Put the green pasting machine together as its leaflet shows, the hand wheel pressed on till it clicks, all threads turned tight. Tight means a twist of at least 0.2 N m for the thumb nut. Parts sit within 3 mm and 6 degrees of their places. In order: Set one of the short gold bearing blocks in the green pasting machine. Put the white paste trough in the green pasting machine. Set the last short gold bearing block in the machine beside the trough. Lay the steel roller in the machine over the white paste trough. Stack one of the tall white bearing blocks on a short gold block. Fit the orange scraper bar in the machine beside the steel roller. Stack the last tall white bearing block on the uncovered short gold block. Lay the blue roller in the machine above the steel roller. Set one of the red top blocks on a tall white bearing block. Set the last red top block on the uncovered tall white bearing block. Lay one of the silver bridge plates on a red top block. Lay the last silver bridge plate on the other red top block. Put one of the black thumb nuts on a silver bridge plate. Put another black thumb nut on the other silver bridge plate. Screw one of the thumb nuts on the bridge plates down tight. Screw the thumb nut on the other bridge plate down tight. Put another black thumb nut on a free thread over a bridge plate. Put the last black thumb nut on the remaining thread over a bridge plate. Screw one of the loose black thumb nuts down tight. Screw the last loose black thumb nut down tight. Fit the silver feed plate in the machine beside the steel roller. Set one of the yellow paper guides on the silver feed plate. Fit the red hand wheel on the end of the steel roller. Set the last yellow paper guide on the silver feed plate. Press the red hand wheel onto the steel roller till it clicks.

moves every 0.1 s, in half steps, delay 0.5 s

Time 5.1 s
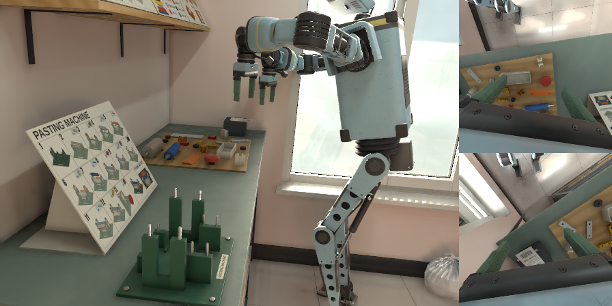C516 R546566701500600499453499412110e599522758 L515548601500600500453500412110e558489536

hold
B499502500
B495509500
B490517500
B486524500
B483529500
B482530500
B483528500
B486524500
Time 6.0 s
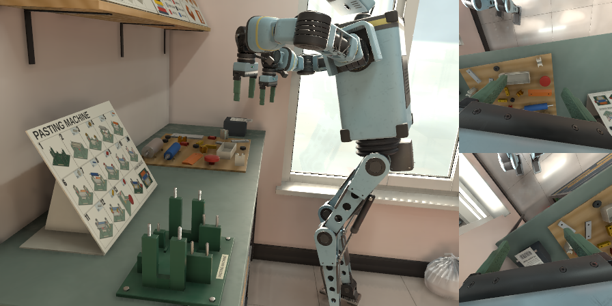C516 R546566699500600499453499412110e599522756 L515548599500600499453499412110e558489535

B489518500
B494509500
B500504503
B506506511
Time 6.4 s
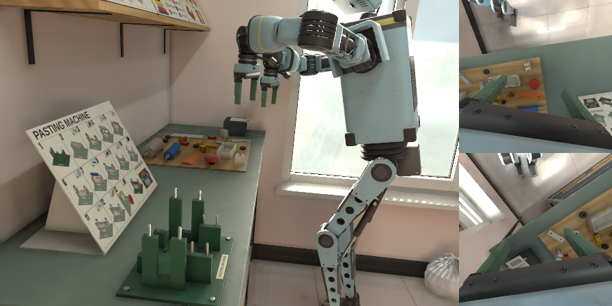C516 R547566684500600499453499412110e600522742 L516548584500600500453500411110e559489521

B511513523
B516520534
B520527543
B523532550
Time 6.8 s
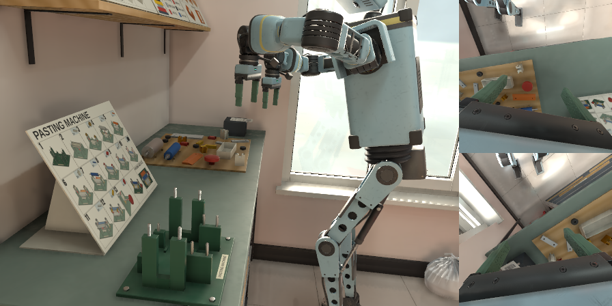C516 R547566675499600500453500412110e600522733 L516548575500600500454500411110e559489512

B524534554
B524534555
B523533552
B522530548
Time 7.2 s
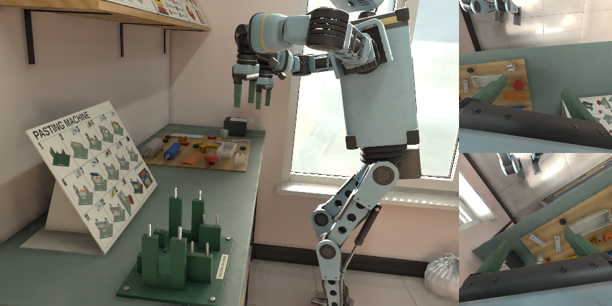C516 R536566665499600499460499408110e588522727 L513548563499600500461499408110e561489504

B519526542
B515520533
B510513522
B504506510
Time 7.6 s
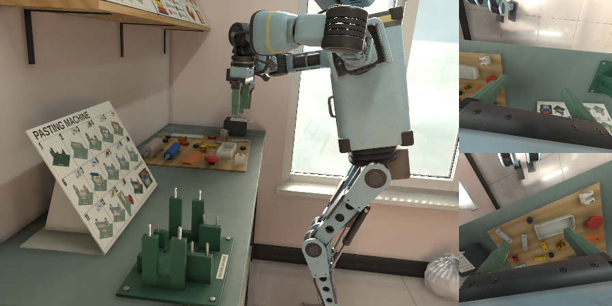C516 R515566638500600499475499403110e557522709 L509548534500600500476500403110e566489484

hold
hold
hold
hold
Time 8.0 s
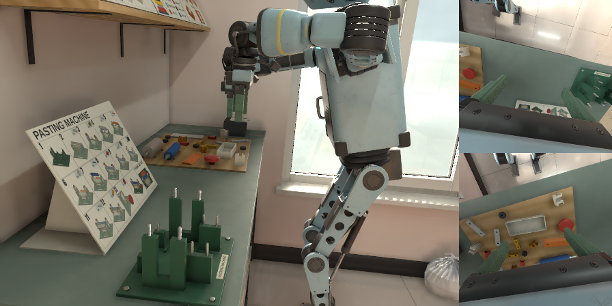C516 R503566617500600500487500401110e535522690 L510548512500600500488500401110e573489468

hold
hold
hold
hold
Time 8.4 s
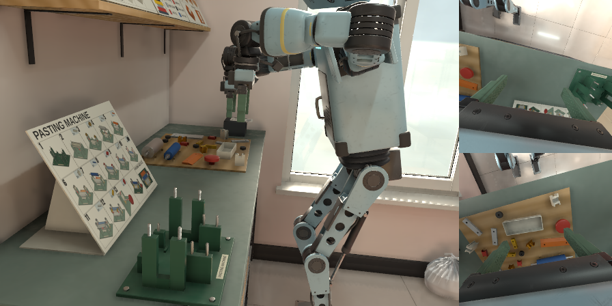C516 R503566616500600499488499401110e532522687 L511548511500600500489500401110e574489466

hold
L501502498
L502502497
L501504494503500499500
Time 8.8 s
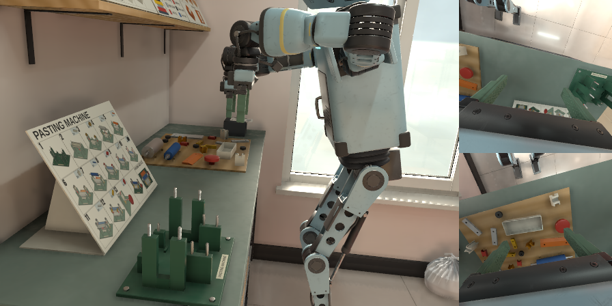C516 R503566615500600499488499401110e532522687 L511548511500600500489500401110e574489466

L502506492504502500500e508510498
L502508492504502500500e512510495
L504508493504502500500e512514495
L505510491504502500500e513520494
L504512493507504500500e514524496
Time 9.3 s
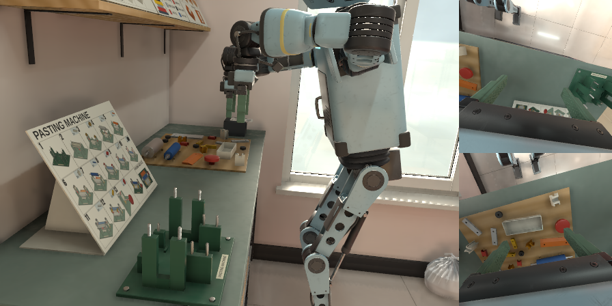C516 R503566615500600499488499401110e532522687 L511548510500600500489500401110e574490466

L503516495509504500500e511528497
L502520497509506500500e508534493
L502520501509508500500e507534495
L501524505510508499500e506534497
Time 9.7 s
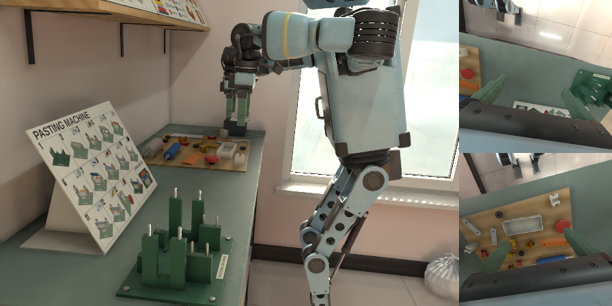C516 R503566615500600499488499401110e532522687 L511550509500600503488503401110e577492465

L500524512512510500500e504538500
Re498502499 L497524517512514502500e500542500
L495526525512516502500e493546505
L492526534514518503500e487548506
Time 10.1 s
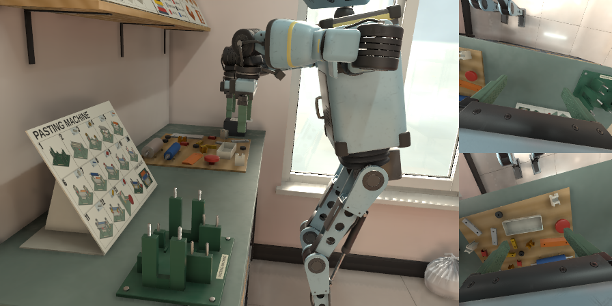C516 R503566615500600499488499401110e532522687 L512553507500600509484509402110e579499464

L491528541515522502500e481550510
L488526546512524502500e474548513
L485520551511526504500e471540514
L485520558511528504500e465536517
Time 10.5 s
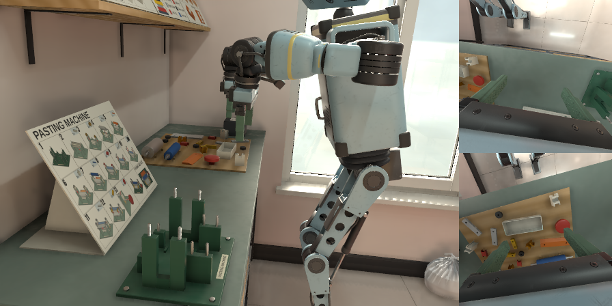C516 R503566615500600499488499401110e532523687 L512558509501599517477517404110e580507463

L483516562510530506500e460534521
L481512565510532506500e457530524
L482508568508534507500e450522527
L483504571505536507500e447516528
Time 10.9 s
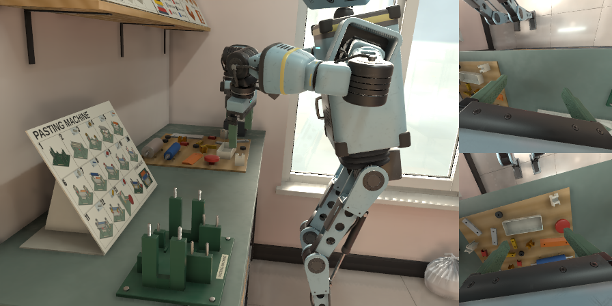C516 R503566615500600499488499401110e532522687 L510563517502596527462526411110e576517465

L484500569504536509500e445510531
L485496567501536510500e445504531
L486494565500536512500e444496533
L487492564499538511500e443488534
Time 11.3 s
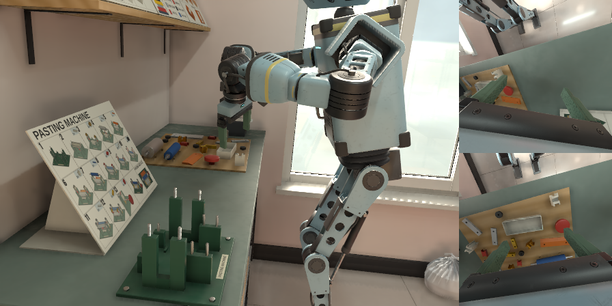C516 R503566615500600499488499401110e532522687 L507567530506594534442531425110e567525470

L487490559497538510500e444482537
L488488553494536510500e447478536
L489488547491534511500e451474534
L491488541490532513500e455470534
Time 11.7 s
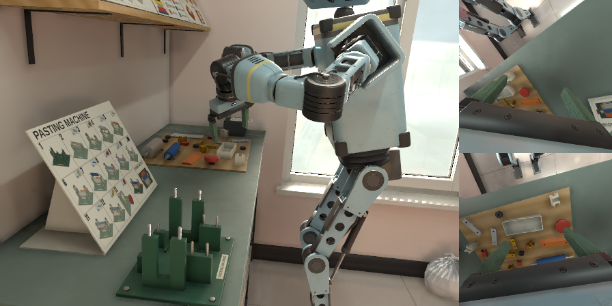C516 R503566615500600499488499401110e532522687 L503568545510593534422529444110e555527477

L489486535489530512500e461466533
L489486531490528510500e462462534
L490488526488526509500e467464530
L491488520488524509500e472464528
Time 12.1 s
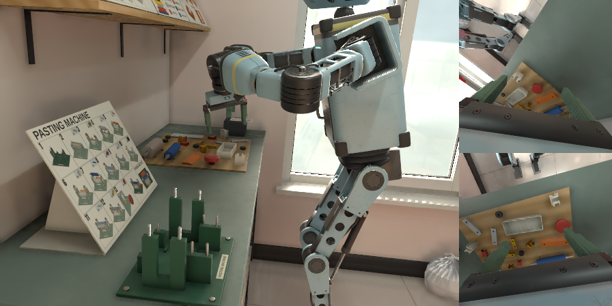C516 R503566615500600499488499401110e532522687 L500566558511595529408521468110e543524485

L489488515488522509500e476464526
L490488510488520509500e480466523
L492492509489516507500e484470521
L492488507490514506500e487472518
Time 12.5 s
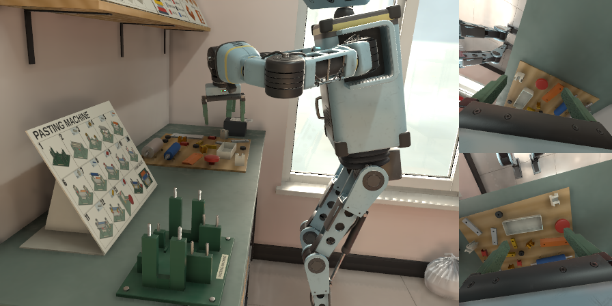C516 R503566615500600499488499401110e532522687 L498563566509598519401511489110e534517492

L493492505493512505500e491476516
L495494501493510505500e493480512
L495494501494506503500
L497496501496504502500
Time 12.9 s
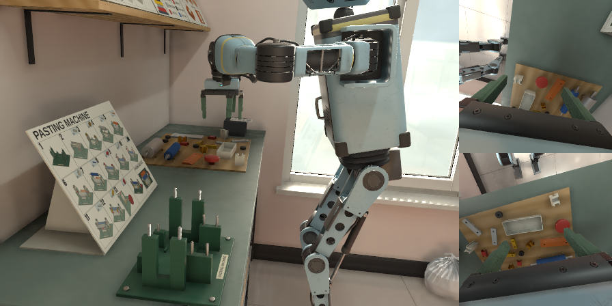C516 R503566615500600499488499401110e532523687 L496561570505600508400504506110e528509498

hold
hold
L500500500500500500500
hold
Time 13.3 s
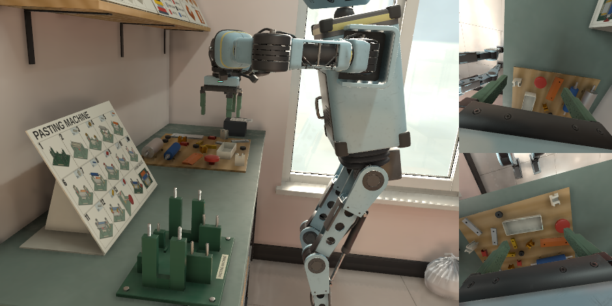C516 R503566615500600499488499401110e532522687 L494559571501600502401500515110e526503501

hold
R490498522500500500460 L502500524500500500461
R479494545500502500460 L506500550e477494540
R467490571500504500460 L510500579e469492563
R458488589500504500460 L514500600e465496581
R452484599500502500460 L514500612e464500595
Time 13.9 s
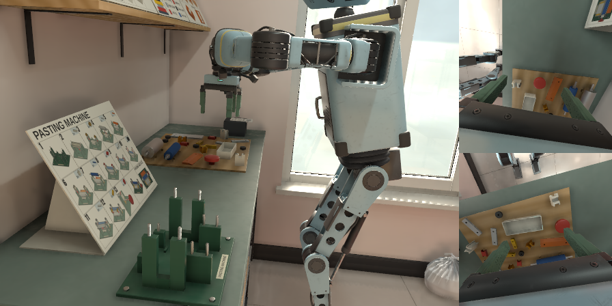C516 R503566615500600499488499401110e532522687 L494558571500600500401500517110e526503502

R451486601500502500469 L515502615e469502602
R450486603500504500500 L515500615e476500606
R451484601500504500500 L515498615e483498606
R455488599500504500500 L515502610e492502603
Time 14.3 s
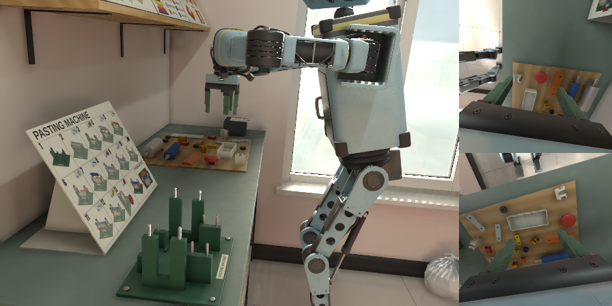C516 R499565624500600499486499401080e534521694 L495559581500600500401500517080e521502510

R457488591500504500500 L513500602e497502597
R465488570 L510498579e503500575
R478496547 L507502552
R487494523502502501500 L504498525
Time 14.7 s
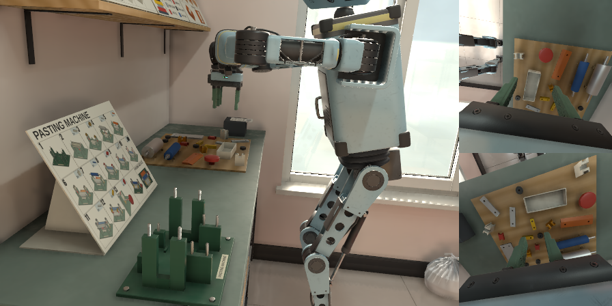C516 R488561647500600499484499401035e538518706 L498558606500600499401500517071e515502532

hold
hold
L498500499
R500502500
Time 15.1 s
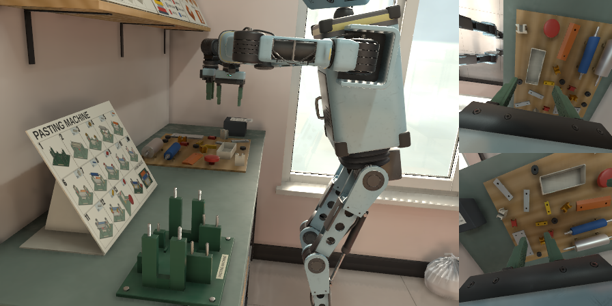C516 R479559666500600498482499402035e541516713 L501559627500600499401500517071e514502553

R500514500e497524501 L500514500e496530500
R501534498499500497500e493556500 L502532501499500497500e487568499
R501552498e487582502 L502548501500500496500e479594500
R500552500e486588504 L499550502e479596500
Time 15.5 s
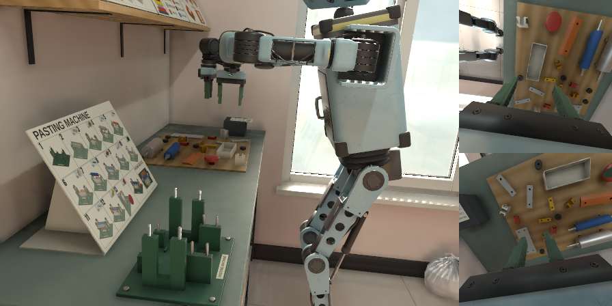C516 R478559669500600499481499402035e541515713 L501559631500600500401500517071e514502556

R500548500500500500500e489584503 L500550500e484590500
R500540500e488572500 L500540500e486578501
R500534500e490564501 L500534500e487568502
R500532500e490560501 L500532500e489562503
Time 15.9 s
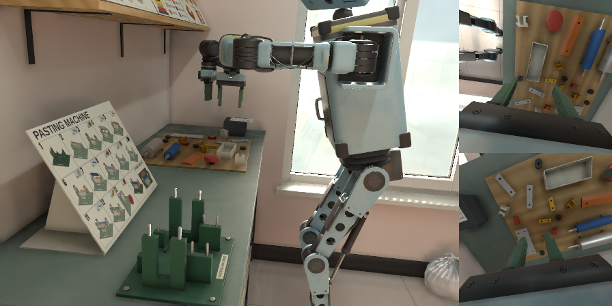C516 R478563669501600499481499402035e540521713 L501562631501600499401501517071e513510556

R500536500e491562500 L500536500e491562504
R498536499501500503500e492562498 L500538500e493564505
R498534499e493560496 L499536502e494562506
R500530500e493554496 L499532502501500503500e494558506
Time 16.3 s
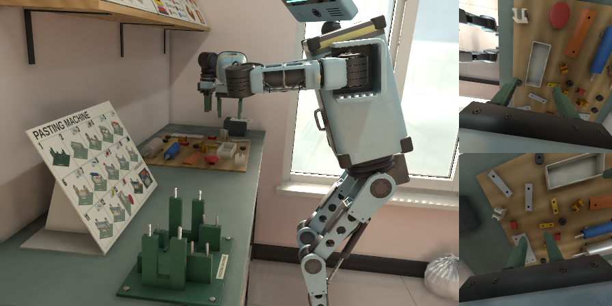C516 R478574669502600499481499402035e538539714 L501574631502600499401502517071e509530556

R500530500e492548498 L500530500e497558505
R498524499e492538502 L500524500e498556508
R498512499501500503500e494522503 L498514499e500542509
R499500502 L498502499e501520505
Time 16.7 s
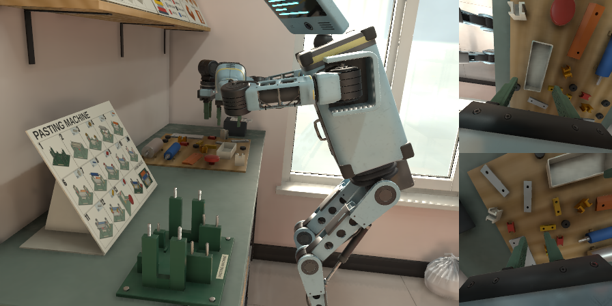C516 R478582669501600499481499402035e536553714 L501582631502600499401502517071e507544557

hold
hold
hold
hold
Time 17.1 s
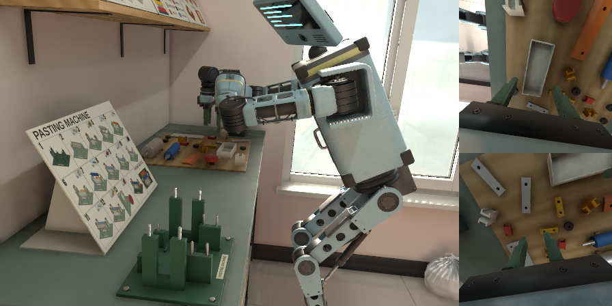C516 R478589669501600499481499402035e534563713 L501588631500600500401500517071e506556559

R478508499e490482497
R448512498e478458490
R420514498501498498500e465438473
R403516500e458442448
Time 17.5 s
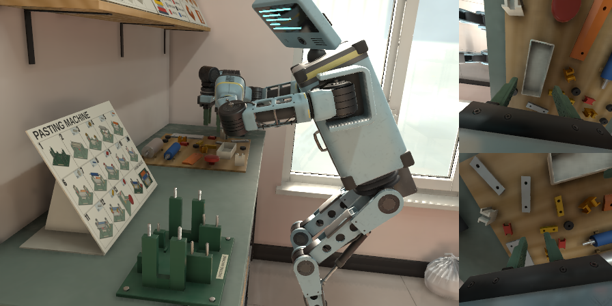C516 R478588669499600499481499402035e534564714 L501588631500600500401500517071e507559559

R403522500e460466429
R418528499499500502500e467478428
R450540499e480496450
R479542500
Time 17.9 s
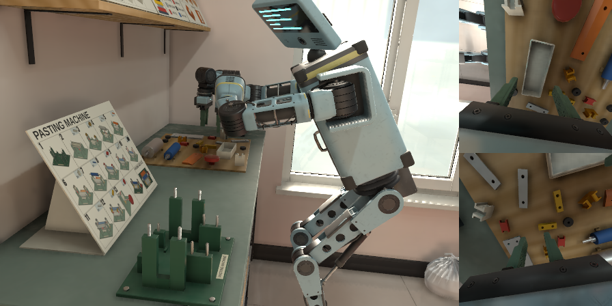C516 R472590669500600499481499402035e532560713 L501589631500600500401500517071e507559560

R496532500
hold
hold
hold
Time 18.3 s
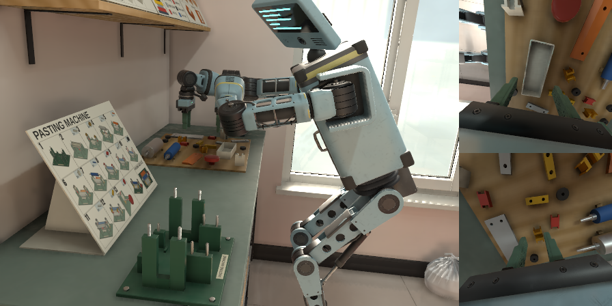C516 R453594669501600499481499402035e523550699 L501589631500600500401500517071e507559560

hold
R501516498500498500500
R502530497500494500500
R502528497
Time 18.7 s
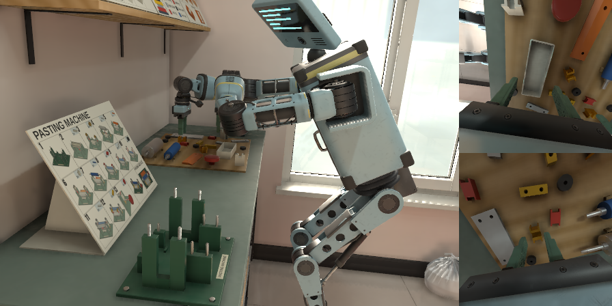C516 R450600669500600499482499402035e523552696 L501589631500600500401500517071e507559559

R501514498
hold
hold
R499500502500500500475
hold
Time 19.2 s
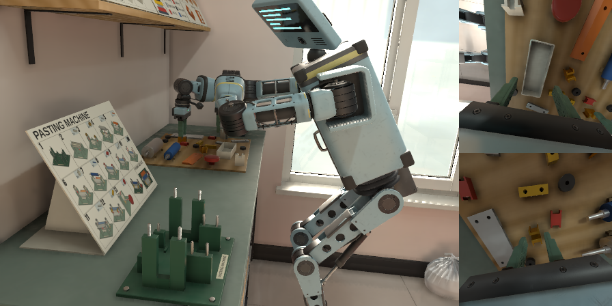C516 R451604668500600499483499401035e523554696 L501589631500600500401500517071e507559559

hold
hold
hold
hold
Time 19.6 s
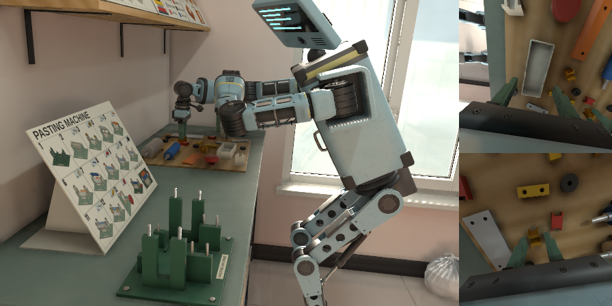C516 R451605668500600499484499401035e523555696 L501589631500600500401500517071e507559559

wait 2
R501478498 L499522497502498501500e497500489
R500454500 L500544493e497500477
R500432500 L499552490500498500500e496498475
R503424499500502500500 L500546493e497494482
R521424500500510500500 L500528496e498498487
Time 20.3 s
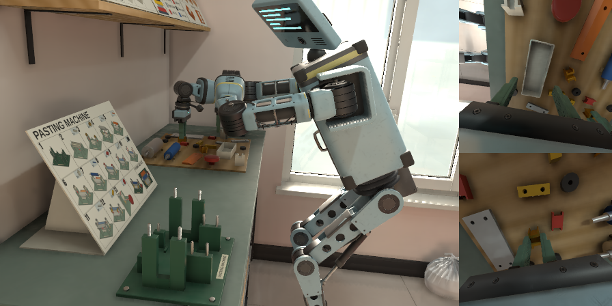C516 R451605668500600499484499401020e523555696 L501589631500600500401500517071e507559559

R540424502500520500500
R564428502500534500500e521472560
R580430502498544499500e529456574
R586436503499544497500e533446572
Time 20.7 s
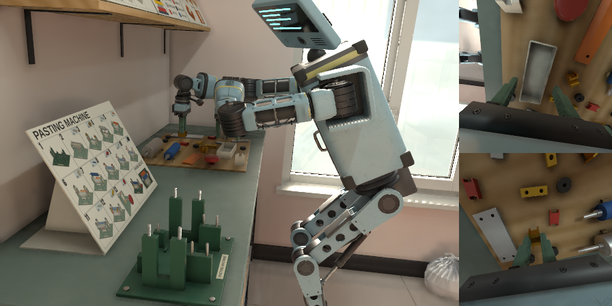C516 R451597668500600499484499401020e522551696 L501596630500600500401500516071e506559556

R581444503499540497500e533442560
R564456502499532497500e526448543
R543470501499524497500e521458528
R521486500
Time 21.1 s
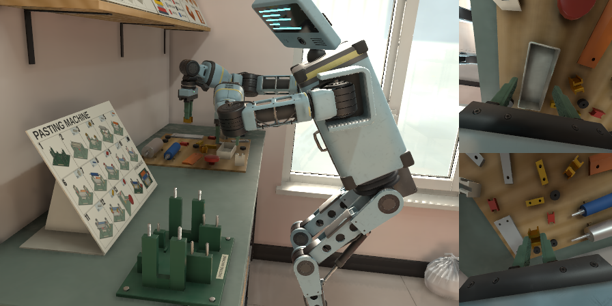C516 R458580668499600499469499405020e525545705 L501600629500600500401500516071e506558554

R505494499500504500500
hold
hold
hold
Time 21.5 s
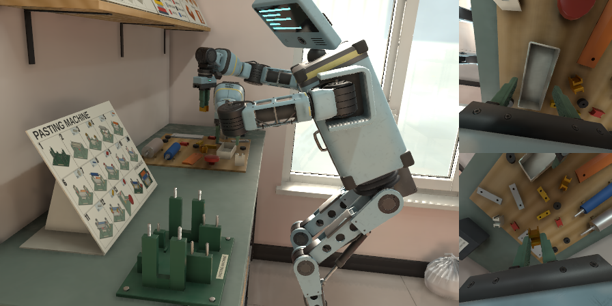C516 R475567669499600500443499418020e532534718 L501600629500600500401500516071e506558554

L498514499501500498500
L498530499
L498532499
L500526500
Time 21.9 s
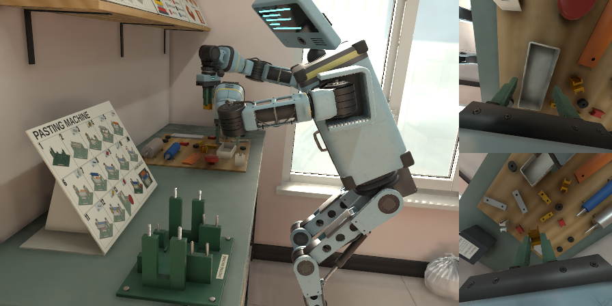C516 R478566669500600500439500421020e533531720 L501600629500600500401500516071e506558554

L500516500
L500508500
L500504500
hold
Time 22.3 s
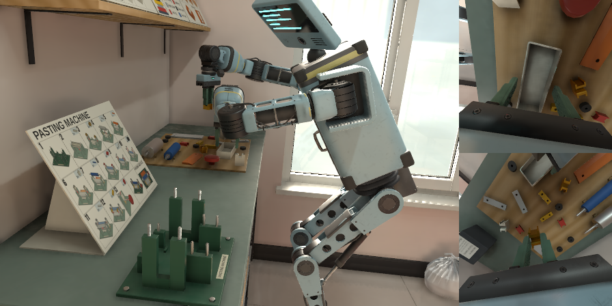C516 R478566669500600500439500421020e533531720 L501604629501600500401501515071e506560554

hold
L501500498500500500482
hold
L502500501
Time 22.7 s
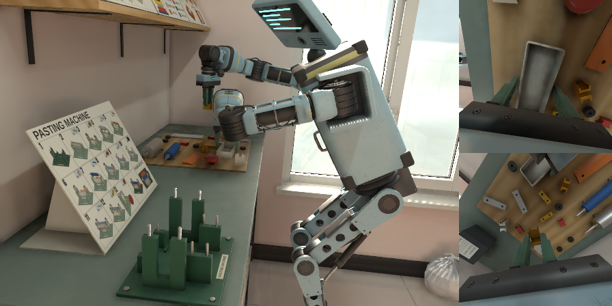C516 R478566669500600500439500421020e533531720 L500607629501600500401501516071e507562554

hold
hold
L500500500500500500495
hold
hold
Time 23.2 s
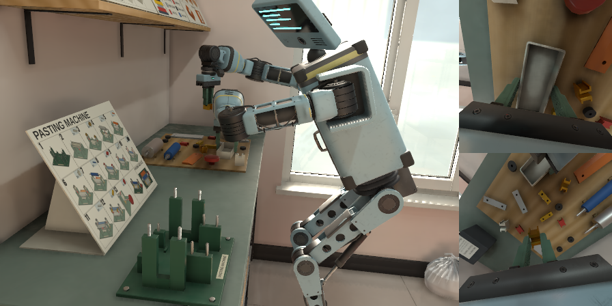C516 R478566669500600500439500421020e533531720 L500607629501600500401501516058e507562554

L500472500
L498444499e490466501
L497424498e484436500
R504498498 L491416492500504500500e483416490
R513498485e502488501 L465416480500514500500e487414483
R524500470e503480499 L441420466498524499500e492432474
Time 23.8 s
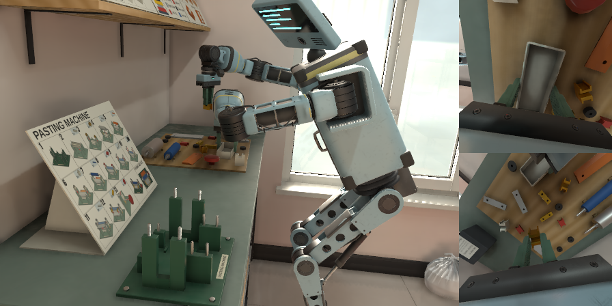C516 R478566669500600500439500421020e533531720 L501607629501600500401501515057e507562554

R538498450e499484495 L423424454498532499500e495432472
R549498434e494492487 L411426449498538499500e499432469
R554498430 L410426451500538500500e502446476
R553500436 L418434453499534502500e503458486
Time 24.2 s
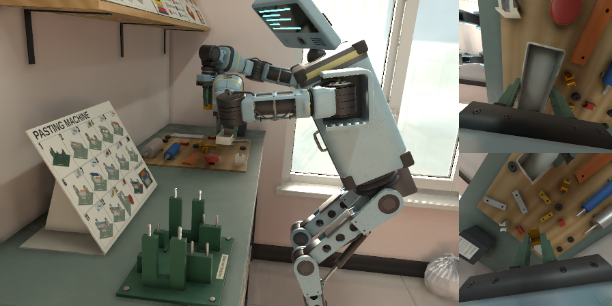C516 R478566668500600500439500421020e533531720 L499589628500600501402500518057e504550553

R540498449 L436448463499528502500e505456491
R526498467 L457464475497520501500e505460499
R514500483 L477482487497510501500e503476499
L493494496500504500500
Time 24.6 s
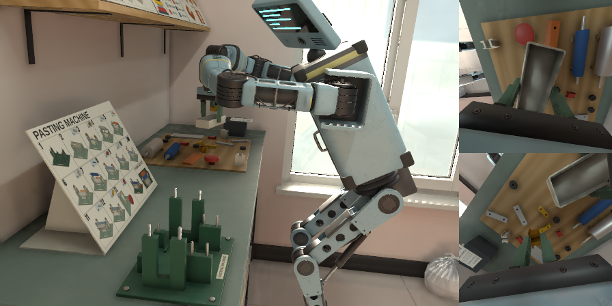C516 R487565656499600500439500421020e533527718 L482573618502600500409501542057e503534547

hold
hold
hold
B500501501
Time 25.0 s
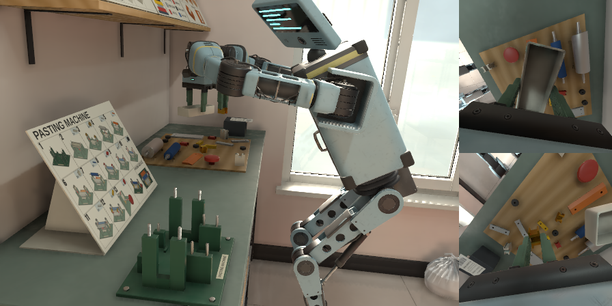C516 R495565647500600500439500421020e530527714 L469562611501600500419501558057e504525546

B501504503
B501507505
B502511507
B503514509
B503516510
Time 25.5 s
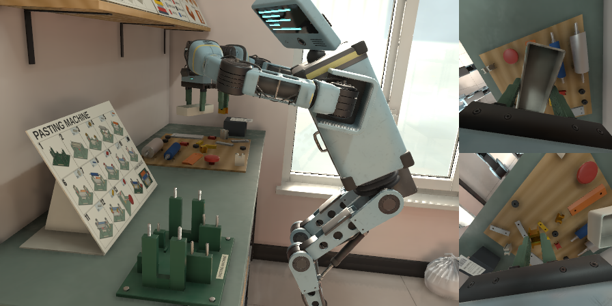C516 R495565646500600500439500421020e530527714 L469562610501600500419501559057e504524545

B503518512
B504521514
B505524516
B505526518
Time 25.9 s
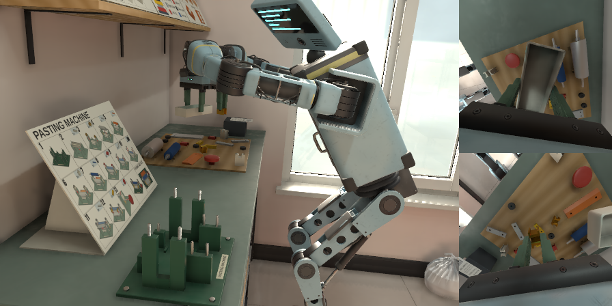C516 R493565641500600500440500420020e528527710 L468562605501600500418501557057e504524541

B505528519
B505530520
B506532522
B506534523
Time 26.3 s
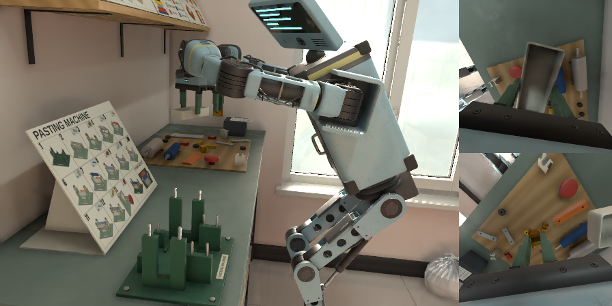C516 R490565628500600500443500418020e522527699 L466562591501600500416501554057e504524530

B507535524
B507536524
B507538525
B506539525
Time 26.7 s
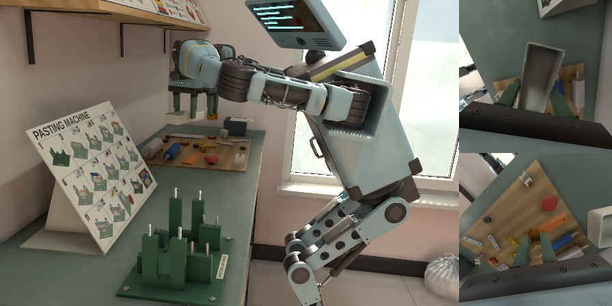C516 R485565609500600500448500414020e513527682 L463562570501600500413501549057e505524512

B507539526
B507539527
B507539527
B507539526
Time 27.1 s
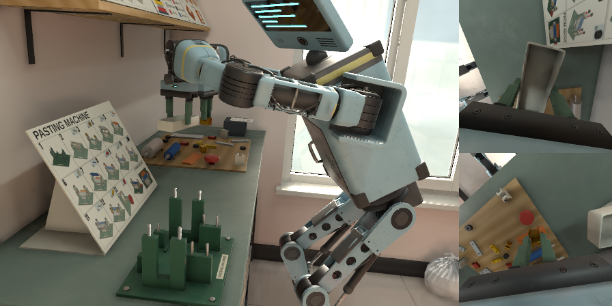C516 R480565584500600500455500411020e503527660 L462562543501600500409501542057e508524489

B507539526
B507539526
B507538525
B506536524
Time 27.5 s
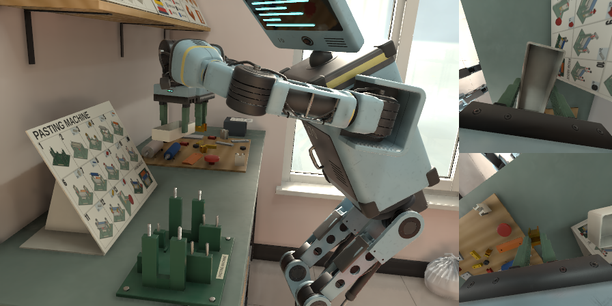C516 R478565556500600500462500407020e494527634 L462562515501600500406501535057e513524464

B506535524
B506534523
B506533522
B506531521
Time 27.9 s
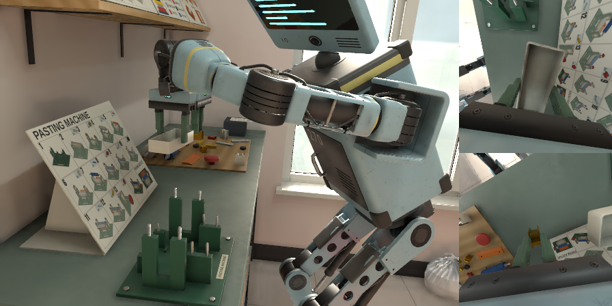C516 R478565529500600500470500405020e488527608 L466562486501600500404501527057e520524440

B505528519
B505526518
B504524516
B504522514
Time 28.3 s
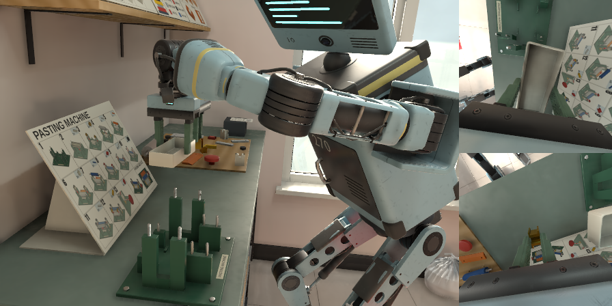C516 R479565505500600500477500403020e484527584 L470562461501600500402501520057e528524419

B504519513
B503516511
B503513509
B502511507
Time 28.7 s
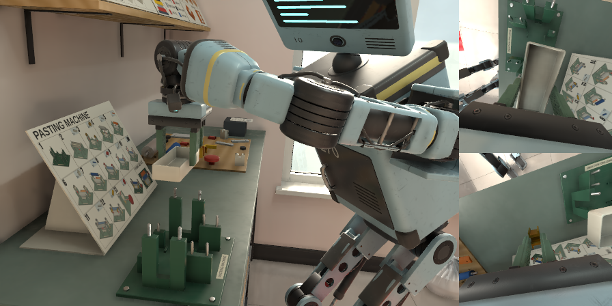C516 R482565485500600500482500402020e482527564 L476562441501600500401501515057e536524402

B501508506
B501505503
hold
hold
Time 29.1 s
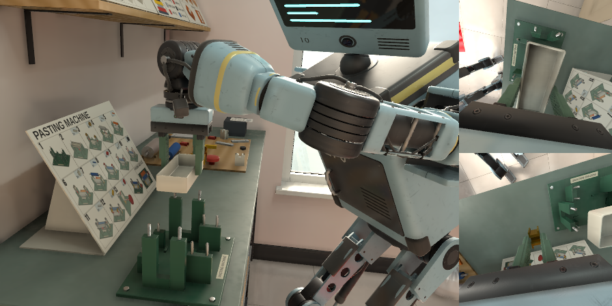C516 R484565473500600500486500401020e481527550 L479562429501600500401501511057e541524390

hold
hold
hold
hold
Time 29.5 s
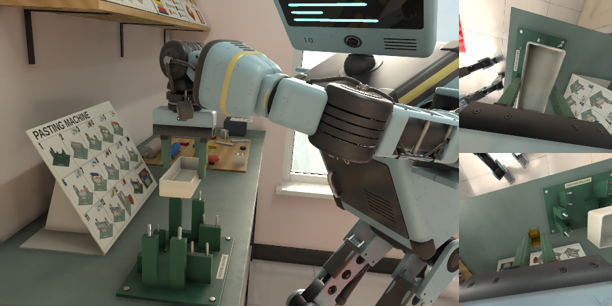C516 R485565468500600500487500401020e481527544 L481562424501600500400501510057e544524386

hold
L492524502
L485548503
L485564503502500501500
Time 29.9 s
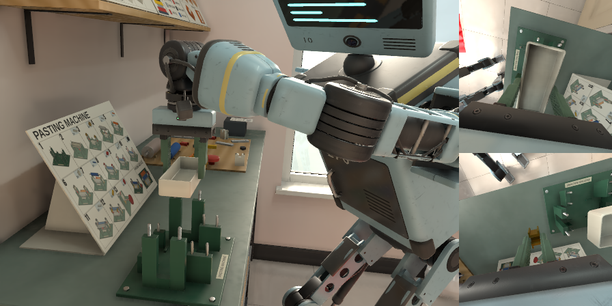C516 R485565468500600500487500401020e481527544 L481562424501600500400501510057e544524386

L490566501
L496568500
L499566502
L500566500e504528493
L500566500
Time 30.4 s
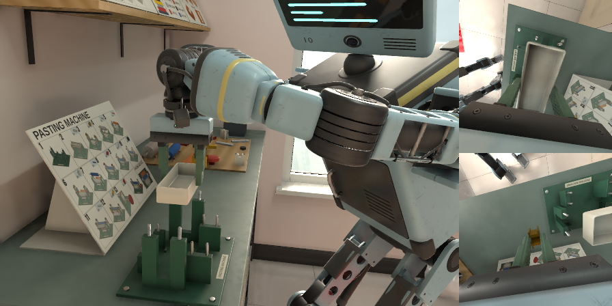C516 R485565468500600500487500401020e481527544 L479567424501600500400501510057e543527386

L500564500
L502562501
L502556501
L500548500
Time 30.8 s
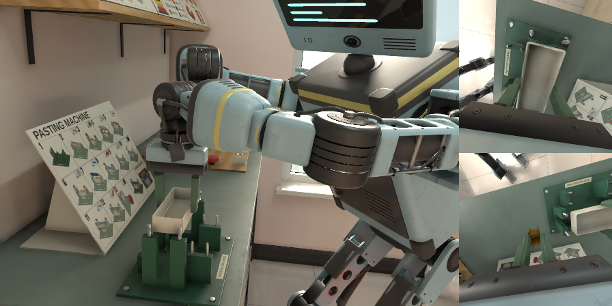C516 R485565468500600500487500401020e481527544 L478582425501600501400500510057e542535386

L500528500
hold
hold
hold
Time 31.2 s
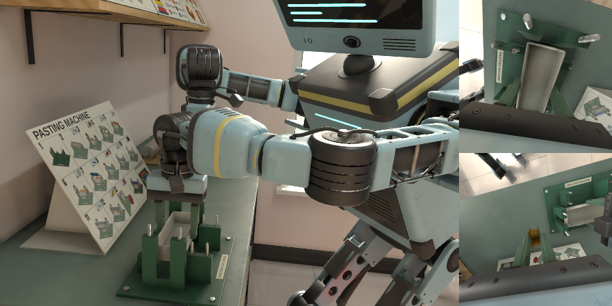C516 R485565468500600500487500401020e481527544 L478597425501600501400500509057e543542385

hold
L497504501
L497510501
L499512502
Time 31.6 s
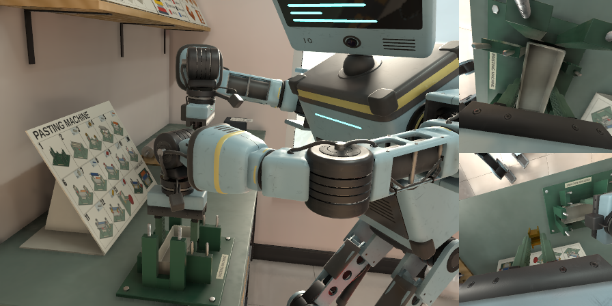C516 R485565468500600500487500401020e481527544 L478603425501600501400500509057e543546386

L499510502
L500508500
L500508500
hold
L500502500
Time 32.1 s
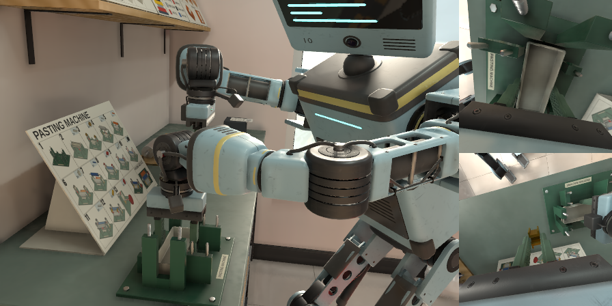C516 R485565468500600500487500401020e481527544 L478605425501600501400501509057e543547386

hold
hold
L500502500500500500510
L500502500500500500507
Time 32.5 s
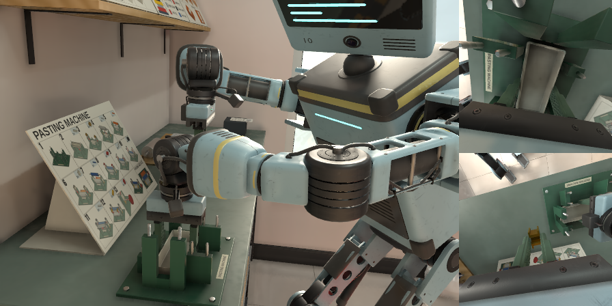C516 R485565468500600500487500401020e481527544 L477607425501600501400500509057e543548386

hold
hold
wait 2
L500484500
L500460500e499472497
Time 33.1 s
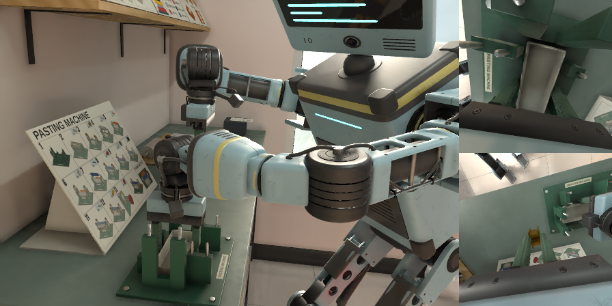C516 R485565468500600500487500401020e481527544 L477607425500600501400500509064e543548386

L501436498
L501420498
L500414500498500499500
L500412500
R497500489 L505412496
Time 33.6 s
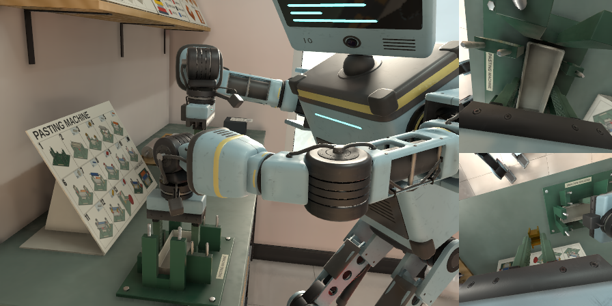C516 R485565468500600500487500401020e481527544 L477604425500600501400500509064e543547386

R493504468 L513416489e507452492
R486508439 L536436472e523460467
R479510416 L569466447
R480520417 L593486431
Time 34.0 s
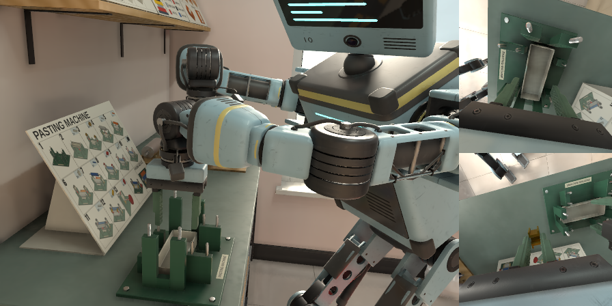C516 R485565468500600500487500401020e481527544 L477587425500600500400500510064e543539386

R486534439 L603492425
R491542467 L603492428
R497544489 L602494430e599502423
R500534500 L601494429e603502432
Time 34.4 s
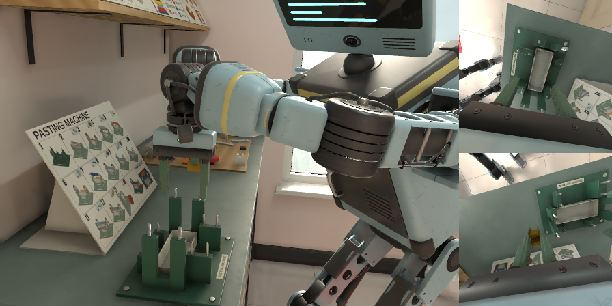C516 R483567459501600500487500401020e481527538 L483571421500600500400500510064e545529383

L599494428e603500444
R500500500 L585494440
L564496456
L538500473
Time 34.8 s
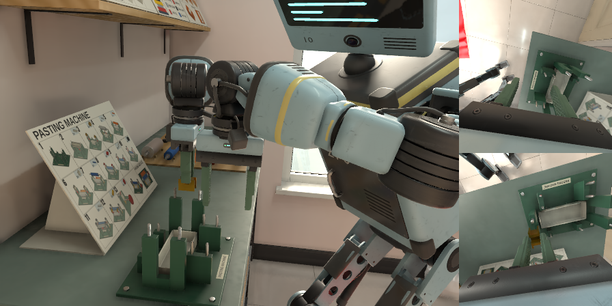C516 R480574448500600500487500401020e483530525 L505569405500600500400500510064e563530363

L516500488
hold
hold
hold
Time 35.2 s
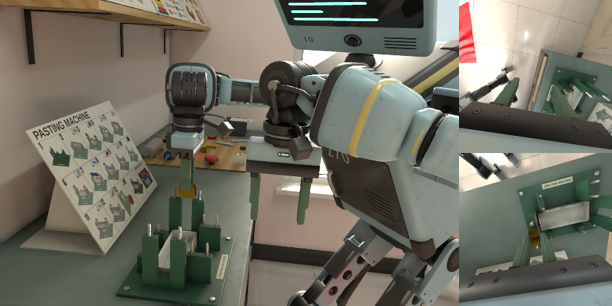C516 R480577448500600500487500401020e482532525 L525568391500600500400500510064e584530351

R500502500
R500506500
R500508500
R500510500
R500510500
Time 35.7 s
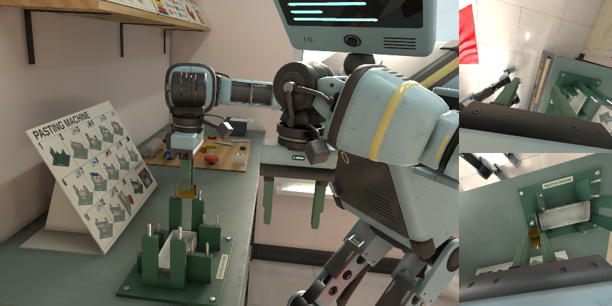C516 R480577448500600500487500401020e482532525 L529567389500600500400500510064e590531348

R500510500
R500506500
hold
R500500500
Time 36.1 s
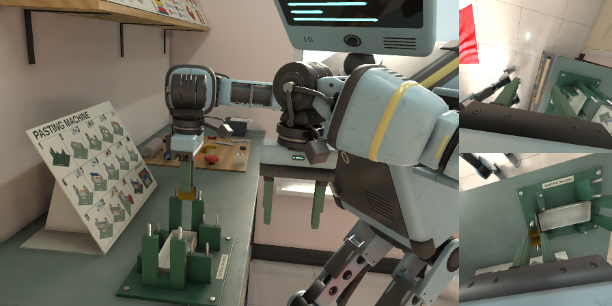C516 R480579448500600500487500401020e482533525 L529568389500600500400500510064e590531349

hold
hold
R500520500
R500542500
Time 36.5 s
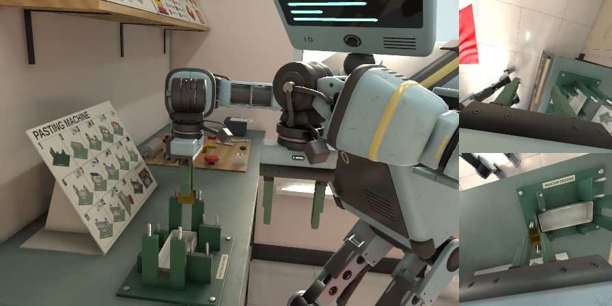C516 R480581448500600500487500401020e482534525 L529567389500600500400500510064e590531349

R500554500
R500554500498500499500e499522506
R500552500
R502548501
R500534500
R500520500
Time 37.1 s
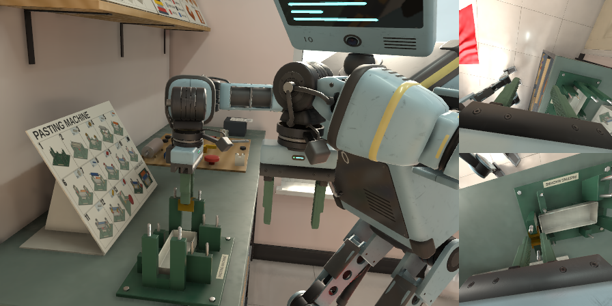C516 R480587448500600500487500401020e482537526 L529568389500600500400500510064e590531349

hold
hold
R500502500500500500510 L482500508500486500470
R500502500500500500507 L460500518500468500500
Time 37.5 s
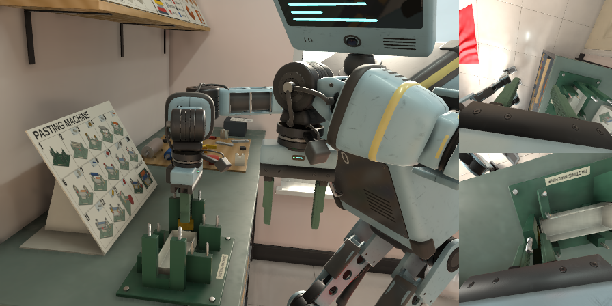C516 R480598448500600499487499401020e482542526 L529568389500600500400500510064e590531349

L437500529499446502500
R500496500 L418500538499428502500
R500476500 L402498547500416500500e410482548
R500452500 L390498552502406501500e403482562
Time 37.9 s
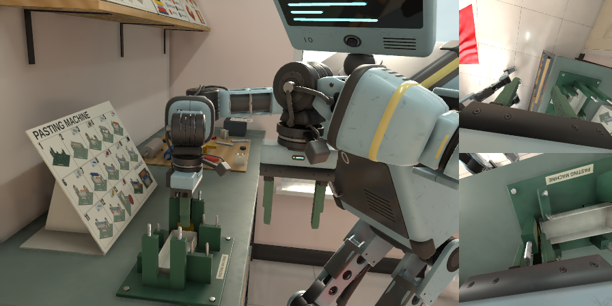C516 R480599448500600499487499401020e482544526 L528567389500600500400500508064e590531349

R500432500 L386498555499400502500e406482571
R500422500 L389500554499402502500
R498416499 L399498548498412503500
R498422503503496499536 L415500539498426503500
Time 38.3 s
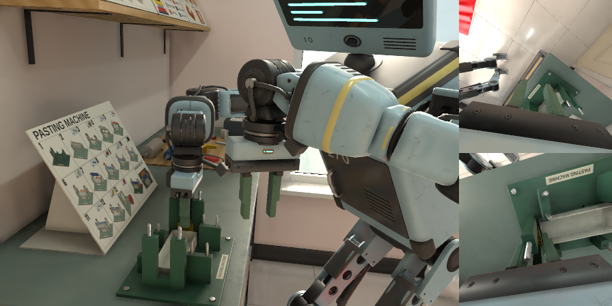C516 R480598448500600499487499401027e482544526 L513567396500600500407501464034e577530354

R493438521504480500500 L437498529501444503500
R486460540506458501500 L458500517501462503500
R476480562511436501500e494482543 L479500509499480502500
R469494579512420502500e493480556 L494500503
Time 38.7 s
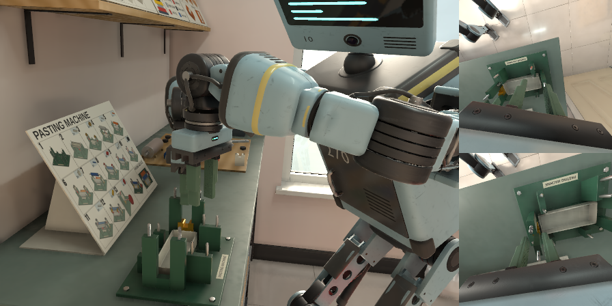C516 R480583448500600499487499401027e482536526 L488567407501600501454501411034e556526370

R463500589514408503500e495474569
R461504593514402508500e498482580 Le501494498
R461518593512400511500e503502592
R462534591509400512500e505514600
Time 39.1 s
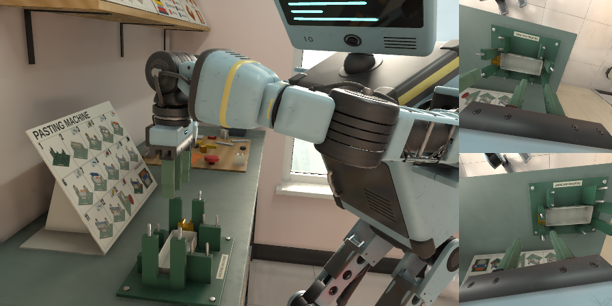C516 R478571454499600503510503401063e482530528 L476567413500600500490500401034e546526383

R462544587506404513500
R465548581506408513500
R469542570502420513500
R475534555500434509500
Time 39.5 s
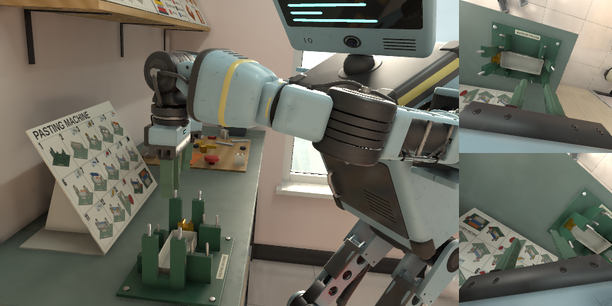C516 R470572474489599509571514431063e481526543 L476567413500600500491500400034e545525383

R483524538500452507500
R489516524501468505500
R496508511501484503500
hold
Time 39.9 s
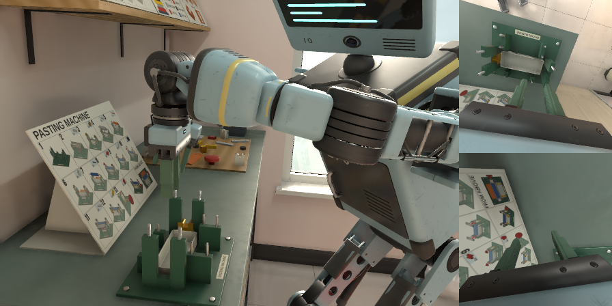C516 R461581492475597501596525493063e484531566 L476567413499600500491500400034e545525383

hold
hold
B500499498
B500496492
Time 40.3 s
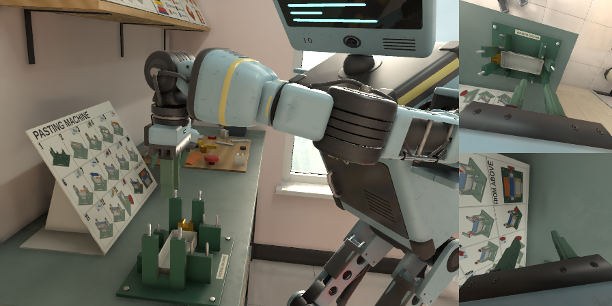C516 R458586500471595492592530524063e489535580 L476567413499600500491500400034e545525383

R499500502 B500492483
R498500503 B501488473
L498500503 B501484464
B501481456
B501478448
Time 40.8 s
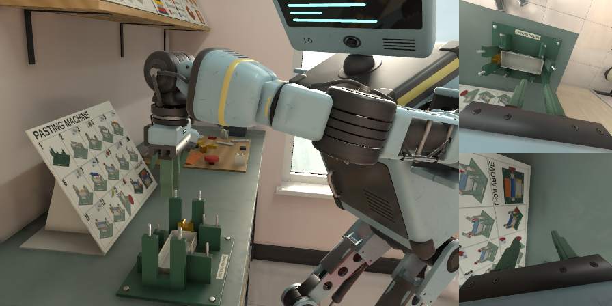C516 R458586501471595492592530524063e489535581 L476567414499600500490500400034e545525384

B501474441
B500471435
B500469431
B500468426
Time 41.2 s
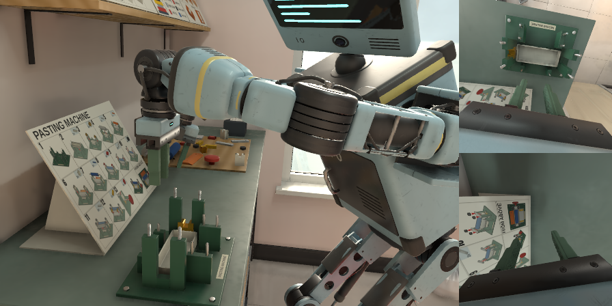C516 R457586519470595495594530516063e494535594 L466567431499600500481500402034e535525393

B500467423
B500465420
B501464420
B501465420
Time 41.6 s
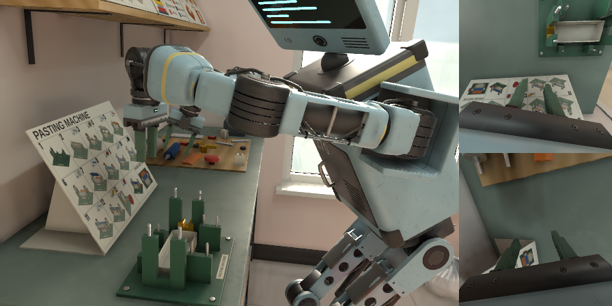C516 R459586557470595500595530498063e509535622 L452567468500600500464500407034e514525417

B500465420
B500466422
B500468426
B500470430
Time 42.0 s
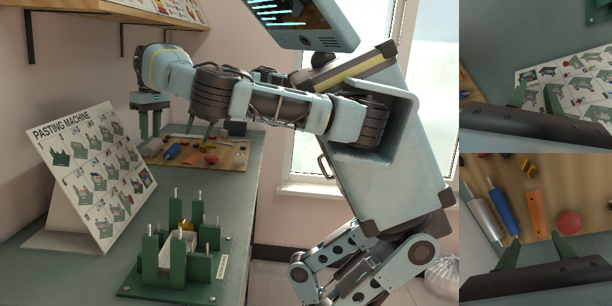C516 R473586604470595507592530476063e537535655 L446567519500600500443500418034e493525454

B500472436
B501474441
B501477448
B501480455
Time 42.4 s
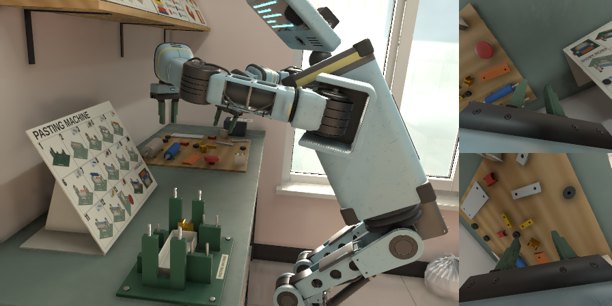C516 R498586647473595514584530454063e572535681 L451567571500600500425500434034e482525497

B501484464
B500488473
B500492482
B500496491
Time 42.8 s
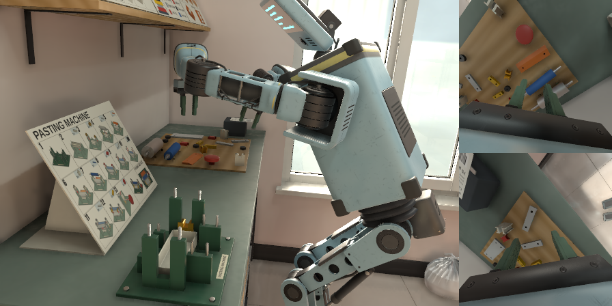C516 R525586675476595519573531439063e606535695 L464567610500600500413500450034e480525533

hold
hold
hold
hold
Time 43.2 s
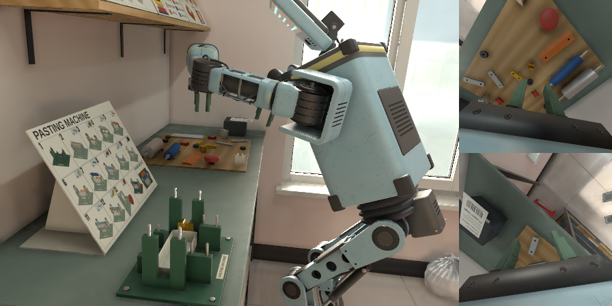C516 R541586688478595521567530432063e626535701 L474567630500600500409500459034e483525554

L502504501
L500524500
L500544500
L500560500
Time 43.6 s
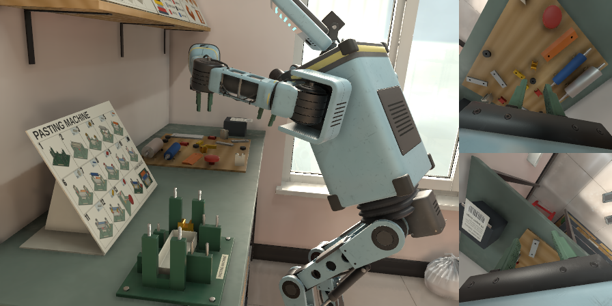C516 R543586689478595522566530432063e629535701 L475567631500600501408500460034e483525556

L502564501
L503566499
L502566501
L500566500501500498500e497528501
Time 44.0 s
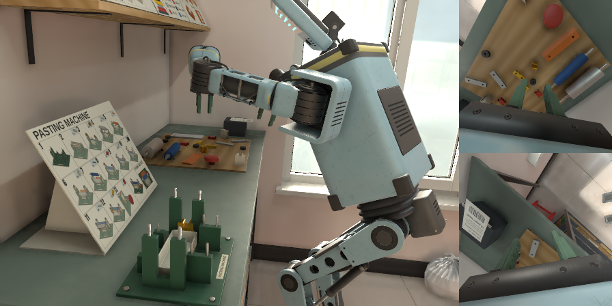C516 R543586689478595522566530431063e629535701 L475570631500600501408500460034e483526556

L502564501
L503558499
L503548499
L500528500
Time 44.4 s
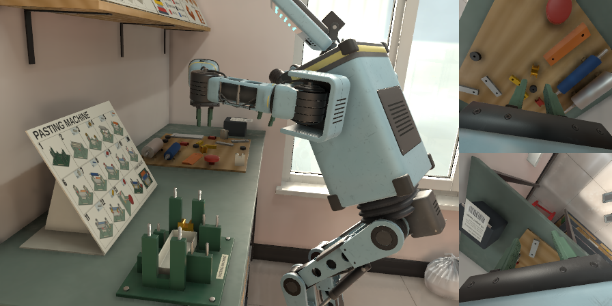C516 R543586689478595522566530431063e629535701 L476584631500600500408500460034e482533556

hold
hold
hold
hold
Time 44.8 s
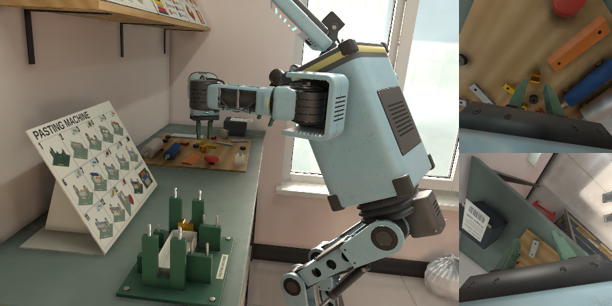C516 R543586689478595522566530431063e629535701 L476598631501600500409501460034e481540555

L501518498
L501532498
L501528498
L500512500
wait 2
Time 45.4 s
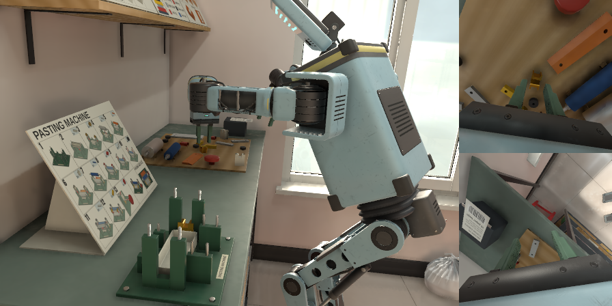C516 R543586689478595522566530431063e629535701 L476600631500600501409501460034e481542555

L500500500500500500476
hold
hold
hold
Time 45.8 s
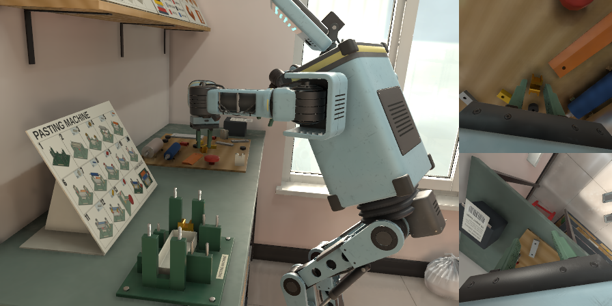C516 R543586689478595522566530431063e629535701 L476605631500600501409501460034e481545555

hold
hold
hold
hold
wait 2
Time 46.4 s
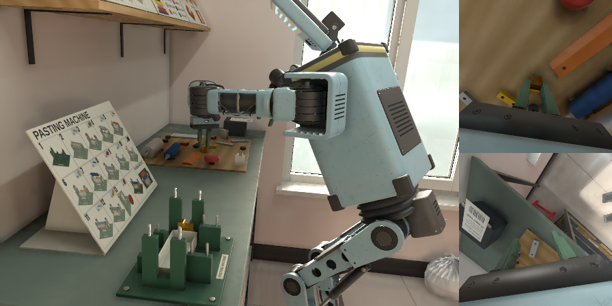C516 R543586689478595522566530431063e629535701 L476605631500600501409501460021e481545555

R500476500 L500476500
R500450504 L500450500
R499430522 L498426499e498458496
R500428548 L500418493e497452498
R500446581 L498414476498502499500e491454476
R498472605 L498418455498506499500e483462461
R498482616 L496418438500508500500e479460444
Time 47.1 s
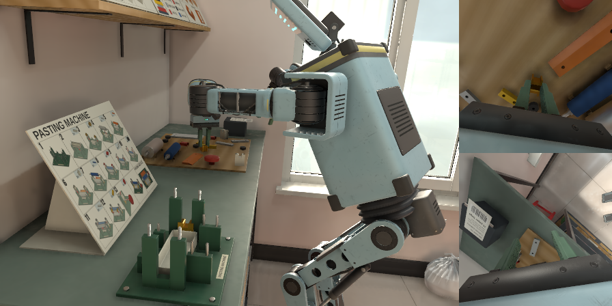C516 R543583689478595522566531432063e629535701 L476602631500600501409501460020e481544555

R498484616 L496426431497510501500e481466436
R497484614 L497440441497508501500e487472446
R498486605 L499460458498506499500e492482466
R499490582 L500480479e497488482
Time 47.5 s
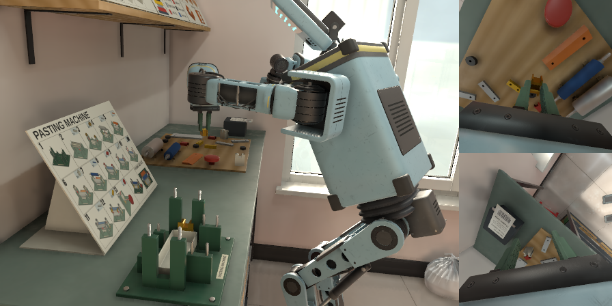C516 R543570703479595521566530431063e630530701 L476584627501600500408501461020e480535553

R500492557 Le500494493
R499496530 L500500500
hold
hold
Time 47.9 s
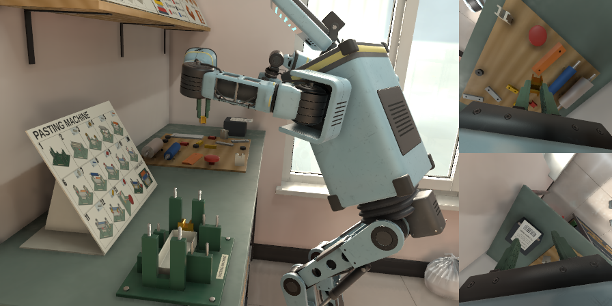C516 R542566727479595521566530431063e629530701 L476570614500600500406500467020e476528540

hold
B500501501
B500503507
B499507517
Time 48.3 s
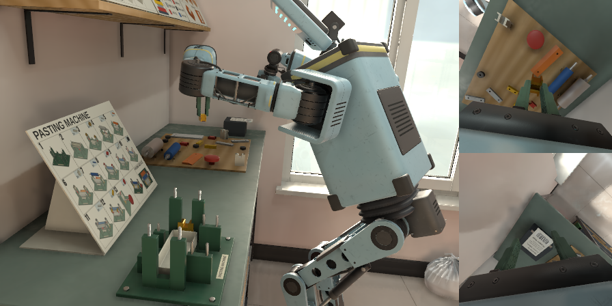C516 R542565738478595521566530431063e626529700 L476568613501600499405500468020e476526538

B497512529
L498500496 B496517541
B495522552
B495526561
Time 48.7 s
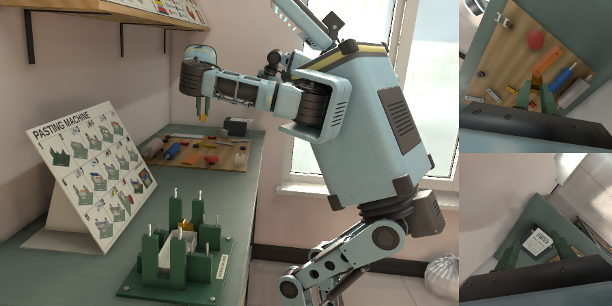C516 R542565738478595521566530432063e626529700 L475568612500600499405500467020e476526538

B494528567
B493530572
B492531575
B492532577
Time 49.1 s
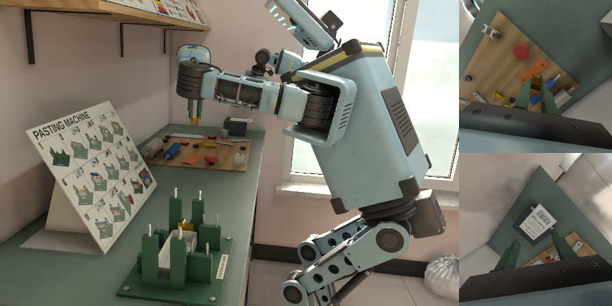C516 R522565725476595519573530439063e612529697 L468568593500600499409500458020e476526523

B493531576
B493529572
B493527567
B494525560
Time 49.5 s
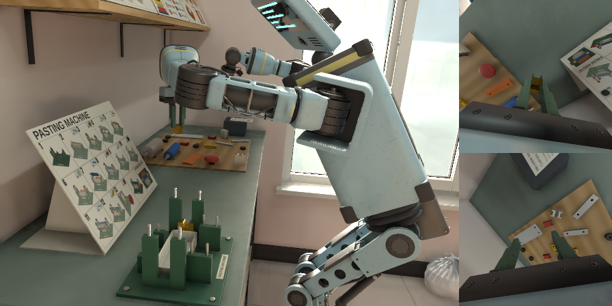C516 R483565691473595514584530455063e579529683 L458568551501600500420500440020e480526485

B496521551
B497517540
B498512529
B499507518
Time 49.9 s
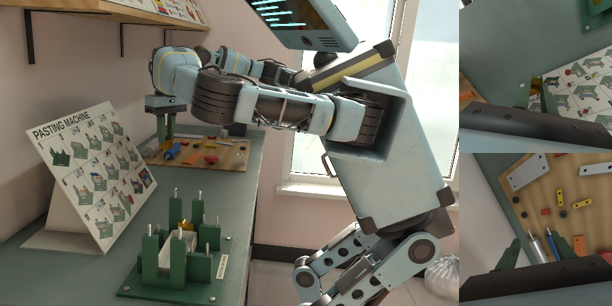C516 R451565646471595507592530475063e546529660 L458568504501600500436501423020e495526445

hold
hold
hold
hold
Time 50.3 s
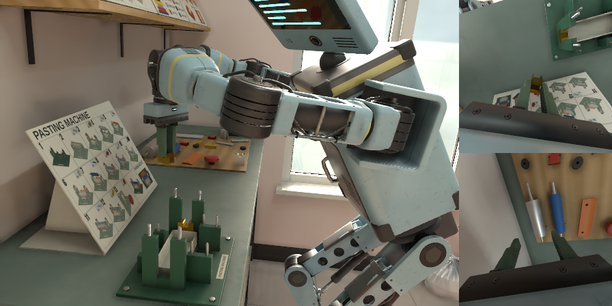C516 R437565614470595503595530489063e526529640 L464568475501600500447501415020e510526419

hold
hold
hold
R494518506
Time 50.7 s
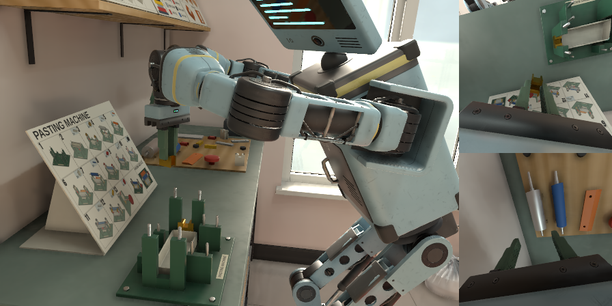C516 R435565610470595502595530491063e523529636 L465568472501600500449500414020e514526415

R487538511
R478560518
R473574524499500502500
R472580525
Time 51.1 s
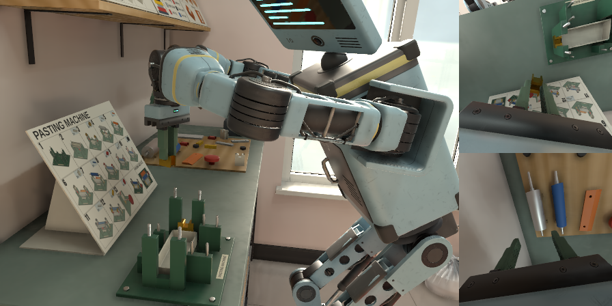C516 R435565610470595502595530491063e523529636 L465568471501600500449500414020e514526415

R474574522
R480558514
R491542508
R495520504
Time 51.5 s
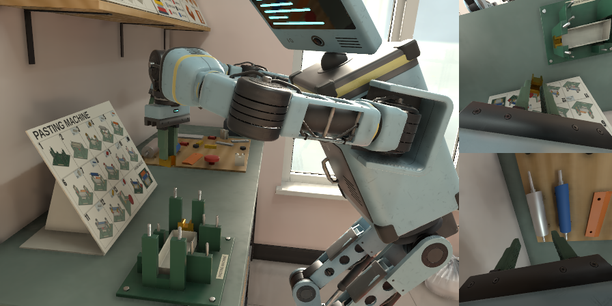C516 R431575613470595502595530491063e522532635 L465568471501600500449500414020e514526415

R499506502
Re502492501
hold
hold
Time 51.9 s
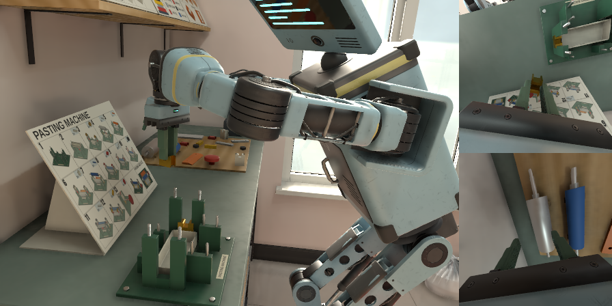C516 R426589617469595502595531491063e519539633 L465568471501600500449500414020e514526415

hold
hold
R500516500
R498534499
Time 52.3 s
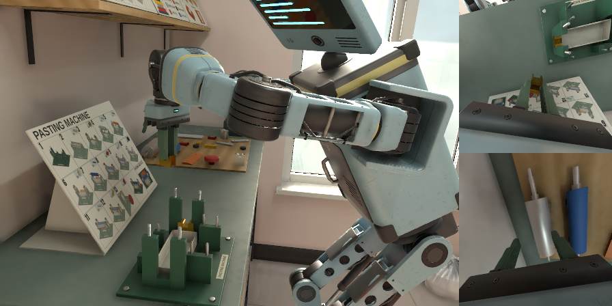C516 R426591617469595502595531491063e519539633 L465568471501600500449500414020e514526415

R498544499
R500542500
R500540500
R500536500
R500524500
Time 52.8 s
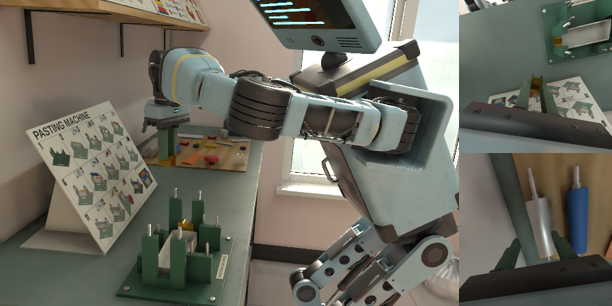C516 R426592617469595502595531491063e519540633 L465568471501600500449500414020e514526415

R500510500
R500502500
R500500500500500500476
hold
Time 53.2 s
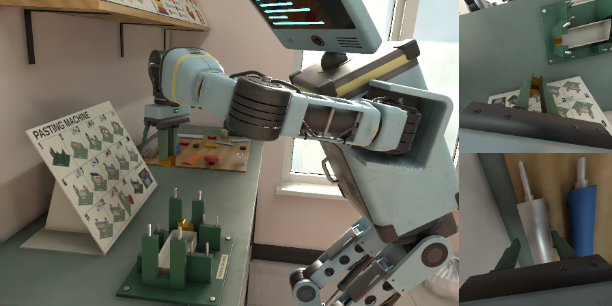C516 R426602617469595502595531491063e519544632 L465568471501600500449500414020e514526415

hold
hold
hold
hold
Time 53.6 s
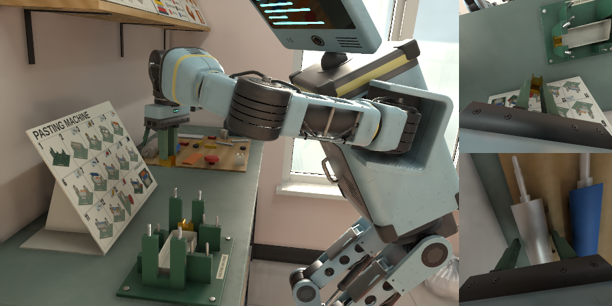C516 R426605617469595502595531491063e519545632 L465568471501600500449500414020e514526415

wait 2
R499474502 L498492524
R500446500 L495482550
R499420497 L492472574
R508410491500502500500e501460505 L494468584
R527418465499506497500e510460510 L495472573502500501500
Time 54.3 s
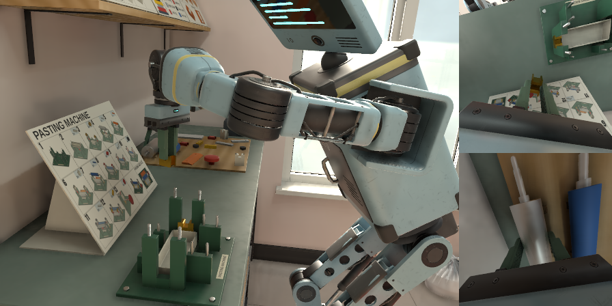C516 R426605617469595502595531491049e519545632 L465568471501600500449500414020e514526415

R549436438500510496500e513472514 L495480553
R564450417500512493500e510478510 L497488526e496490523
R573462408499514490500e503480502
R572458405498514492500e498478496
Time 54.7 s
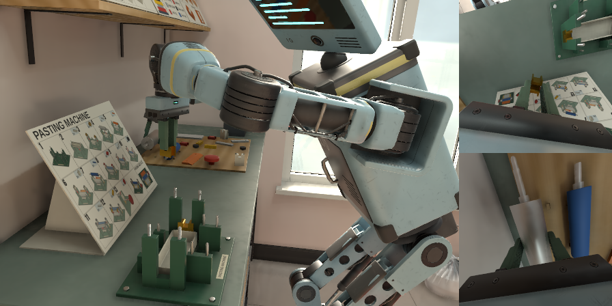C516 R426594617469595502595531490049e519542633 L464564483501600500449500414020e511524423

R575466405497516489500e493482492 L501502498
R577466406497516489500e489482487
R573458404496514491500e482480478
R575462405496514491500e480480475
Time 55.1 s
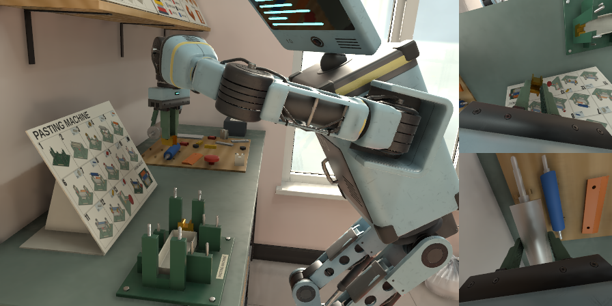C516 R437581603474596504595526483049e521535635 L463560493501600501449501414020e508522434

R573462404496514491500e476480470
R575462405497514489500e475478463
R576462403497516489500e472474456
R574460402496516491500e472470452
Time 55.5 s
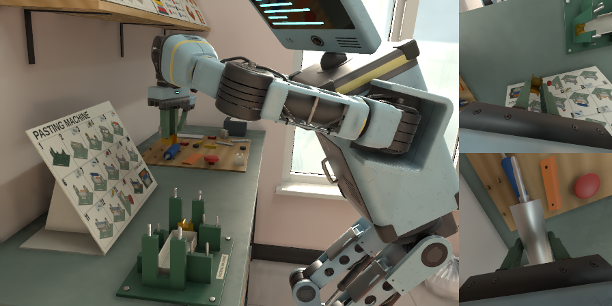C516 R453574583481598505594519471049e520531634 L462560493501600501449501414020e508521434

R573462404494514490500e472472447
R571464407493514492500e473478446
R566466413495514493500e475476442
R553472431497510494500e482476451
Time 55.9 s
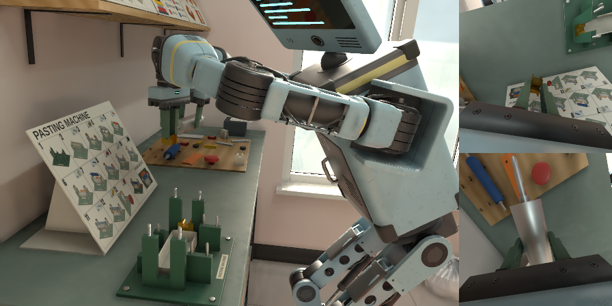C516 R469566562489599504591511461049e515527627 L463560493501600501449501414020e508521434

R537480452499506495500e488486465
R519486474498504496500e493494480
R505492491498502499500e499496495
Re502494501
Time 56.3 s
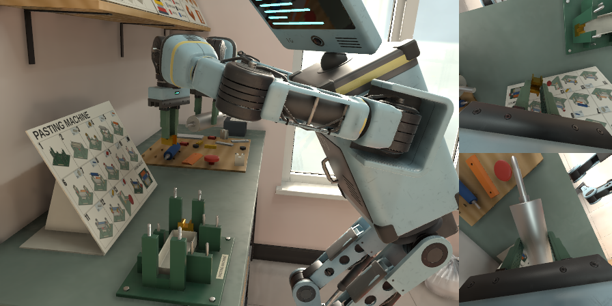C516 R485559542496600501587504451049e509521616 L463560493501600501449501414020e508521434

R500498500
hold
B500500501
B502504508
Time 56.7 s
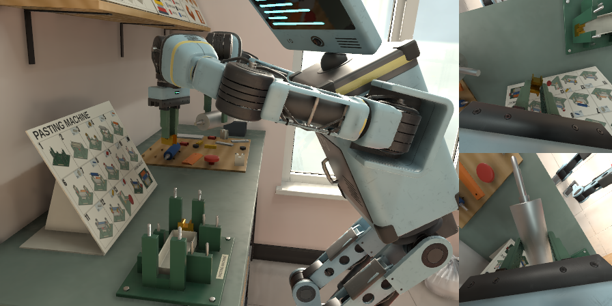C516 R492556533499600500585501447049e506518608 L463560493501600501449501414020e508521434

B506511522
B511518538
B514525551
B516530561
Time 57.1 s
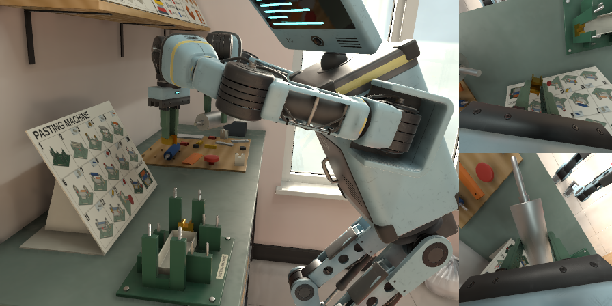C516 R491556533499600500585501447049e506517608 L463560493501600501449501414020e508521434

B517533567
B518533569
B517532566
B515529560
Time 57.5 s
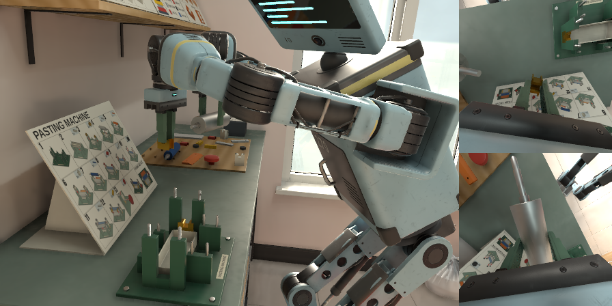C516 R488556519499600499589501454049e499517598 L462560476500600500456501410020e511521424

B513524550
B510518538
L501498505 B506511523
hold
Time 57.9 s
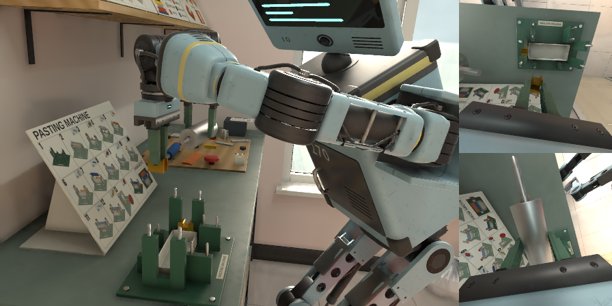C516 R483556480499600499596501473049e478517561 L467560433500600501475501403020e525521393

hold
hold
hold
hold
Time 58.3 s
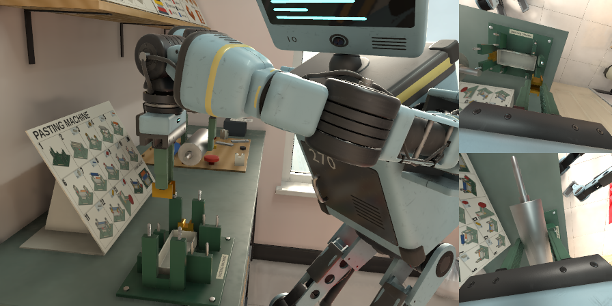C516 R485556453499600499599501487049e468517530 L475560404500600501489501401020e540521371

hold
hold
hold
hold
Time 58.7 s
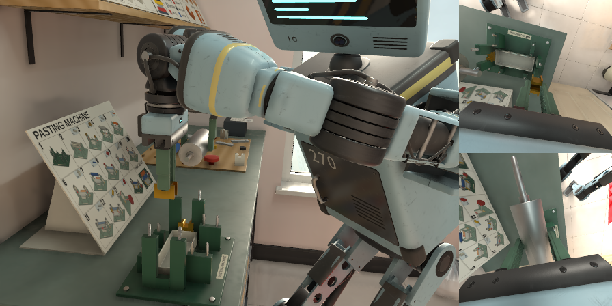C516 R485556453499600499599501487049e467517527 L475560405500600501490501401020e541521370

L499520497
L497542494
L498556492
L499560495499500502500
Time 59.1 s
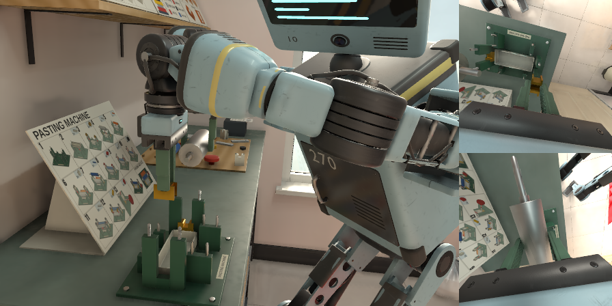C516 R485556453499600499599501487049e467517527 L475560404500600501490501401020e541521370

L499554497
L501540498
L502522501
L502506501
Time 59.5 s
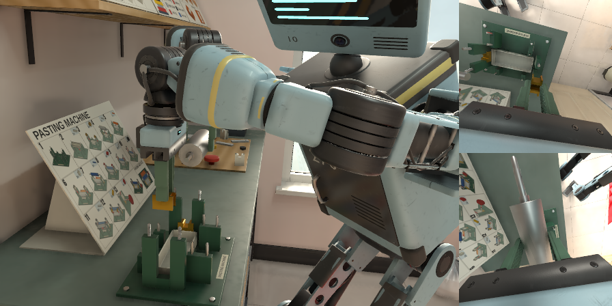C516 R485556453499600499599501487049e467517527 L475566403500600501490501401020e541524369

hold
hold
hold
L500502500
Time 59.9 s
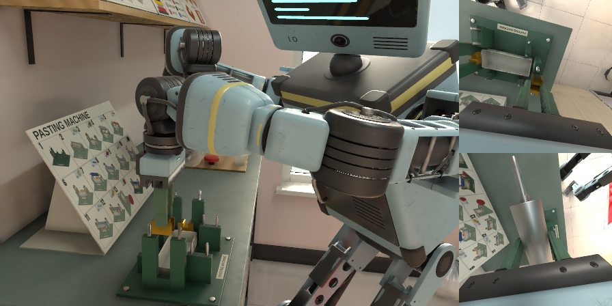C516 R485556453499600499599501487049e467517527 L475577403500600500490500401020e542530367

L501506503
L501508503
L502508501
L502508501
L502510501e500496500
L500508500e500498500
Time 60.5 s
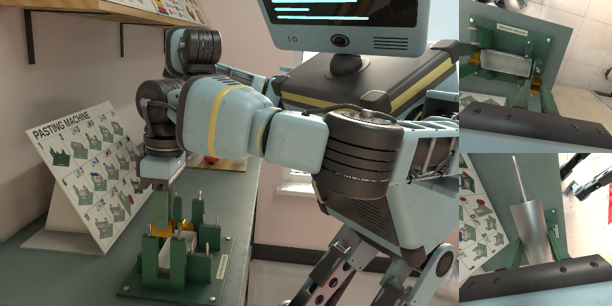C516 R485556453499600499599501487049e467517527 L475578403500600500490500401020e542531367

Le500502500
hold
L499496502502500501500
hold
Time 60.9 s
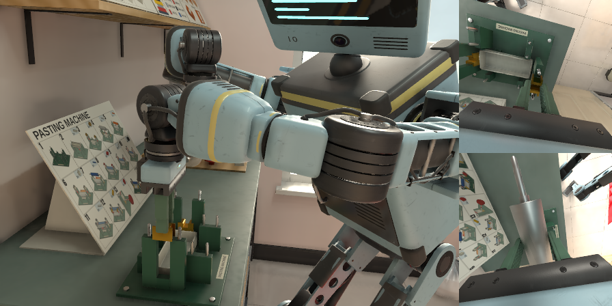C516 R485556453499600499599501487049e467517527 L475580403500600500490500401020e542532367

L499508502
L499530502
L499548502
L499554502
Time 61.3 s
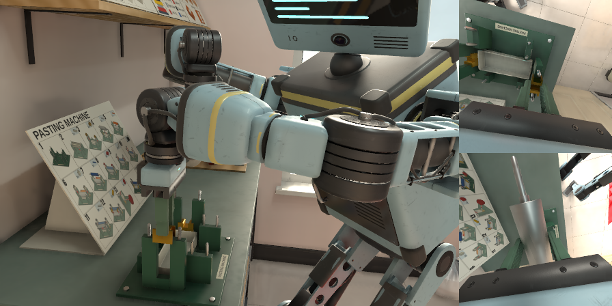C516 R485556453499600499599501487049e467517527 L475581403500600500490500401020e542532367

L499554502
L499554502
L499544502e500516500
L499528502
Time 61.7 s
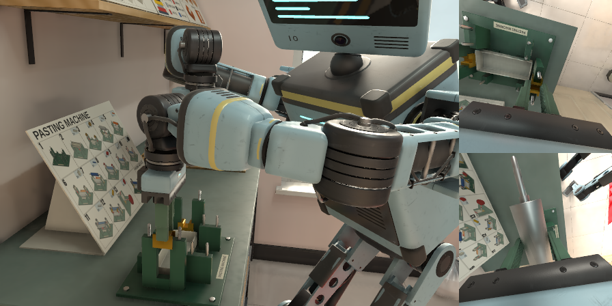C516 R485556453499600499599501487049e467517527 L475585403500600501490501400020e542533366

L499512502
hold
hold
hold
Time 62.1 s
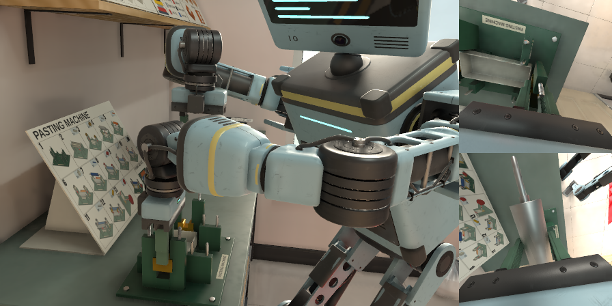C516 R485556453499600499599501487049e467517527 L475597403500600501490501400020e542540366

L500500500500500500500
hold
hold
hold
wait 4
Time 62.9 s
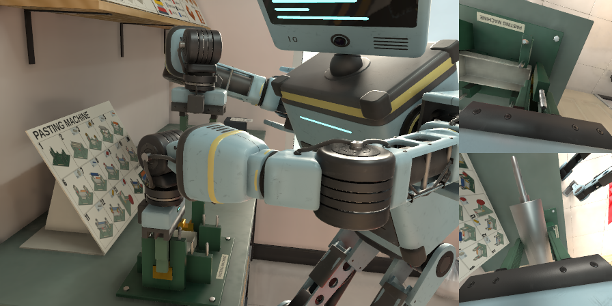C516 R485556453499600499599501487049e467517527 L475599403500600501490501400020e542541366

L500500500500500500510
L500500500500500500507
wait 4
L502494501
L502470501
L499444502
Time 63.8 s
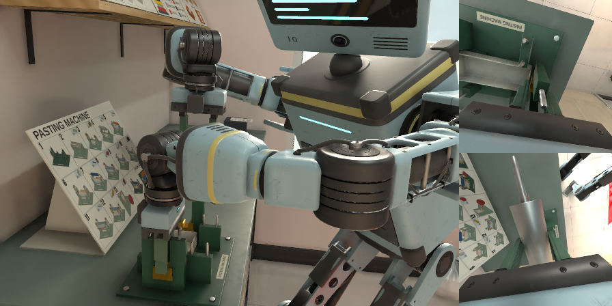C516 R485556453499600499599501487049e467517527 L475599403500600501490501400027e542541366

L499424502
L500416500
L504410498e501452503
R499498495 L514418492e510450494
R494504474 L545442470500498500500
R488514449 L577468450
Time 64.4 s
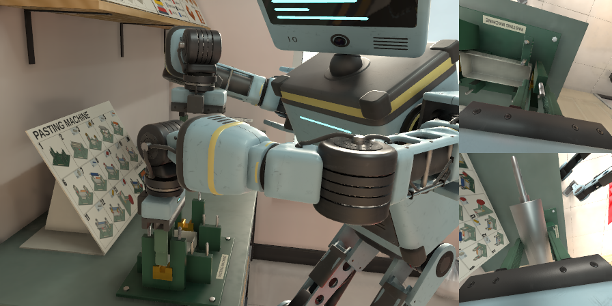C516 R485556453499600499599501487049e467517527 L475593403500600501490501400027e542538366

R480526417 L598484434500498500500
R474534400 L603488432500496500500
R475538403 L606492432e601500431
R478542421498500499500 L606492432499498497500e606498439
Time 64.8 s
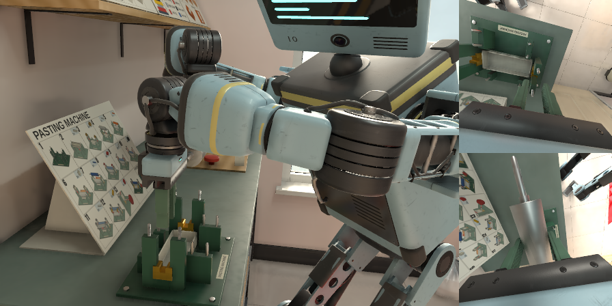C516 R485556452499600499599501487049e467517527 L476574402500600501490501400027e543528366

R489552455 L604492435499498497500
R496558486e499526490 L595494442
R499562502e495524504 L574496455501498498500
R501560503 L550496469
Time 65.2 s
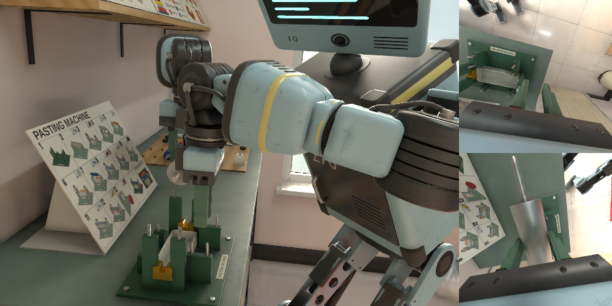C516 R480562436500600500599500487049e468521512 L496569390499600501492500400027e560527350

R502560501 L525498484498498499500
R502560501
R501554503
R501542503
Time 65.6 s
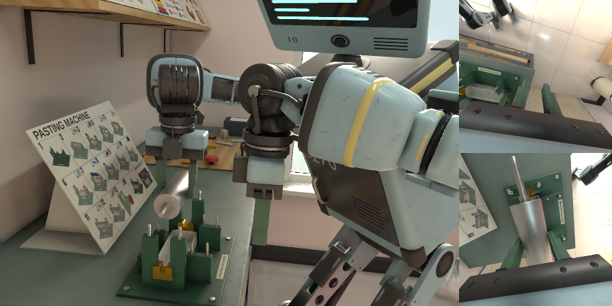C516 R477575425500600499599500487049e470527503 L518568376500600500494500400027e582528339

R502520501
R500502500
hold
hold
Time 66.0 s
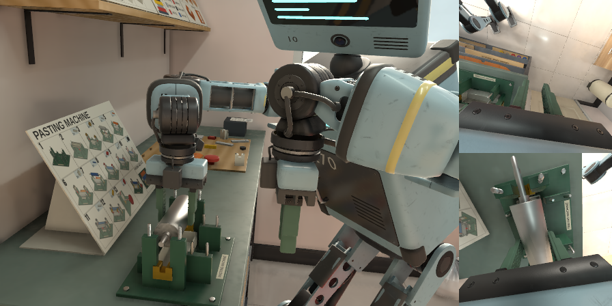C516 R477589425500600499599500487049e469534503 L525567372500600500495500400027e590529337

hold
R502496501
R503500499
R501504498500498500500
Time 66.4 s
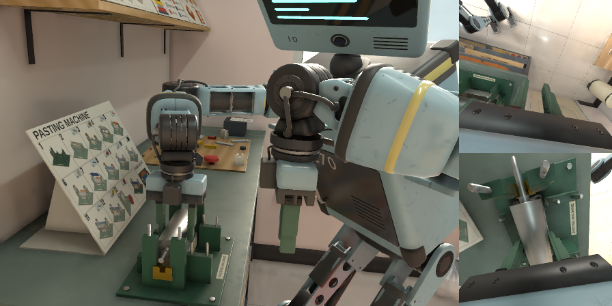C516 R477595425500600499599500487049e469538503 L524567372500600500495500400027e590528337

R500506500
R500506500
R500506500
R500504500
R500504500
R502506501
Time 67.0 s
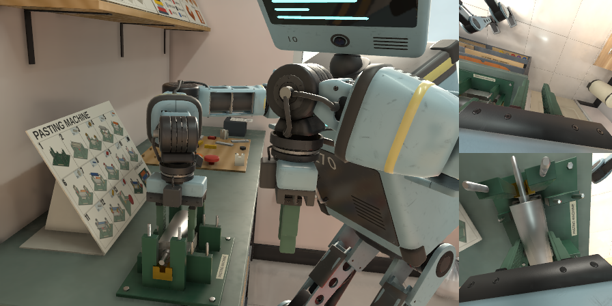C516 R477597425500600499599500488049e469538503 L524567372500600500495500400027e590528337

R502506501e500498500
R501504498e501498494
R500500500e501498494
Re500498500
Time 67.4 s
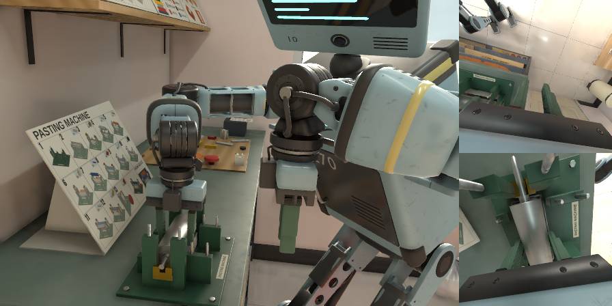C516 R477599425500600499599500488049e469540503 L524567372500600500495500400027e590528337

hold
hold
R500500500500500500510 L477500503500508500527
R500500500500500500507 L450500511500520500500
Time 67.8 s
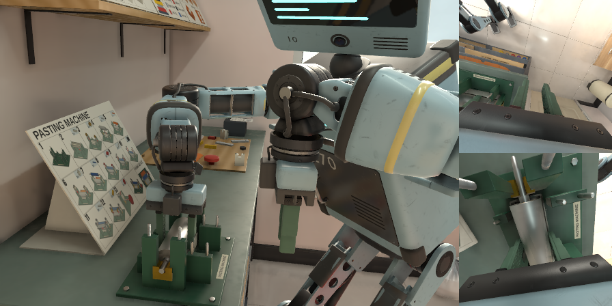C516 R477601425500600499599500488049e469540503 L524567372500600500495500400027e590529337

R500502500 L421502517500530500500
R500498500 L400502519500536500500
R500478500 L389502522500540500500
R500456500 L386500522500542500500e405494549
R500436500 L390500523499542502500e411492555
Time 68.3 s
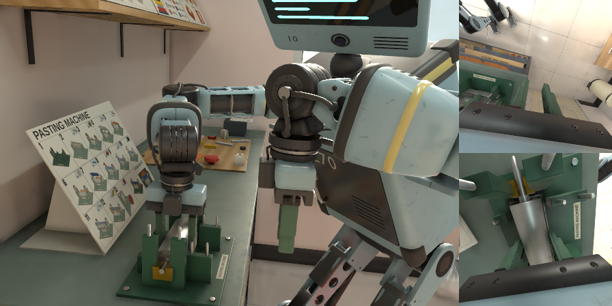C516 R477601425500600499599500488059e469540503 L523567372500600500493500400028e588528338

R500424500 L399500520501540503500e419494557
R500418500 L419500516501530503500
R503420499500502500500 L444502509499520502500
R518426492500508500500e509458489 L472500505499512502500
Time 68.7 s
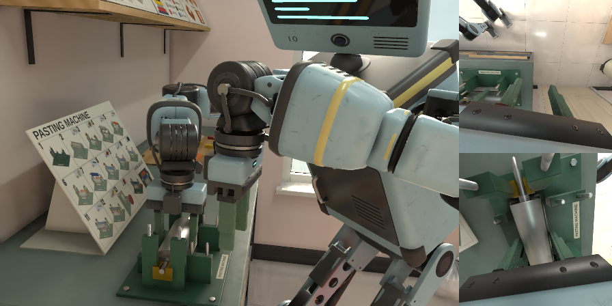C516 R477599425500600499599500488056e469539503 L502568376500600500467500406054e569528344

R537436484503518499478e514458476
R561454475503530499500e520468465
R576472467500538500500e523478456
R569482472500534500500e521482464
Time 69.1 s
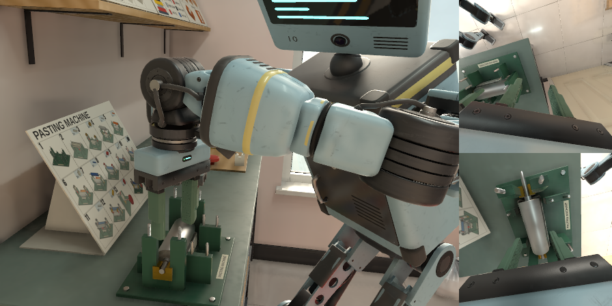C516 R477583425500600499599500488056e469531503 L481568380500600501442501418054e552527356

R548488481501524498500
R524494491501512498500
R506500497500504500500
hold
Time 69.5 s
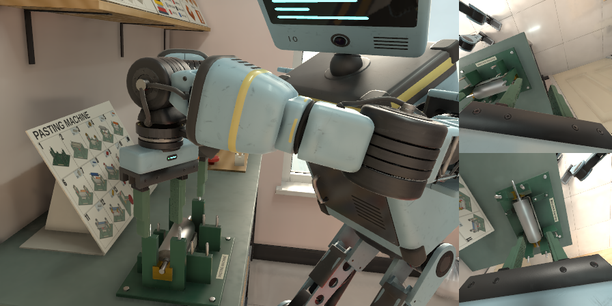C516 R485569422500600500597500475036e472523498 L477568381499600501438500422054e549527359

hold
hold
B499499496
B498496488
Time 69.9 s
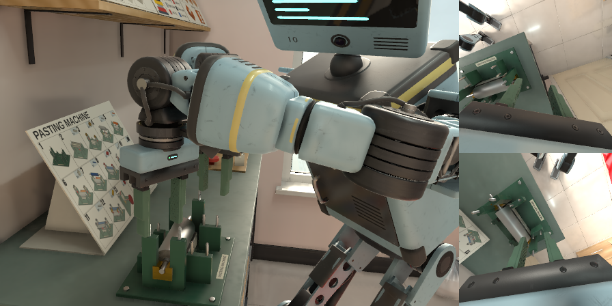C516 R496567418501600500590499457034e476520492 L477568381499600501438500421054e549527359

B498493478
B497490470
L496500502 B495488462
B494485454
B493483447
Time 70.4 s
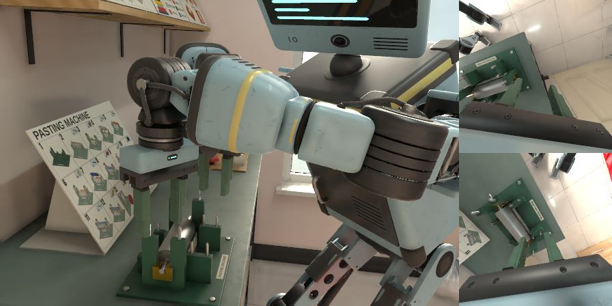C516 R496567418501600500590499457034e476520493 L477568381499600501438500422054e549527359

B492481441
B491480436
B490478430
B489476426
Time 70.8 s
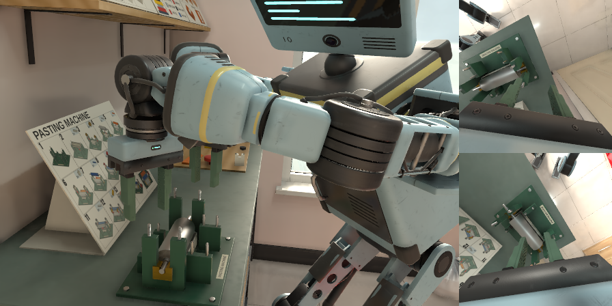C516 R490567431501600500586499449034e476520507 L468568396499600501431500427054e538527368

B489475422
B489475420
B488475419
B488475419
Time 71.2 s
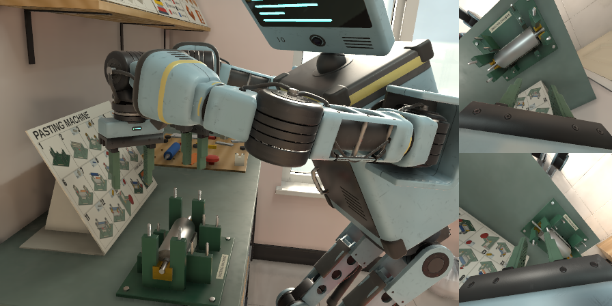C516 R482567459501600500576499435034e482520536 L454568428499600501420500441054e518527388

B488475420
B489475421
B489476423
B490477426
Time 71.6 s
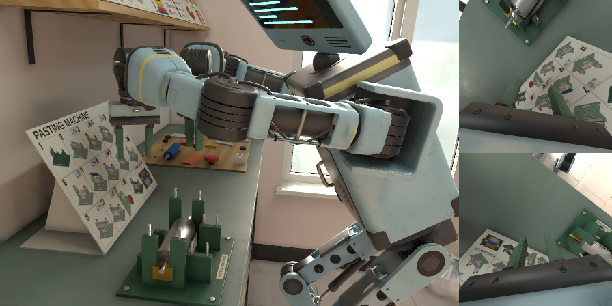C516 R480567497501600499558499419034e497520572 L445568474500600501408500461054e498527420

B490478430
B491479436
B492481442
B493484449
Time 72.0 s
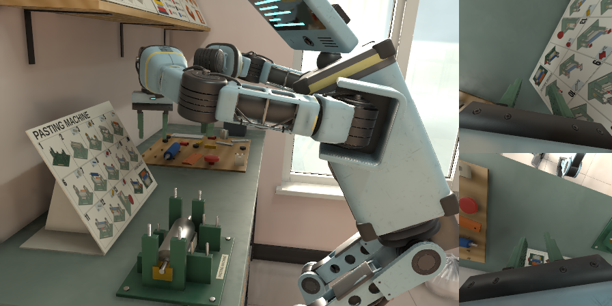C516 R487567536500600499537499407034e522520605 L448568523500600501401500485054e485527458

B494486455
B495488463
B496491472
B498494480
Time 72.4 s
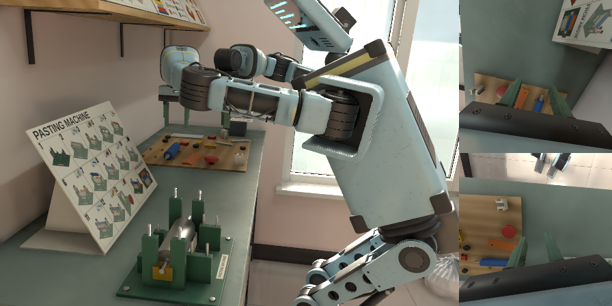C516 R500567569500600499516499401034e550520628 L459568564500600501400500506054e482527492

B499497488
hold
hold
hold
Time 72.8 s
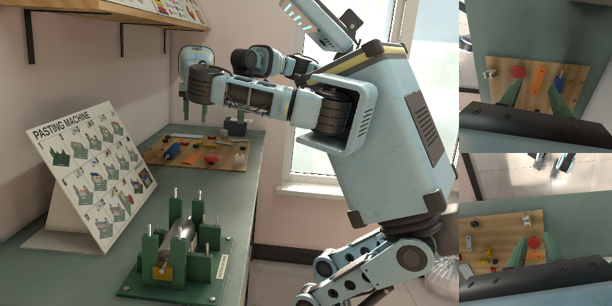C516 R513567588500600499502499400034e570520640 L472568588500600501402500520054e484527514

hold
hold
R498520499
R497540498
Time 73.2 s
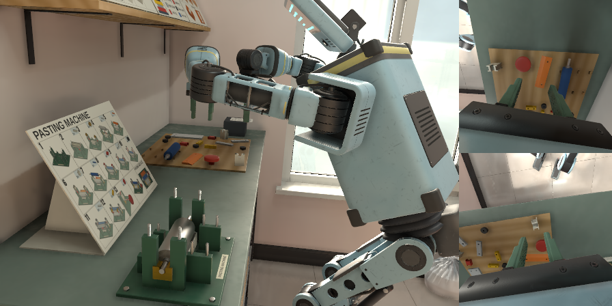C516 R517567593500600499498499400034e576520642 L476568595500600501403500524054e485527521

R496552500
R496554500
R496558500500498500500
R496558500
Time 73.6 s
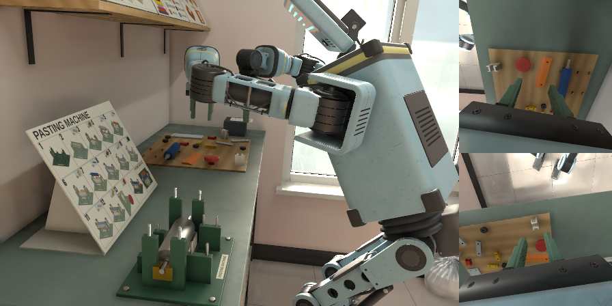C516 R517567593500600499498499400034e576520642 L475568595500600501403500524054e485527520

R496558500e499522502
R496556500e497522498
R496548500501498503500
R497540501
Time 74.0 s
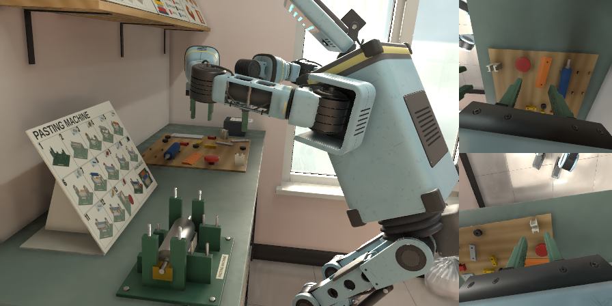C516 R516577593500600499498499400034e575526643 L475568595500600501403500524054e485527520

R499524502500500500500
hold
hold
hold
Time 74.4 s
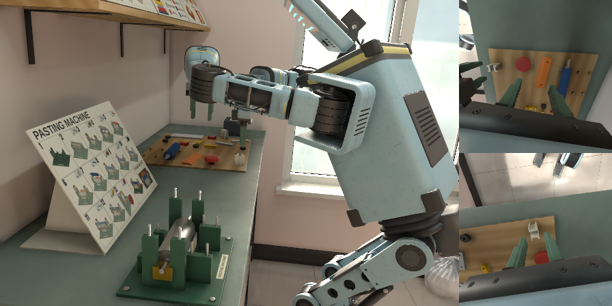C516 R515590592500600500499500400034e574532643 L475568595500600501403500524054e485527520

hold
R497514505
R491528511
R494534510
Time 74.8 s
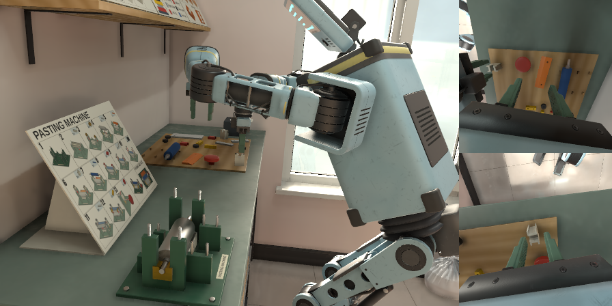C516 R514595593500600500499500400034e574536643 L475568595500600501403500524054e485527520

R498530503
R500522500
R501510498
hold
R500500500
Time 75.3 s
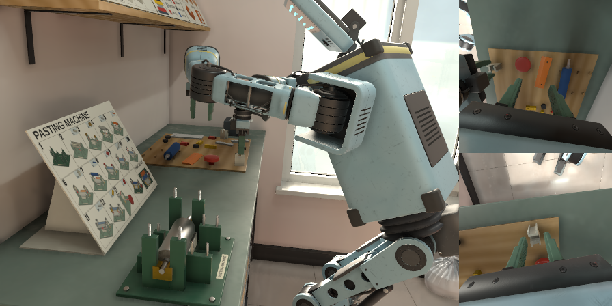C516 R514598594500600500499500400034e574537643 L476568595500600501403500524054e485527520

R500500500500500500476
hold
hold
hold
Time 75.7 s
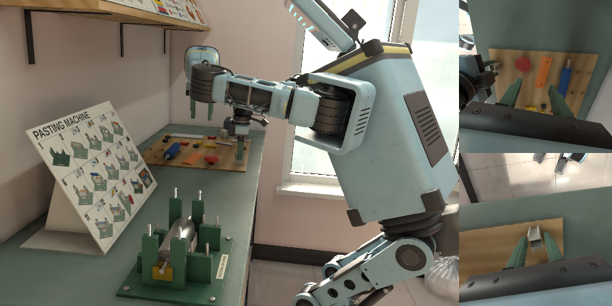C516 R513603594500600500499500400034e574540642 L475568595500600501403500524054e485527520

hold
hold
hold
hold
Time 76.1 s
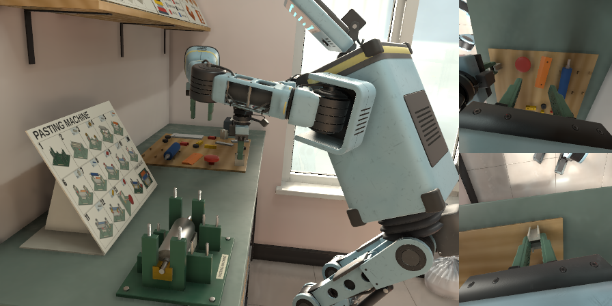C516 R513603594500600500499500400020e574540642 L475568595500600501403500524054e485527520

R500476500 L493520508
R499450502 L487544515
R499430502e502458501 L479570525500498500500
R503420506500504500500e508454507 L473588531
R522424526500520500500e525456526 L476590530500498500500
R541436549500538500500e543464545 L482582524
R557444569500552500500e564466562 L488570516500500500500
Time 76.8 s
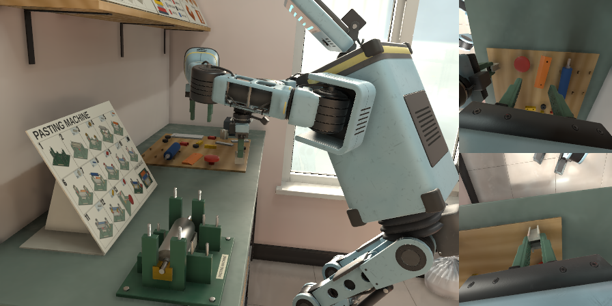C516 R513599594499600500499500400020e574539643 L474571596500600501403500524054e485528521

R567452580498562499500e575472566 L493564508
R570454584499566497500e581472560 L496552502
R570454584501566498500 L499542502
R569460581501562498500 L501528498
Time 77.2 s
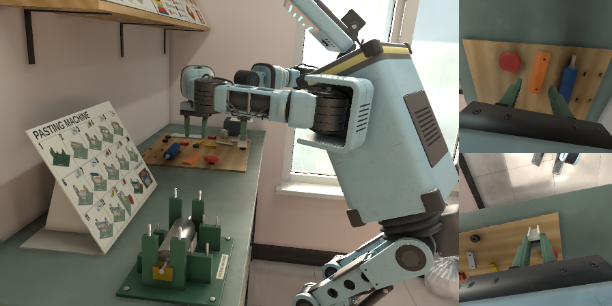C516 R516583598499600500489500401020e577530645 L469589602500600501403500522054e487537527

R562458577500558500500
R550470558500546500500 L500500500
R533478539501532498500
R516490521501516498500
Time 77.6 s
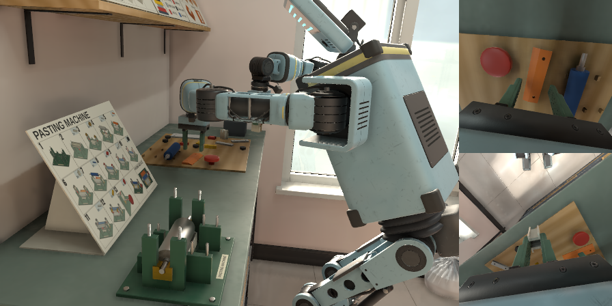C516 R531573616499600500445499416020e593523659 L468602604501600500403501523054e489544530

hold
R500500500
hold
hold
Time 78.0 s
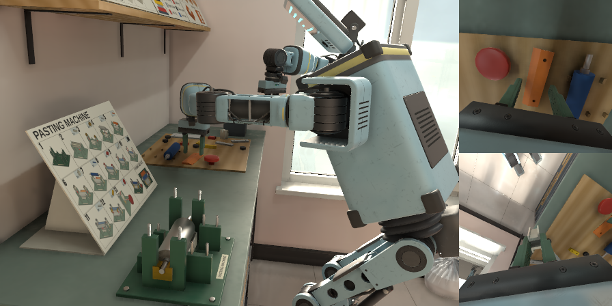C516 R543565630499600500417499444020e610520667 L468604604500600501403500523054e489546530

Re500492500 L500516500e505500503
L499530502
L499528502
L501522498
L500506500
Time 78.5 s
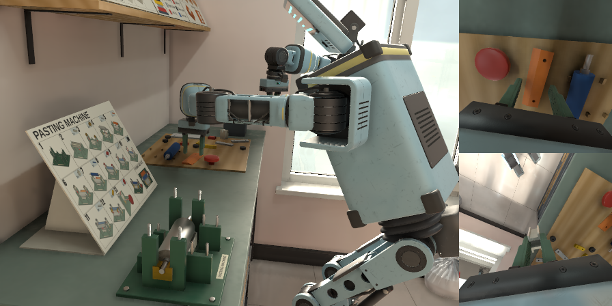C516 R544564632500600500415500447020e612520668 L468604603500600501403500523054e489546530

L502504501
hold
hold
L500502500500500500476
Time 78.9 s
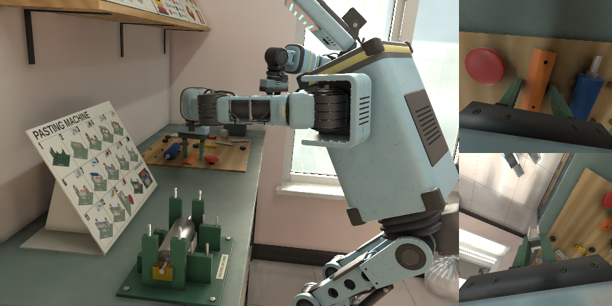C516 R544564632500600500415500447020e613519668 L468609604501600500403500523054e490547531

hold
hold
hold
hold
hold
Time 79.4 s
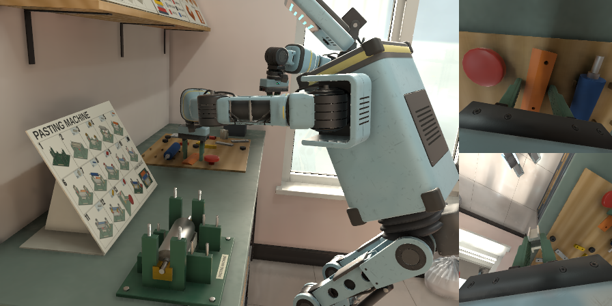C516 R544564632500600500415500447020e613519668 L468610604500600500403500523054e490548531

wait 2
R493500480 L499476502
R485500454 L499450502
R478500430 L500426500
R477500420 L505418496501504498500
R480500431 L526414494498518496500
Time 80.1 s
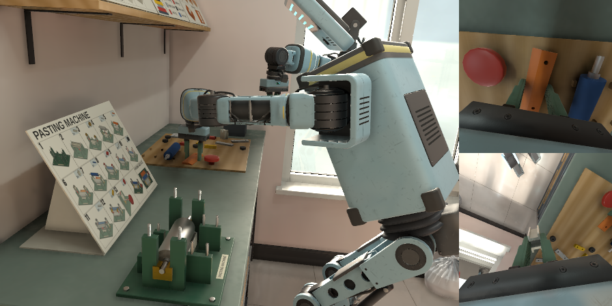C516 R544564632500600500415500447020e613519668 L468610604501600500403500523040e490548531

R485500450e466488476 L551416492495536493500e497456494
R492498474 L576420493493552489500e501458503
L590422487490560485500e504462505
L593426486487562486500e510462515
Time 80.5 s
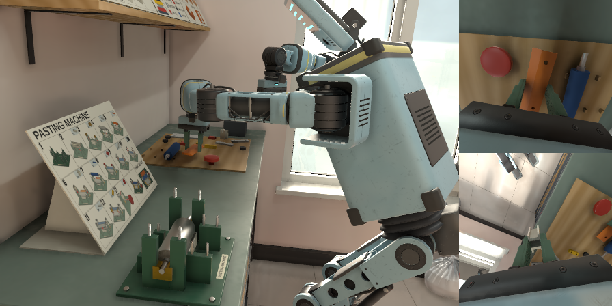C516 R541564621500600500415500447020e606518665 L468598604500600501403500523040e489543530

L584432486488560489500e513452517
L566444489490548490500e514444512
L546462492493532492500e514454508
R500502500 L525482496496516495500e508480507
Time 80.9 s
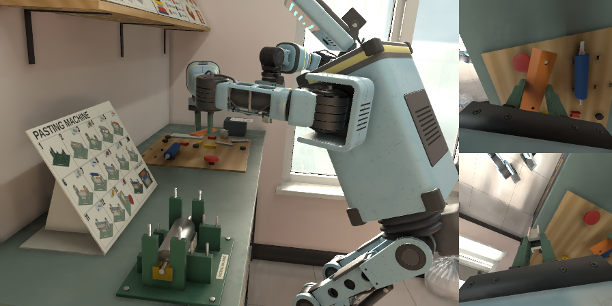C516 R538564611500600500415500447020e598516660 L481580602506600496414507551040e489535529

L507494500498506499500e503494502
Le501498498
hold
hold
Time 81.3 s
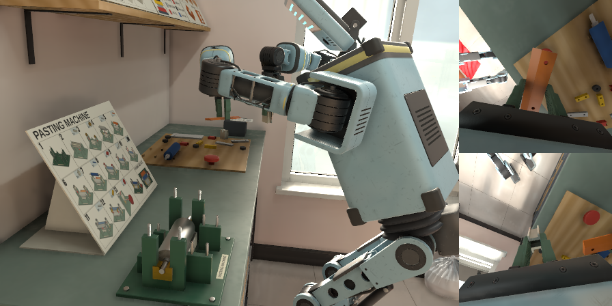C516 R538564611500600500415500447020e598516660 L497567599511598485442518579040e491524532

B500503505
B501507514
B502512524
B503516533
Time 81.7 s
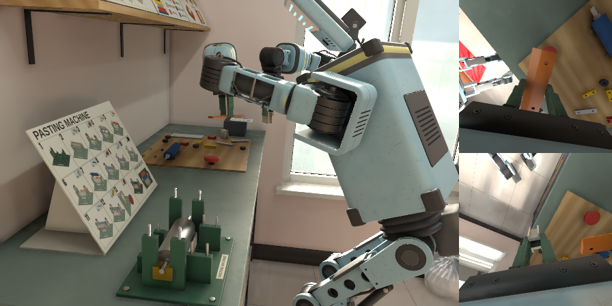C516 R538564611500600500415500447020e598516661 L499565599511598484446520582040e492521533

B503520541
B503524549
B503528556
L499500497 B504531563
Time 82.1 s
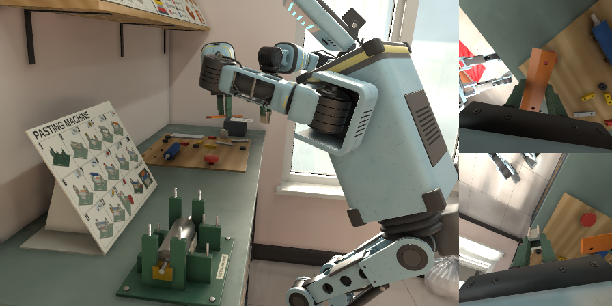C516 R535564608499600500417499445020e595516659 L496565595511598484444519580040e491521529

B504534568
B504536571
B504537573
B503537575
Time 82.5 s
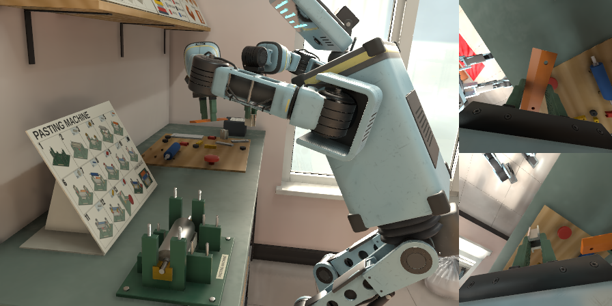C516 R518564590500600500425500434020e574516650 L482565571513598486433519572040e486521508

B503537575
B504536574
B504535571
B504533568
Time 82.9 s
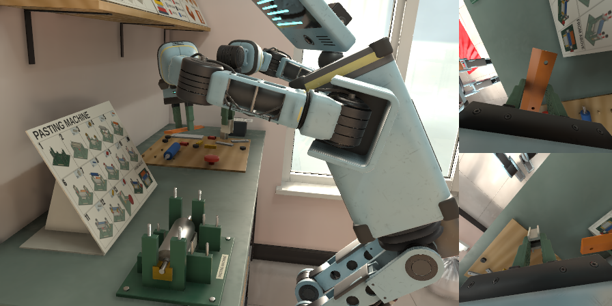C516 R498564557500600500440500420020e541516628 L466565531516598489420520557040e484521472

B503531563
B503528557
B503525549
B503521541
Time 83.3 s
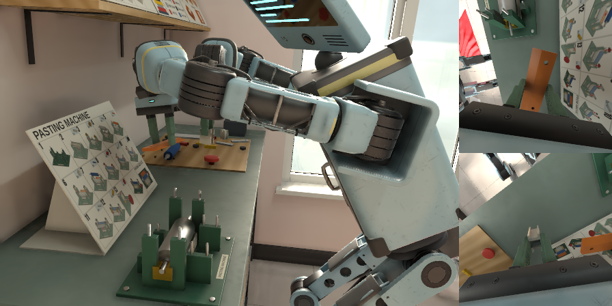C516 R485564517500600500460500408020e510516596 L459565484518598493409519537040e490521431

B502516533
B502511525
B501507515
hold
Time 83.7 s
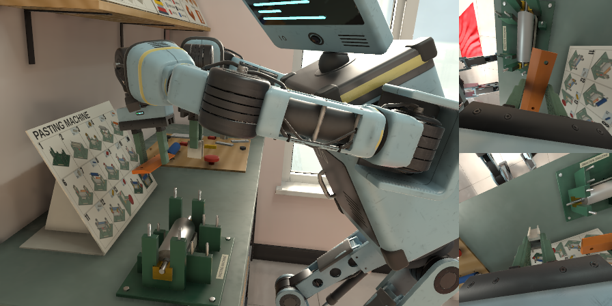C516 R481564483500600500478500403020e490516563 L462565446519598497404519519040e503521398

hold
L499504502 B500500500
L497526501
L497552498
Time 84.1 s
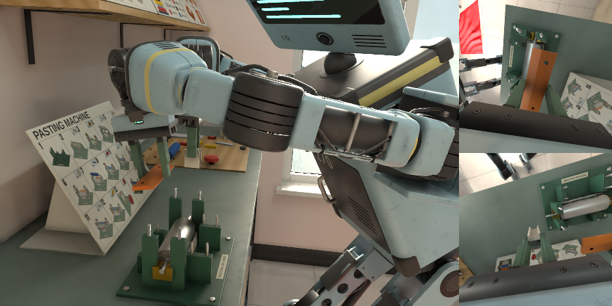C516 R481564466500600500487500401020e482516545 L466565428519598498402519510040e512521381

L496566500
L497568501
L500568500e499530495
L500566500e501530494
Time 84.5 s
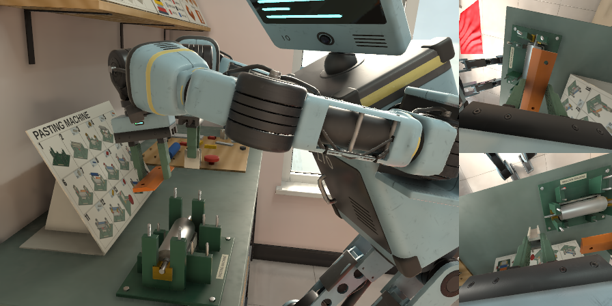C516 R481564465500600500487500401020e482516543 L466566427519598498402519510040e513521380

L500560500e499530497
L500552500e502524497
L500530500
L500508500
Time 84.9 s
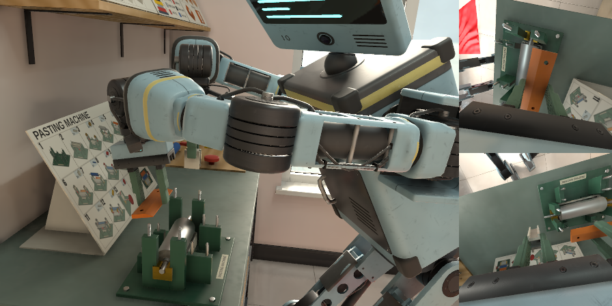C516 R481564465500600500487500401020e481516543 L465581427520598498402520510040e512529379

hold
hold
hold
L500500500502500501500
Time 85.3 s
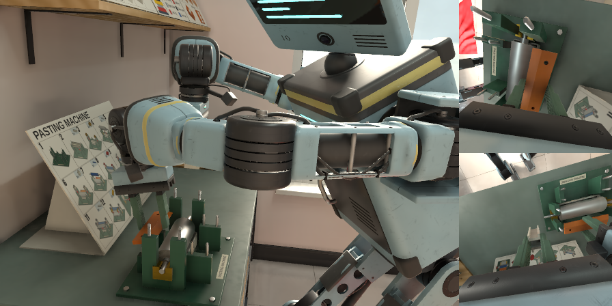C516 R481564465500600500487500401020e481516543 L465593427520598498402520510040e512535378

L500504500
L500508500
L499510502
L501510503
L502510501
L500508500
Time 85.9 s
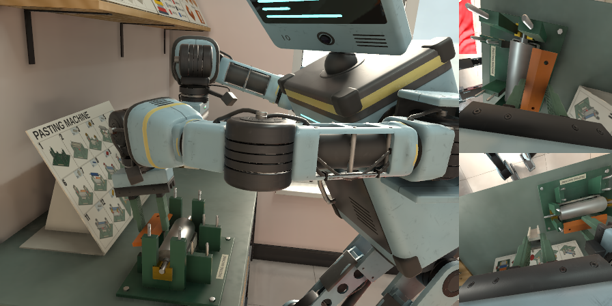C516 R481564465500600500487500401020e481516543 L465593427519598498402519510040e512535378

L500504500
hold
hold
L499498502500500500510
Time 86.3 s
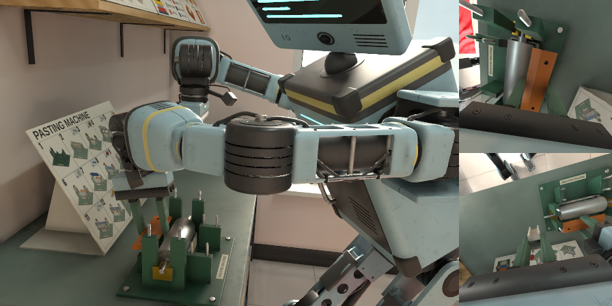C516 R481564465500600500487500401020e481516543 L465595427519598499402519510040e512536378

L499498502500500500505
hold
L500496500
L498476499
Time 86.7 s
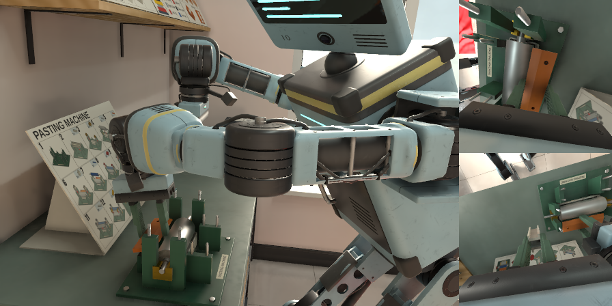C516 R481564465500600500487500401020e481516543 L465596427519598498402519510040e512537378

L498454499
L501434498
L501422498
L501418498e502452504
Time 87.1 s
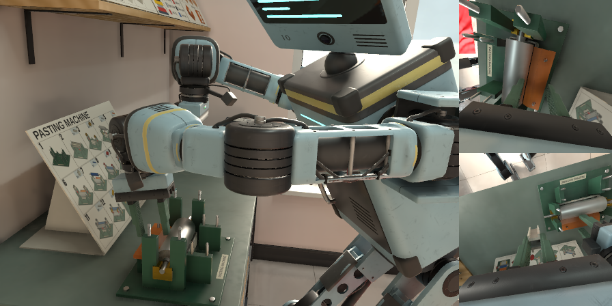C516 R481564465500600500487500401020e481516543 L465596427519598498402519510045e512537379

R499500497 L506424494
R499502481 L524442470500500504500
R498504460 L544464442500500507500
R496508435 L560482419501500510500
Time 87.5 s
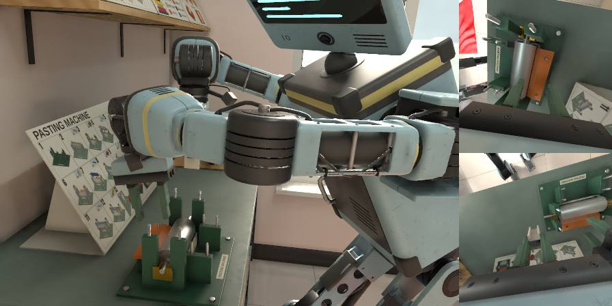C516 R481564465500600500487500401020e481516543 L465585427519598499402519510045e512533378

R494512423 L567492411500500512500e570494397
R496526442 L569496411500500512500e584494398
R499540469 L570496413503500511500
R500544488498500499500 L568496417501500510500
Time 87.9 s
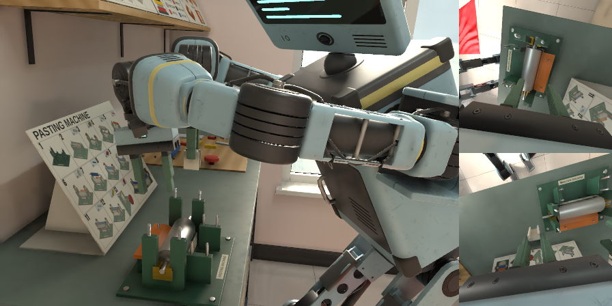C516 R481564463500600500487500401020e481516541 L469570423516599498402517510045e515524375

R499538497 L561496422500502509500
R500522500 L546496439500502507500
R500506500 L533496459501500505500
L516498479
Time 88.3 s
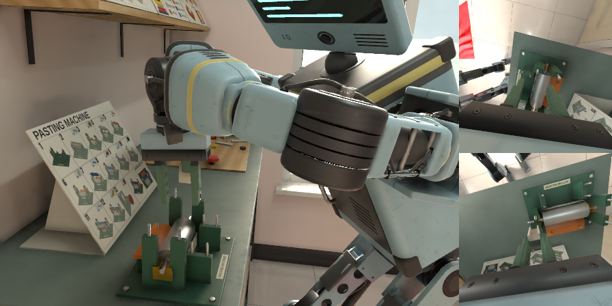C516 R480569449500600500487500401020e480517527 L484568404507600499401507510045e529523353

hold
hold
hold
hold
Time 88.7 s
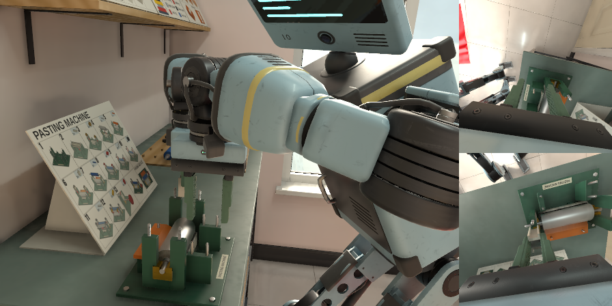C516 R480575448500600499487499401020e480522526 L496568389500600500401500511045e548525338

R500502500
R500506500
R500510500
R500510500
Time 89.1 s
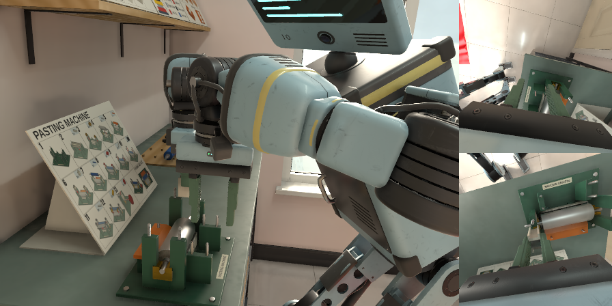C516 R480575448500600499487500401020e480522526 L497567387500600500401500510045e551526336

R500510500
R500510500
R500508500
hold
hold
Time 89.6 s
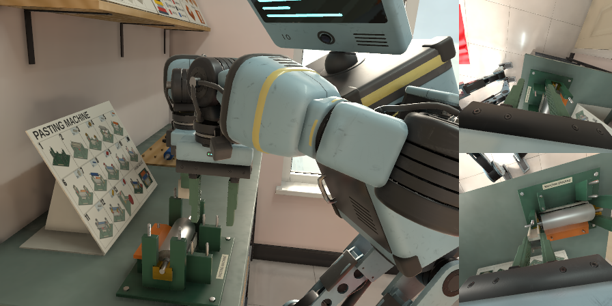C516 R480576448500600499487500401020e479522526 L497567387500600500401500510045e551526336

hold
R500520500
R500542500e497518501
R502552501e497518501 L500502500
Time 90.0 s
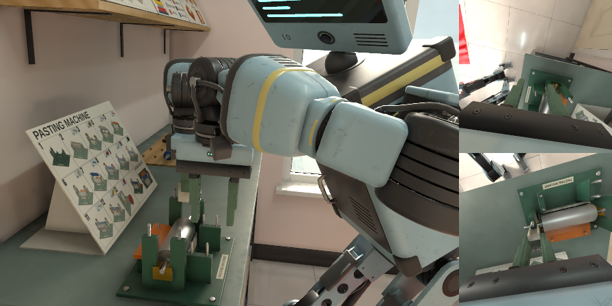C516 R480578448501600499487499401020e479524526 L497567387500600500401500510045e551526336

R502546501 Le502492501
R500532500
R499518502
R499508502
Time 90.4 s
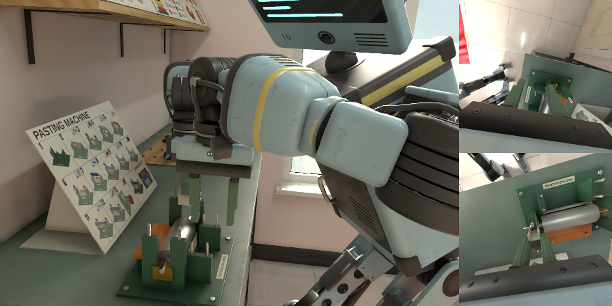C516 R480581448500600499487499401020e479524526 L497567387500600500401500510045e551526336

hold
hold
R500500500500500500510 L488500505500484500489
R500500500500500500507 L472502509500468500500
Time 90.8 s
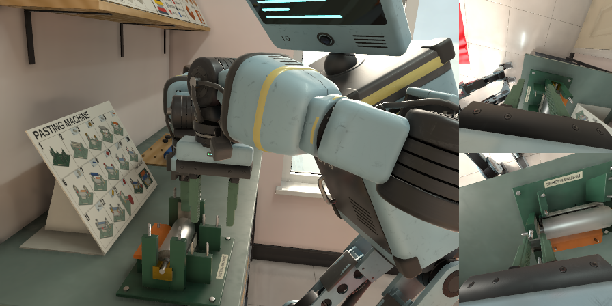C516 R480590448500600499487499401020e479528526 L497567387500600500401500510045e551525336

L454506515500448500500
R500496500 L440508521500430500500
R500476500 L423508525499412502500
R500450500 L414510529499400502500e436488551
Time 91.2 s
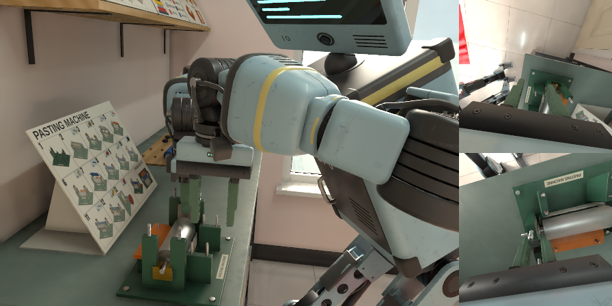C516 R480591448500600499487499401020e478529526 L497568387500600500400500509045e552525336

R500430500 L408510533501392503500e435490557
R498422508500504500522 L406510532501390503500e437494563
R488438537500520500500 L409512531501392503500e439498566
R478464570501538498500 L411510530501396503500e444498569
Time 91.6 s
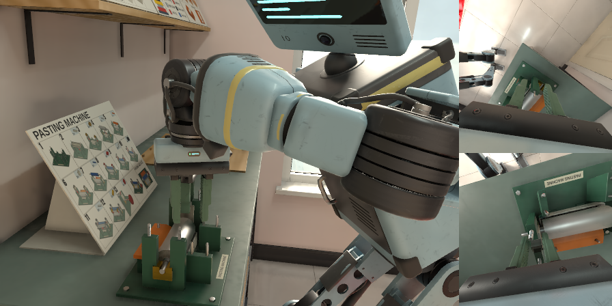C516 R480590448500600499487499401027e479529526 L486569391501600500406501465034e544525341

R471488599501554498500 L421508529499410502500e452500567
R467500610500562500500 L436506523498426503500e461498561
R466506616500564500500 L454508515500446504500
R467512615501564498500 L473512507501468503500
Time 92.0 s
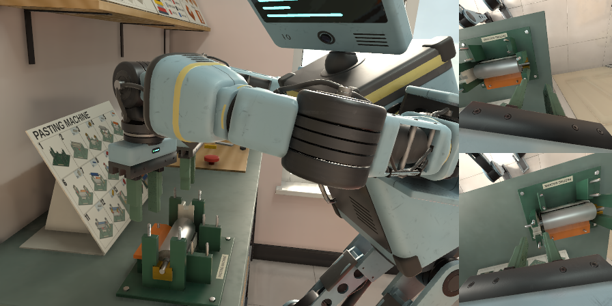C516 R480575450500600499484499401038e480522527 L466571397501600501461501408034e529523353

R467514615502564501500 L487508502500484500500
R468522613502562501500e538512595 L496504502500496500500
R468522608501560498500e541510586
R470520600501556498500
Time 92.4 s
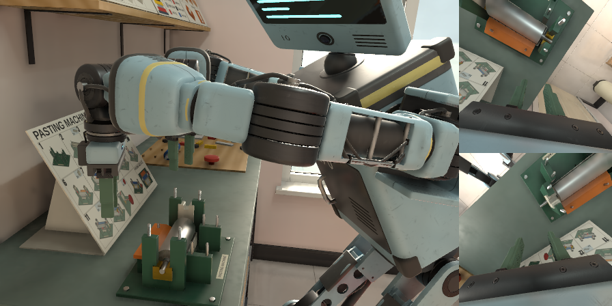C516 R473572471500600499446499416049e481519546 L450573403500600500523500403034e519523368

R476516578502544501500
R483512555502530501500
R491506527500516500500
R498502508
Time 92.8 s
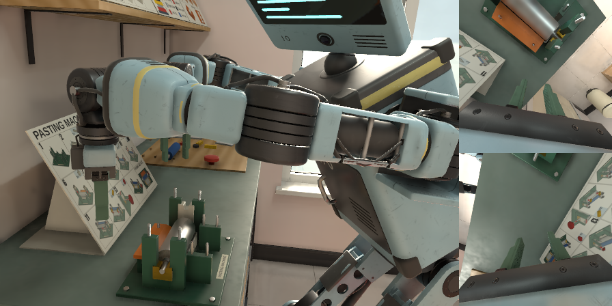C516 R466576497500600499413499451049e488522569 L447574404500600500533500406034e516524372

hold
hold
B499499498
B497495492
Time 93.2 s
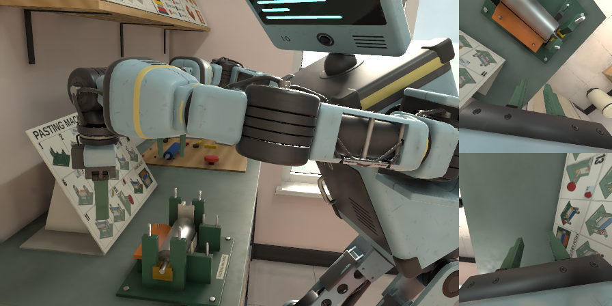C516 R461579512500600499402500479049e495525582 L447574404499600500533501406034e516524371

B494490484
B491485475
R500500504500500500500 B488480467
B486476459
R502500501 B483472454
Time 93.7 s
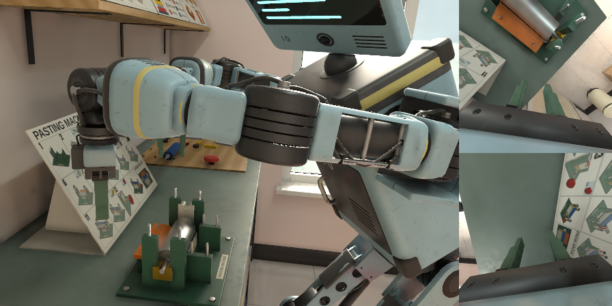C516 R461579513500600499402500480049e496526583 L447574404499600501532501405034e516524372

B481469449
L502498501 B479468445
B478466441
B478465440
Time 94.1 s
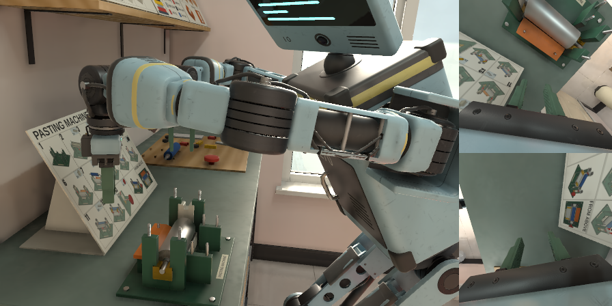C516 R467579532500600499401500488049e506526596 L444574425499600501524501403034e511524384

B478465441
B478466442
B479467444
B481470448
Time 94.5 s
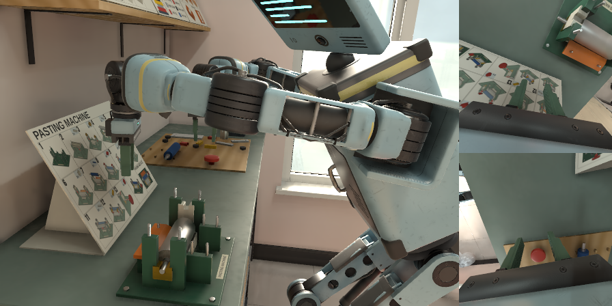C516 R484579567500600499400500504049e531526622 L444574465500600501509501400034e504524412

B483473453
B485476459
B488479466
B491484473
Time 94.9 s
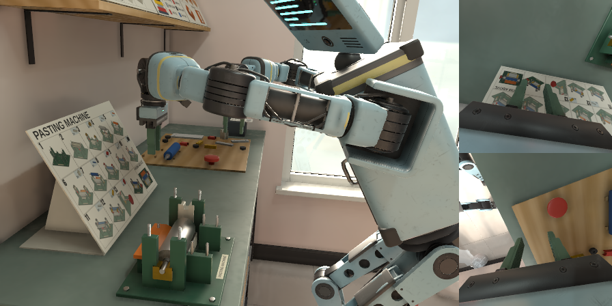C516 R509579602500600499402500522049e566526648 L451574508500600500490500400034e501524446

B494489482
B496494491
B500497494
B507496488
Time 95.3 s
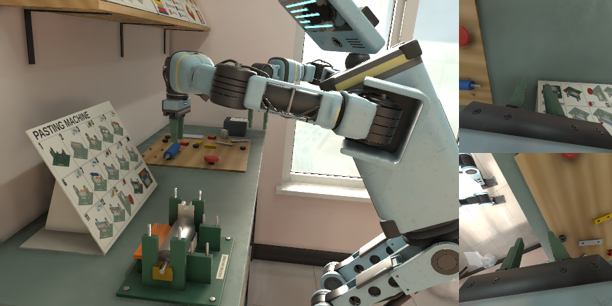C516 R532579625500600499406500535049e597526663 L462574540500600500477500403034e503524473

B515490475
B522484461
B528478449
B533474439
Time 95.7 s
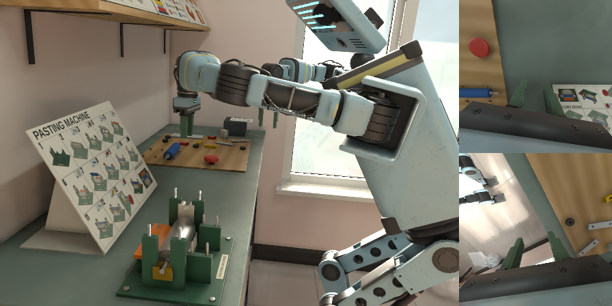C516 R541579632500600499408500540049e610526669 L467574551500600500472500404034e505524485

B537471432
B539469428
B539467426
B539467426
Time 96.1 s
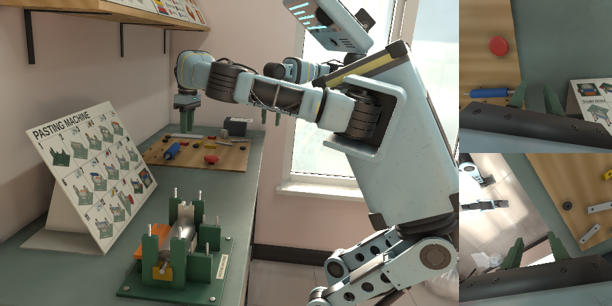C516 R546579646500600499412500548049e616526675 L465574572500600501464501407034e499524499

B538469430
B535473436
B530476443
B525480453
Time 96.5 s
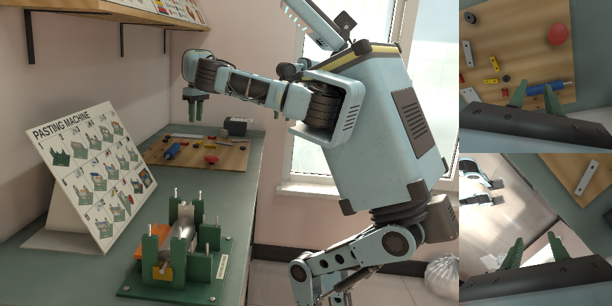C516 R564579679500600499424500565049e637526692 L469574624500600501445501416034e487524543

B519486465
B512491478
hold
hold
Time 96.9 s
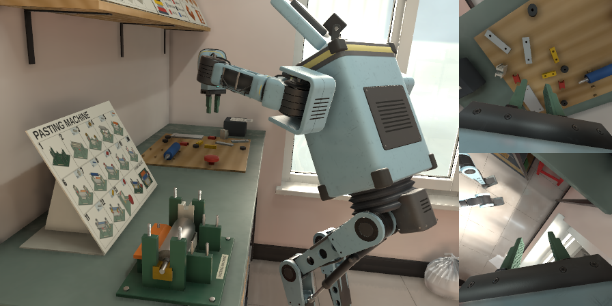C516 R588580708499600499439500579049e664526705 L484575673500600500429500430034e485524592

hold
hold
hold
hold
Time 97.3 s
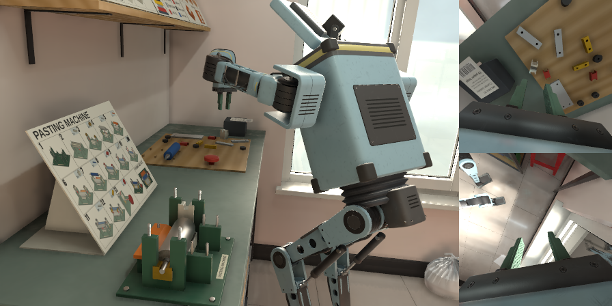C516 R601580719499600499447500585049e679526709 L495575694500600500423500437034e488524617

hold
hold
L502520501
L504540500
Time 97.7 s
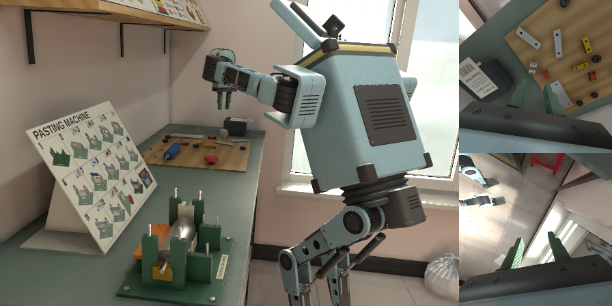C516 R601579718499600500447500585049e679526709 L494574693500600501423501436034e488524617

L504552500
L504552500
L506556501501500498500
L506554501
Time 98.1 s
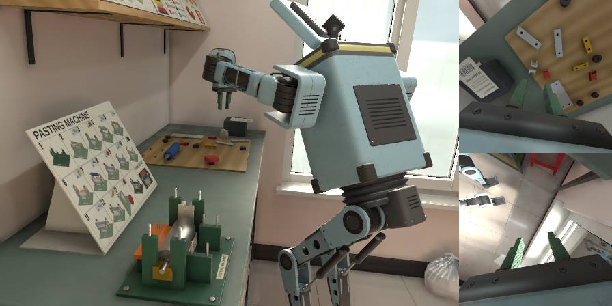C516 R601579718499600500447500585049e679526709 L494575693500600501423501436034e488524617

L506548501
L504538500e501514503
L502522501e502502504
Le502498501
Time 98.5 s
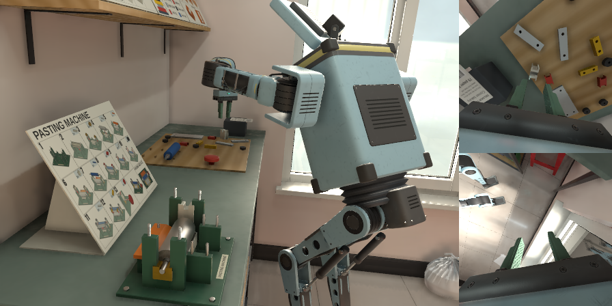C516 R601579718499600500447500585049e679526709 L495586693500600501423501436034e487529617

hold
L501502498498500499500
hold
hold
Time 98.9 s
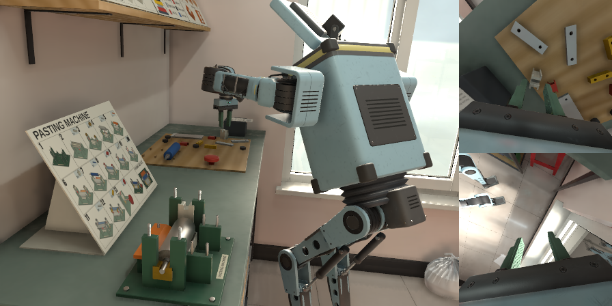C516 R601579718499600499447500585049e679526709 L496596693501600501423501436034e487534618

hold
L500514500500502500500
L500528500
L500534500500502500500
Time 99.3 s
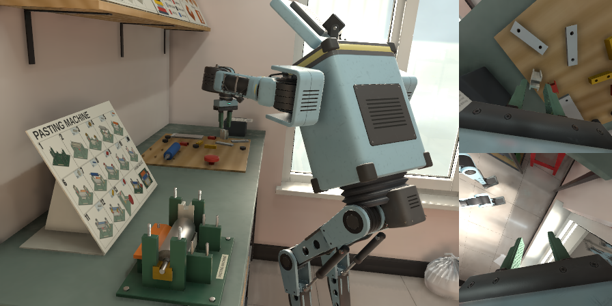C516 R601579718499600500447500585049e679525709 L496596693501600500423501436034e487534618

L500526500
L500518500
L500508500
hold
L500500500500500500476
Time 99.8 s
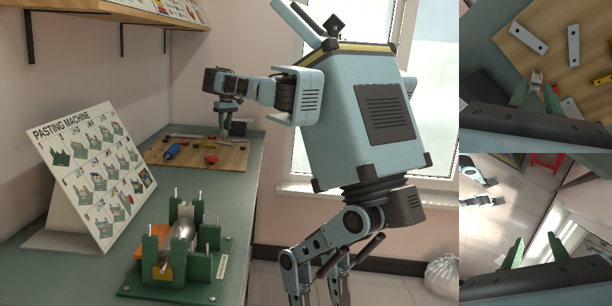C516 R601579718499600500447500585049e679525709 L497599693501600500422501437034e488536618

hold
hold
hold
hold
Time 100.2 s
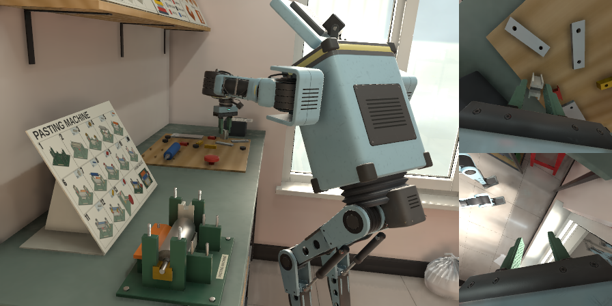C516 R601579718499600500447500585049e679525709 L496603693501600500422501437034e488538618

hold
hold
hold
R517510510500504500500 L500472500
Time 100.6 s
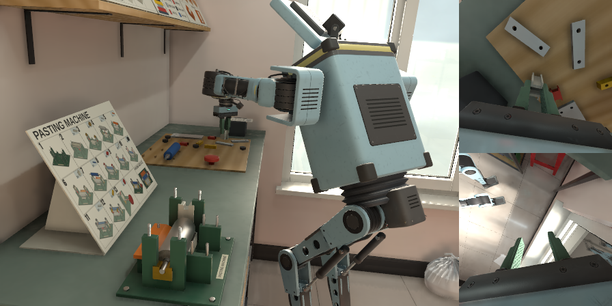C516 R601579718499600500447500585049e679525709 L496603693501600500422501437020e488538618

R534522522500508500500 L500444500
R549534531500512500500 L501422498500502500500
R557538537500516500500 L505414491500510500500e494454490
R550534533500514500500 L514412471498532499500e487448479
R535524523500510500500 L525420452497554501500
R518510513 L528424442498568499500
L530436439498570499500
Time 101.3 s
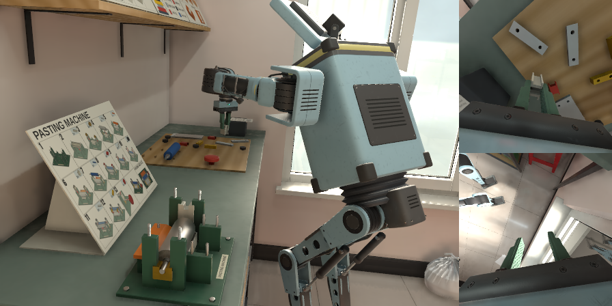C516 R606583721499600500450500587049e682527709 L496595693501600500422501437020e487536618

R500500500 L525448452498556499500
L519466467497538501500
L509484484497520501500
L502496497
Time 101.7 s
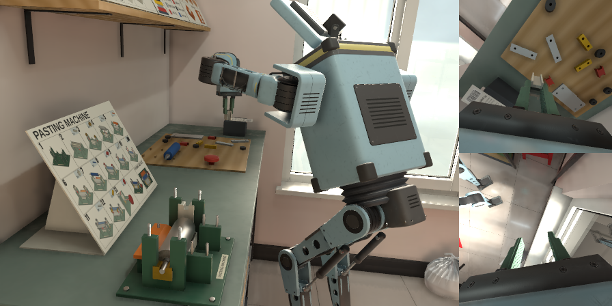C516 R616589727499600499459500591049e690531706 L501577686501600500407501463020e484525613

hold
hold
hold
B499502505
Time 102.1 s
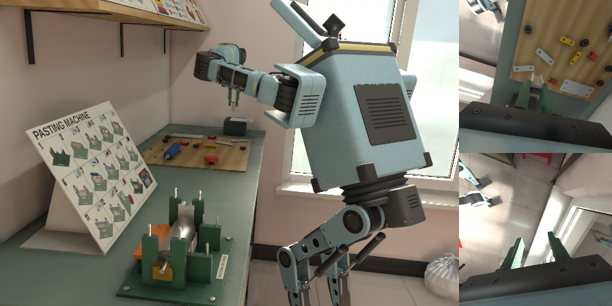C516 R616589728499600499459500591049e690531705 L505567677500600499400500499020e480521606

B497506513
B495510523
B494514532
B492518541
B490521549
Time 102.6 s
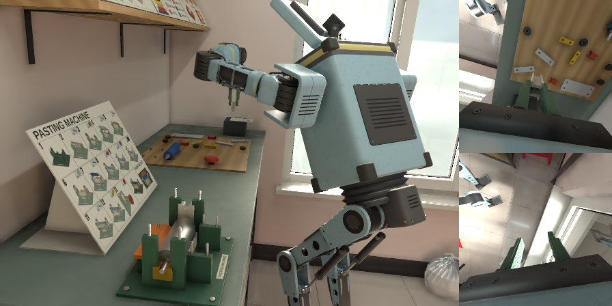C516 R616589728499600499459500591049e690531705 L505567677500600499400500500020e480521606

B488524556
B486526562
B485529568
B484531573
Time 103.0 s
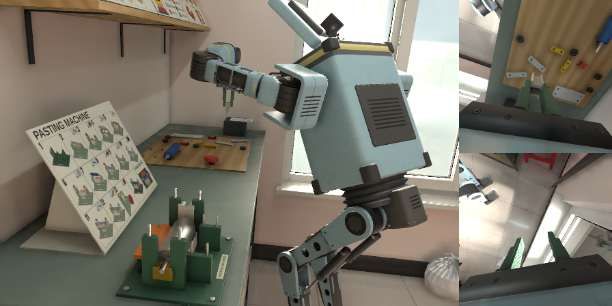C516 R604589724499600499453500588049e680531707 L497567666500600499400500494020e477521594

B483532576
B483533579
L503498499 B483534580
B482534580
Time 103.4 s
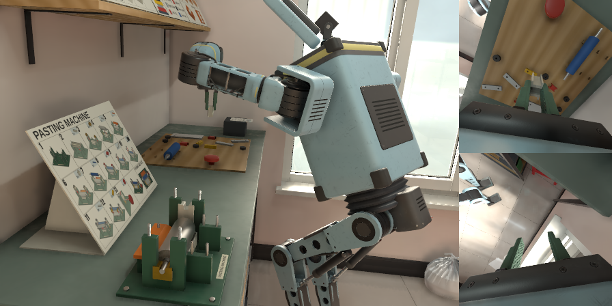C516 R575589711500600499439500579049e653531706 L479567636501600499403500477020e471521562

B482533579
B483532578
B484531574
B485530571
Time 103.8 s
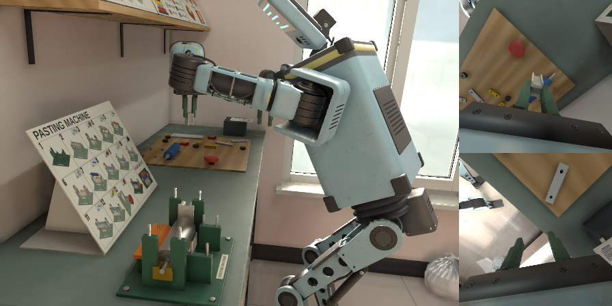C516 R539589685500600499422500563049e616531698 L463567590501600499410501455020e472521516

B486528565
B487525559
B489522552
B491518544
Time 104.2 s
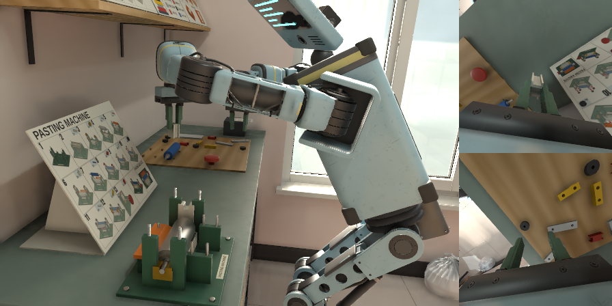C516 R509589649500600499409500542049e580531681 L458567539501600500424501435020e485521469

B493515536
B495512528
B496508518
B498504508
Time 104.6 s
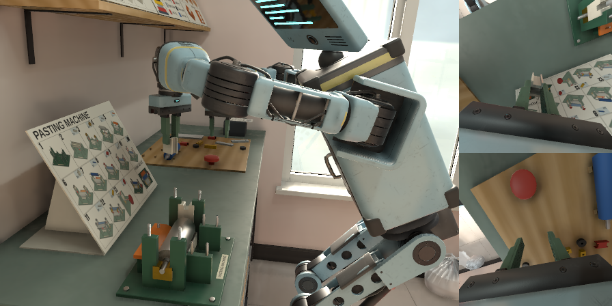C516 R491589615500600499403500523049e554531660 L463567497501600500438501421020e503521434

hold
hold
hold
hold
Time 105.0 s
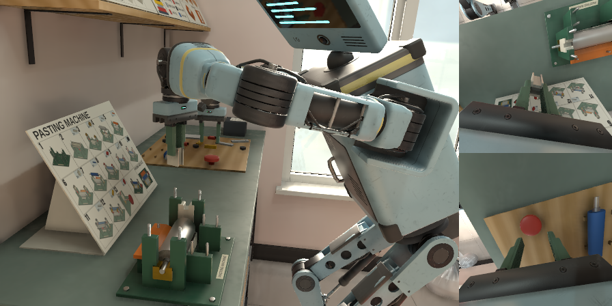C516 R484589594500600499401500512049e541531647 L470567474501600500448501415020e517521416

hold
hold
R479502513
R456504528
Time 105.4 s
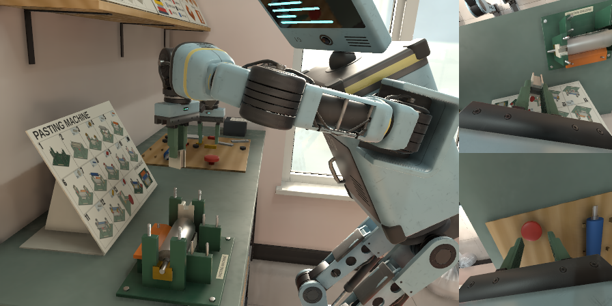C516 R483589592500600499401500510049e540531645 L471567471501600500449500414020e519521414

R431506544
R414508554
R404510563
R402510564501500503500e453502462
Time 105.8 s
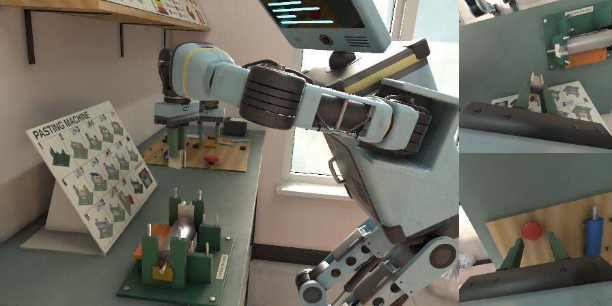C516 R483589592500600499401500510049e540531645 L471567471501600500449500414020e519521414

R405508561e450502455
R416510554e452506452
R446522534
R475534516
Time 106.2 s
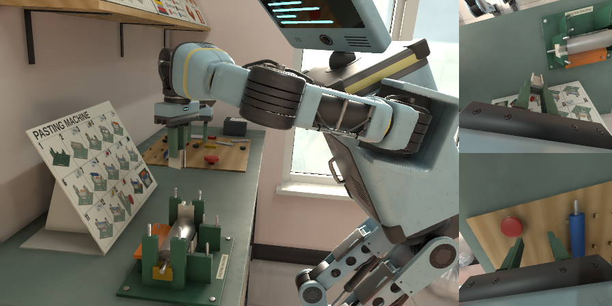C516 R469590601501600499401501510049e535532642 L471567471501600500449500414020e519521414

R492526507
hold
hold
hold
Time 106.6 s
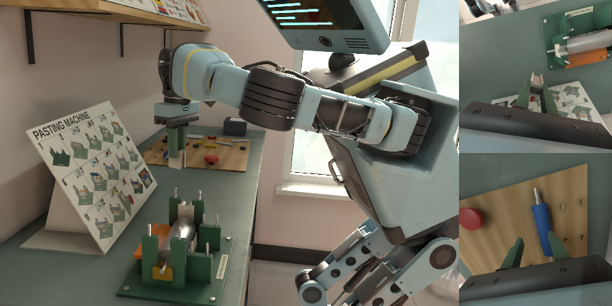C516 R450593614500600499401500511049e525533632 L471566471501600500449500414020e519521414

hold
R500518500500498500500
R501536498
R501542498
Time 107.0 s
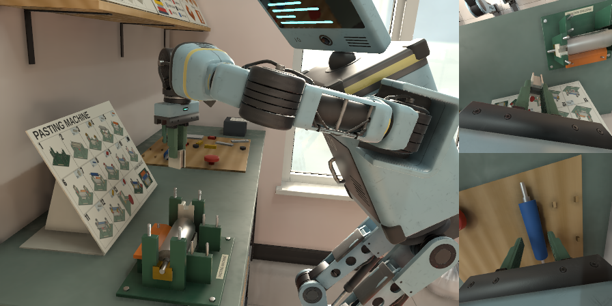C516 R446597616500600499401500510049e523535629 L471567471501600500449500414020e519521414

R500534500
R500524500
R500510500
R500504500
hold
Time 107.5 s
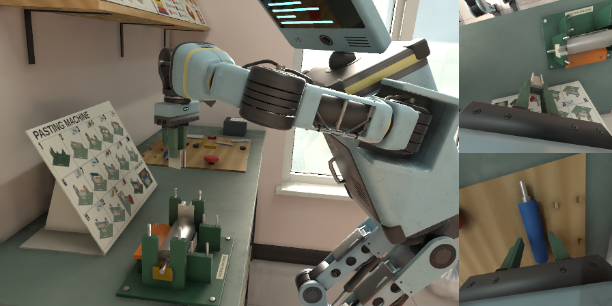C516 R446601616500600499400500510049e522537629 L471567471501600500449500414020e519521414

R500500500502500501476
hold
R500500500500500500500
R500500500
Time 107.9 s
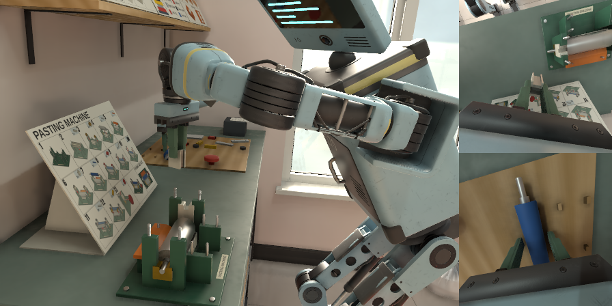C516 R446607616500600499400500510049e522540629 L471567471501600500449500414020e519521414

hold
hold
hold
hold
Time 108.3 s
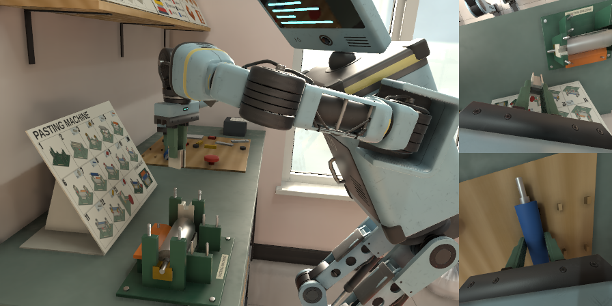C516 R446607615499600500400499510035e522540629 L471567471501600500449500414020e519521414

R500474500 L499492522
R500446500 L498482547
R501422498500498500500e502464504 L498474572
R502414492500492500500e503458502 L498472584
R507422472500470500500e500464500 L498474572499502502500
R515440446500444500500e503470499 L497482549
R521448422501422498500 L500492525
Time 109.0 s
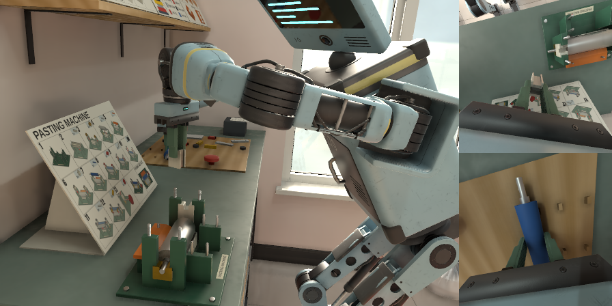C516 R446605615499600500400500510035e522539629 L471566473502600500449501414020e518521415

R523448407498406499500 L500496507502500501500
R527456400499396497500
R526454398500392500500e483478477 Le502500497
R527460396500392500500e482478471
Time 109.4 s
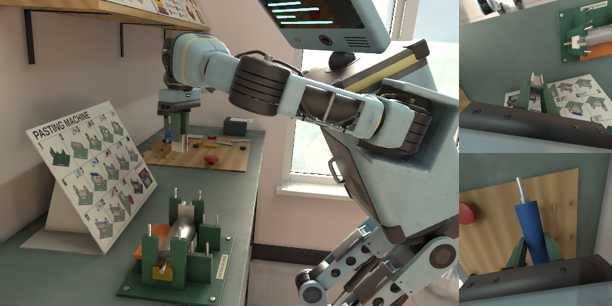C516 R447588613499600499400499499035e523531630 L470560489501600499449500414020e514517429

R529466397501392498500e479486468
R527474396500392500500e476484461
R526482398500394500500
R527486400500394500500 L500502500
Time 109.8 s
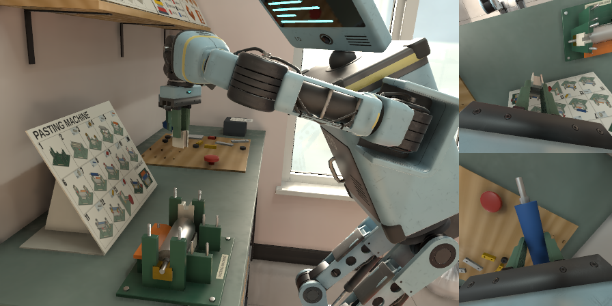C516 R452578594500600500423500436035e522527628 L470559492501600500448500414020e514516431

R526488402498398499500
R524494414498410499500e475496451
R519496430500426500500e482496460
R513496450500446500500e487498470
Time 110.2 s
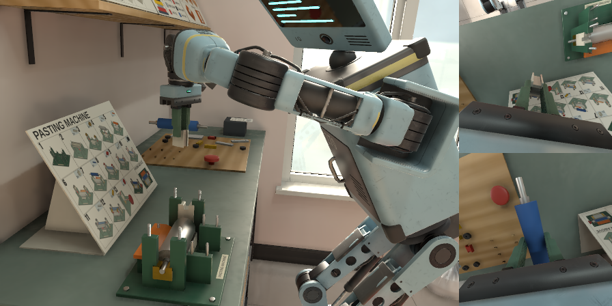C516 R458570571499600500495500400035e518523621 L470559492501600500448500414020e514516431

R508498466500466500500e493496480
R503498483500482500500
hold
hold
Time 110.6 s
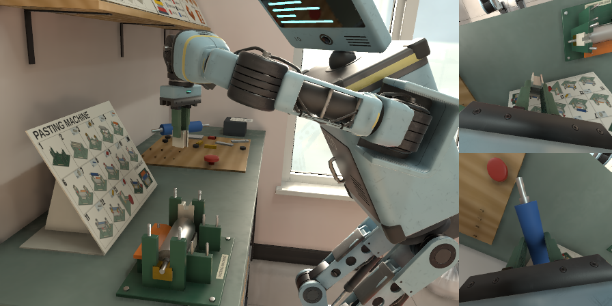C516 R464568550499600500564500424035e512522611 L470559492501600500448500414020e514516431

R502498501
hold
B500500501
B503503508
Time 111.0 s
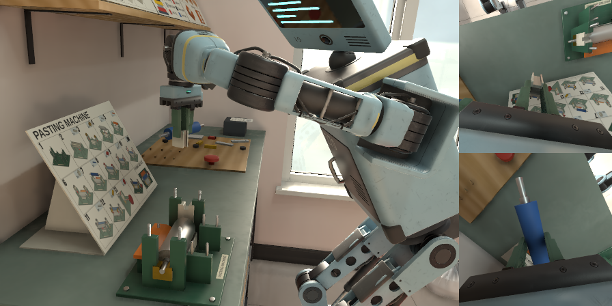C516 R466568542499600500584501446035e510522606 L470559492501600500448500414020e514516431

B507509522
B512516538
R498500492500500500500 B517522551
B520527561
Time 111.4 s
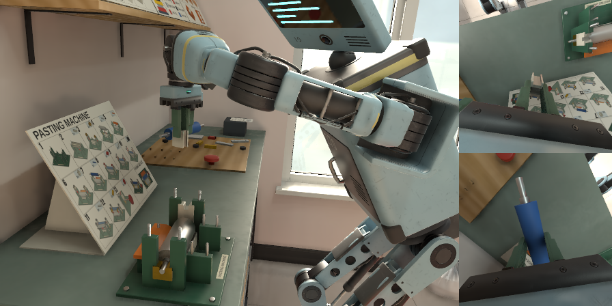C516 R466568542499600500584501446035e510522606 L470559492501600500448500414020e514516431

B521530567
B522531570
B521530568
B519527563
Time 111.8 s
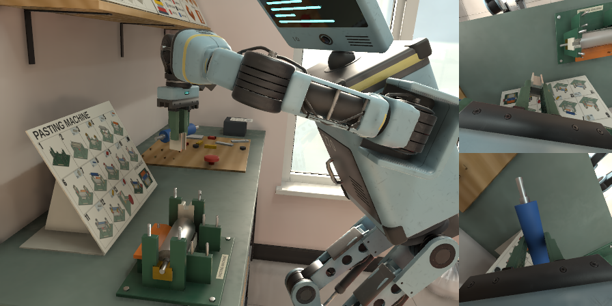C516 R462568530499600500587501451035e502522596 L469559480501600499454500411020e516516422

B516523554
B513517542
B509511527
B504505512
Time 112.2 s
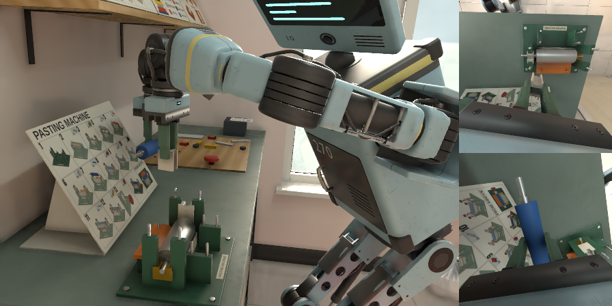C516 R454568487499600499595500469035e480522560 L470559440501600500472500404020e528516393

hold
hold
hold
hold
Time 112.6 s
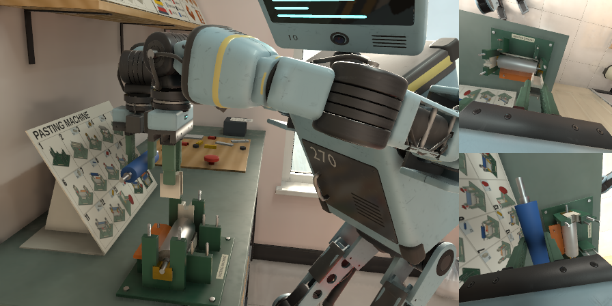C516 R454568450499600500599501486035e467522527 L478559407501600500489501401020e543516370

hold
R500498500
hold
hold
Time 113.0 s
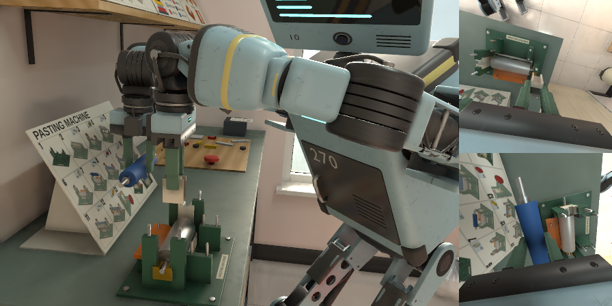C516 R454568447499600499599501488035e466522523 L480559403501600500491500400020e545516368

hold
L491518500
L482538499502500501500
L479554500
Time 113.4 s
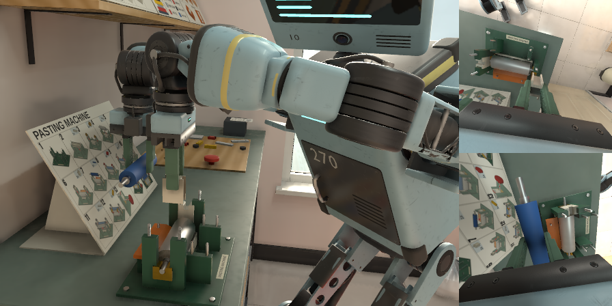C516 R454568446499600499599501488035e466522523 L479559403501600500491500400020e545516368

L482558499501502503500
L491554500
L498542499
L500522500
L500506500
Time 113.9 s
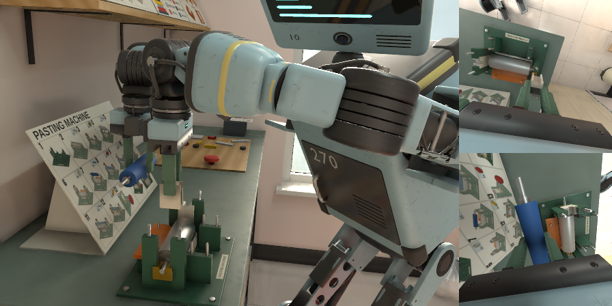C516 R454568446499600499599501488035e466522523 L478563403501600501491501400020e544518368

hold
hold
hold
L500502500
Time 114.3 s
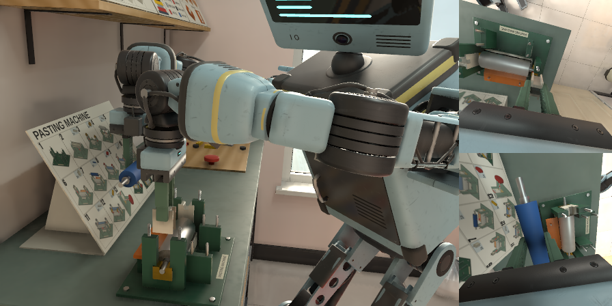C516 R454568446499600499599501488035e466522523 L475575403500600501490501401020e543525368

L499506502
L499508502
L500510500
L502510501e500496500
L502510501
L500506500
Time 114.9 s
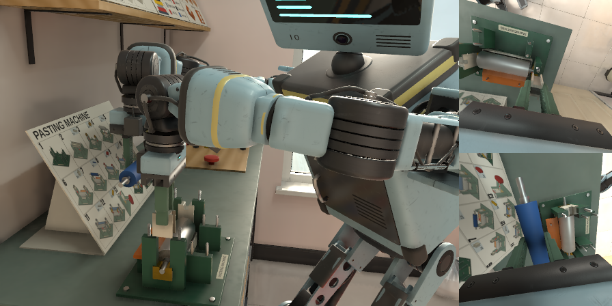C516 R454568446499600499599501488035e466522523 L475576403500600501490501401020e543525368

hold
hold
hold
L500520500
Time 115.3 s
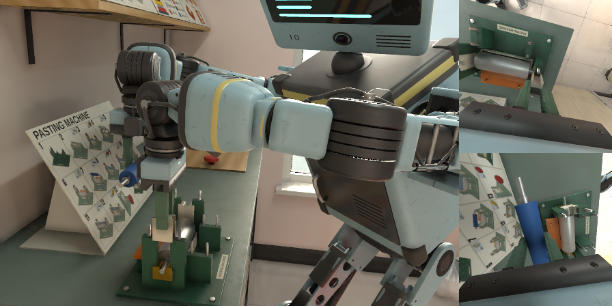C516 R454568446499600499599501488035e466522523 L475578403500600501490501400020e543526368

L499540502
L499550502
L499546502
L500534500502500501500
L499520502
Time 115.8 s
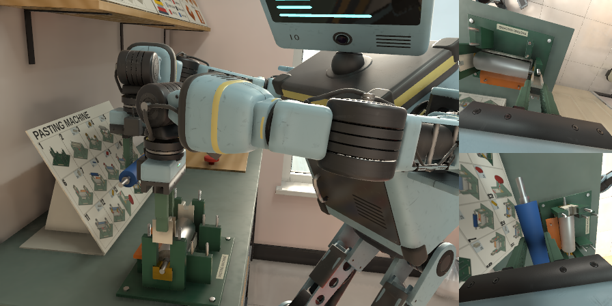C516 R454568446499600499599501488035e466522523 L475579403500600501490501400020e543526368

L499508502
hold
hold
L499500502500500500510
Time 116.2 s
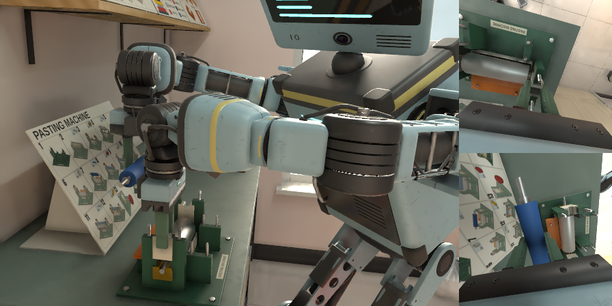C516 R454568446499600499599501488035e466522523 L475588403500600501490501400020e542531367

L499500502500500500507
L500500500
hold
hold
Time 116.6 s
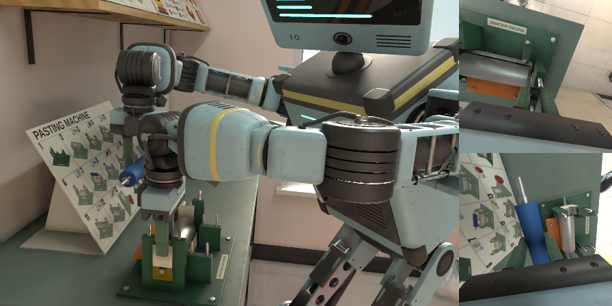C516 R454568446499600499599501488035e466522523 L475591403500600501490501400020e542533367

hold
L500488500
L500466500
L500444500
L500428500e502460504
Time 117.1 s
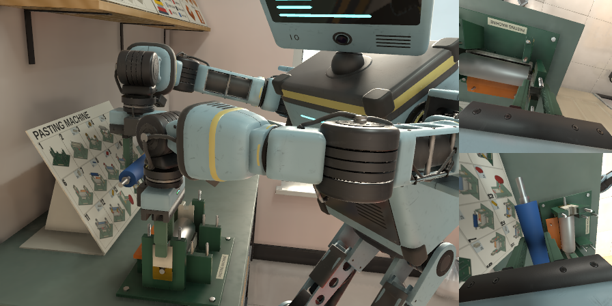C516 R454568446499600499599501488035e466522523 L475591403500600501490501400027e542533367

R512500491 L513428494e509454496
R531500474 L532438481
R556502451 L556458463500498500500
R576504431 L579478446
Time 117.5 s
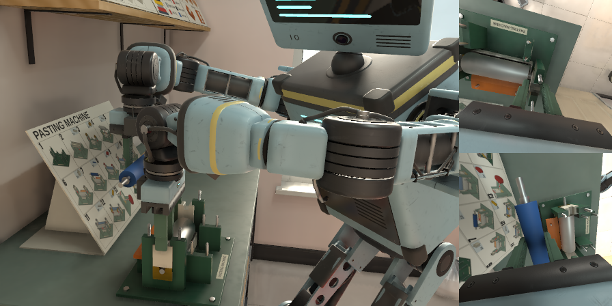C516 R454568446499600499599501488035e466522523 L475586403500600501490501400027e542531367

R585508424 L593490438498498499500
R582512429e517498429 L597492438498498499500e589498433
R558526450499500497500e514504448 L597492438e595496439
R526548478e503520479 L597492438501498498500e598502445
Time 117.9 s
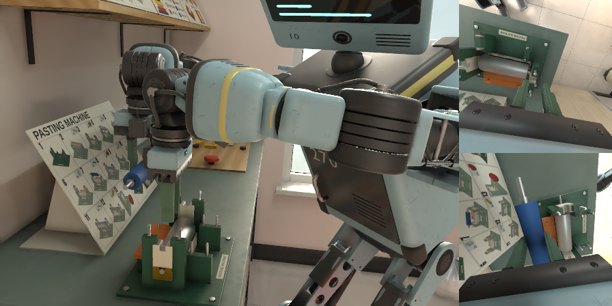C516 R458568443499600499599501488035e466522521 L480572401500600501490501400027e545523365

R505558496 L594492441501496498500e597506454
R499558502 L587494444e594506464
R499538502 L575494453498498499500
R499514502 L557496466
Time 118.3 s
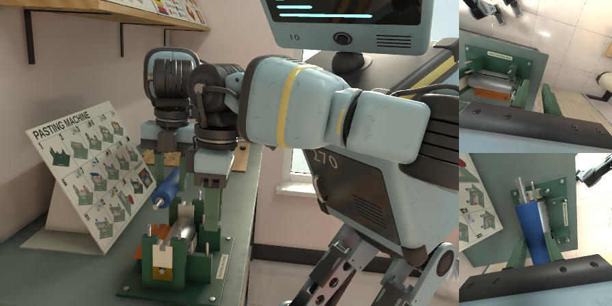C516 R476571427499600499599500488035e469522506 L500569388499600500492500400027e562522350

R499502502 L533498478
L512500491
hold
hold
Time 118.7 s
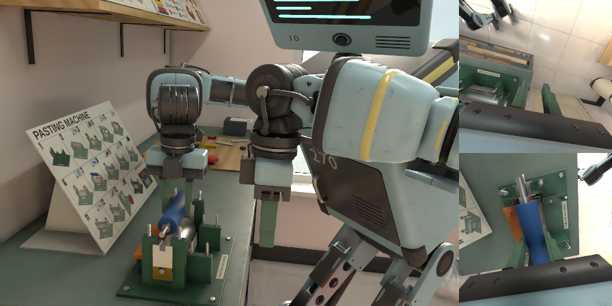C516 R478583426500600499599499488035e469527503 L520568375499600500494500400027e584523340

hold
hold
R501500498
R501504498
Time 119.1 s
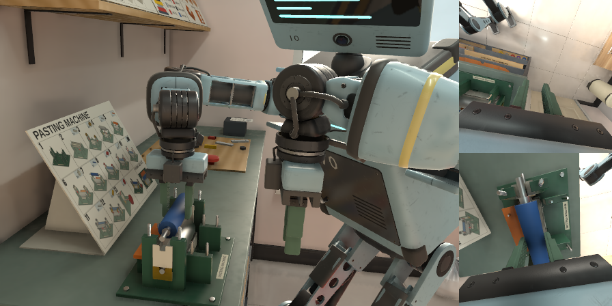C516 R478584426500600499599500488035e469529504 L526567371500600500494500400027e593524337

R500508500
R500510500
R500510500
R500508500
R500508500
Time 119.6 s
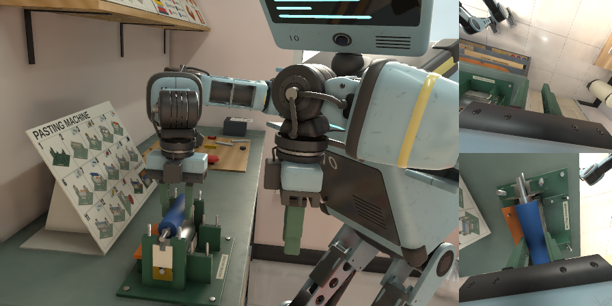C516 R478585426500600499599500488035e469529503 L526568371500600500494500400027e593524337

R500508500
R500498500
hold
hold
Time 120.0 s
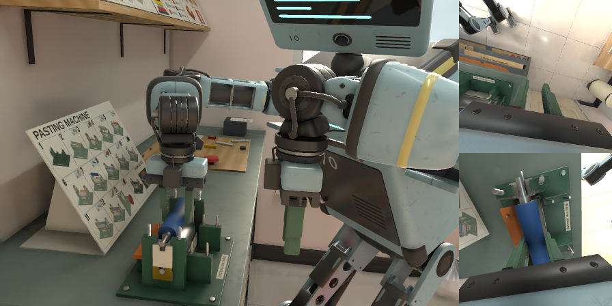C516 R478587426500600499599500488035e469530503 L526568371500600500494500400027e593524337

hold
hold
hold
hold
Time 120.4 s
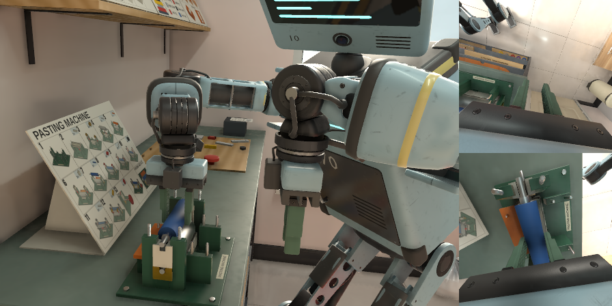C516 R477587426500600499599500488035e468531504 L526568371500600500494500400027e593524337

R501502503
R501508503
R501512503
R501514503
R501514503
R500498500500500500500
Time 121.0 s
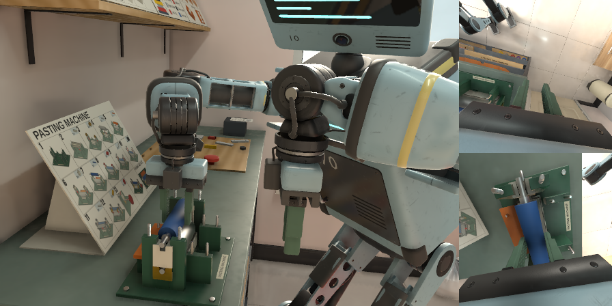C516 R478587425500600499599500488035e469530503 L526568371500600500494500400027e593524337

R500498500503500499500
hold
R500500500
hold
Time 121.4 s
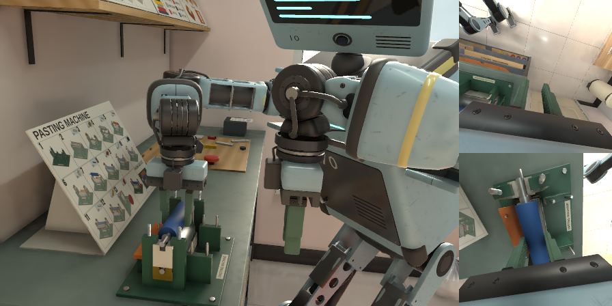C516 R478588425500600497599500488035e468531504 L526567371500600500494500400027e593524337

hold
hold
R502496501502500501500
R502492501
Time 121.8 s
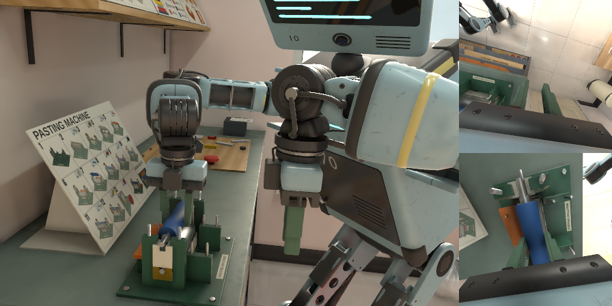C516 R477588425500600498599499488035e468531504 L526568371500600500494500400027e593524337

R502488501
R499488502
hold
R500498500
R501504498
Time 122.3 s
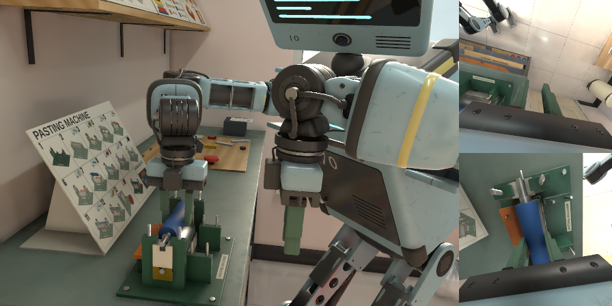C516 R478588426500600499599500488035e468531504 L526568371500600500494500400027e593524337

R501508498
R500508500
R499508502
R502510501
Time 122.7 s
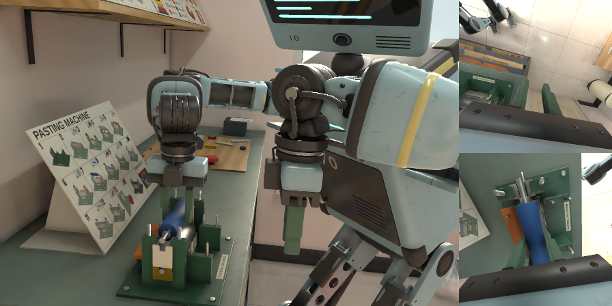C516 R478587426500600499599500488035e468530504 L526567371500600500494500400027e593524337

R502510501
R500506500500500500500
R500504500
hold
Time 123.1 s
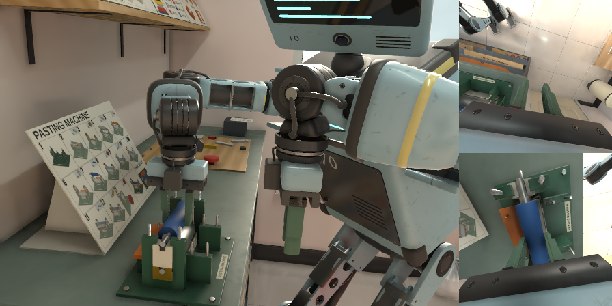C516 R478588426500600499599500488035e468531504 L526568371500600500494500400027e593524337

hold
R500498500500500500500
hold
hold
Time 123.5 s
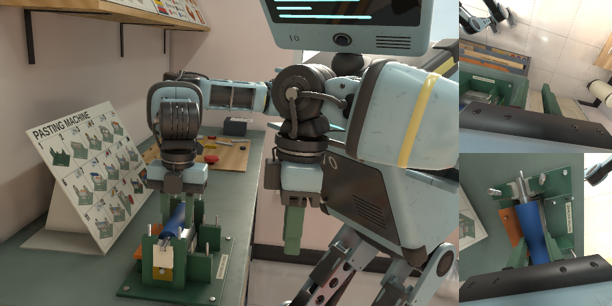C516 R478590426500600500599500488035e469532503 L526568371500600500494500400027e593524337

hold
R500500500500500500510 L478500501500492500507
R500500500500500500507 L454500504500480500500
L427502507500470500500
R499496502 L406502506500462500500
R500480500498500499500 L396502509501458503500
R499460497 L391502509501456503500e411486543
R501438498 L389500508499454502500
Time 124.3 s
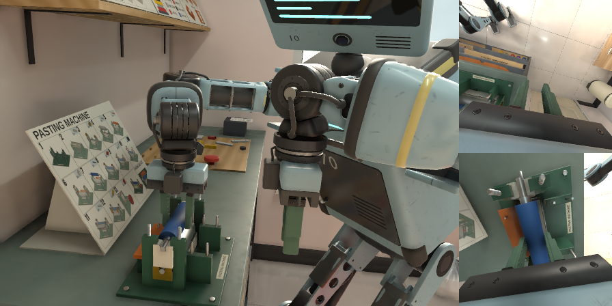C516 R478590426500600500599500488042e469532503 L524567371500600500497500400027e591524338

R496428500500502500500 L389498508499454502500
R473440499500518500500 L396502509501456503500
R448458498500536500492 L404502507500460504500
R422482499500554500500e501488498 L425500506498470503500
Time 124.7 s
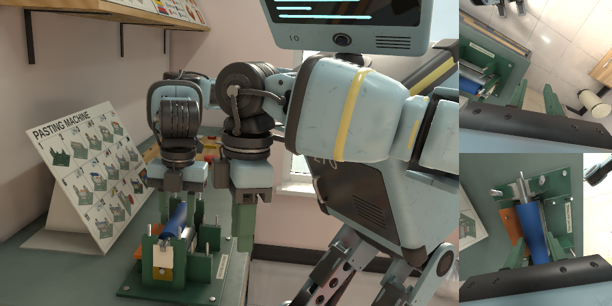C516 R478588426500600500599500488042e469531503 L505568373500600500523500403034e574523343

R403498500500566500500e502494492 L450500503499480502500
R403504500502566501500e505500487 L474500501499490502500
R416506498502556501500e506504481
R441510499500540500500
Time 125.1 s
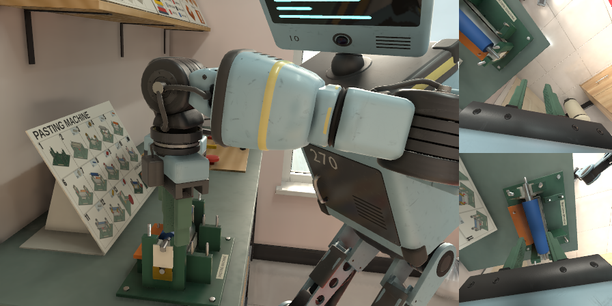C516 R475574426500600499598500482042e469525503 L482568374500600501555501416034e555521356

R463512500499526502500 L501498498500500500500
R482508499499512502500 L500498500
hold
hold
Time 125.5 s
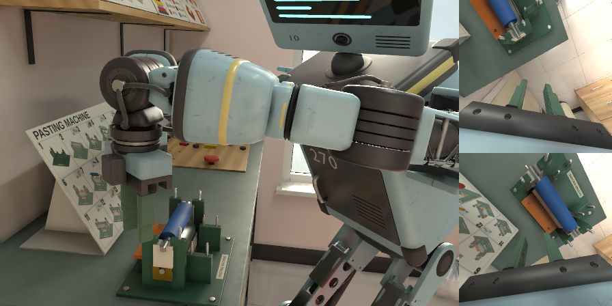C516 R456572426501600500581499441034e470524502 L470568375499600500568501427034e545522365

hold
hold
hold
B497497494
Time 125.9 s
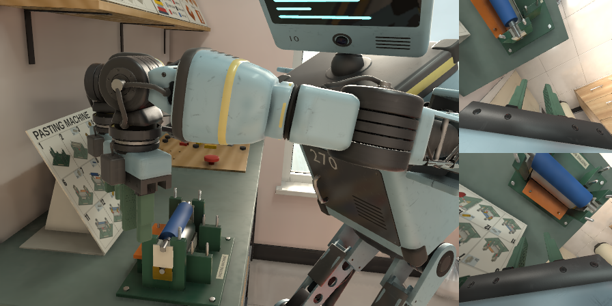C516 R447574426501600500566499425034e471525499 L470568375499600500568501427034e545522365

B491492485
B485485474
B479480464
B473475455
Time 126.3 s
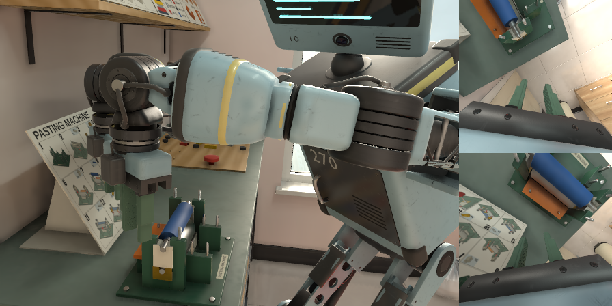C516 R447574426501600500566499425034e471525499 L470568375499600500568501427034e545522365

B469472448
B466470443
B464468439
B463467438
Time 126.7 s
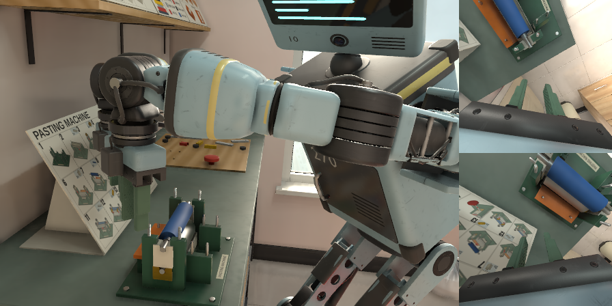C516 R446574439501600500562500422034e473525509 L466568388499600500564501423034e542522372

B463467438
B464469441
B468472446
B472475452
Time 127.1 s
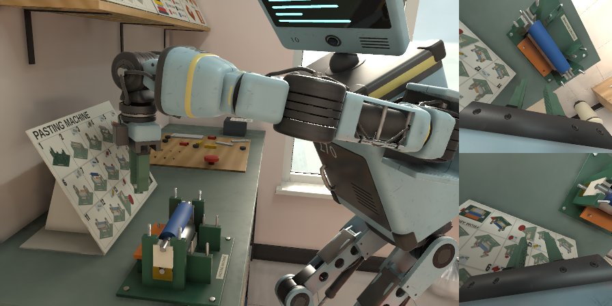C516 R448574482501600500548499412034e485525543 L459568427499600500550501414034e532522398

B477479460
B482483469
B488488479
B494494490
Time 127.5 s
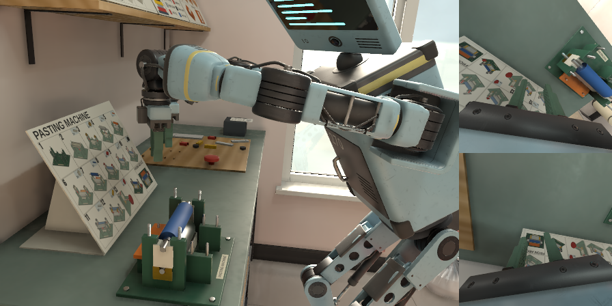C516 R458574529500600499531499405034e506525583 L459568473499600500534501406034e525522431

B500497495
B505495492
B509489483
B512482474
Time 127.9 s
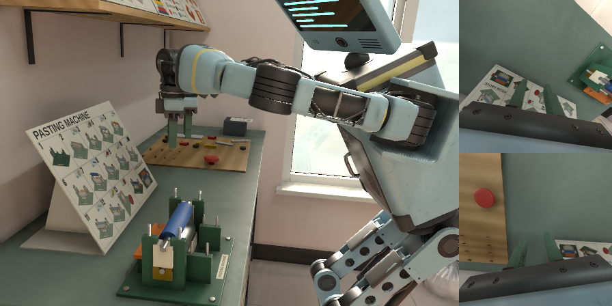C516 R469574556500600499520499402034e525525606 L464568501499600500523500403034e524522453

B514477467
B517473461
B519469455
B521466451
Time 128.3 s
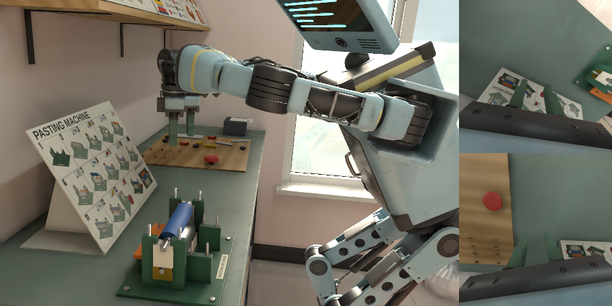C516 R469574561500600500518500402034e528525612 L462568506499600501520501402034e523522458

B522464448
B522463446
B523463446
B522464447
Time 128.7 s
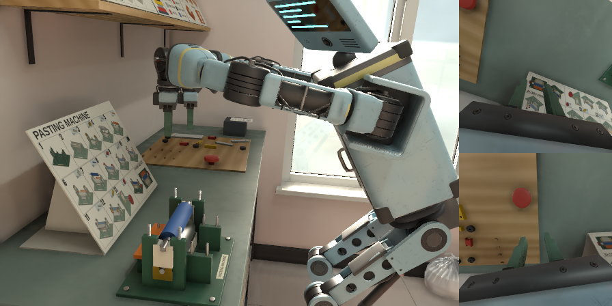C516 R467574589500600500507500400034e530525630 L454568535499600501509501400034e511522478

B521466450
B520468454
B518472458
B515476464
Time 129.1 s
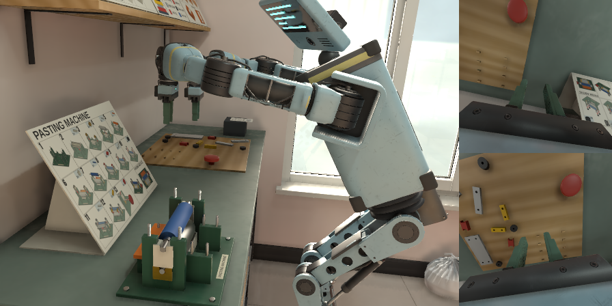C516 R469574630500600499491499400034e538525660 L448568579499600501493501400034e495522513

B513481471
B510486479
B506491486
hold
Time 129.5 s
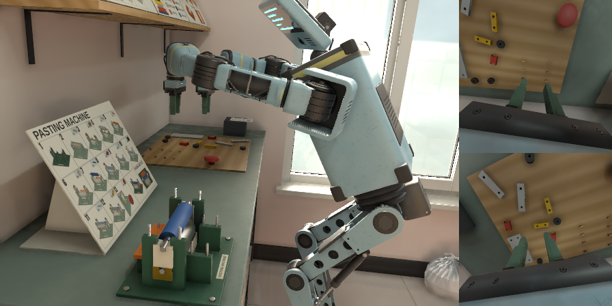C516 R477574668500600499476499403034e550525688 L449568620499600501479501402034e485522549

hold
R500498496
hold
hold
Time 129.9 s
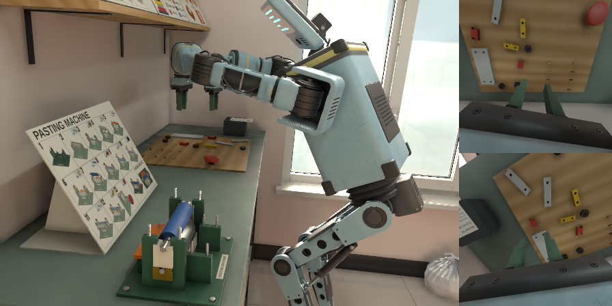C516 R484574688500600499469499405034e559525703 L452568642499600501471500404034e481522571

hold
hold
hold
R499520502
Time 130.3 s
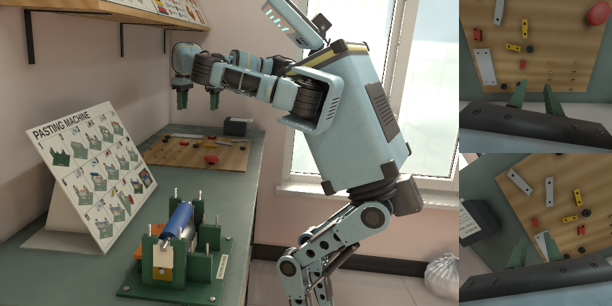C516 R484574688500600499468499405034e560525704 L452568643499600501470501404034e481522573

R499540502
R497554501
R496556502
R496558502
R496558502
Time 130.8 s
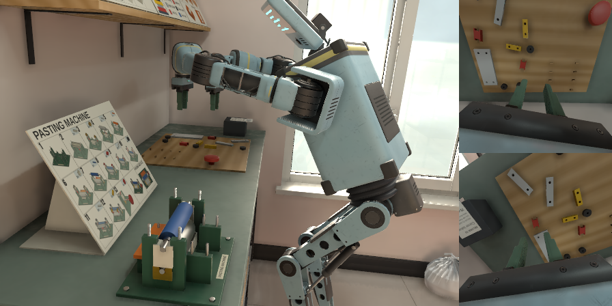C516 R484574688500600499468499405034e560525704 L452568643499600501470501405034e481522573

R497558501e498526499
R497556501e503522499
R497548501501502503500
R498540503
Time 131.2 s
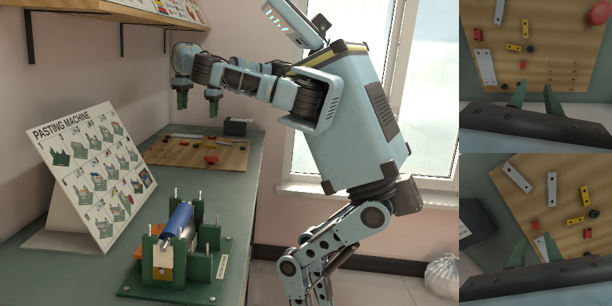C516 R484585688500600499468499405034e560531705 L452568643499600501470501405034e481522573

R499526502500500500500
hold
hold
hold
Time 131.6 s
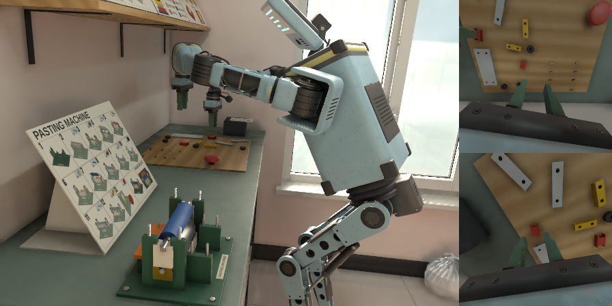C516 R483597689500600499468499405034e559537705 L452568643499600501470501405034e481522573

hold
R500516500
R500532500
R501528498
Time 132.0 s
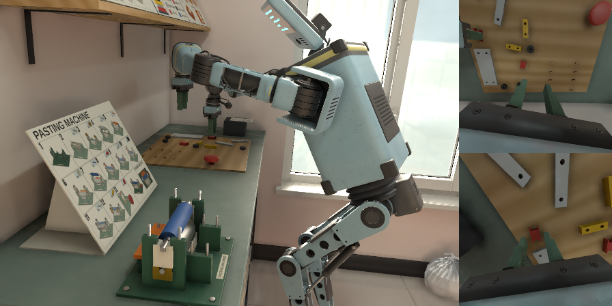C516 R483603689499600500468499405034e559540704 L452568643499600501470501405034e481522573

R500514500
hold
hold
R500500500500500500476
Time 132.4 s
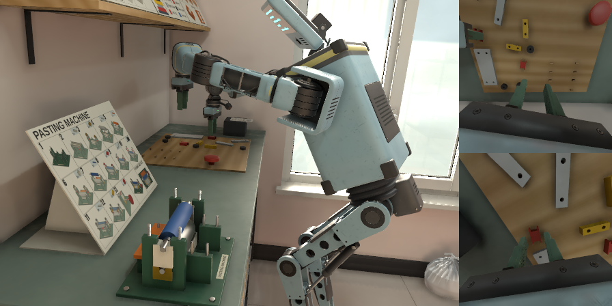C516 R483605689500600500468500405034e559541704 L452568643499600501470501405034e481522573

hold
hold
hold
hold
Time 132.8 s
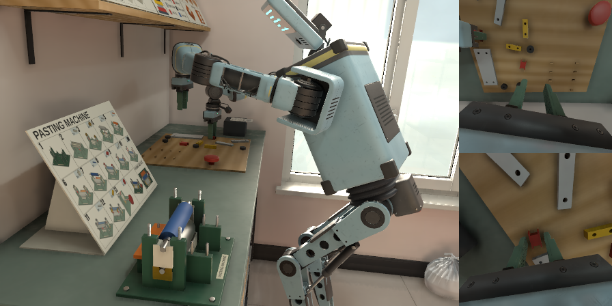C516 R483608689499600500468499405034e559543704 L452568643499600501470501405034e481522573

hold
hold
hold
R500474500 L501520510
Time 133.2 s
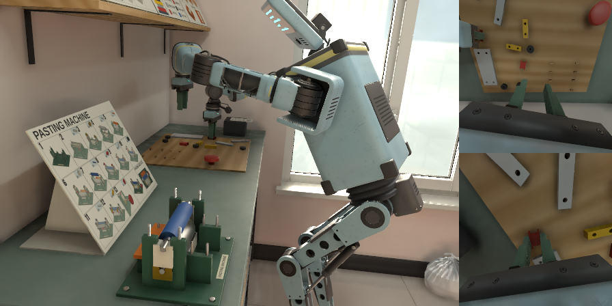C516 R483608689499600500468499405019e559543704 L452568643499600501470501405034e481522573

R500448500 L502542520
R500428500500502500500e506458506 L503568532
R507420500500506500500e508452509 L503584539
R529420498500522500500e526452527 L505588540501502498500
R556428495500540500500 L503580534
R581432496500558500500 L503570523
R596436493498570499500 L503564511500500500500
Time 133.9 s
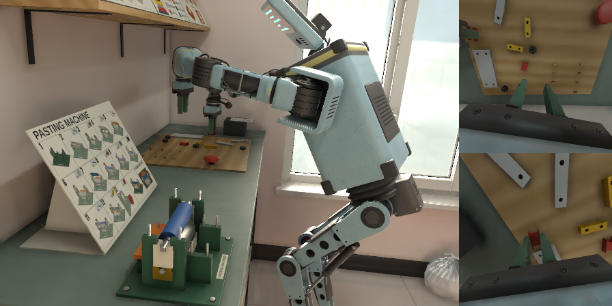C516 R483601689499600500467499405019e559540704 L452574646499600501470501404034e481524575

R596440493498572499500e569460549 L500552504e504518505
R587448492499566497500 L499542502e501520505
R567460495499550497500 L500522500
R546472496499534497500 L500506500
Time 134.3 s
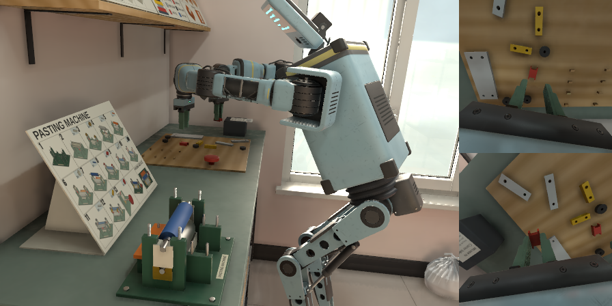C516 R491584688499600500448499415019e564530710 L453592654501600501470501405034e484534583

R524488498499518497500
R507496500500506500500
hold
hold
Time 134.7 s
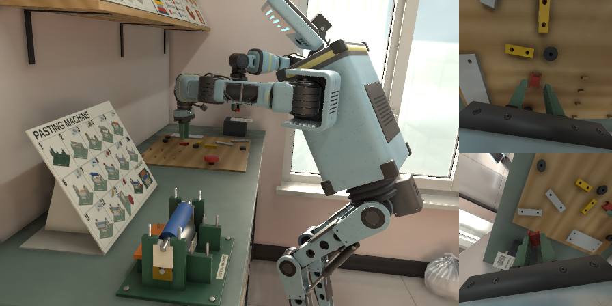C516 R511571687499600500413499450019e579522721 L453603655501600501470501405034e486540586

L500516500
L501530503500502500500
L501526503
L500512500
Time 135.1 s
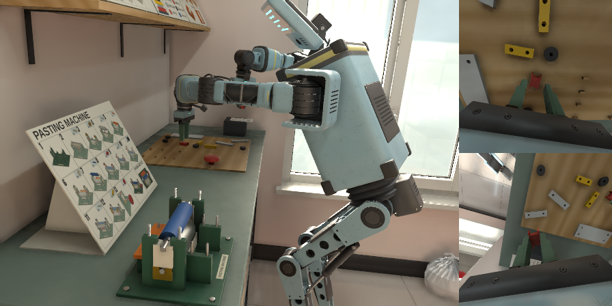C516 R515569687499600500408500461019e584520723 L453603655500600501470501405034e485541586

hold
L500502500
L500500500500500500476
L500500500
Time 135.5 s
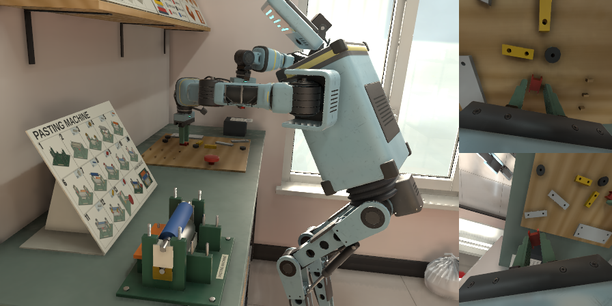C516 R515569687499600500408499461019e584520723 L453607655501600501469501405034e486543586

hold
hold
hold
hold
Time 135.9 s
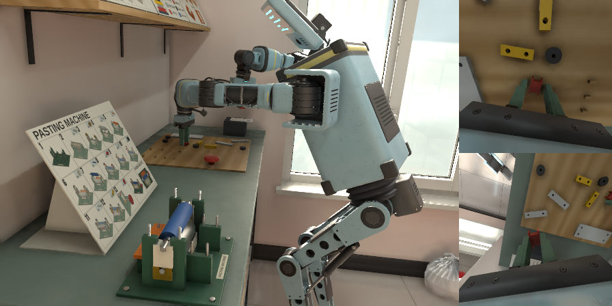C516 R515569687499600500408499461019e584520723 L453608655500600501469501405033e486544587

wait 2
R485492478 L500476500
R468482452 L500452500
R453472425 L498432499
R447470415 L502422497498504499500
R453474425e442478444 L509416489498520499500e493448484
R468482447 L516420479500538500500
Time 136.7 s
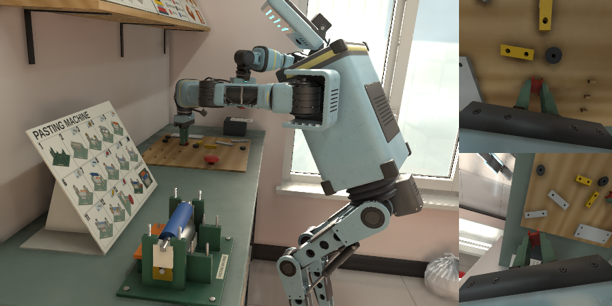C516 R515569687499600500408499461019e584520723 L453608655500600501469501405020e486544587

R484490472 L523418467500558500500
L530418460498574499500
L529424461498574499500
L526434467498564499500
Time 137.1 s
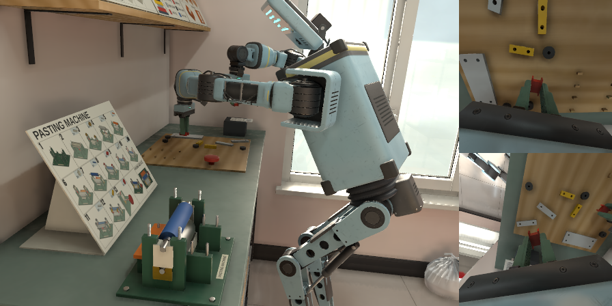C516 R506564672500600500408500461019e571517714 L453595655500600501468501405020e485537585

L519452474498546496500
L513468482499532497500e498480483
L507486492500516500500
L501494498500504500500
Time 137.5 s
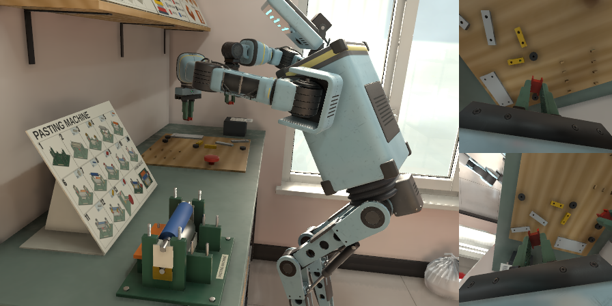C516 R502561665500600500408500461019e566515708 L458577648500600501432501426020e481527576

hold
hold
B499502503
B495506511
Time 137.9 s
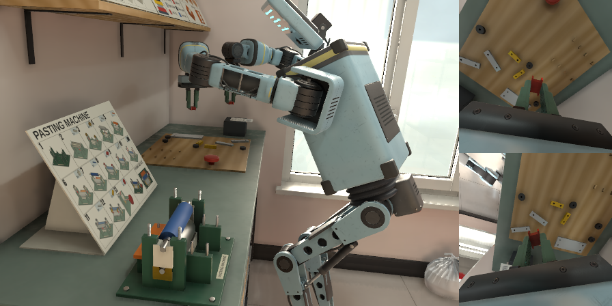C516 R502561665500600500408500461019e566515708 L463565642501600500410501457020e480522570

B490512522
B484518533
B479523543
B475527552
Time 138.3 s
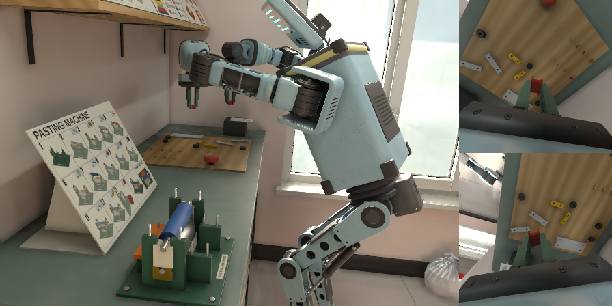C516 R502561665500600500408500461019e566515708 L463565642501600500409501459020e480521569

B473530558
B471532562
B470532564
B470532563
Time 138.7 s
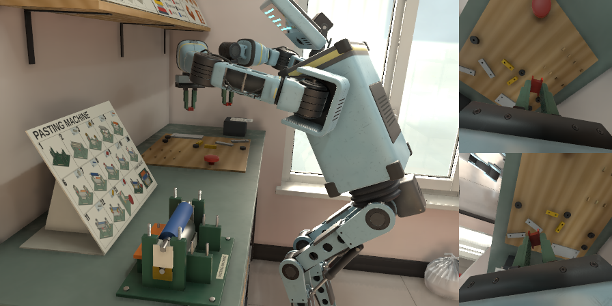C516 R498562653500600500411499455019e560515699 L461565628501600500412501453020e483521556

B471531561
B473529555
B477525549
B482520540
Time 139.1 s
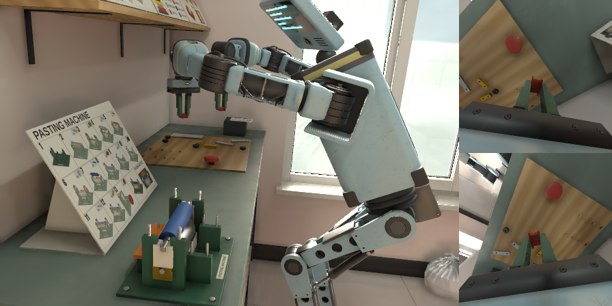C516 R493561616500600500420500441019e546515673 L460565585501600500421501438020e494521518

B486515530
B491510519
B497505509
B504504509
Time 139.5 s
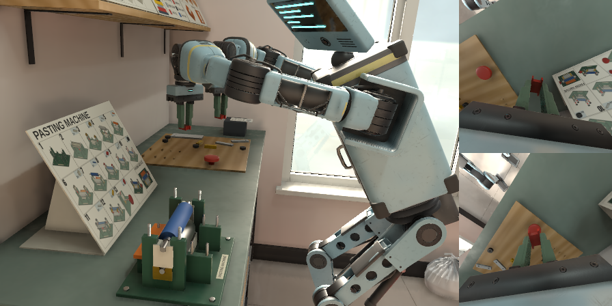C516 R494561576500600500432500427019e536515642 L468565539501600501434501425020e514521480

L496502502498500499500 B511509519
B519516534
B525524548
B529529560
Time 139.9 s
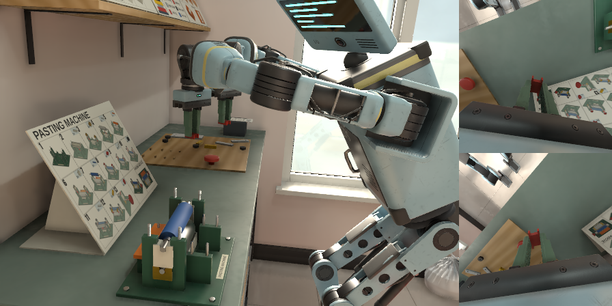C516 R498561556500600500439500420019e533515625 L476565517501600501441501419020e527521462

B532533567
B535535571
B536536572
B534534570
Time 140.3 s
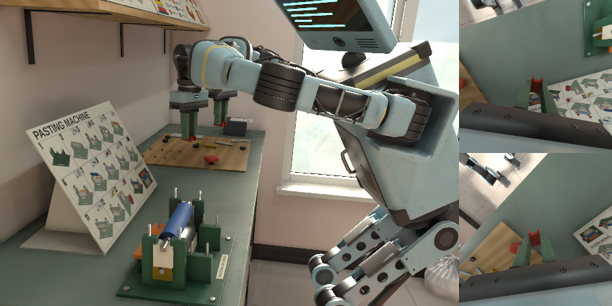C516 R493561546499600499444499417019e524515616 L473564506501600500446500416020e527521453

B531532565
B528528557
B523522547
B517515534
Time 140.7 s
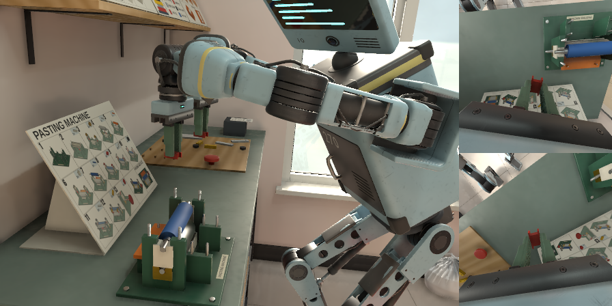C516 R481561505500600500461500408019e497515581 L469565461501600501464501407020e533521421

L501498505 B510509519
hold
hold
hold
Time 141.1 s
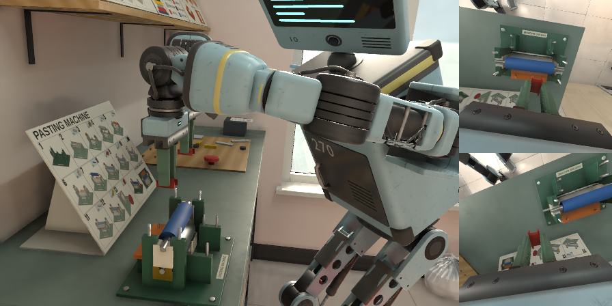C516 R478561462500600500481500402019e478515540 L474565417501600501483501401020e544521391

hold
hold
hold
hold
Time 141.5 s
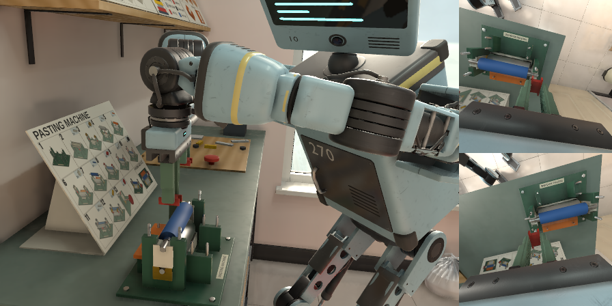C516 R478561447500600500487500401019e474515525 L478565402501600501490501401020e550521381

hold
L494518499
L488538498
L487554499501500503500
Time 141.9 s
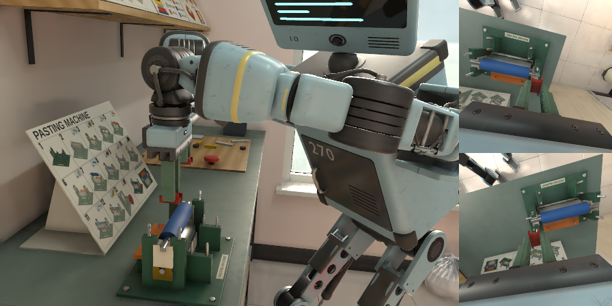C516 R478561448500600500487500401019e474515526 L478565403501600501490501401020e550521382

L488556500
L494550499
L498540499
L500522500
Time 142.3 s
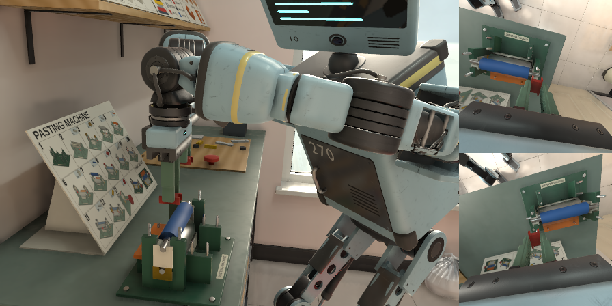C516 R478561448500600500487499401019e474515526 L478566403501600501490501401020e549522382

hold
hold
hold
hold
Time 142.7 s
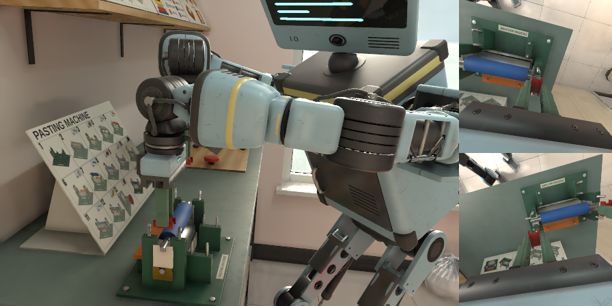C516 R478561448500600500487500401019e474515526 L475578403500600501490501401020e548528381

L500502500
L499506502
L499508502
L500510500
L500510500
L500510500
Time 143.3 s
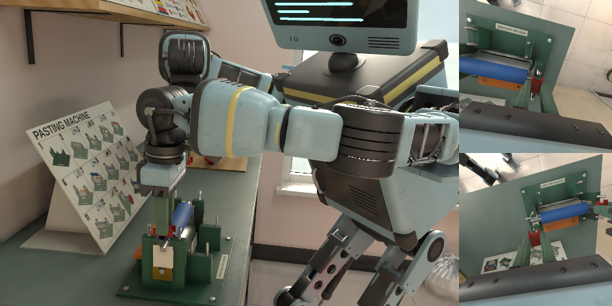C516 R478561448500600500487500401019e474515526 L475580403500600501490501401020e548530381

L500508500
hold
hold
hold
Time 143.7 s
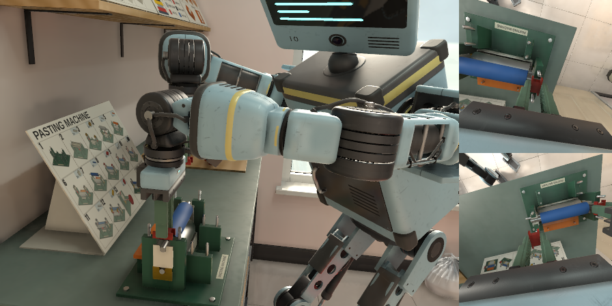C516 R478561448500600500487500401019e474515526 L475582403500600501490501401020e548530381

R504522500 L502498501500500500510
R510548499 L502498501500500500505
R510564499 L500498500
R510568499499498497500 L498494499e502488501
R505562499 L500474500
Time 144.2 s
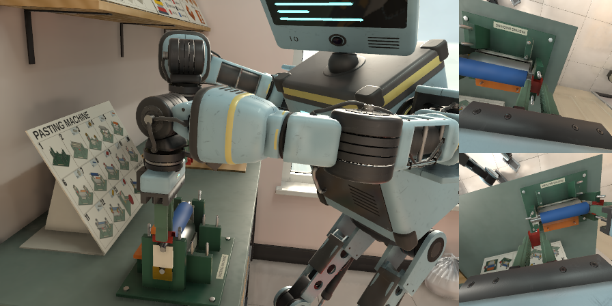C516 R478561448500600500487500401019e474515526 L475584403500600501490501401020e548531381

R503546499 L504450500
R502524501 L527442493500502500500
R500508500 L556448483500504500500
L587464476500508500500
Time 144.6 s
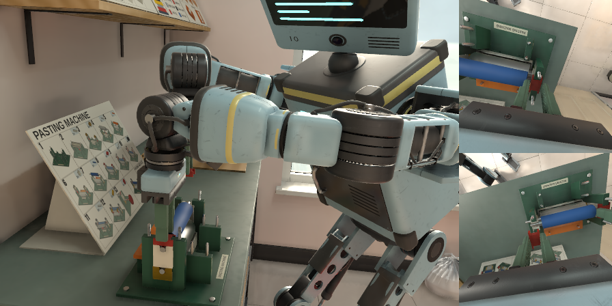C516 R480570448500600500487500401019e473519526 L475583403500600501490501401025e548531381

L613482472500510500500e591490430
L622492468501512498500e604496431
L622492468499512497500e605500440
L619492469499512497500e604502451
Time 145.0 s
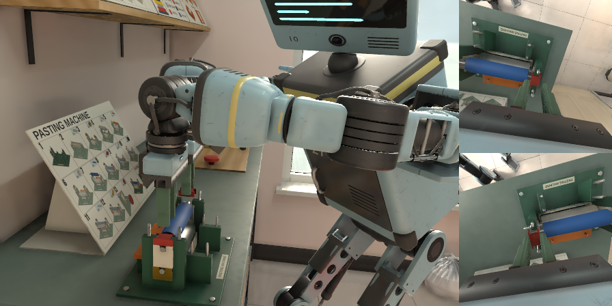C516 R480580448501600499488499401019e472525526 L478575402500600501489501401025e550526379

L613492472499510497500
L589494477501508498500
L562496485501506498500
L532498493
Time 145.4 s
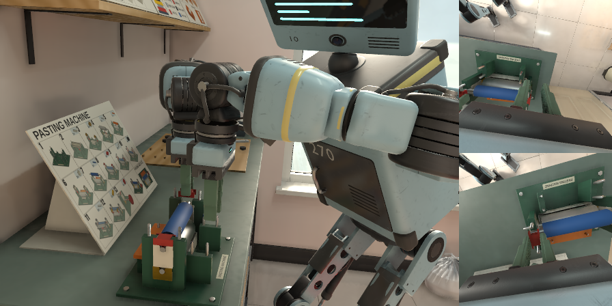C516 R480580448501600499488499401019e472525526 L500569397499600501482501402025e569524365

hold
hold
hold
hold
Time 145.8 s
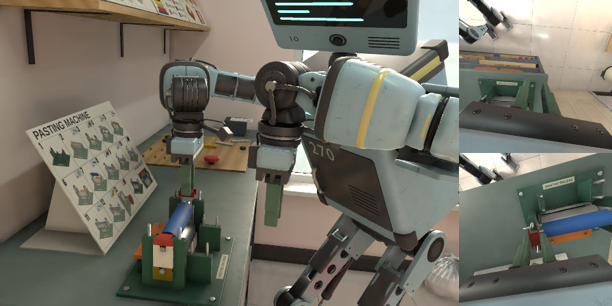C516 R481580448501600499488499401019e472525526 L523568391499600500475500403025e590525356

hold
R500504500
R500508500
R500510500
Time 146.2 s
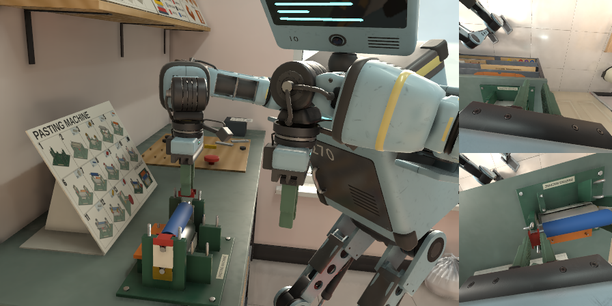C516 R480580448501600499488499401019e472525526 L527567390500600500474500404025e594525355

R500510500
R500510500
R500510500
hold
hold
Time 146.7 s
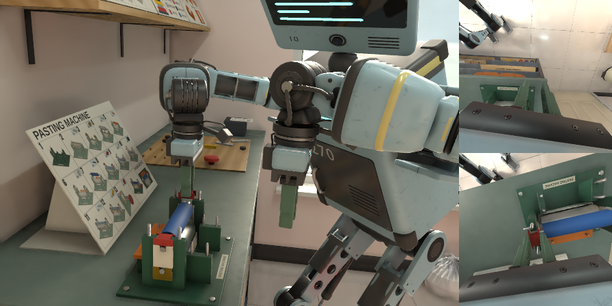C516 R480581448501600499488499401019e472525526 L527567390500600500474500404025e593525355

R500500500
hold
R500500500499500502510 L497500501500498500511
R500500500499500502505e501492498 L486500508499488502500
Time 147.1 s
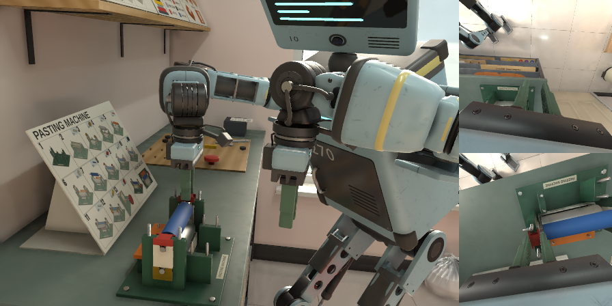C516 R480583448501600499488499401019e471526526 L527567390500600500474500404025e593525355

R500498500 L472502516499472502500
L456502528500454500500e453486514
R499494502 L440500537502440501500e437484522
R499476502 L425500547501426503500e422482532
R500454500501498498500 L420504551501418503500e418482538
R495442497500484500500 L424502549501422503500
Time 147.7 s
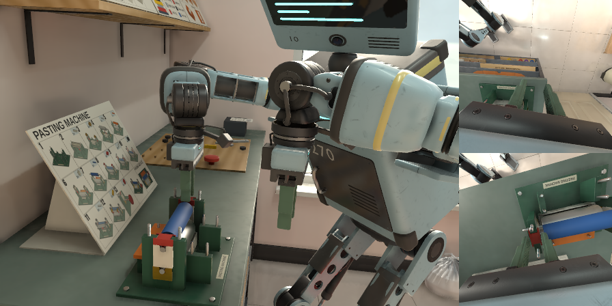C516 R480583448500600499488499401024e471526526 L526567391500600500477500403036e592525356

R491448495500466500511 L438502540499434502500
R486464492500442500500 L455500527499452502500
R480484491500420500500 L469500517501468503500
R476492489500406500500e502504488 L485500510501484503500
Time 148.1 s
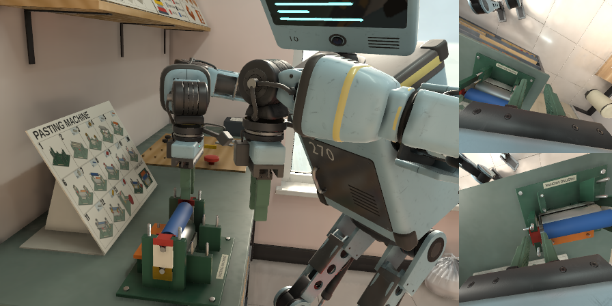C516 R480581448500600499488499401024e472524526 L513568398500600501521501402036e579522361

R475492488500398500500e503502486
R476490489500396500500e503504486
R476492489500400500500e503506486
R477492492500414500500
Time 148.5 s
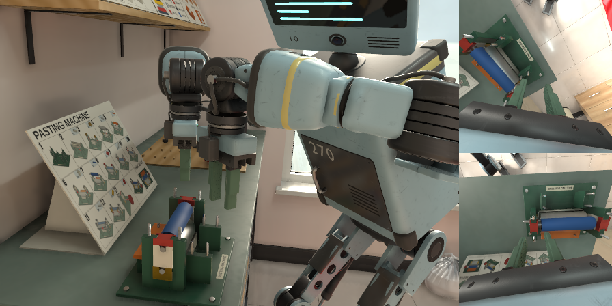C516 R479570447501600499514499401035e473520525 L500568407499600500565500424036e565520369

R482492492500430500500
R488494493500448500500
R492498498500464500500
R496498500500482500500
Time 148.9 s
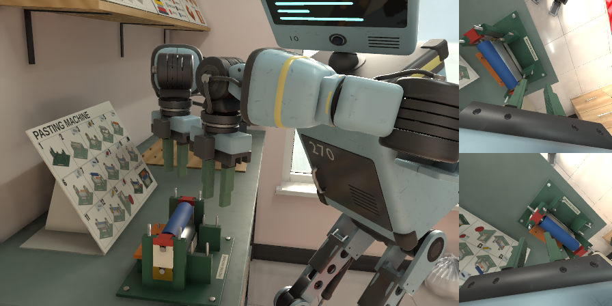C516 R473568445501600499577499436035e473522522 L498568408498600500570501429036e563520370

hold
hold
hold
B498499497
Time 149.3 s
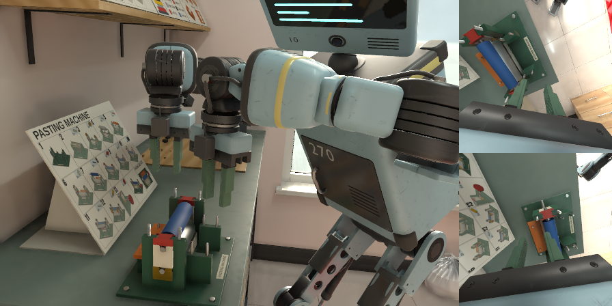C516 R469567443501600500599499485035e474523520 L498568408498600500570501429036e563520370

B494496488
B488491474
B481486461
B475483450
B470480440
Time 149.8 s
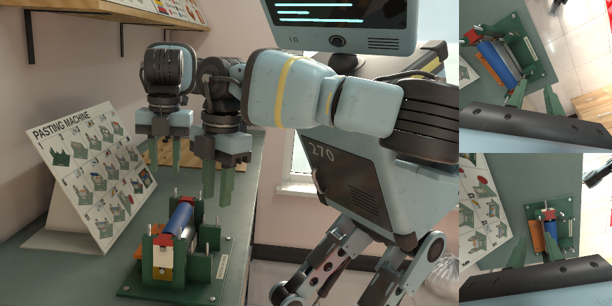C516 R469567443501600500600499493035e474523520 L498568408498600500570501429036e563520370

B467478433
B465477429
L500500500 B464476426
B463476426
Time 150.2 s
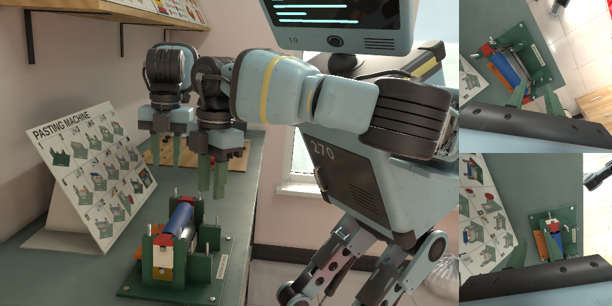C516 R468567457501600500599499486035e478523534 L494568420499600501565501424036e557520378

R501500498 B464477429
B467479434
B472481442
B477484452
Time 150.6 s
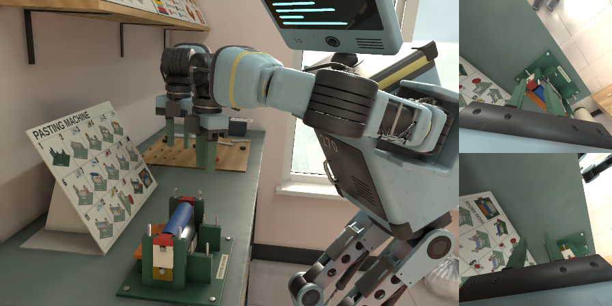C516 R470567498501600500594499467035e496523571 L489568457499600501549501413036e542520402

B482488463
B488492475
B495496488
B501497493
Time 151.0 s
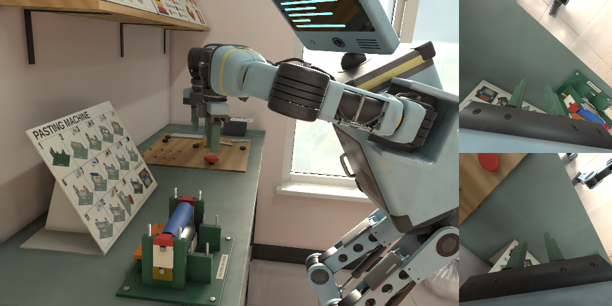C516 R483566542501600499585499447035e523523607 L492568498499600501528501404036e532520432

B507494485
B511489471
B515483457
B519478446
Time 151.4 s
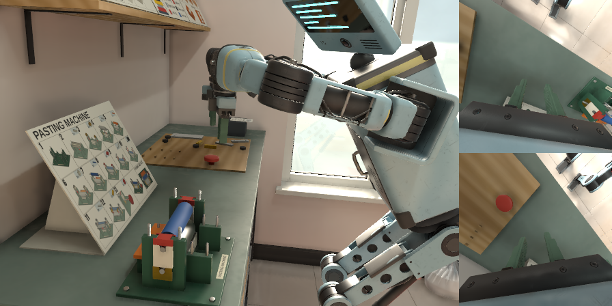C516 R494566564501600499578499437035e541523624 L497568519499600501517501401036e529520449

B522474438
B523471432
B524470427
B525469425
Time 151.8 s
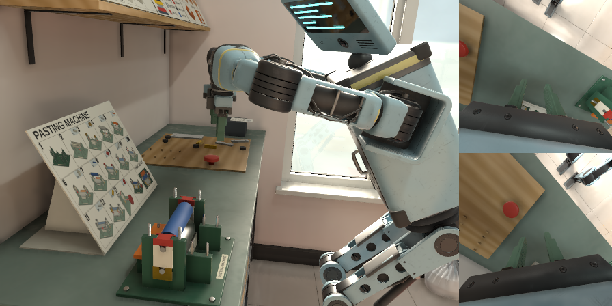C516 R493567572501600500575499434035e544523631 L494568527499600501512502401036e523520457

B525470426
B524471430
B522474436
B519477444
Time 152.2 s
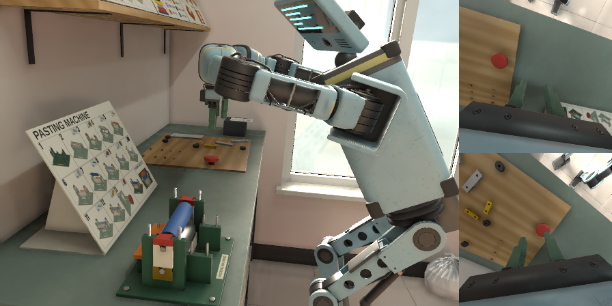C516 R494567610501600499561499421035e555523657 L487568565499600501494501400036e503520491

B516482455
B512487467
B507492479
hold
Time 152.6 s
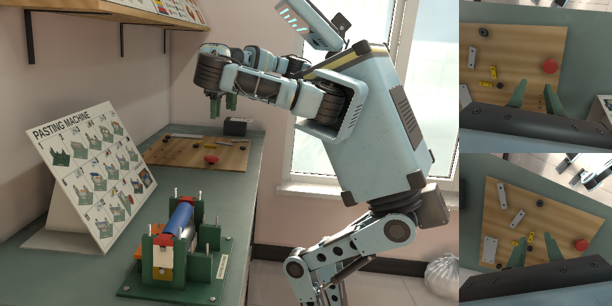C516 R505567654500600499542499409035e575523686 L489568612500600501471501404036e487520535

hold
hold
hold
hold
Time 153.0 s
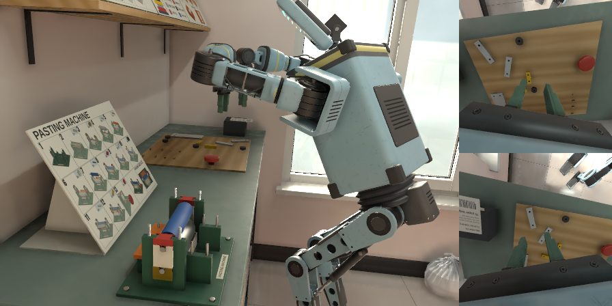C516 R517567680500600499529499404035e591523702 L495568641500600501458501409036e482520565

hold
hold
R500504500
R498522499
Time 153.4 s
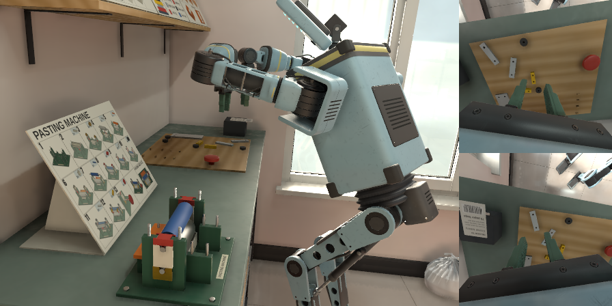C516 R518566682500600499527499404035e592523703 L496568643500600502457501410036e482520568

R497542501
R497554501
R496558500
R496560500
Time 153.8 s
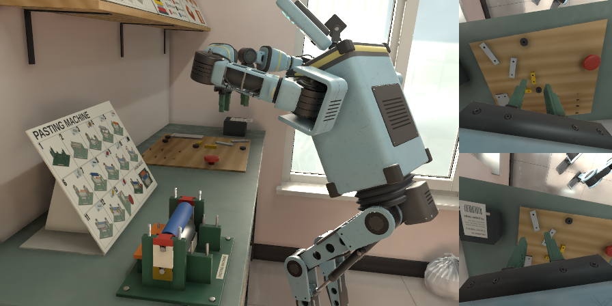C516 R518567682500600499527499404035e592523703 L496568643500600502457501410036e482520568

R495562501
R495560501e502524501
R496560500
R496560500502500501500
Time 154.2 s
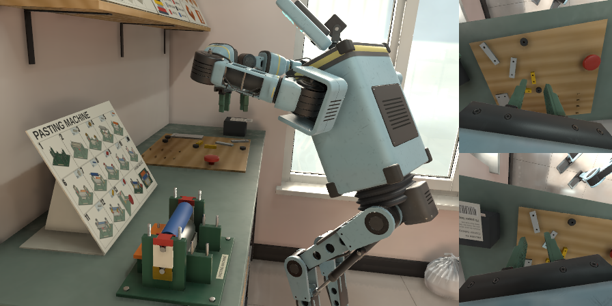C516 R518574682500600499527499404035e592527704 L496568643500600502457501410036e482520568

R497562501
R497554501
R497542501499498502500
R498524499
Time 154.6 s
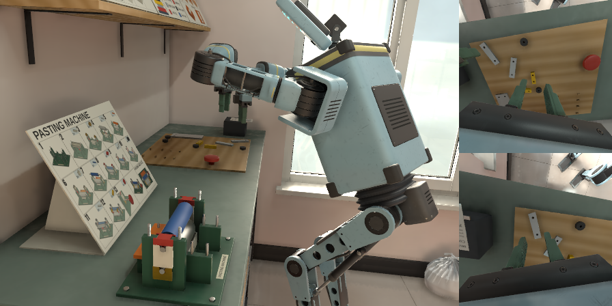C516 R517588682500600499527499404035e591534704 L496568643500600502457501410036e482520568

hold
hold
hold
hold
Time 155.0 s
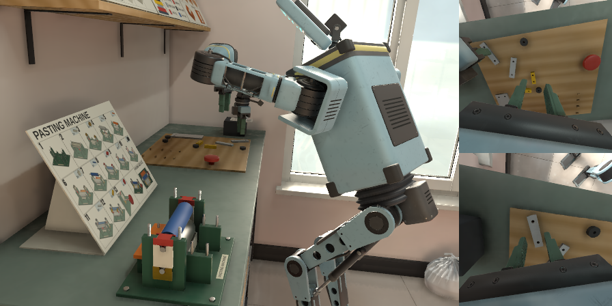C516 R516601682500600500527500404035e591541704 L496568643500600502457501410036e482520568

R500512500
R500524500500502500500
R501526498
R500520500
R500512500
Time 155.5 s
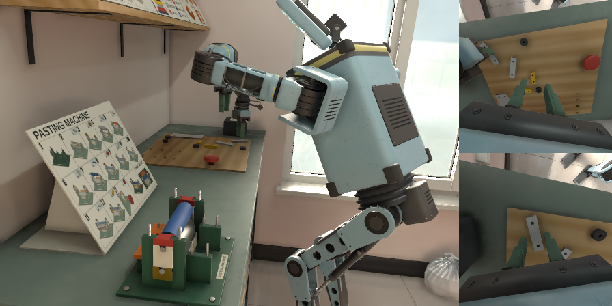C516 R516604682499600499528499404035e591543704 L496568643500600502457501410036e482520568

R500506500
hold
R500500500500500500476
hold
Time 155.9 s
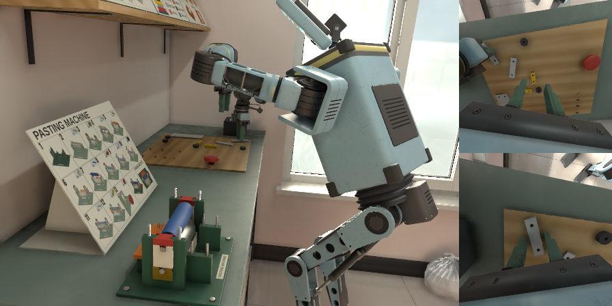C516 R516608682499600499527499404035e591545703 L496568643500600502457501410036e482520568

hold
hold
hold
hold
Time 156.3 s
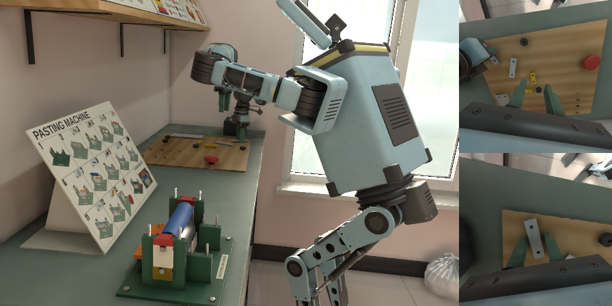C516 R516609682499600499527499404035e591546703 L496568643500600502457501410036e482520568

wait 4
R500474500e501478503
R500444500 L501504503
R500422500500502500500 L502518517
R503414502500508500500 L503540539
R516418512501528498500 L505564560498500499500
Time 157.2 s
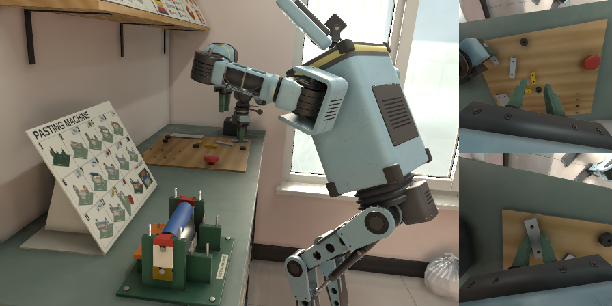C516 R516609682499600499527499404021e591546703 L496568643500600502457501410036e482520568

R531426522501554498500e528456520 L506580575
R547426531500578500500e545452530 L507586576
R557426537500596500500 L507584568501500498500
R562440540500604500500 L504576546
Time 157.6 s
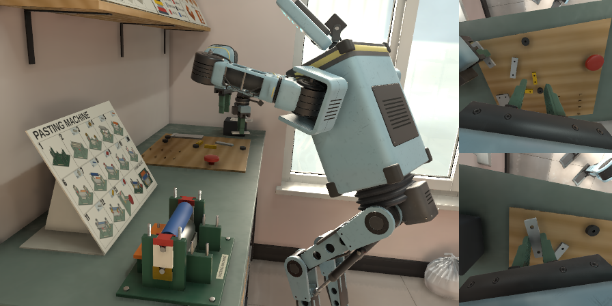C516 R516596682499600499526500403021e591540704 L496571646500600502457501410036e482521570

R561460539500604500500 L502568524e513530526
R552476534500594500500 L499560511
R544484528500578500500e545488519 L501550503
R532490521500556500500e534488513 L500530500
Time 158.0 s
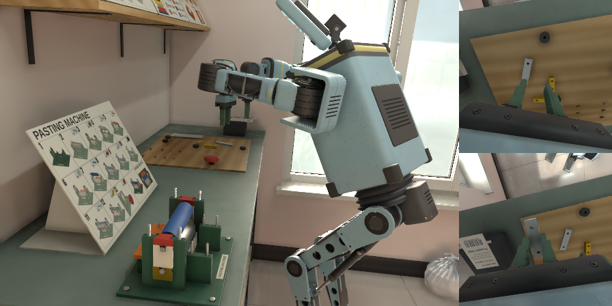C516 R524579688499600500480500402021e597530708 L497588661500600500457500410036e486529584

R522492515500538500500
R510496506500520500500
hold
hold
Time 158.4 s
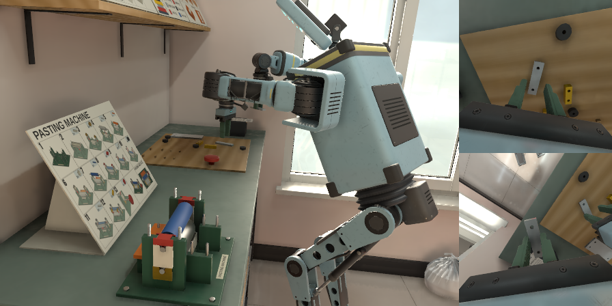C516 R536571695499600500419499441021e610525715 L497602666501600500457501410036e490537591

hold
L500516500
L502530501
L502526501
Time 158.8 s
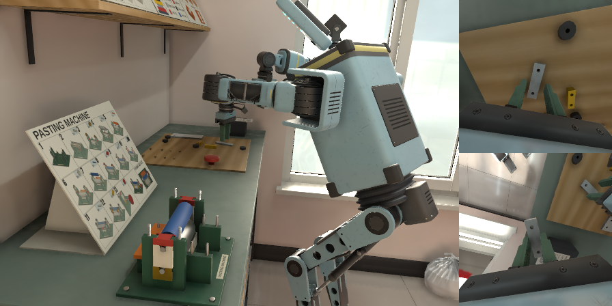C516 R540570698499600500407499462021e616523717 L497605666501600501457501410036e490539591

L500512500
hold
hold
L500500500500500500476
hold
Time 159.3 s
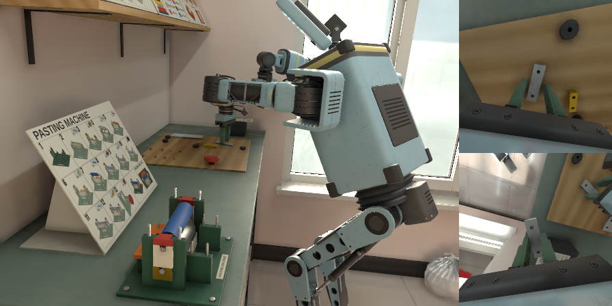C516 R540570698499600500408499462021e616523717 L497608666501600501457501410036e490541591

hold
hold
hold
hold
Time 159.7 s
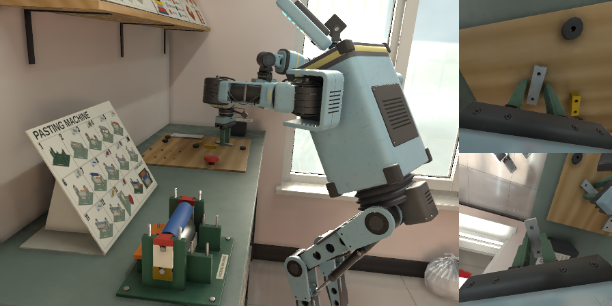C516 R540570698499600500408499462021e616523717 L497609666501600501457501410036e490542591

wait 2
L500478500
R497498498 L500452500
R483492481 L498432499
R466484462 L499424497500504500500e498458496
R446474441 L493418489500514500500e495450488
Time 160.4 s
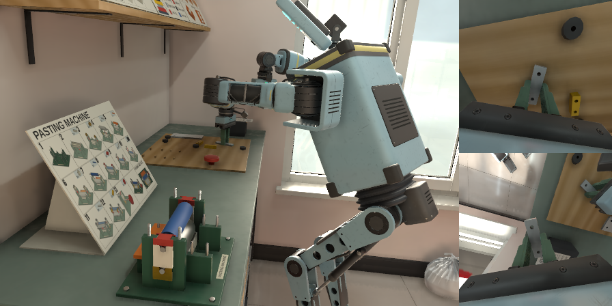C516 R540570698499600500408499462021e616523717 L497609666501600501457501410021e490542591

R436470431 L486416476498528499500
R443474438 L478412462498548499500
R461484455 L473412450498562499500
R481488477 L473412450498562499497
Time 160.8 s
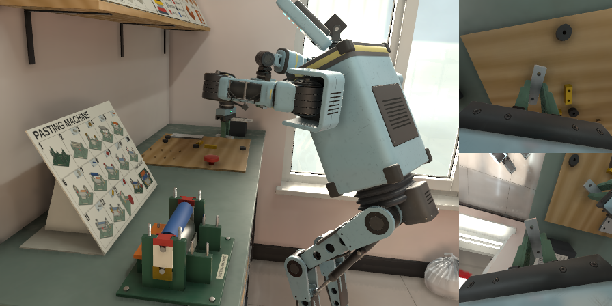C516 R538569695499600500408499462021e614523716 L497598666501600501457501410021e489538591

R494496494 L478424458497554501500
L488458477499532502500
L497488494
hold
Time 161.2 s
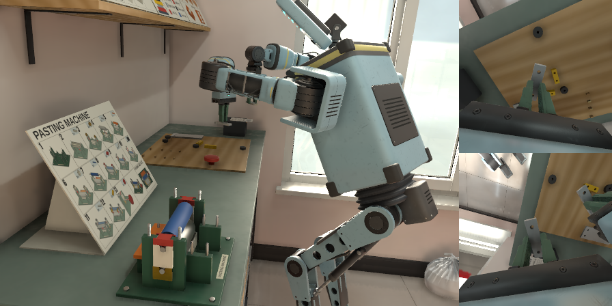C516 R526564682499600500408500462021e600519708 L494580660501600501434501425012e487528585

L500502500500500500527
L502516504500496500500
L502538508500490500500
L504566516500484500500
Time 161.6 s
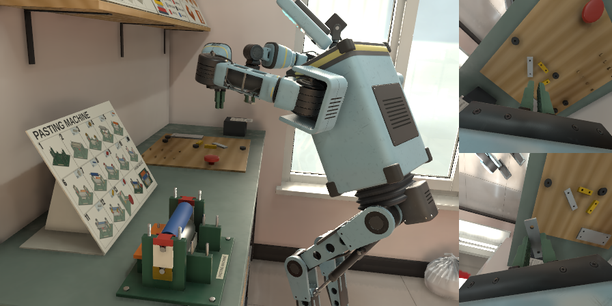C516 R524563680499600500408499462021e597519706 L490567653500600500413501450009e485522577

L505586519500480500500
L507592520500480500500e503540515
L506586517502482501500e504536514
L505576512502488501500e503536511
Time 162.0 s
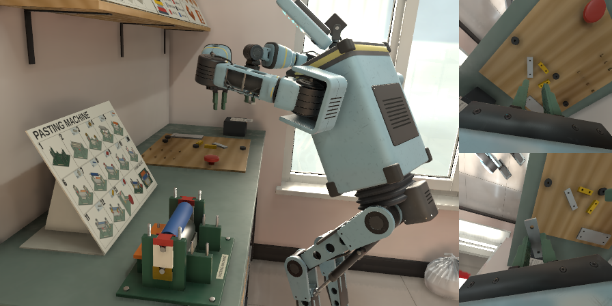C516 R524563680499600500408499462021e597519706 L490569653501600500414501448034e484523578

L501564505501492498500e501532505
L501554503
L502542501
L500528500
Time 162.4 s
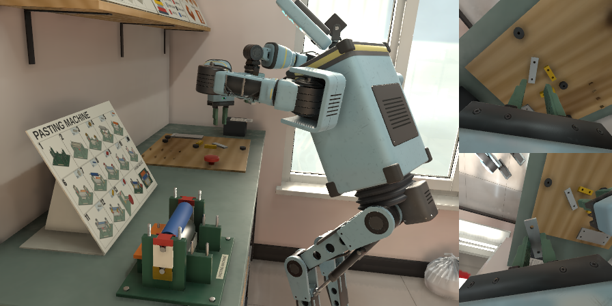C516 R524563680499600500408499462021e597519706 L492587657501600500423500437036e485531581

L500510500
hold
hold
hold
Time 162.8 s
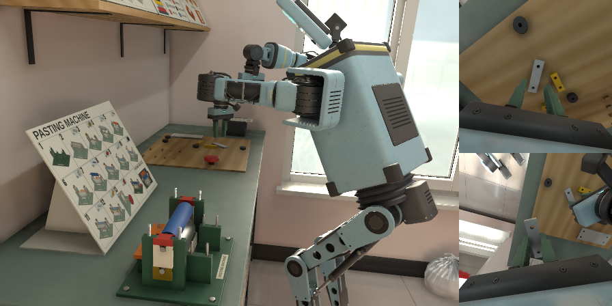C516 R524563680499600500408499462021e597519706 L492601658501600500426501433036e485538583

L501512498
L502526497
L502530497
L500524500
L500514500
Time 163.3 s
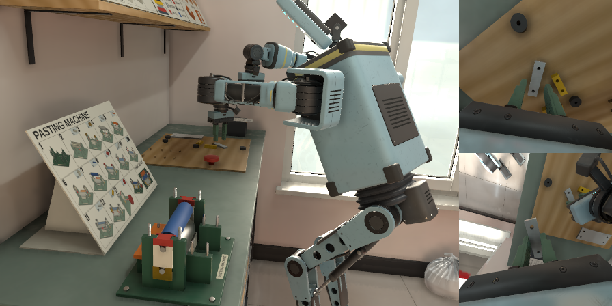C516 R524563680499600500408499462021e597519706 L492603658501600500426501433036e485540583

L500506500
hold
L500502500500498500475
hold
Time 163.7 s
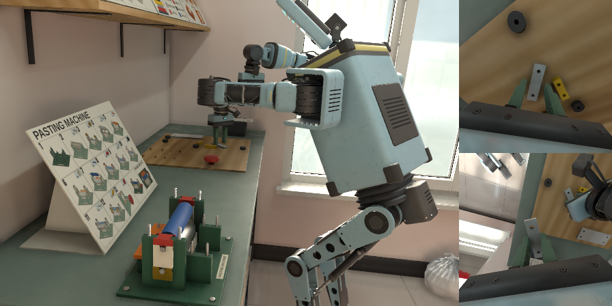C516 R524563680499600500408499462021e597519706 L492607658501600500426501433036e485542583

hold
hold
hold
hold
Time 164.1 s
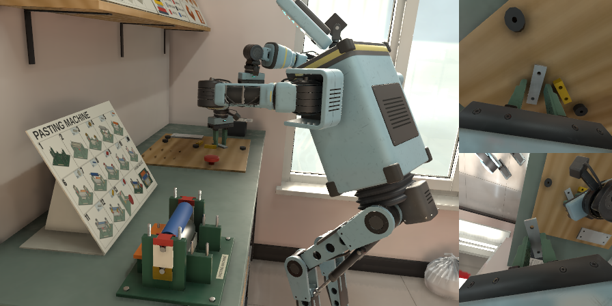C516 R524563680499600500408499462021e597519706 L492610658501600500426501433036e486543583

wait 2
L500474500
L500444500
L498422499500502500500e497456498
R500500500 L500414496500504500500e497450494
L495402488500512500500e495450488
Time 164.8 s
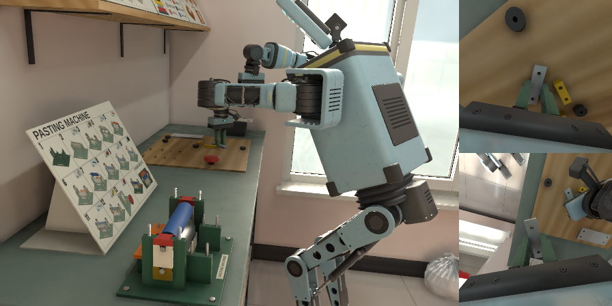C516 R524563680499600500408499462021e597519706 L492610658501600500427501432021e486543583

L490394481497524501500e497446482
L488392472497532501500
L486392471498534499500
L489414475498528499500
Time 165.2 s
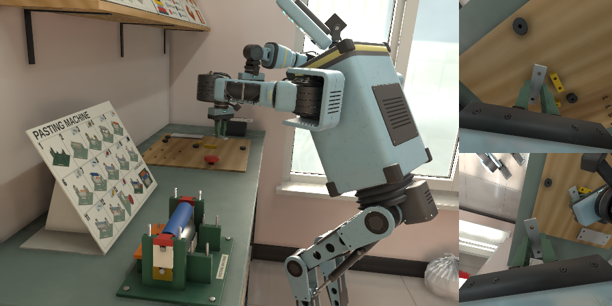C516 R524563680499600500408499462021e597519706 L492597658501600501426501433021e485538582

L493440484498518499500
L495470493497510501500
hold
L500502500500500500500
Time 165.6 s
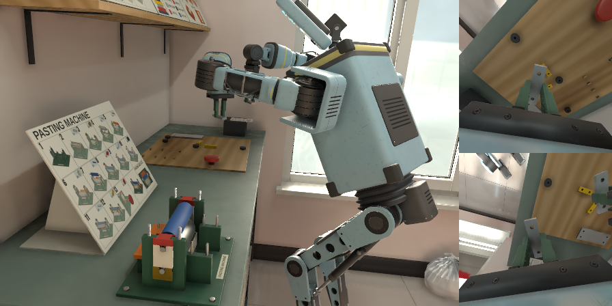C516 R524563680499600500408499462021e597519706 L490574653500600500414500448021e484526578

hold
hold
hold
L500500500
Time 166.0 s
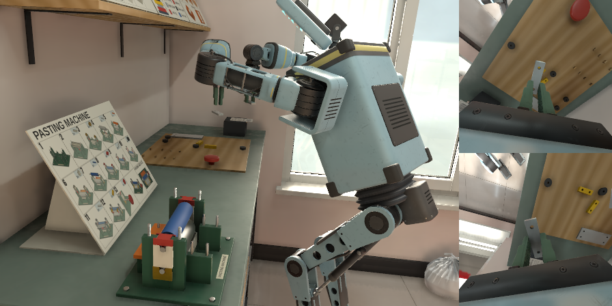C516 R524563680499600500408499462021e597519706 L489563650501600499409500459011e484521576

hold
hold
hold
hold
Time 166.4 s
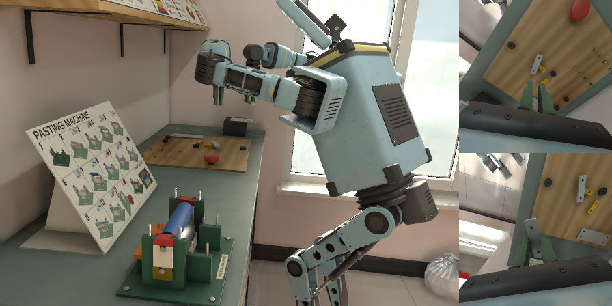C516 R524563680499600500408499462021e597519706 L489563650501600499409500459011e484521576

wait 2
L500522500500502500525
L499546497500504500500
L499562497500506500500
L498564496500506500500
L499566497501506498500
L499564497503506499500e494528494
L499566497502506501500e496526495
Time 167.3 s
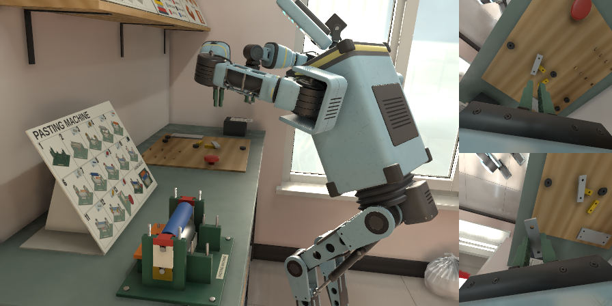C516 R524563680499600500408499462021e597519706 L489566650501600499408500460019e484522576

L499564497502506501500e497528498
L499566497500506500500
L498564496500506500500
L499556497501506498500
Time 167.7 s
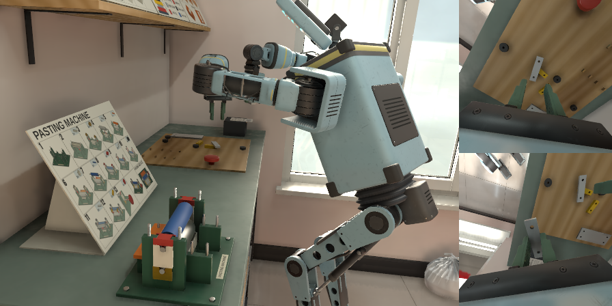C516 R524563680499600500408499462021e597519706 L488580649501600499407501464036e482529574

L499548497500506500500
L500528500
hold
L500500500
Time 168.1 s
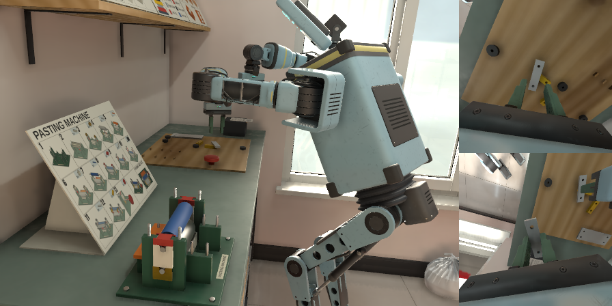C516 R524563680499600500408499462021e597519706 L488595649501600500405500468036e481536573

hold
L500500500
hold
hold
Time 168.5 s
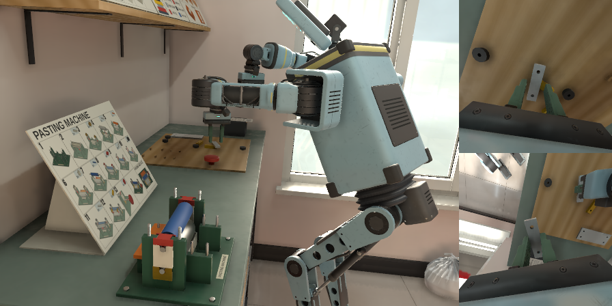C516 R524563680499600500408499462021e597519706 L488603648501600500404500471036e481541573

L500510500
L500520500503500499500
L500518500
L500506500500500500500
L500500500
hold
L500500500500500500475
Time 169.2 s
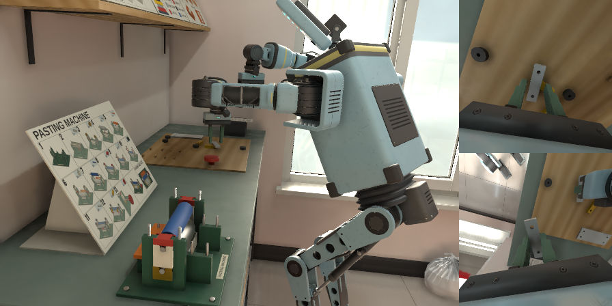C516 R524563680499600500408499462021e597519706 L488604648501600500404501471036e481542573

hold
hold
hold
hold
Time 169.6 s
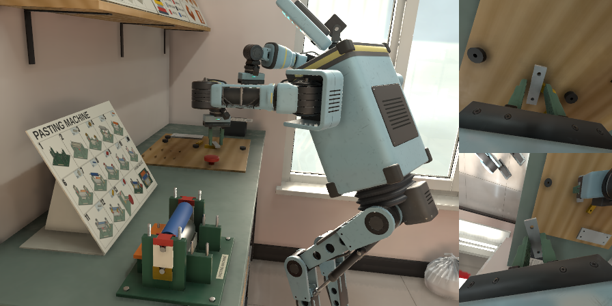C516 R524563680499600500408499462021e597519706 L488606648501600501404501471036e481543573

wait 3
L500476500
L500452500e499470497
L500432500
L500422500500498500500
L501408503498494499500
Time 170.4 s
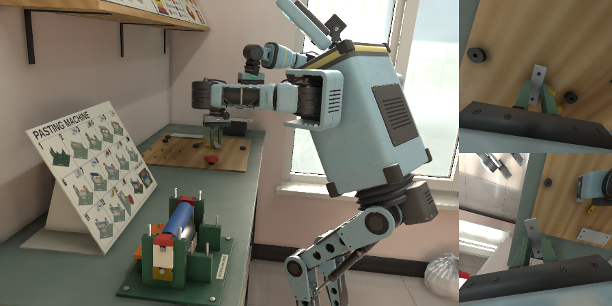C516 R524563680499600500408499462021e597519706 L488606648501600501404501471021e481543573

L501396505497490501500
L503394506499486502500e508444509
L503400506500486500500e510444510
L502420504498490499500e512458511
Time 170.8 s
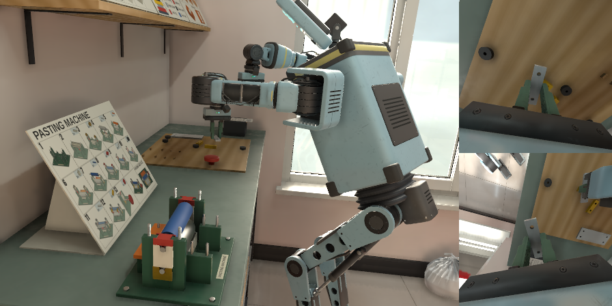C516 R524562680499600500408499462021e597519706 L488597648501600501404501471021e481538573

L502448504498494499500e508474509
R500500500 L501474503500496500500
hold
hold
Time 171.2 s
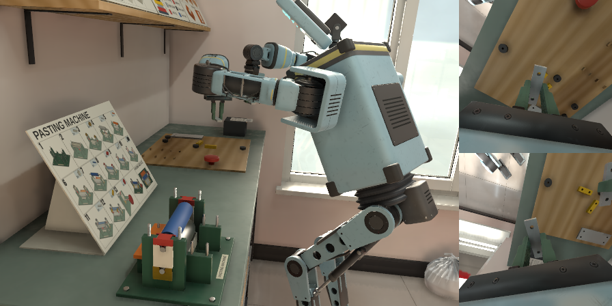C516 R524563681499600500408499462021e597519706 L488575649500600500406500465021e482528574

hold
B500501501
B500503504
B499506508
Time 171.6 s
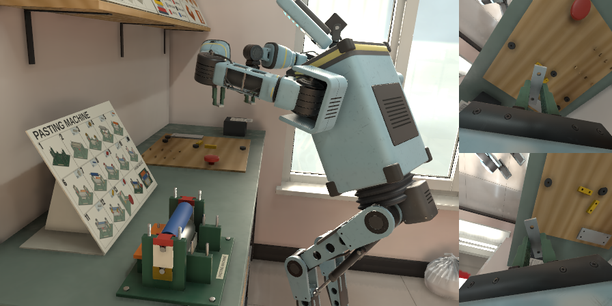C516 R524563681499600500408499462021e597519706 L489563650501600500409501460021e484521576

B498509513
B498512518
B498515522
B497518526
B496521530
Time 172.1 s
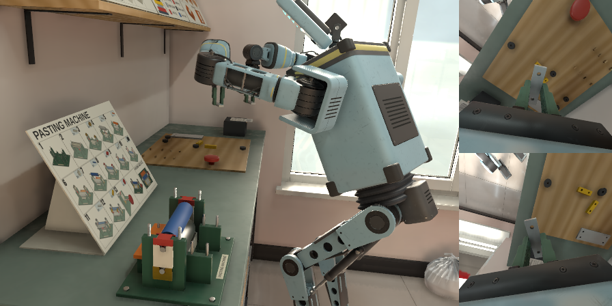C516 R523563680499600500408499461021e596519706 L488563649501600500409501459021e484521575

B496524534
B495526538
B495528541
B494530544
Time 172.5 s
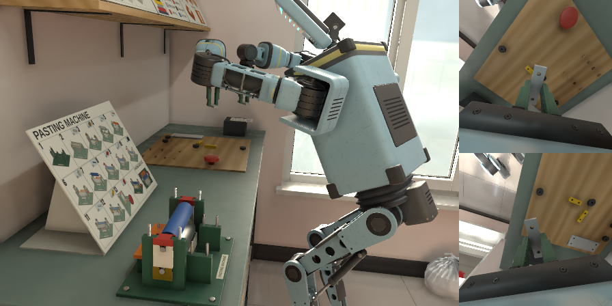C516 R516563671499600500410499457021e587519700 L482563638501600500411501454021e481521563

B494532546
B494534549
B493535551
B493536553
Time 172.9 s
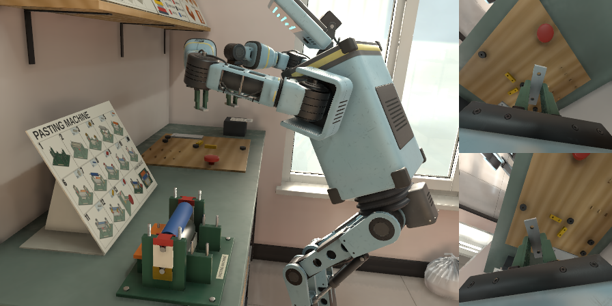C516 R502563651499600500415499448021e570519688 L472563615501600500416501446021e479521541

B493537554
B493538555
B492539556
B492539556
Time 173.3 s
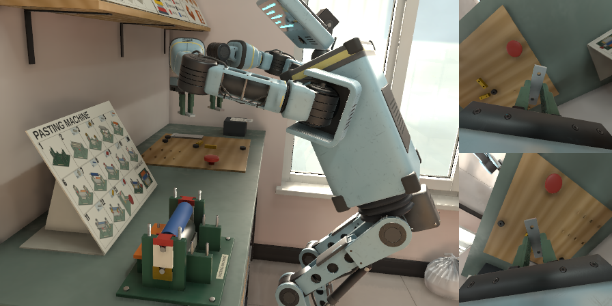C516 R486563622499600500423499436021e548519668 L462563583501600500425501434021e479521510

B492539556
B492538556
B493537555
B493537553
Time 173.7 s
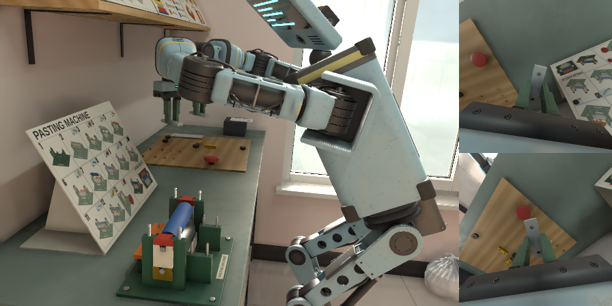C516 R473563585499600500435499424021e527519641 L455563543501600501436501423021e484521474

B493536552
B493535551
B494533549
B494532546
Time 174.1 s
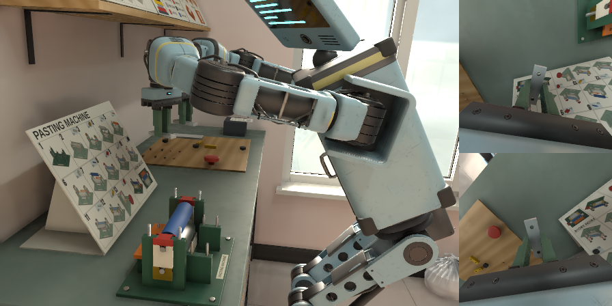C516 R466563545499600500449499414021e510519609 L456563500501600501451501413021e497521437

B494530543
B495527540
B496525537
B496523533
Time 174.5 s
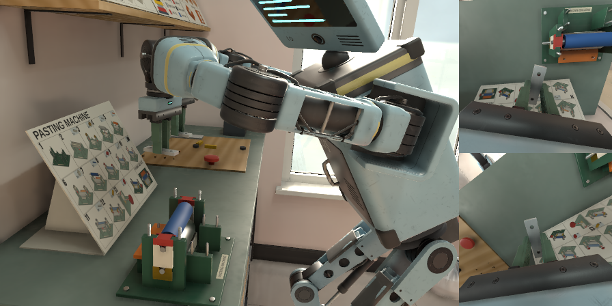C516 R466563508499600500463499407021e499519578 L463563461501600501465501406021e513521406

B496520529
B497517525
B498514521
B498512517
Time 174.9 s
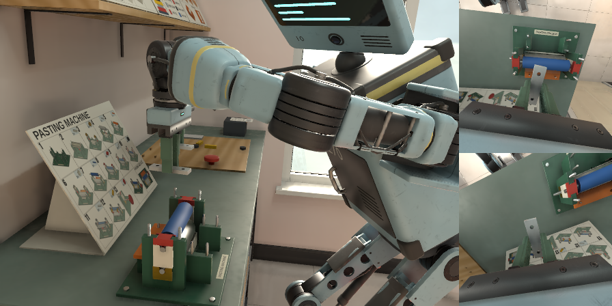C516 R471563477499600500476499403021e494519551 L474563430500600501478501402021e531521382

B499509512
B499505507
B500502503
hold
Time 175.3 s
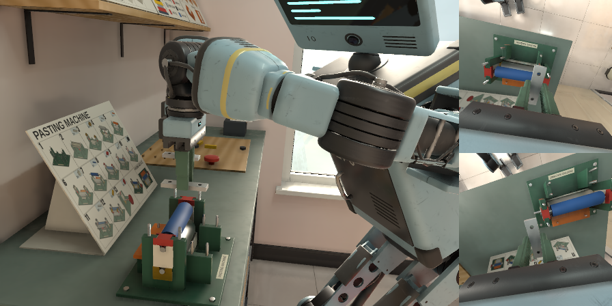C516 R476563456499600499485499401021e492519532 L484563410500600501487501401021e545521367

hold
hold
hold
hold
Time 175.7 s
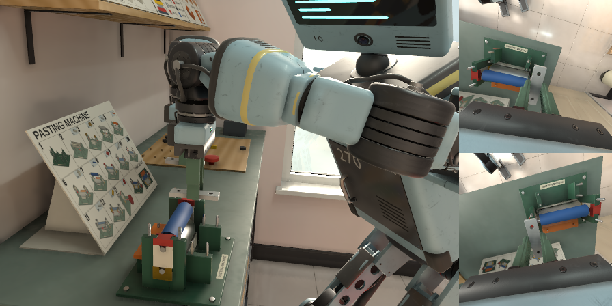C516 R479563447499600499489499401021e492519524 L489563402500600501491501400021e551521361

hold
L483512502
L463526504
L444540505500502500500
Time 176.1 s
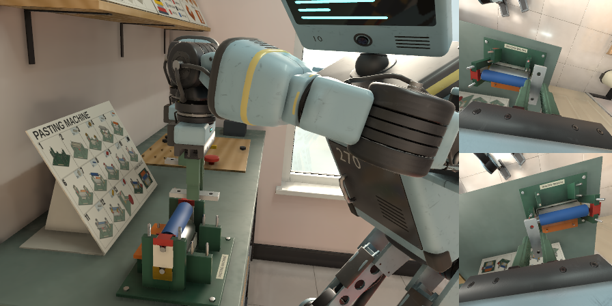C516 R479563447499600499489499401021e492519523 L488563402501600501491501400021e551521361

L437548505
L456548505501502503500
L478540501
L494520499
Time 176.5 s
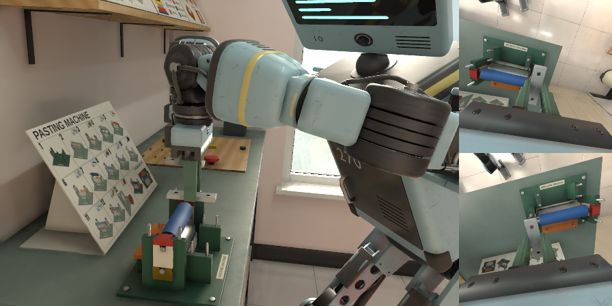C516 R479563447499600499489499401021e492519523 L486564402501600501491501400021e550521362

L498506499
hold
L500500500
hold
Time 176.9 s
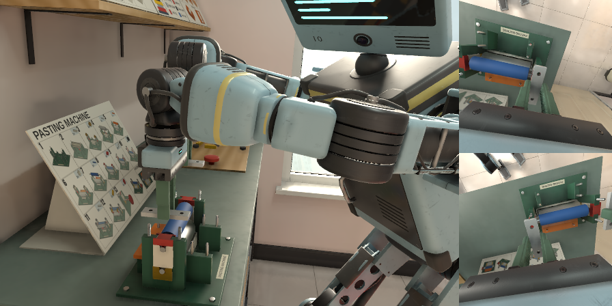C516 R479563447499600499489499401021e492519523 L475574403500600501490501401021e544527370

hold
L502502501
L502506501
L500510500
L500510500
L499510502
L499510502
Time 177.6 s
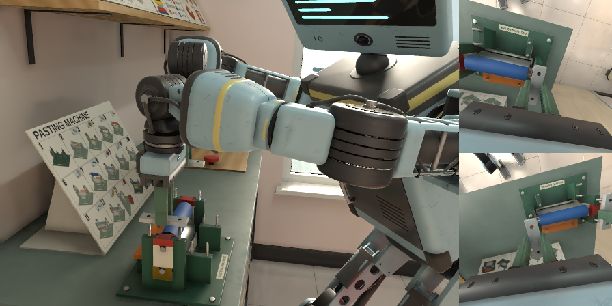C516 R479563447499600499489499401021e492519523 L475576403499600501490501401021e544528370

L500508500
hold
hold
hold
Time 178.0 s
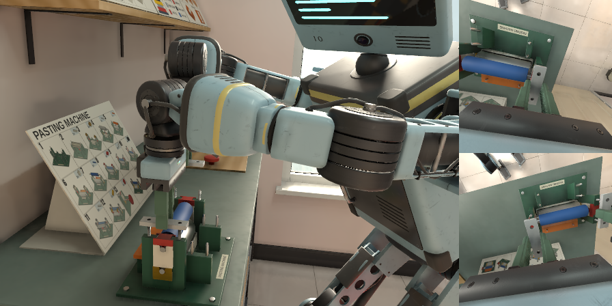C516 R479563447499600499489499401021e492519523 L475578403499600501490501401021e544529370

L500512500
L500522500
L500520500e501506498
L500510500e500496500
L500504500
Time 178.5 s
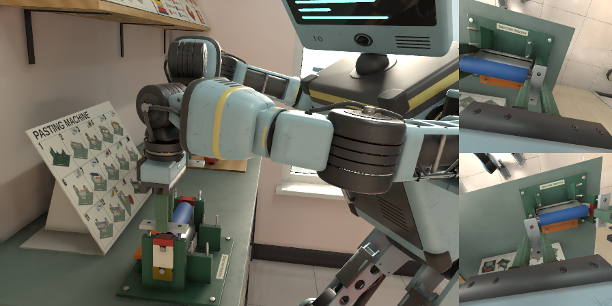C516 R479563447499600499489499401021e492519523 L475579403499600501490501401021e544530369

hold
hold
hold
R503526502 L500500500500500500510
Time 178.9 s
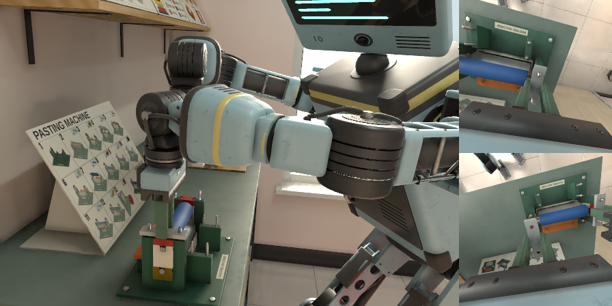C516 R479563447499600499489499401021e492519523 L475583403500600501490501401021e544532369

R507552504 L500498500500500500507
R506562506498502499500
R504552505498502499500 L500496500
R503532502 L500474500
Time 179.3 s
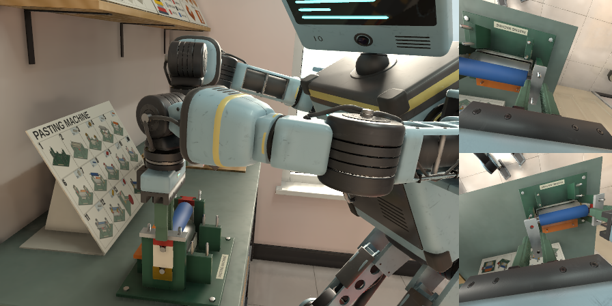C516 R479563447499600499489499401021e492519523 L475583403499600501490501401021e544531369

L505450499
L527442490500502500500
L553448475498504499500
R501500498 L585466461498508499500
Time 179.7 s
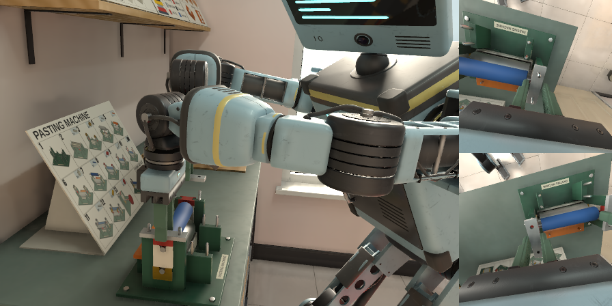C516 R480573448500600499488499401021e491523525 L475583403500600501490501401028e544531369

L606484452501510498500e579492414
L615492448501510498500e590496415
L617492449498512499500e594500425
L613492452498512499500e595504434
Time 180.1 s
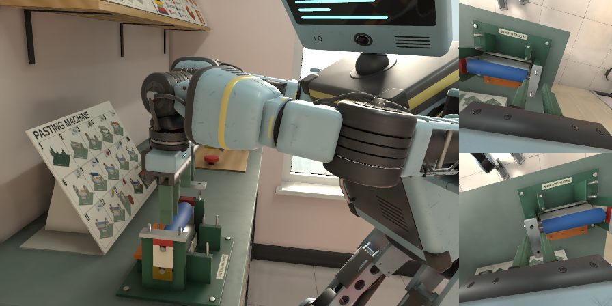C516 R480576448500600499488499401021e490526526 L479573401499600501489501401028e545527367

L606492455501510498500e593502447
L584494465501508498500
L558496475499506497500
L529500486
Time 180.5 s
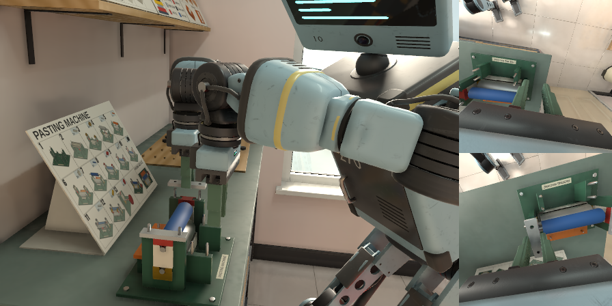C516 R480576448500600499488499401021e490526526 L502569391499600501482500402028e561525351

L509500496
hold
hold
hold
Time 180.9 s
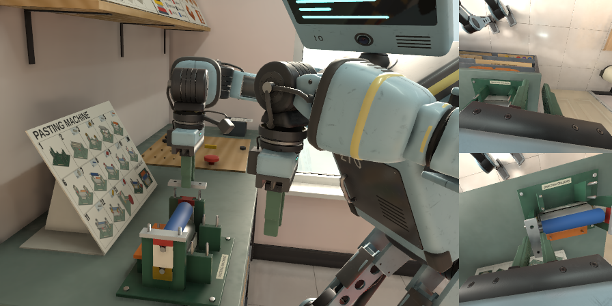C516 R480576448500600499488499401021e490526526 L522567383499600500475500403028e581526338

R500504500
R499508502
R499510502
R500510500
R500510500
R500510500
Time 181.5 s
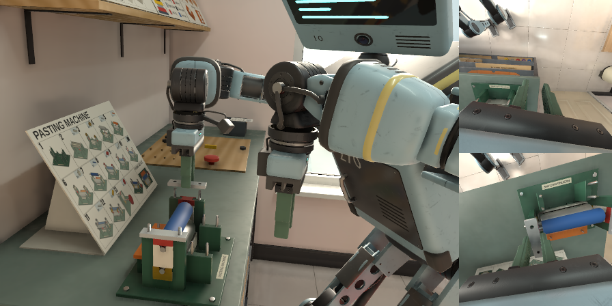C516 R480576448500600499488499401021e490526526 L524567382500600500474500403028e584526337

hold
R500502500
hold
hold
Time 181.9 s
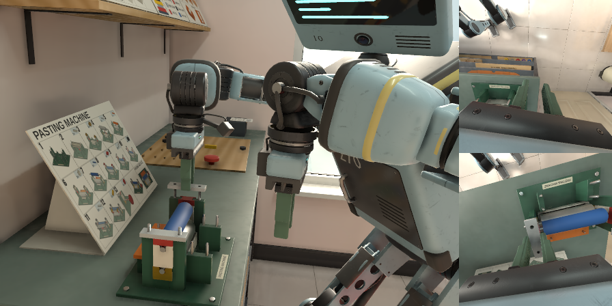C516 R480578448500600499488499401021e490527526 L524567382500600500474500403028e584526337

R500512500
R500524500
R500522500
R500510500
hold
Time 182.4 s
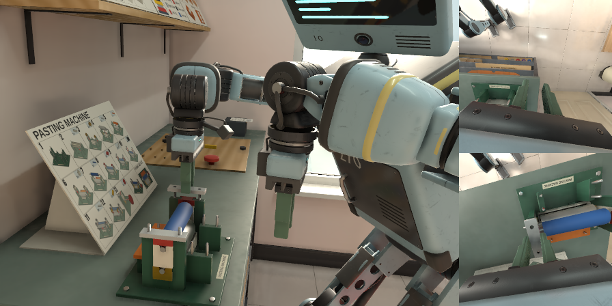C516 R480579448500600499488499401021e490528526 L524567382500600500474500403028e584526337

hold
R500500500
hold
R500500500500500500510 L499500497500498500512
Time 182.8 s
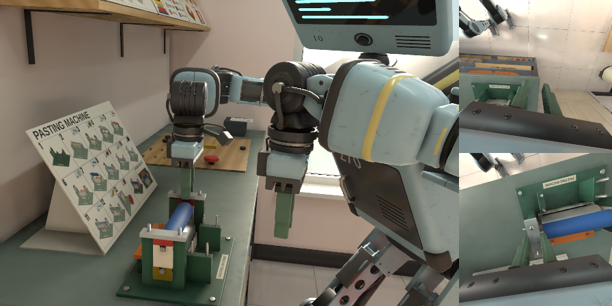C516 R480583448500600499488499401021e490530526 L524567382500600500474500403028e584526337

R500500500500500500507 L492500486500488500500
L482502471500474500500
L469502453500460500500
R500496500 L460502438500446500500
R500474500e502478497 L450502423501432503500
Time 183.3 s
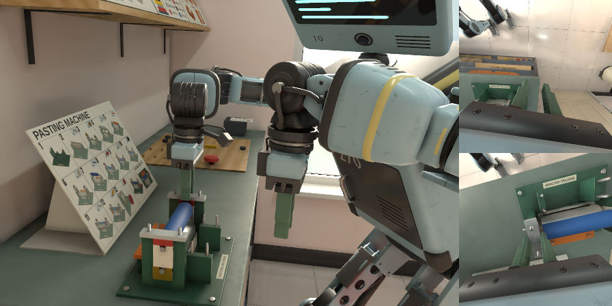C516 R480583448500600499488499401023e490530526 L524567382500600500474500403028e584526337

R498452503500502500500 L444502413501422503500
R494446522500518500500e499482502 L443500410499420502500e479494509
R487456548501536498512e500478541 L444500413499422502500e472492512
R478478579501558498500e502478573 L449500425499430502500e470494515
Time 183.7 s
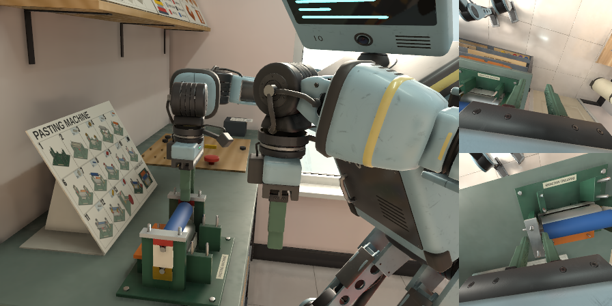C516 R480583448500600499488499401028e490530526 L519567374500600500497500400040e584526337

R474498602500576500500e504492594 L458502437499442502500
R471518610500582500500e507510601 L468498454497458501500
R472532606500582500500e513516597 L478498469497472501500
R477556593501572498500e515522582 L488500484499486502500
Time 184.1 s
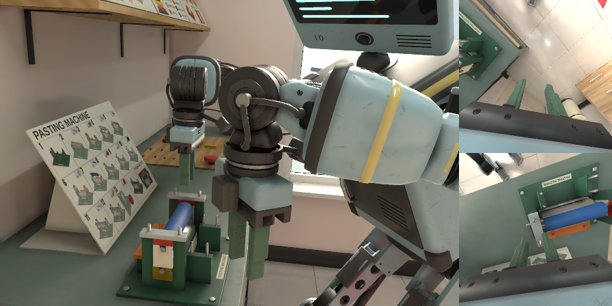C516 R479573451500600499479499402029e490526527 L508568355500600501552501415040e581527338

R481570577501558498500e513534565
R487562555501542498500e511530545
R491544536500528500500
R495520518500514500500
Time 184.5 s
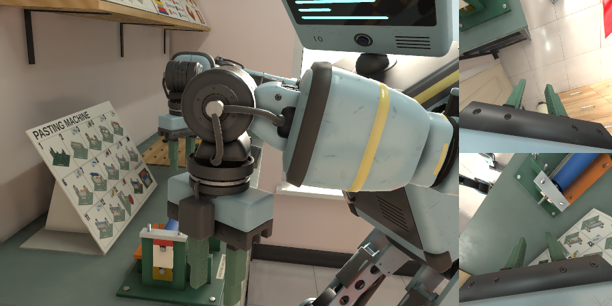C516 R473574473500600499430499429040e491524546 L500568343500600501581501442040e575526341

R499508506
hold
hold
R500500500
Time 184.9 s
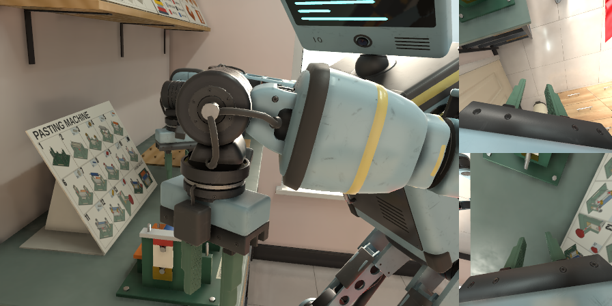C516 R469587488501600499408500462040e494530561 L499568341499600501583501445040e574526342

hold
B499497495
B497492486
L498498503 B494487477
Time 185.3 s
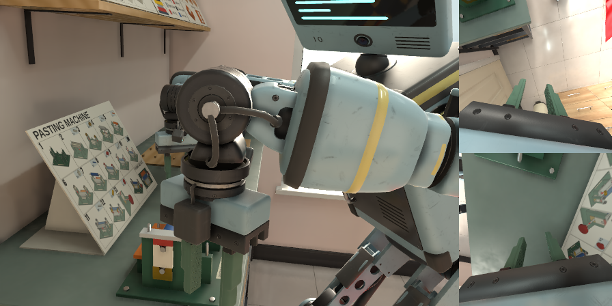C516 R469589490501600499406500465040e495531563 L499568341499600500583501445040e574526342

R500500504499500502500 B491482468
B488478459
B486474452
B485470446
B484468441
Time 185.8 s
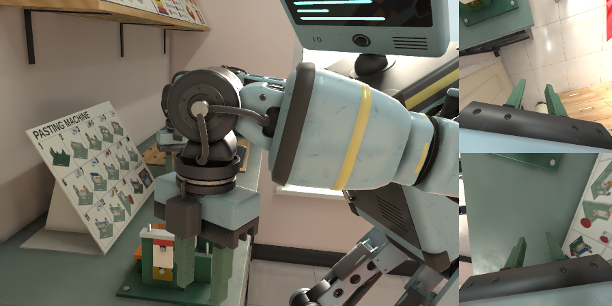C516 R469589495501600499405501468040e496531567 L495568346499600501582501443040e572526344

B482466438
B482465436
B482465435
R500500500 B482466436
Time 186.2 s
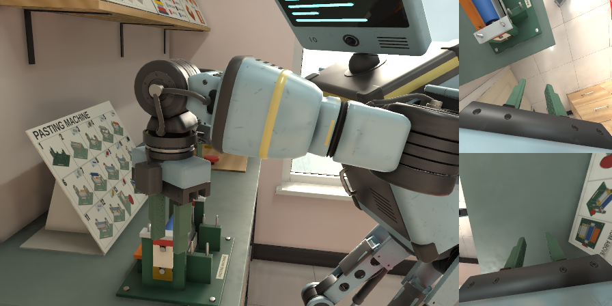C516 R475589525500600499402500480040e510531590 L481568374499600501574501432040e557526360

B482467438
B483469442
B485471448
B488475455
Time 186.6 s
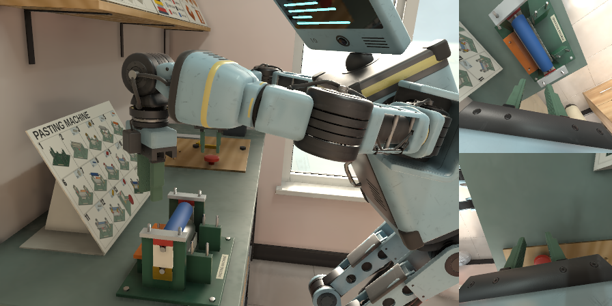C516 R489589567500600499400500499040e535531623 L466568417499600501559501420040e539526388

B490479461
B492483469
B494488479
B497494489
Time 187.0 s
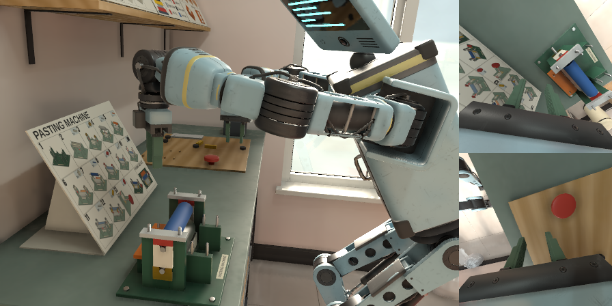C516 R510589604499600499402500518040e567531651 L460568461499600501544501410040e526526419

B501498494
B506497489
B514493478
B521488465
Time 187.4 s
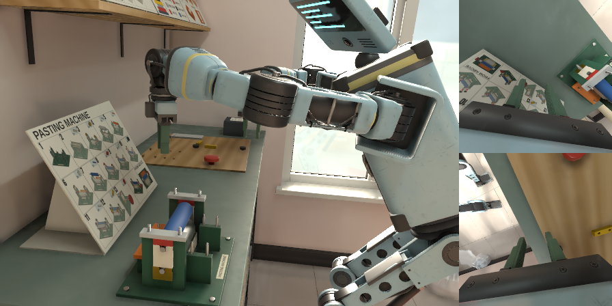C516 R526589623499600499404500529040e589531666 L460568487499600501533501406040e521526441

B528483453
B533480443
B538477435
B541475430
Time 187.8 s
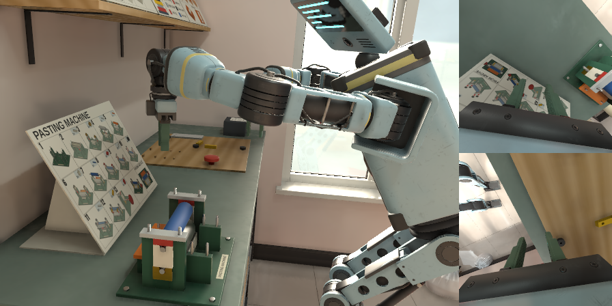C516 R528589628499600500405499532040e594531669 L458568494499600501530501405040e519526446

B543474426
B543473425
B543473425
B541474429
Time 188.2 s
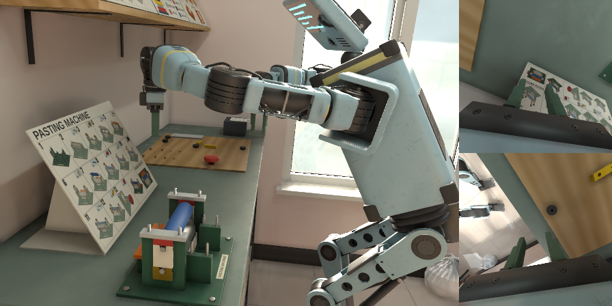C516 R535589655499600500411500546040e605531683 L445568533500600501516501401040e500526473

B538477434
B534480441
B528483451
B522487462
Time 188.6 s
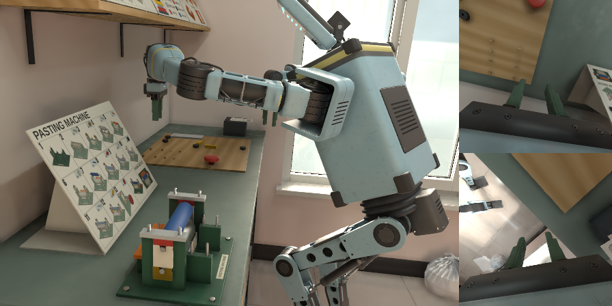C516 R551589692499600500424500564040e626531703 L437568593500600501493501400040e477526521

B516491473
B509496485
hold
hold
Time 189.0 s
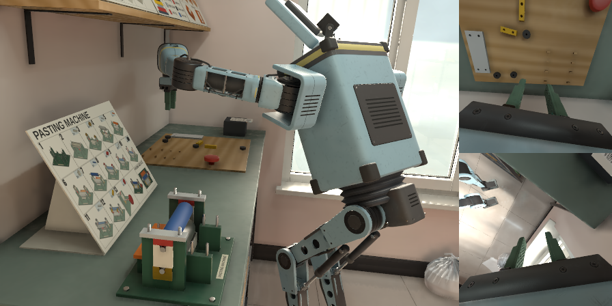C516 R572589720499600499437500578040e649531717 L441568645500600501474501403040e466526569

hold
hold
hold
hold
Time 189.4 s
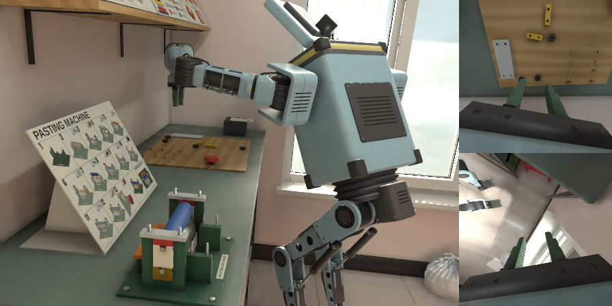C516 R581589729499600499443500582040e659531721 L445568663500600501467501406040e464526590

hold
L489518499500494500500
L477542501500488500500
L463566500500480500500
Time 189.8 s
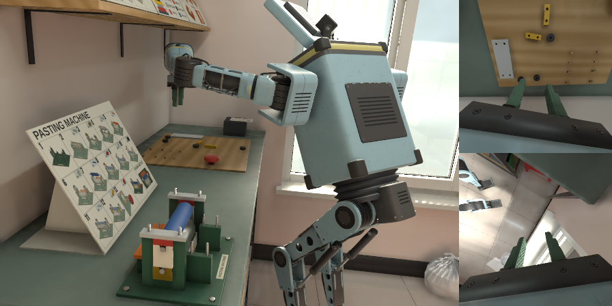C516 R581589728499600500443500582040e659531721 L445568662500600501467501406040e464526589

L456580500501476498500
L456586500501476498500
L461584501500478500500
L473572499500484500500e502524513
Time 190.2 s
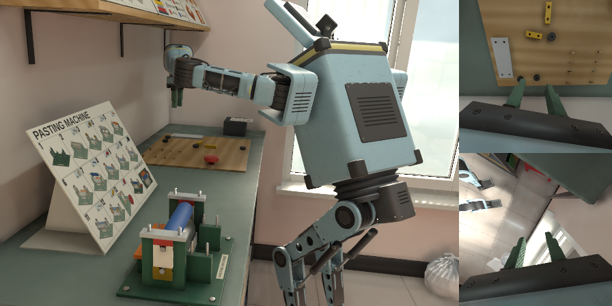C516 R581589728499600500443500582040e659531721 L443571662500600501470501405040e464526589

L487560499500492500500
L495550501
L499542502
L500524500
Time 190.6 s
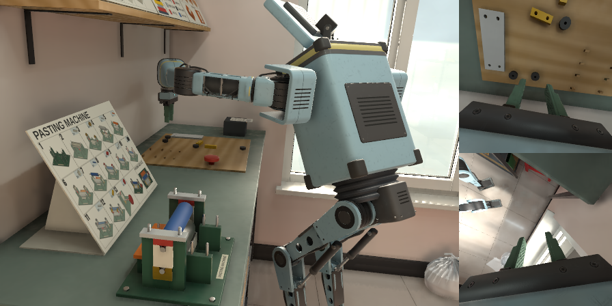C516 R581589728499600500443500582040e659531721 L434588662501600501487501401040e464534591

hold
hold
hold
hold
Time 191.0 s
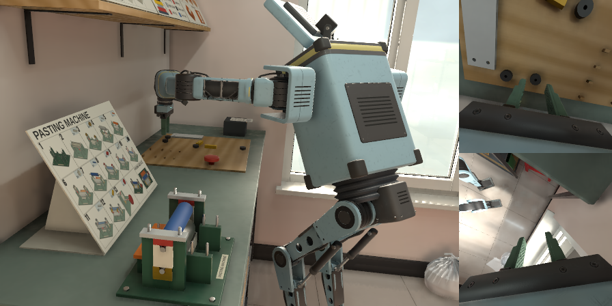C516 R581589728499600500443500582040e659531721 L431601662501600501493501400040e464539594

L500514500
L500528500
L501530498
L500520500
L500512500
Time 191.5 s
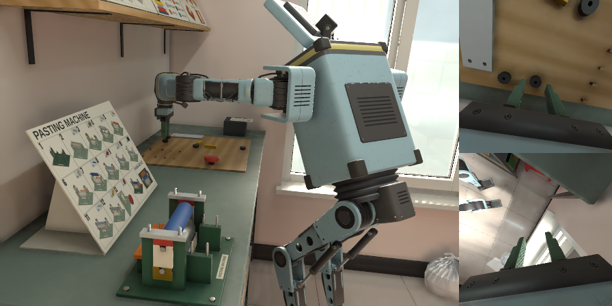C516 R581589728499600500443500582040e659531721 L431603662501600501493501400040e465541594

L500506500
hold
hold
L500500500500500500476
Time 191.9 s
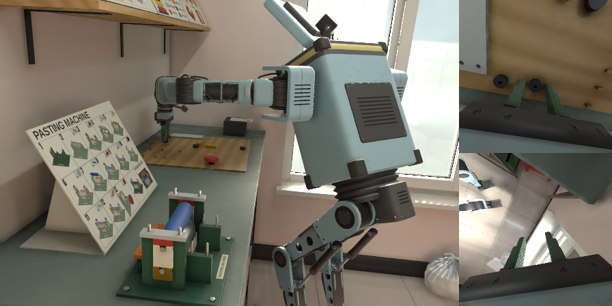C516 R581589728499600500443500582040e659531721 L431608662501600501493501400040e465543594

hold
hold
hold
hold
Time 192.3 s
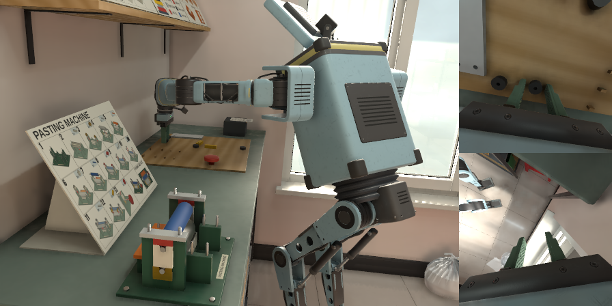C516 R581589728499600500443500582040e659531721 L431609662501600501493501400040e465544594

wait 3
R525492496500504500500 L500474500
R554482494500510500500 L500444500
R587470492500516500500 L503420502500498500500
R607464490500520500500 L514416503500496500500e498456496
R617460489498520499500 L547430515499486502500
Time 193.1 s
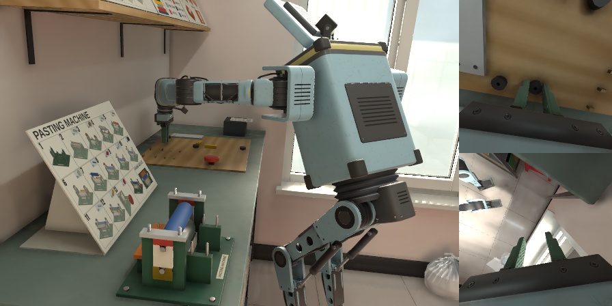C516 R581589728499600500443500582040e659531721 L431609662501600501493501400025e465544594

R619460485498520499500 L581448528499478502500
R620460488498522499500 L605462537500472500500
R620462488498522499500 L615468540500468500500
R617462489498522499500 L617470541498466499500e512482532
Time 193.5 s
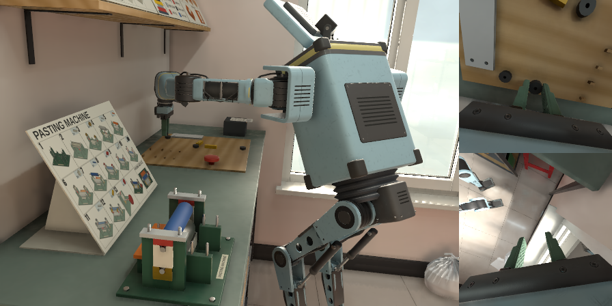C516 R592586727499600500449500586040e670530719 L431599662501600501493501400025e464540593

R610464489499520497500 L617470541499466497500e516478541
R587470492499514497500 L618472540501466498500e518482545
R560480493498510499500 L618472540500466500500e523480548
R530490496 L613474539500468500500
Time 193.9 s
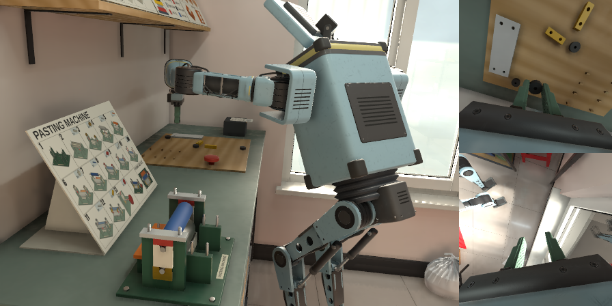C516 R618577724499600500463500593040e694530708 L447586668500600501508501400025e464533593

L606474540500470500500
L584482530499476497500
R500500500 L558484519501482498500
L529492510
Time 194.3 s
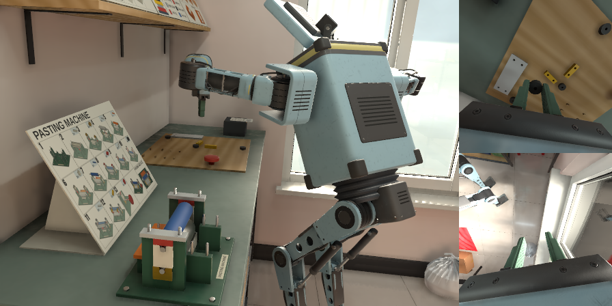C516 R641569722499600500477500597040e711533694 L473579677501600500533500405025e468529601

hold
hold
hold
hold
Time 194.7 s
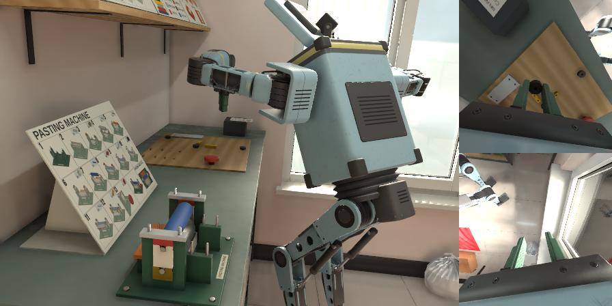C516 R645568722499600499479501598040e714533692 L496574685501600499552499415025e474526613

hold
B500500505
B499501512
B499502521
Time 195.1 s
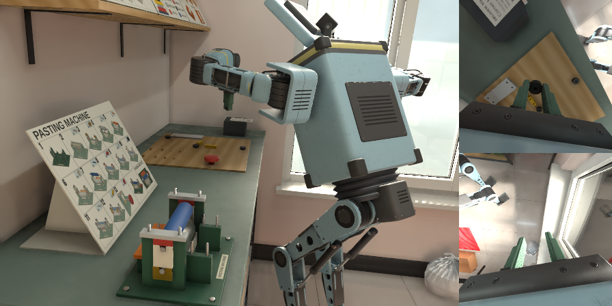C516 R645568721499600499479501598040e714533691 L499573686501600500556499417025e475526614

B499503530
B499503539
B499503547
B499504553
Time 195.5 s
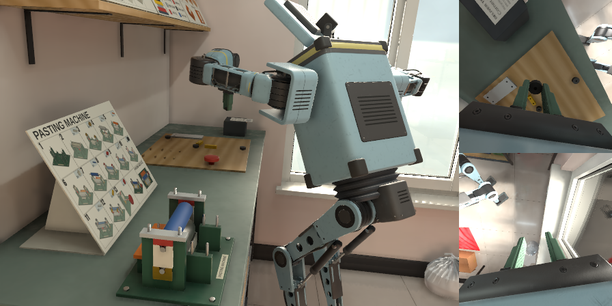C516 R643568722499600499478501598040e713533692 L498573685501600500556499417025e475526614

B498504560
B498505566
B498505571
B498506574
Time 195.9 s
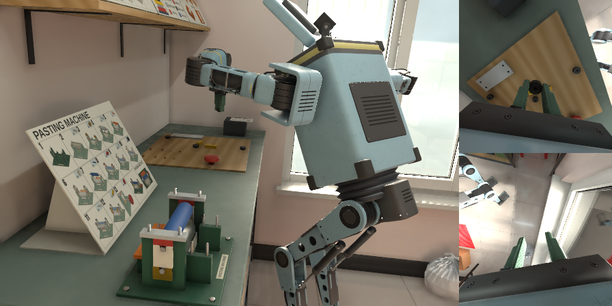C516 R629568724499600499468501595040e703533700 L488573673501600500564499423025e473526601

B497506577
B497506580
B497506582
B498506582
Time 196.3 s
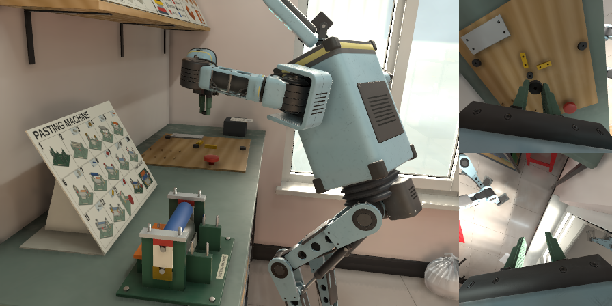C516 R602568724500600499451501587040e681533714 L474573647501600500578499437025e472526575

B498506580
B498505578
B497505576
B497505573
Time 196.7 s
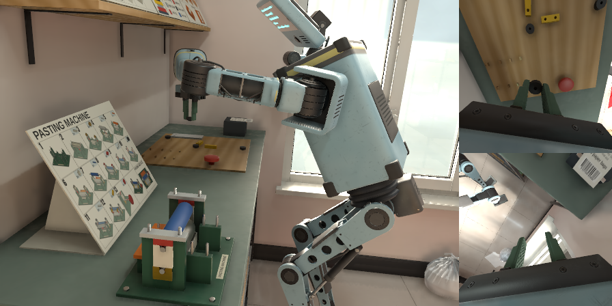C516 R569568716500600499432501573040e648533725 L462573611501600501590499457025e477526542

B498505568
B498505563
R499500502 B499505556
B499504550
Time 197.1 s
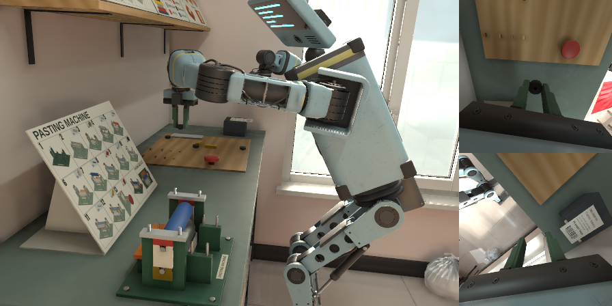C516 R538568701500600499416501554040e612533729 L459573573501600501598499480025e491526509

B499503542
B499502534
B499502526
B499501517
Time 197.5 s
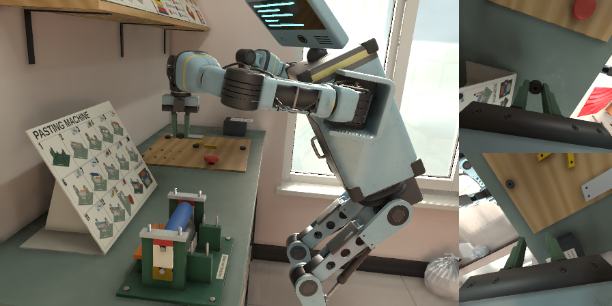C516 R515568683501600499407501536040e581533725 L464573542501600501600499500025e509526485

B500501508
hold
hold
hold
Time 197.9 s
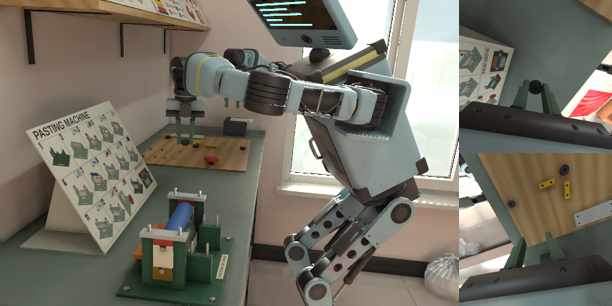C516 R504568670501600499403501525040e562533719 L470573524501600501599499513025e523526471

hold
R477508503
R451518509500502500500
R423528514500504500500
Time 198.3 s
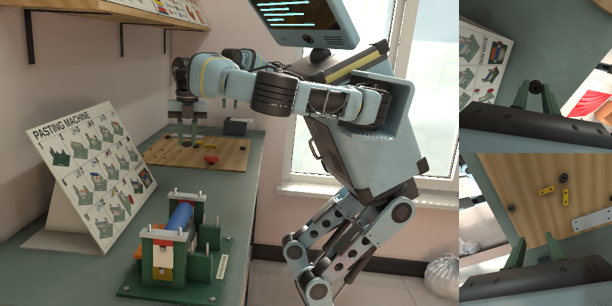C516 R502568668501600499403501523040e558533717 L472573521501600501599499515025e526526468

R403534516500506500500
R393538517500506500500
R390540520502506501500
R387540521501506503500e427494463
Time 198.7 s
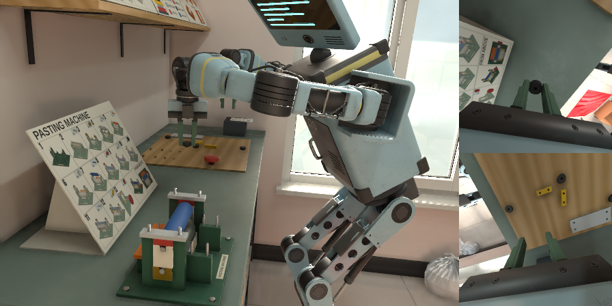C516 R498569668500600499403501523040e557533717 L472573521501600501599499515025e526526469

R385540520501506503500
R385538520501506503500
R388540519501506503500
R398536518501506503500
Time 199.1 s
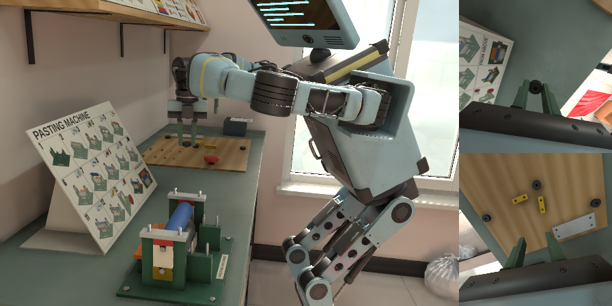C516 R477576672501600499404501527040e545532712 L472573521501600501599499515025e526526468

R410534516
R426538513501504503500
R447546509
R467552506e470520460
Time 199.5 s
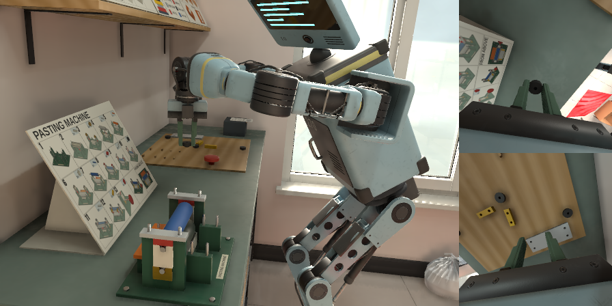C516 R453585676501600499405501531040e528532702 L472573521501600501599499515025e526526468

R485550503e487516479
R496536500
R500516500
hold
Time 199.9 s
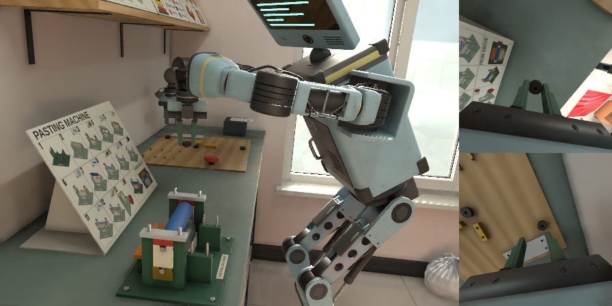C516 R435594679500600499406501535040e513536688 L472573521501600501599499515025e526526468

hold
hold
hold
R500512500
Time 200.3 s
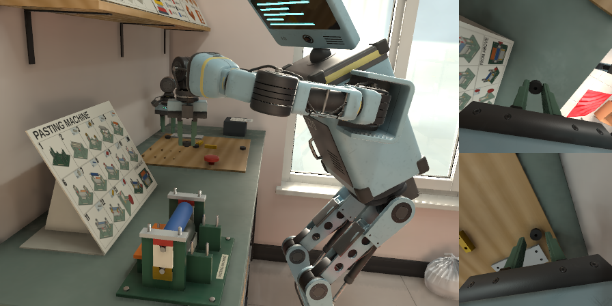C516 R432603679500600499406500535040e509540682 L472573521501600501599499515025e526526468

R500526500502502501500
R500528500
R500520500500500500500
R500512500
R498506499
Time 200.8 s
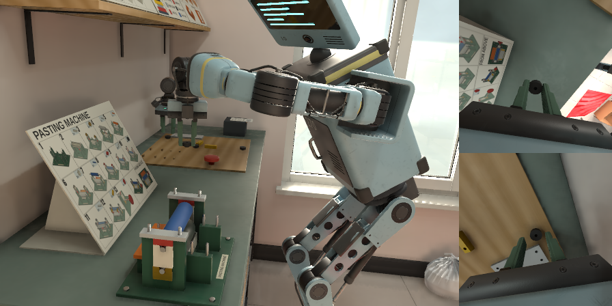C516 R432603680500600499406500535040e509540682 L472573521501600501599499515025e526526468

hold
hold
R502500501500500500476
hold
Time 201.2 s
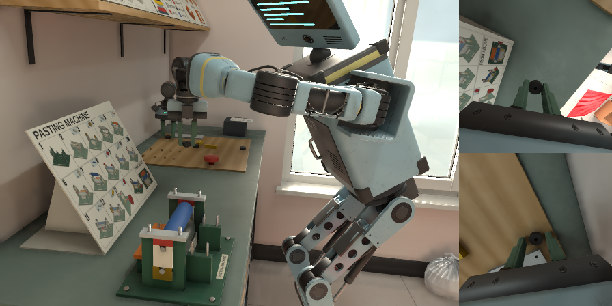C516 R432608680499600500406500535040e509542682 L472573521501600501599499515025e526526468

hold
hold
hold
hold
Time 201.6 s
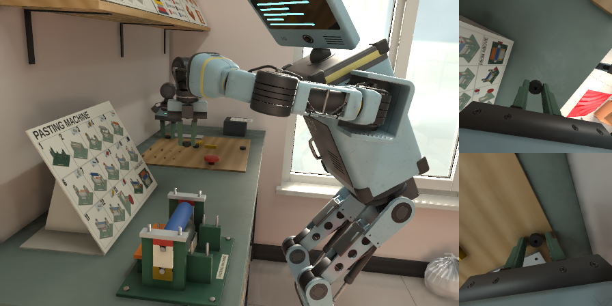C516 R432609680499600499406500535040e509543681 L472573521501600501599499515025e526526468

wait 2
R500474500 L479484497500490500500
R500446500 L459468495500482500500
R498426499500498500500 L455464495500480500500
R501422494500492500500 L461470496500482500500
R506436478501470498500 L476482498
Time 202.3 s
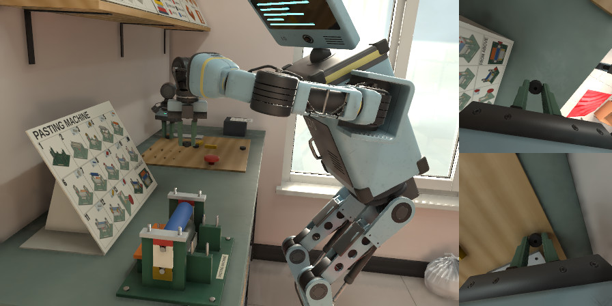C516 R432609680499600499406500535026e509543681 L472573521501600501599499515025e526526468

R512456459499444497500e504474505 L492494498
R517472443498420499500e508478509
R520480433498404499500
R521484427498398499500
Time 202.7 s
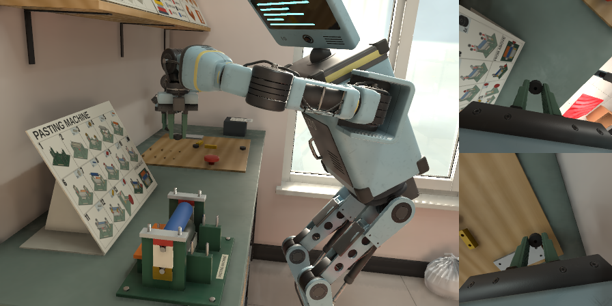C516 R432597679499600499406499534026e510539683 L464567520501600501596499527025e524523473

R522484425498394499500
R522482425498392499500e495488493
R523480423501392498500
R521480422500392500500
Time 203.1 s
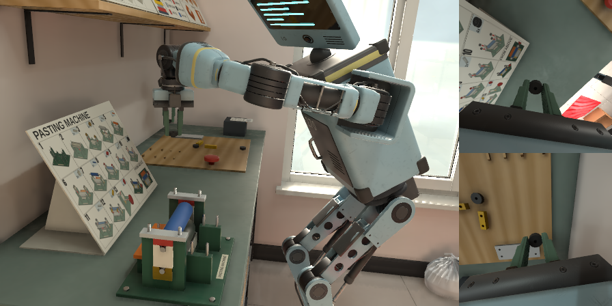C516 R435587670499600499401499487026e511533685 L462565519501600501596499529025e523522476

R522484425498392499500 L500502500
R520482424499392497500e489492480
R520482424499392497500e484488472
R522480425499392497500e487492474
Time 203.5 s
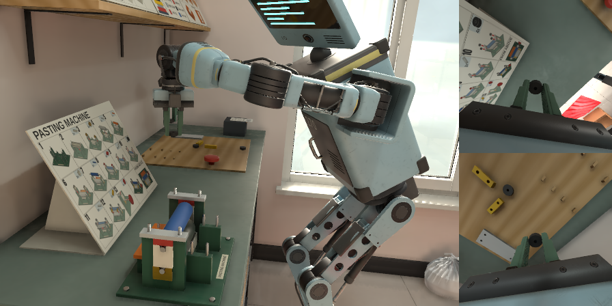C516 R440583653500600499441500419026e511531684 L462565519501600501596499529025e523522476

R520476424498392499500e486490471
R522484425500392500500e484492468
R519480426498392499500e485492466
R520482424498392499500e482492460
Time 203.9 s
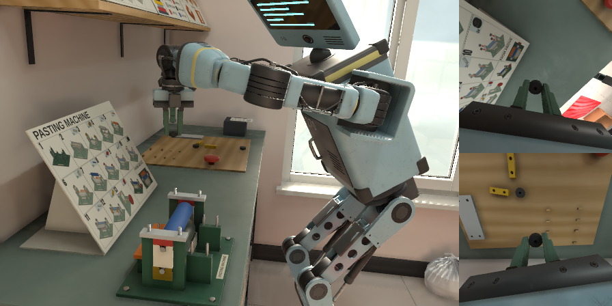C516 R444580636501600500519500402026e509530681 L462566519501600501596499529025e523523476

R520482424498392499500e483492458
R522482425500392500500e484490456
R522480425500392500500e485492454
R520480424498392499500e485490450
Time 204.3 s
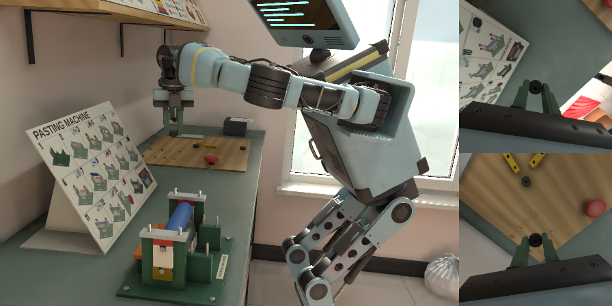C516 R449575620501600501585500447026e505528674 L462565519501600501596499529025e523523476

R520482424498392499500e486494448
R520482424500392500500e488490445
R520482424500392500500e491492447
R519480426498394499500e492490442
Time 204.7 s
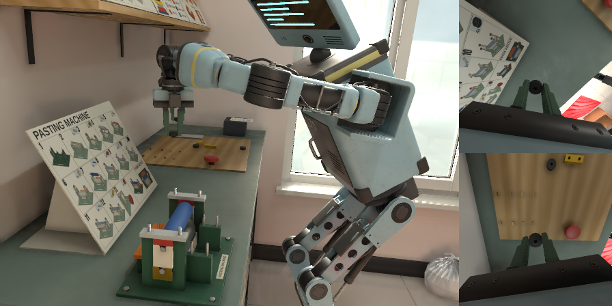C516 R454571603500600501597500526026e501526665 L462566519501600501596499529025e523522476

R520484429498398499500
R517484438500410500500
R515488449500426500500
R510490462500446500500
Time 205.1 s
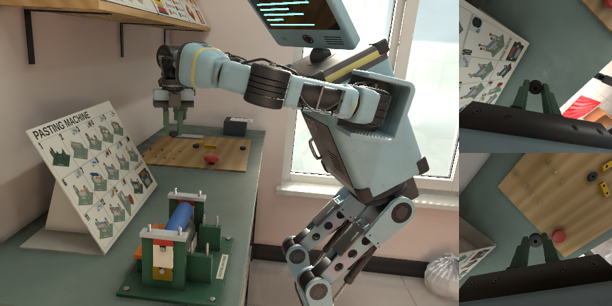C516 R458567586499600501547499588026e498524653 L462565519501600501596499529025e523522476

R507494476500464500500
R504498489498482499500
hold
R500500500500500500500
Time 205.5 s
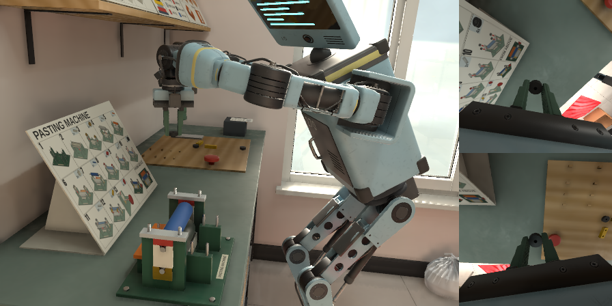C516 R463563572499600500477500597026e497523641 L462566519501600501596499529025e523522476

hold
hold
B501502502
B503506505
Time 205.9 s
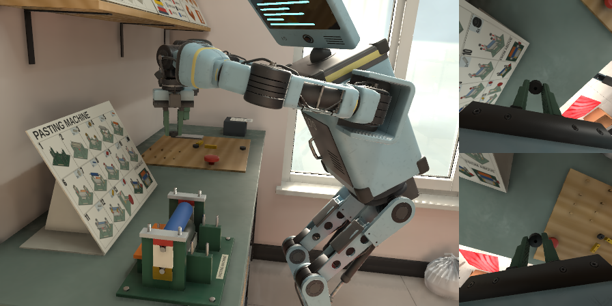C516 R464562567500600500455500590026e497523636 L462566519501600501596499529025e523522476

B504511509
B506516512
B508521515
B509524518
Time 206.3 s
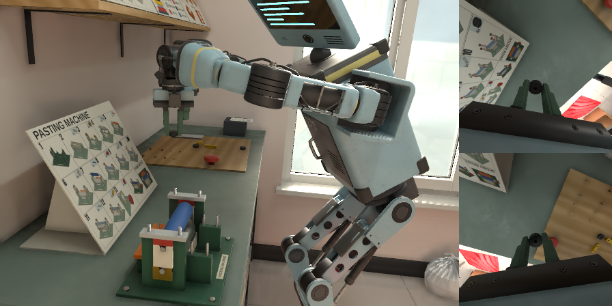C516 R464562567499600500455500590026e497523636 L462566519501600501596499529025e523522476

B510527521
R500500500 B511530524
B512533526
B513535527
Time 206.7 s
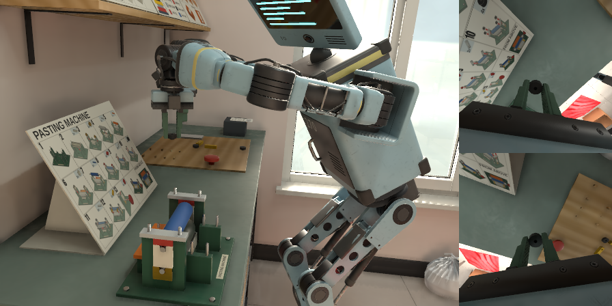C516 R463562557499600500453500588026e494523629 L462565509501600501595499532025e524522469

B513537528
B514537529
B514537529
B513537529
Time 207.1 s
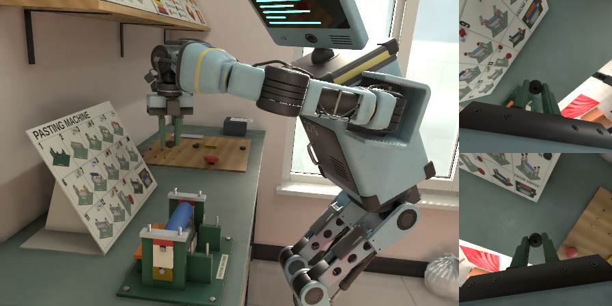C516 R462562535499600500447500585026e489523610 L464565487501600501592499538025e529522452

B513537529
B513535528
B512533526
B511530523
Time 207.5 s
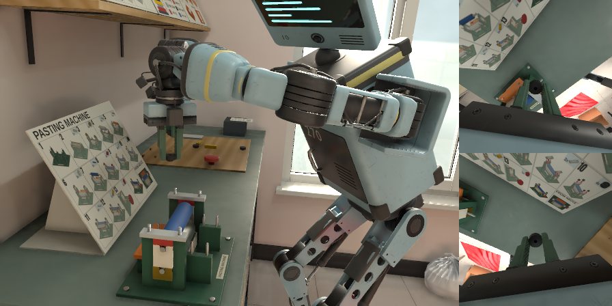C516 R463562505499600500440500580026e483523583 L469566458500600502589499546025e536522429

B510527521
B509524519
B508520516
B506516512
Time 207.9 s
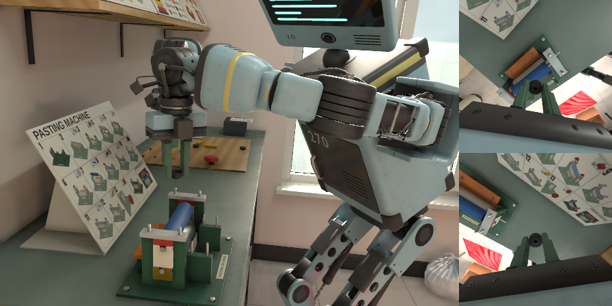C516 R466562477499600500433500574026e480523555 L477566430500600502584499554025e546522407

L499500502498498499500 B504511509
B503507506
hold
hold
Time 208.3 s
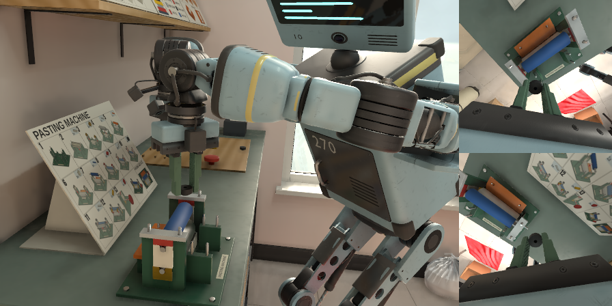C516 R470562456499600500429500570026e479523534 L484566410500600502581499559025e555522391

hold
hold
hold
L500500500
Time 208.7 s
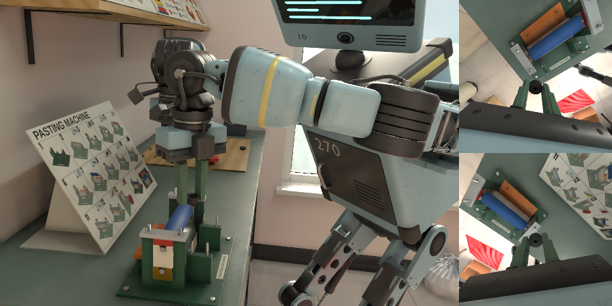C516 R472562448499600500427500568026e479523525 L487566402501600501579499562025e559522384

hold
hold
R502516501 L491520500500496500500
R504532500 L481540496502492501500
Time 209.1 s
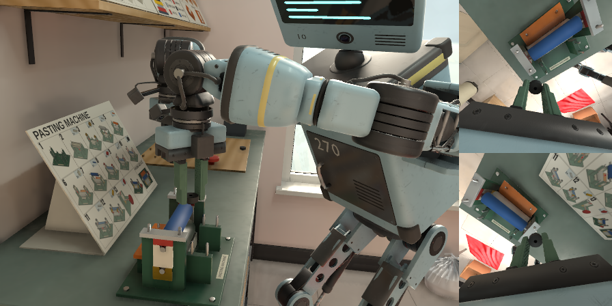C516 R472562449500600500427500568026e479523525 L487566403501600501579499561025e559522384

R503544502 L477548496501490503500
R503546502498500499500 L480540498501492503500
R505542503499500497500 L489524499
R503532502
R503518499
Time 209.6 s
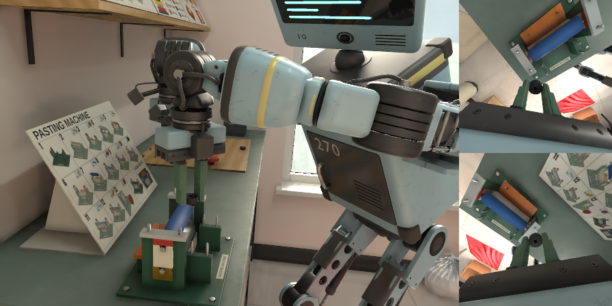C516 R472563449499600500427500568026e478523525 L486567403500600501578499562025e559523384

hold
hold
R500500500
L500500500
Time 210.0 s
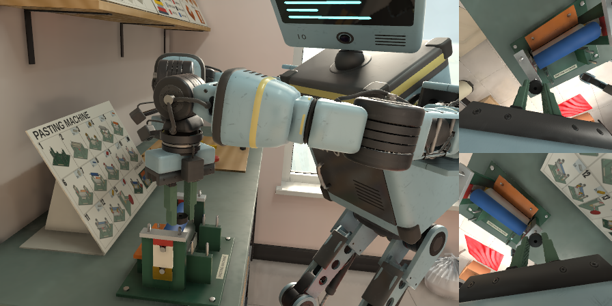C516 R473573449501600499427501568026e477529526 L482575402500600502575499567025e556528385

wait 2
R500502500 L500502500
R500506500 L499506502
R500510500 L499510502
R500512500 L500512500
R500512500 L500510500
R500510500 L500510500
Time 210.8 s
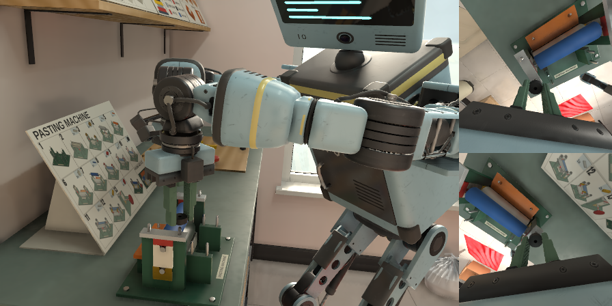C516 R474575449501600499427501568026e477530526 L482575402499600502575499567025e557528385

R500510500 L500510500
R500510500 L502510501
R500508500 L500508500
L500504500
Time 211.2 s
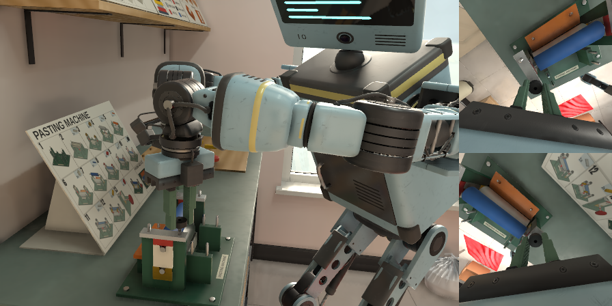C516 R474577449501600499427501568026e477531526 L482578402499600502575499567025e556529385

hold
hold
R501502498500548500500e501494503 L500500500500546500500
R500502500500596500500 L500500500500594500500
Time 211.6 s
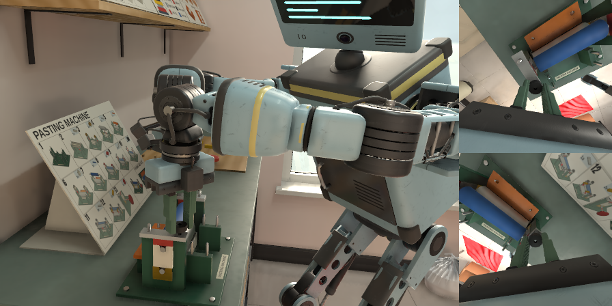C516 R473580449500600500427501568026e477533526 L482580402499600502575499567025e557530385

R500502500499614502500 L502500501500612500500e497500501
R500502500499614502500e499498502 L502500501501614498500
R500502500499614502500 L500500500501616498500
R500502500499616502500 L500500500501614498500
R502502501500616500500e500496500 L500500500499614497500e498498503
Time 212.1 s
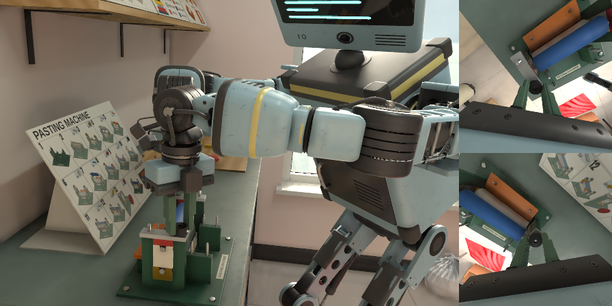C516 R473580449500600499437501578026e477532526 L482580402499600502583500556025e556530385

R503502499500614500500 L501500498499614497500
R503502499499614502500 L501500498499614497500
R503502499501614503500e501496498 L501500498499614497500e498498503
R503502499502614501500 L500500500499614497500
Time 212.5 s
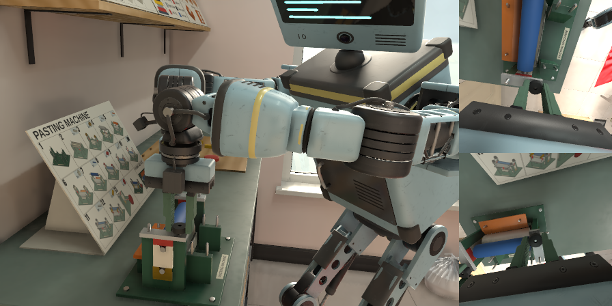C516 R473580449500600499518501598026e477532527 L482580402500600502597500474025e556530385

R503502499499614502500 L500500500498614499500
R503502499499614502500e500496500 L500500500498614499500
R503502499501616503500 L498500499499614497500
R501502498501616503500 L498500499501616498500e499494502
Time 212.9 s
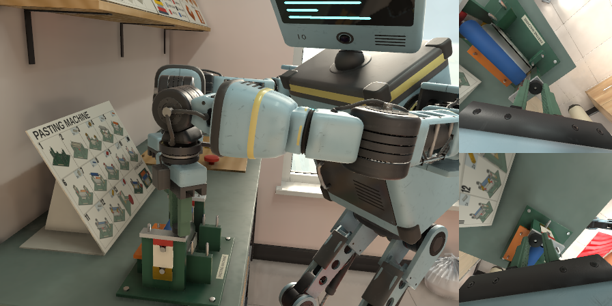C516 R473580449500600500587500550026e477532527 L482580402501600501543501410025e556531385

R501502498501614503500 L498500499501614498500
R501502498501614503500e501496498 L498500499501614498500
R501502498502614501500 L500500500501614498500
R501502498502614501500 L500500500501616498500
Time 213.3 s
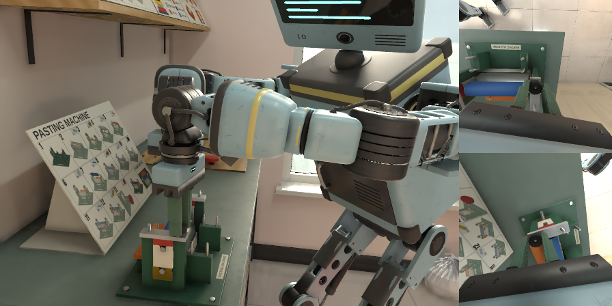C516 R473580449500600500594500467026e477531526 L482580402501600499460500408025e556531386

R501502498502614501500e500494500 L499500502501614498500e503498499
R501502498502616501500 L499500502499614497500
R501502498502616501500 L499500502500614496500
R501502498502614501500e500496500 L499500502500614496500e501500503
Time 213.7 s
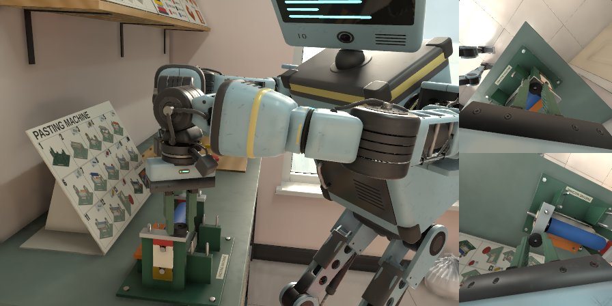C516 R473580449500600500536500407026e477530526 L482580402500600498404499471025e556531385

R501502498502606501500 L499500502501608498500
R501502498502566501500 L499500502500568500500
R501502498500524500500
hold
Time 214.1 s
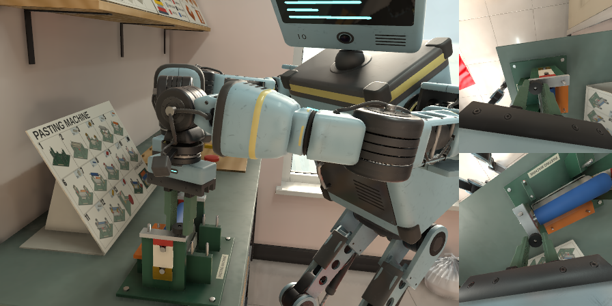C516 R473580449501600500452500412026e477530526 L482580402498600499416499554025e557532385

L500500500500500500500
hold
R500500500500500500500
hold
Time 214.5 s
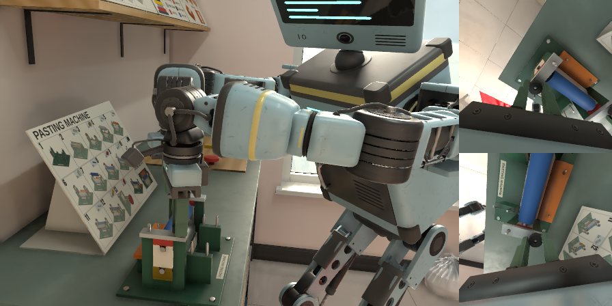C516 R473580449501600500406501465026e477529526 L482580402498600500471500596025e557532385

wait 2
R500502500500454500510 L500500500500454500510
R502502501500408500500 L500500500500410500500
R502502501501390498500e501502498 L500500500499392502500e500498500
R500500500501388498500 L500500500499390502500
R500500500500386500500 L501500498499388502500
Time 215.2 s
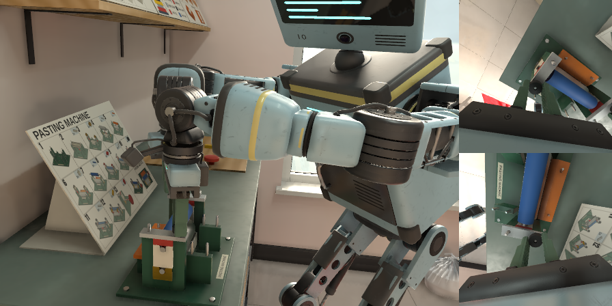C516 R473580449501600500406501467026e477529526 L482580402498600500473499596025e557532385

R500500500500386500500e500500500 L501502498500386500500e495496504
R500500500501388498500 L500500500500386500500
R498500499501388498500 L500498500499386502500
R500502500500386500500e499502502 L502502501499388502500e496498502
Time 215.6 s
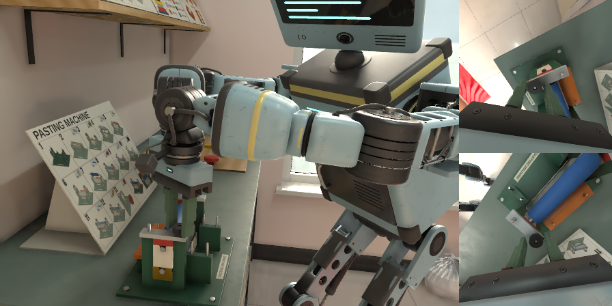C516 R474580449501600501445501417036e477530526 L482580402498600499421499561035e556532385

R500500500498386499500 L500502500499388502500
R500498500501388498500 L500498500499388502500
R500500500501388498500e500500500 L502500501502388501500e500498500
R500500500500386500500 L502500501502386501500
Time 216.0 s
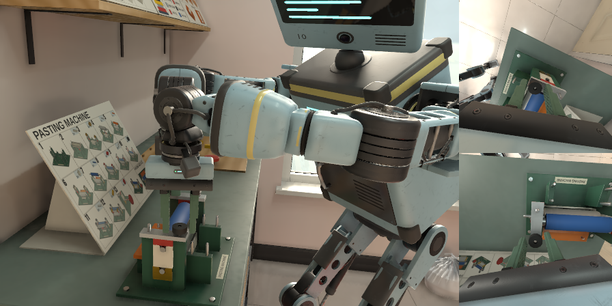C516 R474580449500600501527501404036e477531526 L482580402500600499402500480035e556532385

R499500502500386500500 L500500500499386502500
R500500500500386500500e500500500 L499500502499388502500e497498501
R498500499500388500500 L499500502500388500500
R500500500500388500500 L500500500500386500500
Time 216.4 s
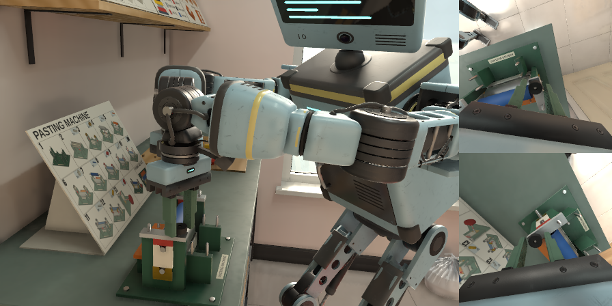C516 R474580449500600500590500457036e477532526 L482580402501600499450499414035e556532386

R500502500501386498500e500500500 L500502500499388502500e501500498
R500500500501386498500 L500500500499388502500
R500498500500386500500 L500498500499386502500
R500500500500386500500e499500502 L500500500499386502500e504496498
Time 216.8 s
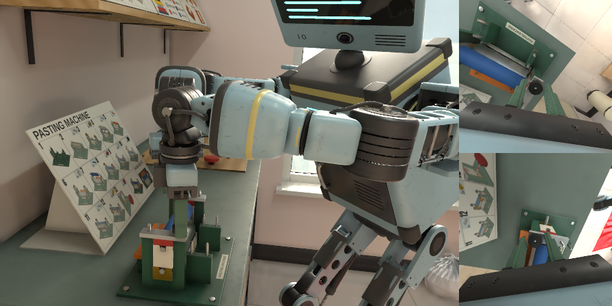C516 R473580449499600500592501540036e477532527 L482580402501600500532500405035e556532386

R500500500500388500500 L500500500499388502500
R500500500500388500500 L500500500501388503500
R500500500501386498500e500500500 L500502500501388503500e501498498
R500500500501390498483 L500500500500390500484
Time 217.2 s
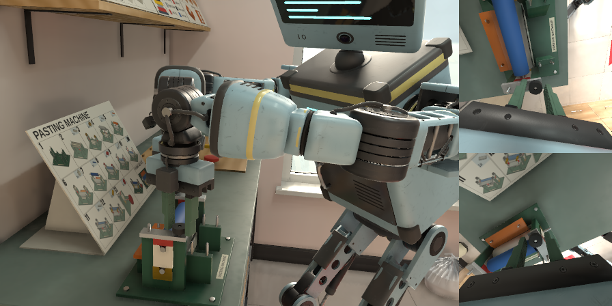C516 R474580449500600499530501595036e477532527 L482580402501600501592499462035e556532386

R500500500500456500500 L500498500500454500500
R500502500500546500500 L500502500500546500500
R501502498499598502500e499496502 L502502501500600500500e500498500
R501502498499612502500 L502502501501612498500
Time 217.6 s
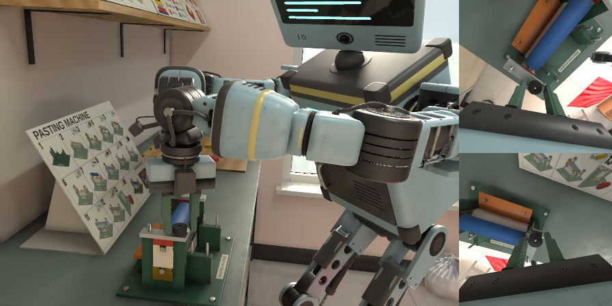C516 R474580449500600499448501585036e477533527 L482580402499600502589500545035e556532385

R500502500500614500493 L502502501501614498492
R500502500500612500504e500498500 L502502501501614498500
R500502500499612502500 L502502501501612498500
R500502500499614502500 L500502500499612497500e498498503
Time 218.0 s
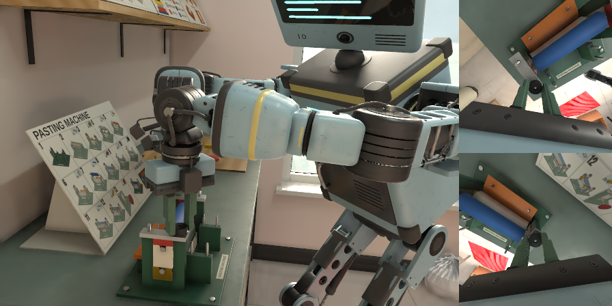C516 R473580449500600500442501581024e477533526 L482580402499600501586500551026e556532385

R500502500500614500500 L500502500499614497500
R500502500500614500500e501492498 L500502500500614496500
R500502500500612500500 L500502500499614497500
R500502500499612502500 L500502500499614497500
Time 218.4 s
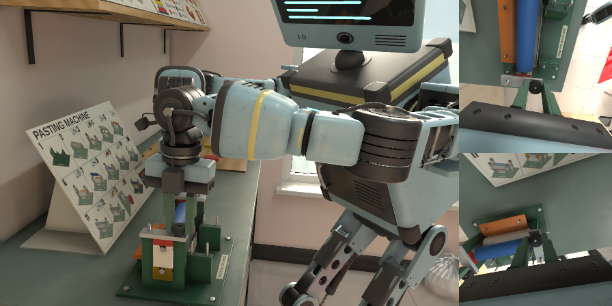C516 R473580449500600499523501597024e477532527 L482580402500600501595501469026e556532385

R500502500501612503500 L500502500499612497500e495496504
R500502500502614501500 L500502500498612499500
R502502501500614500500e500496500 L500502500498614499500
R502502501499614502500 L500502500498614499500
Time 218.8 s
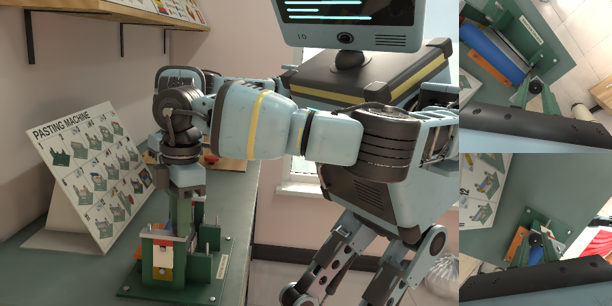C516 R473580449500600500588500547024e477532527 L482580402501600501539501408026e556532385

R502502501501614503500 L500502500498614499500
R502502501502614501500e501496498 L500502500498614499500e501498498
R502502501502612501500 L500502500498614499500
R502502501502612501500 L499502502501614498500
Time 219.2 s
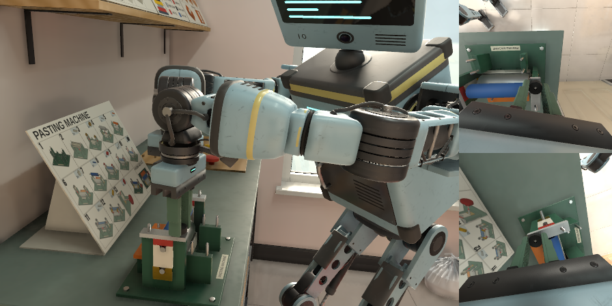C516 R473580449500600500593500464024e477532526 L482580402501600500456500410026e556532386

R502502501502614501500e500496500 L499502502501612498500e500500500
R502502501502614501500 L499502502501614498500
R502502501502612501500 L499502502499614497500
R503502499502612501500e501496498 L499502502499612497500e503500499
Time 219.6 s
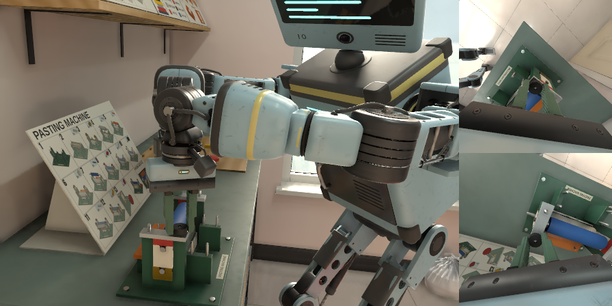C516 R473580449501600500534500406024e477531526 L482580402500600499403499474026e556532385

R503502499502614501500 L499502502499614497500
R503502499502588501500 L500502500501588498500
R503502499502542501500 L500502500501542498500
hold
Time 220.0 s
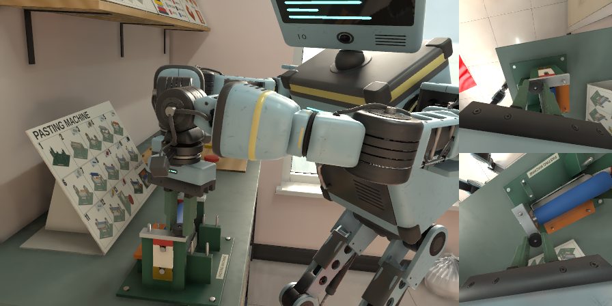C516 R473580449501600500452500412024e477531527 L482580402498600499417499556026e557532385

hold
R500500500500500500500
hold
hold
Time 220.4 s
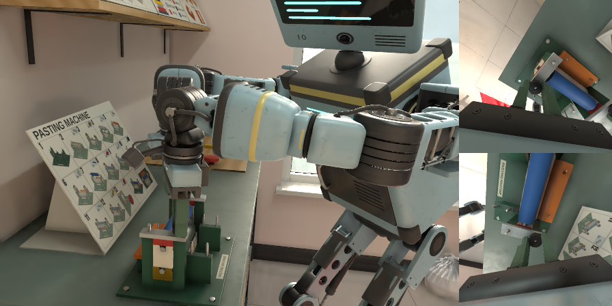C516 R473580449501600500406500465024e477530527 L482580402498600500473499596026e557533384

hold
R501500498501454498511 L500502500500456500510
R503502499501412498500 L500502500500412500500
R500502500500396500500e500502500 L500500500500394500500e499498502
R500500500500390500500 L500498500499390502500
R500498500500386500500 L500498500499388502500
R500500500501386498500e500500500 L501500498499386502500e502496501
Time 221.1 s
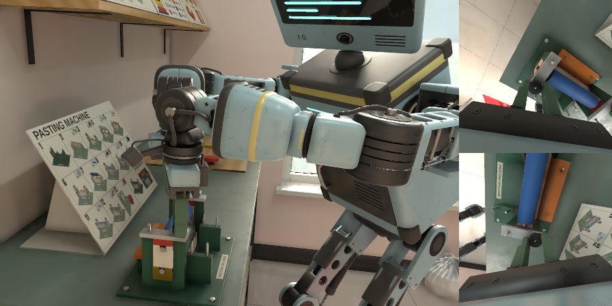C516 R473580449501600500406500467024e477530527 L482580402498600500475499597026e557533385

R499502502501388498500 L501500498500386500500
R500500500501388498500 L500500500500386500500
R500500500500386500500e500500500 L499502502499388502500e499500502
R500500500500386500500 L500500500499388502500
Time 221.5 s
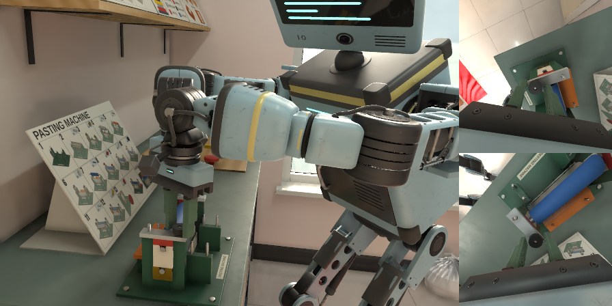C516 R474581449500600500452501412035e477531526 L482580402499600499417500555036e556533385

R500500500501388498500 L502498501499388502500
R500500500501386498500e500500500 L502500501499386502500e499498502
R498500499500386500500 L500500500500386500500
R500500500500388500500 L500500500502386501500
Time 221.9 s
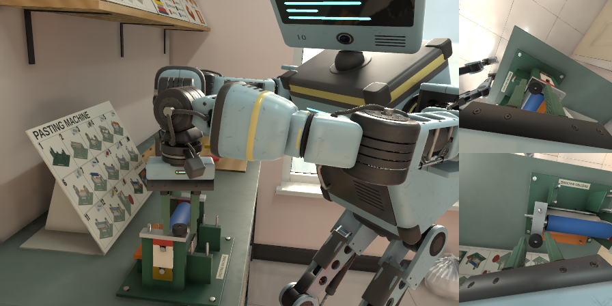C516 R474581449500600501535501406035e477532526 L482580402500600499404500473036e556533385

R500502500501388498500e499500502 L500502500499388502500e500500500
R500498500501386498500 L500500500499388502500
R500498500500386500500 L499498502499386502500e500496500
R500500500500388500500 L500500500500386500500
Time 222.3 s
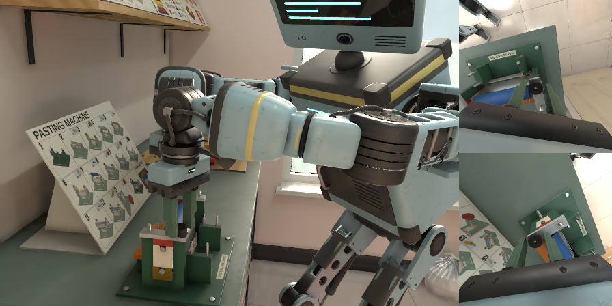C516 R474581449500600501594501465035e477532526 L482581402501600499457499410036e556533386

R500500500500388500500e499502502 L500500500501386503500
R500500500501386498500 L500500500499388502500
R500500500501386498500e500498500 L500498500499388502500e504494498
R500500500498386499500 L499500502499386502500
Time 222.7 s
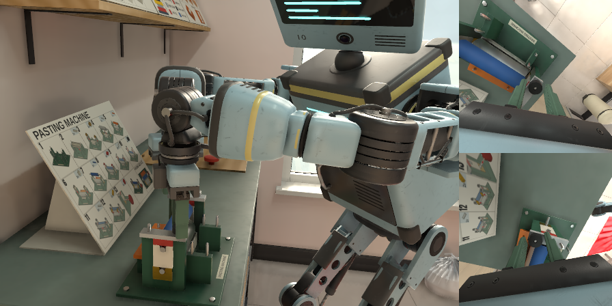C516 R473580449499600500588500548035e477532526 L482580402501600500540500408036e555533386

R500500500498388499500 L500500500501386503500
R500500500500388500500e501500498 L500502500502388501500e502498497
R501500498500388500484 L498500499500388500483
R500500500500446500500 L500498500500446500500
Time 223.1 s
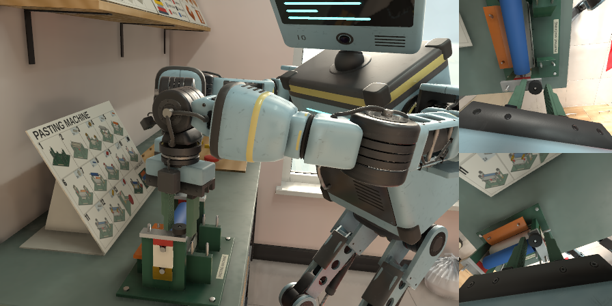C516 R474580449500600500522500598035e477533527 L482580402501600501595500470036e556533385

R499500502500536500500 L502500501500536500500
R501500498500594500500e500496500 L502500501500596500500
R501500498500612500500 L502500501500612500500e500498500
R501500498500614500492 L502500501501614498494
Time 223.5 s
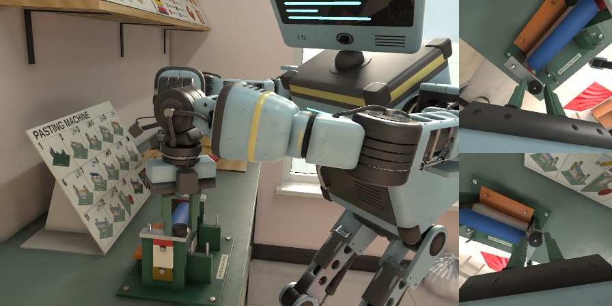C516 R474580449500600499441501581035e477533527 L482580402499600502586500552036e556532385

R500500500499614502500 L500500500501614498500
R500500500499614502500e500498500 L500500500501614498500e499498502
R500500500500614500500 L500500500499614497500
R500500500500612500500 L501500498499612497500
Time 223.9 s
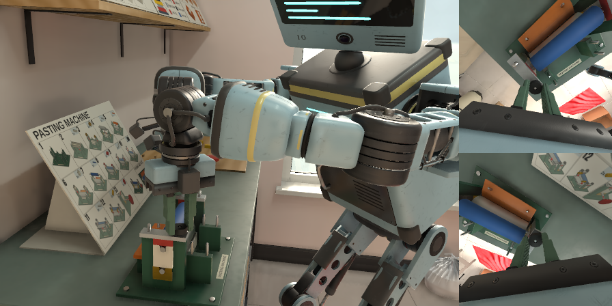C516 R473580449500600499448501586026e477533527 L482580402500600501590500544024e556533385

R500500500499614502500e500498500 L501500498499612497500
R500500500501614503500 L500500500499614497500
R500500500501612503500e501494498 L500500500499614497500e494494506
R500500500499614502500 L500500500499614497500
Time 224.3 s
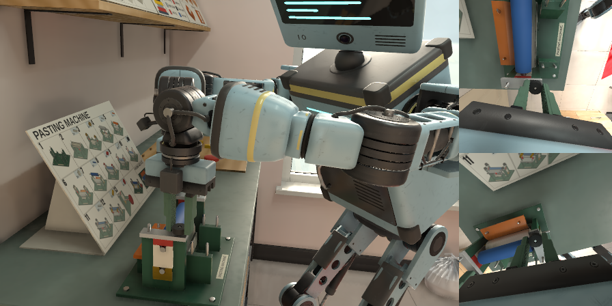C516 R473580449500600499531501595025e477533527 L482580402500600501592501461024e556533385

R500500500499614502500e500494500 L500500500499612497500
R502500501501612503500 L500500500499614497500
R502500501501612503500 L500500500498614499500e500496500
R502500501502614501500 L500500500498612499500
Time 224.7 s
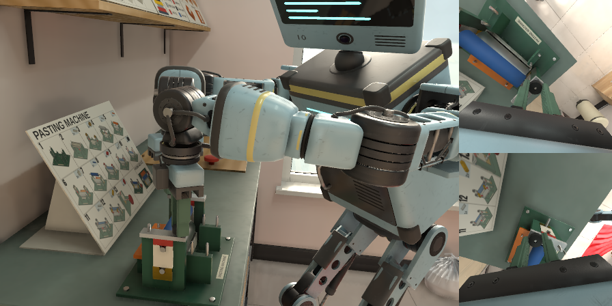C516 R473580449500600500592500539025e477533526 L482580402500600501531501405024e556533385

R502500501502614501500 L499500502498614499500
R502500501502614501500e501494498 L499500502498614499500
R502500501502614501500 L499500502499614497500
R502500501502614501500 L499500502501614498500e500496500
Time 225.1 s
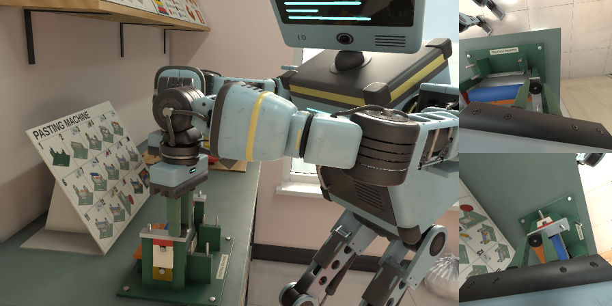C516 R473580449500600500590500456025e477532526 L482580402501600500449500414024e556533385

R503500499502612501500 L499500502501614498500
R503500499502612501500e501498498 L501502503501614498500
R503500499500614500500 L501502503499614497500
R503502499500614500500e499494502 L501502503499612497500e499498502
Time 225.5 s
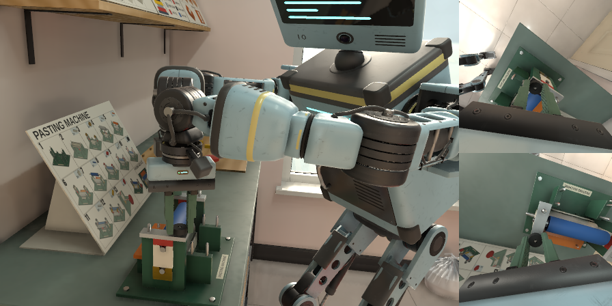C516 R473580449500600500526500404025e477532526 L482580402500600499402499482024e556533385

R503502499500592500500 L501502503499592497500
R503500499500546500500 L502500501499548497500
R503500499500512500500
hold
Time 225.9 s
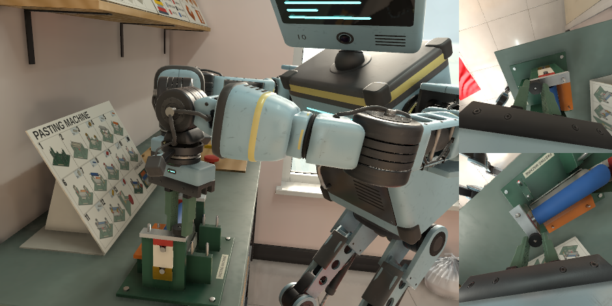C516 R473581449500600500445501417025e477531526 L482580402498600499422499563024e557533384

hold
R503500499500452500510 L502500501501452498511
R503500499500404500500 L502500501500406500500e499498502
R500500500500386500500 L501500498500388500500
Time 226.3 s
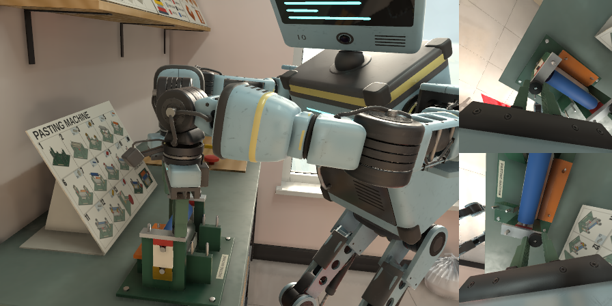C516 R473581449501600500406501465025e477531527 L482580402498600500474499597024e557533384

R498500499500388500500e501500503 L501500498500386500500
R498502499501388498500 L500502500500386500500
R500500500501386498500 L500500500499388502500e496496502
R500500500500386500500 L500500500500388500500
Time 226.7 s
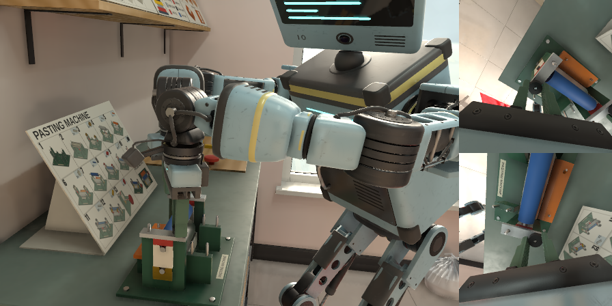C516 R474581449501600500411501454032e477531526 L482580402498600500462499592033e557533384

R499498502498388499500e498498503 L500498500500388500500
R499500502501386498500 L500500500499384502500e496496502
R500500500501384498500 L500500500499382502500
R501500498500384500500 L500498500499384502500
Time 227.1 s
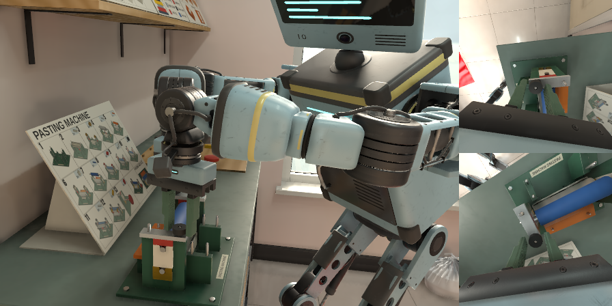C516 R474580449500600501476501403035e477531526 L482580402499600499405499532035e556533385

R500502500500386500500e499500502 L500502500500386500500e498498503
R499500502500386500500 L500500500500388500500
R500498500500386500500 L500498500499386502500
R500500500501388498500e500500500 L502500501499386502500e501500498
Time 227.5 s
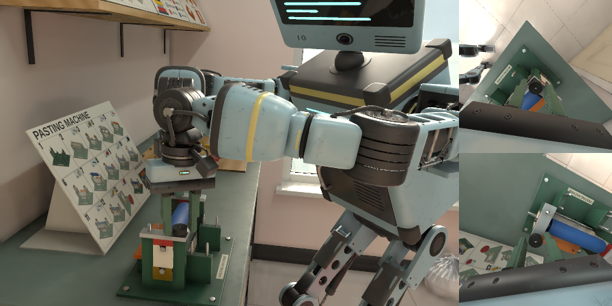C516 R473581449500600501558500419035e477532526 L482581402500600499414500449035e556533385

R500500500501388498500 L500500500499388502500
R500500500500386500500 L500500500502388501500
R500500500500386500500e500500500 L500500500502386501500e501498498
R498498499500386500500 L500500500499386502500
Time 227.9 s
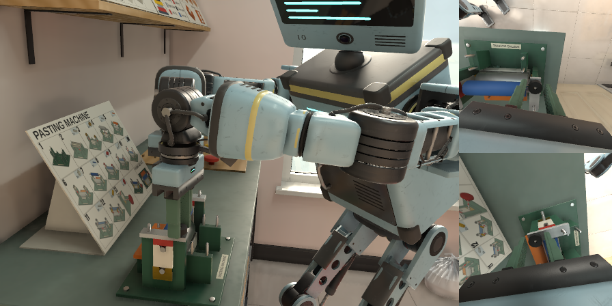C516 R473580449499600500600501492035e477532526 L482580402501600499483500401035e555532386

R500498500500388500500 L500498500499388502500
R500502500501388498500e500500500 L500502500499388502500e501500498
R500500500501386498500 L500500500499386502500
R501498498500386500500 L499500502499386502500
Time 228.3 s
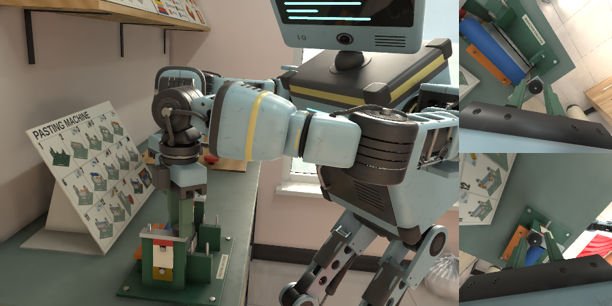C516 R474581449500600500572501570035e477533527 L482580402501600501563500422035e556533386

R501500498498388499500e499500502 L500500500502388501500e501496498
R500500500498398499483 L500500500502398501484
R499500502500472500500 L501498498500472500500
R500500500500560500500 L500500500500560500500
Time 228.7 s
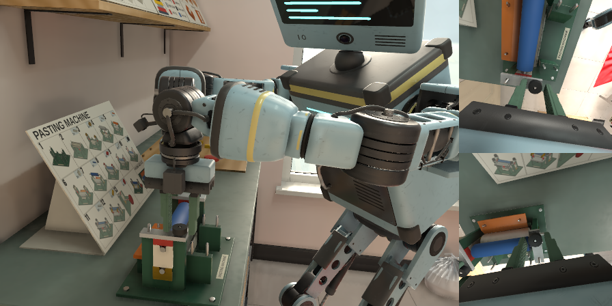C516 R473580449500600499495501600035e477533527 L482580402500600501600500496035e556533385

R501500498500604500500e501496498 L502500501500604500500
R501500498500612500500 L502500501501614498500
R500500500500614500492 L502500501501614498492e495496504
R500500500500614500500 L502500501501614498500
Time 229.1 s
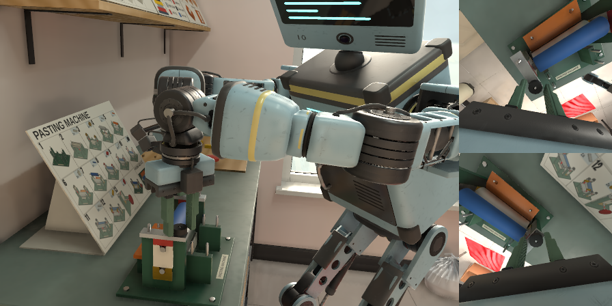C516 R474580449501600499423501564034e477533527 L482580402499600502571499571031e557532385

R500500500501614503500e500498500 L502500501499614497500
R500500500501614503500 L502500501499614497500
R500500500500612500500e501494498 L500500500499612497500e495496504
R500500500500614500500 L500500500499614497500
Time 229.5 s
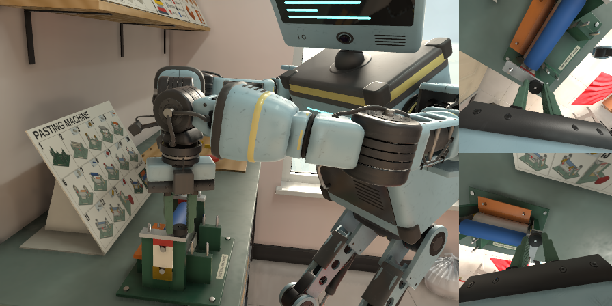C516 R473580449500600499474501597026e477533527 L482580402500600502599500517026e556533385

R500500500500614500500 L500500500499614497500
R500500500499614502500e501498498 L500500500499614497500e495496504
R500500500499614502500 L500500500498612499500
R500502500501614503500 L500500500498614499500
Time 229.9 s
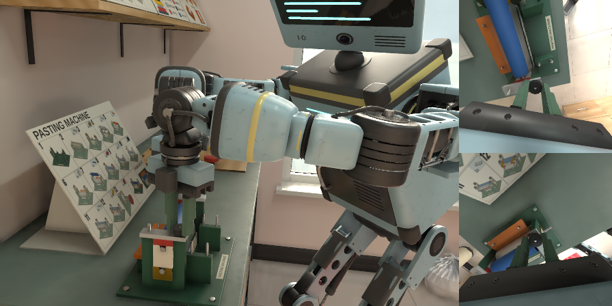C516 R473580449499600499556501583026e477533527 L482580402500600501577501437026e556533385

R500502500501612503500e501496498 L500500500498614499500
R500502500501612503500 L500500500498614499500
R500502500501614503500 L500500500501614498500e504496498
R500502500501614503500e501494498 L500500500501614498500
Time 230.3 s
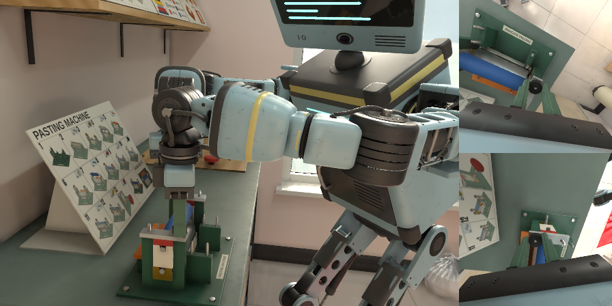C516 R473580449500600500599500512026e477532526 L482580402501600500503500400026e556533386

R502502501501612503500 L500500500501612498500
R502502501501614503500 L500500500499612497500
R502502501502614501500e500500500 L500500500499612497500
R502502501500614500500 L500500500499614497500
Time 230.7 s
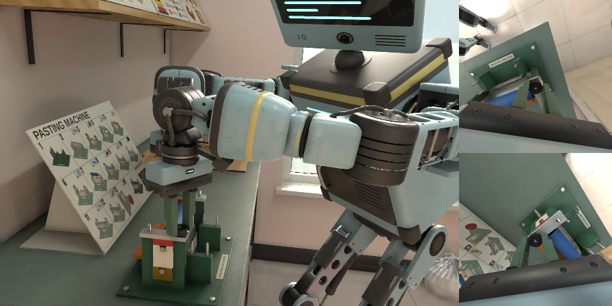C516 R473580449500600500575500433026e477532526 L482580402500600499427499432026e556533385

R502502501500614500500e500496500 L500500500499614497500e500496500
R502502501500614500500 L500500500499614497500
R503502499500612500500 L500500500499612497500
R503502499500578500500 L500500500499580497500
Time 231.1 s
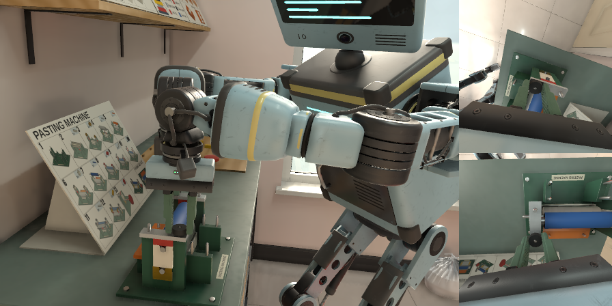C516 R473580449500600500498500400026e477532526 L482580402499600499401499511026e556533385

R502502501500534500500e500492500 L500500500498534499500
hold
hold
R500500500500500500500
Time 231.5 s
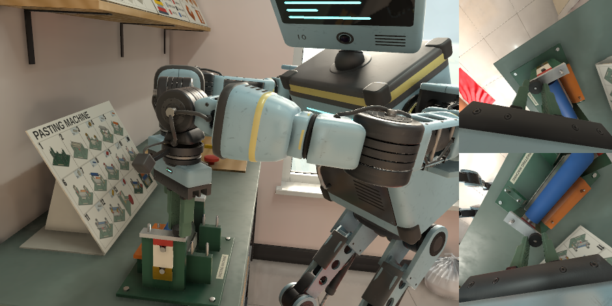C516 R473580449501600500423500436025e477531527 L482580402498600500443499582026e557533384

hold
hold
hold
hold
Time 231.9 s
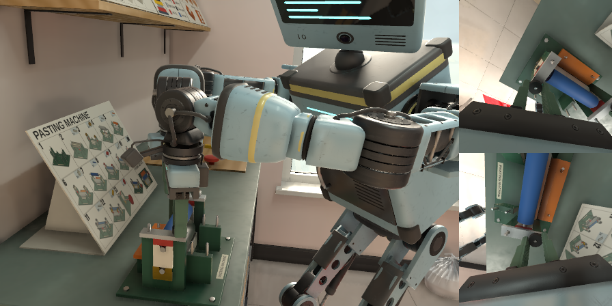C516 R473580449501600500406501467025e477530527 L482580402498600500475499597026e557533385

R500500500500454500510 L500500500500456500510
R502500501500408500500 L500500500500410500500
R502500501500390500500e501500498 L500500500497390501500e499498502
R500502500500388500500 L500500500497388501500
R498500499500386500500 L500498500499388502500
R500500500501386498500e501502498 L500502500500386500500e499498502
R500500500501388498500 L500500500500386500500
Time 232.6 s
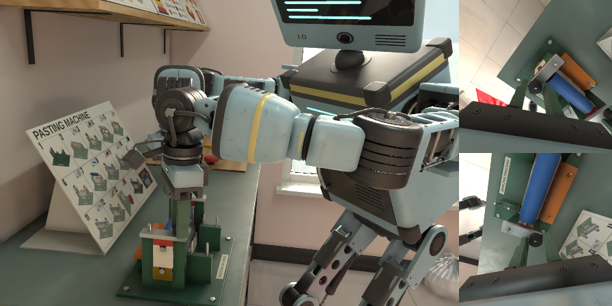C516 R473580449501600500416501446035e477530527 L482580402499600501454499589036e557534385

R500500500500388500500 L500498500499386502500
R500500500500386500500e500498500 L502500501499388502500e499498502
R500500500500386500500 L502500501499388502500
R500498500501388498500 L500500500499386502500
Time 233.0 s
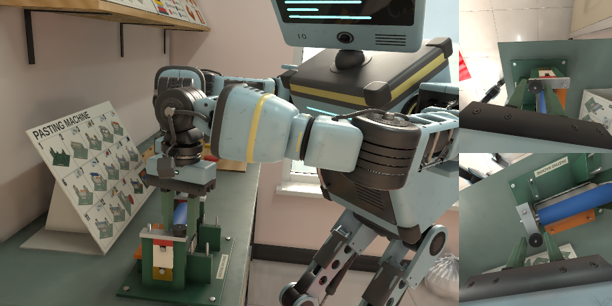C516 R474581449500600500485500401035e477531526 L482581402499600499403499525036e556534385

R500502500501388498500e500500500 L500502500500386500500e499502502
R498500499500386500500 L500500500502388501500
R500498500500386500500 L500498500499388502500
R500498500500388500500 L500500500499388502500e500498500
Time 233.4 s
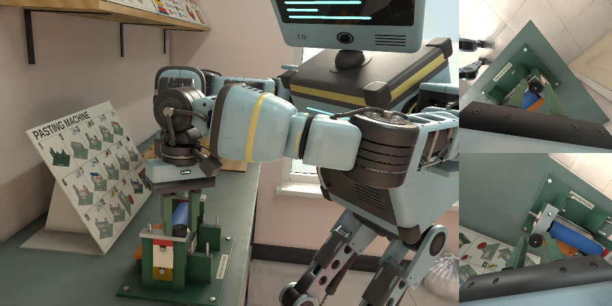C516 R474580449500600500564501423035e477532526 L482580402500600499418499443036e556534385

R500500500500388500500 L499500502499386502500
R500500500501386498500e500500500 L500498500502386501500
R500502500501386498500 L500500500502386501500
R500500500500386500500e499498502 L500500500499386502500e504498498
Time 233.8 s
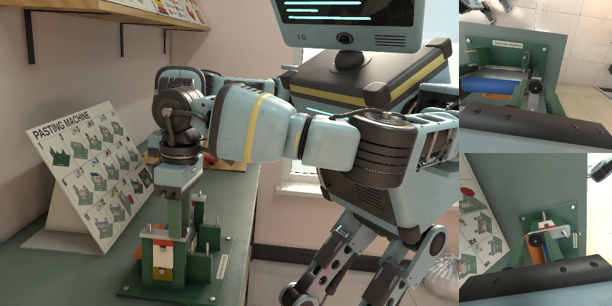C516 R473580449499600500600501498035e477532526 L482580402501600500489500401036e555534386

R500500500500388500500 L500500500499388502500
R500498500500388500500 L500498500499388502500
R500500500500386500500e500500500 L500500500500388500500e500500500
R500500500500386500500 L500500500500386500500
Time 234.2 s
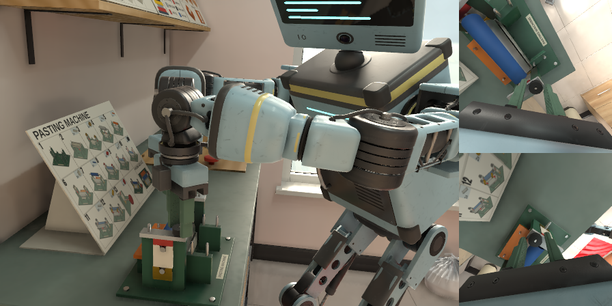C516 R473580449500600500567500574035e477532526 L482580402501600501568500426036e555534386

R500500500501388498500 L499500502499386502500
R500502500501390498483e500500500 L500502500499390502483e505500496
R501500498498454499500 L500500500500456500500
R500498500500546500500 L500500500500546500500
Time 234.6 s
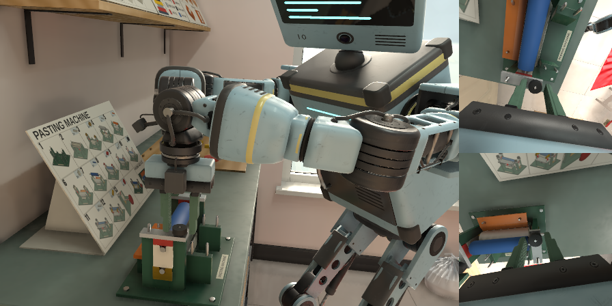C516 R474580449500600499488501599035e477533527 L482580402500600501600500503036e556535385

R501498498500598500500 L502500501501598498500
R501500498499612502500e499496502 L502500501501612498500e498496503
R501500498499614502493 L502500501501614498492
R500500500499614502504 L502500501501614498500
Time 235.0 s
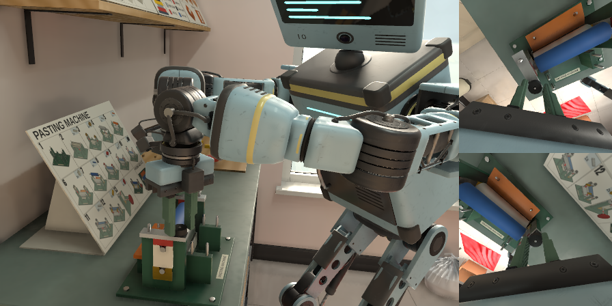C516 R473581449500600500422501562025e477533526 L482580402499600501569500572026e556535385

R500500500499612502500e500494500 L500500500501612498500
R500500500500612500500 L500500500502612497500
R500500500500614500500 L500500500500614496500e497494505
R500500500499614502500 L500500500499614497500
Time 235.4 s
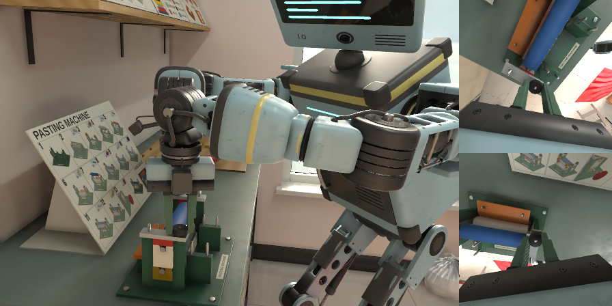C516 R473581449500600499481501598025e477533527 L482580402500600501599500510026e556534385

R500500500499612502500e500496500 L500500500499612497500
R500500500499612502500 L500500500499612497500
R500500500499614502500 L500500500498614499500
R500500500500614500500e501496498 L500500500498614499500e500494500
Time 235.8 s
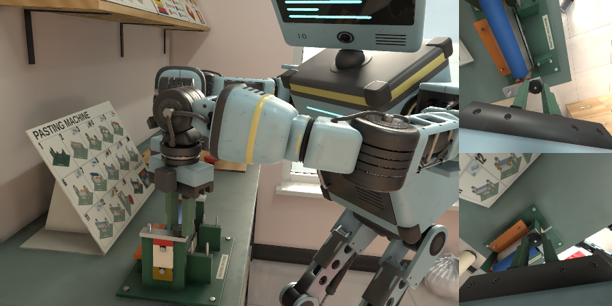C516 R473581449500600500561500579024e477532526 L482580402501600501573501432026e556535385

R502500501500614500500 L500500500498614499500
R502500501502616501500 L500500500498616499500
R502500501502618501500e501498498 L500500500498618499500
R502500501500616500500 L499500502500616500500
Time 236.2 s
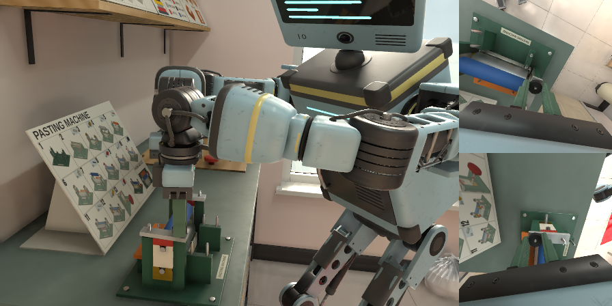C516 R473581449500600500600500506024e477532526 L482580402501600500497500400026e556534386

R502500501502614501500 L499500502501614498500e500494500
R502500501502614501500 L499500502501612498500
R502500501500614500500e500494500 L499500502501614498500
R503500499500612500500 L499500502501614498500
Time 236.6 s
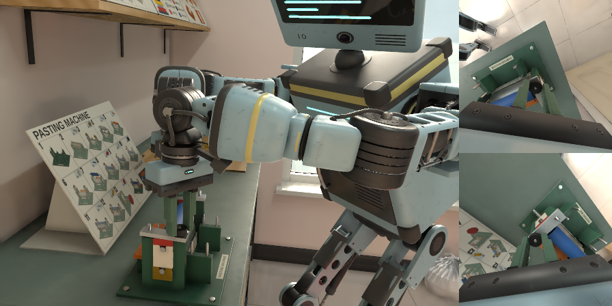C516 R473581449500600500569500428024e477532526 L482580402500600499422500437026e556534385

R503500499500614500500 L499500502501614498500
R503500499502614501500e500496500 L501500503499612497500e499496502
R503500499502612501500 L501500503499612497500
R503500499499584502500 L501500503501586498500
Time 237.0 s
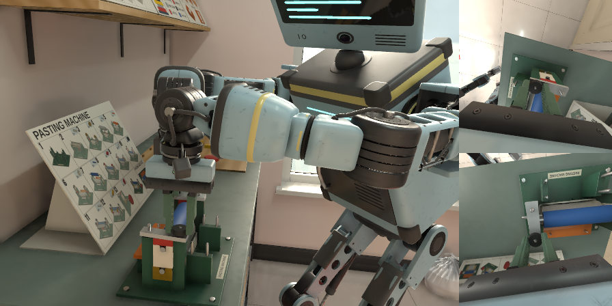C516 R473581449501600500490500400024e477532526 L482580402499600499402499518026e556534385

R503500499499538502500 L499500502501540498500
R503500499500510500500
hold
R500500500
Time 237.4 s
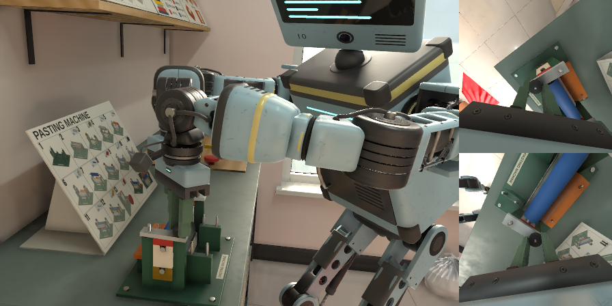C516 R473581449501600500419501442024e477531526 L482581402498600499449500586026e557534385

hold
hold
hold
hold
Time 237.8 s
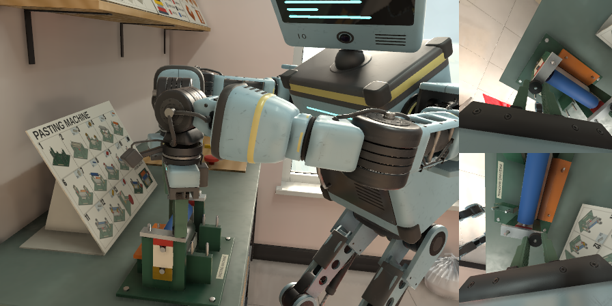C516 R473581449501600500406501466024e477531527 L482581402499600500475500597026e556534385

R500500500500500500511 L500500500500500500510
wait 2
L500500500
R500500500500478500500 L500500500500476500500
R500500500500432500500 L500500500499432502500
R500500500500398500500 L500500500499400502500
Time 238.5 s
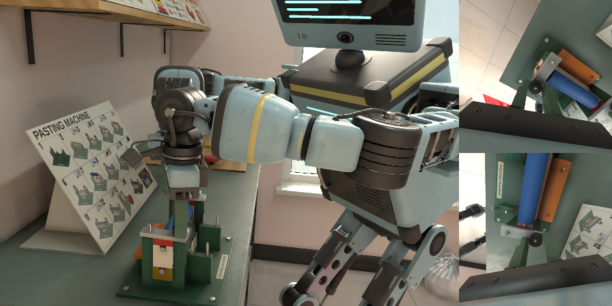C516 R473581449501600500406501466035e477531526 L482581402499600500475499597035e556534385

R501500498500388500500e501498498 L501500498499388502500e500498500
R500498500500386500500 L501500498500384500500
R500498500500386500500 L501498498500384500500
R500500500501386498500e500500500 L500500500499386502500e502498501
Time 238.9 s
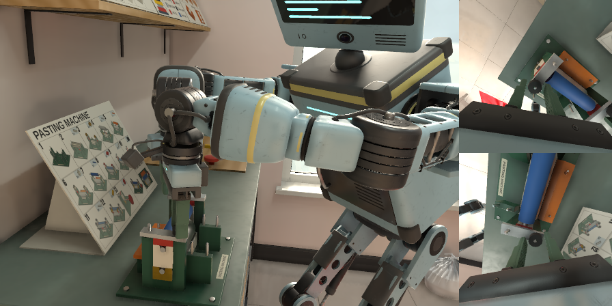C516 R473581449501600500411501454035e477531526 L482581402499600500462500592036e556534385

R500500500501386498500 L501500503499386502500
R500500500500386500500 L502500501499386502500
R500500500500384500500e499500502 L500500500500386500500e497500505
R500500500501386498500 L500500500502386501500
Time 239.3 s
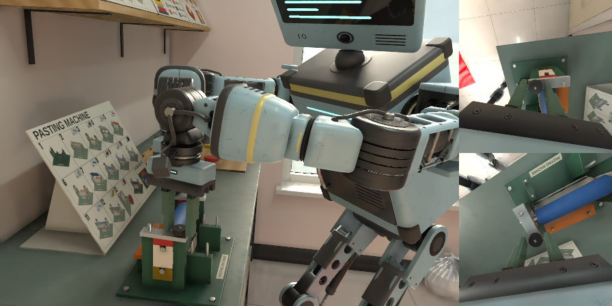C516 R473580449500600500475500403035e477531526 L482580402499600499406500533036e556534385

R500500500501386498500 L500500500499386502500
R500502500501386498500e499500502 L500502500499384502500e500500500
R500498500500386500500 L499500502499386502500
R500498500500386500500 L502498501500386500500
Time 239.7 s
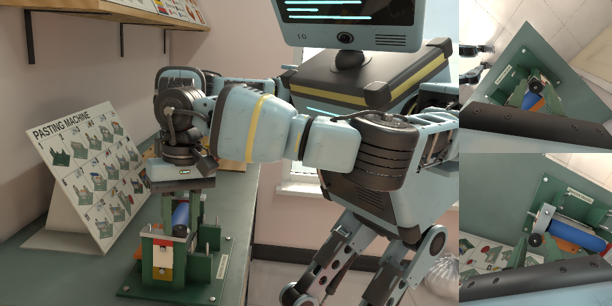C516 R474581449500600500557501418035e477532526 L482580402500600498413499450036e556535385

R500500500500384500500e499500502 L500498500502384501500e500500500
R500502500500386500500 L500500500499386502500
R500498500501386498500 L500500500499386502500
R500500500501386498500e500500500 L500502500499386502500e504502498
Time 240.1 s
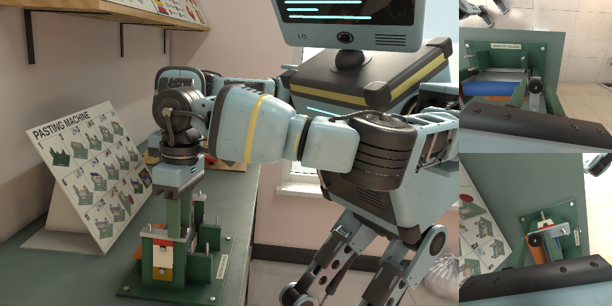C516 R473581449500600500599500490035e477532526 L482581402501600499482499402036e555535386

R500500500500386500500 L500500500500384500500
R500500500500406500484 L500498500502406501484
R500500500500452500500 L500500500500452500500
hold
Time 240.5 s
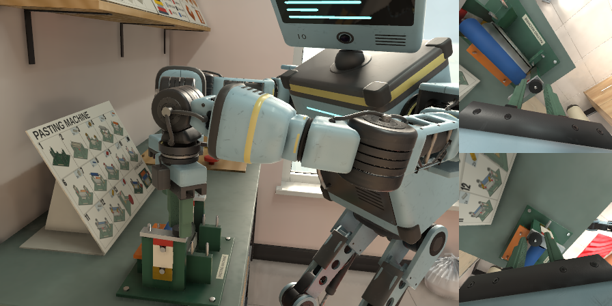C516 R474581449499600500572501569035e477532527 L482580402501600500563499422036e555535386

L500500500500500500500
R500500500500518500500 L500500500500518500500
R500500500500554500492e500494500 L500500500500556500492
R500500500500582500500 L500500500500584500500
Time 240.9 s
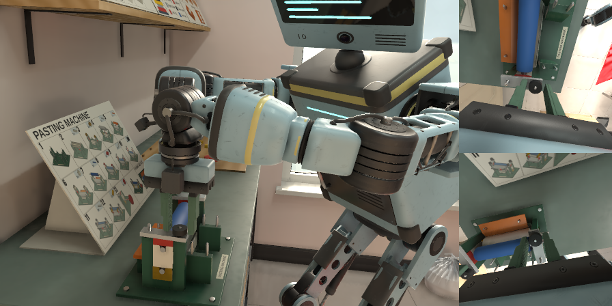C516 R474580449500600499507501600026e477533527 L482580402501600502599500485027e556536386

R500500500500592500500 L500500500500592500500e500494500
R500500500499594502500 L500500500501594498500
R500500500499594502500 L500500500501594498500
R500500500499582502500e500496500 L500500500501582498500
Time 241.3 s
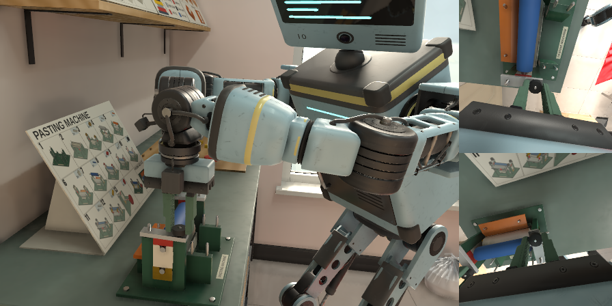C516 R474580449500600499517501599026e477533527 L482580402501600501597499476025e555536386

R500500500500560500500 L500500500500560500500
R500500500500540500500 L500500500500540500500
R500500500500534500500 L500500500500534500500
R500500500500532500500 L500500500500532500500
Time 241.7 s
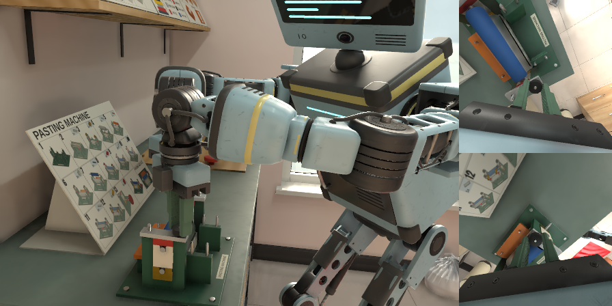C516 R473580449499600500575500566026e477533526 L482580402501600501560500420025e555535386

R500500500499532502500 L500500500500532500500e497492501
R500500500499532502500 L500500500501534498500
R501500503500532500500 L500500500501534498500
R502500501500532500500 L500500500500532500500
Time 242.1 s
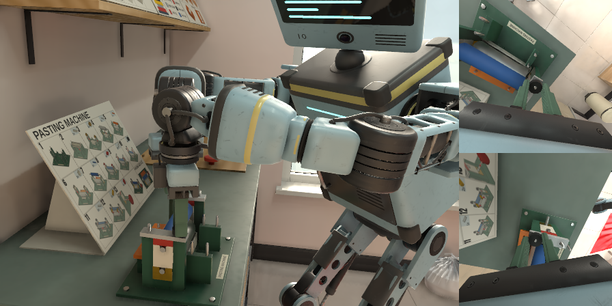C516 R473580449500600500595500531026e477532526 L482580402501600500523500403025e555535386

R502500501500532500500 L500500500500532500500
R501500498500530500500e501494503 L499500502500534500500
R500500500500532500500 L499500502500534500500
R500500500500532500500 L499500502501534498500
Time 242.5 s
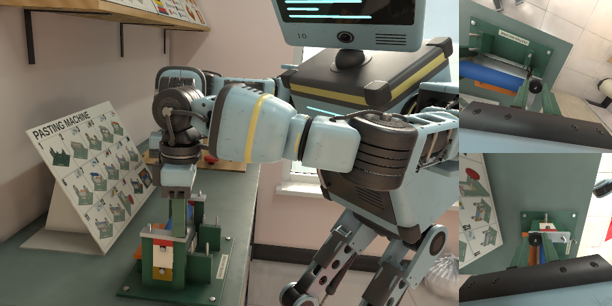C516 R473580449499600500600501507025e477532526 L482580402501600500500500400025e555535386

R500500500500532500500 L500502500501534498500
R500500500500534500500 L500502500500534500500
R500500500500534500500 L500502500500534500500
R500500500500488500500 L500500500500490500500
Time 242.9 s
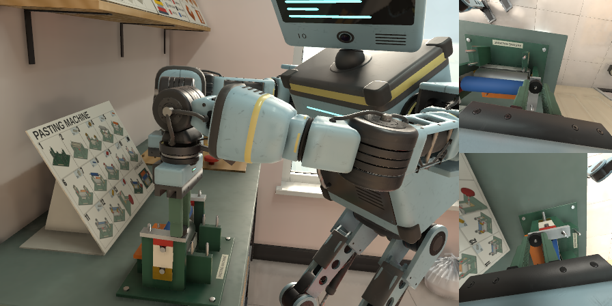C516 R473580449499600500599501485024e477532526 L482580402501600499477499403025e555535386

hold
hold
L500500500500498500504
hold
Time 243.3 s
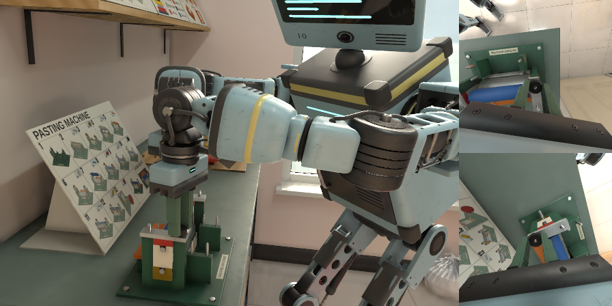C516 R473580449500600501592501462024e477532526 L482580402501600499455499411025e555535386

R500500500500508500492 L500500500500508500490
R500500500500526500500 L500500500500526500500
R500500500500542500500 L500500500500542500500
R500500500500548500500e500494500 L500500500500550500500
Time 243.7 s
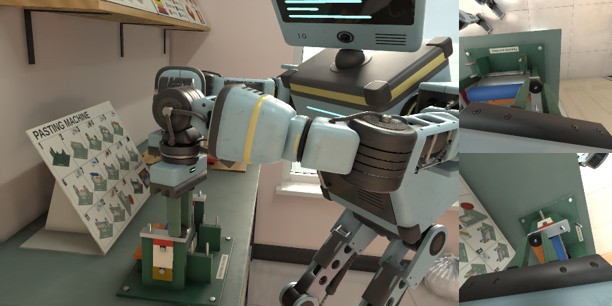C516 R473580449500600500595501469024e477532526 L482580402501600499461499408025e555535386

R500500500500540500500 L500500500501542498500
R500500500500522500500 L500500500501524498500
hold
hold
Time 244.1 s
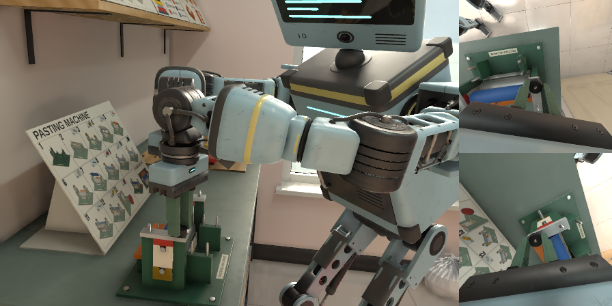C516 R473580449500600501591500458024e477533526 L482580402501600499451499413025e555535386

R500500500499502502511 L500500500500502500510
hold
hold
hold
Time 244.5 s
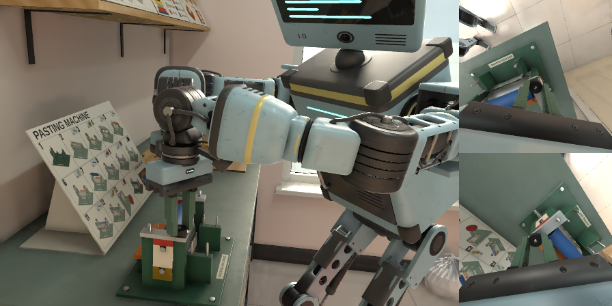C516 R473580449500600501580500440024e477532526 L482580402500600499433499425025e556535386

hold
hold
R500498500 L500498500
R500480500 L500476500
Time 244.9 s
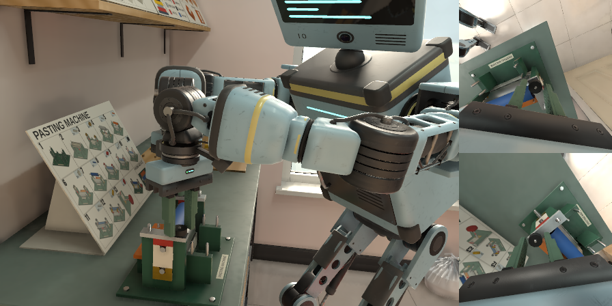C516 R473581449500600500579500439035e477532526 L482580402500600499433499426035e556535386

R503460502 L502452501500496500505e502470501
R523458520501492498500 L510446506502478501500
R546470540501482498505 L521456512502458501500
R562490556498474499500 L521470512501456503500
R572512564499472497500e485506558 L516484509501466503500
R552548546501480498500 L509494505502482501500
R525578521501490498500
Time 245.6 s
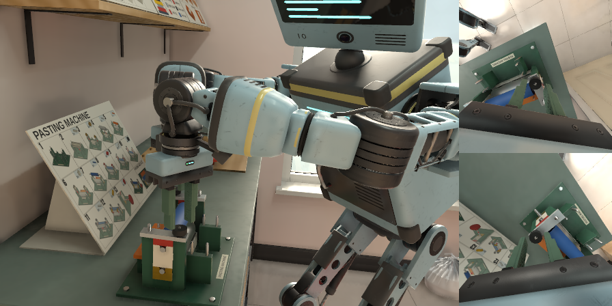C516 R474576449499600500579501439035e477530526 L482575402500600499433499426036e555532386

R508578507 L498502499500498500500
R502554501
R500526500
R502510501 L502500501
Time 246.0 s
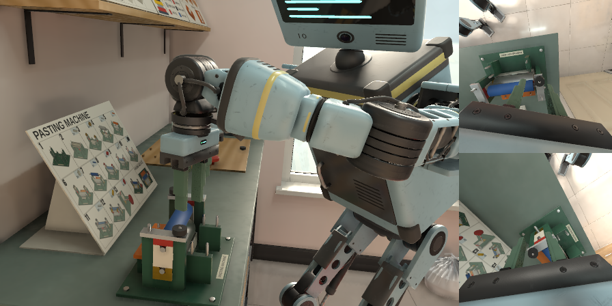C516 R486574460500600500588500453040e474529537 L486568404499600500457499410040e558530383

R500502500
hold
hold
B500499496
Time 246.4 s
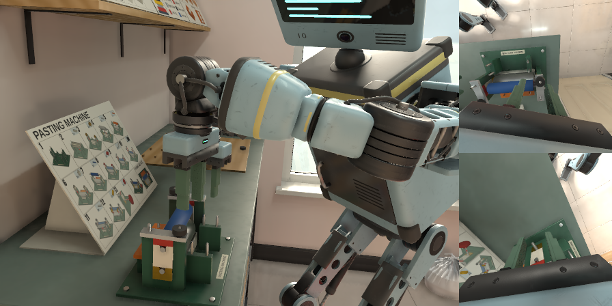C516 R489588463501600500590499457040e474537539 L486568404499600500460499408040e558530383

B500496489
B499493481
B499490473
B499488465
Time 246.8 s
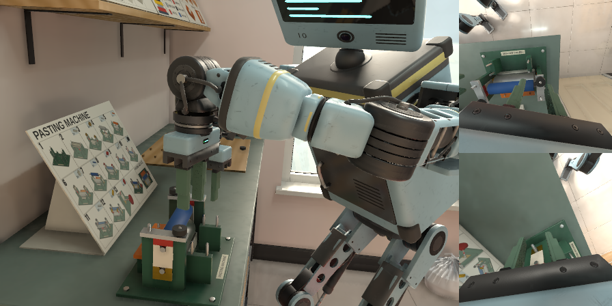C516 R489589463501600500590499457040e474538539 L487568405499600500460499408040e558530383

B498486458
R500500500 B498483451
B498480444
B497478438
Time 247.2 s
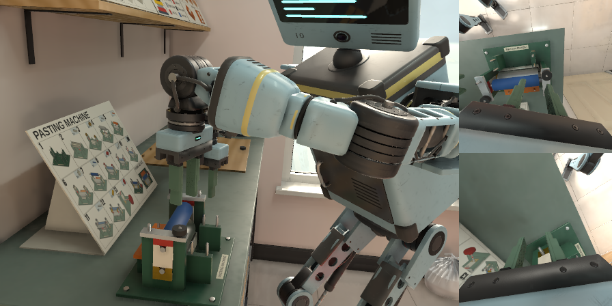C516 R487589469501600500588499453040e474538544 L482568411499600500456499410040e554530386

B497477433
B497476429
B496475425
B496473422
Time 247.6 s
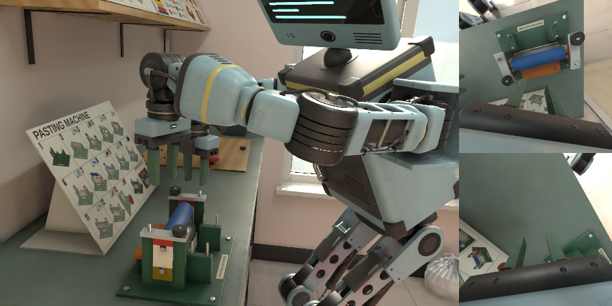C516 R481589491501600500581499442040e478538566 L468568434499600500444499417040e537530399

B496472420
B496472419
B495472418
B495472418
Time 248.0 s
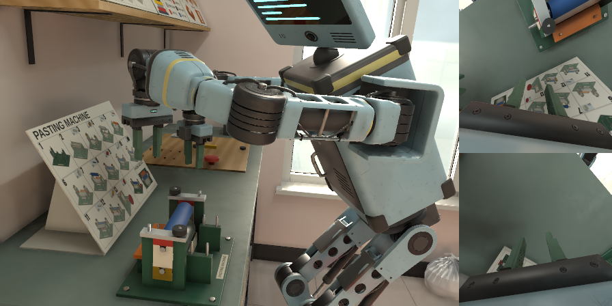C516 R476589527501600500567499426040e489538599 L452568474499600500428499430040e513530423

B496472419
B496473421
B496474424
B497475428
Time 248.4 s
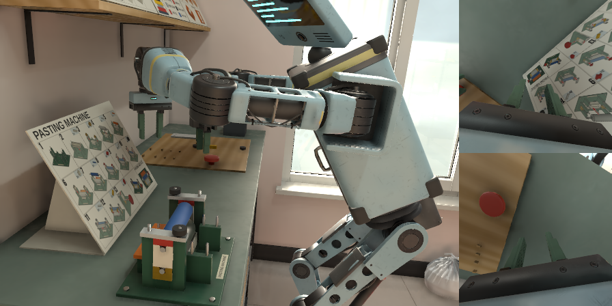C516 R482589569501600499547499412040e511538635 L445568523499600501413499450040e492530459

B497477433
B497479438
B497481443
B498483450
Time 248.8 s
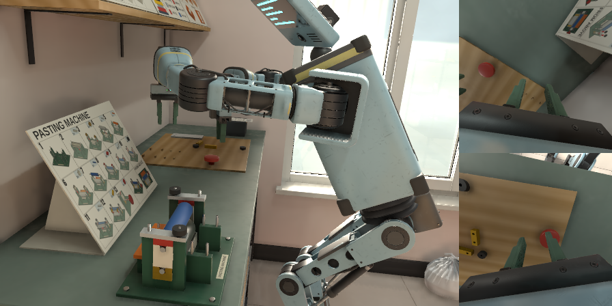C516 R497589608501600499524499403040e542538665 L450568573499600501404499473040e480530499

B499485457
B499487464
B499490471
B499493479
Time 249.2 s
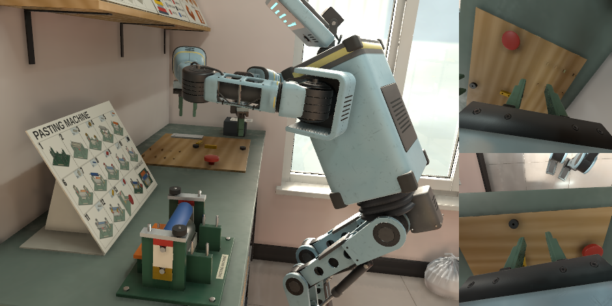C516 R516589636500600499504499400040e573538684 L463568611499600501400499492040e478530534

B500496488
B500498495
hold
hold
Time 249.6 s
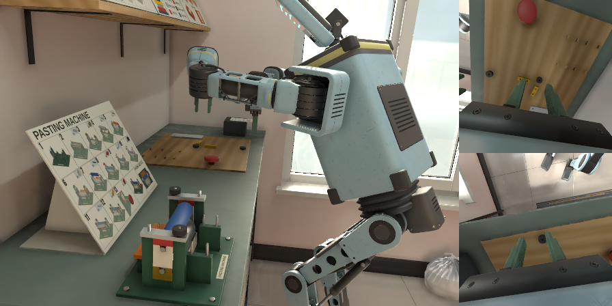C516 R531589652500600499492499400040e595538693 L475568634499600501400499505040e480530557

hold
hold
R497500498e496508500 Le497508501
R480504491
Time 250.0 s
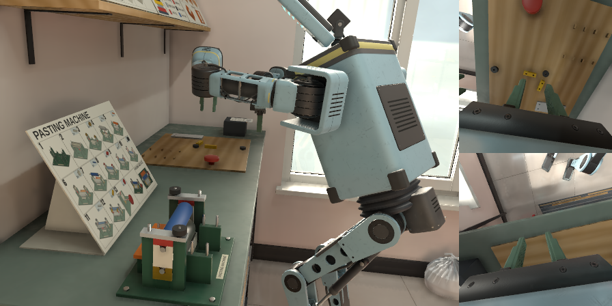C516 R535589655500600499489499401040e602538695 L479568639499600501400499508040e482530564

R461508484
R438510476501498503500
R429522471
R442534476502498501500
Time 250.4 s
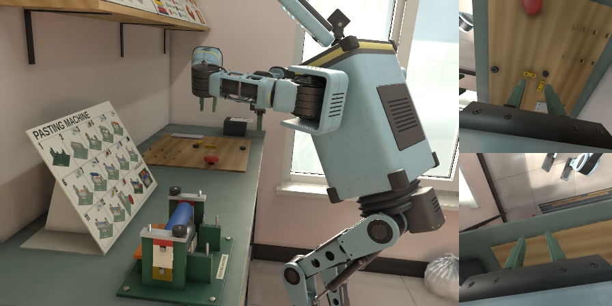C516 R535589655500600499489499401040e602538695 L479568639499600501400499508040e482530564

R467544486
R487546495
R497540498
R500526500
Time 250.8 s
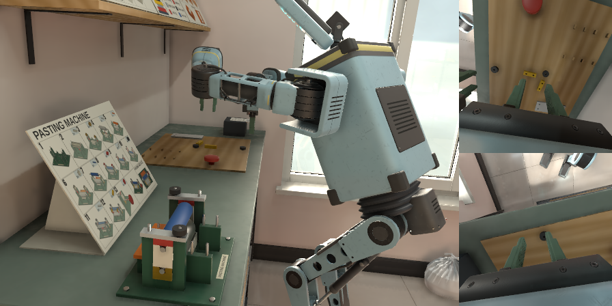C516 R525591651500600499489499401040e594540691 L479568639499600501400499508040e482530564

hold
hold
hold
hold
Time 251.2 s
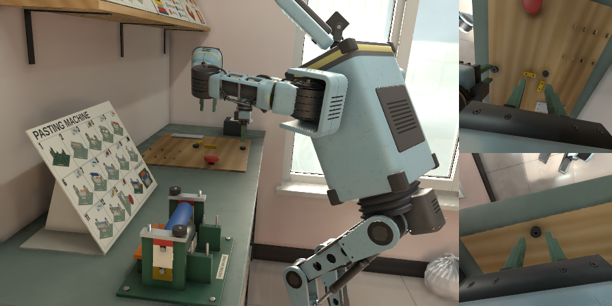C516 R518600648500600500490500401040e587544685 L479568639499600501400499508040e482531564

R500514500e500500500
R500526500
R501528498
R501522498
R500514500
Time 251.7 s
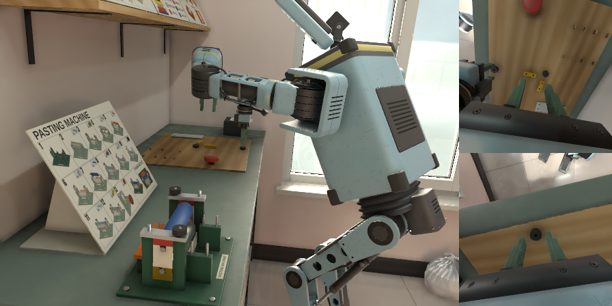C516 R518602648500600500490500401040e587546684 L479568639499600501400499508040e482531564

R500508500
hold
hold
R500500500499500502475
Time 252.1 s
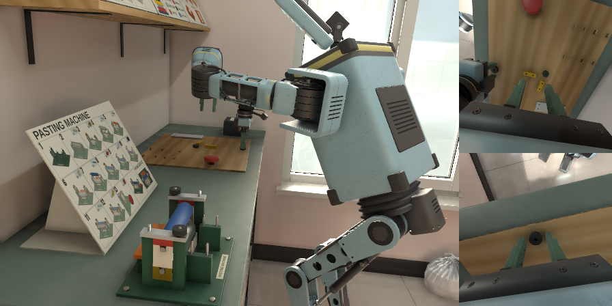C516 R518607648500600500490500401040e587548684 L479568639499600501400499508040e482531564

hold
hold
hold
hold
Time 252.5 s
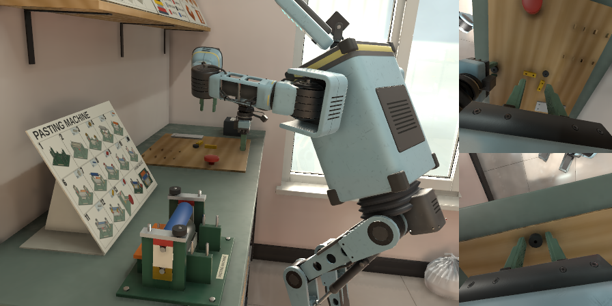C516 R518609648500600500490500401040e587549684 L479568639499600501400499508040e482531564

hold
hold
hold
R500474500 L490518506500494500500
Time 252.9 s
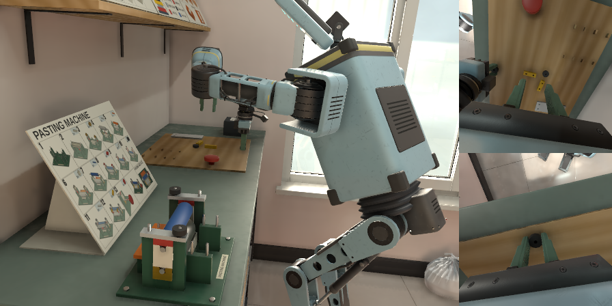C516 R518609648499600500490499401024e588549684 L479568639499600501400499508040e482531564

R500446500 L480542511500486500500
R499424502501498498500 L468566519498480499500
R501420503499492497500e498454503 L461580524499476497500
R508432507498470499500e507460508 L461586524501474498500
R517454514500446500500e515474513 L465582521500476500500
R525468521500422500500e524482518 L476572514500484500500
R531476527501406498500e527488522 L489564507500492500500
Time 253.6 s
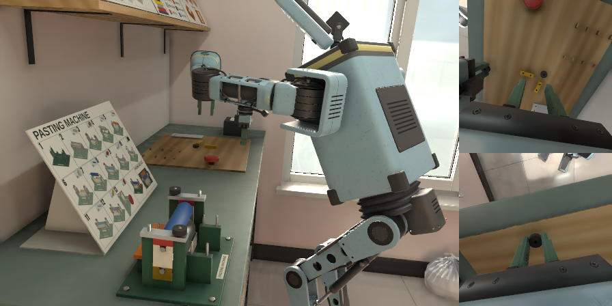C516 R518601648499600500490500400024e588546685 L476574641500600501400500501040e482533565

R533476528499398497500e531490522 L495552504
R533476528499394497500e531490522 L499542502
R532474530500392500500e534484522 L499520502502500501500
R535480527500392500500
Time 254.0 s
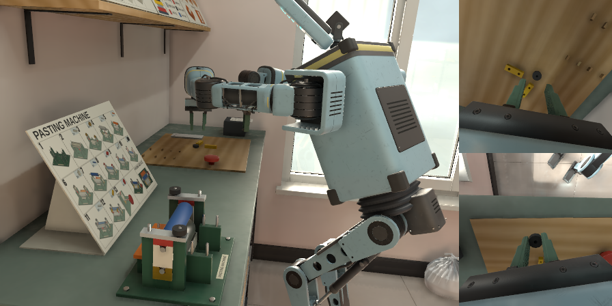C516 R521588650499600499520500402024e589538687 L468592646501600500401501483040e485541571

R533472528498392499500
R533478528499392497500
R533476528500392500500
R534476529500392500500e534490517
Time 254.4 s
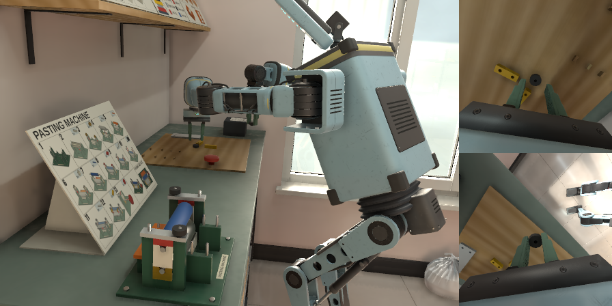C516 R528583657500600500583500444024e596535692 L467603646501600500402501481040e486546573

R533476528500394500500e537486516 L500500500
R531478527498396499500e532492513
R526480524498410499500e526496510
R523486520500426500500e523498508
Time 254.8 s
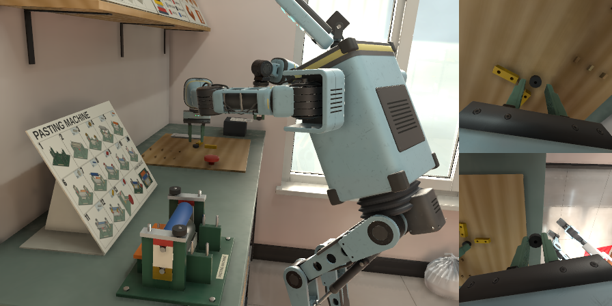C516 R535577663500600500598500522024e603534696 L466603646501600501402501481040e486547572

R515486513500446500500
R511492509500464500500
R504496505500482500500
hold
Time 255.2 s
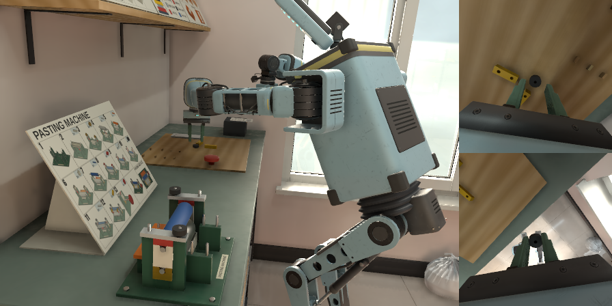C516 R542572669500600500554500584024e611532700 L466603646501600501402501481040e486547572

hold
R500500500
hold
hold
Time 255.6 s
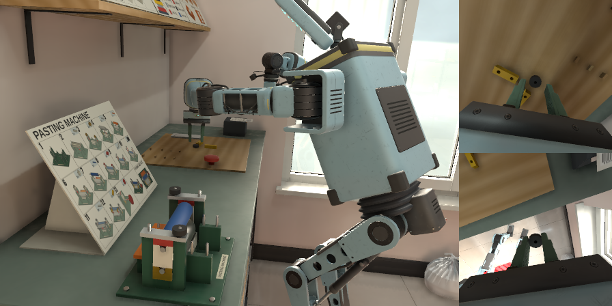C516 R545570672500600500520500598024e615532701 L466603646501600501402501481040e486547572

L500514500
L500526500
L500528500
L500520500
L500512500
L500506500
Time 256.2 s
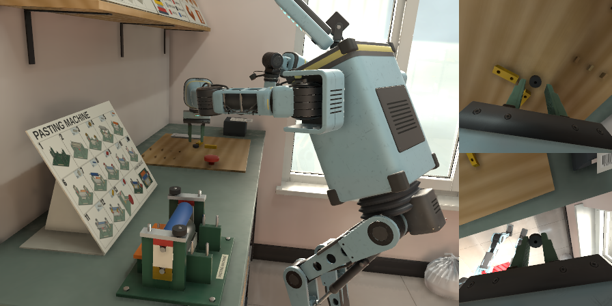C516 R545570672500600500519500598024e615532701 L466603646501600501402501481040e486547572

hold
L500502500500500500476
hold
hold
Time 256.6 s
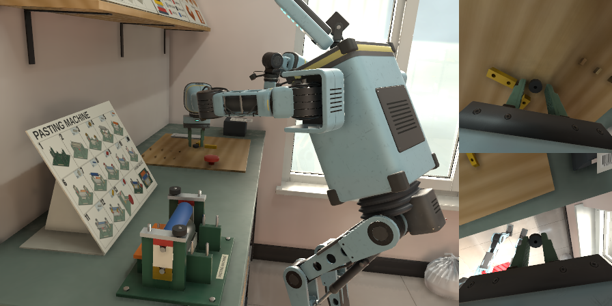C516 R545570672500600500520500598024e615532701 L466608646501600500402501481040e487550573

hold
hold
hold
hold
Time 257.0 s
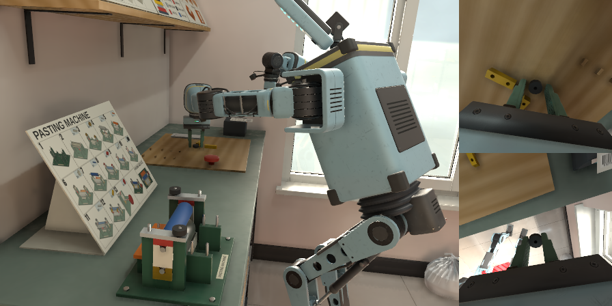C516 R545570672500600500520500598024e615532701 L466609646501600500402501481031e487550573

hold
R486496485 L500472500
R470490467 L500442500
R454482451e446470474 L498422499500498500500e493456496
R443478438e435456465 L501418498500490500500
R438476435e430460458 L506428497500466500500
R442478437 L513448494500440500500
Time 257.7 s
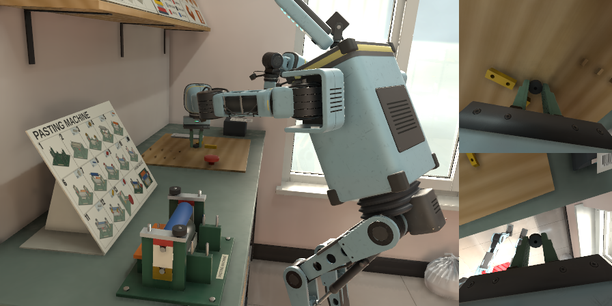C516 R545570672500600500520500598024e615532701 L466609646501600500402501481026e487550573

R454482451 L516458496499418502500
R470490467 L518466492499404502500
R484492484 L520462493500398500500e495484493
L521460491500394500500e496480491
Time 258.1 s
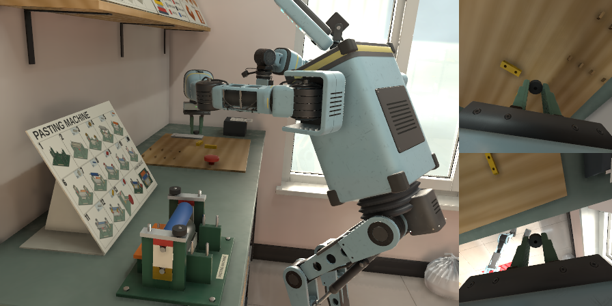C516 R534566660500600500519500598024e604527696 L467592646501600501403501475026e485542572

L521460491500394500500e497482494
L520460493502394501500e497486494
L521462491500392500500e498484496
L521460491500392500500
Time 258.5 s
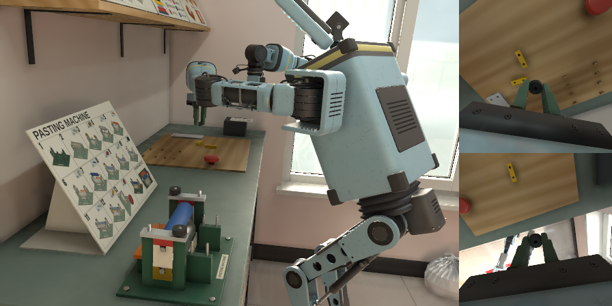C516 R526562650500600500519500598024e593523688 L470583645500600500437500422026e484539571

L518464492500402500500
L517468494500418500500e500474493
L512478495500438500500e500470493
L508484498500456500500e500484496
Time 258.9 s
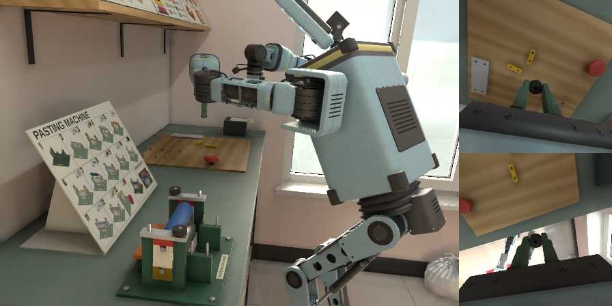C516 R525562650500600500519500598024e592523687 L475574643500600500512500401026e484535569

L505494499500474500500e500494500
hold
hold
hold
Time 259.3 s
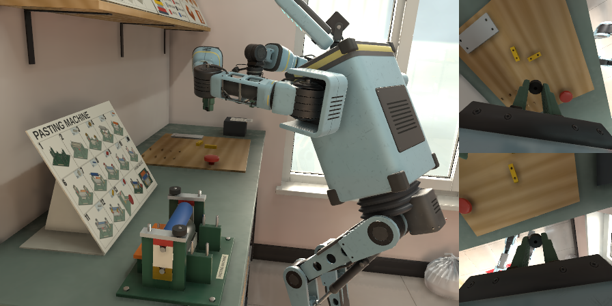C516 R525562650500600500519500598024e592523687 L479566641500600500572499431026e483530568

B499501502
B495504510
B488509523
B480514538
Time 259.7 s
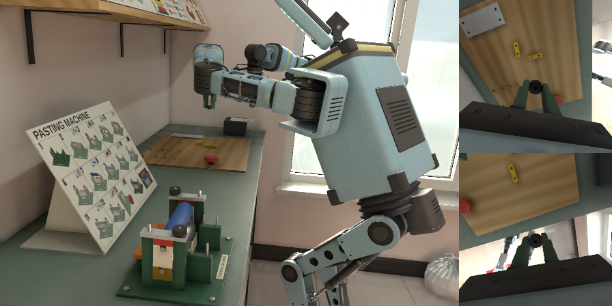C516 R525562650500600500519500598024e592523687 L480565641501600500582499443026e483528567

B473519550
B467523560
B463525568
B461526572
B461526572
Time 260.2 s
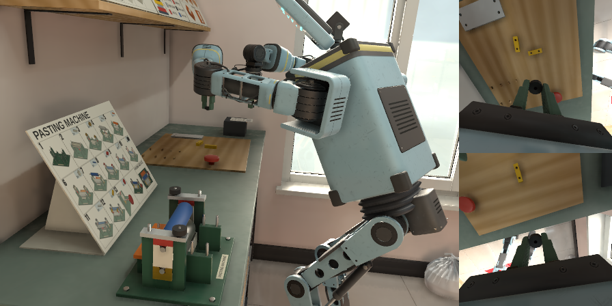C516 R523563645500600500516500599024e588523684 L478566635501600499584499446026e484528560

B463525569
B466523564
B470520557
B476516546
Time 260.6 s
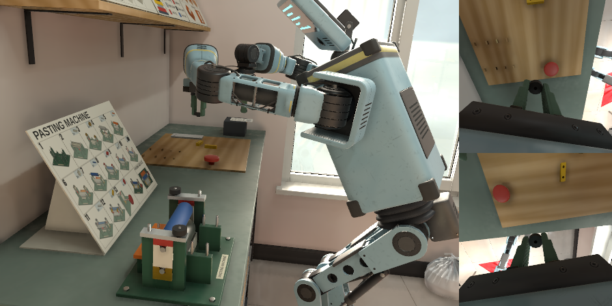C516 R514562611500600500499500600024e572523662 L472565593501600500592499461026e491528522

B483512532
B491507518
B498503508
B505505511
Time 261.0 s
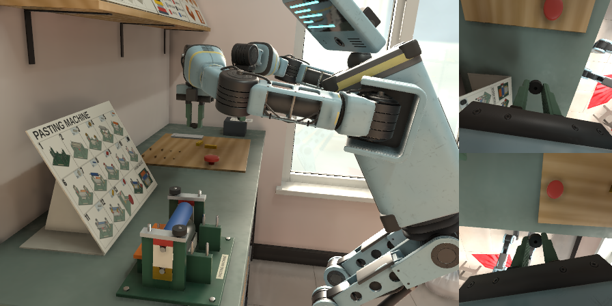C516 R512562570500600500478500597024e558523632 L474565543501600500598499482026e508528478

B511512523
B516519538
B520526551
B523531560
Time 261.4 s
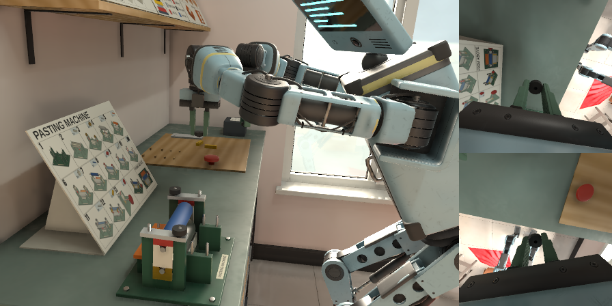C516 R515562550500600500467499595024e553523616 L480565519500600500600500492026e520528458

B525534566
B526535569
B527536570
B526535569
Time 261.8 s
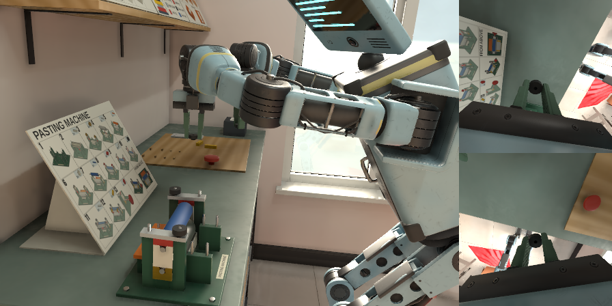C516 R508562539500600499461500592024e542523607 L475565506500600500600500499026e519528447

B525532564
B522528556
B518523546
B513517535
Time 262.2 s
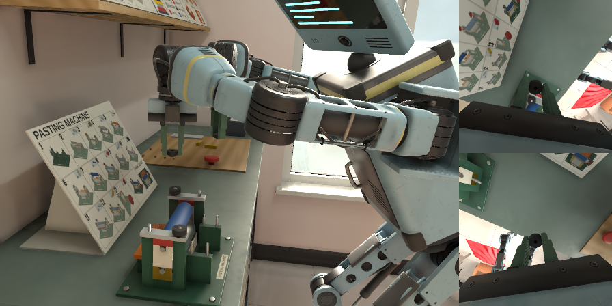C516 R493562502500600500444500583024e513523575 L468565463501600500598499518026e522528414

B508510521
hold
hold
hold
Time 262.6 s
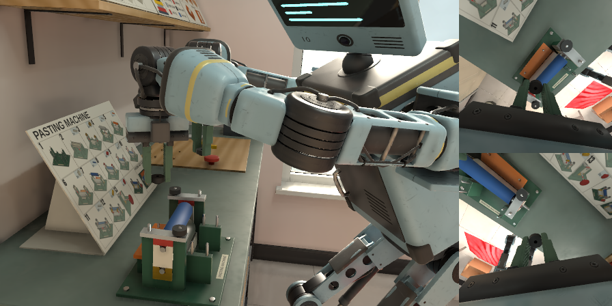C516 R486562462500600500429500570024e492523539 L468565419501600501593499537026e532528382

hold
hold
hold
hold
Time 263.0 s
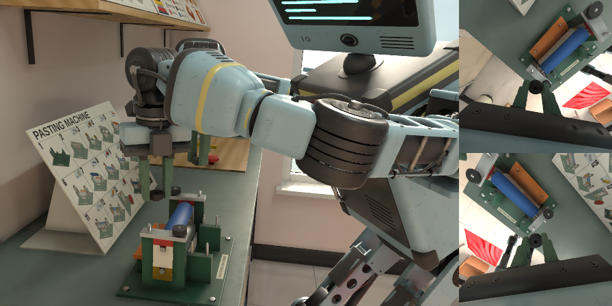C516 R486562447500600500424500565024e486523524 L471565403501600501590499544026e537528371

R500502500 L500502500
R501516498 L494522499500496500500
R504532498 L487542495502490501500
R505542496 L484548496502488501500
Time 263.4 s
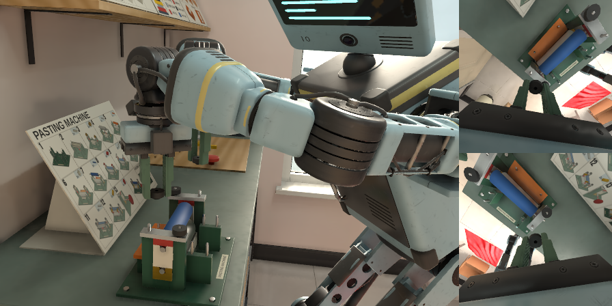C516 R486562449500600500424500565024e486523525 L471565405501600500590499543026e537528371

R503546495 L487542495501490503500
R506542494498498499500 L492526498
R505534496
R503518499
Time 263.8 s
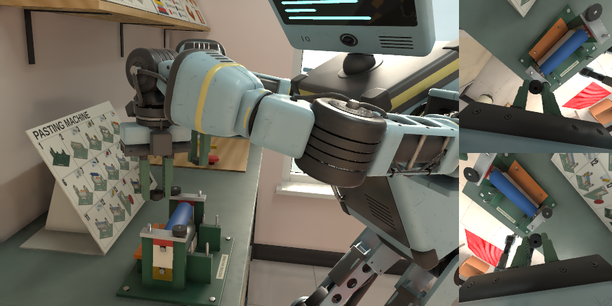C516 R486564448500600500424500565024e486524525 L471567404500600500590499545026e537529371

R500506500
hold
hold
hold
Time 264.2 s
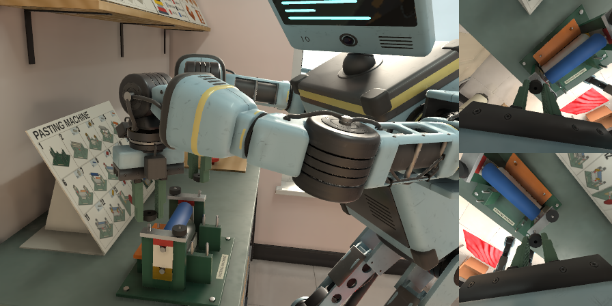C516 R487573447500600500424500565024e485529525 L468576403499600501586500551026e536534371

R500502500 L500502500
R500506500 L500506500
R500510500 L500510500
R500510500 L499512502
R500510500 L499512502
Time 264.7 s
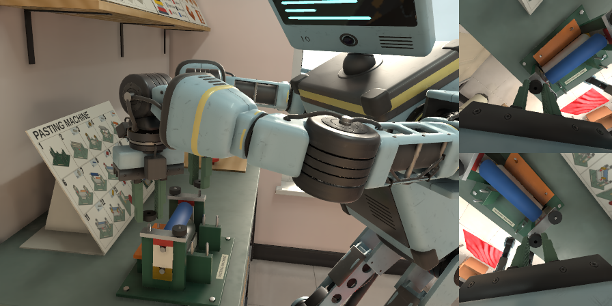C516 R487575447500600499424501565024e485531525 L468576403499600501586500550026e536534371

R500510500 L500510500
R500514500 L500512500
R500512500 L500510500
R500508500 L500508500
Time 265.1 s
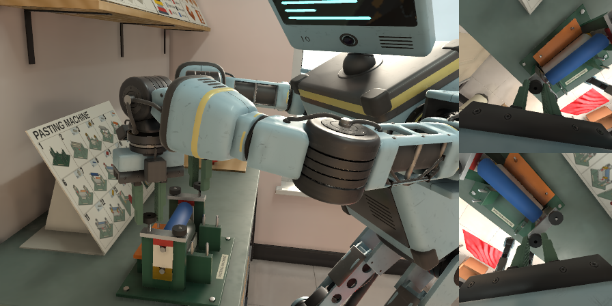C516 R487577447500600499424501565024e485531525 L468577403499600501586500551026e536534371

R500504500500500500500
hold
hold
R500502500500548500504e500494500 L500500500501548498500
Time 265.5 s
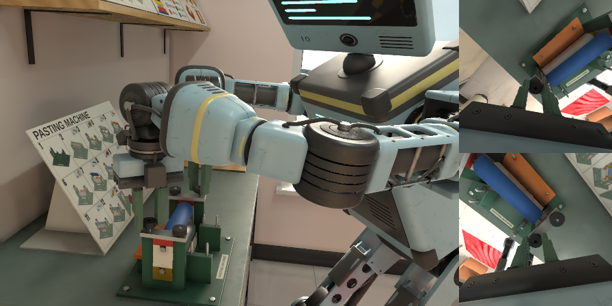C516 R487579447500600499424501565024e485533525 L468579404499600501586500551026e536536371

R500502500500596500500 L500500500499596497500e498494503
R500502500500612500500 L500500500499612497500
R500502500500614500500e500496500 L500500500499614497500
R500502500500614500500 L500500500500616496500
R500502500501614503500e500492500 L500500500500616496500e496494507
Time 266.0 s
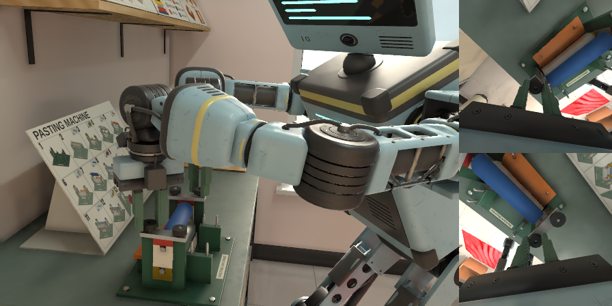C516 R487580447500600499427501568024e485533525 L468580403500600501589500547026e536536371

R500502500501614503500 L500500500500614496500
R500502500500614500500e501492498 L500500500499614497500
R500502500500614500500 L500500500499614497500
R500502500500614500500 L500500500498616496500
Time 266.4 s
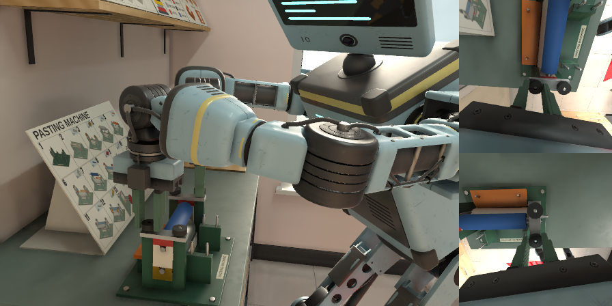C516 R487580447500600499502501600024e485532525 L468580403500600501594500465026e536536371

R500502500500614500500e501492498 L500500500498616496500e497494505
R500502500501614503500 L500500500498614496500
R500502500501614503500 L500500500499614497500
R500502500499614502500e501492498 L500500500498614499500
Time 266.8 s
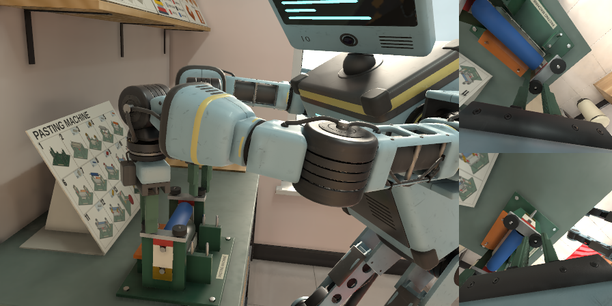C516 R487580447500600499577501564024e485530525 L468580404500600501534500406025e536535372

R500502500499614502500 L500500500498616499500
R500502500499614502500 L500500500499616497500e500494500
R500502500501614503500e501494498 L500500500499616497500
R500502500501614503500 L500500500501614498500
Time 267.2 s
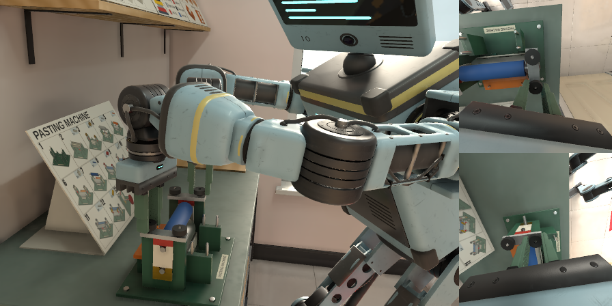C516 R487580447499600500599501484024e485529525 L468580404501600500450500413025e536535372

R500502500501614503500e502486497 L500500500501614498500
R500502500502614501500 L500500500499614497500
R500502500502616501500 L500502500500616496500e499496502
R500502500502614501500 L500502500500616496500
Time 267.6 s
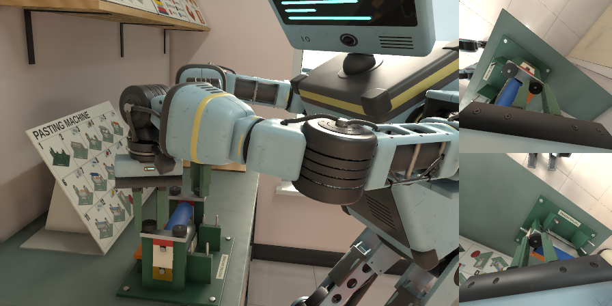C516 R487580447500600500552500415024e485528525 L468580404500600499402500482025e536535372

R500502500502614501500e502488497 L500502500500614496500
R500502500502606501500 L500502500499606497500
R500502500502566501500 L500502500498566499500
R500502500502524501500 L500500500498524499500
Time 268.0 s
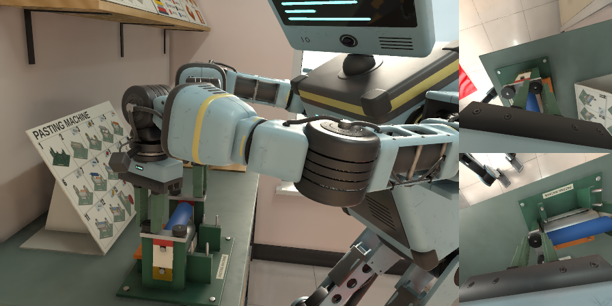C516 R487580447501600500469500405024e485526525 L468580404498600499422499563025e537535371

hold
hold
R500502500501452498511 L500502500497452501510
R500502500501404498500e499506497 L498502499497406501500e498496503
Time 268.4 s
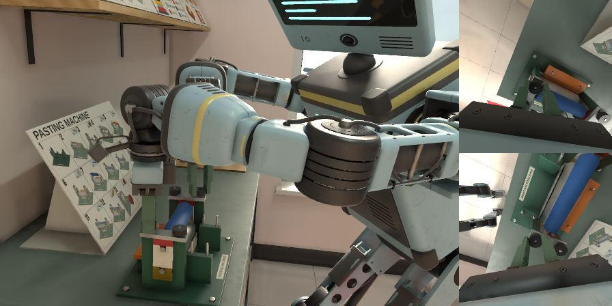C516 R487580447501600499411500455024e486524525 L468580404499600501490499600025e537535371

R499502502500386500500 L498500499499388502500
R499498502500386500500 L500498500499386502500
R502500501500386500500e499508497 L502500501500386500500e498498503
R500500500500386500500 L500500500500388500500
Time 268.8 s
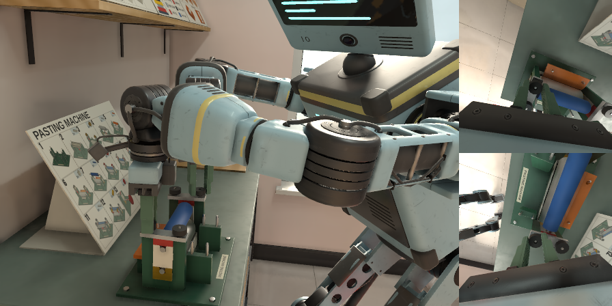C516 R487580447500600500410500456024e486523525 L468580404499600501491499600025e537535371

R499500502500386500500 L498500499499386502500
R499500502501384498500e500506500 L500502500499382502500e499500502
R500498500501384498500 L500500500499384502500
R500498500500384500500 L501498498499386502500
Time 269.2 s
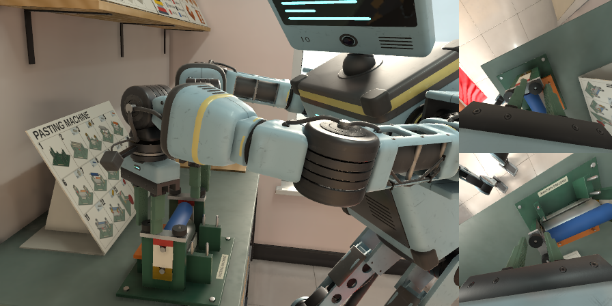C516 R487580447500600500473500404035e485526525 L468580404499600499420500560035e536535371

R500500500500386500500e500506500 L500500500501386503500e501500498
R498502499500386500500 L500500500501386503500
R498500499500388500500 L501500498500388500500
R500500500501388498500e500504500 L500500500500386500500e498500503
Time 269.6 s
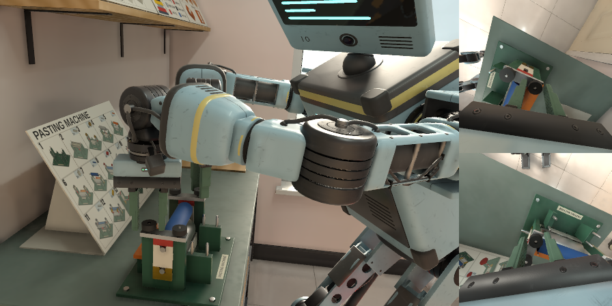C516 R487580447500600500556500417035e485527525 L468580404500600499403500477035e536535372

R500500500501386498500 L500502500499386502500
R500500500500386500500 L500500500499388502500
R500500500500386500500e500504500 L502502501502388501500e502500497
R498500499500388500500 L499498502501386503500
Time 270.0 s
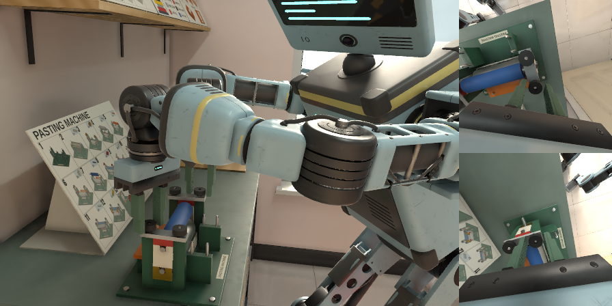C516 R487580447499600500599501489035e485529525 L468580403500600499453499412035e536535372

R499500497500388500500 L500498500499386502500
R501500498501386498500e500504500 L500502500500388500500e500500500
R500500500501386498500 L500500500499388502500
R500500500500388500500 L500498500499388502500
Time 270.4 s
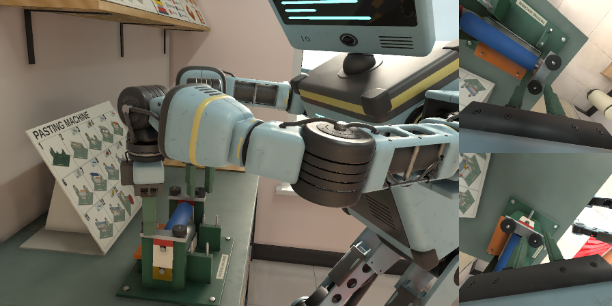C516 R487580447500600500574501568035e485531525 L468581403502600500536499407035e536536372

R502500501498388499500e499502502 L500500500501386503500e502502497
R502500501501386498500 L498500499501386503500
R500500500501398498484 L500500500499398502484
R500500500500472500500 L500502500500472500500
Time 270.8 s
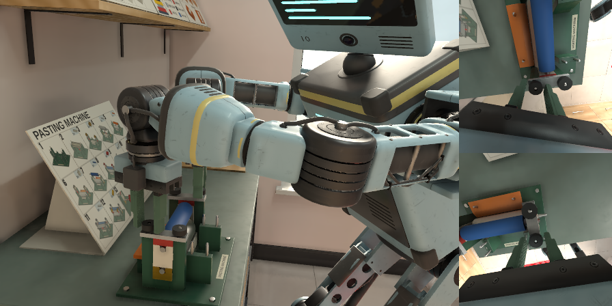C516 R487580447500600500497500600035e485532525 L468580404501600501594499465035e536536372

R500500500499560502500e501494503 L500500500501560498500e501494498
R500500500499604502500 L500500500501604498500
R500500500500612500500 L500500500499614497500
R500500500500614500492e501490498 L500500500499614497492
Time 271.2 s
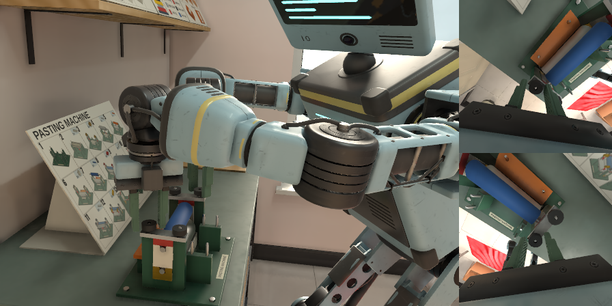C516 R487580447501600500424500565035e485532525 L468580403500600501588500547035e536536371

R500500500499614502500 L500500500501614498500
R500500500499612502500 L500500500501614498500
R500500500499612502500 L500500500499612497500e498494503
R500500500499614502500e501488498 L500500500499614497500
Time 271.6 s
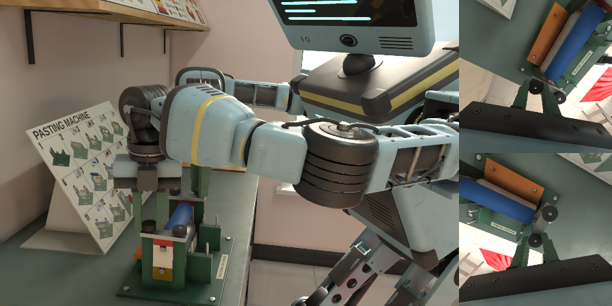C516 R487580447500600499457501590026e485532525 L468580404500600501600500507025e536536371

R500500500502614501500 L500500500499614497500
R500500500501614503500 L500500500498612499500
R500500500499614502500 L500500500498612499500
R500500500499612502500e500490500 L500500500498614499500e500496500
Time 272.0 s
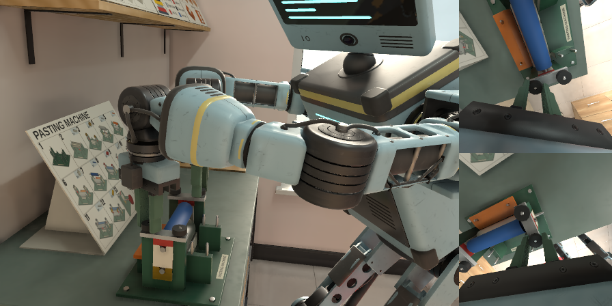C516 R487580447500600499540501592026e485531525 L468580404501600501570500429025e536536372

R500500500501614503500 L500500500499614497500
R500500500501614503500 L500500500499614497500
R500500500501612503500e501490498 L500500500501614498500e501496498
R500500500501614503500 L500502500501614498500
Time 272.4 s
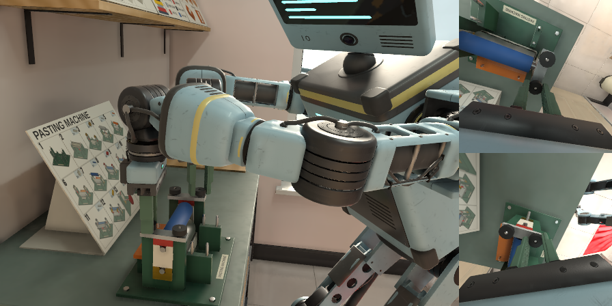C516 R487580447500600500595500530026e485530525 L468580404501600500493500400025e536535372

R500500500501614503500 L500502500501612498504
R500500500501614503500e502486497 L500502500501614498500
R500500500502614501500 L500502500499614497500
R500500500502612501500 L500502500499612497500e500494500
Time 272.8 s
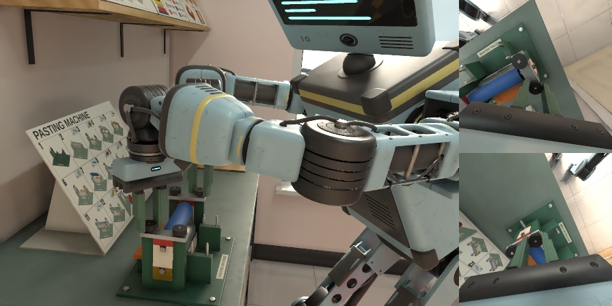C516 R487580447500600500585500448026e485529525 L468580403500600498420499440025e536535372

R499500502502612501500 L500502500499614497500
R499500502502614501500 L500502500499614497500
R500500500502614501500e502484501 L500502500499614497500
R500500500502612501500 L500502500499612497500
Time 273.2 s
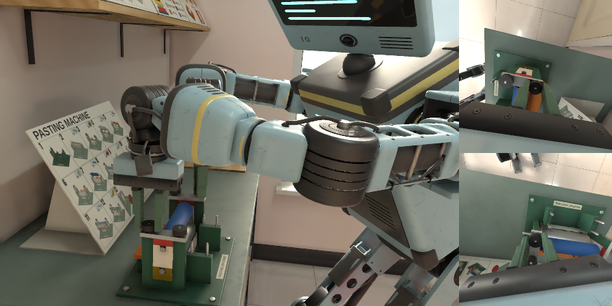C516 R487580447500600500516500401026e485527525 L468581403499600499402499521025e536535371

R500500500502580501500 L500502500498580499500
R499500502502534501500 L500502500500532500500
L500500500500506500500
hold
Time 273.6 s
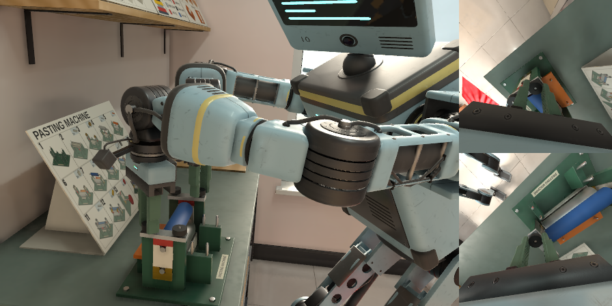C516 R487580447501600500436500423026e485526525 L468581403499600500452499588025e537535371

R499500502500498500510 L500500500500498500510
R499500502500466500500 L500500500500466500500e500494500
R500500500500420500500 L500500500499420502500
R501500498501394498500e499508497 L500500500499394502500
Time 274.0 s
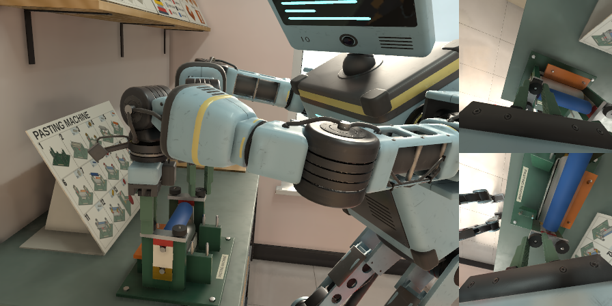C516 R487580447501600500408500460026e486524525 L468581404499600500496500600025e537535371

R501500498501388498500 L500500500500388500500
R500500500500386500500 L498500499499388502500e498496503
R500500500500386500500 L500500500499388502500
R500500500500388500500e499506502 L500498500501386503500
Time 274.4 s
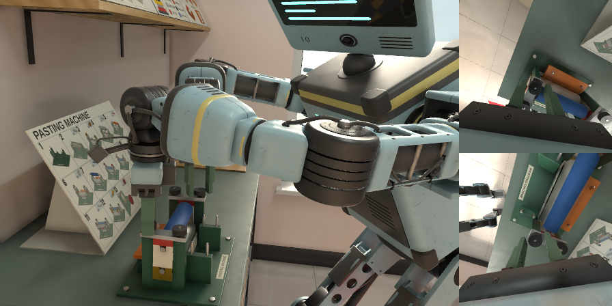C516 R487580447500600500417500444036e486524525 L468581404499600500477500597035e536535371

R500500500501388498500 L500500500501386503500
R500498500501386498500e500504500 L500500500499386502500e498498503
R500500500500384500500 L500500500500384500500
R500500500500384500500 L500500500500384500500e498494503
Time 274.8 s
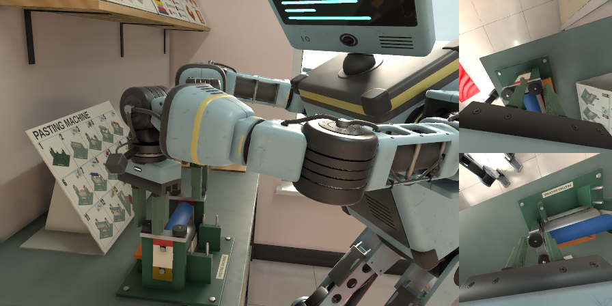C516 R487580447500600501488501401036e485526525 L468581403499600499412500548035e536535372

R500502500501384498500e499508502 L501502498499384502500
R498500499501386498500 L500498500499386502500
R500498500500386500500e499506502 L502500501501386503500
R500500500500386500500 L502500501501386503500
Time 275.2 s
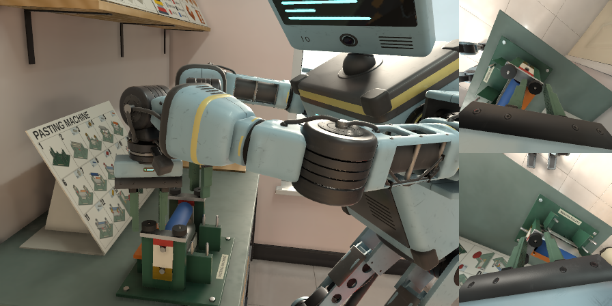C516 R487580447500600500567501426036e485528525 L468580403500600498406499465035e536535372

R500500500501388498500e500500500 L500500500499386502500
R500500500501388498500 L500500500500388500500
R500500500500386500500 L500500500500388500500e499498502
R500500500500386500500 L500500500499386502500
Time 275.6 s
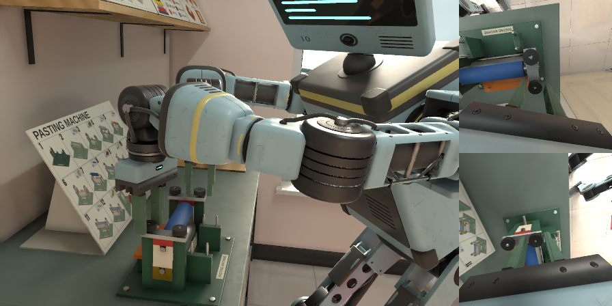C516 R487580447499600500600501503036e485530525 L468580403501600499466499406035e536534372

R500500500499386497500 L500498500501386503500
R500500500501388498500e500504500 L500502500501388503500e503500495
R500500500500388500500 L498500499499386502500
R501500498500388500500 L500498500499386502500
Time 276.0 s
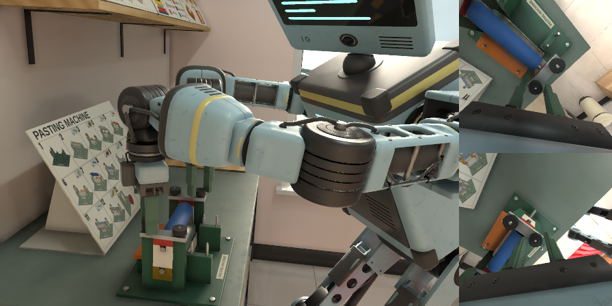C516 R487580447500600500564500577036e485530525 L468581404502600500549499413035e536536372

R500500500501388498500e500502500 L499500502499388502500
R500500500501388498483 L500500500499388502484e501498498
R500500500498444499500 L500500500502446501500
R500500500500536500500 L500498500502538501500
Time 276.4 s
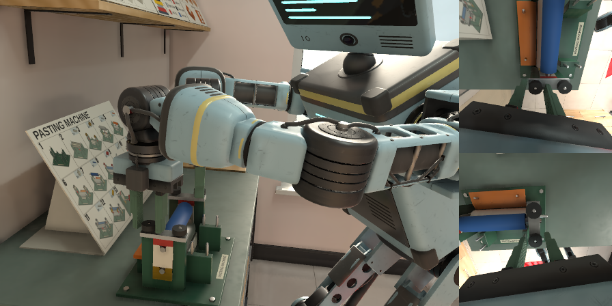C516 R487580447500600500483500599036e485532525 L468581404500600501598500480035e536536372

R500500500499596502500 L500500500501596498500
R500500500499614502500e501494503 L500500500499612497500e498496503
R500500500500614500492 L500500500499614497491
R500500500500612500500 L500500500501614498500
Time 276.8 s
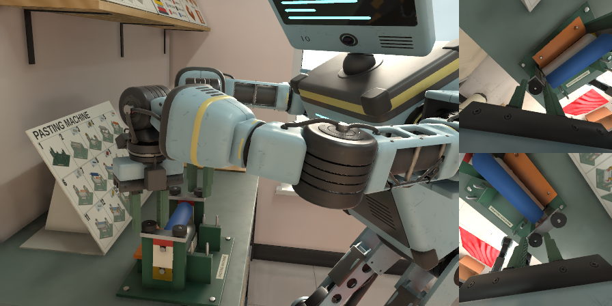C516 R487580447501600500418500557027e485532525 L468581404500600500583500556027e536536372

R500500500500612500500e500494500 L500500500499612497500
R500500500500614500500 L500500500499612497500e498494503
R500500500501614503500 L500500500499614497500
R500500500501614503500 L500500500499614497500
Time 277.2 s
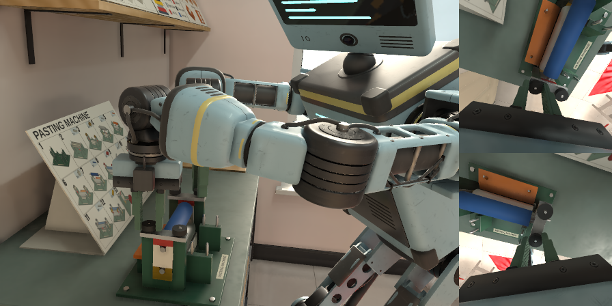C516 R487580447500600499472501596026e485532525 L468581404500600501600500492026e536536371

R500500500500614500500e501490498 L500500500498614496500
R500500500500612500500 L500500500498612496500
R500500500499614502500 L500500500499612497500e498492503
R500500500499614502500 L500500500498614499500
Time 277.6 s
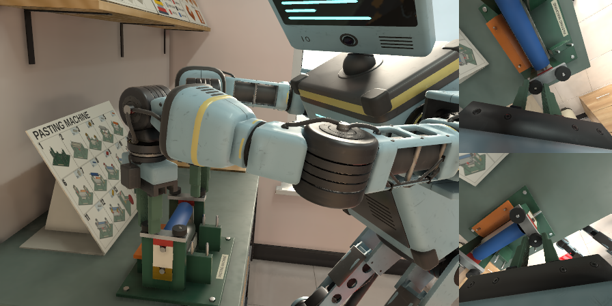C516 R487580447500600499554501584026e485531525 L468581404500600501559501420026e536536371

R500500500499612502500 L500500500498614499500
R500500500501612503500e501492498 L500500500498612499500
R500500500501614503500 L498500499498614499500
R500500500501614503500e501486498 L498500499499614497500e499494502
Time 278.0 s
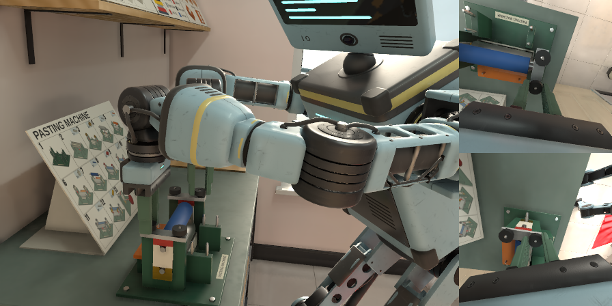C516 R487580447500600500599500515026e485530525 L468581404501600500478500402026e536536372

R500500500501614503500 L500500500499614497500
R500500500501614503500 L500500500499614497500
R500500500502612501500e502488497 L500500500499614497500
R499500502502614501500 L500500500499614497500
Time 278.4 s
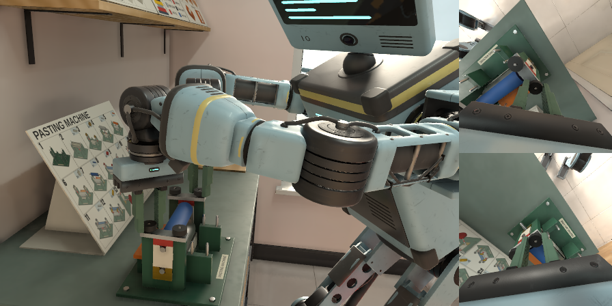C516 R487580447500600500576500435026e485529525 L468581403500600499412500452026e536535372

R499500502502614501500 L500500500499612497500e500496500
R499500502502614501500 L500500500499612497500
R500500500502614501500e502486497 L500500500499614497500
R500500500502592501500 L500500500498592496500
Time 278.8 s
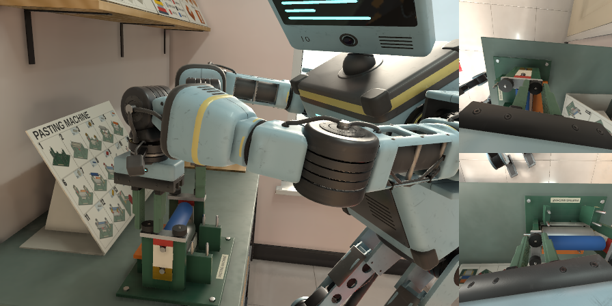C516 R487580447500600500501500400026e485527525 L468581403499600499406499535026e536535371

R500500500502546501500 L500500500498546499500
L500500500498514499500
hold
hold
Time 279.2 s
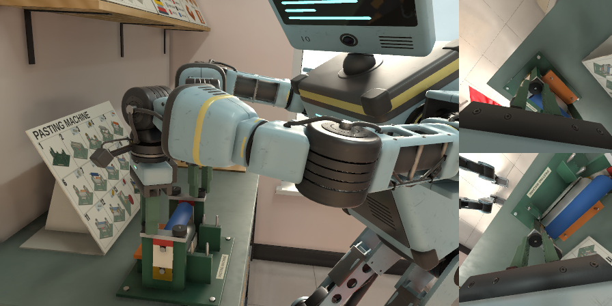C516 R487580447501600499425500434026e485525525 L468581404498600500465499594026e537535371

R499500502501454498510 L500500500498452499510e498492503
R499500502501406498500 L500500500497404501500
R499500502500388500500e498510499 L500500500499388502500
R499500502501386498500 L500500500499388502500
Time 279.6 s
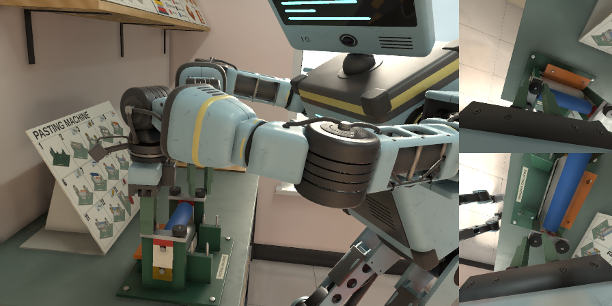C516 R487580447500600500408500460025e486524525 L468581404499600501496499600026e537535371

R500500500501386498500e498506496 L500500500499386502500e498496503
R500500500500388500500 L499498502499386502500
R500500500500388500500 L500500500499386502500
R500500500501386498500e498506499 L501502498502388501500e500500500
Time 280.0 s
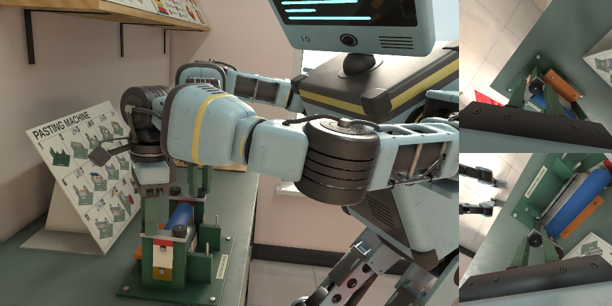C516 R487580447500600500435500424025e486525525 L468581403499600500453500588036e537535371

R500500500500384500500 L500500500501386503500
R500500500500384500500 L500498500499382502500
R500500500501384498500e500506500 L500500500500384500500e498500503
R500500500501386498500 L500500500500386500500
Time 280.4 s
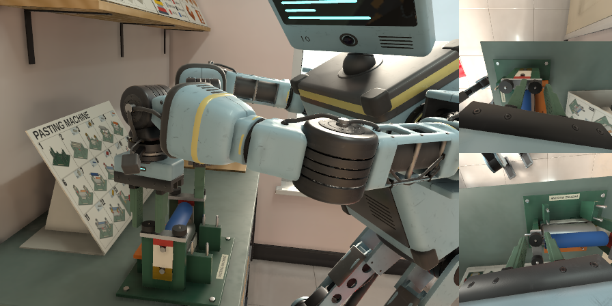C516 R487580447500600500514500401035e485527525 L468580404499600498402500522036e536535372

R501500498500386500500 L500500500499386502500
R501500498500386500500e499504502 L500500500499386502500e503500499
R500500500500386500500 L501500498501386503500
R500500500501388498500 L501498498501386503500
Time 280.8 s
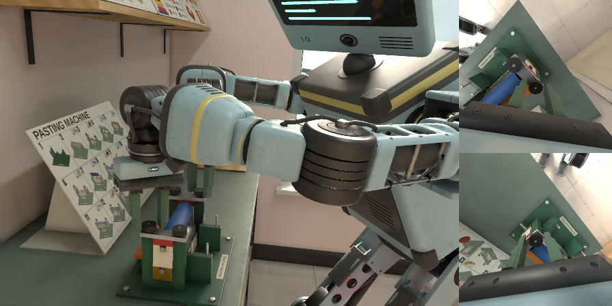C516 R487580447499600500585501447035e485529525 L468581404500600499420499439036e536535372

R500500500501388498500e501504498 L500500500500388500500e500500500
R498498499500386500500 L499500502500386500500
R500498500500386500500 L499500502499386502500
R500500500501386498500e499504502 L502500501499388502500e501500498
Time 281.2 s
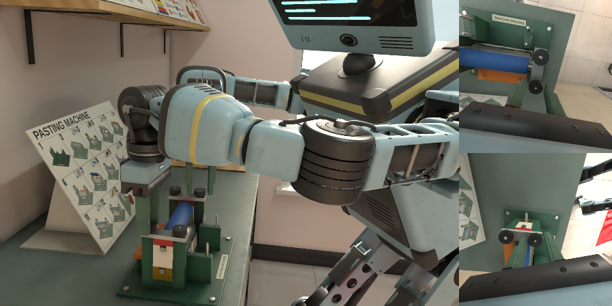C516 R487580447499600500595501530035e485530525 L468580404501600499494499400036e536535372

R500500500501386498500 L500498500499388502500
R500500500498388499500 L498500499501386503500
R500502500498388499500e499504502 L500502500501386503500e503500495
R500500500500388500500 L500500500499388502500
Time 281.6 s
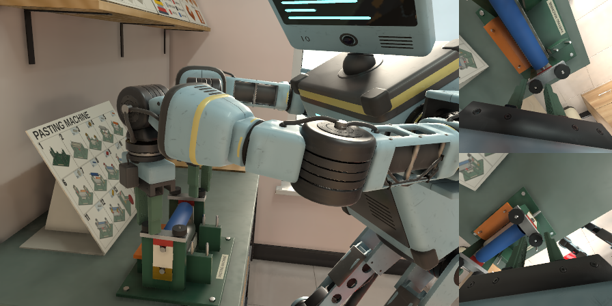C516 R487580447499600499540501592035e485531525 L468580404501600500571499430036e536535372

R500498500500398500483 L500498500500398500483
R500500500500472500500 L500500500500472500500
R500502500500560500500e500494500 L500500500500560500500e500496500
R500502500500604500500 L500500500500604500500
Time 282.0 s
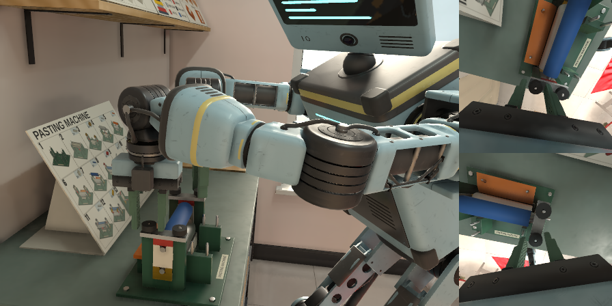C516 R487580447500600499458501591035e485533525 L468581404500600501600500508036e536536372

R500502500500612500500 L500500500501612498500
R500502500500612500492e500494500 L500502500501612498492e499496502
R500502500502614501500 L500502500501614498500
R500502500502614501500 L500502500499614497500
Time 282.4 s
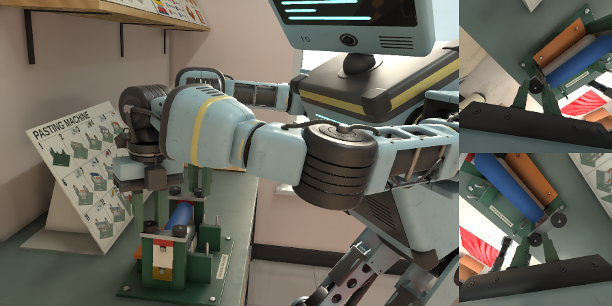C516 R487580447500600499425501566026e485533525 L468580404500600501589500546026e536536371

R500502500502614501500e501490498 L500502500499614497500
R500502500502614501500 L500502500499614497500
R500502500501612503500 L500502500499612497500e498494503
R500502500502612501500 L500502500499612497500
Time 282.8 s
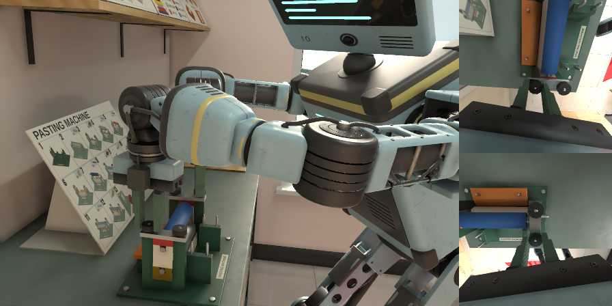C516 R487580447500600499499501600026e485532525 L468580404500600501594500465025e536536371

R500502500500614500500 L500502500498614496500
R500502500499614502500e500496500 L498502499498614496500
R500502500499614502500 L498502499499614497500
R500502500499614502500e500490500 L498502499500614500500e501494498
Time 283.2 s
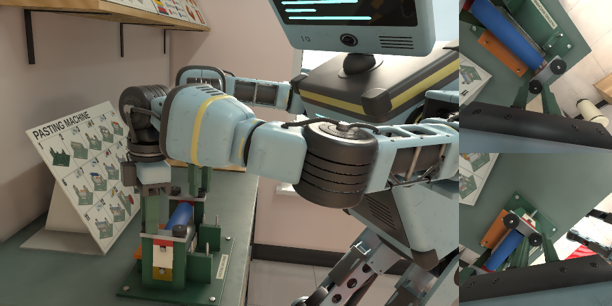C516 R487580447500600499575501566026e485530525 L468580404500600500535500406025e536536372

R500502500501612503500 L498502499500612500500
R500502500501612503500 L498502499500612500500
R500502500501614503500e501492498 L500502500501614498500
R500502500501614503500 L500502500499614497500
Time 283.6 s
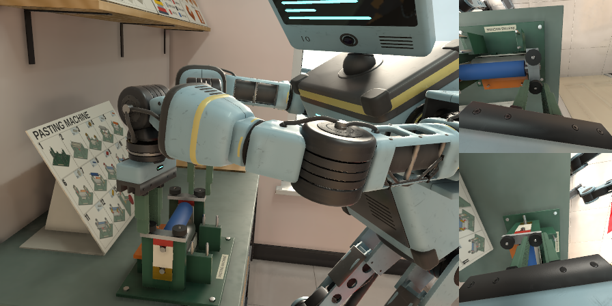C516 R487580447500600500599500487026e485530525 L468580403501600499453500412025e536535372

R500502500502614501500e502488501 L500502500499614497500e500496500
R499502502502614501500 L500502500501614498500
R500502500502614501500 L500502500501614498500
R500502500502614501500e502488501 L500502500499614497500
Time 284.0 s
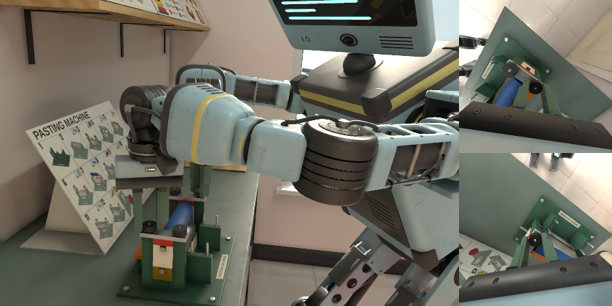C516 R487580447500600500555500417025e485528525 L468580403500600499403499478025e536535372

R500502500502614501500 L500502500499614497504
R500502500502614501500 L500502500499612497500e499494502
R500502500500580500500 L500502500499580497500
R500502500500534500500 L500502500499536497500
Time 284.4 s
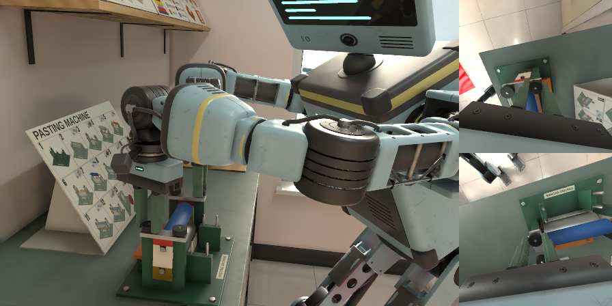C516 R487580447500600500473500404025e485526525 L468581403499600499419499559025e536535371

hold
hold
hold
hold
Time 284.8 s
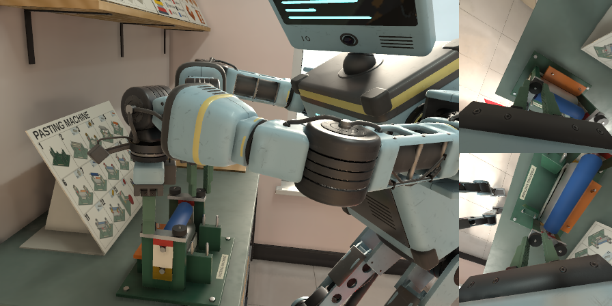C516 R487580447501600500411501454025e486524525 L468581404498600500487499599024e537535371

R500502500500452500510 L500500500500452500511
R500502500500406500500 L500500500499404502500
R500502500500388500500e498508499 L500500500499388502500e500498500
R500498500500386500500 L500500500499388502500
R500498500500386500500 L500498500500386500500
R500500500501386498500e500506500 L500500500500386500500e498496503
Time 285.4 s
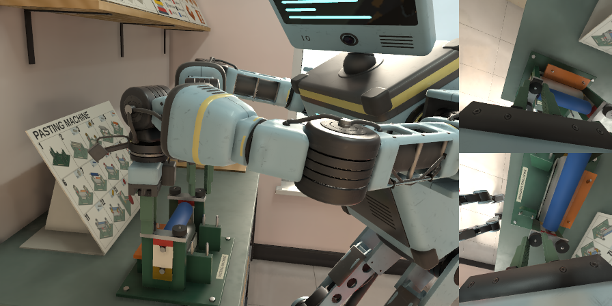C516 R487580447501600500408501461025e486524525 L468581404499600500496500600024e537535371

R499500502501388498500 L498500499499388502500
R500498500500388500500 L500498500499388502500
R500500500500384500500e499508502 L502500501499384502500
R498500499501382498500 L500502500499382502500
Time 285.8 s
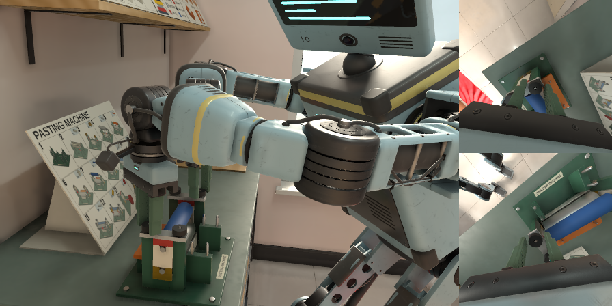C516 R487580447500600500462500408035e485526525 L468581403499600499427500568035e537535371

R498500499501384498500 L500500500501384503500e500498500
R500502500501386498500 L501500498502386501500
R500500500500386500500e499504502 L501498498500386500500
R500500500500388500500 L500502500499386502500e500500500
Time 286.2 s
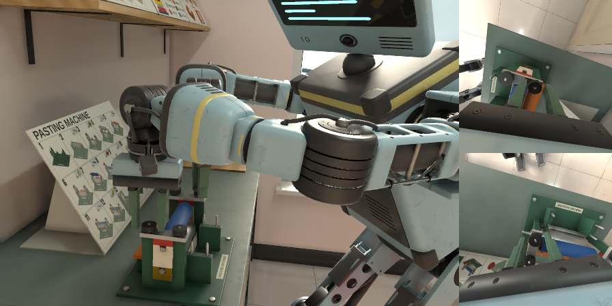C516 R487580447500600500544501410035e485528525 L468580403500600499401500490035e536535372

R500498500500386500500 L499500502499386502500
R500498500501386498500 L500498500499386502500
R500502500501386498500e499504502 L500502500500388500500e503500499
R500500500498388499500 L500500500501388503500
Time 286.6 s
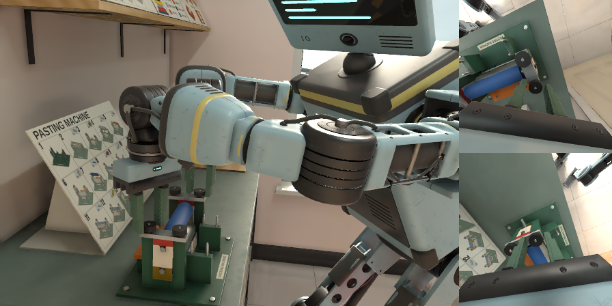C516 R487580447500600500597501477035e485530525 L468580403501600499444500417035e536535372

R500500500500388500500 L500498500501386503500
R500500500501386498500e501504498 L502500501499386502500e502500497
R501500498501386498500 L500500500499388502500
R500500500500388500500 L498500499499388502500
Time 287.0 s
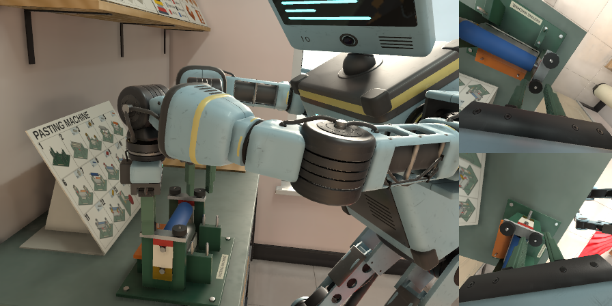C516 R487580447499600500581501558035e485531525 L468580404501600499526499404035e536536372

R500500500500388500500e500502500 L500502500502386501500e501500498
R500500500499386497500 L499500502501386503500
R500500500499396497483 L500498500499398502484
R500502500500472500500 L500500500500474500500
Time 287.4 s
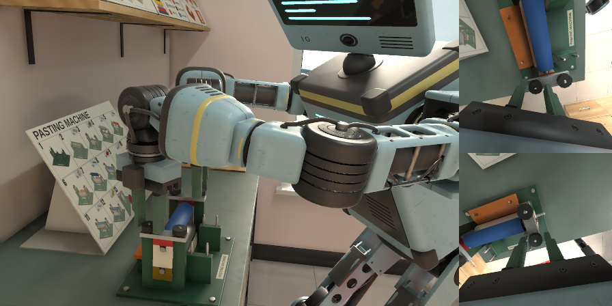C516 R487580447500600500510500600035e485532525 L468581404501600500590500456035e536536372

R500500500501560503500e500492500 L500500500501560498500
R500500500499604502500 L500500500501604498500e500494500
R500500500500614500500 L500500500501614498500
R500500500500614500493e501490498 L500500500501614498491
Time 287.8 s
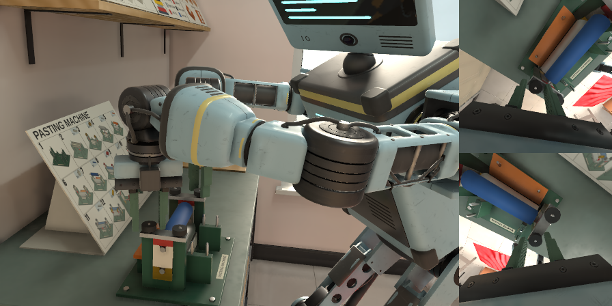C516 R487580447501600500431501573035e485533525 L468580404500600501592500539035e536536371

R500500500500616500504 L500500500499614497500
R500500500501616503500 L500500500499614497500
R500500500501614503500 L500500500499616497500
R500500500500614500500e500492500 L500500500499616497500e498494503
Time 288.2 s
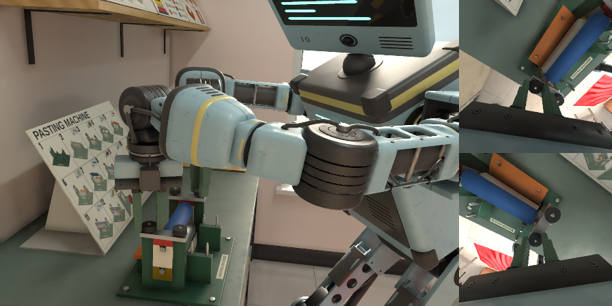C516 R487580447500600499449501586024e485533525 L468580404500600501598500518026e536536371

R500500500499614502500 L500500500498614496500
R500500500499614502500 L500500500498614496500
R500500500499616502500e501490498 L500500500498616496500
R500500500499604502500 L500500500498604499500
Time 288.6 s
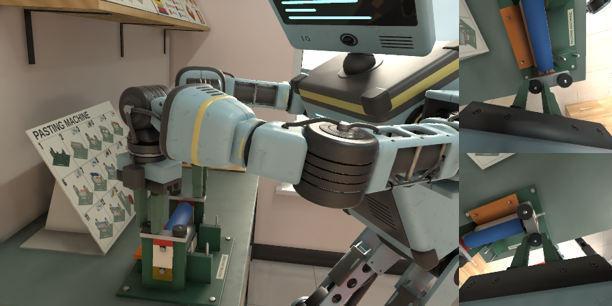C516 R487580447500600499532501595024e485532525 L468581404500600501578501438026e536536371

R500500500501574503500 L500500500498574499500
R500500500501550503500 L500500500498550499500
R500500500501540503500 L500500500500542500500e501492498
R500500500501538503500 L500500500500540500500
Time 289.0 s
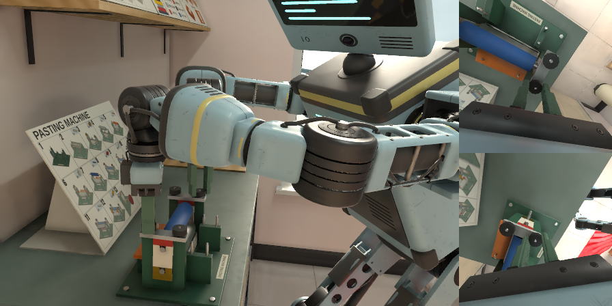C516 R487580447500600500592500539024e485531525 L468581404501600500505500400026e536536372

R500500500501538503500 L500500500500538500500
R500500500501546503500 L500500500500546500500
R500500500502574501500e502488497 L500500500501574498500
R500500500502600501500 L500500500501600498500
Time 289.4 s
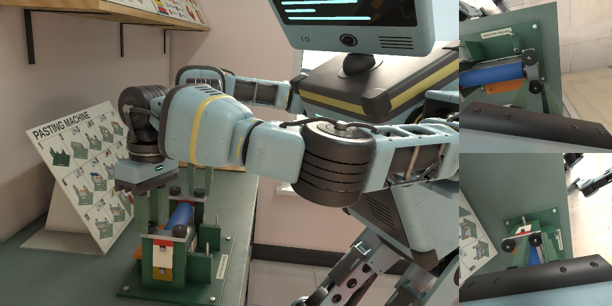C516 R487580447500600500598500481024e485529525 L468581403501600499449500414026e536536372

R500500500501612503500 L500500500499612497500
R500500500501612503500e501492498 L500500500499612497500
R500500500502588501500 L500500500499588497500
R500500500502558501500 L500500500501560498500
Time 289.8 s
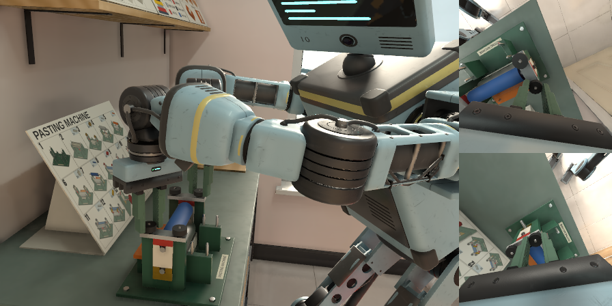C516 R487580447500600500588500453024e485529525 L468581403500600499425499434026e536535372

R500500500500544500500 L500500500501544498500
R500500500500540500500 L500500500499540497500e499492502
R500500500500540500500e501492498 L500500500499540497500
R500500500500540500500 L500500500498540499500
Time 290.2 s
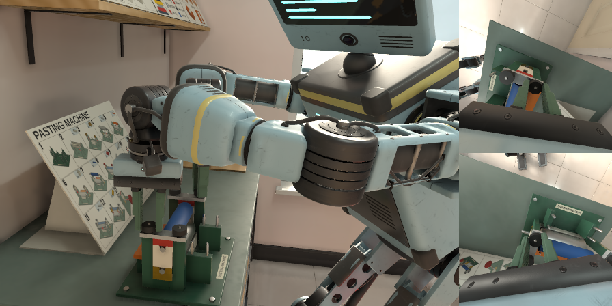C516 R487580447500600500529500404024e485527525 L468581403499600499400499505026e536535371

R500500500500540500500 L500500500498540499500
R500500500500540500500 L500500500499540497500
R500500500500540500500 L500500500499540497500
R500500500500538500500 L500500500498542499500
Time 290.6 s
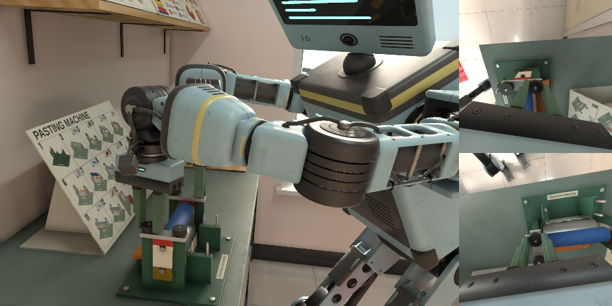C516 R487580447500600500492500400024e485527525 L468581403499600499409499541026e536535371

R500500500502538501500 L500500500500542500500
R500500500502540501500 L500500500500540500500
R500500500500540500500e501492503 L500500500498540499500
R500500500500540500500 L500500500498540499500
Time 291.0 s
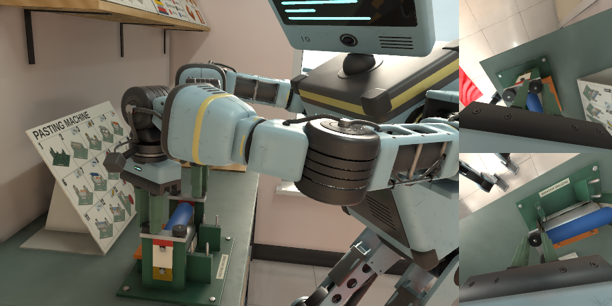C516 R487580447500600500464500407024e485526525 L468581404499600500424499565026e537535371

R500500500500540500500 L500500500501540498500
R500500500500540500500 L500500500501540498500e499494502
R500500500500492500500 L500500500500492500504
hold
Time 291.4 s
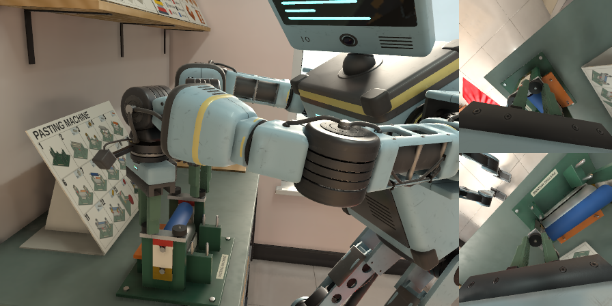C516 R487580447501600501439501420024e485526525 L468581403499600500446499584026e537535371

hold
hold
hold
R500500500500520500490 L502500501500518500492
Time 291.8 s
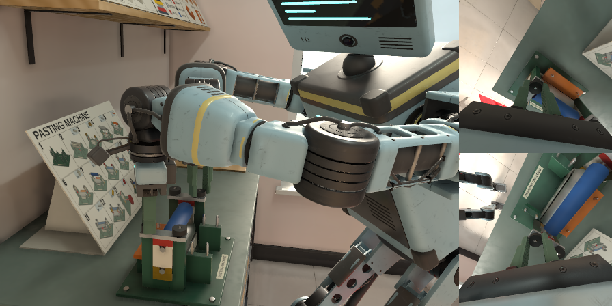C516 R487580447501600500420501440026e486525525 L468581403499600500473500596025e537535371

R500500500500538500500 L502500501498538499500
R500500500500548500500 L502500501498546499500
R500500500500548500500 L500500500498546499500
R500500500500532500500 L500500500500534500500
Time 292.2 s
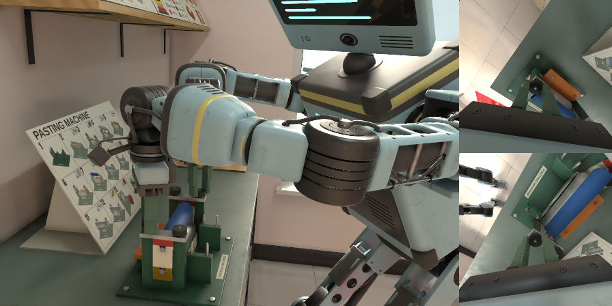C516 R487580447501600500426501432025e486525525 L468581403499600500464500593024e537535371

hold
hold
R500500500500504500510 L500500500500504500510
R500500500500504500509 L500500500500504500509
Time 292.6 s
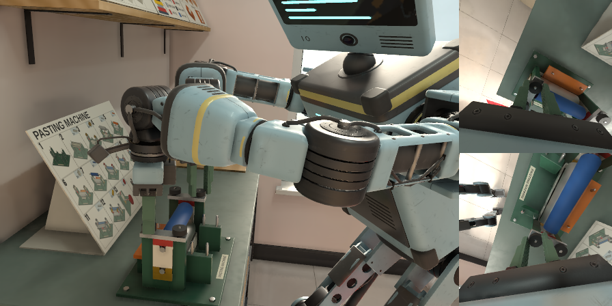C516 R487580447501600500412501453026e486525525 L468581404499600500487500599025e537535371

hold
hold
hold
hold
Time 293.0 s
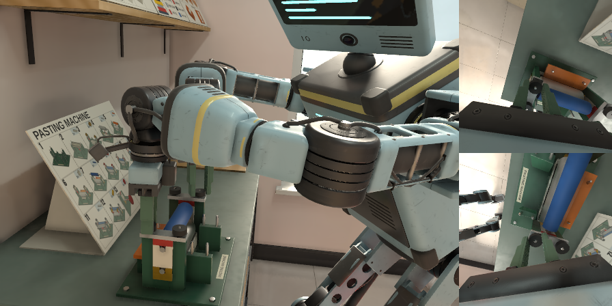C516 R487580447501600500408501460028e486525525 L468581404499600500496500600026e537535371

R500496500 L500496500
R499474502 L501474498
R494452510500500500494e504470509 L502452492500494500537e500492500
R477456544500502500500e501472542 L506450465500472500500e513476485
R459476580500504500500 L512464431500450500500e522474469
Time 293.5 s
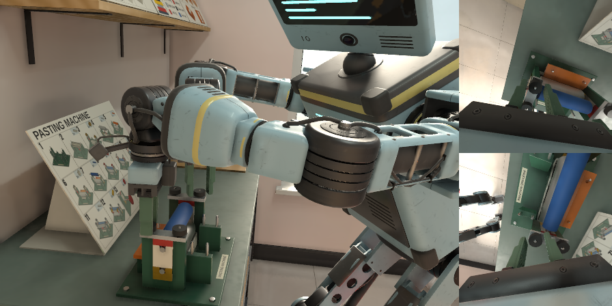C516 R487580447501600500408501462035e486525525 L468581404499600500497500600035e537535371

R446490603500506500500 L515476401500428500500e535484455
R444502611501508498500 L523490384500416500500e540496449
R443514612501508498500 L523492375502412501500e545496450
R445526609500506500500 L522492377502412501500
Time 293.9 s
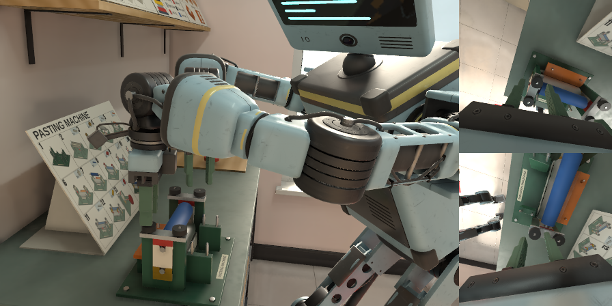C516 R486574449501600500408500462029e486522526 L468574402499600500493500600049e537534371

R454550593500504500500 L521492387500418500500
R462574575500504500500 L519494403499428502500
R471570555502504501500 L513496425499446502500
R482548536 L508498449500464500500
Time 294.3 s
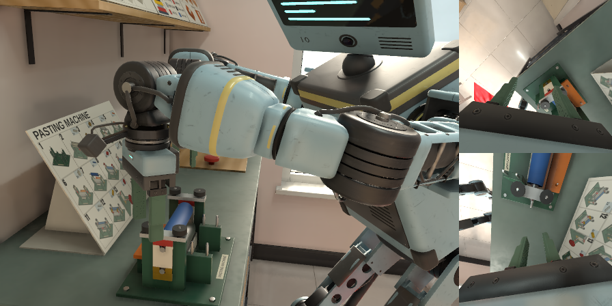C516 R474572472501600499406501467029e486521546 L473569380499600500441500581072e544530362

R492524518 L504498477498482499500
R496508507 L501498494
hold
R501500498 L500500500
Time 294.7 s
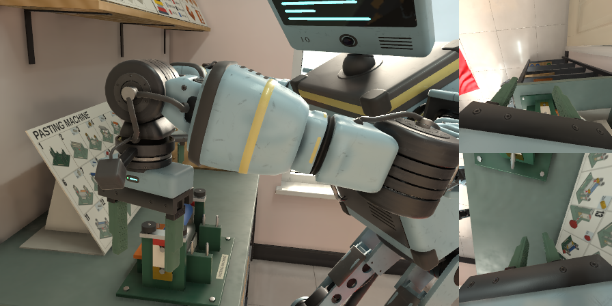C516 R465585491501600499405501470029e489528564 L477568357498600500406498535072e552530354

hold
B499497495
B496493486
B493487475
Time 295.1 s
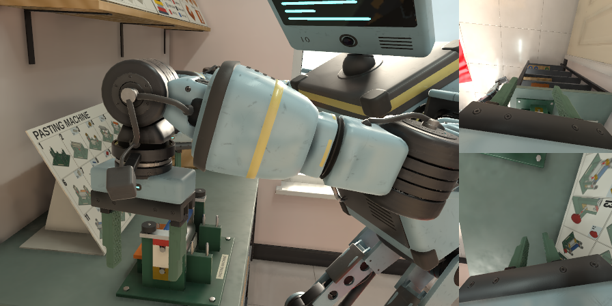C516 R463589494500600499404500471029e490532567 L478567352499600499403499523072e553530353

R500500504 L501498505500500500500 B490482466
L500498504 B487478457
B485474449
B483470443
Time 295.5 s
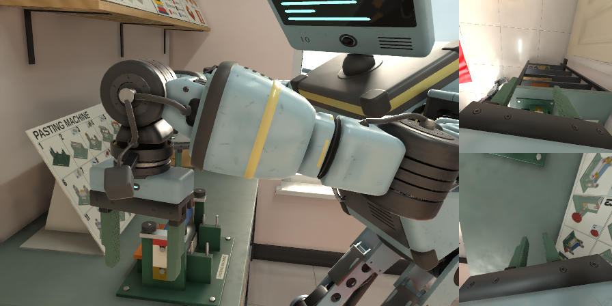C516 R463589496500600500404500471029e490532568 L477568353499600499403499525072e552530354

B481468438
B480467434
B479466432
B479465432
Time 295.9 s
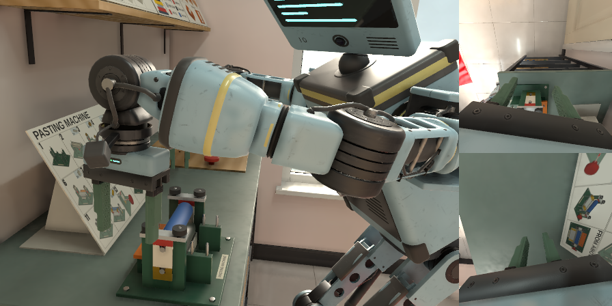C516 R468589521500600500402500483029e501532587 L465568378499600500407499536072e542530368

B479465432
B480467434
B481469438
B483472445
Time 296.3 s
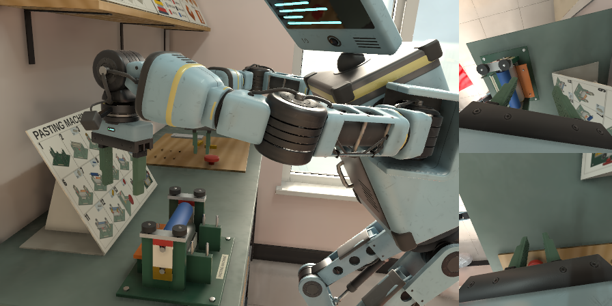C516 R482589563500600499400500502029e526532620 L452568423499600500415499553072e525530397

B485475451
B488479458
B491483467
B494488477
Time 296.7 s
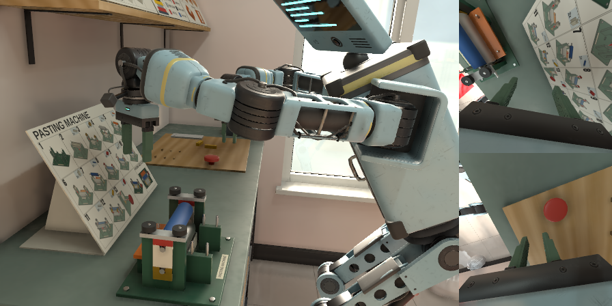C516 R506589603500600499402500522029e561532650 L448567472499600500428499569072e514530432

B496493487
B500497494
B505497491
B511495480
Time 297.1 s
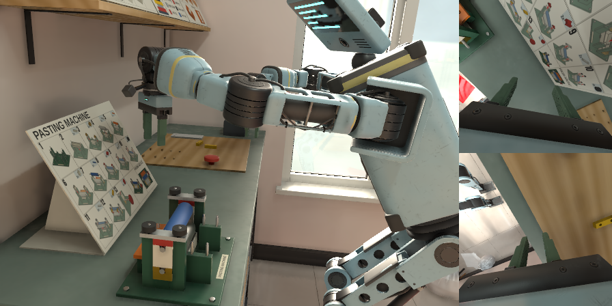C516 R527589628500600499407500536029e591532667 L451567506499600500438499579072e511530459

B518490467
B524486456
B529483446
B532481438
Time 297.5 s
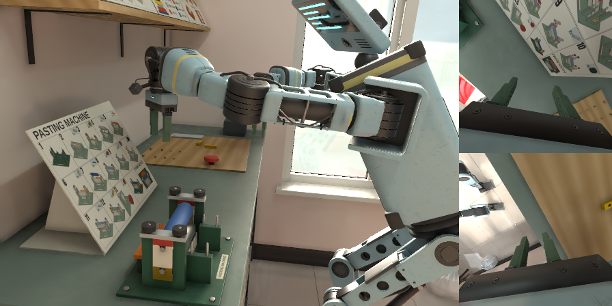C516 R533589633500600499408500539029e600532671 L452567515498600500441499581072e510530468

L500500500 B535478431
B538477427
B540476424
B539476424
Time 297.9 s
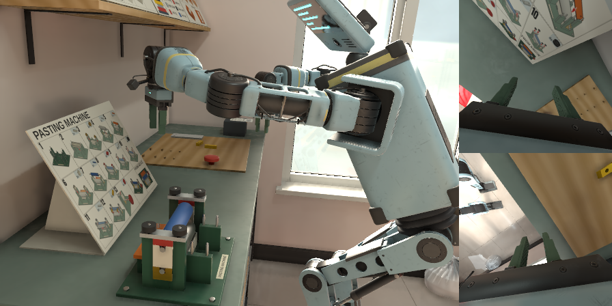C516 R538589651500600500413500549029e608532680 L445567543499600501451499587072e500530485

B538476425
B536477429
B534480435
B530482443
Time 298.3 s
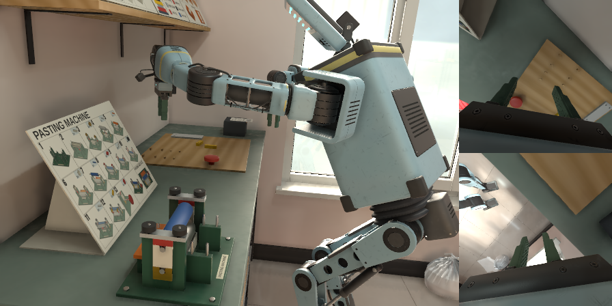C516 R555589684500600500425500567029e628532697 L441567598499600501470499595072e482530528

B526485452
B520489462
B514492473
B508496485
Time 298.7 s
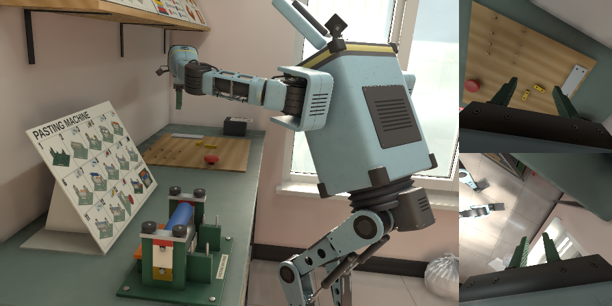C516 R580589714500600499442500582029e655532710 L449568655499600501492499600072e474530579

hold
hold
hold
hold
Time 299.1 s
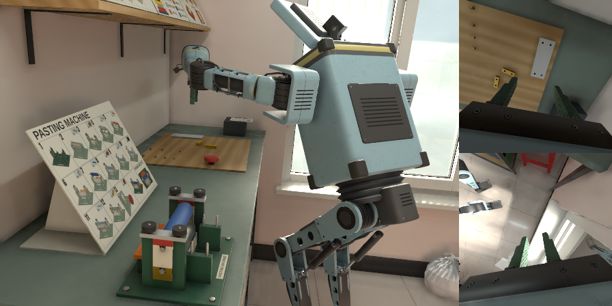C516 R598589729499600499454500589029e673532715 L461568689499600501506499600072e475530613

hold
hold
hold
L491522500
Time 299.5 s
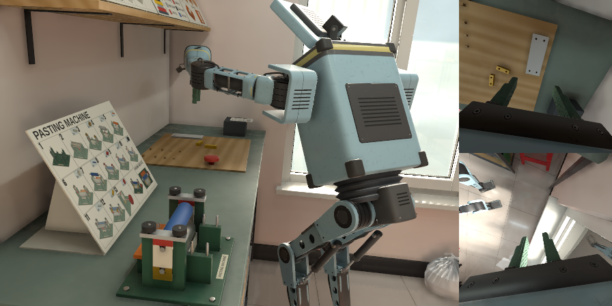C516 R600589730500600500455500589029e676532716 L462567692499600501507499600072e476530619

L482546499
L471574498499500497500
L464590498
L469592498
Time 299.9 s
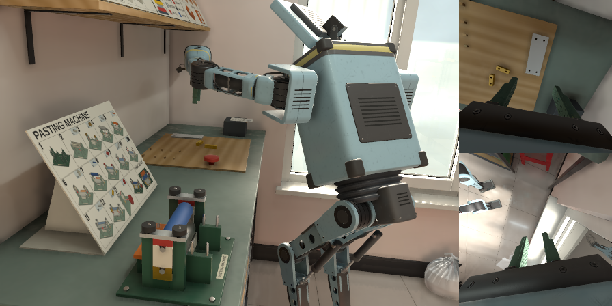C516 R600589730500600500455500589029e676532716 L462568692499600501507499600072e476530618

L475582500
L484572500500500500500
L493564500e503522502
L497554501
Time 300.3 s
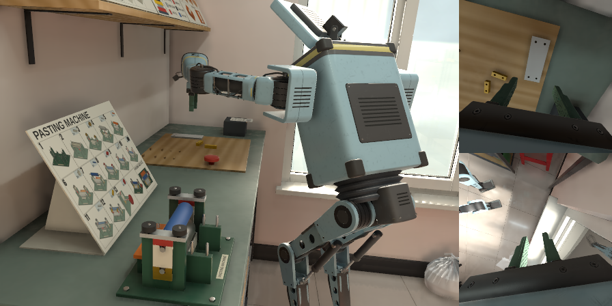C516 R600589730500600500455500589029e676532716 L457579692500600501507499600072e475534618

L500544500
L500526500
L500506500
hold
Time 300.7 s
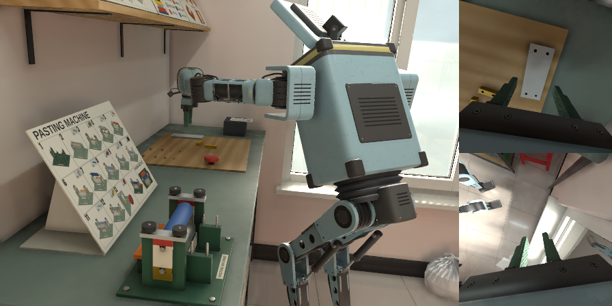C516 R600589730500600500455500589029e676532716 L453597692501600501507499600072e476543619

hold
hold
L500516500
L500528500
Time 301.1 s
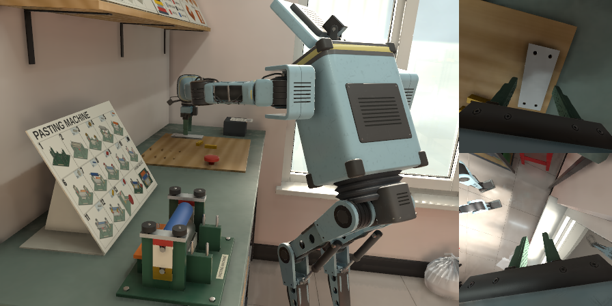C516 R600589730500600500455500589029e676532716 L452605692500600501507499600072e476547619

L502524501
L500510500
L500504500
hold
L500500500501500498476
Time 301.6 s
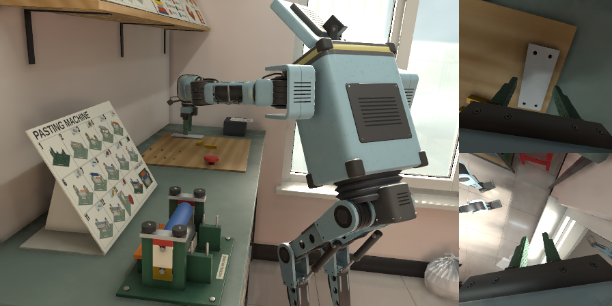C516 R600589730500600500455500589029e676532716 L452606692500600501507499600072e476547619

hold
L500500500500500500500
L500500500
hold
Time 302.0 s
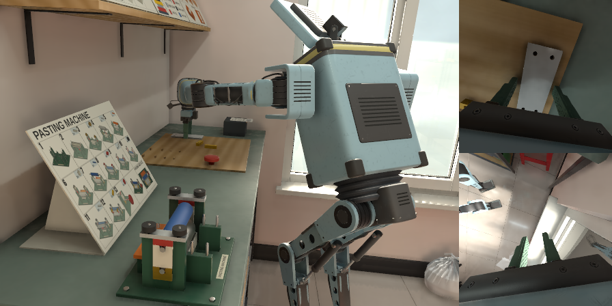C516 R600589730500600500455500589029e676532716 L452609692500600501507499600072e477549619

hold
hold
hold
R525500496500502500500 L500474500
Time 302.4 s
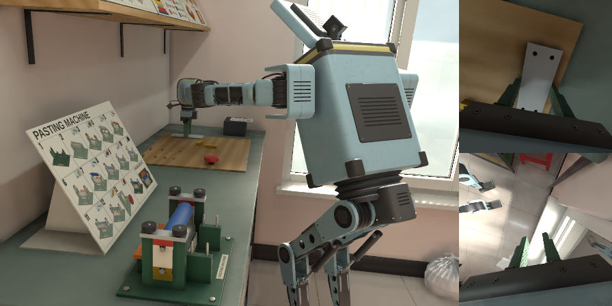C516 R600589730500600500455500589029e676532716 L452609692501600501507499600058e477549619

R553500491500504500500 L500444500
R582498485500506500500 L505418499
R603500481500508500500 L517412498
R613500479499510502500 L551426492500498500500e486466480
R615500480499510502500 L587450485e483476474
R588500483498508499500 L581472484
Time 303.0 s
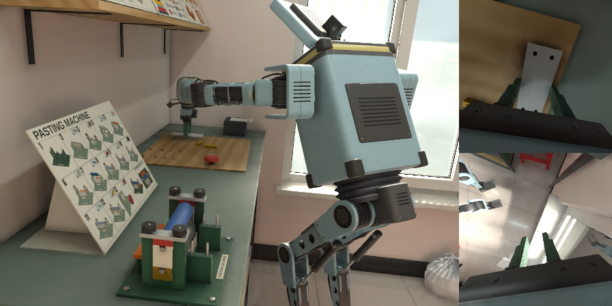C516 R603589730500600500456500590029e678532715 L452606692501600501507499600057e476548619

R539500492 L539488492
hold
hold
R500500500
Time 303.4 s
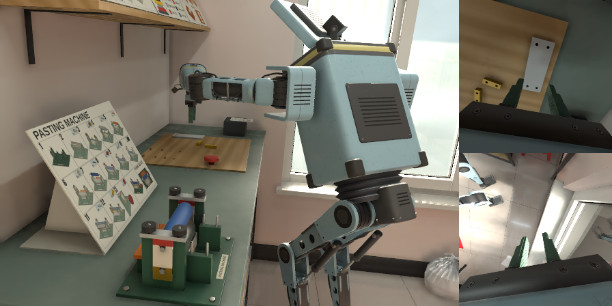C516 R626589726499600500462500592029e699533708 L460589691501600501507499600048e474541616

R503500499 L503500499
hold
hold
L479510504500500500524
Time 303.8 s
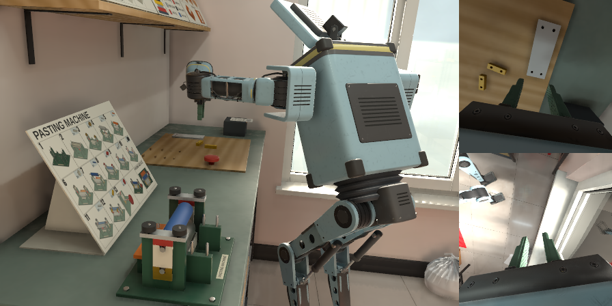C516 R634589725499600499464500593029e709534701 L468587689501600501506499600048e472539613

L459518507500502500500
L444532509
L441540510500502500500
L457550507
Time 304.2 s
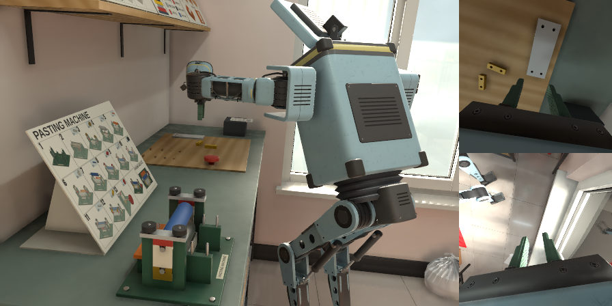C516 R634589725500600499464501593029e709534701 L468587689501600501507499600048e472540613

L475554504
L490550501
L497542501
L500524500
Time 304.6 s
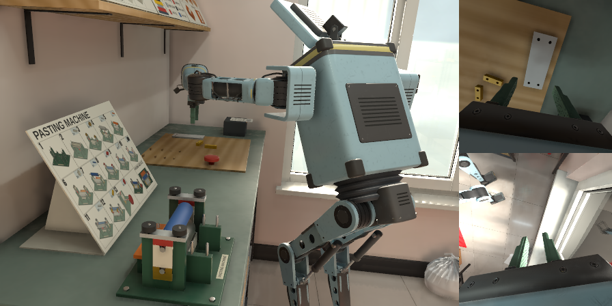C516 R634589725500600499464501593029e709534701 L459592691501600501507499600072e474541615

hold
L500500500
hold
hold
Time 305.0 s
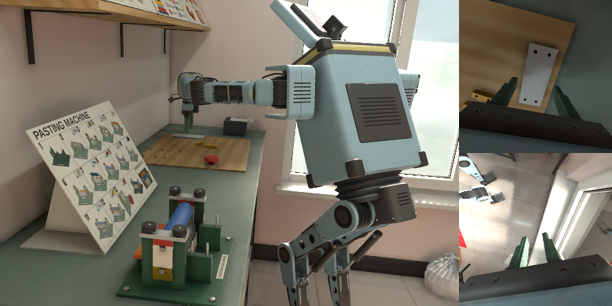C516 R634589725500600499464501593029e709534701 L454603691501600501508499600072e476546618

L500516500
L500530500
L499526502
L499512502
hold
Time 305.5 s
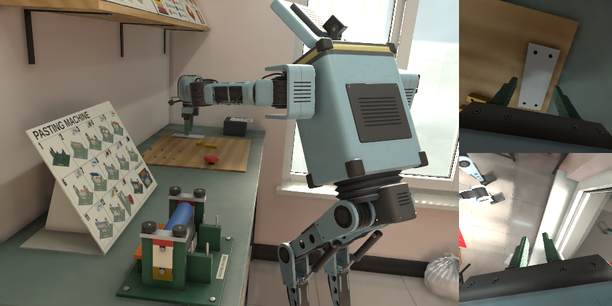C516 R634589725500600499464501593029e709534701 L454605691501600501508499600072e476547618

hold
L500500500500500500476
hold
hold
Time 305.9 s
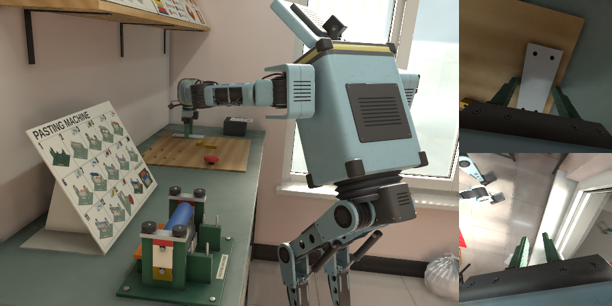C516 R634589725500600499464501593029e709534701 L454609692501600501508499600072e476549619

hold
hold
hold
hold
hold
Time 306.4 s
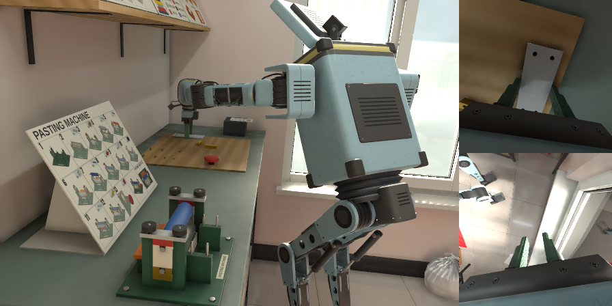C516 R634589725500600499464501593029e709534701 L454610692501600501508499600058e476550619

R529500494500502500500 L500474500
R559500490500506500500 L500444500e494468494
R569500489500508500500 L505420499
R559500490500506500500 L516416496
R532500493 L546430492
R510500499 L581446487500498500500
R500500500500500500500 L607460483499496502500
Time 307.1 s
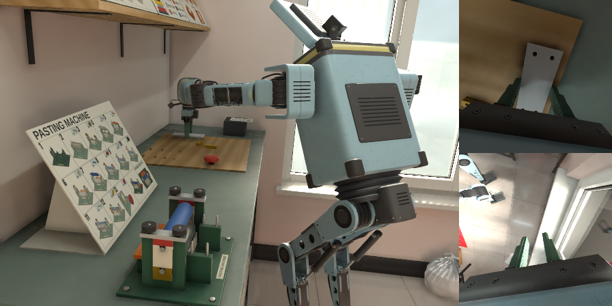C516 R638589724500600499466501594029e711534700 L453606692501600501508499600057e476549618

L619466481e493488489
L624468481498498499500e498484496
L622470480499496497500
L622470480
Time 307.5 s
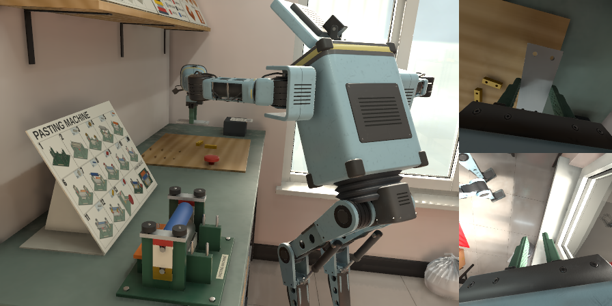C516 R648589722499600499469500595029e720536691 L461590690501600501508499600057e474541616

L624470481498498499500
L621470482498496499500
L614472482e520486534
L589478486e521484532
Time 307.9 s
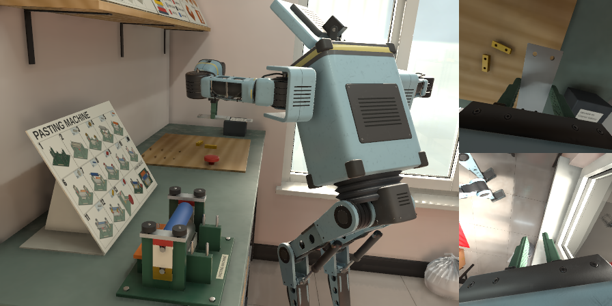C516 R649589722499600499469500595029e720536691 L487583686500600500505500600057e472539612

L562484489e515488522
L532492496
hold
L500500500500498500500
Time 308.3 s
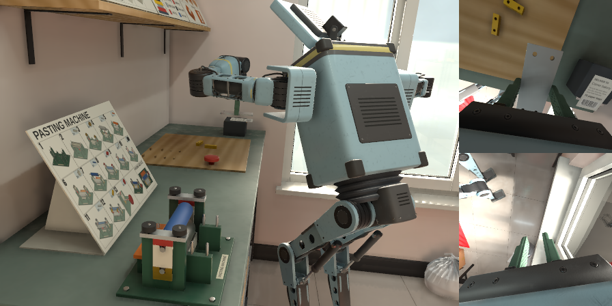C516 R648589722499600499469500595029e720536691 L513576682500600500503500600057e475537617

hold
hold
L500498500
B499502505
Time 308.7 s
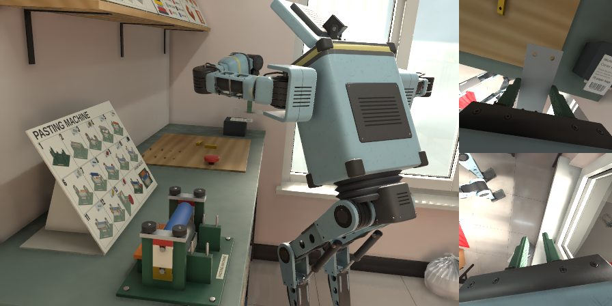C516 R648589722499600499469500595029e720536691 L524574680500600499503501600057e478535622

B496506514
B493511524
L498498496501500498500 B490515533
B487519542
B485522551
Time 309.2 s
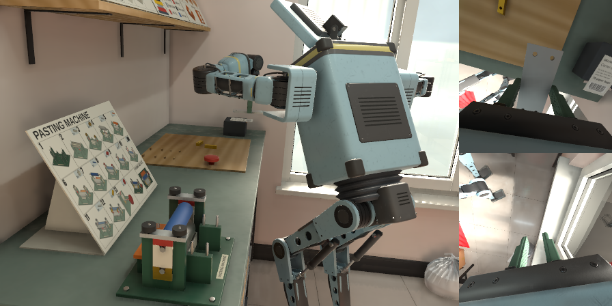C516 R648589722499600499469500595029e720536691 L524574680500600499502501600057e478535622

B483525558
B481528565
B479530570
B477531574
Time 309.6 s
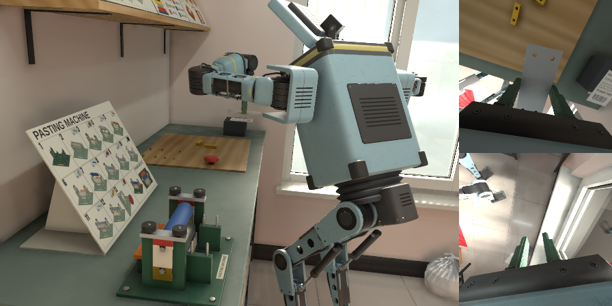C516 R637589720499600499463501593029e710536694 L516573670501600499495501600057e473535609

B476533577
R503500499 B475534579
B475534580
B476533579
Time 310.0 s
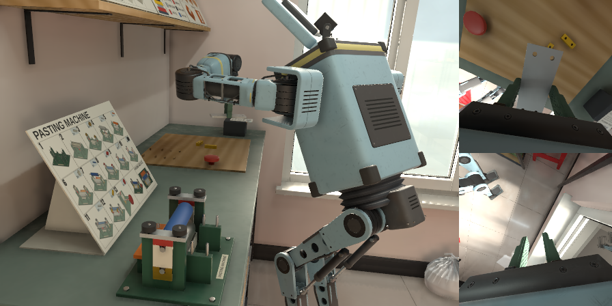C516 R608589711500600499447501585029e685536698 L497574641501600500478501598057e466535573

B477532577
B478531574
B479530569
B480528564
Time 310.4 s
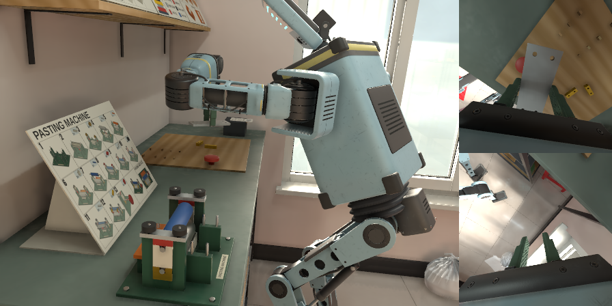C516 R573589691500600499429501570029e651536696 L481574596501600500456500590057e467535523

B482525558
B485522550
B488518542
B491514533
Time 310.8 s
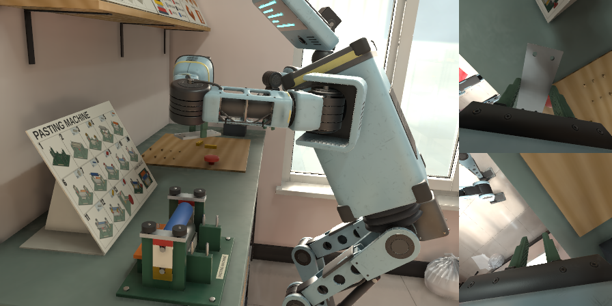C516 R543589663500600499414501552029e617536686 L476574550501600500436500577057e479535475

B494510524
B496506514
hold
hold
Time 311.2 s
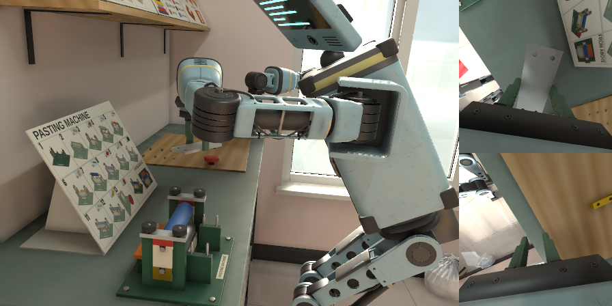C516 R526589637500600499407501535029e594536673 L480573513501600501423500564057e496535441

hold
hold
hold
hold
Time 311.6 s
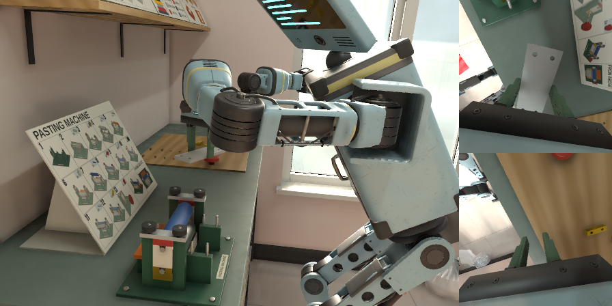C516 R519589625500600499404500528029e585536667 L483574498501600501419500558057e505535428

hold
R480502514
R460504530
R435504546
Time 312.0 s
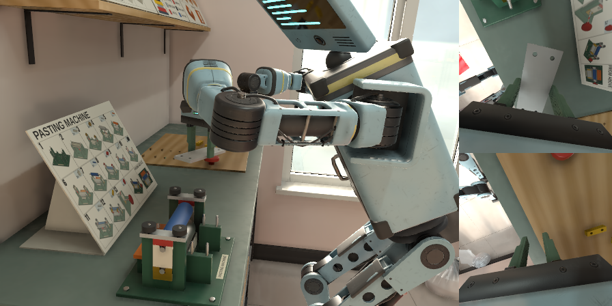C516 R519589625500600499404500528029e585536667 L483574499501600500419501558057e505535428

R418504559
R408506567
R405508570
R405508570e429494475
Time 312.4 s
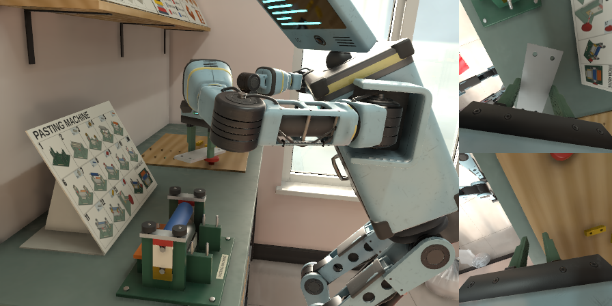C516 R518589626500600499404500528029e584536666 L483573499501600500419500558057e505535428

R405506570502500504500e429494471
R407504569e421498464
R414510562
R433524549
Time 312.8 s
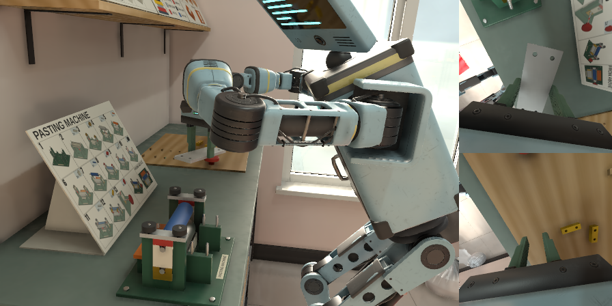C516 R501590638501600499404501528029e574536664 L483573499501600500419500558057e505535428

R453538533
R476546518
R492544507
R499528502
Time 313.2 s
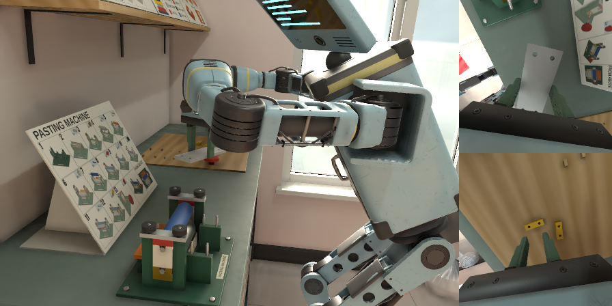C516 R481592653500600499404500528029e559535658 L483573499501600500419500558057e505535428

hold
hold
hold
hold
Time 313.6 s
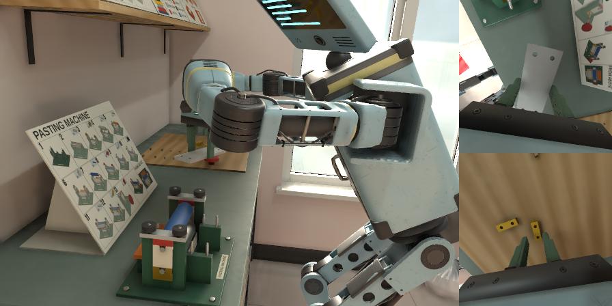C516 R470599661500600499404500528029e547539650 L483574499501600500419501558057e505535428

R500514500
R500526500
R500528500
R498522499
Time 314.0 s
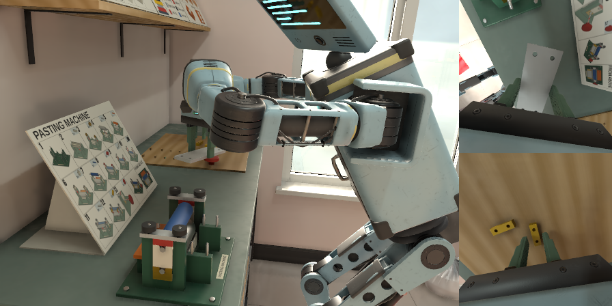C516 R470603661499600499404499528029e547541650 L483573499501600500419500558057e505535428

R501514498
R501508498
R500502500
hold
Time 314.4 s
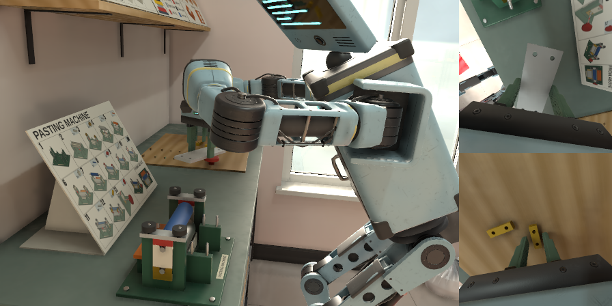C516 R470606661499600500404499528029e547542650 L483574499501600500419500558057e505535428

R500500500500500500479
R500500500
hold
hold
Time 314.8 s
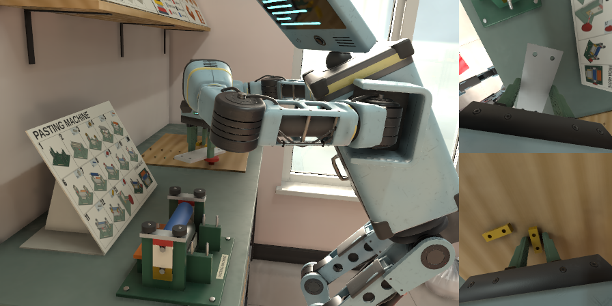C516 R470609661499600500404499528029e546543650 L483573499501600500419500558057e505535428

hold
hold
hold
hold
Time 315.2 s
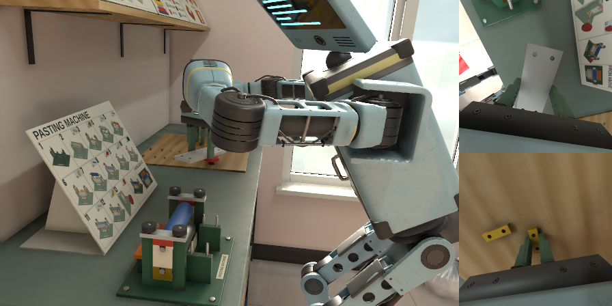C516 R470609661499600500404499528015e546543650 L483573499501600500419500558057e505535428

R500474500 L505490528
R500446500e504470505 L507482560
R501428498 L511474589e479460578
R503422490500496500500 L513470602e482452589
R510432458500484500500 L514472589e487464583
R521450422501472498500 L510482563
R526464398499462497500 L504490532
R528472387498458499500
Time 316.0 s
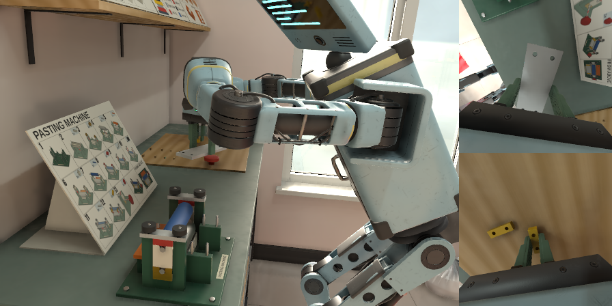C516 R470603661499600500404499528015e547540650 L484572505501600500419501558057e503534433

R528474382498456499500e503488502
R531474382498456499500e498482496
R531476382498456499500
R529476381500454500500
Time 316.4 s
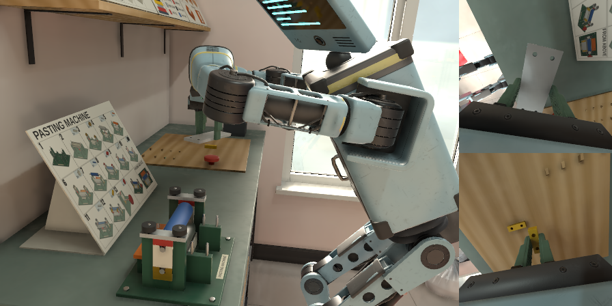C516 R472589652499600500401499517015e550534653 L486566524501600500419501558057e500526450

R531480382501454498500
R527474384498456499500e465482473
R528474382498456499500
R530474383500456500500
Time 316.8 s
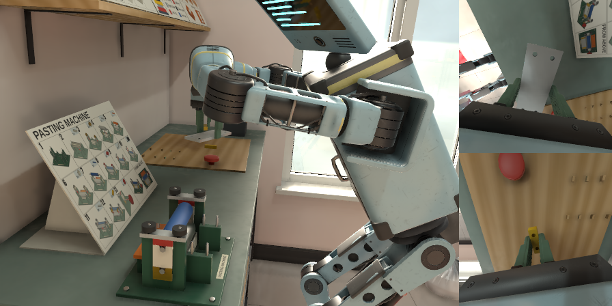C516 R478583627499600500401499484015e552531654 L487566525501600500419501558057e500526451

R528472387500458500500
R525478397500462500500
R519484419498470499500e465484457
R514488443498478499500
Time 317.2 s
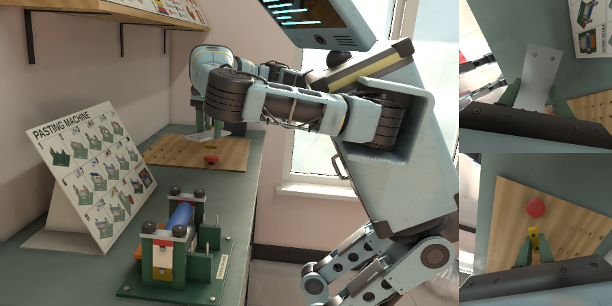C516 R485578601499600500412499452015e546529649 L487566525501600501419501558057e500526451

R507494472
R502500492500498500500
hold
hold
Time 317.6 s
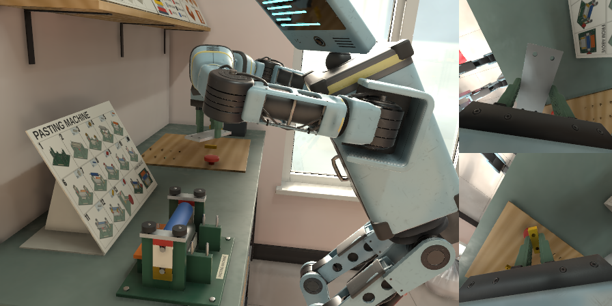C516 R491572576499600500432500427015e536525639 L487566525501600501419501558057e500526451

hold
B501503506
B502509518
B504516531
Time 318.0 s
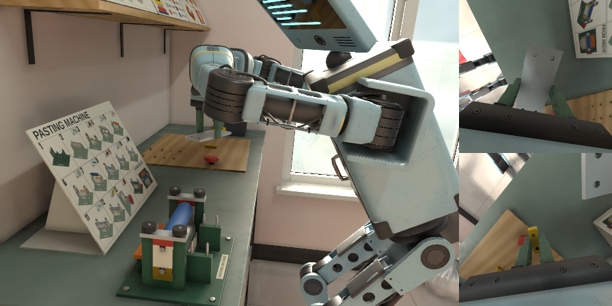C516 R493571569499600500439500421015e533524635 L487566525501600501419501558057e500526451

B505522542
B506527551
B506530559
B506533564
B507535567
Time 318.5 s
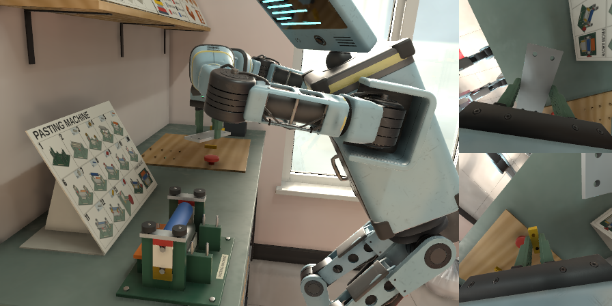C516 R491571565499600500441499419015e530524632 L486566521501600500417501556057e501526447

L501498498 B507535567
B507533565
B506530559
R502498504 B505527552
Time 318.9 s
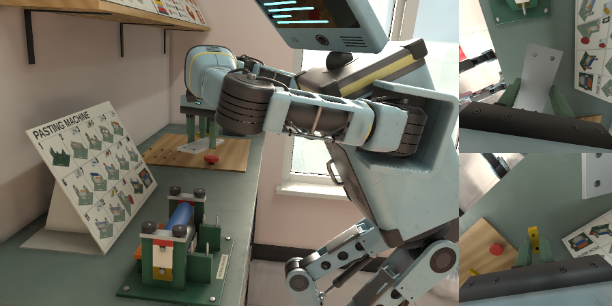C516 R482571536499600500454500411015e510524608 L484566491501600501410501543057e510526421

B504522543
B504517533
B503510521
hold
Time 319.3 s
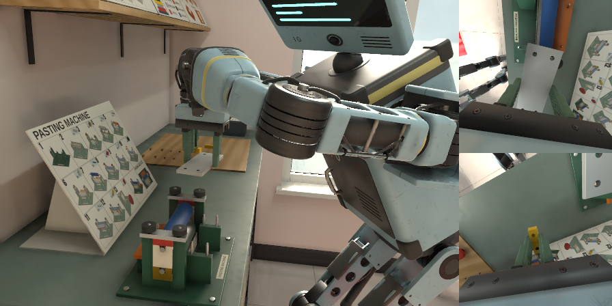C516 R477571495500600500473500404015e490524571 L488566451501600501403500524057e527526389

hold
hold
R500500500
hold
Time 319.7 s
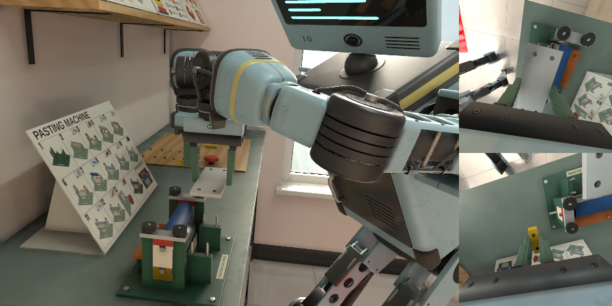C516 R479571467499600500486500401015e481524545 L495566426500600501401500511057e543526369

hold
hold
hold
L499518497
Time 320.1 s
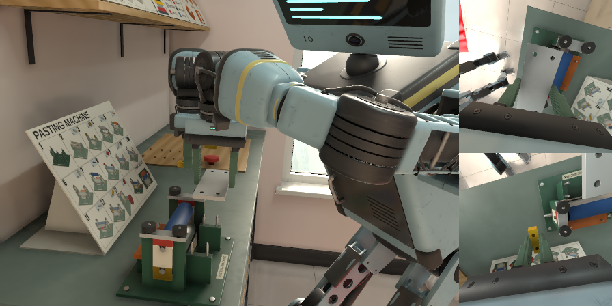C516 R479571466499600499487499401015e480524543 L496566425501600501400501509057e544526368

L499538495
L499552495
L496554495
L494556499500502500500
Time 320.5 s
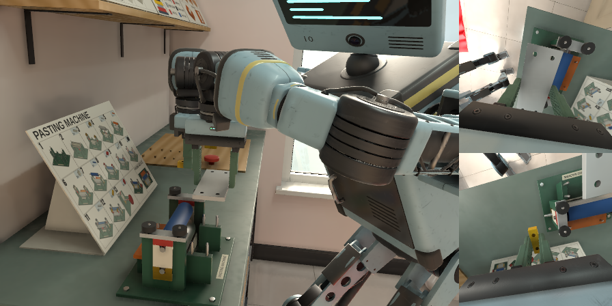C516 R479571465499600500487500401015e480524543 L496566424501600501400501509057e544526368

L492552502
L489544503
L485532503
L488516500
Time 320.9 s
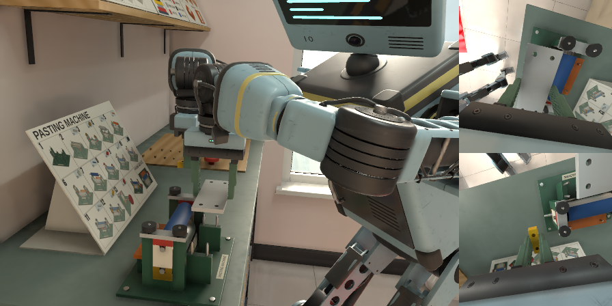C516 R479571465499600500487500401015e480524543 L495573423501600501400501509057e545530367

hold
hold
hold
hold
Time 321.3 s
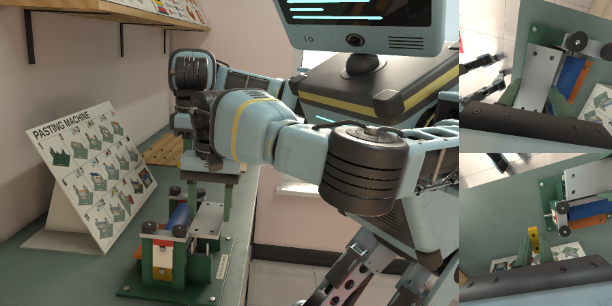C516 R479571465499600500487500401015e480524543 L494585423501600501401501510057e544536367

L499502502
L501506503502500501500
L501508503e501498498
L500510500
L500508500
hold
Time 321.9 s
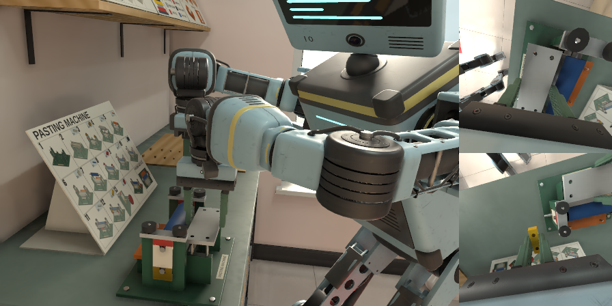C516 R479571465499600500487500401015e480524543 L492587423501600501401501510057e544538368

hold
hold
L500510500
L500520500
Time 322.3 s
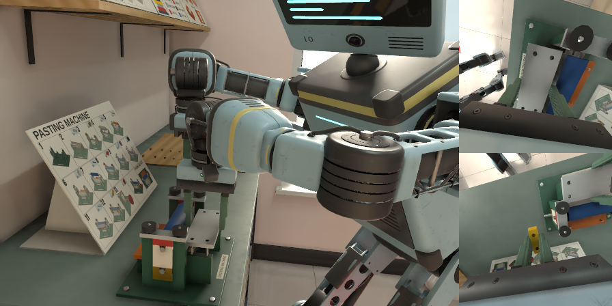C516 R479571465499600500487500401015e480524543 L492589424500600502400500510057e544538367

L500518500
L500508500
L502504501
hold
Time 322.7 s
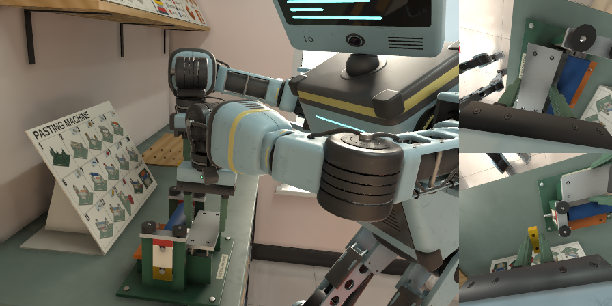C516 R479571465499600500487500401015e480524543 L492590424500600502400500510057e544538367

hold
L500498500
L500500500500500500510
L500500500500500500504
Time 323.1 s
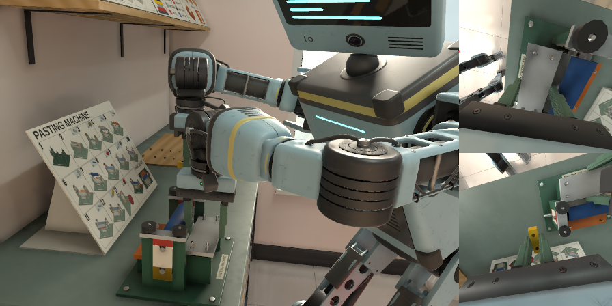C516 R479571465499600500487500401015e480524543 L492593424500600502400500510057e544540367

hold
L498502499
L500496500
L503476499
L500454500
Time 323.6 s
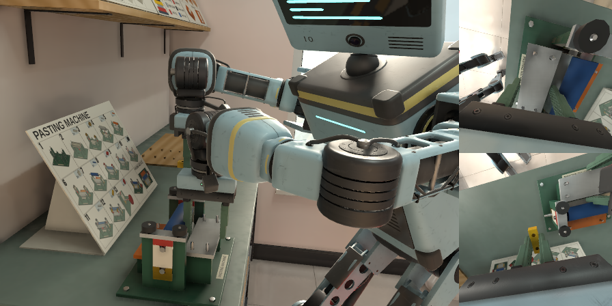C516 R479571465499600500487500401015e480524543 L493593424500600501400500510065e544540367

L500434500
R502500497 L502424497
R513502477 L508424486500496500500e510456490
R527502453 L520436470500494500500
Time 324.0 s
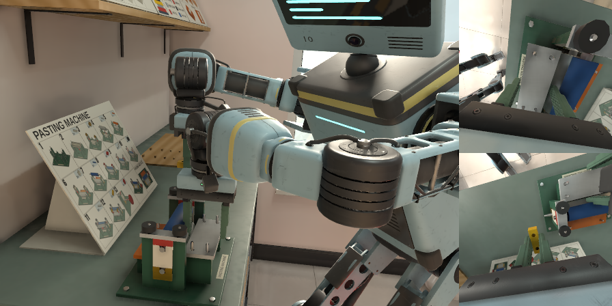C516 R479571465499600500487500401015e480524543 L492593423500600501400500510061e544540367

R543504425 L541460440498490499500
R554506406 L558484415498486499500
R554510402498500499500e505496402 L564492403500484500500e580502421
R549518415e509498415 L567492402500484500500e586500427
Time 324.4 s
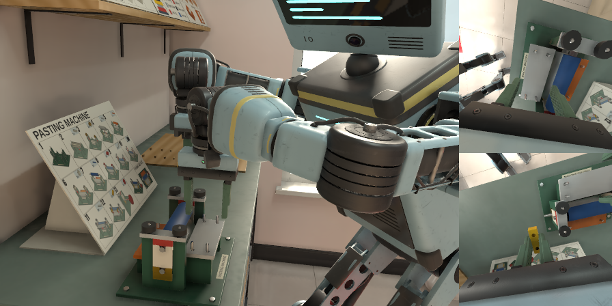C516 R479571465499600500487500401015e480524543 L493580423500600502401500510061e544534367

R530538452 L565492406498484499500e587500437
R509556484 L564492408498484499500e590504443
R500558500 L561492410498486499500e593504450
R499550502 L557494417499486497500e587500460
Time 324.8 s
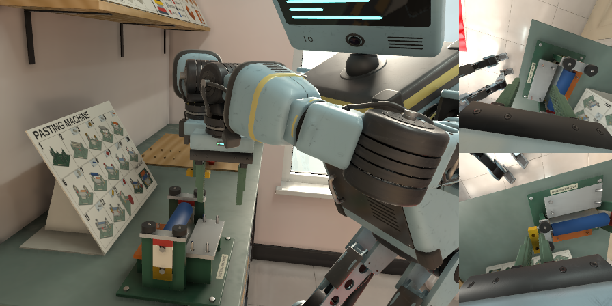C516 R488572450500600500487500401015e480523527 L501570412500600501400500503061e553529357

R499528502 L545494434500488500500e568502474
L532498456500492500500e546504485
L516498479
hold
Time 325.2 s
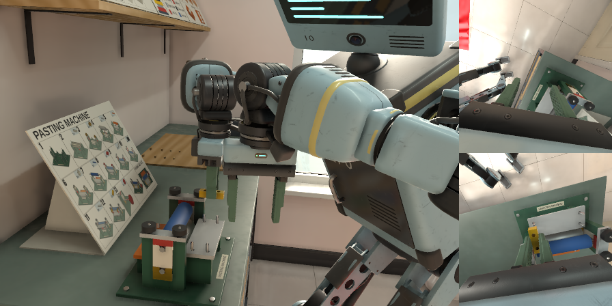C516 R494579438500600499487499401015e481526515 L515568391499600500400499490061e572530342

L498500499
hold
hold
hold
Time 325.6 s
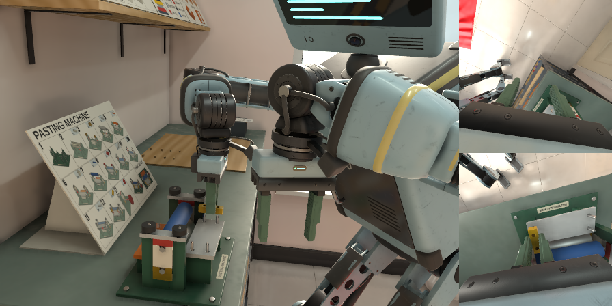C516 R494586439500600499487499401015e480530516 L526568376499600501402499482061e588530336

R500502500
R501506498
R501510498
R500510500
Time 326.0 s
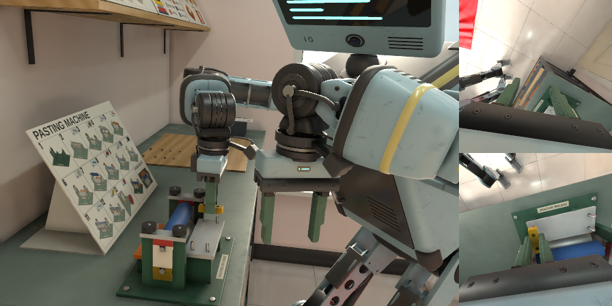C516 R494586439500600499487499401015e480529516 L526567375500600500402500481061e589530336

R500510500
R500510500
R500508500500498500500
hold
hold
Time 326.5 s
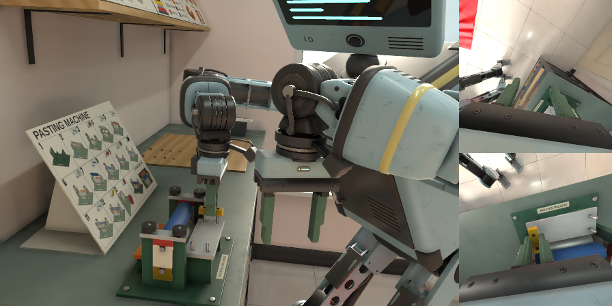C516 R494588439500600499487499401015e480530516 L526567375500600500402500481061e588530336

hold
R500508500
R500516500
R500516500
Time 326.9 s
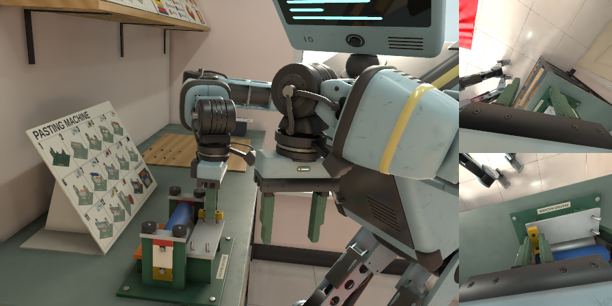C516 R494589439500600499488499401015e480531515 L526567375500600500402500481061e588530336

R500510500
hold
hold
hold
R500500500500500500510 L475502511500510500468
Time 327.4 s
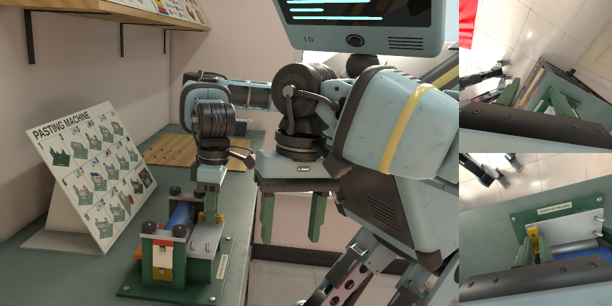C516 R494592439500600499488499401015e480532515 L526567375500600500402500481061e588530336

R500500500500500500507 L445502524500524500500
L414502538498536499500
R500496500 L394500548500544500500
R500474500 L384502554500548500500
R500450500 L382502553500550500500e397488572
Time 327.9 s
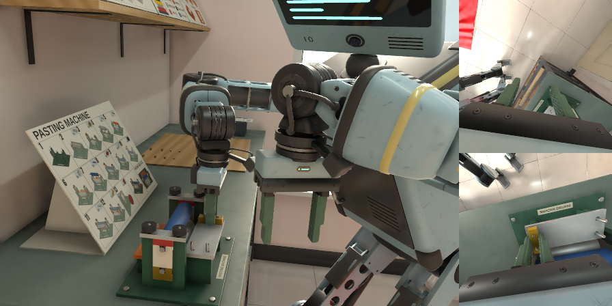C516 R494593439500600499488499401015e480533515 L526567375500600500402500481061e588530336

R500432500 L382502553499550502500
R500422500500498500500 L390500548501546503500
R511430497500486500500 L414502538501538503500
R525442493500468500540 L441500526499526502500
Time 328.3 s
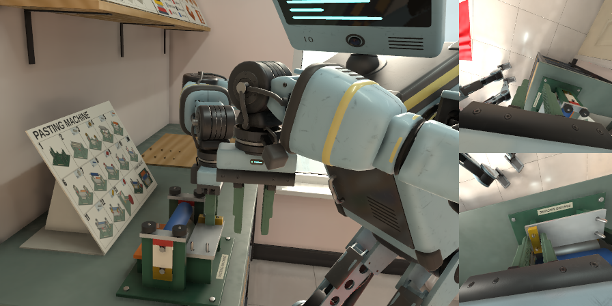C516 R494592439500600499488499401022e480533515 L509568383500600500400500506029e571530343

R544466488503444499540e509478475 L470500513499514502500
R556484479502424501540
R562492460499408502535
R560492440495402504500
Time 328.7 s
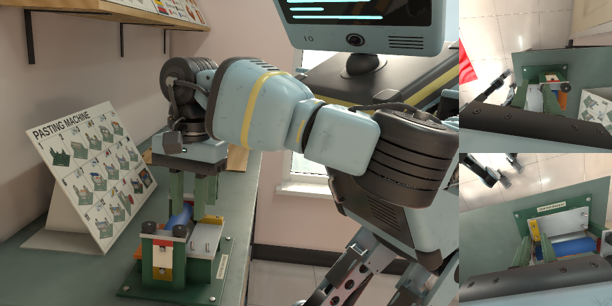C516 R494579439500600499489499401022e481526516 L484568394500600501409500541029e550529360

R549492415484404516500e523494439
R537492399466410527500 L500498500
R528490391449420529500
R521488390439432525500
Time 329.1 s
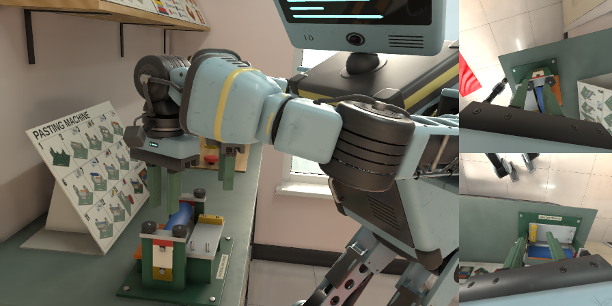C516 R503570436500600500528500404050e483522511 L476568397500600500415499553029e544528367

R516490399440444516500
R515490414448452510500e491542508
R511492437460466505500
R507494460473478503500
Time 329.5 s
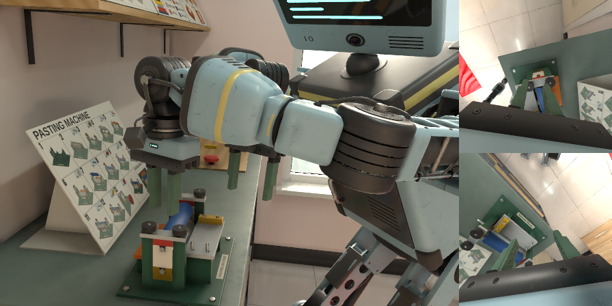C516 R514568419492598485584499446071e487522498 L476568397499600500415499553029e544528367

R502496480486488501500
hold
hold
R500500500
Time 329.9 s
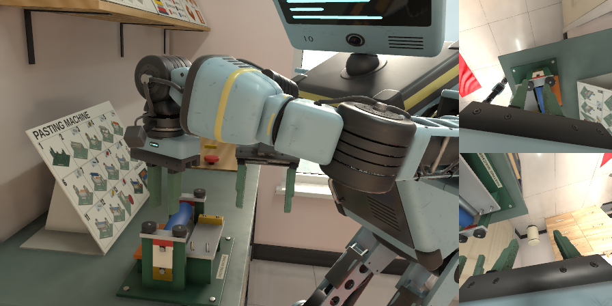C516 R518566397495582443599498489071e486529497 L476568397499600500415499553029e544528367

B500500499
B497497493
B493493481
B488488466
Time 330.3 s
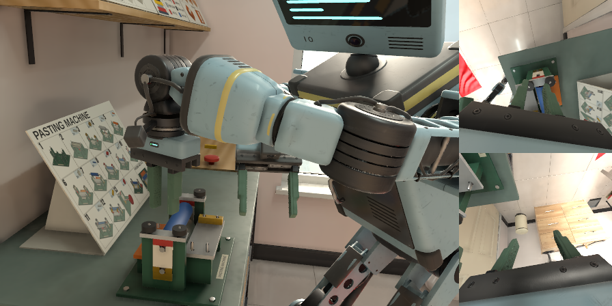C516 R519565392501574433600499500071e485533498 L476568397499600500415499553029e544528367

B483483453
B479480443
B476477435
B473476429
B472475427
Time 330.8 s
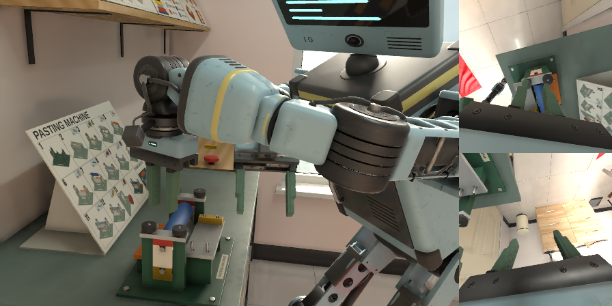C516 R518565395499574433600499497071e487533503 L474568401499600501416499555029e542528370

B473475427
B474476429
B476478435
B479481444
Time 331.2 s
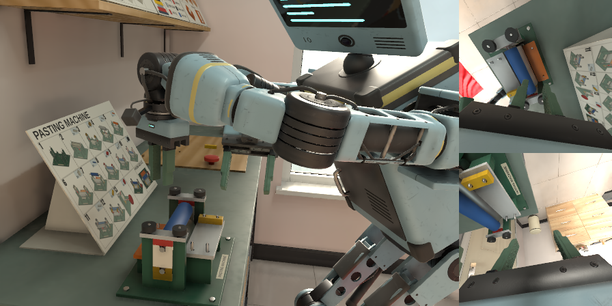C516 R509565422488574434598499481071e497533533 L468568436500600501427499568029e530528393

B484484454
B488488466
B493493480
B498497492
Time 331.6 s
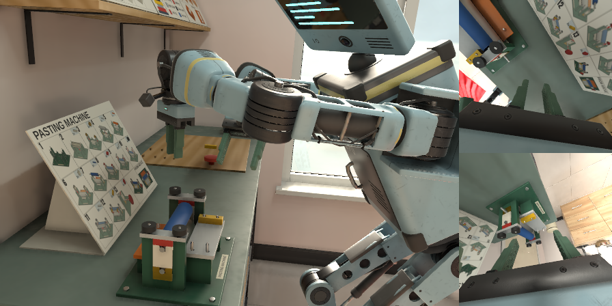C516 R506565459474574438591499460071e518533570 L469568481500600501443499582029e520528426

B505497491
B511494479
B518489464
B523484451
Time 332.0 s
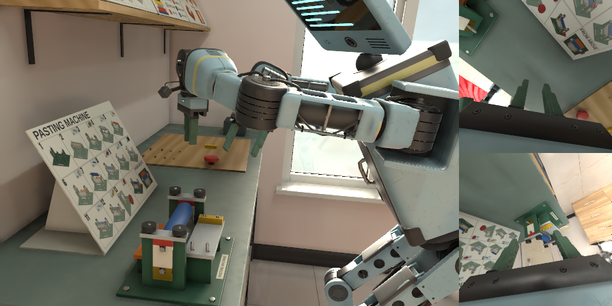C516 R509565483465574443585499447071e537533591 L475568510500600500456499590029e517528448

B528481441
B531478434
B533476429
B534475426
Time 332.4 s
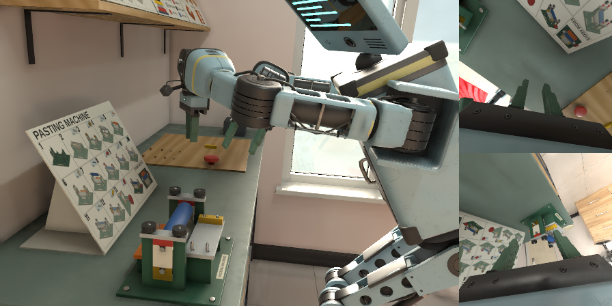C516 R507565489462574445582499443071e539533596 L474568518499600501460499592029e513528455

B533476427
B532477430
B530479436
B526482445
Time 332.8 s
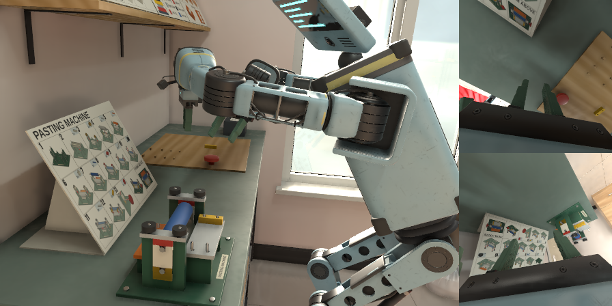C516 R494565520453574452571499430071e544533620 L467568555500600501476499597029e495528485

B521486456
B515490468
B508495481
hold
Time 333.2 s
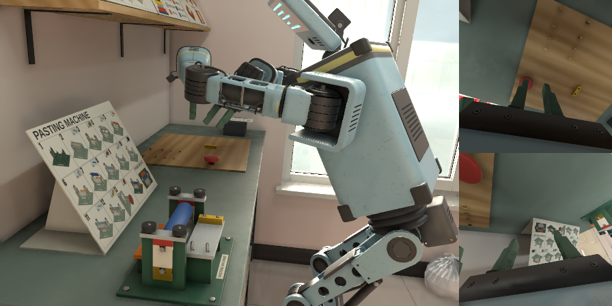C516 R487565564444574463554499416071e558533650 L468568603500600501498499600029e480528529

hold
hold
hold
hold
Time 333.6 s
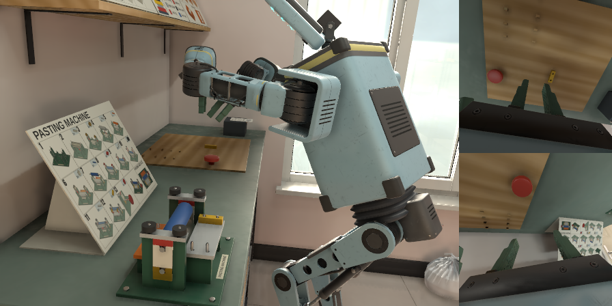C516 R487565591439574471542499409071e570533666 L474568633500600500512500599029e475528558

R500522500
R498544499
R496558500
R496562500
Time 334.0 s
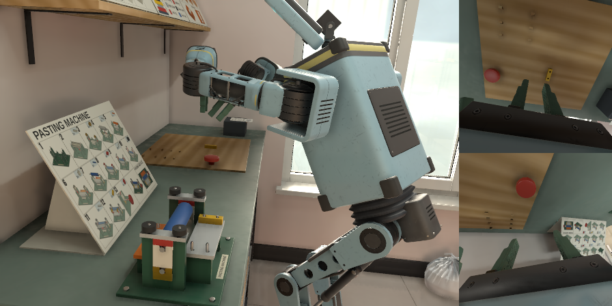C516 R487565592439574472541499409071e571533667 L475568634500600501513499599029e475528560

R496564500
R496564500e501534498
R496564500499498502500e503530499
R497564501e502534497
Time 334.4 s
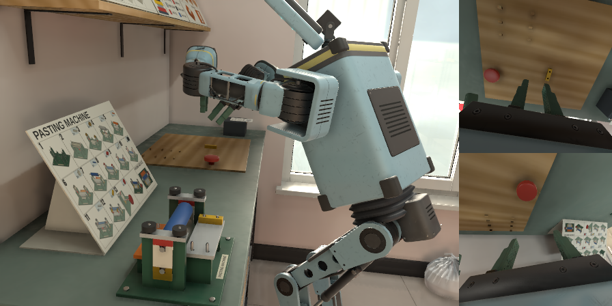C516 R487570593439574472541499409071e571536667 L475568635500600501513499599029e475528560

R497556501
R497546501
R498526499
R500508500
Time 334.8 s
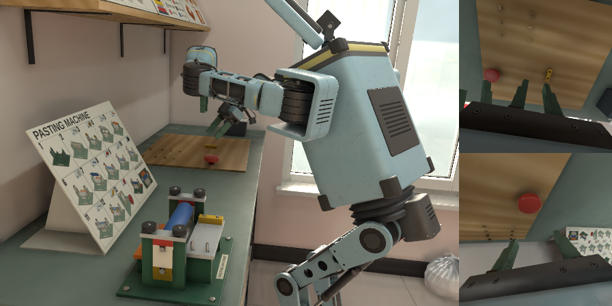C516 R486583593439574472541499409071e571544667 L475568635500600501513499599029e475528560

hold
hold
hold
R500516500
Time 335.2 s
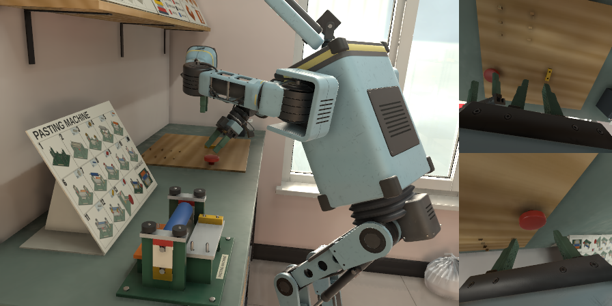C516 R485596593439574471542499409071e571552666 L475568635500600501513499599029e475528560

R501534498
R501538498
R500532500
R500522500502500501500
R500510500
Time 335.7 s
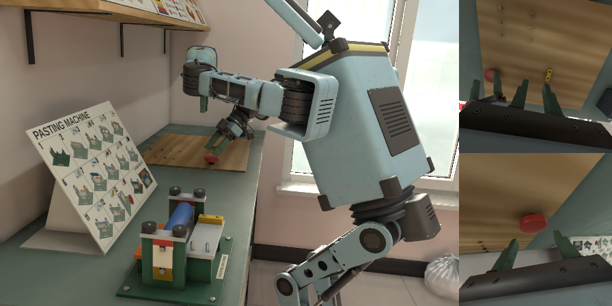C516 R485597593439574471541499409071e571552666 L475568635500600501513499599029e475528560

hold
hold
R500502500500500500476
hold
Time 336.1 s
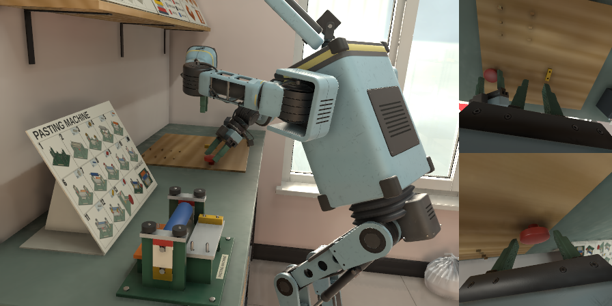C516 R485604593439574471541499409071e572557665 L475568635500600501513499599029e475528560

R500500500
hold
hold
hold
hold
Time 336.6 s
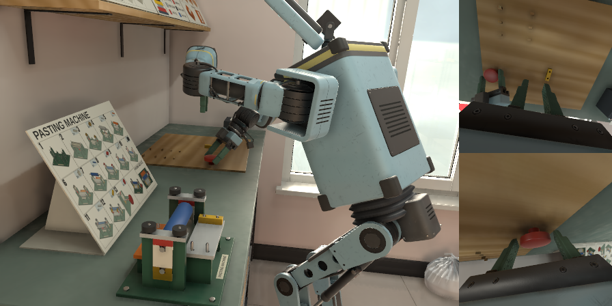C516 R485606593438574472541500409070e572558665 L475568635500600501513499599029e475528560

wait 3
R500472500
R502444501e494460506
R502424504500502496500
R506420513502506492500
R526440540505522475500
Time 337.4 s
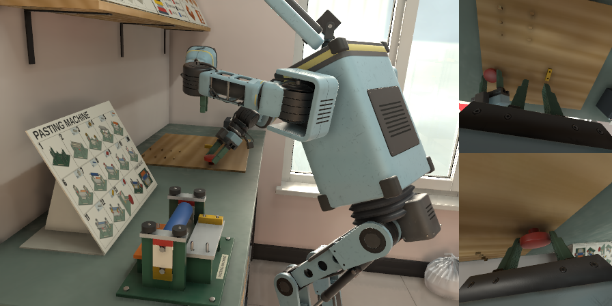C516 R485606593438574472541500409056e572558665 L475568635500600501513499599029e475528560

R546466572509540457500 L501502503
R562484597512556442500e501438505 L506518510
R573488613512566435500e507442508 L512540523
R579488616502572439500e518458517 L520564537
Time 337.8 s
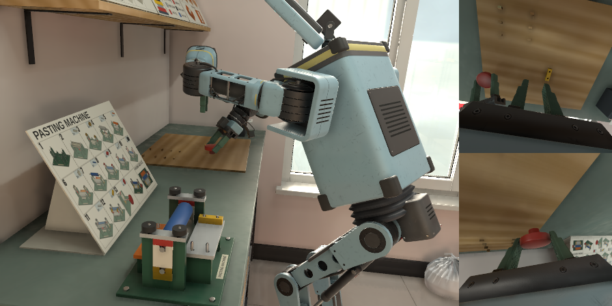C516 R486593593440575473540499408056e571551666 L475568635500600501513499599029e475528560

R577486615495578449500 L526580547
R572484615491584463500 L526584547500498500500
R567486612492590474500 L525586542
R558482612494598487500e571490552 L517574531
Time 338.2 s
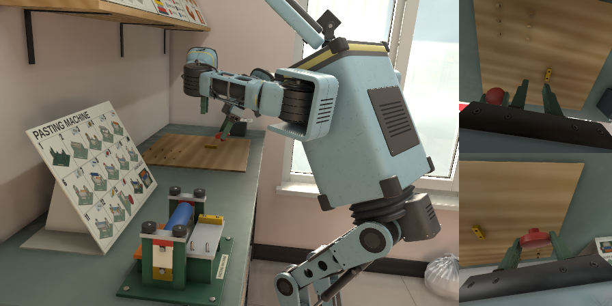C516 R497586610463593495508497400056e571538668 L476571636500600501513499599029e476529560

R550480609498606496500e576482548 L509564517
R540478599501610498500 L503552506
R528480588503610499500 L502542501
R514482572503608499500 L498526499
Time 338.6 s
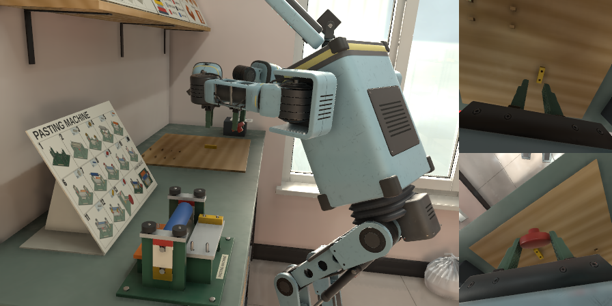C516 R513583635496600501449499414056e579532675 L480588646500600500512500599029e481537569

R505478560502606501500e518486508 L498508499
R498480547502594501500e511484504 Le497498501
R496484535500576500500e504486500
R493486524502556501500
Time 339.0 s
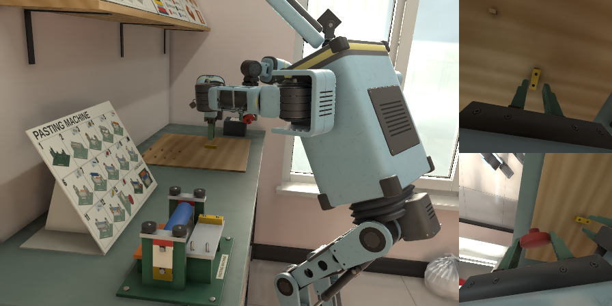C516 R523578657500600500403500476056e594530684 L482601649500600500512500599029e485544573

R497496514500536500500
R498498508500518500500
hold
hold
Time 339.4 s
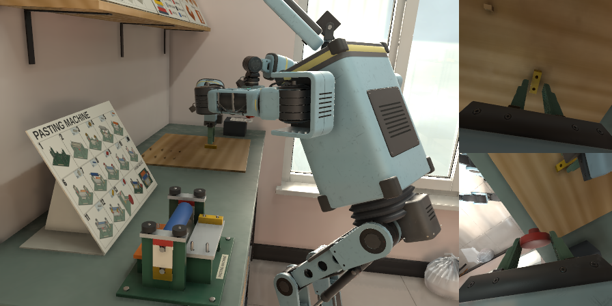C516 R524574670500600500412500548056e599528687 L482603649500600500512500599029e484547573

R501500498500500500500
hold
hold
L500514500
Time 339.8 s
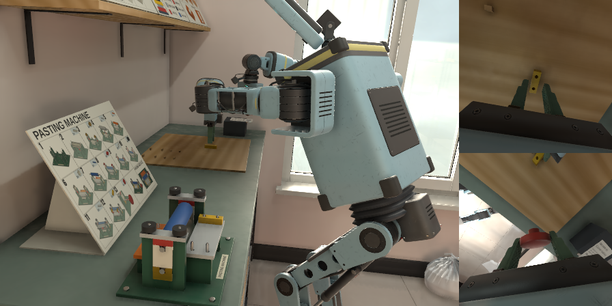C516 R523573673500600500426500568056e599526687 L482603649500600501512499599029e484546573

L500526500501500498500
L502528501
L500520500
L500514500
hold
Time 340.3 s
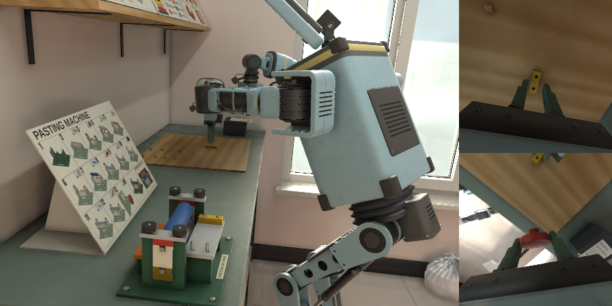C516 R523573673500600500426500568056e599526687 L482603649500600501512499599029e484546573

L500502500
L500500500500500500478
hold
hold
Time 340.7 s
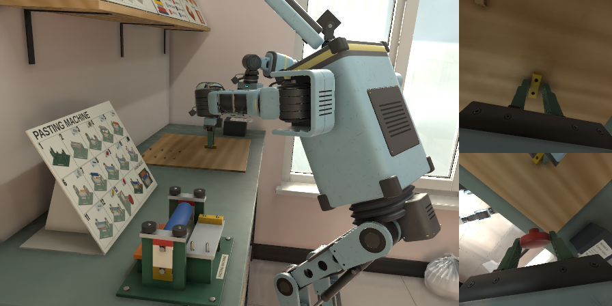C516 R523573673500600500426500568056e599526687 L482608649501600501512499599029e485549573

hold
hold
hold
hold
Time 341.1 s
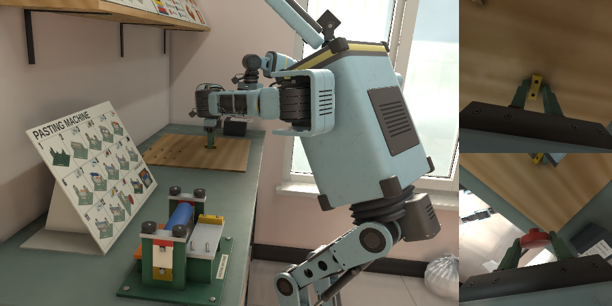C516 R523573673500600500426500568056e599526687 L482609649501600501512499599025e485549573

hold
L500474500
L500444500
L499422497500498500500
R497498498 L497416494498490499500
R475500491500502500500 L489430480497464501500e485462482
R450500483500506500500 L480448463499438502500e471468465
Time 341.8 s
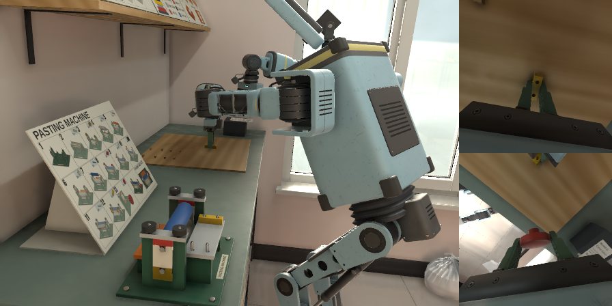C516 R523573673500600500426500568056e599526687 L482609649501600501512499599015e485549573

R424500472502508501500 L470460448500416500500e463478451
R410498465502508501500 L467460442500400500500e464482447
R423498470502508501500 L465460436500392500500e464484438
R445500480 L466458435500388500500e467484437
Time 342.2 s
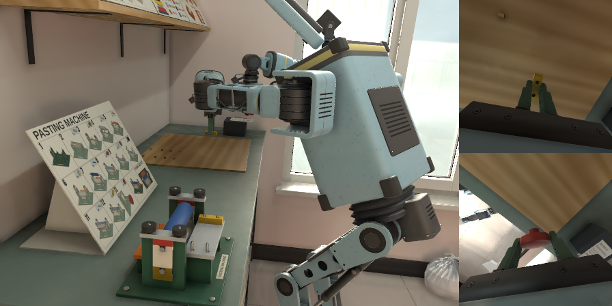C516 R522573672500600500427500568056e599526687 L482592648501600501505499600015e484542572

R471500490 L466456435500386500500e471482442
R492502498500502500500 L467460437499388502500e476482445
L465460436500390500500e478482441
L466460439500392500500e482484446
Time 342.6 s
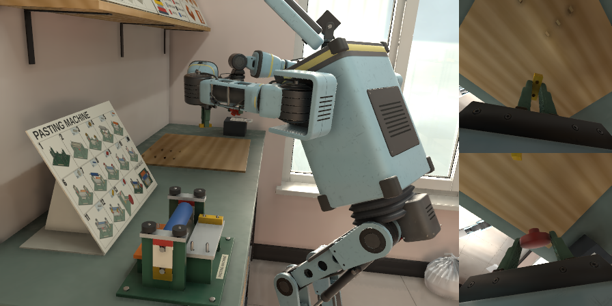C516 R506573666501600500430500572056e584526678 L476583637500600500443500582015e476536562

L471464446498404499500e488486456
L476470457498422499500e491488463
L484480468500442500500e494488471
L490488478500462500500
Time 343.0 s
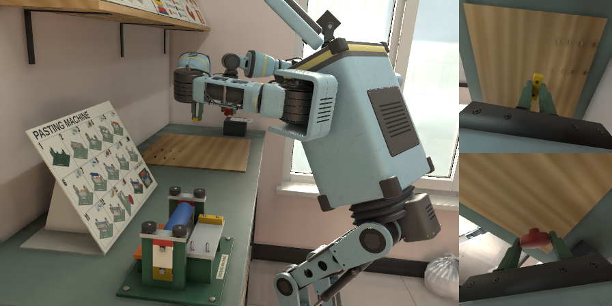C516 R501573664500600500432500573056e577526673 L468574622499600500401499511015e470533549

L493490489500482500500
hold
hold
L502500501500500500500
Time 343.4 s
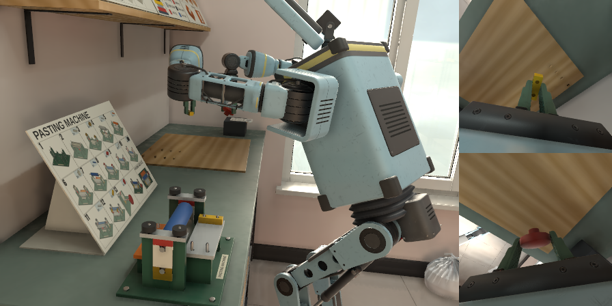C516 R501573664500600500432500573056e577526673 L462567611501600499415500448015e466529539

hold
L500500500
hold
hold
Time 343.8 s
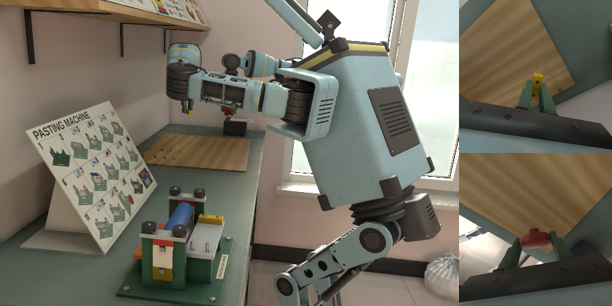C516 R501573664500600500432500573056e577526673 L461565609501600499422500438015e466528536

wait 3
B499501502
B496504507
L499500497 B493509514
B489513522
B485517529
B481521535
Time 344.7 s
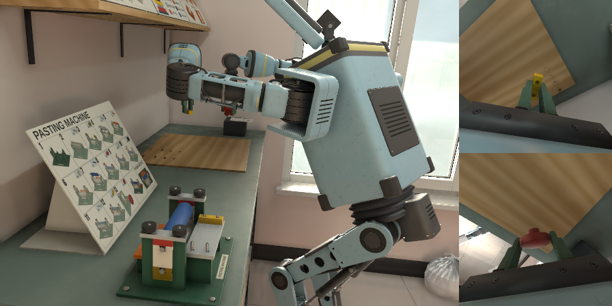C516 R501573664500600500432500573056e577526673 L461565609501600499422500437015e466528536

B478524541
B475527546
B473529551
B471531555
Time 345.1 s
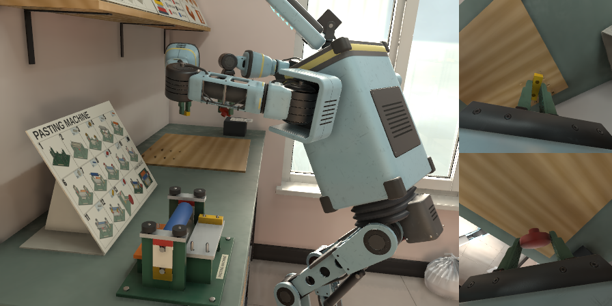C516 R496573656500600500429500571056e573526667 L459565599501600499425500434015e467529526

B469533559
B468535561
B467536562
B466535562
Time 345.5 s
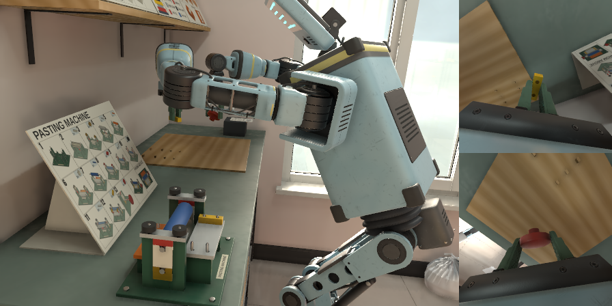C516 R485573628500600500421500561056e559526649 L454565567501600499433500426015e471529496

B466535562
B468534560
B469533558
B471532555
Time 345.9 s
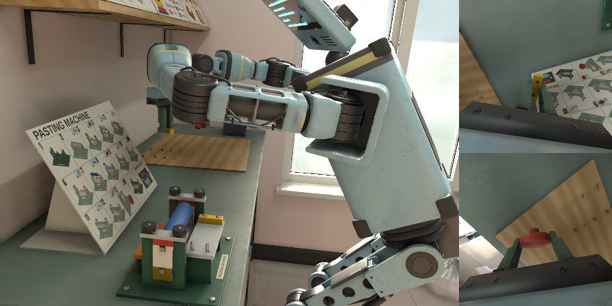C516 R474573586500600500412500547056e543526620 L455565521501600500447500415015e484529453

B473530552
B475527547
B478524542
B482520535
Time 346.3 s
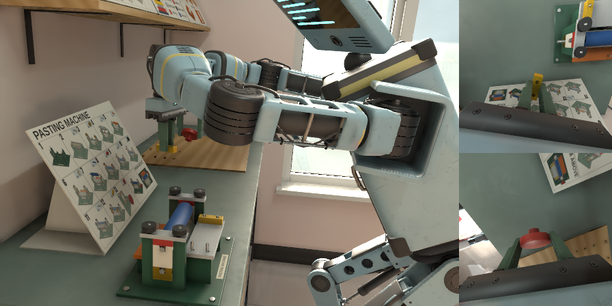C516 R471573540500600500404500529056e533526586 L465565472501600500464500407015e506529412

B485516529
B489513522
B493509515
B496505507
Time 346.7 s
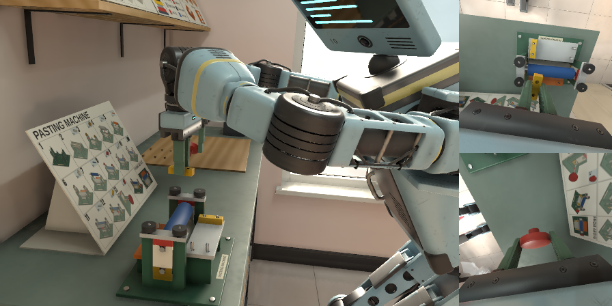C516 R475573501500600501401500514056e529526557 L480565433501600500479500402015e530529380

hold
hold
hold
hold
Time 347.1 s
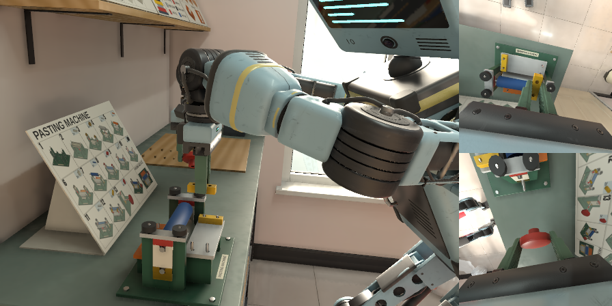C516 R481573480500600501400500504056e529526540 L491565412501600500489500401015e546529364

hold
hold
hold
L495518497
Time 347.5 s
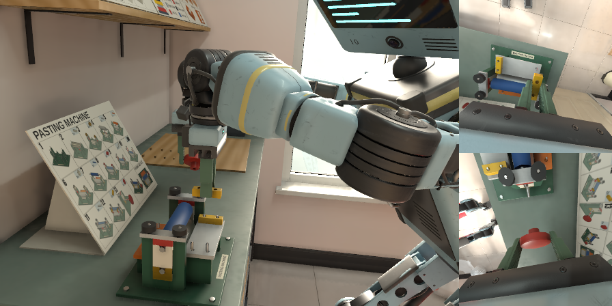C516 R481573477500600500400500503056e529526537 L493565410501600500490500401015e549529362

L491538495
L489552496502500501500
L489556496
L493556496
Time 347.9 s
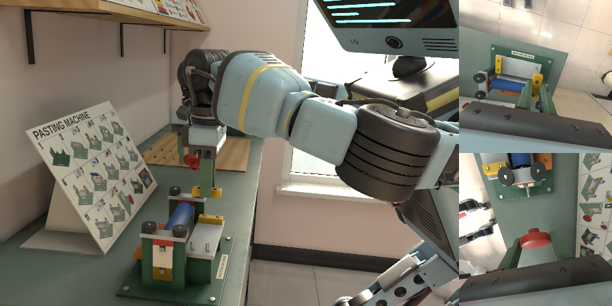C516 R481573477500600500400500503056e529526537 L493565410501600500490500401015e548529362

L498554499
L500546500
L500536500
L501520503
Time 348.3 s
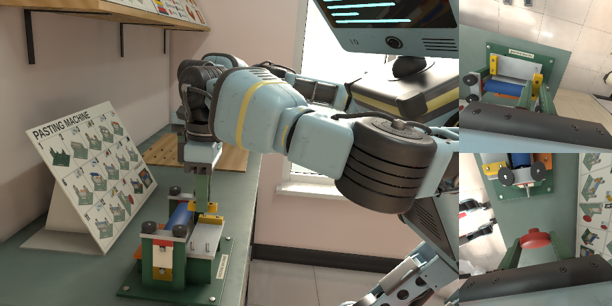C516 R481573477500600500400500503056e529526537 L491574409501600501490501401015e548532361

hold
L500500500
hold
hold
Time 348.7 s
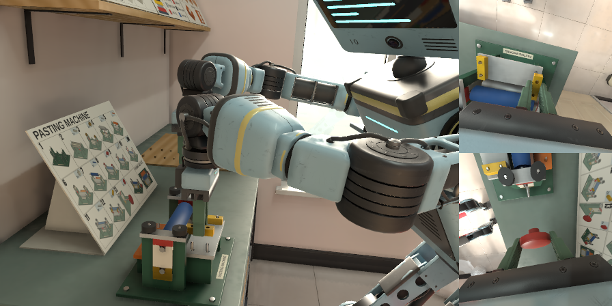C516 R481573477500600500400500503056e529526537 L490585408501600501490501401015e549538361

hold
hold
L499500502
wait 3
L500502500
L502506501
L502510501e501496498
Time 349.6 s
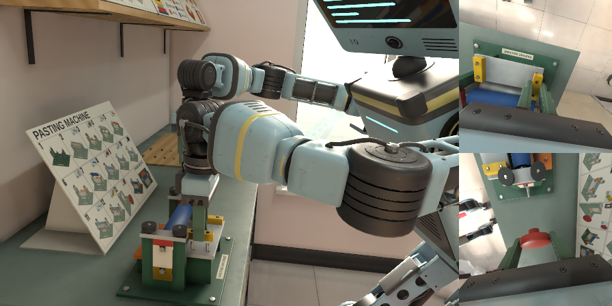C516 R482573477500600500400500503056e529526537 L490586409500600501490501401015e549539361

L500510500
L499508502
L500510500
L500508500
hold
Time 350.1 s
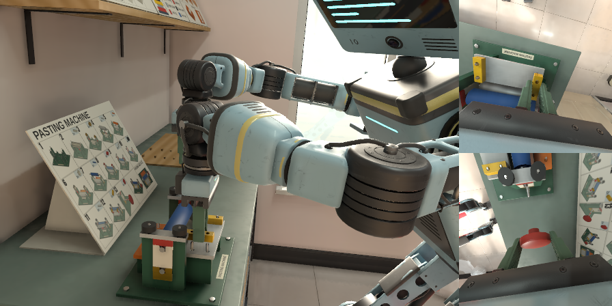C516 R481573477500600500400500503056e529526537 L491587409500600501490501401015e549540361

hold
hold
L499510502
L499518502
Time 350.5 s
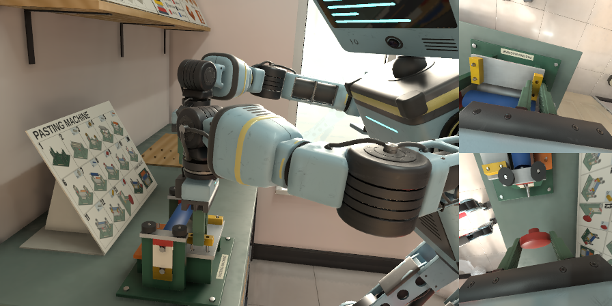C516 R482573477500600500400500503056e529526537 L490589409500600501490501400015e549539361

L499516502
L499508502
L499504502
hold
hold
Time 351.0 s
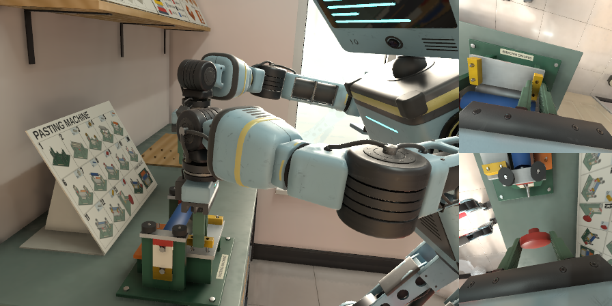C516 R482573477500600500400500503056e529526537 L490590409500600500490500400015e549540361

hold
R500510496488502500500 L499500502502500501510
R500524488474502501500 L499500502502500501507
R501538482457504503500
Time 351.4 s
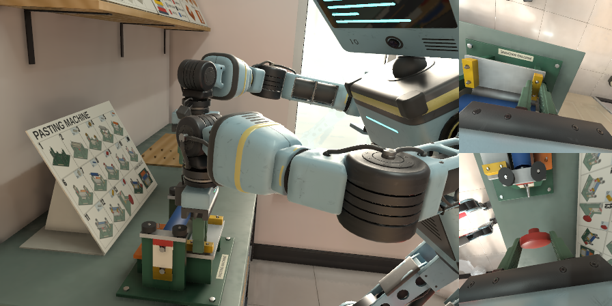C516 R482573477500600500400500503056e529526537 L490592409500600500490500400015e549541361

R502546476444506505500 L502496501
R502554471433506505500 L502476501
R502556469426506504500e529600586 L500452500
R502552471434506503500e532594564 L498432499
R500544475447506504500 L502424497498500499500
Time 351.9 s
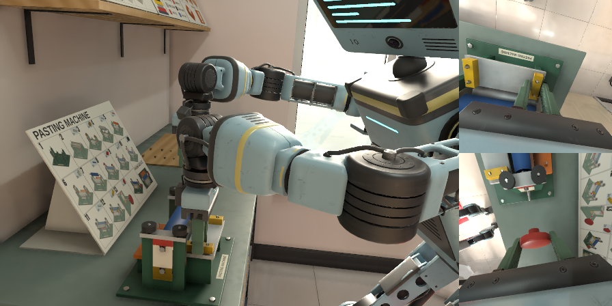C516 R482575475499600491400500504056e529529541 L490593409500600501490501400022e549541360

R500542479464504502500 L519426495498504499500
R500544484481502501500 L541438489500508500500
R497540485492502502500 L571458481500512500500
R499534486 L598478473500518500500e551490439
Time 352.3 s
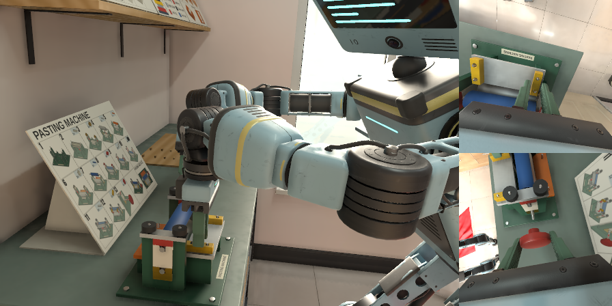C516 R482586470495585447400499509056e533547559 L490587409500600501490501401022e549539360

R500520493500500500500 L605488473498520499500e561494434
R501506498 L600490474498518499500e558498443
L578492480501514498500e547500458
R500500500 L554496487501510498500
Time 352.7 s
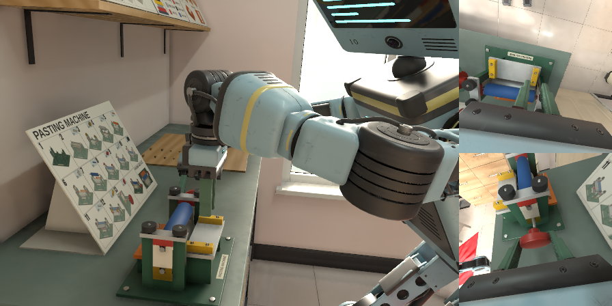C516 R481596465491566426401500512056e538561564 L495572408500600501487501401022e551533358

L527500493
hold
hold
hold
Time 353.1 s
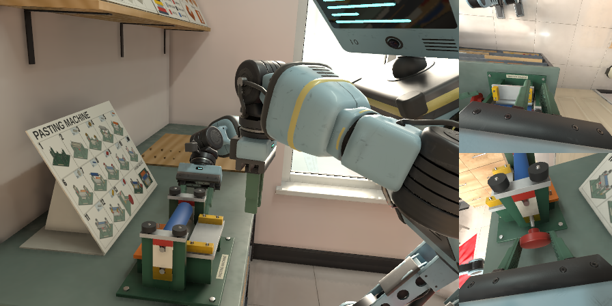C516 R481601463490565425401500512056e538564563 L516568403499600500474500404022e562531345

hold
R499500497
R499500495
R498500492
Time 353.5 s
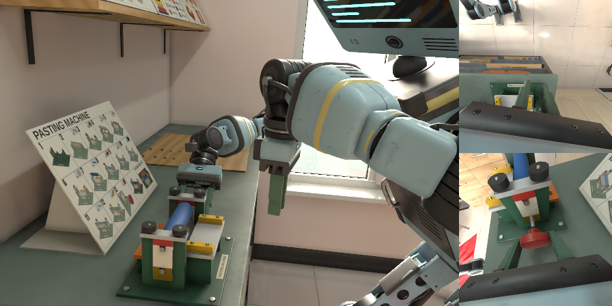C516 R481601463490565425401500513056e538564563 L524567401500600500470500405022e567532341

R499500490
R499500490
R499500490
R499500490
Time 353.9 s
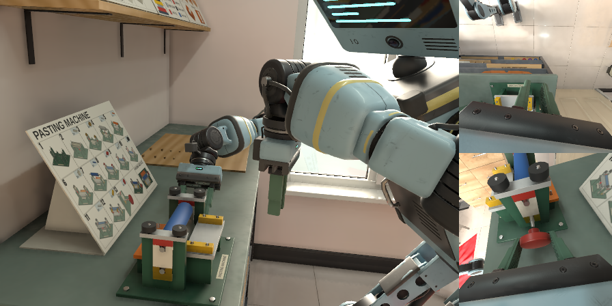C516 R481601463491565425401500512056e538564562 L524567401500600500470500405022e567532341

R497500489
R499500490
R499500490
R500500493
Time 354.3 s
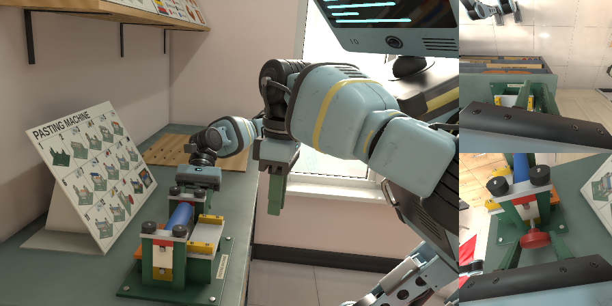C516 R481601461491565425401500512056e538564561 L524567401500600500470500405022e567532341

R500500496
hold
hold
R499500490
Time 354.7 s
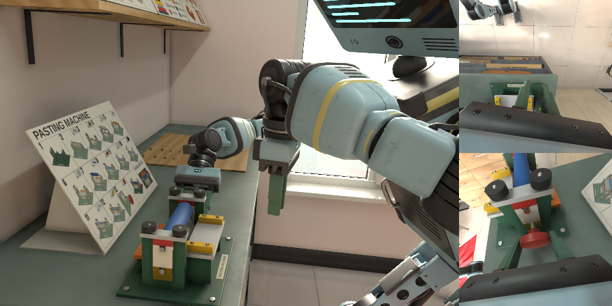C516 R481601459491565425401500512056e537564559 L524567401500600500470500405022e567532341

R497500485
R497500485 L500500500
R499500486
hold
hold
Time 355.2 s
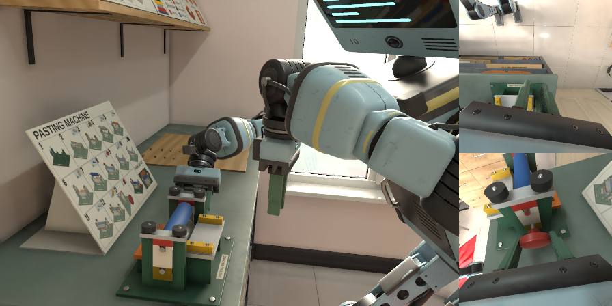C516 R480601458491565425401500512056e537564558 L524567401500600500470500405022e567532341

R497500477
R496500470
hold
R496500470
hold
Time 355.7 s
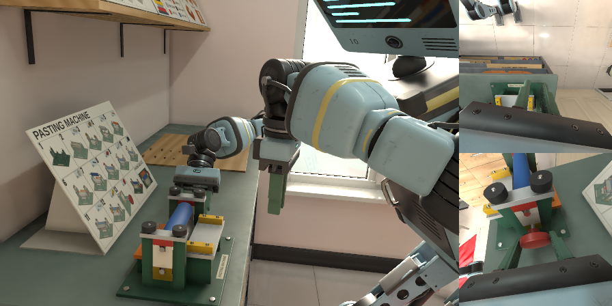C516 R480601458491566426401500512056e536564557 L524567401500600500469500405022e567532341

hold
R497500466
R497500461
hold
hold
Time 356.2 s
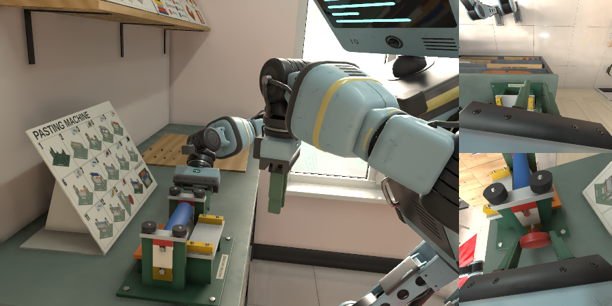C516 R480601458491567426401501512056e536564556 L524567402500600500469500405022e567532341

R496500475
R499500486
R499500497
R501500505e504500514
R501500505
R501500505
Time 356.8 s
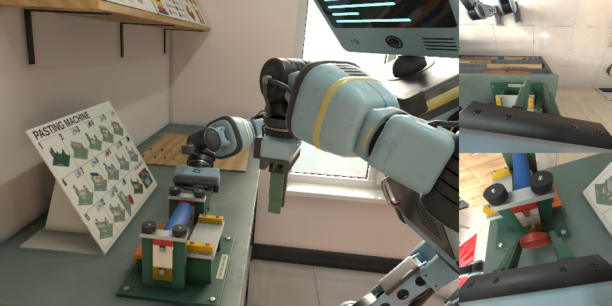C516 R480601457491567426401501512056e536564556 L524567402500600500469500405022e567532341

hold
hold
R500500500
hold
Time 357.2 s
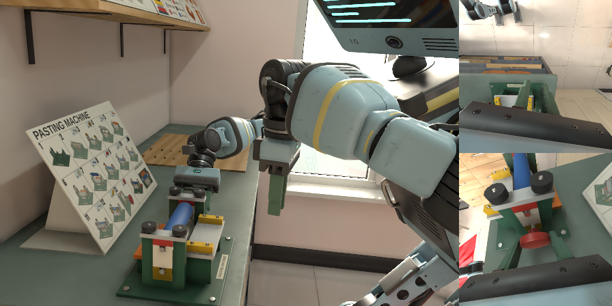C516 R480601458491566425401500512056e536564558 L524567400500600500470500405022e567532341

hold
hold
R500500500
hold
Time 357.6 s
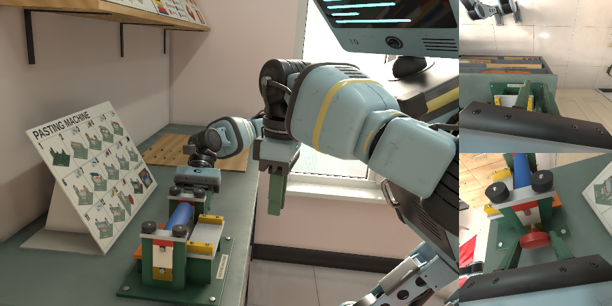C516 R481601458491565425401500512056e537564558 L524567401500600500470500405022e567532341

hold
hold
R500500500500500500512 L500500500500500500540
L500500500500500500540
L500500500500500500540
L500500500500500500533
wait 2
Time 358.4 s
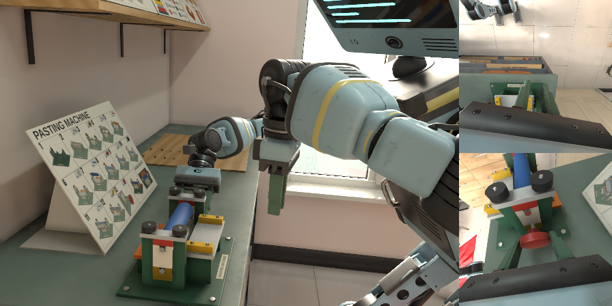C516 R481601458491565425401500512056e537564558 L524567401500600500470500405022e567532341

hold
hold
hold
R502490513
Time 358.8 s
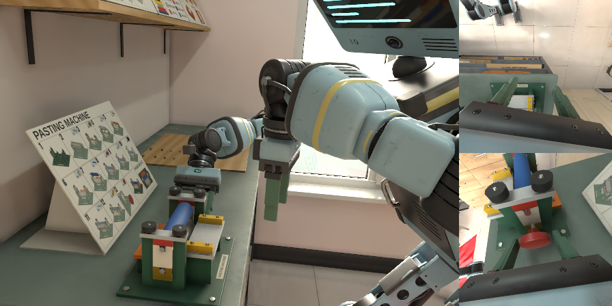C516 R481601458491565425401500512068e537564558 L524567401500600500470500405075e567532341

R502476533
R503458548
R506444550498500499500
R505422540
R503404523
R506406510516496500500e486430501
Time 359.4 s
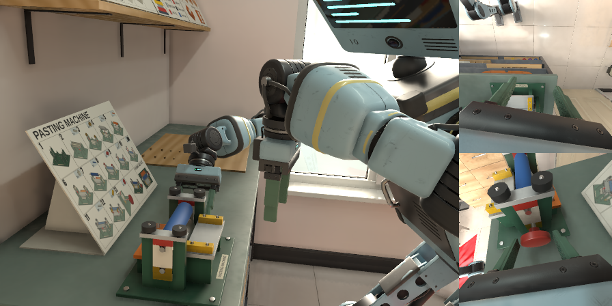C516 R481599460491565425401500512068e537564559 L524567401500600500470500405075e567532341

R516426509537490500507
R526454508559482501500
R532482512578478501500
R531494515581478500500
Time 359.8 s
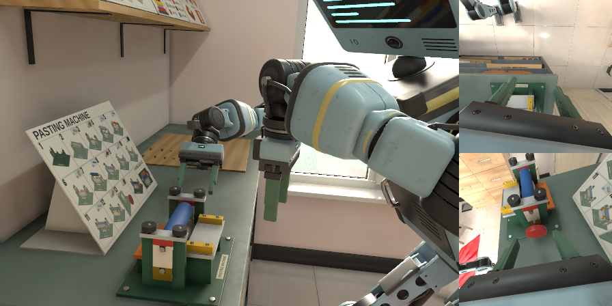C516 R482585469491565424401500513068e539559568 L524567401500600500470500405075e567532341

R526496515571480501500e484428415
R520496514553486500500
R515494511537490500500
R509498505522494501500
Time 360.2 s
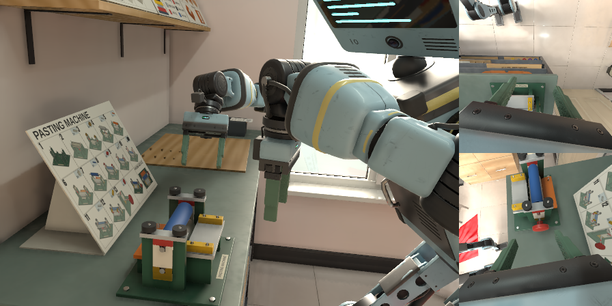C516 R486571471496586449400497502075e534542563 L524567401500600500470500405075e567532341

R502500501509498500500
R500500500
hold
hold
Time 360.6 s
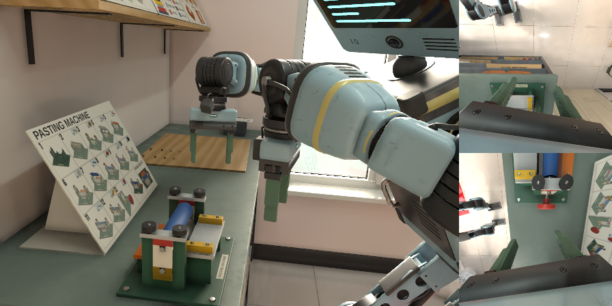C516 R492570474500600493401499489075e530526546 L524567401500600500470500405075e567532341

hold
hold
hold
hold
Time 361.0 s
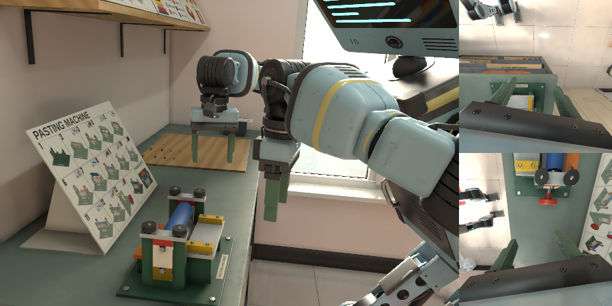C516 R492570475500600500401500487075e530524542 L524567401500600500470500405075e567532341

hold
hold
hold
hold
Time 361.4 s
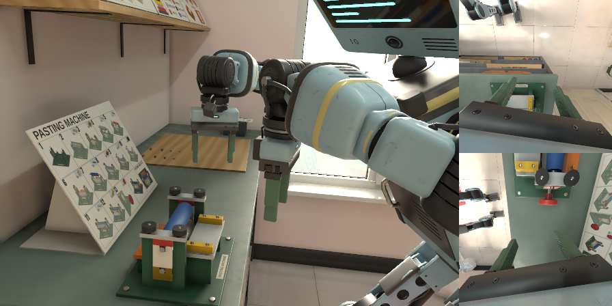C516 R493570474500600500401500487075e530524542 L524567401500600500470500405075e567532341

hold
hold
hold
hold
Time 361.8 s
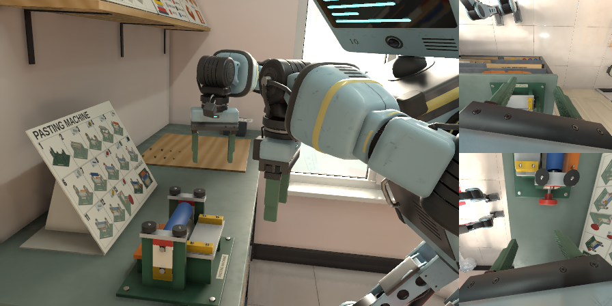C516 R493570474500600500401500487075e530524542 L524567401500600500470500405075e567532341

done
